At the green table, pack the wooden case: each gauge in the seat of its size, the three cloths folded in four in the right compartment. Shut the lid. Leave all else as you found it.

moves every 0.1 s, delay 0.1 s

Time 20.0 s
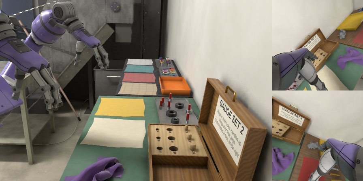C519 R443555384500600500594500466096t515488623i521606624m504606625r487607622e394538329 L456560485500600500406500535096t515512623i521394624m504394625r487393622e380556520

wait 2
B500502501
B501505501
B501507502
B501509503
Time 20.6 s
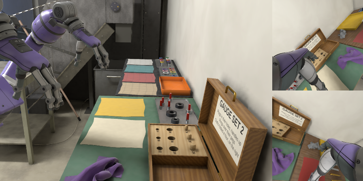C519 R444555386500600500594500466096t515488623i521606624m504606625r487607622e396538330 L456560487500600500406500534096t515512623i521394624m504394625r487393622e381556521

B501511504
B502513504
B502515504
B502518505
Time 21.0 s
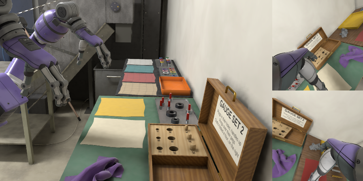C519 R446555391500600500594500467096t515488623i521606624m504606625r487607622e398538334 L457560492500600500406500533096t515512623i521394624m504394625r487393622e382556525

B503520506
B503521506
B503523507
B503525508
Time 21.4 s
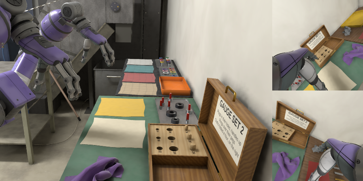C519 R451555401500600500595500469096t515488623i521606624m504606625r487607622e403538343 L460560502500600500405500532096t515512623i521394624m504394625r487393622e384556533

B503527508
B504529508
B504531509
B504531510
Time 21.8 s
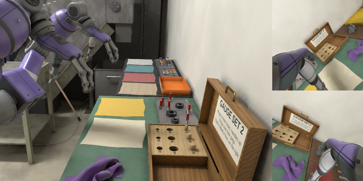C519 R456555415500600500596500471096t515488623i521606624m504606625r487607622e410538355 L463560516500600500404500529096t515512623i521394624m504394625r487393622e386556545

B504533510
B504534510
B504535510
B505536511
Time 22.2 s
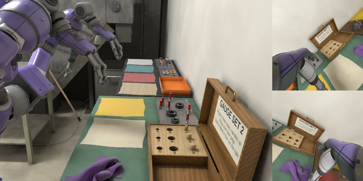C519 R464555434500600500597500474096t515488623i521606624m504606625r487607622e421538374 L467560535500600500403500526096t515512623i521394624m504394625r487393622e389556563

B505536511
B505538512
B505539512
B505539512
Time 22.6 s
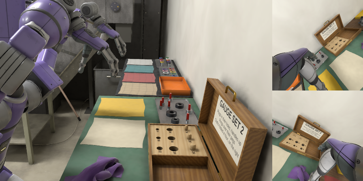C519 R470555450500600500597500477096t515488623i521606624m504606625r487607622e427538387 L470560552500600500403500523096t515512623i521394624m504394625r487393622e391556575

B505539511
B505540512
B505540512
B505541512
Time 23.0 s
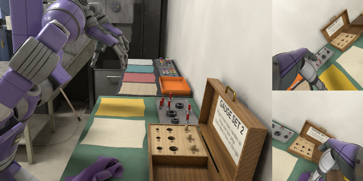C519 R477555473500600500598500481096t515488623i521606624m504606625r487607622e438538410 L473560574500600500402500519096t515512623i521394624m504394625r487393622e393556596

B505541512
B505540512
B505540512
B504539512
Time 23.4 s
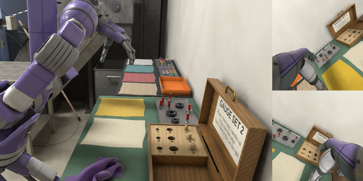C519 R483555494500600500599500485096t515488623i521606624m504606625r487607622e446538430 L475560595500600500401500515096t515512623i521394624m504394625r487393622e395556614

B504538512
B505537511
B505537511
B505537511
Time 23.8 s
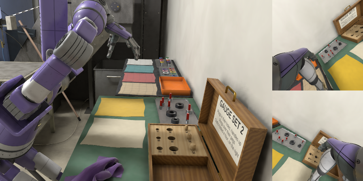C519 R487555511500600500599500488096t515488623i521606624m504606625r487607622e451538444 L476560612500600500401500512096t515512623i521394624m504394625r487393622e395556627

B504536511
B504534510
B504533510
B504532510
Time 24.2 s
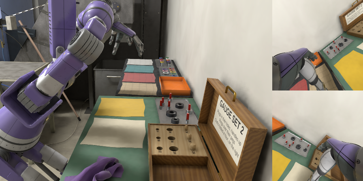C519 R491555532500600500600500492096t515488623i521606624m504606625r487607622e459538466 L476560633500600500400500509096t515512623i521394624m504394625r487393622e395556646

B504531509
B504530508
B504528508
B503526508
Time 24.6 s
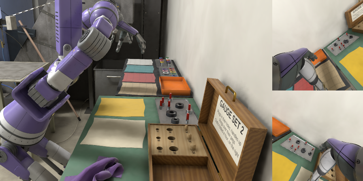C519 R493555546500600500600500494096t515488623i521606624m504606625r487607622e462538477 L477560647500600500400500506096t515512623i521394624m504394625r487393622e395556656

B503523507
B503522507
B503520506
B502518506
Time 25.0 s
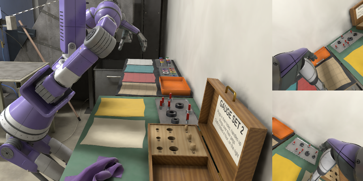C519 R496555560500600500600500496096t515488623i521606624m504606625r487607622e466538492 L476560660500600500400500504096t515512623i521394624m504394625r487393622e394556669

B502516505
B502514504
B502512503
B501510503
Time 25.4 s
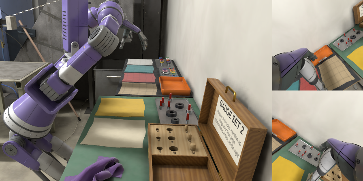C519 R496555567500600500600500498096t515488623i521606624m504606625r487607622e468538499 L476560667500600500400500502096t515512623i521394624m504394625r487393622e394556675

B501508503
B501506502
hold
B500501500
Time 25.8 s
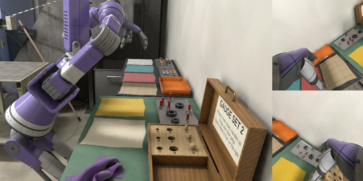C519 R497555571500600500600500498096t515488623i521606624m504606625r487607622e469538502 L476560670500600500400500502096t515512623i521394624m504394625r487393622e393556678

hold
hold
hold
hold
hold
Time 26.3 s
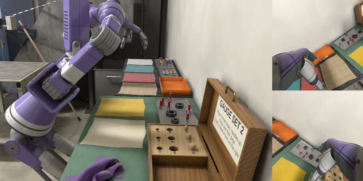C519 R497555571500600500600500498096t515488623i521606624m504606625r487607622e469538502 L476560670500600500400500502096t515512623i521394624m504394625r487393622e393556678

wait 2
Ri501500500r500489501
Ri502500500m501500500r500458494
Ri502500500m502500500r502437467
Rm502500500r503451448
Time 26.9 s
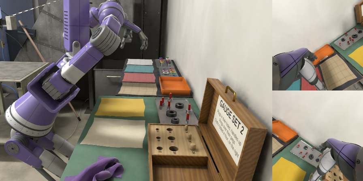C519 R497555571500600500600500498096t515488623i523605624m505606625r488561612e469538502 L476560670500600500400500502096t515512623i521394624m504394625r487393622e393556678

Rr502480458
Rr501497480
Rr500499493
Ri500498501r500500495
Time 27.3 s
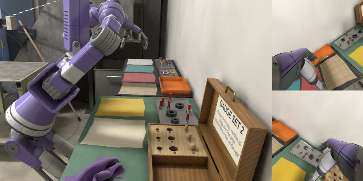C519 R497555571500600500600500498096t515488623i523606624m506606625r490540570e469538502 L476560670500600500400500502096t515512623i521394624m504394625r487393622e393556678

R503503502t500506501i500491501m500494500
R507507504500499500500t500511501i500486501m500488500
R513513507t500512501i501488500m500488500
R517517510500498500500t500513500i501490500m500488500
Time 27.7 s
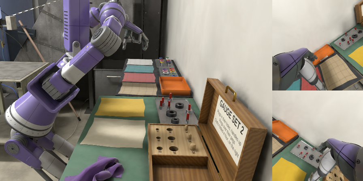C519 R500558572500600500600500499080t515498624i523592626m506595625r490540566e471540503 L476560670500600500400500502096t515512623i521394624m504394625r487393622e393556678

R522523513500497500500t500512500i500489500m500488500
R527527516500497500500t500513500i500489500m500488500
R530530517500497500500t500512500i500489500m500488500
R531531518500497499500t500511500i500490500m500488500
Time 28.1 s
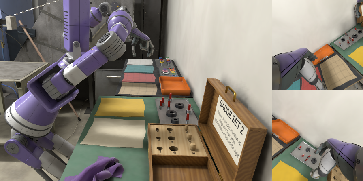C519 R509567578499600500600501503054t515512624i524580626m506582625r490540566e475544506 L476560670500600500400500502096t515512623i521394624m504394625r487393622e393556678

R530530517501497499500t500509500i500494500m500495500
R530530517501497500500t500502500i500497500m500495500
R531531517500497500500t500503500i500499500
R530531518500497499500t500503499i500496499m500497499
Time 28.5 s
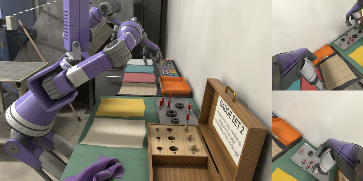C519 R523581585499600500600501508037t515520624i524572626m506573625r490540566e481552512 L476560670500600500400500502096t515512623i521394624m504394625r487393622e393556678

R530531518501497499500t501514497i499492498m500493498r500500497
R530530517501497499500t500501500i500501500m501500500r501500500
R530530517500497499500t500497501i500503501m500502501r500500501
R529531517500497499500m500503501
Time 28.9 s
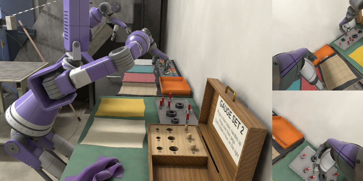C519 R538596594499600500599501513030t515525624i524570625m507570625r490540565e486563522 L476560670500600500400500502096t515512623i521394624m504394625r487393622e393556678

R527533516501497499500i500501500
R524535515
R521535513t500499500
R517531511
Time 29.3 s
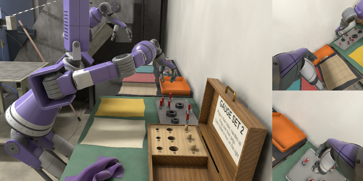C519 R548611600500600500599500516033t515523624i524571625m506571625r490540566e487572530 L476560670500600500400500502096t515512623i521394624m504394625r487393622e393556678

R512524508
R508518505500500500500
R505511503
hold
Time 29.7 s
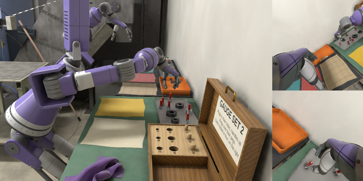C519 R552619602499600500599501515034t515522624i524571625m506571625r490540566e487577535 L476560670500600500400500502096t515512623i521394624m504394625r487393622e393556678

hold
R500500500
R500503501t500501500
R501506501t501511498i500495499m500495499r500500499
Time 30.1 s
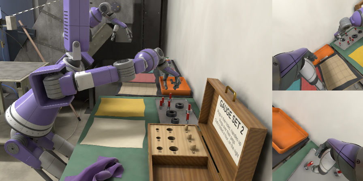C519 R553620603500600500599500515034t515522624i524571625m506571625r490540566e487577535 L476560670500600500400500502096t515512623i521394624m504394625r487393622e393556678

R501509502t500502500i500498500m500498500r501500500
R501512502t500506499i500497500m500497499r500500499
R500516501t501519495i499491498m500491497r500500498
R500519501t500501500i500499500m500499500r499500500
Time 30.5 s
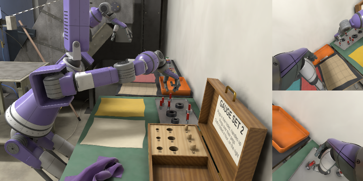C519 R553625603500600500599500515017t516533623i523565625m506565624r490540565e488580536 L476560670500600500400500502096t515512623i521394624m504394625r487393622e393556678

R501517501t501510497i499494499m500494499r500500499
R500514501t499487503i501504501m500504502r500500502
R500511500t499488503
R501507500t499486503
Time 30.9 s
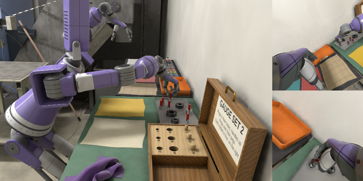C519 R553631604500600500599500515021t515529624i524565625m506566625r490540566e488583536 L476560670500600500400500502096t515512623i521394624m504394625r487393622e393556678

R500504500t500496501
Rt500501499
Rt500502499
hold
Rt500503500i500499500m500498500
Rt500504500i500497500m500495500
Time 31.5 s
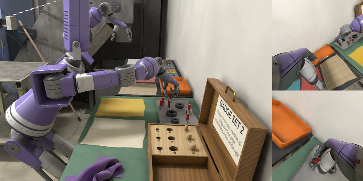C519 R553632604500600500599500515025t515526624i524567625m506567625r490540566e488584535 L476560670500600500400500502096t515512623i521394624m504394625r487393622e393556678

hold
Rt500504500i500496500m500495500
Ri500496500m500495500
Rt500503500m500495500
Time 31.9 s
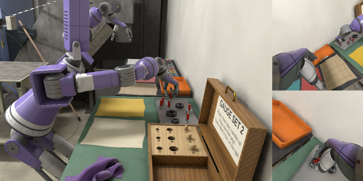C519 R553632604500600500599500515015t515531624i524562625m506560625r490540566e488584535 L476560670500600500400500502096t515512623i521394624m504394625r487393622e393556678

Rt500503500i500496500m500495500
Rt500504500i500496500m500499500
Rt500504500i500496500
Rt500504500i500496500
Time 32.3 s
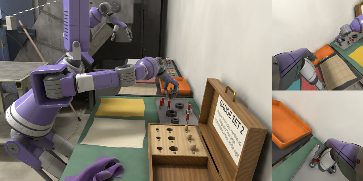C519 R553632604500600500599500515008t515534624i524558625m506557626r490540566e488584535 L476560670500600500400500502096t515512623i521394624m504394625r487393622e393556678

Rt500499500i500496500m500501500
Ri500496500
Rt500502500i499500500m500499500
Rt501510497i498497498m500495498r500500498
Rt501514496i498496498m500494497r500500497
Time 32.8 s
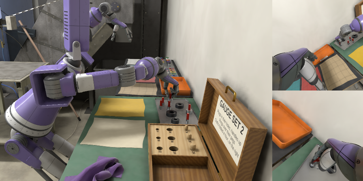C519 R553632604500600500599500515007t515535625i524555625m506558626r490540566e488584536 L476560670500600500400500502096t515512623i521394624m504394625r487393622e393556678

Rt501513496i499494498m499494497r500500497
Rt501514495i499493497m499493496r500500497
Rt501516494i498492497m499492496r500500497
Ri498493497r500500497
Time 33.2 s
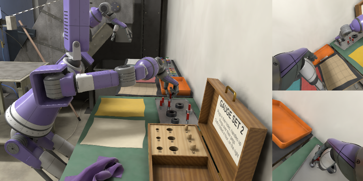C519 R553632604500600500599500515003t515537624i524554625m506557625r490540563e488584535 L476560670500600500400500502096t515512623i521394624m504394625r487393622e393556678

Rm500491496r500500497
Rr500501497
hold
R500500500
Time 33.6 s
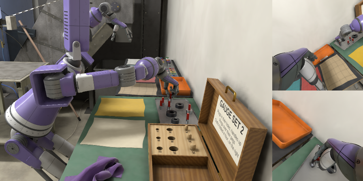C519 R553632604500600500599500515002t515538624i523553625m506557625r490541558e488584535 L476560670500600500400500502096t515512623i521394624m504394625r487393622e393556678

R500499500r500501498
R500493500
R500484500
R500475500
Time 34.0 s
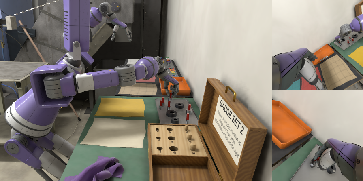C519 R553629603500600500599500515002t515538624i523553625m506557625r490542556e488582536 L476560670500600500400500502096t515512623i521394624m504394625r487393622e393556678

R500467499t501517494r500501499
R499459494t501519493i498492497m500489495
R498458486t502521491i498491496m499488494
R497470471500502500500t502522491i498490496m499487494
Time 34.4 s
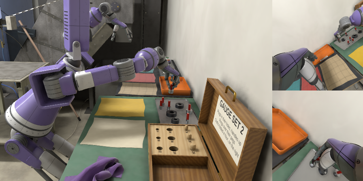C519 R553615602500600500599500515002t515538624i523554625m506557625r490543555e487576535 L476560670500600500400500502096t515512623i521394624m504394625r487393622e393556678

R496484458500504500500t502522490i498489495
R495493450500504500500i498490496m500486493
R494499449500504500500
R494501449500504501500
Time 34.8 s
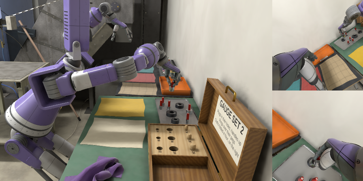C519 R550609581501600500600499510000t515540623i523552624m505558625r490543555e488571513 L476560670500600500400500502096t515512623i521394624m504394625r487393622e393556678

R495500450500504501500
R495499450500503501500
R494500448499503501500t501520491m500485492
R494500449499504501500
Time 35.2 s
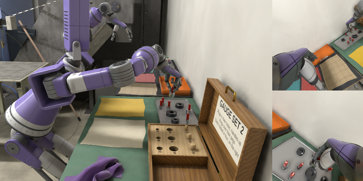C519 R548609562500600500600500505000t515540623i523552624m505558625r490543555e486571497 L476560670500600500400500502096t515512623i521394624m504394625r487393622e393556678

R495500451500504500500
R495499451500504500500t500520492i498493497
R494499450500503501500
R494499450500503501500
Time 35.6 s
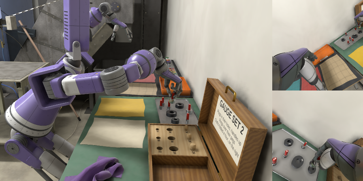C519 R545609537500600500600500499000t515540623i523550624m504558625r490543555e478573475 L476560670500600500400500502096t515512623i521394624m504394625r487393622e393556678

R494500450500504500500
R495500450500504500500
R495500450499503501500
R494499451499503501500e476504474
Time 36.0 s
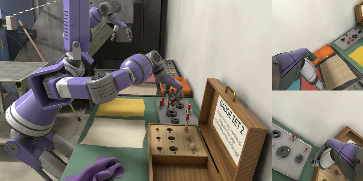C519 R543609518500600501600500494000t515540623i523551624m504558626r490543555e470575464 L476560670500600500400500502096t515512623i521394624m504394625r487393622e393556678

R494499450500504500500e474503475
R494499450500504500500e474505477
R494500451500504501500i499494497m501484491e475505480
R495501450500504500500
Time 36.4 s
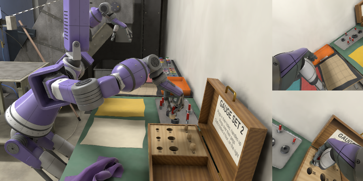C519 R540609496500600500599500489000t515540623i523551624m505558626r490543555e459577453 L476560670500600500400500502096t515512623i521394624m504394625r487393622e393556678

R495504452499504500500t500520491i499495498m500485492
R496513463499503500500
R497521477i499499500
R499522490t503519492m496480490
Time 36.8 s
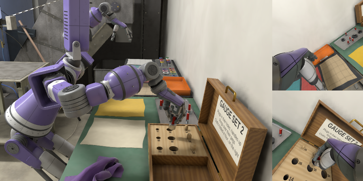C519 R538613478500600500599500484000t512540623i523548623m509561626r490543555e450581447 L476560670500600500400500502096t515512623i521394624m504394625r487393622e393556678

R500518496
R500510500t504519492m498479489
Rt503520491i499497498
Rt501519492i498493497
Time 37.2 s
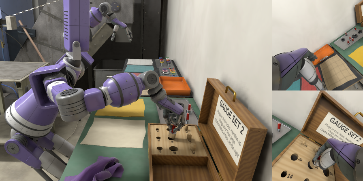C519 R538620476500600500599500484000t516547621i523551624m503548621r490543555e447584445 L476560670500600500400500502096t515512623i521394624m504394625r487393622e393556678

Rt502515493m502496499
Rm502499501
R499500500500500499500i497489496m502498500
R498501501499500498500i497488495m501496498
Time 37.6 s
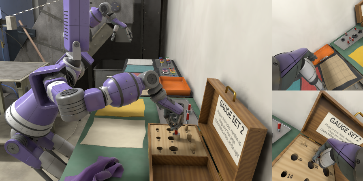C519 R538620477500600500599500484000t516549620i524553625m505548622r490543555e448584445 L476560670500600500400500502096t515512623i521394624m504394625r487393622e393556678

R498501501498500497500t502513494
R497502502497500496500t502514493m500495497
R497504502497500495500
R496504502496500494500m500495498
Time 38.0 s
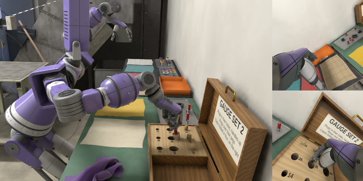C519 R537620477506600496599494484000t516549621i525552625m505548621r490543555e446584444 L476560670500600500400500502096t515512623i521394624m504394625r487393622e393556678

R496505502496500495500
R497505502497500496500
R498505502498500497500
R499505501499500498500
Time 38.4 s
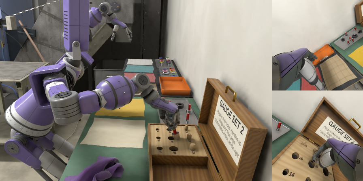C519 R535621478515599491598484485000t516549621i525552625m505548622r490543555e443586443 L475560670500600500400500502096t515512623i521394624m504394625r487393622e393556678

R500505500499500500500
hold
hold
R500503500
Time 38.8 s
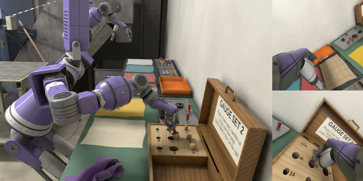C519 R535621478515598490597483485000t516549621i525552625m505548622r490543555e442586443 L475560670500600500400500502096t515512623i521394624m504394625r487393622e393556678

hold
R501501500
R501500500
R501499500
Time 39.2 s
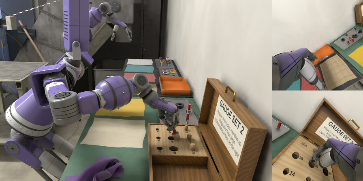C519 R535621478515598490597484485000t516549621i525552625m505548622r490543555e442586443 L476560670500600500400500502096t515512623i521394624m504394625r487393622e393556678

R500497500
hold
R500497500
hold
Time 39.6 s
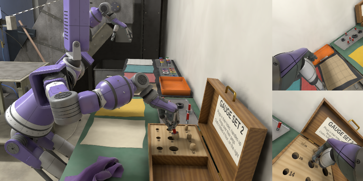C519 R535620478514598490598484485000t516549621i525552625m505548622r490543555e443585443 L476560670500600500400500502096t515512623i521394624m504394625r487393622e393556678

hold
hold
hold
R500499500501500501500
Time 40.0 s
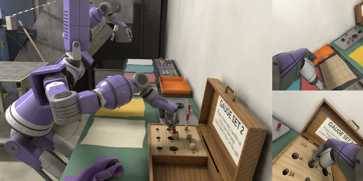C519 R535620478514598490598484485000t516549621i525552625m505548622r490543555e443585443 L476560670500600500400500502096t515512623i521394624m504394625r487393622e393556678

R500498500501500503500
R500498500501500504500
R500499499502500504500
R500499499502500505500
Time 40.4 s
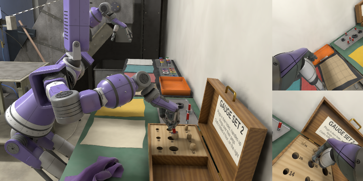C519 R535619478510599492598489485000t516549621i525552625m505548622r490543555e444585443 L476560670500600500400500502096t515512623i521394624m504394625r487393622e393556678

R500498499502500506500
R500498500502500506500
R500499499502500506500
R500499499502500506500
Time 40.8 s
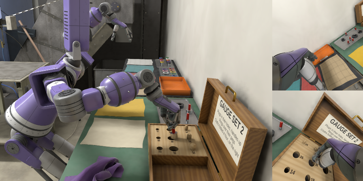C519 R535619477500600496599500484000t516549621i525552625m505548622r490543555e447584445 L476560670500600500400500502096t515512623i521394624m504394625r487393622e393556678

R501498499502500505500
R500498499503500505500
R500498500502500505500
R500499500501500504500
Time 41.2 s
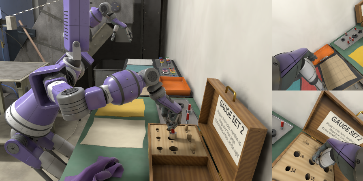C519 R534619477493600499599507484000t516549621i525552625m505548622r490543555e448583446 L476560670500600500400500502096t515512623i521394624m504394625r487393622e393556678

R500499500501500503500
R500499499501500502500e502495502
hold
hold
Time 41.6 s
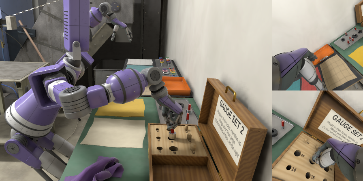C519 R534619477488599500598512485000t516549621i525552625m505548622r490543555e450581447 L476560670500600500400500502096t515512623i521394624m504394625r487393622e393556678

hold
hold
R500500500501500500500
hold
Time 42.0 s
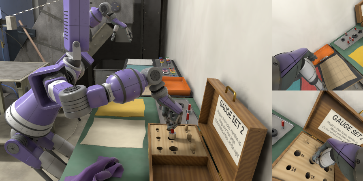C519 R534619477488599501598512485000t516549621i525552625m505548622r490543555e450581447 L476560670500600500400500502096t515512623i521394624m504394625r487393622e393556678

R499500499502500501500
R499500499502500501500
R499500499502500501500
hold
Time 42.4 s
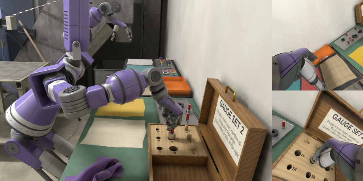C519 R534619477487599504598514485000t516549621i525552625m505548622r490543555e450582446 L476560670500600500400500502096t515512623i521394624m504394625r487393622e393556678

R500500499501500500500
R500500499501500500500
R500501500
R500502500
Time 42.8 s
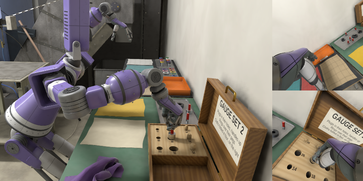C519 R534619477487599505598514485000t516549621i525552625m505548622r490543555e449582446 L476560670500600500400500502096t515512623i521394624m504394625r487393622e393556678

R500502500
R499502500
R499502500
R500502500
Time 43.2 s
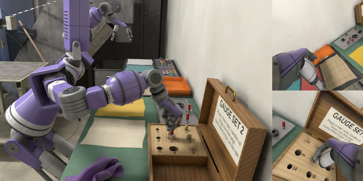C519 R534620477487599505598514485000t516549621i525552625m505548622r490543555e449582446 L476560670500600500400500502096t515512623i521394624m504394625r487393622e393556678

hold
R500501500
R500502500
R500502500
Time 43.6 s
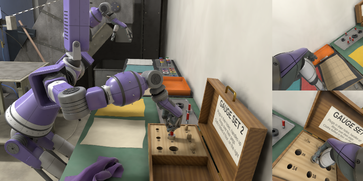C519 R534621477487599505598514485000t516549621i525552625m505548622r490543555e449583446 L476560670500600500400500502096t515512623i521394624m504394625r487393622e393556678

R500502500
R500502500
hold
R500501500
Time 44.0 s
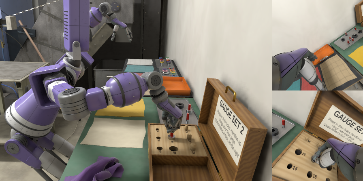C519 R534622477487599505598514485000t516549621i525552625m505548622r490543555e449583446 L476560670500600500400500502096t515512623i521394624m504394625r487393622e393556678

R500502500
R500502500
R500501500
R500501500
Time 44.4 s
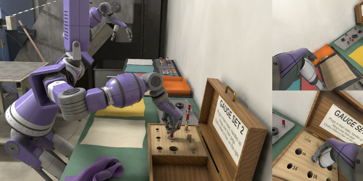C519 R534623477487599505598514485000t516549621i525552625m505548622r490543555e449583446 L476560670500600500400500502096t515512623i521394624m504394625r487393622e393556678

R500502500
R500502500
R500503500
hold
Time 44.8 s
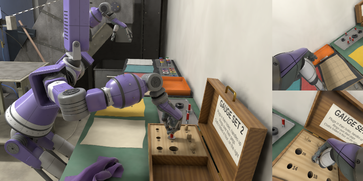C519 R534624477487599505598514485000t516549621i525552625m505548622r490543555e449584446 L476560670500600500400500502096t515512623i521394624m504394625r487393622e393556678

R500499500
hold
hold
hold
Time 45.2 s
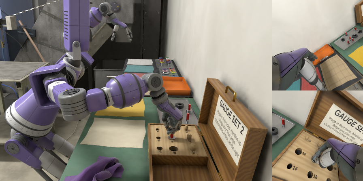C519 R534624477487599505598514485000t516549621i525552625m505548622r490543555e449584446 L476560670500600500400500502096t515512623i521394624m504394625r487393622e393556678

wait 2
R499500500
R497499500
R495499500
R495499500
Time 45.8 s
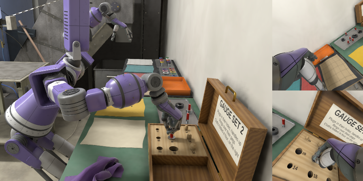C519 R533623477487599505598514485000t516549621i525552625m505548622r490543555e448584445 L476560670500600500400500502096t515512623i521394624m504394625r487393622e393556678

R495500500
R495500500
R494500500
R493500500
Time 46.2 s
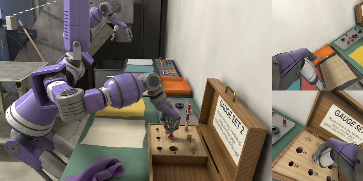C519 R532623477487599505598514486000t516550620i525552625m505548622r490543555e447584445 L476560670500600500400500502096t515512623i521394624m504394625r487393622e393556678

R495501500
Ri496488495
hold
hold
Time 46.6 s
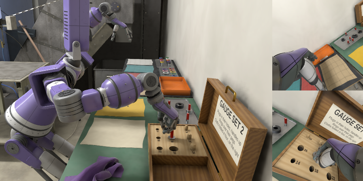C519 R530623477487599505598514485000t516550620i524552625m505547622r490543555e446584444 L476560670500600500400500502096t515512623i521394624m504394625r487393622e393556678

R499493500t502512494i497489495r500500501
R498486500t501502499i498497498m500503501r500499504
R497478501t499486502i500508500m501513503r500499505
R497472505t498479503i501513501m501517504r500497507
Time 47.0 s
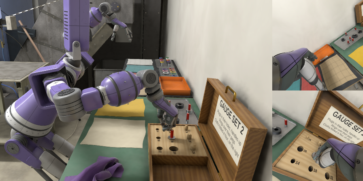C519 R529618477487599505598514485000t516548620i524555625m505550622r490542559e446583444 L476560670500600500400500502096t515512623i521394624m504394625r487393622e393556678

R497474519499499498500i501510501r500498507
R499480534499498496500t499489502i500506501
R501488543498497495500
R502495544498497494500i499500500e515492510
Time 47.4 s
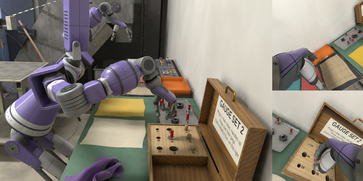C519 R529609487491600503599509487021t514529624i525565626m506564626r490540565e449580446 L476560670500600500400500502096t515512623i521394624m504394625r487393622e393556678

R502498539499497495500t501501500i499499499e514492510
R502498533499497496500
R502499525499498496500
R501499518
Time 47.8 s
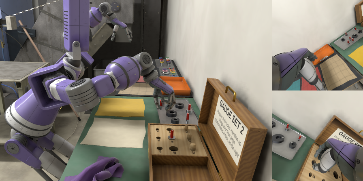C519 R530608504499600500600501491020t515529624i524564625m506565626r490540566e456577451 L476560670500600500400500502096t515512623i521394624m504394625r487393622e393556678

R500499509500499499500
hold
hold
hold
Rt500498501i500503501m500499499
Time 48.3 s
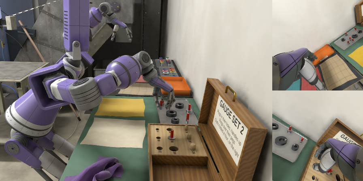C519 R530608507500600500600500492020t515530624i524564625m506565626r490540566e458576452 L476560670500600500400500502096t515512623i521394624m504394625r487393622e393556678

Rt500490502i499513503m499492494
Rt500476502i496527502m499481477
Rt500466499i493534498m500481461
Rt500469497i493527496m501490460
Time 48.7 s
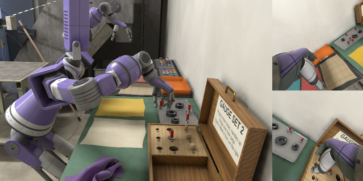C519 R530608507500600500600500492047t515507626i520591628m505545600r490540566e458576452 L476560670500600500400500502096t515512623i521394624m504394625r487393622e393556678

Rm501497477
hold
Rm500500496
hold
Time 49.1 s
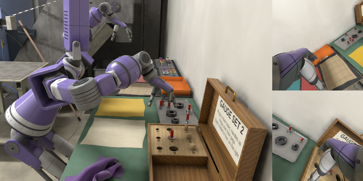C519 R530608507500600500600500492070t515488623i516604624m506542577r490540566e458576452 L476560670500600500400500502096t515512623i521394624m504394625r487393622e393556678

R500500503t500505501i499495501
R501500508t500510501i499489501
R502500514t500513501i500489500
R503500520500499500500t500513500i500493499
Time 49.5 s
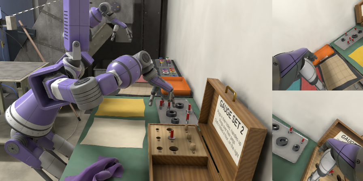C519 R531608510500600500600500492055t515498624i515592626m506543575r490540566e460576454 L476560670500600500400500502096t515512623i521394624m504394625r487393622e393556678

R503500527500498500500t500512500i500492499
R503500533500498500500t500513500i500488500
R504500536500498500500t500513500i500488500e520492522
R504501536t500511500i500488500e519491523
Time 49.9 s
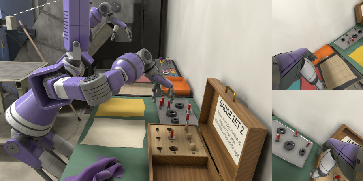C519 R532608521500600500600500495036t515512624i515582625m506543575r490540566e465575459 L476560670500600500400500502096t515512623i521394624m504394625r487393622e393556678

R504500537500498500500t500509500i500489500
R504500537t500508500i500495500
R504500536500498499500t500502500i500495500
R504500537500498499500t500503500
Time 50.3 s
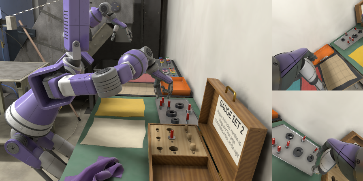C519 R534608539500600500600500498018t515523624i515571625m506543574r490540566e476571473 L476560670500600500400500502096t515512623i521394624m504394625r487393622e393556678

R504500537500498500500t500504499i500493499m500501499
R504500536500498500500t500501500i500499500m500501500
R504500537501498500500t500501500
R505500536501498500500
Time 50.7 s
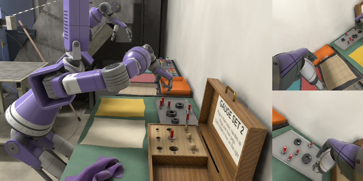C519 R536608556499600500600501501015t515525624i515568625m506544574r490540566e482570486 L476560670500600500400500502096t515512623i521394624m504394625r487393622e393556678

R504500536500498499500
R504500537500498499500
R504500536500498500500
R504502536500498500500
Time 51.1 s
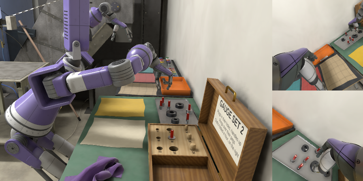C519 R538608571499600500600501504015t515526624i515568625m506544574r490540566e487569500 L476560670500600500400500502096t515512623i521394624m504394625r487393622e393556678

R504507534501498499500
R503516531501498499500
R502522523
R502524514
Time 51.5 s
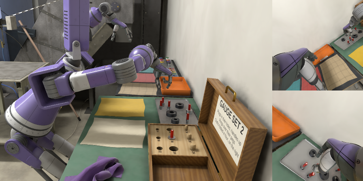C519 R540613584500600500600500506015t515526624i515568625m506544574r490540566e488571510 L476560670500600500400500502096t515512623i521394624m504394625r487393622e393556678

R501521506
R500517502
R499511500
hold
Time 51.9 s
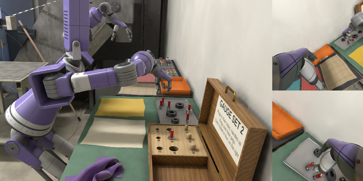C519 R540621586500600500600500506015t515526624i515568625m506544574r490540566e489575513 L476560670500600500400500502096t515512623i521394624m504394625r487393622e393556678

hold
hold
R500502500t500501500i500499500
R500505500t501507498i501492498m500500499r500500499
R500508499t500502500i500498500m500499500r500500501
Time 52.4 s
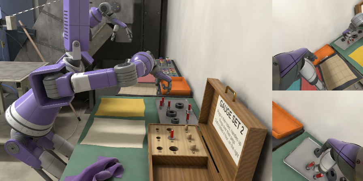C519 R540622586500600501600500506015t515526624i515568625m506544574r490540566e490576513 L476560670500600500400500502096t515512623i521394624m504394625r487393622e393556678

R500510499t500505499i500495499r501500500
R500512500t501512497i501488497m500500497r500500498
R500514500t500501500i500498500m500501500r499500500
R500513500t499495502i499505502r500500501
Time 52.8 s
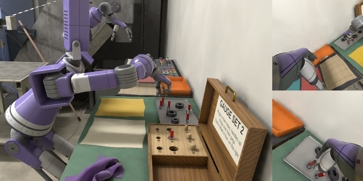C519 R540627586500600501600500506000t516536622i516557623m506543572r490540565e490579512 L476560670500600500400500502096t515512623i521394624m504394625r487393622e393556678

R500512499t499491502i498509502m500500502
R500509500
R500506500t500499500
R500503500
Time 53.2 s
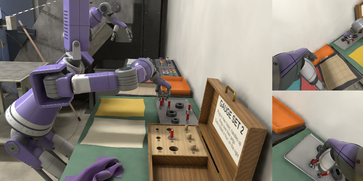C519 R540631586500600501600500506012t515528624i515565625m506544574r490540566e490581512 L476560670500600500400500502096t515512623i521394624m504394625r487393622e393556678

hold
hold
Rt500505500i500496500
hold
Rt500505500i501495500
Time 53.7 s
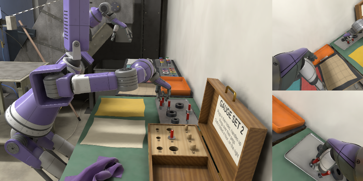C519 R540632586500600501600500506008t515531624i515564625m506544574r490540566e490581512 L476560670500600500400500502096t515512623i521394624m504394625r487393622e393556678

Rt500504500i501495500
Rt500504500i501495500
Rt500499500i500495500
Rt500502499i500497499
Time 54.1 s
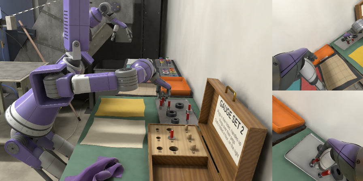C519 R540632586500600501600500506002t515534625i516559626m506544574r490540566e490581512 L476560670500600500400500502096t515512623i521394624m504394625r487393622e393556678

Rt501507497i501494497m500500498r500500498
Rt501513496i501491496m500500497r500500497
Ri502491497m500500497
Rt501511497m500500497r500500497
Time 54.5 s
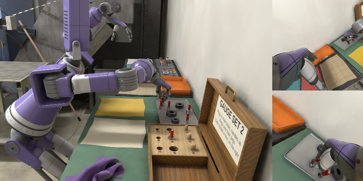C519 R540632586500600500600500506001t515535624i516558625m506544572r490540564e490581512 L476560670500600500400500502096t515512623i521394624m504394625r487393622e393556678

Ri502490497m500500497r500500497
Rm500500497
Rm500500497r500500497
hold
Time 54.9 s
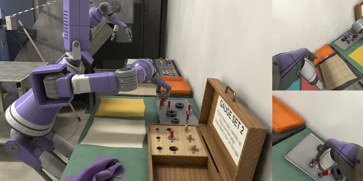C519 R540632586500600500600500506000t515536624i517558625m506544569r491540561e490581512 L476560670500600500400500502096t515512623i521394624m504394625r487393622e393556678

Rt501510497m500500497r500501497
hold
R500497500m500500497
R500491500r499501499
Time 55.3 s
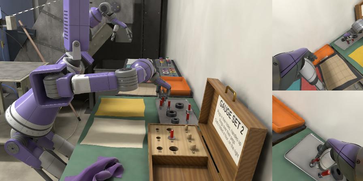C519 R540632586500600500600500506000t515536624i517558625m506544565r490541557e490581512 L476560670500600500400500502096t515512623i521394624m504394625r487393622e393556678

R500482500
R500475500m500501499r500501499
R500467500
R500462499
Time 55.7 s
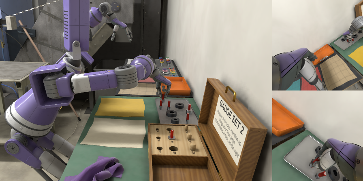C519 R540625586500600501600500506001t515536624i517558625m506544563r490542556e490578512 L476560670500600500400500502096t515512623i521394624m504394625r487393622e393556678

R500460492
R500467480
R500477469500501500500
R499489462500502500500
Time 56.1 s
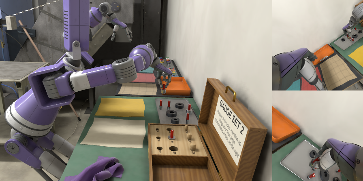C519 R540609582500600501600500506001t515536624i517558625m506545563r490543556e488570509 L476560670500600500400500502096t515512623i521394624m504394625r487393622e393556678

R499497458499502501500
R499500457499502501500
R500499458500502500500e489500463
R500499457500502500500e487499464
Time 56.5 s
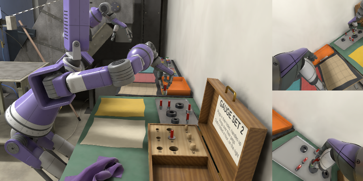C519 R539607562500600500600500503001t515536624i517558625m506545563r490543556e484569490 L476560670500600500400500502096t515512623i521394624m504394625r487393622e393556678

R499500458500502501500
R499500457500502501500
R499500457500502500500t502510497r499501500
R500499457500502500500
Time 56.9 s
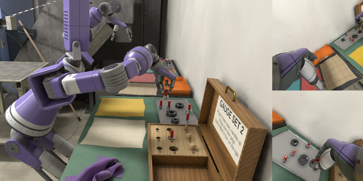C519 R539607543500600501600500500001t515536624i517558625m506545563r490543556e477571475 L476560670500600500400500502096t515512623i521394624m504394625r487393622e393556678

R500499458500502500500
R499500457499502501500
R499500457499502501500
R499500457500502500500
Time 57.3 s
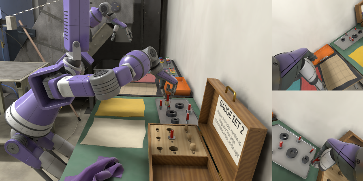C519 R539607527500600500600500497001t515536624i517558625m506545563r489543556e471573466 L476560670500600500400500502096t515512623i521394624m504394625r487393622e393556678

R499500458500502500500
R500500457500502500500
R500503460500502500500e480504482
R499511462499502500500
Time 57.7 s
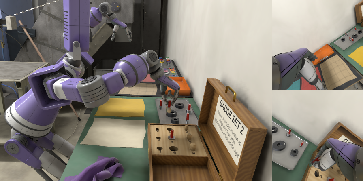C519 R538607506500600501600500494001t515536624i517558625m506545563r489543556e460577454 L476560670500600500400500502096t515512623i521394624m504394625r487393622e393556678

R499518471
R499524485500501500500
R500524495
R500519499
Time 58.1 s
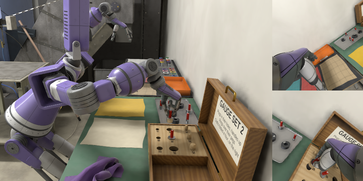C519 R538614495500600500600500492001t515536624i517558625m506545563r489543556e456580450 L476560670500600500400500502096t515512623i521394624m504394625r487393622e393556678

R500512500
R500505500
R500501500
hold
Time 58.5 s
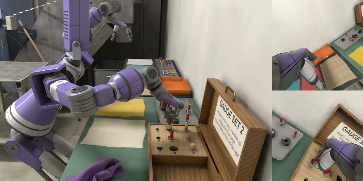C519 R538620495500600500600500492001t515536624i517558625m506545563r489543556e455583450 L476560670500600500400500502096t515512623i521394624m504394625r487393622e393556678

hold
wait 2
R501500500
R501500499
hold
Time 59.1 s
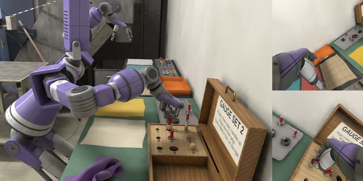C519 R538620495500600500600500492001t515536624i517558625m506545563r489543556e455583450 L476560670500600500400500502096t515512623i521394624m504394625r487393622e393556678

R500501500
R500502500
R500503500
R500503500
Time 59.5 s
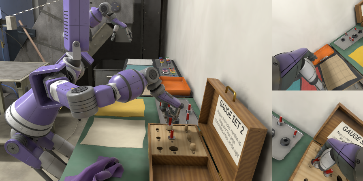C519 R538621495500600500600500492001t515536624i517558625m506545563r489543556e455583449 L476560670500600500400500502096t515512623i521394624m504394625r487393622e393556678

R500503500
R500503500
R500503500
R500503500
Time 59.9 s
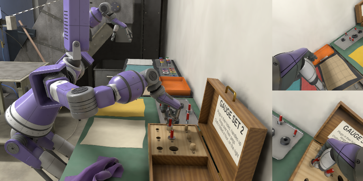C519 R538623495500600500600500492001t515536624i517558625m506545563r489543556e455584449 L476560670500600500400500502096t515512623i521394624m504394625r487393622e393556678

R500503500
R500503500
R499503500
R499503500
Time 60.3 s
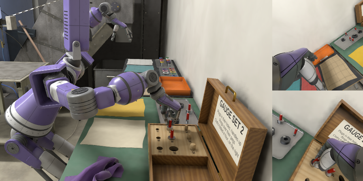C519 R538624495500600500600500492001t515536624i517558625m506545563r489543556e455584449 L476560670500600500400500502096t515512623i521394624m504394625r487393622e393556678

R500503500
R500503500
R500503500
hold
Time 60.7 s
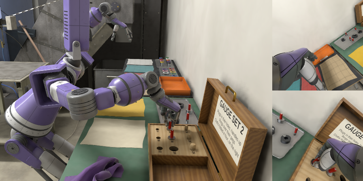C519 R538625495500600500600500492001t515536624i517558625m506545563r489543556e455585449 L476560670500600500400500502096t515512623i521394624m504394625r487393622e393556678

hold
Rt501505498i500495498
R500501500t500501500i500499500
Rt500499500i500501500
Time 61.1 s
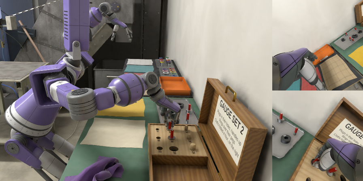C519 R538626495500600500600500492002t515535624i516558625m506545563r489543556e455585449 L476560670500600500400500502096t515512623i521394624m504394625r487393622e393556678

Rt500499500i500502500
Rt500498500i500502500
Rt500497500i500503500
Rt500494500i499506500m500498503r500498504
Rm500499504r501497506
Rt500497500m500499507r501497507
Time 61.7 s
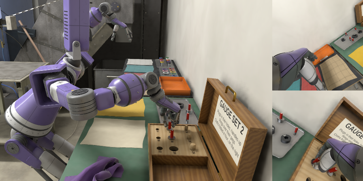C519 R538626495500600500600500492008t515530624i516563625m506544564r489543557e455585449 L476560670500600500400500502096t515512623i521394624m504394625r487393622e393556678

Rm500500506r500499505
Rm500500503r500500504
Rm500500502
Rm500500502
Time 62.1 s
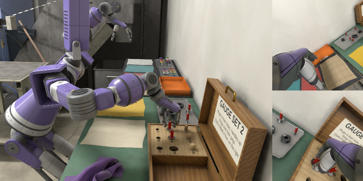C519 R538626495500600500600500492012t515527624i515566625m507543571r490540565e455585449 L476560670500600500400500502096t515512623i521394624m504394625r487393622e393556678

hold
Rm500500502
Rm500500502
hold
R500497500
R500491500
R500482500
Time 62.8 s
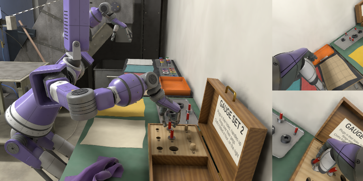C519 R538625495500600500600500492012t515527624i515566625m507543574r490540566e455584449 L476560670500600500400500502096t515512623i521394624m504394625r487393622e393556678

R500474501
R501472508500499500500e506487506
R503474520500497500500e511486510
R504482532500495500500e516488514
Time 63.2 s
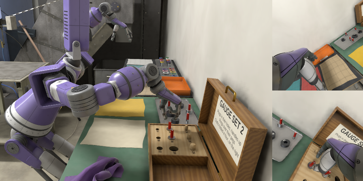C519 R538614497500600500600500493012t515527624i515566625m507543574r490540566e458579452 L476560670500600500400500502096t515512623i521394624m504394625r487393622e393556678

R504493540500493501500
R505500543500493500500
R505503544500493500500
R505503545500492500500
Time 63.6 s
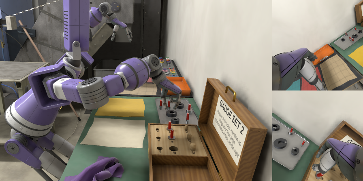C519 R540611515500600500600500503012t515527624i515566625m507543574r490540566e467577460 L476560670500600500400500502096t515512623i521394624m504394625r487393622e393556678

R505502544500493500500
R504502544501493500500
R505502544501493499500e518495526
R505502543500493499500
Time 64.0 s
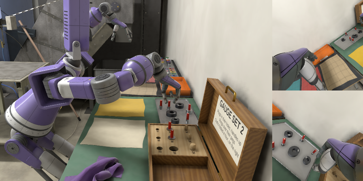C519 R543612534499600500599501514012t515527624i515566625m507543574r490540566e476576471 L476560670500600500400500502096t515512623i521394624m504394625r487393622e393556678

R504502543500493500500
R504503544500493500500
R505502544500493500500
R505503543501492500500
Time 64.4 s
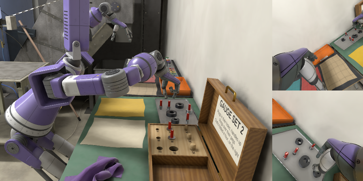C519 R545613553499600500597501525012t515527624i515566625m507543574r490540566e483575485 L476560670500600500400500502096t515512623i521394624m504394625r487393622e393556678

R504505542501491499500
R504511536500493499500
R503519525
R501522514
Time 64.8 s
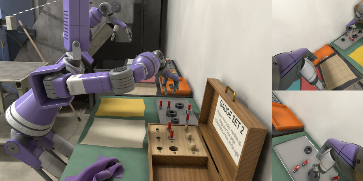C519 R547616569499600500594501534012t515527624i515566625m507543574r490540566e487576495 L476560670500600500400500502096t515512623i521394624m504394625r487393622e393556678

R500519505
R500516501
R500514500
R500514499
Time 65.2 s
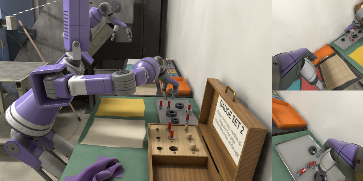C519 R547624572500600500594500535012t515527624i515566625m507543574r490540566e488580497 L476560670500600500400500502096t515512623i521394624m504394625r487393622e393556678

R500513499
R500510500
R500508500
R500507500
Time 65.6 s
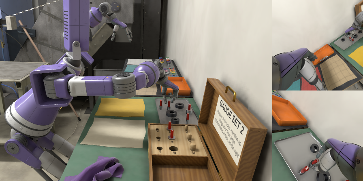C519 R547630572500600500594500535012t515527624i515566625m507543574r490540566e489583497 L476560670500600500400500502096t515512623i521394624m504394625r487393622e393556678

R500505500
hold
R500501500
hold
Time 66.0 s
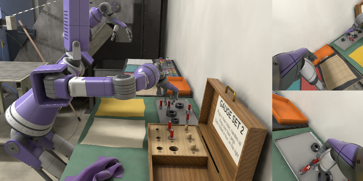C519 R547632572500600500594500535012t515527624i515566625m507543574r490540566e489584497 L476560670500600500400500502096t515512623i521394624m504394625r487393622e393556678

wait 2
Rt500505500i500495500
hold
Ri500495500
Rt500504500i500495500
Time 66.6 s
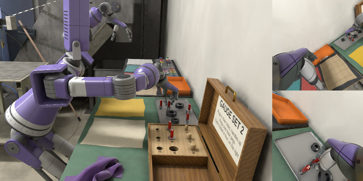C519 R547632572500600500594500535005t515532624i516561626m507543574r490540566e489584497 L476560670500600500400500502096t515512623i521394624m504394625r487393622e393556678

Ri501495500
Rt500504500i501494500
Rt500500499i500498500
Rt500505499i500494498m500500499r500500499
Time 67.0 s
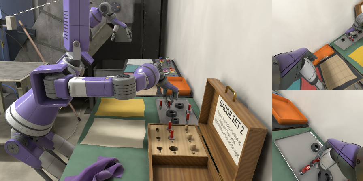C519 R547632572500600500594500535002t515534625i516558626m507543574r490540566e489584497 L476560670500600500400500502096t515512623i521394624m504394625r487393622e393556678

Rt501509497i502490496m500500497r500500497
Rt501512497i502489496
Rt501512496m500500497r500500497
Rt501512496i501489496m500500497r500500497
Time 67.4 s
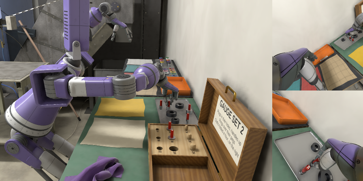C519 R547632572500600500594500535001t515534624i516557625m507543571r490540563e489584497 L476560670500600500400500502096t515512623i521394624m504394625r487393622e393556678

Rm500500497
Ri502489496m500500497r500500497
hold
Rm500500497r500501497
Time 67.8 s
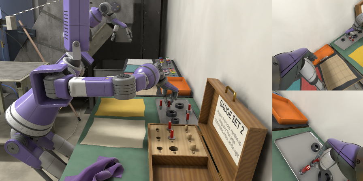C519 R547632572500600500594500535001t515535624i516557625m507543568r490540560e489584497 L476560670500600500400500502096t515512623i521394624m504394625r487393622e393556678

hold
R500496500m500500497r500501498
R500490500
R500481500
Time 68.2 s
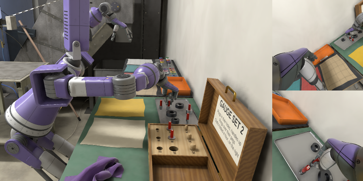C519 R547630572500600500594500535001t515535624i516557626m507544564r490542557e489584497 L476560670500600500400500502096t515512623i521394624m504394625r487393622e393556678

R500474500t502511497m500501499r500501499
R500467500
R499460498
R498461490500501500500
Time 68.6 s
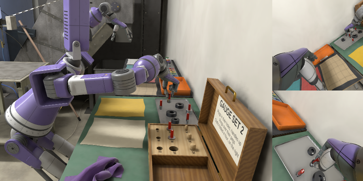C519 R547619572500600500594500535001t515535624i516557625m507545563r490543556e488579497 L476560670500600500400500502096t515512623i521394624m504394625r487393622e393556678

R496467476500503500500
R493480465500505500500
R492491459500506500500
R492498457500507501500e485497465
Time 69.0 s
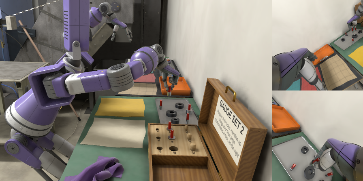C519 R544607558500600500596500529001t515535624i516557625m507545563r490543556e483573487 L476560670500600500400500502096t515512623i521394624m504394625r487393622e393556678

R492499456500507501500
R491499456500506500500
R491500456500506500500
R491500456500507501500
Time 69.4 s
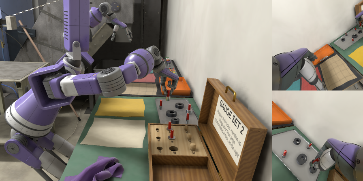C519 R541607541501600500598499520001t515535624i516557625m507545563r490543556e478573475 L476560670500600500400500502096t515512623i521394624m504394625r487393622e393556678

R492500456499507501500
R492500456499507501500
R491500456500506500500
R491500456500506500500
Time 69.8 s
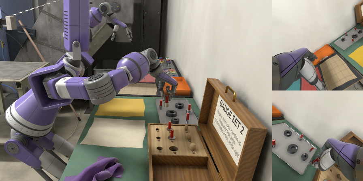C519 R537607522500600500600500510001t515535624i516557625m507545563r490543556e469575462 L476560670500600500400500502096t515512623i521394624m504394625r487393622e393556678

R491500456500506501500e474502477
R492500456500507501500
R491499455500507500500
R491499456499506500500
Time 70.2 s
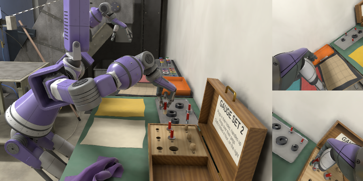C519 R533607502500600501600500500001t515535624i516557625m507545563r490543556e457577452 L476560670500600500400500502096t515512623i521394624m504394625r487393622e393556678

R491500455499507500500
R492500456500507500500
R492500456500507500500
R491499455500507501500
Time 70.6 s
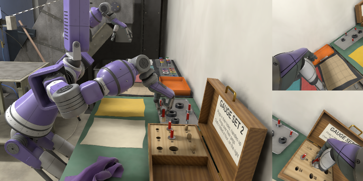C519 R528607481500600500599500488001t515535624i516557625m507545563r490543556e444581444 L476560670500600500400500502096t515512623i521394624m504394625r487393622e393556678

R491500455500506501500
R492504457499506500500
R492510460499507500500
R494516470500505500500
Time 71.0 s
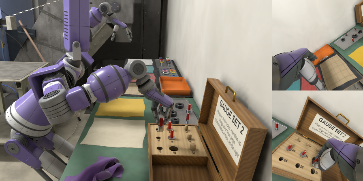C519 R525608464500600500598500480001t515535624i516557625m507545563r490543556e436583441 L476560670500600500400500502096t515512623i521394624m504394625r487393622e393556678

R497524483
R499525494
R499521498
R500513500
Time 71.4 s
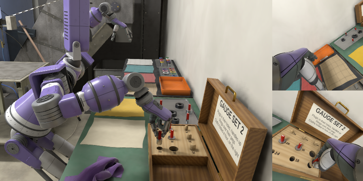C519 R523619457499600500597501477001t515535624i516557625m507545563r490543556e430587439 L476560670500600500400500502096t515512623i521394624m504394625r487393622e393556678

R500506501
hold
hold
R500499500
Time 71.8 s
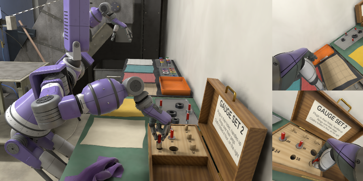C519 R523620457500600500597501477001t515535624i516557625m507545563r490543556e430588439 L476560670500600500400500502096t515512623i521394624m504394625r487393622e393556678

hold
R502500499
R502501499
R501502500
R500502501
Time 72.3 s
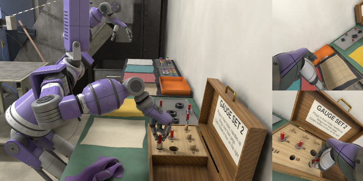C519 R524621457500600500597501477001t515535624i516557625m507545563r490543556e430588439 L476560670500600500400500502096t515512623i521394624m504394625r487393622e393556678

R500502501
R500503500
R500503500
R500503500
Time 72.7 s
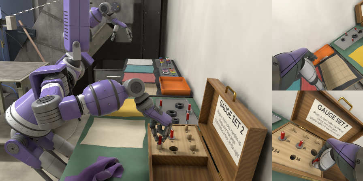C519 R524622457500600500597500477001t515535624i516557625m507545563r490543556e430588439 L476560670500600500400500502096t515512623i521394624m504394625r487393622e393556678

R500503500t502512496m500501499r500501500
R500503500
R500503500
R500503500
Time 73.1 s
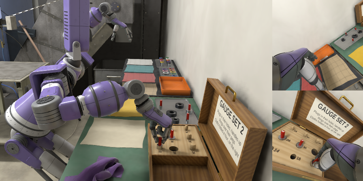C519 R524623457500600500597500477001t516535624i516557626m507546563r490543556e430588439 L476560670500600500400500502096t515512623i521394624m504394625r487393622e393556678

R500503500
R500503500
R499504500
R499504500
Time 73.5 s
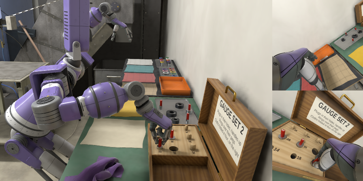C519 R524625457500600500597500477001t516535624i516557626m507546562r490544556e430588439 L476560670500600500400500502096t515512623i521394624m504394625r487393622e393556678

R500503500
hold
R500501499
hold
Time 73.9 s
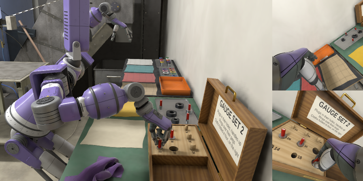C519 R524626457500600500597500477001t516535624i516557625m507546562r490544556e430589438 L476560670500600500400500502096t515512623i521394624m504394625r487393622e393556678

hold
R500501500
Rt501506498i501495498
Rt500501500i500499500
Rt500499500i500501500
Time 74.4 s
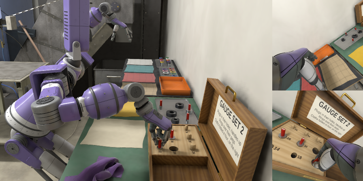C519 R524626457500600500597500477003t516534624i516558626m507546562r490544556e430589438 L476560670500600500400500502096t515512623i521394624m504394625r487393622e393556678

Rt500498500i500501500
Rt500498500i500502500
Rt500497500i499503500
Rt500494500i499507500m500499504r500498504
R500500500t500496500m500500505r500497506
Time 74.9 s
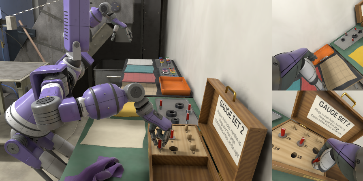C519 R524626457500600500597501477007t515531624i516561626m507546563r490543556e430589438 L476560670500600500400500502096t515512623i521394624m504394625r487393622e393556678

Rm500499504r500497507
Rm499498505r500499505
Rm499498505r500500504
Rm500500502
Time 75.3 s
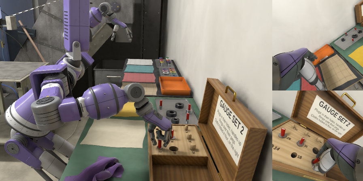C519 R524626457500600500597500477012t515527624i515566626m506543569r490540564e430589438 L476560670500600500400500502096t515512623i521394624m504394625r487393622e393556678

Rm500500502
Rm500500502r500500501
Rm500500502
Rm500500502
Rm500501502
R500497500e500496499
R500490500
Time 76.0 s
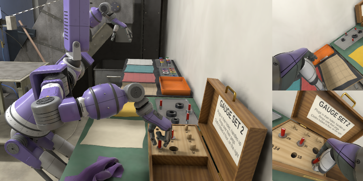C519 R524626457500600500597501477012t515527624i515566626m506543574r490540566e429588438 L476560670500600500400500502096t515512623i521394624m504394625r487393622e393556678

R500482500
R500476501
R501472508
R502473521500499500500
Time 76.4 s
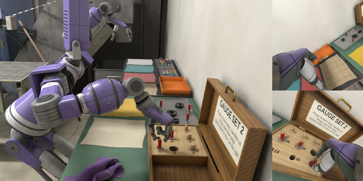C519 R524617457500600500597500477013t515527624i515566626m506544574r490540566e431586439 L476560670500600500400500502096t515512623i521394624m504394625r487393622e393556678

R503480533
R504491541500498500500e519491507 Le500500499
R505500544500497500500e520491508
R505501545
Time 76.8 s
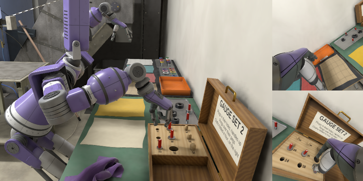C519 R525611470500600500598500479013t515527624i515566626m506544574r490540566e437584441 L476560670500600500400500502096t515512623i521394624m504394625r487393622e393556678

R504501543500498500500
R504502545500497500500
R504502545
R504502545500498500500e526492516
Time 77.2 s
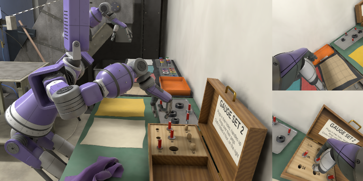C519 R528612492500600500598500483013t515527624i515566626m506544574r490540566e450580447 L476560670500600500400500502096t515512623i521394624m504394625r487393622e393556678

R505501544500497500500e526491518
R504501544500497500500e527492521
R504501544500498500500e526492522
R504501545501498500500
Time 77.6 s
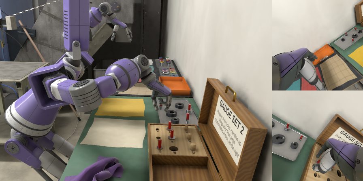C519 R530612511500600500599500486013t515527624i515566626m506544574r490540566e462577456 L476560670500600500400500502096t515512623i521394624m504394625r487393622e393556678

R504501544501498500500
R504502544500497500500
R504501545500497500500
R505501545500498500500
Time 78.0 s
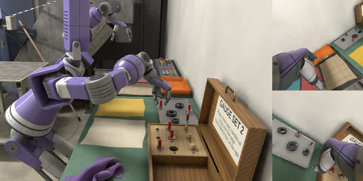C519 R531613528499600500599501489013t515527624i515566626m506544574r490540566e470575464 L476560670500600500400500502096t515512623i521394624m504394625r487393622e393556678

R505502544500498499500
R504502545500497499500
R504501545
R504501544501498500500
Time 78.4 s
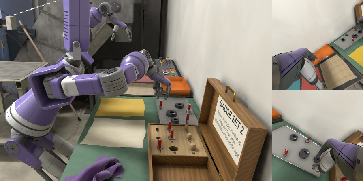C519 R534613548500600500600500493013t515527624i515566626m506544574r490540566e480573479 L476560670500600500400500502096t515512623i521394624m504394625r487393622e393556678

R504503544501497500500e512495536
R504505543500497500500e510497536
R503510537500498499500
R502519525
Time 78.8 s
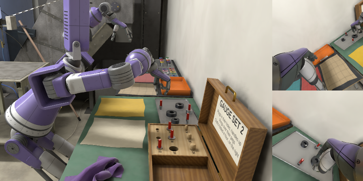C519 R536614567499600500600501496013t515527624i515566626m506544574r490540566e486572496 L476560670500600500400500502096t515512623i521394624m504394625r487393622e393556678

R501521513
R500519505
R500516501
R500514500
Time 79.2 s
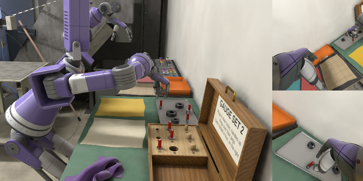C519 R536623574500600500600500497013t515527624i515566626m506544574r490540566e489577502 L476560670500600500400500502096t515512623i521394624m504394625r487393622e393556678

R500514500
R500512500
R500510500
R500508500
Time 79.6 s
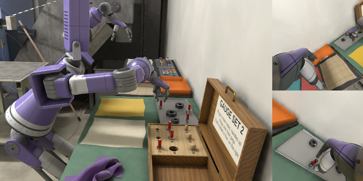C519 R536628574500600500600500497013t515527624i515566626m506544574r490540566e489579502 L476560670500600500400500502096t515512623i521394624m504394625r487393622e393556678

R500507500
R500505499
R500503499
R500501500
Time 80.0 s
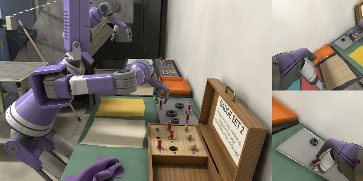C519 R536632574500600500600500497013t515527624i515566626m506544574r490540566e489581502 L476560670500600500400500502096t515512623i521394624m504394625r487393622e393556678

hold
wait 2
Rt499505500i500494500
hold
Rt500504500i501493500
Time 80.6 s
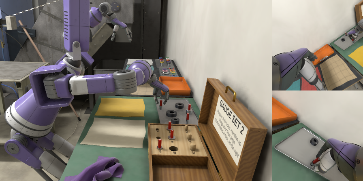C519 R536632574500600500600500497009t515530624i515563626m506544574r490540566e489581502 L476560670500600500400500502096t515512623i521394624m504394625r487393622e393556678

Rt500504500i501493500
Rt500504500i501493500
Rt500504500i500496499
Rt501503499i501494498
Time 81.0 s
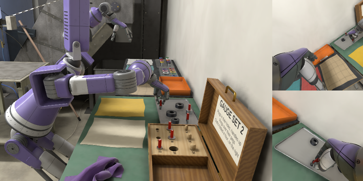C519 R536632574500600500600500497002t515533625i516557627m506544574r490540566e489581502 L476560670500600500400500502096t515512623i521394624m504394625r487393622e393556678

Rt501508497i501491496m500500497r500500498
Rt501511496i502487495r500500497
Rt501512496m500500497r500500497
Rm500500497r500500497
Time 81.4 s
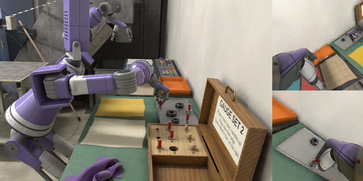C519 R536632574500600500600500497001t515534624i516556625m506544572r490540564e489581502 L476560670500600500400500502096t515512623i521394624m504394625r487393622e393556678

Rm500500497r500500497
Rm500500497r500500497
hold
Rm500500497r500501497
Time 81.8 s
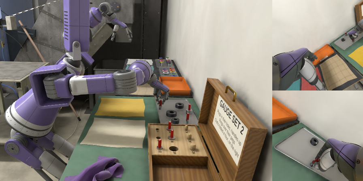C519 R536632574500600500600500497001t515534624i516556625m507544568r490540560e489581502 L476560670500600500400500502096t515512623i521394624m504394625r487393622e393556678

hold
hold
R500494500m500500497r500501498
R500486500
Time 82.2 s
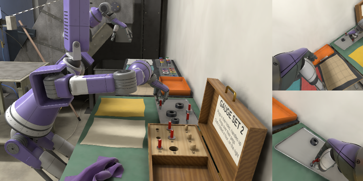C519 R536631574500600500600500497001t515534624i516556625m507544565r490542557e489580502 L476560670500600500400500502096t515512623i521394624m504394625r487393622e393556678

R500478500
R500472500
R500464500
R500461497
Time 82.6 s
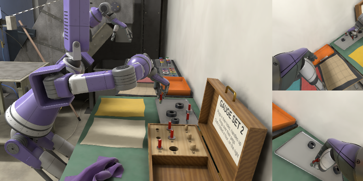C519 R536621574500600500600500497001t515534624i516556625m507544563r490542556e489576502 L476560670500600500400500502096t515512623i521394624m504394625r487393622e393556678

R499463488
R497468476
R496483467500501501500
R496492460500502501500
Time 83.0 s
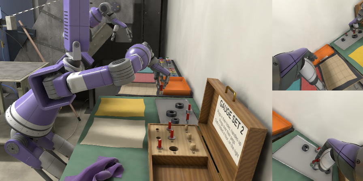C519 R535606567500600500600500497001t515534624i516556625m507544563r490542556e486569498 L476560670500600500400500502096t515512623i521394624m504394625r487393622e393556678

R496498457500502500500
R495500457500502500500
R495500457
R495500457499502501500
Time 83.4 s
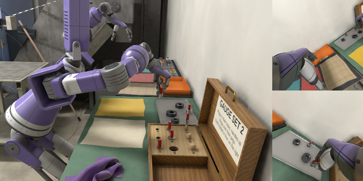C519 R533606549500600501600500494001t515534624i516556625m507544563r490542556e481570482 L476560670500600500400500502096t515512623i521394624m504394625r487393622e393556678

R495500458
R496500458500502500500
R496500458500502500500e478504470
R495500457500502500500e476504471
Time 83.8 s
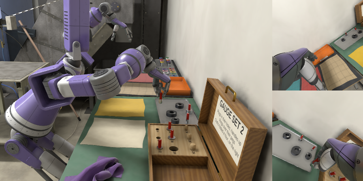C519 R531606528500600500600500491001t515534624i516556625m507544563r490542556e470573464 L476560670500600500400500502096t515512623i521394624m504394625r487393622e393556678

R495500458500502501500e475506472
R495500458500502501500
R495500458
R495499458499502500500
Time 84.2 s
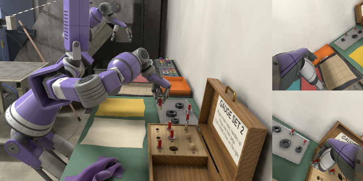C519 R528606509500600501599500489001t515534624i516556625m507544563r490542556e459576453 L476560670500600500400500502096t515512623i521394624m504394625r487393622e393556678

R496500458
R496500458500502500500
R495500457500502500500
R495501457500502500500
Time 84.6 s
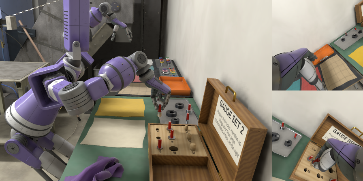C519 R526606493500600500599500486001t515534624i516556625m507544563r490542556e450579447 L476560670500600500400500502096t515512623i521394624m504394625r487393622e393556678

R496509462500502500500
R497518468
R498525481
R499527493
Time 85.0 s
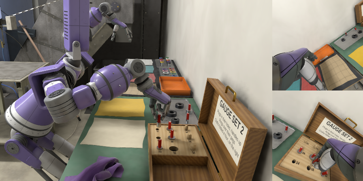C519 R524611477500600500599500484001t515534624i516556625m507544563r490542556e440583442 L476560670500600500400500502096t515512623i521394624m504394625r487393622e393556678

R500522500
R500516501
R499508500
hold
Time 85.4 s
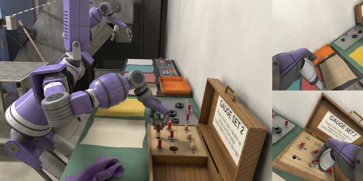C519 R524620477500600500599500484001t515534624i516556625m507544563r490542556e437586441 L476560670500600500400500502096t515512623i521394624m504394625r487393622e393556678

R500500500
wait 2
R501500500
R502501500e501496501 Le500500500
hold
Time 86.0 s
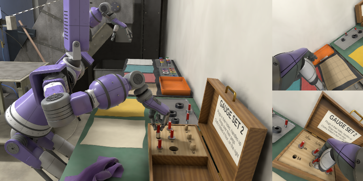C519 R524621477500600500599500484001t515534624i516556625m507544563r490542556e437586441 L476560670500600500400500502096t515512623i521394624m504394625r487393622e393556678

R500501500
R500503500
R500503500
R500503500
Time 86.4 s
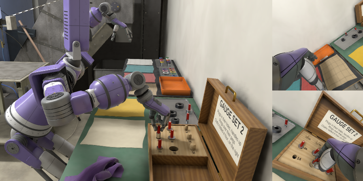C519 R525621477500600500599500484001t515534624i516556625m507544563r490542556e437586441 L476560670500600500400500502096t515512623i521394624m504394625r487393622e393556678

R500503500
R500503500
R500503500
R500503500
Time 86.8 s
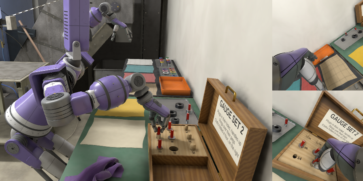C519 R525623477500600500599500484001t515534624i516556625m507544563r490542556e437586441 L476560670500600500400500502096t515512623i521394624m504394625r487393622e393556678

R500503500
R500503500
R500503500
R500504500
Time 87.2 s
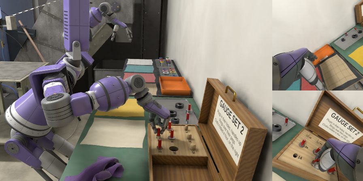C519 R525624477500600500599500484001t515534624i516556625m507544563r490542556e437587441 L476560670500600500400500502096t515512623i521394624m504394625r487393622e393556678

R500504500
R499503500
R499503500
hold
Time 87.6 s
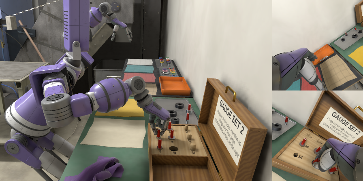C519 R525626477500600500599500484001t515534624i516556625m507544563r490542556e437587440 L476560670500600500400500502096t515512623i521394624m504394625r487393622e393556678

R500502500
R500500500
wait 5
Rt501506498i501494498
Rt500499500i500499500
Ri500501500
Rt500499500i500502500
Rt500498500i500502500
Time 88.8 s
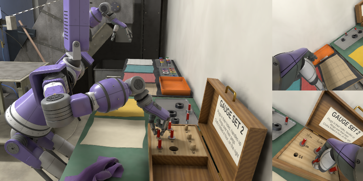C519 R525626477500600500599500484003t515532624i516557626m507544563r490542556e437587440 L476560670500600500400500502096t515512623i521394624m504394625r487393622e393556678

Rt500497500i499503500
Rt500494500i499508500m500500502r500499504
Rt500496500m500499507r500499505
Rt501499500r500499505
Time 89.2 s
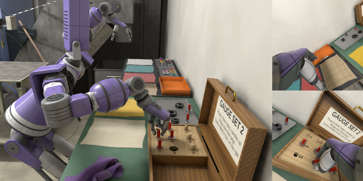C519 R525626477500600500599500484009t515529624i515561626m507544564r490542557e437587440 L476560670500600500400500502096t515512623i521394624m504394625r487393622e393556678

Rm500500503r500499505
Rm500500502r500499505
Rm500500502
hold
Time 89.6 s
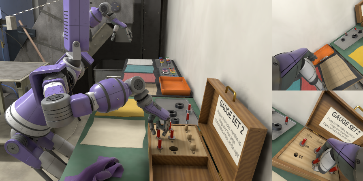C519 R525626477500600500599500484012t515528624i515567626m507543570r490540564e437587440 L476560670500600500400500502096t515512623i521394624m504394625r487393622e393556678

Rm499500502
Rm499500502
Rm500500502
Rm500501502
R500497500
R500491500
R500482500
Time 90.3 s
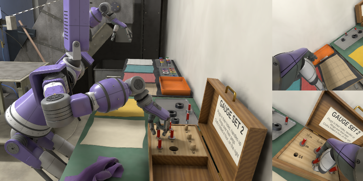C519 R525625477500600500599500484012t515528624i515567626m506544574r490540566e437586441 L476560670500600500400500502096t515512623i521394624m504394625r487393622e393556678

R501475501
R505473507
R512475517500499500500
R519482526500498500500
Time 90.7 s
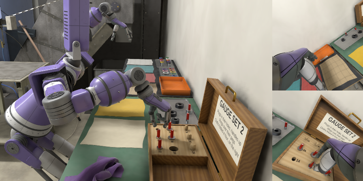C519 R526614479500600500599500484012t515528624i515567626m506544574r490540566e442583443 L476560670500600500400500502096t515512623i521394624m504394625r487393622e393556678

R524494532500498500500
R526501536500498500500
R526503536500497500500e531491521
R526503537500497500500e531493523
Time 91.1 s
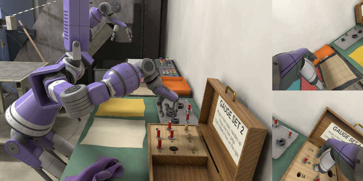C519 R535611491500600500599500487012t515528624i515567626m506544574r490540566e453581448 L476560670500600500400500502096t515512623i521394624m504394625r487393622e393556678

R525502536500498499500e530495525
R526503536500497499500
R526502536500497499500
R526502536500498500500
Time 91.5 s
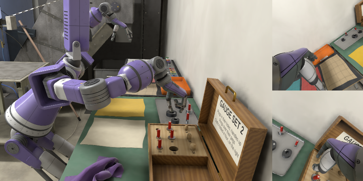C519 R548613508499600500600501492012t515528624i515567626m506544574r490540566e470578463 L476560670500600500400500502096t515512623i521394624m504394625r487393622e393556678

R525502535500498500500
R525504536500497499500
R525507535500497499500
R521512529500497499500
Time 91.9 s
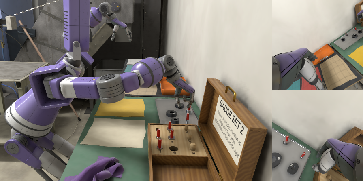C519 R558614522499600500600501495012t515528624i515567626m506544574r490540566e478578474 L476560670500600500400500502096t515512623i521394624m504394625r487393622e393556678

R514519519
R507522510t500499500
R503519504
R501515501
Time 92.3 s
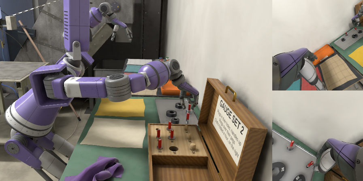C519 R565621531499600500600501498012t515528624i515567626m506544574r490540566e483581483 L476560670500600500400500502096t515512623i521394624m504394625r487393622e393556678

R500514500
R500514500
R500513500
R500510500
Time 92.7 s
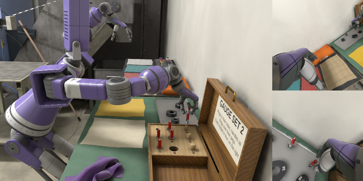C519 R565628532500600500600500498013t515527624i515567626m506544574r490540566e484585482 L476560670500600500400500502096t515512623i521394624m504394625r487393622e393556678

R500508500
R500506500
R499505500
R499503499
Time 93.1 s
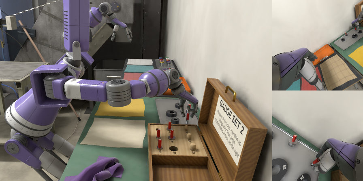C519 R565631532500600500600500498013t515527624i515567626m506544574r490540566e484586482 L476560670500600500400500502096t515512623i521394624m504394625r487393622e393556678

R500502499
hold
hold
hold
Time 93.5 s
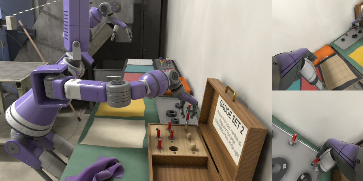C519 R565632532500600500600500498013t515527624i515567626m506544574r490540566e484587482 L476560670500600500400500502096t515512623i521394624m504394625r487393622e393556678

Rt500504500i501493499
hold
Ri500494500
Rt500503500i500496500
Rt500503500i500496500
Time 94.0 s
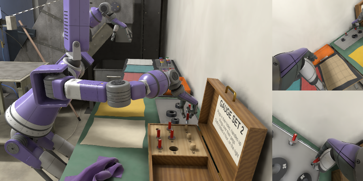C519 R565632532500600500600500498006t515531624i516559626m506544574r490540566e484587482 L476560670500600500400500502096t515512623i521394624m504394625r487393622e393556678

Rt500504500i501495500
Rt499504500i500499500
Rt500503499i501497498
R500500500t500506498i501492497m500500497r500500498
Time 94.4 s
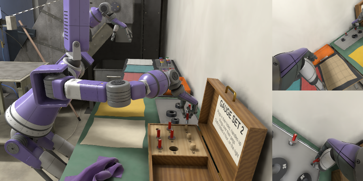C519 R565632532500600500600500498003t515533625i516558626m506544574r490540566e484586482 L476560670500600500400500502096t515512623i521394624m504394625r487393622e393556678

Rt502510497i502488496r500500497
Ri501490497m500500497r500500497
Rt502511497i502490497m500500497r500500497
Rm500500497r500500497
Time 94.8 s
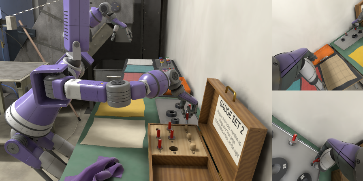C519 R565632532500600500600500498002t515534624i516556625m506544571r490540562e484587482 L476560670500600500400500502096t515512623i521394624m504394625r487393622e393556678

Rm500500497r500500497
Ri501489496m500500497r500501497
hold
Rm500500497r500501498
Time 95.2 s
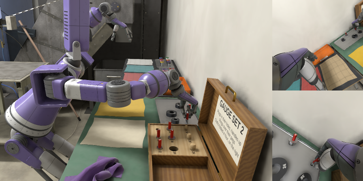C519 R565632532500600500600500498001t515534624i516556625m506544567r490541558e484586482 L476560670500600500400500502096t515512623i521394624m504394625r487393622e393556678

R500496500
R500490500m500500497r500501498
R500482500
R500475500
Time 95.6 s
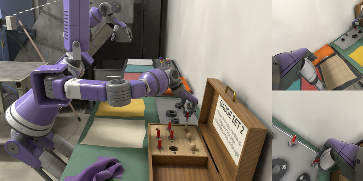C519 R565629532500600500600500498002t515534624i516556625m506544564r490542557e484586482 L476560670500600500400500502096t515512623i521394624m504394625r487393622e393556678

R500467500
R499460500
R494460495
R485466486500501500500
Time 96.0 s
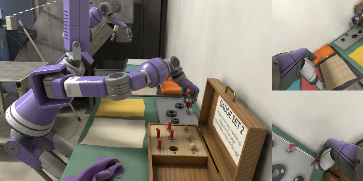C519 R564612531500600500600500498002t515534624i516556625m506544563r490542556e483577483 L476560670500600500400500502096t515512623i521394624m504394625r487393622e393556678

R477477477
R471489472500501501500
R468497470500501501500
R467500469500501501500
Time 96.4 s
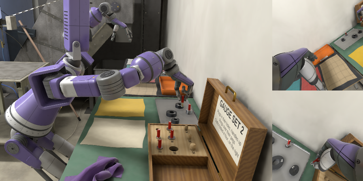C519 R552606520500600500600500496002t515534624i516556625m506544563r490542556e474575469 L476560670500600500400500502096t515512623i521394624m504394625r487393622e393556678

R467500469500502501500
R467500469e471501469
R467500469e468500470
R468501470500501501500e469505473
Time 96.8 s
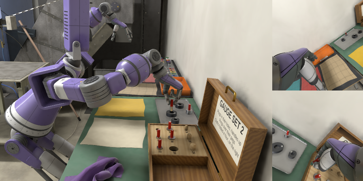C519 R539606508500600500600500494002t515534624i516556625m506544563r490542556e465576459 L476560670500600500400500502096t515512623i521394624m504394625r487393622e393556678

R469506471e469510475
R472514474500501501500e469510478
R480523481
R491527491
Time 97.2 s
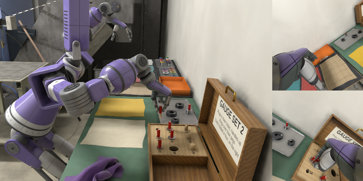C519 R526612496500600500600500492002t515534624i516556625m506544563r490542556e449581446 L476560670500600500400500502096t515512623i521394624m504394625r487393622e393556678

R498526498
R500521500
R500513500
hold
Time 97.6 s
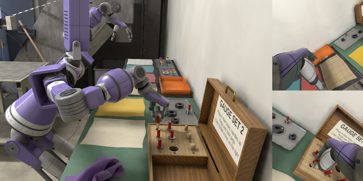C519 R525620495499600500600501493002t515534624i516556625m506544563r490542556e447584445 L476560670500600500400500502096t515512623i521394624m504394625r487393622e393556678

R500501500
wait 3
R500500500
R500501500
hold
R500502500
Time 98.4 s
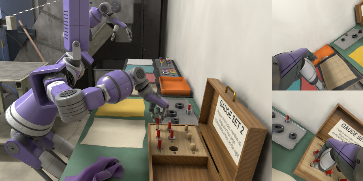C519 R525621495499600500600501493002t515534624i516556625m506544563r490542556e447584445 L476560670500600500400500502096t515512623i521394624m504394625r487393622e393556678

R500503500
R500503500
R500503500
R500503500
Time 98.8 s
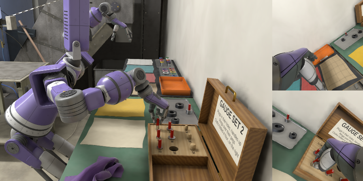C519 R525622495499600500600501493002t515534624i516556625m506544563r490542556e447585445 L476560670500600500400500502096t515512623i521394624m504394625r487393622e393556678

R500503500
R500503500
R500503500
R500503500
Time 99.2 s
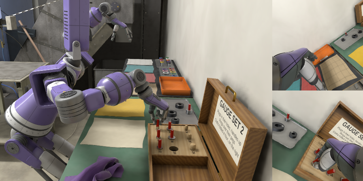C519 R525624495499600500600501493002t515534624i516556625m506544563r490542556e447585445 L476560670500600500400500502096t515512623i521394624m504394625r487393622e393556678

R500503500
R500504500
R500504500
R500503500t503511496i502490496m500501499r500501500
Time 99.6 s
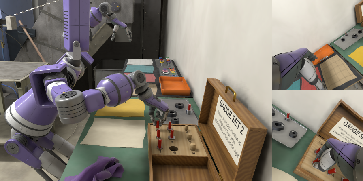C519 R525625495499600500600501493002t515534624i516556625m506544563r490542556e447586444 L476560670500600500400500502096t515512623i521394624m504394625r487393622e393556678

R500503500
hold
R500502500
hold
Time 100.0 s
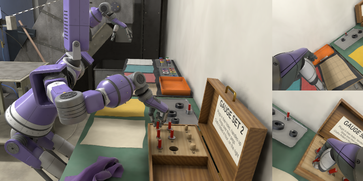C519 R525626495499600500600501493002t516534624i517556625m506545563r490543556e447586444 L476560670500600500400500502096t515512623i521394624m504394625r487393622e393556678

hold
R500500500
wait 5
Rt501505499i501495499
Rt501500500i500499500
Rt500499500i500501500
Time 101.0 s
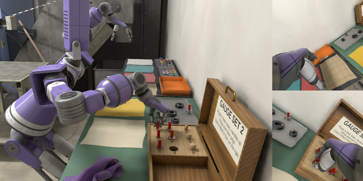C519 R525626495499600500600501493003t516533624i517557626m506545563r490543556e447586444 L476560670500600500400500502096t515512623i521394624m504394625r487393622e393556678

Rt500499500i500501500
Rt500498500i500502500
Rt500497500i499503500
Rt500495500i499507500m500499504r500498504
Rt499496500i499507500r500499505
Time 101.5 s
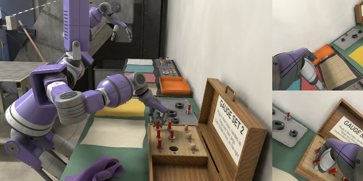C519 R525626495499600500600501493009t516529624i516561626m506545563r490542557e447586444 L476560670500600500400500502096t515512623i521394624m504394625r487393622e393556678

Rt499499500m500499507r500499505
Rt499500500m500500505r500499505
Rm500501504r500499505
Rm500500502
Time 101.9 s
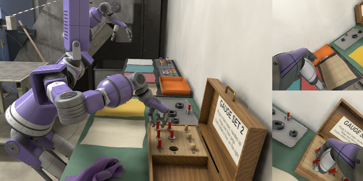C519 R525626495499600500600501493013t515527624i516566626m506544570r490541563e447586444 L476560670500600500400500502096t515512623i521394624m504394625r487393622e393556678

Rm500500502
Rm500500502
Rm500500502
hold
Rm500499501
R500497500
R500490500m500500501
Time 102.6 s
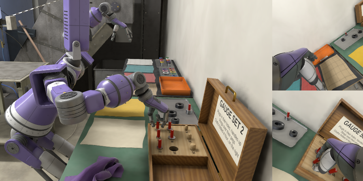C519 R525626495499600500600501493012t515527624i516566626m507543574r490541566e447586444 L476560670500600500400500502096t515512623i521394624m504394625r487393622e393556678

R500482500
R500475501
R504472507
R512473517
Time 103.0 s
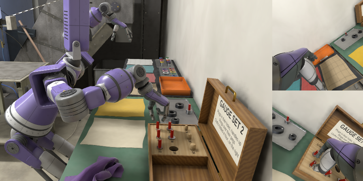C519 R526617495500600500600501493013t515527624i516566626m507544574r490541566e447584445 L476560670500600500400500502096t515512623i521394624m504394625r487393622e393556678

R520481528
R525493535
R527500537500499499500
R527502538e531492529
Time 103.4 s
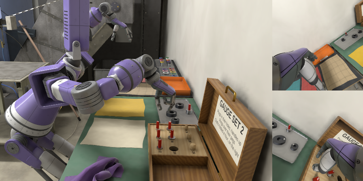C519 R536611510499600500600501493013t515527624i516566626m507544574r490541566e463580456 L476560670500600500400500502096t515512623i521394624m504394625r487393622e393556678

R526502537500499499500
R527502538
R526503537500499499500
R527502538
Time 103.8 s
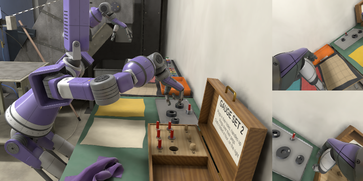C519 R546612524499600500600501494013t515527624i516566626m507544574r490541566e473577466 L476560670500600500400500502096t515512623i521394624m504394625r487393622e393556678

R526502537500499499500
R526502537
R527502537500499499500
R527503537
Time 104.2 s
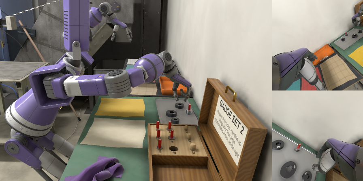C519 R560613543500600500600500496013t515527624i516566626m507544574r490541566e485577488 L476560670500600500400500502096t515512623i521394624m504394625r487393622e393556678

R526504537500499499500
R526505536
R523510532500499499500
R516519522
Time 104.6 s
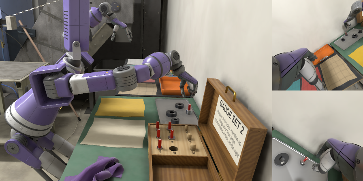C519 R571616558499600500600501497013t515527624i516566626m507544574r490541566e490578509 L476560670500600500400500502096t515512623i521394624m504394625r487393622e393556678

R510523511
R505520504
R501516501
R500514500
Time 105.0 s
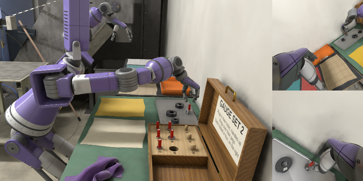C519 R573624561500600500600500497013t515527624i516566626m507544574r490541566e491583513 L476560670500600500400500502096t515512623i521394624m504394625r487393622e393556678

R500513499
R500513500
R500511500
R500508500
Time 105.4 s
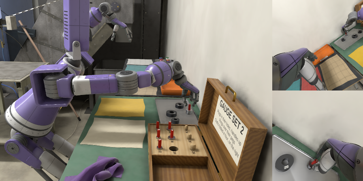C519 R573630561500600500600500497013t515527624i516566626m507544574r490541566e491585513 L476560670500600500400500502096t515512623i521394624m504394625r487393622e393556678

R500506500
R500505500
hold
hold
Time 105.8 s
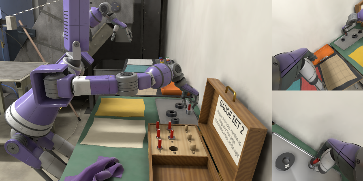C519 R573632561500600500600500497013t515527624i516566626m507544574r490541566e491586512 L476560670500600500400500502096t515512623i521394624m504394625r487393622e393556678

hold
Rt500504500i500495500
hold
Rt500504500i500494500
Rt500503500i500494500
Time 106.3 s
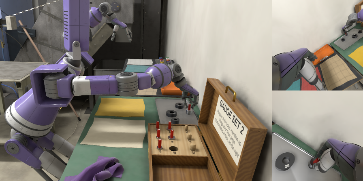C519 R573632561500600500600500497006t515531624i516561626m507544574r490541566e491586512 L476560670500600500400500502096t515512623i521394624m504394625r487393622e393556678

Rt500503500i501494500
Rt500503501i501494500
Rt500504500i500499499
R500501500t500502499i501494498
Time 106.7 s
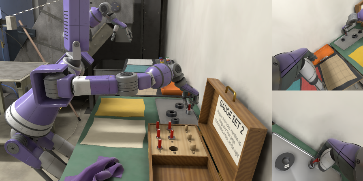C519 R573632561500600500600500497002t515533625i516558627m507544574r490541566e491586512 L476560670500600500400500502096t515512623i521394624m504394625r487393622e393556678

Rt501507497i502490496m500500498r500500498
Rt501511496i503485495m500500497r500500497
Rt501512496i502486495m500500497
Rm500500497r500500497
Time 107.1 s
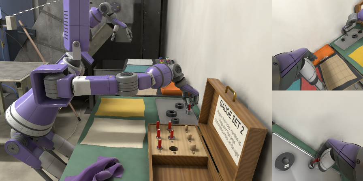C519 R573632561500600500600500497001t515534624i517556626m507544572r490541563e491586512 L476560670500600500400500502096t515512623i521394624m504394625r487393622e393556678

Rm500500497r500500497
Rm500500497
Rm500500497r500500497
hold
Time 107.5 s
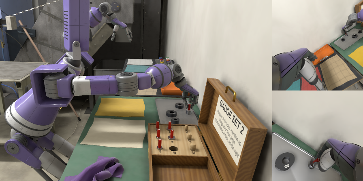C519 R573632561500600500600500497001t515534624i516556626m507544568r490541560e491586513 L476560670500600500400500502096t515512623i521394624m504394625r487393622e393556678

Rm500500497r500501497
R500496500
R500490500m500500497
R500482500r500501499
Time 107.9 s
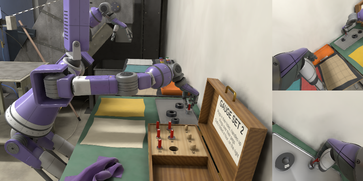C519 R573630561500600500600500497001t515534624i516556626m507544565r490542557e491586513 L476560670500600500400500502096t515512623i521394624m504394625r487393622e393556678

R499474500
R498467498m500501499
R497460496
R491461489
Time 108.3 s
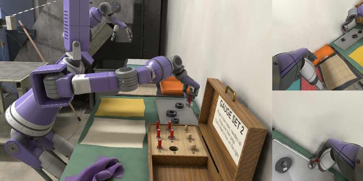C519 R573619560500600500600500497002t515534624i516556626m507545563r490543556e490581513 L476560670500600500400500502096t515512623i521394624m504394625r487393622e393556678

R483469480500502500500
R478478471500503500500
R475489468500503501500
R473495465500503501500
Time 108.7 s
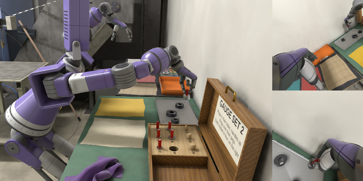C519 R565607551501600500600499495002t515534624i516556626m507545563r490543556e488574502 L476560670500600500400500502096t515512623i521394624m504394625r487393622e393556678

R472497465500503501500
R474498464500503501500
R476498462500503501500
R478498461500503501500
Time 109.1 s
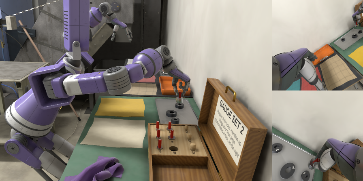C519 R554606536501600500599499490002t515534624i516556626m507545563r490543556e482573483 L476560670500600500400500502096t515512623i521394624m504394625r487393622e393556678

R481498461500503501500
R484499459500503501500
R486499458500503501500
R489499457500503500500
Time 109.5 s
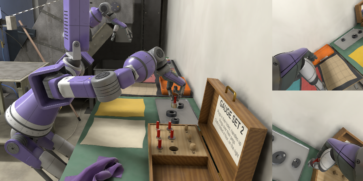C519 R546606519501600500599499485002t515534624i516556626m507545563r490543556e473575468 L476560670500600500400500502096t515512623i521394624m504394625r487393622e393556678

R491500456500503500500t502513496i502488496
R493500456500503501500
R494499457500503501500
R495499457500503500500
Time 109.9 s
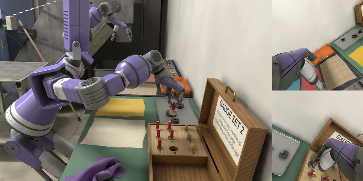C519 R542606497500600500598500480002t515534624i516556626m507545563r490543556e461578455 L476560670500600500400500502096t515512623i521394624m504394625r487393622e393556678

R496500457499503500500e479501484
R496500457499503500500
R495499457500503500500
R495500457500503500500
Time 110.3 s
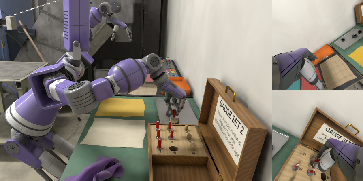C519 R540606481501600500597499477002t515534624i516556626m507545563r490543556e454579450 L476560670500600500400500502096t515512623i521394624m504394625r487393622e393556678

R496500456500503500500
R496505458500503500500
R496513463
R497521473500502500500
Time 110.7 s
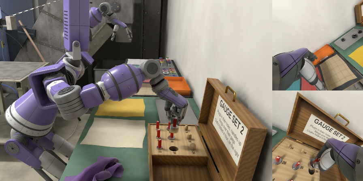C519 R537609460501600500596500472002t515534624i516556626m507545563r490543556e445583444 L476560670500600500400500502096t515512623i521394624m504394625r487393622e393556678

R498526487
R500525497
R500519500
R500512500
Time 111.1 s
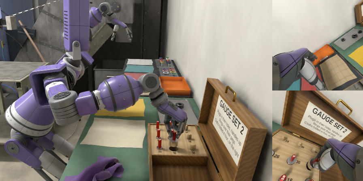C519 R537618457500600500596500471002t515534624i516556626m507545563r490543556e443585443 L476560670500600500400500502096t515512623i521394624m504394625r487393622e393556678

R500505500
hold
hold
hold
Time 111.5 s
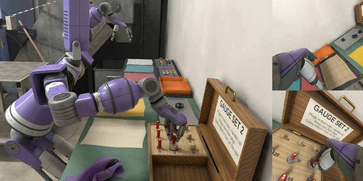C519 R537621457501600500596500471002t515534624i516556626m507545563r490543556e442586442 L476560670500600500400500502096t515512623i521394624m504394625r487393622e393556678

hold
R501499500
hold
hold
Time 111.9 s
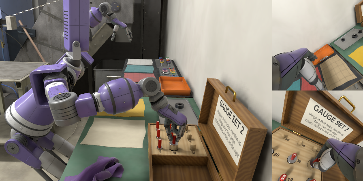C519 R537621457501600500596500471002t515534624i516556626m507545563r490543556e442586443 L476560670500600500400500502096t515512623i521394624m504394625r487393622e393556678

R500501500
R500502500
R500502500
R500502500
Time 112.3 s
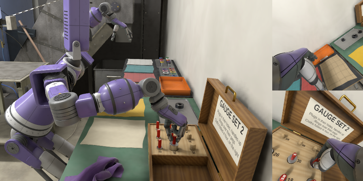C519 R537621457501600500596500471002t515534624i516556626m507545563r490543556e442587443 L476560670500600500400500502096t515512623i521394624m504394625r487393622e393556678

R500503500
R500503500
R500503500
R499503500
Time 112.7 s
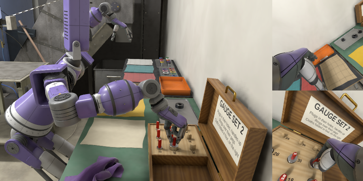C519 R538623457501600500596500471002t515534624i516556626m507545563r490543556e442587442 L476560670500600500400500502096t515512623i521394624m504394625r487393622e393556678

R499503500
R500502500
R500502500
R500503500
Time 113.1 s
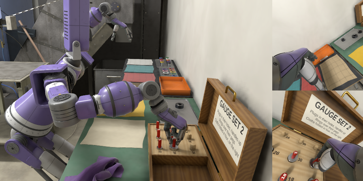C519 R537624457501600500596500471002t515534624i516556626m507545563r490543556e442587442 L476560670500600500400500502096t515512623i521394624m504394625r487393622e393556678

R500503500
R500502501
R500502501
hold
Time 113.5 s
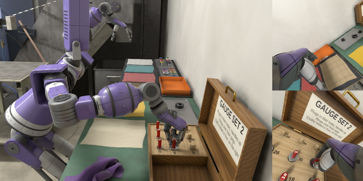C519 R537625457501600500596499471002t515534624i516556626m507545563r490543556e442588442 L476560670500600500400500502096t515512623i521394624m504394625r487393622e393556678

R500499500
hold
hold
R500500500
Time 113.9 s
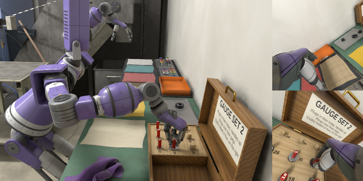C519 R537625457501600500596500471002t515534624i516556626m507545563r490543556e442588442 L476560670500600500400500502096t515512623i521394624m504394625r487393622e393556678

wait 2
Rt502511496i502489496
Rt501505499i501495499
Rt500499500i500501500
hold
Rt500499500i500502500
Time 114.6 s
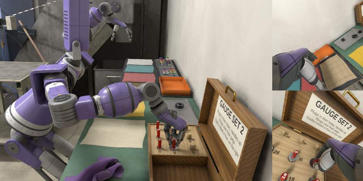C519 R537625457501600500596499471004t515532624i516557626m507545563r490543556e442588442 L476560670500600500400500502096t515512623i521394624m504394625r487393622e393556678

Rt500498500i499502500
Rt500496500i499504500
Rt500493500i499509499m500498503r500499504
Rt500496500i499507499m500499503r500499505
Rt500499500m500499507r500499505
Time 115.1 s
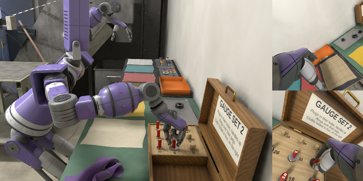C519 R537625457501600500596500471010t515528624i515562626m507545564r490542557e442588442 L476560670500600500400500502096t515512623i521394624m504394625r487393622e393556678

Rr500499505
Rt500501500r500499505
Rm499500502
Rm499500502
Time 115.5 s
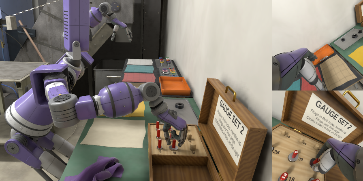C519 R537625457501600500596500471013t515527624i515567625m507543571r490540565e442588442 L476560670500600500400500502096t515512623i521394624m504394625r487393622e393556678

Rm500500502
Rm500500502
Rm500500502
hold
R500496500
R500490500
R500482500
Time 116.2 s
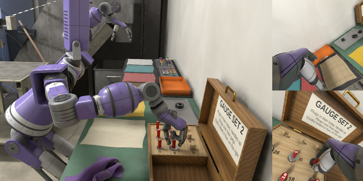C519 R537625457501600500596500471013t515527624i515567625m506543574r490540566e442588442 L476560670500600500400500502096t515512623i521394624m504394625r487393622e393556678

R500474501
R501472510500499500500
R501473521500497500500
R501480532499495500500
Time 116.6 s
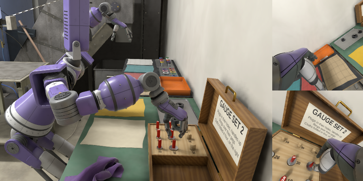C519 R538615458501600500596499472013t515527624i515567625m506543574r490540566e444585443 L476560670500600500400500502096t515512623i521394624m504394625r487393622e393556678

R502490539499495501500
R502496542500494501500
R502497542500494500500
R501498538500495500500e513493509
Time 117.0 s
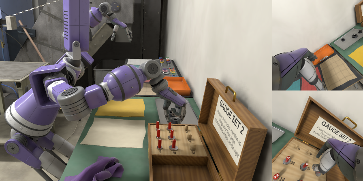C519 R538609476500600500598500481013t515527624i515567625m506543574r490540566e452583447 L476560670500600500400500502096t515512623i521394624m504394625r487393622e393556678

R501498534500496500500
R501498525501497500500
R501499518501497501500
R500500510
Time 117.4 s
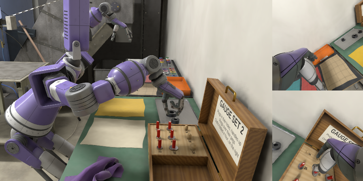C519 R539608489500600500599500486013t515527624i515567625m506543574r490540566e455581450 L476560670500600500400500502096t515512623i521394624m504394625r487393622e393556678

R500500504
hold
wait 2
Rt500498500i500503501m500501502
Rt500489502i500513502m499500514
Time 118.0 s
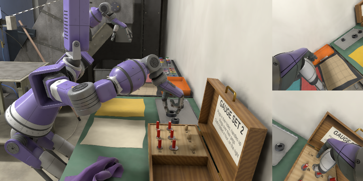C519 R539608492500600500599500487013t515527624i515567625m506543574r490540566e457581451 L476560670500600500400500502096t515512623i521394624m504394625r487393622e393556678

Rt500475502i502526502m498515537
Rt500468500i505531499m498545547
Rt500473497i507523497m499560533
Ri507512497m502542512
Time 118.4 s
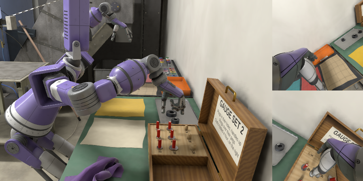C519 R539608492500600500599500487072t515498626i518598626m504572621r490540566e457581451 L476560670500600500400500502096t515512623i521394624m504394625r487393622e393556678

Rm502523500
hold
Rt500501500i500497501m501499500
R501500504t500506501i500491501m500490500
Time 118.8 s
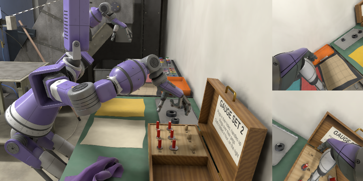C519 R539608492500600500599500487096t515488623i524605624m506606625r490540566e457581451 L476560670500600500400500502096t515512623i521394624m504394625r487393622e393556678

R502501511t500512501i500486501m500487500
R502502519500499500500t500513501i500489500m500489500
R503503525500498500500t500505501i500501500m500499500
R505503533t500500499i500501500m500499500
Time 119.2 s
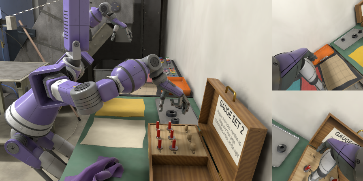C519 R540609496499600500599501488077t515500625i524591626m506592625r490540566e459580453 L476560670500600500400500502096t515512623i521394624m504394625r487393622e393556678

R506504540500498500500t500500499
R505504542500498500500t500505500i500497500m500496500
R505504543500498499500t500501500i500501499m500499500
R506504543500498499500t500502500i500497499m500498500
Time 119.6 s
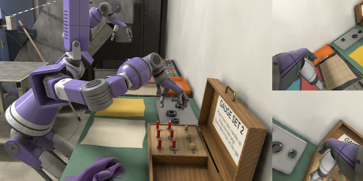C519 R542610512499600500600501491074t515502624i524592626m506591625r490540566e468580460 L476560670500600500400500502096t515512623i521394624m504394625r487393622e393556678

R506505544500498500500t500505500i500499500m500498500e521495528
R506505542500498500500t500501500i500498500m500499500
R506504542500498500500
R505505542500498500500
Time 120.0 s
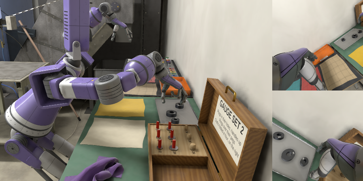C519 R545612533500600500600500494069t515506624i523590625m506589625r490540566e479578475 L476560670500600500400500502096t515512623i521394624m504394625r487393622e393556678

R505507543500497500500
R505514538
R504524533501499499500
R503529522501499499500
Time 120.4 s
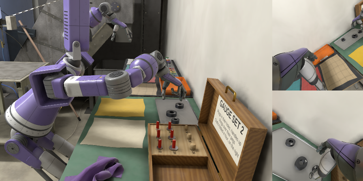C519 R548617551499600499600501497070t515504624i523590625m506589625r490540566e485580488 L476560670500600500400500502096t515512623i521394624m504394625r487393622e393556678

R502529511
R500525503
R499519501
R500515500500500500500
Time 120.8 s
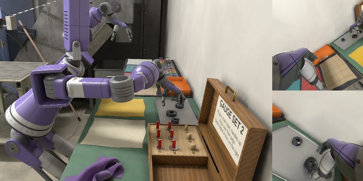C519 R548628555500600500600500498070t515504624i523590625m506589625r490540566e487585489 L476560670500600500400500502096t515512623i521394624m504394625r487393622e393556678

R500514500
R500513500
R500512500
R500510499
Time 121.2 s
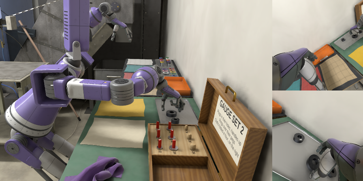C519 R548635555500600500600500498070t515504624i523590625m506589625r490540566e487588489 L476560670500600500400500502096t515512623i521394624m504394625r487393622e393556678

R500508499
R500506500
R500504500
R500502500
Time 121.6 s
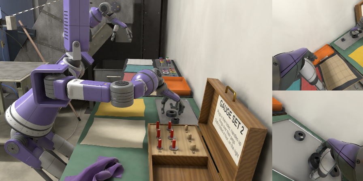C519 R548638555500600500600500498070t515504624i523590625m506589625r490540566e487590489 L476560670500600500400500502096t515512623i521394624m504394625r487393622e393556678

hold
hold
Rt500501500i500498500m500499500
Rt500505500i500494500m500495500
hold
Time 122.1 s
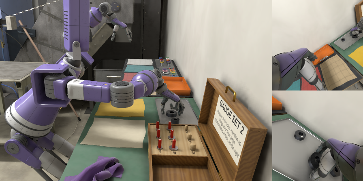C519 R548638555500600500600500498066t515506624i523587625m506588625r490540566e487590489 L476560670500600500400500502096t515512623i521394624m504394625r487393622e393556678

Rt500505500i500494500m500495500
Rt500505500i500495500m500495500
Rt500505500i500495500m500495500
Rt500504500i500500501m500495500
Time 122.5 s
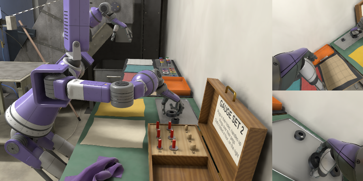C519 R548638555500600500600500498055t515512624i524582625m506582625r490540566e487590489 L476560670500600500400500502096t515512623i521394624m504394625r487393622e393556678

Rt500504500i500501500m500495500
Rt500501500i500498500m500499500
Rt500507499i500495499m500497499r500500499
Rt501512499i500493500m500494499r500500497
Rt501514498i499493499m500493498
Rt501515498i499492499m500492498r500500497
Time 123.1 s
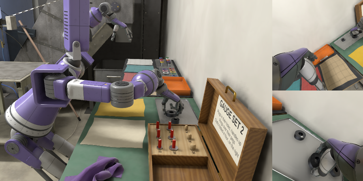C519 R548638555500600500600500498050t515515624i524579625m506579625r490541563e487590489 L476560670500600500400500502096t515512623i521394624m504394625r487393622e393556678

Ri499492499m500491498r500500497
hold
Rr500500497
hold
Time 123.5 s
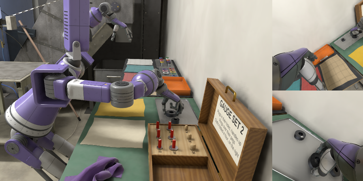C519 R548638555500600500600500498049t515515624i524579625m506579625r490541560e487590489 L476560670500600500400500502096t515512623i521394624m504394625r487393622e393556678

Rr500501497
hold
hold
R500495500r500501499
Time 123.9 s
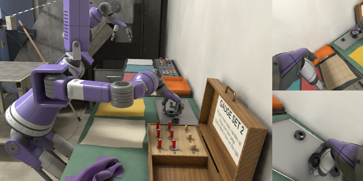C519 R548638555500600500600500498049t515515624i524579625m506579625r490541557e487590489 L476560670500600500400500502096t515512623i521394624m504394625r487393622e393556678

R500489500
R500480500
R500472500
R500464498
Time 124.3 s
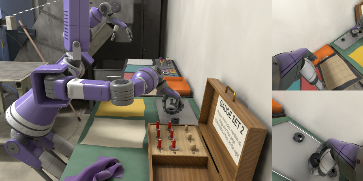C519 R548631555500600500600500498049t515515624i524579625m506579625r490542556e486586489 L476560670500600500400500502096t515512623i521394624m504394625r487393622e393556678

R500460494
R500463484500501500500
R500471472500503500500
R499483463500503500500
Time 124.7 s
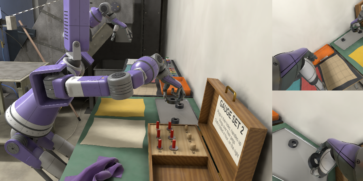C519 R548617550500600500600500497049t516515624i524579625m506579625r490542556e485580487 L476560670500600500400500502096t515512623i521394624m504394625r487393622e393556678

R499491458500504500500
R499497457500504500500
R500498456500504500500
R499499456500504501500
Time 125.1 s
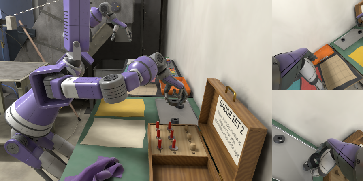C519 R548614529500600500600500490049t515515624i524579625m506579625r490542556e478580472 L476560670500600500400500502096t515512623i521394624m504394625r487393622e393556678

R499499456500504501500
R499498457499504500500e482500477
R499498458499504500500e482500479
R500498456500504500500e482502480
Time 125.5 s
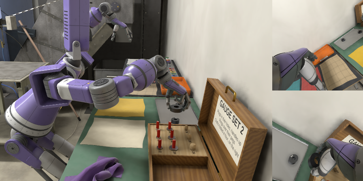C519 R547613513500600500599500485049t516515624i524579625m506579625r490542556e472580464 L476560670500600500400500502096t515512623i521394624m504394625r487393622e393556678

R501499456500504500500e482502482
R503498457500504500500
R504498457500504500500
R506498457500504500500
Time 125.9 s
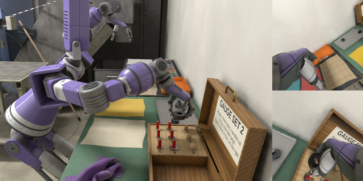C519 R548613491500600500598500478049t516515624i524579625m506579625r490542556e463582455 L476560670500600500400500502096t515512623i521394624m504394625r487393622e393556678

R508499458499504500500
R509499457499504500500
R509499458500504500500
R510500458500505500500
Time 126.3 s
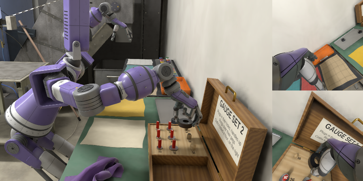C519 R551613475499600500596500473049t515515624i524579625m506579625r490542556e460582453 L476560670500600500400500502096t515512623i521394624m504394625r487393622e393556678

R510501457500505499500
R508507466500504499500
R504516478
R503520489
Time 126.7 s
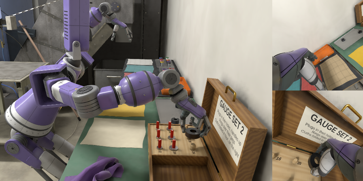C519 R555617458499600500594501467049t515515624i524579625m506579625r490542556e459585452 L476560670500600500400500502096t515512623i521394624m504394625r487393622e393556678

R501516497
R500509501t499515498m500493499r500501499
R500503501
hold
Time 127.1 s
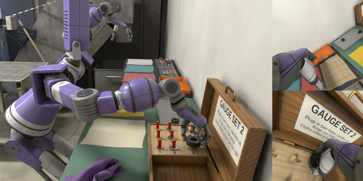C519 R555622457500600500594500467049t514515624i524579625m506579625r490543556e459586452 L476560670500600500400500502096t515512623i521394624m504394625r487393622e393556678

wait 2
R499499500
Rt502515498m500492498
R499500499
hold
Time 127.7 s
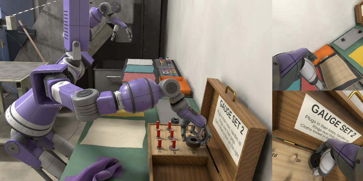C519 R555622457500600500594500467049t515515624i524579625m506579625r490543556e459587452 L476560670500600500400500502096t515512623i521394624m504394625r487393622e393556678

R500501500
R500502500
R500503500
R500503500
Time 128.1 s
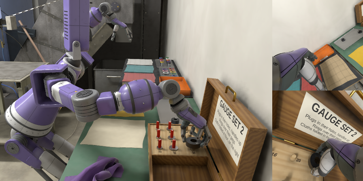C519 R555623456500600500594500467049t515515624i524579625m506579625r490543556e459587452 L476560670500600500400500502096t515512623i521394624m504394625r487393622e393556678

R500502500
R500502500
R500502500
R500502500
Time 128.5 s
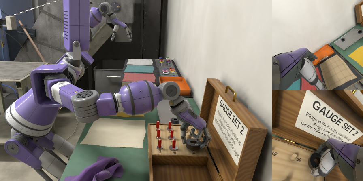C519 R555625456500600500594500467049t515515624i524579625m506579625r490543556e458587451 L476560670500600500400500502096t515512623i521394624m504394625r487393622e393556678

R500502500
R499503500
R499503500
R500503500
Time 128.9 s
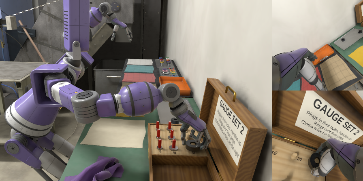C519 R555626456500600500594500467049t515515624i524579625m506579625r490543556e458588451 L476560670500600500400500502096t515512623i521394624m504394625r487393622e393556678

R500502501
R500502501
R500501500
hold
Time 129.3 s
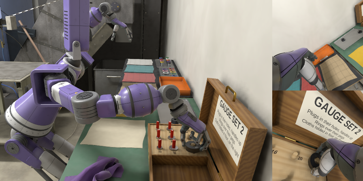C519 R555628456500600500594500467049t515515624i524579625m506579625r490543556e458589451 L476560670500600500400500502096t515512623i521394624m504394625r487393622e393556678

hold
R500500500t501514498
Rt501506500i500497500m500497500
Rt500499500i500501500m500501500
Ri500501500m500501500
Rt500499500i500502500m500502500
Rt500498500i500502500m500502500
Rt500498500i500502500m500502500
Rt500498500
Rr500498504
Rr500497506
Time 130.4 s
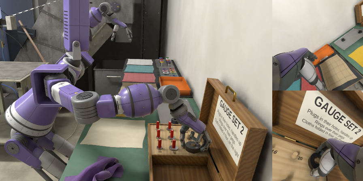C519 R555628456500600500594500467057t515511624i524582625m506582625r490543556e458589451 L476560670500600500400500502096t515512623i521394624m504394625r487393622e393556678

Rr500497507
Rr500499506
Rr500500504
hold
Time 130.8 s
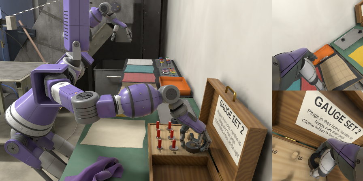C519 R555628456500600500594500467057t515510624i524582625m506582625r490540564e458589451 L476560670500600500400500502096t515512623i521394624m504394625r487393622e393556678

Rr500500501
Rr500500501
R500495500
R500488500e501493501
R500480501e500489501
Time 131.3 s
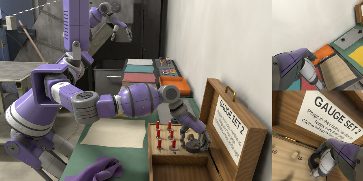C519 R555627456500600500594500467057t515510624i524582625m506582625r490540566e458588451 L476560670500600500400500502096t515512623i521394624m504394625r487393622e393556678

R499474502
R496474513500498500500
R492478528500495500500
R489488539500493500500
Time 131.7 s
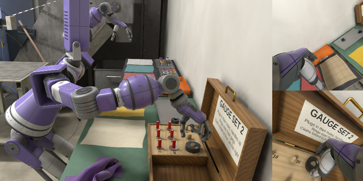C519 R554617459500600500595500468057t515510624i524582625m506583625r490540566e459584452 L476560670500600500400500502096t515512623i521394624m504394625r487393622e393556678

R488495543500492500500
R488498545500491501500
R489499544500491501500
R490499545500492501500
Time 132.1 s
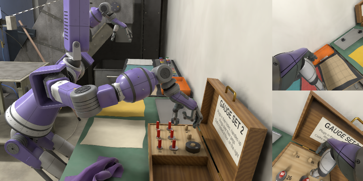C519 R549613479500600499598500481057t515510624i524582625m506583625r490540566e459583452 L476560670500600500400500502096t515512623i521394624m504394625r487393622e393556678

R492499546501494500500
R495500546501496500500
R497500546e516494515
R499500545e519492519
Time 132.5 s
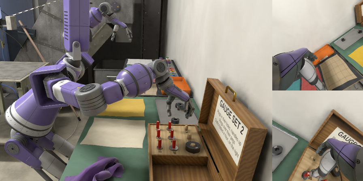C519 R546613497500600500599500489057t515510624i524582625m506583625r490540566e463582455 L476560670500600500400500502096t515512623i521394624m504394625r487393622e393556678

R500500546
R502501547
R504500547
R506501546500499500500
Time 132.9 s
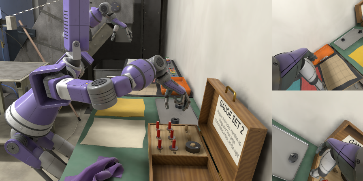C519 R547613519500600500599500489057t515510624i524582625m506583625r490540566e474579468 L476560670500600500400500502096t515512623i521394624m504394625r487393622e393556678

R508501544
R510502545500498500500
R512502545500498500500
R512502544500498500500
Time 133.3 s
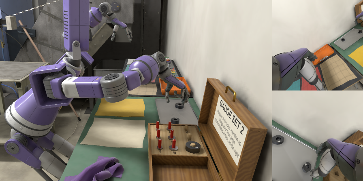C519 R551614539499600500600501491057t515510624i524582625m506583625r490540566e483578483 L476560670500600500400500502096t515512623i521394624m504394625r487393622e393556678

R512502544500498499500
R513502544500498499500
R513502543500498499500
R512502544500498499500
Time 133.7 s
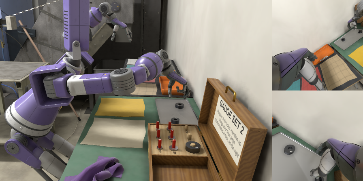C519 R556615558499600499600501494057t515510624i524582625m506583625r490540566e489578501 L476560670500600500400500502096t515512623i521394624m504394625r487393622e393556678

R512503545501498499500
R512509543501498500500
R511517538500498500500
R508525528
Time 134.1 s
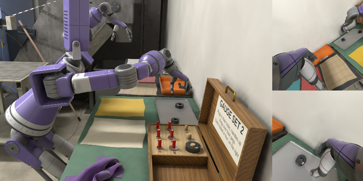C519 R562618577499600500600501497057t515510624i524582625m506583625r490540566e490580522 L476560670500600500400500502096t515512623i521394624m504394625r487393622e393556678

R505528514
R502525505
R501520501
R500515500
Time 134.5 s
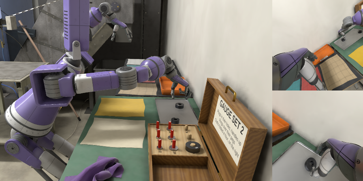C519 R563629583499600500600501498057t515510624i524582625m506583625r490540566e490585526 L476560670500600500400500502096t515512623i521394624m504394625r487393622e393556678

R500515500
R500513500
R500512500
R500510500
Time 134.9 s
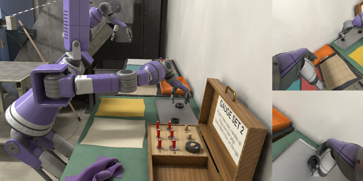C519 R564635583499600500600501498057t515510624i524582625m506583625r490540566e490588525 L476560670500600500400500502096t515512623i521394624m504394625r487393622e393556678

R500508500
R500505500
R500504500
hold
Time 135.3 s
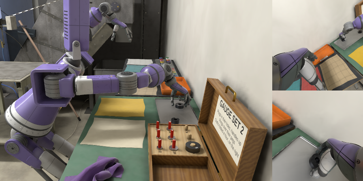C519 R564638583499600500600501498057t515510624i524582625m506583625r490540566e490589525 L476560670500600500400500502096t515512623i521394624m504394625r487393622e393556678

R500501500
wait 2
Rt500504500i500496500m500496500
Rt500505500i500495500m500495500
Rt500505500i500495500m500495500
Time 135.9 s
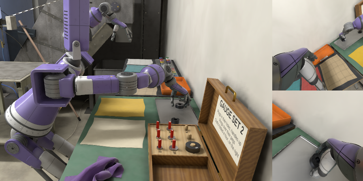C519 R564638583499600500600501498053t515512625i524580625m506580625r490540566e490590525 L476560670500600500400500502096t515512623i521394624m504394625r487393622e393556678

Rt500504500i500495500m500495500
Rt500504500i500495500m500495500
Rt500504500i499500500m500495500
Rt500501500i500499500m500499500
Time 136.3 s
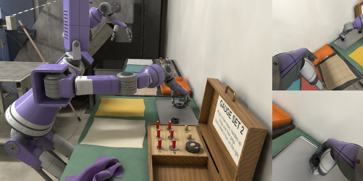C519 R564638583499600500600501498043t515517625i524575625m506575626r490540566e490590525 L476560670500600500400500502096t515512623i521394624m504394625r487393622e393556678

Rt500506499i500497500m500497499r500500499
Rt501512498i500493499m500494498r500500497
Rt501514498i499493499m500493498
Rr500500497
Rt501515498i499492499m500492498r500500497
Rr500500497
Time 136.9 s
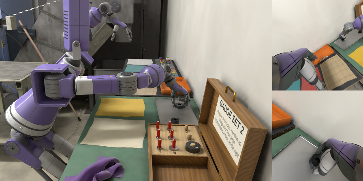C519 R564638583499600500600501498041t515518624i524574625m506574625r490540563e490590525 L476560670500600500400500502096t515512623i521394624m504394625r487393622e393556678

Rt501515497r500500497
hold
Rr500501497
hold
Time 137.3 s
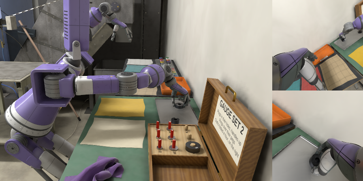C519 R564638583499600500600501498041t515518624i524574626m506574625r490541558e490590525 L476560670500600500400500502096t515512623i521394624m504394625r487393622e393556678

R500498500
R500492500r500501499
R500484500
R500476500
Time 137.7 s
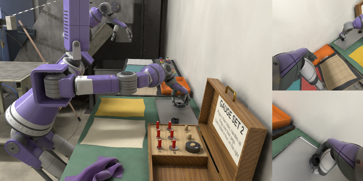C519 R564636583499600500600501498041t515518624i524574626m506574625r490542557e490589525 L476560670500600500400500502096t515512623i521394624m504394625r487393622e393556678

R499469499r500501499
R498463495
R496462487
R494469475500501500500
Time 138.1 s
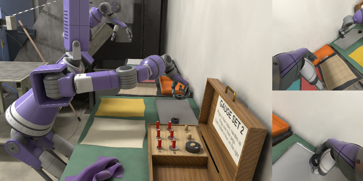C519 R563621581500600500600500498041t515518624i524574626m506574625r490543556e490580523 L476560670500600500400500502096t515512623i521394624m504394625r487393622e393556678

R491478465500503500500
R489489459500503500500
R488496458500503500500
R489498457500503501500
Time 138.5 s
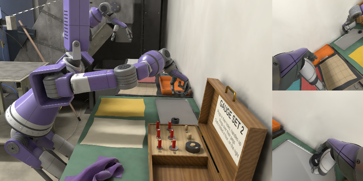C519 R558615564501600500600499494041t515518624i524574626m506574625r490543556e489577504 L476560670500600500400500502096t515512623i521394624m504394625r487393622e393556678

R489498457500503501500
R488498457500503500500
R488498457500502500500
R489498457500502501500
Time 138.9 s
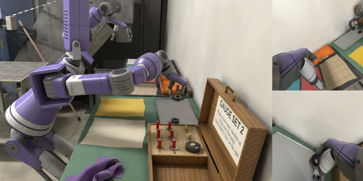C519 R553614546501600500599499490041t515518624i524574626m506574625r490543556e485578487 L476560670500600500400500502096t515512623i521394624m504394625r487393622e393556678

R489498457500503501500
R490498458500503501500
R492497457499502501500
R495498456
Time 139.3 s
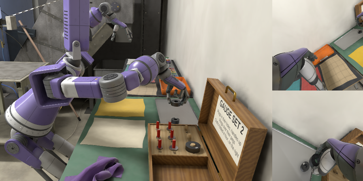C519 R548613527500600500599500486041t515518624i524574626m506574625r490543556e477578472 L476560670500600500400500502096t515512623i521394624m504394625r487393622e393556678

R497499457500501500500
R498499457
R499499457
R501499457
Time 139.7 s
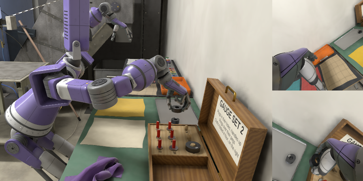C519 R547613508500600500599500485041t515518624i524574626m506574625r490543556e468581461 L476560670500600500400500502096t515512623i521394624m504394625r487393622e393556678

R504500457
R507500457500502500500
R510500458500504500500
R514500459500505500500
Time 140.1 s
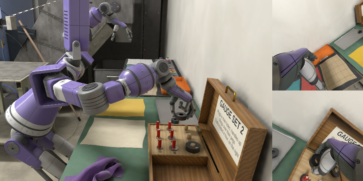C519 R550613489500600500598500482041t515518624i524574626m506574625r490543556e463582455 L476560670500600500400500502096t515512623i521394624m504394625r487393622e393556678

R516503463499505500500
R512512473499504500500
R507518485
R503519493
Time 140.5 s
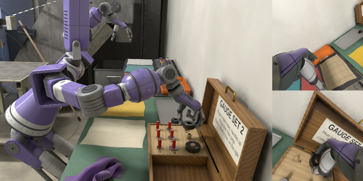C519 R555618476499600500597501477041t515518624i524574626m506574625r490543556e463585455 L476560670500600500400500502096t515512623i521394624m504394625r487393622e393556678

R501514498
R500507500
Rt502515497i499491498
hold
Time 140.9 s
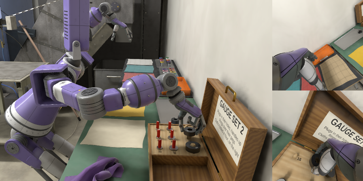C519 R555622476500600499597500477041t515518624i524574626m506574625r490543556e462586454 L476560670500600500400500502096t515512623i521394624m504394625r487393622e393556678

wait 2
R500500500
hold
R500501500e498497499
R500502500
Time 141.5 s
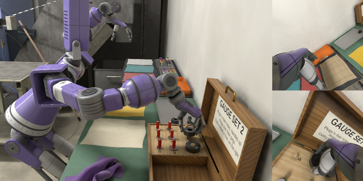C519 R555622476500600499597500477041t516518624i524574625m506573625r490543556e462586454 L476560670500600500400500502096t515512623i521394624m504394625r487393622e393556678

R500501500
R500502500
R500503500
R500503500
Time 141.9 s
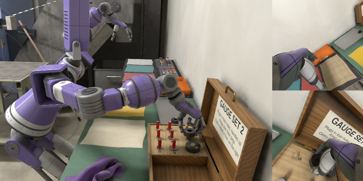C519 R555623476500600499597500477041t516518624i524574625m506573625r490543556e462586454 L476560670500600500400500502096t515512623i521394624m504394625r487393622e393556678

R500502500
R500502500
R500503500
R500503500
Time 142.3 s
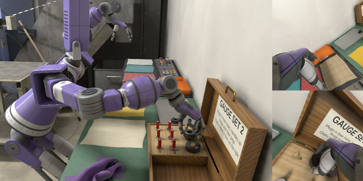C519 R555625476500600499597500477041t516518624i524574625m506573625r490543556e462586454 L476560670500600500400500502096t515512623i521394624m504394625r487393622e393556678

R500503500
R500503500
R499503501
R499502501
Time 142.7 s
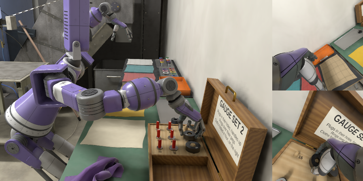C519 R555627476500600499597500477041t516518624i524574625m506573625r490543556e462587454 L476560670500600500400500502096t515512623i521394624m504394625r487393622e393556678

R500502500
R500503500
hold
hold
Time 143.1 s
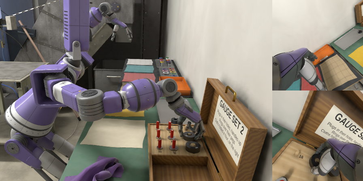C519 R555628476500600499597500477041t516518624i524574625m506574625r490543556e462588454 L476560670500600500400500502096t515512623i521394624m504394625r487393622e393556678

Rt500514498i499493499m500494499
Rt500506499i500497499m500497499
Rt500499500i500501500m500500499
R500500500m500501500
Rt500499500i500501500m500502500
Rt500498500i500502500m500502500
Rt500497500i500503500m500503500
hold
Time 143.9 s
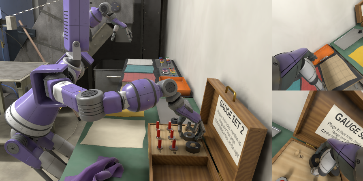C519 R555628476500600499597500477048t516514624i524578625m506577625r490543556e462588454 L476560670500600500400500502096t515512623i521394624m504394625r487393622e393556678

Rt500499500m500502500r500498504
Rt500501500r500499505
Rr500499506
Rr500499506
Rr500499505
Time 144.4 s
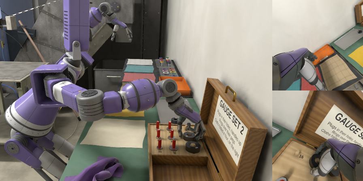C519 R555628476500600499597500477049t516514624i524578625m506579625r490541562e462588454 L476560670500600500400500502096t515512623i521394624m504394625r487393622e393556678

hold
hold
R500493500
R500485500
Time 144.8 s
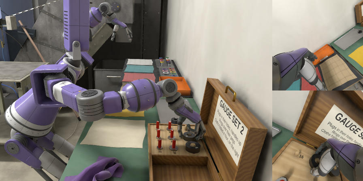C519 R555628476500600499597500477049t516515624i524578625m506579625r490540566e462588454 L476560670500600500400500502096t515512623i521394624m504394625r487393622e393556678

R500477501
R498474504
R493475517500497500500
R488481530500494500500
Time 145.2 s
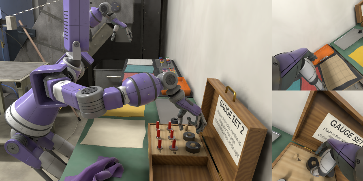C519 R555618477500600499597500478049t516515624i524578625m506579625r490540566e462584455 L476560670500600500400500502096t515512623i521394624m504394625r487393622e393556678

R486489539500493500500
R487495543500493500500
R491499544500494500500
R494501545501495501500e514495512
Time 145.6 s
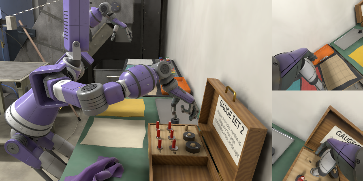C519 R550613492500600499599499487049t516515624i524578625m506579625r490540566e463582456 L476560670500600500400500502096t515512623i521394624m504394625r487393622e393556678

R497502546501496501500e516494517
R500503547500497500500
R502504546500497500500
R503506545500497500500
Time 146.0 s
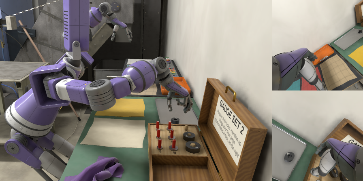C519 R548614512500600500600500493049t516515624i524578625m506579625r490540566e470581463 L476560670500600500400500502096t515512623i521394624m504394625r487393622e393556678

R503513541500497500500
R503521537500497500500
R502527524
R500529513
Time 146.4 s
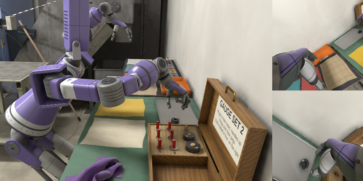C519 R550621532500600499600500498049t516515624i524578625m506579625r490540566e479583474 L476560670500600500400500502096t515512623i521394624m504394625r487393622e393556678

R500523504
R500518501
R500515500
R500514500
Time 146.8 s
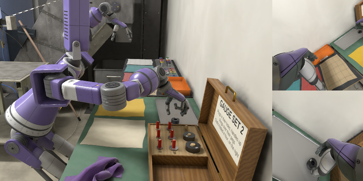C519 R550630534500600499600500497049t516515624i524578625m506579625r490540566e479587474 L476560670500600500400500502096t515512623i521394624m504394625r487393622e393556678

R500513499
R500512499
R500509500
R500507500
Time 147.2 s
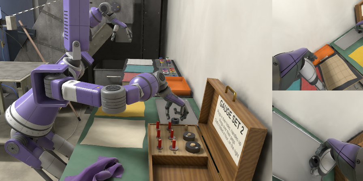C519 R550636533500600500600500497049t516515624i524578625m506579625r490540566e479590474 L476560670500600500400500502096t515512623i521394624m504394625r487393622e393556678

R500505500
R500504500
hold
hold
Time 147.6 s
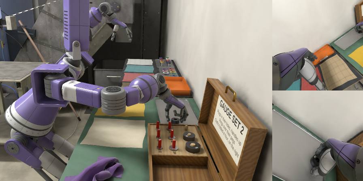C519 R550638533500600500600500498049t516515624i524578625m506579625r490540566e479591474 L476560670500600500400500502096t515512623i521394624m504394625r487393622e393556678

hold
Rt499505500i500495500m500495500
hold
Rt500505500i500495500m500495500
Rt500504500i500495500m500495500
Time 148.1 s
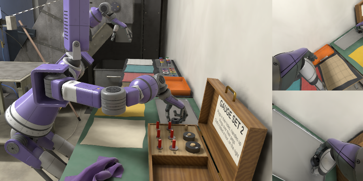C519 R550638534500600500600500498040t515519624i524574625m506574625r490540566e479591474 L476560670500600500400500502096t515512623i521394624m504394625r487393622e393556678

Rt500504500i500495500m500495500
Rt500504500i500495500m500495500
Rt500502500i500499500m500499500
Rt501507498i499498499m500497498r500500499
Rt501512498i499495499m500495498r500500497
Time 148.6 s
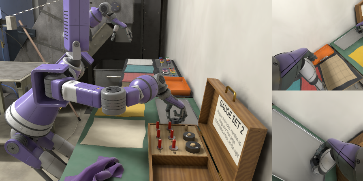C519 R550638534500600500600500498035t515521625i524570626m506571626r490540566e479591474 L476560670500600500400500502096t515512623i521394624m504394625r487393622e393556678

Rt501513497i499494499m500494498
Rt501513497i499493498m500493498r500500497
Rr500500497
hold
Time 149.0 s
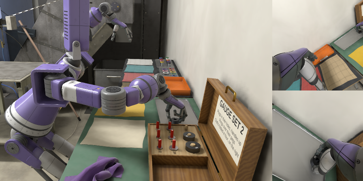C519 R550638534500600500600500498033t515522624i524570625m506570625r490541561e479591474 L476560670500600500400500502096t515512623i521394624m504394625r487393622e393556678

Rr500500497
hold
Ri499494499r500501497
hold
R500496500
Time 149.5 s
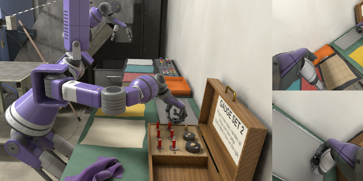C519 R550638534500600500600500498033t515522624i523570625m506570625r490541558e479591474 L476560670500600500400500502096t515512623i521394624m504394625r487393622e393556678

R500490500t500513497r500501499
R500482500
R500476500
R500469498
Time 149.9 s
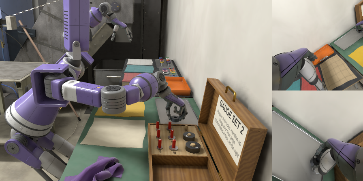C519 R550634533500600500600500497033t515522624i523570625m506570625r490542556e479589474 L476560670500600500400500502096t515512623i521394624m504394625r487393622e393556678

R499463494
R500463485
R499471474500502500500e490485487
R499480464500503500500e486490481
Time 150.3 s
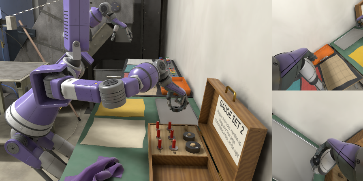C519 R550618529500600500600500497033t515522624i523570625m506570625r490542556e477581471 L476560670500600500400500502096t515512623i521394624m504394625r487393622e393556678

R499489460500503500500e484497479
R500495458500504501500e483500479
R501496457500504501500
R506497458500505500500
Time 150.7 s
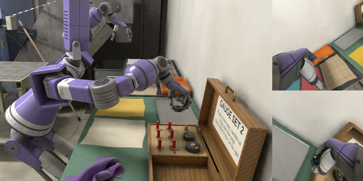C519 R550614511500600500600500492033t515522624i523570625m506570625r490542556e470580462 L476560670500600500400500502096t515512623i521394624m504394625r487393622e393556678

R513499460500505500500
R516506469500505500500
R513515481
R508519490
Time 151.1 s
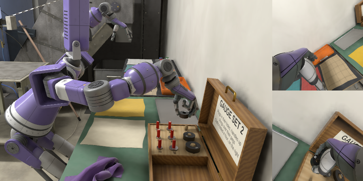C519 R555615496499600500599501485033t515522624i523570625m506571625r490542556e468582460 L476560670500600500400500502096t515512623i521394624m504394625r487393622e393556678

R503518496
R500512500
hold
R500500500500501500500
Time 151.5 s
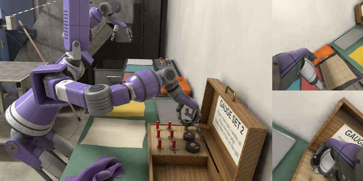C519 R556622494500600500599500485033t515522624i523570625m506570625r490542556e468585459 L476560670500600500400500502096t515512623i521394624m504394625r487393622e393556678

R500499500
hold
R500500500
hold
R500501500
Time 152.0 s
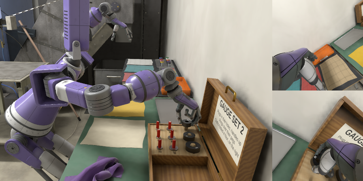C519 R556622494500600500599500484033t515522624i523570625m506570625r490542556e468585460 L476560670500600500400500502096t515512623i521394624m504394625r487393622e393556678

R500502501
R500502500
R500502500
R500503500
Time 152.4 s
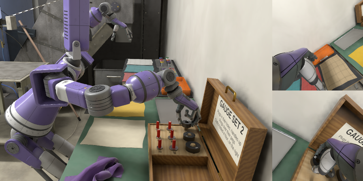C519 R556623495499600500599501484033t515522624i523570625m506570625r490542556e468585460 L476560670500600500400500502096t515512623i521394624m504394625r487393622e393556678

R500503500
R500503500
R500503500
R500503500
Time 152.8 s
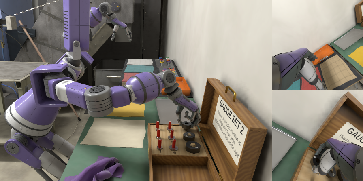C519 R556624495500600500599500484033t515522624i523570625m506570625r490542556e468586459 L476560670500600500400500502096t515512623i521394624m504394625r487393622e393556678

R500503500
R500503500
R499503500
R499503500
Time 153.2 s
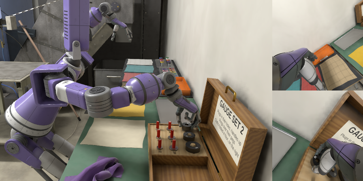C519 R556626495500600500599500484033t515522624i523570625m506570625r490542556e468587459 L476560670500600500400500502096t515512623i521394624m504394625r487393622e393556678

R500503500
R500502500
R500502500
R500502500
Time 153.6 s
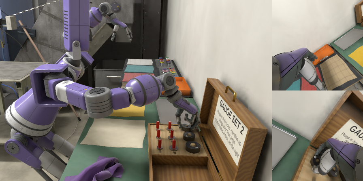C519 R556627495499600500599501484033t515522624i523570625m506570625r490542556e468587459 L476560670500600500400500502096t515512623i521394624m504394625r487393622e393556678

hold
hold
R500500500t500510498i500495499m500495498r500501500
Rt500503500i500498500m500498500r500501500
Rt500499500i500501500m500501500r500499500
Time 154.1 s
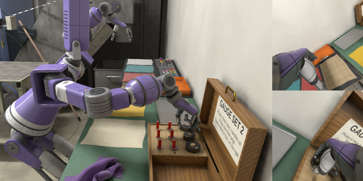C519 R556628495500600500599500484033t515522624i524570625m506570625r490543556e468587459 L476560670500600500400500502096t515512623i521394624m504394625r487393622e393556678

Rt500499500i500502500m500501500r500499500
Rt500499500i500502500m500502500
Rt500498500i500503500m500502500
Rt500497500i500503500m500503500
Ri500503500m500503500
Ri500502500r500499505
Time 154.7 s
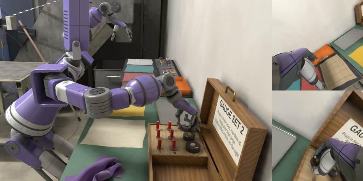C519 R556628495500600500599500484041t515518624i524574625m506574625r490542556e468587459 L476560670500600500400500502096t515512623i521394624m504394625r487393622e393556678

hold
Ri500501500r500499506
Rr500499505
Rr500499504
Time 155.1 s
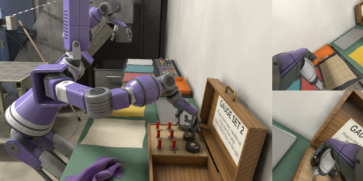C519 R556628495500600500599500484043t515517624i524576625m506576625r490541562e468587459 L476560670500600500400500502096t515512623i521394624m504394625r487393622e393556678

hold
Rr500500501
hold
hold
R500494500
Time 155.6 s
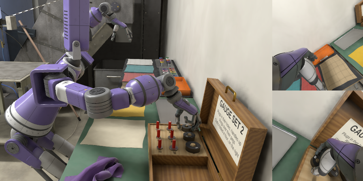C519 R556628495500600500599500484044t515517624i524576625m506576625r490540566e468587459 L476560670500600500400500502096t515512623i521394624m504394625r487393622e393556678

R500487500
R500479501
R499473501
R495467504500499500500
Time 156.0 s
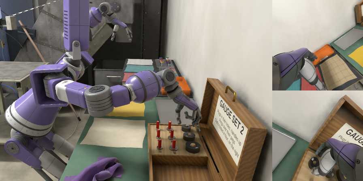C519 R556621495500600500599500484044t515517624i524576625m506576625r490540566e468585460 L476560670500600500400500502096t515512623i521394624m504394625r487393622e393556678

R490463509500497500500
R483465515500495500500
R477471519500493500500
R477477518500493500500e494486497
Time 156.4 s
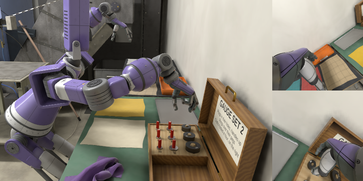C519 R550606500500600500599500489044t515517624i524576625m506576625r490540566e467580460 L476560670500600500400500502096t515512623i521394624m504394625r487393622e393556678

R481481515500494500500e495488498
R486486512500496501500
R490490508500497501500
R495495504
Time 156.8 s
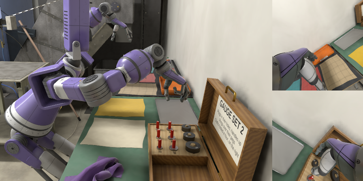C519 R542598506500600500600500498044t515517624i524576625m506576625r490540566e465575459 L476560670500600500400500502096t515512623i521394624m504394625r487393622e393556678

hold
hold
hold
B497501500
B489504500
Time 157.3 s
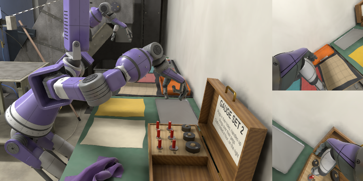C519 R542598506500600500600500498044t515517624i524576625m506576625r490540566e465575459 L476560670500600500400500502096t515512623i521394624m504394625r487393622e393556678

B477507500
B465511500
B455515500
B447517500
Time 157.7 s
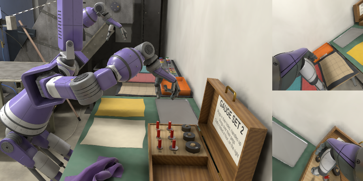C519 R528598511499600500600501498044t515517624i524576625m506576625r490540566e451575464 L462560675500600500400500502096t515512623i521394624m504394625r487393622e379556683

B443518501
B440520501
B440520500
B444518500
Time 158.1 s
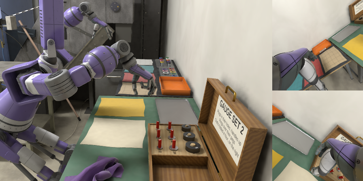C519 R502598521500600500600500498044t515517624i524576625m506576625r490540566e425575473 L435560684500600500400500502096t515512623i521394624m504394625r487393622e353556692

B449517500
B455515500
B464512500
B476507501
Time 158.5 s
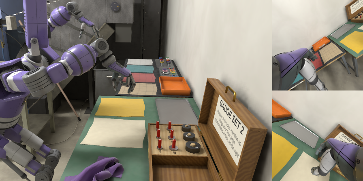C519 R483598527500600500600500498044t515517624i524576625m506576625r490540566e409575478 L417560691500600500400500502096t515512623i521394624m504394625r487393622e337556698

B487504500
hold
hold
hold
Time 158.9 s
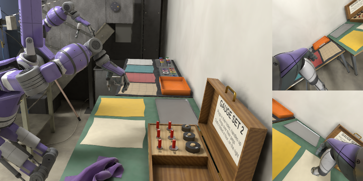C519 R479598528500600500600500498044t515517624i524576625m506576625r490540566e402575481 L413560692500600500400500502096t515512623i521394624m504394625r487393622e330556700

hold
hold
hold
hold
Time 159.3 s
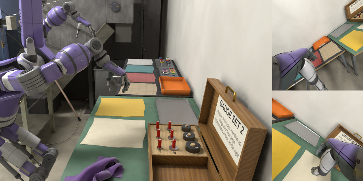C519 R479598528500600500600500498044t515517624i524576625m506576625r490540566e402575481 L413560692500600500400500502096t515512623i521394624m504394625r487393622e330556700

hold
R500500501501500500500
R500500504503501500500
R499501508505502501500
R498501513508503502500e500497501
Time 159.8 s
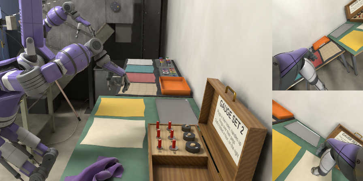C519 R479598530499600504600501497044t515517624i524576625m506576625r490540566e402575481 L413560692500600500400500502096t515512623i521394624m504394625r487393622e330556700

R498501517510503502500e501496502
R497500520513505503500e502499502
R497501524516506505500e502500502
R496500527518507506500e502497503
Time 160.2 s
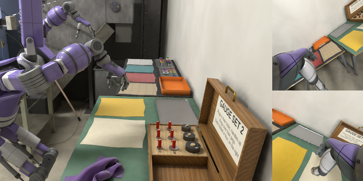C519 R478599540495597523599507490044t515517624i524576625m506576625r490540566e403574482 L412560692500600500400500502096t515512623i521394624m504394625r487393622e330556700

R494498531521509507500e502497503
R493496534523510509500e502497503
R493494535524511511500e502497503
R492493536527513514500e503497504
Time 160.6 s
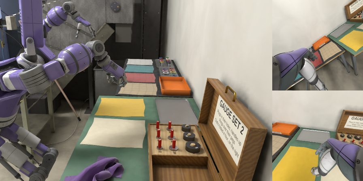C519 R475596556489583555595525481044t515517624i524576625m506576625r490540566e404573483 L412560692500600500400500502096t515512623i521394624m504394625r487393622e330556700

R491491537528515517500e502498503
R492488536528516520500e503495505
R492485537530518524500e503495505
R493483535531519527500e503495505
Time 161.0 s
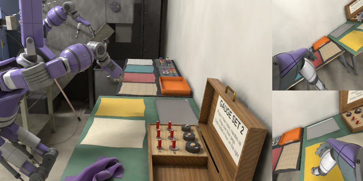C519 R471590573488548587577560478044t515517624i524576625m506576625r490540566e405571485 L412560692500600500400500502096t515512623i521394624m504394625r487393622e330556700

R495482532530520530500e503496505
R497481529530521534500e503497505
R499481527530522538500e503497505
R501482523530522541500e503494506
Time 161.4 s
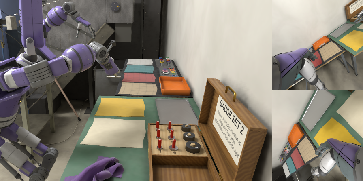C519 R471580587507501600532595497044t515517624i524576625m506576625r490540566e407569488 L413560692500600500400500502096t515512623i521394624m504394625r487393622e330556700

R504484520529522544500e503495506
R506486517528523547500e503496506
R508488514528523549500e503496506
R510491512527522551500e503494507
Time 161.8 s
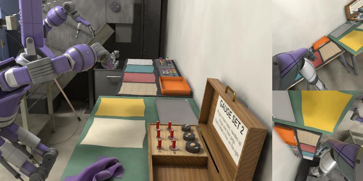C519 R475573594549478584470587540044t515517624i524576625m506576625r490540566e408566490 L413560692500600500400500502096t515512623i521394624m504394625r487393622e330556700

R512495509527521552500e503494507
R513497507528521554500e503495507
R514499505529521554500e503496507
R517498503532523555500
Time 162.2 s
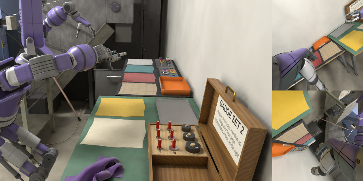C519 R481572596580498560443531576044t515517624i524576625m506576625r490540566e409564493 L413560692500600500400500502096t515512623i521394624m504394625r487393622e330556700

R520498500535525555500
R525498495537528553500
R528499489536530547500
R527501484532531538500
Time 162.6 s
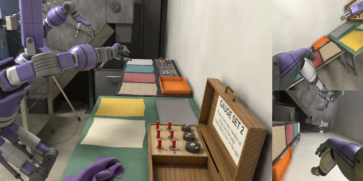C519 R493573593582546535496444583044t515517624i524576625m506576625r490540566e411563497 L413560692500600500400500502096t515512623i521394624m504394625r487393622e330556700

R523504480525529529500e506509503
R519508476519528525500e506511502
R513512474514526522500e505511501
R508517474511524522500e504511500
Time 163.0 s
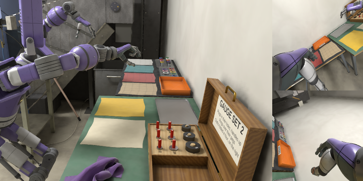C519 R500576584572566522547431555044t515517624i524576625m506576625r490540566e413565498 L413560692500600500400500502096t515512623i521394624m504394625r487393622e330556700

R502519475507522520500e504510501
R496522476505520521500e504510501
R491523479503518521500e504508502
R488522481502515520500e503508501
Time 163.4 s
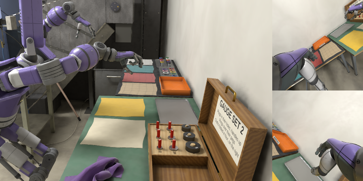C519 R499586573552585511580447528044t515517624i524576625m506576625r490540566e414570498 L413560692500600500400500502096t515512623i521394624m504394625r487393622e330556700

R485521483501513519500e503508501
R483520484500512518500e502505501
R482516487499510516500e502503502
R481515489499508516500e503507502
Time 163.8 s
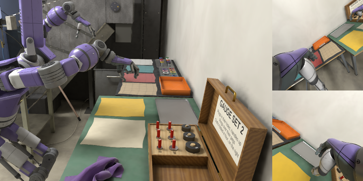C519 R491596566528596505595472509044t515517624i524576625m506576625r490540566e415573498 L413560692500600500400500502096t515512623i521394624m504394625r487393622e330556700

R482513490499506514500e503507502
R485510491498505512500e501502501
R486508493498505511500e501503501
R488505495499503508500
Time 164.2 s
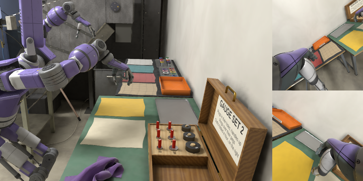C519 R483601561509600501600491501044t515517624i524576625m506576625r490540566e416575498 L413560692500600500400500502096t515512623i521394624m504394625r487393622e330556700

R491505496499502506500
R494502497499502504500
R497501499499501503500
hold
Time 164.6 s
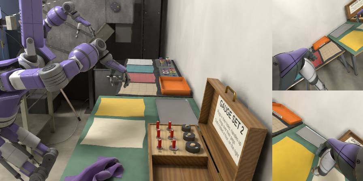C519 R479603560501600500600499497044t515517624i524576625m506576625r490540566e416576498 L413560692500600500400500502096t515512623i521394624m504394625r487393622e330556700

R500500500500500500500
hold
hold
Ri500501500
Rt500495501i500507501m500504500r500499503
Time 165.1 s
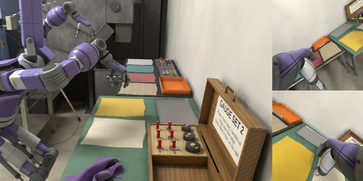C519 R479603560500600500600500497044t515517624i524576625m506576625r490540566e416576498 L413560692500600500400500502096t515512623i521394624m504394625r487393622e330556700

Rt500485501i499517501m499513501r499499519
Rt500476500i498524500m499522501r498521547
Rt500477498i497521498m498524500r497555551
Rm498517498r498560533
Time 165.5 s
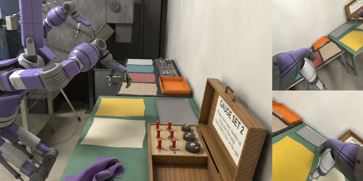C519 R479603560500600500600500497091t515494625i522602626m505598627r488560615e416576498 L413560692500600500400500502096t515512623i521394624m504394625r487393622e330556700

Rm499508499r499545507
Rr500518498
Rm500501500r500508498
hold
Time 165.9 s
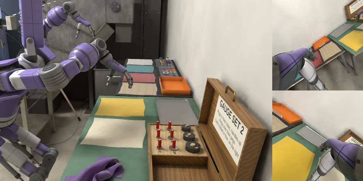C519 R479603560500600500600500497096t515488623i521605624m504606626r487605622e416576498 L413560692500600500400500502096t515512623i521394624m504394625r487393622e330556700

L501502502499499500500
L503507504497499500500
L507512508495498500500e506513509
L510518510493496500500e509518512
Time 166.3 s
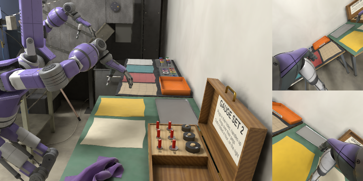C519 R479603560500600500600500497096t515488623i521605624m504606625r487606622e416576498 L414562694500600496400500500096t515512623i521394624m504394625r487393622e331559702

L514524510491496501500e512523513
L519529509490496501500e518527514
L525534506489496502500e524533515
L531538501489496503500e528532513
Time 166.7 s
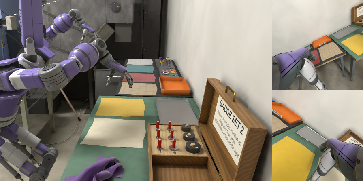C519 R479603560500600500600500497096t515488623i521605624m504606625r487606622e416576498 L422575697499598481400498494096t515512623i521394624m504394625r487393622e339571708

L537541494489497504500e535534511
L541540484491498504500e541533508
L546539473492499505500
Re499500500 L549536463494500505500e554528498
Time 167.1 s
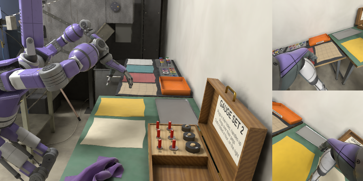C519 R479603560500600500600500497096t515488623i521605624m504606625r487606622e416576498 L440592689493594466401489491096t515512623i521394624m504394625r487393622e357586711

L549531455496501505500e555522493
L548526445499503504500e556515487
L545519438502504503500e558507481
L541513434505504501500e556501476
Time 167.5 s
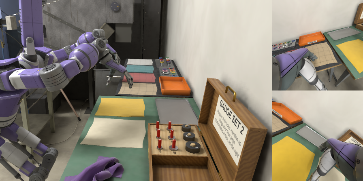C519 R479603560500600500600500497096t515488623i521605624m504606625r487606622e417576498 L460604667485592464402482495096t515512623i521394624m504394625r487393622e382593705

L537508430507504500500e553494472
L530504431509504498500e548490469
L525500434510503496500e543485467
L519498439511503494500e536482467
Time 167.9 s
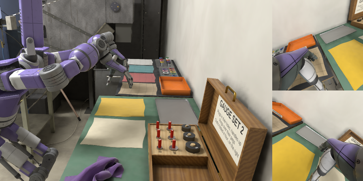C519 R479603560500600500600500497096t515488623i521605624m504606625r487606622e417576498 L474606637485596477401484499096t515512623i521394624m504394625r487393622e404589691

L515496444511503494500e531483467
L511495450510503493500e526482468
L508496458509502493500e519483473
L505495466507502493500e513484477
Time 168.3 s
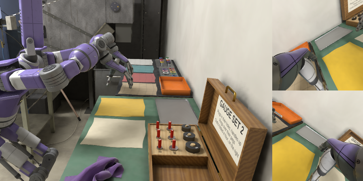C519 R479603560500600500600500497096t515488623i521605624m504606625r487606622e417576498 L479604618492599491400492501096t515512623i521394624m504394625r487393622e414583680

L503496474506501495500e510487481
L502497482504501496500e507491486
L501498489502501497500
hold
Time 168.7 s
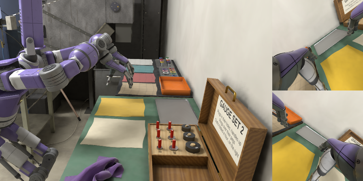C519 R479603560500600500600500497096t515488623i521605624m504606625r487606622e417576498 L480603607500600500400500503096t515512623i521394624m504394625r487393622e419577671

L500500500500500500500
hold
hold
R500505500t501501500i500495501m500498500r500498500 L500505500t500498501i500502501m500502500r500502500
R500510500t500507501i500489501m500492500r500492500 L500510500t500493501i500507501m500508500r500508500
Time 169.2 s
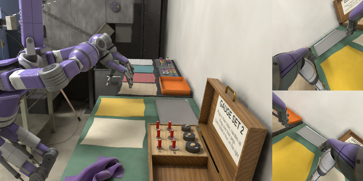C519 R479603560500600500600500497096t515488623i521605624m504606625r487606622e417577498 L480603607500600500400500503096t515512623i521394624m504394625r487393622e419577671

R500516500t500512501i500486501m500488500r500488500 L500516500t500489501i500511501m500512500r500512500
R500520500t500515501i500488500m500488500r500488500 L500520500t500487500i500513500m500512500r500512500
R500526500t500513500i500490500m500488500r500488500 L500526500t500488500i500511500m500512500r500512500
R501529500t500505500i500496500m500490500r500495500 L500529500t500496500i500502500m500502500r500506500
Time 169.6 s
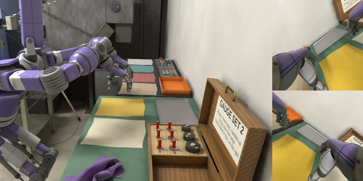C519 R479611560500600500600500497073t515503625i521589626m504593625r487593622e417581497 L480611607500600500400500503075t515498624i521409625m504407625r488407622e419582672

R500532500t500505500i500497500m500495500r500495500 L500532500t500481500i500510500m500507500r500506500e499513504
R500532500i500499500m500501500r500497500 L500532500t500496500i500504500m500504500e498512505
R500531500t500508500i500497500m500501500r500497500 L500531500i500503500m500505500
R500531500t500501500i501500500m500499500 L500531500
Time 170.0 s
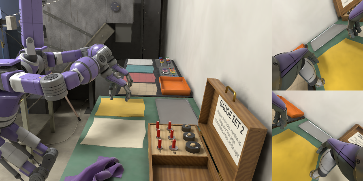C519 R479623560500600500600500497062t515508625i521585626m504586625r487586622e416586496 L480623607500600500400500503055t515486625i521417626m504414625r488414622e418586674

R500527500t500504500i500497500m500496500e499510498 L501527500
R500523500t500497500i500501500m500498500 L500523500
R500517500m500499500 L500517500
R500512500 L500512500
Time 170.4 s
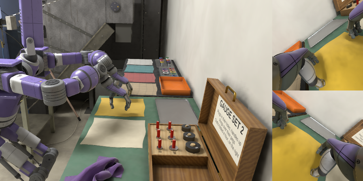C519 R479635560500600500600500497057t515512625i521583626m504584625r487585622e416592495 L480635607500600500400500503060t515491624i521416626m504416625r488415622e418592674

R500507500t500499500 L500507500
hold
hold
hold
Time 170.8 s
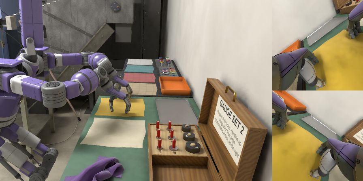C519 R479638560500600500600500497060t515509625i521584626m504584625r487585622e416594495 L480638607500600500400500503060t515491624i521416626m504416625r488415622e418594674

hold
R500502499 L500502500
R500503499 L500503500
R500504500 L500503500
R500504500 L500503500
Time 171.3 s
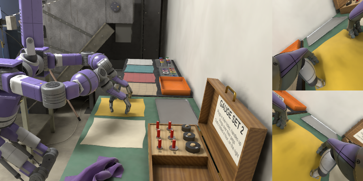C519 R479639560500600500600500497060t515509625i521584626m504584625r487585622e416594495 L480639607500600500400500503060t515491624i521416626m504416625r488415622e418594674

R500504500 L500504500
R500503500 L500503500
R500504500 L500504500
hold
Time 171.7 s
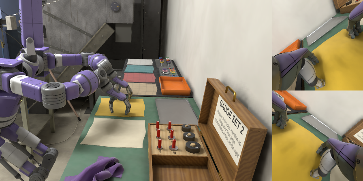C519 R479640560500600500600500497060t515509624i521584626m504584625r487585622e416595495 L480640607501600500400501503060t515491624i521416626m504416625r488415622e418595674

R500504500
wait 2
Rt500505500i500496500m500495500r500495500 Lt500495500i500504500m500505500r500505500
hold
Ri500495500m500495500r500495500 Li500504500r500505500
Rt500505500i500495500m500495500r500495500 L500504500t500495500i500505500m500505500r500505500
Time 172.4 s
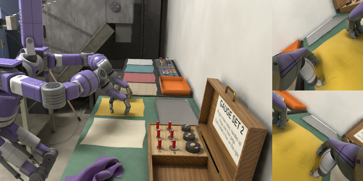C519 R479640560500600500600500497055t515511624i521581626m504581625r487581622e416595495 L480640607501600500400501503054t515488624i521418626m504419625r488419622e418595674

Ri500495500m500495500r500495500 Li500505500r500505500
Rt501505500i500495500m500495500r500495500 Lt500496500i500505500m500504500r500505500
Ri500495500m500495500r500495500 Lt500496500i500505500m500504500r500505500
Rt500505500i500495500m500495500r500495500 Lt500496500i500505500m500504500r500505500
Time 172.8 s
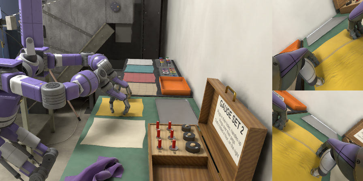C519 R479640560500600500600500497046t515514624i521576626m504574625r487574622e416595495 L480640607501600500400501503045t515484624i521423626m504425625r488426622e418595674

Rt500505500i500494500m500495500r500495500 Lt500496500i500506500m500504500r500505500
Rt500505500i500494500m500495500r500495500 Lt500495500i500506500m500504500r500505500
Rt500505500i500494500m500495500r500495500 Li500506500m500504500r500505500
Rt500506500i500494500m500495500r500495500 Lt500495500i500506500m500504500r500505500
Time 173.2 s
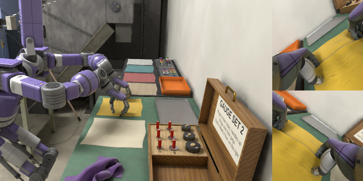C519 R479640560500600500600500497036t514518625i521569626m504568625r487567622e416595495 L480640607501600500400501503036t515480624i521429626m504430625r488432622e418595674

Rt501506500i500494500m500495500r500495500 Lt500495500i500506500m500504500r500505500
Rt501506500i500494500m500495500r500495500 Lt500495500i500506500m500504501r500505500
Rt500506500i500494500m500495500r500495500 Lt500495500i500506500m500504501r500505500
Rt500507500i500494500m500495500r500495500 Lt500495500i500506500m500505500r500505500
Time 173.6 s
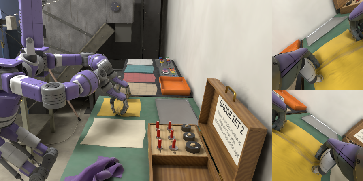C519 R479640560500600500600500497024t515522625i521561626m504562625r487561622e416595495 L480640607501600500400501503025t515475624i521436626m504435625r488439622e418595674

Rt500507500i500494500m500495500r500495500 Lt500495500i500507500m500505500r500505500
Rt500507500i500494500m500495500r500495500 Lt500495500i500507500m500505500r500505500
Rt500507500i500494500m500495500r500494500 Lt500495500i500507500m500505500r500505500
R500504500t500508499i500493499m500495500r500494500 Lt500494500i500507499m500505500r500505500
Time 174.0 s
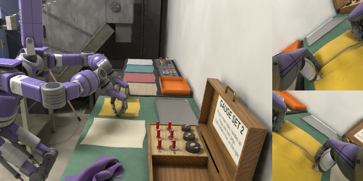C519 R479640560500600500600500497013t515528625i521555626m504556625r487556622e416595495 L480640607501600500400501503013t515470625i521443626m504441625r488444622e418595674

Rt500509499i500493498m500495500r500494500 L499504501t500494500i500507499m500505500r500506500
Rt501508499i500494498m500495500r500494500 Lt500494500i500506499m500505500r500506500
Rt501507500i500496499m500495500 Lt500494500i500505499m500505500
Rt501506498i500498499m500499499 Lt500493500i500504499m500505500
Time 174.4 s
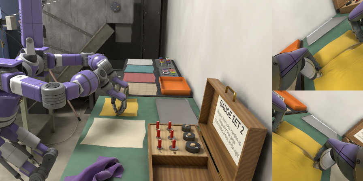C519 R479640560500600500600500497002t515533625i521550625m504551626r487548622e416595495 L480640607500600500400500503002t515466625i521449626m504447625r488451622e418595674

Rt502515495i499493497m500496497 Lt500498499m500505500
Rt502524491i498488495m500493496 Lt500490497i499506498m500502499
Rt503525491i498486495 Lt501481494i499511496m500504497
Rt503525491 Lt502473490i498514494m500506496
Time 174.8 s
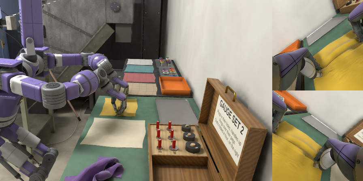C519 R479640560500600500600500497000t514534625i518549625m503550625r487547622e416595495 L480640607500600500400500503000t515465625i521450625m504450625r488453622e418595674

Lt502472490i498515494
Rm502493497
hold
L501504501
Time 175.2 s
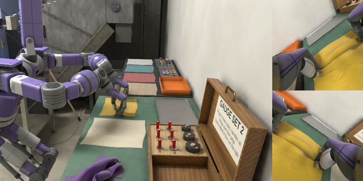C519 R479640560501600500600499497000t513534625i517549625m504550625r487547622e416595495 L480639607500600499400500503000t515464626i520450625m503450625r488453622e418595674

hold
L500504501t503473489
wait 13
R500505498 L500505501
hold
L500504501
hold
hold
R501502499 L501502501
R501499499 L501499501
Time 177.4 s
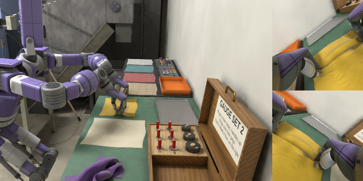C519 R479640560500600500600500497000t513534625i517549625m504549626r487547622e416595495 L480639607500600500400500503000t515464626i520450625m503450625r488453622e418595674

R501496499 L501495500
R500491499 L501491500
R501487499 L500487500
R501486500 L501486500
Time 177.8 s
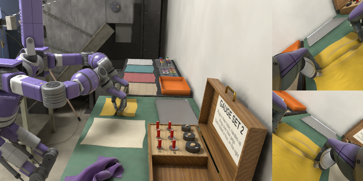C519 R479637560500600500600500497000t513534625i517549625m505549626r487547622e416594495 L481637607500600500400500503000t515464626i520450625m503450625r488453622e418594674

R501486500 L501487500501499500500
R501488500 L501489500
R501492500500500501500 L501491500
R501494500 L501494501
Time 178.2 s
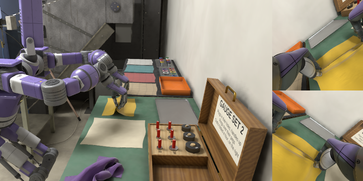C519 R480631560500600500600500497000t513534625i517549625m505550626r487547622e416591495 L481631607500600501400500502000t515464626i520450625m503450625r488453622e419591673

hold
hold
L500500500
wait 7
R501496500 L501497500
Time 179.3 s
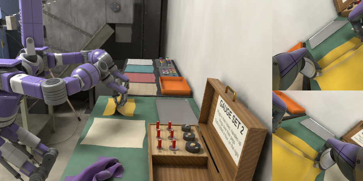C519 R480630560499600500600501497000t513534625i517549625m505550626r487547622e417591496 L481630607500600501400500502000t515464625i520450625m503450625r488453622e419591673

R502492500 L502492500
R504488500 L504488500
R506485501 L506485499500501500500
R508481501e502488505 L508481499e502488496
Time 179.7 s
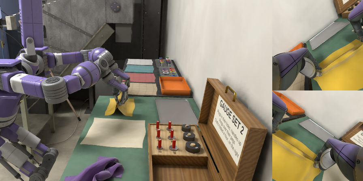C519 R482625560499600500600501497000t513534625i517549625m505550626r487547622e417588497 L483625607500600501400500502000t515464625i520450625m503450625r488453622e420589672

R509478501500500499500e502487505 L509478499
R512478501e502488506 L512478499499500500500
R515479501 L515479499
R517482500 L517482499
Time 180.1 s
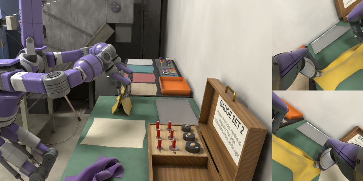C519 R486617560500600500600500497000t513534625i517549625m505550626r487547622e418584499 L487617606500600500400500503000t515464625i520450625m503450625r488453622e421584669

R518484500 L518484499
R518487500 L518487499
R516490500 L517491500
R513494500 L513494500
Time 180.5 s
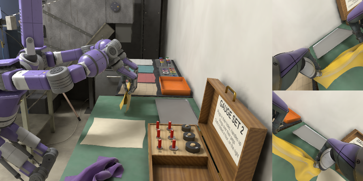C519 R493611560500600500600500497000t513534625i517549625m505550626r487547622e421581505 L495611606499600500400499503000t515464625i520450625m503450625r488453622e423581664

R509496500 L509495499
R504498500
hold
R500500500
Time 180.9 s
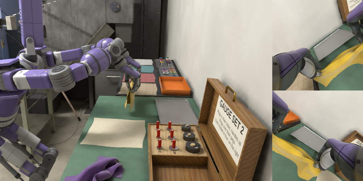C519 R497609560500600500600500497000t513534625i517549625m505550626r487547622e422580508 L498609606500600500400500503000t514464625i520450625m503450625r488453622e424580661

hold
hold
hold
hold
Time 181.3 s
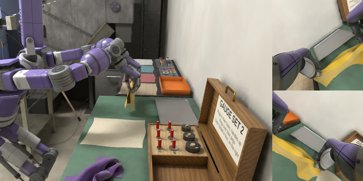C519 R497609560500600500600500497000t513534625i517549625m505550626r487547622e422580508 L498609606500600500400500503000t514464625i520450625m503450625r488453622e424580661

hold
hold
hold
hold
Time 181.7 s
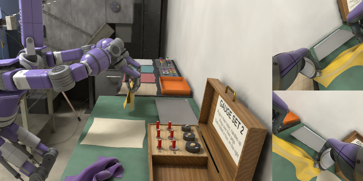C519 R497609560500600500600500497000t513534625i517549625m505550626r487547622e422580507 L498609606500600500400500503000t514464625i520450625m503450625r488453622e424580661

hold
hold
hold
hold
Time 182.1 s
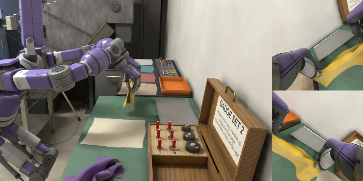C519 R497609560500600500600500497000t513534625i517549625m505550626r487547622e422580507 L498609606500600500400500503000t514464625i520450625m503450625r488453622e424580661

hold
hold
hold
hold
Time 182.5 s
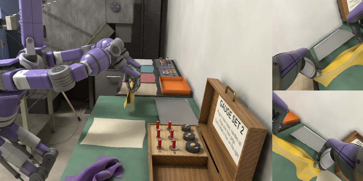C519 R497609560500600500600500497000t513534625i517549625m505550626r487547622e422580507 L498609606500600500400500503000t514464625i520450625m503450625r488453622e424580661

hold
R500503500 L500503500
R499506500 L499506500
R498510500 L499510501
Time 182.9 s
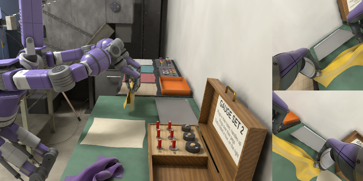C519 R496611560500600500600500497000t513534625i517549625m505550626r487547622e422581507 L498610606500600500400500503000t514464625i520450625m503450625r488453622e424581661

R498513500 L498513501
R496517500 L495517501
R493518500 L493519501
R489517499500500499500 L489517501500500499500
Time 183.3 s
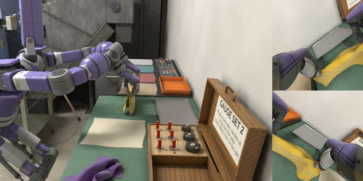C519 R495616560500600500600500497000t513534625i517549625m505550626r487547622e421583506 L496616606500600500400500503000t514464625i520450625m503450625r488453622e424584663

R486515499500499498500e494506486 L486515500500500498500e495505512
R482512500500499497500e493504485 L483512500500500497500
R481508501500500497500 L481509500500500497500
R480508501500500497500 L479508501500500497500
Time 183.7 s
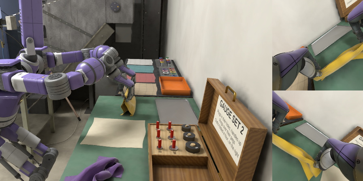C519 R489622560504600500600496498000t513534625i517549625m505550626r487547622e419586500 L490622606504600500400504503000t514464625i520450625m503450625r488453622e421587668

R480508500500500497500 L480507501500500497500
R479508500500500496500 L480507500500500496500
R480507500500500496500 L480508500500500496500
R480508500500500496500 L479509501500500496500
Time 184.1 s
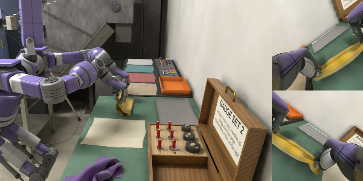C519 R480625561510599500599490498000t513534625i517549625m504550626r487547622e416589495 L481625606510600500401510503000t514464625i520450625m503450625r488453622e418589674

R481509500500500496500 L480508501500500496500
R480510500500500496500e494503491 L480509500500500496500e493503510
R480510501500500496500 L481510500500500496500
R481510501500500495500 L481510500500500496500
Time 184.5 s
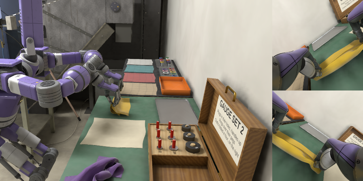C519 R472629561517599500599483498000t513534625i517549625m504550626r487547622e413591490 L473629607517599499401517503000t514464625i520450625m503450625r488453622e415592679

R481510500500500496500 L481510501500500496500
R481510500500500497500 L481510500500500496500
R482510500500500497500 L482511500500500497500
R484510500500500498500 L484509500500500498500
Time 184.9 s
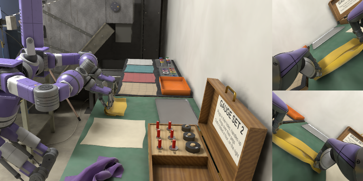C519 R463633561523597500597477498000t513534625i517549625m504550626r487547622e411594488 L465633607523597499403523502000t514464625i520450625m503450625r488453622e413595682

R487509500500500498500 L487508500500500498500
R490506500 L490506500
R493504500 L493505501
Re500498500
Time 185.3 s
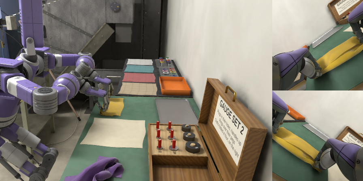C519 R458637561526597500597474498000t513534625i517549625m504550626r487547622e410598486 L459637607525597499403525502000t514464625i520450625m503450625r488453622e411598684

R499501500499500500500 L499501500
hold
hold
Rr500501500 Lt503474490
R500499500t503515494i503496498m500501498r499508501 L500500500t502485494i500505498m501498499r499492501
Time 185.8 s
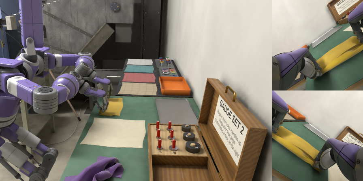C519 R458637561526597499597474498000t513534625i517549625m504550626r487547622e410597487 L459637607525597499403525502000t514464625i520450625m503450625r488453622e411598684

R500498500t502495499i503513502m499513500r499520501 L500499500t501506498i501484502m501487500r499480501
R500497500500500501500t502481500i502529501m499525501r500529500 L500497500500500501500t500521499i501473500m500475501r500469501e501494499
R500497500500500502500t501476501i501524500m500521500r500520500 L500496500t500525500i500475499m501479500r501479500
R499497500t500484500i501517498m500516499r502510499 L499496500500500502500t500517501i500484499m500484500r501491498
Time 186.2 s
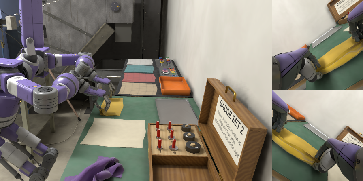C519 R458636561525597499597475498029t515525625i520569627m504568626r486571623e410596487 L459636607524597499403524502029t515475624i521431627m504432626r487427623e411597683

R499496500500500502500i501506499m500508499r501506499 L499496500t500506500m500492500r500496498
R500496500 L500496500500500502500i500498500
R500497500500500501500 L500497500r500497500
R500497500500500501500 L500498500500500501500
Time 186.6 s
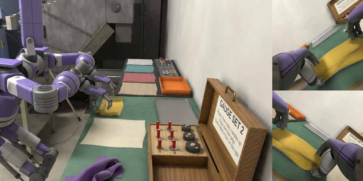C519 R457635561522597499597478498050t515514624i521579625m504579625r488580622e410595487 L459634607522598499402522502050t515486624i521421626m504421626r487421621e411595683

L499498500
R500499500500500501500 L500498500500500501500
L500499500
hold
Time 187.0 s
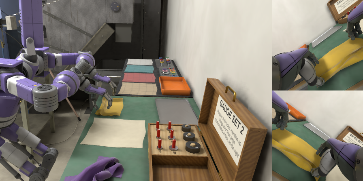C519 R457634561521598499598479498051t515514624i521579625m504580625r488580622e410595487 L458634607521598499402521502050t515486624i521421626m504421626r487420622e412595683

hold
R501498500500500501500t500507500i500494500m500495500r500494500 L501499500500500501500t500494500i500506500m500506500r500506500
R502497500500500503500t500512500i500489500m500489500r500489500 L503497500500500503500t500488500i500511500m500512500r500511500
R504495500500500505500t500512500i500488500m500488500r500488500 L505495500500500505500t500488500i500513500m500513500r500512500
R506494500501500507500t500510500i500488500m500488500r500488500 L506494500500500507500t500489500i500512500m500512500r500512500
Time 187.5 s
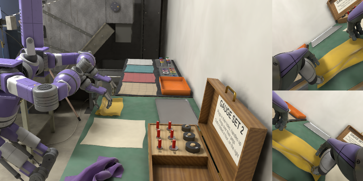C519 R458633561518598499598482498034t515522624i521571626m504572625r488572622e410594487 L459633607518598499402518502034t515478624i521429626m504429626r487428622e412594683

R508497500500500510500t500508500i500494500m500495500r500494500 L508497500501500510500t500495500i500506500m500506500r500505500
R509501500500500512500t500502500i500495500m500495500r500495500 L509501500501500512500t500497500i500504500m500504500r500504500
R507506500500500510500t500503500 L507506500500500510500t500500499i500502499m500501499r500502500
R504510500500500507500i500497499m500499499e502499502 L503510500500500507500t500494499i500505499m500503499
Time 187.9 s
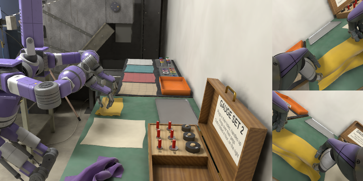C519 R461633561502600500600498498017t515530624i521562626m504562625r488562622e412592489 L462633607501600500400501502017t515470624i521438626m504438626r487437622e414592680

R501510500500500505500t501509498i500494498m500497499 L501510500500501505500t500499500i500501500m500501500
R501508500500500503500t500501500i500499500m501500500 L501509500500500503500t500497500i500502500m500501500
R501507500500500502500t500506498i500498499m500498500 L501507500500500502500t500500501i500498500m500499500
R501505500500500502500t499497501i500504501m500501501 L501505500
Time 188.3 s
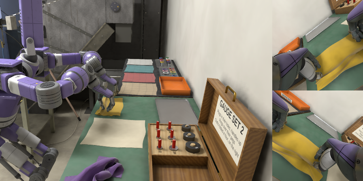C519 R461637561496600500600504498010t516535624i521558625m504561625r488562622e413592490 L462637607496600500400496503013t515468624i521441625m504439625r487438622e415594680

Ri500503501 L500503500500500501500
R500501500 L500501500
hold
hold
hold
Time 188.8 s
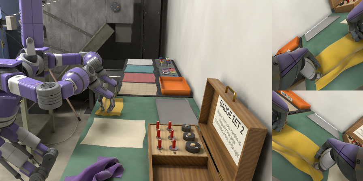C519 R461638561495600500600505498014t515533624i521561626m504562625r488562622e413593490 L462637607494600500400494503014t515468625i521439625m504439625r487438622e415594679

hold
R500501500 L500501500
R500502500 L500502500
R500503500 L500503500
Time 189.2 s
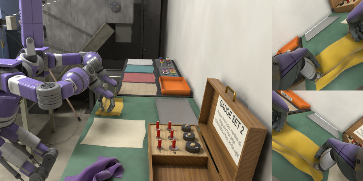C519 R461638561495600500600505498014t515533624i521561626m504562625r488562622e413593490 L462638607495600500400495503014t515468625i521439625m504439625r487438622e415594679

hold
R500502500 L500502500
R500502500
R500502500 L499502500
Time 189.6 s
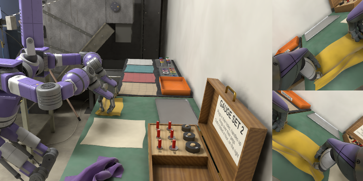C519 R461639561495600500600505498014t515533624i521561626m504562625r488562622e413594490 L462639607495600500400495503014t515468625i521439625m504439625r487438622e415595679

R499502500 L499502500
R499503500 L500502500
hold
hold
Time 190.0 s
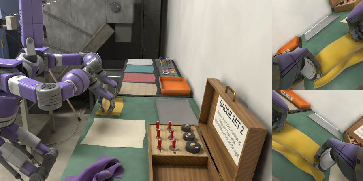C519 R461639561495600500600505498013t515533624i521561626m504561625r488562622e413594490 L462639607495600500400495503014t515468625i521439625m504439625r487438622e415595679

Rt500499500 Lt500500499
R498501500 L498501500
R497502500 L497502500
R496502500 L496502501
R494502500 L494502501r500502500
R493502500 L493502500t500494499i500503499m500501500r500505500
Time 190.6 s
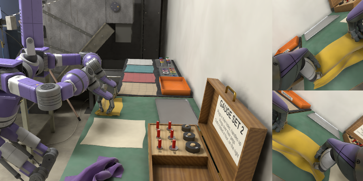C519 R460639561495600500600505498014t515532624i521561626m504561625r488562622e412594490 L461639607495600500400495503013t515467624i521439625m504439625r487438622e414595680

R493502500 L493502500t501488497i500506498m500503499
R493502500 L494502500t501485495i500508497m500504498
R493502500i500500499 L494501500t501491497i500505499m500503499r500502500
R494502500 L495501500t499511503i500494502m500496502r500495500
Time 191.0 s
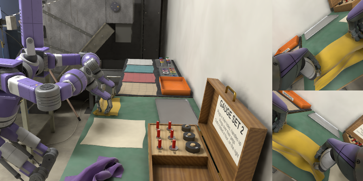C519 R457639561495600500600505498014t515532624i521561626m504561625r488562622e412595489 L458640607495600500400495503000t516456621i521444623m504442623r487443622e414596681

R496501500 L496501500r500495500
R498501500 Li500494502m500495503
Rt501499501i500500501 Li500495502m500496502
hold
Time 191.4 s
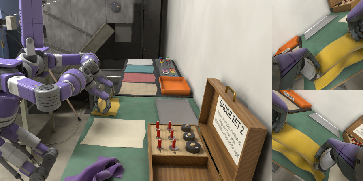C519 R455640561495600500600505498014t515532624i521561625m504561625r488562622e412595489 L457640607495600500400495503012t515467624i521440625m504440625r487438622e413596681

Li500496502m501496502
Rt500497500i500502500m500501500r500502500 L500502500t500503500i500494501m501495501r500499500
R500499500m500502500 L501500500t500503501i501493501m500495502
R501497500t500496500i500503500 L502498500i501493501m500495502r500499500
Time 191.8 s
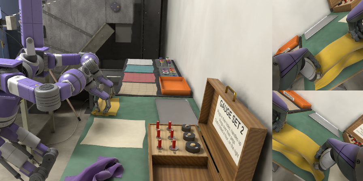C519 R455639561495600500600505498015t515532624i521562625m504562625r488563622e412594489 L456639607495600500400495503015t515468624i521437626m505437625r487437622e413596681

R502493500501500499500i500502500 L502495500t500503501
R502490500t500501500i499500500 L502492500500500499500i500500499m500497500
R503488499i500499500 L503488500t500501500i500503499m500501499
R505488499500500499500 L504487500t500499500m500503499
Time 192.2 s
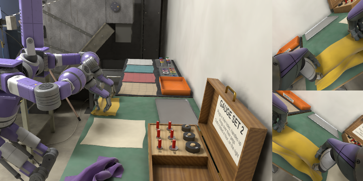C519 R456636561496600501600504498019t515530625i521563625m504563625r488563622e412594489 L457637607495600500400495503021t515470625i521434626m504433627r487437622e414595681

R508490499 L508489500500500499500i500502500
R511492498500501499500 L511492501500500498500m499502499
R513496498500501498500 L513496501
R514499498500500498500 L513498501500500499500
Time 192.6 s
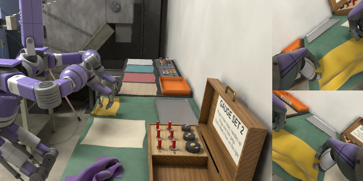C519 R460632560497600501600503497017t515531625i521563625m504563625r488563622e412592489 L461632608497600500400497503018t515469625i521437625m504437625r487437622e414593680

R514500498 L514500500500500499500
R515501498500500499500e501498501 L514501501500500498500
R513504498500500498500m500499500 L512504501
R511507498 L510507501
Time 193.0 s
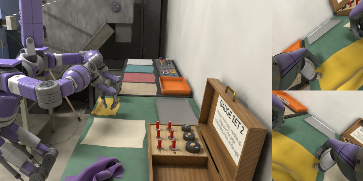C519 R467632559499600501600501497017t515531625i521563625m504563625r488563622e413592490 L467632608499600500400499503017t515469625i521437625m504437625r487437622e415593679

R507510498 L507510500e500502500
R503510500 L503510500500500499500
R501507500 L501507500
R500505500 L500505500
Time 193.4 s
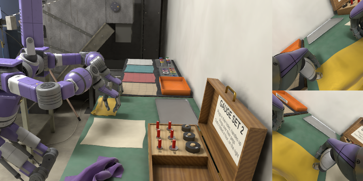C519 R469636559500600500600500497017t515531625i521563625m504562625r488563622e413593490 L470637608500600500400500503017t515469625i521437625m504437625r487437622e415595678

R500503500 L500503500
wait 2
R500500500
hold
R500502500 L500501500
R500503500 L500503500
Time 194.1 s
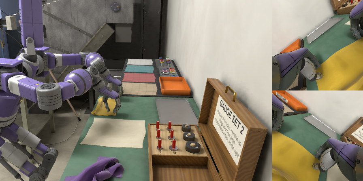C519 R469637559500600501600500497017t515531625i521563625m504562625r488563622e413594490 L470637608500600500400500503017t515469625i521437625m504437625r487437622e415595678

R500503500 L500504500
R500503500 L500503500
R500504500 L500503500
R500504500 L500503500
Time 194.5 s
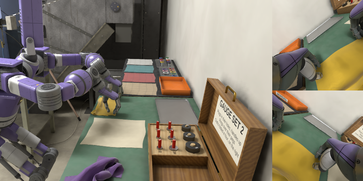C519 R469639559500600501600500497017t515531625i521563625m504562625r488563622e413595490 L470639608500600500400500503017t515469625i521437625m504437625r487437622e415596678

R500503500 L500503500
R500503500 L500504500
R500504500 L500504500
L500504500t500500499i499500500
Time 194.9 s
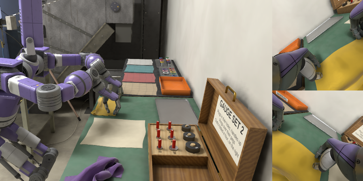C519 R469640559500600501600500497016t515531625i521563625m504562625r488563622e413595490 L470639608500600500400500503017t515469625i521437625m504437625r487437622e415596678

R500504499 Lm501500500
Rt500499500m500501500
hold
Li500501500r500501500
Lt501494499i500504499m500501500r500505500
R500504500 Lt501488497i500507498m500503499
Rt499499500 Lt502486496i500508498m500504499
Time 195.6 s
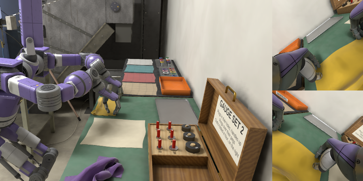C519 R469640559500600501600500497017t515531624i521563625m504563625r488563622e412595490 L470640608500600500400500503015t515468624i521438625m504438625r487439622e415596678

Rt500504500i500495500m500495500r500494500 Lt502485495i500508498m500504499r500502500
L500503500t501488496i500507498m500504499r500502500
Ri500495500m500495500r500494500 L500504500i500506498m500504499r500502500
Rt500504500i500494500m500495500r500494500 Lt500492497m500504499r500502500
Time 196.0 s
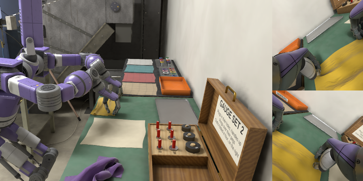C519 R469640559500600501600500497011t515533624i521559626m504559625r487559622e413595490 L470640608500600500400500503000t517455620i521446623m504441624r487443622e415597678

Rt500504500i500494500m500495500r500494500 Li499506498m500504499r500502500
Rt500505500i500494500m500495500r500494499 Lt501491497m500504499
Rt500506500i500493499m500495500r500494499 Li499507498m500505499r500501500
Rt500505500i500493498m500495500r500495500 Lt501490496r500501500
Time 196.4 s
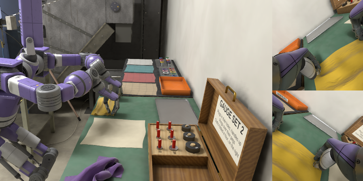C519 R469640559500600501600500497003t515535625i521553626m504554626r487552622e413595490 L470640608500600500400500503000t516455621i520446624m504442624r487445622e415597678

Rt500501499m500494499 Li500508497m500505499r500502500
Rt500507498m500498499 Lt501489496
R501504499t501516495i499494498m500497498 Li500508497
Rt502524492i498490496m501495497 Lm500505498
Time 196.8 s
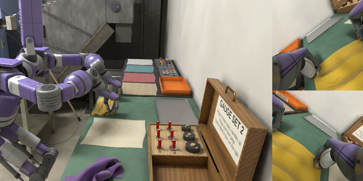C519 R469639559500600501600500497000t515536625i521548625m504550626r487547622e413595490 L470640608501600500400501503000t516455621i521446624m504443624r487447622e415597678

Rt503524491i498488495m501494497 Li499509497r500501500
R500504499t503520491 L500504501t501488495m501506498
Rt504520491i499486494
Lr500501500
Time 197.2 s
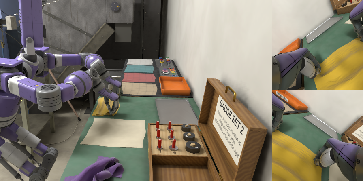C519 R469640559500600501600500497000t514543624i521549625m505548624r487547622e413595490 L470640607500600500400500503000t516455622i521446624m504443624r487448622e415597678

R501504499 Li500510496m500506498
hold
R500505499
L500504501
R500504499
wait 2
R500502499 L499502501
R500500499 L499500501500499501500
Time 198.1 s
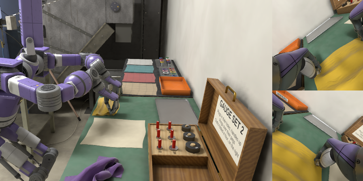C519 R469640559500600501600500497000t513543624i519549625m504548624r487547622e413595490 L470640608500600500400500503000t516455622i522447624m504444625r487449622e415596678

R500497499 L499496501
R499493500 L499493500
R498489501 L499489500
R499486501 L499487499t501487495
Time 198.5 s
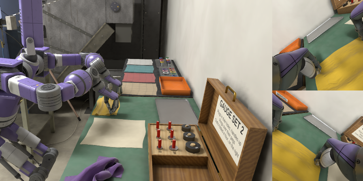C519 R469637559500600501600500497000t513543624i519549625m504549625r487547622e413594490 L469637608500600500400500502000t516455622i522447624m504445625r487449622e415595678

R499486500499500500500 L499487499
R499487500 L499487499m501506498r500501500
R499489501t504515494i501491496m500497498r500504500 L499488500i498510496
R499491500 L499490500
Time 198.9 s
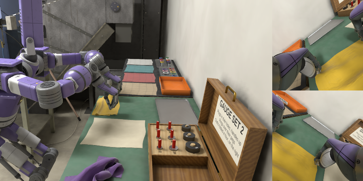C519 R468631559500600500600500497000t513543624i520550625m504549625r487548622e413592491 L469631608500600500400500502000t516455622i521446625m504444625r487450622e416593678

R499493500t503513495i501492496m500497498 L499493500i499511496
R500495500t502507497i500496498m500499499 L500495500
R500497500t501501499i500499499m500501500 Lt501486494m500507497
R500499500 Lr500501500
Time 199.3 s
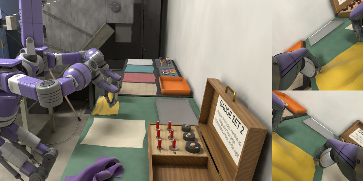C519 R468629559500600500600500497000t514544623i522551625m504549625r487551622e413591491 L469629608500600500400500502000t516455622i522447625m504445625r487450622e416592678

Rt501501499
Ri500498500
Li498511495
hold
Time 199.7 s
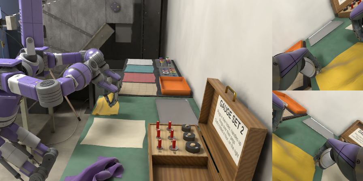C519 R468629559500600500600500497000t514542623i522551626m504550625r487551622e413591491 L469629608500600500400500502000t516455622i521447625m504445625r487451622e416592678

hold
Rm500499500
Rt500501500i500499499m500501500r500501500
R500501501t500494501i501506501m500507501r500507500
R501502502500500501500t500486501i500514501m500510501r500510500
R502503503t500484501i500516501m500514501r500514500
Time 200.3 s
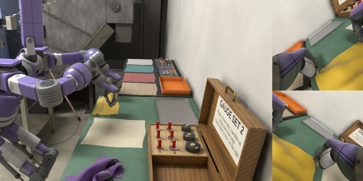C519 R468629559500600500600500497000t514541623i523552626m504552625r487553622e413591491 L469629608500600500400500502000t516455622i520446625m504445625r487451622e416592678

R502504504500500501500i499511499m500511500r500509500
R503506504500500501500i499505499r500507500
R503506505500500502500t501499500m500503500
R502506504i499500500
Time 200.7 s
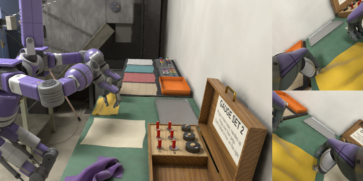C519 R469631561498600500600502497026t514526624i522568626m504567625r487567622e415592493 L469629608500600500400500502000t516455622i520446625m504445625r487451622e416592678

R502507503500500501500t501501500
R502507503
R501507502
R500508501e500500500
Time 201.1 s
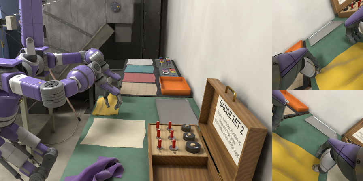C519 R470634563496600500600504497026t515526624i521567626m504567625r487568622e416593494 L469629608500600500400500502000t516455622i520446625m504445625r487451622e416592678

R500508500
R500506500
R500505500
R500504500
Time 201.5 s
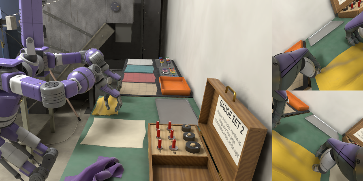C519 R470637563496600500600504497026t515526624i521567626m504567625r487568622e416593494 L469629608500600500400500502000t516455622i520446625m504445625r487451622e416592678

hold
hold
hold
R500501500
R500502500
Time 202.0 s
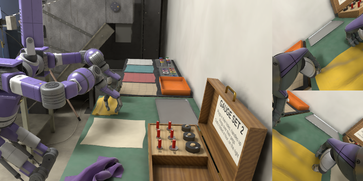C519 R470638563496600500600504497026t515526624i521567626m504567625r487568622e415594494 L469629608500600500400500502000t516455622i520446625m504445625r487451622e416592678

R500503500
R500503500
R500504500
R500504500
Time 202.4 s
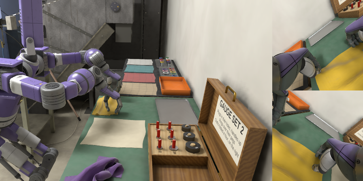C519 R470639563496600500600504497026t515526624i521567626m504567625r487568622e415595494 L469629608500600500400500502000t516455622i520446625m504445625r487451622e416592678

R500504500
hold
R499504500 L500500500
Rm500501500
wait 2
Rt500502500i500498500m500498500r500497500
Rt500504500i500495500m500496500r500494500
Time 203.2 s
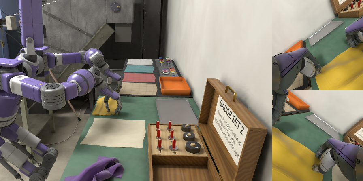C519 R470640563497600500600503497026t515526624i521567625m504567625r487568622e415595494 L468629608500600500400500502000t516455622i520446625m504445625r487451622e416592678

Rt500504500m500495500
Rt500504500i500495500m500495500r500494500
Rt500504500i500495500m500495500r500494500
Rt500504500i500495500m500495500r500494500
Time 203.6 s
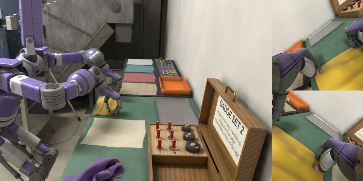C519 R470640563497600500600503497016t515530624i521561625m504561625r487561622e415595494 L468629608500600500400500502000t516455622i520446625m504445625r487451622e416592678

R500504500t500504500i500495500m500495500r500494500
Rt500505500i500495500m500495500r500494500
Rt500505500i500495500m500495500r500494500
Rt500506500i500494500m500495500r500494499
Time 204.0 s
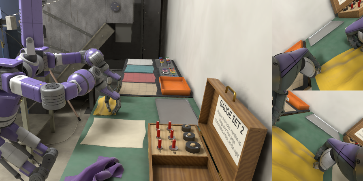C519 R470640563497600500600503497008t515533625i521556626m504556626r487553622e415595494 L468629608500600500400500502000t516455622i520446625m504445625r487451622e416592678

Rt500508499i500493499m500494499r500495499
Rt500503499i500492498m500494499
Ri500496499m500493499
R499504499t501513496i500494497m501497498
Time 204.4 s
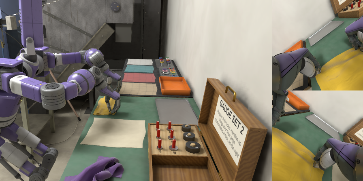C519 R470640563497600500600503497002t514534625i521551626m504551626r487547621e415595494 L468629608500600500400500502000t516455622i520446625m504445625r487451622e416592678

Rt502522493i499490496m501496497
Rt503528490i498487494m501495496
hold
hold
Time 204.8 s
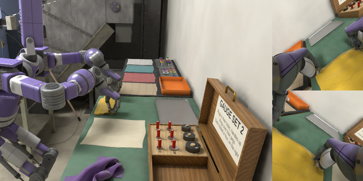C519 R470640563497600500600503497000t513539624i519550625m504550625r487547621e415595494 L468629608500600500400500502000t516455622i520446625m504445625r487451622e416592678

Rt505522491
R500504500t505522491
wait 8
R500500499
R499500499
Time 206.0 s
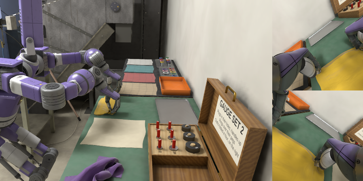C519 R470640563497600500600503497000t512539624i517551625m504551625r487547621e415595494 L468629608500600500400500502000t516455622i520446625m504445625r487451622e416592678

R499497499
R498493500500499499500
R497489500
R497487500500500499500
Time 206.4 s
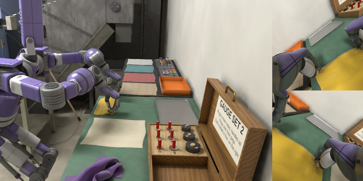C519 R469637563497600500600503498000t512539624i517551625m504551625r487547621e415594494 L468629608500600500400500502000t516455622i520446625m504445625r487451622e416592678

R498487500
R498487500500500499500
R498488499
R498490499
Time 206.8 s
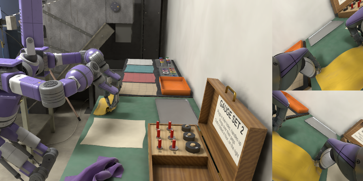C519 R468631562499600500600501498000t512539624i517551625m504551625r487547621e415592493 L468629608500600500400500502000t516455622i520446625m504445625r487451622e416592678

R498493500
R499495500500500499500
hold
hold
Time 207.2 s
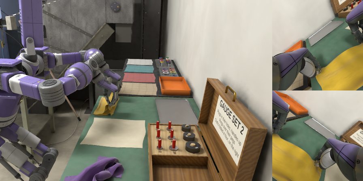C519 R468629562500600500600500498000t513539624i517551625m504551625r487547621e415591493 L468629608500600500400500502000t516455622i520446625m504445625r487451622e416592678

hold
hold
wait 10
R500496500 L501496500
R501490500 L501490500
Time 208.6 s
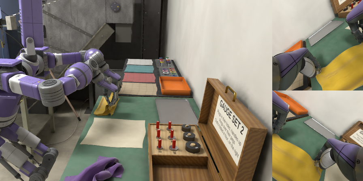C519 R468628562500600500600500498000t512539624i517551625m504551625r487547621e415591493 L469628608500600500400500502000t516455622i520446625m504445625r487451622e416592678

R502484499 L501484501
R502480499e500486501 L502480501
R502475498 L504475501
R503471498 L504471501
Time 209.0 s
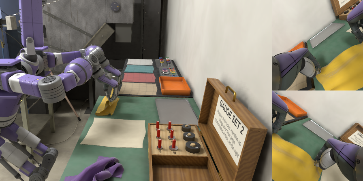C519 R469620562500600500600500498000t512539624i517551625m504551625r487547621e415585493 L470619608500600500400500502000t516455622i520446625m504445625r487451622e416587677

R504470498 L504470501
R505468499 L505468501
R506470498 L506470502
R508470498500501500500 L508470502
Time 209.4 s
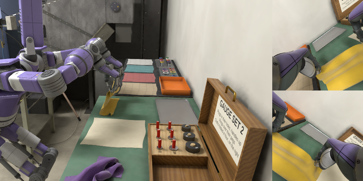C519 R470608561500600500600500498000t512539624i517551625m504551625r487547621e415581495 L471608608500600500400500502000t516455622i520446625m504445625r487451622e417583675

R510471498e502492506 L510471501e502483492
R511471499e501484508 L511471500
R512472499e501481510 L513472501
R514471499e502483512 L515472501500500499500
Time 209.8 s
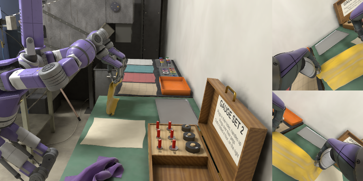C519 R475595560499600500600501497000t513539624i517551625m504551625r487547621e416575498 L476595609499600500400499502000t516455622i520446625m504445625r487451622e418576672

R516473499e502486512 L516473500
R518474499 L517474500
R519476499 L519476500
R521479499 L522479500
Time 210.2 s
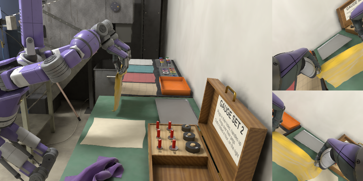C519 R482584560499600500600501497000t513539624i517551625m504551625r487547621e418568504 L483583609499600500400500502000t516455622i520446625m504445625r487451622e420570666

R525482499 L525482500
R527487499 L527487501
R526492499 L525492501
R523495499 L522496500
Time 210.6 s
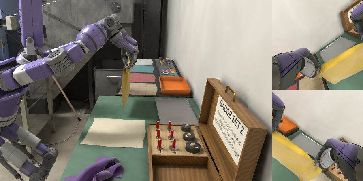C519 R493577560499600500600501497000t513539624i517551625m504551625r487547621e420564514 L494576609499600500400499502000t516455622i520446625m504445625r487451622e422565656

R517498499 L517499500
R511500499 L512499500
R506500499 L506499501
hold
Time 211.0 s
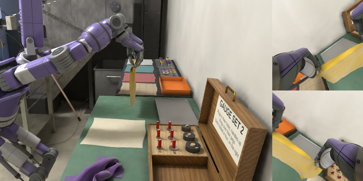C519 R499576559499600500600501497000t513539624i517551625m504551625r487547621e421562521 L501575608500600500400500502000t516455622i520446625m504445625r487451622e423563648

hold
hold
hold
hold
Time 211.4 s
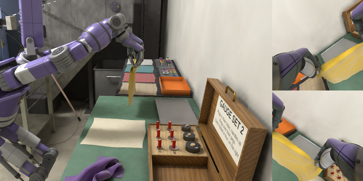C519 R499576559500600500600500497000t513539624i517551625m504551625r487547621e421562521 L500575608500600500400500502000t516455622i520446625m504445625r487451622e423563649

hold
hold
hold
hold
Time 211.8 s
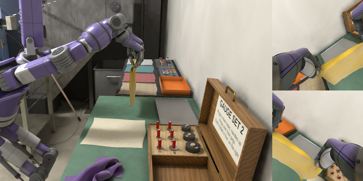C519 R499576559500600500600500497000t513539624i517551625m504551625r487547621e421562521 L500575608500600500400500502000t516455622i520446625m504445625r487451622e423563649

hold
hold
hold
hold
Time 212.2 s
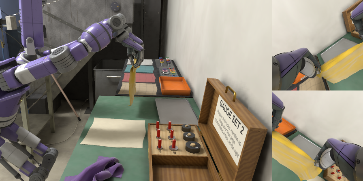C519 R499576559500600500600500497000t513539624i517551625m504551625r487547621e421562521 L500575608500600500400500502000t516455622i520446625m504445625r487451622e423563649

hold
hold
hold
hold
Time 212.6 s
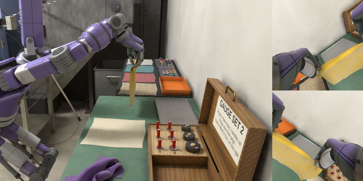C519 R499576559500600500600500497000t513539624i517551625m504551625r487547621e421562521 L501575608500600500400500502000t516455622i520446625m504445625r487451622e423563649

hold
hold
hold
hold
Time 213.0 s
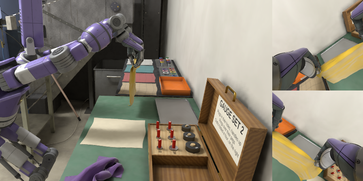C519 R499576559500600500600500497000t513539624i517551625m504551625r487547621e421562521 L501575608500600500400500502000t516455622i520446625m504445625r487451622e423563649

hold
hold
hold
hold
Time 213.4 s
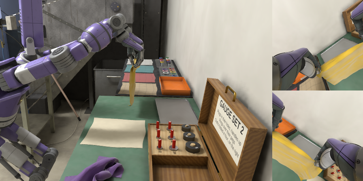C519 R499576559500600500600500497000t513539624i517551625m504551625r487547621e421562521 L500575608500600500400500502000t516455622i520446625m504445625r487451622e423563649

hold
hold
R500501500 L500501500
R500504500 L500504500
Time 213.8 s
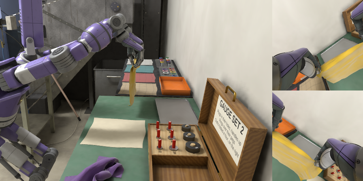C519 R499576559500600500600500497000t513539624i517551625m504551625r487547621e421562521 L500575608500600500400500502000t516455622i520446625m504445625r487451622e423563649

R499508500 L500508500
R498513500 L499513500
R497517501 L497517499
R494521501e499510485 L494521499e499510515
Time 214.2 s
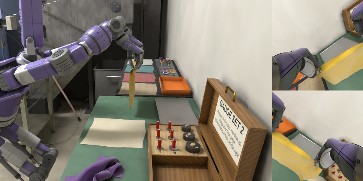C519 R499581560500600500600500497000t513539624i517551625m504551625r487547621e422566518 L500581608500600500400500502000t516455622i520446625m504445625r487451622e424567652

R490523501 L490524499
R485522500 L484521500
R481519500 L481519500
R478517501 L479517501
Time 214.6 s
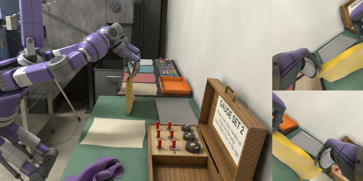C519 R494590560500600500600500497000t513539624i517551625m504551625r487547621e421570512 L495589608501600500400501502000t516455622i520446625m504445625r487451622e423571658

R478516501 L478516501
R478515500 L478515500
R478516500 L477516500
R478516500e494507485 L478516500
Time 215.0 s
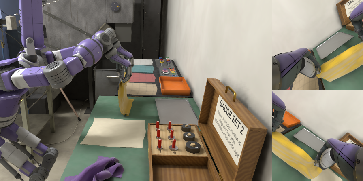C519 R483597560500600500600500497000t513539624i517551625m504551625r487547621e418575502 L484597608501600500400501502000t516455622i520446625m504445625r487451622e420577668

R478517500e494506486 L478517500
R479516500e494505487 L479517500
R479517501 L479517501
R479517501 L478517501
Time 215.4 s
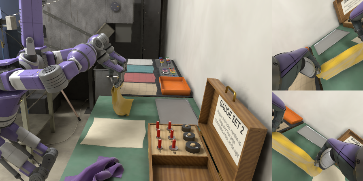C519 R474604560500600500600500497000t513539624i517551625m504551625r487547621e416577497 L476604608501600500400501502000t516455622i520446625m504445625r487451622e418580672

R478517500 L478517501
R479516500 L479516500e494503509
R479517500 L479516500
R481515501 L481515500
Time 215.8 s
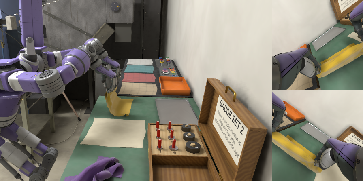C519 R464612561500600500600500497000t513539624i517551625m504551625r487547621e414582492 L465612609501600500400501502000t516455622i520446625m504445625r487451622e415584678

R485512500 L485513500
R489509500 L489509500
R492507500 L492506500
R496504500 L496503500
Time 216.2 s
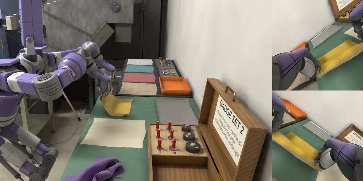C519 R459616561500600500600500497000t513539624i517551625m504551625r487547621e413584491 L460616609500600500400500502000t516455622i520446625m504445625r487451622e414585680

R499501500
hold
L500500500
hold
R499501500 L500502500
R499504500 L500505499
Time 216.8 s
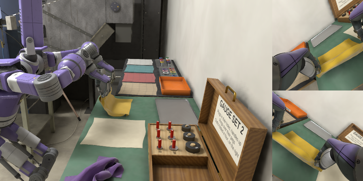C519 R458617561500600500600500497000t513539624i517551625m504551625r487547621e413584490 L459617609500600500400500502000t516455622i520446625m504445625r487451622e414586680

R500509499 L499509499
R500512498 L500513498
R503514498 L504514498
R509515498 L511514497
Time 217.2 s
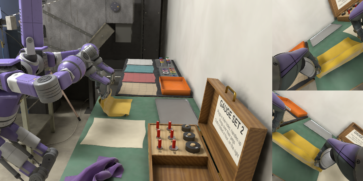C519 R458620561500600500600500497000t513539624i517551625m504551625r487547621e412586490 L459620608500600500400500502000t516455622i520446625m504445625r487451622e414588680

R515512498 L517511497
R519505498e502501502 L521505498
R520502498e502499503 L522502499e505499494
R520503498e502502502 L522502498
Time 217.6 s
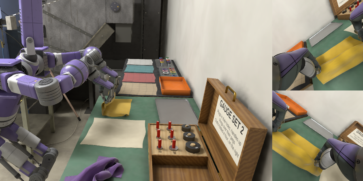C519 R464625560499600500600501497000t513539624i517551625m504551625r487547621e413588490 L466625607500600500400500502000t516455622i520446625m504445625r487451622e416590678

R521505498e503503504 L522505498
R520508498e503504504 L521509498
R518510498e502505503 L520510499
R517512498e502506503 L519512499
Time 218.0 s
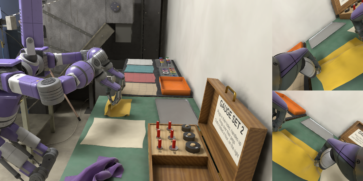C519 R474627559499600500600501497000t513539624i517551625m504551625r487547621e415590493 L476627606500600500400500502000t516455622i520446625m504445625r487451622e419591674

R517513499 L518513498
R516514499 L517514499
R513514499 L515514499
R510513499 L512513500
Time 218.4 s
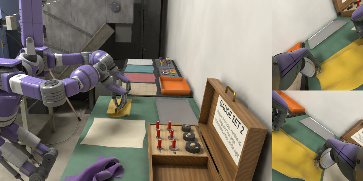C519 R480633558499600500600501497000t513539624i517551625m504551625r487547621e416592495 L483632605500600500400500502000t516455622i520446625m504445625r487451622e420593671

R508511500 L510510500
R506508500 L507508500
R503505500 L504506500
hold
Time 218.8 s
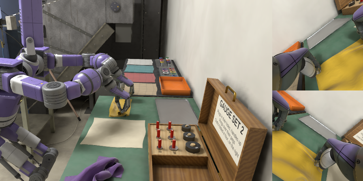C519 R484638558499600500600501497000t513539624i517551625m504551625r487547621e417595496 L488638605500600500400500502000t516455622i520446625m504445625r487451622e421596669

hold
hold
R501500500
R503500500 L501500500
R504501500 L502500500
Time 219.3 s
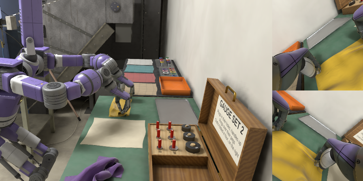C519 R484638558500600500600500497000t513539624i517551625m504551625r487547621e417595496 L488638605500600500400500502000t516455622i520446625m504445625r487451622e421596669

R504501499 L503501500
R505501499 L504501500
R505500499 L503501500
R504500500 L502500500
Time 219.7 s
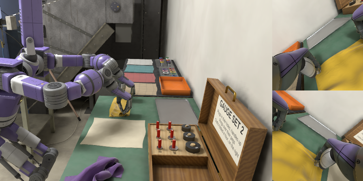C519 R486638558500600500600500497000t513539624i517551625m504551625r487547621e417595497 L490638605500600500400500502000t516455622i520446625m504445625r487451622e421596668

R503500500 L502500500
L501500500
hold
hold
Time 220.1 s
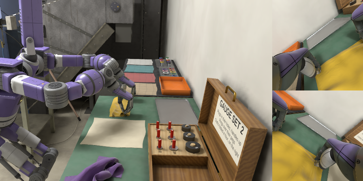C519 R487638558500600500600500497000t513539624i517551625m504551625r487547621e417595497 L490638605500600500400500502000t516455622i520446625m504445625r487451622e422596668

Rm500495497
R500499500t504513495i503494498m500501499r499507501 L500499500t500495497i500504498m500500498r499494501
R500498500t503495499i503509500m500514500r499514501 L500498500t499513501i501490500m500489500r500485501
R500497500t502482500i503521500m500521500r499522501 L500497500t499525502i501485500m500486499r499474501
R500497500t501479501i501521500r500521500 L500496500t499525503i501483501m500484501r501481500
R501496500i501516500m500511501r501513499 L501496500i500488500m500490500r501491499
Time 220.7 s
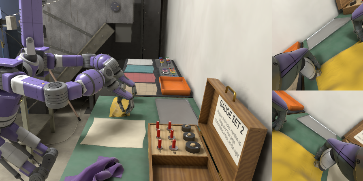C519 R487637558500600500600500497012t515534624i520559625m504563625r486561622e417595497 L490637605500600500400500502014t515466623i521438625m504436625r487436623e422596668

R501496500t500494500i500506500r501506499 L501496500i500494500r501498499
R501496500t500499500m500502500 L500496500m500498500r500499499
R501496500 L500497500
R500497500 L500498500
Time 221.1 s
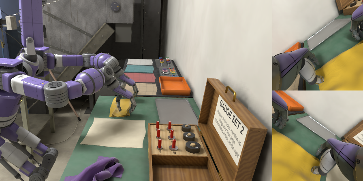C519 R488636558500600500600500497040t515519624i521574625m504574625r487575621e418594498 L490635605500600500400500502040t515481625i521426625m504426625r488426622e422595668

R500498500 L500498500
L500498499
R500499500
hold
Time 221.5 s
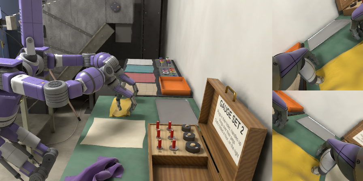C519 R488635557500600500600500497040t515519624i521574626m504574625r487575621e418594498 L490635605500600500400500502040t515481625i521426625m504426625r488425621e422595667

hold
hold
R500494500500498500500 L500497501
R500486500500497500500e499491498 L500494501
R499478501500496500500e499486498 L499491500
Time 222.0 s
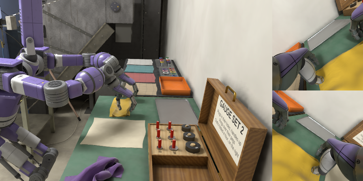C519 R488633558500600500600500499040t515519624i521574626m504574625r487575621e418592497 L490634605500600500400500502040t515481625i521426625m504426625r488425621e422594668

R498473503500495500500 L499488500
R497476506500491500500 L499484501
R497483509500486500500 L499483501
R497490509500484500500 L498483503e500488501
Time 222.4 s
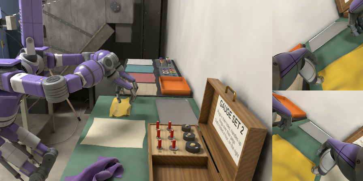C519 R487624559500600500600500508040t515519624i521574626m504574625r487575621e417588497 L490629605500600500400500502040t515481625i521426625m504426625r488425621e422592667

R498495507500483500500 L497482505
R498498506501482500500 L495483508
R497499507501482500500 L494486510
R497499508500482500500 L493489512
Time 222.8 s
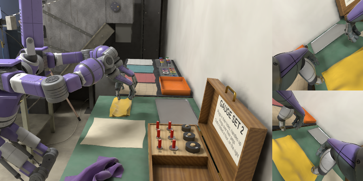C519 R486621563500600500593500536040t515519624i521574626m504574625r487575621e417589496 L488621608500600500400500502040t515481625i521426625m504426625r488425621e420588670

R497499509500482500500 L492491514
R497500509500482500500e501500502 L492493514
R497500509500481500500 L491493515
R497500509500482500500 L491494515
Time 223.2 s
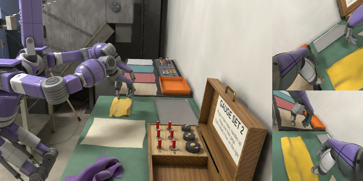C519 R484620566500600500582500558040t515519624i521574626m504574625r487575621e417589497 L485617613500600500400500502040t515481625i521426625m504426625r488425621e418587674

R497501510500482500500 L491494516
R497500510500482500500 L491494515
R496500510500482501500 L491494515
R496500510500482500500 L492494515
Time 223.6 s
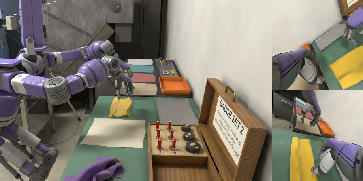C519 R483620571500600500562500578040t515519624i521574626m504574625r487575621e419591500 L481614620500600500400500502040t515481625i521426625m504426625r488425621e414586680

R497500509500482500500 L492493515
R497500509500482500500 L491493515
R497501509500482500500 L491494515
R497500510500482500500 L491494515
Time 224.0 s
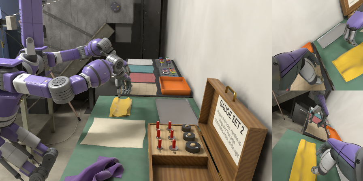C519 R481620575500600500535500594040t515519624i521574626m504574625r487575621e422593507 L477611628500600500400500502040t515481625i521426625m504426625r488425621e408586687

R497500510500483500500 L491494514e489495510
R497500508500485500500 L493495513
R498500507500487500500 L494496511
R498501505500490501500 L495497508
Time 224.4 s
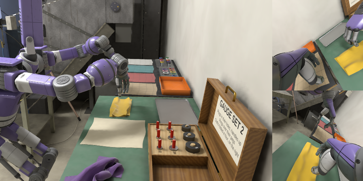C519 R480620579500600500511500599040t515519624i521574626m504574625r487575621e424592514 L474609634500600500400500502040t515481625i521426625m504426625r488425621e404585691

R499500504500493500500 L497497506
L498498503
hold
hold
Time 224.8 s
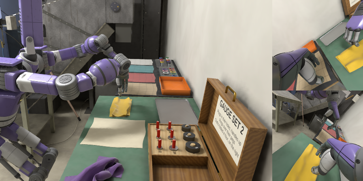C519 R480620581500600501502499600040t515519624i521574626m504574625r487575621e425592516 L472608636500600500400500502040t515481625i521426625m504426625r488425621e403584692

hold
R500503500t500499500i500501500m500501500r500501500
R499508500
R499513499
R500516499
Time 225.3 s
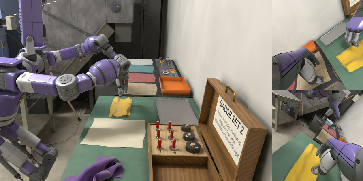C519 R480622581500600500503500600041t515519624i521575626m504575625r487575621e425593515 L472608636500600500400500502040t515481625i521426625m504426625r488425621e403584692

R499521499
R499523499
R499522499
R499519499
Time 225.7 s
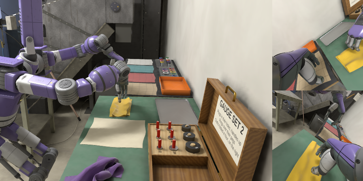C519 R479630580500600500503500600042t515518624i521575626m504575625r487576621e424598514 L472608636500600500400500502040t515481625i521426625m504426625r488425621e403584692

R499514499
R500509500
R500505500
hold
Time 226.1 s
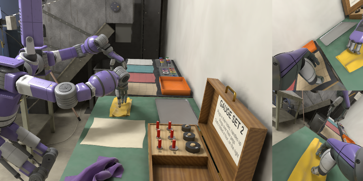C519 R479637580500600500503500600042t515518624i521575626m504575625r487576621e423602513 L472608636500600500400500502040t515481625i521426625m504426625r488425621e403584692

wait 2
R500500500
R500502500
R500503500
R500504500
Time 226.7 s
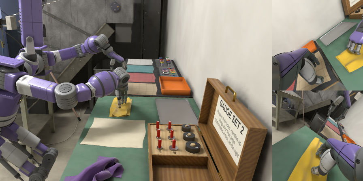C519 R479638580500600500503500600042t515518624i521575626m504575625r487576621e423602513 L472608636500600500400500502040t515481625i521426625m504426625r488425621e403584692

R500504500
R500503500
R500503500
R500503500
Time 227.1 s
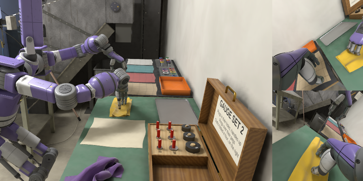C519 R479639580500600500503500600042t515518624i521575626m504575625r487576621e423603513 L472608636500600500400500502040t515481625i521426625m504426625r488425621e403584692

R500504500
hold
R500504500
hold
hold
Rm500501500
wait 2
Rt500505500i500495500m500496500r500495500
hold
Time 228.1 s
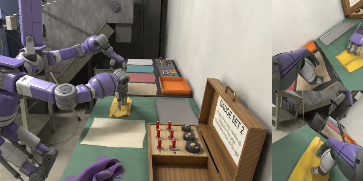C519 R479640580500600500503500600042t515518624i521575625m504575625r487576621e423603513 L472608636500600500400500502040t515481625i521426625m504426625r488425621e403584692

Ri500495500m500495500r500495500
R500503500t500505500i500494500m500495500r500495500
Rt500505500r500495500
Rt500505500i500494500m500495500r500495500
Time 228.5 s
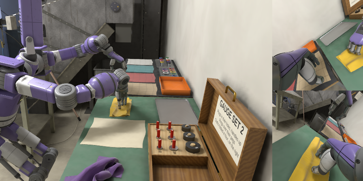C519 R479640580500600500503500600034t515521625i521570626m504570625r487569621e423603513 L472608636500600500400500502040t515481625i521426625m504426625r488425621e403584692

R500504500t500505500i500494500m500496500r500495500
Rt501506500i500494500m500495500r500495500
Rt501506500i500494500m500495501r500495500
Rt501506499i500493499m500495500r500495500
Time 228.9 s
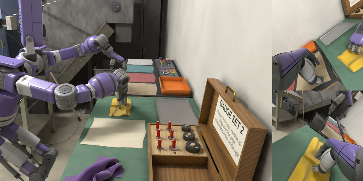C519 R479640580500600500503500600023t514526625i521563626m504564625r487563621e423603513 L472608636500600500400500502040t515481625i521426625m504426625r488425621e403584692

Rt500506500i500493500m500495500r500495500
R500503500t500506500i500494500m500495500r500495500
Rt500506500i500494500m500495500r500495500
R500504500t500507500i500492499m500494500r500495500
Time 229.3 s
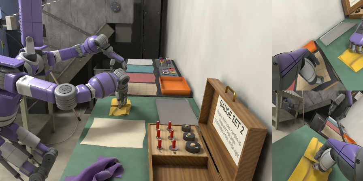C519 R479639580500600500503500600011t515531625i521556626m504557626r487556622e423603513 L472608636500600500400500502040t515481625i521426625m504426625r488425621e403584692

Rt500501499i500492498m500494499r500495500
Ri500493498m500494500r500495500
Rm500494500r501495500
Rt501503500i500497499m500497500
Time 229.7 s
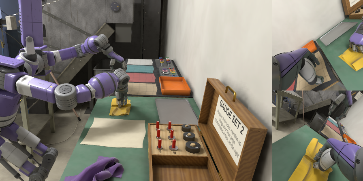C519 R479640580500600501503499600004t514531625i521550626m504550625r487549622e423603513 L472608636500600500400500502040t515481625i521426625m504426625r488425621e403584692

Rt501512498i499495498m500499499
Rt502520494i499490496m501497497
R500504499t503526491i498486494m501495497
hold
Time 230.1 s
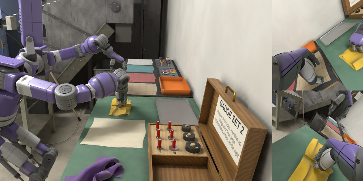C519 R479640580500600501503499600001t514534625i521550626m504550625r488547622e423603513 L472608636500600500400500502040t515481625i521426625m504426625r488425621e403584692

Rm500493497
Rt503524491
hold
Ri497485493m501492496
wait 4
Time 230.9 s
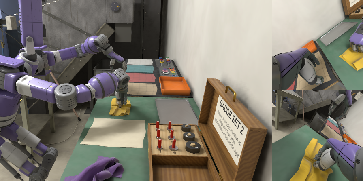C519 R479640580500600501503499600000t514535625i521550625m505550626r488547622e423603513 L472608636500600500400500502040t515481625i521426625m504426625r488425621e403584692

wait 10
R500499499
R500496499
R500490499
R500484500
R500479500
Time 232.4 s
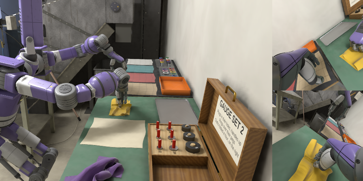C519 R479638580500600500503500600000t514535625i521550625m505550626r488547622e423602513 L473608636500600500400500502040t515481625i521426625m504426625r488425621e403584692

R500475500
R500474500
R501473500499500501500
R500475500
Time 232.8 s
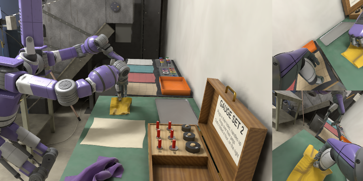C519 R479626580500600500503500600000t514535625i521550625m505550626r488547622e425596515 L472608636500600500400500502040t515481625i521426625m504426625r488425621e403584692

R500474500
R500475500
R500475500e501482503
R501477500
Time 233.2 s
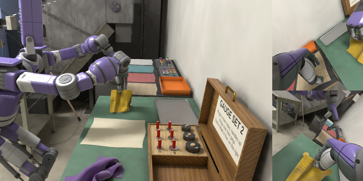C519 R479615580499600500502500600000t514535625i521550625m505550626r488547622e425589517 L472608636500600500400500502040t515481625i521426625m504426625r488425621e403584692

R500481499
R500486500
R500491500
R500495500
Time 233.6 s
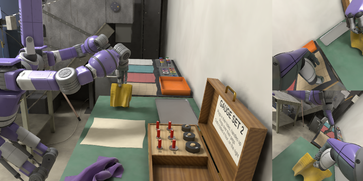C519 R479607580499600500503500600000t514535625i521550625m505550626r488547622e426585518 L472608636500600500400500502040t515481625i521426625m504426625r488425621e403584692

hold
hold
hold
hold
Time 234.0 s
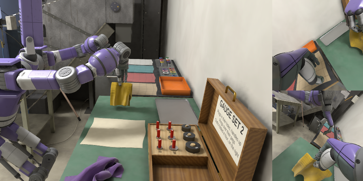C519 R479606579499600500503500600000t514535625i521550625m505550626r488547622e426585518 L472608636500600500400500502040t515481625i521426625m504426625r488425621e403584692

hold
hold
hold
hold
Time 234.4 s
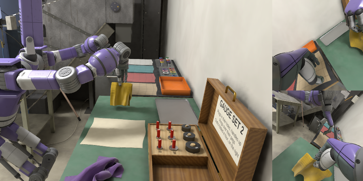C519 R479606580499600500503500600000t514535625i521550625m505550626r488547622e426585518 L472608636500600500400500502040t515481625i521426625m504426625r488425621e403584692

hold
hold
hold
R499500498500502500500
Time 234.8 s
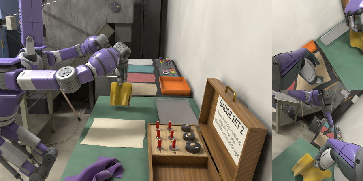C519 R479607579499600500503500600000t514535625i521550625m505550626r488547622e426585518 L472608636500600500400500502040t515481625i521426625m504426625r488425621e403584692

R497499495500505500500
R496499492500507500500
R495498489500510500500
R493498486500513500500
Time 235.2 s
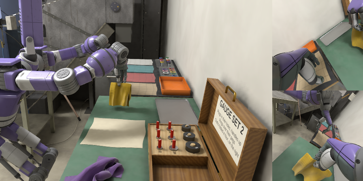C519 R478606576499600500513501599000t514535625i521550625m505550626r488547622e424586512 L472608636500600500400500502040t515481625i521426625m504426625r488425621e403584692

R492498484500515500500
R492498483501516500500
R491498483501516500500
R491497483500515500500
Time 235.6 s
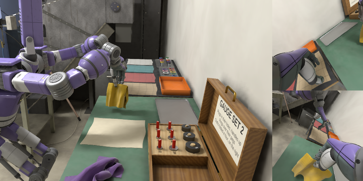C519 R474605570500600500533500594000t514535625i521549625m505550626r488547622e420587503 L472608636500600500400500502040t515481625i521426625m504426625r488425621e403584692

R492497484500515500500
R492497483500516501500e487495479
R492498483500516501500
R492497483500515500500
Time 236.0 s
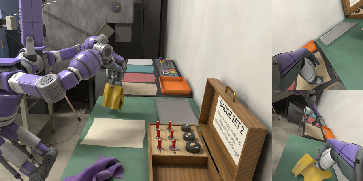C519 R471604563499600500555500584000t513535624i521549625m505550626r488547622e415586493 L472608636500600500400500502040t515481625i521426625m504426625r488425621e403585692

R492498483500515500500
R492497483500516500500
R492497483499516500500
R492497483499515500500
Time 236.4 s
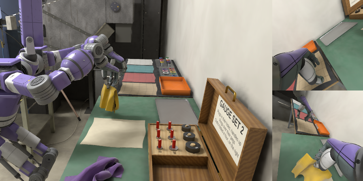C519 R467603555500600500573500568000t513535624i521549625m505550626r488547622e409585486 L472608636500600500400500502040t515481625i521426625m504426625r488425621e403585692

R491498483500515500500
R491498484500516500500
R492497483500516500500
R492497483500515500500
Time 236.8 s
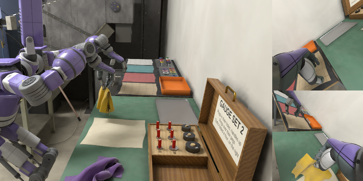C519 R463602547500600500589500546000t512535624i521549625m505550626r488547622e402584479 L472608636500600500400500502040t515481625i521426625m504426625r488425621e403585692

R492497483500516500500e489494491
R492497484500516500500e489494491
R492498484500515501500e491496493
R492498483499516501500e492497494
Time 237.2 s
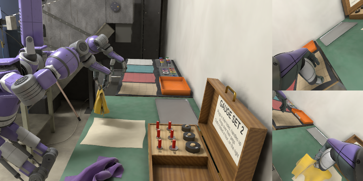C519 R459601540500600501597500524000t512535624i521549625m505550626r488547622e398582475 L472608636500600500400500502040t515481625i521426625m504426625r488425621e403584692

R492497483499516500500e492495495
R492498485500514500500
R494498488500511500500
R496498491499508500500
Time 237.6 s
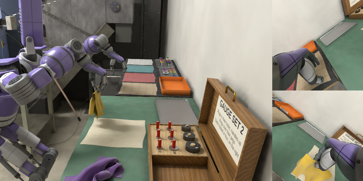C519 R456600533500600500600500503000t512535624i521549625m505550626r488547622e394581473 L472608636500600500400500502040t515481625i521426625m504426625r488425621e403584692

R497499494500506500500
R498500497
hold
hold
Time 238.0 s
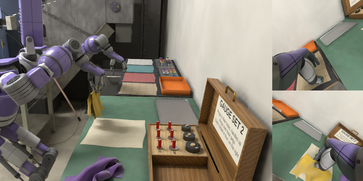C519 R455599531500600501600500498000t512535624i521549625m505550626r488547622e393581472 L472608636500600500400500502040t515481625i521426625m504426625r488425621e403584692

hold
hold
B501498500
B502495500
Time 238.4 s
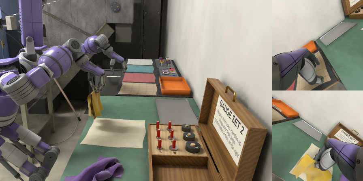C519 R455599532500600500600500498000t512535624i521549625m505550626r488547622e394581472 L472608636500600500400500502040t515481625i521426625m504426625r488425621e403584692

B503492500
B504490500
B505487500
B506484500
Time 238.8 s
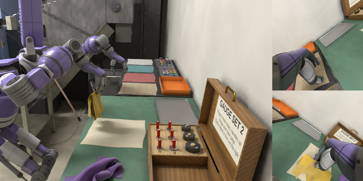C519 R457599527500600500600500498000t512535624i521549625m505550626r488547622e395581468 L474608631500600500400500502040t515481625i521426625m504426625r488425621e404584687

B508480500
B509478500
B510476499
B510474499
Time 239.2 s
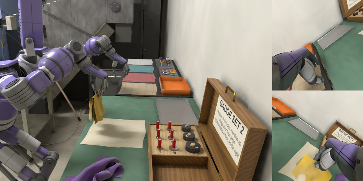C519 R460599517500600500600500498000t512535624i521549625m505550626r488547622e399581458 L478608622500600500400500502040t515481625i521426625m504426625r488425621e408584678

B511471500
B512469500
B513467500
B514466500
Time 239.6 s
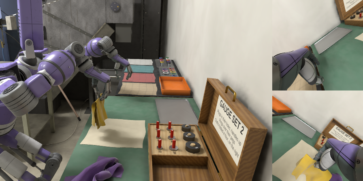C519 R465599504500600500600500498000t512535624i521549625m505550626r488547622e404581445 L483608608500600500400500502040t515481625i521426625m504426625r488425621e413584664

B514465500
B514463499
B515462499
B516461500
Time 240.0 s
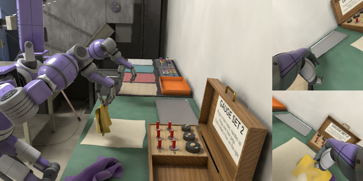C519 R471599488500600500600500498000t512535624i521549625m505550626r488547622e409581429 L489608592500600500400500503040t515481625i521426625m504426625r488425621e419584648

B516461500
B515460500
B515460499
B515461499
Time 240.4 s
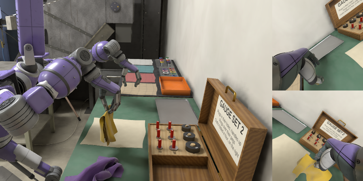C519 R477599470500600500600500498000t512535624i521549625m505550626r488547622e416581411 L495608574500600500400500503040t515481625i521426625m504426625r488425621e426584630

B515462500
B515462500
B515464500
B514465500
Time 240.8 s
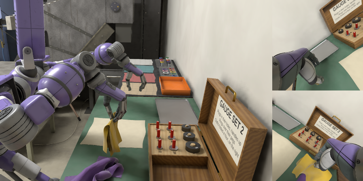C519 R483599455500600500600500498000t512535624i521549625m505550626r488547622e420581398 L501608559500600500400500503040t515481625i521426625m504426625r488425621e431584618

B513466500
B513467499
B513468499
B512470500
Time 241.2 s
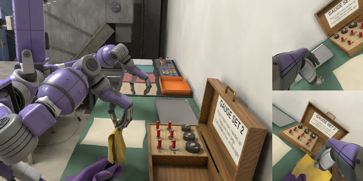C519 R489599438500600501600500497000t512535624i521549625m505550626r488547622e427581380 L507608542500600500400500503040t515481625i521426625m504426625r488425621e438584599

B511472500
B509476500
B509478500
B508481500
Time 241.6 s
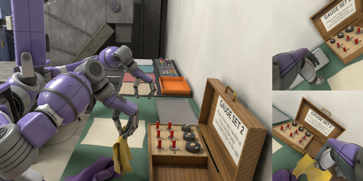C519 R493599428500600501600500498000t512535624i521549625m505550626r488547622e430581371 L511608532500600500400500503040t515481625i521426625m504426625r488425621e441584590

B507483500
B505486500
B504488500
B503491499
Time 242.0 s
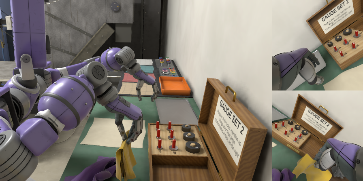C519 R496599420500600500600500498000t512535624i521549625m505550626r488547622e434581362 L514608524500600500400500503040t515481625i521426625m504426625r488425621e444584581

B502495500
hold
hold
hold
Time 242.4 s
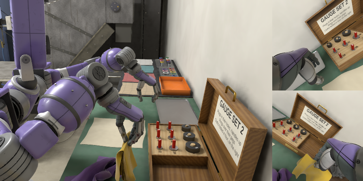C519 R496599419500600500600500498000t512535624i521549625m505550626r488547622e434581360 L514608523500600500400500503040t515481625i521426625m504426625r488425621e445584580

hold
hold
hold
hold
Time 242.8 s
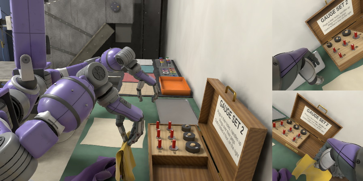C519 R496599419500600500600500498000t512535624i521549625m505550626r488547622e434581360 L514608523500600500400500503040t515481625i521426625m504426625r488425621e445584580

hold
hold
hold
hold
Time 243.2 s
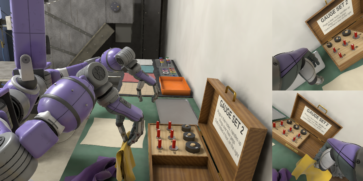C519 R496599419500600500600500498000t512535624i521549625m505550626r488547622e434581360 L514608523500600500400500503040t515481625i521426625m504426625r488425621e445584580

hold
hold
hold
hold
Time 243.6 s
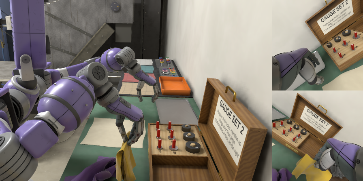C519 R496599419500600500600500498000t512535624i521549625m505550626r488547622e434581360 L514608523500600500400500503040t515481625i521426625m504426625r488425621e445584580

hold
hold
hold
hold
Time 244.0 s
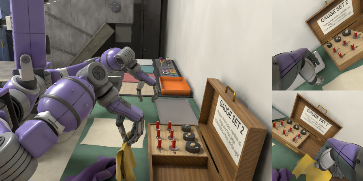C519 R496599419500600500600500498000t512535624i521549625m505550626r488547622e434581360 L514608523500600500400500503040t515481625i521426625m504426625r488425621e445584580

hold
R503502501
R505505501
R508509502
R511511502
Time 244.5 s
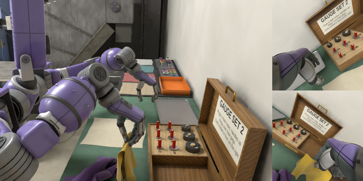C519 R497601420500600501600500498000t512535624i521549625m505550626r488547622e435582361 L514608523500600500400500503040t515481625i521426625m504426625r488425621e445584580

R515513503
R518515504
R520514503
R521512502499500500500
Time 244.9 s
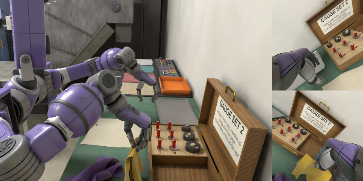C519 R504607421500600500600500498000t512535624i521549625m505550626r488547622e439584363 L514608523500600500400500503040t515481625i521426625m504426625r488425621e445584580

R522510502
R523509501
R523507500
R524506500
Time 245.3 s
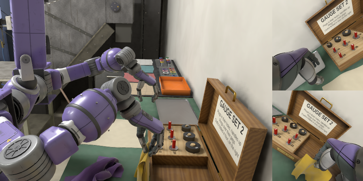C519 R514611421499600500600501498000t512535624i521549625m505550626r488547622e444586368 L514608523500600500400500503040t515481625i521426625m504426625r488425621e445584580

R524506500e509499509
R523507499
R523507499500500500500
R523510500
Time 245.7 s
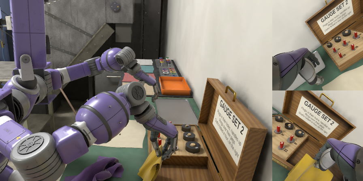C519 R523613421499600500600501498000t512535624i521549625m505550626r488547622e447586371 L514608523500600500400500503040t515481625i521426625m504426625r488425621e445584580

R522511500500500502500
R522512500500500503500
R522513500500500503500
R521513500500500503500
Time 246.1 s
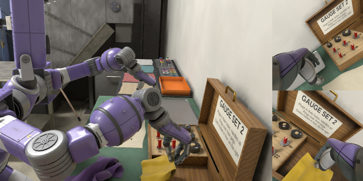C519 R533618421496600500600504498000t512535624i521549625m505550626r488547622e452588377 L514608523500600500400500503040t515481625i521426625m504426625r488425621e445584580

R520514499500501503500
R520515499500501503500
R519516500500500503500
R518517500500500504500
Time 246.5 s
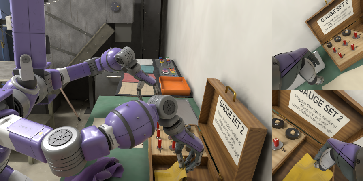C519 R543625421490599500599510497000t512535624i521549625m505550626r488547622e459590387 L514608523500600500400500503040t515481625i521426625m504426625r488425621e445584580

R515515500500500504500
R512512500500500503500
R509510500500500502500
R506507500499500501500
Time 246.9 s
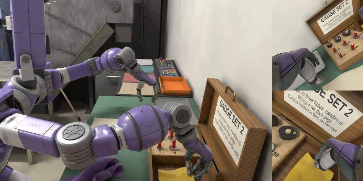C519 R549632420484599501599516498000t512535624i521549625m505550626r488547622e463591396 L514608523500600500400500503040t515481625i521426625m504426625r488425621e445584580

hold
R501501500500500500500
hold
hold
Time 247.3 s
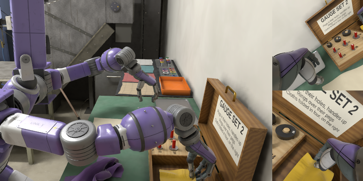C519 R550633420483598500598517498000t512535624i521549625m505550626r488547622e464591397 L514608523500600500400500503040t515481625i521426625m504426625r488425621e445584580

hold
R501499500t505521492i499488495m500494496r499502500
Rt504508497i500501500m499505499r499511501
R501498500t503491500i500517502m499516500r499520501
R501497500t503483500i499522501m500519500r500522500
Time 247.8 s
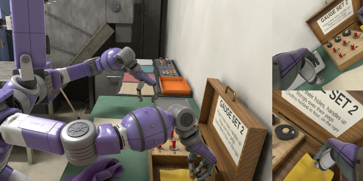C519 R550633421483599500598517498000t512536624i523549625m504552626r487551622e464591397 L514608523500600500400500503040t515481625i521426625m504426625r488425621e445584580

R501496500t501481501i499522499m500515499r501514499
R501497500t500490500i499512498m500510499r501509499
R502497500t500497500i499505499m500505500
R502497500
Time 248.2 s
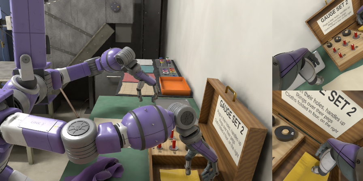C519 R551631420483599500598517498039t515519624i522573625m504572625r488572622e464590398 L514608523500600500400500503040t515481625i521426625m504426625r488425621e445584580

R501497500
R501498500
R501498500
hold
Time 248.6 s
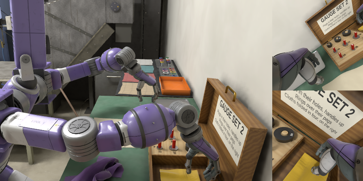C519 R551630420483599500598517498041t515519624i521575625m504574625r488575622e465589399 L514608523500600500400500503040t515481625i521426625m504426625r488425621e445584580

hold
hold
R500493500500500499500 Le502504499
R499484500500500498500
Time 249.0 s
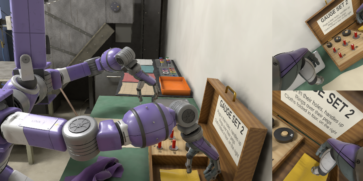C519 R551630420483599500599517498041t515519624i521575625m504574625r488575622e465589400 L514608523500600500400500503040t515481625i521426625m504426625r488425621e445584580

R498475500500500497500
R497468502500500495500
R488467508500500495500
R478469515500500495500
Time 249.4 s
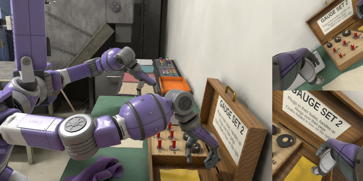C519 R549616422490599500599510498041t515519624i521575625m504574625r488575622e463585395 L514608523500600500400500503040t515481625i521426625m504426625r488425621e445585580

R469477523500500495500
R463486528500500496500e489497479
R461491530500500498500e492496486
R462492529500500498500e494497490
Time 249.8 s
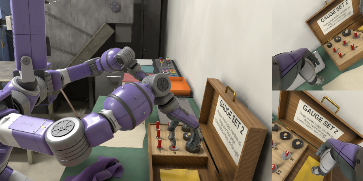C519 R537609431497600500600503498041t515519624i521575625m504574625r488575622e459584387 L514608523500600500400500503040t515481625i521426625m504426625r488425621e445585580

R466493526
R471494521500500499500
R478494517501500499500
R485498512
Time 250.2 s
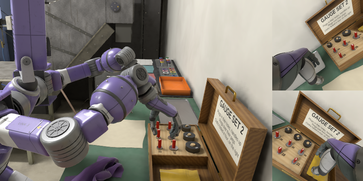C519 R522606443500600500600500497041t515519624i521575625m504574625r488575622e457583384 L514608523500600500400500503040t515481625i521426625m504426625r488425621e445585580

R493499506
R498500502500500500500
hold
R500500500
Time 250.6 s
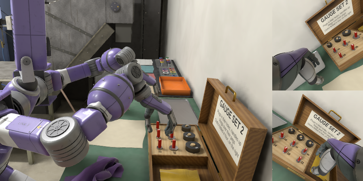C519 R520605444500600500600500497041t515519624i521575625m504574625r488575622e458583385 L514608523500600500400500503040t515481625i521426625m504426625r488425621e445585580

hold
B496503500
B490509500
B483516500
B476522500
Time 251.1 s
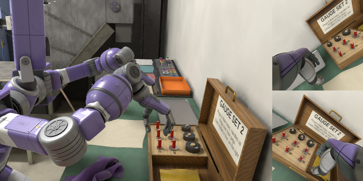C519 R517605448500600500600500497041t515519624i521575625m504574625r488575622e454583388 L511608526500600500400500503040t515481625i521426625m504426625r488425621e441585583

B471526500
B467530501
B464533501
B463534500
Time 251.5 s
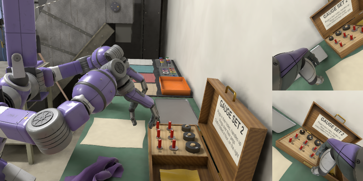C519 R505605459500600500600500498041t515519624i521575625m504574625r488575622e444583398 L498608538500600500400500503040t515481625i521426625m504426625r488425621e431585593

B462535500
B464533500
B465531500
B470527501
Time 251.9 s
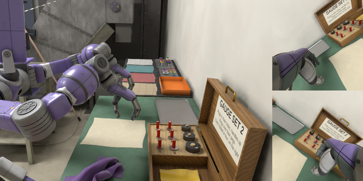C519 R489605475500600500600500498041t515519624i521575625m504574625r488575622e428583413 L482608554500600500400500503040t515481625i521426625m504426625r488425621e415585608

B475523501
B480518500
B487511500
hold
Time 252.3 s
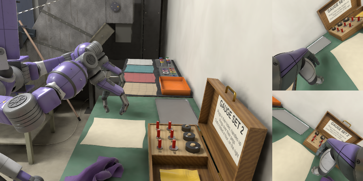C519 R478605485500600500600500498041t515519624i521575625m504574625r488575622e416583425 L471608564500600500400500503040t515481625i521426625m504426625r488425621e402585620

hold
hold
hold
hold
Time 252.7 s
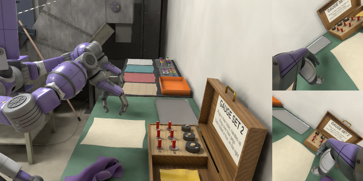C519 R479605485500600500600500498041t515519624i521575625m504574625r488575622e416583425 L472608564500600500400500502040t515481625i521426625m504426625r488425621e403585620

hold
hold
R500504500i500501500m500501500r500501500 L501503496i500499500m500499500r500499500
R499508500 L502505491
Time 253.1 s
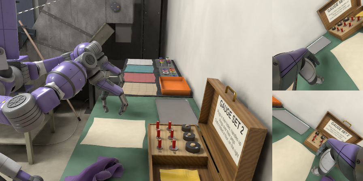C519 R478605485500600500600500498041t515519624i521575625m504574625r488575622e416583425 L472608564500600500400500502040t515481625i521426625m504426625r488425621e402585620

R499512500500501500500 L504508485500501500500
R498515500500502500500 L506511481
R498520500500502500500 L507515476500501500500
R497524500500502500500 L508517472500502500500
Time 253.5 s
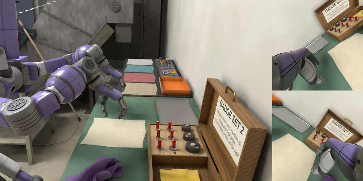C519 R478611485500600500600500496042t515519624i521575625m504575625r488576622e415585424 L474612557500600500400500503041t515481625i521425625m504425625r488424621e406587617

R497525500 L508517470
R498525501500502500500 L508517470500502500500
R498524501 L508518472e514504482
R498525501500501500500 L508521473500501500500
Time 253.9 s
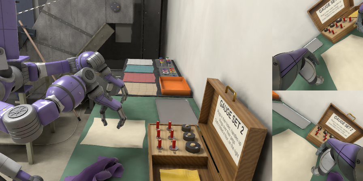C519 R477622485500600500600500493042t515519624i521575625m504575625r488576622e415591423 L477620544499600500400499506041t515481625i521425625m504425625r488424621e413590609

R499525499 L507524477500501499500
R499524499e498509497 L505527482
R499521500e499507499 L503527488
R500517501e499507499 L501524494
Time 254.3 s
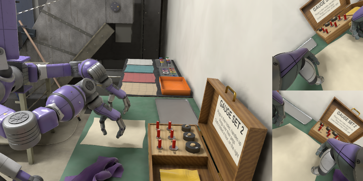C519 R476634485500600500600500493042t515519624i521575625m504575625r488576622e414596422 L480632534500600500400500507041t515481625i521425625m504425625r488424621e418595601

R500514500 L500518498
R500510500 L500514499500501500500
L500507500
hold
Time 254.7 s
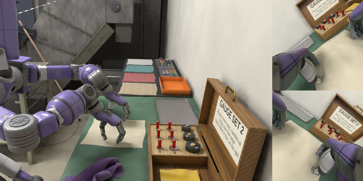C519 R476638485500600500600500493042t515519624i521575625m504575625r488576622e414598422 L480638533500600500400500508041t515481625i521425625m504425625r488424621e418598601

R500500500
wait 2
R500502500 L500501500
R500503500 L500503500
R500503500 L500504500
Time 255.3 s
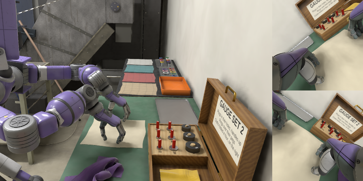C519 R476638485500600500600500493042t515519624i521575625m504575625r488576622e414599422 L480638533500600500400500508041t515481625i521425625m504425625r488424621e418598601

R500503500 L500503500
R500503500 L500503500
R500503500 L500503500
R500504500 L500503500
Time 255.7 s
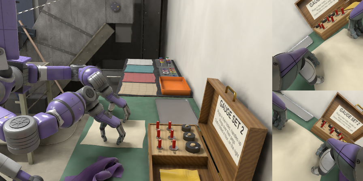C519 R476640485500600500600500493042t515519624i521575625m504575625r488576622e413600422 L480640533500600500400500508041t515481625i521425625m504425625r488424621e418599601

R500504500 L500504500
R500505500t500499500
Lt501501499
Lt501501500m501499501
L500504500t501501500
hold
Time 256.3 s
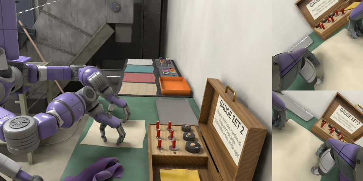C519 R476640485500600500600500493042t515518624i521575625m504575625r488576622e413600422 L480640533501600500400501508042t515482624i521425625m504425625r488424621e418599601

Rt500499501 Li500499501
Rt500502500i500498500m500498500r500497500 Lt500498500i500502500m500502500r500503500
Rt500504500i500496500m500495500r500495500 Lt500495500i500505500m500505500r500505500
Rt500504500i500496500r500495500 Li500506500
R500504500t500504500i500496500m500495500r500495500 Lt500496500m500505500r500505500
Rt500504500i500496500m500495500r500495500 Lt500496500i500505500m500504500r500505500
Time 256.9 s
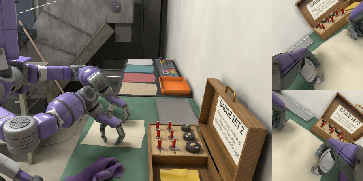C519 R476640485500600500600500493036t515520624i521572625m504571625r488570622e414600422 L480640533501600500400501508034t515478624i521430626m504430625r488429621e418599601

Rt500504500i500496500m500495500r500495500 Lt500496500i500506500m500504500r500505500
Rt500505500i500496500m500495500r500495500 Lt500496500m500504500r500505500
Ri500496500m500495500r500495500 Lt500496500i500506500m500504500r500505500
Rt501505500i500496500m500495500r500495500 Lt500495500i500506500m500504500r500505500
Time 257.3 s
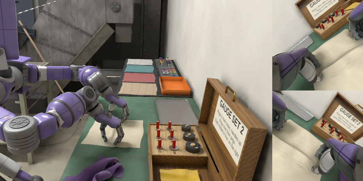C519 R476640486500600500600500493030t514522624i521567625m504566625r488565622e414600422 L480640533501600500400501508026t515475624i521434626m504434625r488435621e418599601

Rt501506500i500495500m500495500r500495500 Li500506500m500504500r500505500
R501504499i500495500m500495500r500495500 Lt500495500i500507499m500504500r500505500
Rt500507500i500495500m500494500r500495500 Lt500495500i500507499m500505500r500505500
Rt500507500i500495500m500495500r500495500 Lt500495500i500506500m499504500r500505500
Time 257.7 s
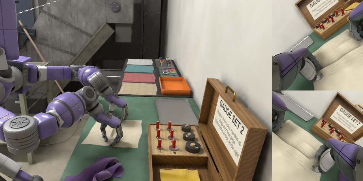C519 R476640485500600500600500493019t515526625i521561625m504559625r488558622e414600422 L480640533501600500400501508014t515470624i521442625m505440625r488442622e418599601

Rt500507500i500495500m500494500r500495500 Lt500495500i500505500m499504500r500505500
Rt500507500i500495500m500494500r500495500 Lt500495500i500505500m500504500r500505500
Rt500507500i500495500m500494500r500495500 Lt500494500i500506499m500505500r500505500
R500504500t500508500i500494500m500494500r500495500 Lt500493500i500506499m500505500r500505500
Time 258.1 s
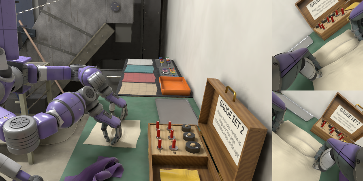C519 R476640485500600500600500493008t515532625i521555626m504553626r488552622e414600422 L480640533501600500400501508006t515466625i521447626m504445625r488448622e418599601

Rt501508499i500494499m500495499 Lt500497499i500506498m500505500r500504500
Rt501504499i500493498 Lm500506500
Rt502514496i499492497m500496498 Lt501491497m500501499
Rt502521493i498490496m501494497 Lt501482495i498508497m501502498
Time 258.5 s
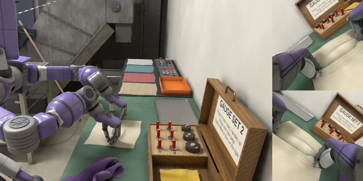C519 R476640486500600500600500493000t514535626i522550625m504548626r488547622e414600422 L480640533500600500400500508001t515466625i522450625m504451626r487453622e418599601

Rt503527490i498488495m501492496 L500504501t502474491i498512495m501503497
R501504499 Lt503474490i498514494m501505497
hold
Rt503526490i499487495
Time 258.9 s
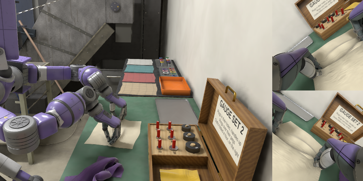C519 R476640486500600500600500493000t514537625i520550625m503548626r488547622e414600422 L480640533500600500400500508000t515461624i523449626m505449625r487453622e418599601

L501504500t502477491
hold
R500505499t504527490i500487495
hold
hold
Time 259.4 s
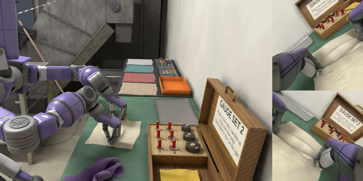C519 R476640486501600500600499493000t513537625i517549625m503547626r488547622e414600422 L480640533500600500400500508000t515460624i524449626m505449625r487453622e418599601

hold
L500505501
R501504498
hold
L501504500
R500504499
Rt504524490
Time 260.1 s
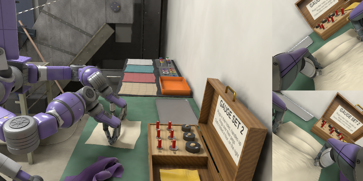C519 R476640486500600500600500493000t513540625i517550625m504543624r488547622e414600422 L480640533500600500400500508000t515460624i524449626m505449625r487453622e418599601

R500505499 L500504501
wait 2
R501501499 L501501500
R501497499 L500496500
R500490500 L500489500
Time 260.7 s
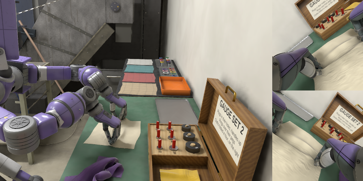C519 R476640485500600500600500493000t513540625i517550625m504544624r488547622e414600422 L480639533500600500400500508000t515460624i524449626m505449625r487453622e418599601

R499483500 L500483500
R499478500 L499478500
R499476501500500501500 L498475499
R497475501 L495474499
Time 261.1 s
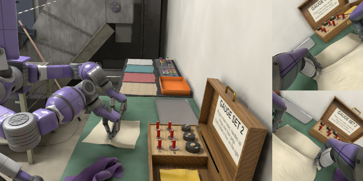C519 R476632485500600500600500493000t514540625i517551625m504544624r488547622e414597422 L479631533500600500400500508000t516460624i524449626m505449625r487453622e418596601

R494476500e500485500 L492475499500499501500e500485501
R490477500 L488476500
R488478500500499500500 L485479500500499500500
R485480501 L483482501500498500500
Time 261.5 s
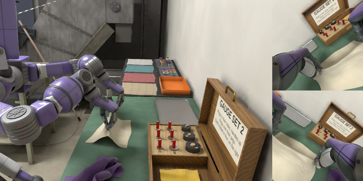C519 R472620486500600500600500493000t514540625i517551625m504544624r488547622e414590421 L474620533500600500400500507000t516460624i524449626m505449625r487453622e418589601

R483481501500498500500 L481482501
R481483501 L479484500500498501500
R481484501500498501500 L479484500
R483485500 L481485500500499500500
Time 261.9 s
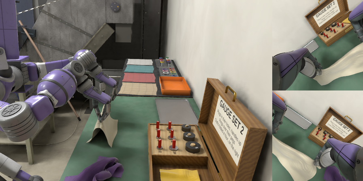C519 R464612486500600500600500496000t514540625i517551625m504544624r488547622e413587420 L465612533500600500400500504000t516460624i524449626m505449625r488453622e417586603

R487488500499499500500 L485489501500499500500
R490492501 L489492501
R493494501500499500500 L492494500
R496496500 L496497500
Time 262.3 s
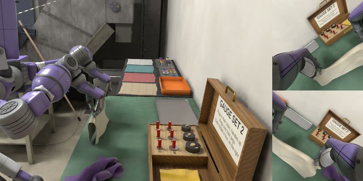C519 R459608486500600500600500497000t514540625i517551625m504544624r488547622e412585419 L460608534500600500400500503000t516460624i524449626m505449625r488453622e416584604

L499499500501499501500
L500500500
L500500500500500500500
L500500500
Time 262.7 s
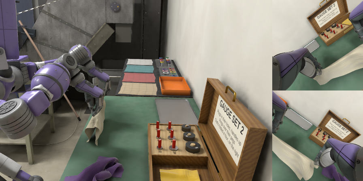C519 R459608486500600500600500497000t514542624i517549625m504544624r488547622e412585419 L460608534499600500400499502000t516460624i524449626m505449625r488453622e416584604

hold
hold
Rt501502500i504499500m500506501r500504500
hold
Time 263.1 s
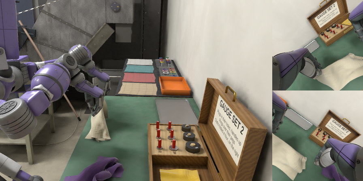C519 R459608486500600500600500497000t514541625i518551626m504546624r488548622e412585419 L460608534500600500400500502000t516460624i524449626m505449625r488453622e416584604

Rt501503499i503498499
Rt501507497i500495498m501500500r500501500
Rt500506498m500499500
Rt500504499i500496499
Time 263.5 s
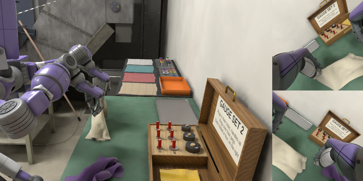C519 R459608486500600500600500497000t515542624i521552626m504549625r488551622e412585419 L460608534500600500400500502000t516460624i524449626m505449625r488453622e416584604

hold
Rt500503499i500497499m500501500
Rt500502499
hold
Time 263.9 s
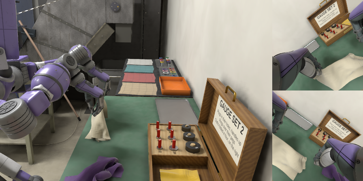C519 R459608486500600500600500497000t515541625i521551626m504550625r488551622e412585419 L460608534500600500400500502000t516460624i524449626m505449625r488453622e416584604

Rt501504499i499497499m500499500
hold
hold
Rt500503499
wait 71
R500501501500498500500i500497499m500500499
R499502501500495500500t500500499i500500499m500503500r500503500 L500501500
R498503502500492500500t500493500i500511501m500510501r500509500
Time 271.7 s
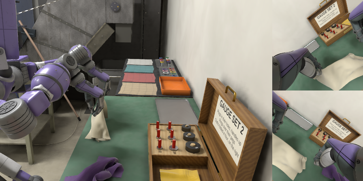C519 R459608487500600500600500500000t515541625i521551626m504549625r488551622e412585419 L460608534500600500400500502000t516460624i524449626m505449625r488453622e416584604

R498505502500489500500t500487500i500514500m500514500r500511500 L500501500
R497506503500486500500t500487500i500514500m500514500r500513500e494503492 L500501500
R497507504501484500500i500507499r500509500 L500502500e499498501
R497506504501484500500 L500502500
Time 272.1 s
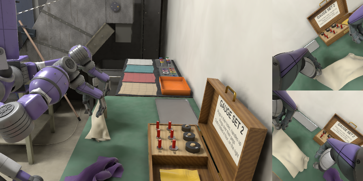C519 R458610488500600499599500515018t515530624i521564626m504563625r488563622e410587416 L460608534500600500400500502000t516460624i524449626m505449625r487453622e416584604

R497507503500483500500 L500502500
R497507503500483500500
R497507504501484500500 L501501500
R496507504501484500500 L501502500
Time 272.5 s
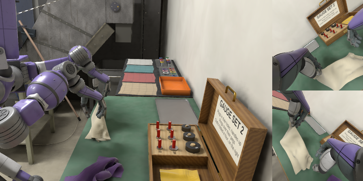C519 R456613489500600500591500542025t515527624i521567625m504567625r488568622e407591413 L460609534500600500400500502000t516460624i524449626m505449625r488453622e416584604

R497507503500483500500
R497507504500483500500 L500502500
R497507504500483500500
R497507504500483501500 L500502500
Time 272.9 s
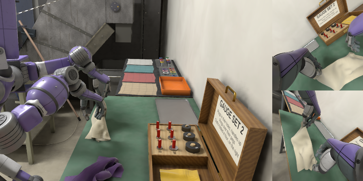C519 R455616491500600500579500561025t515527624i521567625m504567625r488568622e406593412 L460610534500600500400499502000t516460624i524449626m505449625r488453622e416584604

R497507503500483501500
R497506504501483500500 L500502500
R497507504501483500500 L500502500500501499500
R496511506500483500500
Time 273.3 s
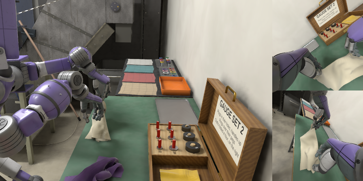C519 R454619492500600500560500580025t515527624i521567625m504567625r488568622e406596412 L460611534500600500400500502000t516460624i524449626m505449625r488453622e416585604

R496515508500484500500 L501501500
R496517508500484500500e503507504 L501502500
R496517508500483500500 L500502500
R496515508500483500500 L500501500
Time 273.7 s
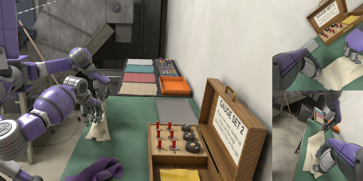C519 R452626496500600500535500594025t515527624i521567625m504567625r488568622e407600414 L460612534500600500400500503000t516460624i524449626m505449625r488453622e416585604

R497516507500485500500 L500501500
R498518505500490500500 L500502500
R498518503
R499515502500499500500 L500501500
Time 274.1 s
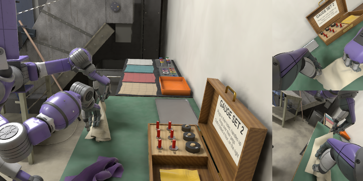C519 R451633499500600500517500599025t515527624i521567625m504567625r488568622e408605416 L460612534500600500400500503000t516460624i524449626m505449625r488453622e416586605

R500511501
R500507500
R500502500
hold
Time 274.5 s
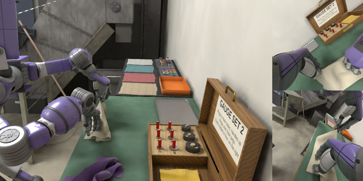C519 R450638499500600500516500599025t515527624i521567625m504567625r488568622e408606416 L460612534500600500400500503000t516460624i524449626m505449625r488453622e416586605

hold
hold
R499501500499498500500
R497502499498495500500
R496503499498494501500
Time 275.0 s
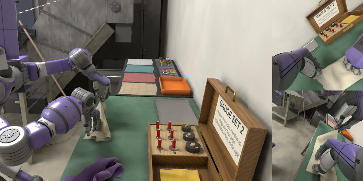C519 R450638499500600499514501599025t515527624i521567625m504567625r488568622e408606416 L460612534500600500400500503000t516460624i524449626m505449625r488453622e416586605

R497503499498494501500
R498502500
hold
hold
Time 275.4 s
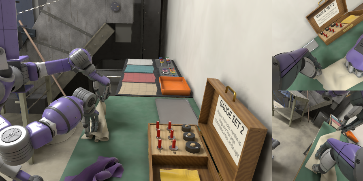C519 R449639499499600497508503600025t515527624i521567625m504567625r488568622e409607417 L460612534500600500400500503000t516460624i524449626m505449625r488453622e416586605

hold
R500501500
R500502500
R500503500
R500504500
R500504500
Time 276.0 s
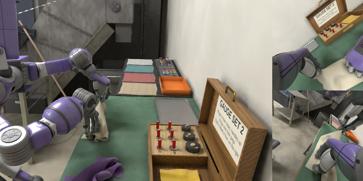C519 R449639499499600497508503600025t515527624i521567625m504567625r488568622e409607417 L460612534500600500400500503000t516460624i524449626m505449625r488453622e416586605

R500504499
R500504499499500500500
Rm501501501
Ri500501500
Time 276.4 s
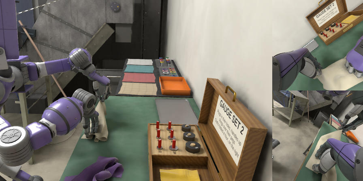C519 R449640499500600497508503600025t515527624i521567625m504566625r488568622e409607417 L460612534500600500400500503000t516460624i524449626m505449625r488453622e416586605

Rm500502501
Rm500502501
Ri500501501
hold
Rm500502502
hold
Rt500501500i500499500m500500501r500498500
Rt500504500i500495500m500495500r500495500
R500504499i500494500r500495500
R500503499t500504500i500494500m500495500r500495500
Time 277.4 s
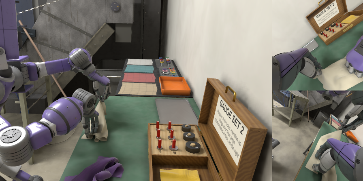C519 R449640499500600497508503600018t515530624i521563626m504563625r488564622e409607417 L460612534500600500400500503000t516460624i524449626m505449625r488453622e416586605

Rt500504500i500495500m500496500r500495500
Ri500495500m500496500r500495500
Rt500504500i500495500m500496500r500495500
Rt500504500i500495500m500496500r500495500
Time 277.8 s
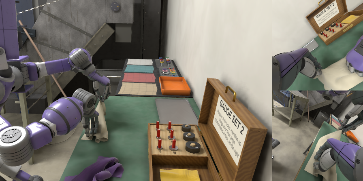C519 R449640499499600497508503600008t515534624i521556626m504558625r488557622e409607417 L460612534500600500400500503000t516460624i524449626m505449625r488453622e416586605

Rt500504500i500495500m500496500r500495500
R500503499t500504500i500495499m500496500r500494500
Rt500504500i500495499m500496500r500494500
Rt500504500i500496499m500496500r500494499
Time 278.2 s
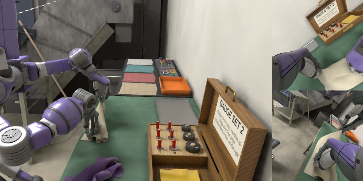C519 R449640499499600497508503600000t515538624i521550625m504553625r488552622e409607417 L460612534500600500400500503000t516460624i524449626m505449625r488453622e416586605

R500504499t500505500m500496501
Rt500506500m500496501r500498500
Rt500507499m500496500
R500504499t501508499i500497499m500501500
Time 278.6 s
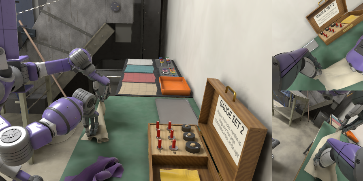C519 R449640499500600497508503600000t514540625i521550625m504549625r488547622e409607417 L460612534500600500400500503000t516460624i524449626m505449625r488453622e416586605

Rt501509497i499496499m500498499
R500503499t502517493i499492497m500496498
R500503500t504524489i498487494m500493497
R500503500t504521490
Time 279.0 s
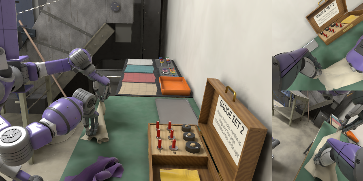C519 R449640499500600497508503600000t513544624i521550625m504548625r488547622e409607417 L460612534500600500400500503000t516460624i524449626m505449625r488453622e416586604

Rt504520491m501494497
hold
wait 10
R500499500
R500498500
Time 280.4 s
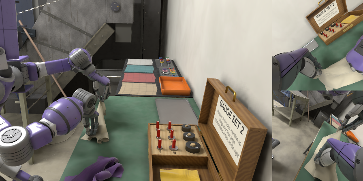C519 R449640499499600497508503600000t513545624i520551626m504548625r488547622e409607418 L460612534500600500400500503000t516460624i524449626m505449625r488453622e416586605

R501495500i500486494
R501490501
R501486501
R502484501
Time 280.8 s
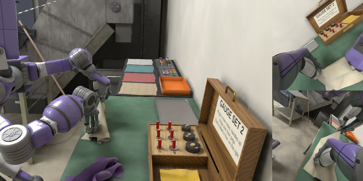C519 R449636499499600497508503600000t514546624i522550625m504548625r488547622e410605418 L460612534500600500400500503000t516460624i524449626m505449625r488453622e416586605

R502485501
R501488502
R500491501
R500494501t502503499i499497499m500501499r500504500
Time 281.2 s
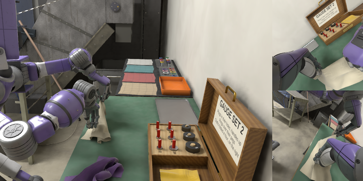C519 R450630500499600497508503600000t514546623i522550625m504548625r488547622e411603419 L460612534500600500400500503000t516460624i524449626m505449625r488453622e416586605

R501497500t501499500i499500500m500502500
hold
Rt501501499i500498499
Rt501502499
Rt501503499
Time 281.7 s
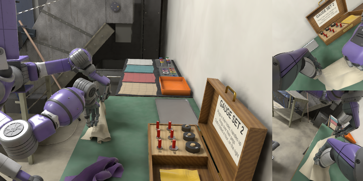C519 R450629500499600497508503600000t514543624i522552626m504550625r488551622e411603419 L460612534500600500400500503000t516460624i524449626m505449625r488453622e416586605

hold
hold
hold
Rt500502499
hold
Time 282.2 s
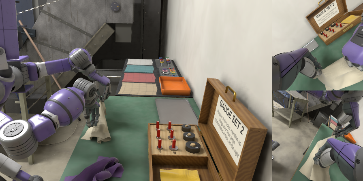C519 R450630500499600497508503600000t514544623i522552626m504550625r488551622e411603419 L460612534500600500400500503000t516460624i524449626m505449625r488453622e416586605

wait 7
Rt500502499
hold
Rm500499500
hold
Rt500502499
Ri500499500
hold
hold
hold
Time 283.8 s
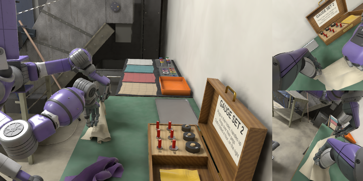C519 R450630500499600497508503600000t514543623i523552626m504550625r488551622e411603419 L460612534500600500400500503000t516460624i524449626m505449625r488453622e416586605

hold
R499500501 L500502500
R499501502t500496501i500503501m500506501r500505501 L501503499
R499502503500501500500t500482502i502516502m499513501r499518501 L501504499
R498504503501502499500t499471501i502528501m499525502r500527500 L501506499
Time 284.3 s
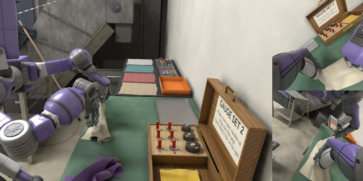C519 R450630500499600497508503600003t514538624i523557628m503556626r487558623e412603420 L461613533500600500400500503000t516460624i524449626m505449625r488453622e416586604

R498505503t500474500i500523500m500524500r500520499 L501508499
R498505503501501500500i498516498m501517499 L501509498
R498506503501501500500i498506497r500506499 L501509498499499500500
R498507502 L502509498
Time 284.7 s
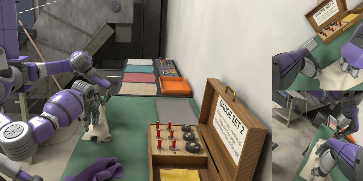C519 R449632502500600498510502599053t514513624i522581627m504580626r487578622e411604419 L461617533500600500400500502000t516460624i524449626m505449625r488453622e416588604

R498508501t501500500i499500499 L502509498
R499507501 L501509498
R499507500t501501500i499499500 L501508499
R499506500 L501506499
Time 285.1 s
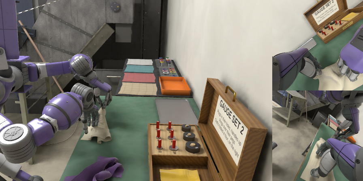C519 R448635502500600498511502599053t515512624i521581626m504580626r487581621e410606419 L462621532500600499400500502000t516460624i524449626m505449625r488453622e417590604

R500504500 L501505499
R500502500 L501504499
R500501500
hold
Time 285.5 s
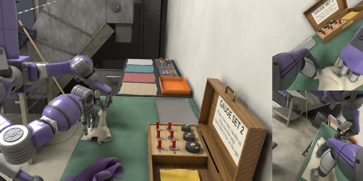C519 R448636502500600498511502599052t515513624i521580625m504580626r487581621e410607419 L462623532500600499400500502000t516460624i524449626m505449625r488453622e417591604

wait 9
R500504500
R500507500
R500506500
hold
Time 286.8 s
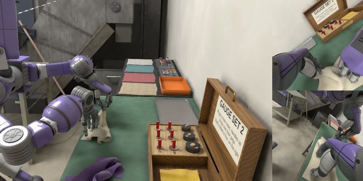C519 R448638502500600498511502599052t515513624i521580625m504580626r487581621e410608419 L462622532500600499400500502000t516460624i524449626m505449625r488453622e417591604

hold
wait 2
R500501500
R500503500
R500504500
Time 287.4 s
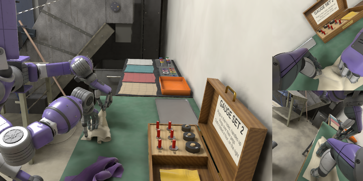C519 R448639502500600498511502599052t515513624i521580625m504580625r487581621e410608419 L462622532500600499400500502000t516460624i524449626m505449625r488453622e417591604

R500503500
R500504500
hold
hold
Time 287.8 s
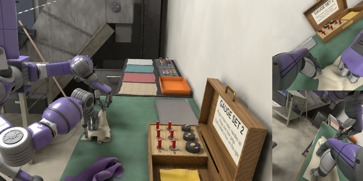C519 R448640502501600499511501599052t515513624i521580625m504580625r487581621e409608419 L462622532500600499400500502000t516460624i524449626m505449625r488453622e417591604

Ri500501500
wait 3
Rt500503500i500498500m500499501r500498500
Rt500505500i500495500m500496500r500495500
hold
Rt500504500i500495500m500496500r500495500
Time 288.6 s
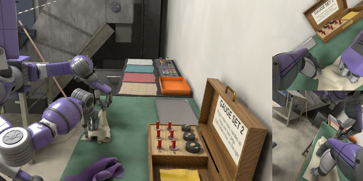C519 R448640502501600499511501599046t515516624i521577625m504578625r487578621e409609419 L462622532500600499400500502000t516460624i524449626m505449625r488453622e417591604

Rt500504500i500495500m500496500r500495500
Ri500495500m500496501r500495500
R500504499t500504500i500495500m500496501r500495500
Ri500495500m500496500r500495500
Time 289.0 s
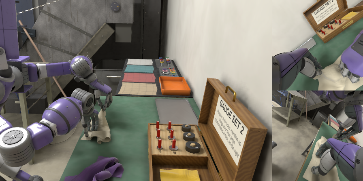C519 R448640502501600499511501599037t515521624i521571625m504573625r487571621e409609419 L462622532500600499400500502000t516460624i524449626m505449625r488453622e417591604

Rt500504500i500495500m500496500r500495500
Rt500504500i500495500m500496500r500495500
R500503498t500504500i500495500m500496500r500495500
Rt500504500i500495500m500496500r500495500
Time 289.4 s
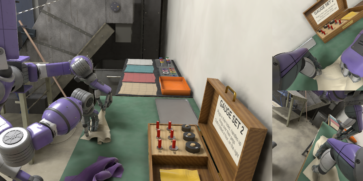C519 R448640502501600499511501599028t515524624i521567625m504569625r487565621e409609419 L462622532500600499400500502000t516460624i524449626m505449625r488453622e417591604

Rt500504500i500495500m500496500r500495500
R500504499t500504500i500495500m500496501r500495500 L500500500
Rt500504500i500495500m500496501r500495500
R500503499t500504500i500495500m500496500r500495500
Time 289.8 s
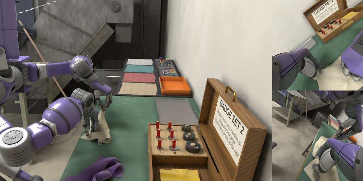C519 R448640502501600499511501599017t515529624i521560625m504563625r487558621e409609419 L462622532500600499400500502000t516460624i524449626m505449625r488453622e417591604

Rt500504500i500495500m500495500r500495500
R500504499t500505500i500495500m500495500r500495500
Rt500505500i500495500m500496500r500495500
Rt500505500i500494500m500495500r500495500
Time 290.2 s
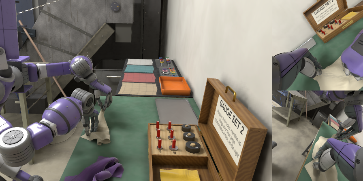C519 R448640502501600499511501599009t516533625i521555626m504558625r487553622e409609419 L462622532500600499400500502000t516460624i524449626m505449625r488453622e417591604

R500503499t500506500i500494499m500495500r500495500
Rt500506500i500493498m500495500
Rt500507499m500495500
R500504499t500502499m500495500
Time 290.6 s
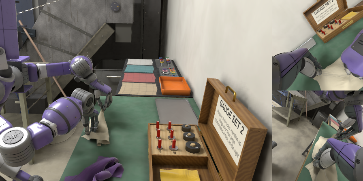C519 R448640502500600499511501599001t515537625i521552626m504553625r487547622e409608419 L462622532500600499400500502000t516460624i524449626m505449625r488453622e417591604

Ri500497499m500494500
Rt500507498i500496499m500499499
R500503499t501516495i499492497m501498498
Rt502524492i498487495m501496497
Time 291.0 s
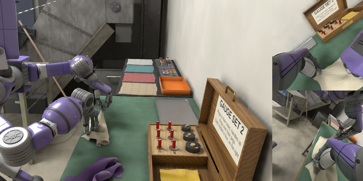C519 R448640502501600499511501599000t515536625i521551626m504551625r487547622e410608419 L462622532500600499400500502000t516460624i524449626m505449625r488453622e417591604

Rt502526490i498486494m501494497
R500504500
hold
R500503500
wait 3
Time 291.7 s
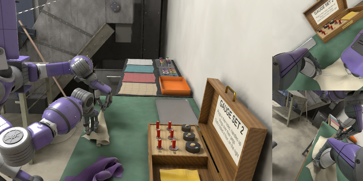C519 R448640502501600499511501599000t515538625i519552626m504552625r487547622e410608419 L462622532500600499400500502000t516460624i524449626m505449625r488453622e417591604

hold
hold
R500504500
hold
hold
R500503500
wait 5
R500504500
hold
hold
hold
R500500500
R500499500
R501496500
R501492500
R501488500
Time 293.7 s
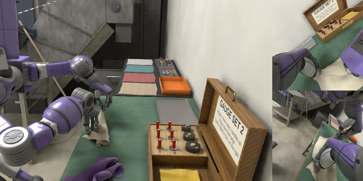C519 R449638502500600498511502599000t515539625i519552626m504552626r487547622e410608419 L462622532500600499400500502000t516460624i524449626m505449625r488453622e417591604

R501486500
R502486500499501501500
R502486500
R502487500
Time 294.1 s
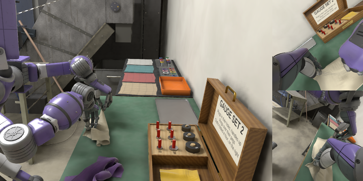C519 R449633502500600498511502599000t515539625i519552626m504552626r487547622e411605420 L462622532500600499400500502000t516460624i524449626m505449625r488453622e417591604

R502490500
R501493500
R500495500
R500497500
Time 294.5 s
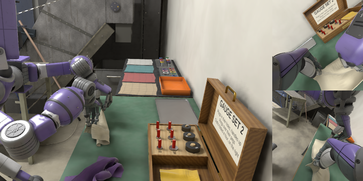C519 R450628502499600498512502599000t515539625i519552626m504552626r487547622e412603421 L462622532500600499400500502000t516460624i524449626m505449625r488453622e417591604

hold
hold
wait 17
R502496500 L501498501
R503491501 L503495501
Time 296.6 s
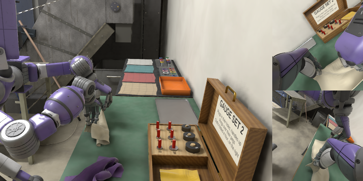C519 R450627502499600498512503599000t515539625i519552626m504552626r487547622e412603421 L462622532500600499400500502000t516460624i524449626m505449625r488453622e417591604

R505485501501501500500 L505491502
R507481501 L506489502
R509477501501501500500 L509486503
R510473501501502500500 L511484504501500500500
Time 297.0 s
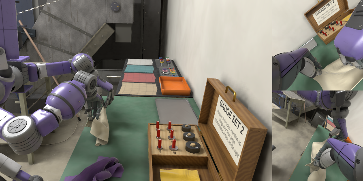C519 R453619502499600499513501599000t515539625i519552626m504552626r487547622e414599423 L465617533500600499400500502000t516460624i524449626m505449625r488453622e417589603

R511471501e505482506 L512484504
R511472501500502499500 L513486503
R513472501 L515486503
R515473501501502499500 L515487502
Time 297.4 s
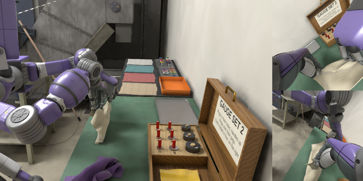C519 R458607503500600499515501599000t515539625i519552626m504552626r487547622e417591427 L471611534500600500400500502000t516460624i524449626m505449625r488453622e418586601

R517474501501505497500 L516488502
R518476502501507496500 L517489502
R520478502501508495500 L517489502
R522479501501508495500 L517489501
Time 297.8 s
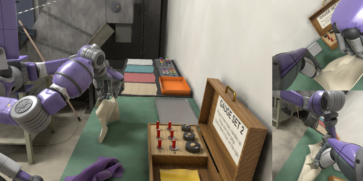C519 R466596503505600501524498597000t515539625i519552626m504552626r487547622e419585431 L478606535500600500400500502000t516460624i524449626m505449625r488453622e420584598

R522479501500508495500 L517490501
R522480502500508495500 L517490502e503491492
R523480502501509495500 L518490502
R522481501501508495500 L518491501
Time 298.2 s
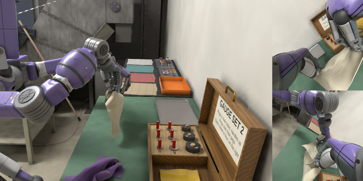C519 R476587504511599501536495593000t515539625i519552626m504552626r487547622e421579436 L486601536500600500400500502000t516460624i524449626m505449625r488453622e421580594

R523482501501508494500 L519492501
R524483501501508494500 L519492501
R526485501500507495500 L519493500
R528488501500504496500 L519494500
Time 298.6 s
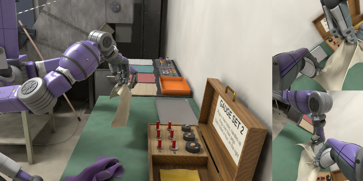C519 R487580504519598500546492588000t515539625i519552626m504552626r487547622e422573442 L494598536500600500400500502000t516460624i524449626m505449625r488453622e423578588

R530491501501503496500 L520496500
R529493500501503496500 L520497500
R525494500500503496500 L517497500
R522495501500502497500 L514497500
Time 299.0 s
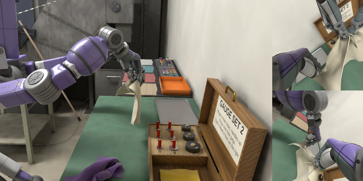C519 R500576504523597500549488586000t515539625i519552626m504552626r487547622e423569453 L502596536500600500400500502000t516460624i524449626m505449625r488453622e425576582

R516497501500502497500 L511498500
R511498500 L508499500
R506499499
L501500500
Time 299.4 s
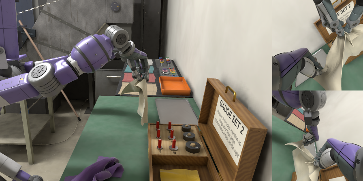C519 R505576504525597500550487585000t515539625i519552626m504552626r487547622e423567458 L506596535500600500400500502000t516460624i524449626m505449625r488453622e426576578

hold
hold
hold
hold
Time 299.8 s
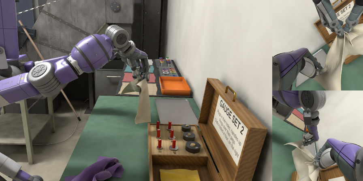C519 R505575504526597500550487585000t515539625i519552626m504552626r487547622e423566459 L506596535500600500400500502000t516460624i524449626m505449625r488453622e426576578

hold
hold
hold
hold
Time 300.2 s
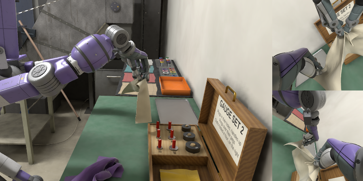C519 R505576504526597499550487585000t515539625i519552626m504552626r487547622e423566459 L506596535500600500400500502000t516460624i524449626m505449625r488453622e426576578

hold
hold
hold
hold
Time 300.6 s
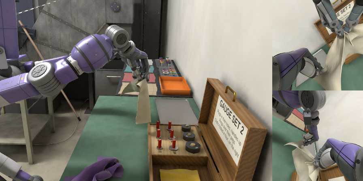C519 R505576504526597499550487585000t515539625i519552626m504552626r487547622e423566459 L506596536500600500400500502000t516460624i524449626m505449625r488453622e426576578

hold
hold
hold
hold
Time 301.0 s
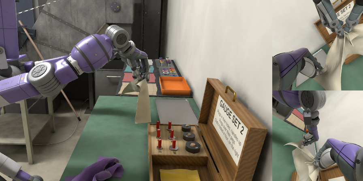C519 R505576504526597499550487585000t515539625i519552626m504552626r487547622e423566459 L506596536500600500400500502000t516460624i524449626m505449625r488453622e426576578

hold
hold
R500501504 L500500502
R499502507 L499501505
R498504511 L498502509
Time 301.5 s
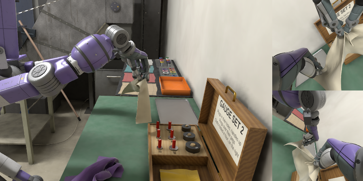C519 R505576505526597500550487585000t515539625i519552626m504552626r487547622e423566459 L506596536500600500400500502000t516460624i524449626m505449625r488453622e426576579

R497505515 L498502511
R496507519 L498502513
R495509521 L497503516
R494513520500499501500e501506501 L497504516
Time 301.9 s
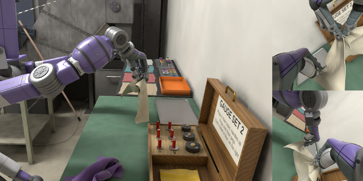C519 R504578512526597499550487585000t515539625i519552626m504552626r487547622e424569461 L505597541500600500400500502000t516460624i524449626m505449625r488453622e424578584

R494516517 L497506516500500501500e495502514
R495519513500498502500 L497508515e495502515
R495520510500497502500 L497509513
R495523509500497503500 L496513511
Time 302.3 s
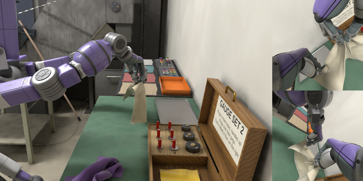C519 R501586519524597500549489587000t515539625i519552626m504552626r487547622e425573460 L504600548500600500400500502000t516460624i524449626m505449625r488453622e423579591

R494522507500498503500 L496514509
R492522506500497503500 L497515507
R491522505499497503500 L497515506
R490522504499496503500 L495516505
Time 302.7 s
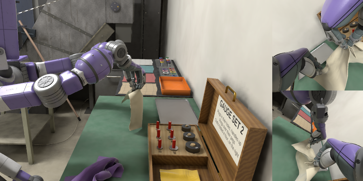C519 R498595522520598500545491589000t515539625i519552626m504552626r487547622e426579458 L502606552500600500400500502000t516460624i524449626m505449625r488453622e421584595

R489521503499496503500 L494515506
R487519503500496504500 L493515505
R486519503500496504500e500508491 L492514505
R485519503499495504500e499510492 L490513504
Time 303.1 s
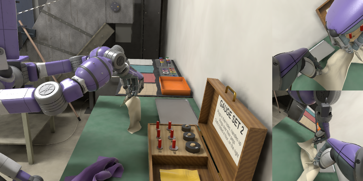C519 R492605524515599500540494591000t515539625i519552626m504552626r487547622e426585455 L499613554500600500400500502000t516460624i524449626m505449625r488453622e419588600

R484517503499494505500e500510496 L489512504
R483517502500494505500 L487512504
R483516502500494505500 L487510504
R482516502500494505500 L486508503
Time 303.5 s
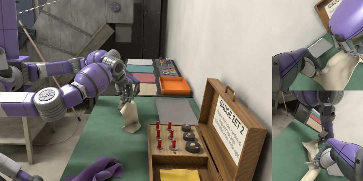C519 R485612525509600500533497594000t515539625i519552626m504552625r487547622e426589452 L494618556500600500400500502000t516460624i524449626m505449625r488453622e415591606

R482515502500494505500 L485508503
R482515502500494505500 L485507502
R481514502499494504500 L485506502e491502511
R480514502499495503500 L484506502e490500512
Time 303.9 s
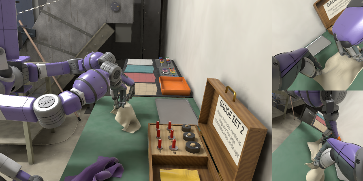C519 R478618526502600501525499597000t515539625i519552626m504552625r487547622e426593451 L489621557500600500400500502000t516460624i524449626m505449625r488453622e413592609

R479513501500496501500 L483505502
R479513501500497501500 L483504502
R478511501500497501500 L483503501
R478512502500496500500 L483503502
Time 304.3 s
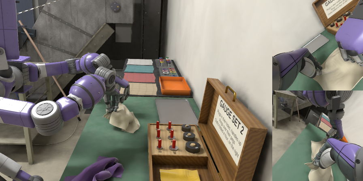C519 R469624527500600500519500598000t515539625i519552626m504552625r487547622e425598447 L481623558500600500400500502000t516460624i524449626m505449625r488453622e409593614

R479511502500496500500 L483502501
R478512501500497501500e496506490 L483502501
R478511501500497501500 L483501501
R478511501500497500500 L483501501
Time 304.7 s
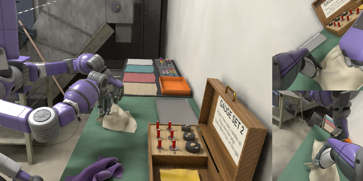C519 R458630527500600500514500599000t515539625i519552626m504552625r487547622e423602441 L473624559500600500400500502000t516460624i524449626m505449625r488453622e404593619

R479510501 L483501501
R480508500 L485500500
R484507500500499501500 L488500500
R488505500 L491500500
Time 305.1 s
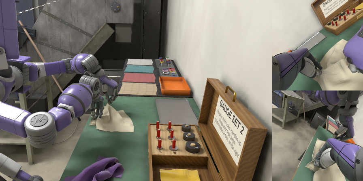C519 R450633528500600500512500599000t515539625i519552626m504552625r487547622e421605439 L467624559500600500400500502000t516460624i524449626m505449625r488453622e402594621

R492504500 L494500500
R495502500 L497500500
hold
hold
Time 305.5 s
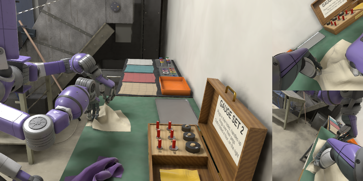C519 R446635528499600500511500599000t515539625i519552626m504552625r487547622e420606437 L464624559500600500400500502000t516460624i524449626m505449625r488453622e400594622

hold
hold
hold
hold
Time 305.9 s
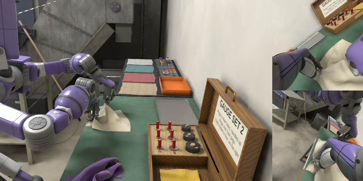C519 R446635528499600500511500599000t515539625i519552626m504552625r487547622e420606437 L464624559499600500400499502000t516460624i524449626m505449625r488453622e400594622

hold
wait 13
R500500499t503523491
R499500499500500499500t502512495i501495498m500502499r499508501
R498501498t501491499i502515501m500517500r499521502
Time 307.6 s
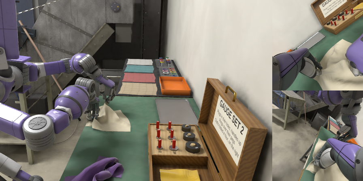C519 R446635528500600500511500599000t515540625i520552626m504552625r487549622e420606437 L464624559499600500400499502000t516460624i524449626m505449625r488453622e400594622

R497501497t500476500i501526501m500522501r499526501
R496501496t500472500i500523499m500517500r500523499
R496501496t500482500i500515498m500513499r502512498
R496502496t500494500i500505499r502507499
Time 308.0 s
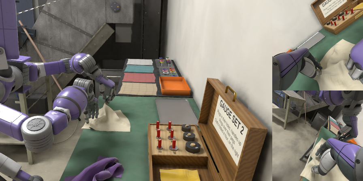C519 R444635526500600500511500599046t515515624i521577626m504575625r487577622e419607435 L464624559499600500400499502000t516460624i524449626m505449625r488453622e400594622

R497501497m500505500
R497501498
R498500498
R499500499
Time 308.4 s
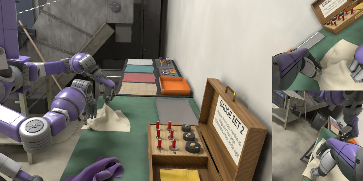C519 R443636525500600500511500599050t515514624i521579626m504579625r488580622e419607434 L464624559499600500400499502000t516460624i524449626m505449625r488453622e400594622

hold
hold
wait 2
R501496499500502500500t500495500i500505500m500505500r500505500
R503491497500505500500 L500501501
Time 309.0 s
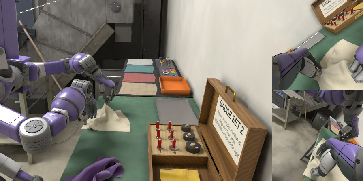C519 R443635525500600500512500599052t515513625i521580626m504581625r488581622e419607434 L464624559499600500400499502000t516460624i524449626m505449625r488453622e400594622

R505485495500508500500 L500502501
R506482493500511500500e500486494 L500502501
R508484493500514500500e499487492 L500503502
R510488493500517500500e499490494 L500503502
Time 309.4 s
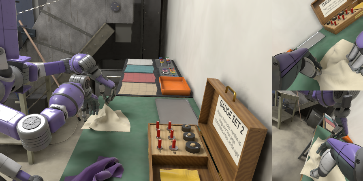C519 R445629522500600500525500597060t515509625i521584626m504584625r488585622e419603432 L464625559500600500400500502000t516460624i524449626m505449625r488453622e400594622

R509493494500518500500e499493495 L500503502
R509496494500518500500 L500503502
R509497495500517500500 L500503502
R509498495500517500500 L500503502
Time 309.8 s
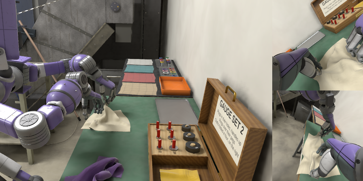C519 R450626520500600500553500585060t515509625i521584626m504584625r488585622e418599430 L464626560499600500400499502000t516460624i524449626m505449625r488453622e399595623

R509499495500518500500 L500503502
R509500495500518500500 L500503502
R509500495500518500500 L500503502
R509500496500517500500 L500503502
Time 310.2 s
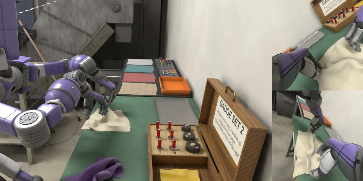C519 R454626517500600501574500567060t515509625i521584626m504584625r488585622e419598430 L464628561499600500400499502000t516460624i524449626m505449625r488453622e398595624

R509502497500517500500 L500503502
R508503498500517500500 L500503503
R508504498500517500500e503496507 L500503502
R507504499499517500500 L500503502
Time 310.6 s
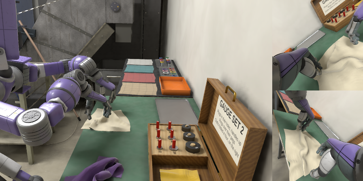C519 R457627516499600501587500549060t515509625i521584626m504584625r488585622e420598432 L464629562499600500400499502000t516460624i524449626m505449625r488453622e398596624

R507505500499518500500 L500503502
R507506500500518499500 L500504502
R507506501500518499500 L500503502
R506506501500517500500 L500503502
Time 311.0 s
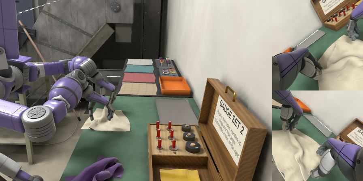C519 R461629516500600501598500520060t515509625i521584626m504584625r488585622e422598438 L464631563499600500400499502000t516460624i524449626m505449625r487453622e397596625

R505505501500515500500 L500502502
R504505501500512500500 L500502502
R504504500499509500500 L500502501
R503503500499507500500
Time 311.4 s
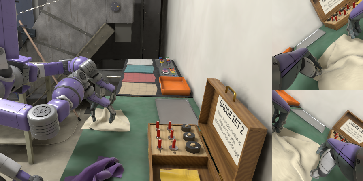C519 R463631516500600501600500503060t515509625i521584626m504584625r488585622e423598442 L464631564499600500400499502000t516460624i524449626m505449625r488453622e396596625

hold
hold
L500500500
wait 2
R500501500
R500503501
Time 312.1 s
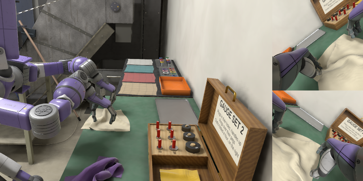C519 R463632516500600500600500498060t515509625i521584626m504584625r488585622e424599444 L464632564499600500400499502000t516460624i524449626m505449625r488453622e396597625

R499505501
R499507501500500501500e500500499
R500509501
R500509501
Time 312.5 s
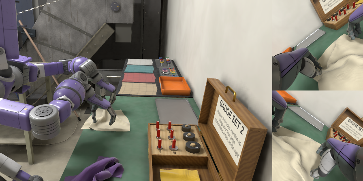C519 R463634517499600500600501498060t515509625i521584626m504584625r488585622e424599444 L464632564499600500400499502000t516460624i524449626m505449625r488453622e396597625

R499509501500500501500
R499508501
R500506501
R500504501
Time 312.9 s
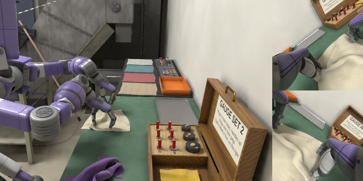C519 R463638517498600500600502498060t515509625i521584626m504584625r488585622e424601444 L464632564499600500400499502000t516460624i524449626m505449625r488453622e396597625

hold
hold
hold
R500501500
R500502500
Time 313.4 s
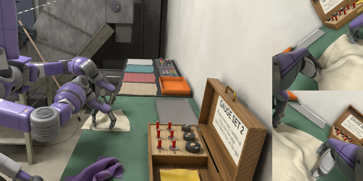C519 R463639517498600500600502498060t515509625i521584626m504584625r488585622e424602444 L464632564499600500400499502000t516460624i524449626m505449625r488453622e396597625

R500503500
R500503500
R500503500
R500504500
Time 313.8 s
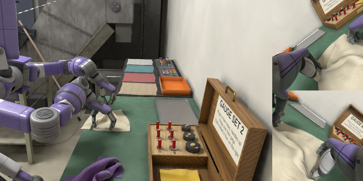C519 R463640517498600500600502498060t515509625i521584626m504584625r488585622e423602444 L464632564499600500400499502000t516460624i524449626m505449625r488453622e396597625

hold
R499504500
hold
R500504500
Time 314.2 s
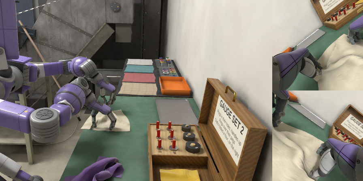C519 R463640517499600500600501498060t515509625i521584626m504584625r488585622e423603444 L464632564500600500400500502000t516460624i524449626m505449625r488453622e396597625

Rm500501501
hold
Ri501501499
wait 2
Rt500505500i500494501m500495501r500495500
hold
Rt500505500i499494500m500495500r500495500
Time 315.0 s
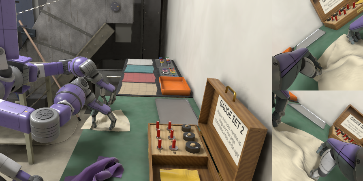C519 R463640517500600500600500498056t515511624i522582625m504582625r488582622e423603444 L464632564500600500400500502000t516460624i524449626m505449625r487453622e396597625

Rt500504500i500495500m500495500r500495500
Rt500504500i500495500m500495500r500495500
Rt500504500i500495500m500495500r500495500
Rt500504500i500495500m500495500r500495500
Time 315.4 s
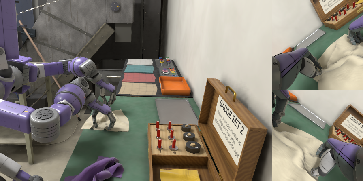C519 R463640517499600500600501498046t515516625i521577625m504576625r488576622e423603444 L464632564500600500400500502000t516460624i524449626m505449625r488453622e396597625

Rt500504500i500495500m500495500r500495500
Rt500505500i500495500m500496500r500495500
Rt500505500i500495500m500495500r500495500
R499503500t500505500i500495500m500496500r500495500
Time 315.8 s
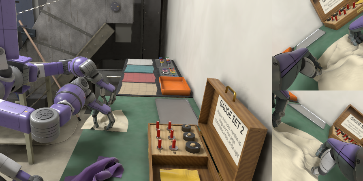C519 R463640517499600500600501498036t515520625i521572625m504570625r488570622e423603444 L464632564500600500400500502000t516460624i524449626m505449625r488453622e396597625

Rt500505500i500495500m500496500r500495500
R500504500500500501500t500506500i500495500m500496500r500495500
Rt500506500i500495500m500496500r500495500
Rt500506500i500495500m500496500r500495500
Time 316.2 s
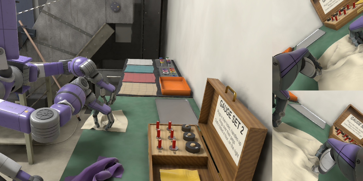C519 R463640517499600500600501498026t515525625i521566625m504565625r488563622e423603444 L464632564500600500400500502000t516460624i524449626m505449625r488453622e396597625

R499504499t500506500i500495500m500495500r500495500
Rt500507499i500495500m500495500r500494500
Rt500507499i500494500m500495500r500494500
R500503500t500506500i500494500m500495500r500494500
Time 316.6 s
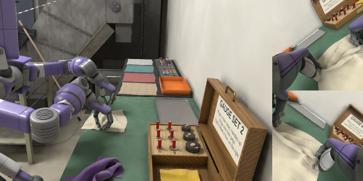C519 R463640517499600501600501498016t515530625i521561626m504560625r488557622e423603444 L464632564500600500400500502000t516460624i524449626m505449625r488453622e396597625

Rt500505500i500494500m500495500r500494500
R499504500t500505500i500494500m500495500r500494500
Rt500507500i500494500m500495500
Ri500494499m500494500
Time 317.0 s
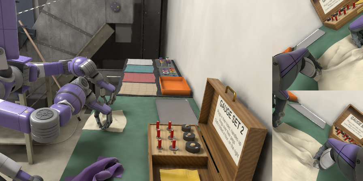C519 R463640517499600501600501498004t515535625i521555626m504554626r488549622e423603444 L464632564500600500400500502000t516460624i524449626m505449625r488453622e396597625

R499504500t500503499i500498499m500494499
Rt500508498i499495498m500498499
R499504500t501516495i499490496m501496497
Rt502524492i499486495m501495497
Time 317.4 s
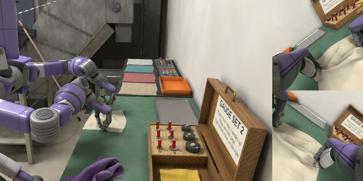C519 R463640517499600500600501498003t515535626i521554626m504551626r488548622e423603444 L464632564499600500400499502000t516460624i524449626m505449625r488453622e396597625

R500503500t503528489i498483493m501492496
Rr500499499
hold
hold
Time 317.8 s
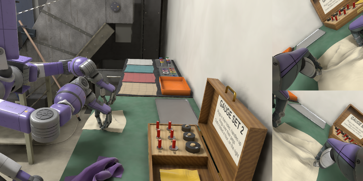C519 R463640517499600500600501498000t515537625i516553626m504552626r488547621e423602444 L464632564500600500400500502000t516460624i524449626m505449625r488453622e396597625

hold
R500504500
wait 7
R499503499
hold
R500504500
hold
hold
hold
hold
hold
R500503500
hold
hold
hold
R500502500 L500499500
R500499500
R499496500 L500498500
R499492500 L500496500
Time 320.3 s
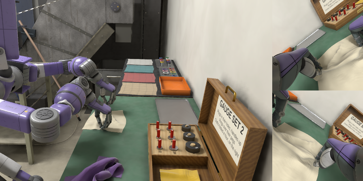C519 R463639517498600500600502498000t514537625i516553626m504552626r488547621e424602444 L464631564499600500400499502000t516460624i524449626m505449625r488453622e396596625

R500488500 L500495500
R500487500500500499500 L500494500
R500487500 L500494500e499494502
R500486501 L500495500
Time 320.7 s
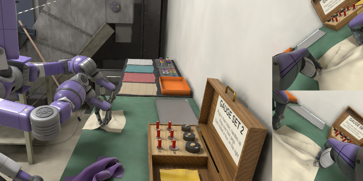C519 R463634517499600500600501498000t514537625i516553626m504552626r488547621e424600444 L464629564500600500400500502000t516460624i524449626m505449625r488453622e396595625

R500486501 L500495500
R500487500 L500495499
R500488500 L500495500
R500490500 L500496500
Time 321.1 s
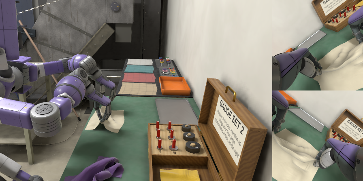C519 R463628518499600500600501498000t514537625i516553626m504552626r488547621e424597445 L464627564499600500400499502000t516460624i524449626m505449625r488453622e397594625

R500493500 L500497500
R500495500 L500497500
hold
R500499500500500499500
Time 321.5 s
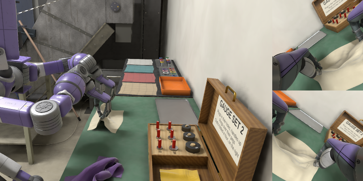C519 R463625518499600500600501498000t515537625i516553626m504552626r488547621e425596446 L464625564499600500400499502000t516460624i524449626m505449625r488453622e397594625

hold
hold
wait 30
R500498500 L499498500
R499495500 L499495500
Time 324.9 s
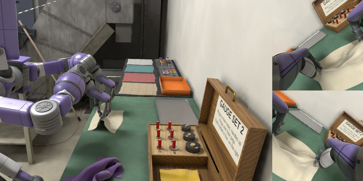C519 R463625518500600500600500498000t514537625i516553626m504552626r488547621e425596446 L464625564499600500400499502000t516460624i524449626m505449625r488453622e397593625

R499491500e500493500 L499491500
R499489500e500490500 L499489500
R499486500 L499487500
R499485499 L499485501
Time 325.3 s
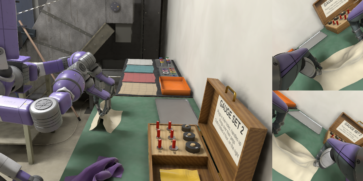C519 R462621517500600500600500498000t514537625i516553626m504552626r488547621e425592446 L463621564500600500400500502000t516460624i524449626m505449625r488453622e397591625

R498483499e500484500 L498483501
R498483500e499478498 L498483501
R499483499e499482500 L498483500
R499484499e499488500 L499484500500501499500
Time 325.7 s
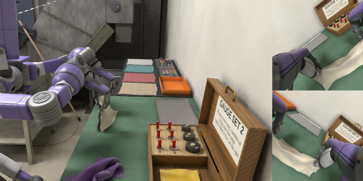C519 R461615517500600500600500498000t515537625i516553626m504552626r488547621e425586445 L463615564500600500400500502000t516460624i524449626m505449625r488453622e397590624

R499486500e499488501 L499486500
R499488500e499488502 L498488501500500500500
R499490500e498487499 L499491501
R499494499e499488499 L500494500
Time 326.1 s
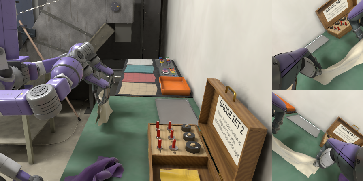C519 R461608517500600500600500498000t515537625i516553626m504552626r488547621e424581446 L462609564500600500400500503000t516460624i524449626m505449625r488453622e398587624

R500497499500501500500 L500497500
hold
hold
hold
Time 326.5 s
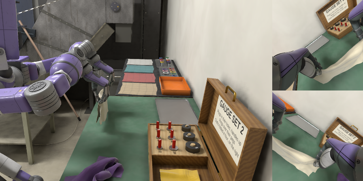C519 R461607517500600500600500497000t514537625i516553626m504552626r488547621e423578445 L462607564500600500400500503000t516460624i524449626m505449625r488453622e398587624

hold
hold
hold
hold
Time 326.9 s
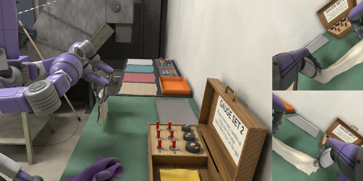C519 R461607517500600500600500497000t514537625i516553626m504552626r488547621e424578445 L462607564500600500400500503000t516460624i524449626m505449625r488453622e398587624

hold
hold
hold
hold
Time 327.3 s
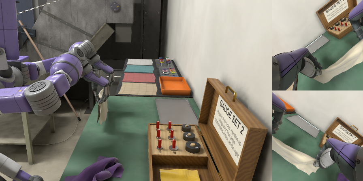C519 R461607517500600500600500497000t514537625i516553626m504552626r488547621e424578445 L462607564500600500400500503000t516460624i524449626m505449625r488453622e398587624

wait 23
R501502500 L501502500
R503505500 L503505500
R505508500 L505508500
R507510500 L507510500
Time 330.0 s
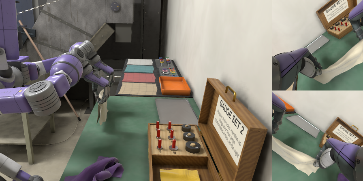C519 R462608517500600500600500497000t514537625i516553626m504552626r488547621e424579445 L463608564500600500400500503000t516460624i524449626m505449625r488453622e398588624

R509512500 L509512500
R510514500 L511514500
R512514500500500501500 L513514499
R514513500 L514513499500500501500
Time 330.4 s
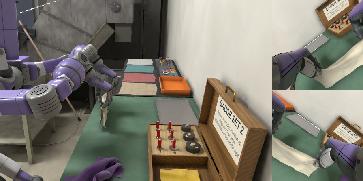C519 R465613517500600500600500497000t514537625i516553626m504552626r488547621e424582445 L466613564500600500400500503000t516460624i524449626m505449625r488453622e399589623

R515512500500500502500 L515512500500500502500
R516511499500500503500 L515510500500500503500
R516510500 L516509499500500503500
R516510500500500502500 L516510499500500502500
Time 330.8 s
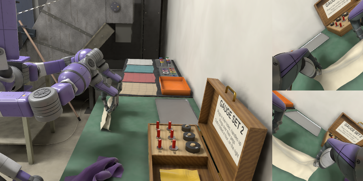C519 R472618517496600500600504497000t514537625i516553626m504552626r488547621e425585447 L473618564497600500400497503000t516460624i524449626m505449625r488453622e403591620

R516510500500500503500 L516510500500500502500
R516510499500500503500 L516510500500500503500e509499491
R516510500501500503500 L516511499500500503500
R516511499501500503500 L516511499500500503500
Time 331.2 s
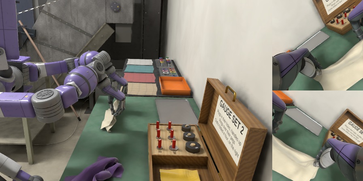C519 R479623516491600500600509497000t515537625i516553626m504552626r488547621e426587451 L480623564492600500400492503000t516460624i524449626m505449625r488453622e408592615

R516511500500500503500 L516512500500500503500
R515511500500500503500 L515511500500500503500
R514512500500500503500 L514511500500500503500
R514512500500500503500 L515512500500500503500
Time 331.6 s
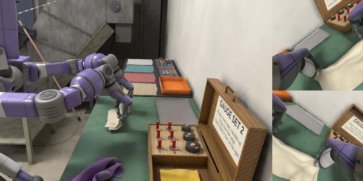C519 R485627516487599500599514497000t515537625i516553626m504552626r488547621e426589454 L486627564487599500401487503000t516460624i524449626m505449625r488453622e411593611

R515512500500500503500 L515513500500500503500
R514512500500500502500 L514513500500500503500
R513511499500500502500 L512511500
R510509499500500502500 L510509499501500501500
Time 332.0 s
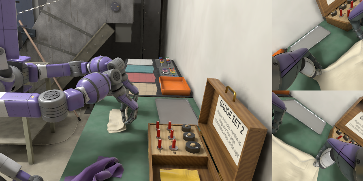C519 R492633516481598500598519497000t515537625i516553626m505552626r488547621e427592461 L493634563481598500402481503000t516460624i524449626m505449625r488453622e416595604

R507507500 L508506500501500501500
R505505500 L506504500500499501500
R503503500500500500500
L500501500500500500500
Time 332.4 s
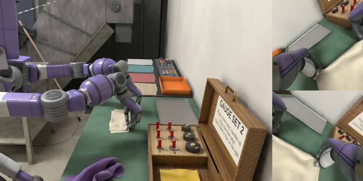C519 R495636516480598500598520497000t515537625i516553626m505552626r488547621e427592463 L496636563480598500402480503000t516460624i524449626m505449625r488453622e418596602

hold
L500500500
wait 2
R500499500t503526490i503484494m500493496 Lt502479491i496514494
R501499500t502515494i503492497m500501498r499507501 L501499500t501489495i497505497m499498499r499493501
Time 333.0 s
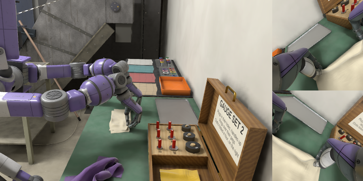C519 R495636516480598500598520497000t515537625i517553626m504552626r488547621e427592463 L496636563480598500402480503000t515460624i524449626m505449625r488453622e418596602

R501498500t501497498i504508500m500513500r499514501 L501498500t500507499i498491500m499487500r499484501
R501498500t499485499i502518500m500519500r499523500 L502497500t500518500i500481499m500481500r500476500
R502497500t499481500i502519500r501518500 L502497500t501521501i499481500
R502497500t499486500i501513499m500509500r501511499 L502497500t500514501m500490501r501491499
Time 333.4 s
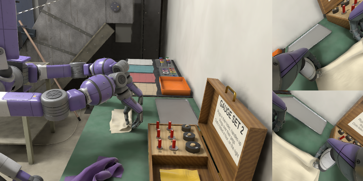C519 R496635516479598500598521497028t515526624i521568626m504569625r487569622e427592464 L497635563480598500402480503027t515474624i522432625m504431625r487431622e418595601

R502497500t500495500i500504499 L502497500t500505500m500496500r500497499
R502497500 L502497500i500499500
R502497500 L502497500r500499500
R502497500 L502498500
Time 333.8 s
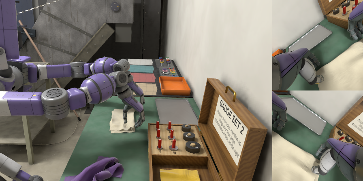C519 R496634516479598500598521497037t515521624i521573625m504572625r488572621e427591465 L497634563480598500402480503036t515479624i521427626m504427625r487428621e419595600

R502498500 L501498499
hold
R500499500
hold
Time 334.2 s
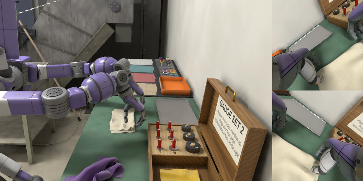C519 R497633516479598500598521497037t515521624i521573625m504572625r488573621e427591466 L498633563480598500402480503036t515479624i521427626m504427625r487427622e419594600

hold
hold
R499495501500498500500t500495500i500505500m500505500r500506500e499493497 L500495501
R498489502500495498500t500493500i500507500m500507500r500507500e499492493 L499490502500500499500
R496482502500492497500 L497484503500500497500
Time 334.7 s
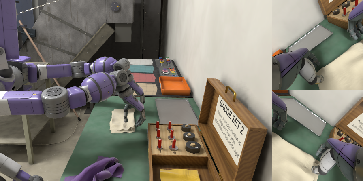C519 R497632516480598500598520500042t515518624i521575625m504575625r488576621e427589465 L498632563480598500402480503036t515479624i521427626m504427625r487427622e419594600

R495478503501490496500t500497500 L496479505500500496500
R493479506501487496500 L492475508500500496500e491489514
R492484508501484496500 L487475511500500496500
R492489509501483497500 L481477514500500496500
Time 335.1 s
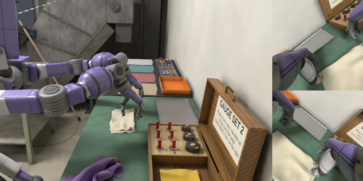C519 R494623518486599498598514517050t515514624i521579625m504579625r488579621e427586460 L495622566486599500401486503036t515479624i521427626m504427625r487427622e415590606

R493493508502483498500 L477482516500500496500
R494496508502483498500 L474485517499500495500
R493497508502483497500 L474487517499500496500
R493497509502483497500 L474488517500500497500
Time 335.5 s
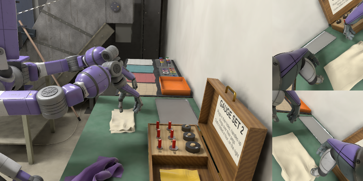C519 R492621521490600497592510539050t515514624i521579625m504579625r488579621e427587457 L487615572493600500400493503036t515479624i521427626m504427625r487427622e408589615

R493498509502483498500 L475488517500500497500
R493498510502483498500e500501498 L477489515500500497500
R493499509502483498500 L481491512500500498500
R493500508502483497500 L486493509500500498500
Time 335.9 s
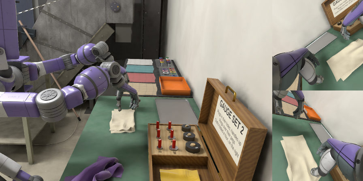C519 R489619526495600498579505561050t515514624i521579625m504579625r488579621e427589455 L476610579498600500400498503036t515479624i521427626m504427625r487427622e398589624

R494501508502483498500 L491496507
R495501509501483498500 L495497504
R495502510501483499500
R495504511501482500500
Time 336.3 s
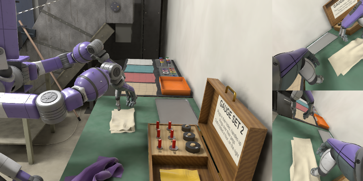C519 R486620530500600500558500581050t515514624i521579625m504579625r488579621e427592457 L472608583500600500400500502036t515479624i521427626m504427625r487427622e393589627

R495504511500483500500
R495505511500483500500
R496506510500483500500
R496508510500483500500
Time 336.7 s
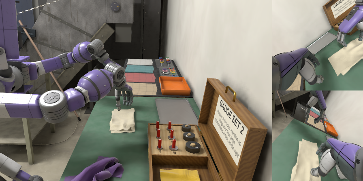C519 R484622535500600500534500594050t515514624i521579625m504579625r488579621e427593463 L472608583500600500400500502036t515479624i521427626m504427625r487427622e393588627

R497507510500483500500
R497506508500485500500
R498505507500488500500
R498504505500490500500
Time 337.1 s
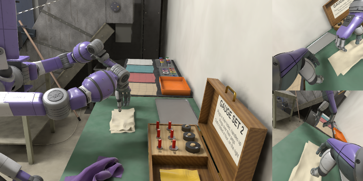C519 R483624538500600500514500599050t515514624i521579625m504579625r488579621e427593470 L472608583500600500400500502036t515479624i521427626m504427625r487427622e393588627

R499503504499493500500e498493510
hold
L500500500
hold
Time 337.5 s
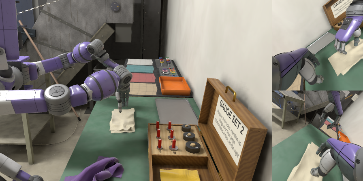C519 R482626540500600500503500600050t515514624i521579625m504579625r488579621e427591474 L472608583500600500400500502036t515479624i521427626m504427625r487427622e393589627

hold
R501503500
R502506499
R503509499e499499499
R503511499
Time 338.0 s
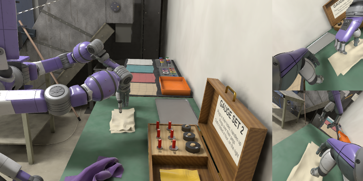C519 R483627540500600500503500600050t515514624i521579625m504579625r488579621e427591475 L472608583500600500400500503036t515479624i521427626m504427625r487427622e393589627

R504514499
R504518499e499504502
R503516499e500502500
R502513499e500503500
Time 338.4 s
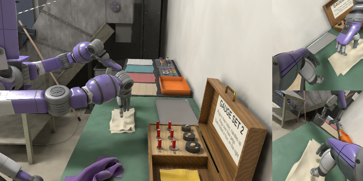C519 R485634539500600499503501600050t515514624i521579625m504579625r488579621e426592475 L472608583500600500400500503036t515479624i521427626m504427625r487427622e393589627

R501510500e499503499
R500508500e500502499
R500504500e500501499
Re500500500
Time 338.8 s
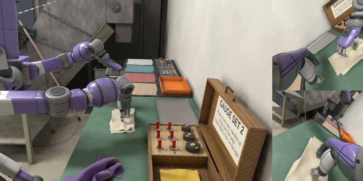C519 R485638539500600499503501600050t515514624i521579625m504579625r488579621e426593475 L472608583500600500400500503036t515479624i521427626m504427625r487427622e393589627

hold
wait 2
R500501500
R500503500
R500504500
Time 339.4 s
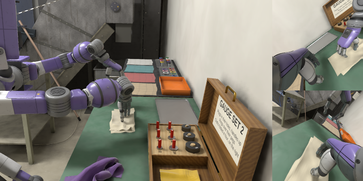C519 R485639539500600500503500600050t515514624i521579625m504579625r488579621e426594475 L472608583500600500400500503036t515479624i521427626m504427625r487427622e393589627

R500503500
R500503500
R500504500
R500504500
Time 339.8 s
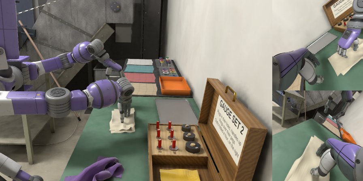C519 R485640539500600500503500600050t515514624i521579625m504579625r488579621e426594475 L472608583500600500400500503036t515479624i521427626m504427625r487427622e393589627

R500504500
hold
hold
Rt500501500
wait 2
Rt500506500i500495500m500496500r500495500
hold
R500504499i500495500m500495500r500495500
Rt500505500i500495500m500496500r500496500
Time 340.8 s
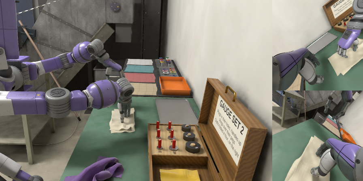C519 R485640539500600500503500600044t515517624i521576625m504576625r488575621e426595475 L472608583500600500400500503036t515479624i521427626m504427625r487427622e393589627

Rm500496500r500495500
Rt500505500i500496500m500496500r500496500
Rt500505500i500496500m500496500r500496500
Rt501505500i500496500m500496500r500496500
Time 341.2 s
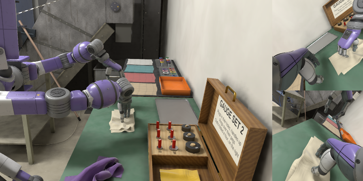C519 R485640539500600500503500600036t514520625i521571625m504571625r488570621e426594475 L472608583500600500400500503036t515479624i521427626m504427625r487427622e393589627

Rt501506500i500496500m500496500r500496500
R500504500i500496500m500496500r500496500
Rt500506499i500496500m500496500r500496500
Rt500506499i500496500m500496500r500496500
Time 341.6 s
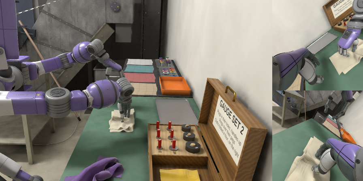C519 R485640539500600500503500600028t515524625i521567625m504566625r488565621e426594475 L472608583500600500400500503036t515479624i521427626m504427625r487427622e393589627

Rt500506500i500495500m500496500r500496500
Rm500496500r500496500
Rt500504500i500495500m500496500r500496500
Rt500505500i500495500m500496500r500496500
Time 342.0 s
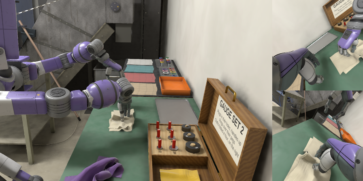C519 R485640539500600500503500600018t515529625i521562625m504562625r488560621e426594475 L472608583500600500400500503036t515479624i521427626m504427625r487427622e393589627

Rt500506500i500495500m500496500r500496500
Rt501506500i500494500m500496500r500496500
Rt501507499i500494499m500495500r500495500
R500504499t501507499i500493499m500495500r500495500
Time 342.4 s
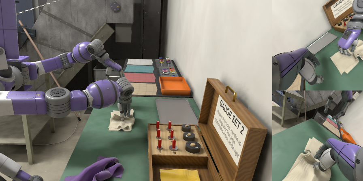C519 R485640539500600500503500600010t514532625i521558626m504557625r488555621e426594475 L472608583500600500400500503036t515479624i521427626m504427625r487427622e393589627

Rt501507499i500494499m500495500r500495500
Rt501506500i500495500m500495500r500495500
Rt501501500i500494499m500495500
Ri500493498m500494499
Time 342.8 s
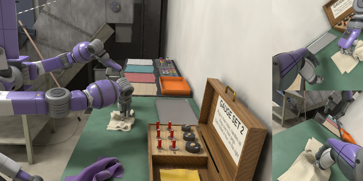C519 R485639539500600500503500600002t514536625i522553626m504552626r487549622e426594475 L472608583500600500400500503036t515479624i521427626m504427625r487427622e393589627

Rt502513496i499492497m500496498
R501504499500500500500t503522493i498489496m500495497
Rt503528490i498486494m501494496
hold
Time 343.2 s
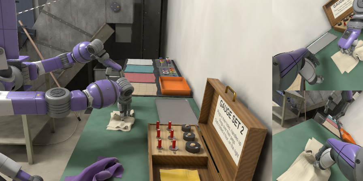C519 R485639539500600500503500600001t514535625i521552626m504550626r487548622e426594475 L472608583500600500400500503036t515479624i521427626m504427625r487427622e393589627

hold
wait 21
R500499500
R500497499
R500493499
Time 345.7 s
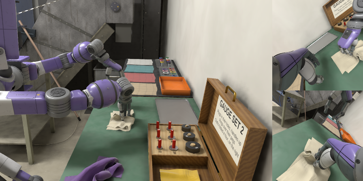C519 R485639539500600500503500600000t515536625i524551626m505551626r487548622e426594475 L472608583500600500400500503036t515479624i521427626m504427625r487427622e393589627

R499488499e501489498
R499483500
R500480499
R500479499
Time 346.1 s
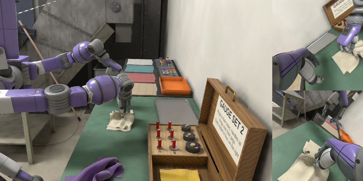C519 R485633539500600500503500600000t515536625i524551626m505552626r487548622e427591474 L472608583500600500400500503036t515479624i521427626m504427625r487427622e393588627

R500479499500499500500
R498479499
R498480498
R497480496
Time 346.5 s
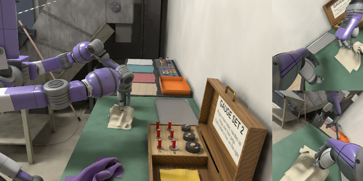C519 R484624538500600500502500600000t515536625i524551626m505552626r487548622e426586475 L472608583500600500400500503036t515479624i521427626m504427625r487427622e393588627

R496480496
R495481495
R495481495
R495481494
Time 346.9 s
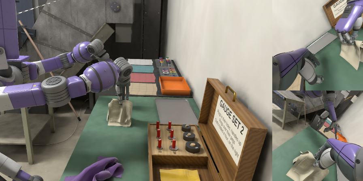C519 R482615537500600500502500600000t515536625i524551626m505552626r487548622e426582472 L472608583500600500400500503036t515479624i521427626m504427625r487427622e393588627

R494481494500500501500
R495483496e499489494
R496486497e498490496
R498490497e498493497
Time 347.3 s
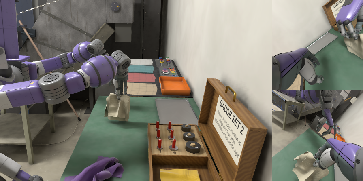C519 R480607534500600500502500600000t515536625i524551626m505552626r487548622e426577469 L472608583500600500400500502036t515479624i521427626m504427625r487427622e393589627

R499493498
R499495499
hold
hold
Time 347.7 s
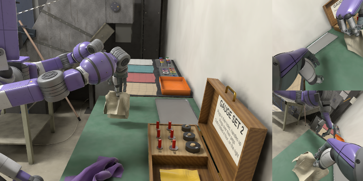C519 R479605534499600500502500600000t515536625i524551626m505552626r487548622e425575468 L472608583500600500400500503036t515479624i521427626m504427625r487427622e393589627

hold
hold
hold
hold
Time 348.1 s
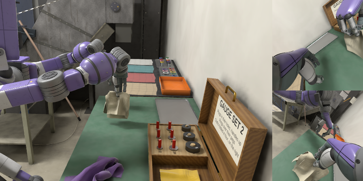C519 R480605534499600500502500600000t515536625i524551626m505552626r487548622e426575468 L472608583500600500400500503036t515479624i521427626m504427625r487427622e393589627

hold
R500500499
R499499496500503500500
R497498491500506500500
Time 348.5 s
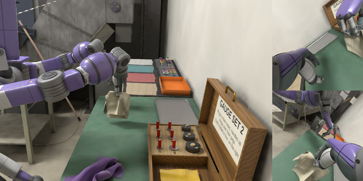C519 R479605533499600500504500600000t515536625i524551626m505552626r487548622e426575467 L472608583500600500400500503036t515479624i521427626m504427625r487427622e393589627

R495497485500508499500
R493496480500511500500
R492494475501514500500
R490493472501516500500
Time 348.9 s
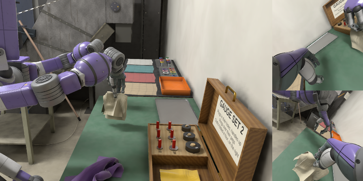C519 R476603525500600500520500598000t514536625i524550626m505552626r487548622e424575451 L472608583500600500400500503036t515479624i521427626m504427625r487427622e393589627

R489493470500517500500
R489494470500517500500
R490495470500515500500e485493465
R490495470500515501500e483492467
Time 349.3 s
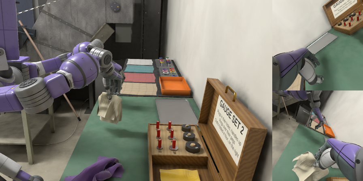C519 R472601512501600500544500590000t514536625i524550626m505552626r487548622e418572434 L472608583500600500400500503036t515479624i521427626m504427625r487427622e393589627

R490496473500516501500e483493471
R491498474500517500500e485494476
R492498476500516500500e484493478
R492498476500517500500
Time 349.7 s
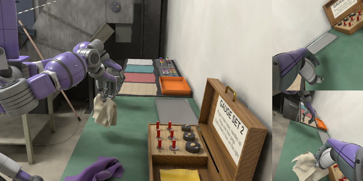C519 R468600501501600500562500578000t514536625i524550626m505552626r487548622e413570425 L472608583500600500400500503036t515479624i521427626m504427625r487427622e393589627

R491499474500518501500
R491499473500517501500
R491499472500517500500
R490499472500517500500
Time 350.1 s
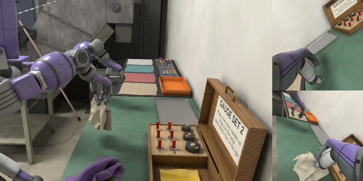C519 R464599488501600500583499556000t513536625i524550626m505552626r487548622e403568413 L472608583500600500400500503036t515479624i521427626m504427625r487427622e393588627

R490499472500517501500
R490499472499518501500
R490500473499518500500e483498486
R490499473500517500500e483497488
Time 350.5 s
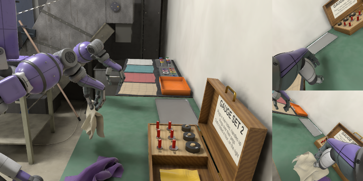C519 R459599476500600500595500532000t513536625i524550626m505552626r487548622e395568406 L472608583500600500400500503036t515479624i521427626m504427625r487427622e393588627

R491499473500517500500e487504489
R491499472500517500500e489509489
R492500476499515501500
R493499480499513501500
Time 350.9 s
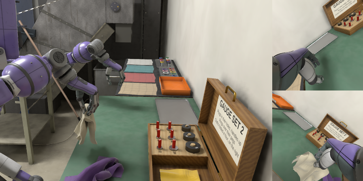C519 R455598465500600501600500508000t513536625i524550625m505552626r487548622e390570402 L472608582500600500400500503036t515479624i521427626m504427625r487427622e393588627

R495500485500509500500
R496500489500506500500
R498500495499503500500
hold
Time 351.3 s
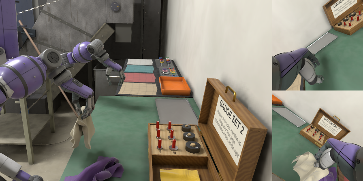C519 R453598460500600500600500498000t512536625i524550625m505552626r487548622e387571400 L472608583500600500400500503036t515479624i521427626m504427625r487427622e393588627

hold
R500500500
hold
B502499500
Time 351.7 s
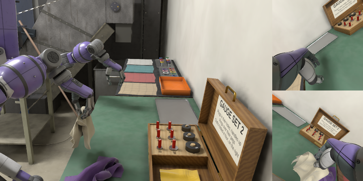C519 R453598460500600500600500498000t512536625i524550625m505552626r487548622e387571400 L472608583500600500400500503036t515479624i521427626m504427625r487427622e393588627

B507494500
B513488500
B520481499
B527476499
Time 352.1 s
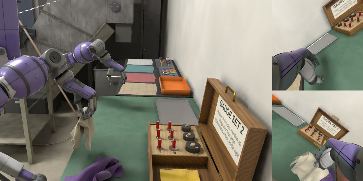C519 R457598457501600500600499498000t512536625i524550625m505552626r487548622e390571397 L475608579500600500400500503036t515479624i521427626m504427625r487427622e396588625

B533471499
B536468499
B538466498
B539466498
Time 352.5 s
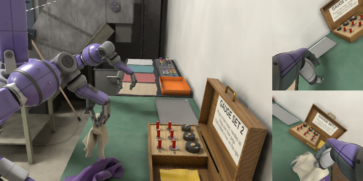C519 R473598441500600500600500497000t512536625i524549625m505552626r487548622e407571381 L492608563500600500400500503036t515479624i521427626m504427625r487427622e414588608

Ri496488495 B539466499
B537467499
B533470499
Rt505527489i497487494m500491495 B529474499
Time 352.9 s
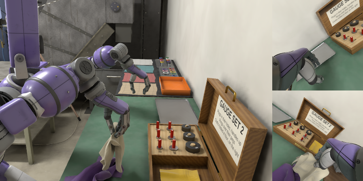C519 R489599425500600500600500497000t512536625i523549625m505552626r487548622e422571366 L509608548500600500400500503036t515479624i521427626m504427625r487427622e430588593

B523479499
B517485499
Ri494490496 B510491500
hold
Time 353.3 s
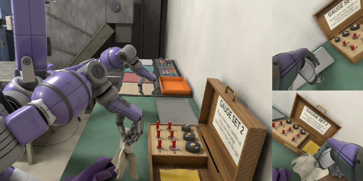C519 R496598418500600500600500497000t513536625i526547625m505553627r487548622e429571359 L516608540500600500400500504036t515479624i521427626m504427625r487427622e437588586

hold
Ri495489495
hold
hold
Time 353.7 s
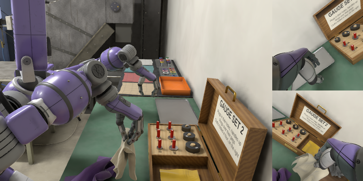C519 R496598418500600500600500497000t512536625i524549625m505553626r487548622e429571359 L516608541500600500400500504036t515479624i521427626m504427625r487427622e438588586

hold
hold
hold
hold
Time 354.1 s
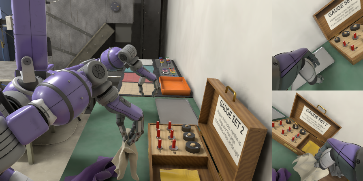C519 R496598418500600500600500497000t512536625i523549625m505553626r487548622e430571359 L516608540500600500400500504036t515479624i521427626m504427625r487427622e438588586

hold
hold
hold
hold
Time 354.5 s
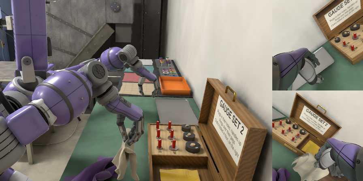C519 R496598418500600500600500497000t512536625i523549625m505553626r487548622e430571359 L516608540500600500400500504036t515479624i521427626m504427625r487427622e438588586

hold
hold
hold
hold
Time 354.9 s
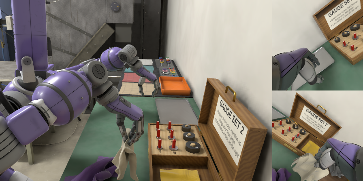C519 R496598418500600500600500497000t512536625i523549625m505553626r487548622e430571359 L516608540500600500400500504036t515479624i521427626m504427625r487427622e438588586

hold
hold
hold
hold
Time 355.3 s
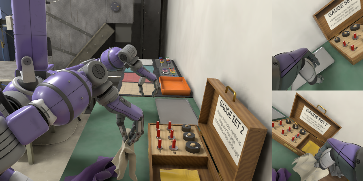C519 R496598418500600500600500497000t512536625i523549625m505553626r487548622e430571359 L516608540500600500400500504036t515479624i521427626m504427625r487427622e438588586

hold
hold
hold
hold
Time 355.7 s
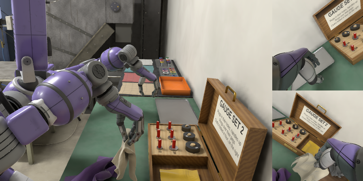C519 R496598418500600500600500497000t512536625i523549625m505553626r487548622e430571359 L516608540500600500400500504036t515479624i521427626m504427625r487427622e438588586

hold
hold
hold
hold
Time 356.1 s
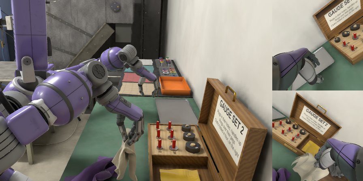C519 R496598418500600500600500497000t512536625i523549625m505553626r487548622e430571359 L516608540500600500400500504036t515479624i521427626m504427625r487427622e438588586

hold
hold
R503502501
R506505501
R509508502
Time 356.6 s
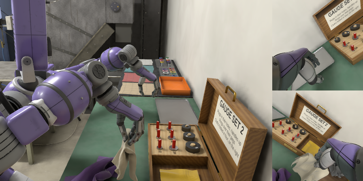C519 R497599418500600500600500497000t512536625i523549625m505553626r487548622e430571359 L516608540500600500400500504036t515479624i521427626m504427625r487427622e438588586

R512510502
R516512503
R519513503500499500500
R521513502
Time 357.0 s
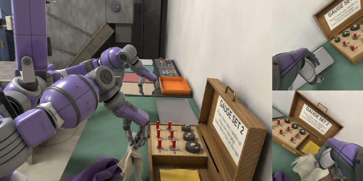C519 R503603419500600500600500497000t512536625i523549625m505553626r487548622e434573361 L516608540500600500400500504036t515479624i521427626m504427625r487427622e438588586

R522512502
R523510501
R523508500
R524507500e511500509
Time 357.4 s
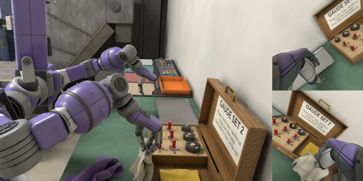C519 R511608420500600500600500498000t512536625i523549625m505553626r487548622e438574364 L516608540500600500400500504036t515479624i521427626m504427625r487427622e438588586

R524505500e511498510
R524506500
R524508500
R523508499500500500500
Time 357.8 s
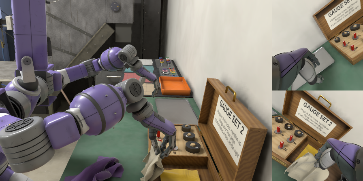C519 R523611420500600500600500498000t512536625i523549625m505553626r487548622e445575369 L516608540500600500400500504036t515479624i521427626m504427625r487427622e438588586

R522509500500500501500
R522511500500500502500
R522512500500500502500
R522513500500500503500
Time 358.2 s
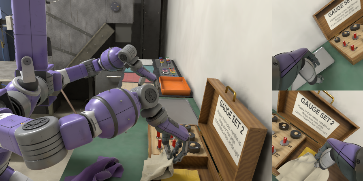C519 R533616419497600500600503498000t512536625i523549625m505553626r487548622e451577375 L516608540500600500400500504036t515479624i521427626m504427625r487427622e438588586

R520513500500500503500
R520515500500500503500e512503517
R520516499500501503500
R519516499500501504500
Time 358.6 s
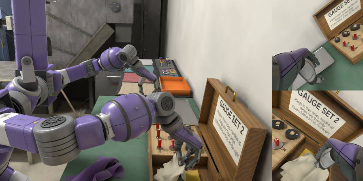C519 R542622419491600500600509498000t512536625i523549625m505553626r487548622e457579383 L516608540500600500400500504036t515479624i521427626m504427625r487427622e438588586

R518516500500500504500
R516514500500500504500
R513513500500500503500
R510509500500500502500
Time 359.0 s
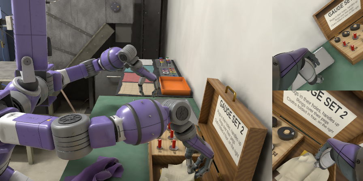C519 R549629419484599501599516498000t512536625i523549625m505553626r487548622e463582393 L516608540500600500400500504036t515479624i521427626m504427625r487427622e438588586

R506507500
R503503500
hold
hold
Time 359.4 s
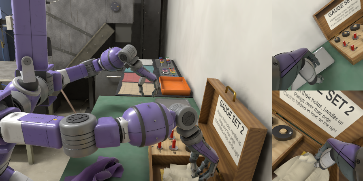C519 R551631419483599501599517498000t512536625i523549625m505553626r487548622e464584395 L516608540500600500400500504036t515479624i521427626m504427625r487427622e438588586

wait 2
Rt505527490
R501499500500500501500t505518493i498495497m499497497r499505500
R502498500t504500498i499510500m499510499r499516501
R502497501t503485499i498522500m499519500r499524500
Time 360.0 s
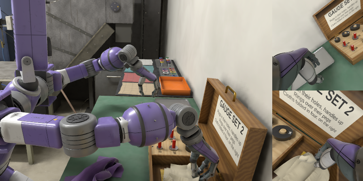C519 R551631419483598501598518498000t512537625i523551625m504554626r487551622e465583397 L516608540500600500400500504036t515479624i521427626m504427625r487427622e438588586

R501497500t503480500i498522500m500516499r500519499
R501497499i498517500m500512500r501512499
R501497499t500493500i499506500
R502497500t500499500
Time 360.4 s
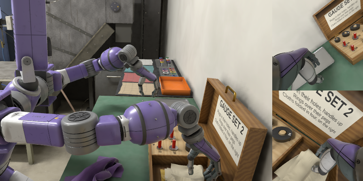C519 R552630419482598501598518498037t515520624i521573625m504572625r487573622e465583397 L516608540500600500400500504036t515479624i521427626m504427625r487427622e438588586

R502497501
R501497501
hold
R501499499
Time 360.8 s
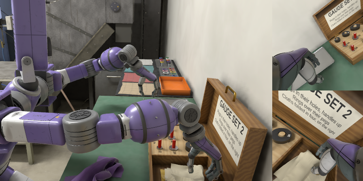C519 R553628419482598501598518498040t515519624i521574625m504574625r487575622e465582399 L516608540500600500400500504036t515479624i521427626m504427625r487427622e438588586

hold
R500500500
hold
hold
R499494500500500499500
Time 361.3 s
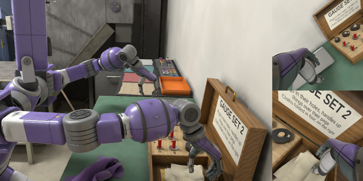C519 R553628419482598501598518498040t515519624i521574625m504574625r487575622e465582399 L516608540500600500400500504036t515479624i521427626m504427625r487427622e438588586

R499488500500500498500
R498482500500500497500
R496478501500500496500
R490473501500500494500
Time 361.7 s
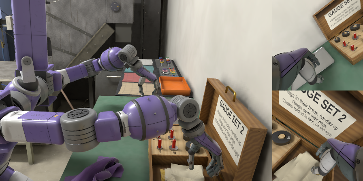C519 R552622419486599500599514498040t515519624i521574625m504574625r487575622e464579395 L516608540500600500400500504036t515479624i521427626m504427625r487427622e438588586

R482473502500500493500e484484471
R474476502500500494500
R469480503500500494500
R467484503500500496500
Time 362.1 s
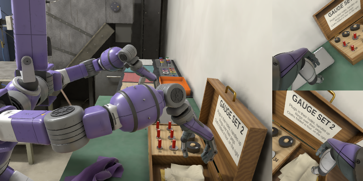C519 R544611420496600500600504497040t515519624i521574625m504574625r487575622e455574382 L516608540500600500400500504036t515479624i521427626m504427625r487427622e438588586

R466486503500500497500
R466488503
R467491502e483494483
R471493502e485492487
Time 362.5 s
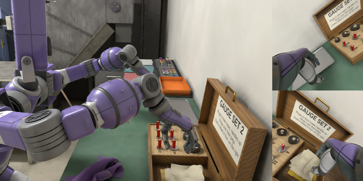C519 R531606421501600499600499497040t515519624i521574625m504574625r487575622e449572374 L516608540500600500400500504036t515479624i521427626m504427625r487427622e438588586

R475494502
R481495501
R487497501
R493499501
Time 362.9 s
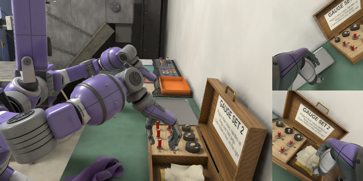C519 R520603422501600500600499497040t515519624i521574625m504574625r487575622e443570369 L516608540500600500400500504036t515479624i521427626m504427625r487427622e438589586

hold
R500500500
hold
B499500500
B492499500
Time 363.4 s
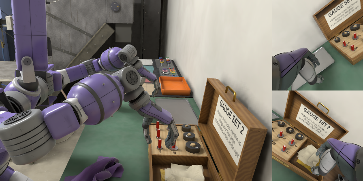C519 R518603422500600500600500497040t515519624i521574625m504574625r487575622e443570369 L516608540500600500400500504036t515479624i521427626m504427625r487427622e438589586

B478498500
B463496500
B452495501
B444494501
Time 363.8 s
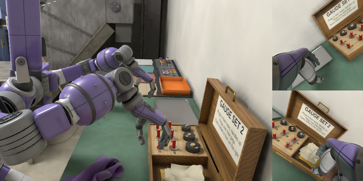C519 R507603421500600500600500497040t515519624i521574625m504574625r487575622e429570368 L505608540500600500400500504036t515479624i521427626m504427625r487427622e424589585

B442493501
B445494500
B453495500
B463496500
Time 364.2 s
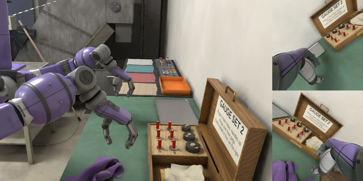C519 R485603420500600500600500498040t515519624i521574625m504574625r487575622e410570366 L482608538500600500400500503036t515479624i521427626m504427625r487427622e404589583

B476497501
hold
hold
hold
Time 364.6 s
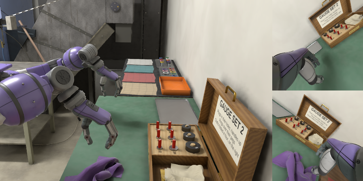C519 R473602419501600500600499498040t515519624i521574625m504574625r487575622e399570365 L471608537500600500400500503036t515479624i521427626m504427625r487427622e393589583

hold
hold
hold
hold
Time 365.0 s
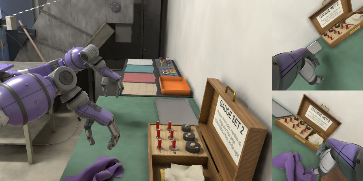C519 R474603419500600500600500498040t515519624i521574625m504574625r487575622e399570365 L472608537500600500400500503036t515479624i521427626m504427625r487427622e393589583

hold
hold
R497500498 L500501494t500502500i500498499m500498500r500498500
R495500495 L500502486
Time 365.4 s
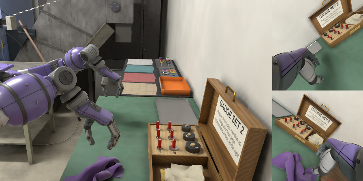C519 R474603419500600500600500498040t515519624i521574625m504574625r487575622e399570365 L472608537500600500400500503037t515479624i521427626m504427625r487427622e394589582

R493500492 L501503478i500499500
R490500489 L501504472500501500500
R487500487 L501505465
R485500485 L501506459500501500500
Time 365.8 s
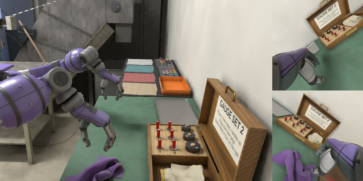C519 R470603415500600500600500498040t515519624i521574625m504574625r487575622e394571361 L472610527500600500400500504040t515481624i521426625m504425625r487425622e400589578

R484500484 L501506457500501500500e522499481
R484500485 L501506456500501500500e522498479
R486499487 L501505457500501500500e522500477
R489499489 L501506456e522501475
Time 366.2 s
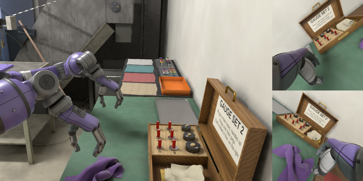C519 R464603409500600500600500498040t515519624i521574625m504574625r487575622e389573357 L472612510500600500400500505040t515481624i521426625m504425625r487425622e407589571

R492501491 L501507456500501500500e522500472
R494501494 L501506457e520498471
R496500497 L500506457500501500500
R499500499 L501506457500502500500
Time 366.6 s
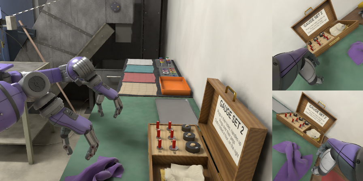C519 R460603405500600500600500498040t515519624i521574625m504574625r487575622e384574353 L472615489500600500400500506040t515481624i521426625m504425625r487425622e419588555

L502508457
L502509457500502500500
L502511458500502500500
L502513459499503500500e510502469
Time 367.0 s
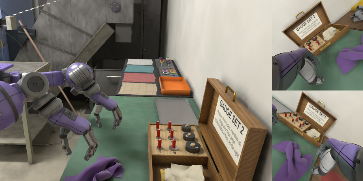C519 R460603405500600500600500498040t515519624i521574625m504574625r487575622e384574353 L473618472499600500400499509040t515481624i521426625m504425625r487425622e424589543

L503517460499504500500
L504519463500504500500
L503522473500503500500
L502524484500502500500
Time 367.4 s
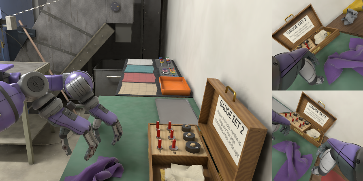C519 R460603405500600500600500498040t515519624i521574625m504574625r487575622e384574353 L474625455499600500401498514040t515481624i521426625m504425625r487425622e428592529

L501522492
L500516498
L499509499
hold
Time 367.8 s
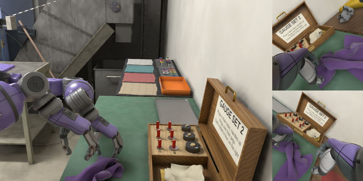C519 R460603405500600500600500498040t515519624i521574625m504574625r487575622e384574353 L474634450498600501401498516040t515481624i521426625m504425625r487425622e428596526

L500500500
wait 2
L500501501
L500503501
L501505501
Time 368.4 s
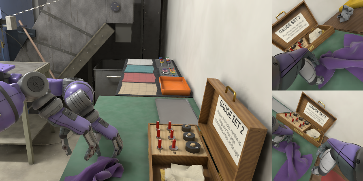C519 R460603405500600500600500498040t515519624i521574625m504574625r487575622e384574353 L474635450499600500401498516040t515481624i521426625m504425625r487425622e428597526

L501505501
L501505501
L500505500
L500505500
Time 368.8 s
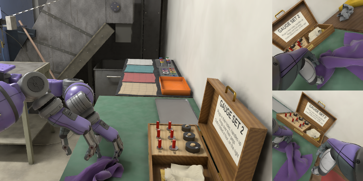C519 R460603405500600500600500498040t515519624i521574625m504574625r487575622e384574353 L475637450499600501401498516040t515481624i521426625m504425625r487425622e428598526

L500504500
hold
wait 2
L500501500
L500502500
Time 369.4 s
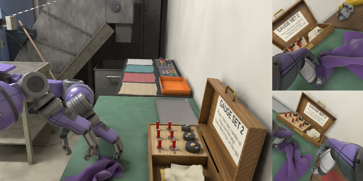C519 R460603405500600500600500498040t515519624i521574625m504574625r487575622e384574353 L475638450499600500401498516040t515481624i521426625m504425625r487425622e428599526

L500503500
L500503500
L500504500
L500504500i500499500
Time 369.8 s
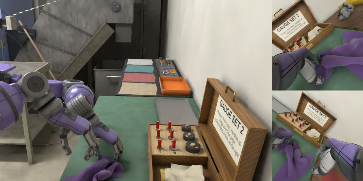C519 R460603405500600500600500498040t515519624i521574625m504574625r487575622e384574353 L475639450499600500401499516040t515481624i521426625m504425625r487425622e428600526

hold
L500504501500500501500
hold
hold
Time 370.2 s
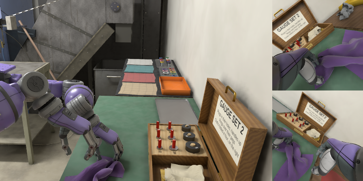C519 R460603405500600500600500498040t515519624i521574625m504574625r487575622e384574353 L475640450499600500401499516040t515481624i521427625m504426625r487425622e428600527

Li499498501m500500501
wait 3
Lt500498500i500502500m500503500r500503500
Lt500495500i500505500m500505500r500505500
Lm500505500r500505500
Lt500496500i500505500m500505500r500505500
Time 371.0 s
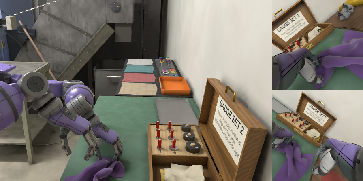C519 R460603405500600500600500498040t515519624i521574625m504574625r487575622e384574353 L475639450499600500401499516033t515478624i521429625m504429625r487429622e428600527

L499503500t500497500i500505500m500505500r500505500
Lt500497500i500505500m500505500r500505500
Lt500497500i500505500m500505500r500505500
Lt500496500i500505500m500505500r500505500
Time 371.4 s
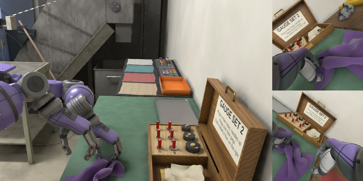C519 R460603405500600500600500498040t515519624i521574625m504574625r487575622e384574353 L475639450499600500401499516024t515474624i521434625m504435625r487435622e428600526

Lt500496500i500505500m500505500r500505500
Lt500496500i500505500m500505500r500505500
Lt500496500i501505500m500505500r500505500
Lt500496500i501505500m500505500r500505500
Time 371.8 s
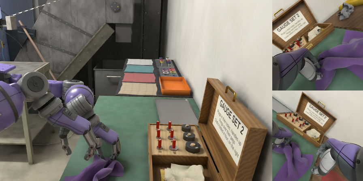C519 R460603405500600500600500498040t515519624i521574625m504574625r487575622e384574353 L475639450499600500401499516012t515469624i521441625m504443625r487442622e428600526

Lt500496500i500505500m500505500r500505500
Lt499496500i500505500m500505500r500505500
Lt499496500i500505500m500505500r500505500
Lt500496500i500505500m500505500r500506500
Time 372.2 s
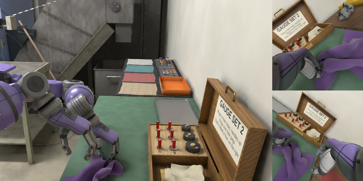C519 R460603405500600500600500498040t515519624i521574625m504574625r487575622e384574353 L475639450499600500401499516000t515464624i521448625m504449625r487449622e428600526

Lt500495500i500505499m500504500
L499504500t500495500
Lt500495500
Lt500493500
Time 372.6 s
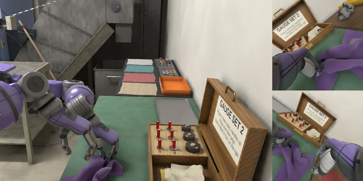C519 R460603405500600500600500498040t515519624i521574625m504574625r487575622e384574353 L475640450499600500401499516000t514461625i521452625m504452626r487453622e428600526

Lt501493500
Li500499500
Lt502487496i499506498m500504498
Lt502479492i498511496m500506497
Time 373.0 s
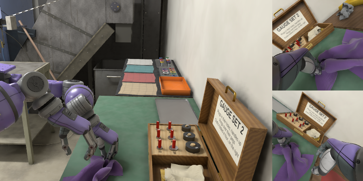C519 R460603405500600500600500498040t515519624i521574625m504574625r487575622e384574353 L475639450499600500401499516000t514458626i521451625m504452626r487453622e428600526

Lt503474489i498514494m501508496
L501503501
hold
hold
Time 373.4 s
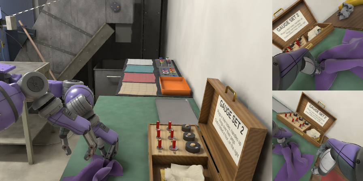C519 R460603405500600500600500498040t515519624i521574625m504574625r487575622e384574353 L475640451499600500401499516000t514456625i522452625m505453625r487453622e428600526

L500504500
hold
hold
L500503500
hold
hold
L500504500
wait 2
L500499500
L500497501
L500493502
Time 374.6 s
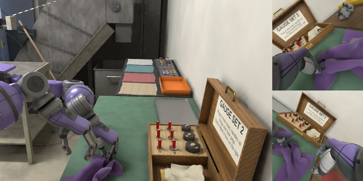C519 R460603405500600500600500498040t515519624i521574625m504574625r487575622e384574353 L475639451498600500401498516000t514456625i522452625m505453626r487453622e428600526

L499488503
L499484504
L499484506
L497486510
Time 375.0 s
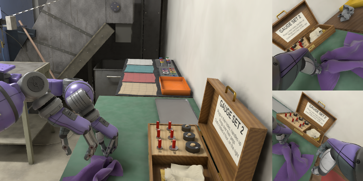C519 R460603405500600500600500498040t515519624i521574625m504574625r487575622e384574353 L474634452498600500401498516000t514456625i522452625m505453626r487453622e428598527

L495488514500498500500t501500499i499498500m499497499r500496500
L494492517500497500500
L493494516500498499500t501500499i500497501m499497500
L494495515t501498499
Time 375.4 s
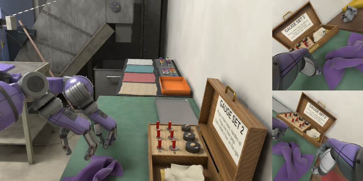C519 R460603405500600500600500498040t515519624i521574625m504574625r487575622e384574353 L472629459499600500401499513000t513459625i521451625m504450625r487449622e427596534

L495496513500498500500t501496498i501498500
L496498509m500501500e498496508
L498498506i500501500
L499499503i500499500
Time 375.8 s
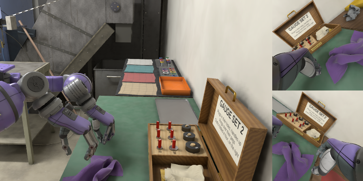C519 R460603405500600500600500498040t515519624i521574625m504574625r487575622e384574353 L470628464499600500401500511000t513459624i522451625m504450626r487449622e426595538

hold
L500500501t502494499i500501499m500501499
hold
hold
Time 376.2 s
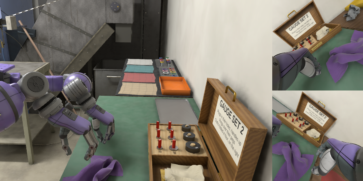C519 R460603405500600500600500498040t515519624i521574625m504574625r487575622e384574353 L470628464499600500401499511000t514458624i522449625m504450625r487449622e426595538

hold
L500501498t501499499i499500500m500499500r500498500
L500501496500499500500t501509501i501491502m500490501r500491500
L500502495t501520501i500483502m499482501r500480500
L499503493500499501500t501523500i500480500m500480500r501484500
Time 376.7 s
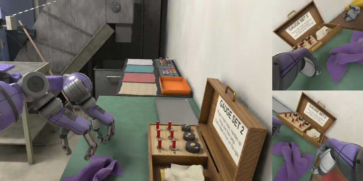C519 R460603405500600500600500498040t515519624i521574625m504574625r487575622e384574353 L470628463499600500401499510003t514462624i522444627m504443626r487443622e426595537

L499504491t500516499i499484499m501486499r501490500
L499504490500499501500t500507499i499492498m501493499r500493500
L499504490501499501500
L499504489501499501500
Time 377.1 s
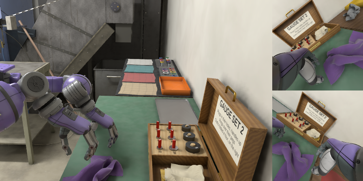C519 R460603405500600500600500498040t515519624i521574625m504574625r487575622e384574353 L470629460498600500400498509039t515481624i522426626m504426625r488429622e427596534

L500504489500499501500
L499505490500499501500
L499506491500499501500
L500508493500499501500
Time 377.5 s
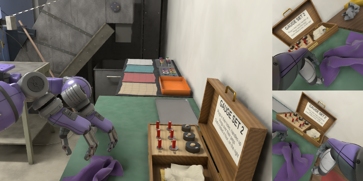C519 R460603405500600500600500498040t515519624i521574625m504574625r487575622e384574353 L469631455496600501400496508040t515481624i521425625m504426625r487425622e428596529

L500510495
L499510496
L500509498
L500508499
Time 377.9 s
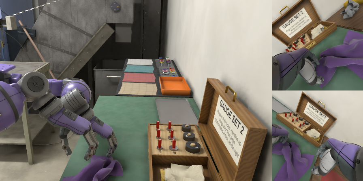C519 R460603405500600500600500498040t515519624i521574625m504574625r487575622e384574353 L469635453495600501400495507040t515481624i521425625m504426625r487425622e428598527

L500506499
L500504499
hold
hold
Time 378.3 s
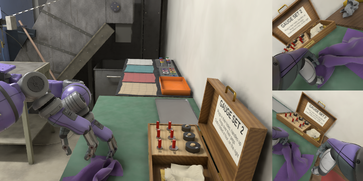C519 R460603405500600500600500498040t515519624i521574625m504574625r487575622e384574353 L469638452495600501400495507040t515481624i521425625m504426625r487425622e428600526

hold
L500500500500500499500
L500501500500500498500
L500502500500500496500e500498503
L500502500499500495500
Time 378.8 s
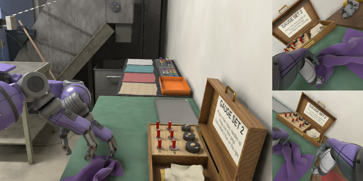C519 R460603405500600500600500498040t515519624i521574625m504574625r487575622e384574353 L469638452498600501400498507040t515481624i521425625m504426625r487425622e428600527

L500501500499500496500
L500501500500500497500
hold
hold
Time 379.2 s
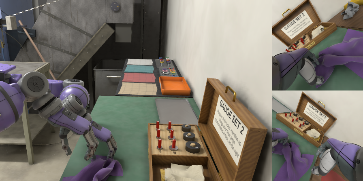C519 R460603405500600500600500498040t515519624i521574625m504574625r487575622e384574353 L469639452503600500400503507040t515481624i521425625m504426625r487425622e428600528

hold
L500502500
L500503500
L500503500
L500503500
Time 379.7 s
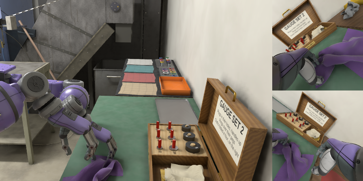C519 R460603405500600500600500498040t515519624i521574625m504574625r487575622e384574353 L469639452503600500400503507040t515481624i521425625m504426625r487425622e428600528

L500504500
L501504500
hold
Lt501499501i500500501
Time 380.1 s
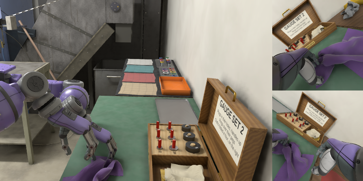C519 R460603405500600500600500498040t515519624i521574625m504574625r487575622e384574353 L469640452503600500400503507041t514482624i521426625m504426625r487425622e427601528

hold
hold
L500504501
hold
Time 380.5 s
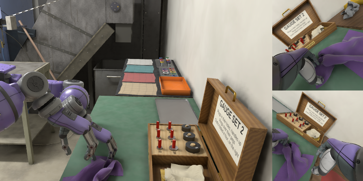C519 R460603405500600500600500498040t515519624i521574625m504574625r487575622e384574353 L469639452503600500400503507040t514481625i521426626m504426625r487425622e427601528

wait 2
Lt501494499i500507499m500505500r500505500
hold
Lt500494500m500505500r500506500
L500503500i500504500m500505500r500506500
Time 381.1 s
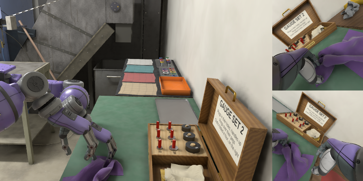C519 R460603405500600500600500498040t515519624i521574625m504574625r487575622e384574353 L469640452503600500400503507033t515478624i521431625m504429625r487429622e427601528

Lt500497500i500504500m500505500r500506500
Lt500496500i500504500m500505500r500506500
L500504500t500495500i500504500m500505500r500506500
Li500504500m500505500r500506500
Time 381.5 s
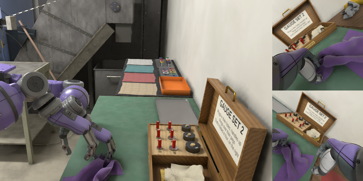C519 R460603405500600500600500498040t515519624i521574625m504574625r487575622e384574353 L470640452503600500400503507022t515473624i521436625m504436625r487437622e427601528

Lt500495500i500504500m500505500r500506500
Lt500495500i500505500m500505500r500506500
Lt501495500i500505500m500505500r500506500
Lt501495500i500505500m500505500r500506500
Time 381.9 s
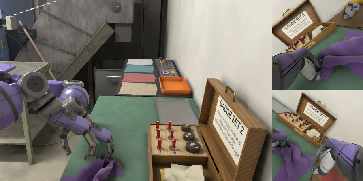C519 R460603405500600500600500498040t515519624i521574625m504574625r487575622e384574353 L470640452504600500400504507011t514468624i521440625m504443625r487445622e427601528

Lt500495500i500505500m500505500r500506499
Lt500495500i500505500m500505500r500505499
Lt500494500i500503500m500505500
Lt500492499i500500499m500506499
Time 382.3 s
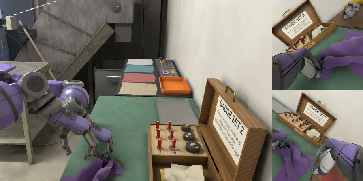C519 R460603405500600500600500498040t515519624i521574625m504574625r487575622e384574353 L470639452504600500400504507004t515465625i521444626m504447626r487452621e427601528

Lt501492497i499505498m500503498
L500504501t501484495i499511497m500506497
Lt502477491i499515495m501508496
L500503500t502476490i499514494
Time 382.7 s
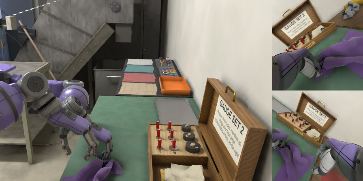C519 R460603405500600500600500498040t515519624i521574625m504574625r487575622e384574353 L469640452504600500400504507000t515463625i521446625m504449626r487453621e427601528

Li499513495
hold
hold
L500504500
hold
hold
hold
hold
hold
L500503500
hold
L500504500
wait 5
L500503500
hold
hold
L500499500
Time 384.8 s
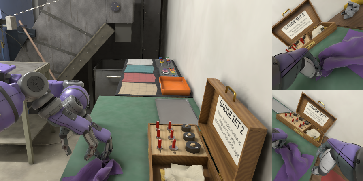C519 R460603405500600500600500498040t515519624i521574625m504574625r487575622e384574353 L469639452504600500400504507000t516462625i522448626m504449626r487453621e427601528

L500497501
L499493502
L499488502500500501500
L498484504
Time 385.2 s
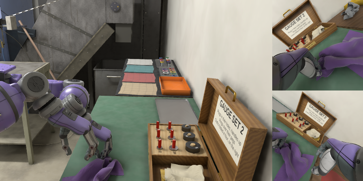C519 R460603405500600500600500498040t515519624i521574625m504574625r487575622e384574353 L469637453503600500400503507000t516462625i522448626m504449626r487453621e428600528

L498484506
L497486511500500501500
L496488514500500502500
L495492514500499502500
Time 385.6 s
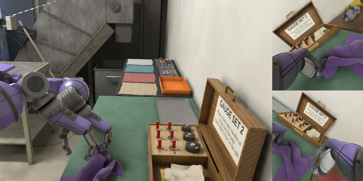C519 R460603405500600500600500498040t515519624i521574625m504574625r487575622e384574353 L468630457501600500400501507000t516462625i522448626m504449626r487453621e427597532

L496495512
L497496509500499501500
L498497506
hold
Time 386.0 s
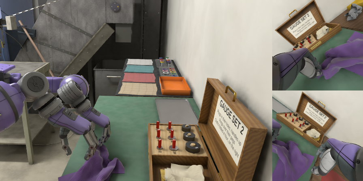C519 R460603405500600500600500498040t515519624i521574625m504574625r487575622e384574353 L466628461500600500400500505000t516462625i522448626m504449626r487453621e426596536

L500500501
hold
hold
L499500503
L498500508
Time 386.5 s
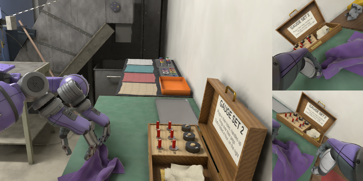C519 R460603405500600500600500498040t515519624i521574625m504574625r487575622e384574353 L466628462500600500400500505000t516462625i522448626m504449626r487453621e426596536

L496501513e496498514
L495501516500499500500
L494500520
L493501523
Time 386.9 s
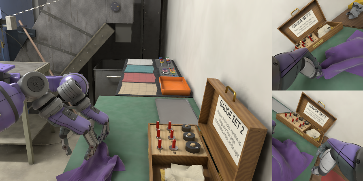C519 R460603405500600500600500498040t515519624i521574625m504574625r487575622e384574353 L465628467500600500400500505000t516462625i522448626m504449626r487453621e425596541

L492501525500499501500
L492501525
L493501525
L493501524501499500500
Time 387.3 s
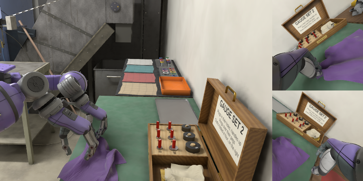C519 R460603405500600500600500498040t515519624i521574625m504574625r487575622e384574353 L461629479500600500400500504000t516462625i522448626m504449626r487453621e420597553

L494501521e489498520
L495500518500499500500
L496500514
L497501509
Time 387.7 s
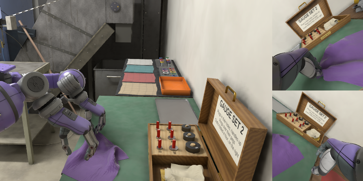C519 R460603405500600500600500498040t515519624i521574625m504574625r487575622e384574353 L459629487500600500400500502000t516462625i522448626m504449626r487453621e416597559

L498500505
hold
hold
hold
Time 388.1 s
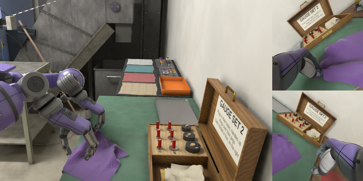C519 R460603405500600500600500498040t515519624i521574625m504574625r487575622e384574353 L458629489500600500400500502000t516462625i522448626m504449626r487453621e415597562

hold
hold
hold
hold
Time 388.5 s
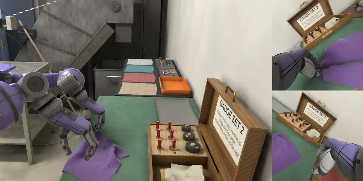C519 R460603405500600500600500498040t515519624i521574625m504574625r487575622e384574353 L458629489500600500400500502000t516462625i522448626m504449626r487453621e415597562

hold
hold
hold
hold
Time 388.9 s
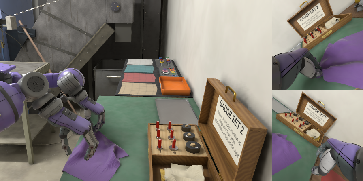C519 R460603405500600500600500498040t515519624i521574625m504574625r487575622e384574353 L458629489500600500400500502000t516462625i522448626m504449626r487453621e415597562

hold
hold
hold
hold
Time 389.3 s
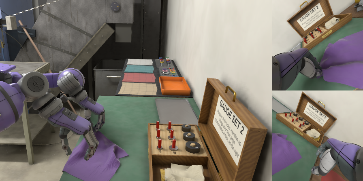C519 R460603405500600500600500498040t515519624i521574625m504574625r487575622e384574353 L458629489500600500400500502000t516462625i522448626m504449626r487453621e415597562

hold
L499501500500502500500
L498503500500504500500
L497504500500506500500
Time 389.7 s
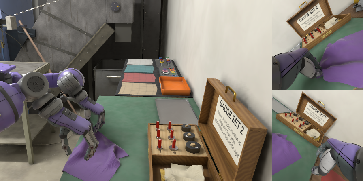C519 R460603405500600500600500498040t515519624i521574625m504574625r487575622e384574353 L458629489500600500400500504000t516462625i522448626m504449626r487453621e414597562

L496505500500507500500
L495506500500510500500
L494508499500512500500
L493508500499512500500
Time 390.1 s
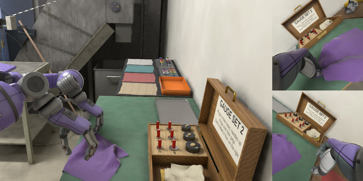C519 R460603405500600500600500498040t515519624i521574625m504574625r487575622e384574353 L456632489500600501402500519000t516462625i522448626m504449626r487453621e411599566

L493508500499512500500
L495507500500511500500
L496506499500509500500
L497504500500506500500
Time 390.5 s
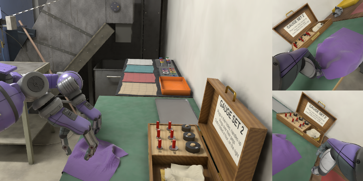C519 R460603405500600500600500498040t515519624i521574625m504574625r487575622e384574353 L453635489500600500406500535000t516462625i522448626m504449626r487453621e408601569

L497503500500505500500
hold
hold
hold
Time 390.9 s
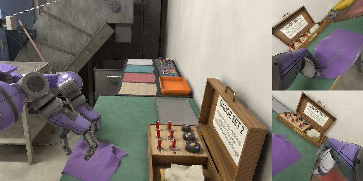C519 R460603405500600500600500498040t515519624i521574625m504574625r487575622e384574353 L452636489500600500408500539000t516462625i522448626m504449626r487453621e407601570

Lt502477491
L499499501t501487495i499504497m500500498r499494501
L499498501500501500500t500505499i499489500m500487500r500486501
L499498501t499518500i499485500m500480500r500478501
L498498501500501500500t499522500i500479500m500484499r500478500
L498497501t499515501i500486500m500488500r501487499
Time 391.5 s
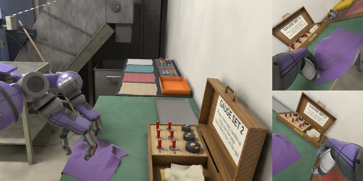C519 R460603405500600500600500498040t515519624i521574625m504574625r487575622e384574353 L452635489500600500409500540029t515476624i521432626m504431626r487431622e407601571

L498496502500501500500t500505500i500493500m500495500r501494499
L498497502i500499500
L498498501500501501500r500499500
L498498501
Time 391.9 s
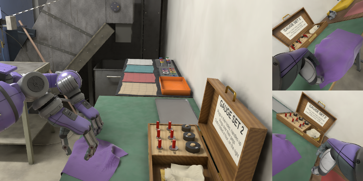C519 R460603405500600500600500498040t515519624i521574625m504574625r487575622e384574353 L451634490500600500409500542040t515481624i521425625m504426626r488425621e406600571

L499498501500501500500
hold
L500499500
hold
hold
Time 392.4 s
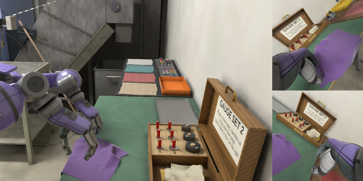C519 R460603405500600500600500498040t515519624i521574625m504574625r487575622e384574353 L450633490500600500409500542040t515481624i521425625m504426626r488425621e406600572

hold
R498502504500501500500t500495500i500505500m500506500r500505500 L500497499t500505500i500495500m500494500r500495500
R497505508500503500500t500492500i500508500m500508500r500508500 L501494498500501500500t500508500i500492500m500492500r500492500e502494499
R495508513500506500500 L503490497500502500500
R494510517500508500500 L505487497500502500500
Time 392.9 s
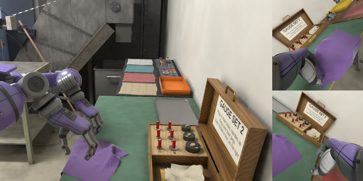C519 R459604408500600500600500494052t515514624i521580625m504581625r487581622e386574354 L451632490500600500410500543052t515486624i521420626m504420626r488419621e407598571

R492513521500509500500 L507485494500503500500
R491515525501510500500 L510485491500504500500
R490516526501512500500 L513491488500505500500
R490516526500512501500 L515497487499505499500
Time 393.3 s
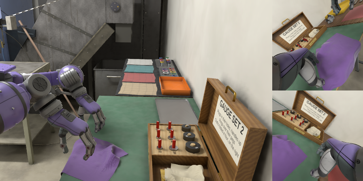C519 R455610417500600501598500480056t515511624i521582625m504582625r487583622e393573359 L454625486500600500412499548056t515489624i521418625m504418626r488417621e411596567

R490517526500513501500e522493520 L516501485499505499500
R491518526500514500500e523493523 L516503485500505499500
R492519524500511499500 L514503487500504499500
R493521522500508500500 L511503489499503499500
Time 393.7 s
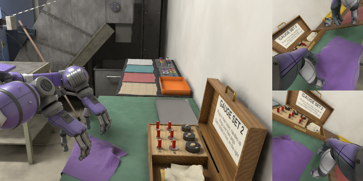C519 R452617427500600500593500463056t515511624i521582625m504582625r487583622e400571366 L460626481500600500416500554056t515489624i521418625m504418626r488417621e414597563

R494520519500506500500 L508502491499503499500
R496517514499505499500 L506501495
R497513510499504499500 L503501497500501500500
R498510507
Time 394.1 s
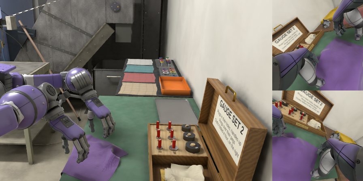C519 R449626436501600499588499453056t515511624i521582625m504582625r487583622e409573375 L465627477501600499418501557056t515489624i521418625m504418626r488417621e416598559

R499506504500501500500 L500500500
hold
R500500500
hold
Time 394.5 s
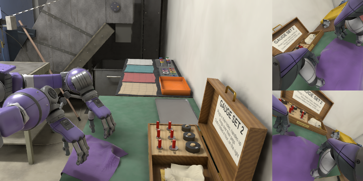C519 R449628437501600499587498451056t515511624i521582625m504582625r487583622e410574376 L465627477501600499418501558056t515489624i521418625m504418626r488417621e416598559

Rt500502500i500498500m500498500r500497500 Lt500498500i500502500m500502500r500502500
R500501500t500507500i500497500 L501501500t500494500
R500503500500499500500t500502500i500498500m500498500r500498500 L502503500500499500500t500499500
R499505501500498500500 L503505501500498500500
R499506501500498500500 L503506501500497499500
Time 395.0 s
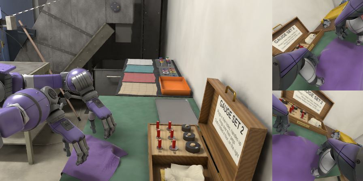C519 R449629438501600499588498453050t515515624i521580625m504580625r487580622e410575376 L465628477501600499417501556051t515486624i521419625m504420626r488419621e416598559

R499508501500497500500 L504508501500496499500
R499509501500497500500 L505510501500496500500e500501500
R500509501 L504511500
R500510501e501501500 L503511500500499499500
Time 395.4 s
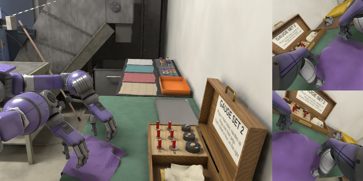C519 R448633438501600499590498456051t515514624i521580625m504580625r487580622e410577376 L467632477501600499415502552052t515487624i521419625m504420626r488419621e417599559

R500510501 L501511500
R500509500 L500511501500499500500
R500509500 L500510500
R500507500 L500508500
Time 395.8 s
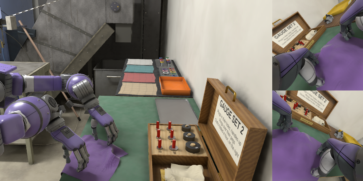C519 R448636438501600499590498456051t515514624i521580625m504580625r487580622e411577376 L467636477502600499414502551052t515487624i521419625m504420626r488419621e416601559

R500505500 L500506500
R500504500 L500504500
L500502500
hold
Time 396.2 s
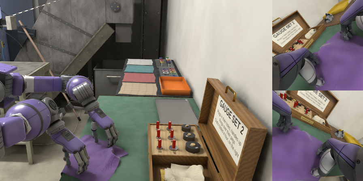C519 R448639438501600499590499456051t515514624i521580625m504580625r487580622e411579376 L468638477502600499414502551052t515487624i521419625m504420626r488419621e416603559

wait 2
R500501500 L500501500
R500503500 L500503500
R500504500 L500504500
R500504500 L501504500
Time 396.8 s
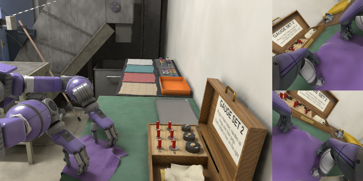C519 R449639438501600499590498456051t515514624i521580625m504580625r487580622e411579376 L467639477502600499414502551052t515487624i521419625m504420626r488419621e416603559

R500503500 L501503500
R499504500 L500504500
Lt500499500
hold
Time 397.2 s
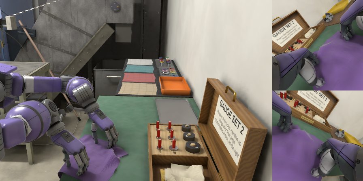C519 R448640438501600499590498456050t515515624i521580625m504580625r487580622e411580376 L468640477502600499414502551052t515487624i521420625m504420626r488419621e416603559

Rt500499501
hold
Lt501499500m500499499
hold
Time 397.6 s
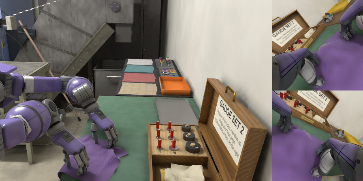C519 R448640438501600500590499456050t515515625i521580625m504580625r487580622e411580376 L468640477502600499414502551052t515487624i521420625m504420625r488419621e416603559

Rt500498500
Lt501499501
Rt500497500 Lm500500501
Rt500503500i500495500m500495500r500495500 Lt501495501i500504500m500504501r500504500
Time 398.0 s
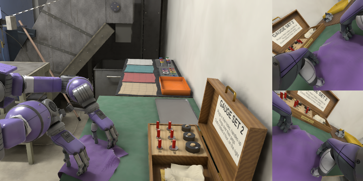C519 R448640438501600500590499456050t515515624i521580625m504580625r487580622e411580376 L468640477502600499414502551053t515487625i521420625m504419625r488419621e416603559

Rt500504500 Lt500495500i500505500r500505500
Ri500495500m500495500r500495500 Li500505500m500505500r500505500
R501503499t500504500i500495500m500495500r500495500 Lt500495500i500505500m500506500r500505500
Rt500504500i500495500m500495500r500495500 Lt501495500i500505500m500506500r500505500
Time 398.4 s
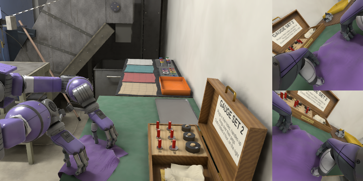C519 R448640438501600500590499456042t515516624i521573625m504574625r487574622e411580376 L467640477502600499414502551045t514485625i521426626m504425626r488425621e416603559

Rt500505500i500495500m500495500r500495500 Li500505500m500506500r500505500
R500504500t500505500i500495500m500495500r500495500 Lt501494500i500506500m500506500r500505500
Rt500505500i500495500m500495500r500495500 Li500506500m500506500r500505500
Rt500505500i500495500m500495500r500494500 L501504500t501493500i500506500m500506500r500505500
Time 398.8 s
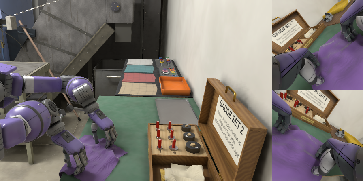C519 R448640439501600500590499456033t514519624i521567626m504567625r487568622e411580376 L467640477502600499414502551035t514483625i521433626m504433626r488432621e416603559

R501503499t501506500i500494500m500495500r500494500 Lt501492500i500506500m500506500r500505500
Ri500494500m500495500r500494500 Li500506500m500506500r500505500
R501504499500500499500t500506500i500494500m500495500r500494500 Lt501492500i500506500m500506500r500505500
Rt500506500i500494500m500495500r500494500 L501503500t500491499i500506499m500506499r500505500
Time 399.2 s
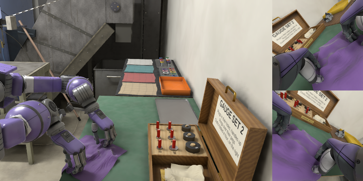C519 R448640438502600500590498456023t515523625i521560626m504561626r487560622e411580376 L467640477502600499414502551023t515478625i521440626m504440626r488438622e416603559

Rt500507500i500494500m500494500r500494500 Lt500491499i500506499m500506499r500505500
R501503499t500507500i500494500m500494500r500494500 L501504500t500492499i500505500m500506500r500505500
Rt501508500i500494500m500494500r500494500 Lt501493499i500504500r500505500
Rt501508500i500493499m500494500r500494500 Lt501493500i500505500m500505500r500505500
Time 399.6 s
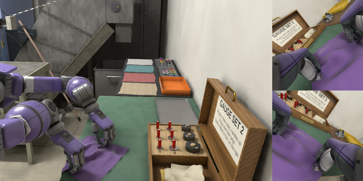C519 R448640438502600500590498456010t515529625i521553626m504555626r487553622e411580376 L467640477502600499414502551009t515470625i521446626m504447626r488444622e416603559

Rt500508499i500494498m500494499r500494499 Lt500493500i500506500m500506500r500505500
Rt500509499m500493499 L500504500t500493500i500506499r500505500
Rt501511497i500496498m500497498 Lt500494499i500503499m500502499r500506500
Rt502520494i499492497m501495497 Lt501484495i499507497m500505497
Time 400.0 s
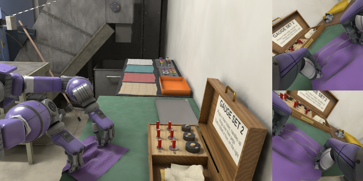C519 R449639438502600500590498456003t515531626i521547625m504550626r487547621e411580376 L468639477502600499414503551004t515469626i521450625m504450627r488450622e416603559

Rt503528490i499487494m501492496 Lt502476492i498512495m501508496
Lt503472490i498513495m501509496
hold
hold
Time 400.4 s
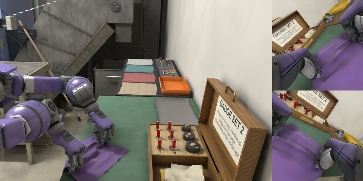C519 R449639438502600500590498456000t513535625i517549625m504549625r487547621e411580376 L467639477502600499414502551000t514467625i518452625m504453625r488453622e416603559

L501504501
hold
R499504500
hold
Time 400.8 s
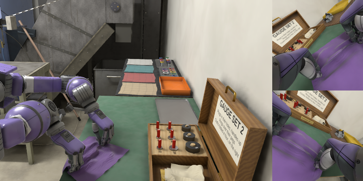C519 R449639438502600500590498456000t513535625i517549625m504549625r487547621e411580376 L467639477502600499414502551000t514467625i517451625m504453625r488454622e416603559

hold
hold
hold
hold
hold
R500503500
hold
R500504499
hold
R499504500
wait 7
R500501500500499501500 L500501500
R500498499 L501499501
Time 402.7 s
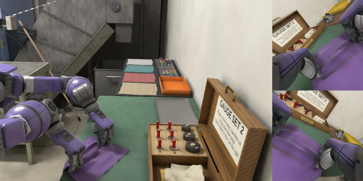C519 R449639438502600500590498456000t513535625i517549625m504549626r487547621e411580376 L467639477502600499414502551000t514467625i517451625m504454625r488454622e416603559

R500494499 L501495501500499500500
R501490500500499501500 L500490501500498501500
R501486500 L500485500
R502484499500499501500 L501483500500498501500
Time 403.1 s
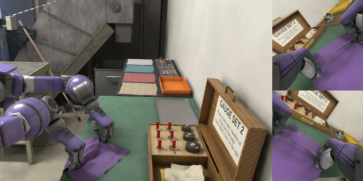C519 R449635438501600500590499457000t513536624i517549625m504549626r487547621e410578376 L468635477501600499413501550000t514466625i517451625m504453625r488454622e416601558

R502484499 L501484500
R502484499500499501500 L500484500500498500500
R501485499 L500485500500498500500
R500488499500499501500 L500488500500498501500
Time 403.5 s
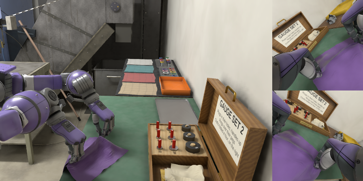C519 R449629438500600500591500458000t513536624i517549625m504549626r487547621e409576375 L468629478501600499412501547000t514466625i517451625m504453625r488454622e417599558

R501491500e497491498 L500491500
R501494500500499500500e498493500 L501493500
hold
R500499500
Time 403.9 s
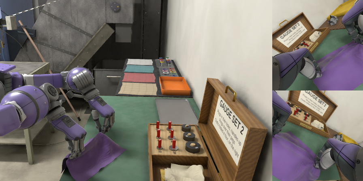C519 R450625438499600500591501460000t513536624i517549625m504549626r487547621e408573375 L468625477500600499411500546000t514466625i517451625m504453625r488454622e418596557

hold
hold
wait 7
R501498500 L499498501500499500500
R501495500500499500500 L499495502501498500500
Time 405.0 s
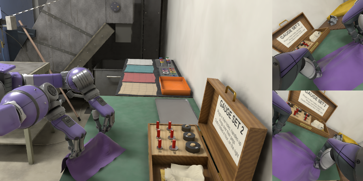C519 R450625438499600500591501460000t513536624i517549625m504549626r487547621e408573375 L468625478500600499411500546000t514466625i517451625m504453625r488454622e418596557

R502492501500498500500 L499491503501497500500
R503490501500497500500 L498489503500496500500
R503488501500496500500 L498487503500495500500
R504485501500495500500 L498485504500494500500
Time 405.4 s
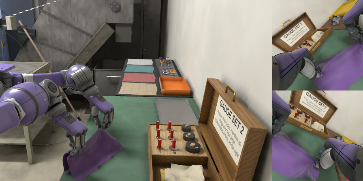C519 R451621438499600500593500464000t513536624i517549625m504549626r487547621e408571374 L467620479500600500408500540000t514466625i517451625m504453625r488454622e418594557

R504484501500495500500 L497484505501494500500
R505484502501495500500 L497484505501493500500
R505485503501495499500 L496485506500492500500e499488502
R506487503500494499500 L495485507500492500500
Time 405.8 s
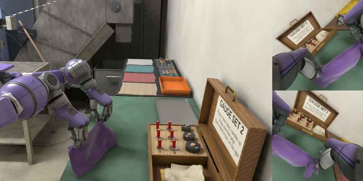C519 R453614439500600500595501470000t513536624i517549625m504549626r487547621e407569374 L466614481500600500405500532000t514466625i517451625m504453625r488454622e418591556

R507488504500491500500 L494487508501491500500
R507489505500490500500 L493490508501490500500
R507491504500490500500 L492492509500489500500
R507492505500490500500e498497499 L492492510500489500500
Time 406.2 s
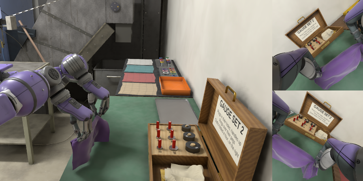C519 R456609441500600500598500483000t513536624i517549625m504549626r487547621e406568374 L463609484500600501402500518000t514466625i517451625m504453625r488454622e418586557

R507493505500491500500 L493493509500491500500
R505494504500493500500 L494494507500493500500
R504496503500495500500 L495496505501494500500
R503498502500496500500 L496498503501496500500
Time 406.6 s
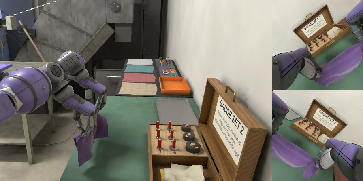C519 R459606443500600500600500496000t513536624i517549625m504549626r487547621e406568374 L460606488500600500400500503000t514466625i517451625m504453625r488454622e417584558

L498499501
L500499500500499501500
L500500500
L500500500500500500500
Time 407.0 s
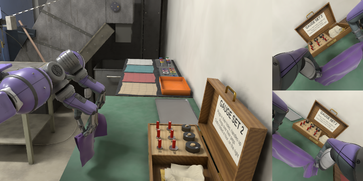C519 R459606443500600500600500498000t513536624i517549625m504549626r487547621e406568374 L459606489500600501400500501000t514466625i517451625m504453625r488454622e417584558

hold
hold
hold
hold
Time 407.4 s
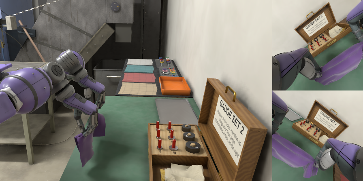C519 R459606443500600500600500498000t513536624i517549625m504549626r487547621e406568374 L460606489500600501400500501000t514466625i517451625m504453625r488454622e417584558

hold
hold
hold
hold
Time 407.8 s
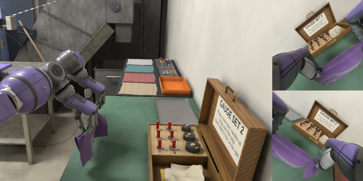C519 R459606443500600500600500497000t513536624i517549625m504549626r487547621e406568374 L460606489500600501400500501000t514466625i517451625m504453625r488454622e417584558

hold
hold
hold
hold
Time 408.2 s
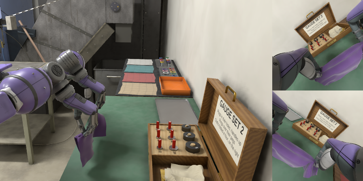C519 R459606443500600500600500497000t513536624i517549625m504549626r487547621e406568374 L460606489500600501400500501000t514466625i517451625m504453625r488454622e417584558

hold
hold
hold
hold
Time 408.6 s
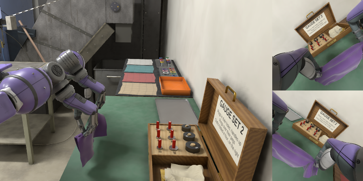C519 R459606443500600500600500497000t513536624i517549625m504549626r487547621e406568374 L460606489500600501400500502000t514466625i517451625m504453625r488454622e417584558

hold
hold
R500500501500498500500 L500498500501500500500
R500501501499496500500 L500496499502500500500
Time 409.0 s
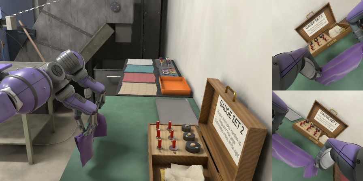C519 R459606443500600500600500498000t513536624i517549625m504549626r487547621e406568374 L460606489500600501400500501000t514466625i517451625m504453625r488454622e417584558

R500502501498495500500 L500493499504500500500e501488496
R501502502497494499500e500499500 L499490499505500500500e501482494
R501503504496492499500 L499487498507500500500e501479492
R501504504495490499500 L499487497508500500500e501475488
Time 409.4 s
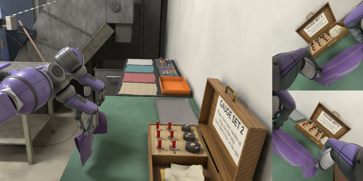C519 R459607444501600495600500508000t513536624i517549625m504549626r487547621e406568374 L459602488500600509400500502000t514466625i517451625m504453625r488454622e418577555

R501503503496490499500 L500486497508500500500e499472488
R501503503496490500500 L500486497508500500500e497473490
R501503503496491500500 L499487498507500499500e497478491
R501503503497493499500 L499489498505500500500e498484492
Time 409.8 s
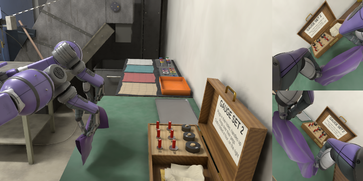C519 R460609445502599489597500523000t513536624i517549625m504549626r487547621e407568375 L459596487501598520400500502000t514466625i517451625m504453625r488454622e417566550

R500502502498495499500 L500492499504500500500
R500502501498496500500 L500494499503500500500
Lt503474490
R500500500500499500500 L500499500
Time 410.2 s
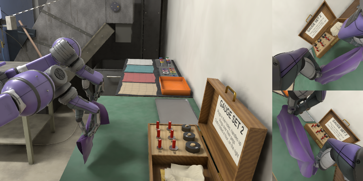C519 R460609446504599487596500528000t513536624i517549625m504549626r487547621e407569375 L459593487500597524400500501000t514466625i517451625m504453625r488454622e417563548

hold
R500500500
hold
hold
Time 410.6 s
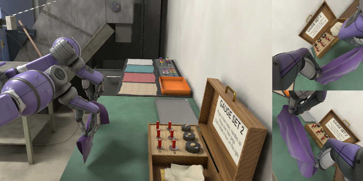C519 R460609446504599487596500529000t513536624i517549625m504549626r487547621e407569375 L459593487500597524400500501000t514466625i517451625m504453625r488454622e417563548

hold
hold
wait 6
R501502500 L501502500
R503504500 L503505500
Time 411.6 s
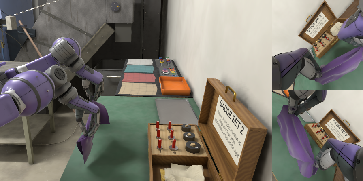C519 R460609446504599487596500529000t513536624i517549625m504549626r487547621e407569375 L459593487500597524400500501000t514466625i517451625m504453625r488454622e417563548

R505506500501501500500 L504509501499500500500
R507508500 L505512501498500500500
R508509499501501501500 L506515501498500500500
R509510499501502501500 L507517501498500500500
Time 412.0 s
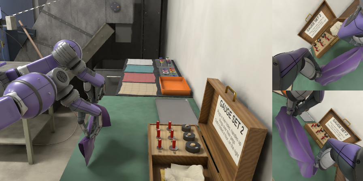C519 R462612446504599488596500528000t513536624i517549625m504549626r487547621e408570375 L461597487500597523400500501000t514466625i517451625m504453625r488454622e417565548

R511511499502502500500 L508518501498500500500
R511510500502501500500 L510516501497500500500
R512509500501501501500 L511516501497500501500
R513509500501501502500 L512515502497500502500
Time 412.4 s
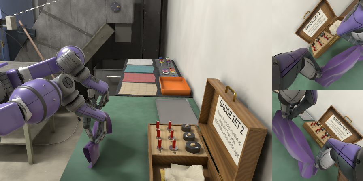C519 R467616446502600490597500525000t513536624i517549625m504549626r487547621e410574376 L465605488500598519400499501000t514466625i517451625m504453625r488454622e419571550

R513509499501502503500 L513516502497500503500
R513508499501502503500 L514515501497500502500e501506501
R513508500501501503500 L514514501497500502500
R513508499501501502500 L514513501496500502500
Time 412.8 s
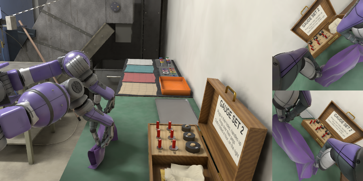C519 R473620445497600492597505523000t513536624i517549625m504549626r487547621e412576379 L470612488496599515400496501000t514466625i517451625m504453625r488454622e419575551

R513508499501501502500 L514514501496500503500
R513508500502501502500 L514515502497500503500
R513508500502501503500 L513514501498500502500
R513509499501502503500 L514514501498500502500
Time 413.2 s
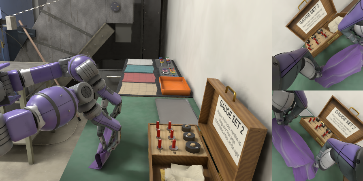C519 R477623445494600494597507522000t513536624i517549625m504549626r487547621e414578380 L476617488492599511400492502000t514466625i517451625m504453625r488454622e420578550

R513509499501502503500e506502509 L514514501497500503500
R513509499501501503500e506500509 L514514502497499503500
R513509499501501503500e505502509 L514514501497499503500
R512509499501502503500e506505510 L514514501498500503500
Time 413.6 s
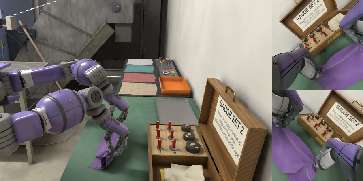C519 R483627445489599496597512520000t513536624i517549625m504549626r487547621e416579384 L482623489488599507401487501000t514466625i517451625m504453625r488454622e422582549

R512509500501502503500 L514513501498500502500
R512510500500501502500 L514514502498500501500
R512510499500502502500 L514515502498500501500
R511509500 L514514501498499501500
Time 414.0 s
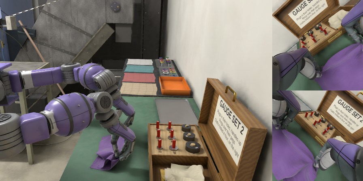C519 R489632445484599497597517518000t513536624i517549625m504549626r487547621e419582390 L488630489483599503401483502000t514466625i517451625m504453625r488454622e423586545

R510508500500501501500 L512512501499499501500
R508507500500501501500 L509510501499500501500
R506505500 L507507501
R504504500499501500500 L505505500
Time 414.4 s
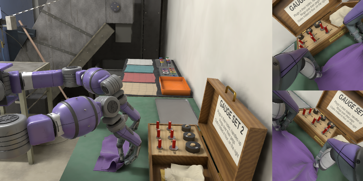C519 R492635445482598498597519516000t513536624i517549625m504549626r487547621e421584392 L493635489481598501402481502000t514466625i517451625m504453625r488454622e424588543

hold
L501501500
hold
L500500500
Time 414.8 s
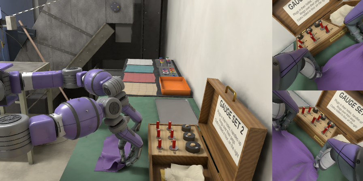C519 R493636445481598497597519515000t513536624i517549625m504549626r487547621e421584394 L494636489481598501402481502000t514466625i517451625m504453625r488454622e425589542

R501500500
hold
R500500500
hold
Rt504521492i502487495m500496497r500502501 Lt503476491i503512495m500504497r499498500
R501499500t503508497i503498499m500506499r500510501 L500499500t502489496i503502499m500492501r499489501
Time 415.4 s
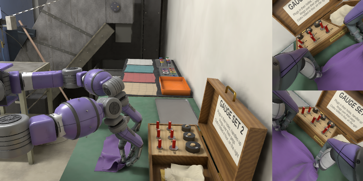C519 R494636445481598497597519515000t513536624i517549625m504549626r487547621e421584394 L494636489481598501402481502000t514466625i517451625m504453625r488453622e425589542

Rt502492500i503514501m500520502r500519501 L501499500t500506498i502483501m500485500r499476502
R501498500t502485500i503522500m500522500r500521501 L502498500t499513499i499479501m500482500r500478500
R501497500t500483501i502520501r501512499 L502497500t499516500i499480500m500485499
R502497500t500491500i501512500r500509499 L502497500t500509501i500489499m500488500r501494499
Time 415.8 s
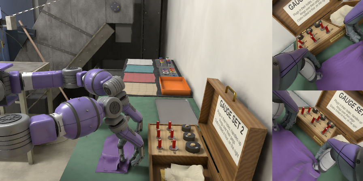C519 R494635445481598497597519515025t515527624i520565626m504568626r487567623e421584394 L495635489481598501402481502023t515473624i521435626m504436625r487431623e425589541

R502497500 L502497500m500494500
R502497501i500501499r500503500 L502497500i500499500
R502496501 L502496500
R502497500 L502497500
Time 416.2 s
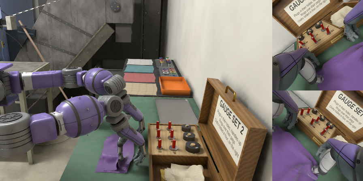C519 R495634445481598497597519515036t515521624i521572625m504572625r487573622e421584395 L496634489481598501402481502036t515479624i521428625m504428625r488427622e425588540

R502498500 L501498500
R501499500 L501499500
L501499500
hold
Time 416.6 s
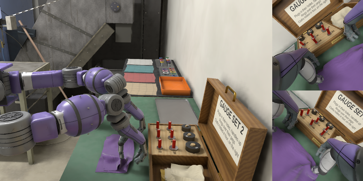C519 R495633445481598497597519515036t515521624i521572625m504572625r488573622e422583396 L496633489481598501402481502036t515479624i521428625m504428625r488427622e425588540

hold
R499494500501498500500t500497500i500503500m500503500r500503500 L499495501
R498488500501496499500t500493500i500507500m500507500r500507500 L498489502500500499500
R496482501500495498500 L496483504500500498500
R494477503500492497500 L495479506500500498500
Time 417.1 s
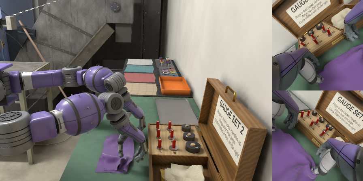C519 R495630445483598497597518519045t515517624i521577625m504577625r487577622e421582394 L496630490482598501402482502036t515479624i521428625m504428625r488427622e425586542

R493477506501489497500 L491476511500500497500e493486516
R492481508502486497500 L487475517500500496500
R493487509502484497500e496496492 L483480523500500496500
R494492508502483497500 L481485525500500497500
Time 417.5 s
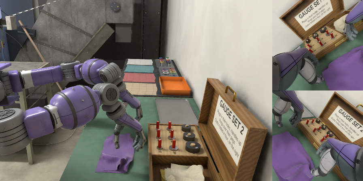C519 R492621447488599496592512536050t515514624i521579625m504579625r487580622e419579391 L491620496488599501401488502036t515479624i521428625m504428625r488427622e420581551

R494495508502483498500 L479488527500500497500
R494496509503483498500 L479489527499500497500
R494498509503483497500 L479490528500500498500
R494498509502483497500 L480490527500500498500e477498527
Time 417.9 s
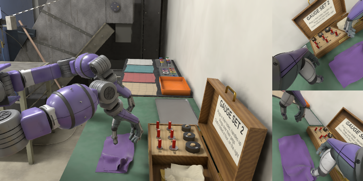C519 R490619451493600497582508557050t515514624i521579625m504579625r487580622e419581390 L484615506493600500400493502036t515479624i521428625m504428625r488427622e414582562

R494498509502483498500 L480489527500500497500e476497526
R495499510502483498500 L479490527500500497500e475499525
R495501510502483498500 L482492523500500498500e477500521
R495502510502483498500 L485493520500500498500
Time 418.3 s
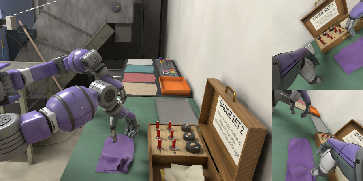C519 R487618456498600499562502578050t515514624i521579625m504579625r487580622e420584390 L474610519498600500400498501036t515479624i521428625m504428625r488427622e401581576

R495503510502483499500 L489495514
R495503510501483499500 L493496510500500500500
R495506510501483500500 L496498505
R496506511501483500500
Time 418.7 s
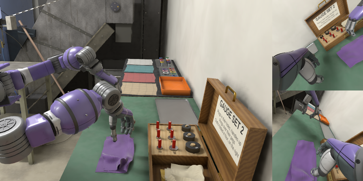C519 R485619460500600501540499592050t515514624i521579625m504579625r487580622e421587394 L470608525500600500400500501036t515479624i521428625m504428625r488427622e396581580

R496508510500483500500 L500500500
R496508510500483500500
R497507509500485500500e504501516
R497506508500488500500
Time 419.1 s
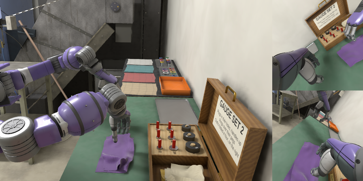C519 R484622465500600502515498599050t515514624i521579625m504579625r487580622e424590401 L469608525500600500400500501036t515479624i521428625m504428625r488427622e396581580

R498504505500491500500
R498503504500493500500
R499501502
hold
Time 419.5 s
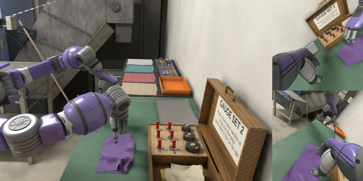C519 R483624467500600502502498600050t515514624i521579625m504579625r487580622e424590404 L470608525500600500400500501036t515479624i521428625m504428625r488427622e396581580

hold
R500502500
R501505500
R501508500
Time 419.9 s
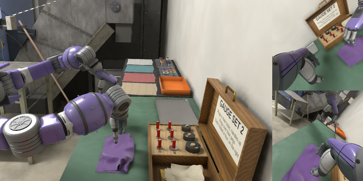C519 R483625467500600502502498600050t515514624i521579625m504579625r487580622e424590404 L469608525500600500400500501036t515479624i521428625m504428625r488427622e396581580

R500510500
R500513499
R501514499
R501515500
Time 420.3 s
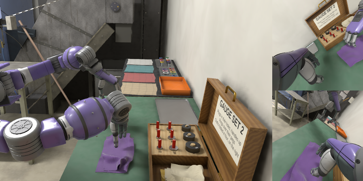C519 R483630467500600502502498600050t515514624i521579625m504579625r487580622e424593404 L470608525500600500400500501036t515479624i521428625m504428625r488427622e396581580

R500516500
R500514500
R500511500
R500508500
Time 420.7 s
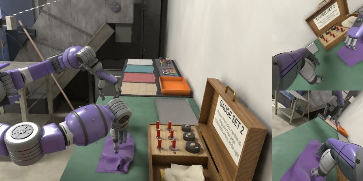C519 R483636467500600502502498600050t515514624i521579625m504579625r487580622e424596404 L470608525500600500400500501036t515479624i521428625m504428625r488427622e396581580

R500506500
R500503500
hold
hold
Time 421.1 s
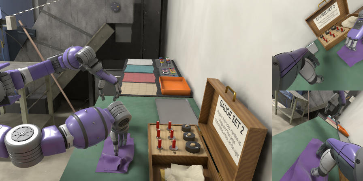C519 R483638467500600502502498600050t515514624i521579625m504579625r487580622e424598403 L470608525500600500400500501036t515479624i521428625m504428625r488427622e396581580

hold
R500501500
R500503500
R500504500
R500504500
R500503500
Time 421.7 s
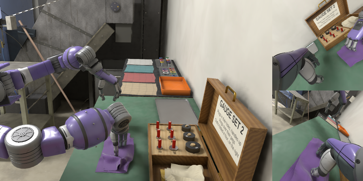C519 R483639467500600502502498600050t515514624i521579625m504579625r487580622e424598403 L470608525500600500400500501036t515479624i521428625m504428625r488427622e396581580

R500503500
R500504500
R500505500
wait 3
Rt500506500i500495500m500495500r500495500
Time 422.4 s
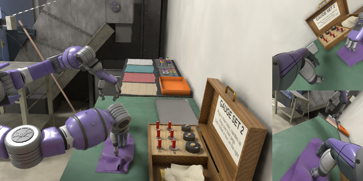C519 R483640467500600501502499600050t515514624i521579625m504579625r487580622e424599404 L469608525500600500400500501036t515479624i521428625m504428625r488427622e396581580

hold
R500504500i500495500r500495500
Ri500496500m500496500r500495500
Rt500504500i500496500m500496500r500495500
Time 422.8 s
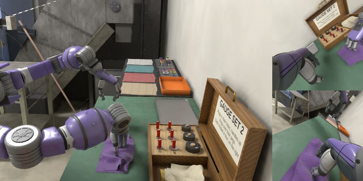C519 R483640467500600501502499600043t515517624i521574625m504574625r488574622e424599404 L469608525500600500400500502036t515479624i521428625m504428625r488427622e396581580

Rt500504500i500496500m500496500r500495500
R500504500t500505500i500496500m500496500r500495500
Ri500496500m500496500r500495500
Rt500505500i500496500m500496500r500495500
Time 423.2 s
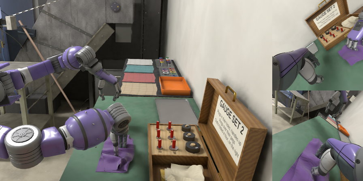C519 R483640467500600501502499600036t515518624i521570625m504569625r488567622e424599404 L469608525500600500400500501036t515479624i521428625m504428625r488427622e396581580

Rt500505500i500496500m500496500r500495500
Rt500505500i500496500m500496500r500495500
Rt500506500i500496500m500496500r500495500
Rt500506500i500496500m500495500r500495500
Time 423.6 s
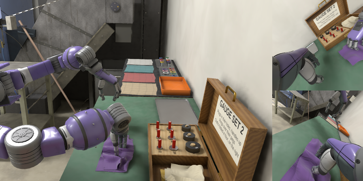C519 R483640467500600501502499600027t514521624i521564625m504563625r488560622e424599403 L469608525500600500400500501036t515479624i521428625m504428625r488427622e396581580

R500504500t501506500i500495500m500495500r500495500
Rt501507500i500495500m500495500r500495500
Rt501507500i500495500m500495500r500495500
Rt500507500i500495500m500495500r500495500
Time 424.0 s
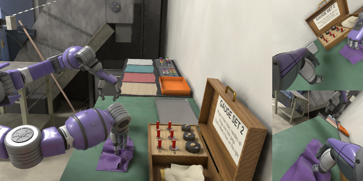C519 R483640467500600501502499600018t515526625i521559625m504558625r487555622e424599403 L469608525500600500400500501036t515479624i521428625m504428625r488427622e396581580

Rt500507500i500495500m500495500r500495500
R500504501t500503500i500494500m500495500r500494500
Ri500493499m500494499
R500504500t501502499i500493499m501494500
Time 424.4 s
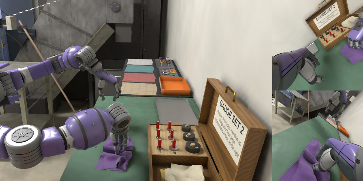C519 R483639467500600501502499600010t514528625i521553626m503552626r487548622e424599404 L469608525500600500400500501036t515479624i521428625m504428625r488427622e396581580

Rt501506499m501496500
Rt501515497i500495498m501497498
Rt502524494i499490496m500496497
Rt502528491i499488495m500493496
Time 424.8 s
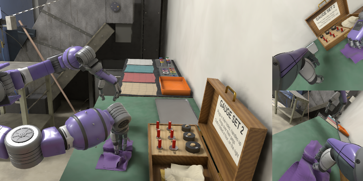C519 R483639467500600502502498600002t515532625i521550625m504550625r487547622e424599403 L469608525500600500400500501036t515479624i521428625m504428625r488427622e396581580

hold
Rt502523491
Rt501524491i497488495m501493497
hold
Rt501525491i497487494m501492497
R500504500i498487494
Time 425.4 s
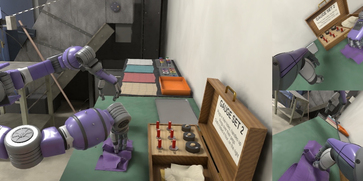C519 R483639467500600502502498600000t516534625i521549625m504549625r487547622e424599403 L469608525500600500400500501036t515479624i521428625m504428625r488427622e396581580

hold
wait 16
R501500500
R501499500
R500495500
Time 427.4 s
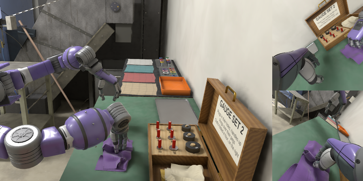C519 R483639467500600502502498600000t515534625i520549625m503548626r487547622e424598403 L469608525500600500400500501036t515479624i521428625m504428625r488427622e396581580

R500490499
R500485499
R500482500
R500481501499500500500
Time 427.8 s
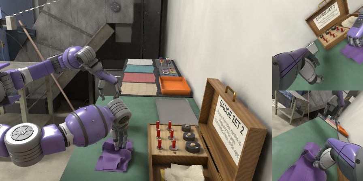C519 R483635466500600502502498600000t515534625i520550625m503549626r487547622e424596404 L470608525500600500400500501036t515479624i521428625m504428625r488427622e396581580

R500482500
R500481500
R500482499499500501500
R500481499
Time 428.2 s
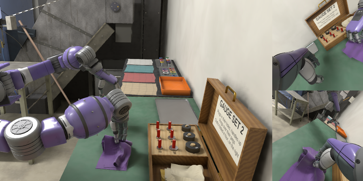C519 R483626467500600501502499600000t515534625i520550625m503549626r487547622e425591405 L470608525500600500400500501036t515479624i521428625m504428625r488427622e396581580

R499482499
R498482499
R497482498
R497482497e499488498
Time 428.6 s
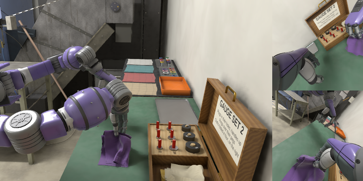C519 R482618466499600500502500600000t515534625i520550625m503549626r487547622e425587406 L470608525500600500400500501036t515479624i521428625m504428625r488427622e396581580

R498482497e499486499
R498483497
R497483497
R497484497
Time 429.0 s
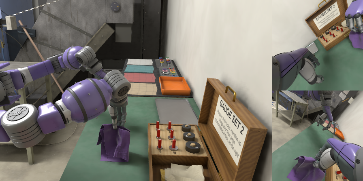C519 R481611465499600500502500600000t515534625i520550625m503549626r487547622e424583405 L469608525500600500400500501036t515479624i521428625m504428625r488427622e396581580

R498486497
R499490498
R499494499
R500497500
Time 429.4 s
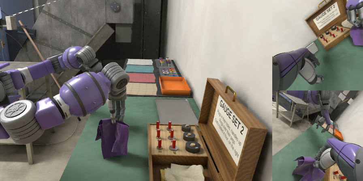C519 R480605464499600500502500600000t515534625i520550625m503549626r487547622e424580405 L470608525500600500400500501036t515479624i521428625m504428625r488427622e396581580

R500499500
hold
hold
hold
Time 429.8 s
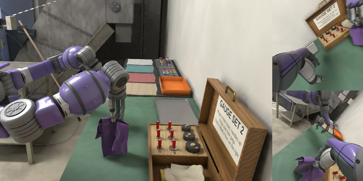C519 R480604464499600500502500600000t515534625i520550625m503549626r487547622e424580405 L470608525500600500400500501036t515479624i521428625m504428625r488427622e396581580

hold
hold
hold
hold
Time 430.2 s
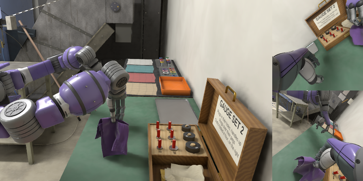C519 R480604464499600500502500600000t515534625i520550625m503549626r487547622e424580405 L470608525500600500400500502036t515479624i521428625m504428625r488427622e396581580

hold
hold
hold
hold
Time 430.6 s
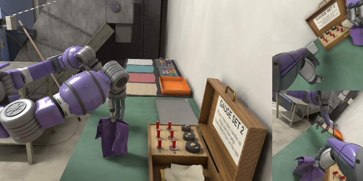C519 R480604464499600500502500600000t515534625i520550625m503549626r487547622e424580405 L470608525500600500400500501036t515479624i521428625m504428625r488427622e396581580

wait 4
R500496497
R500491494
R500486491
R500483489
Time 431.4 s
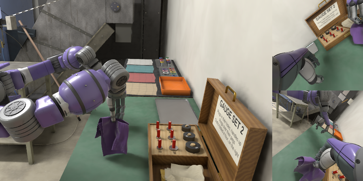C519 R480602462499600500502500600000t515534625i520550625m503549626r487547622e424579405 L470608525500600500400500501036t515479624i521428625m504428625r488427622e396581580

R500479485500499499500
R499478481
R499481476
R500486473
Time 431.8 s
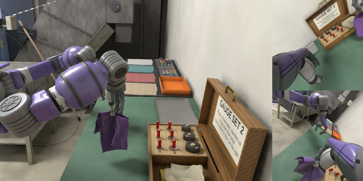C519 R480593455500600500501500600000t515534625i520550625m503549626r487547622e422573403 L470608525500600500400500502036t515479624i521428625m504428625r488427622e396581580

R501492470
R501495468
R500497468
R500497468e494496487
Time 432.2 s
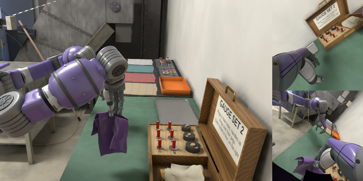C519 R480590443500600500501500600000t515534625i520550625m503549626r487547622e421572399 L470608525500600500400500501036t515479624i521428625m504428625r488427622e396581580

R500498469e496493489
R500498469
R501497469
R501497468
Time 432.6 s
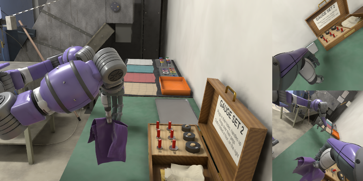C519 R480588427500600500501500600000t515534625i520550625m503549626r487547622e418570393 L470608525500600500400500501036t515479624i521428625m504428625r488427622e396581580

R500498469
R500498469
R500498472
R501498478
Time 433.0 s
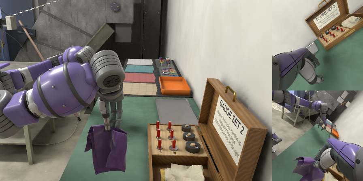C519 R480587415500600500501500600000t515534625i520550625m503549626r487547622e418568393 L470608525500600500400500501036t515479624i521428625m504428625r488427622e396581580

R501499483e503486524
R499499489e502487527
R498500494e501491518
Re499497507
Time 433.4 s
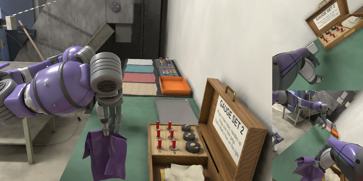C519 R480587407500600500502500600000t515534625i520550625m503549626r487547622e418562403 L470608525500600500400500501036t515479624i521428625m504428625r488427622e396581580

hold
hold
hold
hold
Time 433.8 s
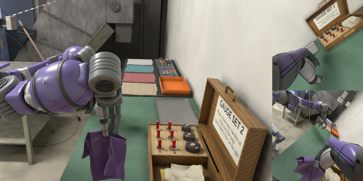C519 R480587407500600500501500600000t515534625i520550625m503549626r487547622e419562403 L470608525500600500400500501036t515479624i521428625m504428625r488427622e396581580

hold
B504500500
B515500500
B528499501
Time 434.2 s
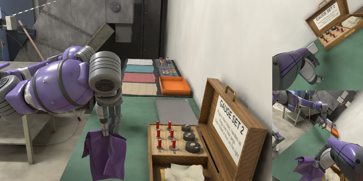C519 R480586407501600500501500600000t515534625i520550625m503549626r487547622e419562403 L470608525500600500400500502036t515479624i521428625m504428625r488427622e397581580

B540499501
B550499501
L501500500 B558499501
B562499502
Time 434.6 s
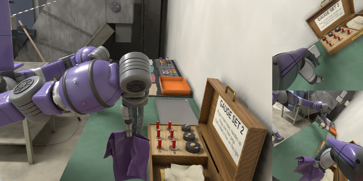C519 R503587406501600500501500600000t515534625i520550625m503549626r487547622e442563402 L492608525500600500400500501036t515479624i521428625m504428625r488427622e419581579

B563499502
B561498501
B556498501
B547499501
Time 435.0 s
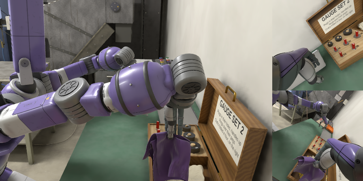C519 R530587406500600500501500600000t515534625i520550625m503549626r487547622e469563401 L519608524499600500400499501036t515479624i521428625m504428625r488427622e445581578

B537500501
B524500500
B512500500
hold
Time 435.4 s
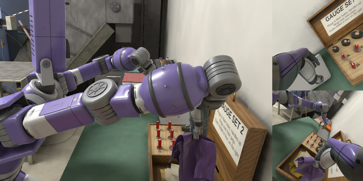C519 R542587406500600500500500600000t515534625i520550625m503549626r487547622e480563401 L531608524499600500400499501036t515479624i521428625m504428625r488427622e456581578

hold
hold
hold
hold
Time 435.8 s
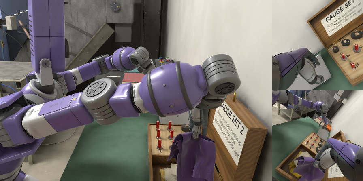C519 R542587406500600500501500600000t515534625i520550625m503549626r487547622e480563401 L530608524500600500400500501036t515479624i521428625m504428625r488427622e457581578

hold
hold
hold
hold
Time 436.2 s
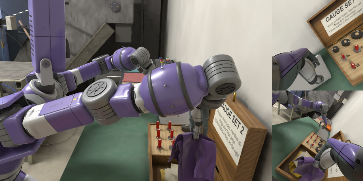C519 R542587406500600500501500600000t515534625i520550625m503549626r487547622e480563401 L530608524500600500400500501036t515479624i521428625m504428625r488427622e457581578

hold
hold
hold
hold
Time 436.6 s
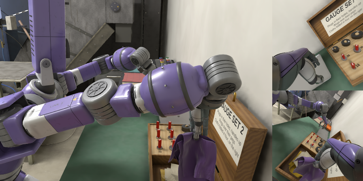C519 R542587406500600500500500600000t515534625i520550625m503549626r487547622e480563401 L530608524500600500400500501036t515479624i521428625m504428625r488427622e457581578

hold
hold
hold
hold
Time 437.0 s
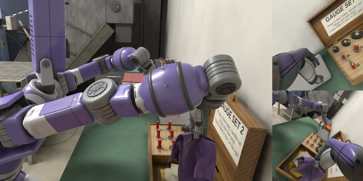C519 R542587406500600500500500600000t515534625i520550625m503549626r487547622e480563401 L530608524500600500400500501036t515479624i521428625m504428625r488427622e457581578

hold
hold
hold
hold
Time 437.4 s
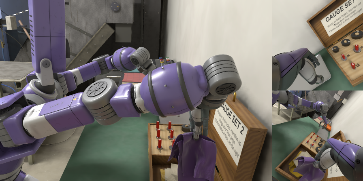C519 R542587406500600500500500600000t515534625i520550625m503549626r487547622e480563401 L530608524500600500400500501036t515479624i521428625m504428625r488427622e457581578

hold
hold
hold
R501503500e498509481
R500506501
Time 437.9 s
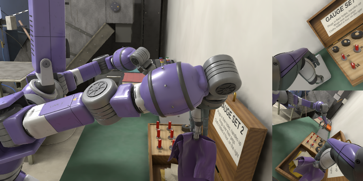C519 R542587406500600500500500600000t515534625i520550625m503549626r487547622e480563401 L530608524500600500400500501036t515479624i521428625m504428625r488427622e457581578

R499511501500501500500
R498513502
R498516504501501500500
R498518506
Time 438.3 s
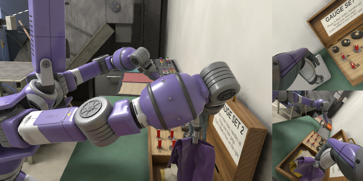C519 R541593407500600499502501600000t515534625i520550625m503549626r487547622e478572385 L530608524500600500400500501036t515479624i521428625m504428625r488427622e457581578

R499519509500501500500
R500518512499500500500
R500516513498500500500
R500515514498500500500
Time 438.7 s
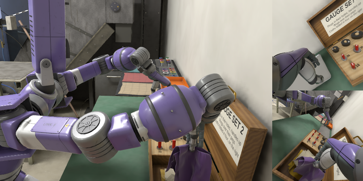C519 R541600412500600498502502600000t515534625i520550625m503549626r487547622e477578381 L530608524500600500400500501036t515479624i521428625m504428625r488427622e457581578

R500516514498500500500
R500515515498500500500
R500515515
R500514515498500500500
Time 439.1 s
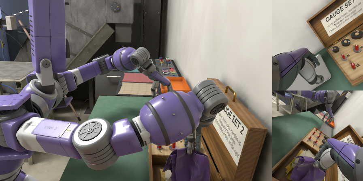C519 R541607418500600495502505600000t515534625i520550625m503549626r487547622e478582381 L530608524500600500400500501036t515479624i521428625m504428625r488427622e457581578

R500515515498500500500
R501515516498500500500
R501515516498500500500
R500514515498500500500
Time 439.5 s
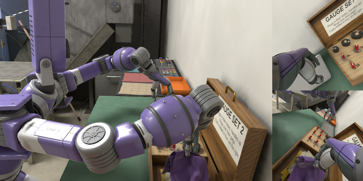C519 R541614424500600491502509600000t515534625i520549625m503549626r487547622e479585382 L530608524500600500400500501036t515479624i521428625m504428625r488427622e457581578

R500515514497500500500
R500516515497500500500
R500515515497500500500
R500515514497500500500
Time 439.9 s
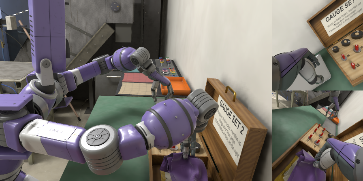C519 R541620430500599487502513599000t515534625i520549625m503549626r487547622e480587384 L530608524500600500400500501036t515479624i521428625m504428625r488427622e457581578

R500513513498500500500
R500511511498500500500
R500509508498500500500
R500506505
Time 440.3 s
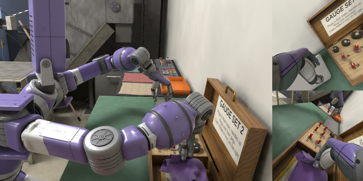C519 R541625435499599483502517599000t515534625i520549625m503549626r487547622e482590387 L530608524500600500400500501036t515479624i521428625m504428625r488427622e457581578

R500503502
R500501501
hold
hold
R500496499
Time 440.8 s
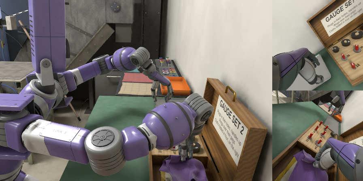C519 R541626436499599483502517599000t515534625i520549625m503549626r487547622e482590388 L530608524500600500400500501036t515479624i521428625m504428625r488427622e457581578

R499492497501501500500
R499487495502502500500
R499484493503502500500
R498479492505503500500
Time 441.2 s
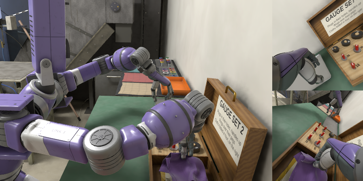C519 R541621434499599486504514599000t515534625i520549625m503549626r487547622e481589386 L530608524500600500400500501036t515479624i521428625m504428625r488427622e457581578

R497476491505504500500
R497475491505506499500
R496476492504508499500e492491486
R495477492504512500500e491490484
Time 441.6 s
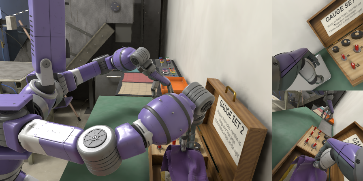C519 R540610431500600493513507599000t515534625i520549625m503549626r487547622e478586381 L530608524500600500400500501036t515479624i521428625m504428625r488427622e457581578

R496479493503516500500
R495480493503517499500
R494480494503517499500
R493481495503517499500
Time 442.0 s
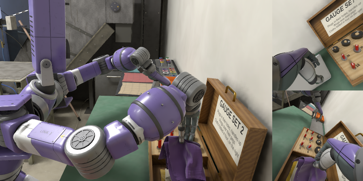C519 R538602428499600497535503594000t515534625i520549625m503549626r487547622e474583375 L530608524500600500400500501036t515479624i521428625m504428625r488427622e457581578

R492484496502517499500
R491487497501517500500
R492489498501517500500
R492491499501517500500e490491490
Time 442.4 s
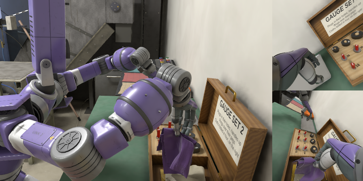C519 R534596427500600500557500582000t515534625i520549625m503549626r487547622e469581369 L530608524500600500400500501036t515479624i521428625m504428625r488427622e457581578

R492492499500517500500
R491492500500517500500
R491493500500517500500
R491494500500517500500
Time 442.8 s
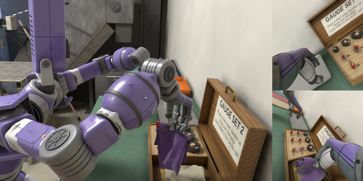C519 R530592427500600500579500562000t514534625i520549625m503549626r487547622e465577364 L530608524500600500400500501036t515479624i521428625m504428625r488427622e457581578

R491495500500517500500
R490495501500517500500
R490496502500518500500
R488496502500517501500
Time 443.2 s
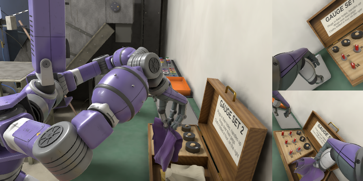C519 R526590427501600500592499539000t514535625i520549625m503549626r487547622e463575363 L530608524500600500400500501036t515479624i521428625m504428625r488427622e457581578

R486497503500517501500
R485498503500517500500e497489501
R484499504499517500500
R486499503499515500500
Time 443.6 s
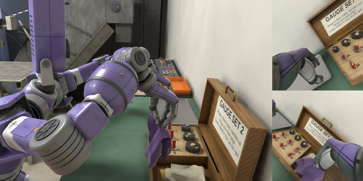C519 R520589428500600500599500517000t514535625i520549625m503549626r487547622e462572363 L530608524500600500400500501036t515479624i521428625m504428625r488427622e457581578

R489500503500513500500
R492501502500509500500
R494500502500506500500
R497500501500504501500
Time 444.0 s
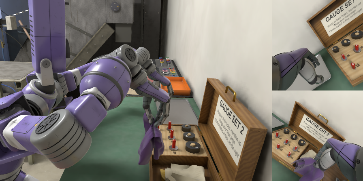C519 R515589429501600500600499499000t513535625i520549625m503549627r487547622e462568365 L530608524500600500400500501036t515479624i521428625m504428625r488427622e457581578

hold
hold
hold
B499500500
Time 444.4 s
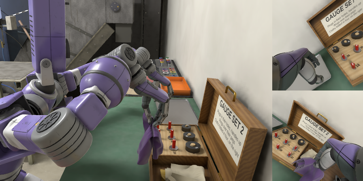C519 R515589429500600500600500498000t513535625i520549625m503549627r487547622e462568365 L530608524500600500400500501036t515479624i521428625m504428625r488427622e457581578

B492500500
B481501500
B467501499
R496498501500500499500 B455502499
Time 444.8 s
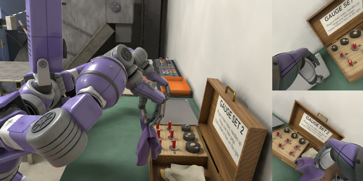C519 R511589430499600500600501498000t513535625i520549625m503549627r487547622e459568365 L526608524499600500400499501036t515479624i521428625m504428625r488427622e453581578

B445502499
B440503499
B439503499
B439502499
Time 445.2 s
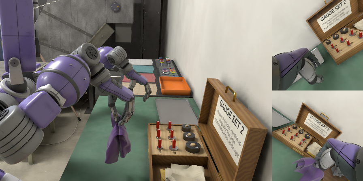C519 R482589431500600500600500497000t513535625i520549625m503549627r487547622e429568367 L498608525500600500400500501036t515479624i521428625m504428625r488427622e425581579

B444502499
R500500499 B453502499
B464501500
B475501500
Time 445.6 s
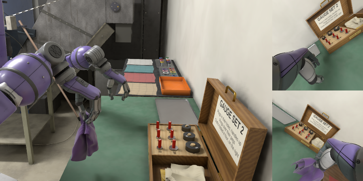C519 R461589432500600500600500497000t513535625i520549625m503549627r487547622e408568368 L476608526500600500400500501036t515479624i521428625m504428625r488427622e404581580

B488501500
hold
hold
hold
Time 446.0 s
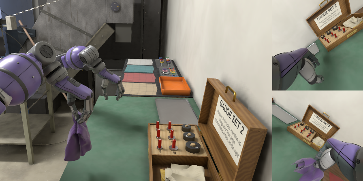C519 R458589432500600500600500497000t513535625i520549625m503549627r487547622e405568368 L474608527500600500400500501036t515479624i521428625m504428625r488427622e400581581

hold
hold
hold
hold
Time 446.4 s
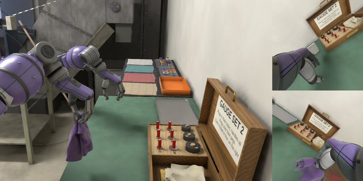C519 R458589432500600500600500497000t513535625i520549625m503549627r487547622e405568368 L474608527500600500400500501036t515479624i521428625m504428625r488427622e401581581

hold
hold
hold
hold
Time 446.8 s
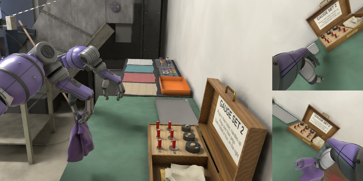C519 R458589432500600500600500497000t513535625i520549625m503549627r487547622e405568368 L474608527500600500400500501036t515479624i521428625m504428625r488427622e401581581

hold
hold
hold
hold
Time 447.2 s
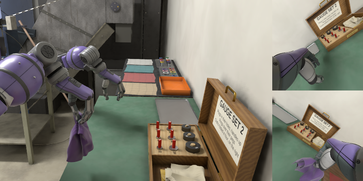C519 R458589432500600500600500497000t513535625i520549625m503549627r487547622e405568368 L474608527500600500400500501036t515479624i521428625m504428625r488427622e401581581

hold
hold
hold
hold
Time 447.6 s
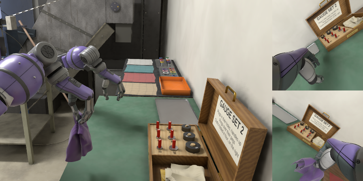C519 R458589432500600500600500497000t513535625i520549625m503549627r487547622e405568368 L474608527500600500400500501036t515479624i521428625m504428625r488427622e401581581

hold
hold
hold
hold
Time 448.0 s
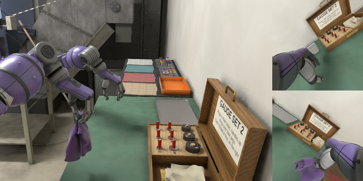C519 R458589432500600500600500497000t513535625i520549625m503549627r487547622e405568368 L474608527500600500400500501036t515479624i521428625m504428625r488427622e401581581

hold
hold
hold
hold
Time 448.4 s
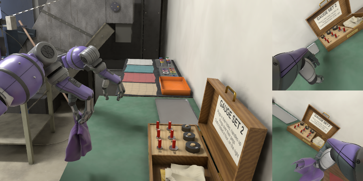C519 R458589432500600500600500497000t513535625i520549625m503549627r487547622e405568368 L474608527500600500400500501036t515479624i521428625m504428625r488427622e401581581

hold
hold
hold
hold
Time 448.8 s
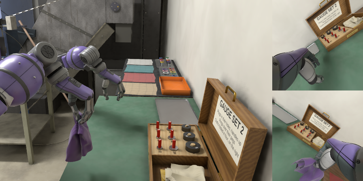C519 R458589432500600500600500497000t513535625i520549625m503549627r487547622e405568368 L474608527500600500400500501036t515479624i521428625m504428625r488427622e401581581

hold
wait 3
R501503500
R502506500
R503510500
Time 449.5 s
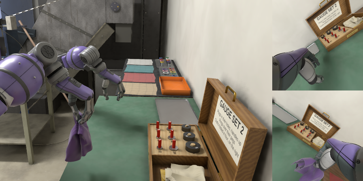C519 R458590432500600500600500497000t513535625i520549625m503549627r487547622e405569368 L474608527500600500400500501036t515479624i521428625m504428625r488427622e401581581

R503513501
R504517501
R506519501
R507520500500499500500
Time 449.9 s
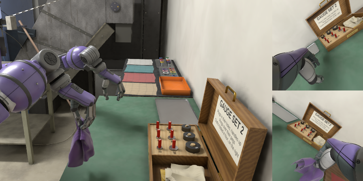C519 R460596432500600500600500497000t513535625i520549625m503549627r487547622e406572368 L474608527500600500400500501036t515479624i521428625m504428625r488427622e401581581

R508520501
R510517500
R513515501
R516513500
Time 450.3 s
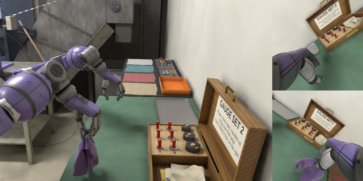C519 R464604433500600500600500498000t513535625i520549625m503549627r487547622e407577368 L474608527500600500400500501036t515479624i521428625m504428625r488427622e401581581

R519511500
R519511500e505502505
R518510500
R519509499
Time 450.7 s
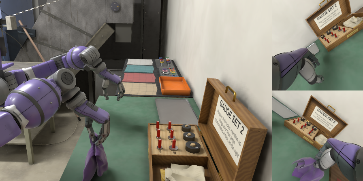C519 R471609433499600500600501498000t513535625i520549625m503549627r487547622e409578369 L474608527500600500400500501036t515479624i521428625m504428625r488427622e401581581

R519509500
R519508500
R519508499
R519508500
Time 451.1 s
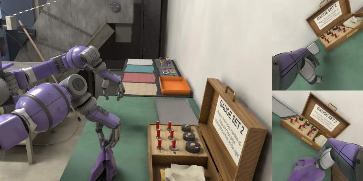C519 R480613432500600500600500498000t513535625i520549625m503549627r487547622e413581373 L474608527500600500400500501036t515479624i521428625m504428625r488427622e401581581

R518509500
R516513500
R512517500
R507519500
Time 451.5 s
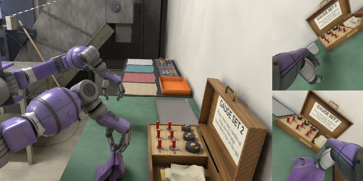C519 R488618432500600500600500498000t513535625i520549625m503549627r487547622e415584376 L474608527500600500400500501036t515479624i521428625m504428625r488427622e401581581

R505520500e501507500
R505520500e500507499
R504519499e501506501
R503518500
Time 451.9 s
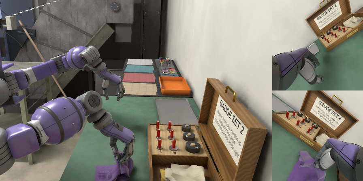C519 R490626432500600500600500498000t513535625i520549625m503549627r487547622e416586376 L474608527500600500400500501036t515479624i521428625m504428625r488427622e401582581

R503515500
R502513500
R501508500
hold
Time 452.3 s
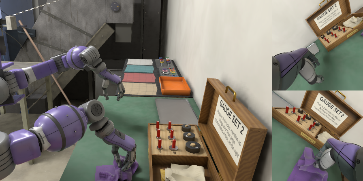C519 R491633432500600500600500498000t513535625i520549625m503549627r487547622e416589376 L474608527500600500400500501036t515479624i521428625m504428625r488427622e400581581

hold
R500500500
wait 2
R501499500t504522492i500489496m501494496r500502500
Rt503509497i501502500m501505499r499512501
R501498500t502492499i501518501m501515500r499522501
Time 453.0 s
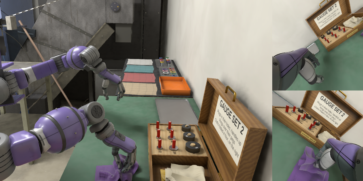C519 R491633432500600500600500498000t514535625i521549625m503550626r487548622e416589376 L474608527500600500400500501036t515479624i521428625m504428625r488427622e400581581

R501498500t501484500i499522501m501519500r500522501
R502497500t500481500i499520499m500520499r501512499
R503496500t500490500i500511499m500512499r501508499
R502496500t500497500
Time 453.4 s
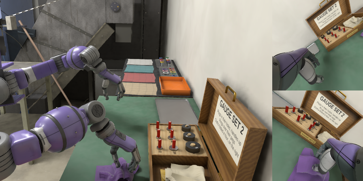C519 R492632432500600500600500498036t515520624i521571625m504572625r487570622e416589377 L474608527500600500400500501036t515479624i521428625m504428625r488427622e400581581

R501497500m500501500
R501498500
R501499500
hold
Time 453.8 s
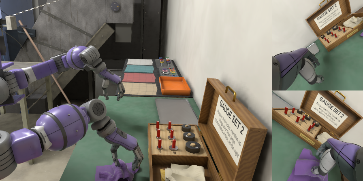C519 R493631432500600500600500498041t515519624i521574625m504575625r488574622e417588377 L474608527500600500400500501036t515479624i521428625m504428625r488427622e400581581

hold
R499496500t500498500i500502500m500502500r500502500
R498492500
R497488500m500501500
R495485500
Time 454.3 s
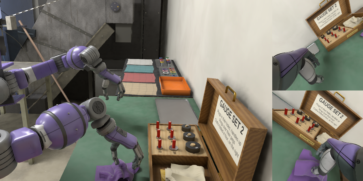C519 R492629432500600500600500498044t515518624i521576625m504576625r488576622e416587377 L474608527500600500400500501036t515479624i521428625m504428625r488427622e400581581

R490483500
R484484500
R478491500500500499500
R475496500e490497487
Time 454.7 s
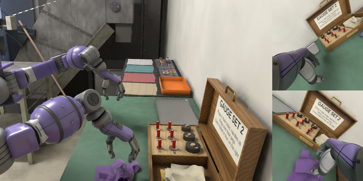C519 R488623432500600500600500498044t515517624i521576625m504576625r488576622e415585375 L474608527500600500400500501036t515479624i521428625m504428625r488427622e400581581

R478499501e491496489
R481500501
R487500500500500500500
R490501500
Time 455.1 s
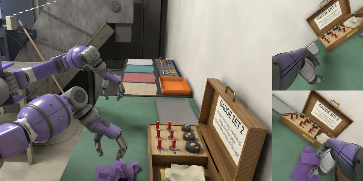C519 R478622433502600500600498498044t515517624i521576625m504576625r488576622e411584370 L474608527500600500400500501036t515479624i521428625m504428625r488427622e401581581

hold
R499500500
hold
R500500500
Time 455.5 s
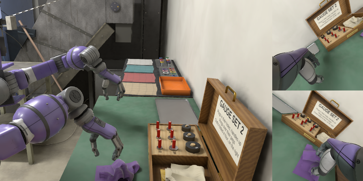C519 R476622433502600500600498498044t515517624i521576625m504576625r488576622e410584369 L474608527500600500400500501036t515479624i521428625m504428625r488427622e401581581

Rt500503500i500498500m500497500r500497500
R499502500t500505500i500495500m500495500r500495500
R499505500
R498508501500499499500t500506499m500499500
R497509501t500501500m500499500
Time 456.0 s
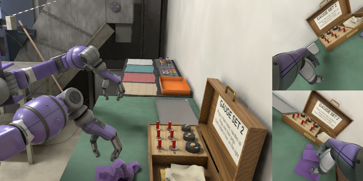C519 R475624433502600500600498499034t515523624i521571625m504572625r488572622e410585369 L474608527500600500400500501036t515479624i521428625m504428625r488427622e401581581

R497512501500499499500t500505499i500497499m500498499
R497514502500498498500t500499500i500500501m500499500
R496515502i500501500
R497515501500499499500t500497501
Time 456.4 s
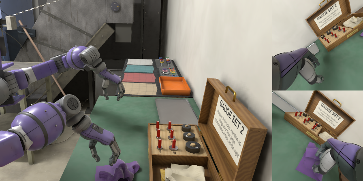C519 R474630433504600500600496501032t515524624i521571626m504571625r488571622e409588368 L474608527500600500400500501036t515479624i521428625m504428625r488427622e401581581

R499514500
R500515500
R500513500
R501511500
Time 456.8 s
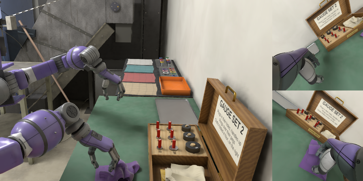C519 R474635433505600500600495501034t515522625i521572625m504571625r488571622e409591367 L474608527500600500400500501036t515479624i521428625m504428625r488427622e401581581

R501508500e500500500
R501506500
hold
R500501500
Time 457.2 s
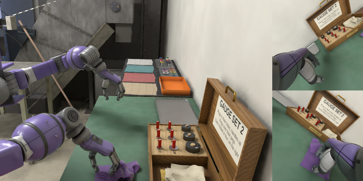C519 R474638433505600500600495501034t515522625i521571625m504571625r488571622e409592367 L474608527500600500400500501036t515479624i521428625m504428625r488427622e401581581

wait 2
R500501500
R500502500
R500503500
R500503500
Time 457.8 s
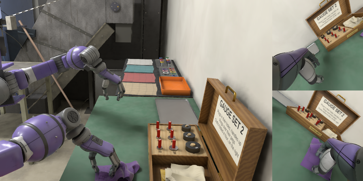C519 R474639433505600500600495501034t515522625i521571625m504571625r488571622e409592367 L474608527500600500400500501036t515479624i521428625m504428625r488427622e401581581

R500503500
R500504500
R500504500i500500501r500501500
Rm500501500
hold
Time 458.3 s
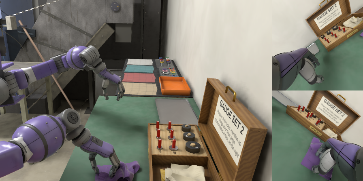C519 R474639434505600500600495501034t515522625i521572626m504571625r488572622e409592367 L474608527500600500400500501036t515479624i521428625m504428625r488427622e401581581

Rr500500499
R501504500
hold
R500504500
Rt500501499i500500499r500500501
hold
Rt500503500i500496500m500498500r500499500
Rt500504500m500495500r500495500
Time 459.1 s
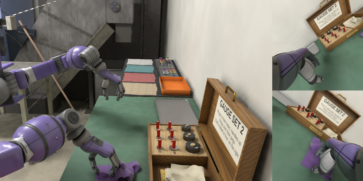C519 R474640434505600500600495501034t515522624i521571625m504572625r487572622e409592368 L474608527500600500400500501036t515479624i521428625m504428625r488427622e401581581

R500504500i500496500
Rt501504500i500494500m500495500r500495500
Rm500495500r500495500
Ri500495500m500495500r500495500
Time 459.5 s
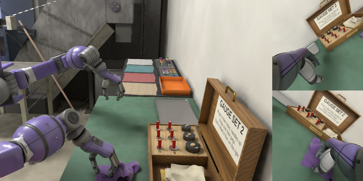C519 R474640434505600500600495501025t515525624i521565626m504566625r487566621e409593368 L474608527500600500400500501036t515479624i521428625m504428625r488427622e401581581

Rt500503501i500494500m500495500r500495500
Rt500504501i500494500m500495500r500495500
Rt500505500i500494500m500495500r500495500
Rt501507500i500494500m500495500r500495500
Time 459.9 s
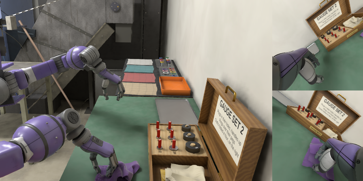C519 R474639434505600500600495501016t514528625i521558626m504560625r487559622e409592368 L474608527500600500400500501036t515479624i521428625m504428625r488427622e401581581

R500504499t501507500i500494500m500495500r500495500
Ri500493499m500495500r500495500
Rt500501499i500492498m500495500r500495500
Rm500495500r500495500
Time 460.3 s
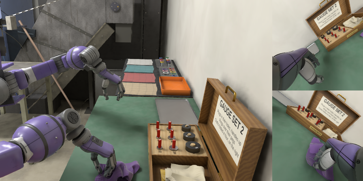C519 R474639434505600500600495501004t515533625i521551626m504553625r487553622e409592367 L474608527500600500400500501036t515479624i521428625m504428625r488427622e401581581

Rm500495500r500494500
R500503500t501505499m500499499
Rt501513497i499495498m500499498
R500504500t502521493i498491496m500497497
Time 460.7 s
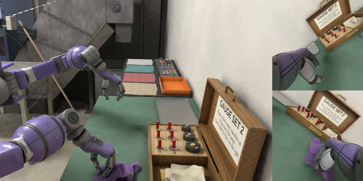C519 R474640434505600500600495501001t515533624i522548625m504550625r487547622e409593368 L474608527500600500400500501036t515479624i521428625m504428625r488427622e401581581

Rt502521492i498489495m501496497
Rm501496498
R500503499
R500504499
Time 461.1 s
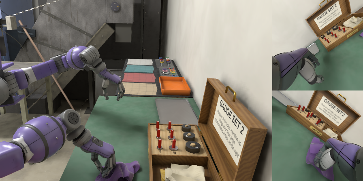C519 R474640434505600500600495501000t513540622i520546624m505547623r487546622e409593368 L474608527500600500400500501036t515479624i521428625m504428625r488427622e401581581

Rt504516494
R500504500500500500500
Rm500498500
hold
Ri499490495m500497499
Rt504516494
R500504499
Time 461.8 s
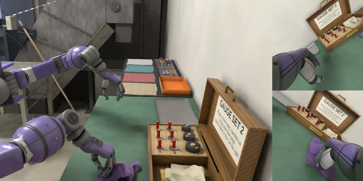C519 R474640434506600500600494501000t512540622i517548624m505547623r487546622e409593368 L474608527500600500400500501036t515479624i521428625m504428625r488427622e401581581

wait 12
Ri502488495
hold
hold
R500500500
R500498499
R500495499500500501500t505517493m500496498
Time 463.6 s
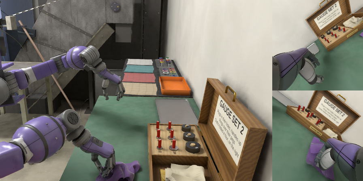C519 R474640434505600500600495501000t512540623i518548624m504547624r487546622e409593368 L474608527500600500400500501036t515479624i521428625m504428625r488427622e401581581

R499490499
R499487500500501501500
R500484500
R500483500500501501500
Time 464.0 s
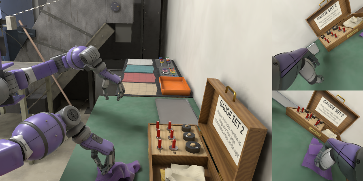C519 R474635433504600500600496500000t512541623i518548625m504548624r487546622e409590368 L474608527500600500400500501036t515479624i521428625m504428625r488427622e401581581

R499484500500501502500i502490495m500497498r500504500
R499486500
R499488500500501501500
R500491500t504512496i500492497m501497499
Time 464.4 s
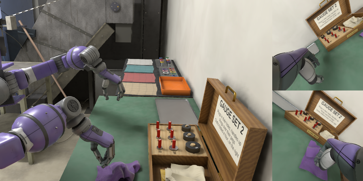C519 R474629433502600500600498499000t513542622i520548624m503548624r487550622e410588368 L474608527500600500400500501036t515479624i521428625m504428625r488427622e401581581

R500494500t503503499i500497499m501500500r500501500
R500497500t502497501i501500500m500501501
hold
hold
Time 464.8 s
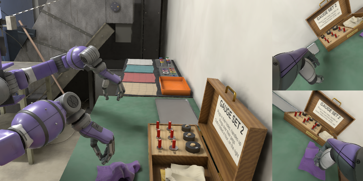C519 R473626433502600500600498498000t514540623i522549625m504549625r487551622e410587368 L474608527500600500400500501036t515479624i521428625m504428625r488427622e401581581

R500501499t501499500i499500500
R500502498t501494501i501506502m500507501r500506501
R499504497t501485501i500518502m500514500r500517501
R499505496500499500500t500480501i500524501m500525501r500522500
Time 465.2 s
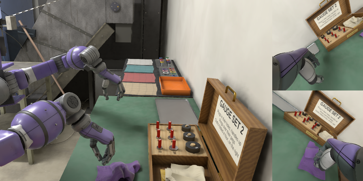C519 R473627433502600500600498499008t515533624i522556627m504556625r487558623e409587368 L474608527500600500400500501036t515479624i521428625m504428625r488427622e401581581

R499506495t500484501i499519500m500518500r501515499
R499508494500499499500i499511498m500512499r500510499
R499508494500498499500e494501494
R499508494m500502500r500503500
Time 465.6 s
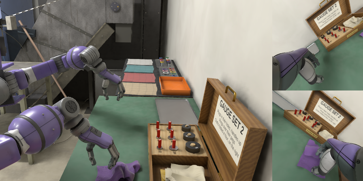C519 R473630430502600500600498501043t515517625i521575625m504575625r487576622e407589366 L474608527500600500400500501036t515479624i521428625m504428625r488427622e401581581

R499508494500498499500i500501500
R499509495
R501509496
R501509497
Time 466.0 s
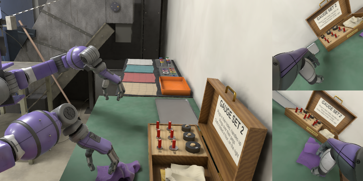C519 R473634428503600500600497503045t515517625i521577625m504576625r488576622e405590364 L474608527500600500400500501036t515479624i521428625m504428625r488427622e401581581

R502509499
R503509499
R506507499
R508504499
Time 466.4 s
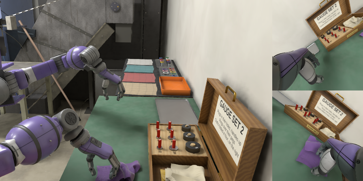C519 R474637428503600500600497503044t515517625i521576625m504576625r488576622e405592364 L474608527500600500400500501036t515479624i521428625m504428625r488427622e401581581

R508502500
R507501500
R505500501
R503500501
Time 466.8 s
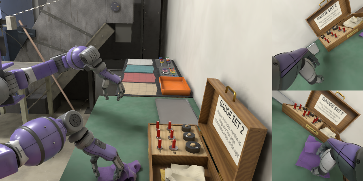C519 R477638427503600500600497502044t515517625i521576625m504576625r488576622e406592365 L474608527500600500400500501036t515479624i521428625m504428625r488427622e401581581

R502500500
hold
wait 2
R500501500
R500502500
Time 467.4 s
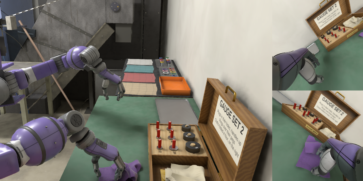C519 R478638427503600500600497502044t515517625i521576625m504576625r488576622e407593365 L474608527500600500400500501036t515479624i521428625m504428625r488427622e401581581

R500502500
R500502500
R500502500
R500502500
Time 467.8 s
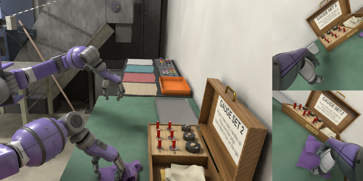C519 R478639427503600500600497502044t515517625i521576625m504576625r488576622e407593365 L474608527500600500400500501036t515479624i521428625m504428625r488427622e401581581

R500502500
R500502500
hold
Rm501501500
Rr500501500
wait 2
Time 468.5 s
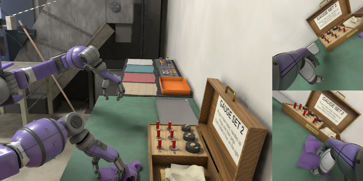C519 R478639428504600500600496502045t515517625i521576625m504576625r488577622e407593365 L474608527500600500400500501036t515479624i521428625m504428625r488427622e401581581

R499502500
R498502500
R497502500
R495502500t500500499
R493502500i500499500
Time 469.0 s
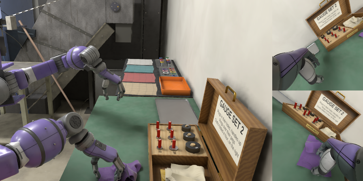C519 R477640428504600500600496502044t515518625i521577625m504577625r488577622e406593365 L474608527500600500400500501036t515479624i521428625m504428625r488427622e401581581

R492502501m500499500
R492502501
R491502500
R491502500m499499500
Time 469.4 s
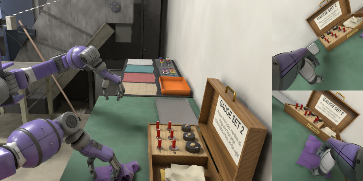C519 R473640428504600500600496502045t515517624i521577625m504577625r488577622e405594364 L474608527500600500400500501036t515479624i521428625m504428625r488427622e401581581

R491502501
R491503501i500498500
R491503501
R491503501
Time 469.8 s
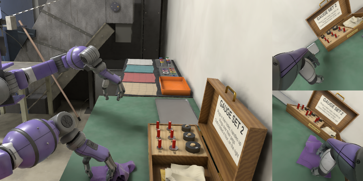C519 R470640428504600500600496502044t515517624i521576625m503576625r488577622e404594363 L474608527500600500400500501036t515479624i521428625m504428625r488427622e401581581

R492503500
R494503500
R495503500m501500500
hold
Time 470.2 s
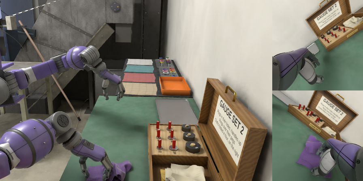C519 R467640429504600500600496502044t515517624i521576625m504576625r488577622e403594362 L474608527500600500400500501036t515479624i521428625m504428625r488427622e401581581

hold
hold
R499500500500499501500t500498501i500501501m500502501r500502500
hold
R499498500501498502500i500501500m500502500
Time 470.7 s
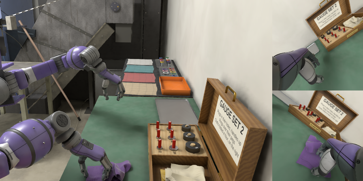C519 R467639429504600500600496503047t515515625i521577626m504577626r488579622e403594362 L474608527500600500400500501036t515479624i521428625m504428625r488427622e401581581

R500496500501497502500m500502500
R501494500500497501500
R501492500500497501500m499500500
R504494500500497501500m500499500
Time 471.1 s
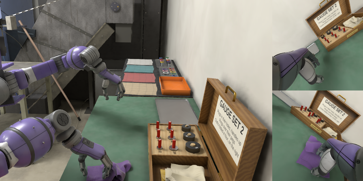C519 R467637429502600501600498508048t515515625i521578626m504579626r488579622e402593361 L474608527500600500400500501036t515479624i521428625m504428625r488427622e401581581

R506496500500497500500
R506498500500497500500
R506499500
R505499500500499500500
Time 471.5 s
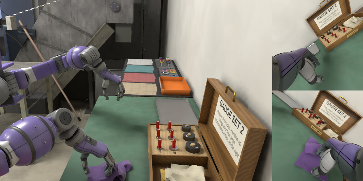C519 R469636429501600501599499511048t515515625i521578626m504578626r488579622e403592362 L474608527500600500400500501036t515479624i521428625m504428625r488427622e401581581

R503499500
hold
hold
hold
R499498500500497500500t500499500i500501500m500501500r500501500
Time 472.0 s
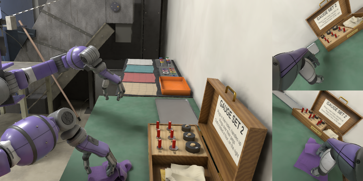C519 R470636429501600501599499512048t515515625i521578626m504578626r488579622e403592362 L474608527500600500400500501036t515479624i521428625m504428625r488427622e401581581

R498495500500494500500
R497491499500492500500
R496489498499490500500
R496488498499486501500
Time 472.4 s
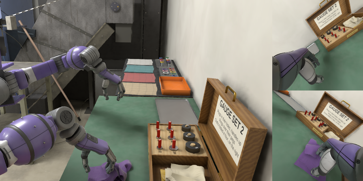C519 R469632428501600500597499524049t514514625i521579626m504579626r488580622e401591360 L474608527500600500400500501036t515479624i521428625m504428625r488427622e401581581

R497490498500484501500
R498493498500483500500
R499496498500483500500
R499498499500483500500e496497497
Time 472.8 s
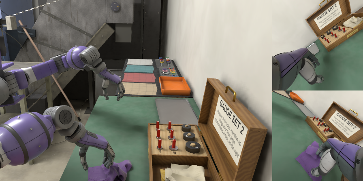C519 R468629427501600500588499547050t515514625i521579626m504579626r488580622e399591358 L474608527500600500400500501036t515479624i521428625m504428625r488427622e401581581

R499498499500483500500
R499498499500483500500
R499499499500483500500
R500499499500483500500
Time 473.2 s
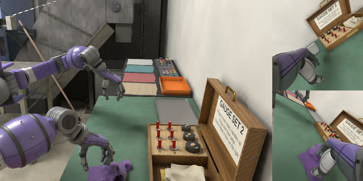C519 R467628427501600500573499568050t515514625i521579626m504579626r488580622e398590358 L474608527500600500400500501036t515479624i521428625m504428625r488427622e401581581

R500499499500483501500
R500499499500483501500
R499500499500483500500
R499499499500483500500
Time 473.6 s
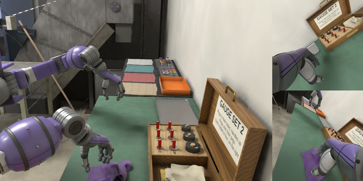C519 R467628427500600500553500585050t515514625i521579626m504579626r488580622e400592359 L474608527500600500400500501036t515479624i521428625m504428625r488427622e401581581

R500500499500483500500
R500500499500483500500
R500501499500483500500
R500502499500483500500e508499507
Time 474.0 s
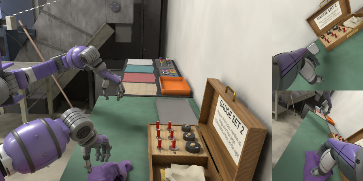C519 R467628426500600501532499595050t515514625i521579626m504579626r488580622e402593361 L474608527500600500400500501036t515479624i521428625m504428625r488427622e401581581

R501504499500484500500
R501505498500483500500
R501508499500483500500
R501510499500485500500
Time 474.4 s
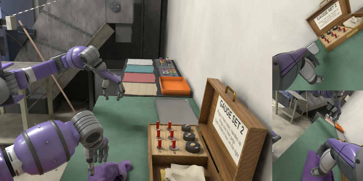C519 R467630426500600501507499600050t515514625i521579626m504579626r488580622e406594364 L474608527500600500400500501036t515479624i521428625m504428625r488427622e401581581

R501511499501487500500
R501512499500492500500
R501513500
R501512500
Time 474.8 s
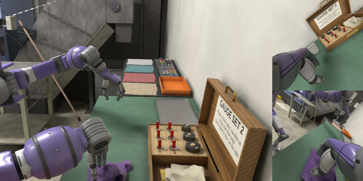C519 R468635425500600502491498600050t515514625i521579626m504579626r488580622e409596368 L474608527500600500400500501036t515479624i521428625m504428625r488427622e401581581

R500508500500500500500
R500504500
hold
hold
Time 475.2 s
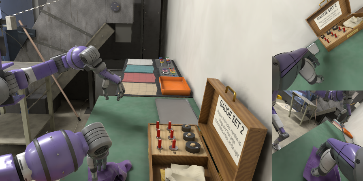C519 R468637425500600502491498600050t515514625i521579626m504579626r488580622e409598368 L474608527500600500400500501036t515479624i521428625m504428625r488427622e401581581

R500503500501500500500
R500505500502500500500
hold
hold
R500500500
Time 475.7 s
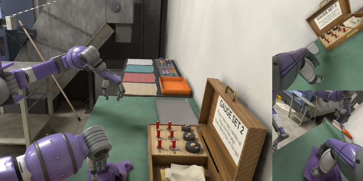C519 R468639425500600503491497600050t515514625i521579626m504579626r488580622e409599368 L474608527500600500400500501036t515479624i521428625m504428625r488427622e401581581

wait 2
R500502500
R500503500
R500503500
R500504500
hold
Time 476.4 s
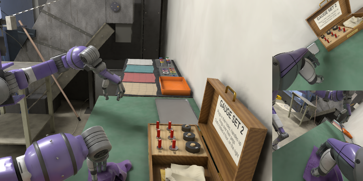C519 R468639426500600503491497600050t515514625i521579626m504579626r488580622e409599368 L474608527500600500400500501036t515479624i521428625m504428625r488427622e401581581

Rt501500500
Rt501500500
R500504500t501500499
hold
hold
Rt501501500
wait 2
Rt501505501i500494500m500494500r500495500
hold
R500504500i500494500m500494500r500495500
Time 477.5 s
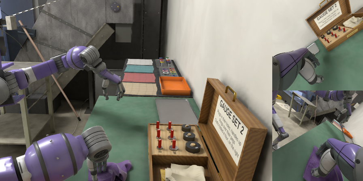C519 R468639425500600503491497600044t515515624i521574626m504575626r488576622e409599368 L474608527500600500400500501036t515479624i521428625m504428625r488427622e401581581

Rt500505500i500494500m500494500r500495500
Rt500505500i500494500m500494500r500495500
Rt500505500i500494500m500494500r500495500
R500503500t500506500i500493500m500494500r500495500
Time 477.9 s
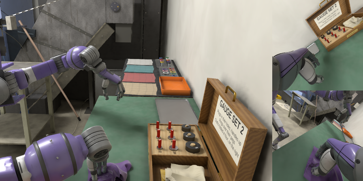C519 R468639425500600503491497600035t515517625i521567626m504567626r488570622e409599368 L474608527500600500400500501036t515479624i521428625m504428625r488427622e401581581

Ri500493500m500494500r500495500
R500504501t501506500i500493500m500494500r500495500
Rt501507500i500493500m500494500r500495500
Ri500493499m500494499r500495500
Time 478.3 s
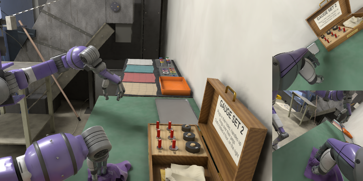C519 R468639426500600503491497600024t515521625i521560626m504560626r488564622e409599368 L474608527500600500400500501036t515479624i521428625m504428625r488427622e401581581

R500504500t500508499i500492499m500494499r500495500
Rt500509499i500492499m500494499r500495500
Ri500493499m500495500r500495500
Rt500506500i500494499m500496500r500495500
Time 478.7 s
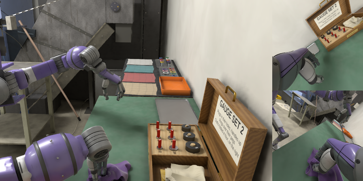C519 R468639426500600503491497600009t515528624i521552626m504553625r488557622e409599368 L474608527500600500400500501036t515479624i521428625m504428625r488427622e401581581

Rt500506500i500495499m500496500r500495500
Rt500506500m500495500r500495500
Rt501507500r500494500
Rt501506499i499497499m500499499r500494500
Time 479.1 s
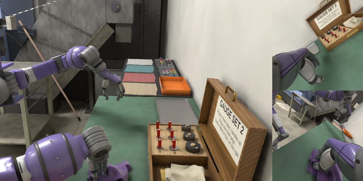C519 R468639426500600503491497600002t515532625i522549625m504549626r488551622e409599368 L474608527500600500400500501036t515479624i521428625m504428625r488427622e401581581

Rt502515496i498491497m500496498
Rt502523492i498486494m501494497
Rt503525491i498485494m501493497
hold
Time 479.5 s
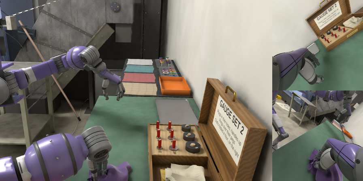C519 R468639426500600503491497600000t515534625i520549625m505547625r488547622e409599368 L474608527500600500400500501036t515479624i521428625m504428625r488427622e401581581

hold
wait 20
R500500500
R500499500
R500496500500501500500
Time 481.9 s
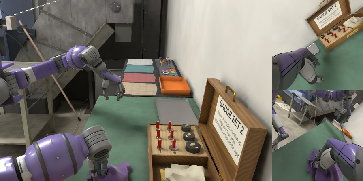C519 R468639426500600503491497600000t515533625i523547625m505547625r488547622e409599368 L474608527500600500400500501036t515479624i521428625m504428625r488427622e401581581

R500491500
R500487499500501500500
R500485500499501501500
R500484500499501501500
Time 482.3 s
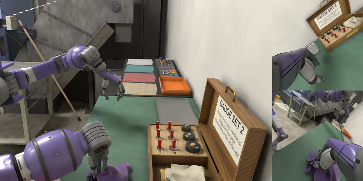C519 R468635425500600503493497600000t515533625i523547625m505547625r488547622e409598368 L474608527500600500400500501036t515479624i521428625m504428625r488427622e401581581

R501485500500501500500
R501486500500501500500
R500489500
R500492500500501500500
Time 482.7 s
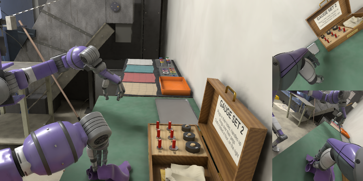C519 R468628425500600502494498600000t515533625i523547625m505547625r488547622e410595368 L474608527500600500400500501036t515479624i521428625m504428625r488427622e401581581

R500494500
R500496500
hold
hold
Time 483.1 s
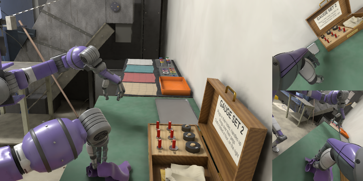C519 R468626425500600502495498600000t515534625i523547625m505547625r488547622e410594368 L474608527500600500400500501036t515479624i521428625m504428625r488427622e401581581

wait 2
R501497500499503500500
R502493500499506500500
R503489499500509500500
R503485499500511500500
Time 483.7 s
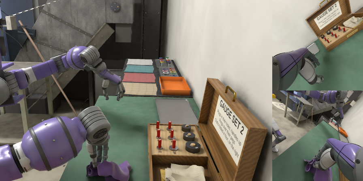C519 R469625425500600501499499600000t515533625i523547625m505547625r488547622e409594368 L474608527500600500400500501036t515479624i521428625m504428625r488427622e401581581

R504480500500515500500e496486495
R505477500500517500500
R505476500500518500500
R505477499499518500500
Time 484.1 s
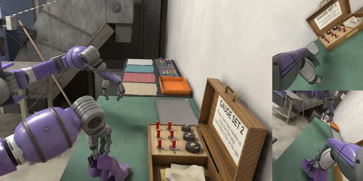C519 R471616425500600501524499597000t515533625i523547625m505547625r488547622e407588366 L474608527500600500400500501036t515479624i521428625m504428625r488427622e401581581

R505476499499518500500
R504476499500518500500
R503478498500518500500
R502481498500518500500
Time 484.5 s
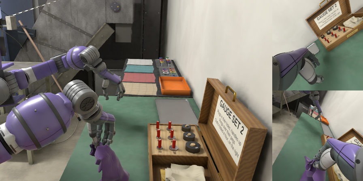C519 R473605425500600501549500587000t515533625i523547625m505547625r488547622e405583365 L474608527500600500400500501036t515479624i521428625m504428625r488427622e401581581

R501484498500517500500
R501485498499517500500
R501485498499518500500m500493496e494486498
R501485498500518500500
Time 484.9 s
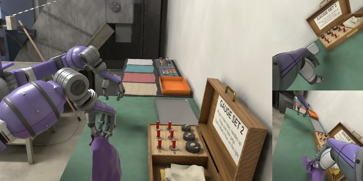C519 R473599424499600500568500573000t515533625i523547625m505548625r488547622e404579364 L474608527500600500400500501036t515479624i521428625m504428625r488427622e401581581

R500484497500517499500
R500484497500518500500
R500484497500518500500
R500485498500517500500
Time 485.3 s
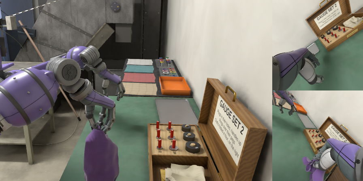C519 R473592423500600500586500552000t515533625i523547625m505547625r488547622e403574364 L474608527500600500400500501036t515479624i521428625m504428625r488427622e401581581

R500485497500518500500
R500484497499518500500
R500484497499518500500
R500485497500517500500
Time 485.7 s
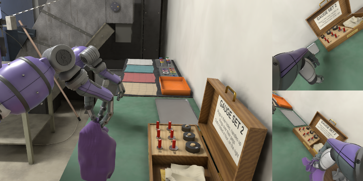C519 R473584421500600500597500524000t515533625i523547625m505547625r488547622e403568367 L474608527500600500400500501036t515479624i521428625m504428625r488427622e401581581

R500486498500515500500
R500489498500512500500e501486507
R500492498500510500500e500489505
R500494499499507500500
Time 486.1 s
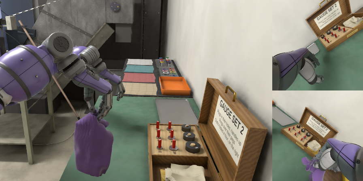C519 R473579420500600500600500503000t515533625i523547625m505547625r488547622e403563369 L474608527500600500400500501036t515479624i521428625m504428625r488427622e401581581

hold
hold
hold
hold
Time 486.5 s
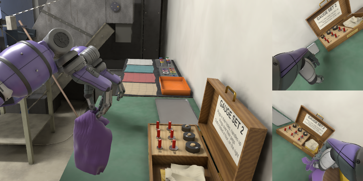C519 R473578420499600500600501498000t515533625i523547625m505547625r488547622e404562370 L474608527500600500400500501036t515479624i521428625m504428625r488427622e401581581

hold
hold
hold
hold
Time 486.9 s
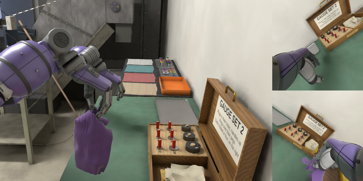C519 R473578420500600500600500498000t515533625i523547625m505547625r488547622e404562370 L474608527500600500400500501036t515479624i521428625m504428625r488427622e401581581

hold
hold
hold
hold
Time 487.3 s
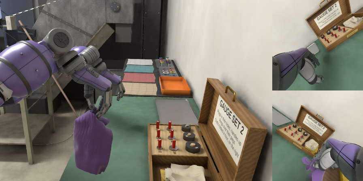C519 R473578420500600500600500498000t515533625i523547625m505547625r488547622e404562370 L474608527500600500400500501036t515479624i521428625m504428625r488427622e401581581

hold
hold
hold
hold
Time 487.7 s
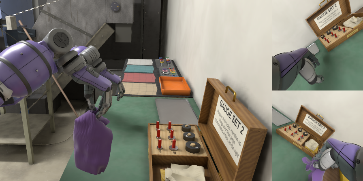C519 R473578420500600500600500498000t515533625i523547625m505547625r488547622e404562370 L474608527500600500400500501036t515479624i521428625m504428625r488427622e401581581

hold
hold
hold
hold
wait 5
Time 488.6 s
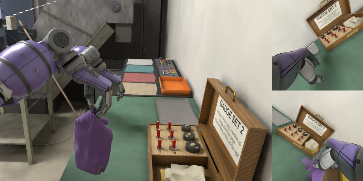C519 R473578420500600500600500498000t515533625i523547625m505547625r488547622e404562370 L474608527500600500400500501036t515479624i521428625m504428625r488427622e401581581

hold
hold
hold
hold
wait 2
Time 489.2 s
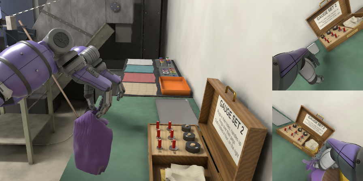C519 R473578420500600500600500498000t515533625i523547625m505547625r488547622e404562370 L474608527500600500400500501036t515479624i521428625m504428625r488427622e401581581

hold
hold
hold
hold
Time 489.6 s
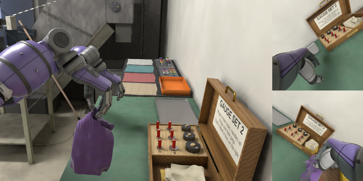C519 R473578420500600500600500498000t515533625i523547625m505547625r488547622e404562370 L474608527500600500400500501036t515479624i521428625m504428625r488427622e401581581

R499504501
R499508503
R499513504
R498517505
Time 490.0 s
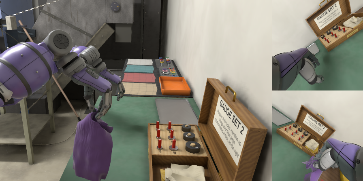C519 R473580421500600500600500498000t515533625i523547625m505547625r488547622e404564369 L474608527500600500400500501036t515479624i521428625m504428625r488427622e401581581

R497522507
R497525509
R497526511501500500500
R498525513
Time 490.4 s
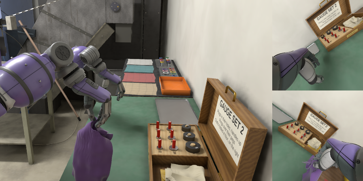C519 R472589424500600500600500498000t514533625i523547625m505547625r488547622e404567368 L474608527500600500400500501036t515479624i521428625m504428625r488427622e401581581

R499523515
R499522517e506503505
R499520519
R500520520
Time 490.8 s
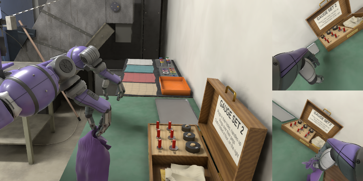C519 R471599430500600500600500498000t514533625i523547625m505547625r488547622e406570369 L474608527500600500400500501036t515479624i521428625m504428625r488427622e401581581

R501520520
R501519520
R501519521
R501518521
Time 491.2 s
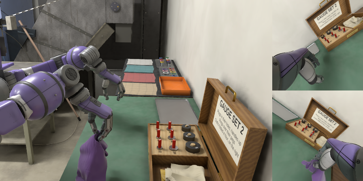C519 R472609440499600500600501498000t514533625i523547625m505547625r488547622e412573375 L474608527500600500400500501036t515479624i521428625m504428625r488427622e401581581

R501518522
R502517522500500499500e511501516
R502517522e511503516
R503516522e512504519
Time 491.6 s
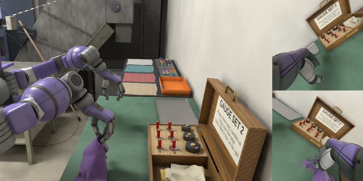C519 R473616450500600500600500498000t514534625i523547625m505547625r488547622e418575381 L474608527500600500400500501036t515479624i521428625m504428625r488427622e401581581

R503517522
R503516523
R503515523
R503515524
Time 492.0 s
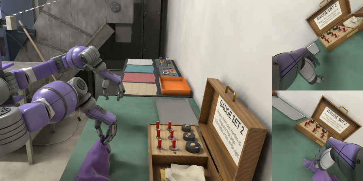C519 R474623458500600500600500498000t514534625i523547625m505547625r488547622e421577387 L474608527500600500400500501036t515479624i521428625m504428625r488427622e401581581

R504513524
R504513525500500499500
R504512525
R504512525500500499500e507504523
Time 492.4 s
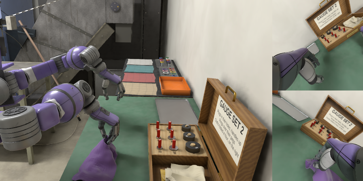C519 R476629469500600500600500498000t514534625i523547625m505547625r488547622e426580397 L474608527500600500400500501036t515479624i521428625m504428625r488427622e401581581

R504511525e506502524
R504511525500500498500
R504511521
R504509518
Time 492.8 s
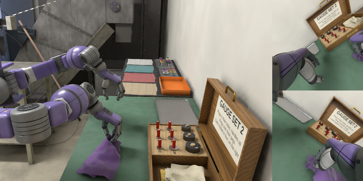C519 R478634480502600500600498498000t514534625i523547625m505547625r488547622e429582408 L474608527500600500400500501036t515479624i521428625m504428625r488427622e400581581

R503506513
R501504509
R500502505
hold
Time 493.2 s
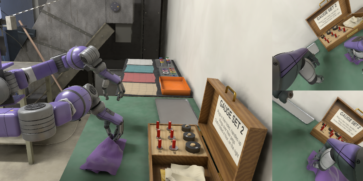C519 R479637486502600500600498498000t514534625i523547625m505547625r488547622e430584414 L474608527500600500400500501036t515479624i521428625m504428625r488427622e400581581

hold
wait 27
R500503500
R500506500
hold
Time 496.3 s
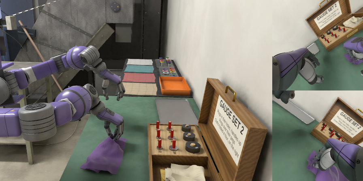C519 R479637486503600500600497498000t514534625i523547625m505547625r488547622e430584414 L474608527500600500400500501036t515479624i521428625m504428625r488427622e400581581

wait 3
R500501500
hold
R500502500
hold
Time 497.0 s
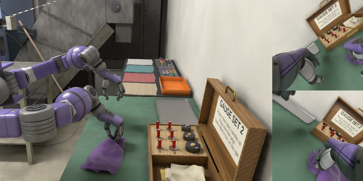C519 R479639486503600500600497498000t514534625i523547625m505547625r488547622e430585414 L474608527500600500400500501036t515479624i521428625m504428625r488427622e400581581

hold
hold
R500501500
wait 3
Rt502521492i497492496m500497498r499503500
Rt501505497i500508501m499511500r499512501
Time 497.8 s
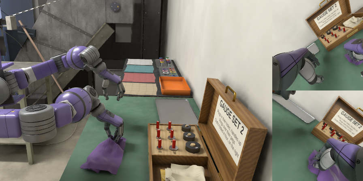C519 R479639486502600500600498498000t515533625i523547625m505547625r488547622e430585414 L474608527500600500400500501036t515479624i521428625m504428625r488427622e400581581

Rt501486500i501525502m499525501r498528501
Rt501478500i500528500m500528501r499529500
Rt500479501m500518500r501519499
Ri498511499m500511499r502509499
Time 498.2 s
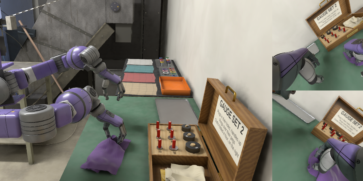C519 R479639486502600500600498498039t515520624i522573626m504573626r486576623e430585414 L474608527500600500400500501036t515479624i521428625m504428625r488427622e400581581

Rr501503499
Rt500499500i500502500m500503500
hold
hold
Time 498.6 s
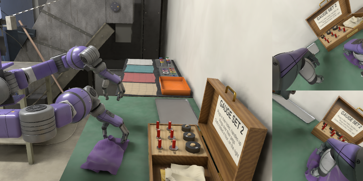C519 R479639486503600500600497498052t515513624i521580626m504581625r487581621e430585414 L474608527500600500400500501036t515479624i521428625m504428625r488427622e400581581

hold
R500501500
hold
R500502500
hold
hold
hold
R500502500
hold
hold
R500501500
hold
hold
hold
R500502500
hold
R500501500
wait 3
R500496500
R500491499
R501485499500500500500
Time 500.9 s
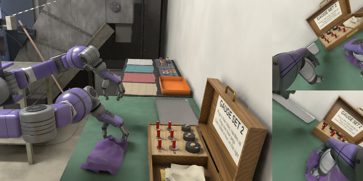C519 R479639486502600500600498498052t515513624i521580626m504580625r487581621e430585414 L474608527500600500400500501036t515479624i521428625m504428625r488427622e400581581

R500480498500500501500
R500476494
R500475489500499501500
R499479481500495501500
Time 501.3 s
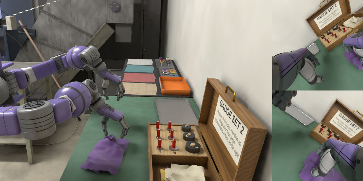C519 R479629484501600500600499498052t515513624i521580626m504580625r487581621e429581411 L474608527500600500400500501036t515479624i521428625m504428625r488427622e400581581

R498485475500492501500e494491470
R497488472500492500500e492492467
R497489470500492500500
R498489471500492500500
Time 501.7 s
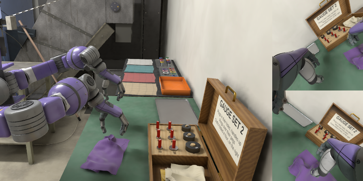C519 R478623475501600500600499508052t515513624i521580626m504580625r487581621e427578401 L474608527500600500400500501036t515479624i521428625m504428625r488427622e401581581

R498491471500492501500
R498491475500493501500
R499493479500495500500
R499495485500496500500
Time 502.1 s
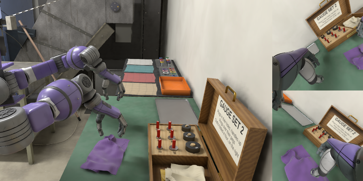C519 R477619463501600500598499519052t515513624i521580626m504580625r487581621e422578388 L474608527500600500400500501036t515479624i521428625m504428625r488427622e400581581

R499496489500497500500
R500498494
R500499498
hold
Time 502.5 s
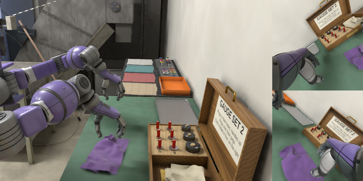C519 R476617458501600500597499524052t515513624i521580626m504580625r487581621e420578383 L474608527500600500400500501036t515479624i521428625m504428625r488427622e400581581

hold
R501501498500497500500t500501500i500499500m500499500r500496500
R501502496500494500500t500507500i500496500m500498500
R502502494500492501500t500503500i500498500m500498500r500498500e497501493
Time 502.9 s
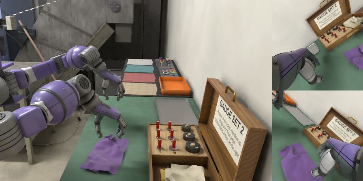C519 R477617457501600500596499527051t515514624i521580626m504580625r487579621e419579383 L474608527500600500400500501036t515479624i521428625m504428625r488427622e400581581

R502503494500489501500t500504500i500498500r500499500e496501491
R503504492500486500500t501511498i500493499m500495499
R503505489500484500500t500502500i500498500m500499500
R504504489500483500500t500497500m500499500
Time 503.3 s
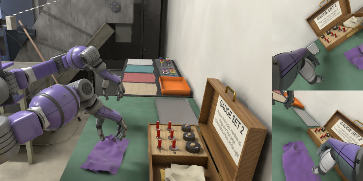C519 R478619454500600500590500544037t516523624i521574625m504576625r487577621e417580379 L474608527500600500400500501036t515479624i521428625m504428625r488427622e400581581

R504505489500482500500
R503505489500483500500
R503505489500483500500
R503504490500482500500
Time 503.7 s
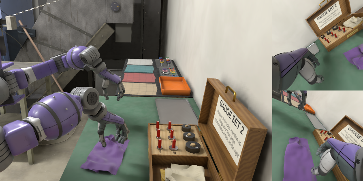C519 R479621448500600500573500568043t515518624i521575626m504576625r487577621e415585375 L474608527500600500400500501036t515479624i521428625m504428625r488427622e400581581

R504505491500482500500
R503505492500483500500
R503506492500483501500
R503508491500482500500e502505503
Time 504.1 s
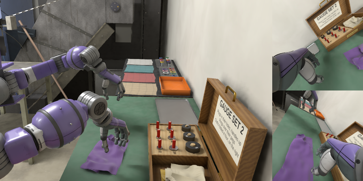C519 R480623445500600500553500585043t515518624i521575626m504576625r487577621e415589375 L474608527500600500400500501036t515479624i521428625m504428625r488427622e400581581

R504510492500482500500
R503511493500483500500
R503511494501483500500
R503511495501483500500
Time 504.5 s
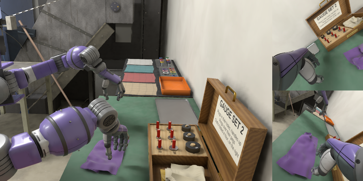C519 R482627442500600501531499595043t515518624i521575626m504576625r487577621e417591377 L474608527500600500400500501036t515479624i521428625m504428625r488427622e400580581

R502510496500483499500
R501513497500490500500
R501516498500496500500
R501515499
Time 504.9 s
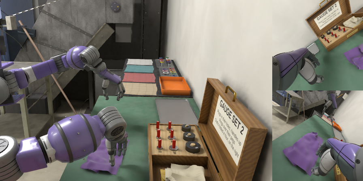C519 R482634440499600502512498599043t515518624i521575626m504576625r487577621e419596381 L474608527500600500400500501036t515479624i521428625m504428625r488427622e400580581

R501510500
R500505500
hold
hold
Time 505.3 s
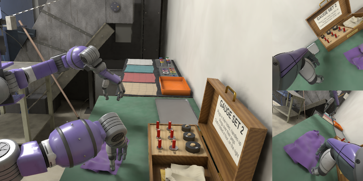C519 R483636440500600502512498599043t515518624i521575626m504576625r487577621e419597381 L474608527500600500400500501036t515479624i521428625m504428625r488427622e400580581

R500501500
R499502501501500500500
R498503502502499500500
R499503502502499500500
R499503501502499500500
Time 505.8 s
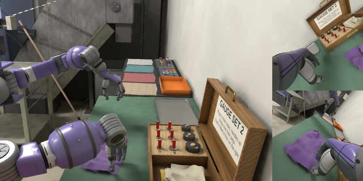C519 R482637441500600504512497599043t515518624i521575626m504576625r487577621e419598381 L474608527500600500400500501036t515479624i521428625m504428625r488427622e400580581

R499503501
hold
hold
hold
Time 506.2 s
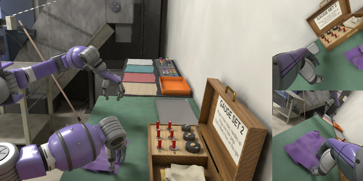C519 R482638441500600505511495599043t515518624i521575626m504576625r487577621e418599381 L474608527500600500400500501036t515479624i521428625m504428625r488427622e400580581

R500501500
R500502500
R500503500
R500504500
R500504500
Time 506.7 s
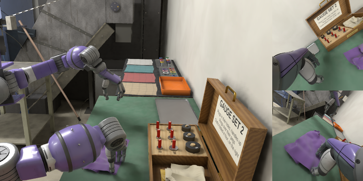C519 R482639441500600505511495599043t515518624i521575626m504576625r487577621e418599381 L474608527500600500400500501036t515479624i521428625m504428625r488427622e400580581

R500503500
R500504500
hold
hold
R500504500
Rt499500501
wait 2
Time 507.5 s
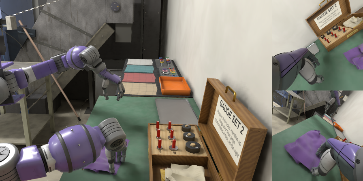C519 R482640441500600505511495599043t515517624i521575626m504576625r487577621e418600381 L474608527500600500400500501036t515479624i521428625m504428625r488427622e400580581

R500504500t500501500
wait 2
R500504500500500500500
R500504500498500500500
R500504500497500500500
hold
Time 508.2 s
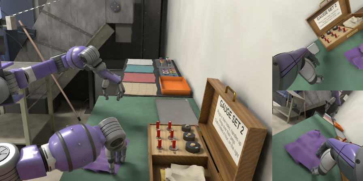C519 R482640441500600502511498599043t515518624i521576626m504576625r487577621e419599381 L474608527500600500400500501036t515479624i521428625m504428625r488427622e400580581

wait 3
R500504500
hold
hold
Rt500505500i500495500m500495500r500495500
hold
Rt500505500i500494500m500495500r500495500
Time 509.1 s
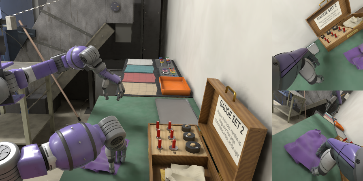C519 R482640441500600502511498599039t515519625i521574626m504574625r487574622e419599381 L474608527500600500400500501036t515479624i521428625m504428625r488427622e400580581

Rt500505500i500494500m500495500r500495500
Rt500505500i500494500m500495500r500495500
Rt500505500i500494500m500495500r500495500
Rt500505500i500494500m500495500r500495500
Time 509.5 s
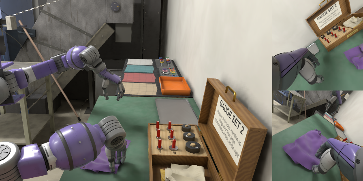C519 R482640441500600502511498599028t515524625i521567626m504567625r487568621e419599381 L474608527500600500400500501036t515479624i521428625m504428625r488427622e400580581

Rt500505500i500494500m500495500r500495500
Rt500506500i500494500m500495500r500495500
Rt500505500i500493500m500495500r500495500
Rt500506500i500493500m500495500r500495500
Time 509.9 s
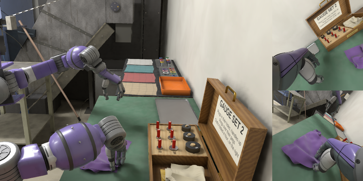C519 R482640442500600502511498599017t515529625i521562626m504562625r487562622e419599381 L474608527500600500400500501036t515479624i521428625m504428625r488427622e400580581

Rt500506500i500493500m500495500r500495500
Rt500506500i500492499m500495500r500495500
Rt500506500i500492499m500495500r500495500
Rt500507499i500492498m500495500r500495500
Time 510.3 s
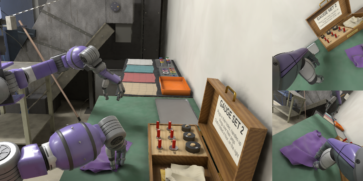C519 R482639442500600502511498599004t515536625i521554626m504556625r487556622e419599381 L474608527500600500400500501036t515479624i521428625m504428625r488427622e400580581

Rt500509499i500498499m500495500r500495500
R500504499t500504499m500494500r500495500
R500504499t501508498i499494498m500498499r500496500
Rt501517494i499489496m501496497
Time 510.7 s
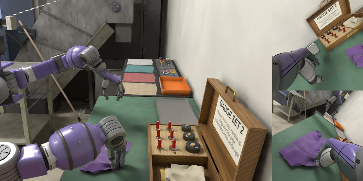C519 R482639441500600502511498599000t515537626i521551626m504550626r487549622e419599381 L474608527500600500400500501036t515479624i521428625m504428625r488427622e400580581

Rt502525490i498485494m501495496
Rt503527489i498484493m501494496
hold
Rm500494497
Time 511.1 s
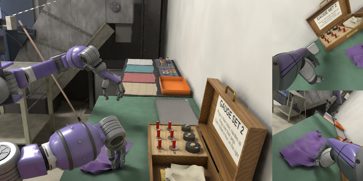C519 R482640441500600502511498599000t514539625i519551626m505550625r487547622e419599381 L474608527500600500400500501036t515479624i521428625m504428625r488427622e400580581

hold
hold
Rt505525490
hold
hold
R501505499
hold
R500504499
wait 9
R500499500
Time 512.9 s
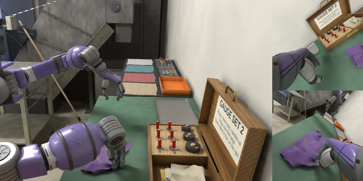C519 R482640441500600502511498599000t513539625i517552626m504550625r487547622e419599381 L474608527500600500400500501036t515479624i521428625m504428625r488427622e400580581

R500497500
R500493500500501500500
R499488500
R499484500500501500500
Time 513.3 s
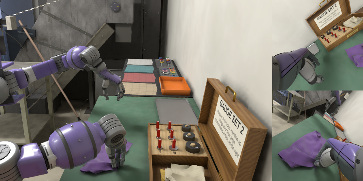C519 R481637441500600501512499599000t513539625i517552626m504550625r487547622e419598381 L474608527500600500400500501036t515479624i521428625m504428625r488427622e400580581

R499481500500502500500
R499479500
R499480500500501500500
R499482501500502500500
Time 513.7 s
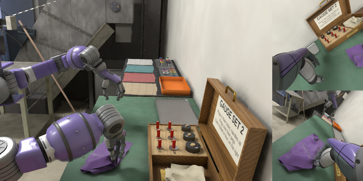C519 R481628441500600501514499599000t513539625i517552626m504550625r487547622e419594381 L474608527500600500400500501036t515479624i521428625m504428625r488427622e400580581

R499486501
R499490500
R500492500
R500496500
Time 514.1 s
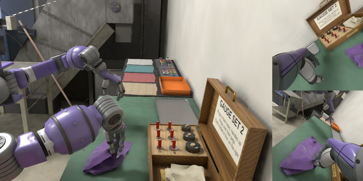C519 R481623441500600501515499599000t513539625i517552626m504550625r487547622e419592381 L474608527500600500400500501036t515479624i521428625m504428625r488427622e400580581

hold
hold
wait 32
R499496500500503500500
R498491501501506500500e497492494
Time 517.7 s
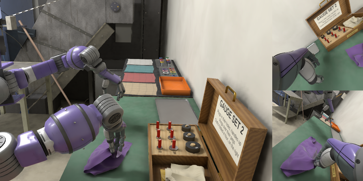C519 R481623441500600501516499599000t513539625i517552626m504550625r487547622e419592380 L474608527500600500400500501036t515479624i521428625m504428625r488427622e400580581

R496486501501508500500
R495482500501510499500
R494478500501513499500
R493474501502515499500
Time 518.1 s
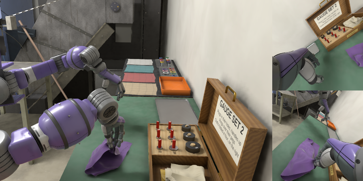C519 R479617442501600502527498596000t513539625i517552626m504550625r487547622e417588377 L474608527500600500400500501036t515479624i521428625m504428625r488427622e400581581

R493473501502516500500
R493472501502517500500
R493472501501516499500
R493473500501516499500
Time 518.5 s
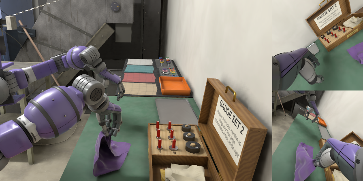C519 R476604442503600505552495585000t513539625i517552626m504550625r487547622e412582372 L474608527500600500400500501036t515479624i521428625m504428625r488427622e400581581

R494473500502516499500e491481494
R495475499502516498500e492482495
R496475499502517497500
R497476499502518497500
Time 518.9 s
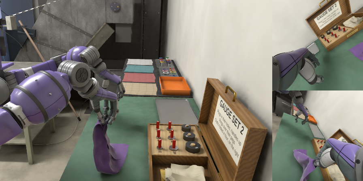C519 R474592442507600506571491570000t513539625i517552626m504550625r487547622e409574370 L474608527500600500400500501036t515479624i521428625m504428625r488427622e400580581

R497478499501517497500
R497476499501518496500
R497476499502518496500
R497477498502517496500
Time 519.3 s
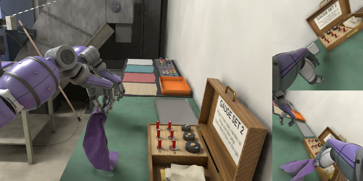C519 R473582442514599505586486548000t513539625i517552626m504550625r487547622e407568370 L474608527500600500400500501036t515479624i521428625m504428625r488427622e400580581

R498477498501517497500
R498476499501518497500e498479509
R498476499501518496500
R497476499501518496500e501485511
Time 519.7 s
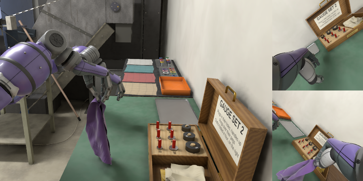C519 R472572441520598503595480524000t513539625i517552626m504550625r487547622e406560374 L474608527500600500400500501036t515479624i521428625m504428625r488427622e400580581

R498479499502515497500e506493512
R498483499501512498500
R499488499500510498500
R499491500500507498500
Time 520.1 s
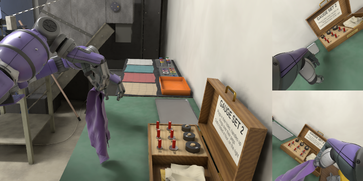C519 R471564440524597501597476504000t513539625i517552626m504550625r487547622e408557377 L474608527500600500400500501036t515479624i521428625m504428625r488427622e400580581

hold
R500499500500501500500
hold
hold
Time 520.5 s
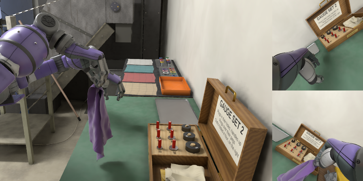C519 R471562440526597500597474498000t513539625i517552626m504550625r487547622e408556379 L474608527500600500400500501036t515479624i521428625m504428625r488427622e400580581

hold
hold
hold
hold
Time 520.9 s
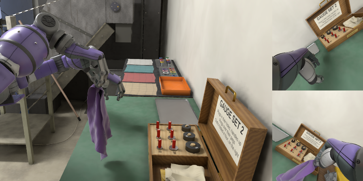C519 R471562440526597499597474498000t513539625i517552626m504550625r487547622e408556379 L474608527500600500400500501036t515479624i521428625m504428625r488427622e400580581

hold
hold
hold
hold
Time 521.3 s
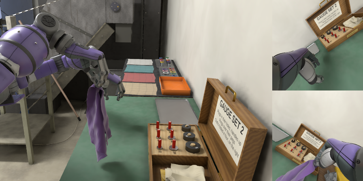C519 R471562440526597499597474498000t513539625i517552626m504550625r487547622e408556379 L474608527500600500400500501036t515479624i521428625m504428625r488427622e400580581

hold
hold
hold
hold
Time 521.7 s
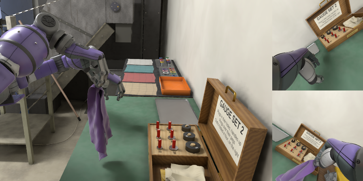C519 R471562440526597499597474498000t513539625i517552626m504550625r487547622e408556379 L474608527500600500400500501036t515479624i521428625m504428625r488427622e400580581

hold
hold
hold
hold
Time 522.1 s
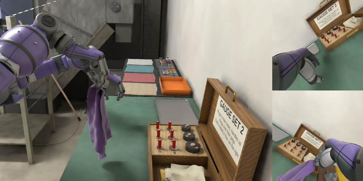C519 R471562440526597499597474498000t513539625i517552626m504550625r487547622e408556379 L474608527500600500400500501036t515479624i521428625m504428625r488427622e400580581

hold
hold
hold
hold
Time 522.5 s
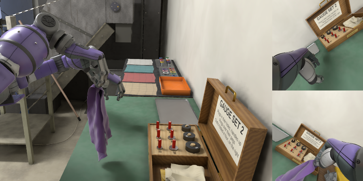C519 R471562440526597499597474498000t513539625i517552626m504550625r487547622e408556379 L474608527500600500400500501036t515479624i521428625m504428625r488427622e400580581

hold
R499499504
R499499509
R499499515
R498499520
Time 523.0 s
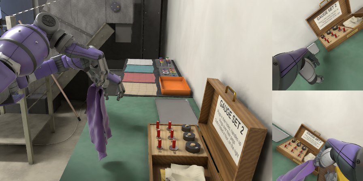C519 R471562442525597500597475498000t513539625i517552626m504550625r487547622e409555380 L474608527500600500400500501036t515479624i521428625m504428625r488427622e400580581

R497498525
R496498529
R497498531e506489524
R497498532
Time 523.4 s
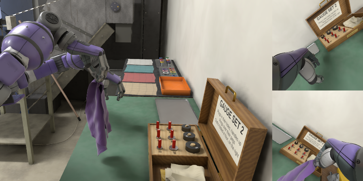C519 R470561454525597499597475498000t513539625i517552626m504550625r487547622e412551391 L474608527500600500400500501036t515479624i521428625m504428625r488427622e400580581

R496498531
R496498530
R497498530
R497500530
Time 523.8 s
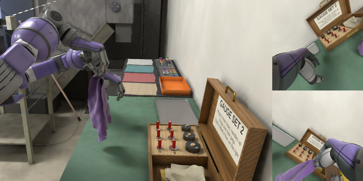C519 R468560466525597499597475498000t513539625i517552626m504550625r487547622e414548399 L474608527500600500400500501036t515479624i521428625m504428625r488427622e400580581

R498507526
R500514520500500501500e504501514
R503522508500500502500e505506504
R504527496501500503500e506512492
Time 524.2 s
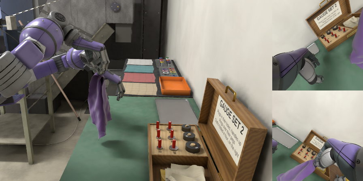C519 R468564478524597499597476498000t513539625i517552626m504550625r487547622e417548408 L474608527500600500400500501036t515479624i521428625m504428625r488427622e400580581

R505529489501500503500e506515486
R505529488500500503500e505515486
R505527488500500504500e505515488
R506527487500500504500e504515486
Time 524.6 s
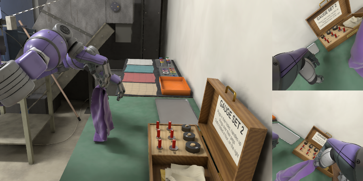C519 R470575474521598500598479497000t513539625i517552626m504550625r487547622e419553404 L474608526500600500400500501036t515479624i521428625m504428625r488427622e400580581

R507527485500500503500
R507526483500500502500
R508524482500500502500
R508523482500500503500
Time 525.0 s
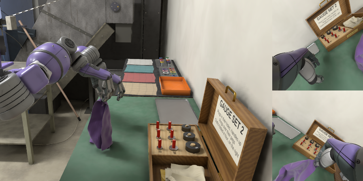C519 R472587468516599500599484497000t513539625i517552626m504550625r487547622e420560397 L474608527500600500400500501036t515479624i521428625m504428625r488427622e400580581

R508523481500500503500
R509523480500500502500
R509522480500500502500e496511483
R508522480500500502500
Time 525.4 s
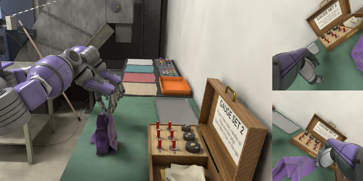C519 R476598459512599500599488497000t513539625i517552626m504550625r487547622e420568388 L474608527500600500400500501036t515479624i521428625m504428625r488427622e400580581

R509522479500500502500
R510521479500500502500
R510520478500500502500
R510519478500500503500
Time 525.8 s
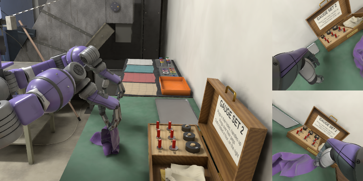C519 R480607450509600500600491498000t513539625i517552626m504550625r487547622e418574382 L474608527500600500400500501036t515479624i521428625m504428625r488427622e400580581

R511518477500500503500
R511517476500500502500
R511516475500500502500
R511516476500500502500e495506490
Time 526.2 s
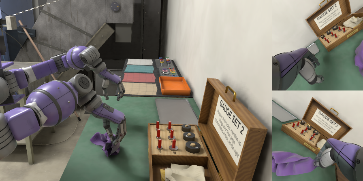C519 R484615439505600500600495498000t513539625i517552626m504550625r487547622e415579376 L474608527500600500400500501036t515479624i521428625m504428625r488427622e400580581

R511515476500501502500
R512514475500501503500
R511514475500500503500
R511513474
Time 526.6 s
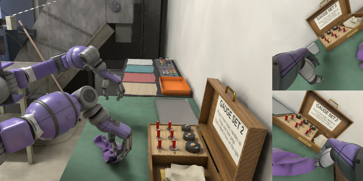C519 R488621430501600500600499497000t513539625i517552626m504550625r487547622e413581374 L474608527500600500400500501036t515479624i521428625m504428625r488427622e400580581

R510512473
R510510474500500500500
R509508476
R507506480e496501495
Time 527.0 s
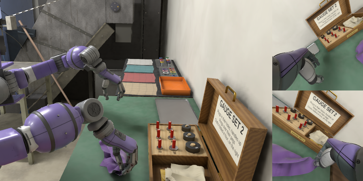C519 R493627417500600500600500497000t513539625i517552626m504550625r487547622e410585369 L474608527500600500400500501036t515479624i521428625m504428625r488427622e400580581

R505505485e495499495
R504503490
R502502495
hold
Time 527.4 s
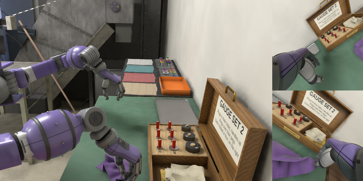C519 R495628411500600500600500497000t513539625i517552626m504550625r487547622e409585368 L474608527500600500400500501036t515479624i521428625m504428625r488427622e400580581

hold
hold
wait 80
R500500499500497500500 L500500495500498500500t500503500i500496500m500496500r500497500
R500499499500495500500 L499501488500497500500t500505500i500495500m500495500r500495500
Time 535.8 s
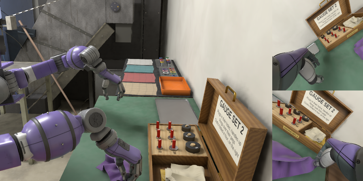C519 R495629411500600500600500497000t513539625i517552626m504550625r487547622e409585368 L474608527500600500400500501036t515479624i521428625m504428625r488427622e400580581

R500500499500492500500 L499501481500495500500
R501500500500489500500 L499502475500493500500
R501500499500487500500 L499502469500491500500
R500500499500484500500 L498503463500490500500
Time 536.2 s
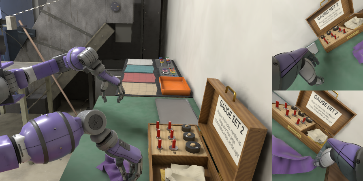C519 R495628411500600500600500509000t513539625i517552626m504550625r487547622e408586367 L473608519500600500400500494045t515483624i521423625m504423625r488422622e405579577

R500500499501483500500 L498503461500489500500
R501499500501483500500 L498503462500489500500e524490469
R501500499500483500500 L498503463500489500500
R501500500500483500500 L497503462500489500500
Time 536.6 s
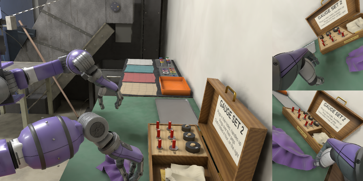C519 R496628411500600500593500537000t513539625i517552626m504550625r487547622e408588367 L472610501500600500403500475046t515484624i521423625m504423625r488422622e419575560

R501500500500483500500 L498503462500489500500
R500500499500483500500 L498503461500489500500e517489461
R500500499500485500500 L499504461500488500500e513480457
R500499499500488500500 L500506461500487499500e511482454
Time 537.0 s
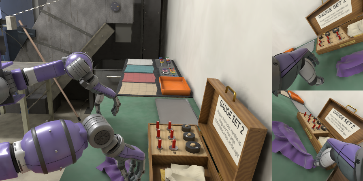C519 R496628410500600501581500559000t513539625i517552626m504550625r487547622e410590368 L471611484500600500409500459046t515484624i521423625m504423625r488422622e426570543

R500499500500491500500 L502508462500486499500
R500501500500493500500 L503510464500485500500
R501500500 L504512464501484500500
L504514465501483499500
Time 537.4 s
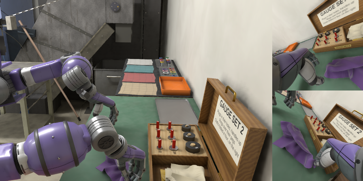C519 R496628410500600501573499568000t513539625i517552626m504550625r487547622e411590369 L472614469500600500418500442046t515484624i521423625m504423625r488422622e429569527

L505514465500482499500
L506515466500483499500
L505517471501485499500
L503520477501488499500e493512463
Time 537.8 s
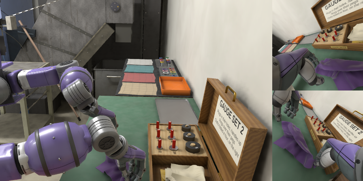C519 R496628410500600501573500569000t513539625i517552626m504550625r487547622e411591370 L474621453500600501438501421046t515484624i521423625m504423625r488422622e429576499

L502524487500494499500e497512477
L502524495
L501521499
L500514499
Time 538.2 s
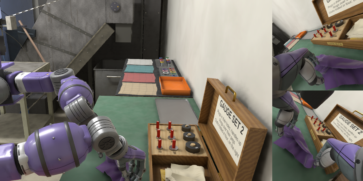C519 R496628410500600501573500569000t513539625i517552626m504550625r487547622e411591370 L475631448501600502445502416046t515484624i521423625m504423625r488422622e428581493

L500508499
hold
hold
hold
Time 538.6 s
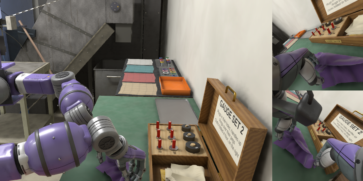C519 R496628410500600501573500569000t513539625i517552626m504550625r487547622e411590370 L475634447501600502445502417046t515484624i521423625m504423625r488422622e429582493

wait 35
Lt500498500r500503500
L499501499t501492499i500503500m500501500r500506500
L498503498t500497500i500502500m500502500r500502500
L497504497t500495500i500503500r500504500
L497505497t500502500i500501500m500502500r500499500
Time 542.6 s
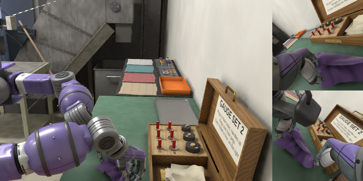C519 R496628410500600501573500569000t513539625i517552626m504550625r487547622e411591370 L475635447501600502445502417039t515479624i521425625m504424625r488426622e428583493

L497506497t500502500
L499506498
L500505499
L500504500
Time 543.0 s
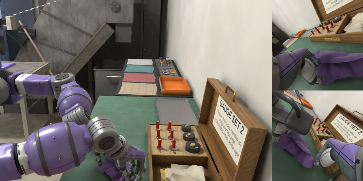C519 R496628410500600501573500569000t513539625i517552626m504550625r487547622e411591370 L474637446501600502445502417039t515480624i521426625m504426625r488426622e428584492

L500503500
L500502500
hold
hold
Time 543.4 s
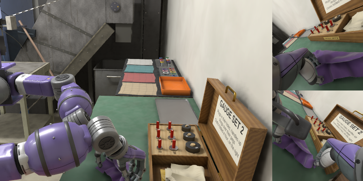C519 R496628410500600501573500569000t513539625i517552626m504550625r487547622e411591370 L474638446501600502445502417040t515480624i521426625m504426625r488425622e428585492

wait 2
L500501500
L500502500
L500503500
L500503500
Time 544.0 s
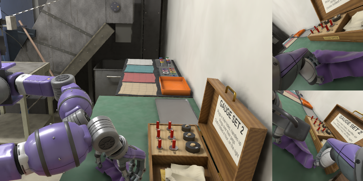C519 R496628410500600501573500569000t513539625i517552626m504550625r487547622e411591370 L474639446501600502445502417040t515480624i521426625m504426625r488425622e428585492

L500503500
L500504500
L500504500
hold
hold
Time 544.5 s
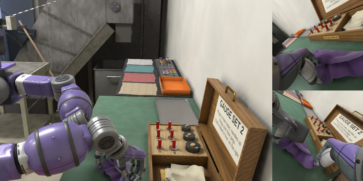C519 R496628410500600501573500569000t513539625i517552626m504550625r487547622e411590370 L474640446501600501445502417039t515480624i521426625m504426625r488425622e428586492

hold
hold
R500500500
Lt500501501
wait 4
L500503501500500500500
L500503501499500501500t501502500
L500504500499500501500
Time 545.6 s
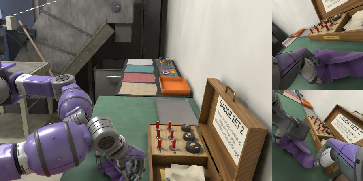C519 R496628410500600501573500569000t513539625i517552626m504550625r487547622e411591370 L474640446501600500445500417040t515480625i521426625m504426625r488425622e429586493

L500503500499500501500
L500503500
Lt500501500
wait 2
Lr500501500
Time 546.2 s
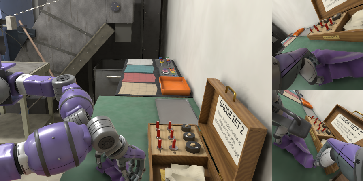C519 R496628410500600501573500569000t513539625i517552626m504550625r487547622e411590370 L474640446500600499445500416040t515481625i521426625m504426625r488425622e429586493

Lt500495500i500505500m500504500r500506500
L500504500
Lt500495500m500504500r500506499
Lt500495500i500505500m500504500r500506499
Lt500495500i500505500m500504500r500506500
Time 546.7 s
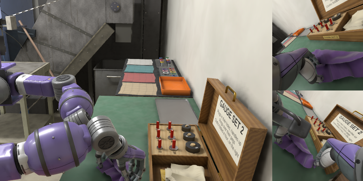C519 R496628410500600501573500569000t513539625i517552626m504550625r487547622e411590370 L474640446500600499445500416032t515477625i521430625m504430625r488432622e429586493

Lt500495500i500505500m500504501
L500503500t500494500i500505500m500504501r500505500
Lt500494500i500505500m500505500r500505500
L500504500t500494500i500505500m500505500r500505500
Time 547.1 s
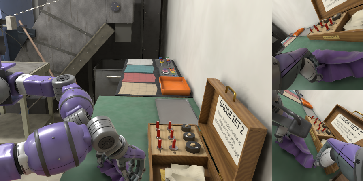C519 R496628410500600501573500569000t513539625i517552626m504550625r487547622e411591370 L474640446500600499445499416021t515472625i521436625m504436625r488439622e429586493

Lt500494500i500505500m500505500r500505500
Lt500494500i500505500m500505500r500505500
L500503500t500493500i500506500m500505500r500505500
Lt500493499i500506500m500505500r500505500
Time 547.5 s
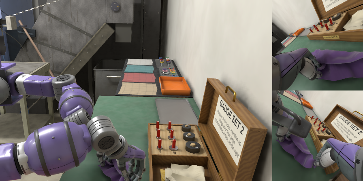C519 R496628410500600501573500569000t513539625i517552626m504550625r487547622e411591370 L474640446500600499445499416007t515465625i521443626m504443625r488446622e429586493

L500504500t500493499i500506500m500505500r500506500
Lt500493499i500507499m500506499r500505500
Lt500497499i500507498m500506499
Li500507498m500506499
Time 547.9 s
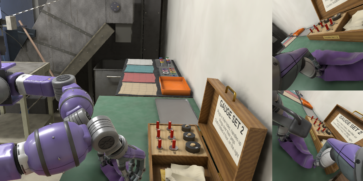C519 R496628410500600501573500569000t513539625i517552626m504550625r487547622e411590370 L474640446500600499445499416001t515463625i521447626m504447626r487452622e429586493

L500503500t500491498i500504499m500502499
Lt501482495i499508497m501503498
Lt502475491i498512495m501505497
L500504500t502473489i498514494m501507496
Li499515494
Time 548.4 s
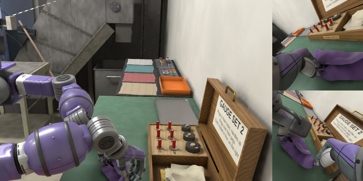C519 R496628410500600501573500569000t513539625i517552626m504550625r487547622e411591370 L474640446500600499445499417000t515462625i520448626m504447626r488453622e429586493

hold
hold
L500503500
hold
L500504500
hold
hold
hold
L500503500
hold
hold
L500504500
hold
hold
hold
L500503500
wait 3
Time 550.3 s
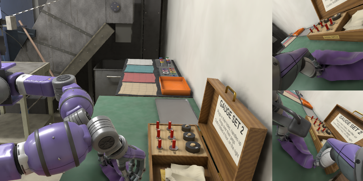C519 R496628410500600501573500569000t513539625i517552626m504550625r487547622e411591370 L474640446500600499445499416000t515462625i522448626m504447626r488453622e429586494

L500499500
L500497500
L500494500500502500500
L500490500
L500486501501502500500
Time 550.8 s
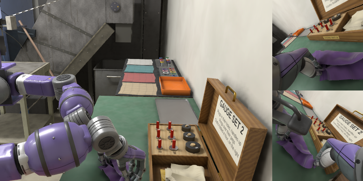C519 R496628410500600501573500569000t513539625i517552626m504550625r487547622e411591370 L474638446500600499444499417000t516462625i522448626m504448625r488453622e429585494

L499483501501503500500
L499482500500504500500
L499483500500503500500
L500485500500503500500
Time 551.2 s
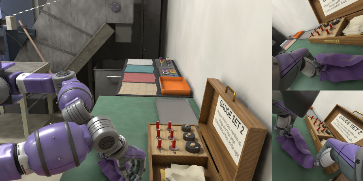C519 R496628410500600501573500569000t513539625i517552626m504550625r487547622e411590370 L473630446500600500440500420000t515460625i523447626m504450624r488453622e429580495

L500488501
L500491501500502500500
L500493500
hold
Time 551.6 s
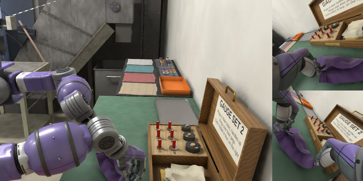C519 R496628410500600501573500569000t513539625i517552626m504550625r487547622e411590370 L473626447500600500437500422000t515460625i523447626m504450624r488453622e429578496

hold
hold
hold
hold
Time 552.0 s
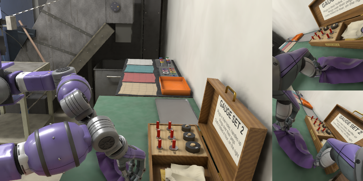C519 R496628410500600501573500569000t513539625i517552626m504550625r487547622e411590370 L473625446500600500437500422000t515460625i523447626m504450624r488453622e429578496

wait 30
R500497501 L500497502500502500500
R500494502500502500500 L501494505500503500500
R499490504500504500500 L502491508500504500500
R499488505500504500500 L502488509500506500500
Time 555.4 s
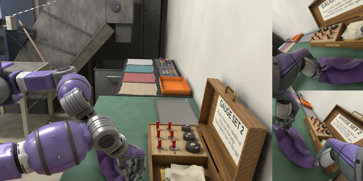C519 R496626411500600501574500567000t513539625i517552626m504550625r487547622e411589370 L473623448500600500435500424000t515460625i523447626m504450624r488453622e429577499

R499485507499505500500 L503485511500508500500e501487517
R499482508499506500500 L504482514500509500500e500483521
R498480508500507500500 L504481515500509500500e499482521
R498481508500507500500 L503481515500509500500e497480522
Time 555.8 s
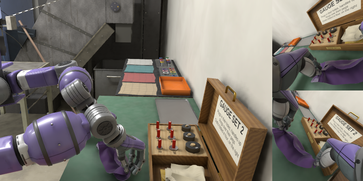C519 R496619414500600500579500561000t513539625i517552626m504550625r487547622e411585370 L475616453500600500426500433000t515460625i523447626m504450624r488453622e430570508

R499482508500506500500 L504482514500509500500
R499481509500506500500 L504481515500510500500
R499481509500506500500 L505482515500509500500
R499481510500507500500 L506482515500509500500
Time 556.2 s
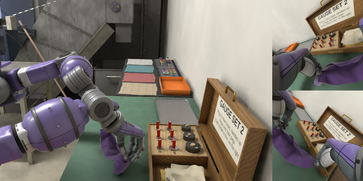C519 R495611417500600500585500553000t513539625i517552626m504550625r487547622e412581371 L477608460500600500417500444000t515460625i523447626m504450624r488453622e429565517

R499482510500507500500 L506483515500509500500
R499483510500507500500 L507483516500509500500
R499483511500508500500 L508484516500509500500
R499483512500509500500 L509485516500510500500
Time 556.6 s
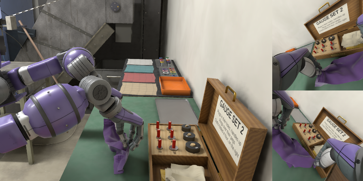C519 R495603422500600500590500543000t513539625i517552626m504550625r487547622e413577374 L480601466500600500410500456000t515460625i523447626m504450624r488453622e427562525

R499484513500509500500e503484509 L509486516500509500500
R499484513500509500500e503484510 L509486516500509500500e495494516
R499484513500509500500 L510485517500509500500
R499484514500508500500 L510485517500509500500
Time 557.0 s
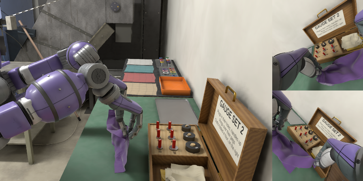C519 R494597427500600500595500532000t513539625i517552626m504550625r487547622e414572377 L483595472500600500406500467000t515460625i523447626m504450624r488453622e426561531

R500485514499508500500 L510486516500509500500
R500485514499509500500 L510486516500509500500
R499484514500509500500 L510486517500509500500
R499484514500508500500 L510486516500509500500
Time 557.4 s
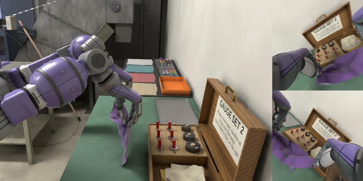C519 R494589433500600499598500517000t513539625i517552626m504550625r487547622e416566384 L488588480500600501402500482000t515460625i523447626m504450624r488453622e424560538

R500484514500509500500 L510485516499509500500
R500485513500509500500 L509487516500508500500
R499487512500507500500 L509488515500507500500
R499489510500506500500 L507490511500507500500
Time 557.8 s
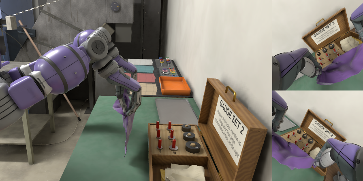C519 R494583439499600500600501506000t513539625i517552626m504550625r487547622e418562390 L492583487500600500400500494000t515460625i523447626m504450624r488453622e423560541

R500492507500505500500 L505492508500505499500
R500494505500503500500 L504495506500503499500
R500497503500502500500 L502497504500502500500
R500499501
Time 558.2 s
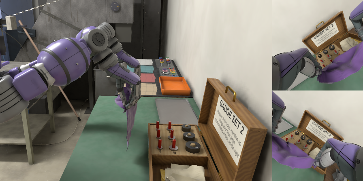C519 R494579442499600500600501498000t513539625i517552626m504550625r487547622e419559395 L495579491500600500400500502000t515459625i523447626m504450624r488453622e422560542

L500500500
hold
hold
hold
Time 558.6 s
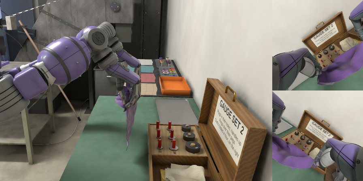C519 R494579442499600500600501498000t513539625i517552626m504550625r487547622e419559395 L495579491500600500400500503000t515459625i523447626m504450624r488453622e422560542

hold
hold
hold
hold
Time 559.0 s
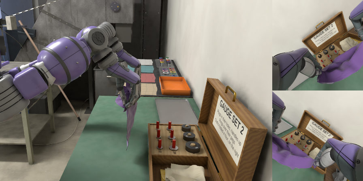C519 R494579442499600500600501498000t513539625i517552626m504550625r487547622e419559395 L495579491500600500400500502000t515459625i523447626m504450624r488453622e422560542

hold
hold
hold
hold
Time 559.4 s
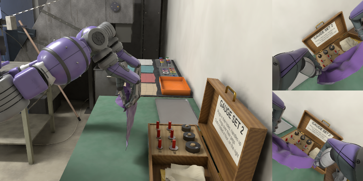C519 R494579442499600500600501498000t513539625i517552626m504550625r487547622e419559394 L495579491500600500400500502000t515459625i523447626m504450624r488453622e422560542

hold
hold
hold
hold
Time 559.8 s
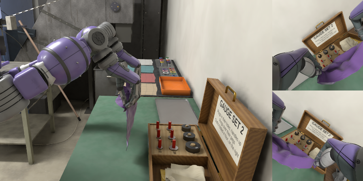C519 R494579442499600500600501498000t513539625i517552626m504550625r487547622e419559394 L495579491500600500400500502000t515459625i523447626m504450624r488453622e422560542

hold
hold
hold
hold
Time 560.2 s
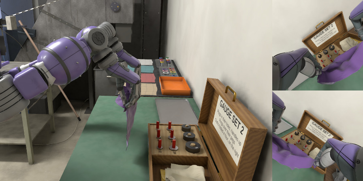C519 R494579442499600500600501498000t513539625i517552626m504550625r487547622e419559394 L495579491500600500400500502000t515459625i523447626m504450624r488453622e422560542

hold
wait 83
R496500500 L496501500
R492501500 L492501500
R487501500 L487501501
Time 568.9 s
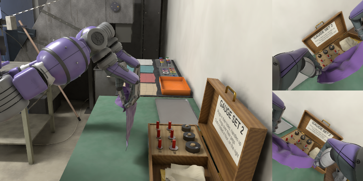C519 R493580442499600500600501498000t513539625i517552626m504550625r487547622e418559394 L494579491500600500400500503000t515459625i523447626m504450624r488453622e422560543

R483501500e493497488 L483501501
R479501499 L479501501
R475502499 L476501501
R474502499 L475502501
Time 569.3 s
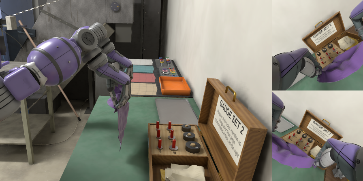C519 R485580442500600500600500498000t513539625i517552626m504550625r487547622e416559389 L485580491501600500400501502000t515459625i523447626m504450624r488453622e420560548

R474502500 L474502501
R474502500 L474502501
R474501500 L474502501
R474502499e490496489 L473502501e491496512
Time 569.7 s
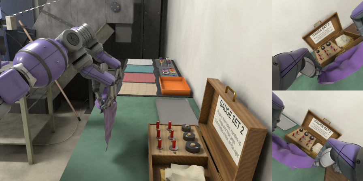C519 R473581442500600500600500498000t513539625i517552626m504550625r487547622e412559382 L474581492501600500400501502000t515459625i523447626m504450624r488453622e417561554

R474502500 L473502501
R473502500 L473502501
R474502500 L475502501
R475502499 L475502501
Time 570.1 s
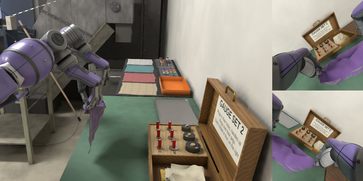C519 R461582442500600500600500498000t513539625i517552626m504550625r487547622e408558377 L462582492501600500400501502000t515459625i523447626m504450624r488453622e414560560

R475502499 L474502501
R477502500 L477501500
R481501500 L482501501
R486501500 L486502501
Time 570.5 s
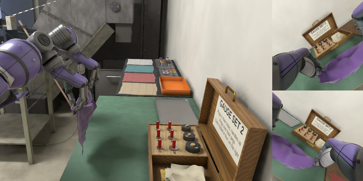C519 R451583442500600500600500498000t513539625i517552626m504550625r487547622e405558374 L452583493501600500400501502000t515459625i523447626m504450624r488453622e411560563

R491501500 L490501500
R495500500
L499500500
hold
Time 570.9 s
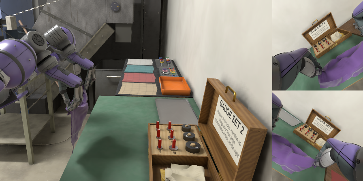C519 R447583442500600500600500498000t513539625i517552626m504550625r487547622e404558373 L449583493500600500400500502000t515459625i523447626m504450624r488453622e410560564

hold
hold
hold
hold
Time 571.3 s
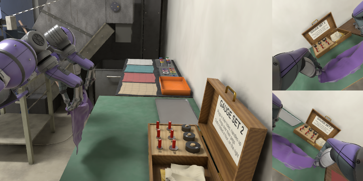C519 R447583442500600500600500498000t513539625i517552626m504550625r487547622e404558373 L449583493500600500400500502000t515459625i523447626m504450624r488453622e410560564

hold
hold
hold
hold
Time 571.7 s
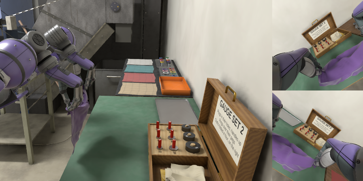C519 R447583442499600500600501498000t513539625i517552626m504550625r487547622e404558373 L449583493500600500400500502000t515459625i523447626m504450624r488453622e410560564

hold
hold
hold
hold
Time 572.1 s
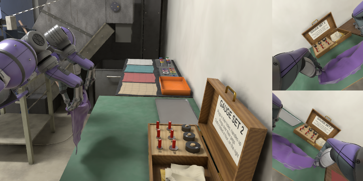C519 R448583442499600500600501498000t513539625i517552626m504550625r487547622e404558373 L449583493500600500400500502000t515459625i523447626m504450624r488453622e410560564

hold
hold
hold
hold
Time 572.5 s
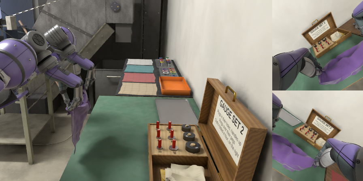C519 R448583442499600500600501498000t513539625i517552626m504550625r487547622e404558373 L449583493500600500400500502000t515459625i523447626m504450624r488453622e410560564

hold
hold
hold
hold
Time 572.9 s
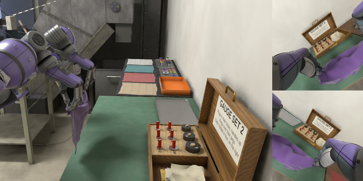C519 R448583442499600500600501498000t513539625i517552626m504550625r487547622e404558373 L449583493500600500400500502000t515459625i523447626m504450624r488453622e410560564

hold
hold
hold
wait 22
R501504500 L501503500
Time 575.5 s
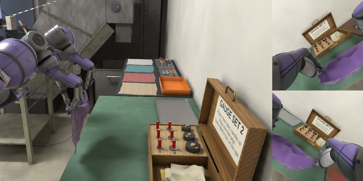C519 R448583442499600500600501498000t513539625i517552626m504550625r487547622e404558373 L449583493500600500400500502000t515459625i523447626m504450624r488453622e410560564

R503507500e499500499 L503507500
R505511500 L505511500
R507514500 L507514500
R509518500 L509517500e501506502
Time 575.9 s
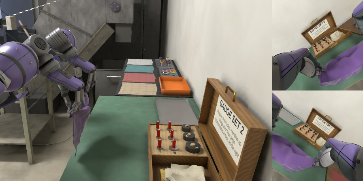C519 R449587442499600500600501498000t513539625i517552626m504550625r487547622e404558373 L450586493500600500400500502000t515459625i523447626m504450624r488453622e411561564

R512519500 L512520500
R514520499 L514520500
R515519500 L516520500
R517518500 L517518500
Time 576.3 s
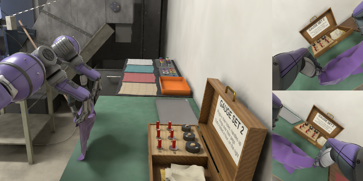C519 R454595442499600500600501498000t513539625i517552626m504550625r487547622e406563372 L456595493500600500400500503000t515459625i523447626m504450624r488453622e412565565

R517518500 L517517499
R518517499 L517517499
R518516500 L518516500
R519516500e505506503 L519516501
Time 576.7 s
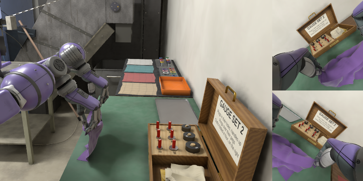C519 R463603442499600500600501498000t513539625i517552626m504550625r487547622e410568373 L464603493500600501400500503000t515459625i523447626m504450624r488453622e415571564

R519515500e504505502 L519515500
R518515500 L518515499
R518516499 L518516499
R519515499 L519515500
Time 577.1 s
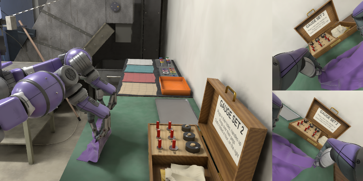C519 R471610442499600500600501498000t513539625i517552626m504550625r487547622e412571375 L472610492500600500400500502000t515459625i523447626m504450624r488453622e418574562

R519515500 L519515500
R519515500 L519515500e504505496
R519515500 L519515500
R519515499 L519514500
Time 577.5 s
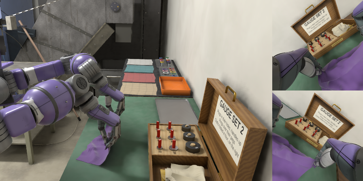C519 R479616441499600500600501498000t513539625i517552626m504550625r487547622e415574377 L480616492500600500400500503000t515459625i523447626m504450624r488453622e419577560

R519515500 L519515500
R519514500 L520514500
R519514500 L520514500
R517512500 L517512499
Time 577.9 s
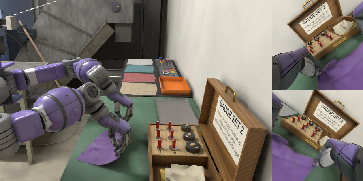C519 R488623441499600500600501498000t513539625i517552626m504550625r487547622e418579381 L490623492500600500400500503000t515459625i523447626m504450624r488453622e423581556

R514510499 L514510500
R511508500e503500505 L510507500
R508505500e502499504 L507505500
L504503500
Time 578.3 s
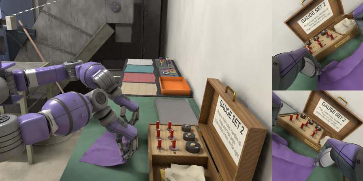C519 R493627441499600500600501498000t513539625i517552626m504550625r487547622e420580384 L494627492500600500400500502000t515459625i523447626m504450624r488453622e424583553

hold
hold
hold
hold
R497500501500501500500 L499500500500501500500
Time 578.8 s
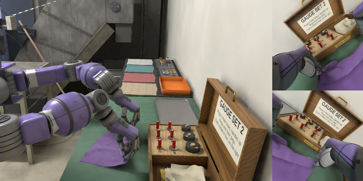C519 R494627441499600500600501498000t513539625i517552626m504550625r487547622e420580384 L495627492500600500400500502000t515459625i523447626m504450624r488453622e424583553

R494500502500502500500 L499500501500502500500
R491500502500503500500 L498500501500503500500
R488500503500504500500 L497501501500504500500
R484500504500506500500 L497501502500506500500e496499507
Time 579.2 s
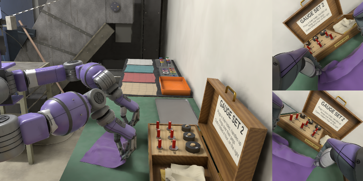C519 R491627442500600500600500494000t513539625i517552626m504550625r487547622e420580383 L494627492500600500400500506000t515459625i523447626m504450624r488453622e424584554

R481500505500507500500 L496502502500507500500
R480501506500507500500 L496502502500507500500
R481501506500507500500 L496502502500507500500
R481502506499507500500 L496503502500507500500
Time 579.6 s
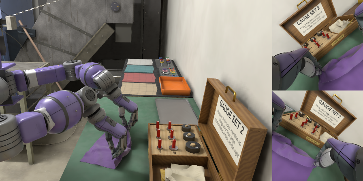C519 R482627444500600500599500483000t513539625i517552626m504550625r487547622e419579382 L492628493500600501402500517000t515459625i523447626m504450624r488453622e422584558

R481502506499507500500e501495504 L496504502499507500500
R481503506500507501500e501494504 L496504502499507501500
R481504506500507501500 L496503502500507501500
R481506506500507501500 L496504501500507500500
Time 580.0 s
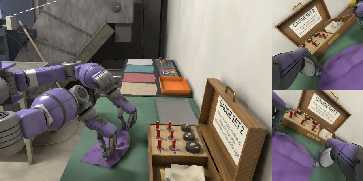C519 R473628447500600500596500472000t513539625i517552626m504550625r487547622e420578384 L491629494500600500404500528000t515459625i523447626m504450624r488453622e420585560

R482506507500507500500 L496504501500508500500
R482506507500507500500 L496505501500508500500
R482507507500507500500 L496505502500507500500
R484506506500507501500 L496505501500506500500
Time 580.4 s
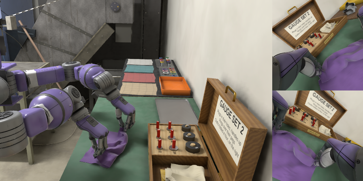C519 R466631450500600500593500463000t513539625i517552626m504550625r487547622e421578386 L489631495500600500407500537000t515459625i523447626m504450624r488453622e419587562

R487505505500505501500 L497504501500505500500
R491504504500504500500 L498503501500503500500
R494503502499503500500 L498502500500502500500
R496501501
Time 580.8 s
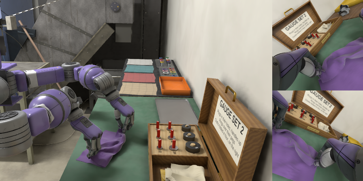C519 R461633452500600500590500456000t513539625i517552626m504550625r487547622e423580389 L488633495500600500410500544000t515459625i523447626m504450624r488453622e418588564

hold
R500500500
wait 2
R500501500 L501501500
R500502500500499500500 L502502499
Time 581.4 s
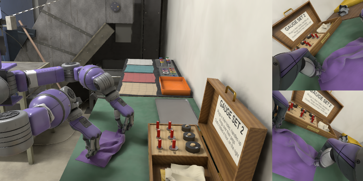C519 R460633452500600499590500456000t513539625i517552626m504550625r487547622e423580389 L488633495500600500410500544000t515459625i523447626m504450624r488453622e418588564

R499502500500498500500 L504503498500498500500
R498503500500497499500 L505503497500497499500
R498504500500497499500 L506503497499497499500
R498504500500497500500 L507504496499497499500
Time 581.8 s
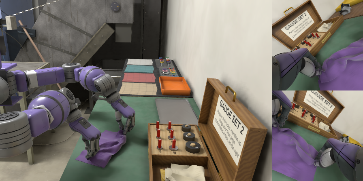C519 R460634452501600499591499459000t513539625i517552626m504550625r487547622e422580388 L490634494501600500409501541000t515459625i523447626m504450624r488453622e419589562

R499504500500497500500 L507504497500497499500e504498494
R499503500500497499500 L506504498500497499500
R499502500500498499500 L504502498
R499502500 L502502498500499500500
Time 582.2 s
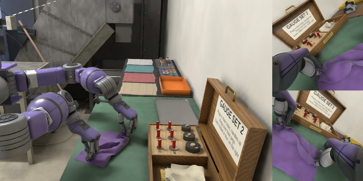C519 R459636452501600499593498463000t513539625i517552626m504550625r487547622e422581387 L492636493502600499407502537000t515459625i523447626m504450624r488453622e420589560

R499501500500499500500 L502500499500499500500
hold
L500500500
hold
hold
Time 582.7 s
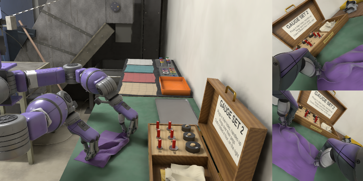C519 R459636452501600499593498464000t513539625i517552626m504550625r487547622e422581387 L493636492502600499407502536000t515459625i523447626m504450624r488453622e421589560

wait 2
R500501500 L499501501
R499502500 L499502501
R498503500 L498503501
R498503501 L497503501
R497504501 L496504502
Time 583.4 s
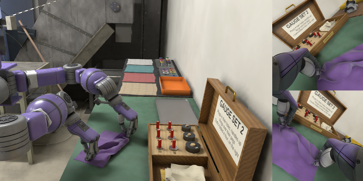C519 R459637452502600499593498464000t513539625i517552626m504550625r487547622e422582387 L492637493502600499407502536000t515459625i523447626m504450624r488453622e420589561

R497504501 L496504502
R498503500 L497503502
R499502500e500497501 L498503501
hold
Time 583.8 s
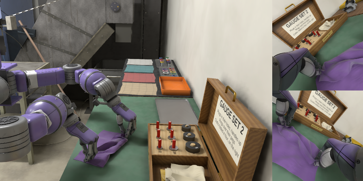C519 R458638452502600499593498464000t513539625i517552626m504550625r487547622e422582387 L491638494502600499407502536000t515459625i523447626m504450624r488453622e420590562

hold
R500500500
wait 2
R500501500 L500501501
R500502500
R500502500 L500502500
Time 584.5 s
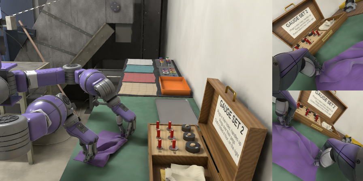C519 R458639452502600499593498464000t513539625i517552626m504550625r487547622e422582387 L490638494502600499407502536000t514459625i523447626m504450624r488453622e419590562

R500502500
R500502500
R500503500
L500502500
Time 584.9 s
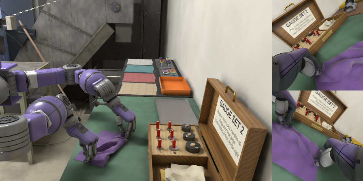C519 R458639452502600499593498464000t513539625i517552626m504550625r487547622e422582387 L490639494502600499407502536000t514459625i523447626m504450624r488453622e419590562

hold
R500501500
hold
R500502500
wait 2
Rt504522491i503485494m500496497r500502500 Lt503481492i497513495m500503499r500498500
Rt503507496i503497498m500505499r500509500 Lt502495497i498501498m500494500r500492500
Rt501491499i502512500m500516500r499518500 Lt501511500i499487500m500486501r499482500
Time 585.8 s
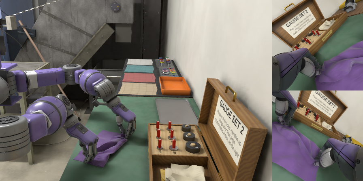C519 R458639452502600499593498464000t515540625i521552626m504550625r487548622e422582387 L490639494502600499407502536000t514459624i522447627m504450624r488452622e419590562

Rt499485500i499517500m500517501r500520500 Lt501517501i500484500m500486501r500478501
Rt500483500i500518499m500513501 Lt501519501i499485499m500483502r500486500
Rt500486500i500514499r501506500 Lt500510500i500493499m500490501
Rt500490500i500509499 Lt500503500i500499499m500496500
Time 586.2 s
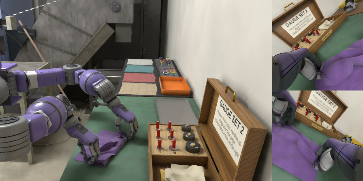C519 R458639452502600499593498464023t515529624i521566625m504567625r487568622e422582387 L490639494502600499407502536025t515473625i521432626m504434625r487431622e419590562

Ri500501500
Rt500500501i500501501m501500500r500498500 L501500500
R500501500t501512499i500496500m500497499r500497500 L501501500
R500502500t502521496i500492499m500495499 L500502500
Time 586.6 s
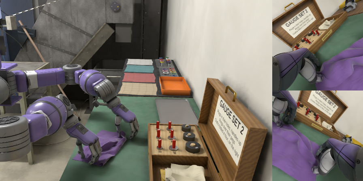C519 R458639452501600499593498464034t515522624i521574625m504568625r488569622e422582387 L491639494502600499407502536031t515476625i521430625m504430625r487430622e420591562

Rt502522494i500490498m500494498 L500502500
Rt501513496i500492499m500495499r500497500 L500503500
Rt500502500i500497500r500496500 Lt500499499
R500501500t499494503i500501501m500500501
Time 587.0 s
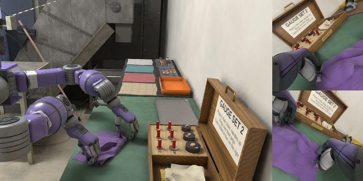C519 R458640452501600499593498464005t517543619i521564624m504562623r488566622e422583387 L491639494502600499407502536031t515476625i521430625m504430625r487430622e420591562

Rt499493503i500502501m500500501r500497500 L500502500
R500502500t499494503i500502501r500497500
Rt499496502i500502501m500500501
Rt499496502m500500501r500498500 L501502500t501499501
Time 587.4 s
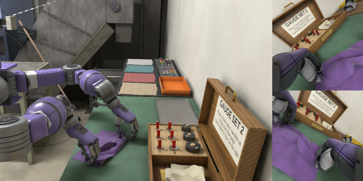C519 R457640452502600499593498464010t516538623i521564624m504561624r488561622e422583387 L490640494502600500407502536030t515476624i521430625m504430625r487430622e420591562

Rr500498500
Rm500500501
Rm500499501 L500503500
Rr500499500
hold
Rr500499500
R500500500t500502500i500498500m500499500
R500498500t501509497i500494499m500497499
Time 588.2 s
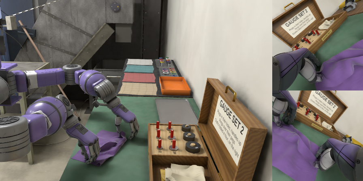C519 R458640452502600499593498464010t515537623i521565625m504559625r488558622e422583387 L490639494502600500407502536030t515476625i521430625m504430625r487430622e420591562

R501498500t502516494i500490497m500494498r500499500
Rt502516494i500490497m500494498r500498500
Lt501499499
hold
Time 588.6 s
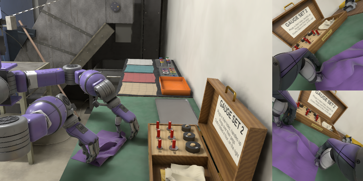C519 R458639452501600499593498464000t517545621i521559624m504555624r488556622e422582387 L490639494502600500407502536030t515476625i521430625m504430625r487430622e420591562

R500500500i499492498m500496499r500499500
Rt501511495r500499500 Lt502499500
Rm501496498r500498500
Rt501512495i500491497m501495498
hold
Lt501500501
Rt501513495r500499500
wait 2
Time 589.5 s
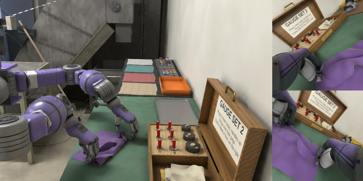C519 R457639452502600499593498464000t517546622i521559625m504554625r488553622e422582387 L491639494502600500407502536030t515475625i521430625m504430625r487430622e420591562

Ri500490497
hold
R501499500
R502496499t500513494m500494497r500499500 Lt501501500
R504494498
R507493497
R510492496
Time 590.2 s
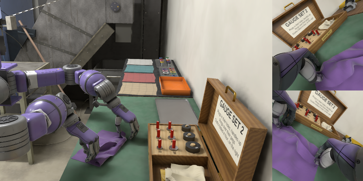C519 R458637452501600499593498464000t517545622i522559625m504553625r488552622e422582387 L491639494502600500407502536030t515475624i521430625m504430625r487430622e420591562

R514492495
R516494494
R516496493
R516498493
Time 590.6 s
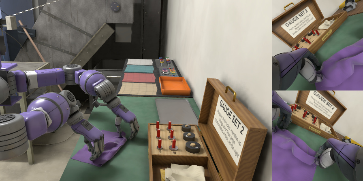C519 R464634450501600499593498464000t517546622i522559625m504553624r488552622e421581386 L491639494502600500407502536030t515475624i521430625m504430625r487430622e420591562

R514499495
R511500496
R508500497
R505500498e500497501
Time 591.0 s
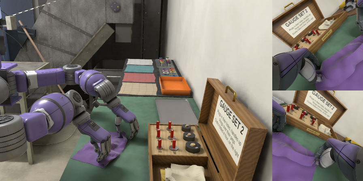C519 R470634447501600499593499464000t517546622i522559625m504553624r488552622e421581385 L491639494502600500407502536030t515475624i521430625m504430625r487430622e420591562

hold
hold
Lt501501500
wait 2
R500500500m500495498 L500500500t501505500i500497500m500497500r500496500
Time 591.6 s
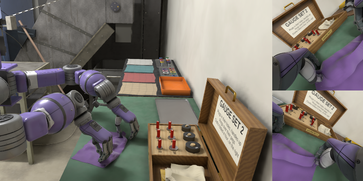C519 R471634447502600499593498464000t517546622i522559625m504553624r488552622e421580385 L491640494502600500407502536030t515476624i521430625m504430625r487430622e420591562

R501499500t500503498i499497499m500502500r499506501 L500498500t501511500i500492500m500493500r500492500
R501498499t499485502i499509500m500515501r500512500 L500494500t501512500i500493500m500493500
R501497499t498473503i499517501m500520501r500523500 L500490500t500506500
R501497500t499473502i500517501r500518500 L500489500t499500500
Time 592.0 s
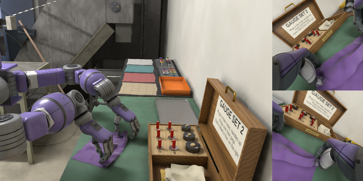C519 R471633446501600499593498464009t516538623i521563625m504562625r487561622e421580385 L491638494502600500407502536048t516486624i521423625m504423625r487423622e420590562

R501497500m500511500r500513500 L500490500t499497500
R501497500500500499500 L500491500
Rt500498500 L500493500
hold
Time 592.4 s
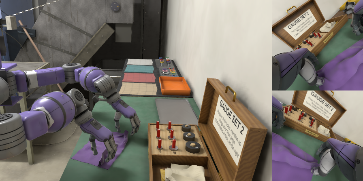C519 R472632446502600499593498464045t515517624i521577626m504577625r487578622e421579385 L490634494502600500407502536046t515484624i521423625m504423625r487422622e420589562

hold
hold
R498496501 L497500502
R495493502 L493499504
R490491505 L488498506
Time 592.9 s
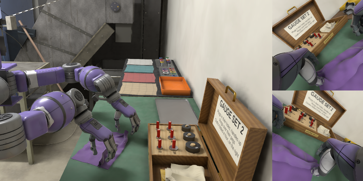C519 R471631446502600499593498464046t515516624i521577626m504577625r487578622e420579385 L490633494502600499407502537046t515484624i521423625m504423625r487422622e419588562

R486492507 L485498507
R481495509 L481499509e487496516
R477499510 L478500510
R475504511 L476501511
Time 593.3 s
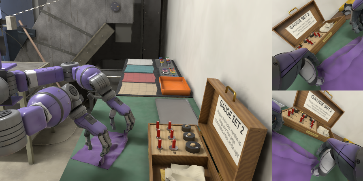C519 R465628449503600499593497464046t515516624i521577626m504577625r487578622e421577386 L484632497502600499407502536046t515484624i521423625m504423625r487422622e415588567

R476509511e504502507 L476503511
R480512509e504502508 L479504509
R485512507e503503506 L484505507
R489510505 L488505505
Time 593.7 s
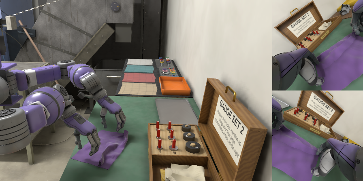C519 R455631454503600499593497464046t515516624i521577626m504577625r487578622e422578388 L474633502502600499407502536046t515484624i521423625m504423625r487422622e409588575

R492507503 L491503504
R496503501 L495501502
hold
hold
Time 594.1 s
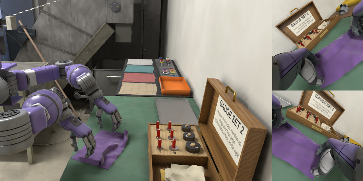C519 R452634455503600499593497464046t515516624i521577626m504577625r487578622e423579390 L470635504502600499407502536046t515484624i521423625m504423625r487422622e406589577

hold
R500502500 L501501500
R500504500 L501503500
R500506500 L500505500
R500507501 L500506500
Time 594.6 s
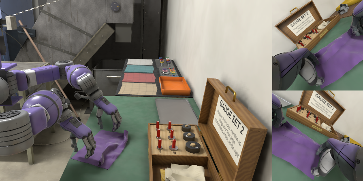C519 R452635455502600499593497464046t515516624i521577626m504577625r487578622e423580390 L470636503502600499407502536046t515484624i521423625m504423625r487422622e406589577

R500507501501501501500 L500506500
R501506500 L500506501500499500500
R500506499500500500500 L500505500
R500504500 L500504500
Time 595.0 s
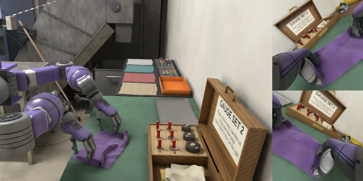C519 R452638456501600500593499463046t515516624i521577626m504577625r487578622e423582390 L470638504502600499407502536046t515484624i521423625m504423625r487422622e406590577

R500502500
hold
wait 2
R500501500 L500501500
R500502500 L500502500
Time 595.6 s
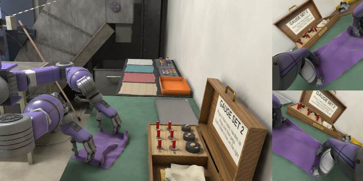C519 R452639456502600499593498464046t515516624i521577626m504577625r487578622e423582390 L470639504502600499407502536046t515484624i521423625m504423625r487422622e406591577

R500503500 L500503500
R500503500 L500503500
R500504500 L500504500
hold
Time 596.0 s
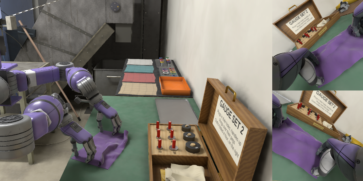C519 R452640456502600500593498464046t515516624i521577626m504577625r487578622e424583390 L470640504502600499407502536046t515484624i521423625m504423625r487422622e406591577

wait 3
R500503500t500500501
Lt501500501
hold
hold
Rt500505500i500495500m500495500r500494500 Lt500495500i500505500m500505500r500505500
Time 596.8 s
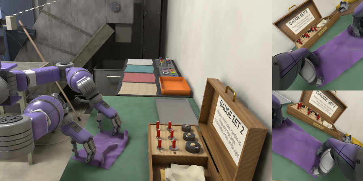C519 R452640456501600500593499463045t515517625i521577626m504577625r487578622e424583390 L470640503502600500407502536046t515484625i521423625m504423625r487422622e406591577

hold
Rt500506500i500494500m500495500r500494499 Lt500495500i500505500m500505500r500506500
R501503500i500494500m500495500r500494499 Lt501495500i500504500m500505500r500506500
Rt500506500i500494500m500495500r500494500 Lt501495500i500504500m500505500r500506500
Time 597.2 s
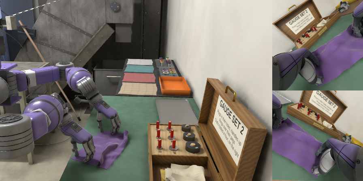C519 R451640456501600500593499464035t514520625i521570626m504571625r487570621e424583390 L470640503502600500407502536037t514481625i521429625m504429625r487429622e406591577

Rt501506500i500494500m500495500 Lt501494500i500504500m500505500r500506500
Rt501506500i500494500m500495500r500495500 Lt501494500i500504500m500505500r500506500
Rt501507500i500494500m500495500r500495500 L501503500t501494500i500504500m500505500r500506500
Rt500507500i500494500m500495500r500495500 Lt501494500i500504500m500505500r500506500
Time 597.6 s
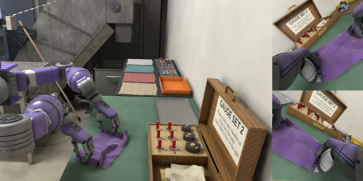C519 R451640456501600500593499464025t515524625i521563626m504565625r487565622e424583390 L470640503502600500407502536028t514477625i521433625m504435625r487436622e406591577

Rt500507500i500494500m500495500r500495500 Lt500493500i500505500m500505500r500506500
Rt500508500i500493500m500494500r500495500 L500504501t500493500i500505500m500505500r500506500
Rt500508499i500493499m500494499r500495500 Lt500493500i500505500m500505500r500506500
Rt500508499i500493499m500494500r500495500 Lt501493500i500505500m500505500r500506500
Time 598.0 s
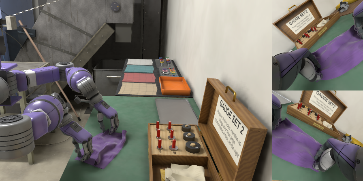C519 R451640456502600500593498464008t514533625i521555626m504557625r487557622e424583390 L470640504502600500407502536013t514469625i521440625m504441626r487445622e406591577

Rt501507499i500494499m500495500r500495500 L501504500t501493500i500505500m500505500r500506499
Rt501506500i500494499m500495500r500494500 Lt501493500i500505500m500506500r500506499
Rt501501499m500494499r500494500 Lt500493499i500505500m500506499
Ri500498499m500494499r500494500 Lt500492499i500505500m500507499
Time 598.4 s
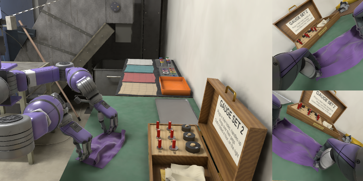C519 R452639456502600500593498463002t515535625i522552626m504552626r487550622e424583390 L470639503502600499407502536003t515464626i521446626m504446626r487452621e406591577

Rt501509498i499496499m500499499 Lt500496499i500506499m500502499
R500504500t502518495i499492497m501498498 Li500507498
Rt503526492i498487495m501496497 Lt501488497i499507498m500503499
Rt503527490i498485494m501494497 Lt502480493i498510496m501506498
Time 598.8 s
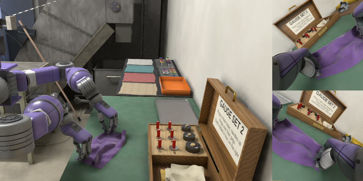C519 R452640456502600500593498463000t514536625i521551626m504551625r487547622e424583390 L470640503502600499407502536000t514462625i522448626m504449625r487453621e406591577

Lt503474490i498514494m501507497
Lt503474489m501507496
R500503499 Li499515494
Lt503475490
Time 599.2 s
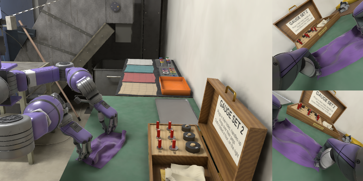C519 R452639456502600500593498463000t512537625i518550625m504552625r487547622e424583390 L470640503502600499407502536000t515461625i522448626m505449626r487453621e406591577

R500504500
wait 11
R500503500
hold
R500504500
hold
hold
hold
hold
R500501500500500501500 L501501500
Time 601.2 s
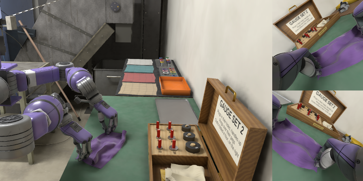C519 R452639456502600500593498463000t512537625i518550625m504552626r487547622e424583390 L470640503502600499407502536000t515460625i523448626m505449626r487453621e406591577

R501498500 L501498500
R502494499500500501500 L501493500
R502489499500500501500 L501488500
R502484499500500501500 L501484499500501501500
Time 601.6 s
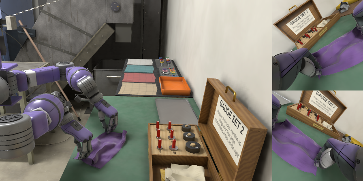C519 R452637456501600500593499463000t512538625i518550625m504553626r487547622e423582390 L470638504502600500407502536000t515460625i523448626m505449626r487453621e406591577

R503482499500500501500 L502483499
R503484499500500501500 L502484500500500501500
R503486500 L501486500
R502490500 L501489500
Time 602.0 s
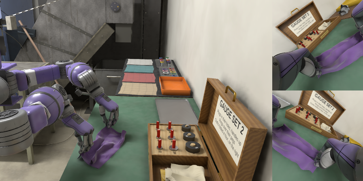C519 R453630455500600500593500464000t512538625i518550625m504553626r487547622e423579389 L471631503500600499407501536000t515460625i523448626m505449626r487453621e407588576

R501493500 L501493500500500501500
R501496500500500501500
hold
L499500500
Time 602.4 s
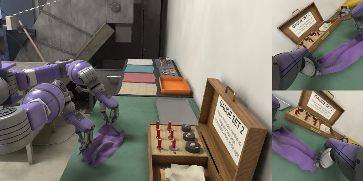C519 R454628455499600500593501464000t512538625i518550625m504553626r487547622e422577389 L471628503500600499407500536000t515460625i523448626m505449626r487453621e407587576

hold
L500500500
hold
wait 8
R501496499500499500500e498495497 L501496499
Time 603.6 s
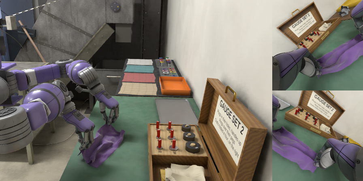C519 R454628455499600500593501464000t512538625i518550625m504553626r487547622e422577389 L471628503500600499407500536000t515460625i523448626m505449626r487453621e407587576

R504491497500498500500e496491495 L501491498500499500500
R506485496500497500500 L502486497501497500500e504492496
R508481495500497499500 L503482497501496500500e505487494
R510476494501496499500 L504476496500496499500
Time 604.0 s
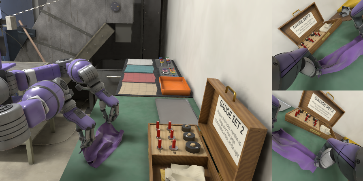C519 R455624454499600500594501466000t512538625i518550625m504553626r487547622e421574388 L471625503499600500406500534000t515460625i523448626m505449626r487453621e408585575

R512472493500495500500 L505473495500495499500
R513470493500494500500 L505472495500495500500
R514470493500494499500 L506472495500495500500
R515472493500495499500 L507472495501495500500
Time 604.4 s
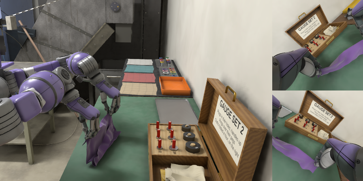C519 R461611451500600500597500474000t512538625i518550625m504553626r487547622e418569384 L474612500500600500404500527000t515460625i523448626m505449626r487453621e412578570

R517472493500495499500 L508472495501495500500
R519473493500494500500 L509472495500494500500
R520475494500494500500 L510474495500494500500e506483486
R520475494500494500500 L511474495500494500500
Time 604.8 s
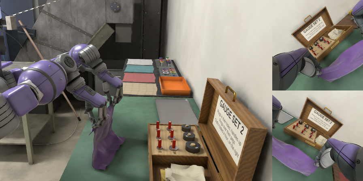C519 R468600448500600500598500482000t512538625i518550625m504553626r487547622e416567383 L477601498500600500402500520000t515460625i523448626m505449626r487453621e415573565

R521475494500494500500 L512474495500494500500
R523477495500495499500e500491506 L515475495500494499500
R524481495500495499500e501492507 L517478495500494499500
R527482495500496499500e504495511 L521481496500495499500
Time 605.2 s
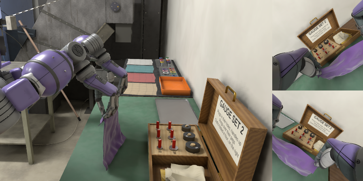C519 R477590446500600500600500490000t512538625i518550625m504553626r487547622e416564385 L482590496500600500401500511000t515460625i523448626m505449626r487453621e417567558

R529486496500497500500e506497515 L524485496501497500500
R531489497500498500500e507497518 L526488497501498500500
R531491497500498499500e507498518 L526491498500498499500
R527493498500498499500e506499517 L523493499500498499500
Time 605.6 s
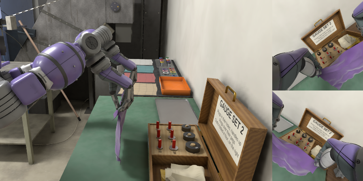C519 R491583443499600500600501496000t512538625i518550625m504553626r487547622e420562394 L494582494499600501400499505000t515460625i523448626m505449626r487453621e422562546

R523494498e505497517 L520495498500498499500
R517496498500499499500 L515496498
R512497499 L510497499
R506499500 L505498500
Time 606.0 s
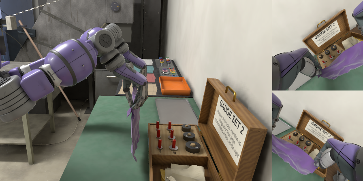C519 R500580442500600500600500498000t512538625i518550625m504553626r487547622e421561400 L502580494500600501400500503000t515460625i523448626m505449626r487453621e424561539

hold
hold
hold
hold
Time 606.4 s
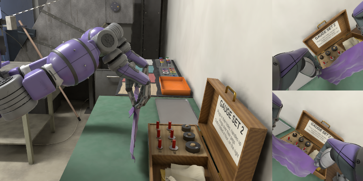C519 R501580443500600500600500498000t512538625i518550625m504553626r487547622e422561400 L502580494500600501400500503000t515460625i523448626m505449626r487453621e424561539

hold
hold
hold
hold
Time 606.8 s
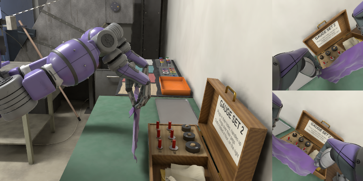C519 R501580443500600500600500498000t512538625i518550625m504553626r487547622e422561400 L502580494501600501400501503000t515460625i523448626m505449626r487453621e424561539

hold
hold
hold
hold
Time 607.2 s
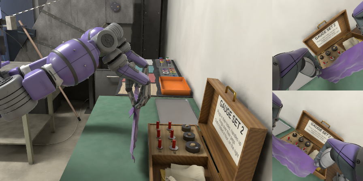C519 R501580442500600500600500498000t512538625i518550625m504553626r487547622e422561400 L502580494501600501400501503000t515460625i523448626m505449626r487453621e424561539

hold
hold
hold
hold
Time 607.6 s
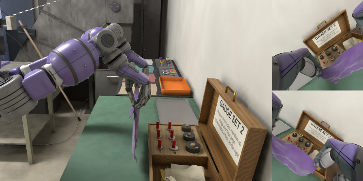C519 R501580442500600500600500498000t512538625i518550625m504553626r487547622e422561400 L502580494501600501400501503000t515460625i523448626m505449626r487453621e424561539

hold
hold
hold
hold
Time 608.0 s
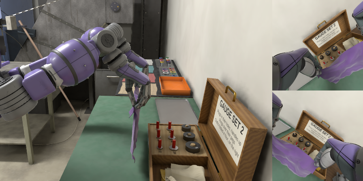C519 R501580442500600500600500498000t512538625i518550625m504553626r487547622e422561400 L502580494501600501400501503000t515460625i523448626m505449626r487453621e424561539

hold
hold
hold
hold
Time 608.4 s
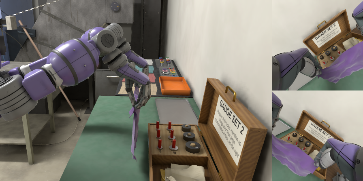C519 R501580442500600500600500498000t512538625i518550625m504553626r487547622e422561400 L502580494501600501400501503000t515460625i523448626m505449626r487453621e424561539

hold
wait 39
R502501500 L502501500
R505502500 L505503500
R507504500 L508505500
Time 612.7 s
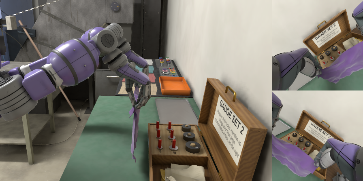C519 R502580442501600500600499498000t512538625i518550625m504553626r487547622e422561400 L503580494501600501400501503000t515460625i523448626m505449626r487453621e424561538

R509506500 L509506500
R512508500 L511508500
R513508500 L513508500
R512508500 L513508500
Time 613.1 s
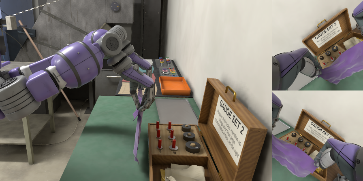C519 R506583443500600500600500498000t512538625i518550625m504553626r487547622e424563405 L507583494500600501400500503000t515460625i523448626m505449626r487453621e426563534

R510507499 L511507500
R508505500 L507505499
R506503500 L505503500
hold
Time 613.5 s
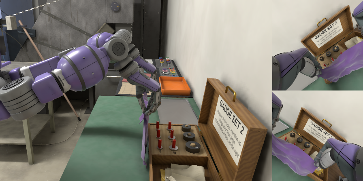C519 R510586442500600500600500498000t512538625i518550625m504553626r487547622e425564407 L511586493500600501400500503000t515460625i523448626m505449626r487453621e427564532

hold
hold
hold
hold
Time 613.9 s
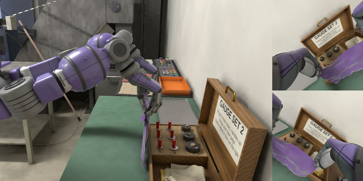C519 R511586442500600500600500498000t512538625i518550625m504553626r487547622e425564408 L512586493501600501400501503000t515460625i523448626m505449626r487453621e427564531

R499503500 L499503500
R497507500 L497507500
R495512500 L495511500
R493514500 L494514500
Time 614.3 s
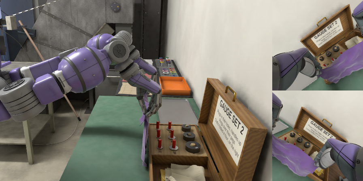C519 R510587442501600500600499498000t512538625i518550625m504553626r487547622e425565407 L511587493501600501400501503000t515460625i523448626m505449626r487453621e427565532

R491518500 L491518500
R488519500 L487520501e497507520
R485520500e496507480 L485520500e496506520
R484519500 L484519500
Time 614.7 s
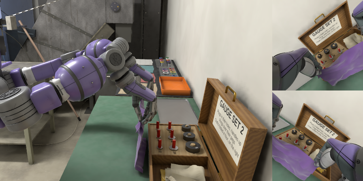C519 R506595442501600500600499498000t512538625i518550625m504553626r487547622e424569399 L507595494501600501400501503000t515460625i523448626m505449626r487453621e427568540

R483517500 L483518500
R483518500 L483517501
R482517500 L482516501
R482516500 L481516500500500501500
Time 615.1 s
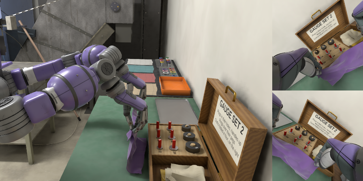C519 R498604443501600500600499498000t512538625i518550625m504553626r487547622e421573389 L499604494501600501400501503000t515460625i523448626m505449626r487453621e424573550

R481515500 L481516500
R481515500 L481515500
R480516501 L480515501e493504514
R480515501e494503488 L481514501e494502511
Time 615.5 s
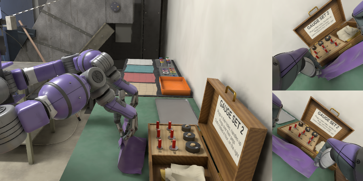C519 R490611443501600500600499498000t512538625i518550625m504553626r487547622e419576383 L491611494501600501400501503000t515460625i523448626m505449626r487453621e421575556

R480514500e494502489 L480514500
R480514500e494504489 L480515500
R480514500e495506490 L481514501
R480514500e495507490 L480514500
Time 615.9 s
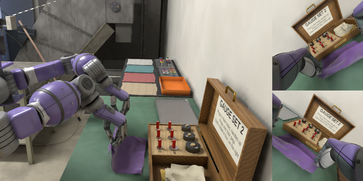C519 R481617443501600500600499498000t512538625i518550625m504553626r487547622e416578378 L482617494501600501400501503000t515460625i523448626m505449626r487453621e419578561

R480514500e495505491 L480514500
R480515500e495504490 L480515501
R480513500 L479514500
R481513500 L480513500
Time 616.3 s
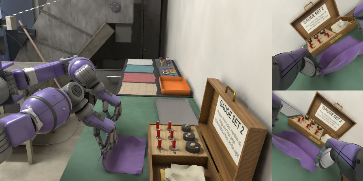C519 R473623443501600500600499498000t512538625i518550625m504553626r487547622e414580375 L474622494501600501400501503000t515460625i523448626m505449626r487453621e417580564

R482512500 L482511500
R485510500 L485510500
R489507500 L489507501
R492505500 L492505500
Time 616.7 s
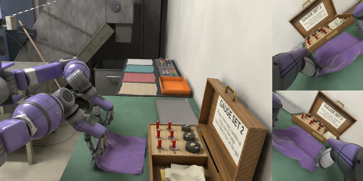C519 R465628443501600500600499498000t512538625i518550625m504553626r487547622e412582372 L466628495501600501400501503000t515460625i523448626m505449626r487453621e415582567

hold
R499501500
hold
L500500500
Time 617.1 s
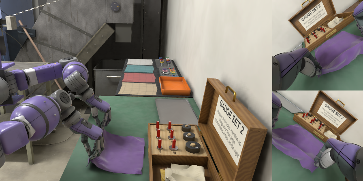C519 R463629443501600500600499498000t512538625i518550625m504553626r487547622e412583372 L464629495500600501400500503000t515460625i523448626m505449626r487453621e415583567

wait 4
R500501500 L500501500
R500502500 L500502500
R499504500 L499504500
R499505500 L499505500
R499506500 L499506500
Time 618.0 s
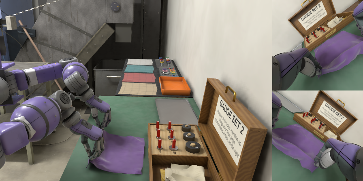C519 R463630443501600500600499498000t512538625i518550625m504553626r487547622e412584372 L464630495500600501400500503000t515460625i523448626m505449626r487453621e415583567

R499507500 L499507500
R499506500 L499506501
R499505500 L499505501
R500504500 L499504500
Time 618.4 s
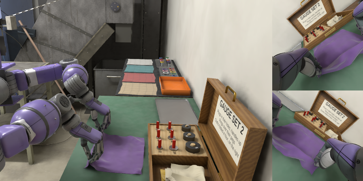C519 R462632443500600500600500498000t512538625i518550625m504553626r487547622e412585372 L463632495500600501400500503000t515460625i523448626m505449626r487453621e415585568

R500503500 L500503500e500499500
R500502500 L500502500e500496499
Le500499500
hold
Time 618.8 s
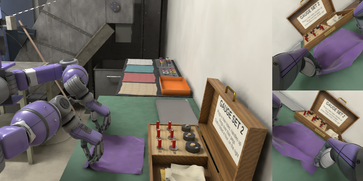C519 R462634443501600500600499498000t512538625i518550625m504553626r487547622e412585372 L463634495500600501400500503000t515460625i523448626m505449626r487453621e415584568

hold
hold
hold
Rt505523491r500501500 Lt502477490i497514494
Rt504513495i502496498m500500498r499508501 Lt502488495i498504498m499499499r499492502
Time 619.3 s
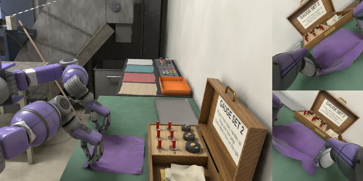C519 R462634443501600500600499498000t512538625i518550625m504553626r487547622e412585372 L463634495500600501400500503000t515460625i523448626m505449626r487453621e415585568

Rt503492499i502515501m500513499r499520502 Lt500509499i499484501m499484500r499481502
Rt503478500i502528501m500525500r500529500 Lt500525500i498475500m500479500r499474501
Rt502474500i501528499m500522500r500520499 Lt500528501i499479500m500477500r500478499
Rt500482500m500514500r502509498 Lt500518500i499486499m500485500r502487499
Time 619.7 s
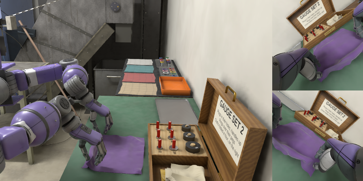C519 R462634443501600500600499498038t515521625i521574626m504575626r487574623e412585372 L463634495500600501400500503037t515479625i522426627m504428626r486427623e415585568

Rt500493500i500506499r501506499 Li499494499m500493500r502493499
Rt500499500m500502500
hold
hold
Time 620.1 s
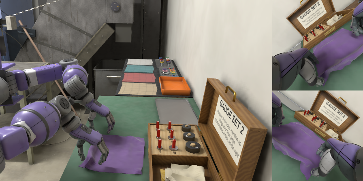C519 R462634443501600500600499498050t515514624i521580625m504580625r488579622e412585372 L463634495500600501400500503050t515486624i521420626m504421626r488420622e415585568

hold
R499500500 L499500500
hold
R499500500 L499500500
R499500500 L499500500
R498500500 L499500500
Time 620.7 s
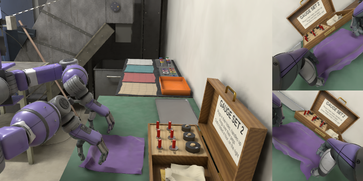C519 R462634443501600500600499498050t515514624i521580625m504580625r488580622e412586372 L463634495500600501400500503050t515486624i521420626m504421626r488420622e415585568

L498500500
R499500500
R499500500
L500500500
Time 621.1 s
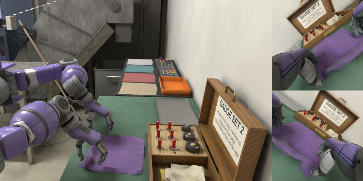C519 R461634443501600500600499498050t515514624i521580625m504580625r488580622e412586371 L462634495500600501400500503050t515486624i521420626m504421626r488420622e415585568

L499500500
hold
hold
hold
R500497500 L501497500
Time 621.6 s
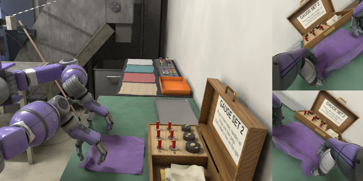C519 R461634443501600500600499498050t515514624i521580625m504580625r488580622e412586371 L462634495500600501400500503050t515486624i521420626m504421626r488420622e415585568

R501494499 L502494499
R504490499500500499500e499494499 L504491498500500499500
R507489498e499492500 L507489498
R511490497500500499500e499494499 L511490497500500499500
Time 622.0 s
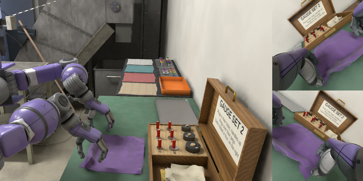C519 R462631443501600500600499498050t515514624i521580625m504580625r488580622e412584371 L463631494501600501400501503050t515486624i521420626m504421626r488420622e415584568

R516492496e500496500 L516492496
R519495495 L519496495500500499500
R520497496 L520497496
R518500496 L517500496
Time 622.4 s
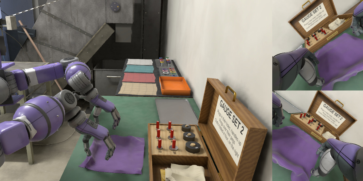C519 R471628441502600500600498498050t515514624i521580625m504580625r488580622e413582372 L472628492502600501400502503050t515486624i521420626m504421626r488420622e418582564

R515501497 L514500497
R511501498 L511501498
R507501498500500499500 L508501499
R504500499
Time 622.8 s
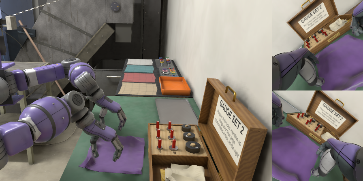C519 R476628440502600500600498498050t515514624i521580625m504580625r488580622e413583373 L477628491502600501400502502050t515486624i521420626m504421626r488420622e419583561

L501500499
hold
hold
R500503500 L500502501
R500505500 L501505501
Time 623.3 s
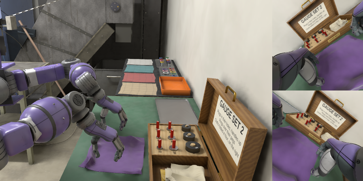C519 R476628440503600500600497498050t515514624i521580625m504580625r488580622e414583373 L477628491503600501400503503050t515486624i521420626m504421626r488420622e420583561

R500508501 L501508501
R500511502 L501510502e499502502
R499514502 L502514503e499504502
R499515502 L503515503e499505502
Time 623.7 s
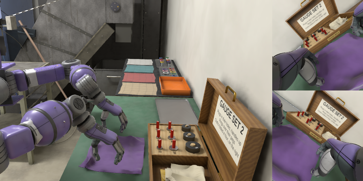C519 R476633440502600500600498498050t515514624i521580625m504580625r488580622e414586374 L478633492503600501400503503050t515486624i521420626m504421626r488420622e419585562

R500514501 L502514503
R500513501 L502512503
R500509501 L501510502
R500506501 L501507501
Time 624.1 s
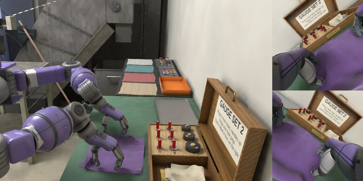C519 R476638441502600500600498498050t515514624i521580625m504580625r488580622e414588374 L478638493502600500400502503050t515486624i521420626m504421626r488420622e419587562

hold
hold
hold
R500501500 L500501500
R500502500 L500502500
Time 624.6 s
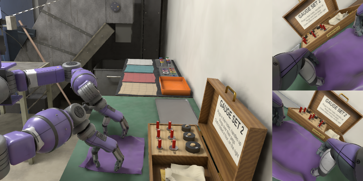C519 R476639441503600500600497498050t515514624i521580625m504580625r488580622e414588374 L479639493503600501400503502050t515486624i521420626m504421626r488420622e419587562

R500503500 L500503500
R500504500 L500504500
R500504500 L500504500
R500505500 L500505500
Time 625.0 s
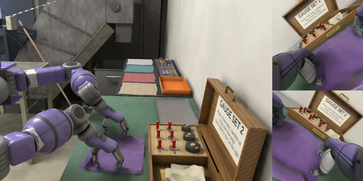C519 R476640441503600500600497498050t515514624i521580625m504580625r488580622e414589374 L479640493503600500400503502050t515485624i521420626m504421626r488420622e419588562

hold
R501504500
hold
L500504501
Rt501500501
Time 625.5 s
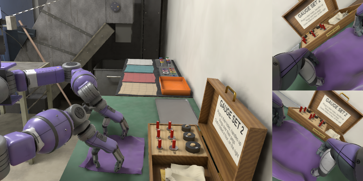C519 R476640441502600500600498498051t514514624i521580625m504580625r488580622e414589374 L479640493502600500400502502050t515485624i521420626m504421626r488420622e419588562

L500504500
hold
Lt501501501
hold
Rt501505500i500495500m500495500r500495500 Lt501495501i500505500m500505500r500505500
Lt500495500
R500504500i500495500m500495500r500495500 Li500505500m500505500r500505500
Rt501505500i500495500m500495500r500495500 L501504501t500494500i500506500m500505500r500505500
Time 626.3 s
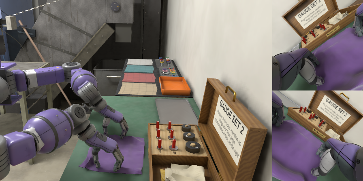C519 R476640441502600500600498498046t514515625i521576625m504576625r488576622e415589374 L478640493502600500400502503045t515484625i521424626m504425626r488424622e419588562

Rt501505500i500495500m500495500r500495500 Li500506500m500505500r500505500
Rt500505500i500495500m500495500r500495500 Lt501495500i500506500m500506500r500505500
Rt500506500i500495500m500495500r500495500 Lt501494500i500506500m500506500r500505500
Rt500506500i500495500m500495500r500495500 Lt501494500i500506500m500506500r500505500
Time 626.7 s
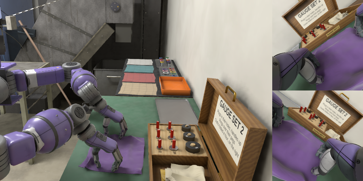C519 R476640441502600500600498498036t514518625i521569625m504569625r488569622e415589374 L479640493502600500400502503033t514480625i521432626m504432626r488431622e419588562

Rt501507500i500495500m500495500r500495500 Lt501493500i500506500m500506500r500505500
Rt501507499i500495500m500495500r500495500 Lt501493500i500506500m500506500r500505500
Rt501507499i500495500m500495500r500495500 Lt500493500i500506500m500506500r500505500
Rt500507500i500495500m500495500r500495500 Lt500493500i500506500m500506500r500505500
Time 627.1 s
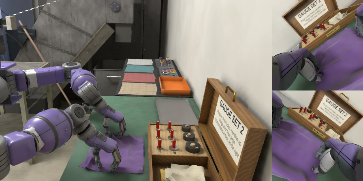C519 R476640441502600500600498498024t515524624i521563625m504563625r488563622e415589374 L479639493502600500400502503019t515474625i521440626m504440626r488437622e419588562

R500503499t500505500i500495500m500495500r500495500 Lt500493499i500506499m500506499r500505500
Rt500505500i500495500m500495500r500495500 L500505500t501492499i500507499m500506499r500505500
R501504499t500506500i500495500m500495500r500495500 L500504500t501493500i500506500m500506500r500505500
Ri500495500m500494500r500495500 Lt501495500r500505500
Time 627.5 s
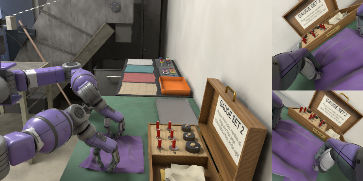C519 R476640441502600500600498498012t515529624i521557626m504556626r488556622e414589374 L478640493503600500400503502003t514466624i521447625m504447625r488443622e419588562

Rt500506500i500494500m500494500r500495500 Lt501494500i500506499m500505500r500505500
Rt500506500i500494500m500494500r500495500 L501505500t501496499i500504499m500502499r500507500
Rt500507499i500493498m500494499r500495500 Lt502487496i499508497m500504498
Rt501509498m500497498 Lt503479493i499513495m500506497
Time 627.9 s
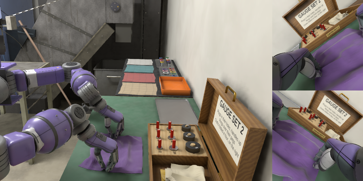C519 R476640441503600500600497498004t515532625i521552626m504551626r488551622e414589374 L479639493503600500400503503001t514465625i521449626m504450626r488449622e419588562

Rt502517495i499491497m500495497 L500504501t503474490i498515494m501508496
Rt502525491i498487495m501494497 L500504501
Rt502524491i498486494m501494497
Li493510495
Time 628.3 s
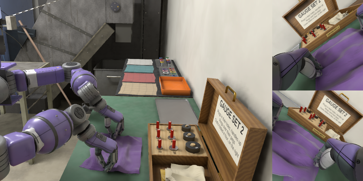C519 R476640441503600500600497498000t514542623i519548625m505546624r488547622e414589374 L479639493503600500400503502000t516464625i526453625m505450626r488453622e419588562

hold
R500504500 Li495512494
Li500515494
R500504499
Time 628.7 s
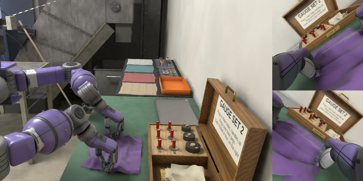C519 R476640441503600500600497498000t514541623i517550625m505546624r488547622e414589374 L479640493503600500400503503000t514463625i517450625m505451625r488453622e419588562

L500505501
L500505500
hold
L500504500
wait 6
L500505500
hold
hold
L500504500
R500505499
hold
hold
hold
R500502499 L500502499500500501500
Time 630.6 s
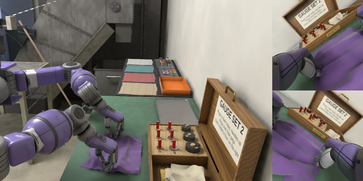C519 R476640441503600500600497498000t514542623i517550625m505546624r488547622e414589374 L479640493503600500400503502000t516464625i522451625m505451625r488453622e419588562

R501499500500500501500 L500498499
R501494500 L500493500
R500488500500500501500 L500489500
R499484500 L500484500500500501500
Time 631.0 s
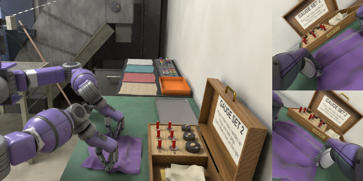C519 R476638441502600500600498498000t514541623i517550625m505546624r488547622e414589374 L479638493502600500400502503000t516464625i522451625m505451625r488453622e419588562

R500483500500500501500 L501482499
R501484500 L501484499500500501500
R501486501500500501500 L500487500
R500490501i503488495m500498498r500503500 L500489500500500501500
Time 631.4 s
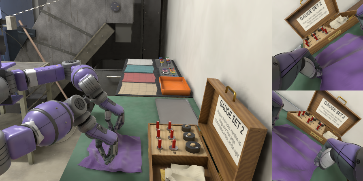C519 R476631441500600500600500498000t514541623i517550625m505546624r488547622e415585375 L479630493500600500400500502000t516464625i522451625m505451625r488453622e419584561

R500493500500500501500 L500493500
R500496499r500503500 L500497500
Rt501508497i498493497m500499499
R500500500t500499500i497499499m499502501 L500500500
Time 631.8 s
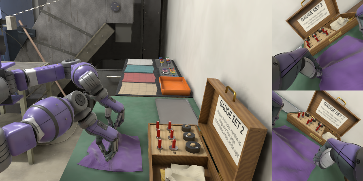C519 R476629441499600500600501498000t515543623i523549625m505547624r488551622e415584375 L479628493500600500400500502000t516464625i522451625m505451625r488453622e419583561

Rt500498500i498499499
hold
hold
Ri500498500
hold
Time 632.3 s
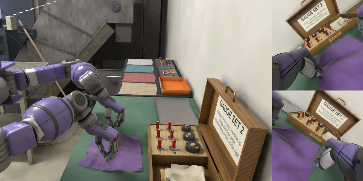C519 R476629441499600500600501498000t515540623i522550625m504549625r488551622e415584375 L479628493500600500400500502000t516464625i522451625m505451625r488453622e419583561

hold
Ri499498499
hold
Rt501502500i499498499
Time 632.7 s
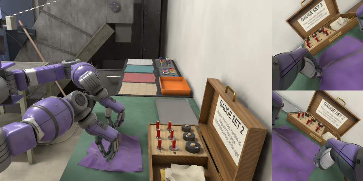C519 R476629441499600500600501498000t515540623i521550625m504549625r488551622e415584375 L479628493500600500400500502000t516464625i522451625m505451625r488453622e419583561

hold
hold
hold
hold
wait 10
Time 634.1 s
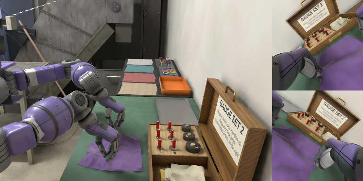C519 R476629441499600500600501498000t515540623i521550625m504549625r488551622e415584375 L479628493500600500400500502000t516464625i522451625m505451625r488453622e419583561

hold
hold
hold
hold
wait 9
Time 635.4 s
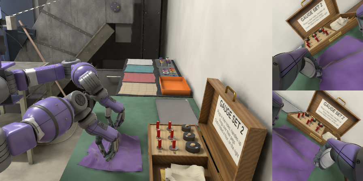C519 R476629441499600500600501498000t515540623i521550625m504549625r488551622e415584375 L479628493500600500400500502000t516464625i522451625m505451625r488453622e419583561

hold
hold
hold
hold
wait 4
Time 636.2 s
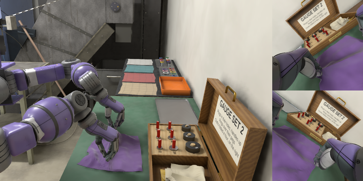C519 R476629441499600500600501498000t515540623i521550625m504549625r488551622e415584375 L479628493500600500400500502000t516464625i522451625m505451625r488453622e419583561

hold
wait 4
Rt501501500i500498499m500501500r500501500
R500501501t501492502i500508502m500511502r499510501
R500502501t500477502i501528503m500521502r499525502 L500501500
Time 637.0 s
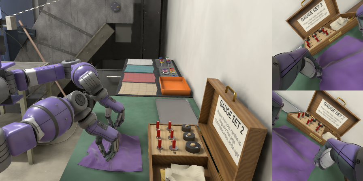C519 R476629441499600500600501498000t515540623i521550625m504549625r488551622e415584375 L479628493500600500400500502000t516464625i522451625m505451625r488453622e419583561

R501503501t500469500i500532500m500530500r500527500 L500502500
R501503501500501499500t500476499i499522498m501521499r501524498 L500502500
R500504501i499512498m501516499 L500502500
R500504502500501500500i500506499r500507499 L500502500
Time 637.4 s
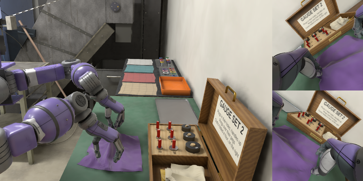C519 R476630441500600500600500497052t515512625i521580626m504578626r487580622e415585375 L479629493500600500400500502000t516464625i522451625m505451625r488453622e420583561

R500504502500501500500 L500502499
R500504501500501499500 L500502499
R500504501500501499500 L500502500
R501504502 L500502500
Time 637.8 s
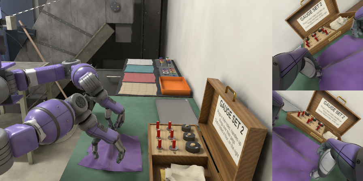C519 R476631442501600500600499496064t515508624i521586625m504586626r487587621e415586376 L479630493500600500400500502000t516464625i522451625m505451625r488453622e420584561

R501504502500501500500 L500502500
R500504501
R500504501499501499500 L500501499
R500503502 L500502499
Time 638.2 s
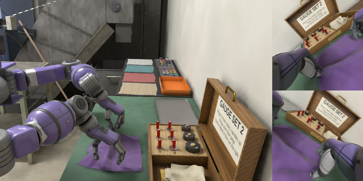C519 R477633443501600500600499495064t515507624i521586625m504586626r487587621e416587376 L479630493500600500400500502000t516464625i522451625m505451625r488453622e420584561

R500503502500501500500
L500501500
R501501500
Re500497500
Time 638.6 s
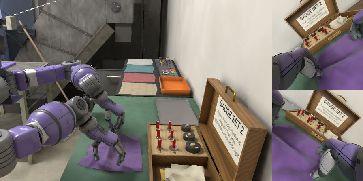C519 R477634443502600500600498493064t515507624i521586625m504586626r487587621e417587377 L479631492500600500400500502000t516464625i522451625m505451625r488453622e420585561

R500501500
L500500500
hold
hold
R500501500
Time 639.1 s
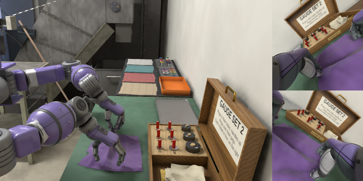C519 R477635443502600500600498493064t515507624i521586625m504586626r487587621e417587377 L479631492500600500400500502000t516464625i522451625m505451625r488453622e420585561

R500503500
R500505500
R500506500
R500506500
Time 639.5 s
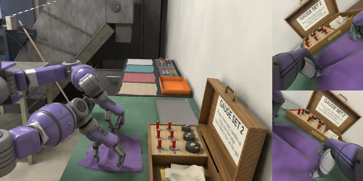C519 R477637443502600500600498493064t515507624i521586625m504586626r487587621e417588377 L479631492500600500400500502000t516464625i522451625m505451625r488453622e420585561

R500506500
R500505500
R500504500
hold
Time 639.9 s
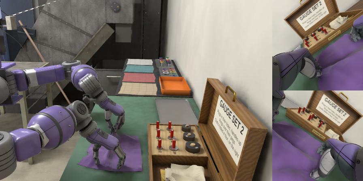C519 R477639443502600500600498493064t515507624i521586625m504586626r487587621e417589377 L479631492500600500400500502000t516464625i522451625m505451625r488453622e420585561

hold
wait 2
R500501500
R500503500
R500504500
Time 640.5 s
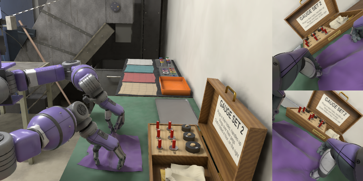C519 R477639443502600500600498493064t515507624i521586625m504586626r487587621e417589377 L479631492500600500400500502000t516464625i522451625m505451625r488453622e420585561

R500504500
R500504500
R500505499
Rm499501500
hold
R500504500
Rt500501501m500501500
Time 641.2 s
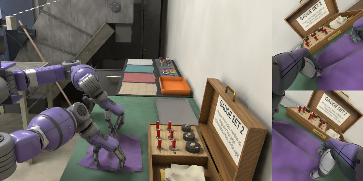C519 R477640443501600500600499493064t515507624i521586625m504586625r487587621e417590377 L479631492500600500400500502000t516464625i522451625m505451625r488453622e420585561

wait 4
Ri500499500m500499500r500498500
Rt501509500i500495500m500497500r500495500
Rt501517499i500491500m500495500
Rt501523497i500488499m500493499r500496500
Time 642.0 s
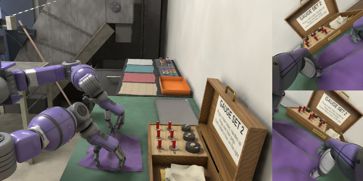C519 R477640444501600500600499493056t515512625i521581625m504584625r487583621e417589377 L478631492500600500400500502000t516464625i522451625m505451625r488453622e420585561

R500504499t501522497i500488499m500492499r500494500
Rt501517496i500488498m500490499r500491500
Rt501512497i500490498m500490499r500490500
Rt501509498i500491499m500491500r500491500
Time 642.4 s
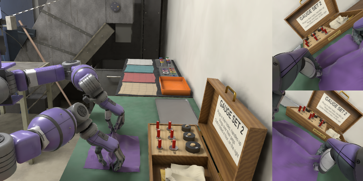C519 R477640443502600500600498493018t516536620i521566623m504573624r487573621e417590377 L479631492500600500400500502000t516464625i522451625m505451625r488453622e420585561

R500503500t500506499i500493499m500492500r500493500
R500503500t500505499i500494499m500494500r500494500
R499504500t500505499i500495499m500495500r500494500
R499504500500500500500t500505499i499496499m500496500r500495500
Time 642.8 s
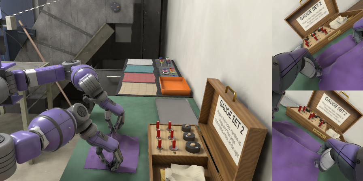C519 R477641443502600500600498493003t516543619i521558622m504563623r487565621e417590377 L479631492500600500400500502000t516464625i522451625m505451625r488453622e420585561

Rt500505499i499496499m500496500r500496500
Ri500495499r500497500
R500504500t501506498i500494499m500497500r500497500
R500505500m500497500r500497500
R499505500t501507498i500493499
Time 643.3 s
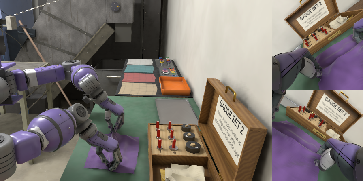C519 R477641443503600500600497493001t516543620i521558623m504560623r487559621e417590377 L479631492500600500400500502000t516464625i522451625m505451625r488453622e420585561

Rm500497500r500498500
R499505500t501509497i500493498r500498500
R499505500i500492498m501496500r500498500
Rt501510496r500498500
R499504500i499491497
Rt501511496m500496499r500498500
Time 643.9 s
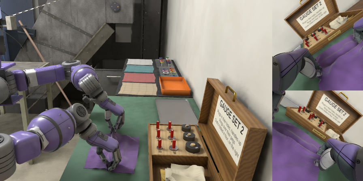C519 R477640443503600500600497493000t516542621i521557624m505556624r487555621e417590377 L479631492500600500400500502000t516464625i522451625m505451625r488453622e420585561

Ri499491497
Rt501512496
Ri500490497
Rr500499500
Rt501513495i500489496m500496498
Rr500499500
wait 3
R500501500 L500498500
R499497500 L500494500
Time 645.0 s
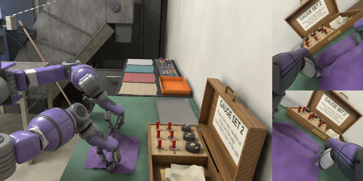C519 R477640443503600500600497493000t516543622i521557625m504556624r487553621e417590377 L479631492500600500400500502000t516464625i522451625m505451625r488453622e420585561

R499491500500499501500 L500490500499499500500e499491500
R500485500500499501500m500495499 L499487501e499491500
R500480500500499501500 L497485501500500500500e499492500
R499478500500498501500 L496482500
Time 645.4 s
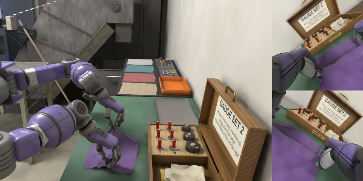C519 R477636443501600500600499494000t516543622i521557625m504556624r487553621e416587377 L478626492500600500400500502000t516464625i522451625m505451625r488453622e419581561

R498476500500498501500t501514494i499488496r500499500 L495480500
R496477500 L494481500
R495477500500499501500 L493482500
R493478500500499501500m500495498r500499500 L492483501
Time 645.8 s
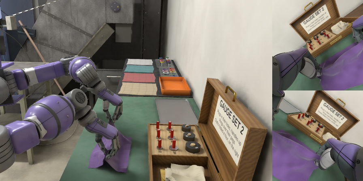C519 R475625443500600500600500497000t516542622i522557625m504555625r487552621e416583377 L476618492500600500400500502000t516464625i522451625m505451625r488453622e418578562

R491479500500499501500t501515494 L490483501
R489479500e496487498 L489483500e498495501
R488480500i499488495e496487497 L489484500e496490502
R487481500e496488498 L488485500
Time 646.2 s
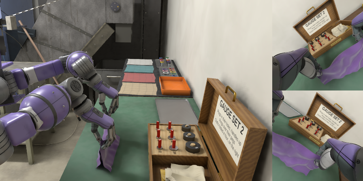C519 R471616443499600500600501498000t516542622i522557625m504555625r487551621e414578376 L471611493500600500400500502000t516464625i522451625m505451625r488453622e417574563

R488484500 L489487500
R489488500 L491490500
R493490500 L494492500
R495493500 L496494500
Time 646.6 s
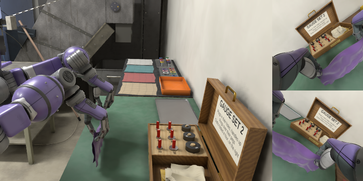C519 R466610443499600500600501498000t516542622i522557625m504555625r487551621e413575375 L467606493500600500400500502000t516464625i522451625m505451625r488453622e416572563

R497496500 L498497500
hold
hold
hold
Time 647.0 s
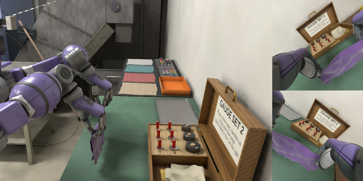C519 R465608443499600500600501498000t516542622i522557625m504555625r487551621e413574375 L466604493500600500400500502000t516464625i522451625m505451625r488453622e415571563

hold
hold
hold
hold
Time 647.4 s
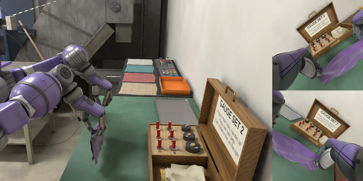C519 R465608443499600500600501498000t516542622i522557625m504555625r487551621e413574375 L466604493500600500400500502000t516464625i522451625m505451625r488453622e415571563

hold
hold
hold
hold
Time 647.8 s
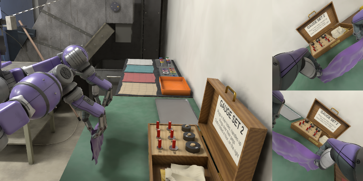C519 R465608443499600500600501498000t516542622i522557625m504555625r487551621e413574375 L466604493500600500400500502000t516464625i522451625m505451625r488453622e415571563

hold
hold
hold
hold
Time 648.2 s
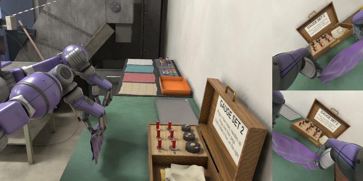C519 R465608443499600500600501498000t516542622i522557625m504555625r487551621e413574375 L466604493500600500400500502000t516464625i522451625m505451625r488453622e415571563

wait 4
R501503500 L501503500
R503506500 L502506500
R505509500 L505510500
R506511500500500499500 L507513499
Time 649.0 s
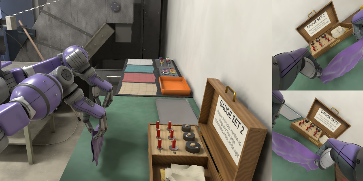C519 R466610443499600500600501498000t516542622i522557625m504555625r487551621e413575375 L467606493500600500400500502000t516464625i522451625m505451625r488453622e416572563

R508514500 L509516499
R511515500501500500500 L511517500
R513515500501500502500 L514517500500500502500
R514514500500500503500 L516516499500500503500
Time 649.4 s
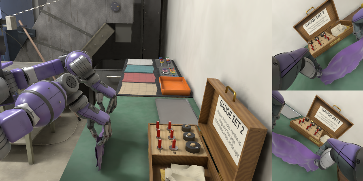C519 R470616443499600500600501498000t516542622i522557625m504555625r487551621e414578375 L471613493499600500400499502000t516464625i522451625m505451625r488453622e417575563

R515514499500500503500 L517516499500500503500
R516513500500500503500 L517515500500500503500
R516512500500500503500 L517514500500500503500e507504492
R515512500500500504500 L517514500500500503500e506502491
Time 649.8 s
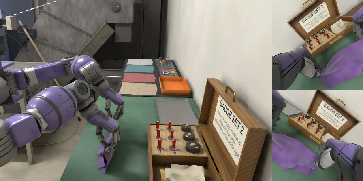C519 R477622443493600500600507498000t516542622i522557625m504555625r487551621e417582379 L479620492493600500400493502000t516464625i522451625m505451625r488453622e421579559

R516513500500500504500 L518514500500500504500
R516513499500500503500 L518515500500500504500
R515514500500500504500 L517515500500500504500
R515513500500500504500 L517515500500500504500
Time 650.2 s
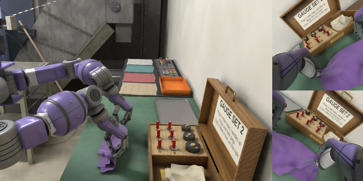C519 R484628443487599500599513498000t516542622i522557625m504555625r487551621e420584383 L487627492487599500401487502000t516464625i522451625m505451625r488453622e424582554

R516513500500500504500e505502510 L517515500500500503500
R515514499500500503500 L517515500500500503500
R513511500500500502500 L514514500500500503500
R510509500500500502500 L511511499500500502500
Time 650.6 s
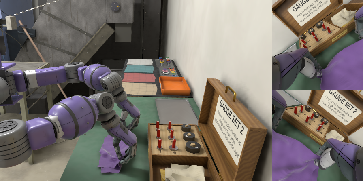C519 R489633443482598500598518498000t516542622i522556625m504555625r487551621e422585387 L493633492481598500402481502000t516464625i522451625m505452625r488453622e426584549

R508507500 L508508500500500501500
R506505500500500501500 L506506500500500501500
R503503500
L501501500
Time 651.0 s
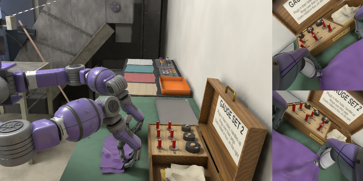C519 R492636443479598500598521498000t516542622i522556625m504555625r487551621e424587390 L496636492479598500402479502000t516464625i522451625m505452625r488453622e428586546

hold
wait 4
Rt501512495i499490496m501497498r500502500 L500499500t501478492i498510496m500503498r499498500
R501499500t500499499i499500499m500505500r500510501 L501499500t500493496i499497500m499492500r499489501
Rt499485501i499512500m500514500r500514500 L501499500t499509499i500483501m499481501r499477502
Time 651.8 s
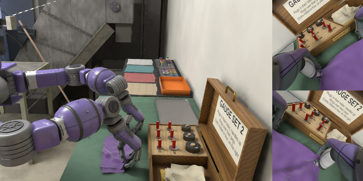C519 R492636443479598500598521498000t516542622i522557625m504556625r487552621e424587390 L496636492479598500402479502000t516463625i522451625m505451625r487451622e428587545

R502498500t499479502i499516500m500515500r500517500 L501498499t499515499i500479501m500478501r499475501
R502498500m500512501r500512500 L502497500t500517501i499480499m500485500r501485499
R502497500r500508500 L502497500t500509501i499489499r501495498
R503497500m500502500r500503500 L502498500t500503500i500496499m500498500
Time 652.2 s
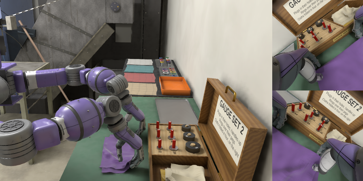C519 R493635443479598500598521498034t515523624i521572625m504572625r487571622e424587391 L497635492479598500402479502033t515477624i521429626m504429625r487427623e428586545

R503497501 L502498500
R503498501 L502497500
R503498500 L501497500
R502498500 L501498500
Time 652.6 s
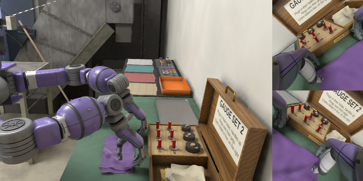C519 R494634443479598500598521498037t515521624i521573625m504573625r487573622e425586392 L498634492479598500402479502036t515479624i521427625m504428625r488427622e428586544

R502498500 L501499500
R502498500 L501499500
hold
hold
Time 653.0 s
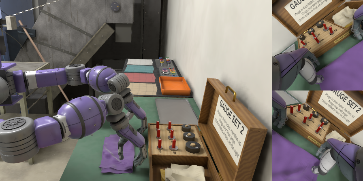C519 R495633443479598500598521498037t515521624i521573625m504573625r487573622e425586393 L498633492479598500402479502036t515479624i521427625m504428625r488427622e428586544

L500500500
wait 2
R501493499500499499500t500494500i500506500m500506500r500506500 L500497501
R501486500500497498500t500493500i500507500m500507500r500507500 L500493501500500499500
R500478501500496497500 L500489501500500498500
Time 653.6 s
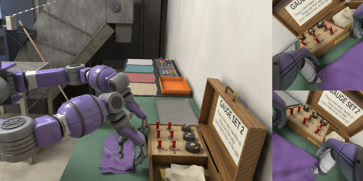C519 R496630443481598500598519500046t515517624i521577625m504578625r487578622e425585392 L498632492480598500402480502036t515479624i521427625m504428625r488427622e428585544

R499474503500494496500 L500487502500500498500
R498477504501489495500 L499483504500500497500e497490506
R497485504502485495500e495494490 L498481506500500497500e496487508
R496491504502483496500 L496482508500500497500
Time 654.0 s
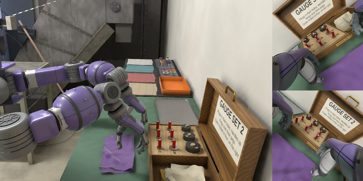C519 R495621444488599499598512516050t515514624i521579625m504580625r487580622e423582389 L498625494484599500401484502036t515479624i521427625m504428625r488427622e427581546

R496492504501482497500 L494483510
R495496506501482497500 L491487513500500498500
R495496506502483497500 L489489515500500497500
R494498506502483497500 L488491516500500497500
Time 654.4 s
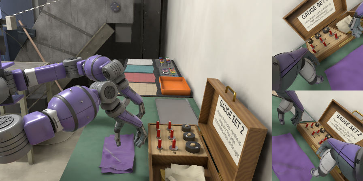C519 R494619446493600498592507538050t515514624i521579625m504580625r487580622e422582387 L495619498488599500401488502036t515479624i521427625m504428625r488427622e425579551

R493498507502482497500 L488493516500500498500
R494499508502482497500 L488494516500500499500
R494500509502483497500 L488494516500500499500
R494501510501483498500 L488494517500500498500
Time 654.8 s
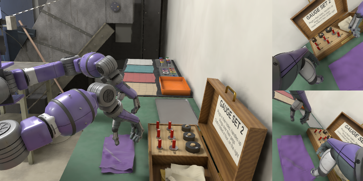C519 R491618450499600500577501564050t515514624i521579625m504580625r487580622e421586384 L489616506491600500400491502036t515479624i521427625m504428625r488427622e418579562

R494503510501482499500 L487494517
R495504511501482499500 L487495516500500499500
R495504511501482500500e504502507 L488495516500500498500
R495505511500482500500e505502510 L488494516e484497515
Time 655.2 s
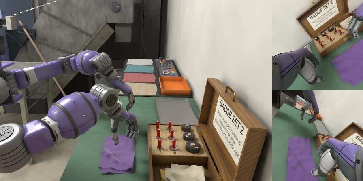C519 R489619454500600501559499581050t515514624i521579625m504580625r487580622e422588386 L485614513494600500400494502036t515479624i521427625m504428625r488427622e414579568

R495505512500482500500 L487494516500500499500
R495507513500482500500 L487494516500500498500
R496507513501483500500 L488495517
R496507513501482500500 L488494517500500499500
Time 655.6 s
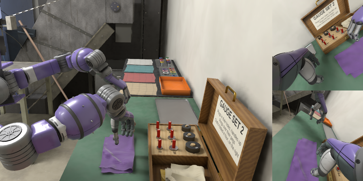C519 R486622460500600501532498595050t515514624i521579625m504580625r487580622e425591392 L479611521497600500400497502036t515479624i521427625m504428625r488427622e406578576

R495507513500482500500 L488494516500500499500
R495506512500485500500 L489495514500500499500
R497505510500488500500 L491496512500500499500
R498504507500490500500 L493497509500500499500
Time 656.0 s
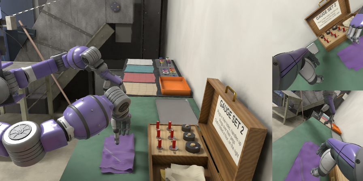C519 R485625465500600502509498600050t515514624i521579625m504580625r487580622e427593399 L474609527499600500400499502036t515479624i521427625m504428625r488427622e399579581

R498503505500493500500 L495498506
hold
R500500500500499500500
hold
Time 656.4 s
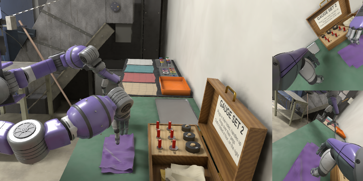C519 R484626467500600502502498600050t515514624i521579625m504580625r487580622e428593402 L473608529500600500400500502036t515479624i521427625m504428625r488427622e398579582

R500500500
hold
R500503500
R500506500
R500509500
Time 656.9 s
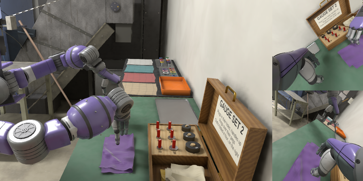C519 R484627467500600502502498600050t515514624i521579625m504580625r487580622e428594401 L473608529500600500400500502036t515479624i521427625m504428625r488427622e398579582

R500512499
R500515499
R500517500e499506498
R500516500e499504498
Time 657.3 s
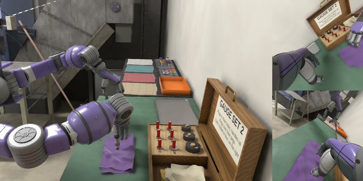C519 R484632467500600502502498600050t515514624i521579625m504580625r487580622e428596401 L473608529500600500400500502036t515479624i521427625m504428625r488427622e398579582

R500514500
R500510500
R500507500
R500503500
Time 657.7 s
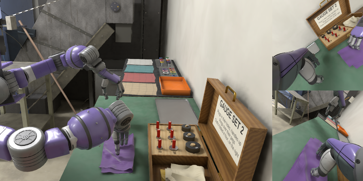C519 R484638466500600502502498600050t515514624i521579625m504580625r487580622e427599400 L473608529500600500400500502036t515479624i521427625m504428625r488427622e398579582

hold
R500500500
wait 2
R500502500
R500503500
R500504500
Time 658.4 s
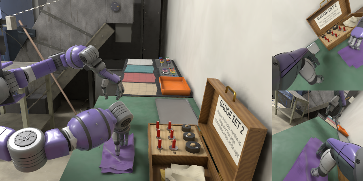C519 R484638466500600502502498600050t515514624i521579625m504580625r487580622e427599400 L473608529500600500400500502036t515479624i521427625m504428625r488427622e398579582

R500504500
R500504500
R500503500
R500504500
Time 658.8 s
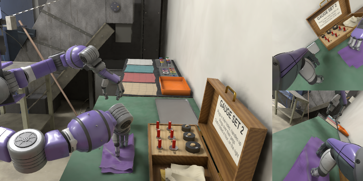C519 R484640466500600502502498600050t515514624i521579625m504580625r487580622e427600400 L473608529500600500400500502036t515479624i521427625m504428625r488427622e398579582

hold
R500504500
hold
hold
Rt500501501
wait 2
R500505500500500500500
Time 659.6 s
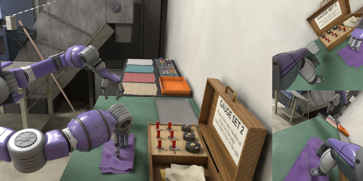C519 R484640467500600502502498600051t515514625i521579625m504580625r487580622e427600401 L473608529500600500400500502036t515479624i521427625m504428625r488427622e398579582

R500504500498500500500
Rt499501500
R500504500499500501500
hold
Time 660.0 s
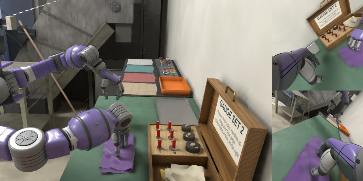C519 R484640467500600499502501600050t515514625i521579625m504580625r487580622e427599401 L473608529500600500400500502036t515479624i521427625m504428625r488427622e398579582

Ri501500501m500500501
Rt500501500
R500504499500500500500
hold
hold
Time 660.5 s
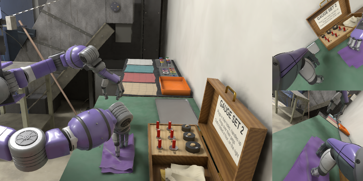C519 R484640467500600500502500600050t515515625i521579626m504579625r487580622e427599401 L473608529500600500400500502036t515479624i521427625m504428625r488427622e398579582

hold
R500504499501500501500t500500499
R500504499502500500500
hold
R500504500i500500499
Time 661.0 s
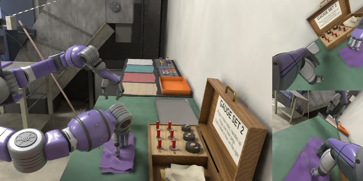C519 R484640467500600502503498600050t515514624i521579626m504579625r487580622e427600400 L473608529500600500400500502036t515479624i521427625m504428625r488427622e398579582

R500504500500500501500
hold
Rt500501501
hold
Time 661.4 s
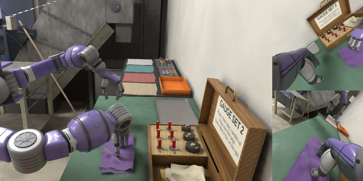C519 R484640467500600502503498600050t515514624i521579625m504579626r487580622e427600400 L473608529500600500400500502036t515479624i521427625m504428625r488427622e398579582

hold
Rt500505500i500496501m500495500r500495500
hold
Ri500495500m500494500r500495500
Rt500505500i500494500m500494500r500495500
Ri500494500m500494500r500495500
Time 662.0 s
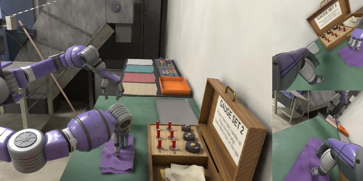C519 R484640466500600501503499600044t515516624i521575626m504575626r487575622e427600401 L473608529500600500400500502036t515479624i521427625m504428625r488427622e398579582

Rt500505500i500495500m500494500r500494500
Rt501505500i500494500m500494500r500494500
Rt501506500i500494500m500494500r500494500
Ri500494500m500494500r500494500
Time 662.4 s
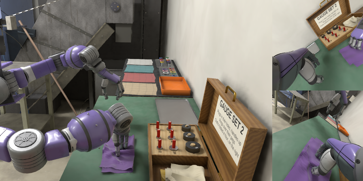C519 R484640466500600501503499600033t514518625i521567626m504566626r487567622e427600401 L473608529500600500400500502036t515479624i521427625m504428625r488427622e398579582

R500504500t500506500i500494500m500494500r500494500
Rt500507500i500494500m500494500r500494500
Rt500507500i500493500m500494500r500494500
Rt501507500i500493500m500494500r500494500
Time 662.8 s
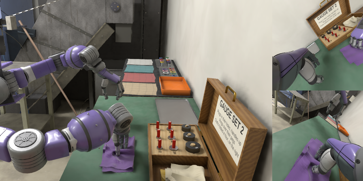C519 R484640466500600501503499600023t514522625i521561626m504560626r487560622e427600401 L473608529500600500400500502036t515479624i521427625m504428625r488427622e398579582

Rt501508499i500493499m500494499r500494500
R500504500t501508499i500492499m500494499r500494500
Rt500508500i500493499m500494500r500494500
Rt500507500i500493498m500495500r500495499
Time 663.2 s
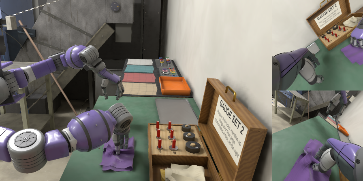C519 R484640466500600501503499600008t515529625i522553626m504551625r487551622e427600401 L473608529500600500400500502036t515479624i521427625m504428625r488427622e398579582

Rt500506498i499495498m500499499
Rt501516496i499491497m501495498
Rt502524492i498487494m501493496
Rt502525491i498486494m501492496
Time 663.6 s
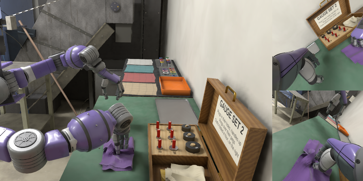C519 R484640466500600502503498600003t515532625i522548625m504550626r487548621e427600401 L473608529500600500400500502036t515479624i521427625m504428625r488427622e398579582

hold
hold
R500504500
hold
hold
R500505500
hold
R500504500
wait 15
R500499500
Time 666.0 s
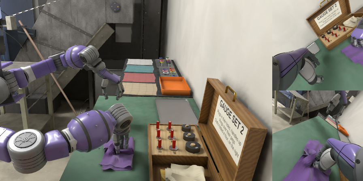C519 R484640466500600502503498600001t516533624i520548625m504550626r487548621e427600400 L473608529500600500400500502036t515479624i521427625m504428625r488427622e398579582

R500497500
R500492500
R500486500t502522492
R500481500499499500500
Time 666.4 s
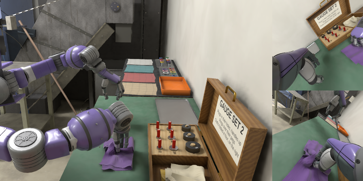C519 R484637466500600502503498600000t515534624i520548625m504550626r487548621e427599400 L473608529500600500400500502036t515479624i521427625m504428625r488427622e398579582

R500478500
R499477500499500500500
R499477500
R499477500
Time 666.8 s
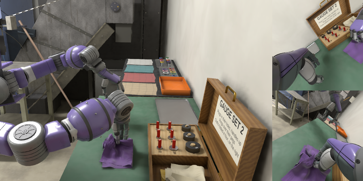C519 R484626466500600500502500600000t515534624i520548625m504550626r487548621e428593402 L473608529500600500400500502036t515479624i521427625m504428625r488427622e398579582

R498477500
R498477500
R498477500e501484502
R497477500
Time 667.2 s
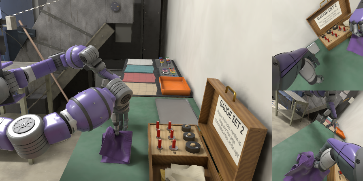C519 R483616466500600500502500600000t515534624i520548625m504550626r487548621e428588402 L473608529500600500400500502036t515479624i521427625m504428625r488427622e398579582

R497478500
R498480500
R498484500
R498488500
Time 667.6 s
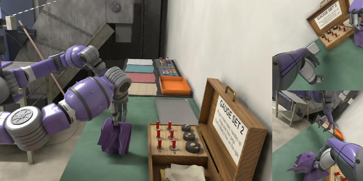C519 R482608466500600500502500600000t515534624i520548625m504550626r487548621e428583403 L473608529500600500400500502036t515479624i521427625m504428625r488427622e398579582

R499491500
R500496500
hold
R500500500
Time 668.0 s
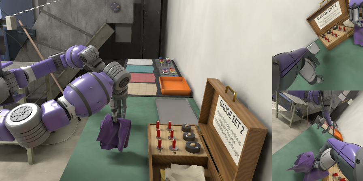C519 R482605466500600500502500600000t515534624i520548625m504550626r487548621e428582404 L473608529500600500400500502036t515479624i521427625m504428625r488427622e398579582

hold
hold
hold
hold
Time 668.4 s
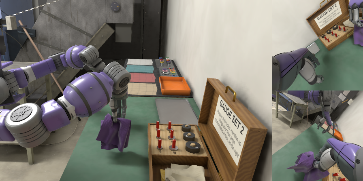C519 R482605466500600500502500600000t515534624i520548625m504550626r487548621e428582404 L473608529500600500400500502036t515479624i521427625m504428625r488427622e398579582

hold
hold
hold
hold
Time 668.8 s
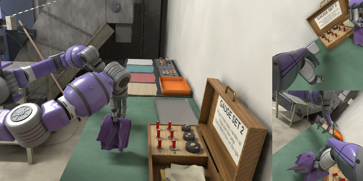C519 R482605466500600500502500600000t515534624i520548625m504550626r487548621e428582404 L473608529500600500400500502036t515479624i521427625m504428625r488427622e398579582

hold
hold
hold
hold
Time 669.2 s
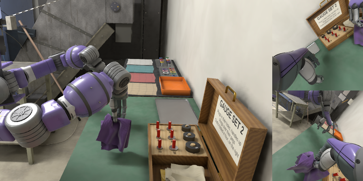C519 R482605466500600500502500600000t515534624i520548625m504550626r487548621e428582404 L473608529500600500400500502036t515479624i521427625m504428625r488427622e398579582

hold
hold
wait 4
R499500498500502500500
R498500495500504500500
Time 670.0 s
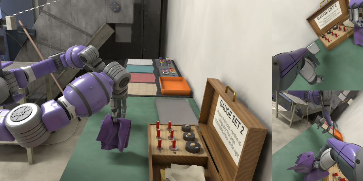C519 R482605466500600500503500600000t515534624i520548625m504550626r487548621e428582403 L473608529500600500400500502036t515479624i521427625m504428625r488427622e398579582

R497500492500507500500
R496499491500510500500
R495499488500512500500
R495499485500513500500
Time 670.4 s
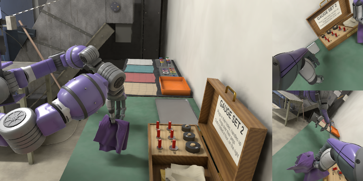C519 R480605463500600500515500599000t515534624i520548625m504550626r487548621e426583398 L473608529500600500400500502036t515479624i521427625m504428625r488427622e398579582

R494499484500514501500e490499476
R494499484500515501500e489497476
R494499485500515500500e488497476
R494500485500515500500
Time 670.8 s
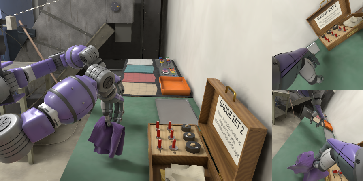C519 R477605455500600500538500592000t515534624i520548625m504550626r487548621e421582385 L473608529500600500400500502036t515479624i521427625m504428625r488427622e398580582

R494498484500515500500
R494498484500514500500
R494499485500514500500 L500500500
R494499485500515500500
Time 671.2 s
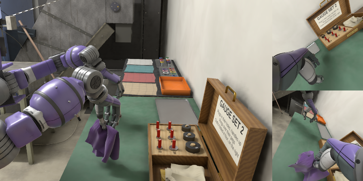C519 R475604448500600500558500582000t515534624i520548625m504550626r487548621e416582377 L473608529500600500400500502036t515479624i521427625m504428625r488427622e398580582

R494499485500514500500
R494499485500514500500
R494499485499515500500
R493498485499515500500
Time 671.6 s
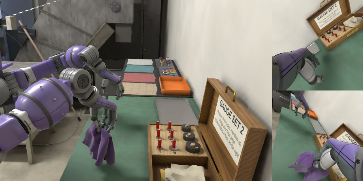C519 R472604443500600500573500569000t515534624i520548625m504550626r487548621e412581372 L473608529500600500400500502036t515479624i521427625m504428625r488427622e398580582

R493498485500514500500
R493499486500514500500
R493499486500515501500e489493490
R493498486500515500500
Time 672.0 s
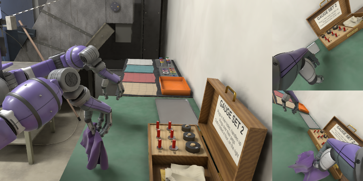C519 R469603435500600500588500548000t515534624i520548625m504550626r487548621e406579366 L473608529500600500400500502036t515479624i521427625m504428625r488427622e398580582

R493498486500514500500
R492499485500515500500
R492498486500515500500
R492498486499514500500
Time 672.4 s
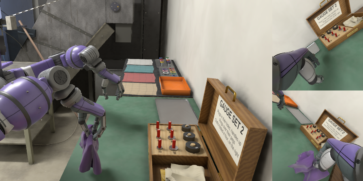C519 R466603430500600500595500530000t515534624i520548625m504550626r487548621e403578363 L473608529500600500400500502036t515479624i521427625m504428625r488427622e398579582

R493498486499514500500
R493498486500515501500
R494498488500513501500
R495499490500510500500
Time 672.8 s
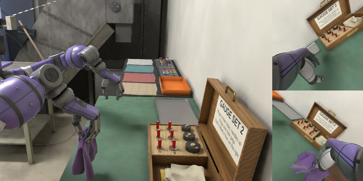C519 R462602423500600500600500507000t515534624i520548625m504550626r487548621e399577361 L473608529500600500400500502036t515479624i521427625m504428625r488427622e398579582

R496499492499508500500
R497499494499506500500
hold
hold
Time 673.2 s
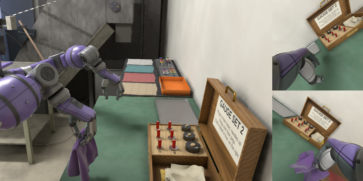C519 R461601421500600499600500498000t515534624i520548625m504550626r487548621e399577360 L473608529500600500400500502036t515479624i521427625m504428625r488427622e398579582

R500500500
hold
hold
B503500500
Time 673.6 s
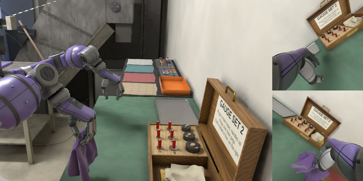C519 R461601421500600499600500498000t515534624i520548625m504550626r487548621e399577360 L473608529500600500400500502036t515479624i521427625m504428625r488427622e398579582

B513500500
B527500500
B541500500
B552500500
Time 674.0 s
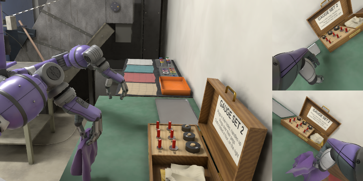C519 R471601421500600499600500498000t515534624i520548625m504550626r487548621e409577360 L483608529500600500400500502036t515479624i521427625m504428625r488427622e408579582

B557500500
B557500501
B552500501
B544500500
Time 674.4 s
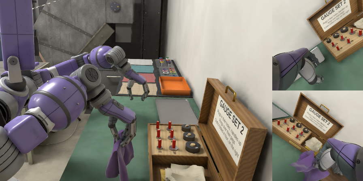C519 R496602420500600499600500499000t515534624i520548625m504550626r487548621e434577359 L508608528500600500400500502036t515479624i521427625m504428625r488427622e433579582

B531500500
B517500500
hold
hold
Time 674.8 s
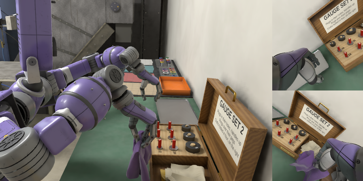C519 R506602420499600499600501499000t515534624i520548625m504550626r487548621e443577359 L517608528499600500400499502036t515479624i521427625m504428625r488427622e442579581

hold
hold
hold
hold
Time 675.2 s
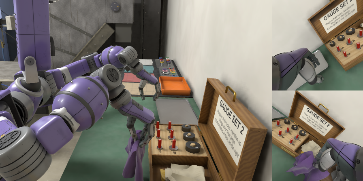C519 R505601420500600499600500499000t515534624i520548625m504550626r487548621e442577359 L517608528500600500400500502036t515479624i521427625m504428625r488427622e441579581

hold
hold
hold
hold
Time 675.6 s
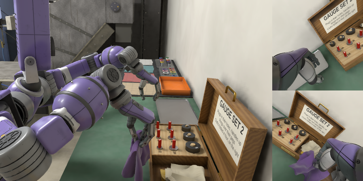C519 R505601420500600499600500499000t515534624i520548625m504550626r487548621e442577359 L517608528500600500400500502036t515479624i521427625m504428625r488427622e441579581

hold
hold
hold
hold
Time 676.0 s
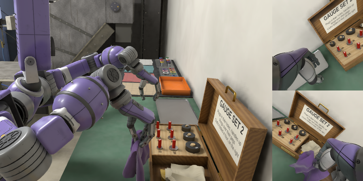C519 R505601420500600499600500499000t515534624i520548625m504550626r487548621e443577359 L517608528500600500400500502036t515479624i521427625m504428625r488427622e442579581

hold
hold
hold
hold
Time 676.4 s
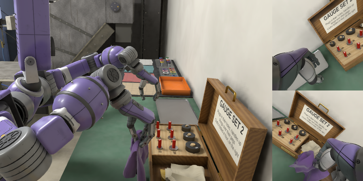C519 R505601420500600499600500499000t515534624i520548625m504550626r487548621e443577359 L517608528500600500400500502036t515479624i521427625m504428625r488427622e442579581

hold
hold
hold
hold
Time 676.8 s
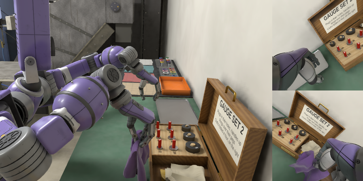C519 R505601420500600499600500499000t515534624i520548625m504550626r487548621e443577359 L517608528500600500400500502036t515479624i521427625m504428625r488427622e442579581

hold
hold
hold
hold
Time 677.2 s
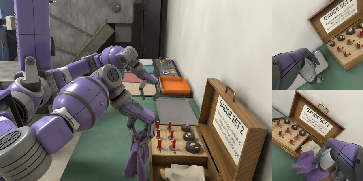C519 R505601420500600499600500499000t515534624i520548625m504550626r487548621e443577359 L517608528500600500400500502036t515479624i521427625m504428625r488427622e442579581

hold
hold
hold
hold
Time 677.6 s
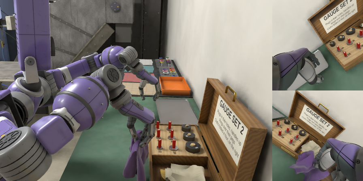C519 R505601420500600499600500499000t515534624i520548625m504550626r487548621e443577359 L517608528500600500400500502036t515479624i521427625m504428625r488427622e442579581

hold
hold
hold
hold
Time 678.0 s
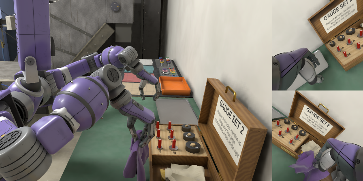C519 R505601420500600499600500499000t515534624i520548625m504550626r487548621e443577359 L517608528500600500400500502036t515479624i521427625m504428625r488427622e442579581

hold
R501503500
R503507500
R507510500
R510512500501501500500
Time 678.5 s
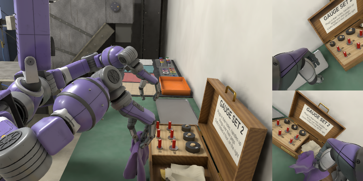C519 R506603420500600499600500499000t515534624i520548625m504550626r487548621e443578359 L517608528500600500400500502036t515479624i521427625m504428625r488427622e442579581

R515513501
R520511501
R523509500
R523507500
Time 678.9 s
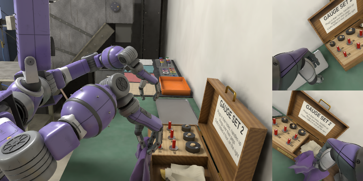C519 R513608420499600500600501498000t515534624i520548625m504550626r487548621e447580362 L517608528500600500400500502036t515479624i521427625m504428625r488427622e442579581

R524506499
R524506500
R524507500e509499508
R524507500
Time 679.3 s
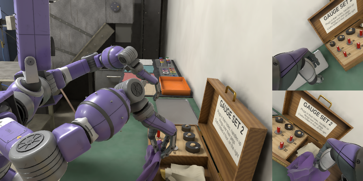C519 R523611420499600500600501498000t515534624i520548625m504550626r487548621e451581366 L517608528500600500400500502036t515479624i521427625m504428625r488427622e442579581

R524507499500500501500
R524509499500500503500
R523510500500500503500
R522510500500500503500
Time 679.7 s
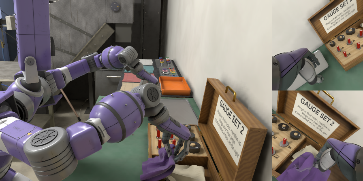C519 R533614420497600500600503498000t515534624i520548625m504550626r487548621e455582370 L517608528500600500400500502036t515479624i521427625m504428625r488427622e442579581

R522511500500500503500
R522512500500500503500
R522513500500500504500
R521513500500500504500
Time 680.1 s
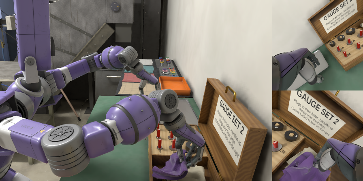C519 R543620419490599500599510498000t515534624i520548625m504550626r487548621e463584380 L517608528500600500400500502036t515479624i521427625m504428625r488427622e442579581

R518512500500500504500
R514510500500500503500
R511508500500500502500
R507506500499500501500
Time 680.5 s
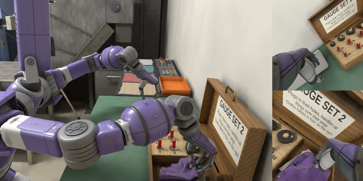C519 R550625419484599501599516499000t515534624i520548625m504550626r487548621e467585388 L517608528500600500400500502036t515479624i521427625m504428625r488427622e442579581

R504503500
R501501500500501500500
hold
R500500500500500500500
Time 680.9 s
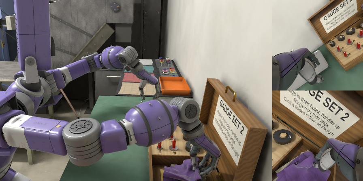C519 R552626419483599500598517498000t515534624i520548625m504550626r487548621e468585390 L517608528500600500400500502036t515479624i521427625m504428625r488427622e442579581

hold
hold
R500499500m500492496
R501498500t501513496i501495498m500499498r500506501
R501498500t500497499i502512501m500513500r499518502
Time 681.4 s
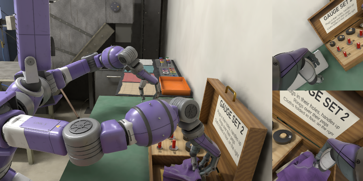C519 R552626419483599500598517498000t515535624i520549625m504551626r487549621e468585390 L517608528500600500400500502036t515479624i521427625m504428625r488427622e442579581

R501498500t500486500i501524500m500518499r499523501
R501497500t500482501i500523500m500521499r500521500
R502496500t500487501i499516499r501511499
R502497500t500495500i500506500m500506500
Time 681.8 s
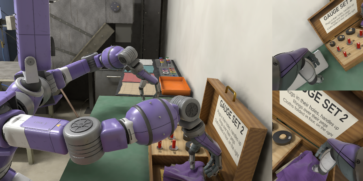C519 R553625419483599500599517498038t515520624i521573625m504573625r487574622e468585391 L517608528500600500400500502036t515479624i521427625m504428625r488427622e442579581

R502497500i500501500
R501497500
R501497500
hold
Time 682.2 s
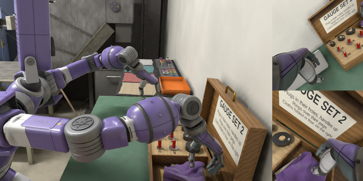C519 R553623419483599501598517498040t515519624i521574625m504574625r487575622e469584392 L517608528500600500400500502036t515479624i521427625m504428625r488427622e442579581

R501499500
hold
hold
hold
R500495500
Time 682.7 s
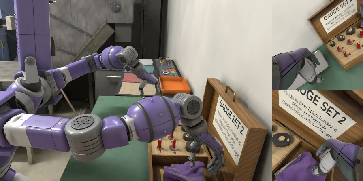C519 R553623419483599500598517498040t515519624i521574625m504574625r487575622e469584392 L517608528500600500400500502036t515479624i521427625m504428625r488427622e442579581

R499490500500500499500
R497484501500500498500
R495479501500500497500e494488491
R488476502500500495500
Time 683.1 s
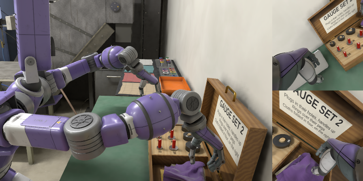C519 R553618420485599500599515498040t515519624i521574625m504574625r487575622e468581390 L517608528500600500400500502036t515479624i521427625m504428625r488427622e441579581

R480475503500500494500
R475479504500500494500
R472481505500500495500
R471484505500500497500
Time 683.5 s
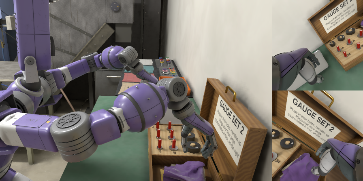C519 R546609421493600500600507498040t515519624i521574625m504574625r487575622e463578382 L517608528500600500400500502036t515479624i521427625m504428625r488427622e441579581

R470486505500500497500
R473488505500500498500
R478490504500500499500e491494490
R484493503500500499500e492493492
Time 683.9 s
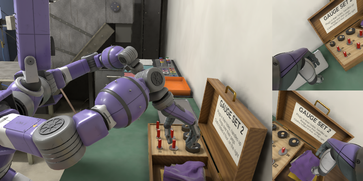C519 R532602424499600500600501498040t515519624i521574625m504574625r487575622e456576373 L517608528500600500400500502036t515479624i521427625m504428625r488427622e441579581

R488496502
R493498501
hold
hold
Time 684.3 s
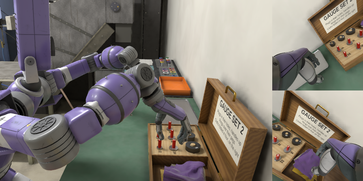C519 R528601424500600500600500498040t515519624i521574625m504574625r487575622e455575371 L517608528500600500400500502036t515479624i521427625m504428625r488427622e441579581

hold
R502494503501500499500t500505500i500495500m500495500r500494500
R504487506501500497500
R507480510500499495500i500495500m500495500r500494500
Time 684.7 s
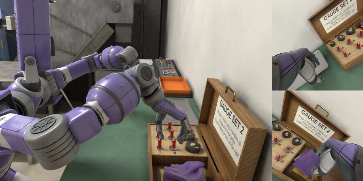C519 R529599425501600500600499498035t515521624i521572625m504572625r487571622e455574372 L517608528500600500400500502036t515479624i521427625m504428625r488427622e441579581

R508475513500500493500t500503500i500496500m500496500
R510469516500500491500t500503500
R512464518500500490500t499500500i500499500m500501500
R513461519500500490500t500504499i500497499m500498499
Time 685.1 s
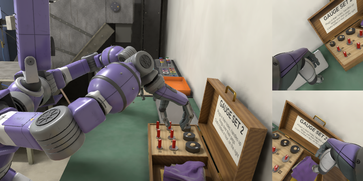C519 R533587431512599500599488498027t515525624i521567625m504567625r487567622e458569378 L517608528500600500400500502036t515479624i521427625m504428625r488427622e442579581

R513461519500500490500t500501500i500499500m500499500e506482520
R515463519500500489500t500504500i500498500m500499500e504480520
R518465520500500488500t501511498i500494499m500497500e505484521
R524471520500500488500t500500501i500501500m500501500
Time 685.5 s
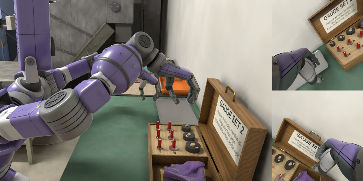C519 R540570439527596500596473498022t515528624i521565625m504566625r487567622e461561387 L517608528500600500400500502036t515479624i521427625m504428625r488427622e442579581

R531476520500500488500
R535482518500500487500
R537487517500500486500
R539494515500500487500t500499500i500501500
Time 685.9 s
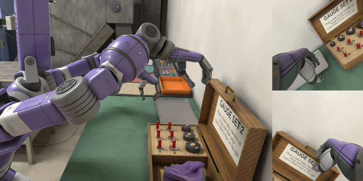C519 R552561447542591500591458498023t515528625i521566625m504567625r487567622e464560396 L517608528500600500400500502036t515479624i521427625m504428625r488427622e441579581

R539499513500500489500
R535506508500500492500
R530510505500500495500e506507522
R523511502500500497500e504506517
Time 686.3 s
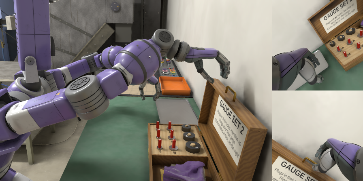C519 R570560452555583500583445498025t515527625i521567625m504567625r487567622e469563411 L517608528500600500400500502036t515479624i521427625m504428625r488427622e442579581

R516509501e502504512
R508506500
R502502500500500499500
hold
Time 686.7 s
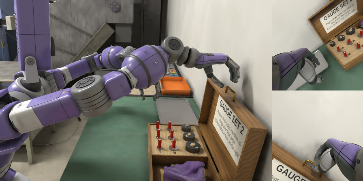C519 R576563453557582500582443498025t515527625i521567625m504567625r487567622e470564414 L517608528500600500400500502036t515479624i521427625m504428625r488427622e442579581

hold
R501501499
R502502500
R502503500
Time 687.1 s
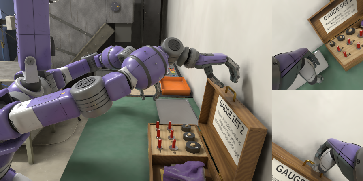C519 R576563452557582500582443498025t515527625i521567625m504567625r487567622e470564414 L517608528500600500400500502036t515479624i521427625m504428625r488427622e442579581

R502504500
R503504500
R503505500
R503505500
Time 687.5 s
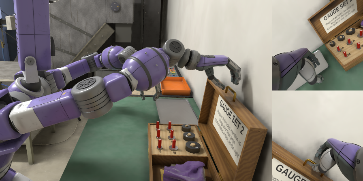C519 R577565452557582500582443498025t515527625i521567625m504567625r487567622e470565414 L517608528500600500400500502036t515479624i521427625m504428625r488427622e441579581

R503504500
R503504500
R503505500
R504505500
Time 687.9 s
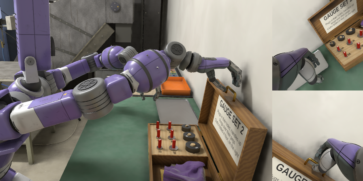C519 R579567452557582500582443498025t515527625i521567625m504567625r487567622e471566415 L517608528500600500400500502036t515479624i521427625m504428625r488427622e441579581

R504504500
R503504500
R502504500
R502503500
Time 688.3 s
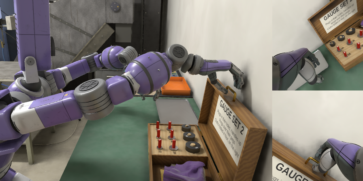C519 R580569452557582500582443498025t515527625i521567625m504567625r487567622e471567416 L517608528500600500400500502036t515479624i521427625m504428625r488427622e441579581

hold
hold
hold
Rt500504500i500498500m500497500r500496500
Rt500506500i500496500m500496500r500494500
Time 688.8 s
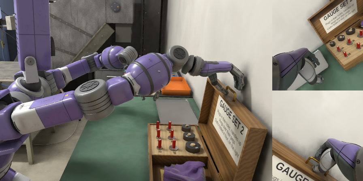C519 R581569452557582500582443498024t515528625i521566625m504567625r487566622e471568417 L517608528500600500400500502036t515479624i521427625m504428625r488427622e441579581

Ri500496500m500496500r500494500
Rt500505500i500496500m500495500r500494500
Rt500505500i500496500m500496500r500494500
Rt500505500i500496500m500495500r500494500
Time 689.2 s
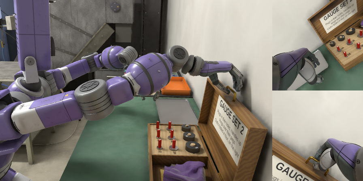C519 R581569452557582500582443498011t515535625i521561625m504561625r487558622e471568417 L517608528500600500400500502036t515479624i521427625m504428625r488427622e441579581

Rt500505500i500495500m500495500r500494500
Rt500500499i500495500m500495500r500495500
Rt500500499i500495500m500495500
Ri500495500m500495500r501499499
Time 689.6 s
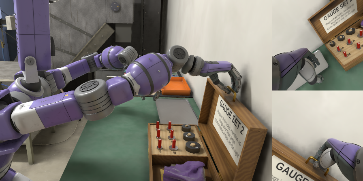C519 R581569452557582500582443498005t515535625i521555625m504555625r487553623e471568417 L517608528500600500400500502036t515479624i521427625m504428625r488427622e441579581

Rm500498500r501497499
Rt500509497i500497498m500500499
Rt501516495i499494497m500498498r500497499
Rt502521493i499492496m500496498r500496498
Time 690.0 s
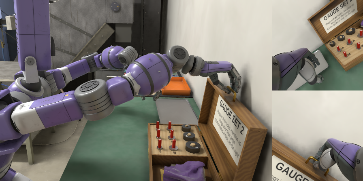C519 R581570452557582500582443498001t515537624i521552625m504553625r488553622e471568417 L517608528500600500400500502036t515479624i521427625m504428625r488427622e442579581

Rt502519493r501495498
Ri500492496
Rm501497498r501495498
hold
Ri499492497
Ri499493497
Rr501495497
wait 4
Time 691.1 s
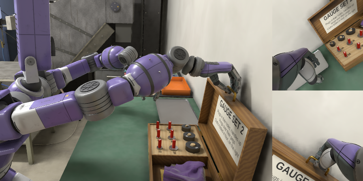C519 R581570452557582500582443499000t515539624i521551624m505551624r488552622e471568416 L517608528500600500400500502036t515479624i521427625m504428625r488427622e442579581

hold
R498496501
R497495501
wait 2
R495496500
R492495500500500499500
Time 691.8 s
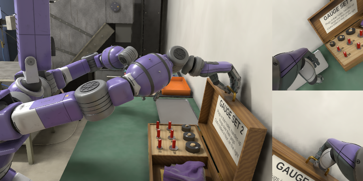C519 R581570452557582500582443499000t515538624i521551624m505551624r488552622e471568416 L517608528500600500400500502036t515479624i521427625m504428625r488427622e442579581

R487495500t502519493i499494498r500496498
R482495501500501499500
R478495501500501498500
R475495500500500498500r501495498
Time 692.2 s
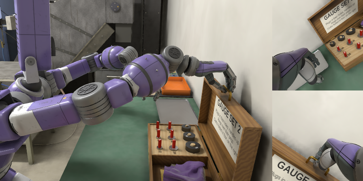C519 R575569453559581499581441498000t515538624i520551624m505551624r487552622e470568407 L517608528500600500400500502036t515479624i521427625m504428625r488427622e441579581

R471497500500500498500e493496474
R469496500500500497500
R468497500500500497500
R468499500500500498500
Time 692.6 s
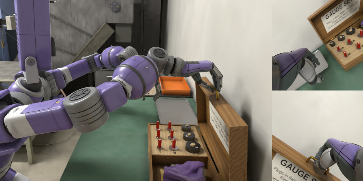C519 R563569453563578500578437499000t515537624i520551624m505551624r487552622e467568395 L517608528500600500400500502036t515479624i521427625m504428625r488427622e442579581

R469501500500501498500i500495498
R468502500500501498500t502521492
R468503500500500498500e493500484
R469505500500500498500e494500487
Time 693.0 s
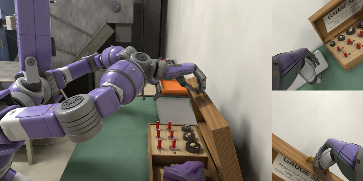C519 R552571453565576500576435498000t515537625i520551624m505551624r487552622e465570390 L517608528500600500400500502036t515479624i521427625m504428625r488427622e442579581

R469507500500500498500e494503486
R469508500500501498500e495504488
R472508500500501498500e496503491
R475508500500500498500i500496498m500498499e496502492
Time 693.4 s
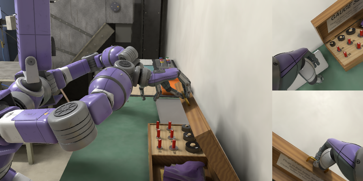C519 R540576453568573500573432498000t515536625i520551624m505551624r487552622e463572384 L517608528499600500400499502036t515479624i521427625m504428625r488427622e441579581

R478507500e497502494
R483506500499501499500e499501498
R490502500e499499498
Rt502521491
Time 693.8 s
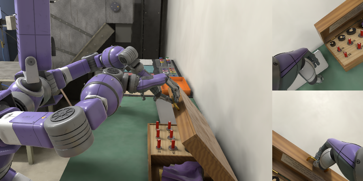C519 R532580453571570499570429499000t515537625i521551624m505552624r487552622e461573381 L517608528500600500400500502036t515479624i521427625m504428625r488427622e441579581

Rr501495497
hold
R497497500
R495499500
R493503500501500500500r501495498
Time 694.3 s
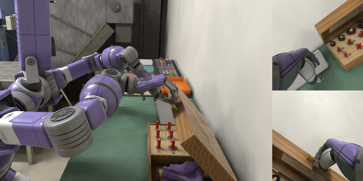C519 R532581453571571499571429499000t516537624i521551624m505552624r487552622e461573381 L517608528500600500400500502036t515479624i521427625m504428625r488427622e441579581

R490507500m500497499
R487510500500500499500
R484513500r501494497
R482516500500501498500t501518493m500497498
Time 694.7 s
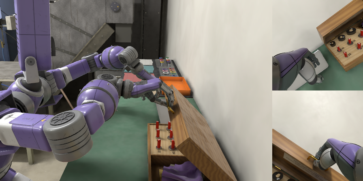C519 R527585453572569500569428499000t516539623i521552624m504551624r488552622e461576379 L517608528500600500400500502036t515479624i521427625m504428625r488427622e441579581

R482518500500501498500e501508499
R482518500500500499500e501507499
R484517500500500499500e501509500 Le500500500
R486517500499501499500e502508501
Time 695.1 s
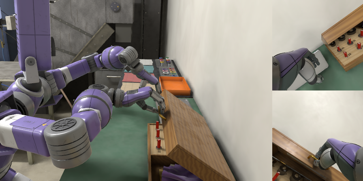C519 R521592454575567500567425499000t516540623i521552624m504551624r488552622e461579378 L517608528499600500400499502036t515479624i521427625m504428625r488427622e442579581

R489513500499501499500e502506502
R492510500i500494498e502507502
R495506500e501504501
Re501501501
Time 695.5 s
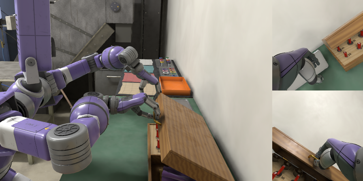C519 R517597454576565499565424499000t516541623i521552625m504551624r488552621e462583378 L517608528500600500400500502036t515479624i521427625m504428625r488427622e442579581

hold
Rm500497499
hold
R498501500
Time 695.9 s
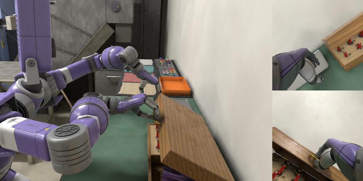C519 R518597454576565499565424499000t516541623i522552625m504550624r488552621e462583378 L517608528500600500400500502036t515479624i521427625m504428625r488427622e442580581

R496504500499501500500
R494509500t500516494r501494497
R492514500499501499500
R490518500i499493498
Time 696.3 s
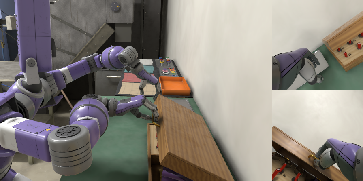C519 R516600454577564499564423499000t516542623i522552625m504550624r488552621e462585379 L517608528500600500400500502036t515479624i521427625m504428625r488427622e442580581

R489522500500501499500
R489524500500501499500i499492497m500497499e503514504
R490524500e503512505
R491523500500501499500e503512503
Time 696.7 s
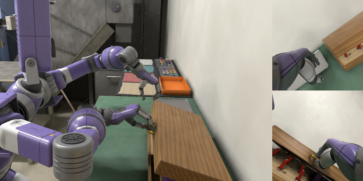C519 R512608454578562498562422498000t515542623i521551625m504549624r488552621e463589380 L517608528500600500400500502036t515479624i521427625m504428625r488427622e442580581

R494523499500500499500i499490496e501513504
R495520499499500499500r500495498
R496515500t502516494
R497509500500501499500t502516493m500498499
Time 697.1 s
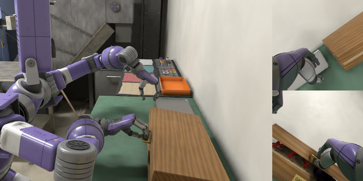C519 R509618454579561498561421499000t515542623i522550625m504549624r488550620e464596381 L517608528500600500400500502036t515479624i521427625m504428625r488427622e442580581

R498505500
R499501500500500500500r501496498
hold
hold
hold
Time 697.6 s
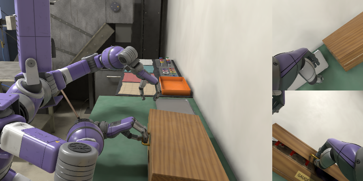C519 R509619454580560498560420499000t515542623i522550625m504549624r488550621e464597381 L517608528500600500400500502036t515479624i521427625m504428625r488427622e442580581

R499502499
R499504499501499500500
R498505499
R498505499
R499505500
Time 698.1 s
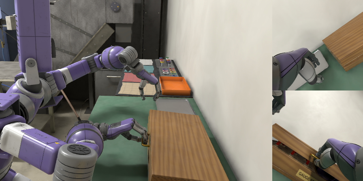C519 R509621454580560499560420499000t515543623i522550625m504549624r488549620e463598381 L517608528500600500400500502036t515479624i521427625m504428625r488427622e442580581

R499504500
R499504499t502516494
R499505499
R499504500e501499503
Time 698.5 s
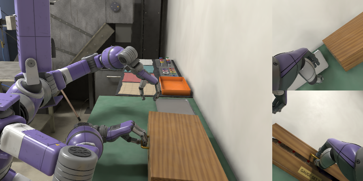C519 R508624454580560499560420499000t515543623i522550625m504549624r488549620e463600381 L517608528500600500400500502036t515479624i521427625m504428625r488427622e442580581

R499503500t502517493m501497499r500498499
R499502500
R499503500
R500503500
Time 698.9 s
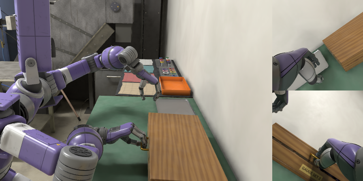C519 R508625454580560499560420499000t515543623i522550625m505548624r487549620e464600381 L517608528500600500400500502036t515479624i521427625m504428625r488427622e442580581

R500503500
R499502500r501498499
R499501500
R500500500
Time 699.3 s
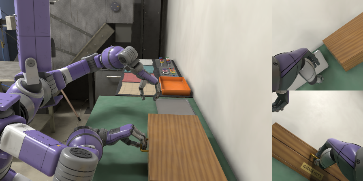C519 R508627454580560499560420499000t515543623i522550625m505548624r488549620e463601381 L517608528500600500400500502036t515479624i521427625m504428625r488427622e442580581

hold
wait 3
R500500499
R501501499
hold
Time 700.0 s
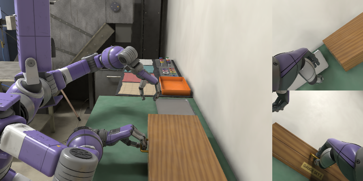C519 R508627454580560499560420499000t515543623i522550625m505548624r488549620e463601381 L517608528500600500400500502036t515479624i521427625m504428625r488427622e442580581

Rr500501501
R500500500i498490496
hold
R500500500t502514494i498491496m500499499
Rt501505497i499499498m499505500r499506500
R499500500t500492501i500510501m499510501r500509500
R498499500t500487502i500513501m500510501r500509500
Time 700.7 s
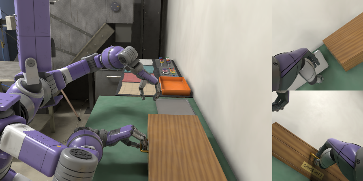C519 R508627454580560499560420499000t515542623i521554625m504553624r488555621e463601381 L517608528500600500400500502036t515479624i521427625m504428625r488427622e442580581

R498498500t500488502i500510501m500511502r500509501
R499498500m500510502
R499499500i500503500m500509501
Rm500508501
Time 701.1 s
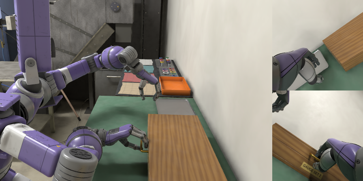C519 R507627454580560499560420499017t515530625i521563626m504561624r488563622e463601381 L517608528500600500400500502036t515479624i521427625m504428625r488427622e442580581

Ri500500499m500507502
Ri500499500m500507502
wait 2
R499498500t500496500i500504500m500511502r500505500
R497496500m500512502
R494495500
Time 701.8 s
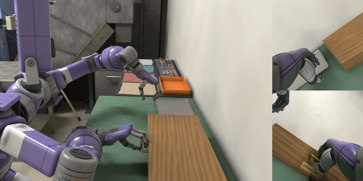C519 R506626454580560499560420498023t515528625i521565625m504568626r488566622e463601381 L517608528500600500400500502036t515479624i521427625m504428625r488427622e442580581

R492494500r500501500
R493495500m500498500
R494496500m500494499
R497498500m500494499
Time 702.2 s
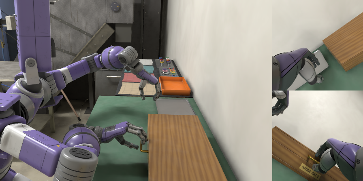C519 R503624454580560499560420499029t515526625i521567625m504573626r488568622e463601381 L517608528500600500400500502036t515479624i521427625m504428625r488427622e442580581

Rm500496499
hold
hold
B496500500
B485500500
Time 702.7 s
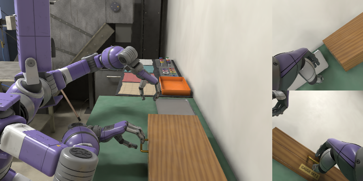C519 R503623454580560499560420499026t515526625i521567625m504568625r488568622e463601382 L517608528500600500400500502036t515479624i521427625m504428625r488427622e441580581

R499499500500500499500 B470500500
Re501497502 B455500500
B446500500
B443500500
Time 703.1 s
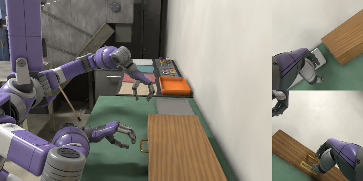C519 R489623454580560499560420499026t515526625i521567625m504568625r488568622e446600382 L502608528499600500400499502036t515479624i521427625m504428625r488427622e424580582

B446500500
B453500500
B465500500
B480500500
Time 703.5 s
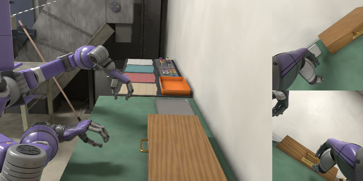C519 R468623455580560499560420499026t515526625i521567625m504568625r488568622e429600383 L481608529500600500400500502036t515479624i521427625m504428625r488427622e407580582

hold
hold
hold
hold
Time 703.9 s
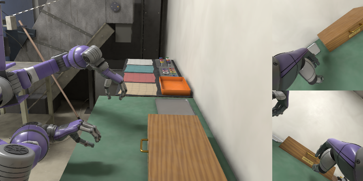C519 R463623455580560499560420499026t515526625i521567625m504568625r488568622e424600383 L477608529500600500400500502036t515479624i521427625m504428625r488427622e402580582

hold
hold
hold
R501499500t500495500i500505500m500505500r500505500 Lt500505500i500495500m500495500r500495500
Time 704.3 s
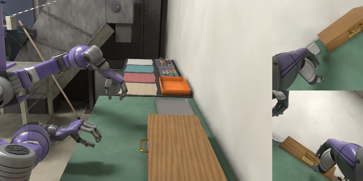C519 R463623455580560499560420499026t515526625i521567625m504568625r488568622e424600383 L477608529500600500400500502036t515479624i521427625m504428625r488427622e402580582

R502497500500500501500t500490500i500510500m500510500r500510500 L500499500t500511500i500490500m500489500r500490500
R503495500500500502500t500485500i500515500m500515500r500513500 L500498500t500515500i500485500m500485500r500485500
R504493500500500503500t500483500i500517500m500516500r500515500 L500498500t500517500i500484500m500483500r500483500
R505491500500500504500t500482500i500517500m500517500r500517500 L500498500t500518500i500483500m500483500r500483500
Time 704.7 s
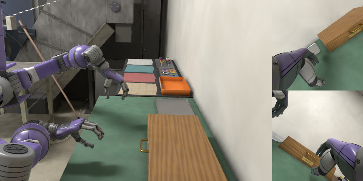C519 R464621455578562499562422499057t515511625i521583626m504583625r488582622e424599382 L477607529500600500400500502067t515494624i521411626m504412626r487411622e402580582

R506491500500500504500t500482500i500517500m500517500r500517500 L500497500t500518499i500484499m500483500r500487500
R506490500500500504500t501483499i500513500m500517500r500515500 L500497500i500489498m500488499r500488500
R506490500500500504500t501489498i500508499m500512500r500513499 L500497500
R506490500500500504500i500506498 L500497500
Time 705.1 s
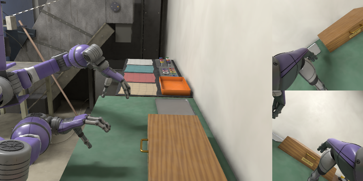C519 R466618455575566499566425498096t515491624i521601626m504603626r487601622e423596381 L477606529500600500400500502096t515511623i521396624m504395625r487395622e402579582

R506490500500500504500i500504499e499489497 L500497500t500501500m500499500
R506490500500500504500r500501500e499489497 L500498500
R506490500500500504500e499491497 L500498500
R505491500500500504500e499492498 L500498500
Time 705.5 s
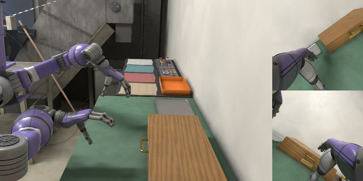C519 R469614455570571499571430498096t515488623i521606624m504606626r487607621e423592380 L477605529500600500400500502096t515512623i521395624m504394625r487393622e402579582

R504492500500500503500e499493498 L500497500
R503494500500500502500
R502497500500500502500 L500499500
hold
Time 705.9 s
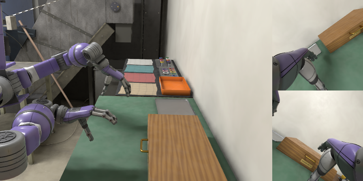C519 R471611455567574499574433498096t515488623i521606624m504606626r487607621e422589380 L477604529500600500400500502096t515512623i521395624m504393625r487393622e402578582

hold
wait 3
R501500500
hold
hold
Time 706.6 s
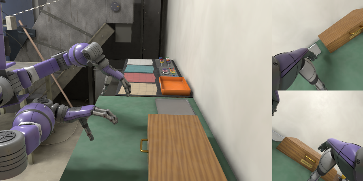C519 R471611455567574499574433498096t515488623i521606624m504606626r487607621e422589380 L477604529500600500400500502096t515512623i521395624m504393625r487393622e402578582

hold
hold
hold
hold
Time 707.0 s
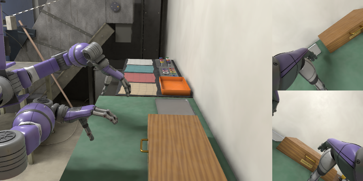C519 R471611455567574499574433498096t515488623i521606624m504606626r487607621e422589380 L477604529500600500400500502096t515512623i521395624m504393625r487393622e402578582

hold
hold
hold
hold
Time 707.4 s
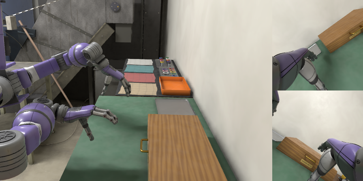C519 R471611455567574499574433498096t515488623i521606624m504606626r487607621e422589380 L477604529500600500400500502096t515512623i521395624m504393625r487393622e402578582

done
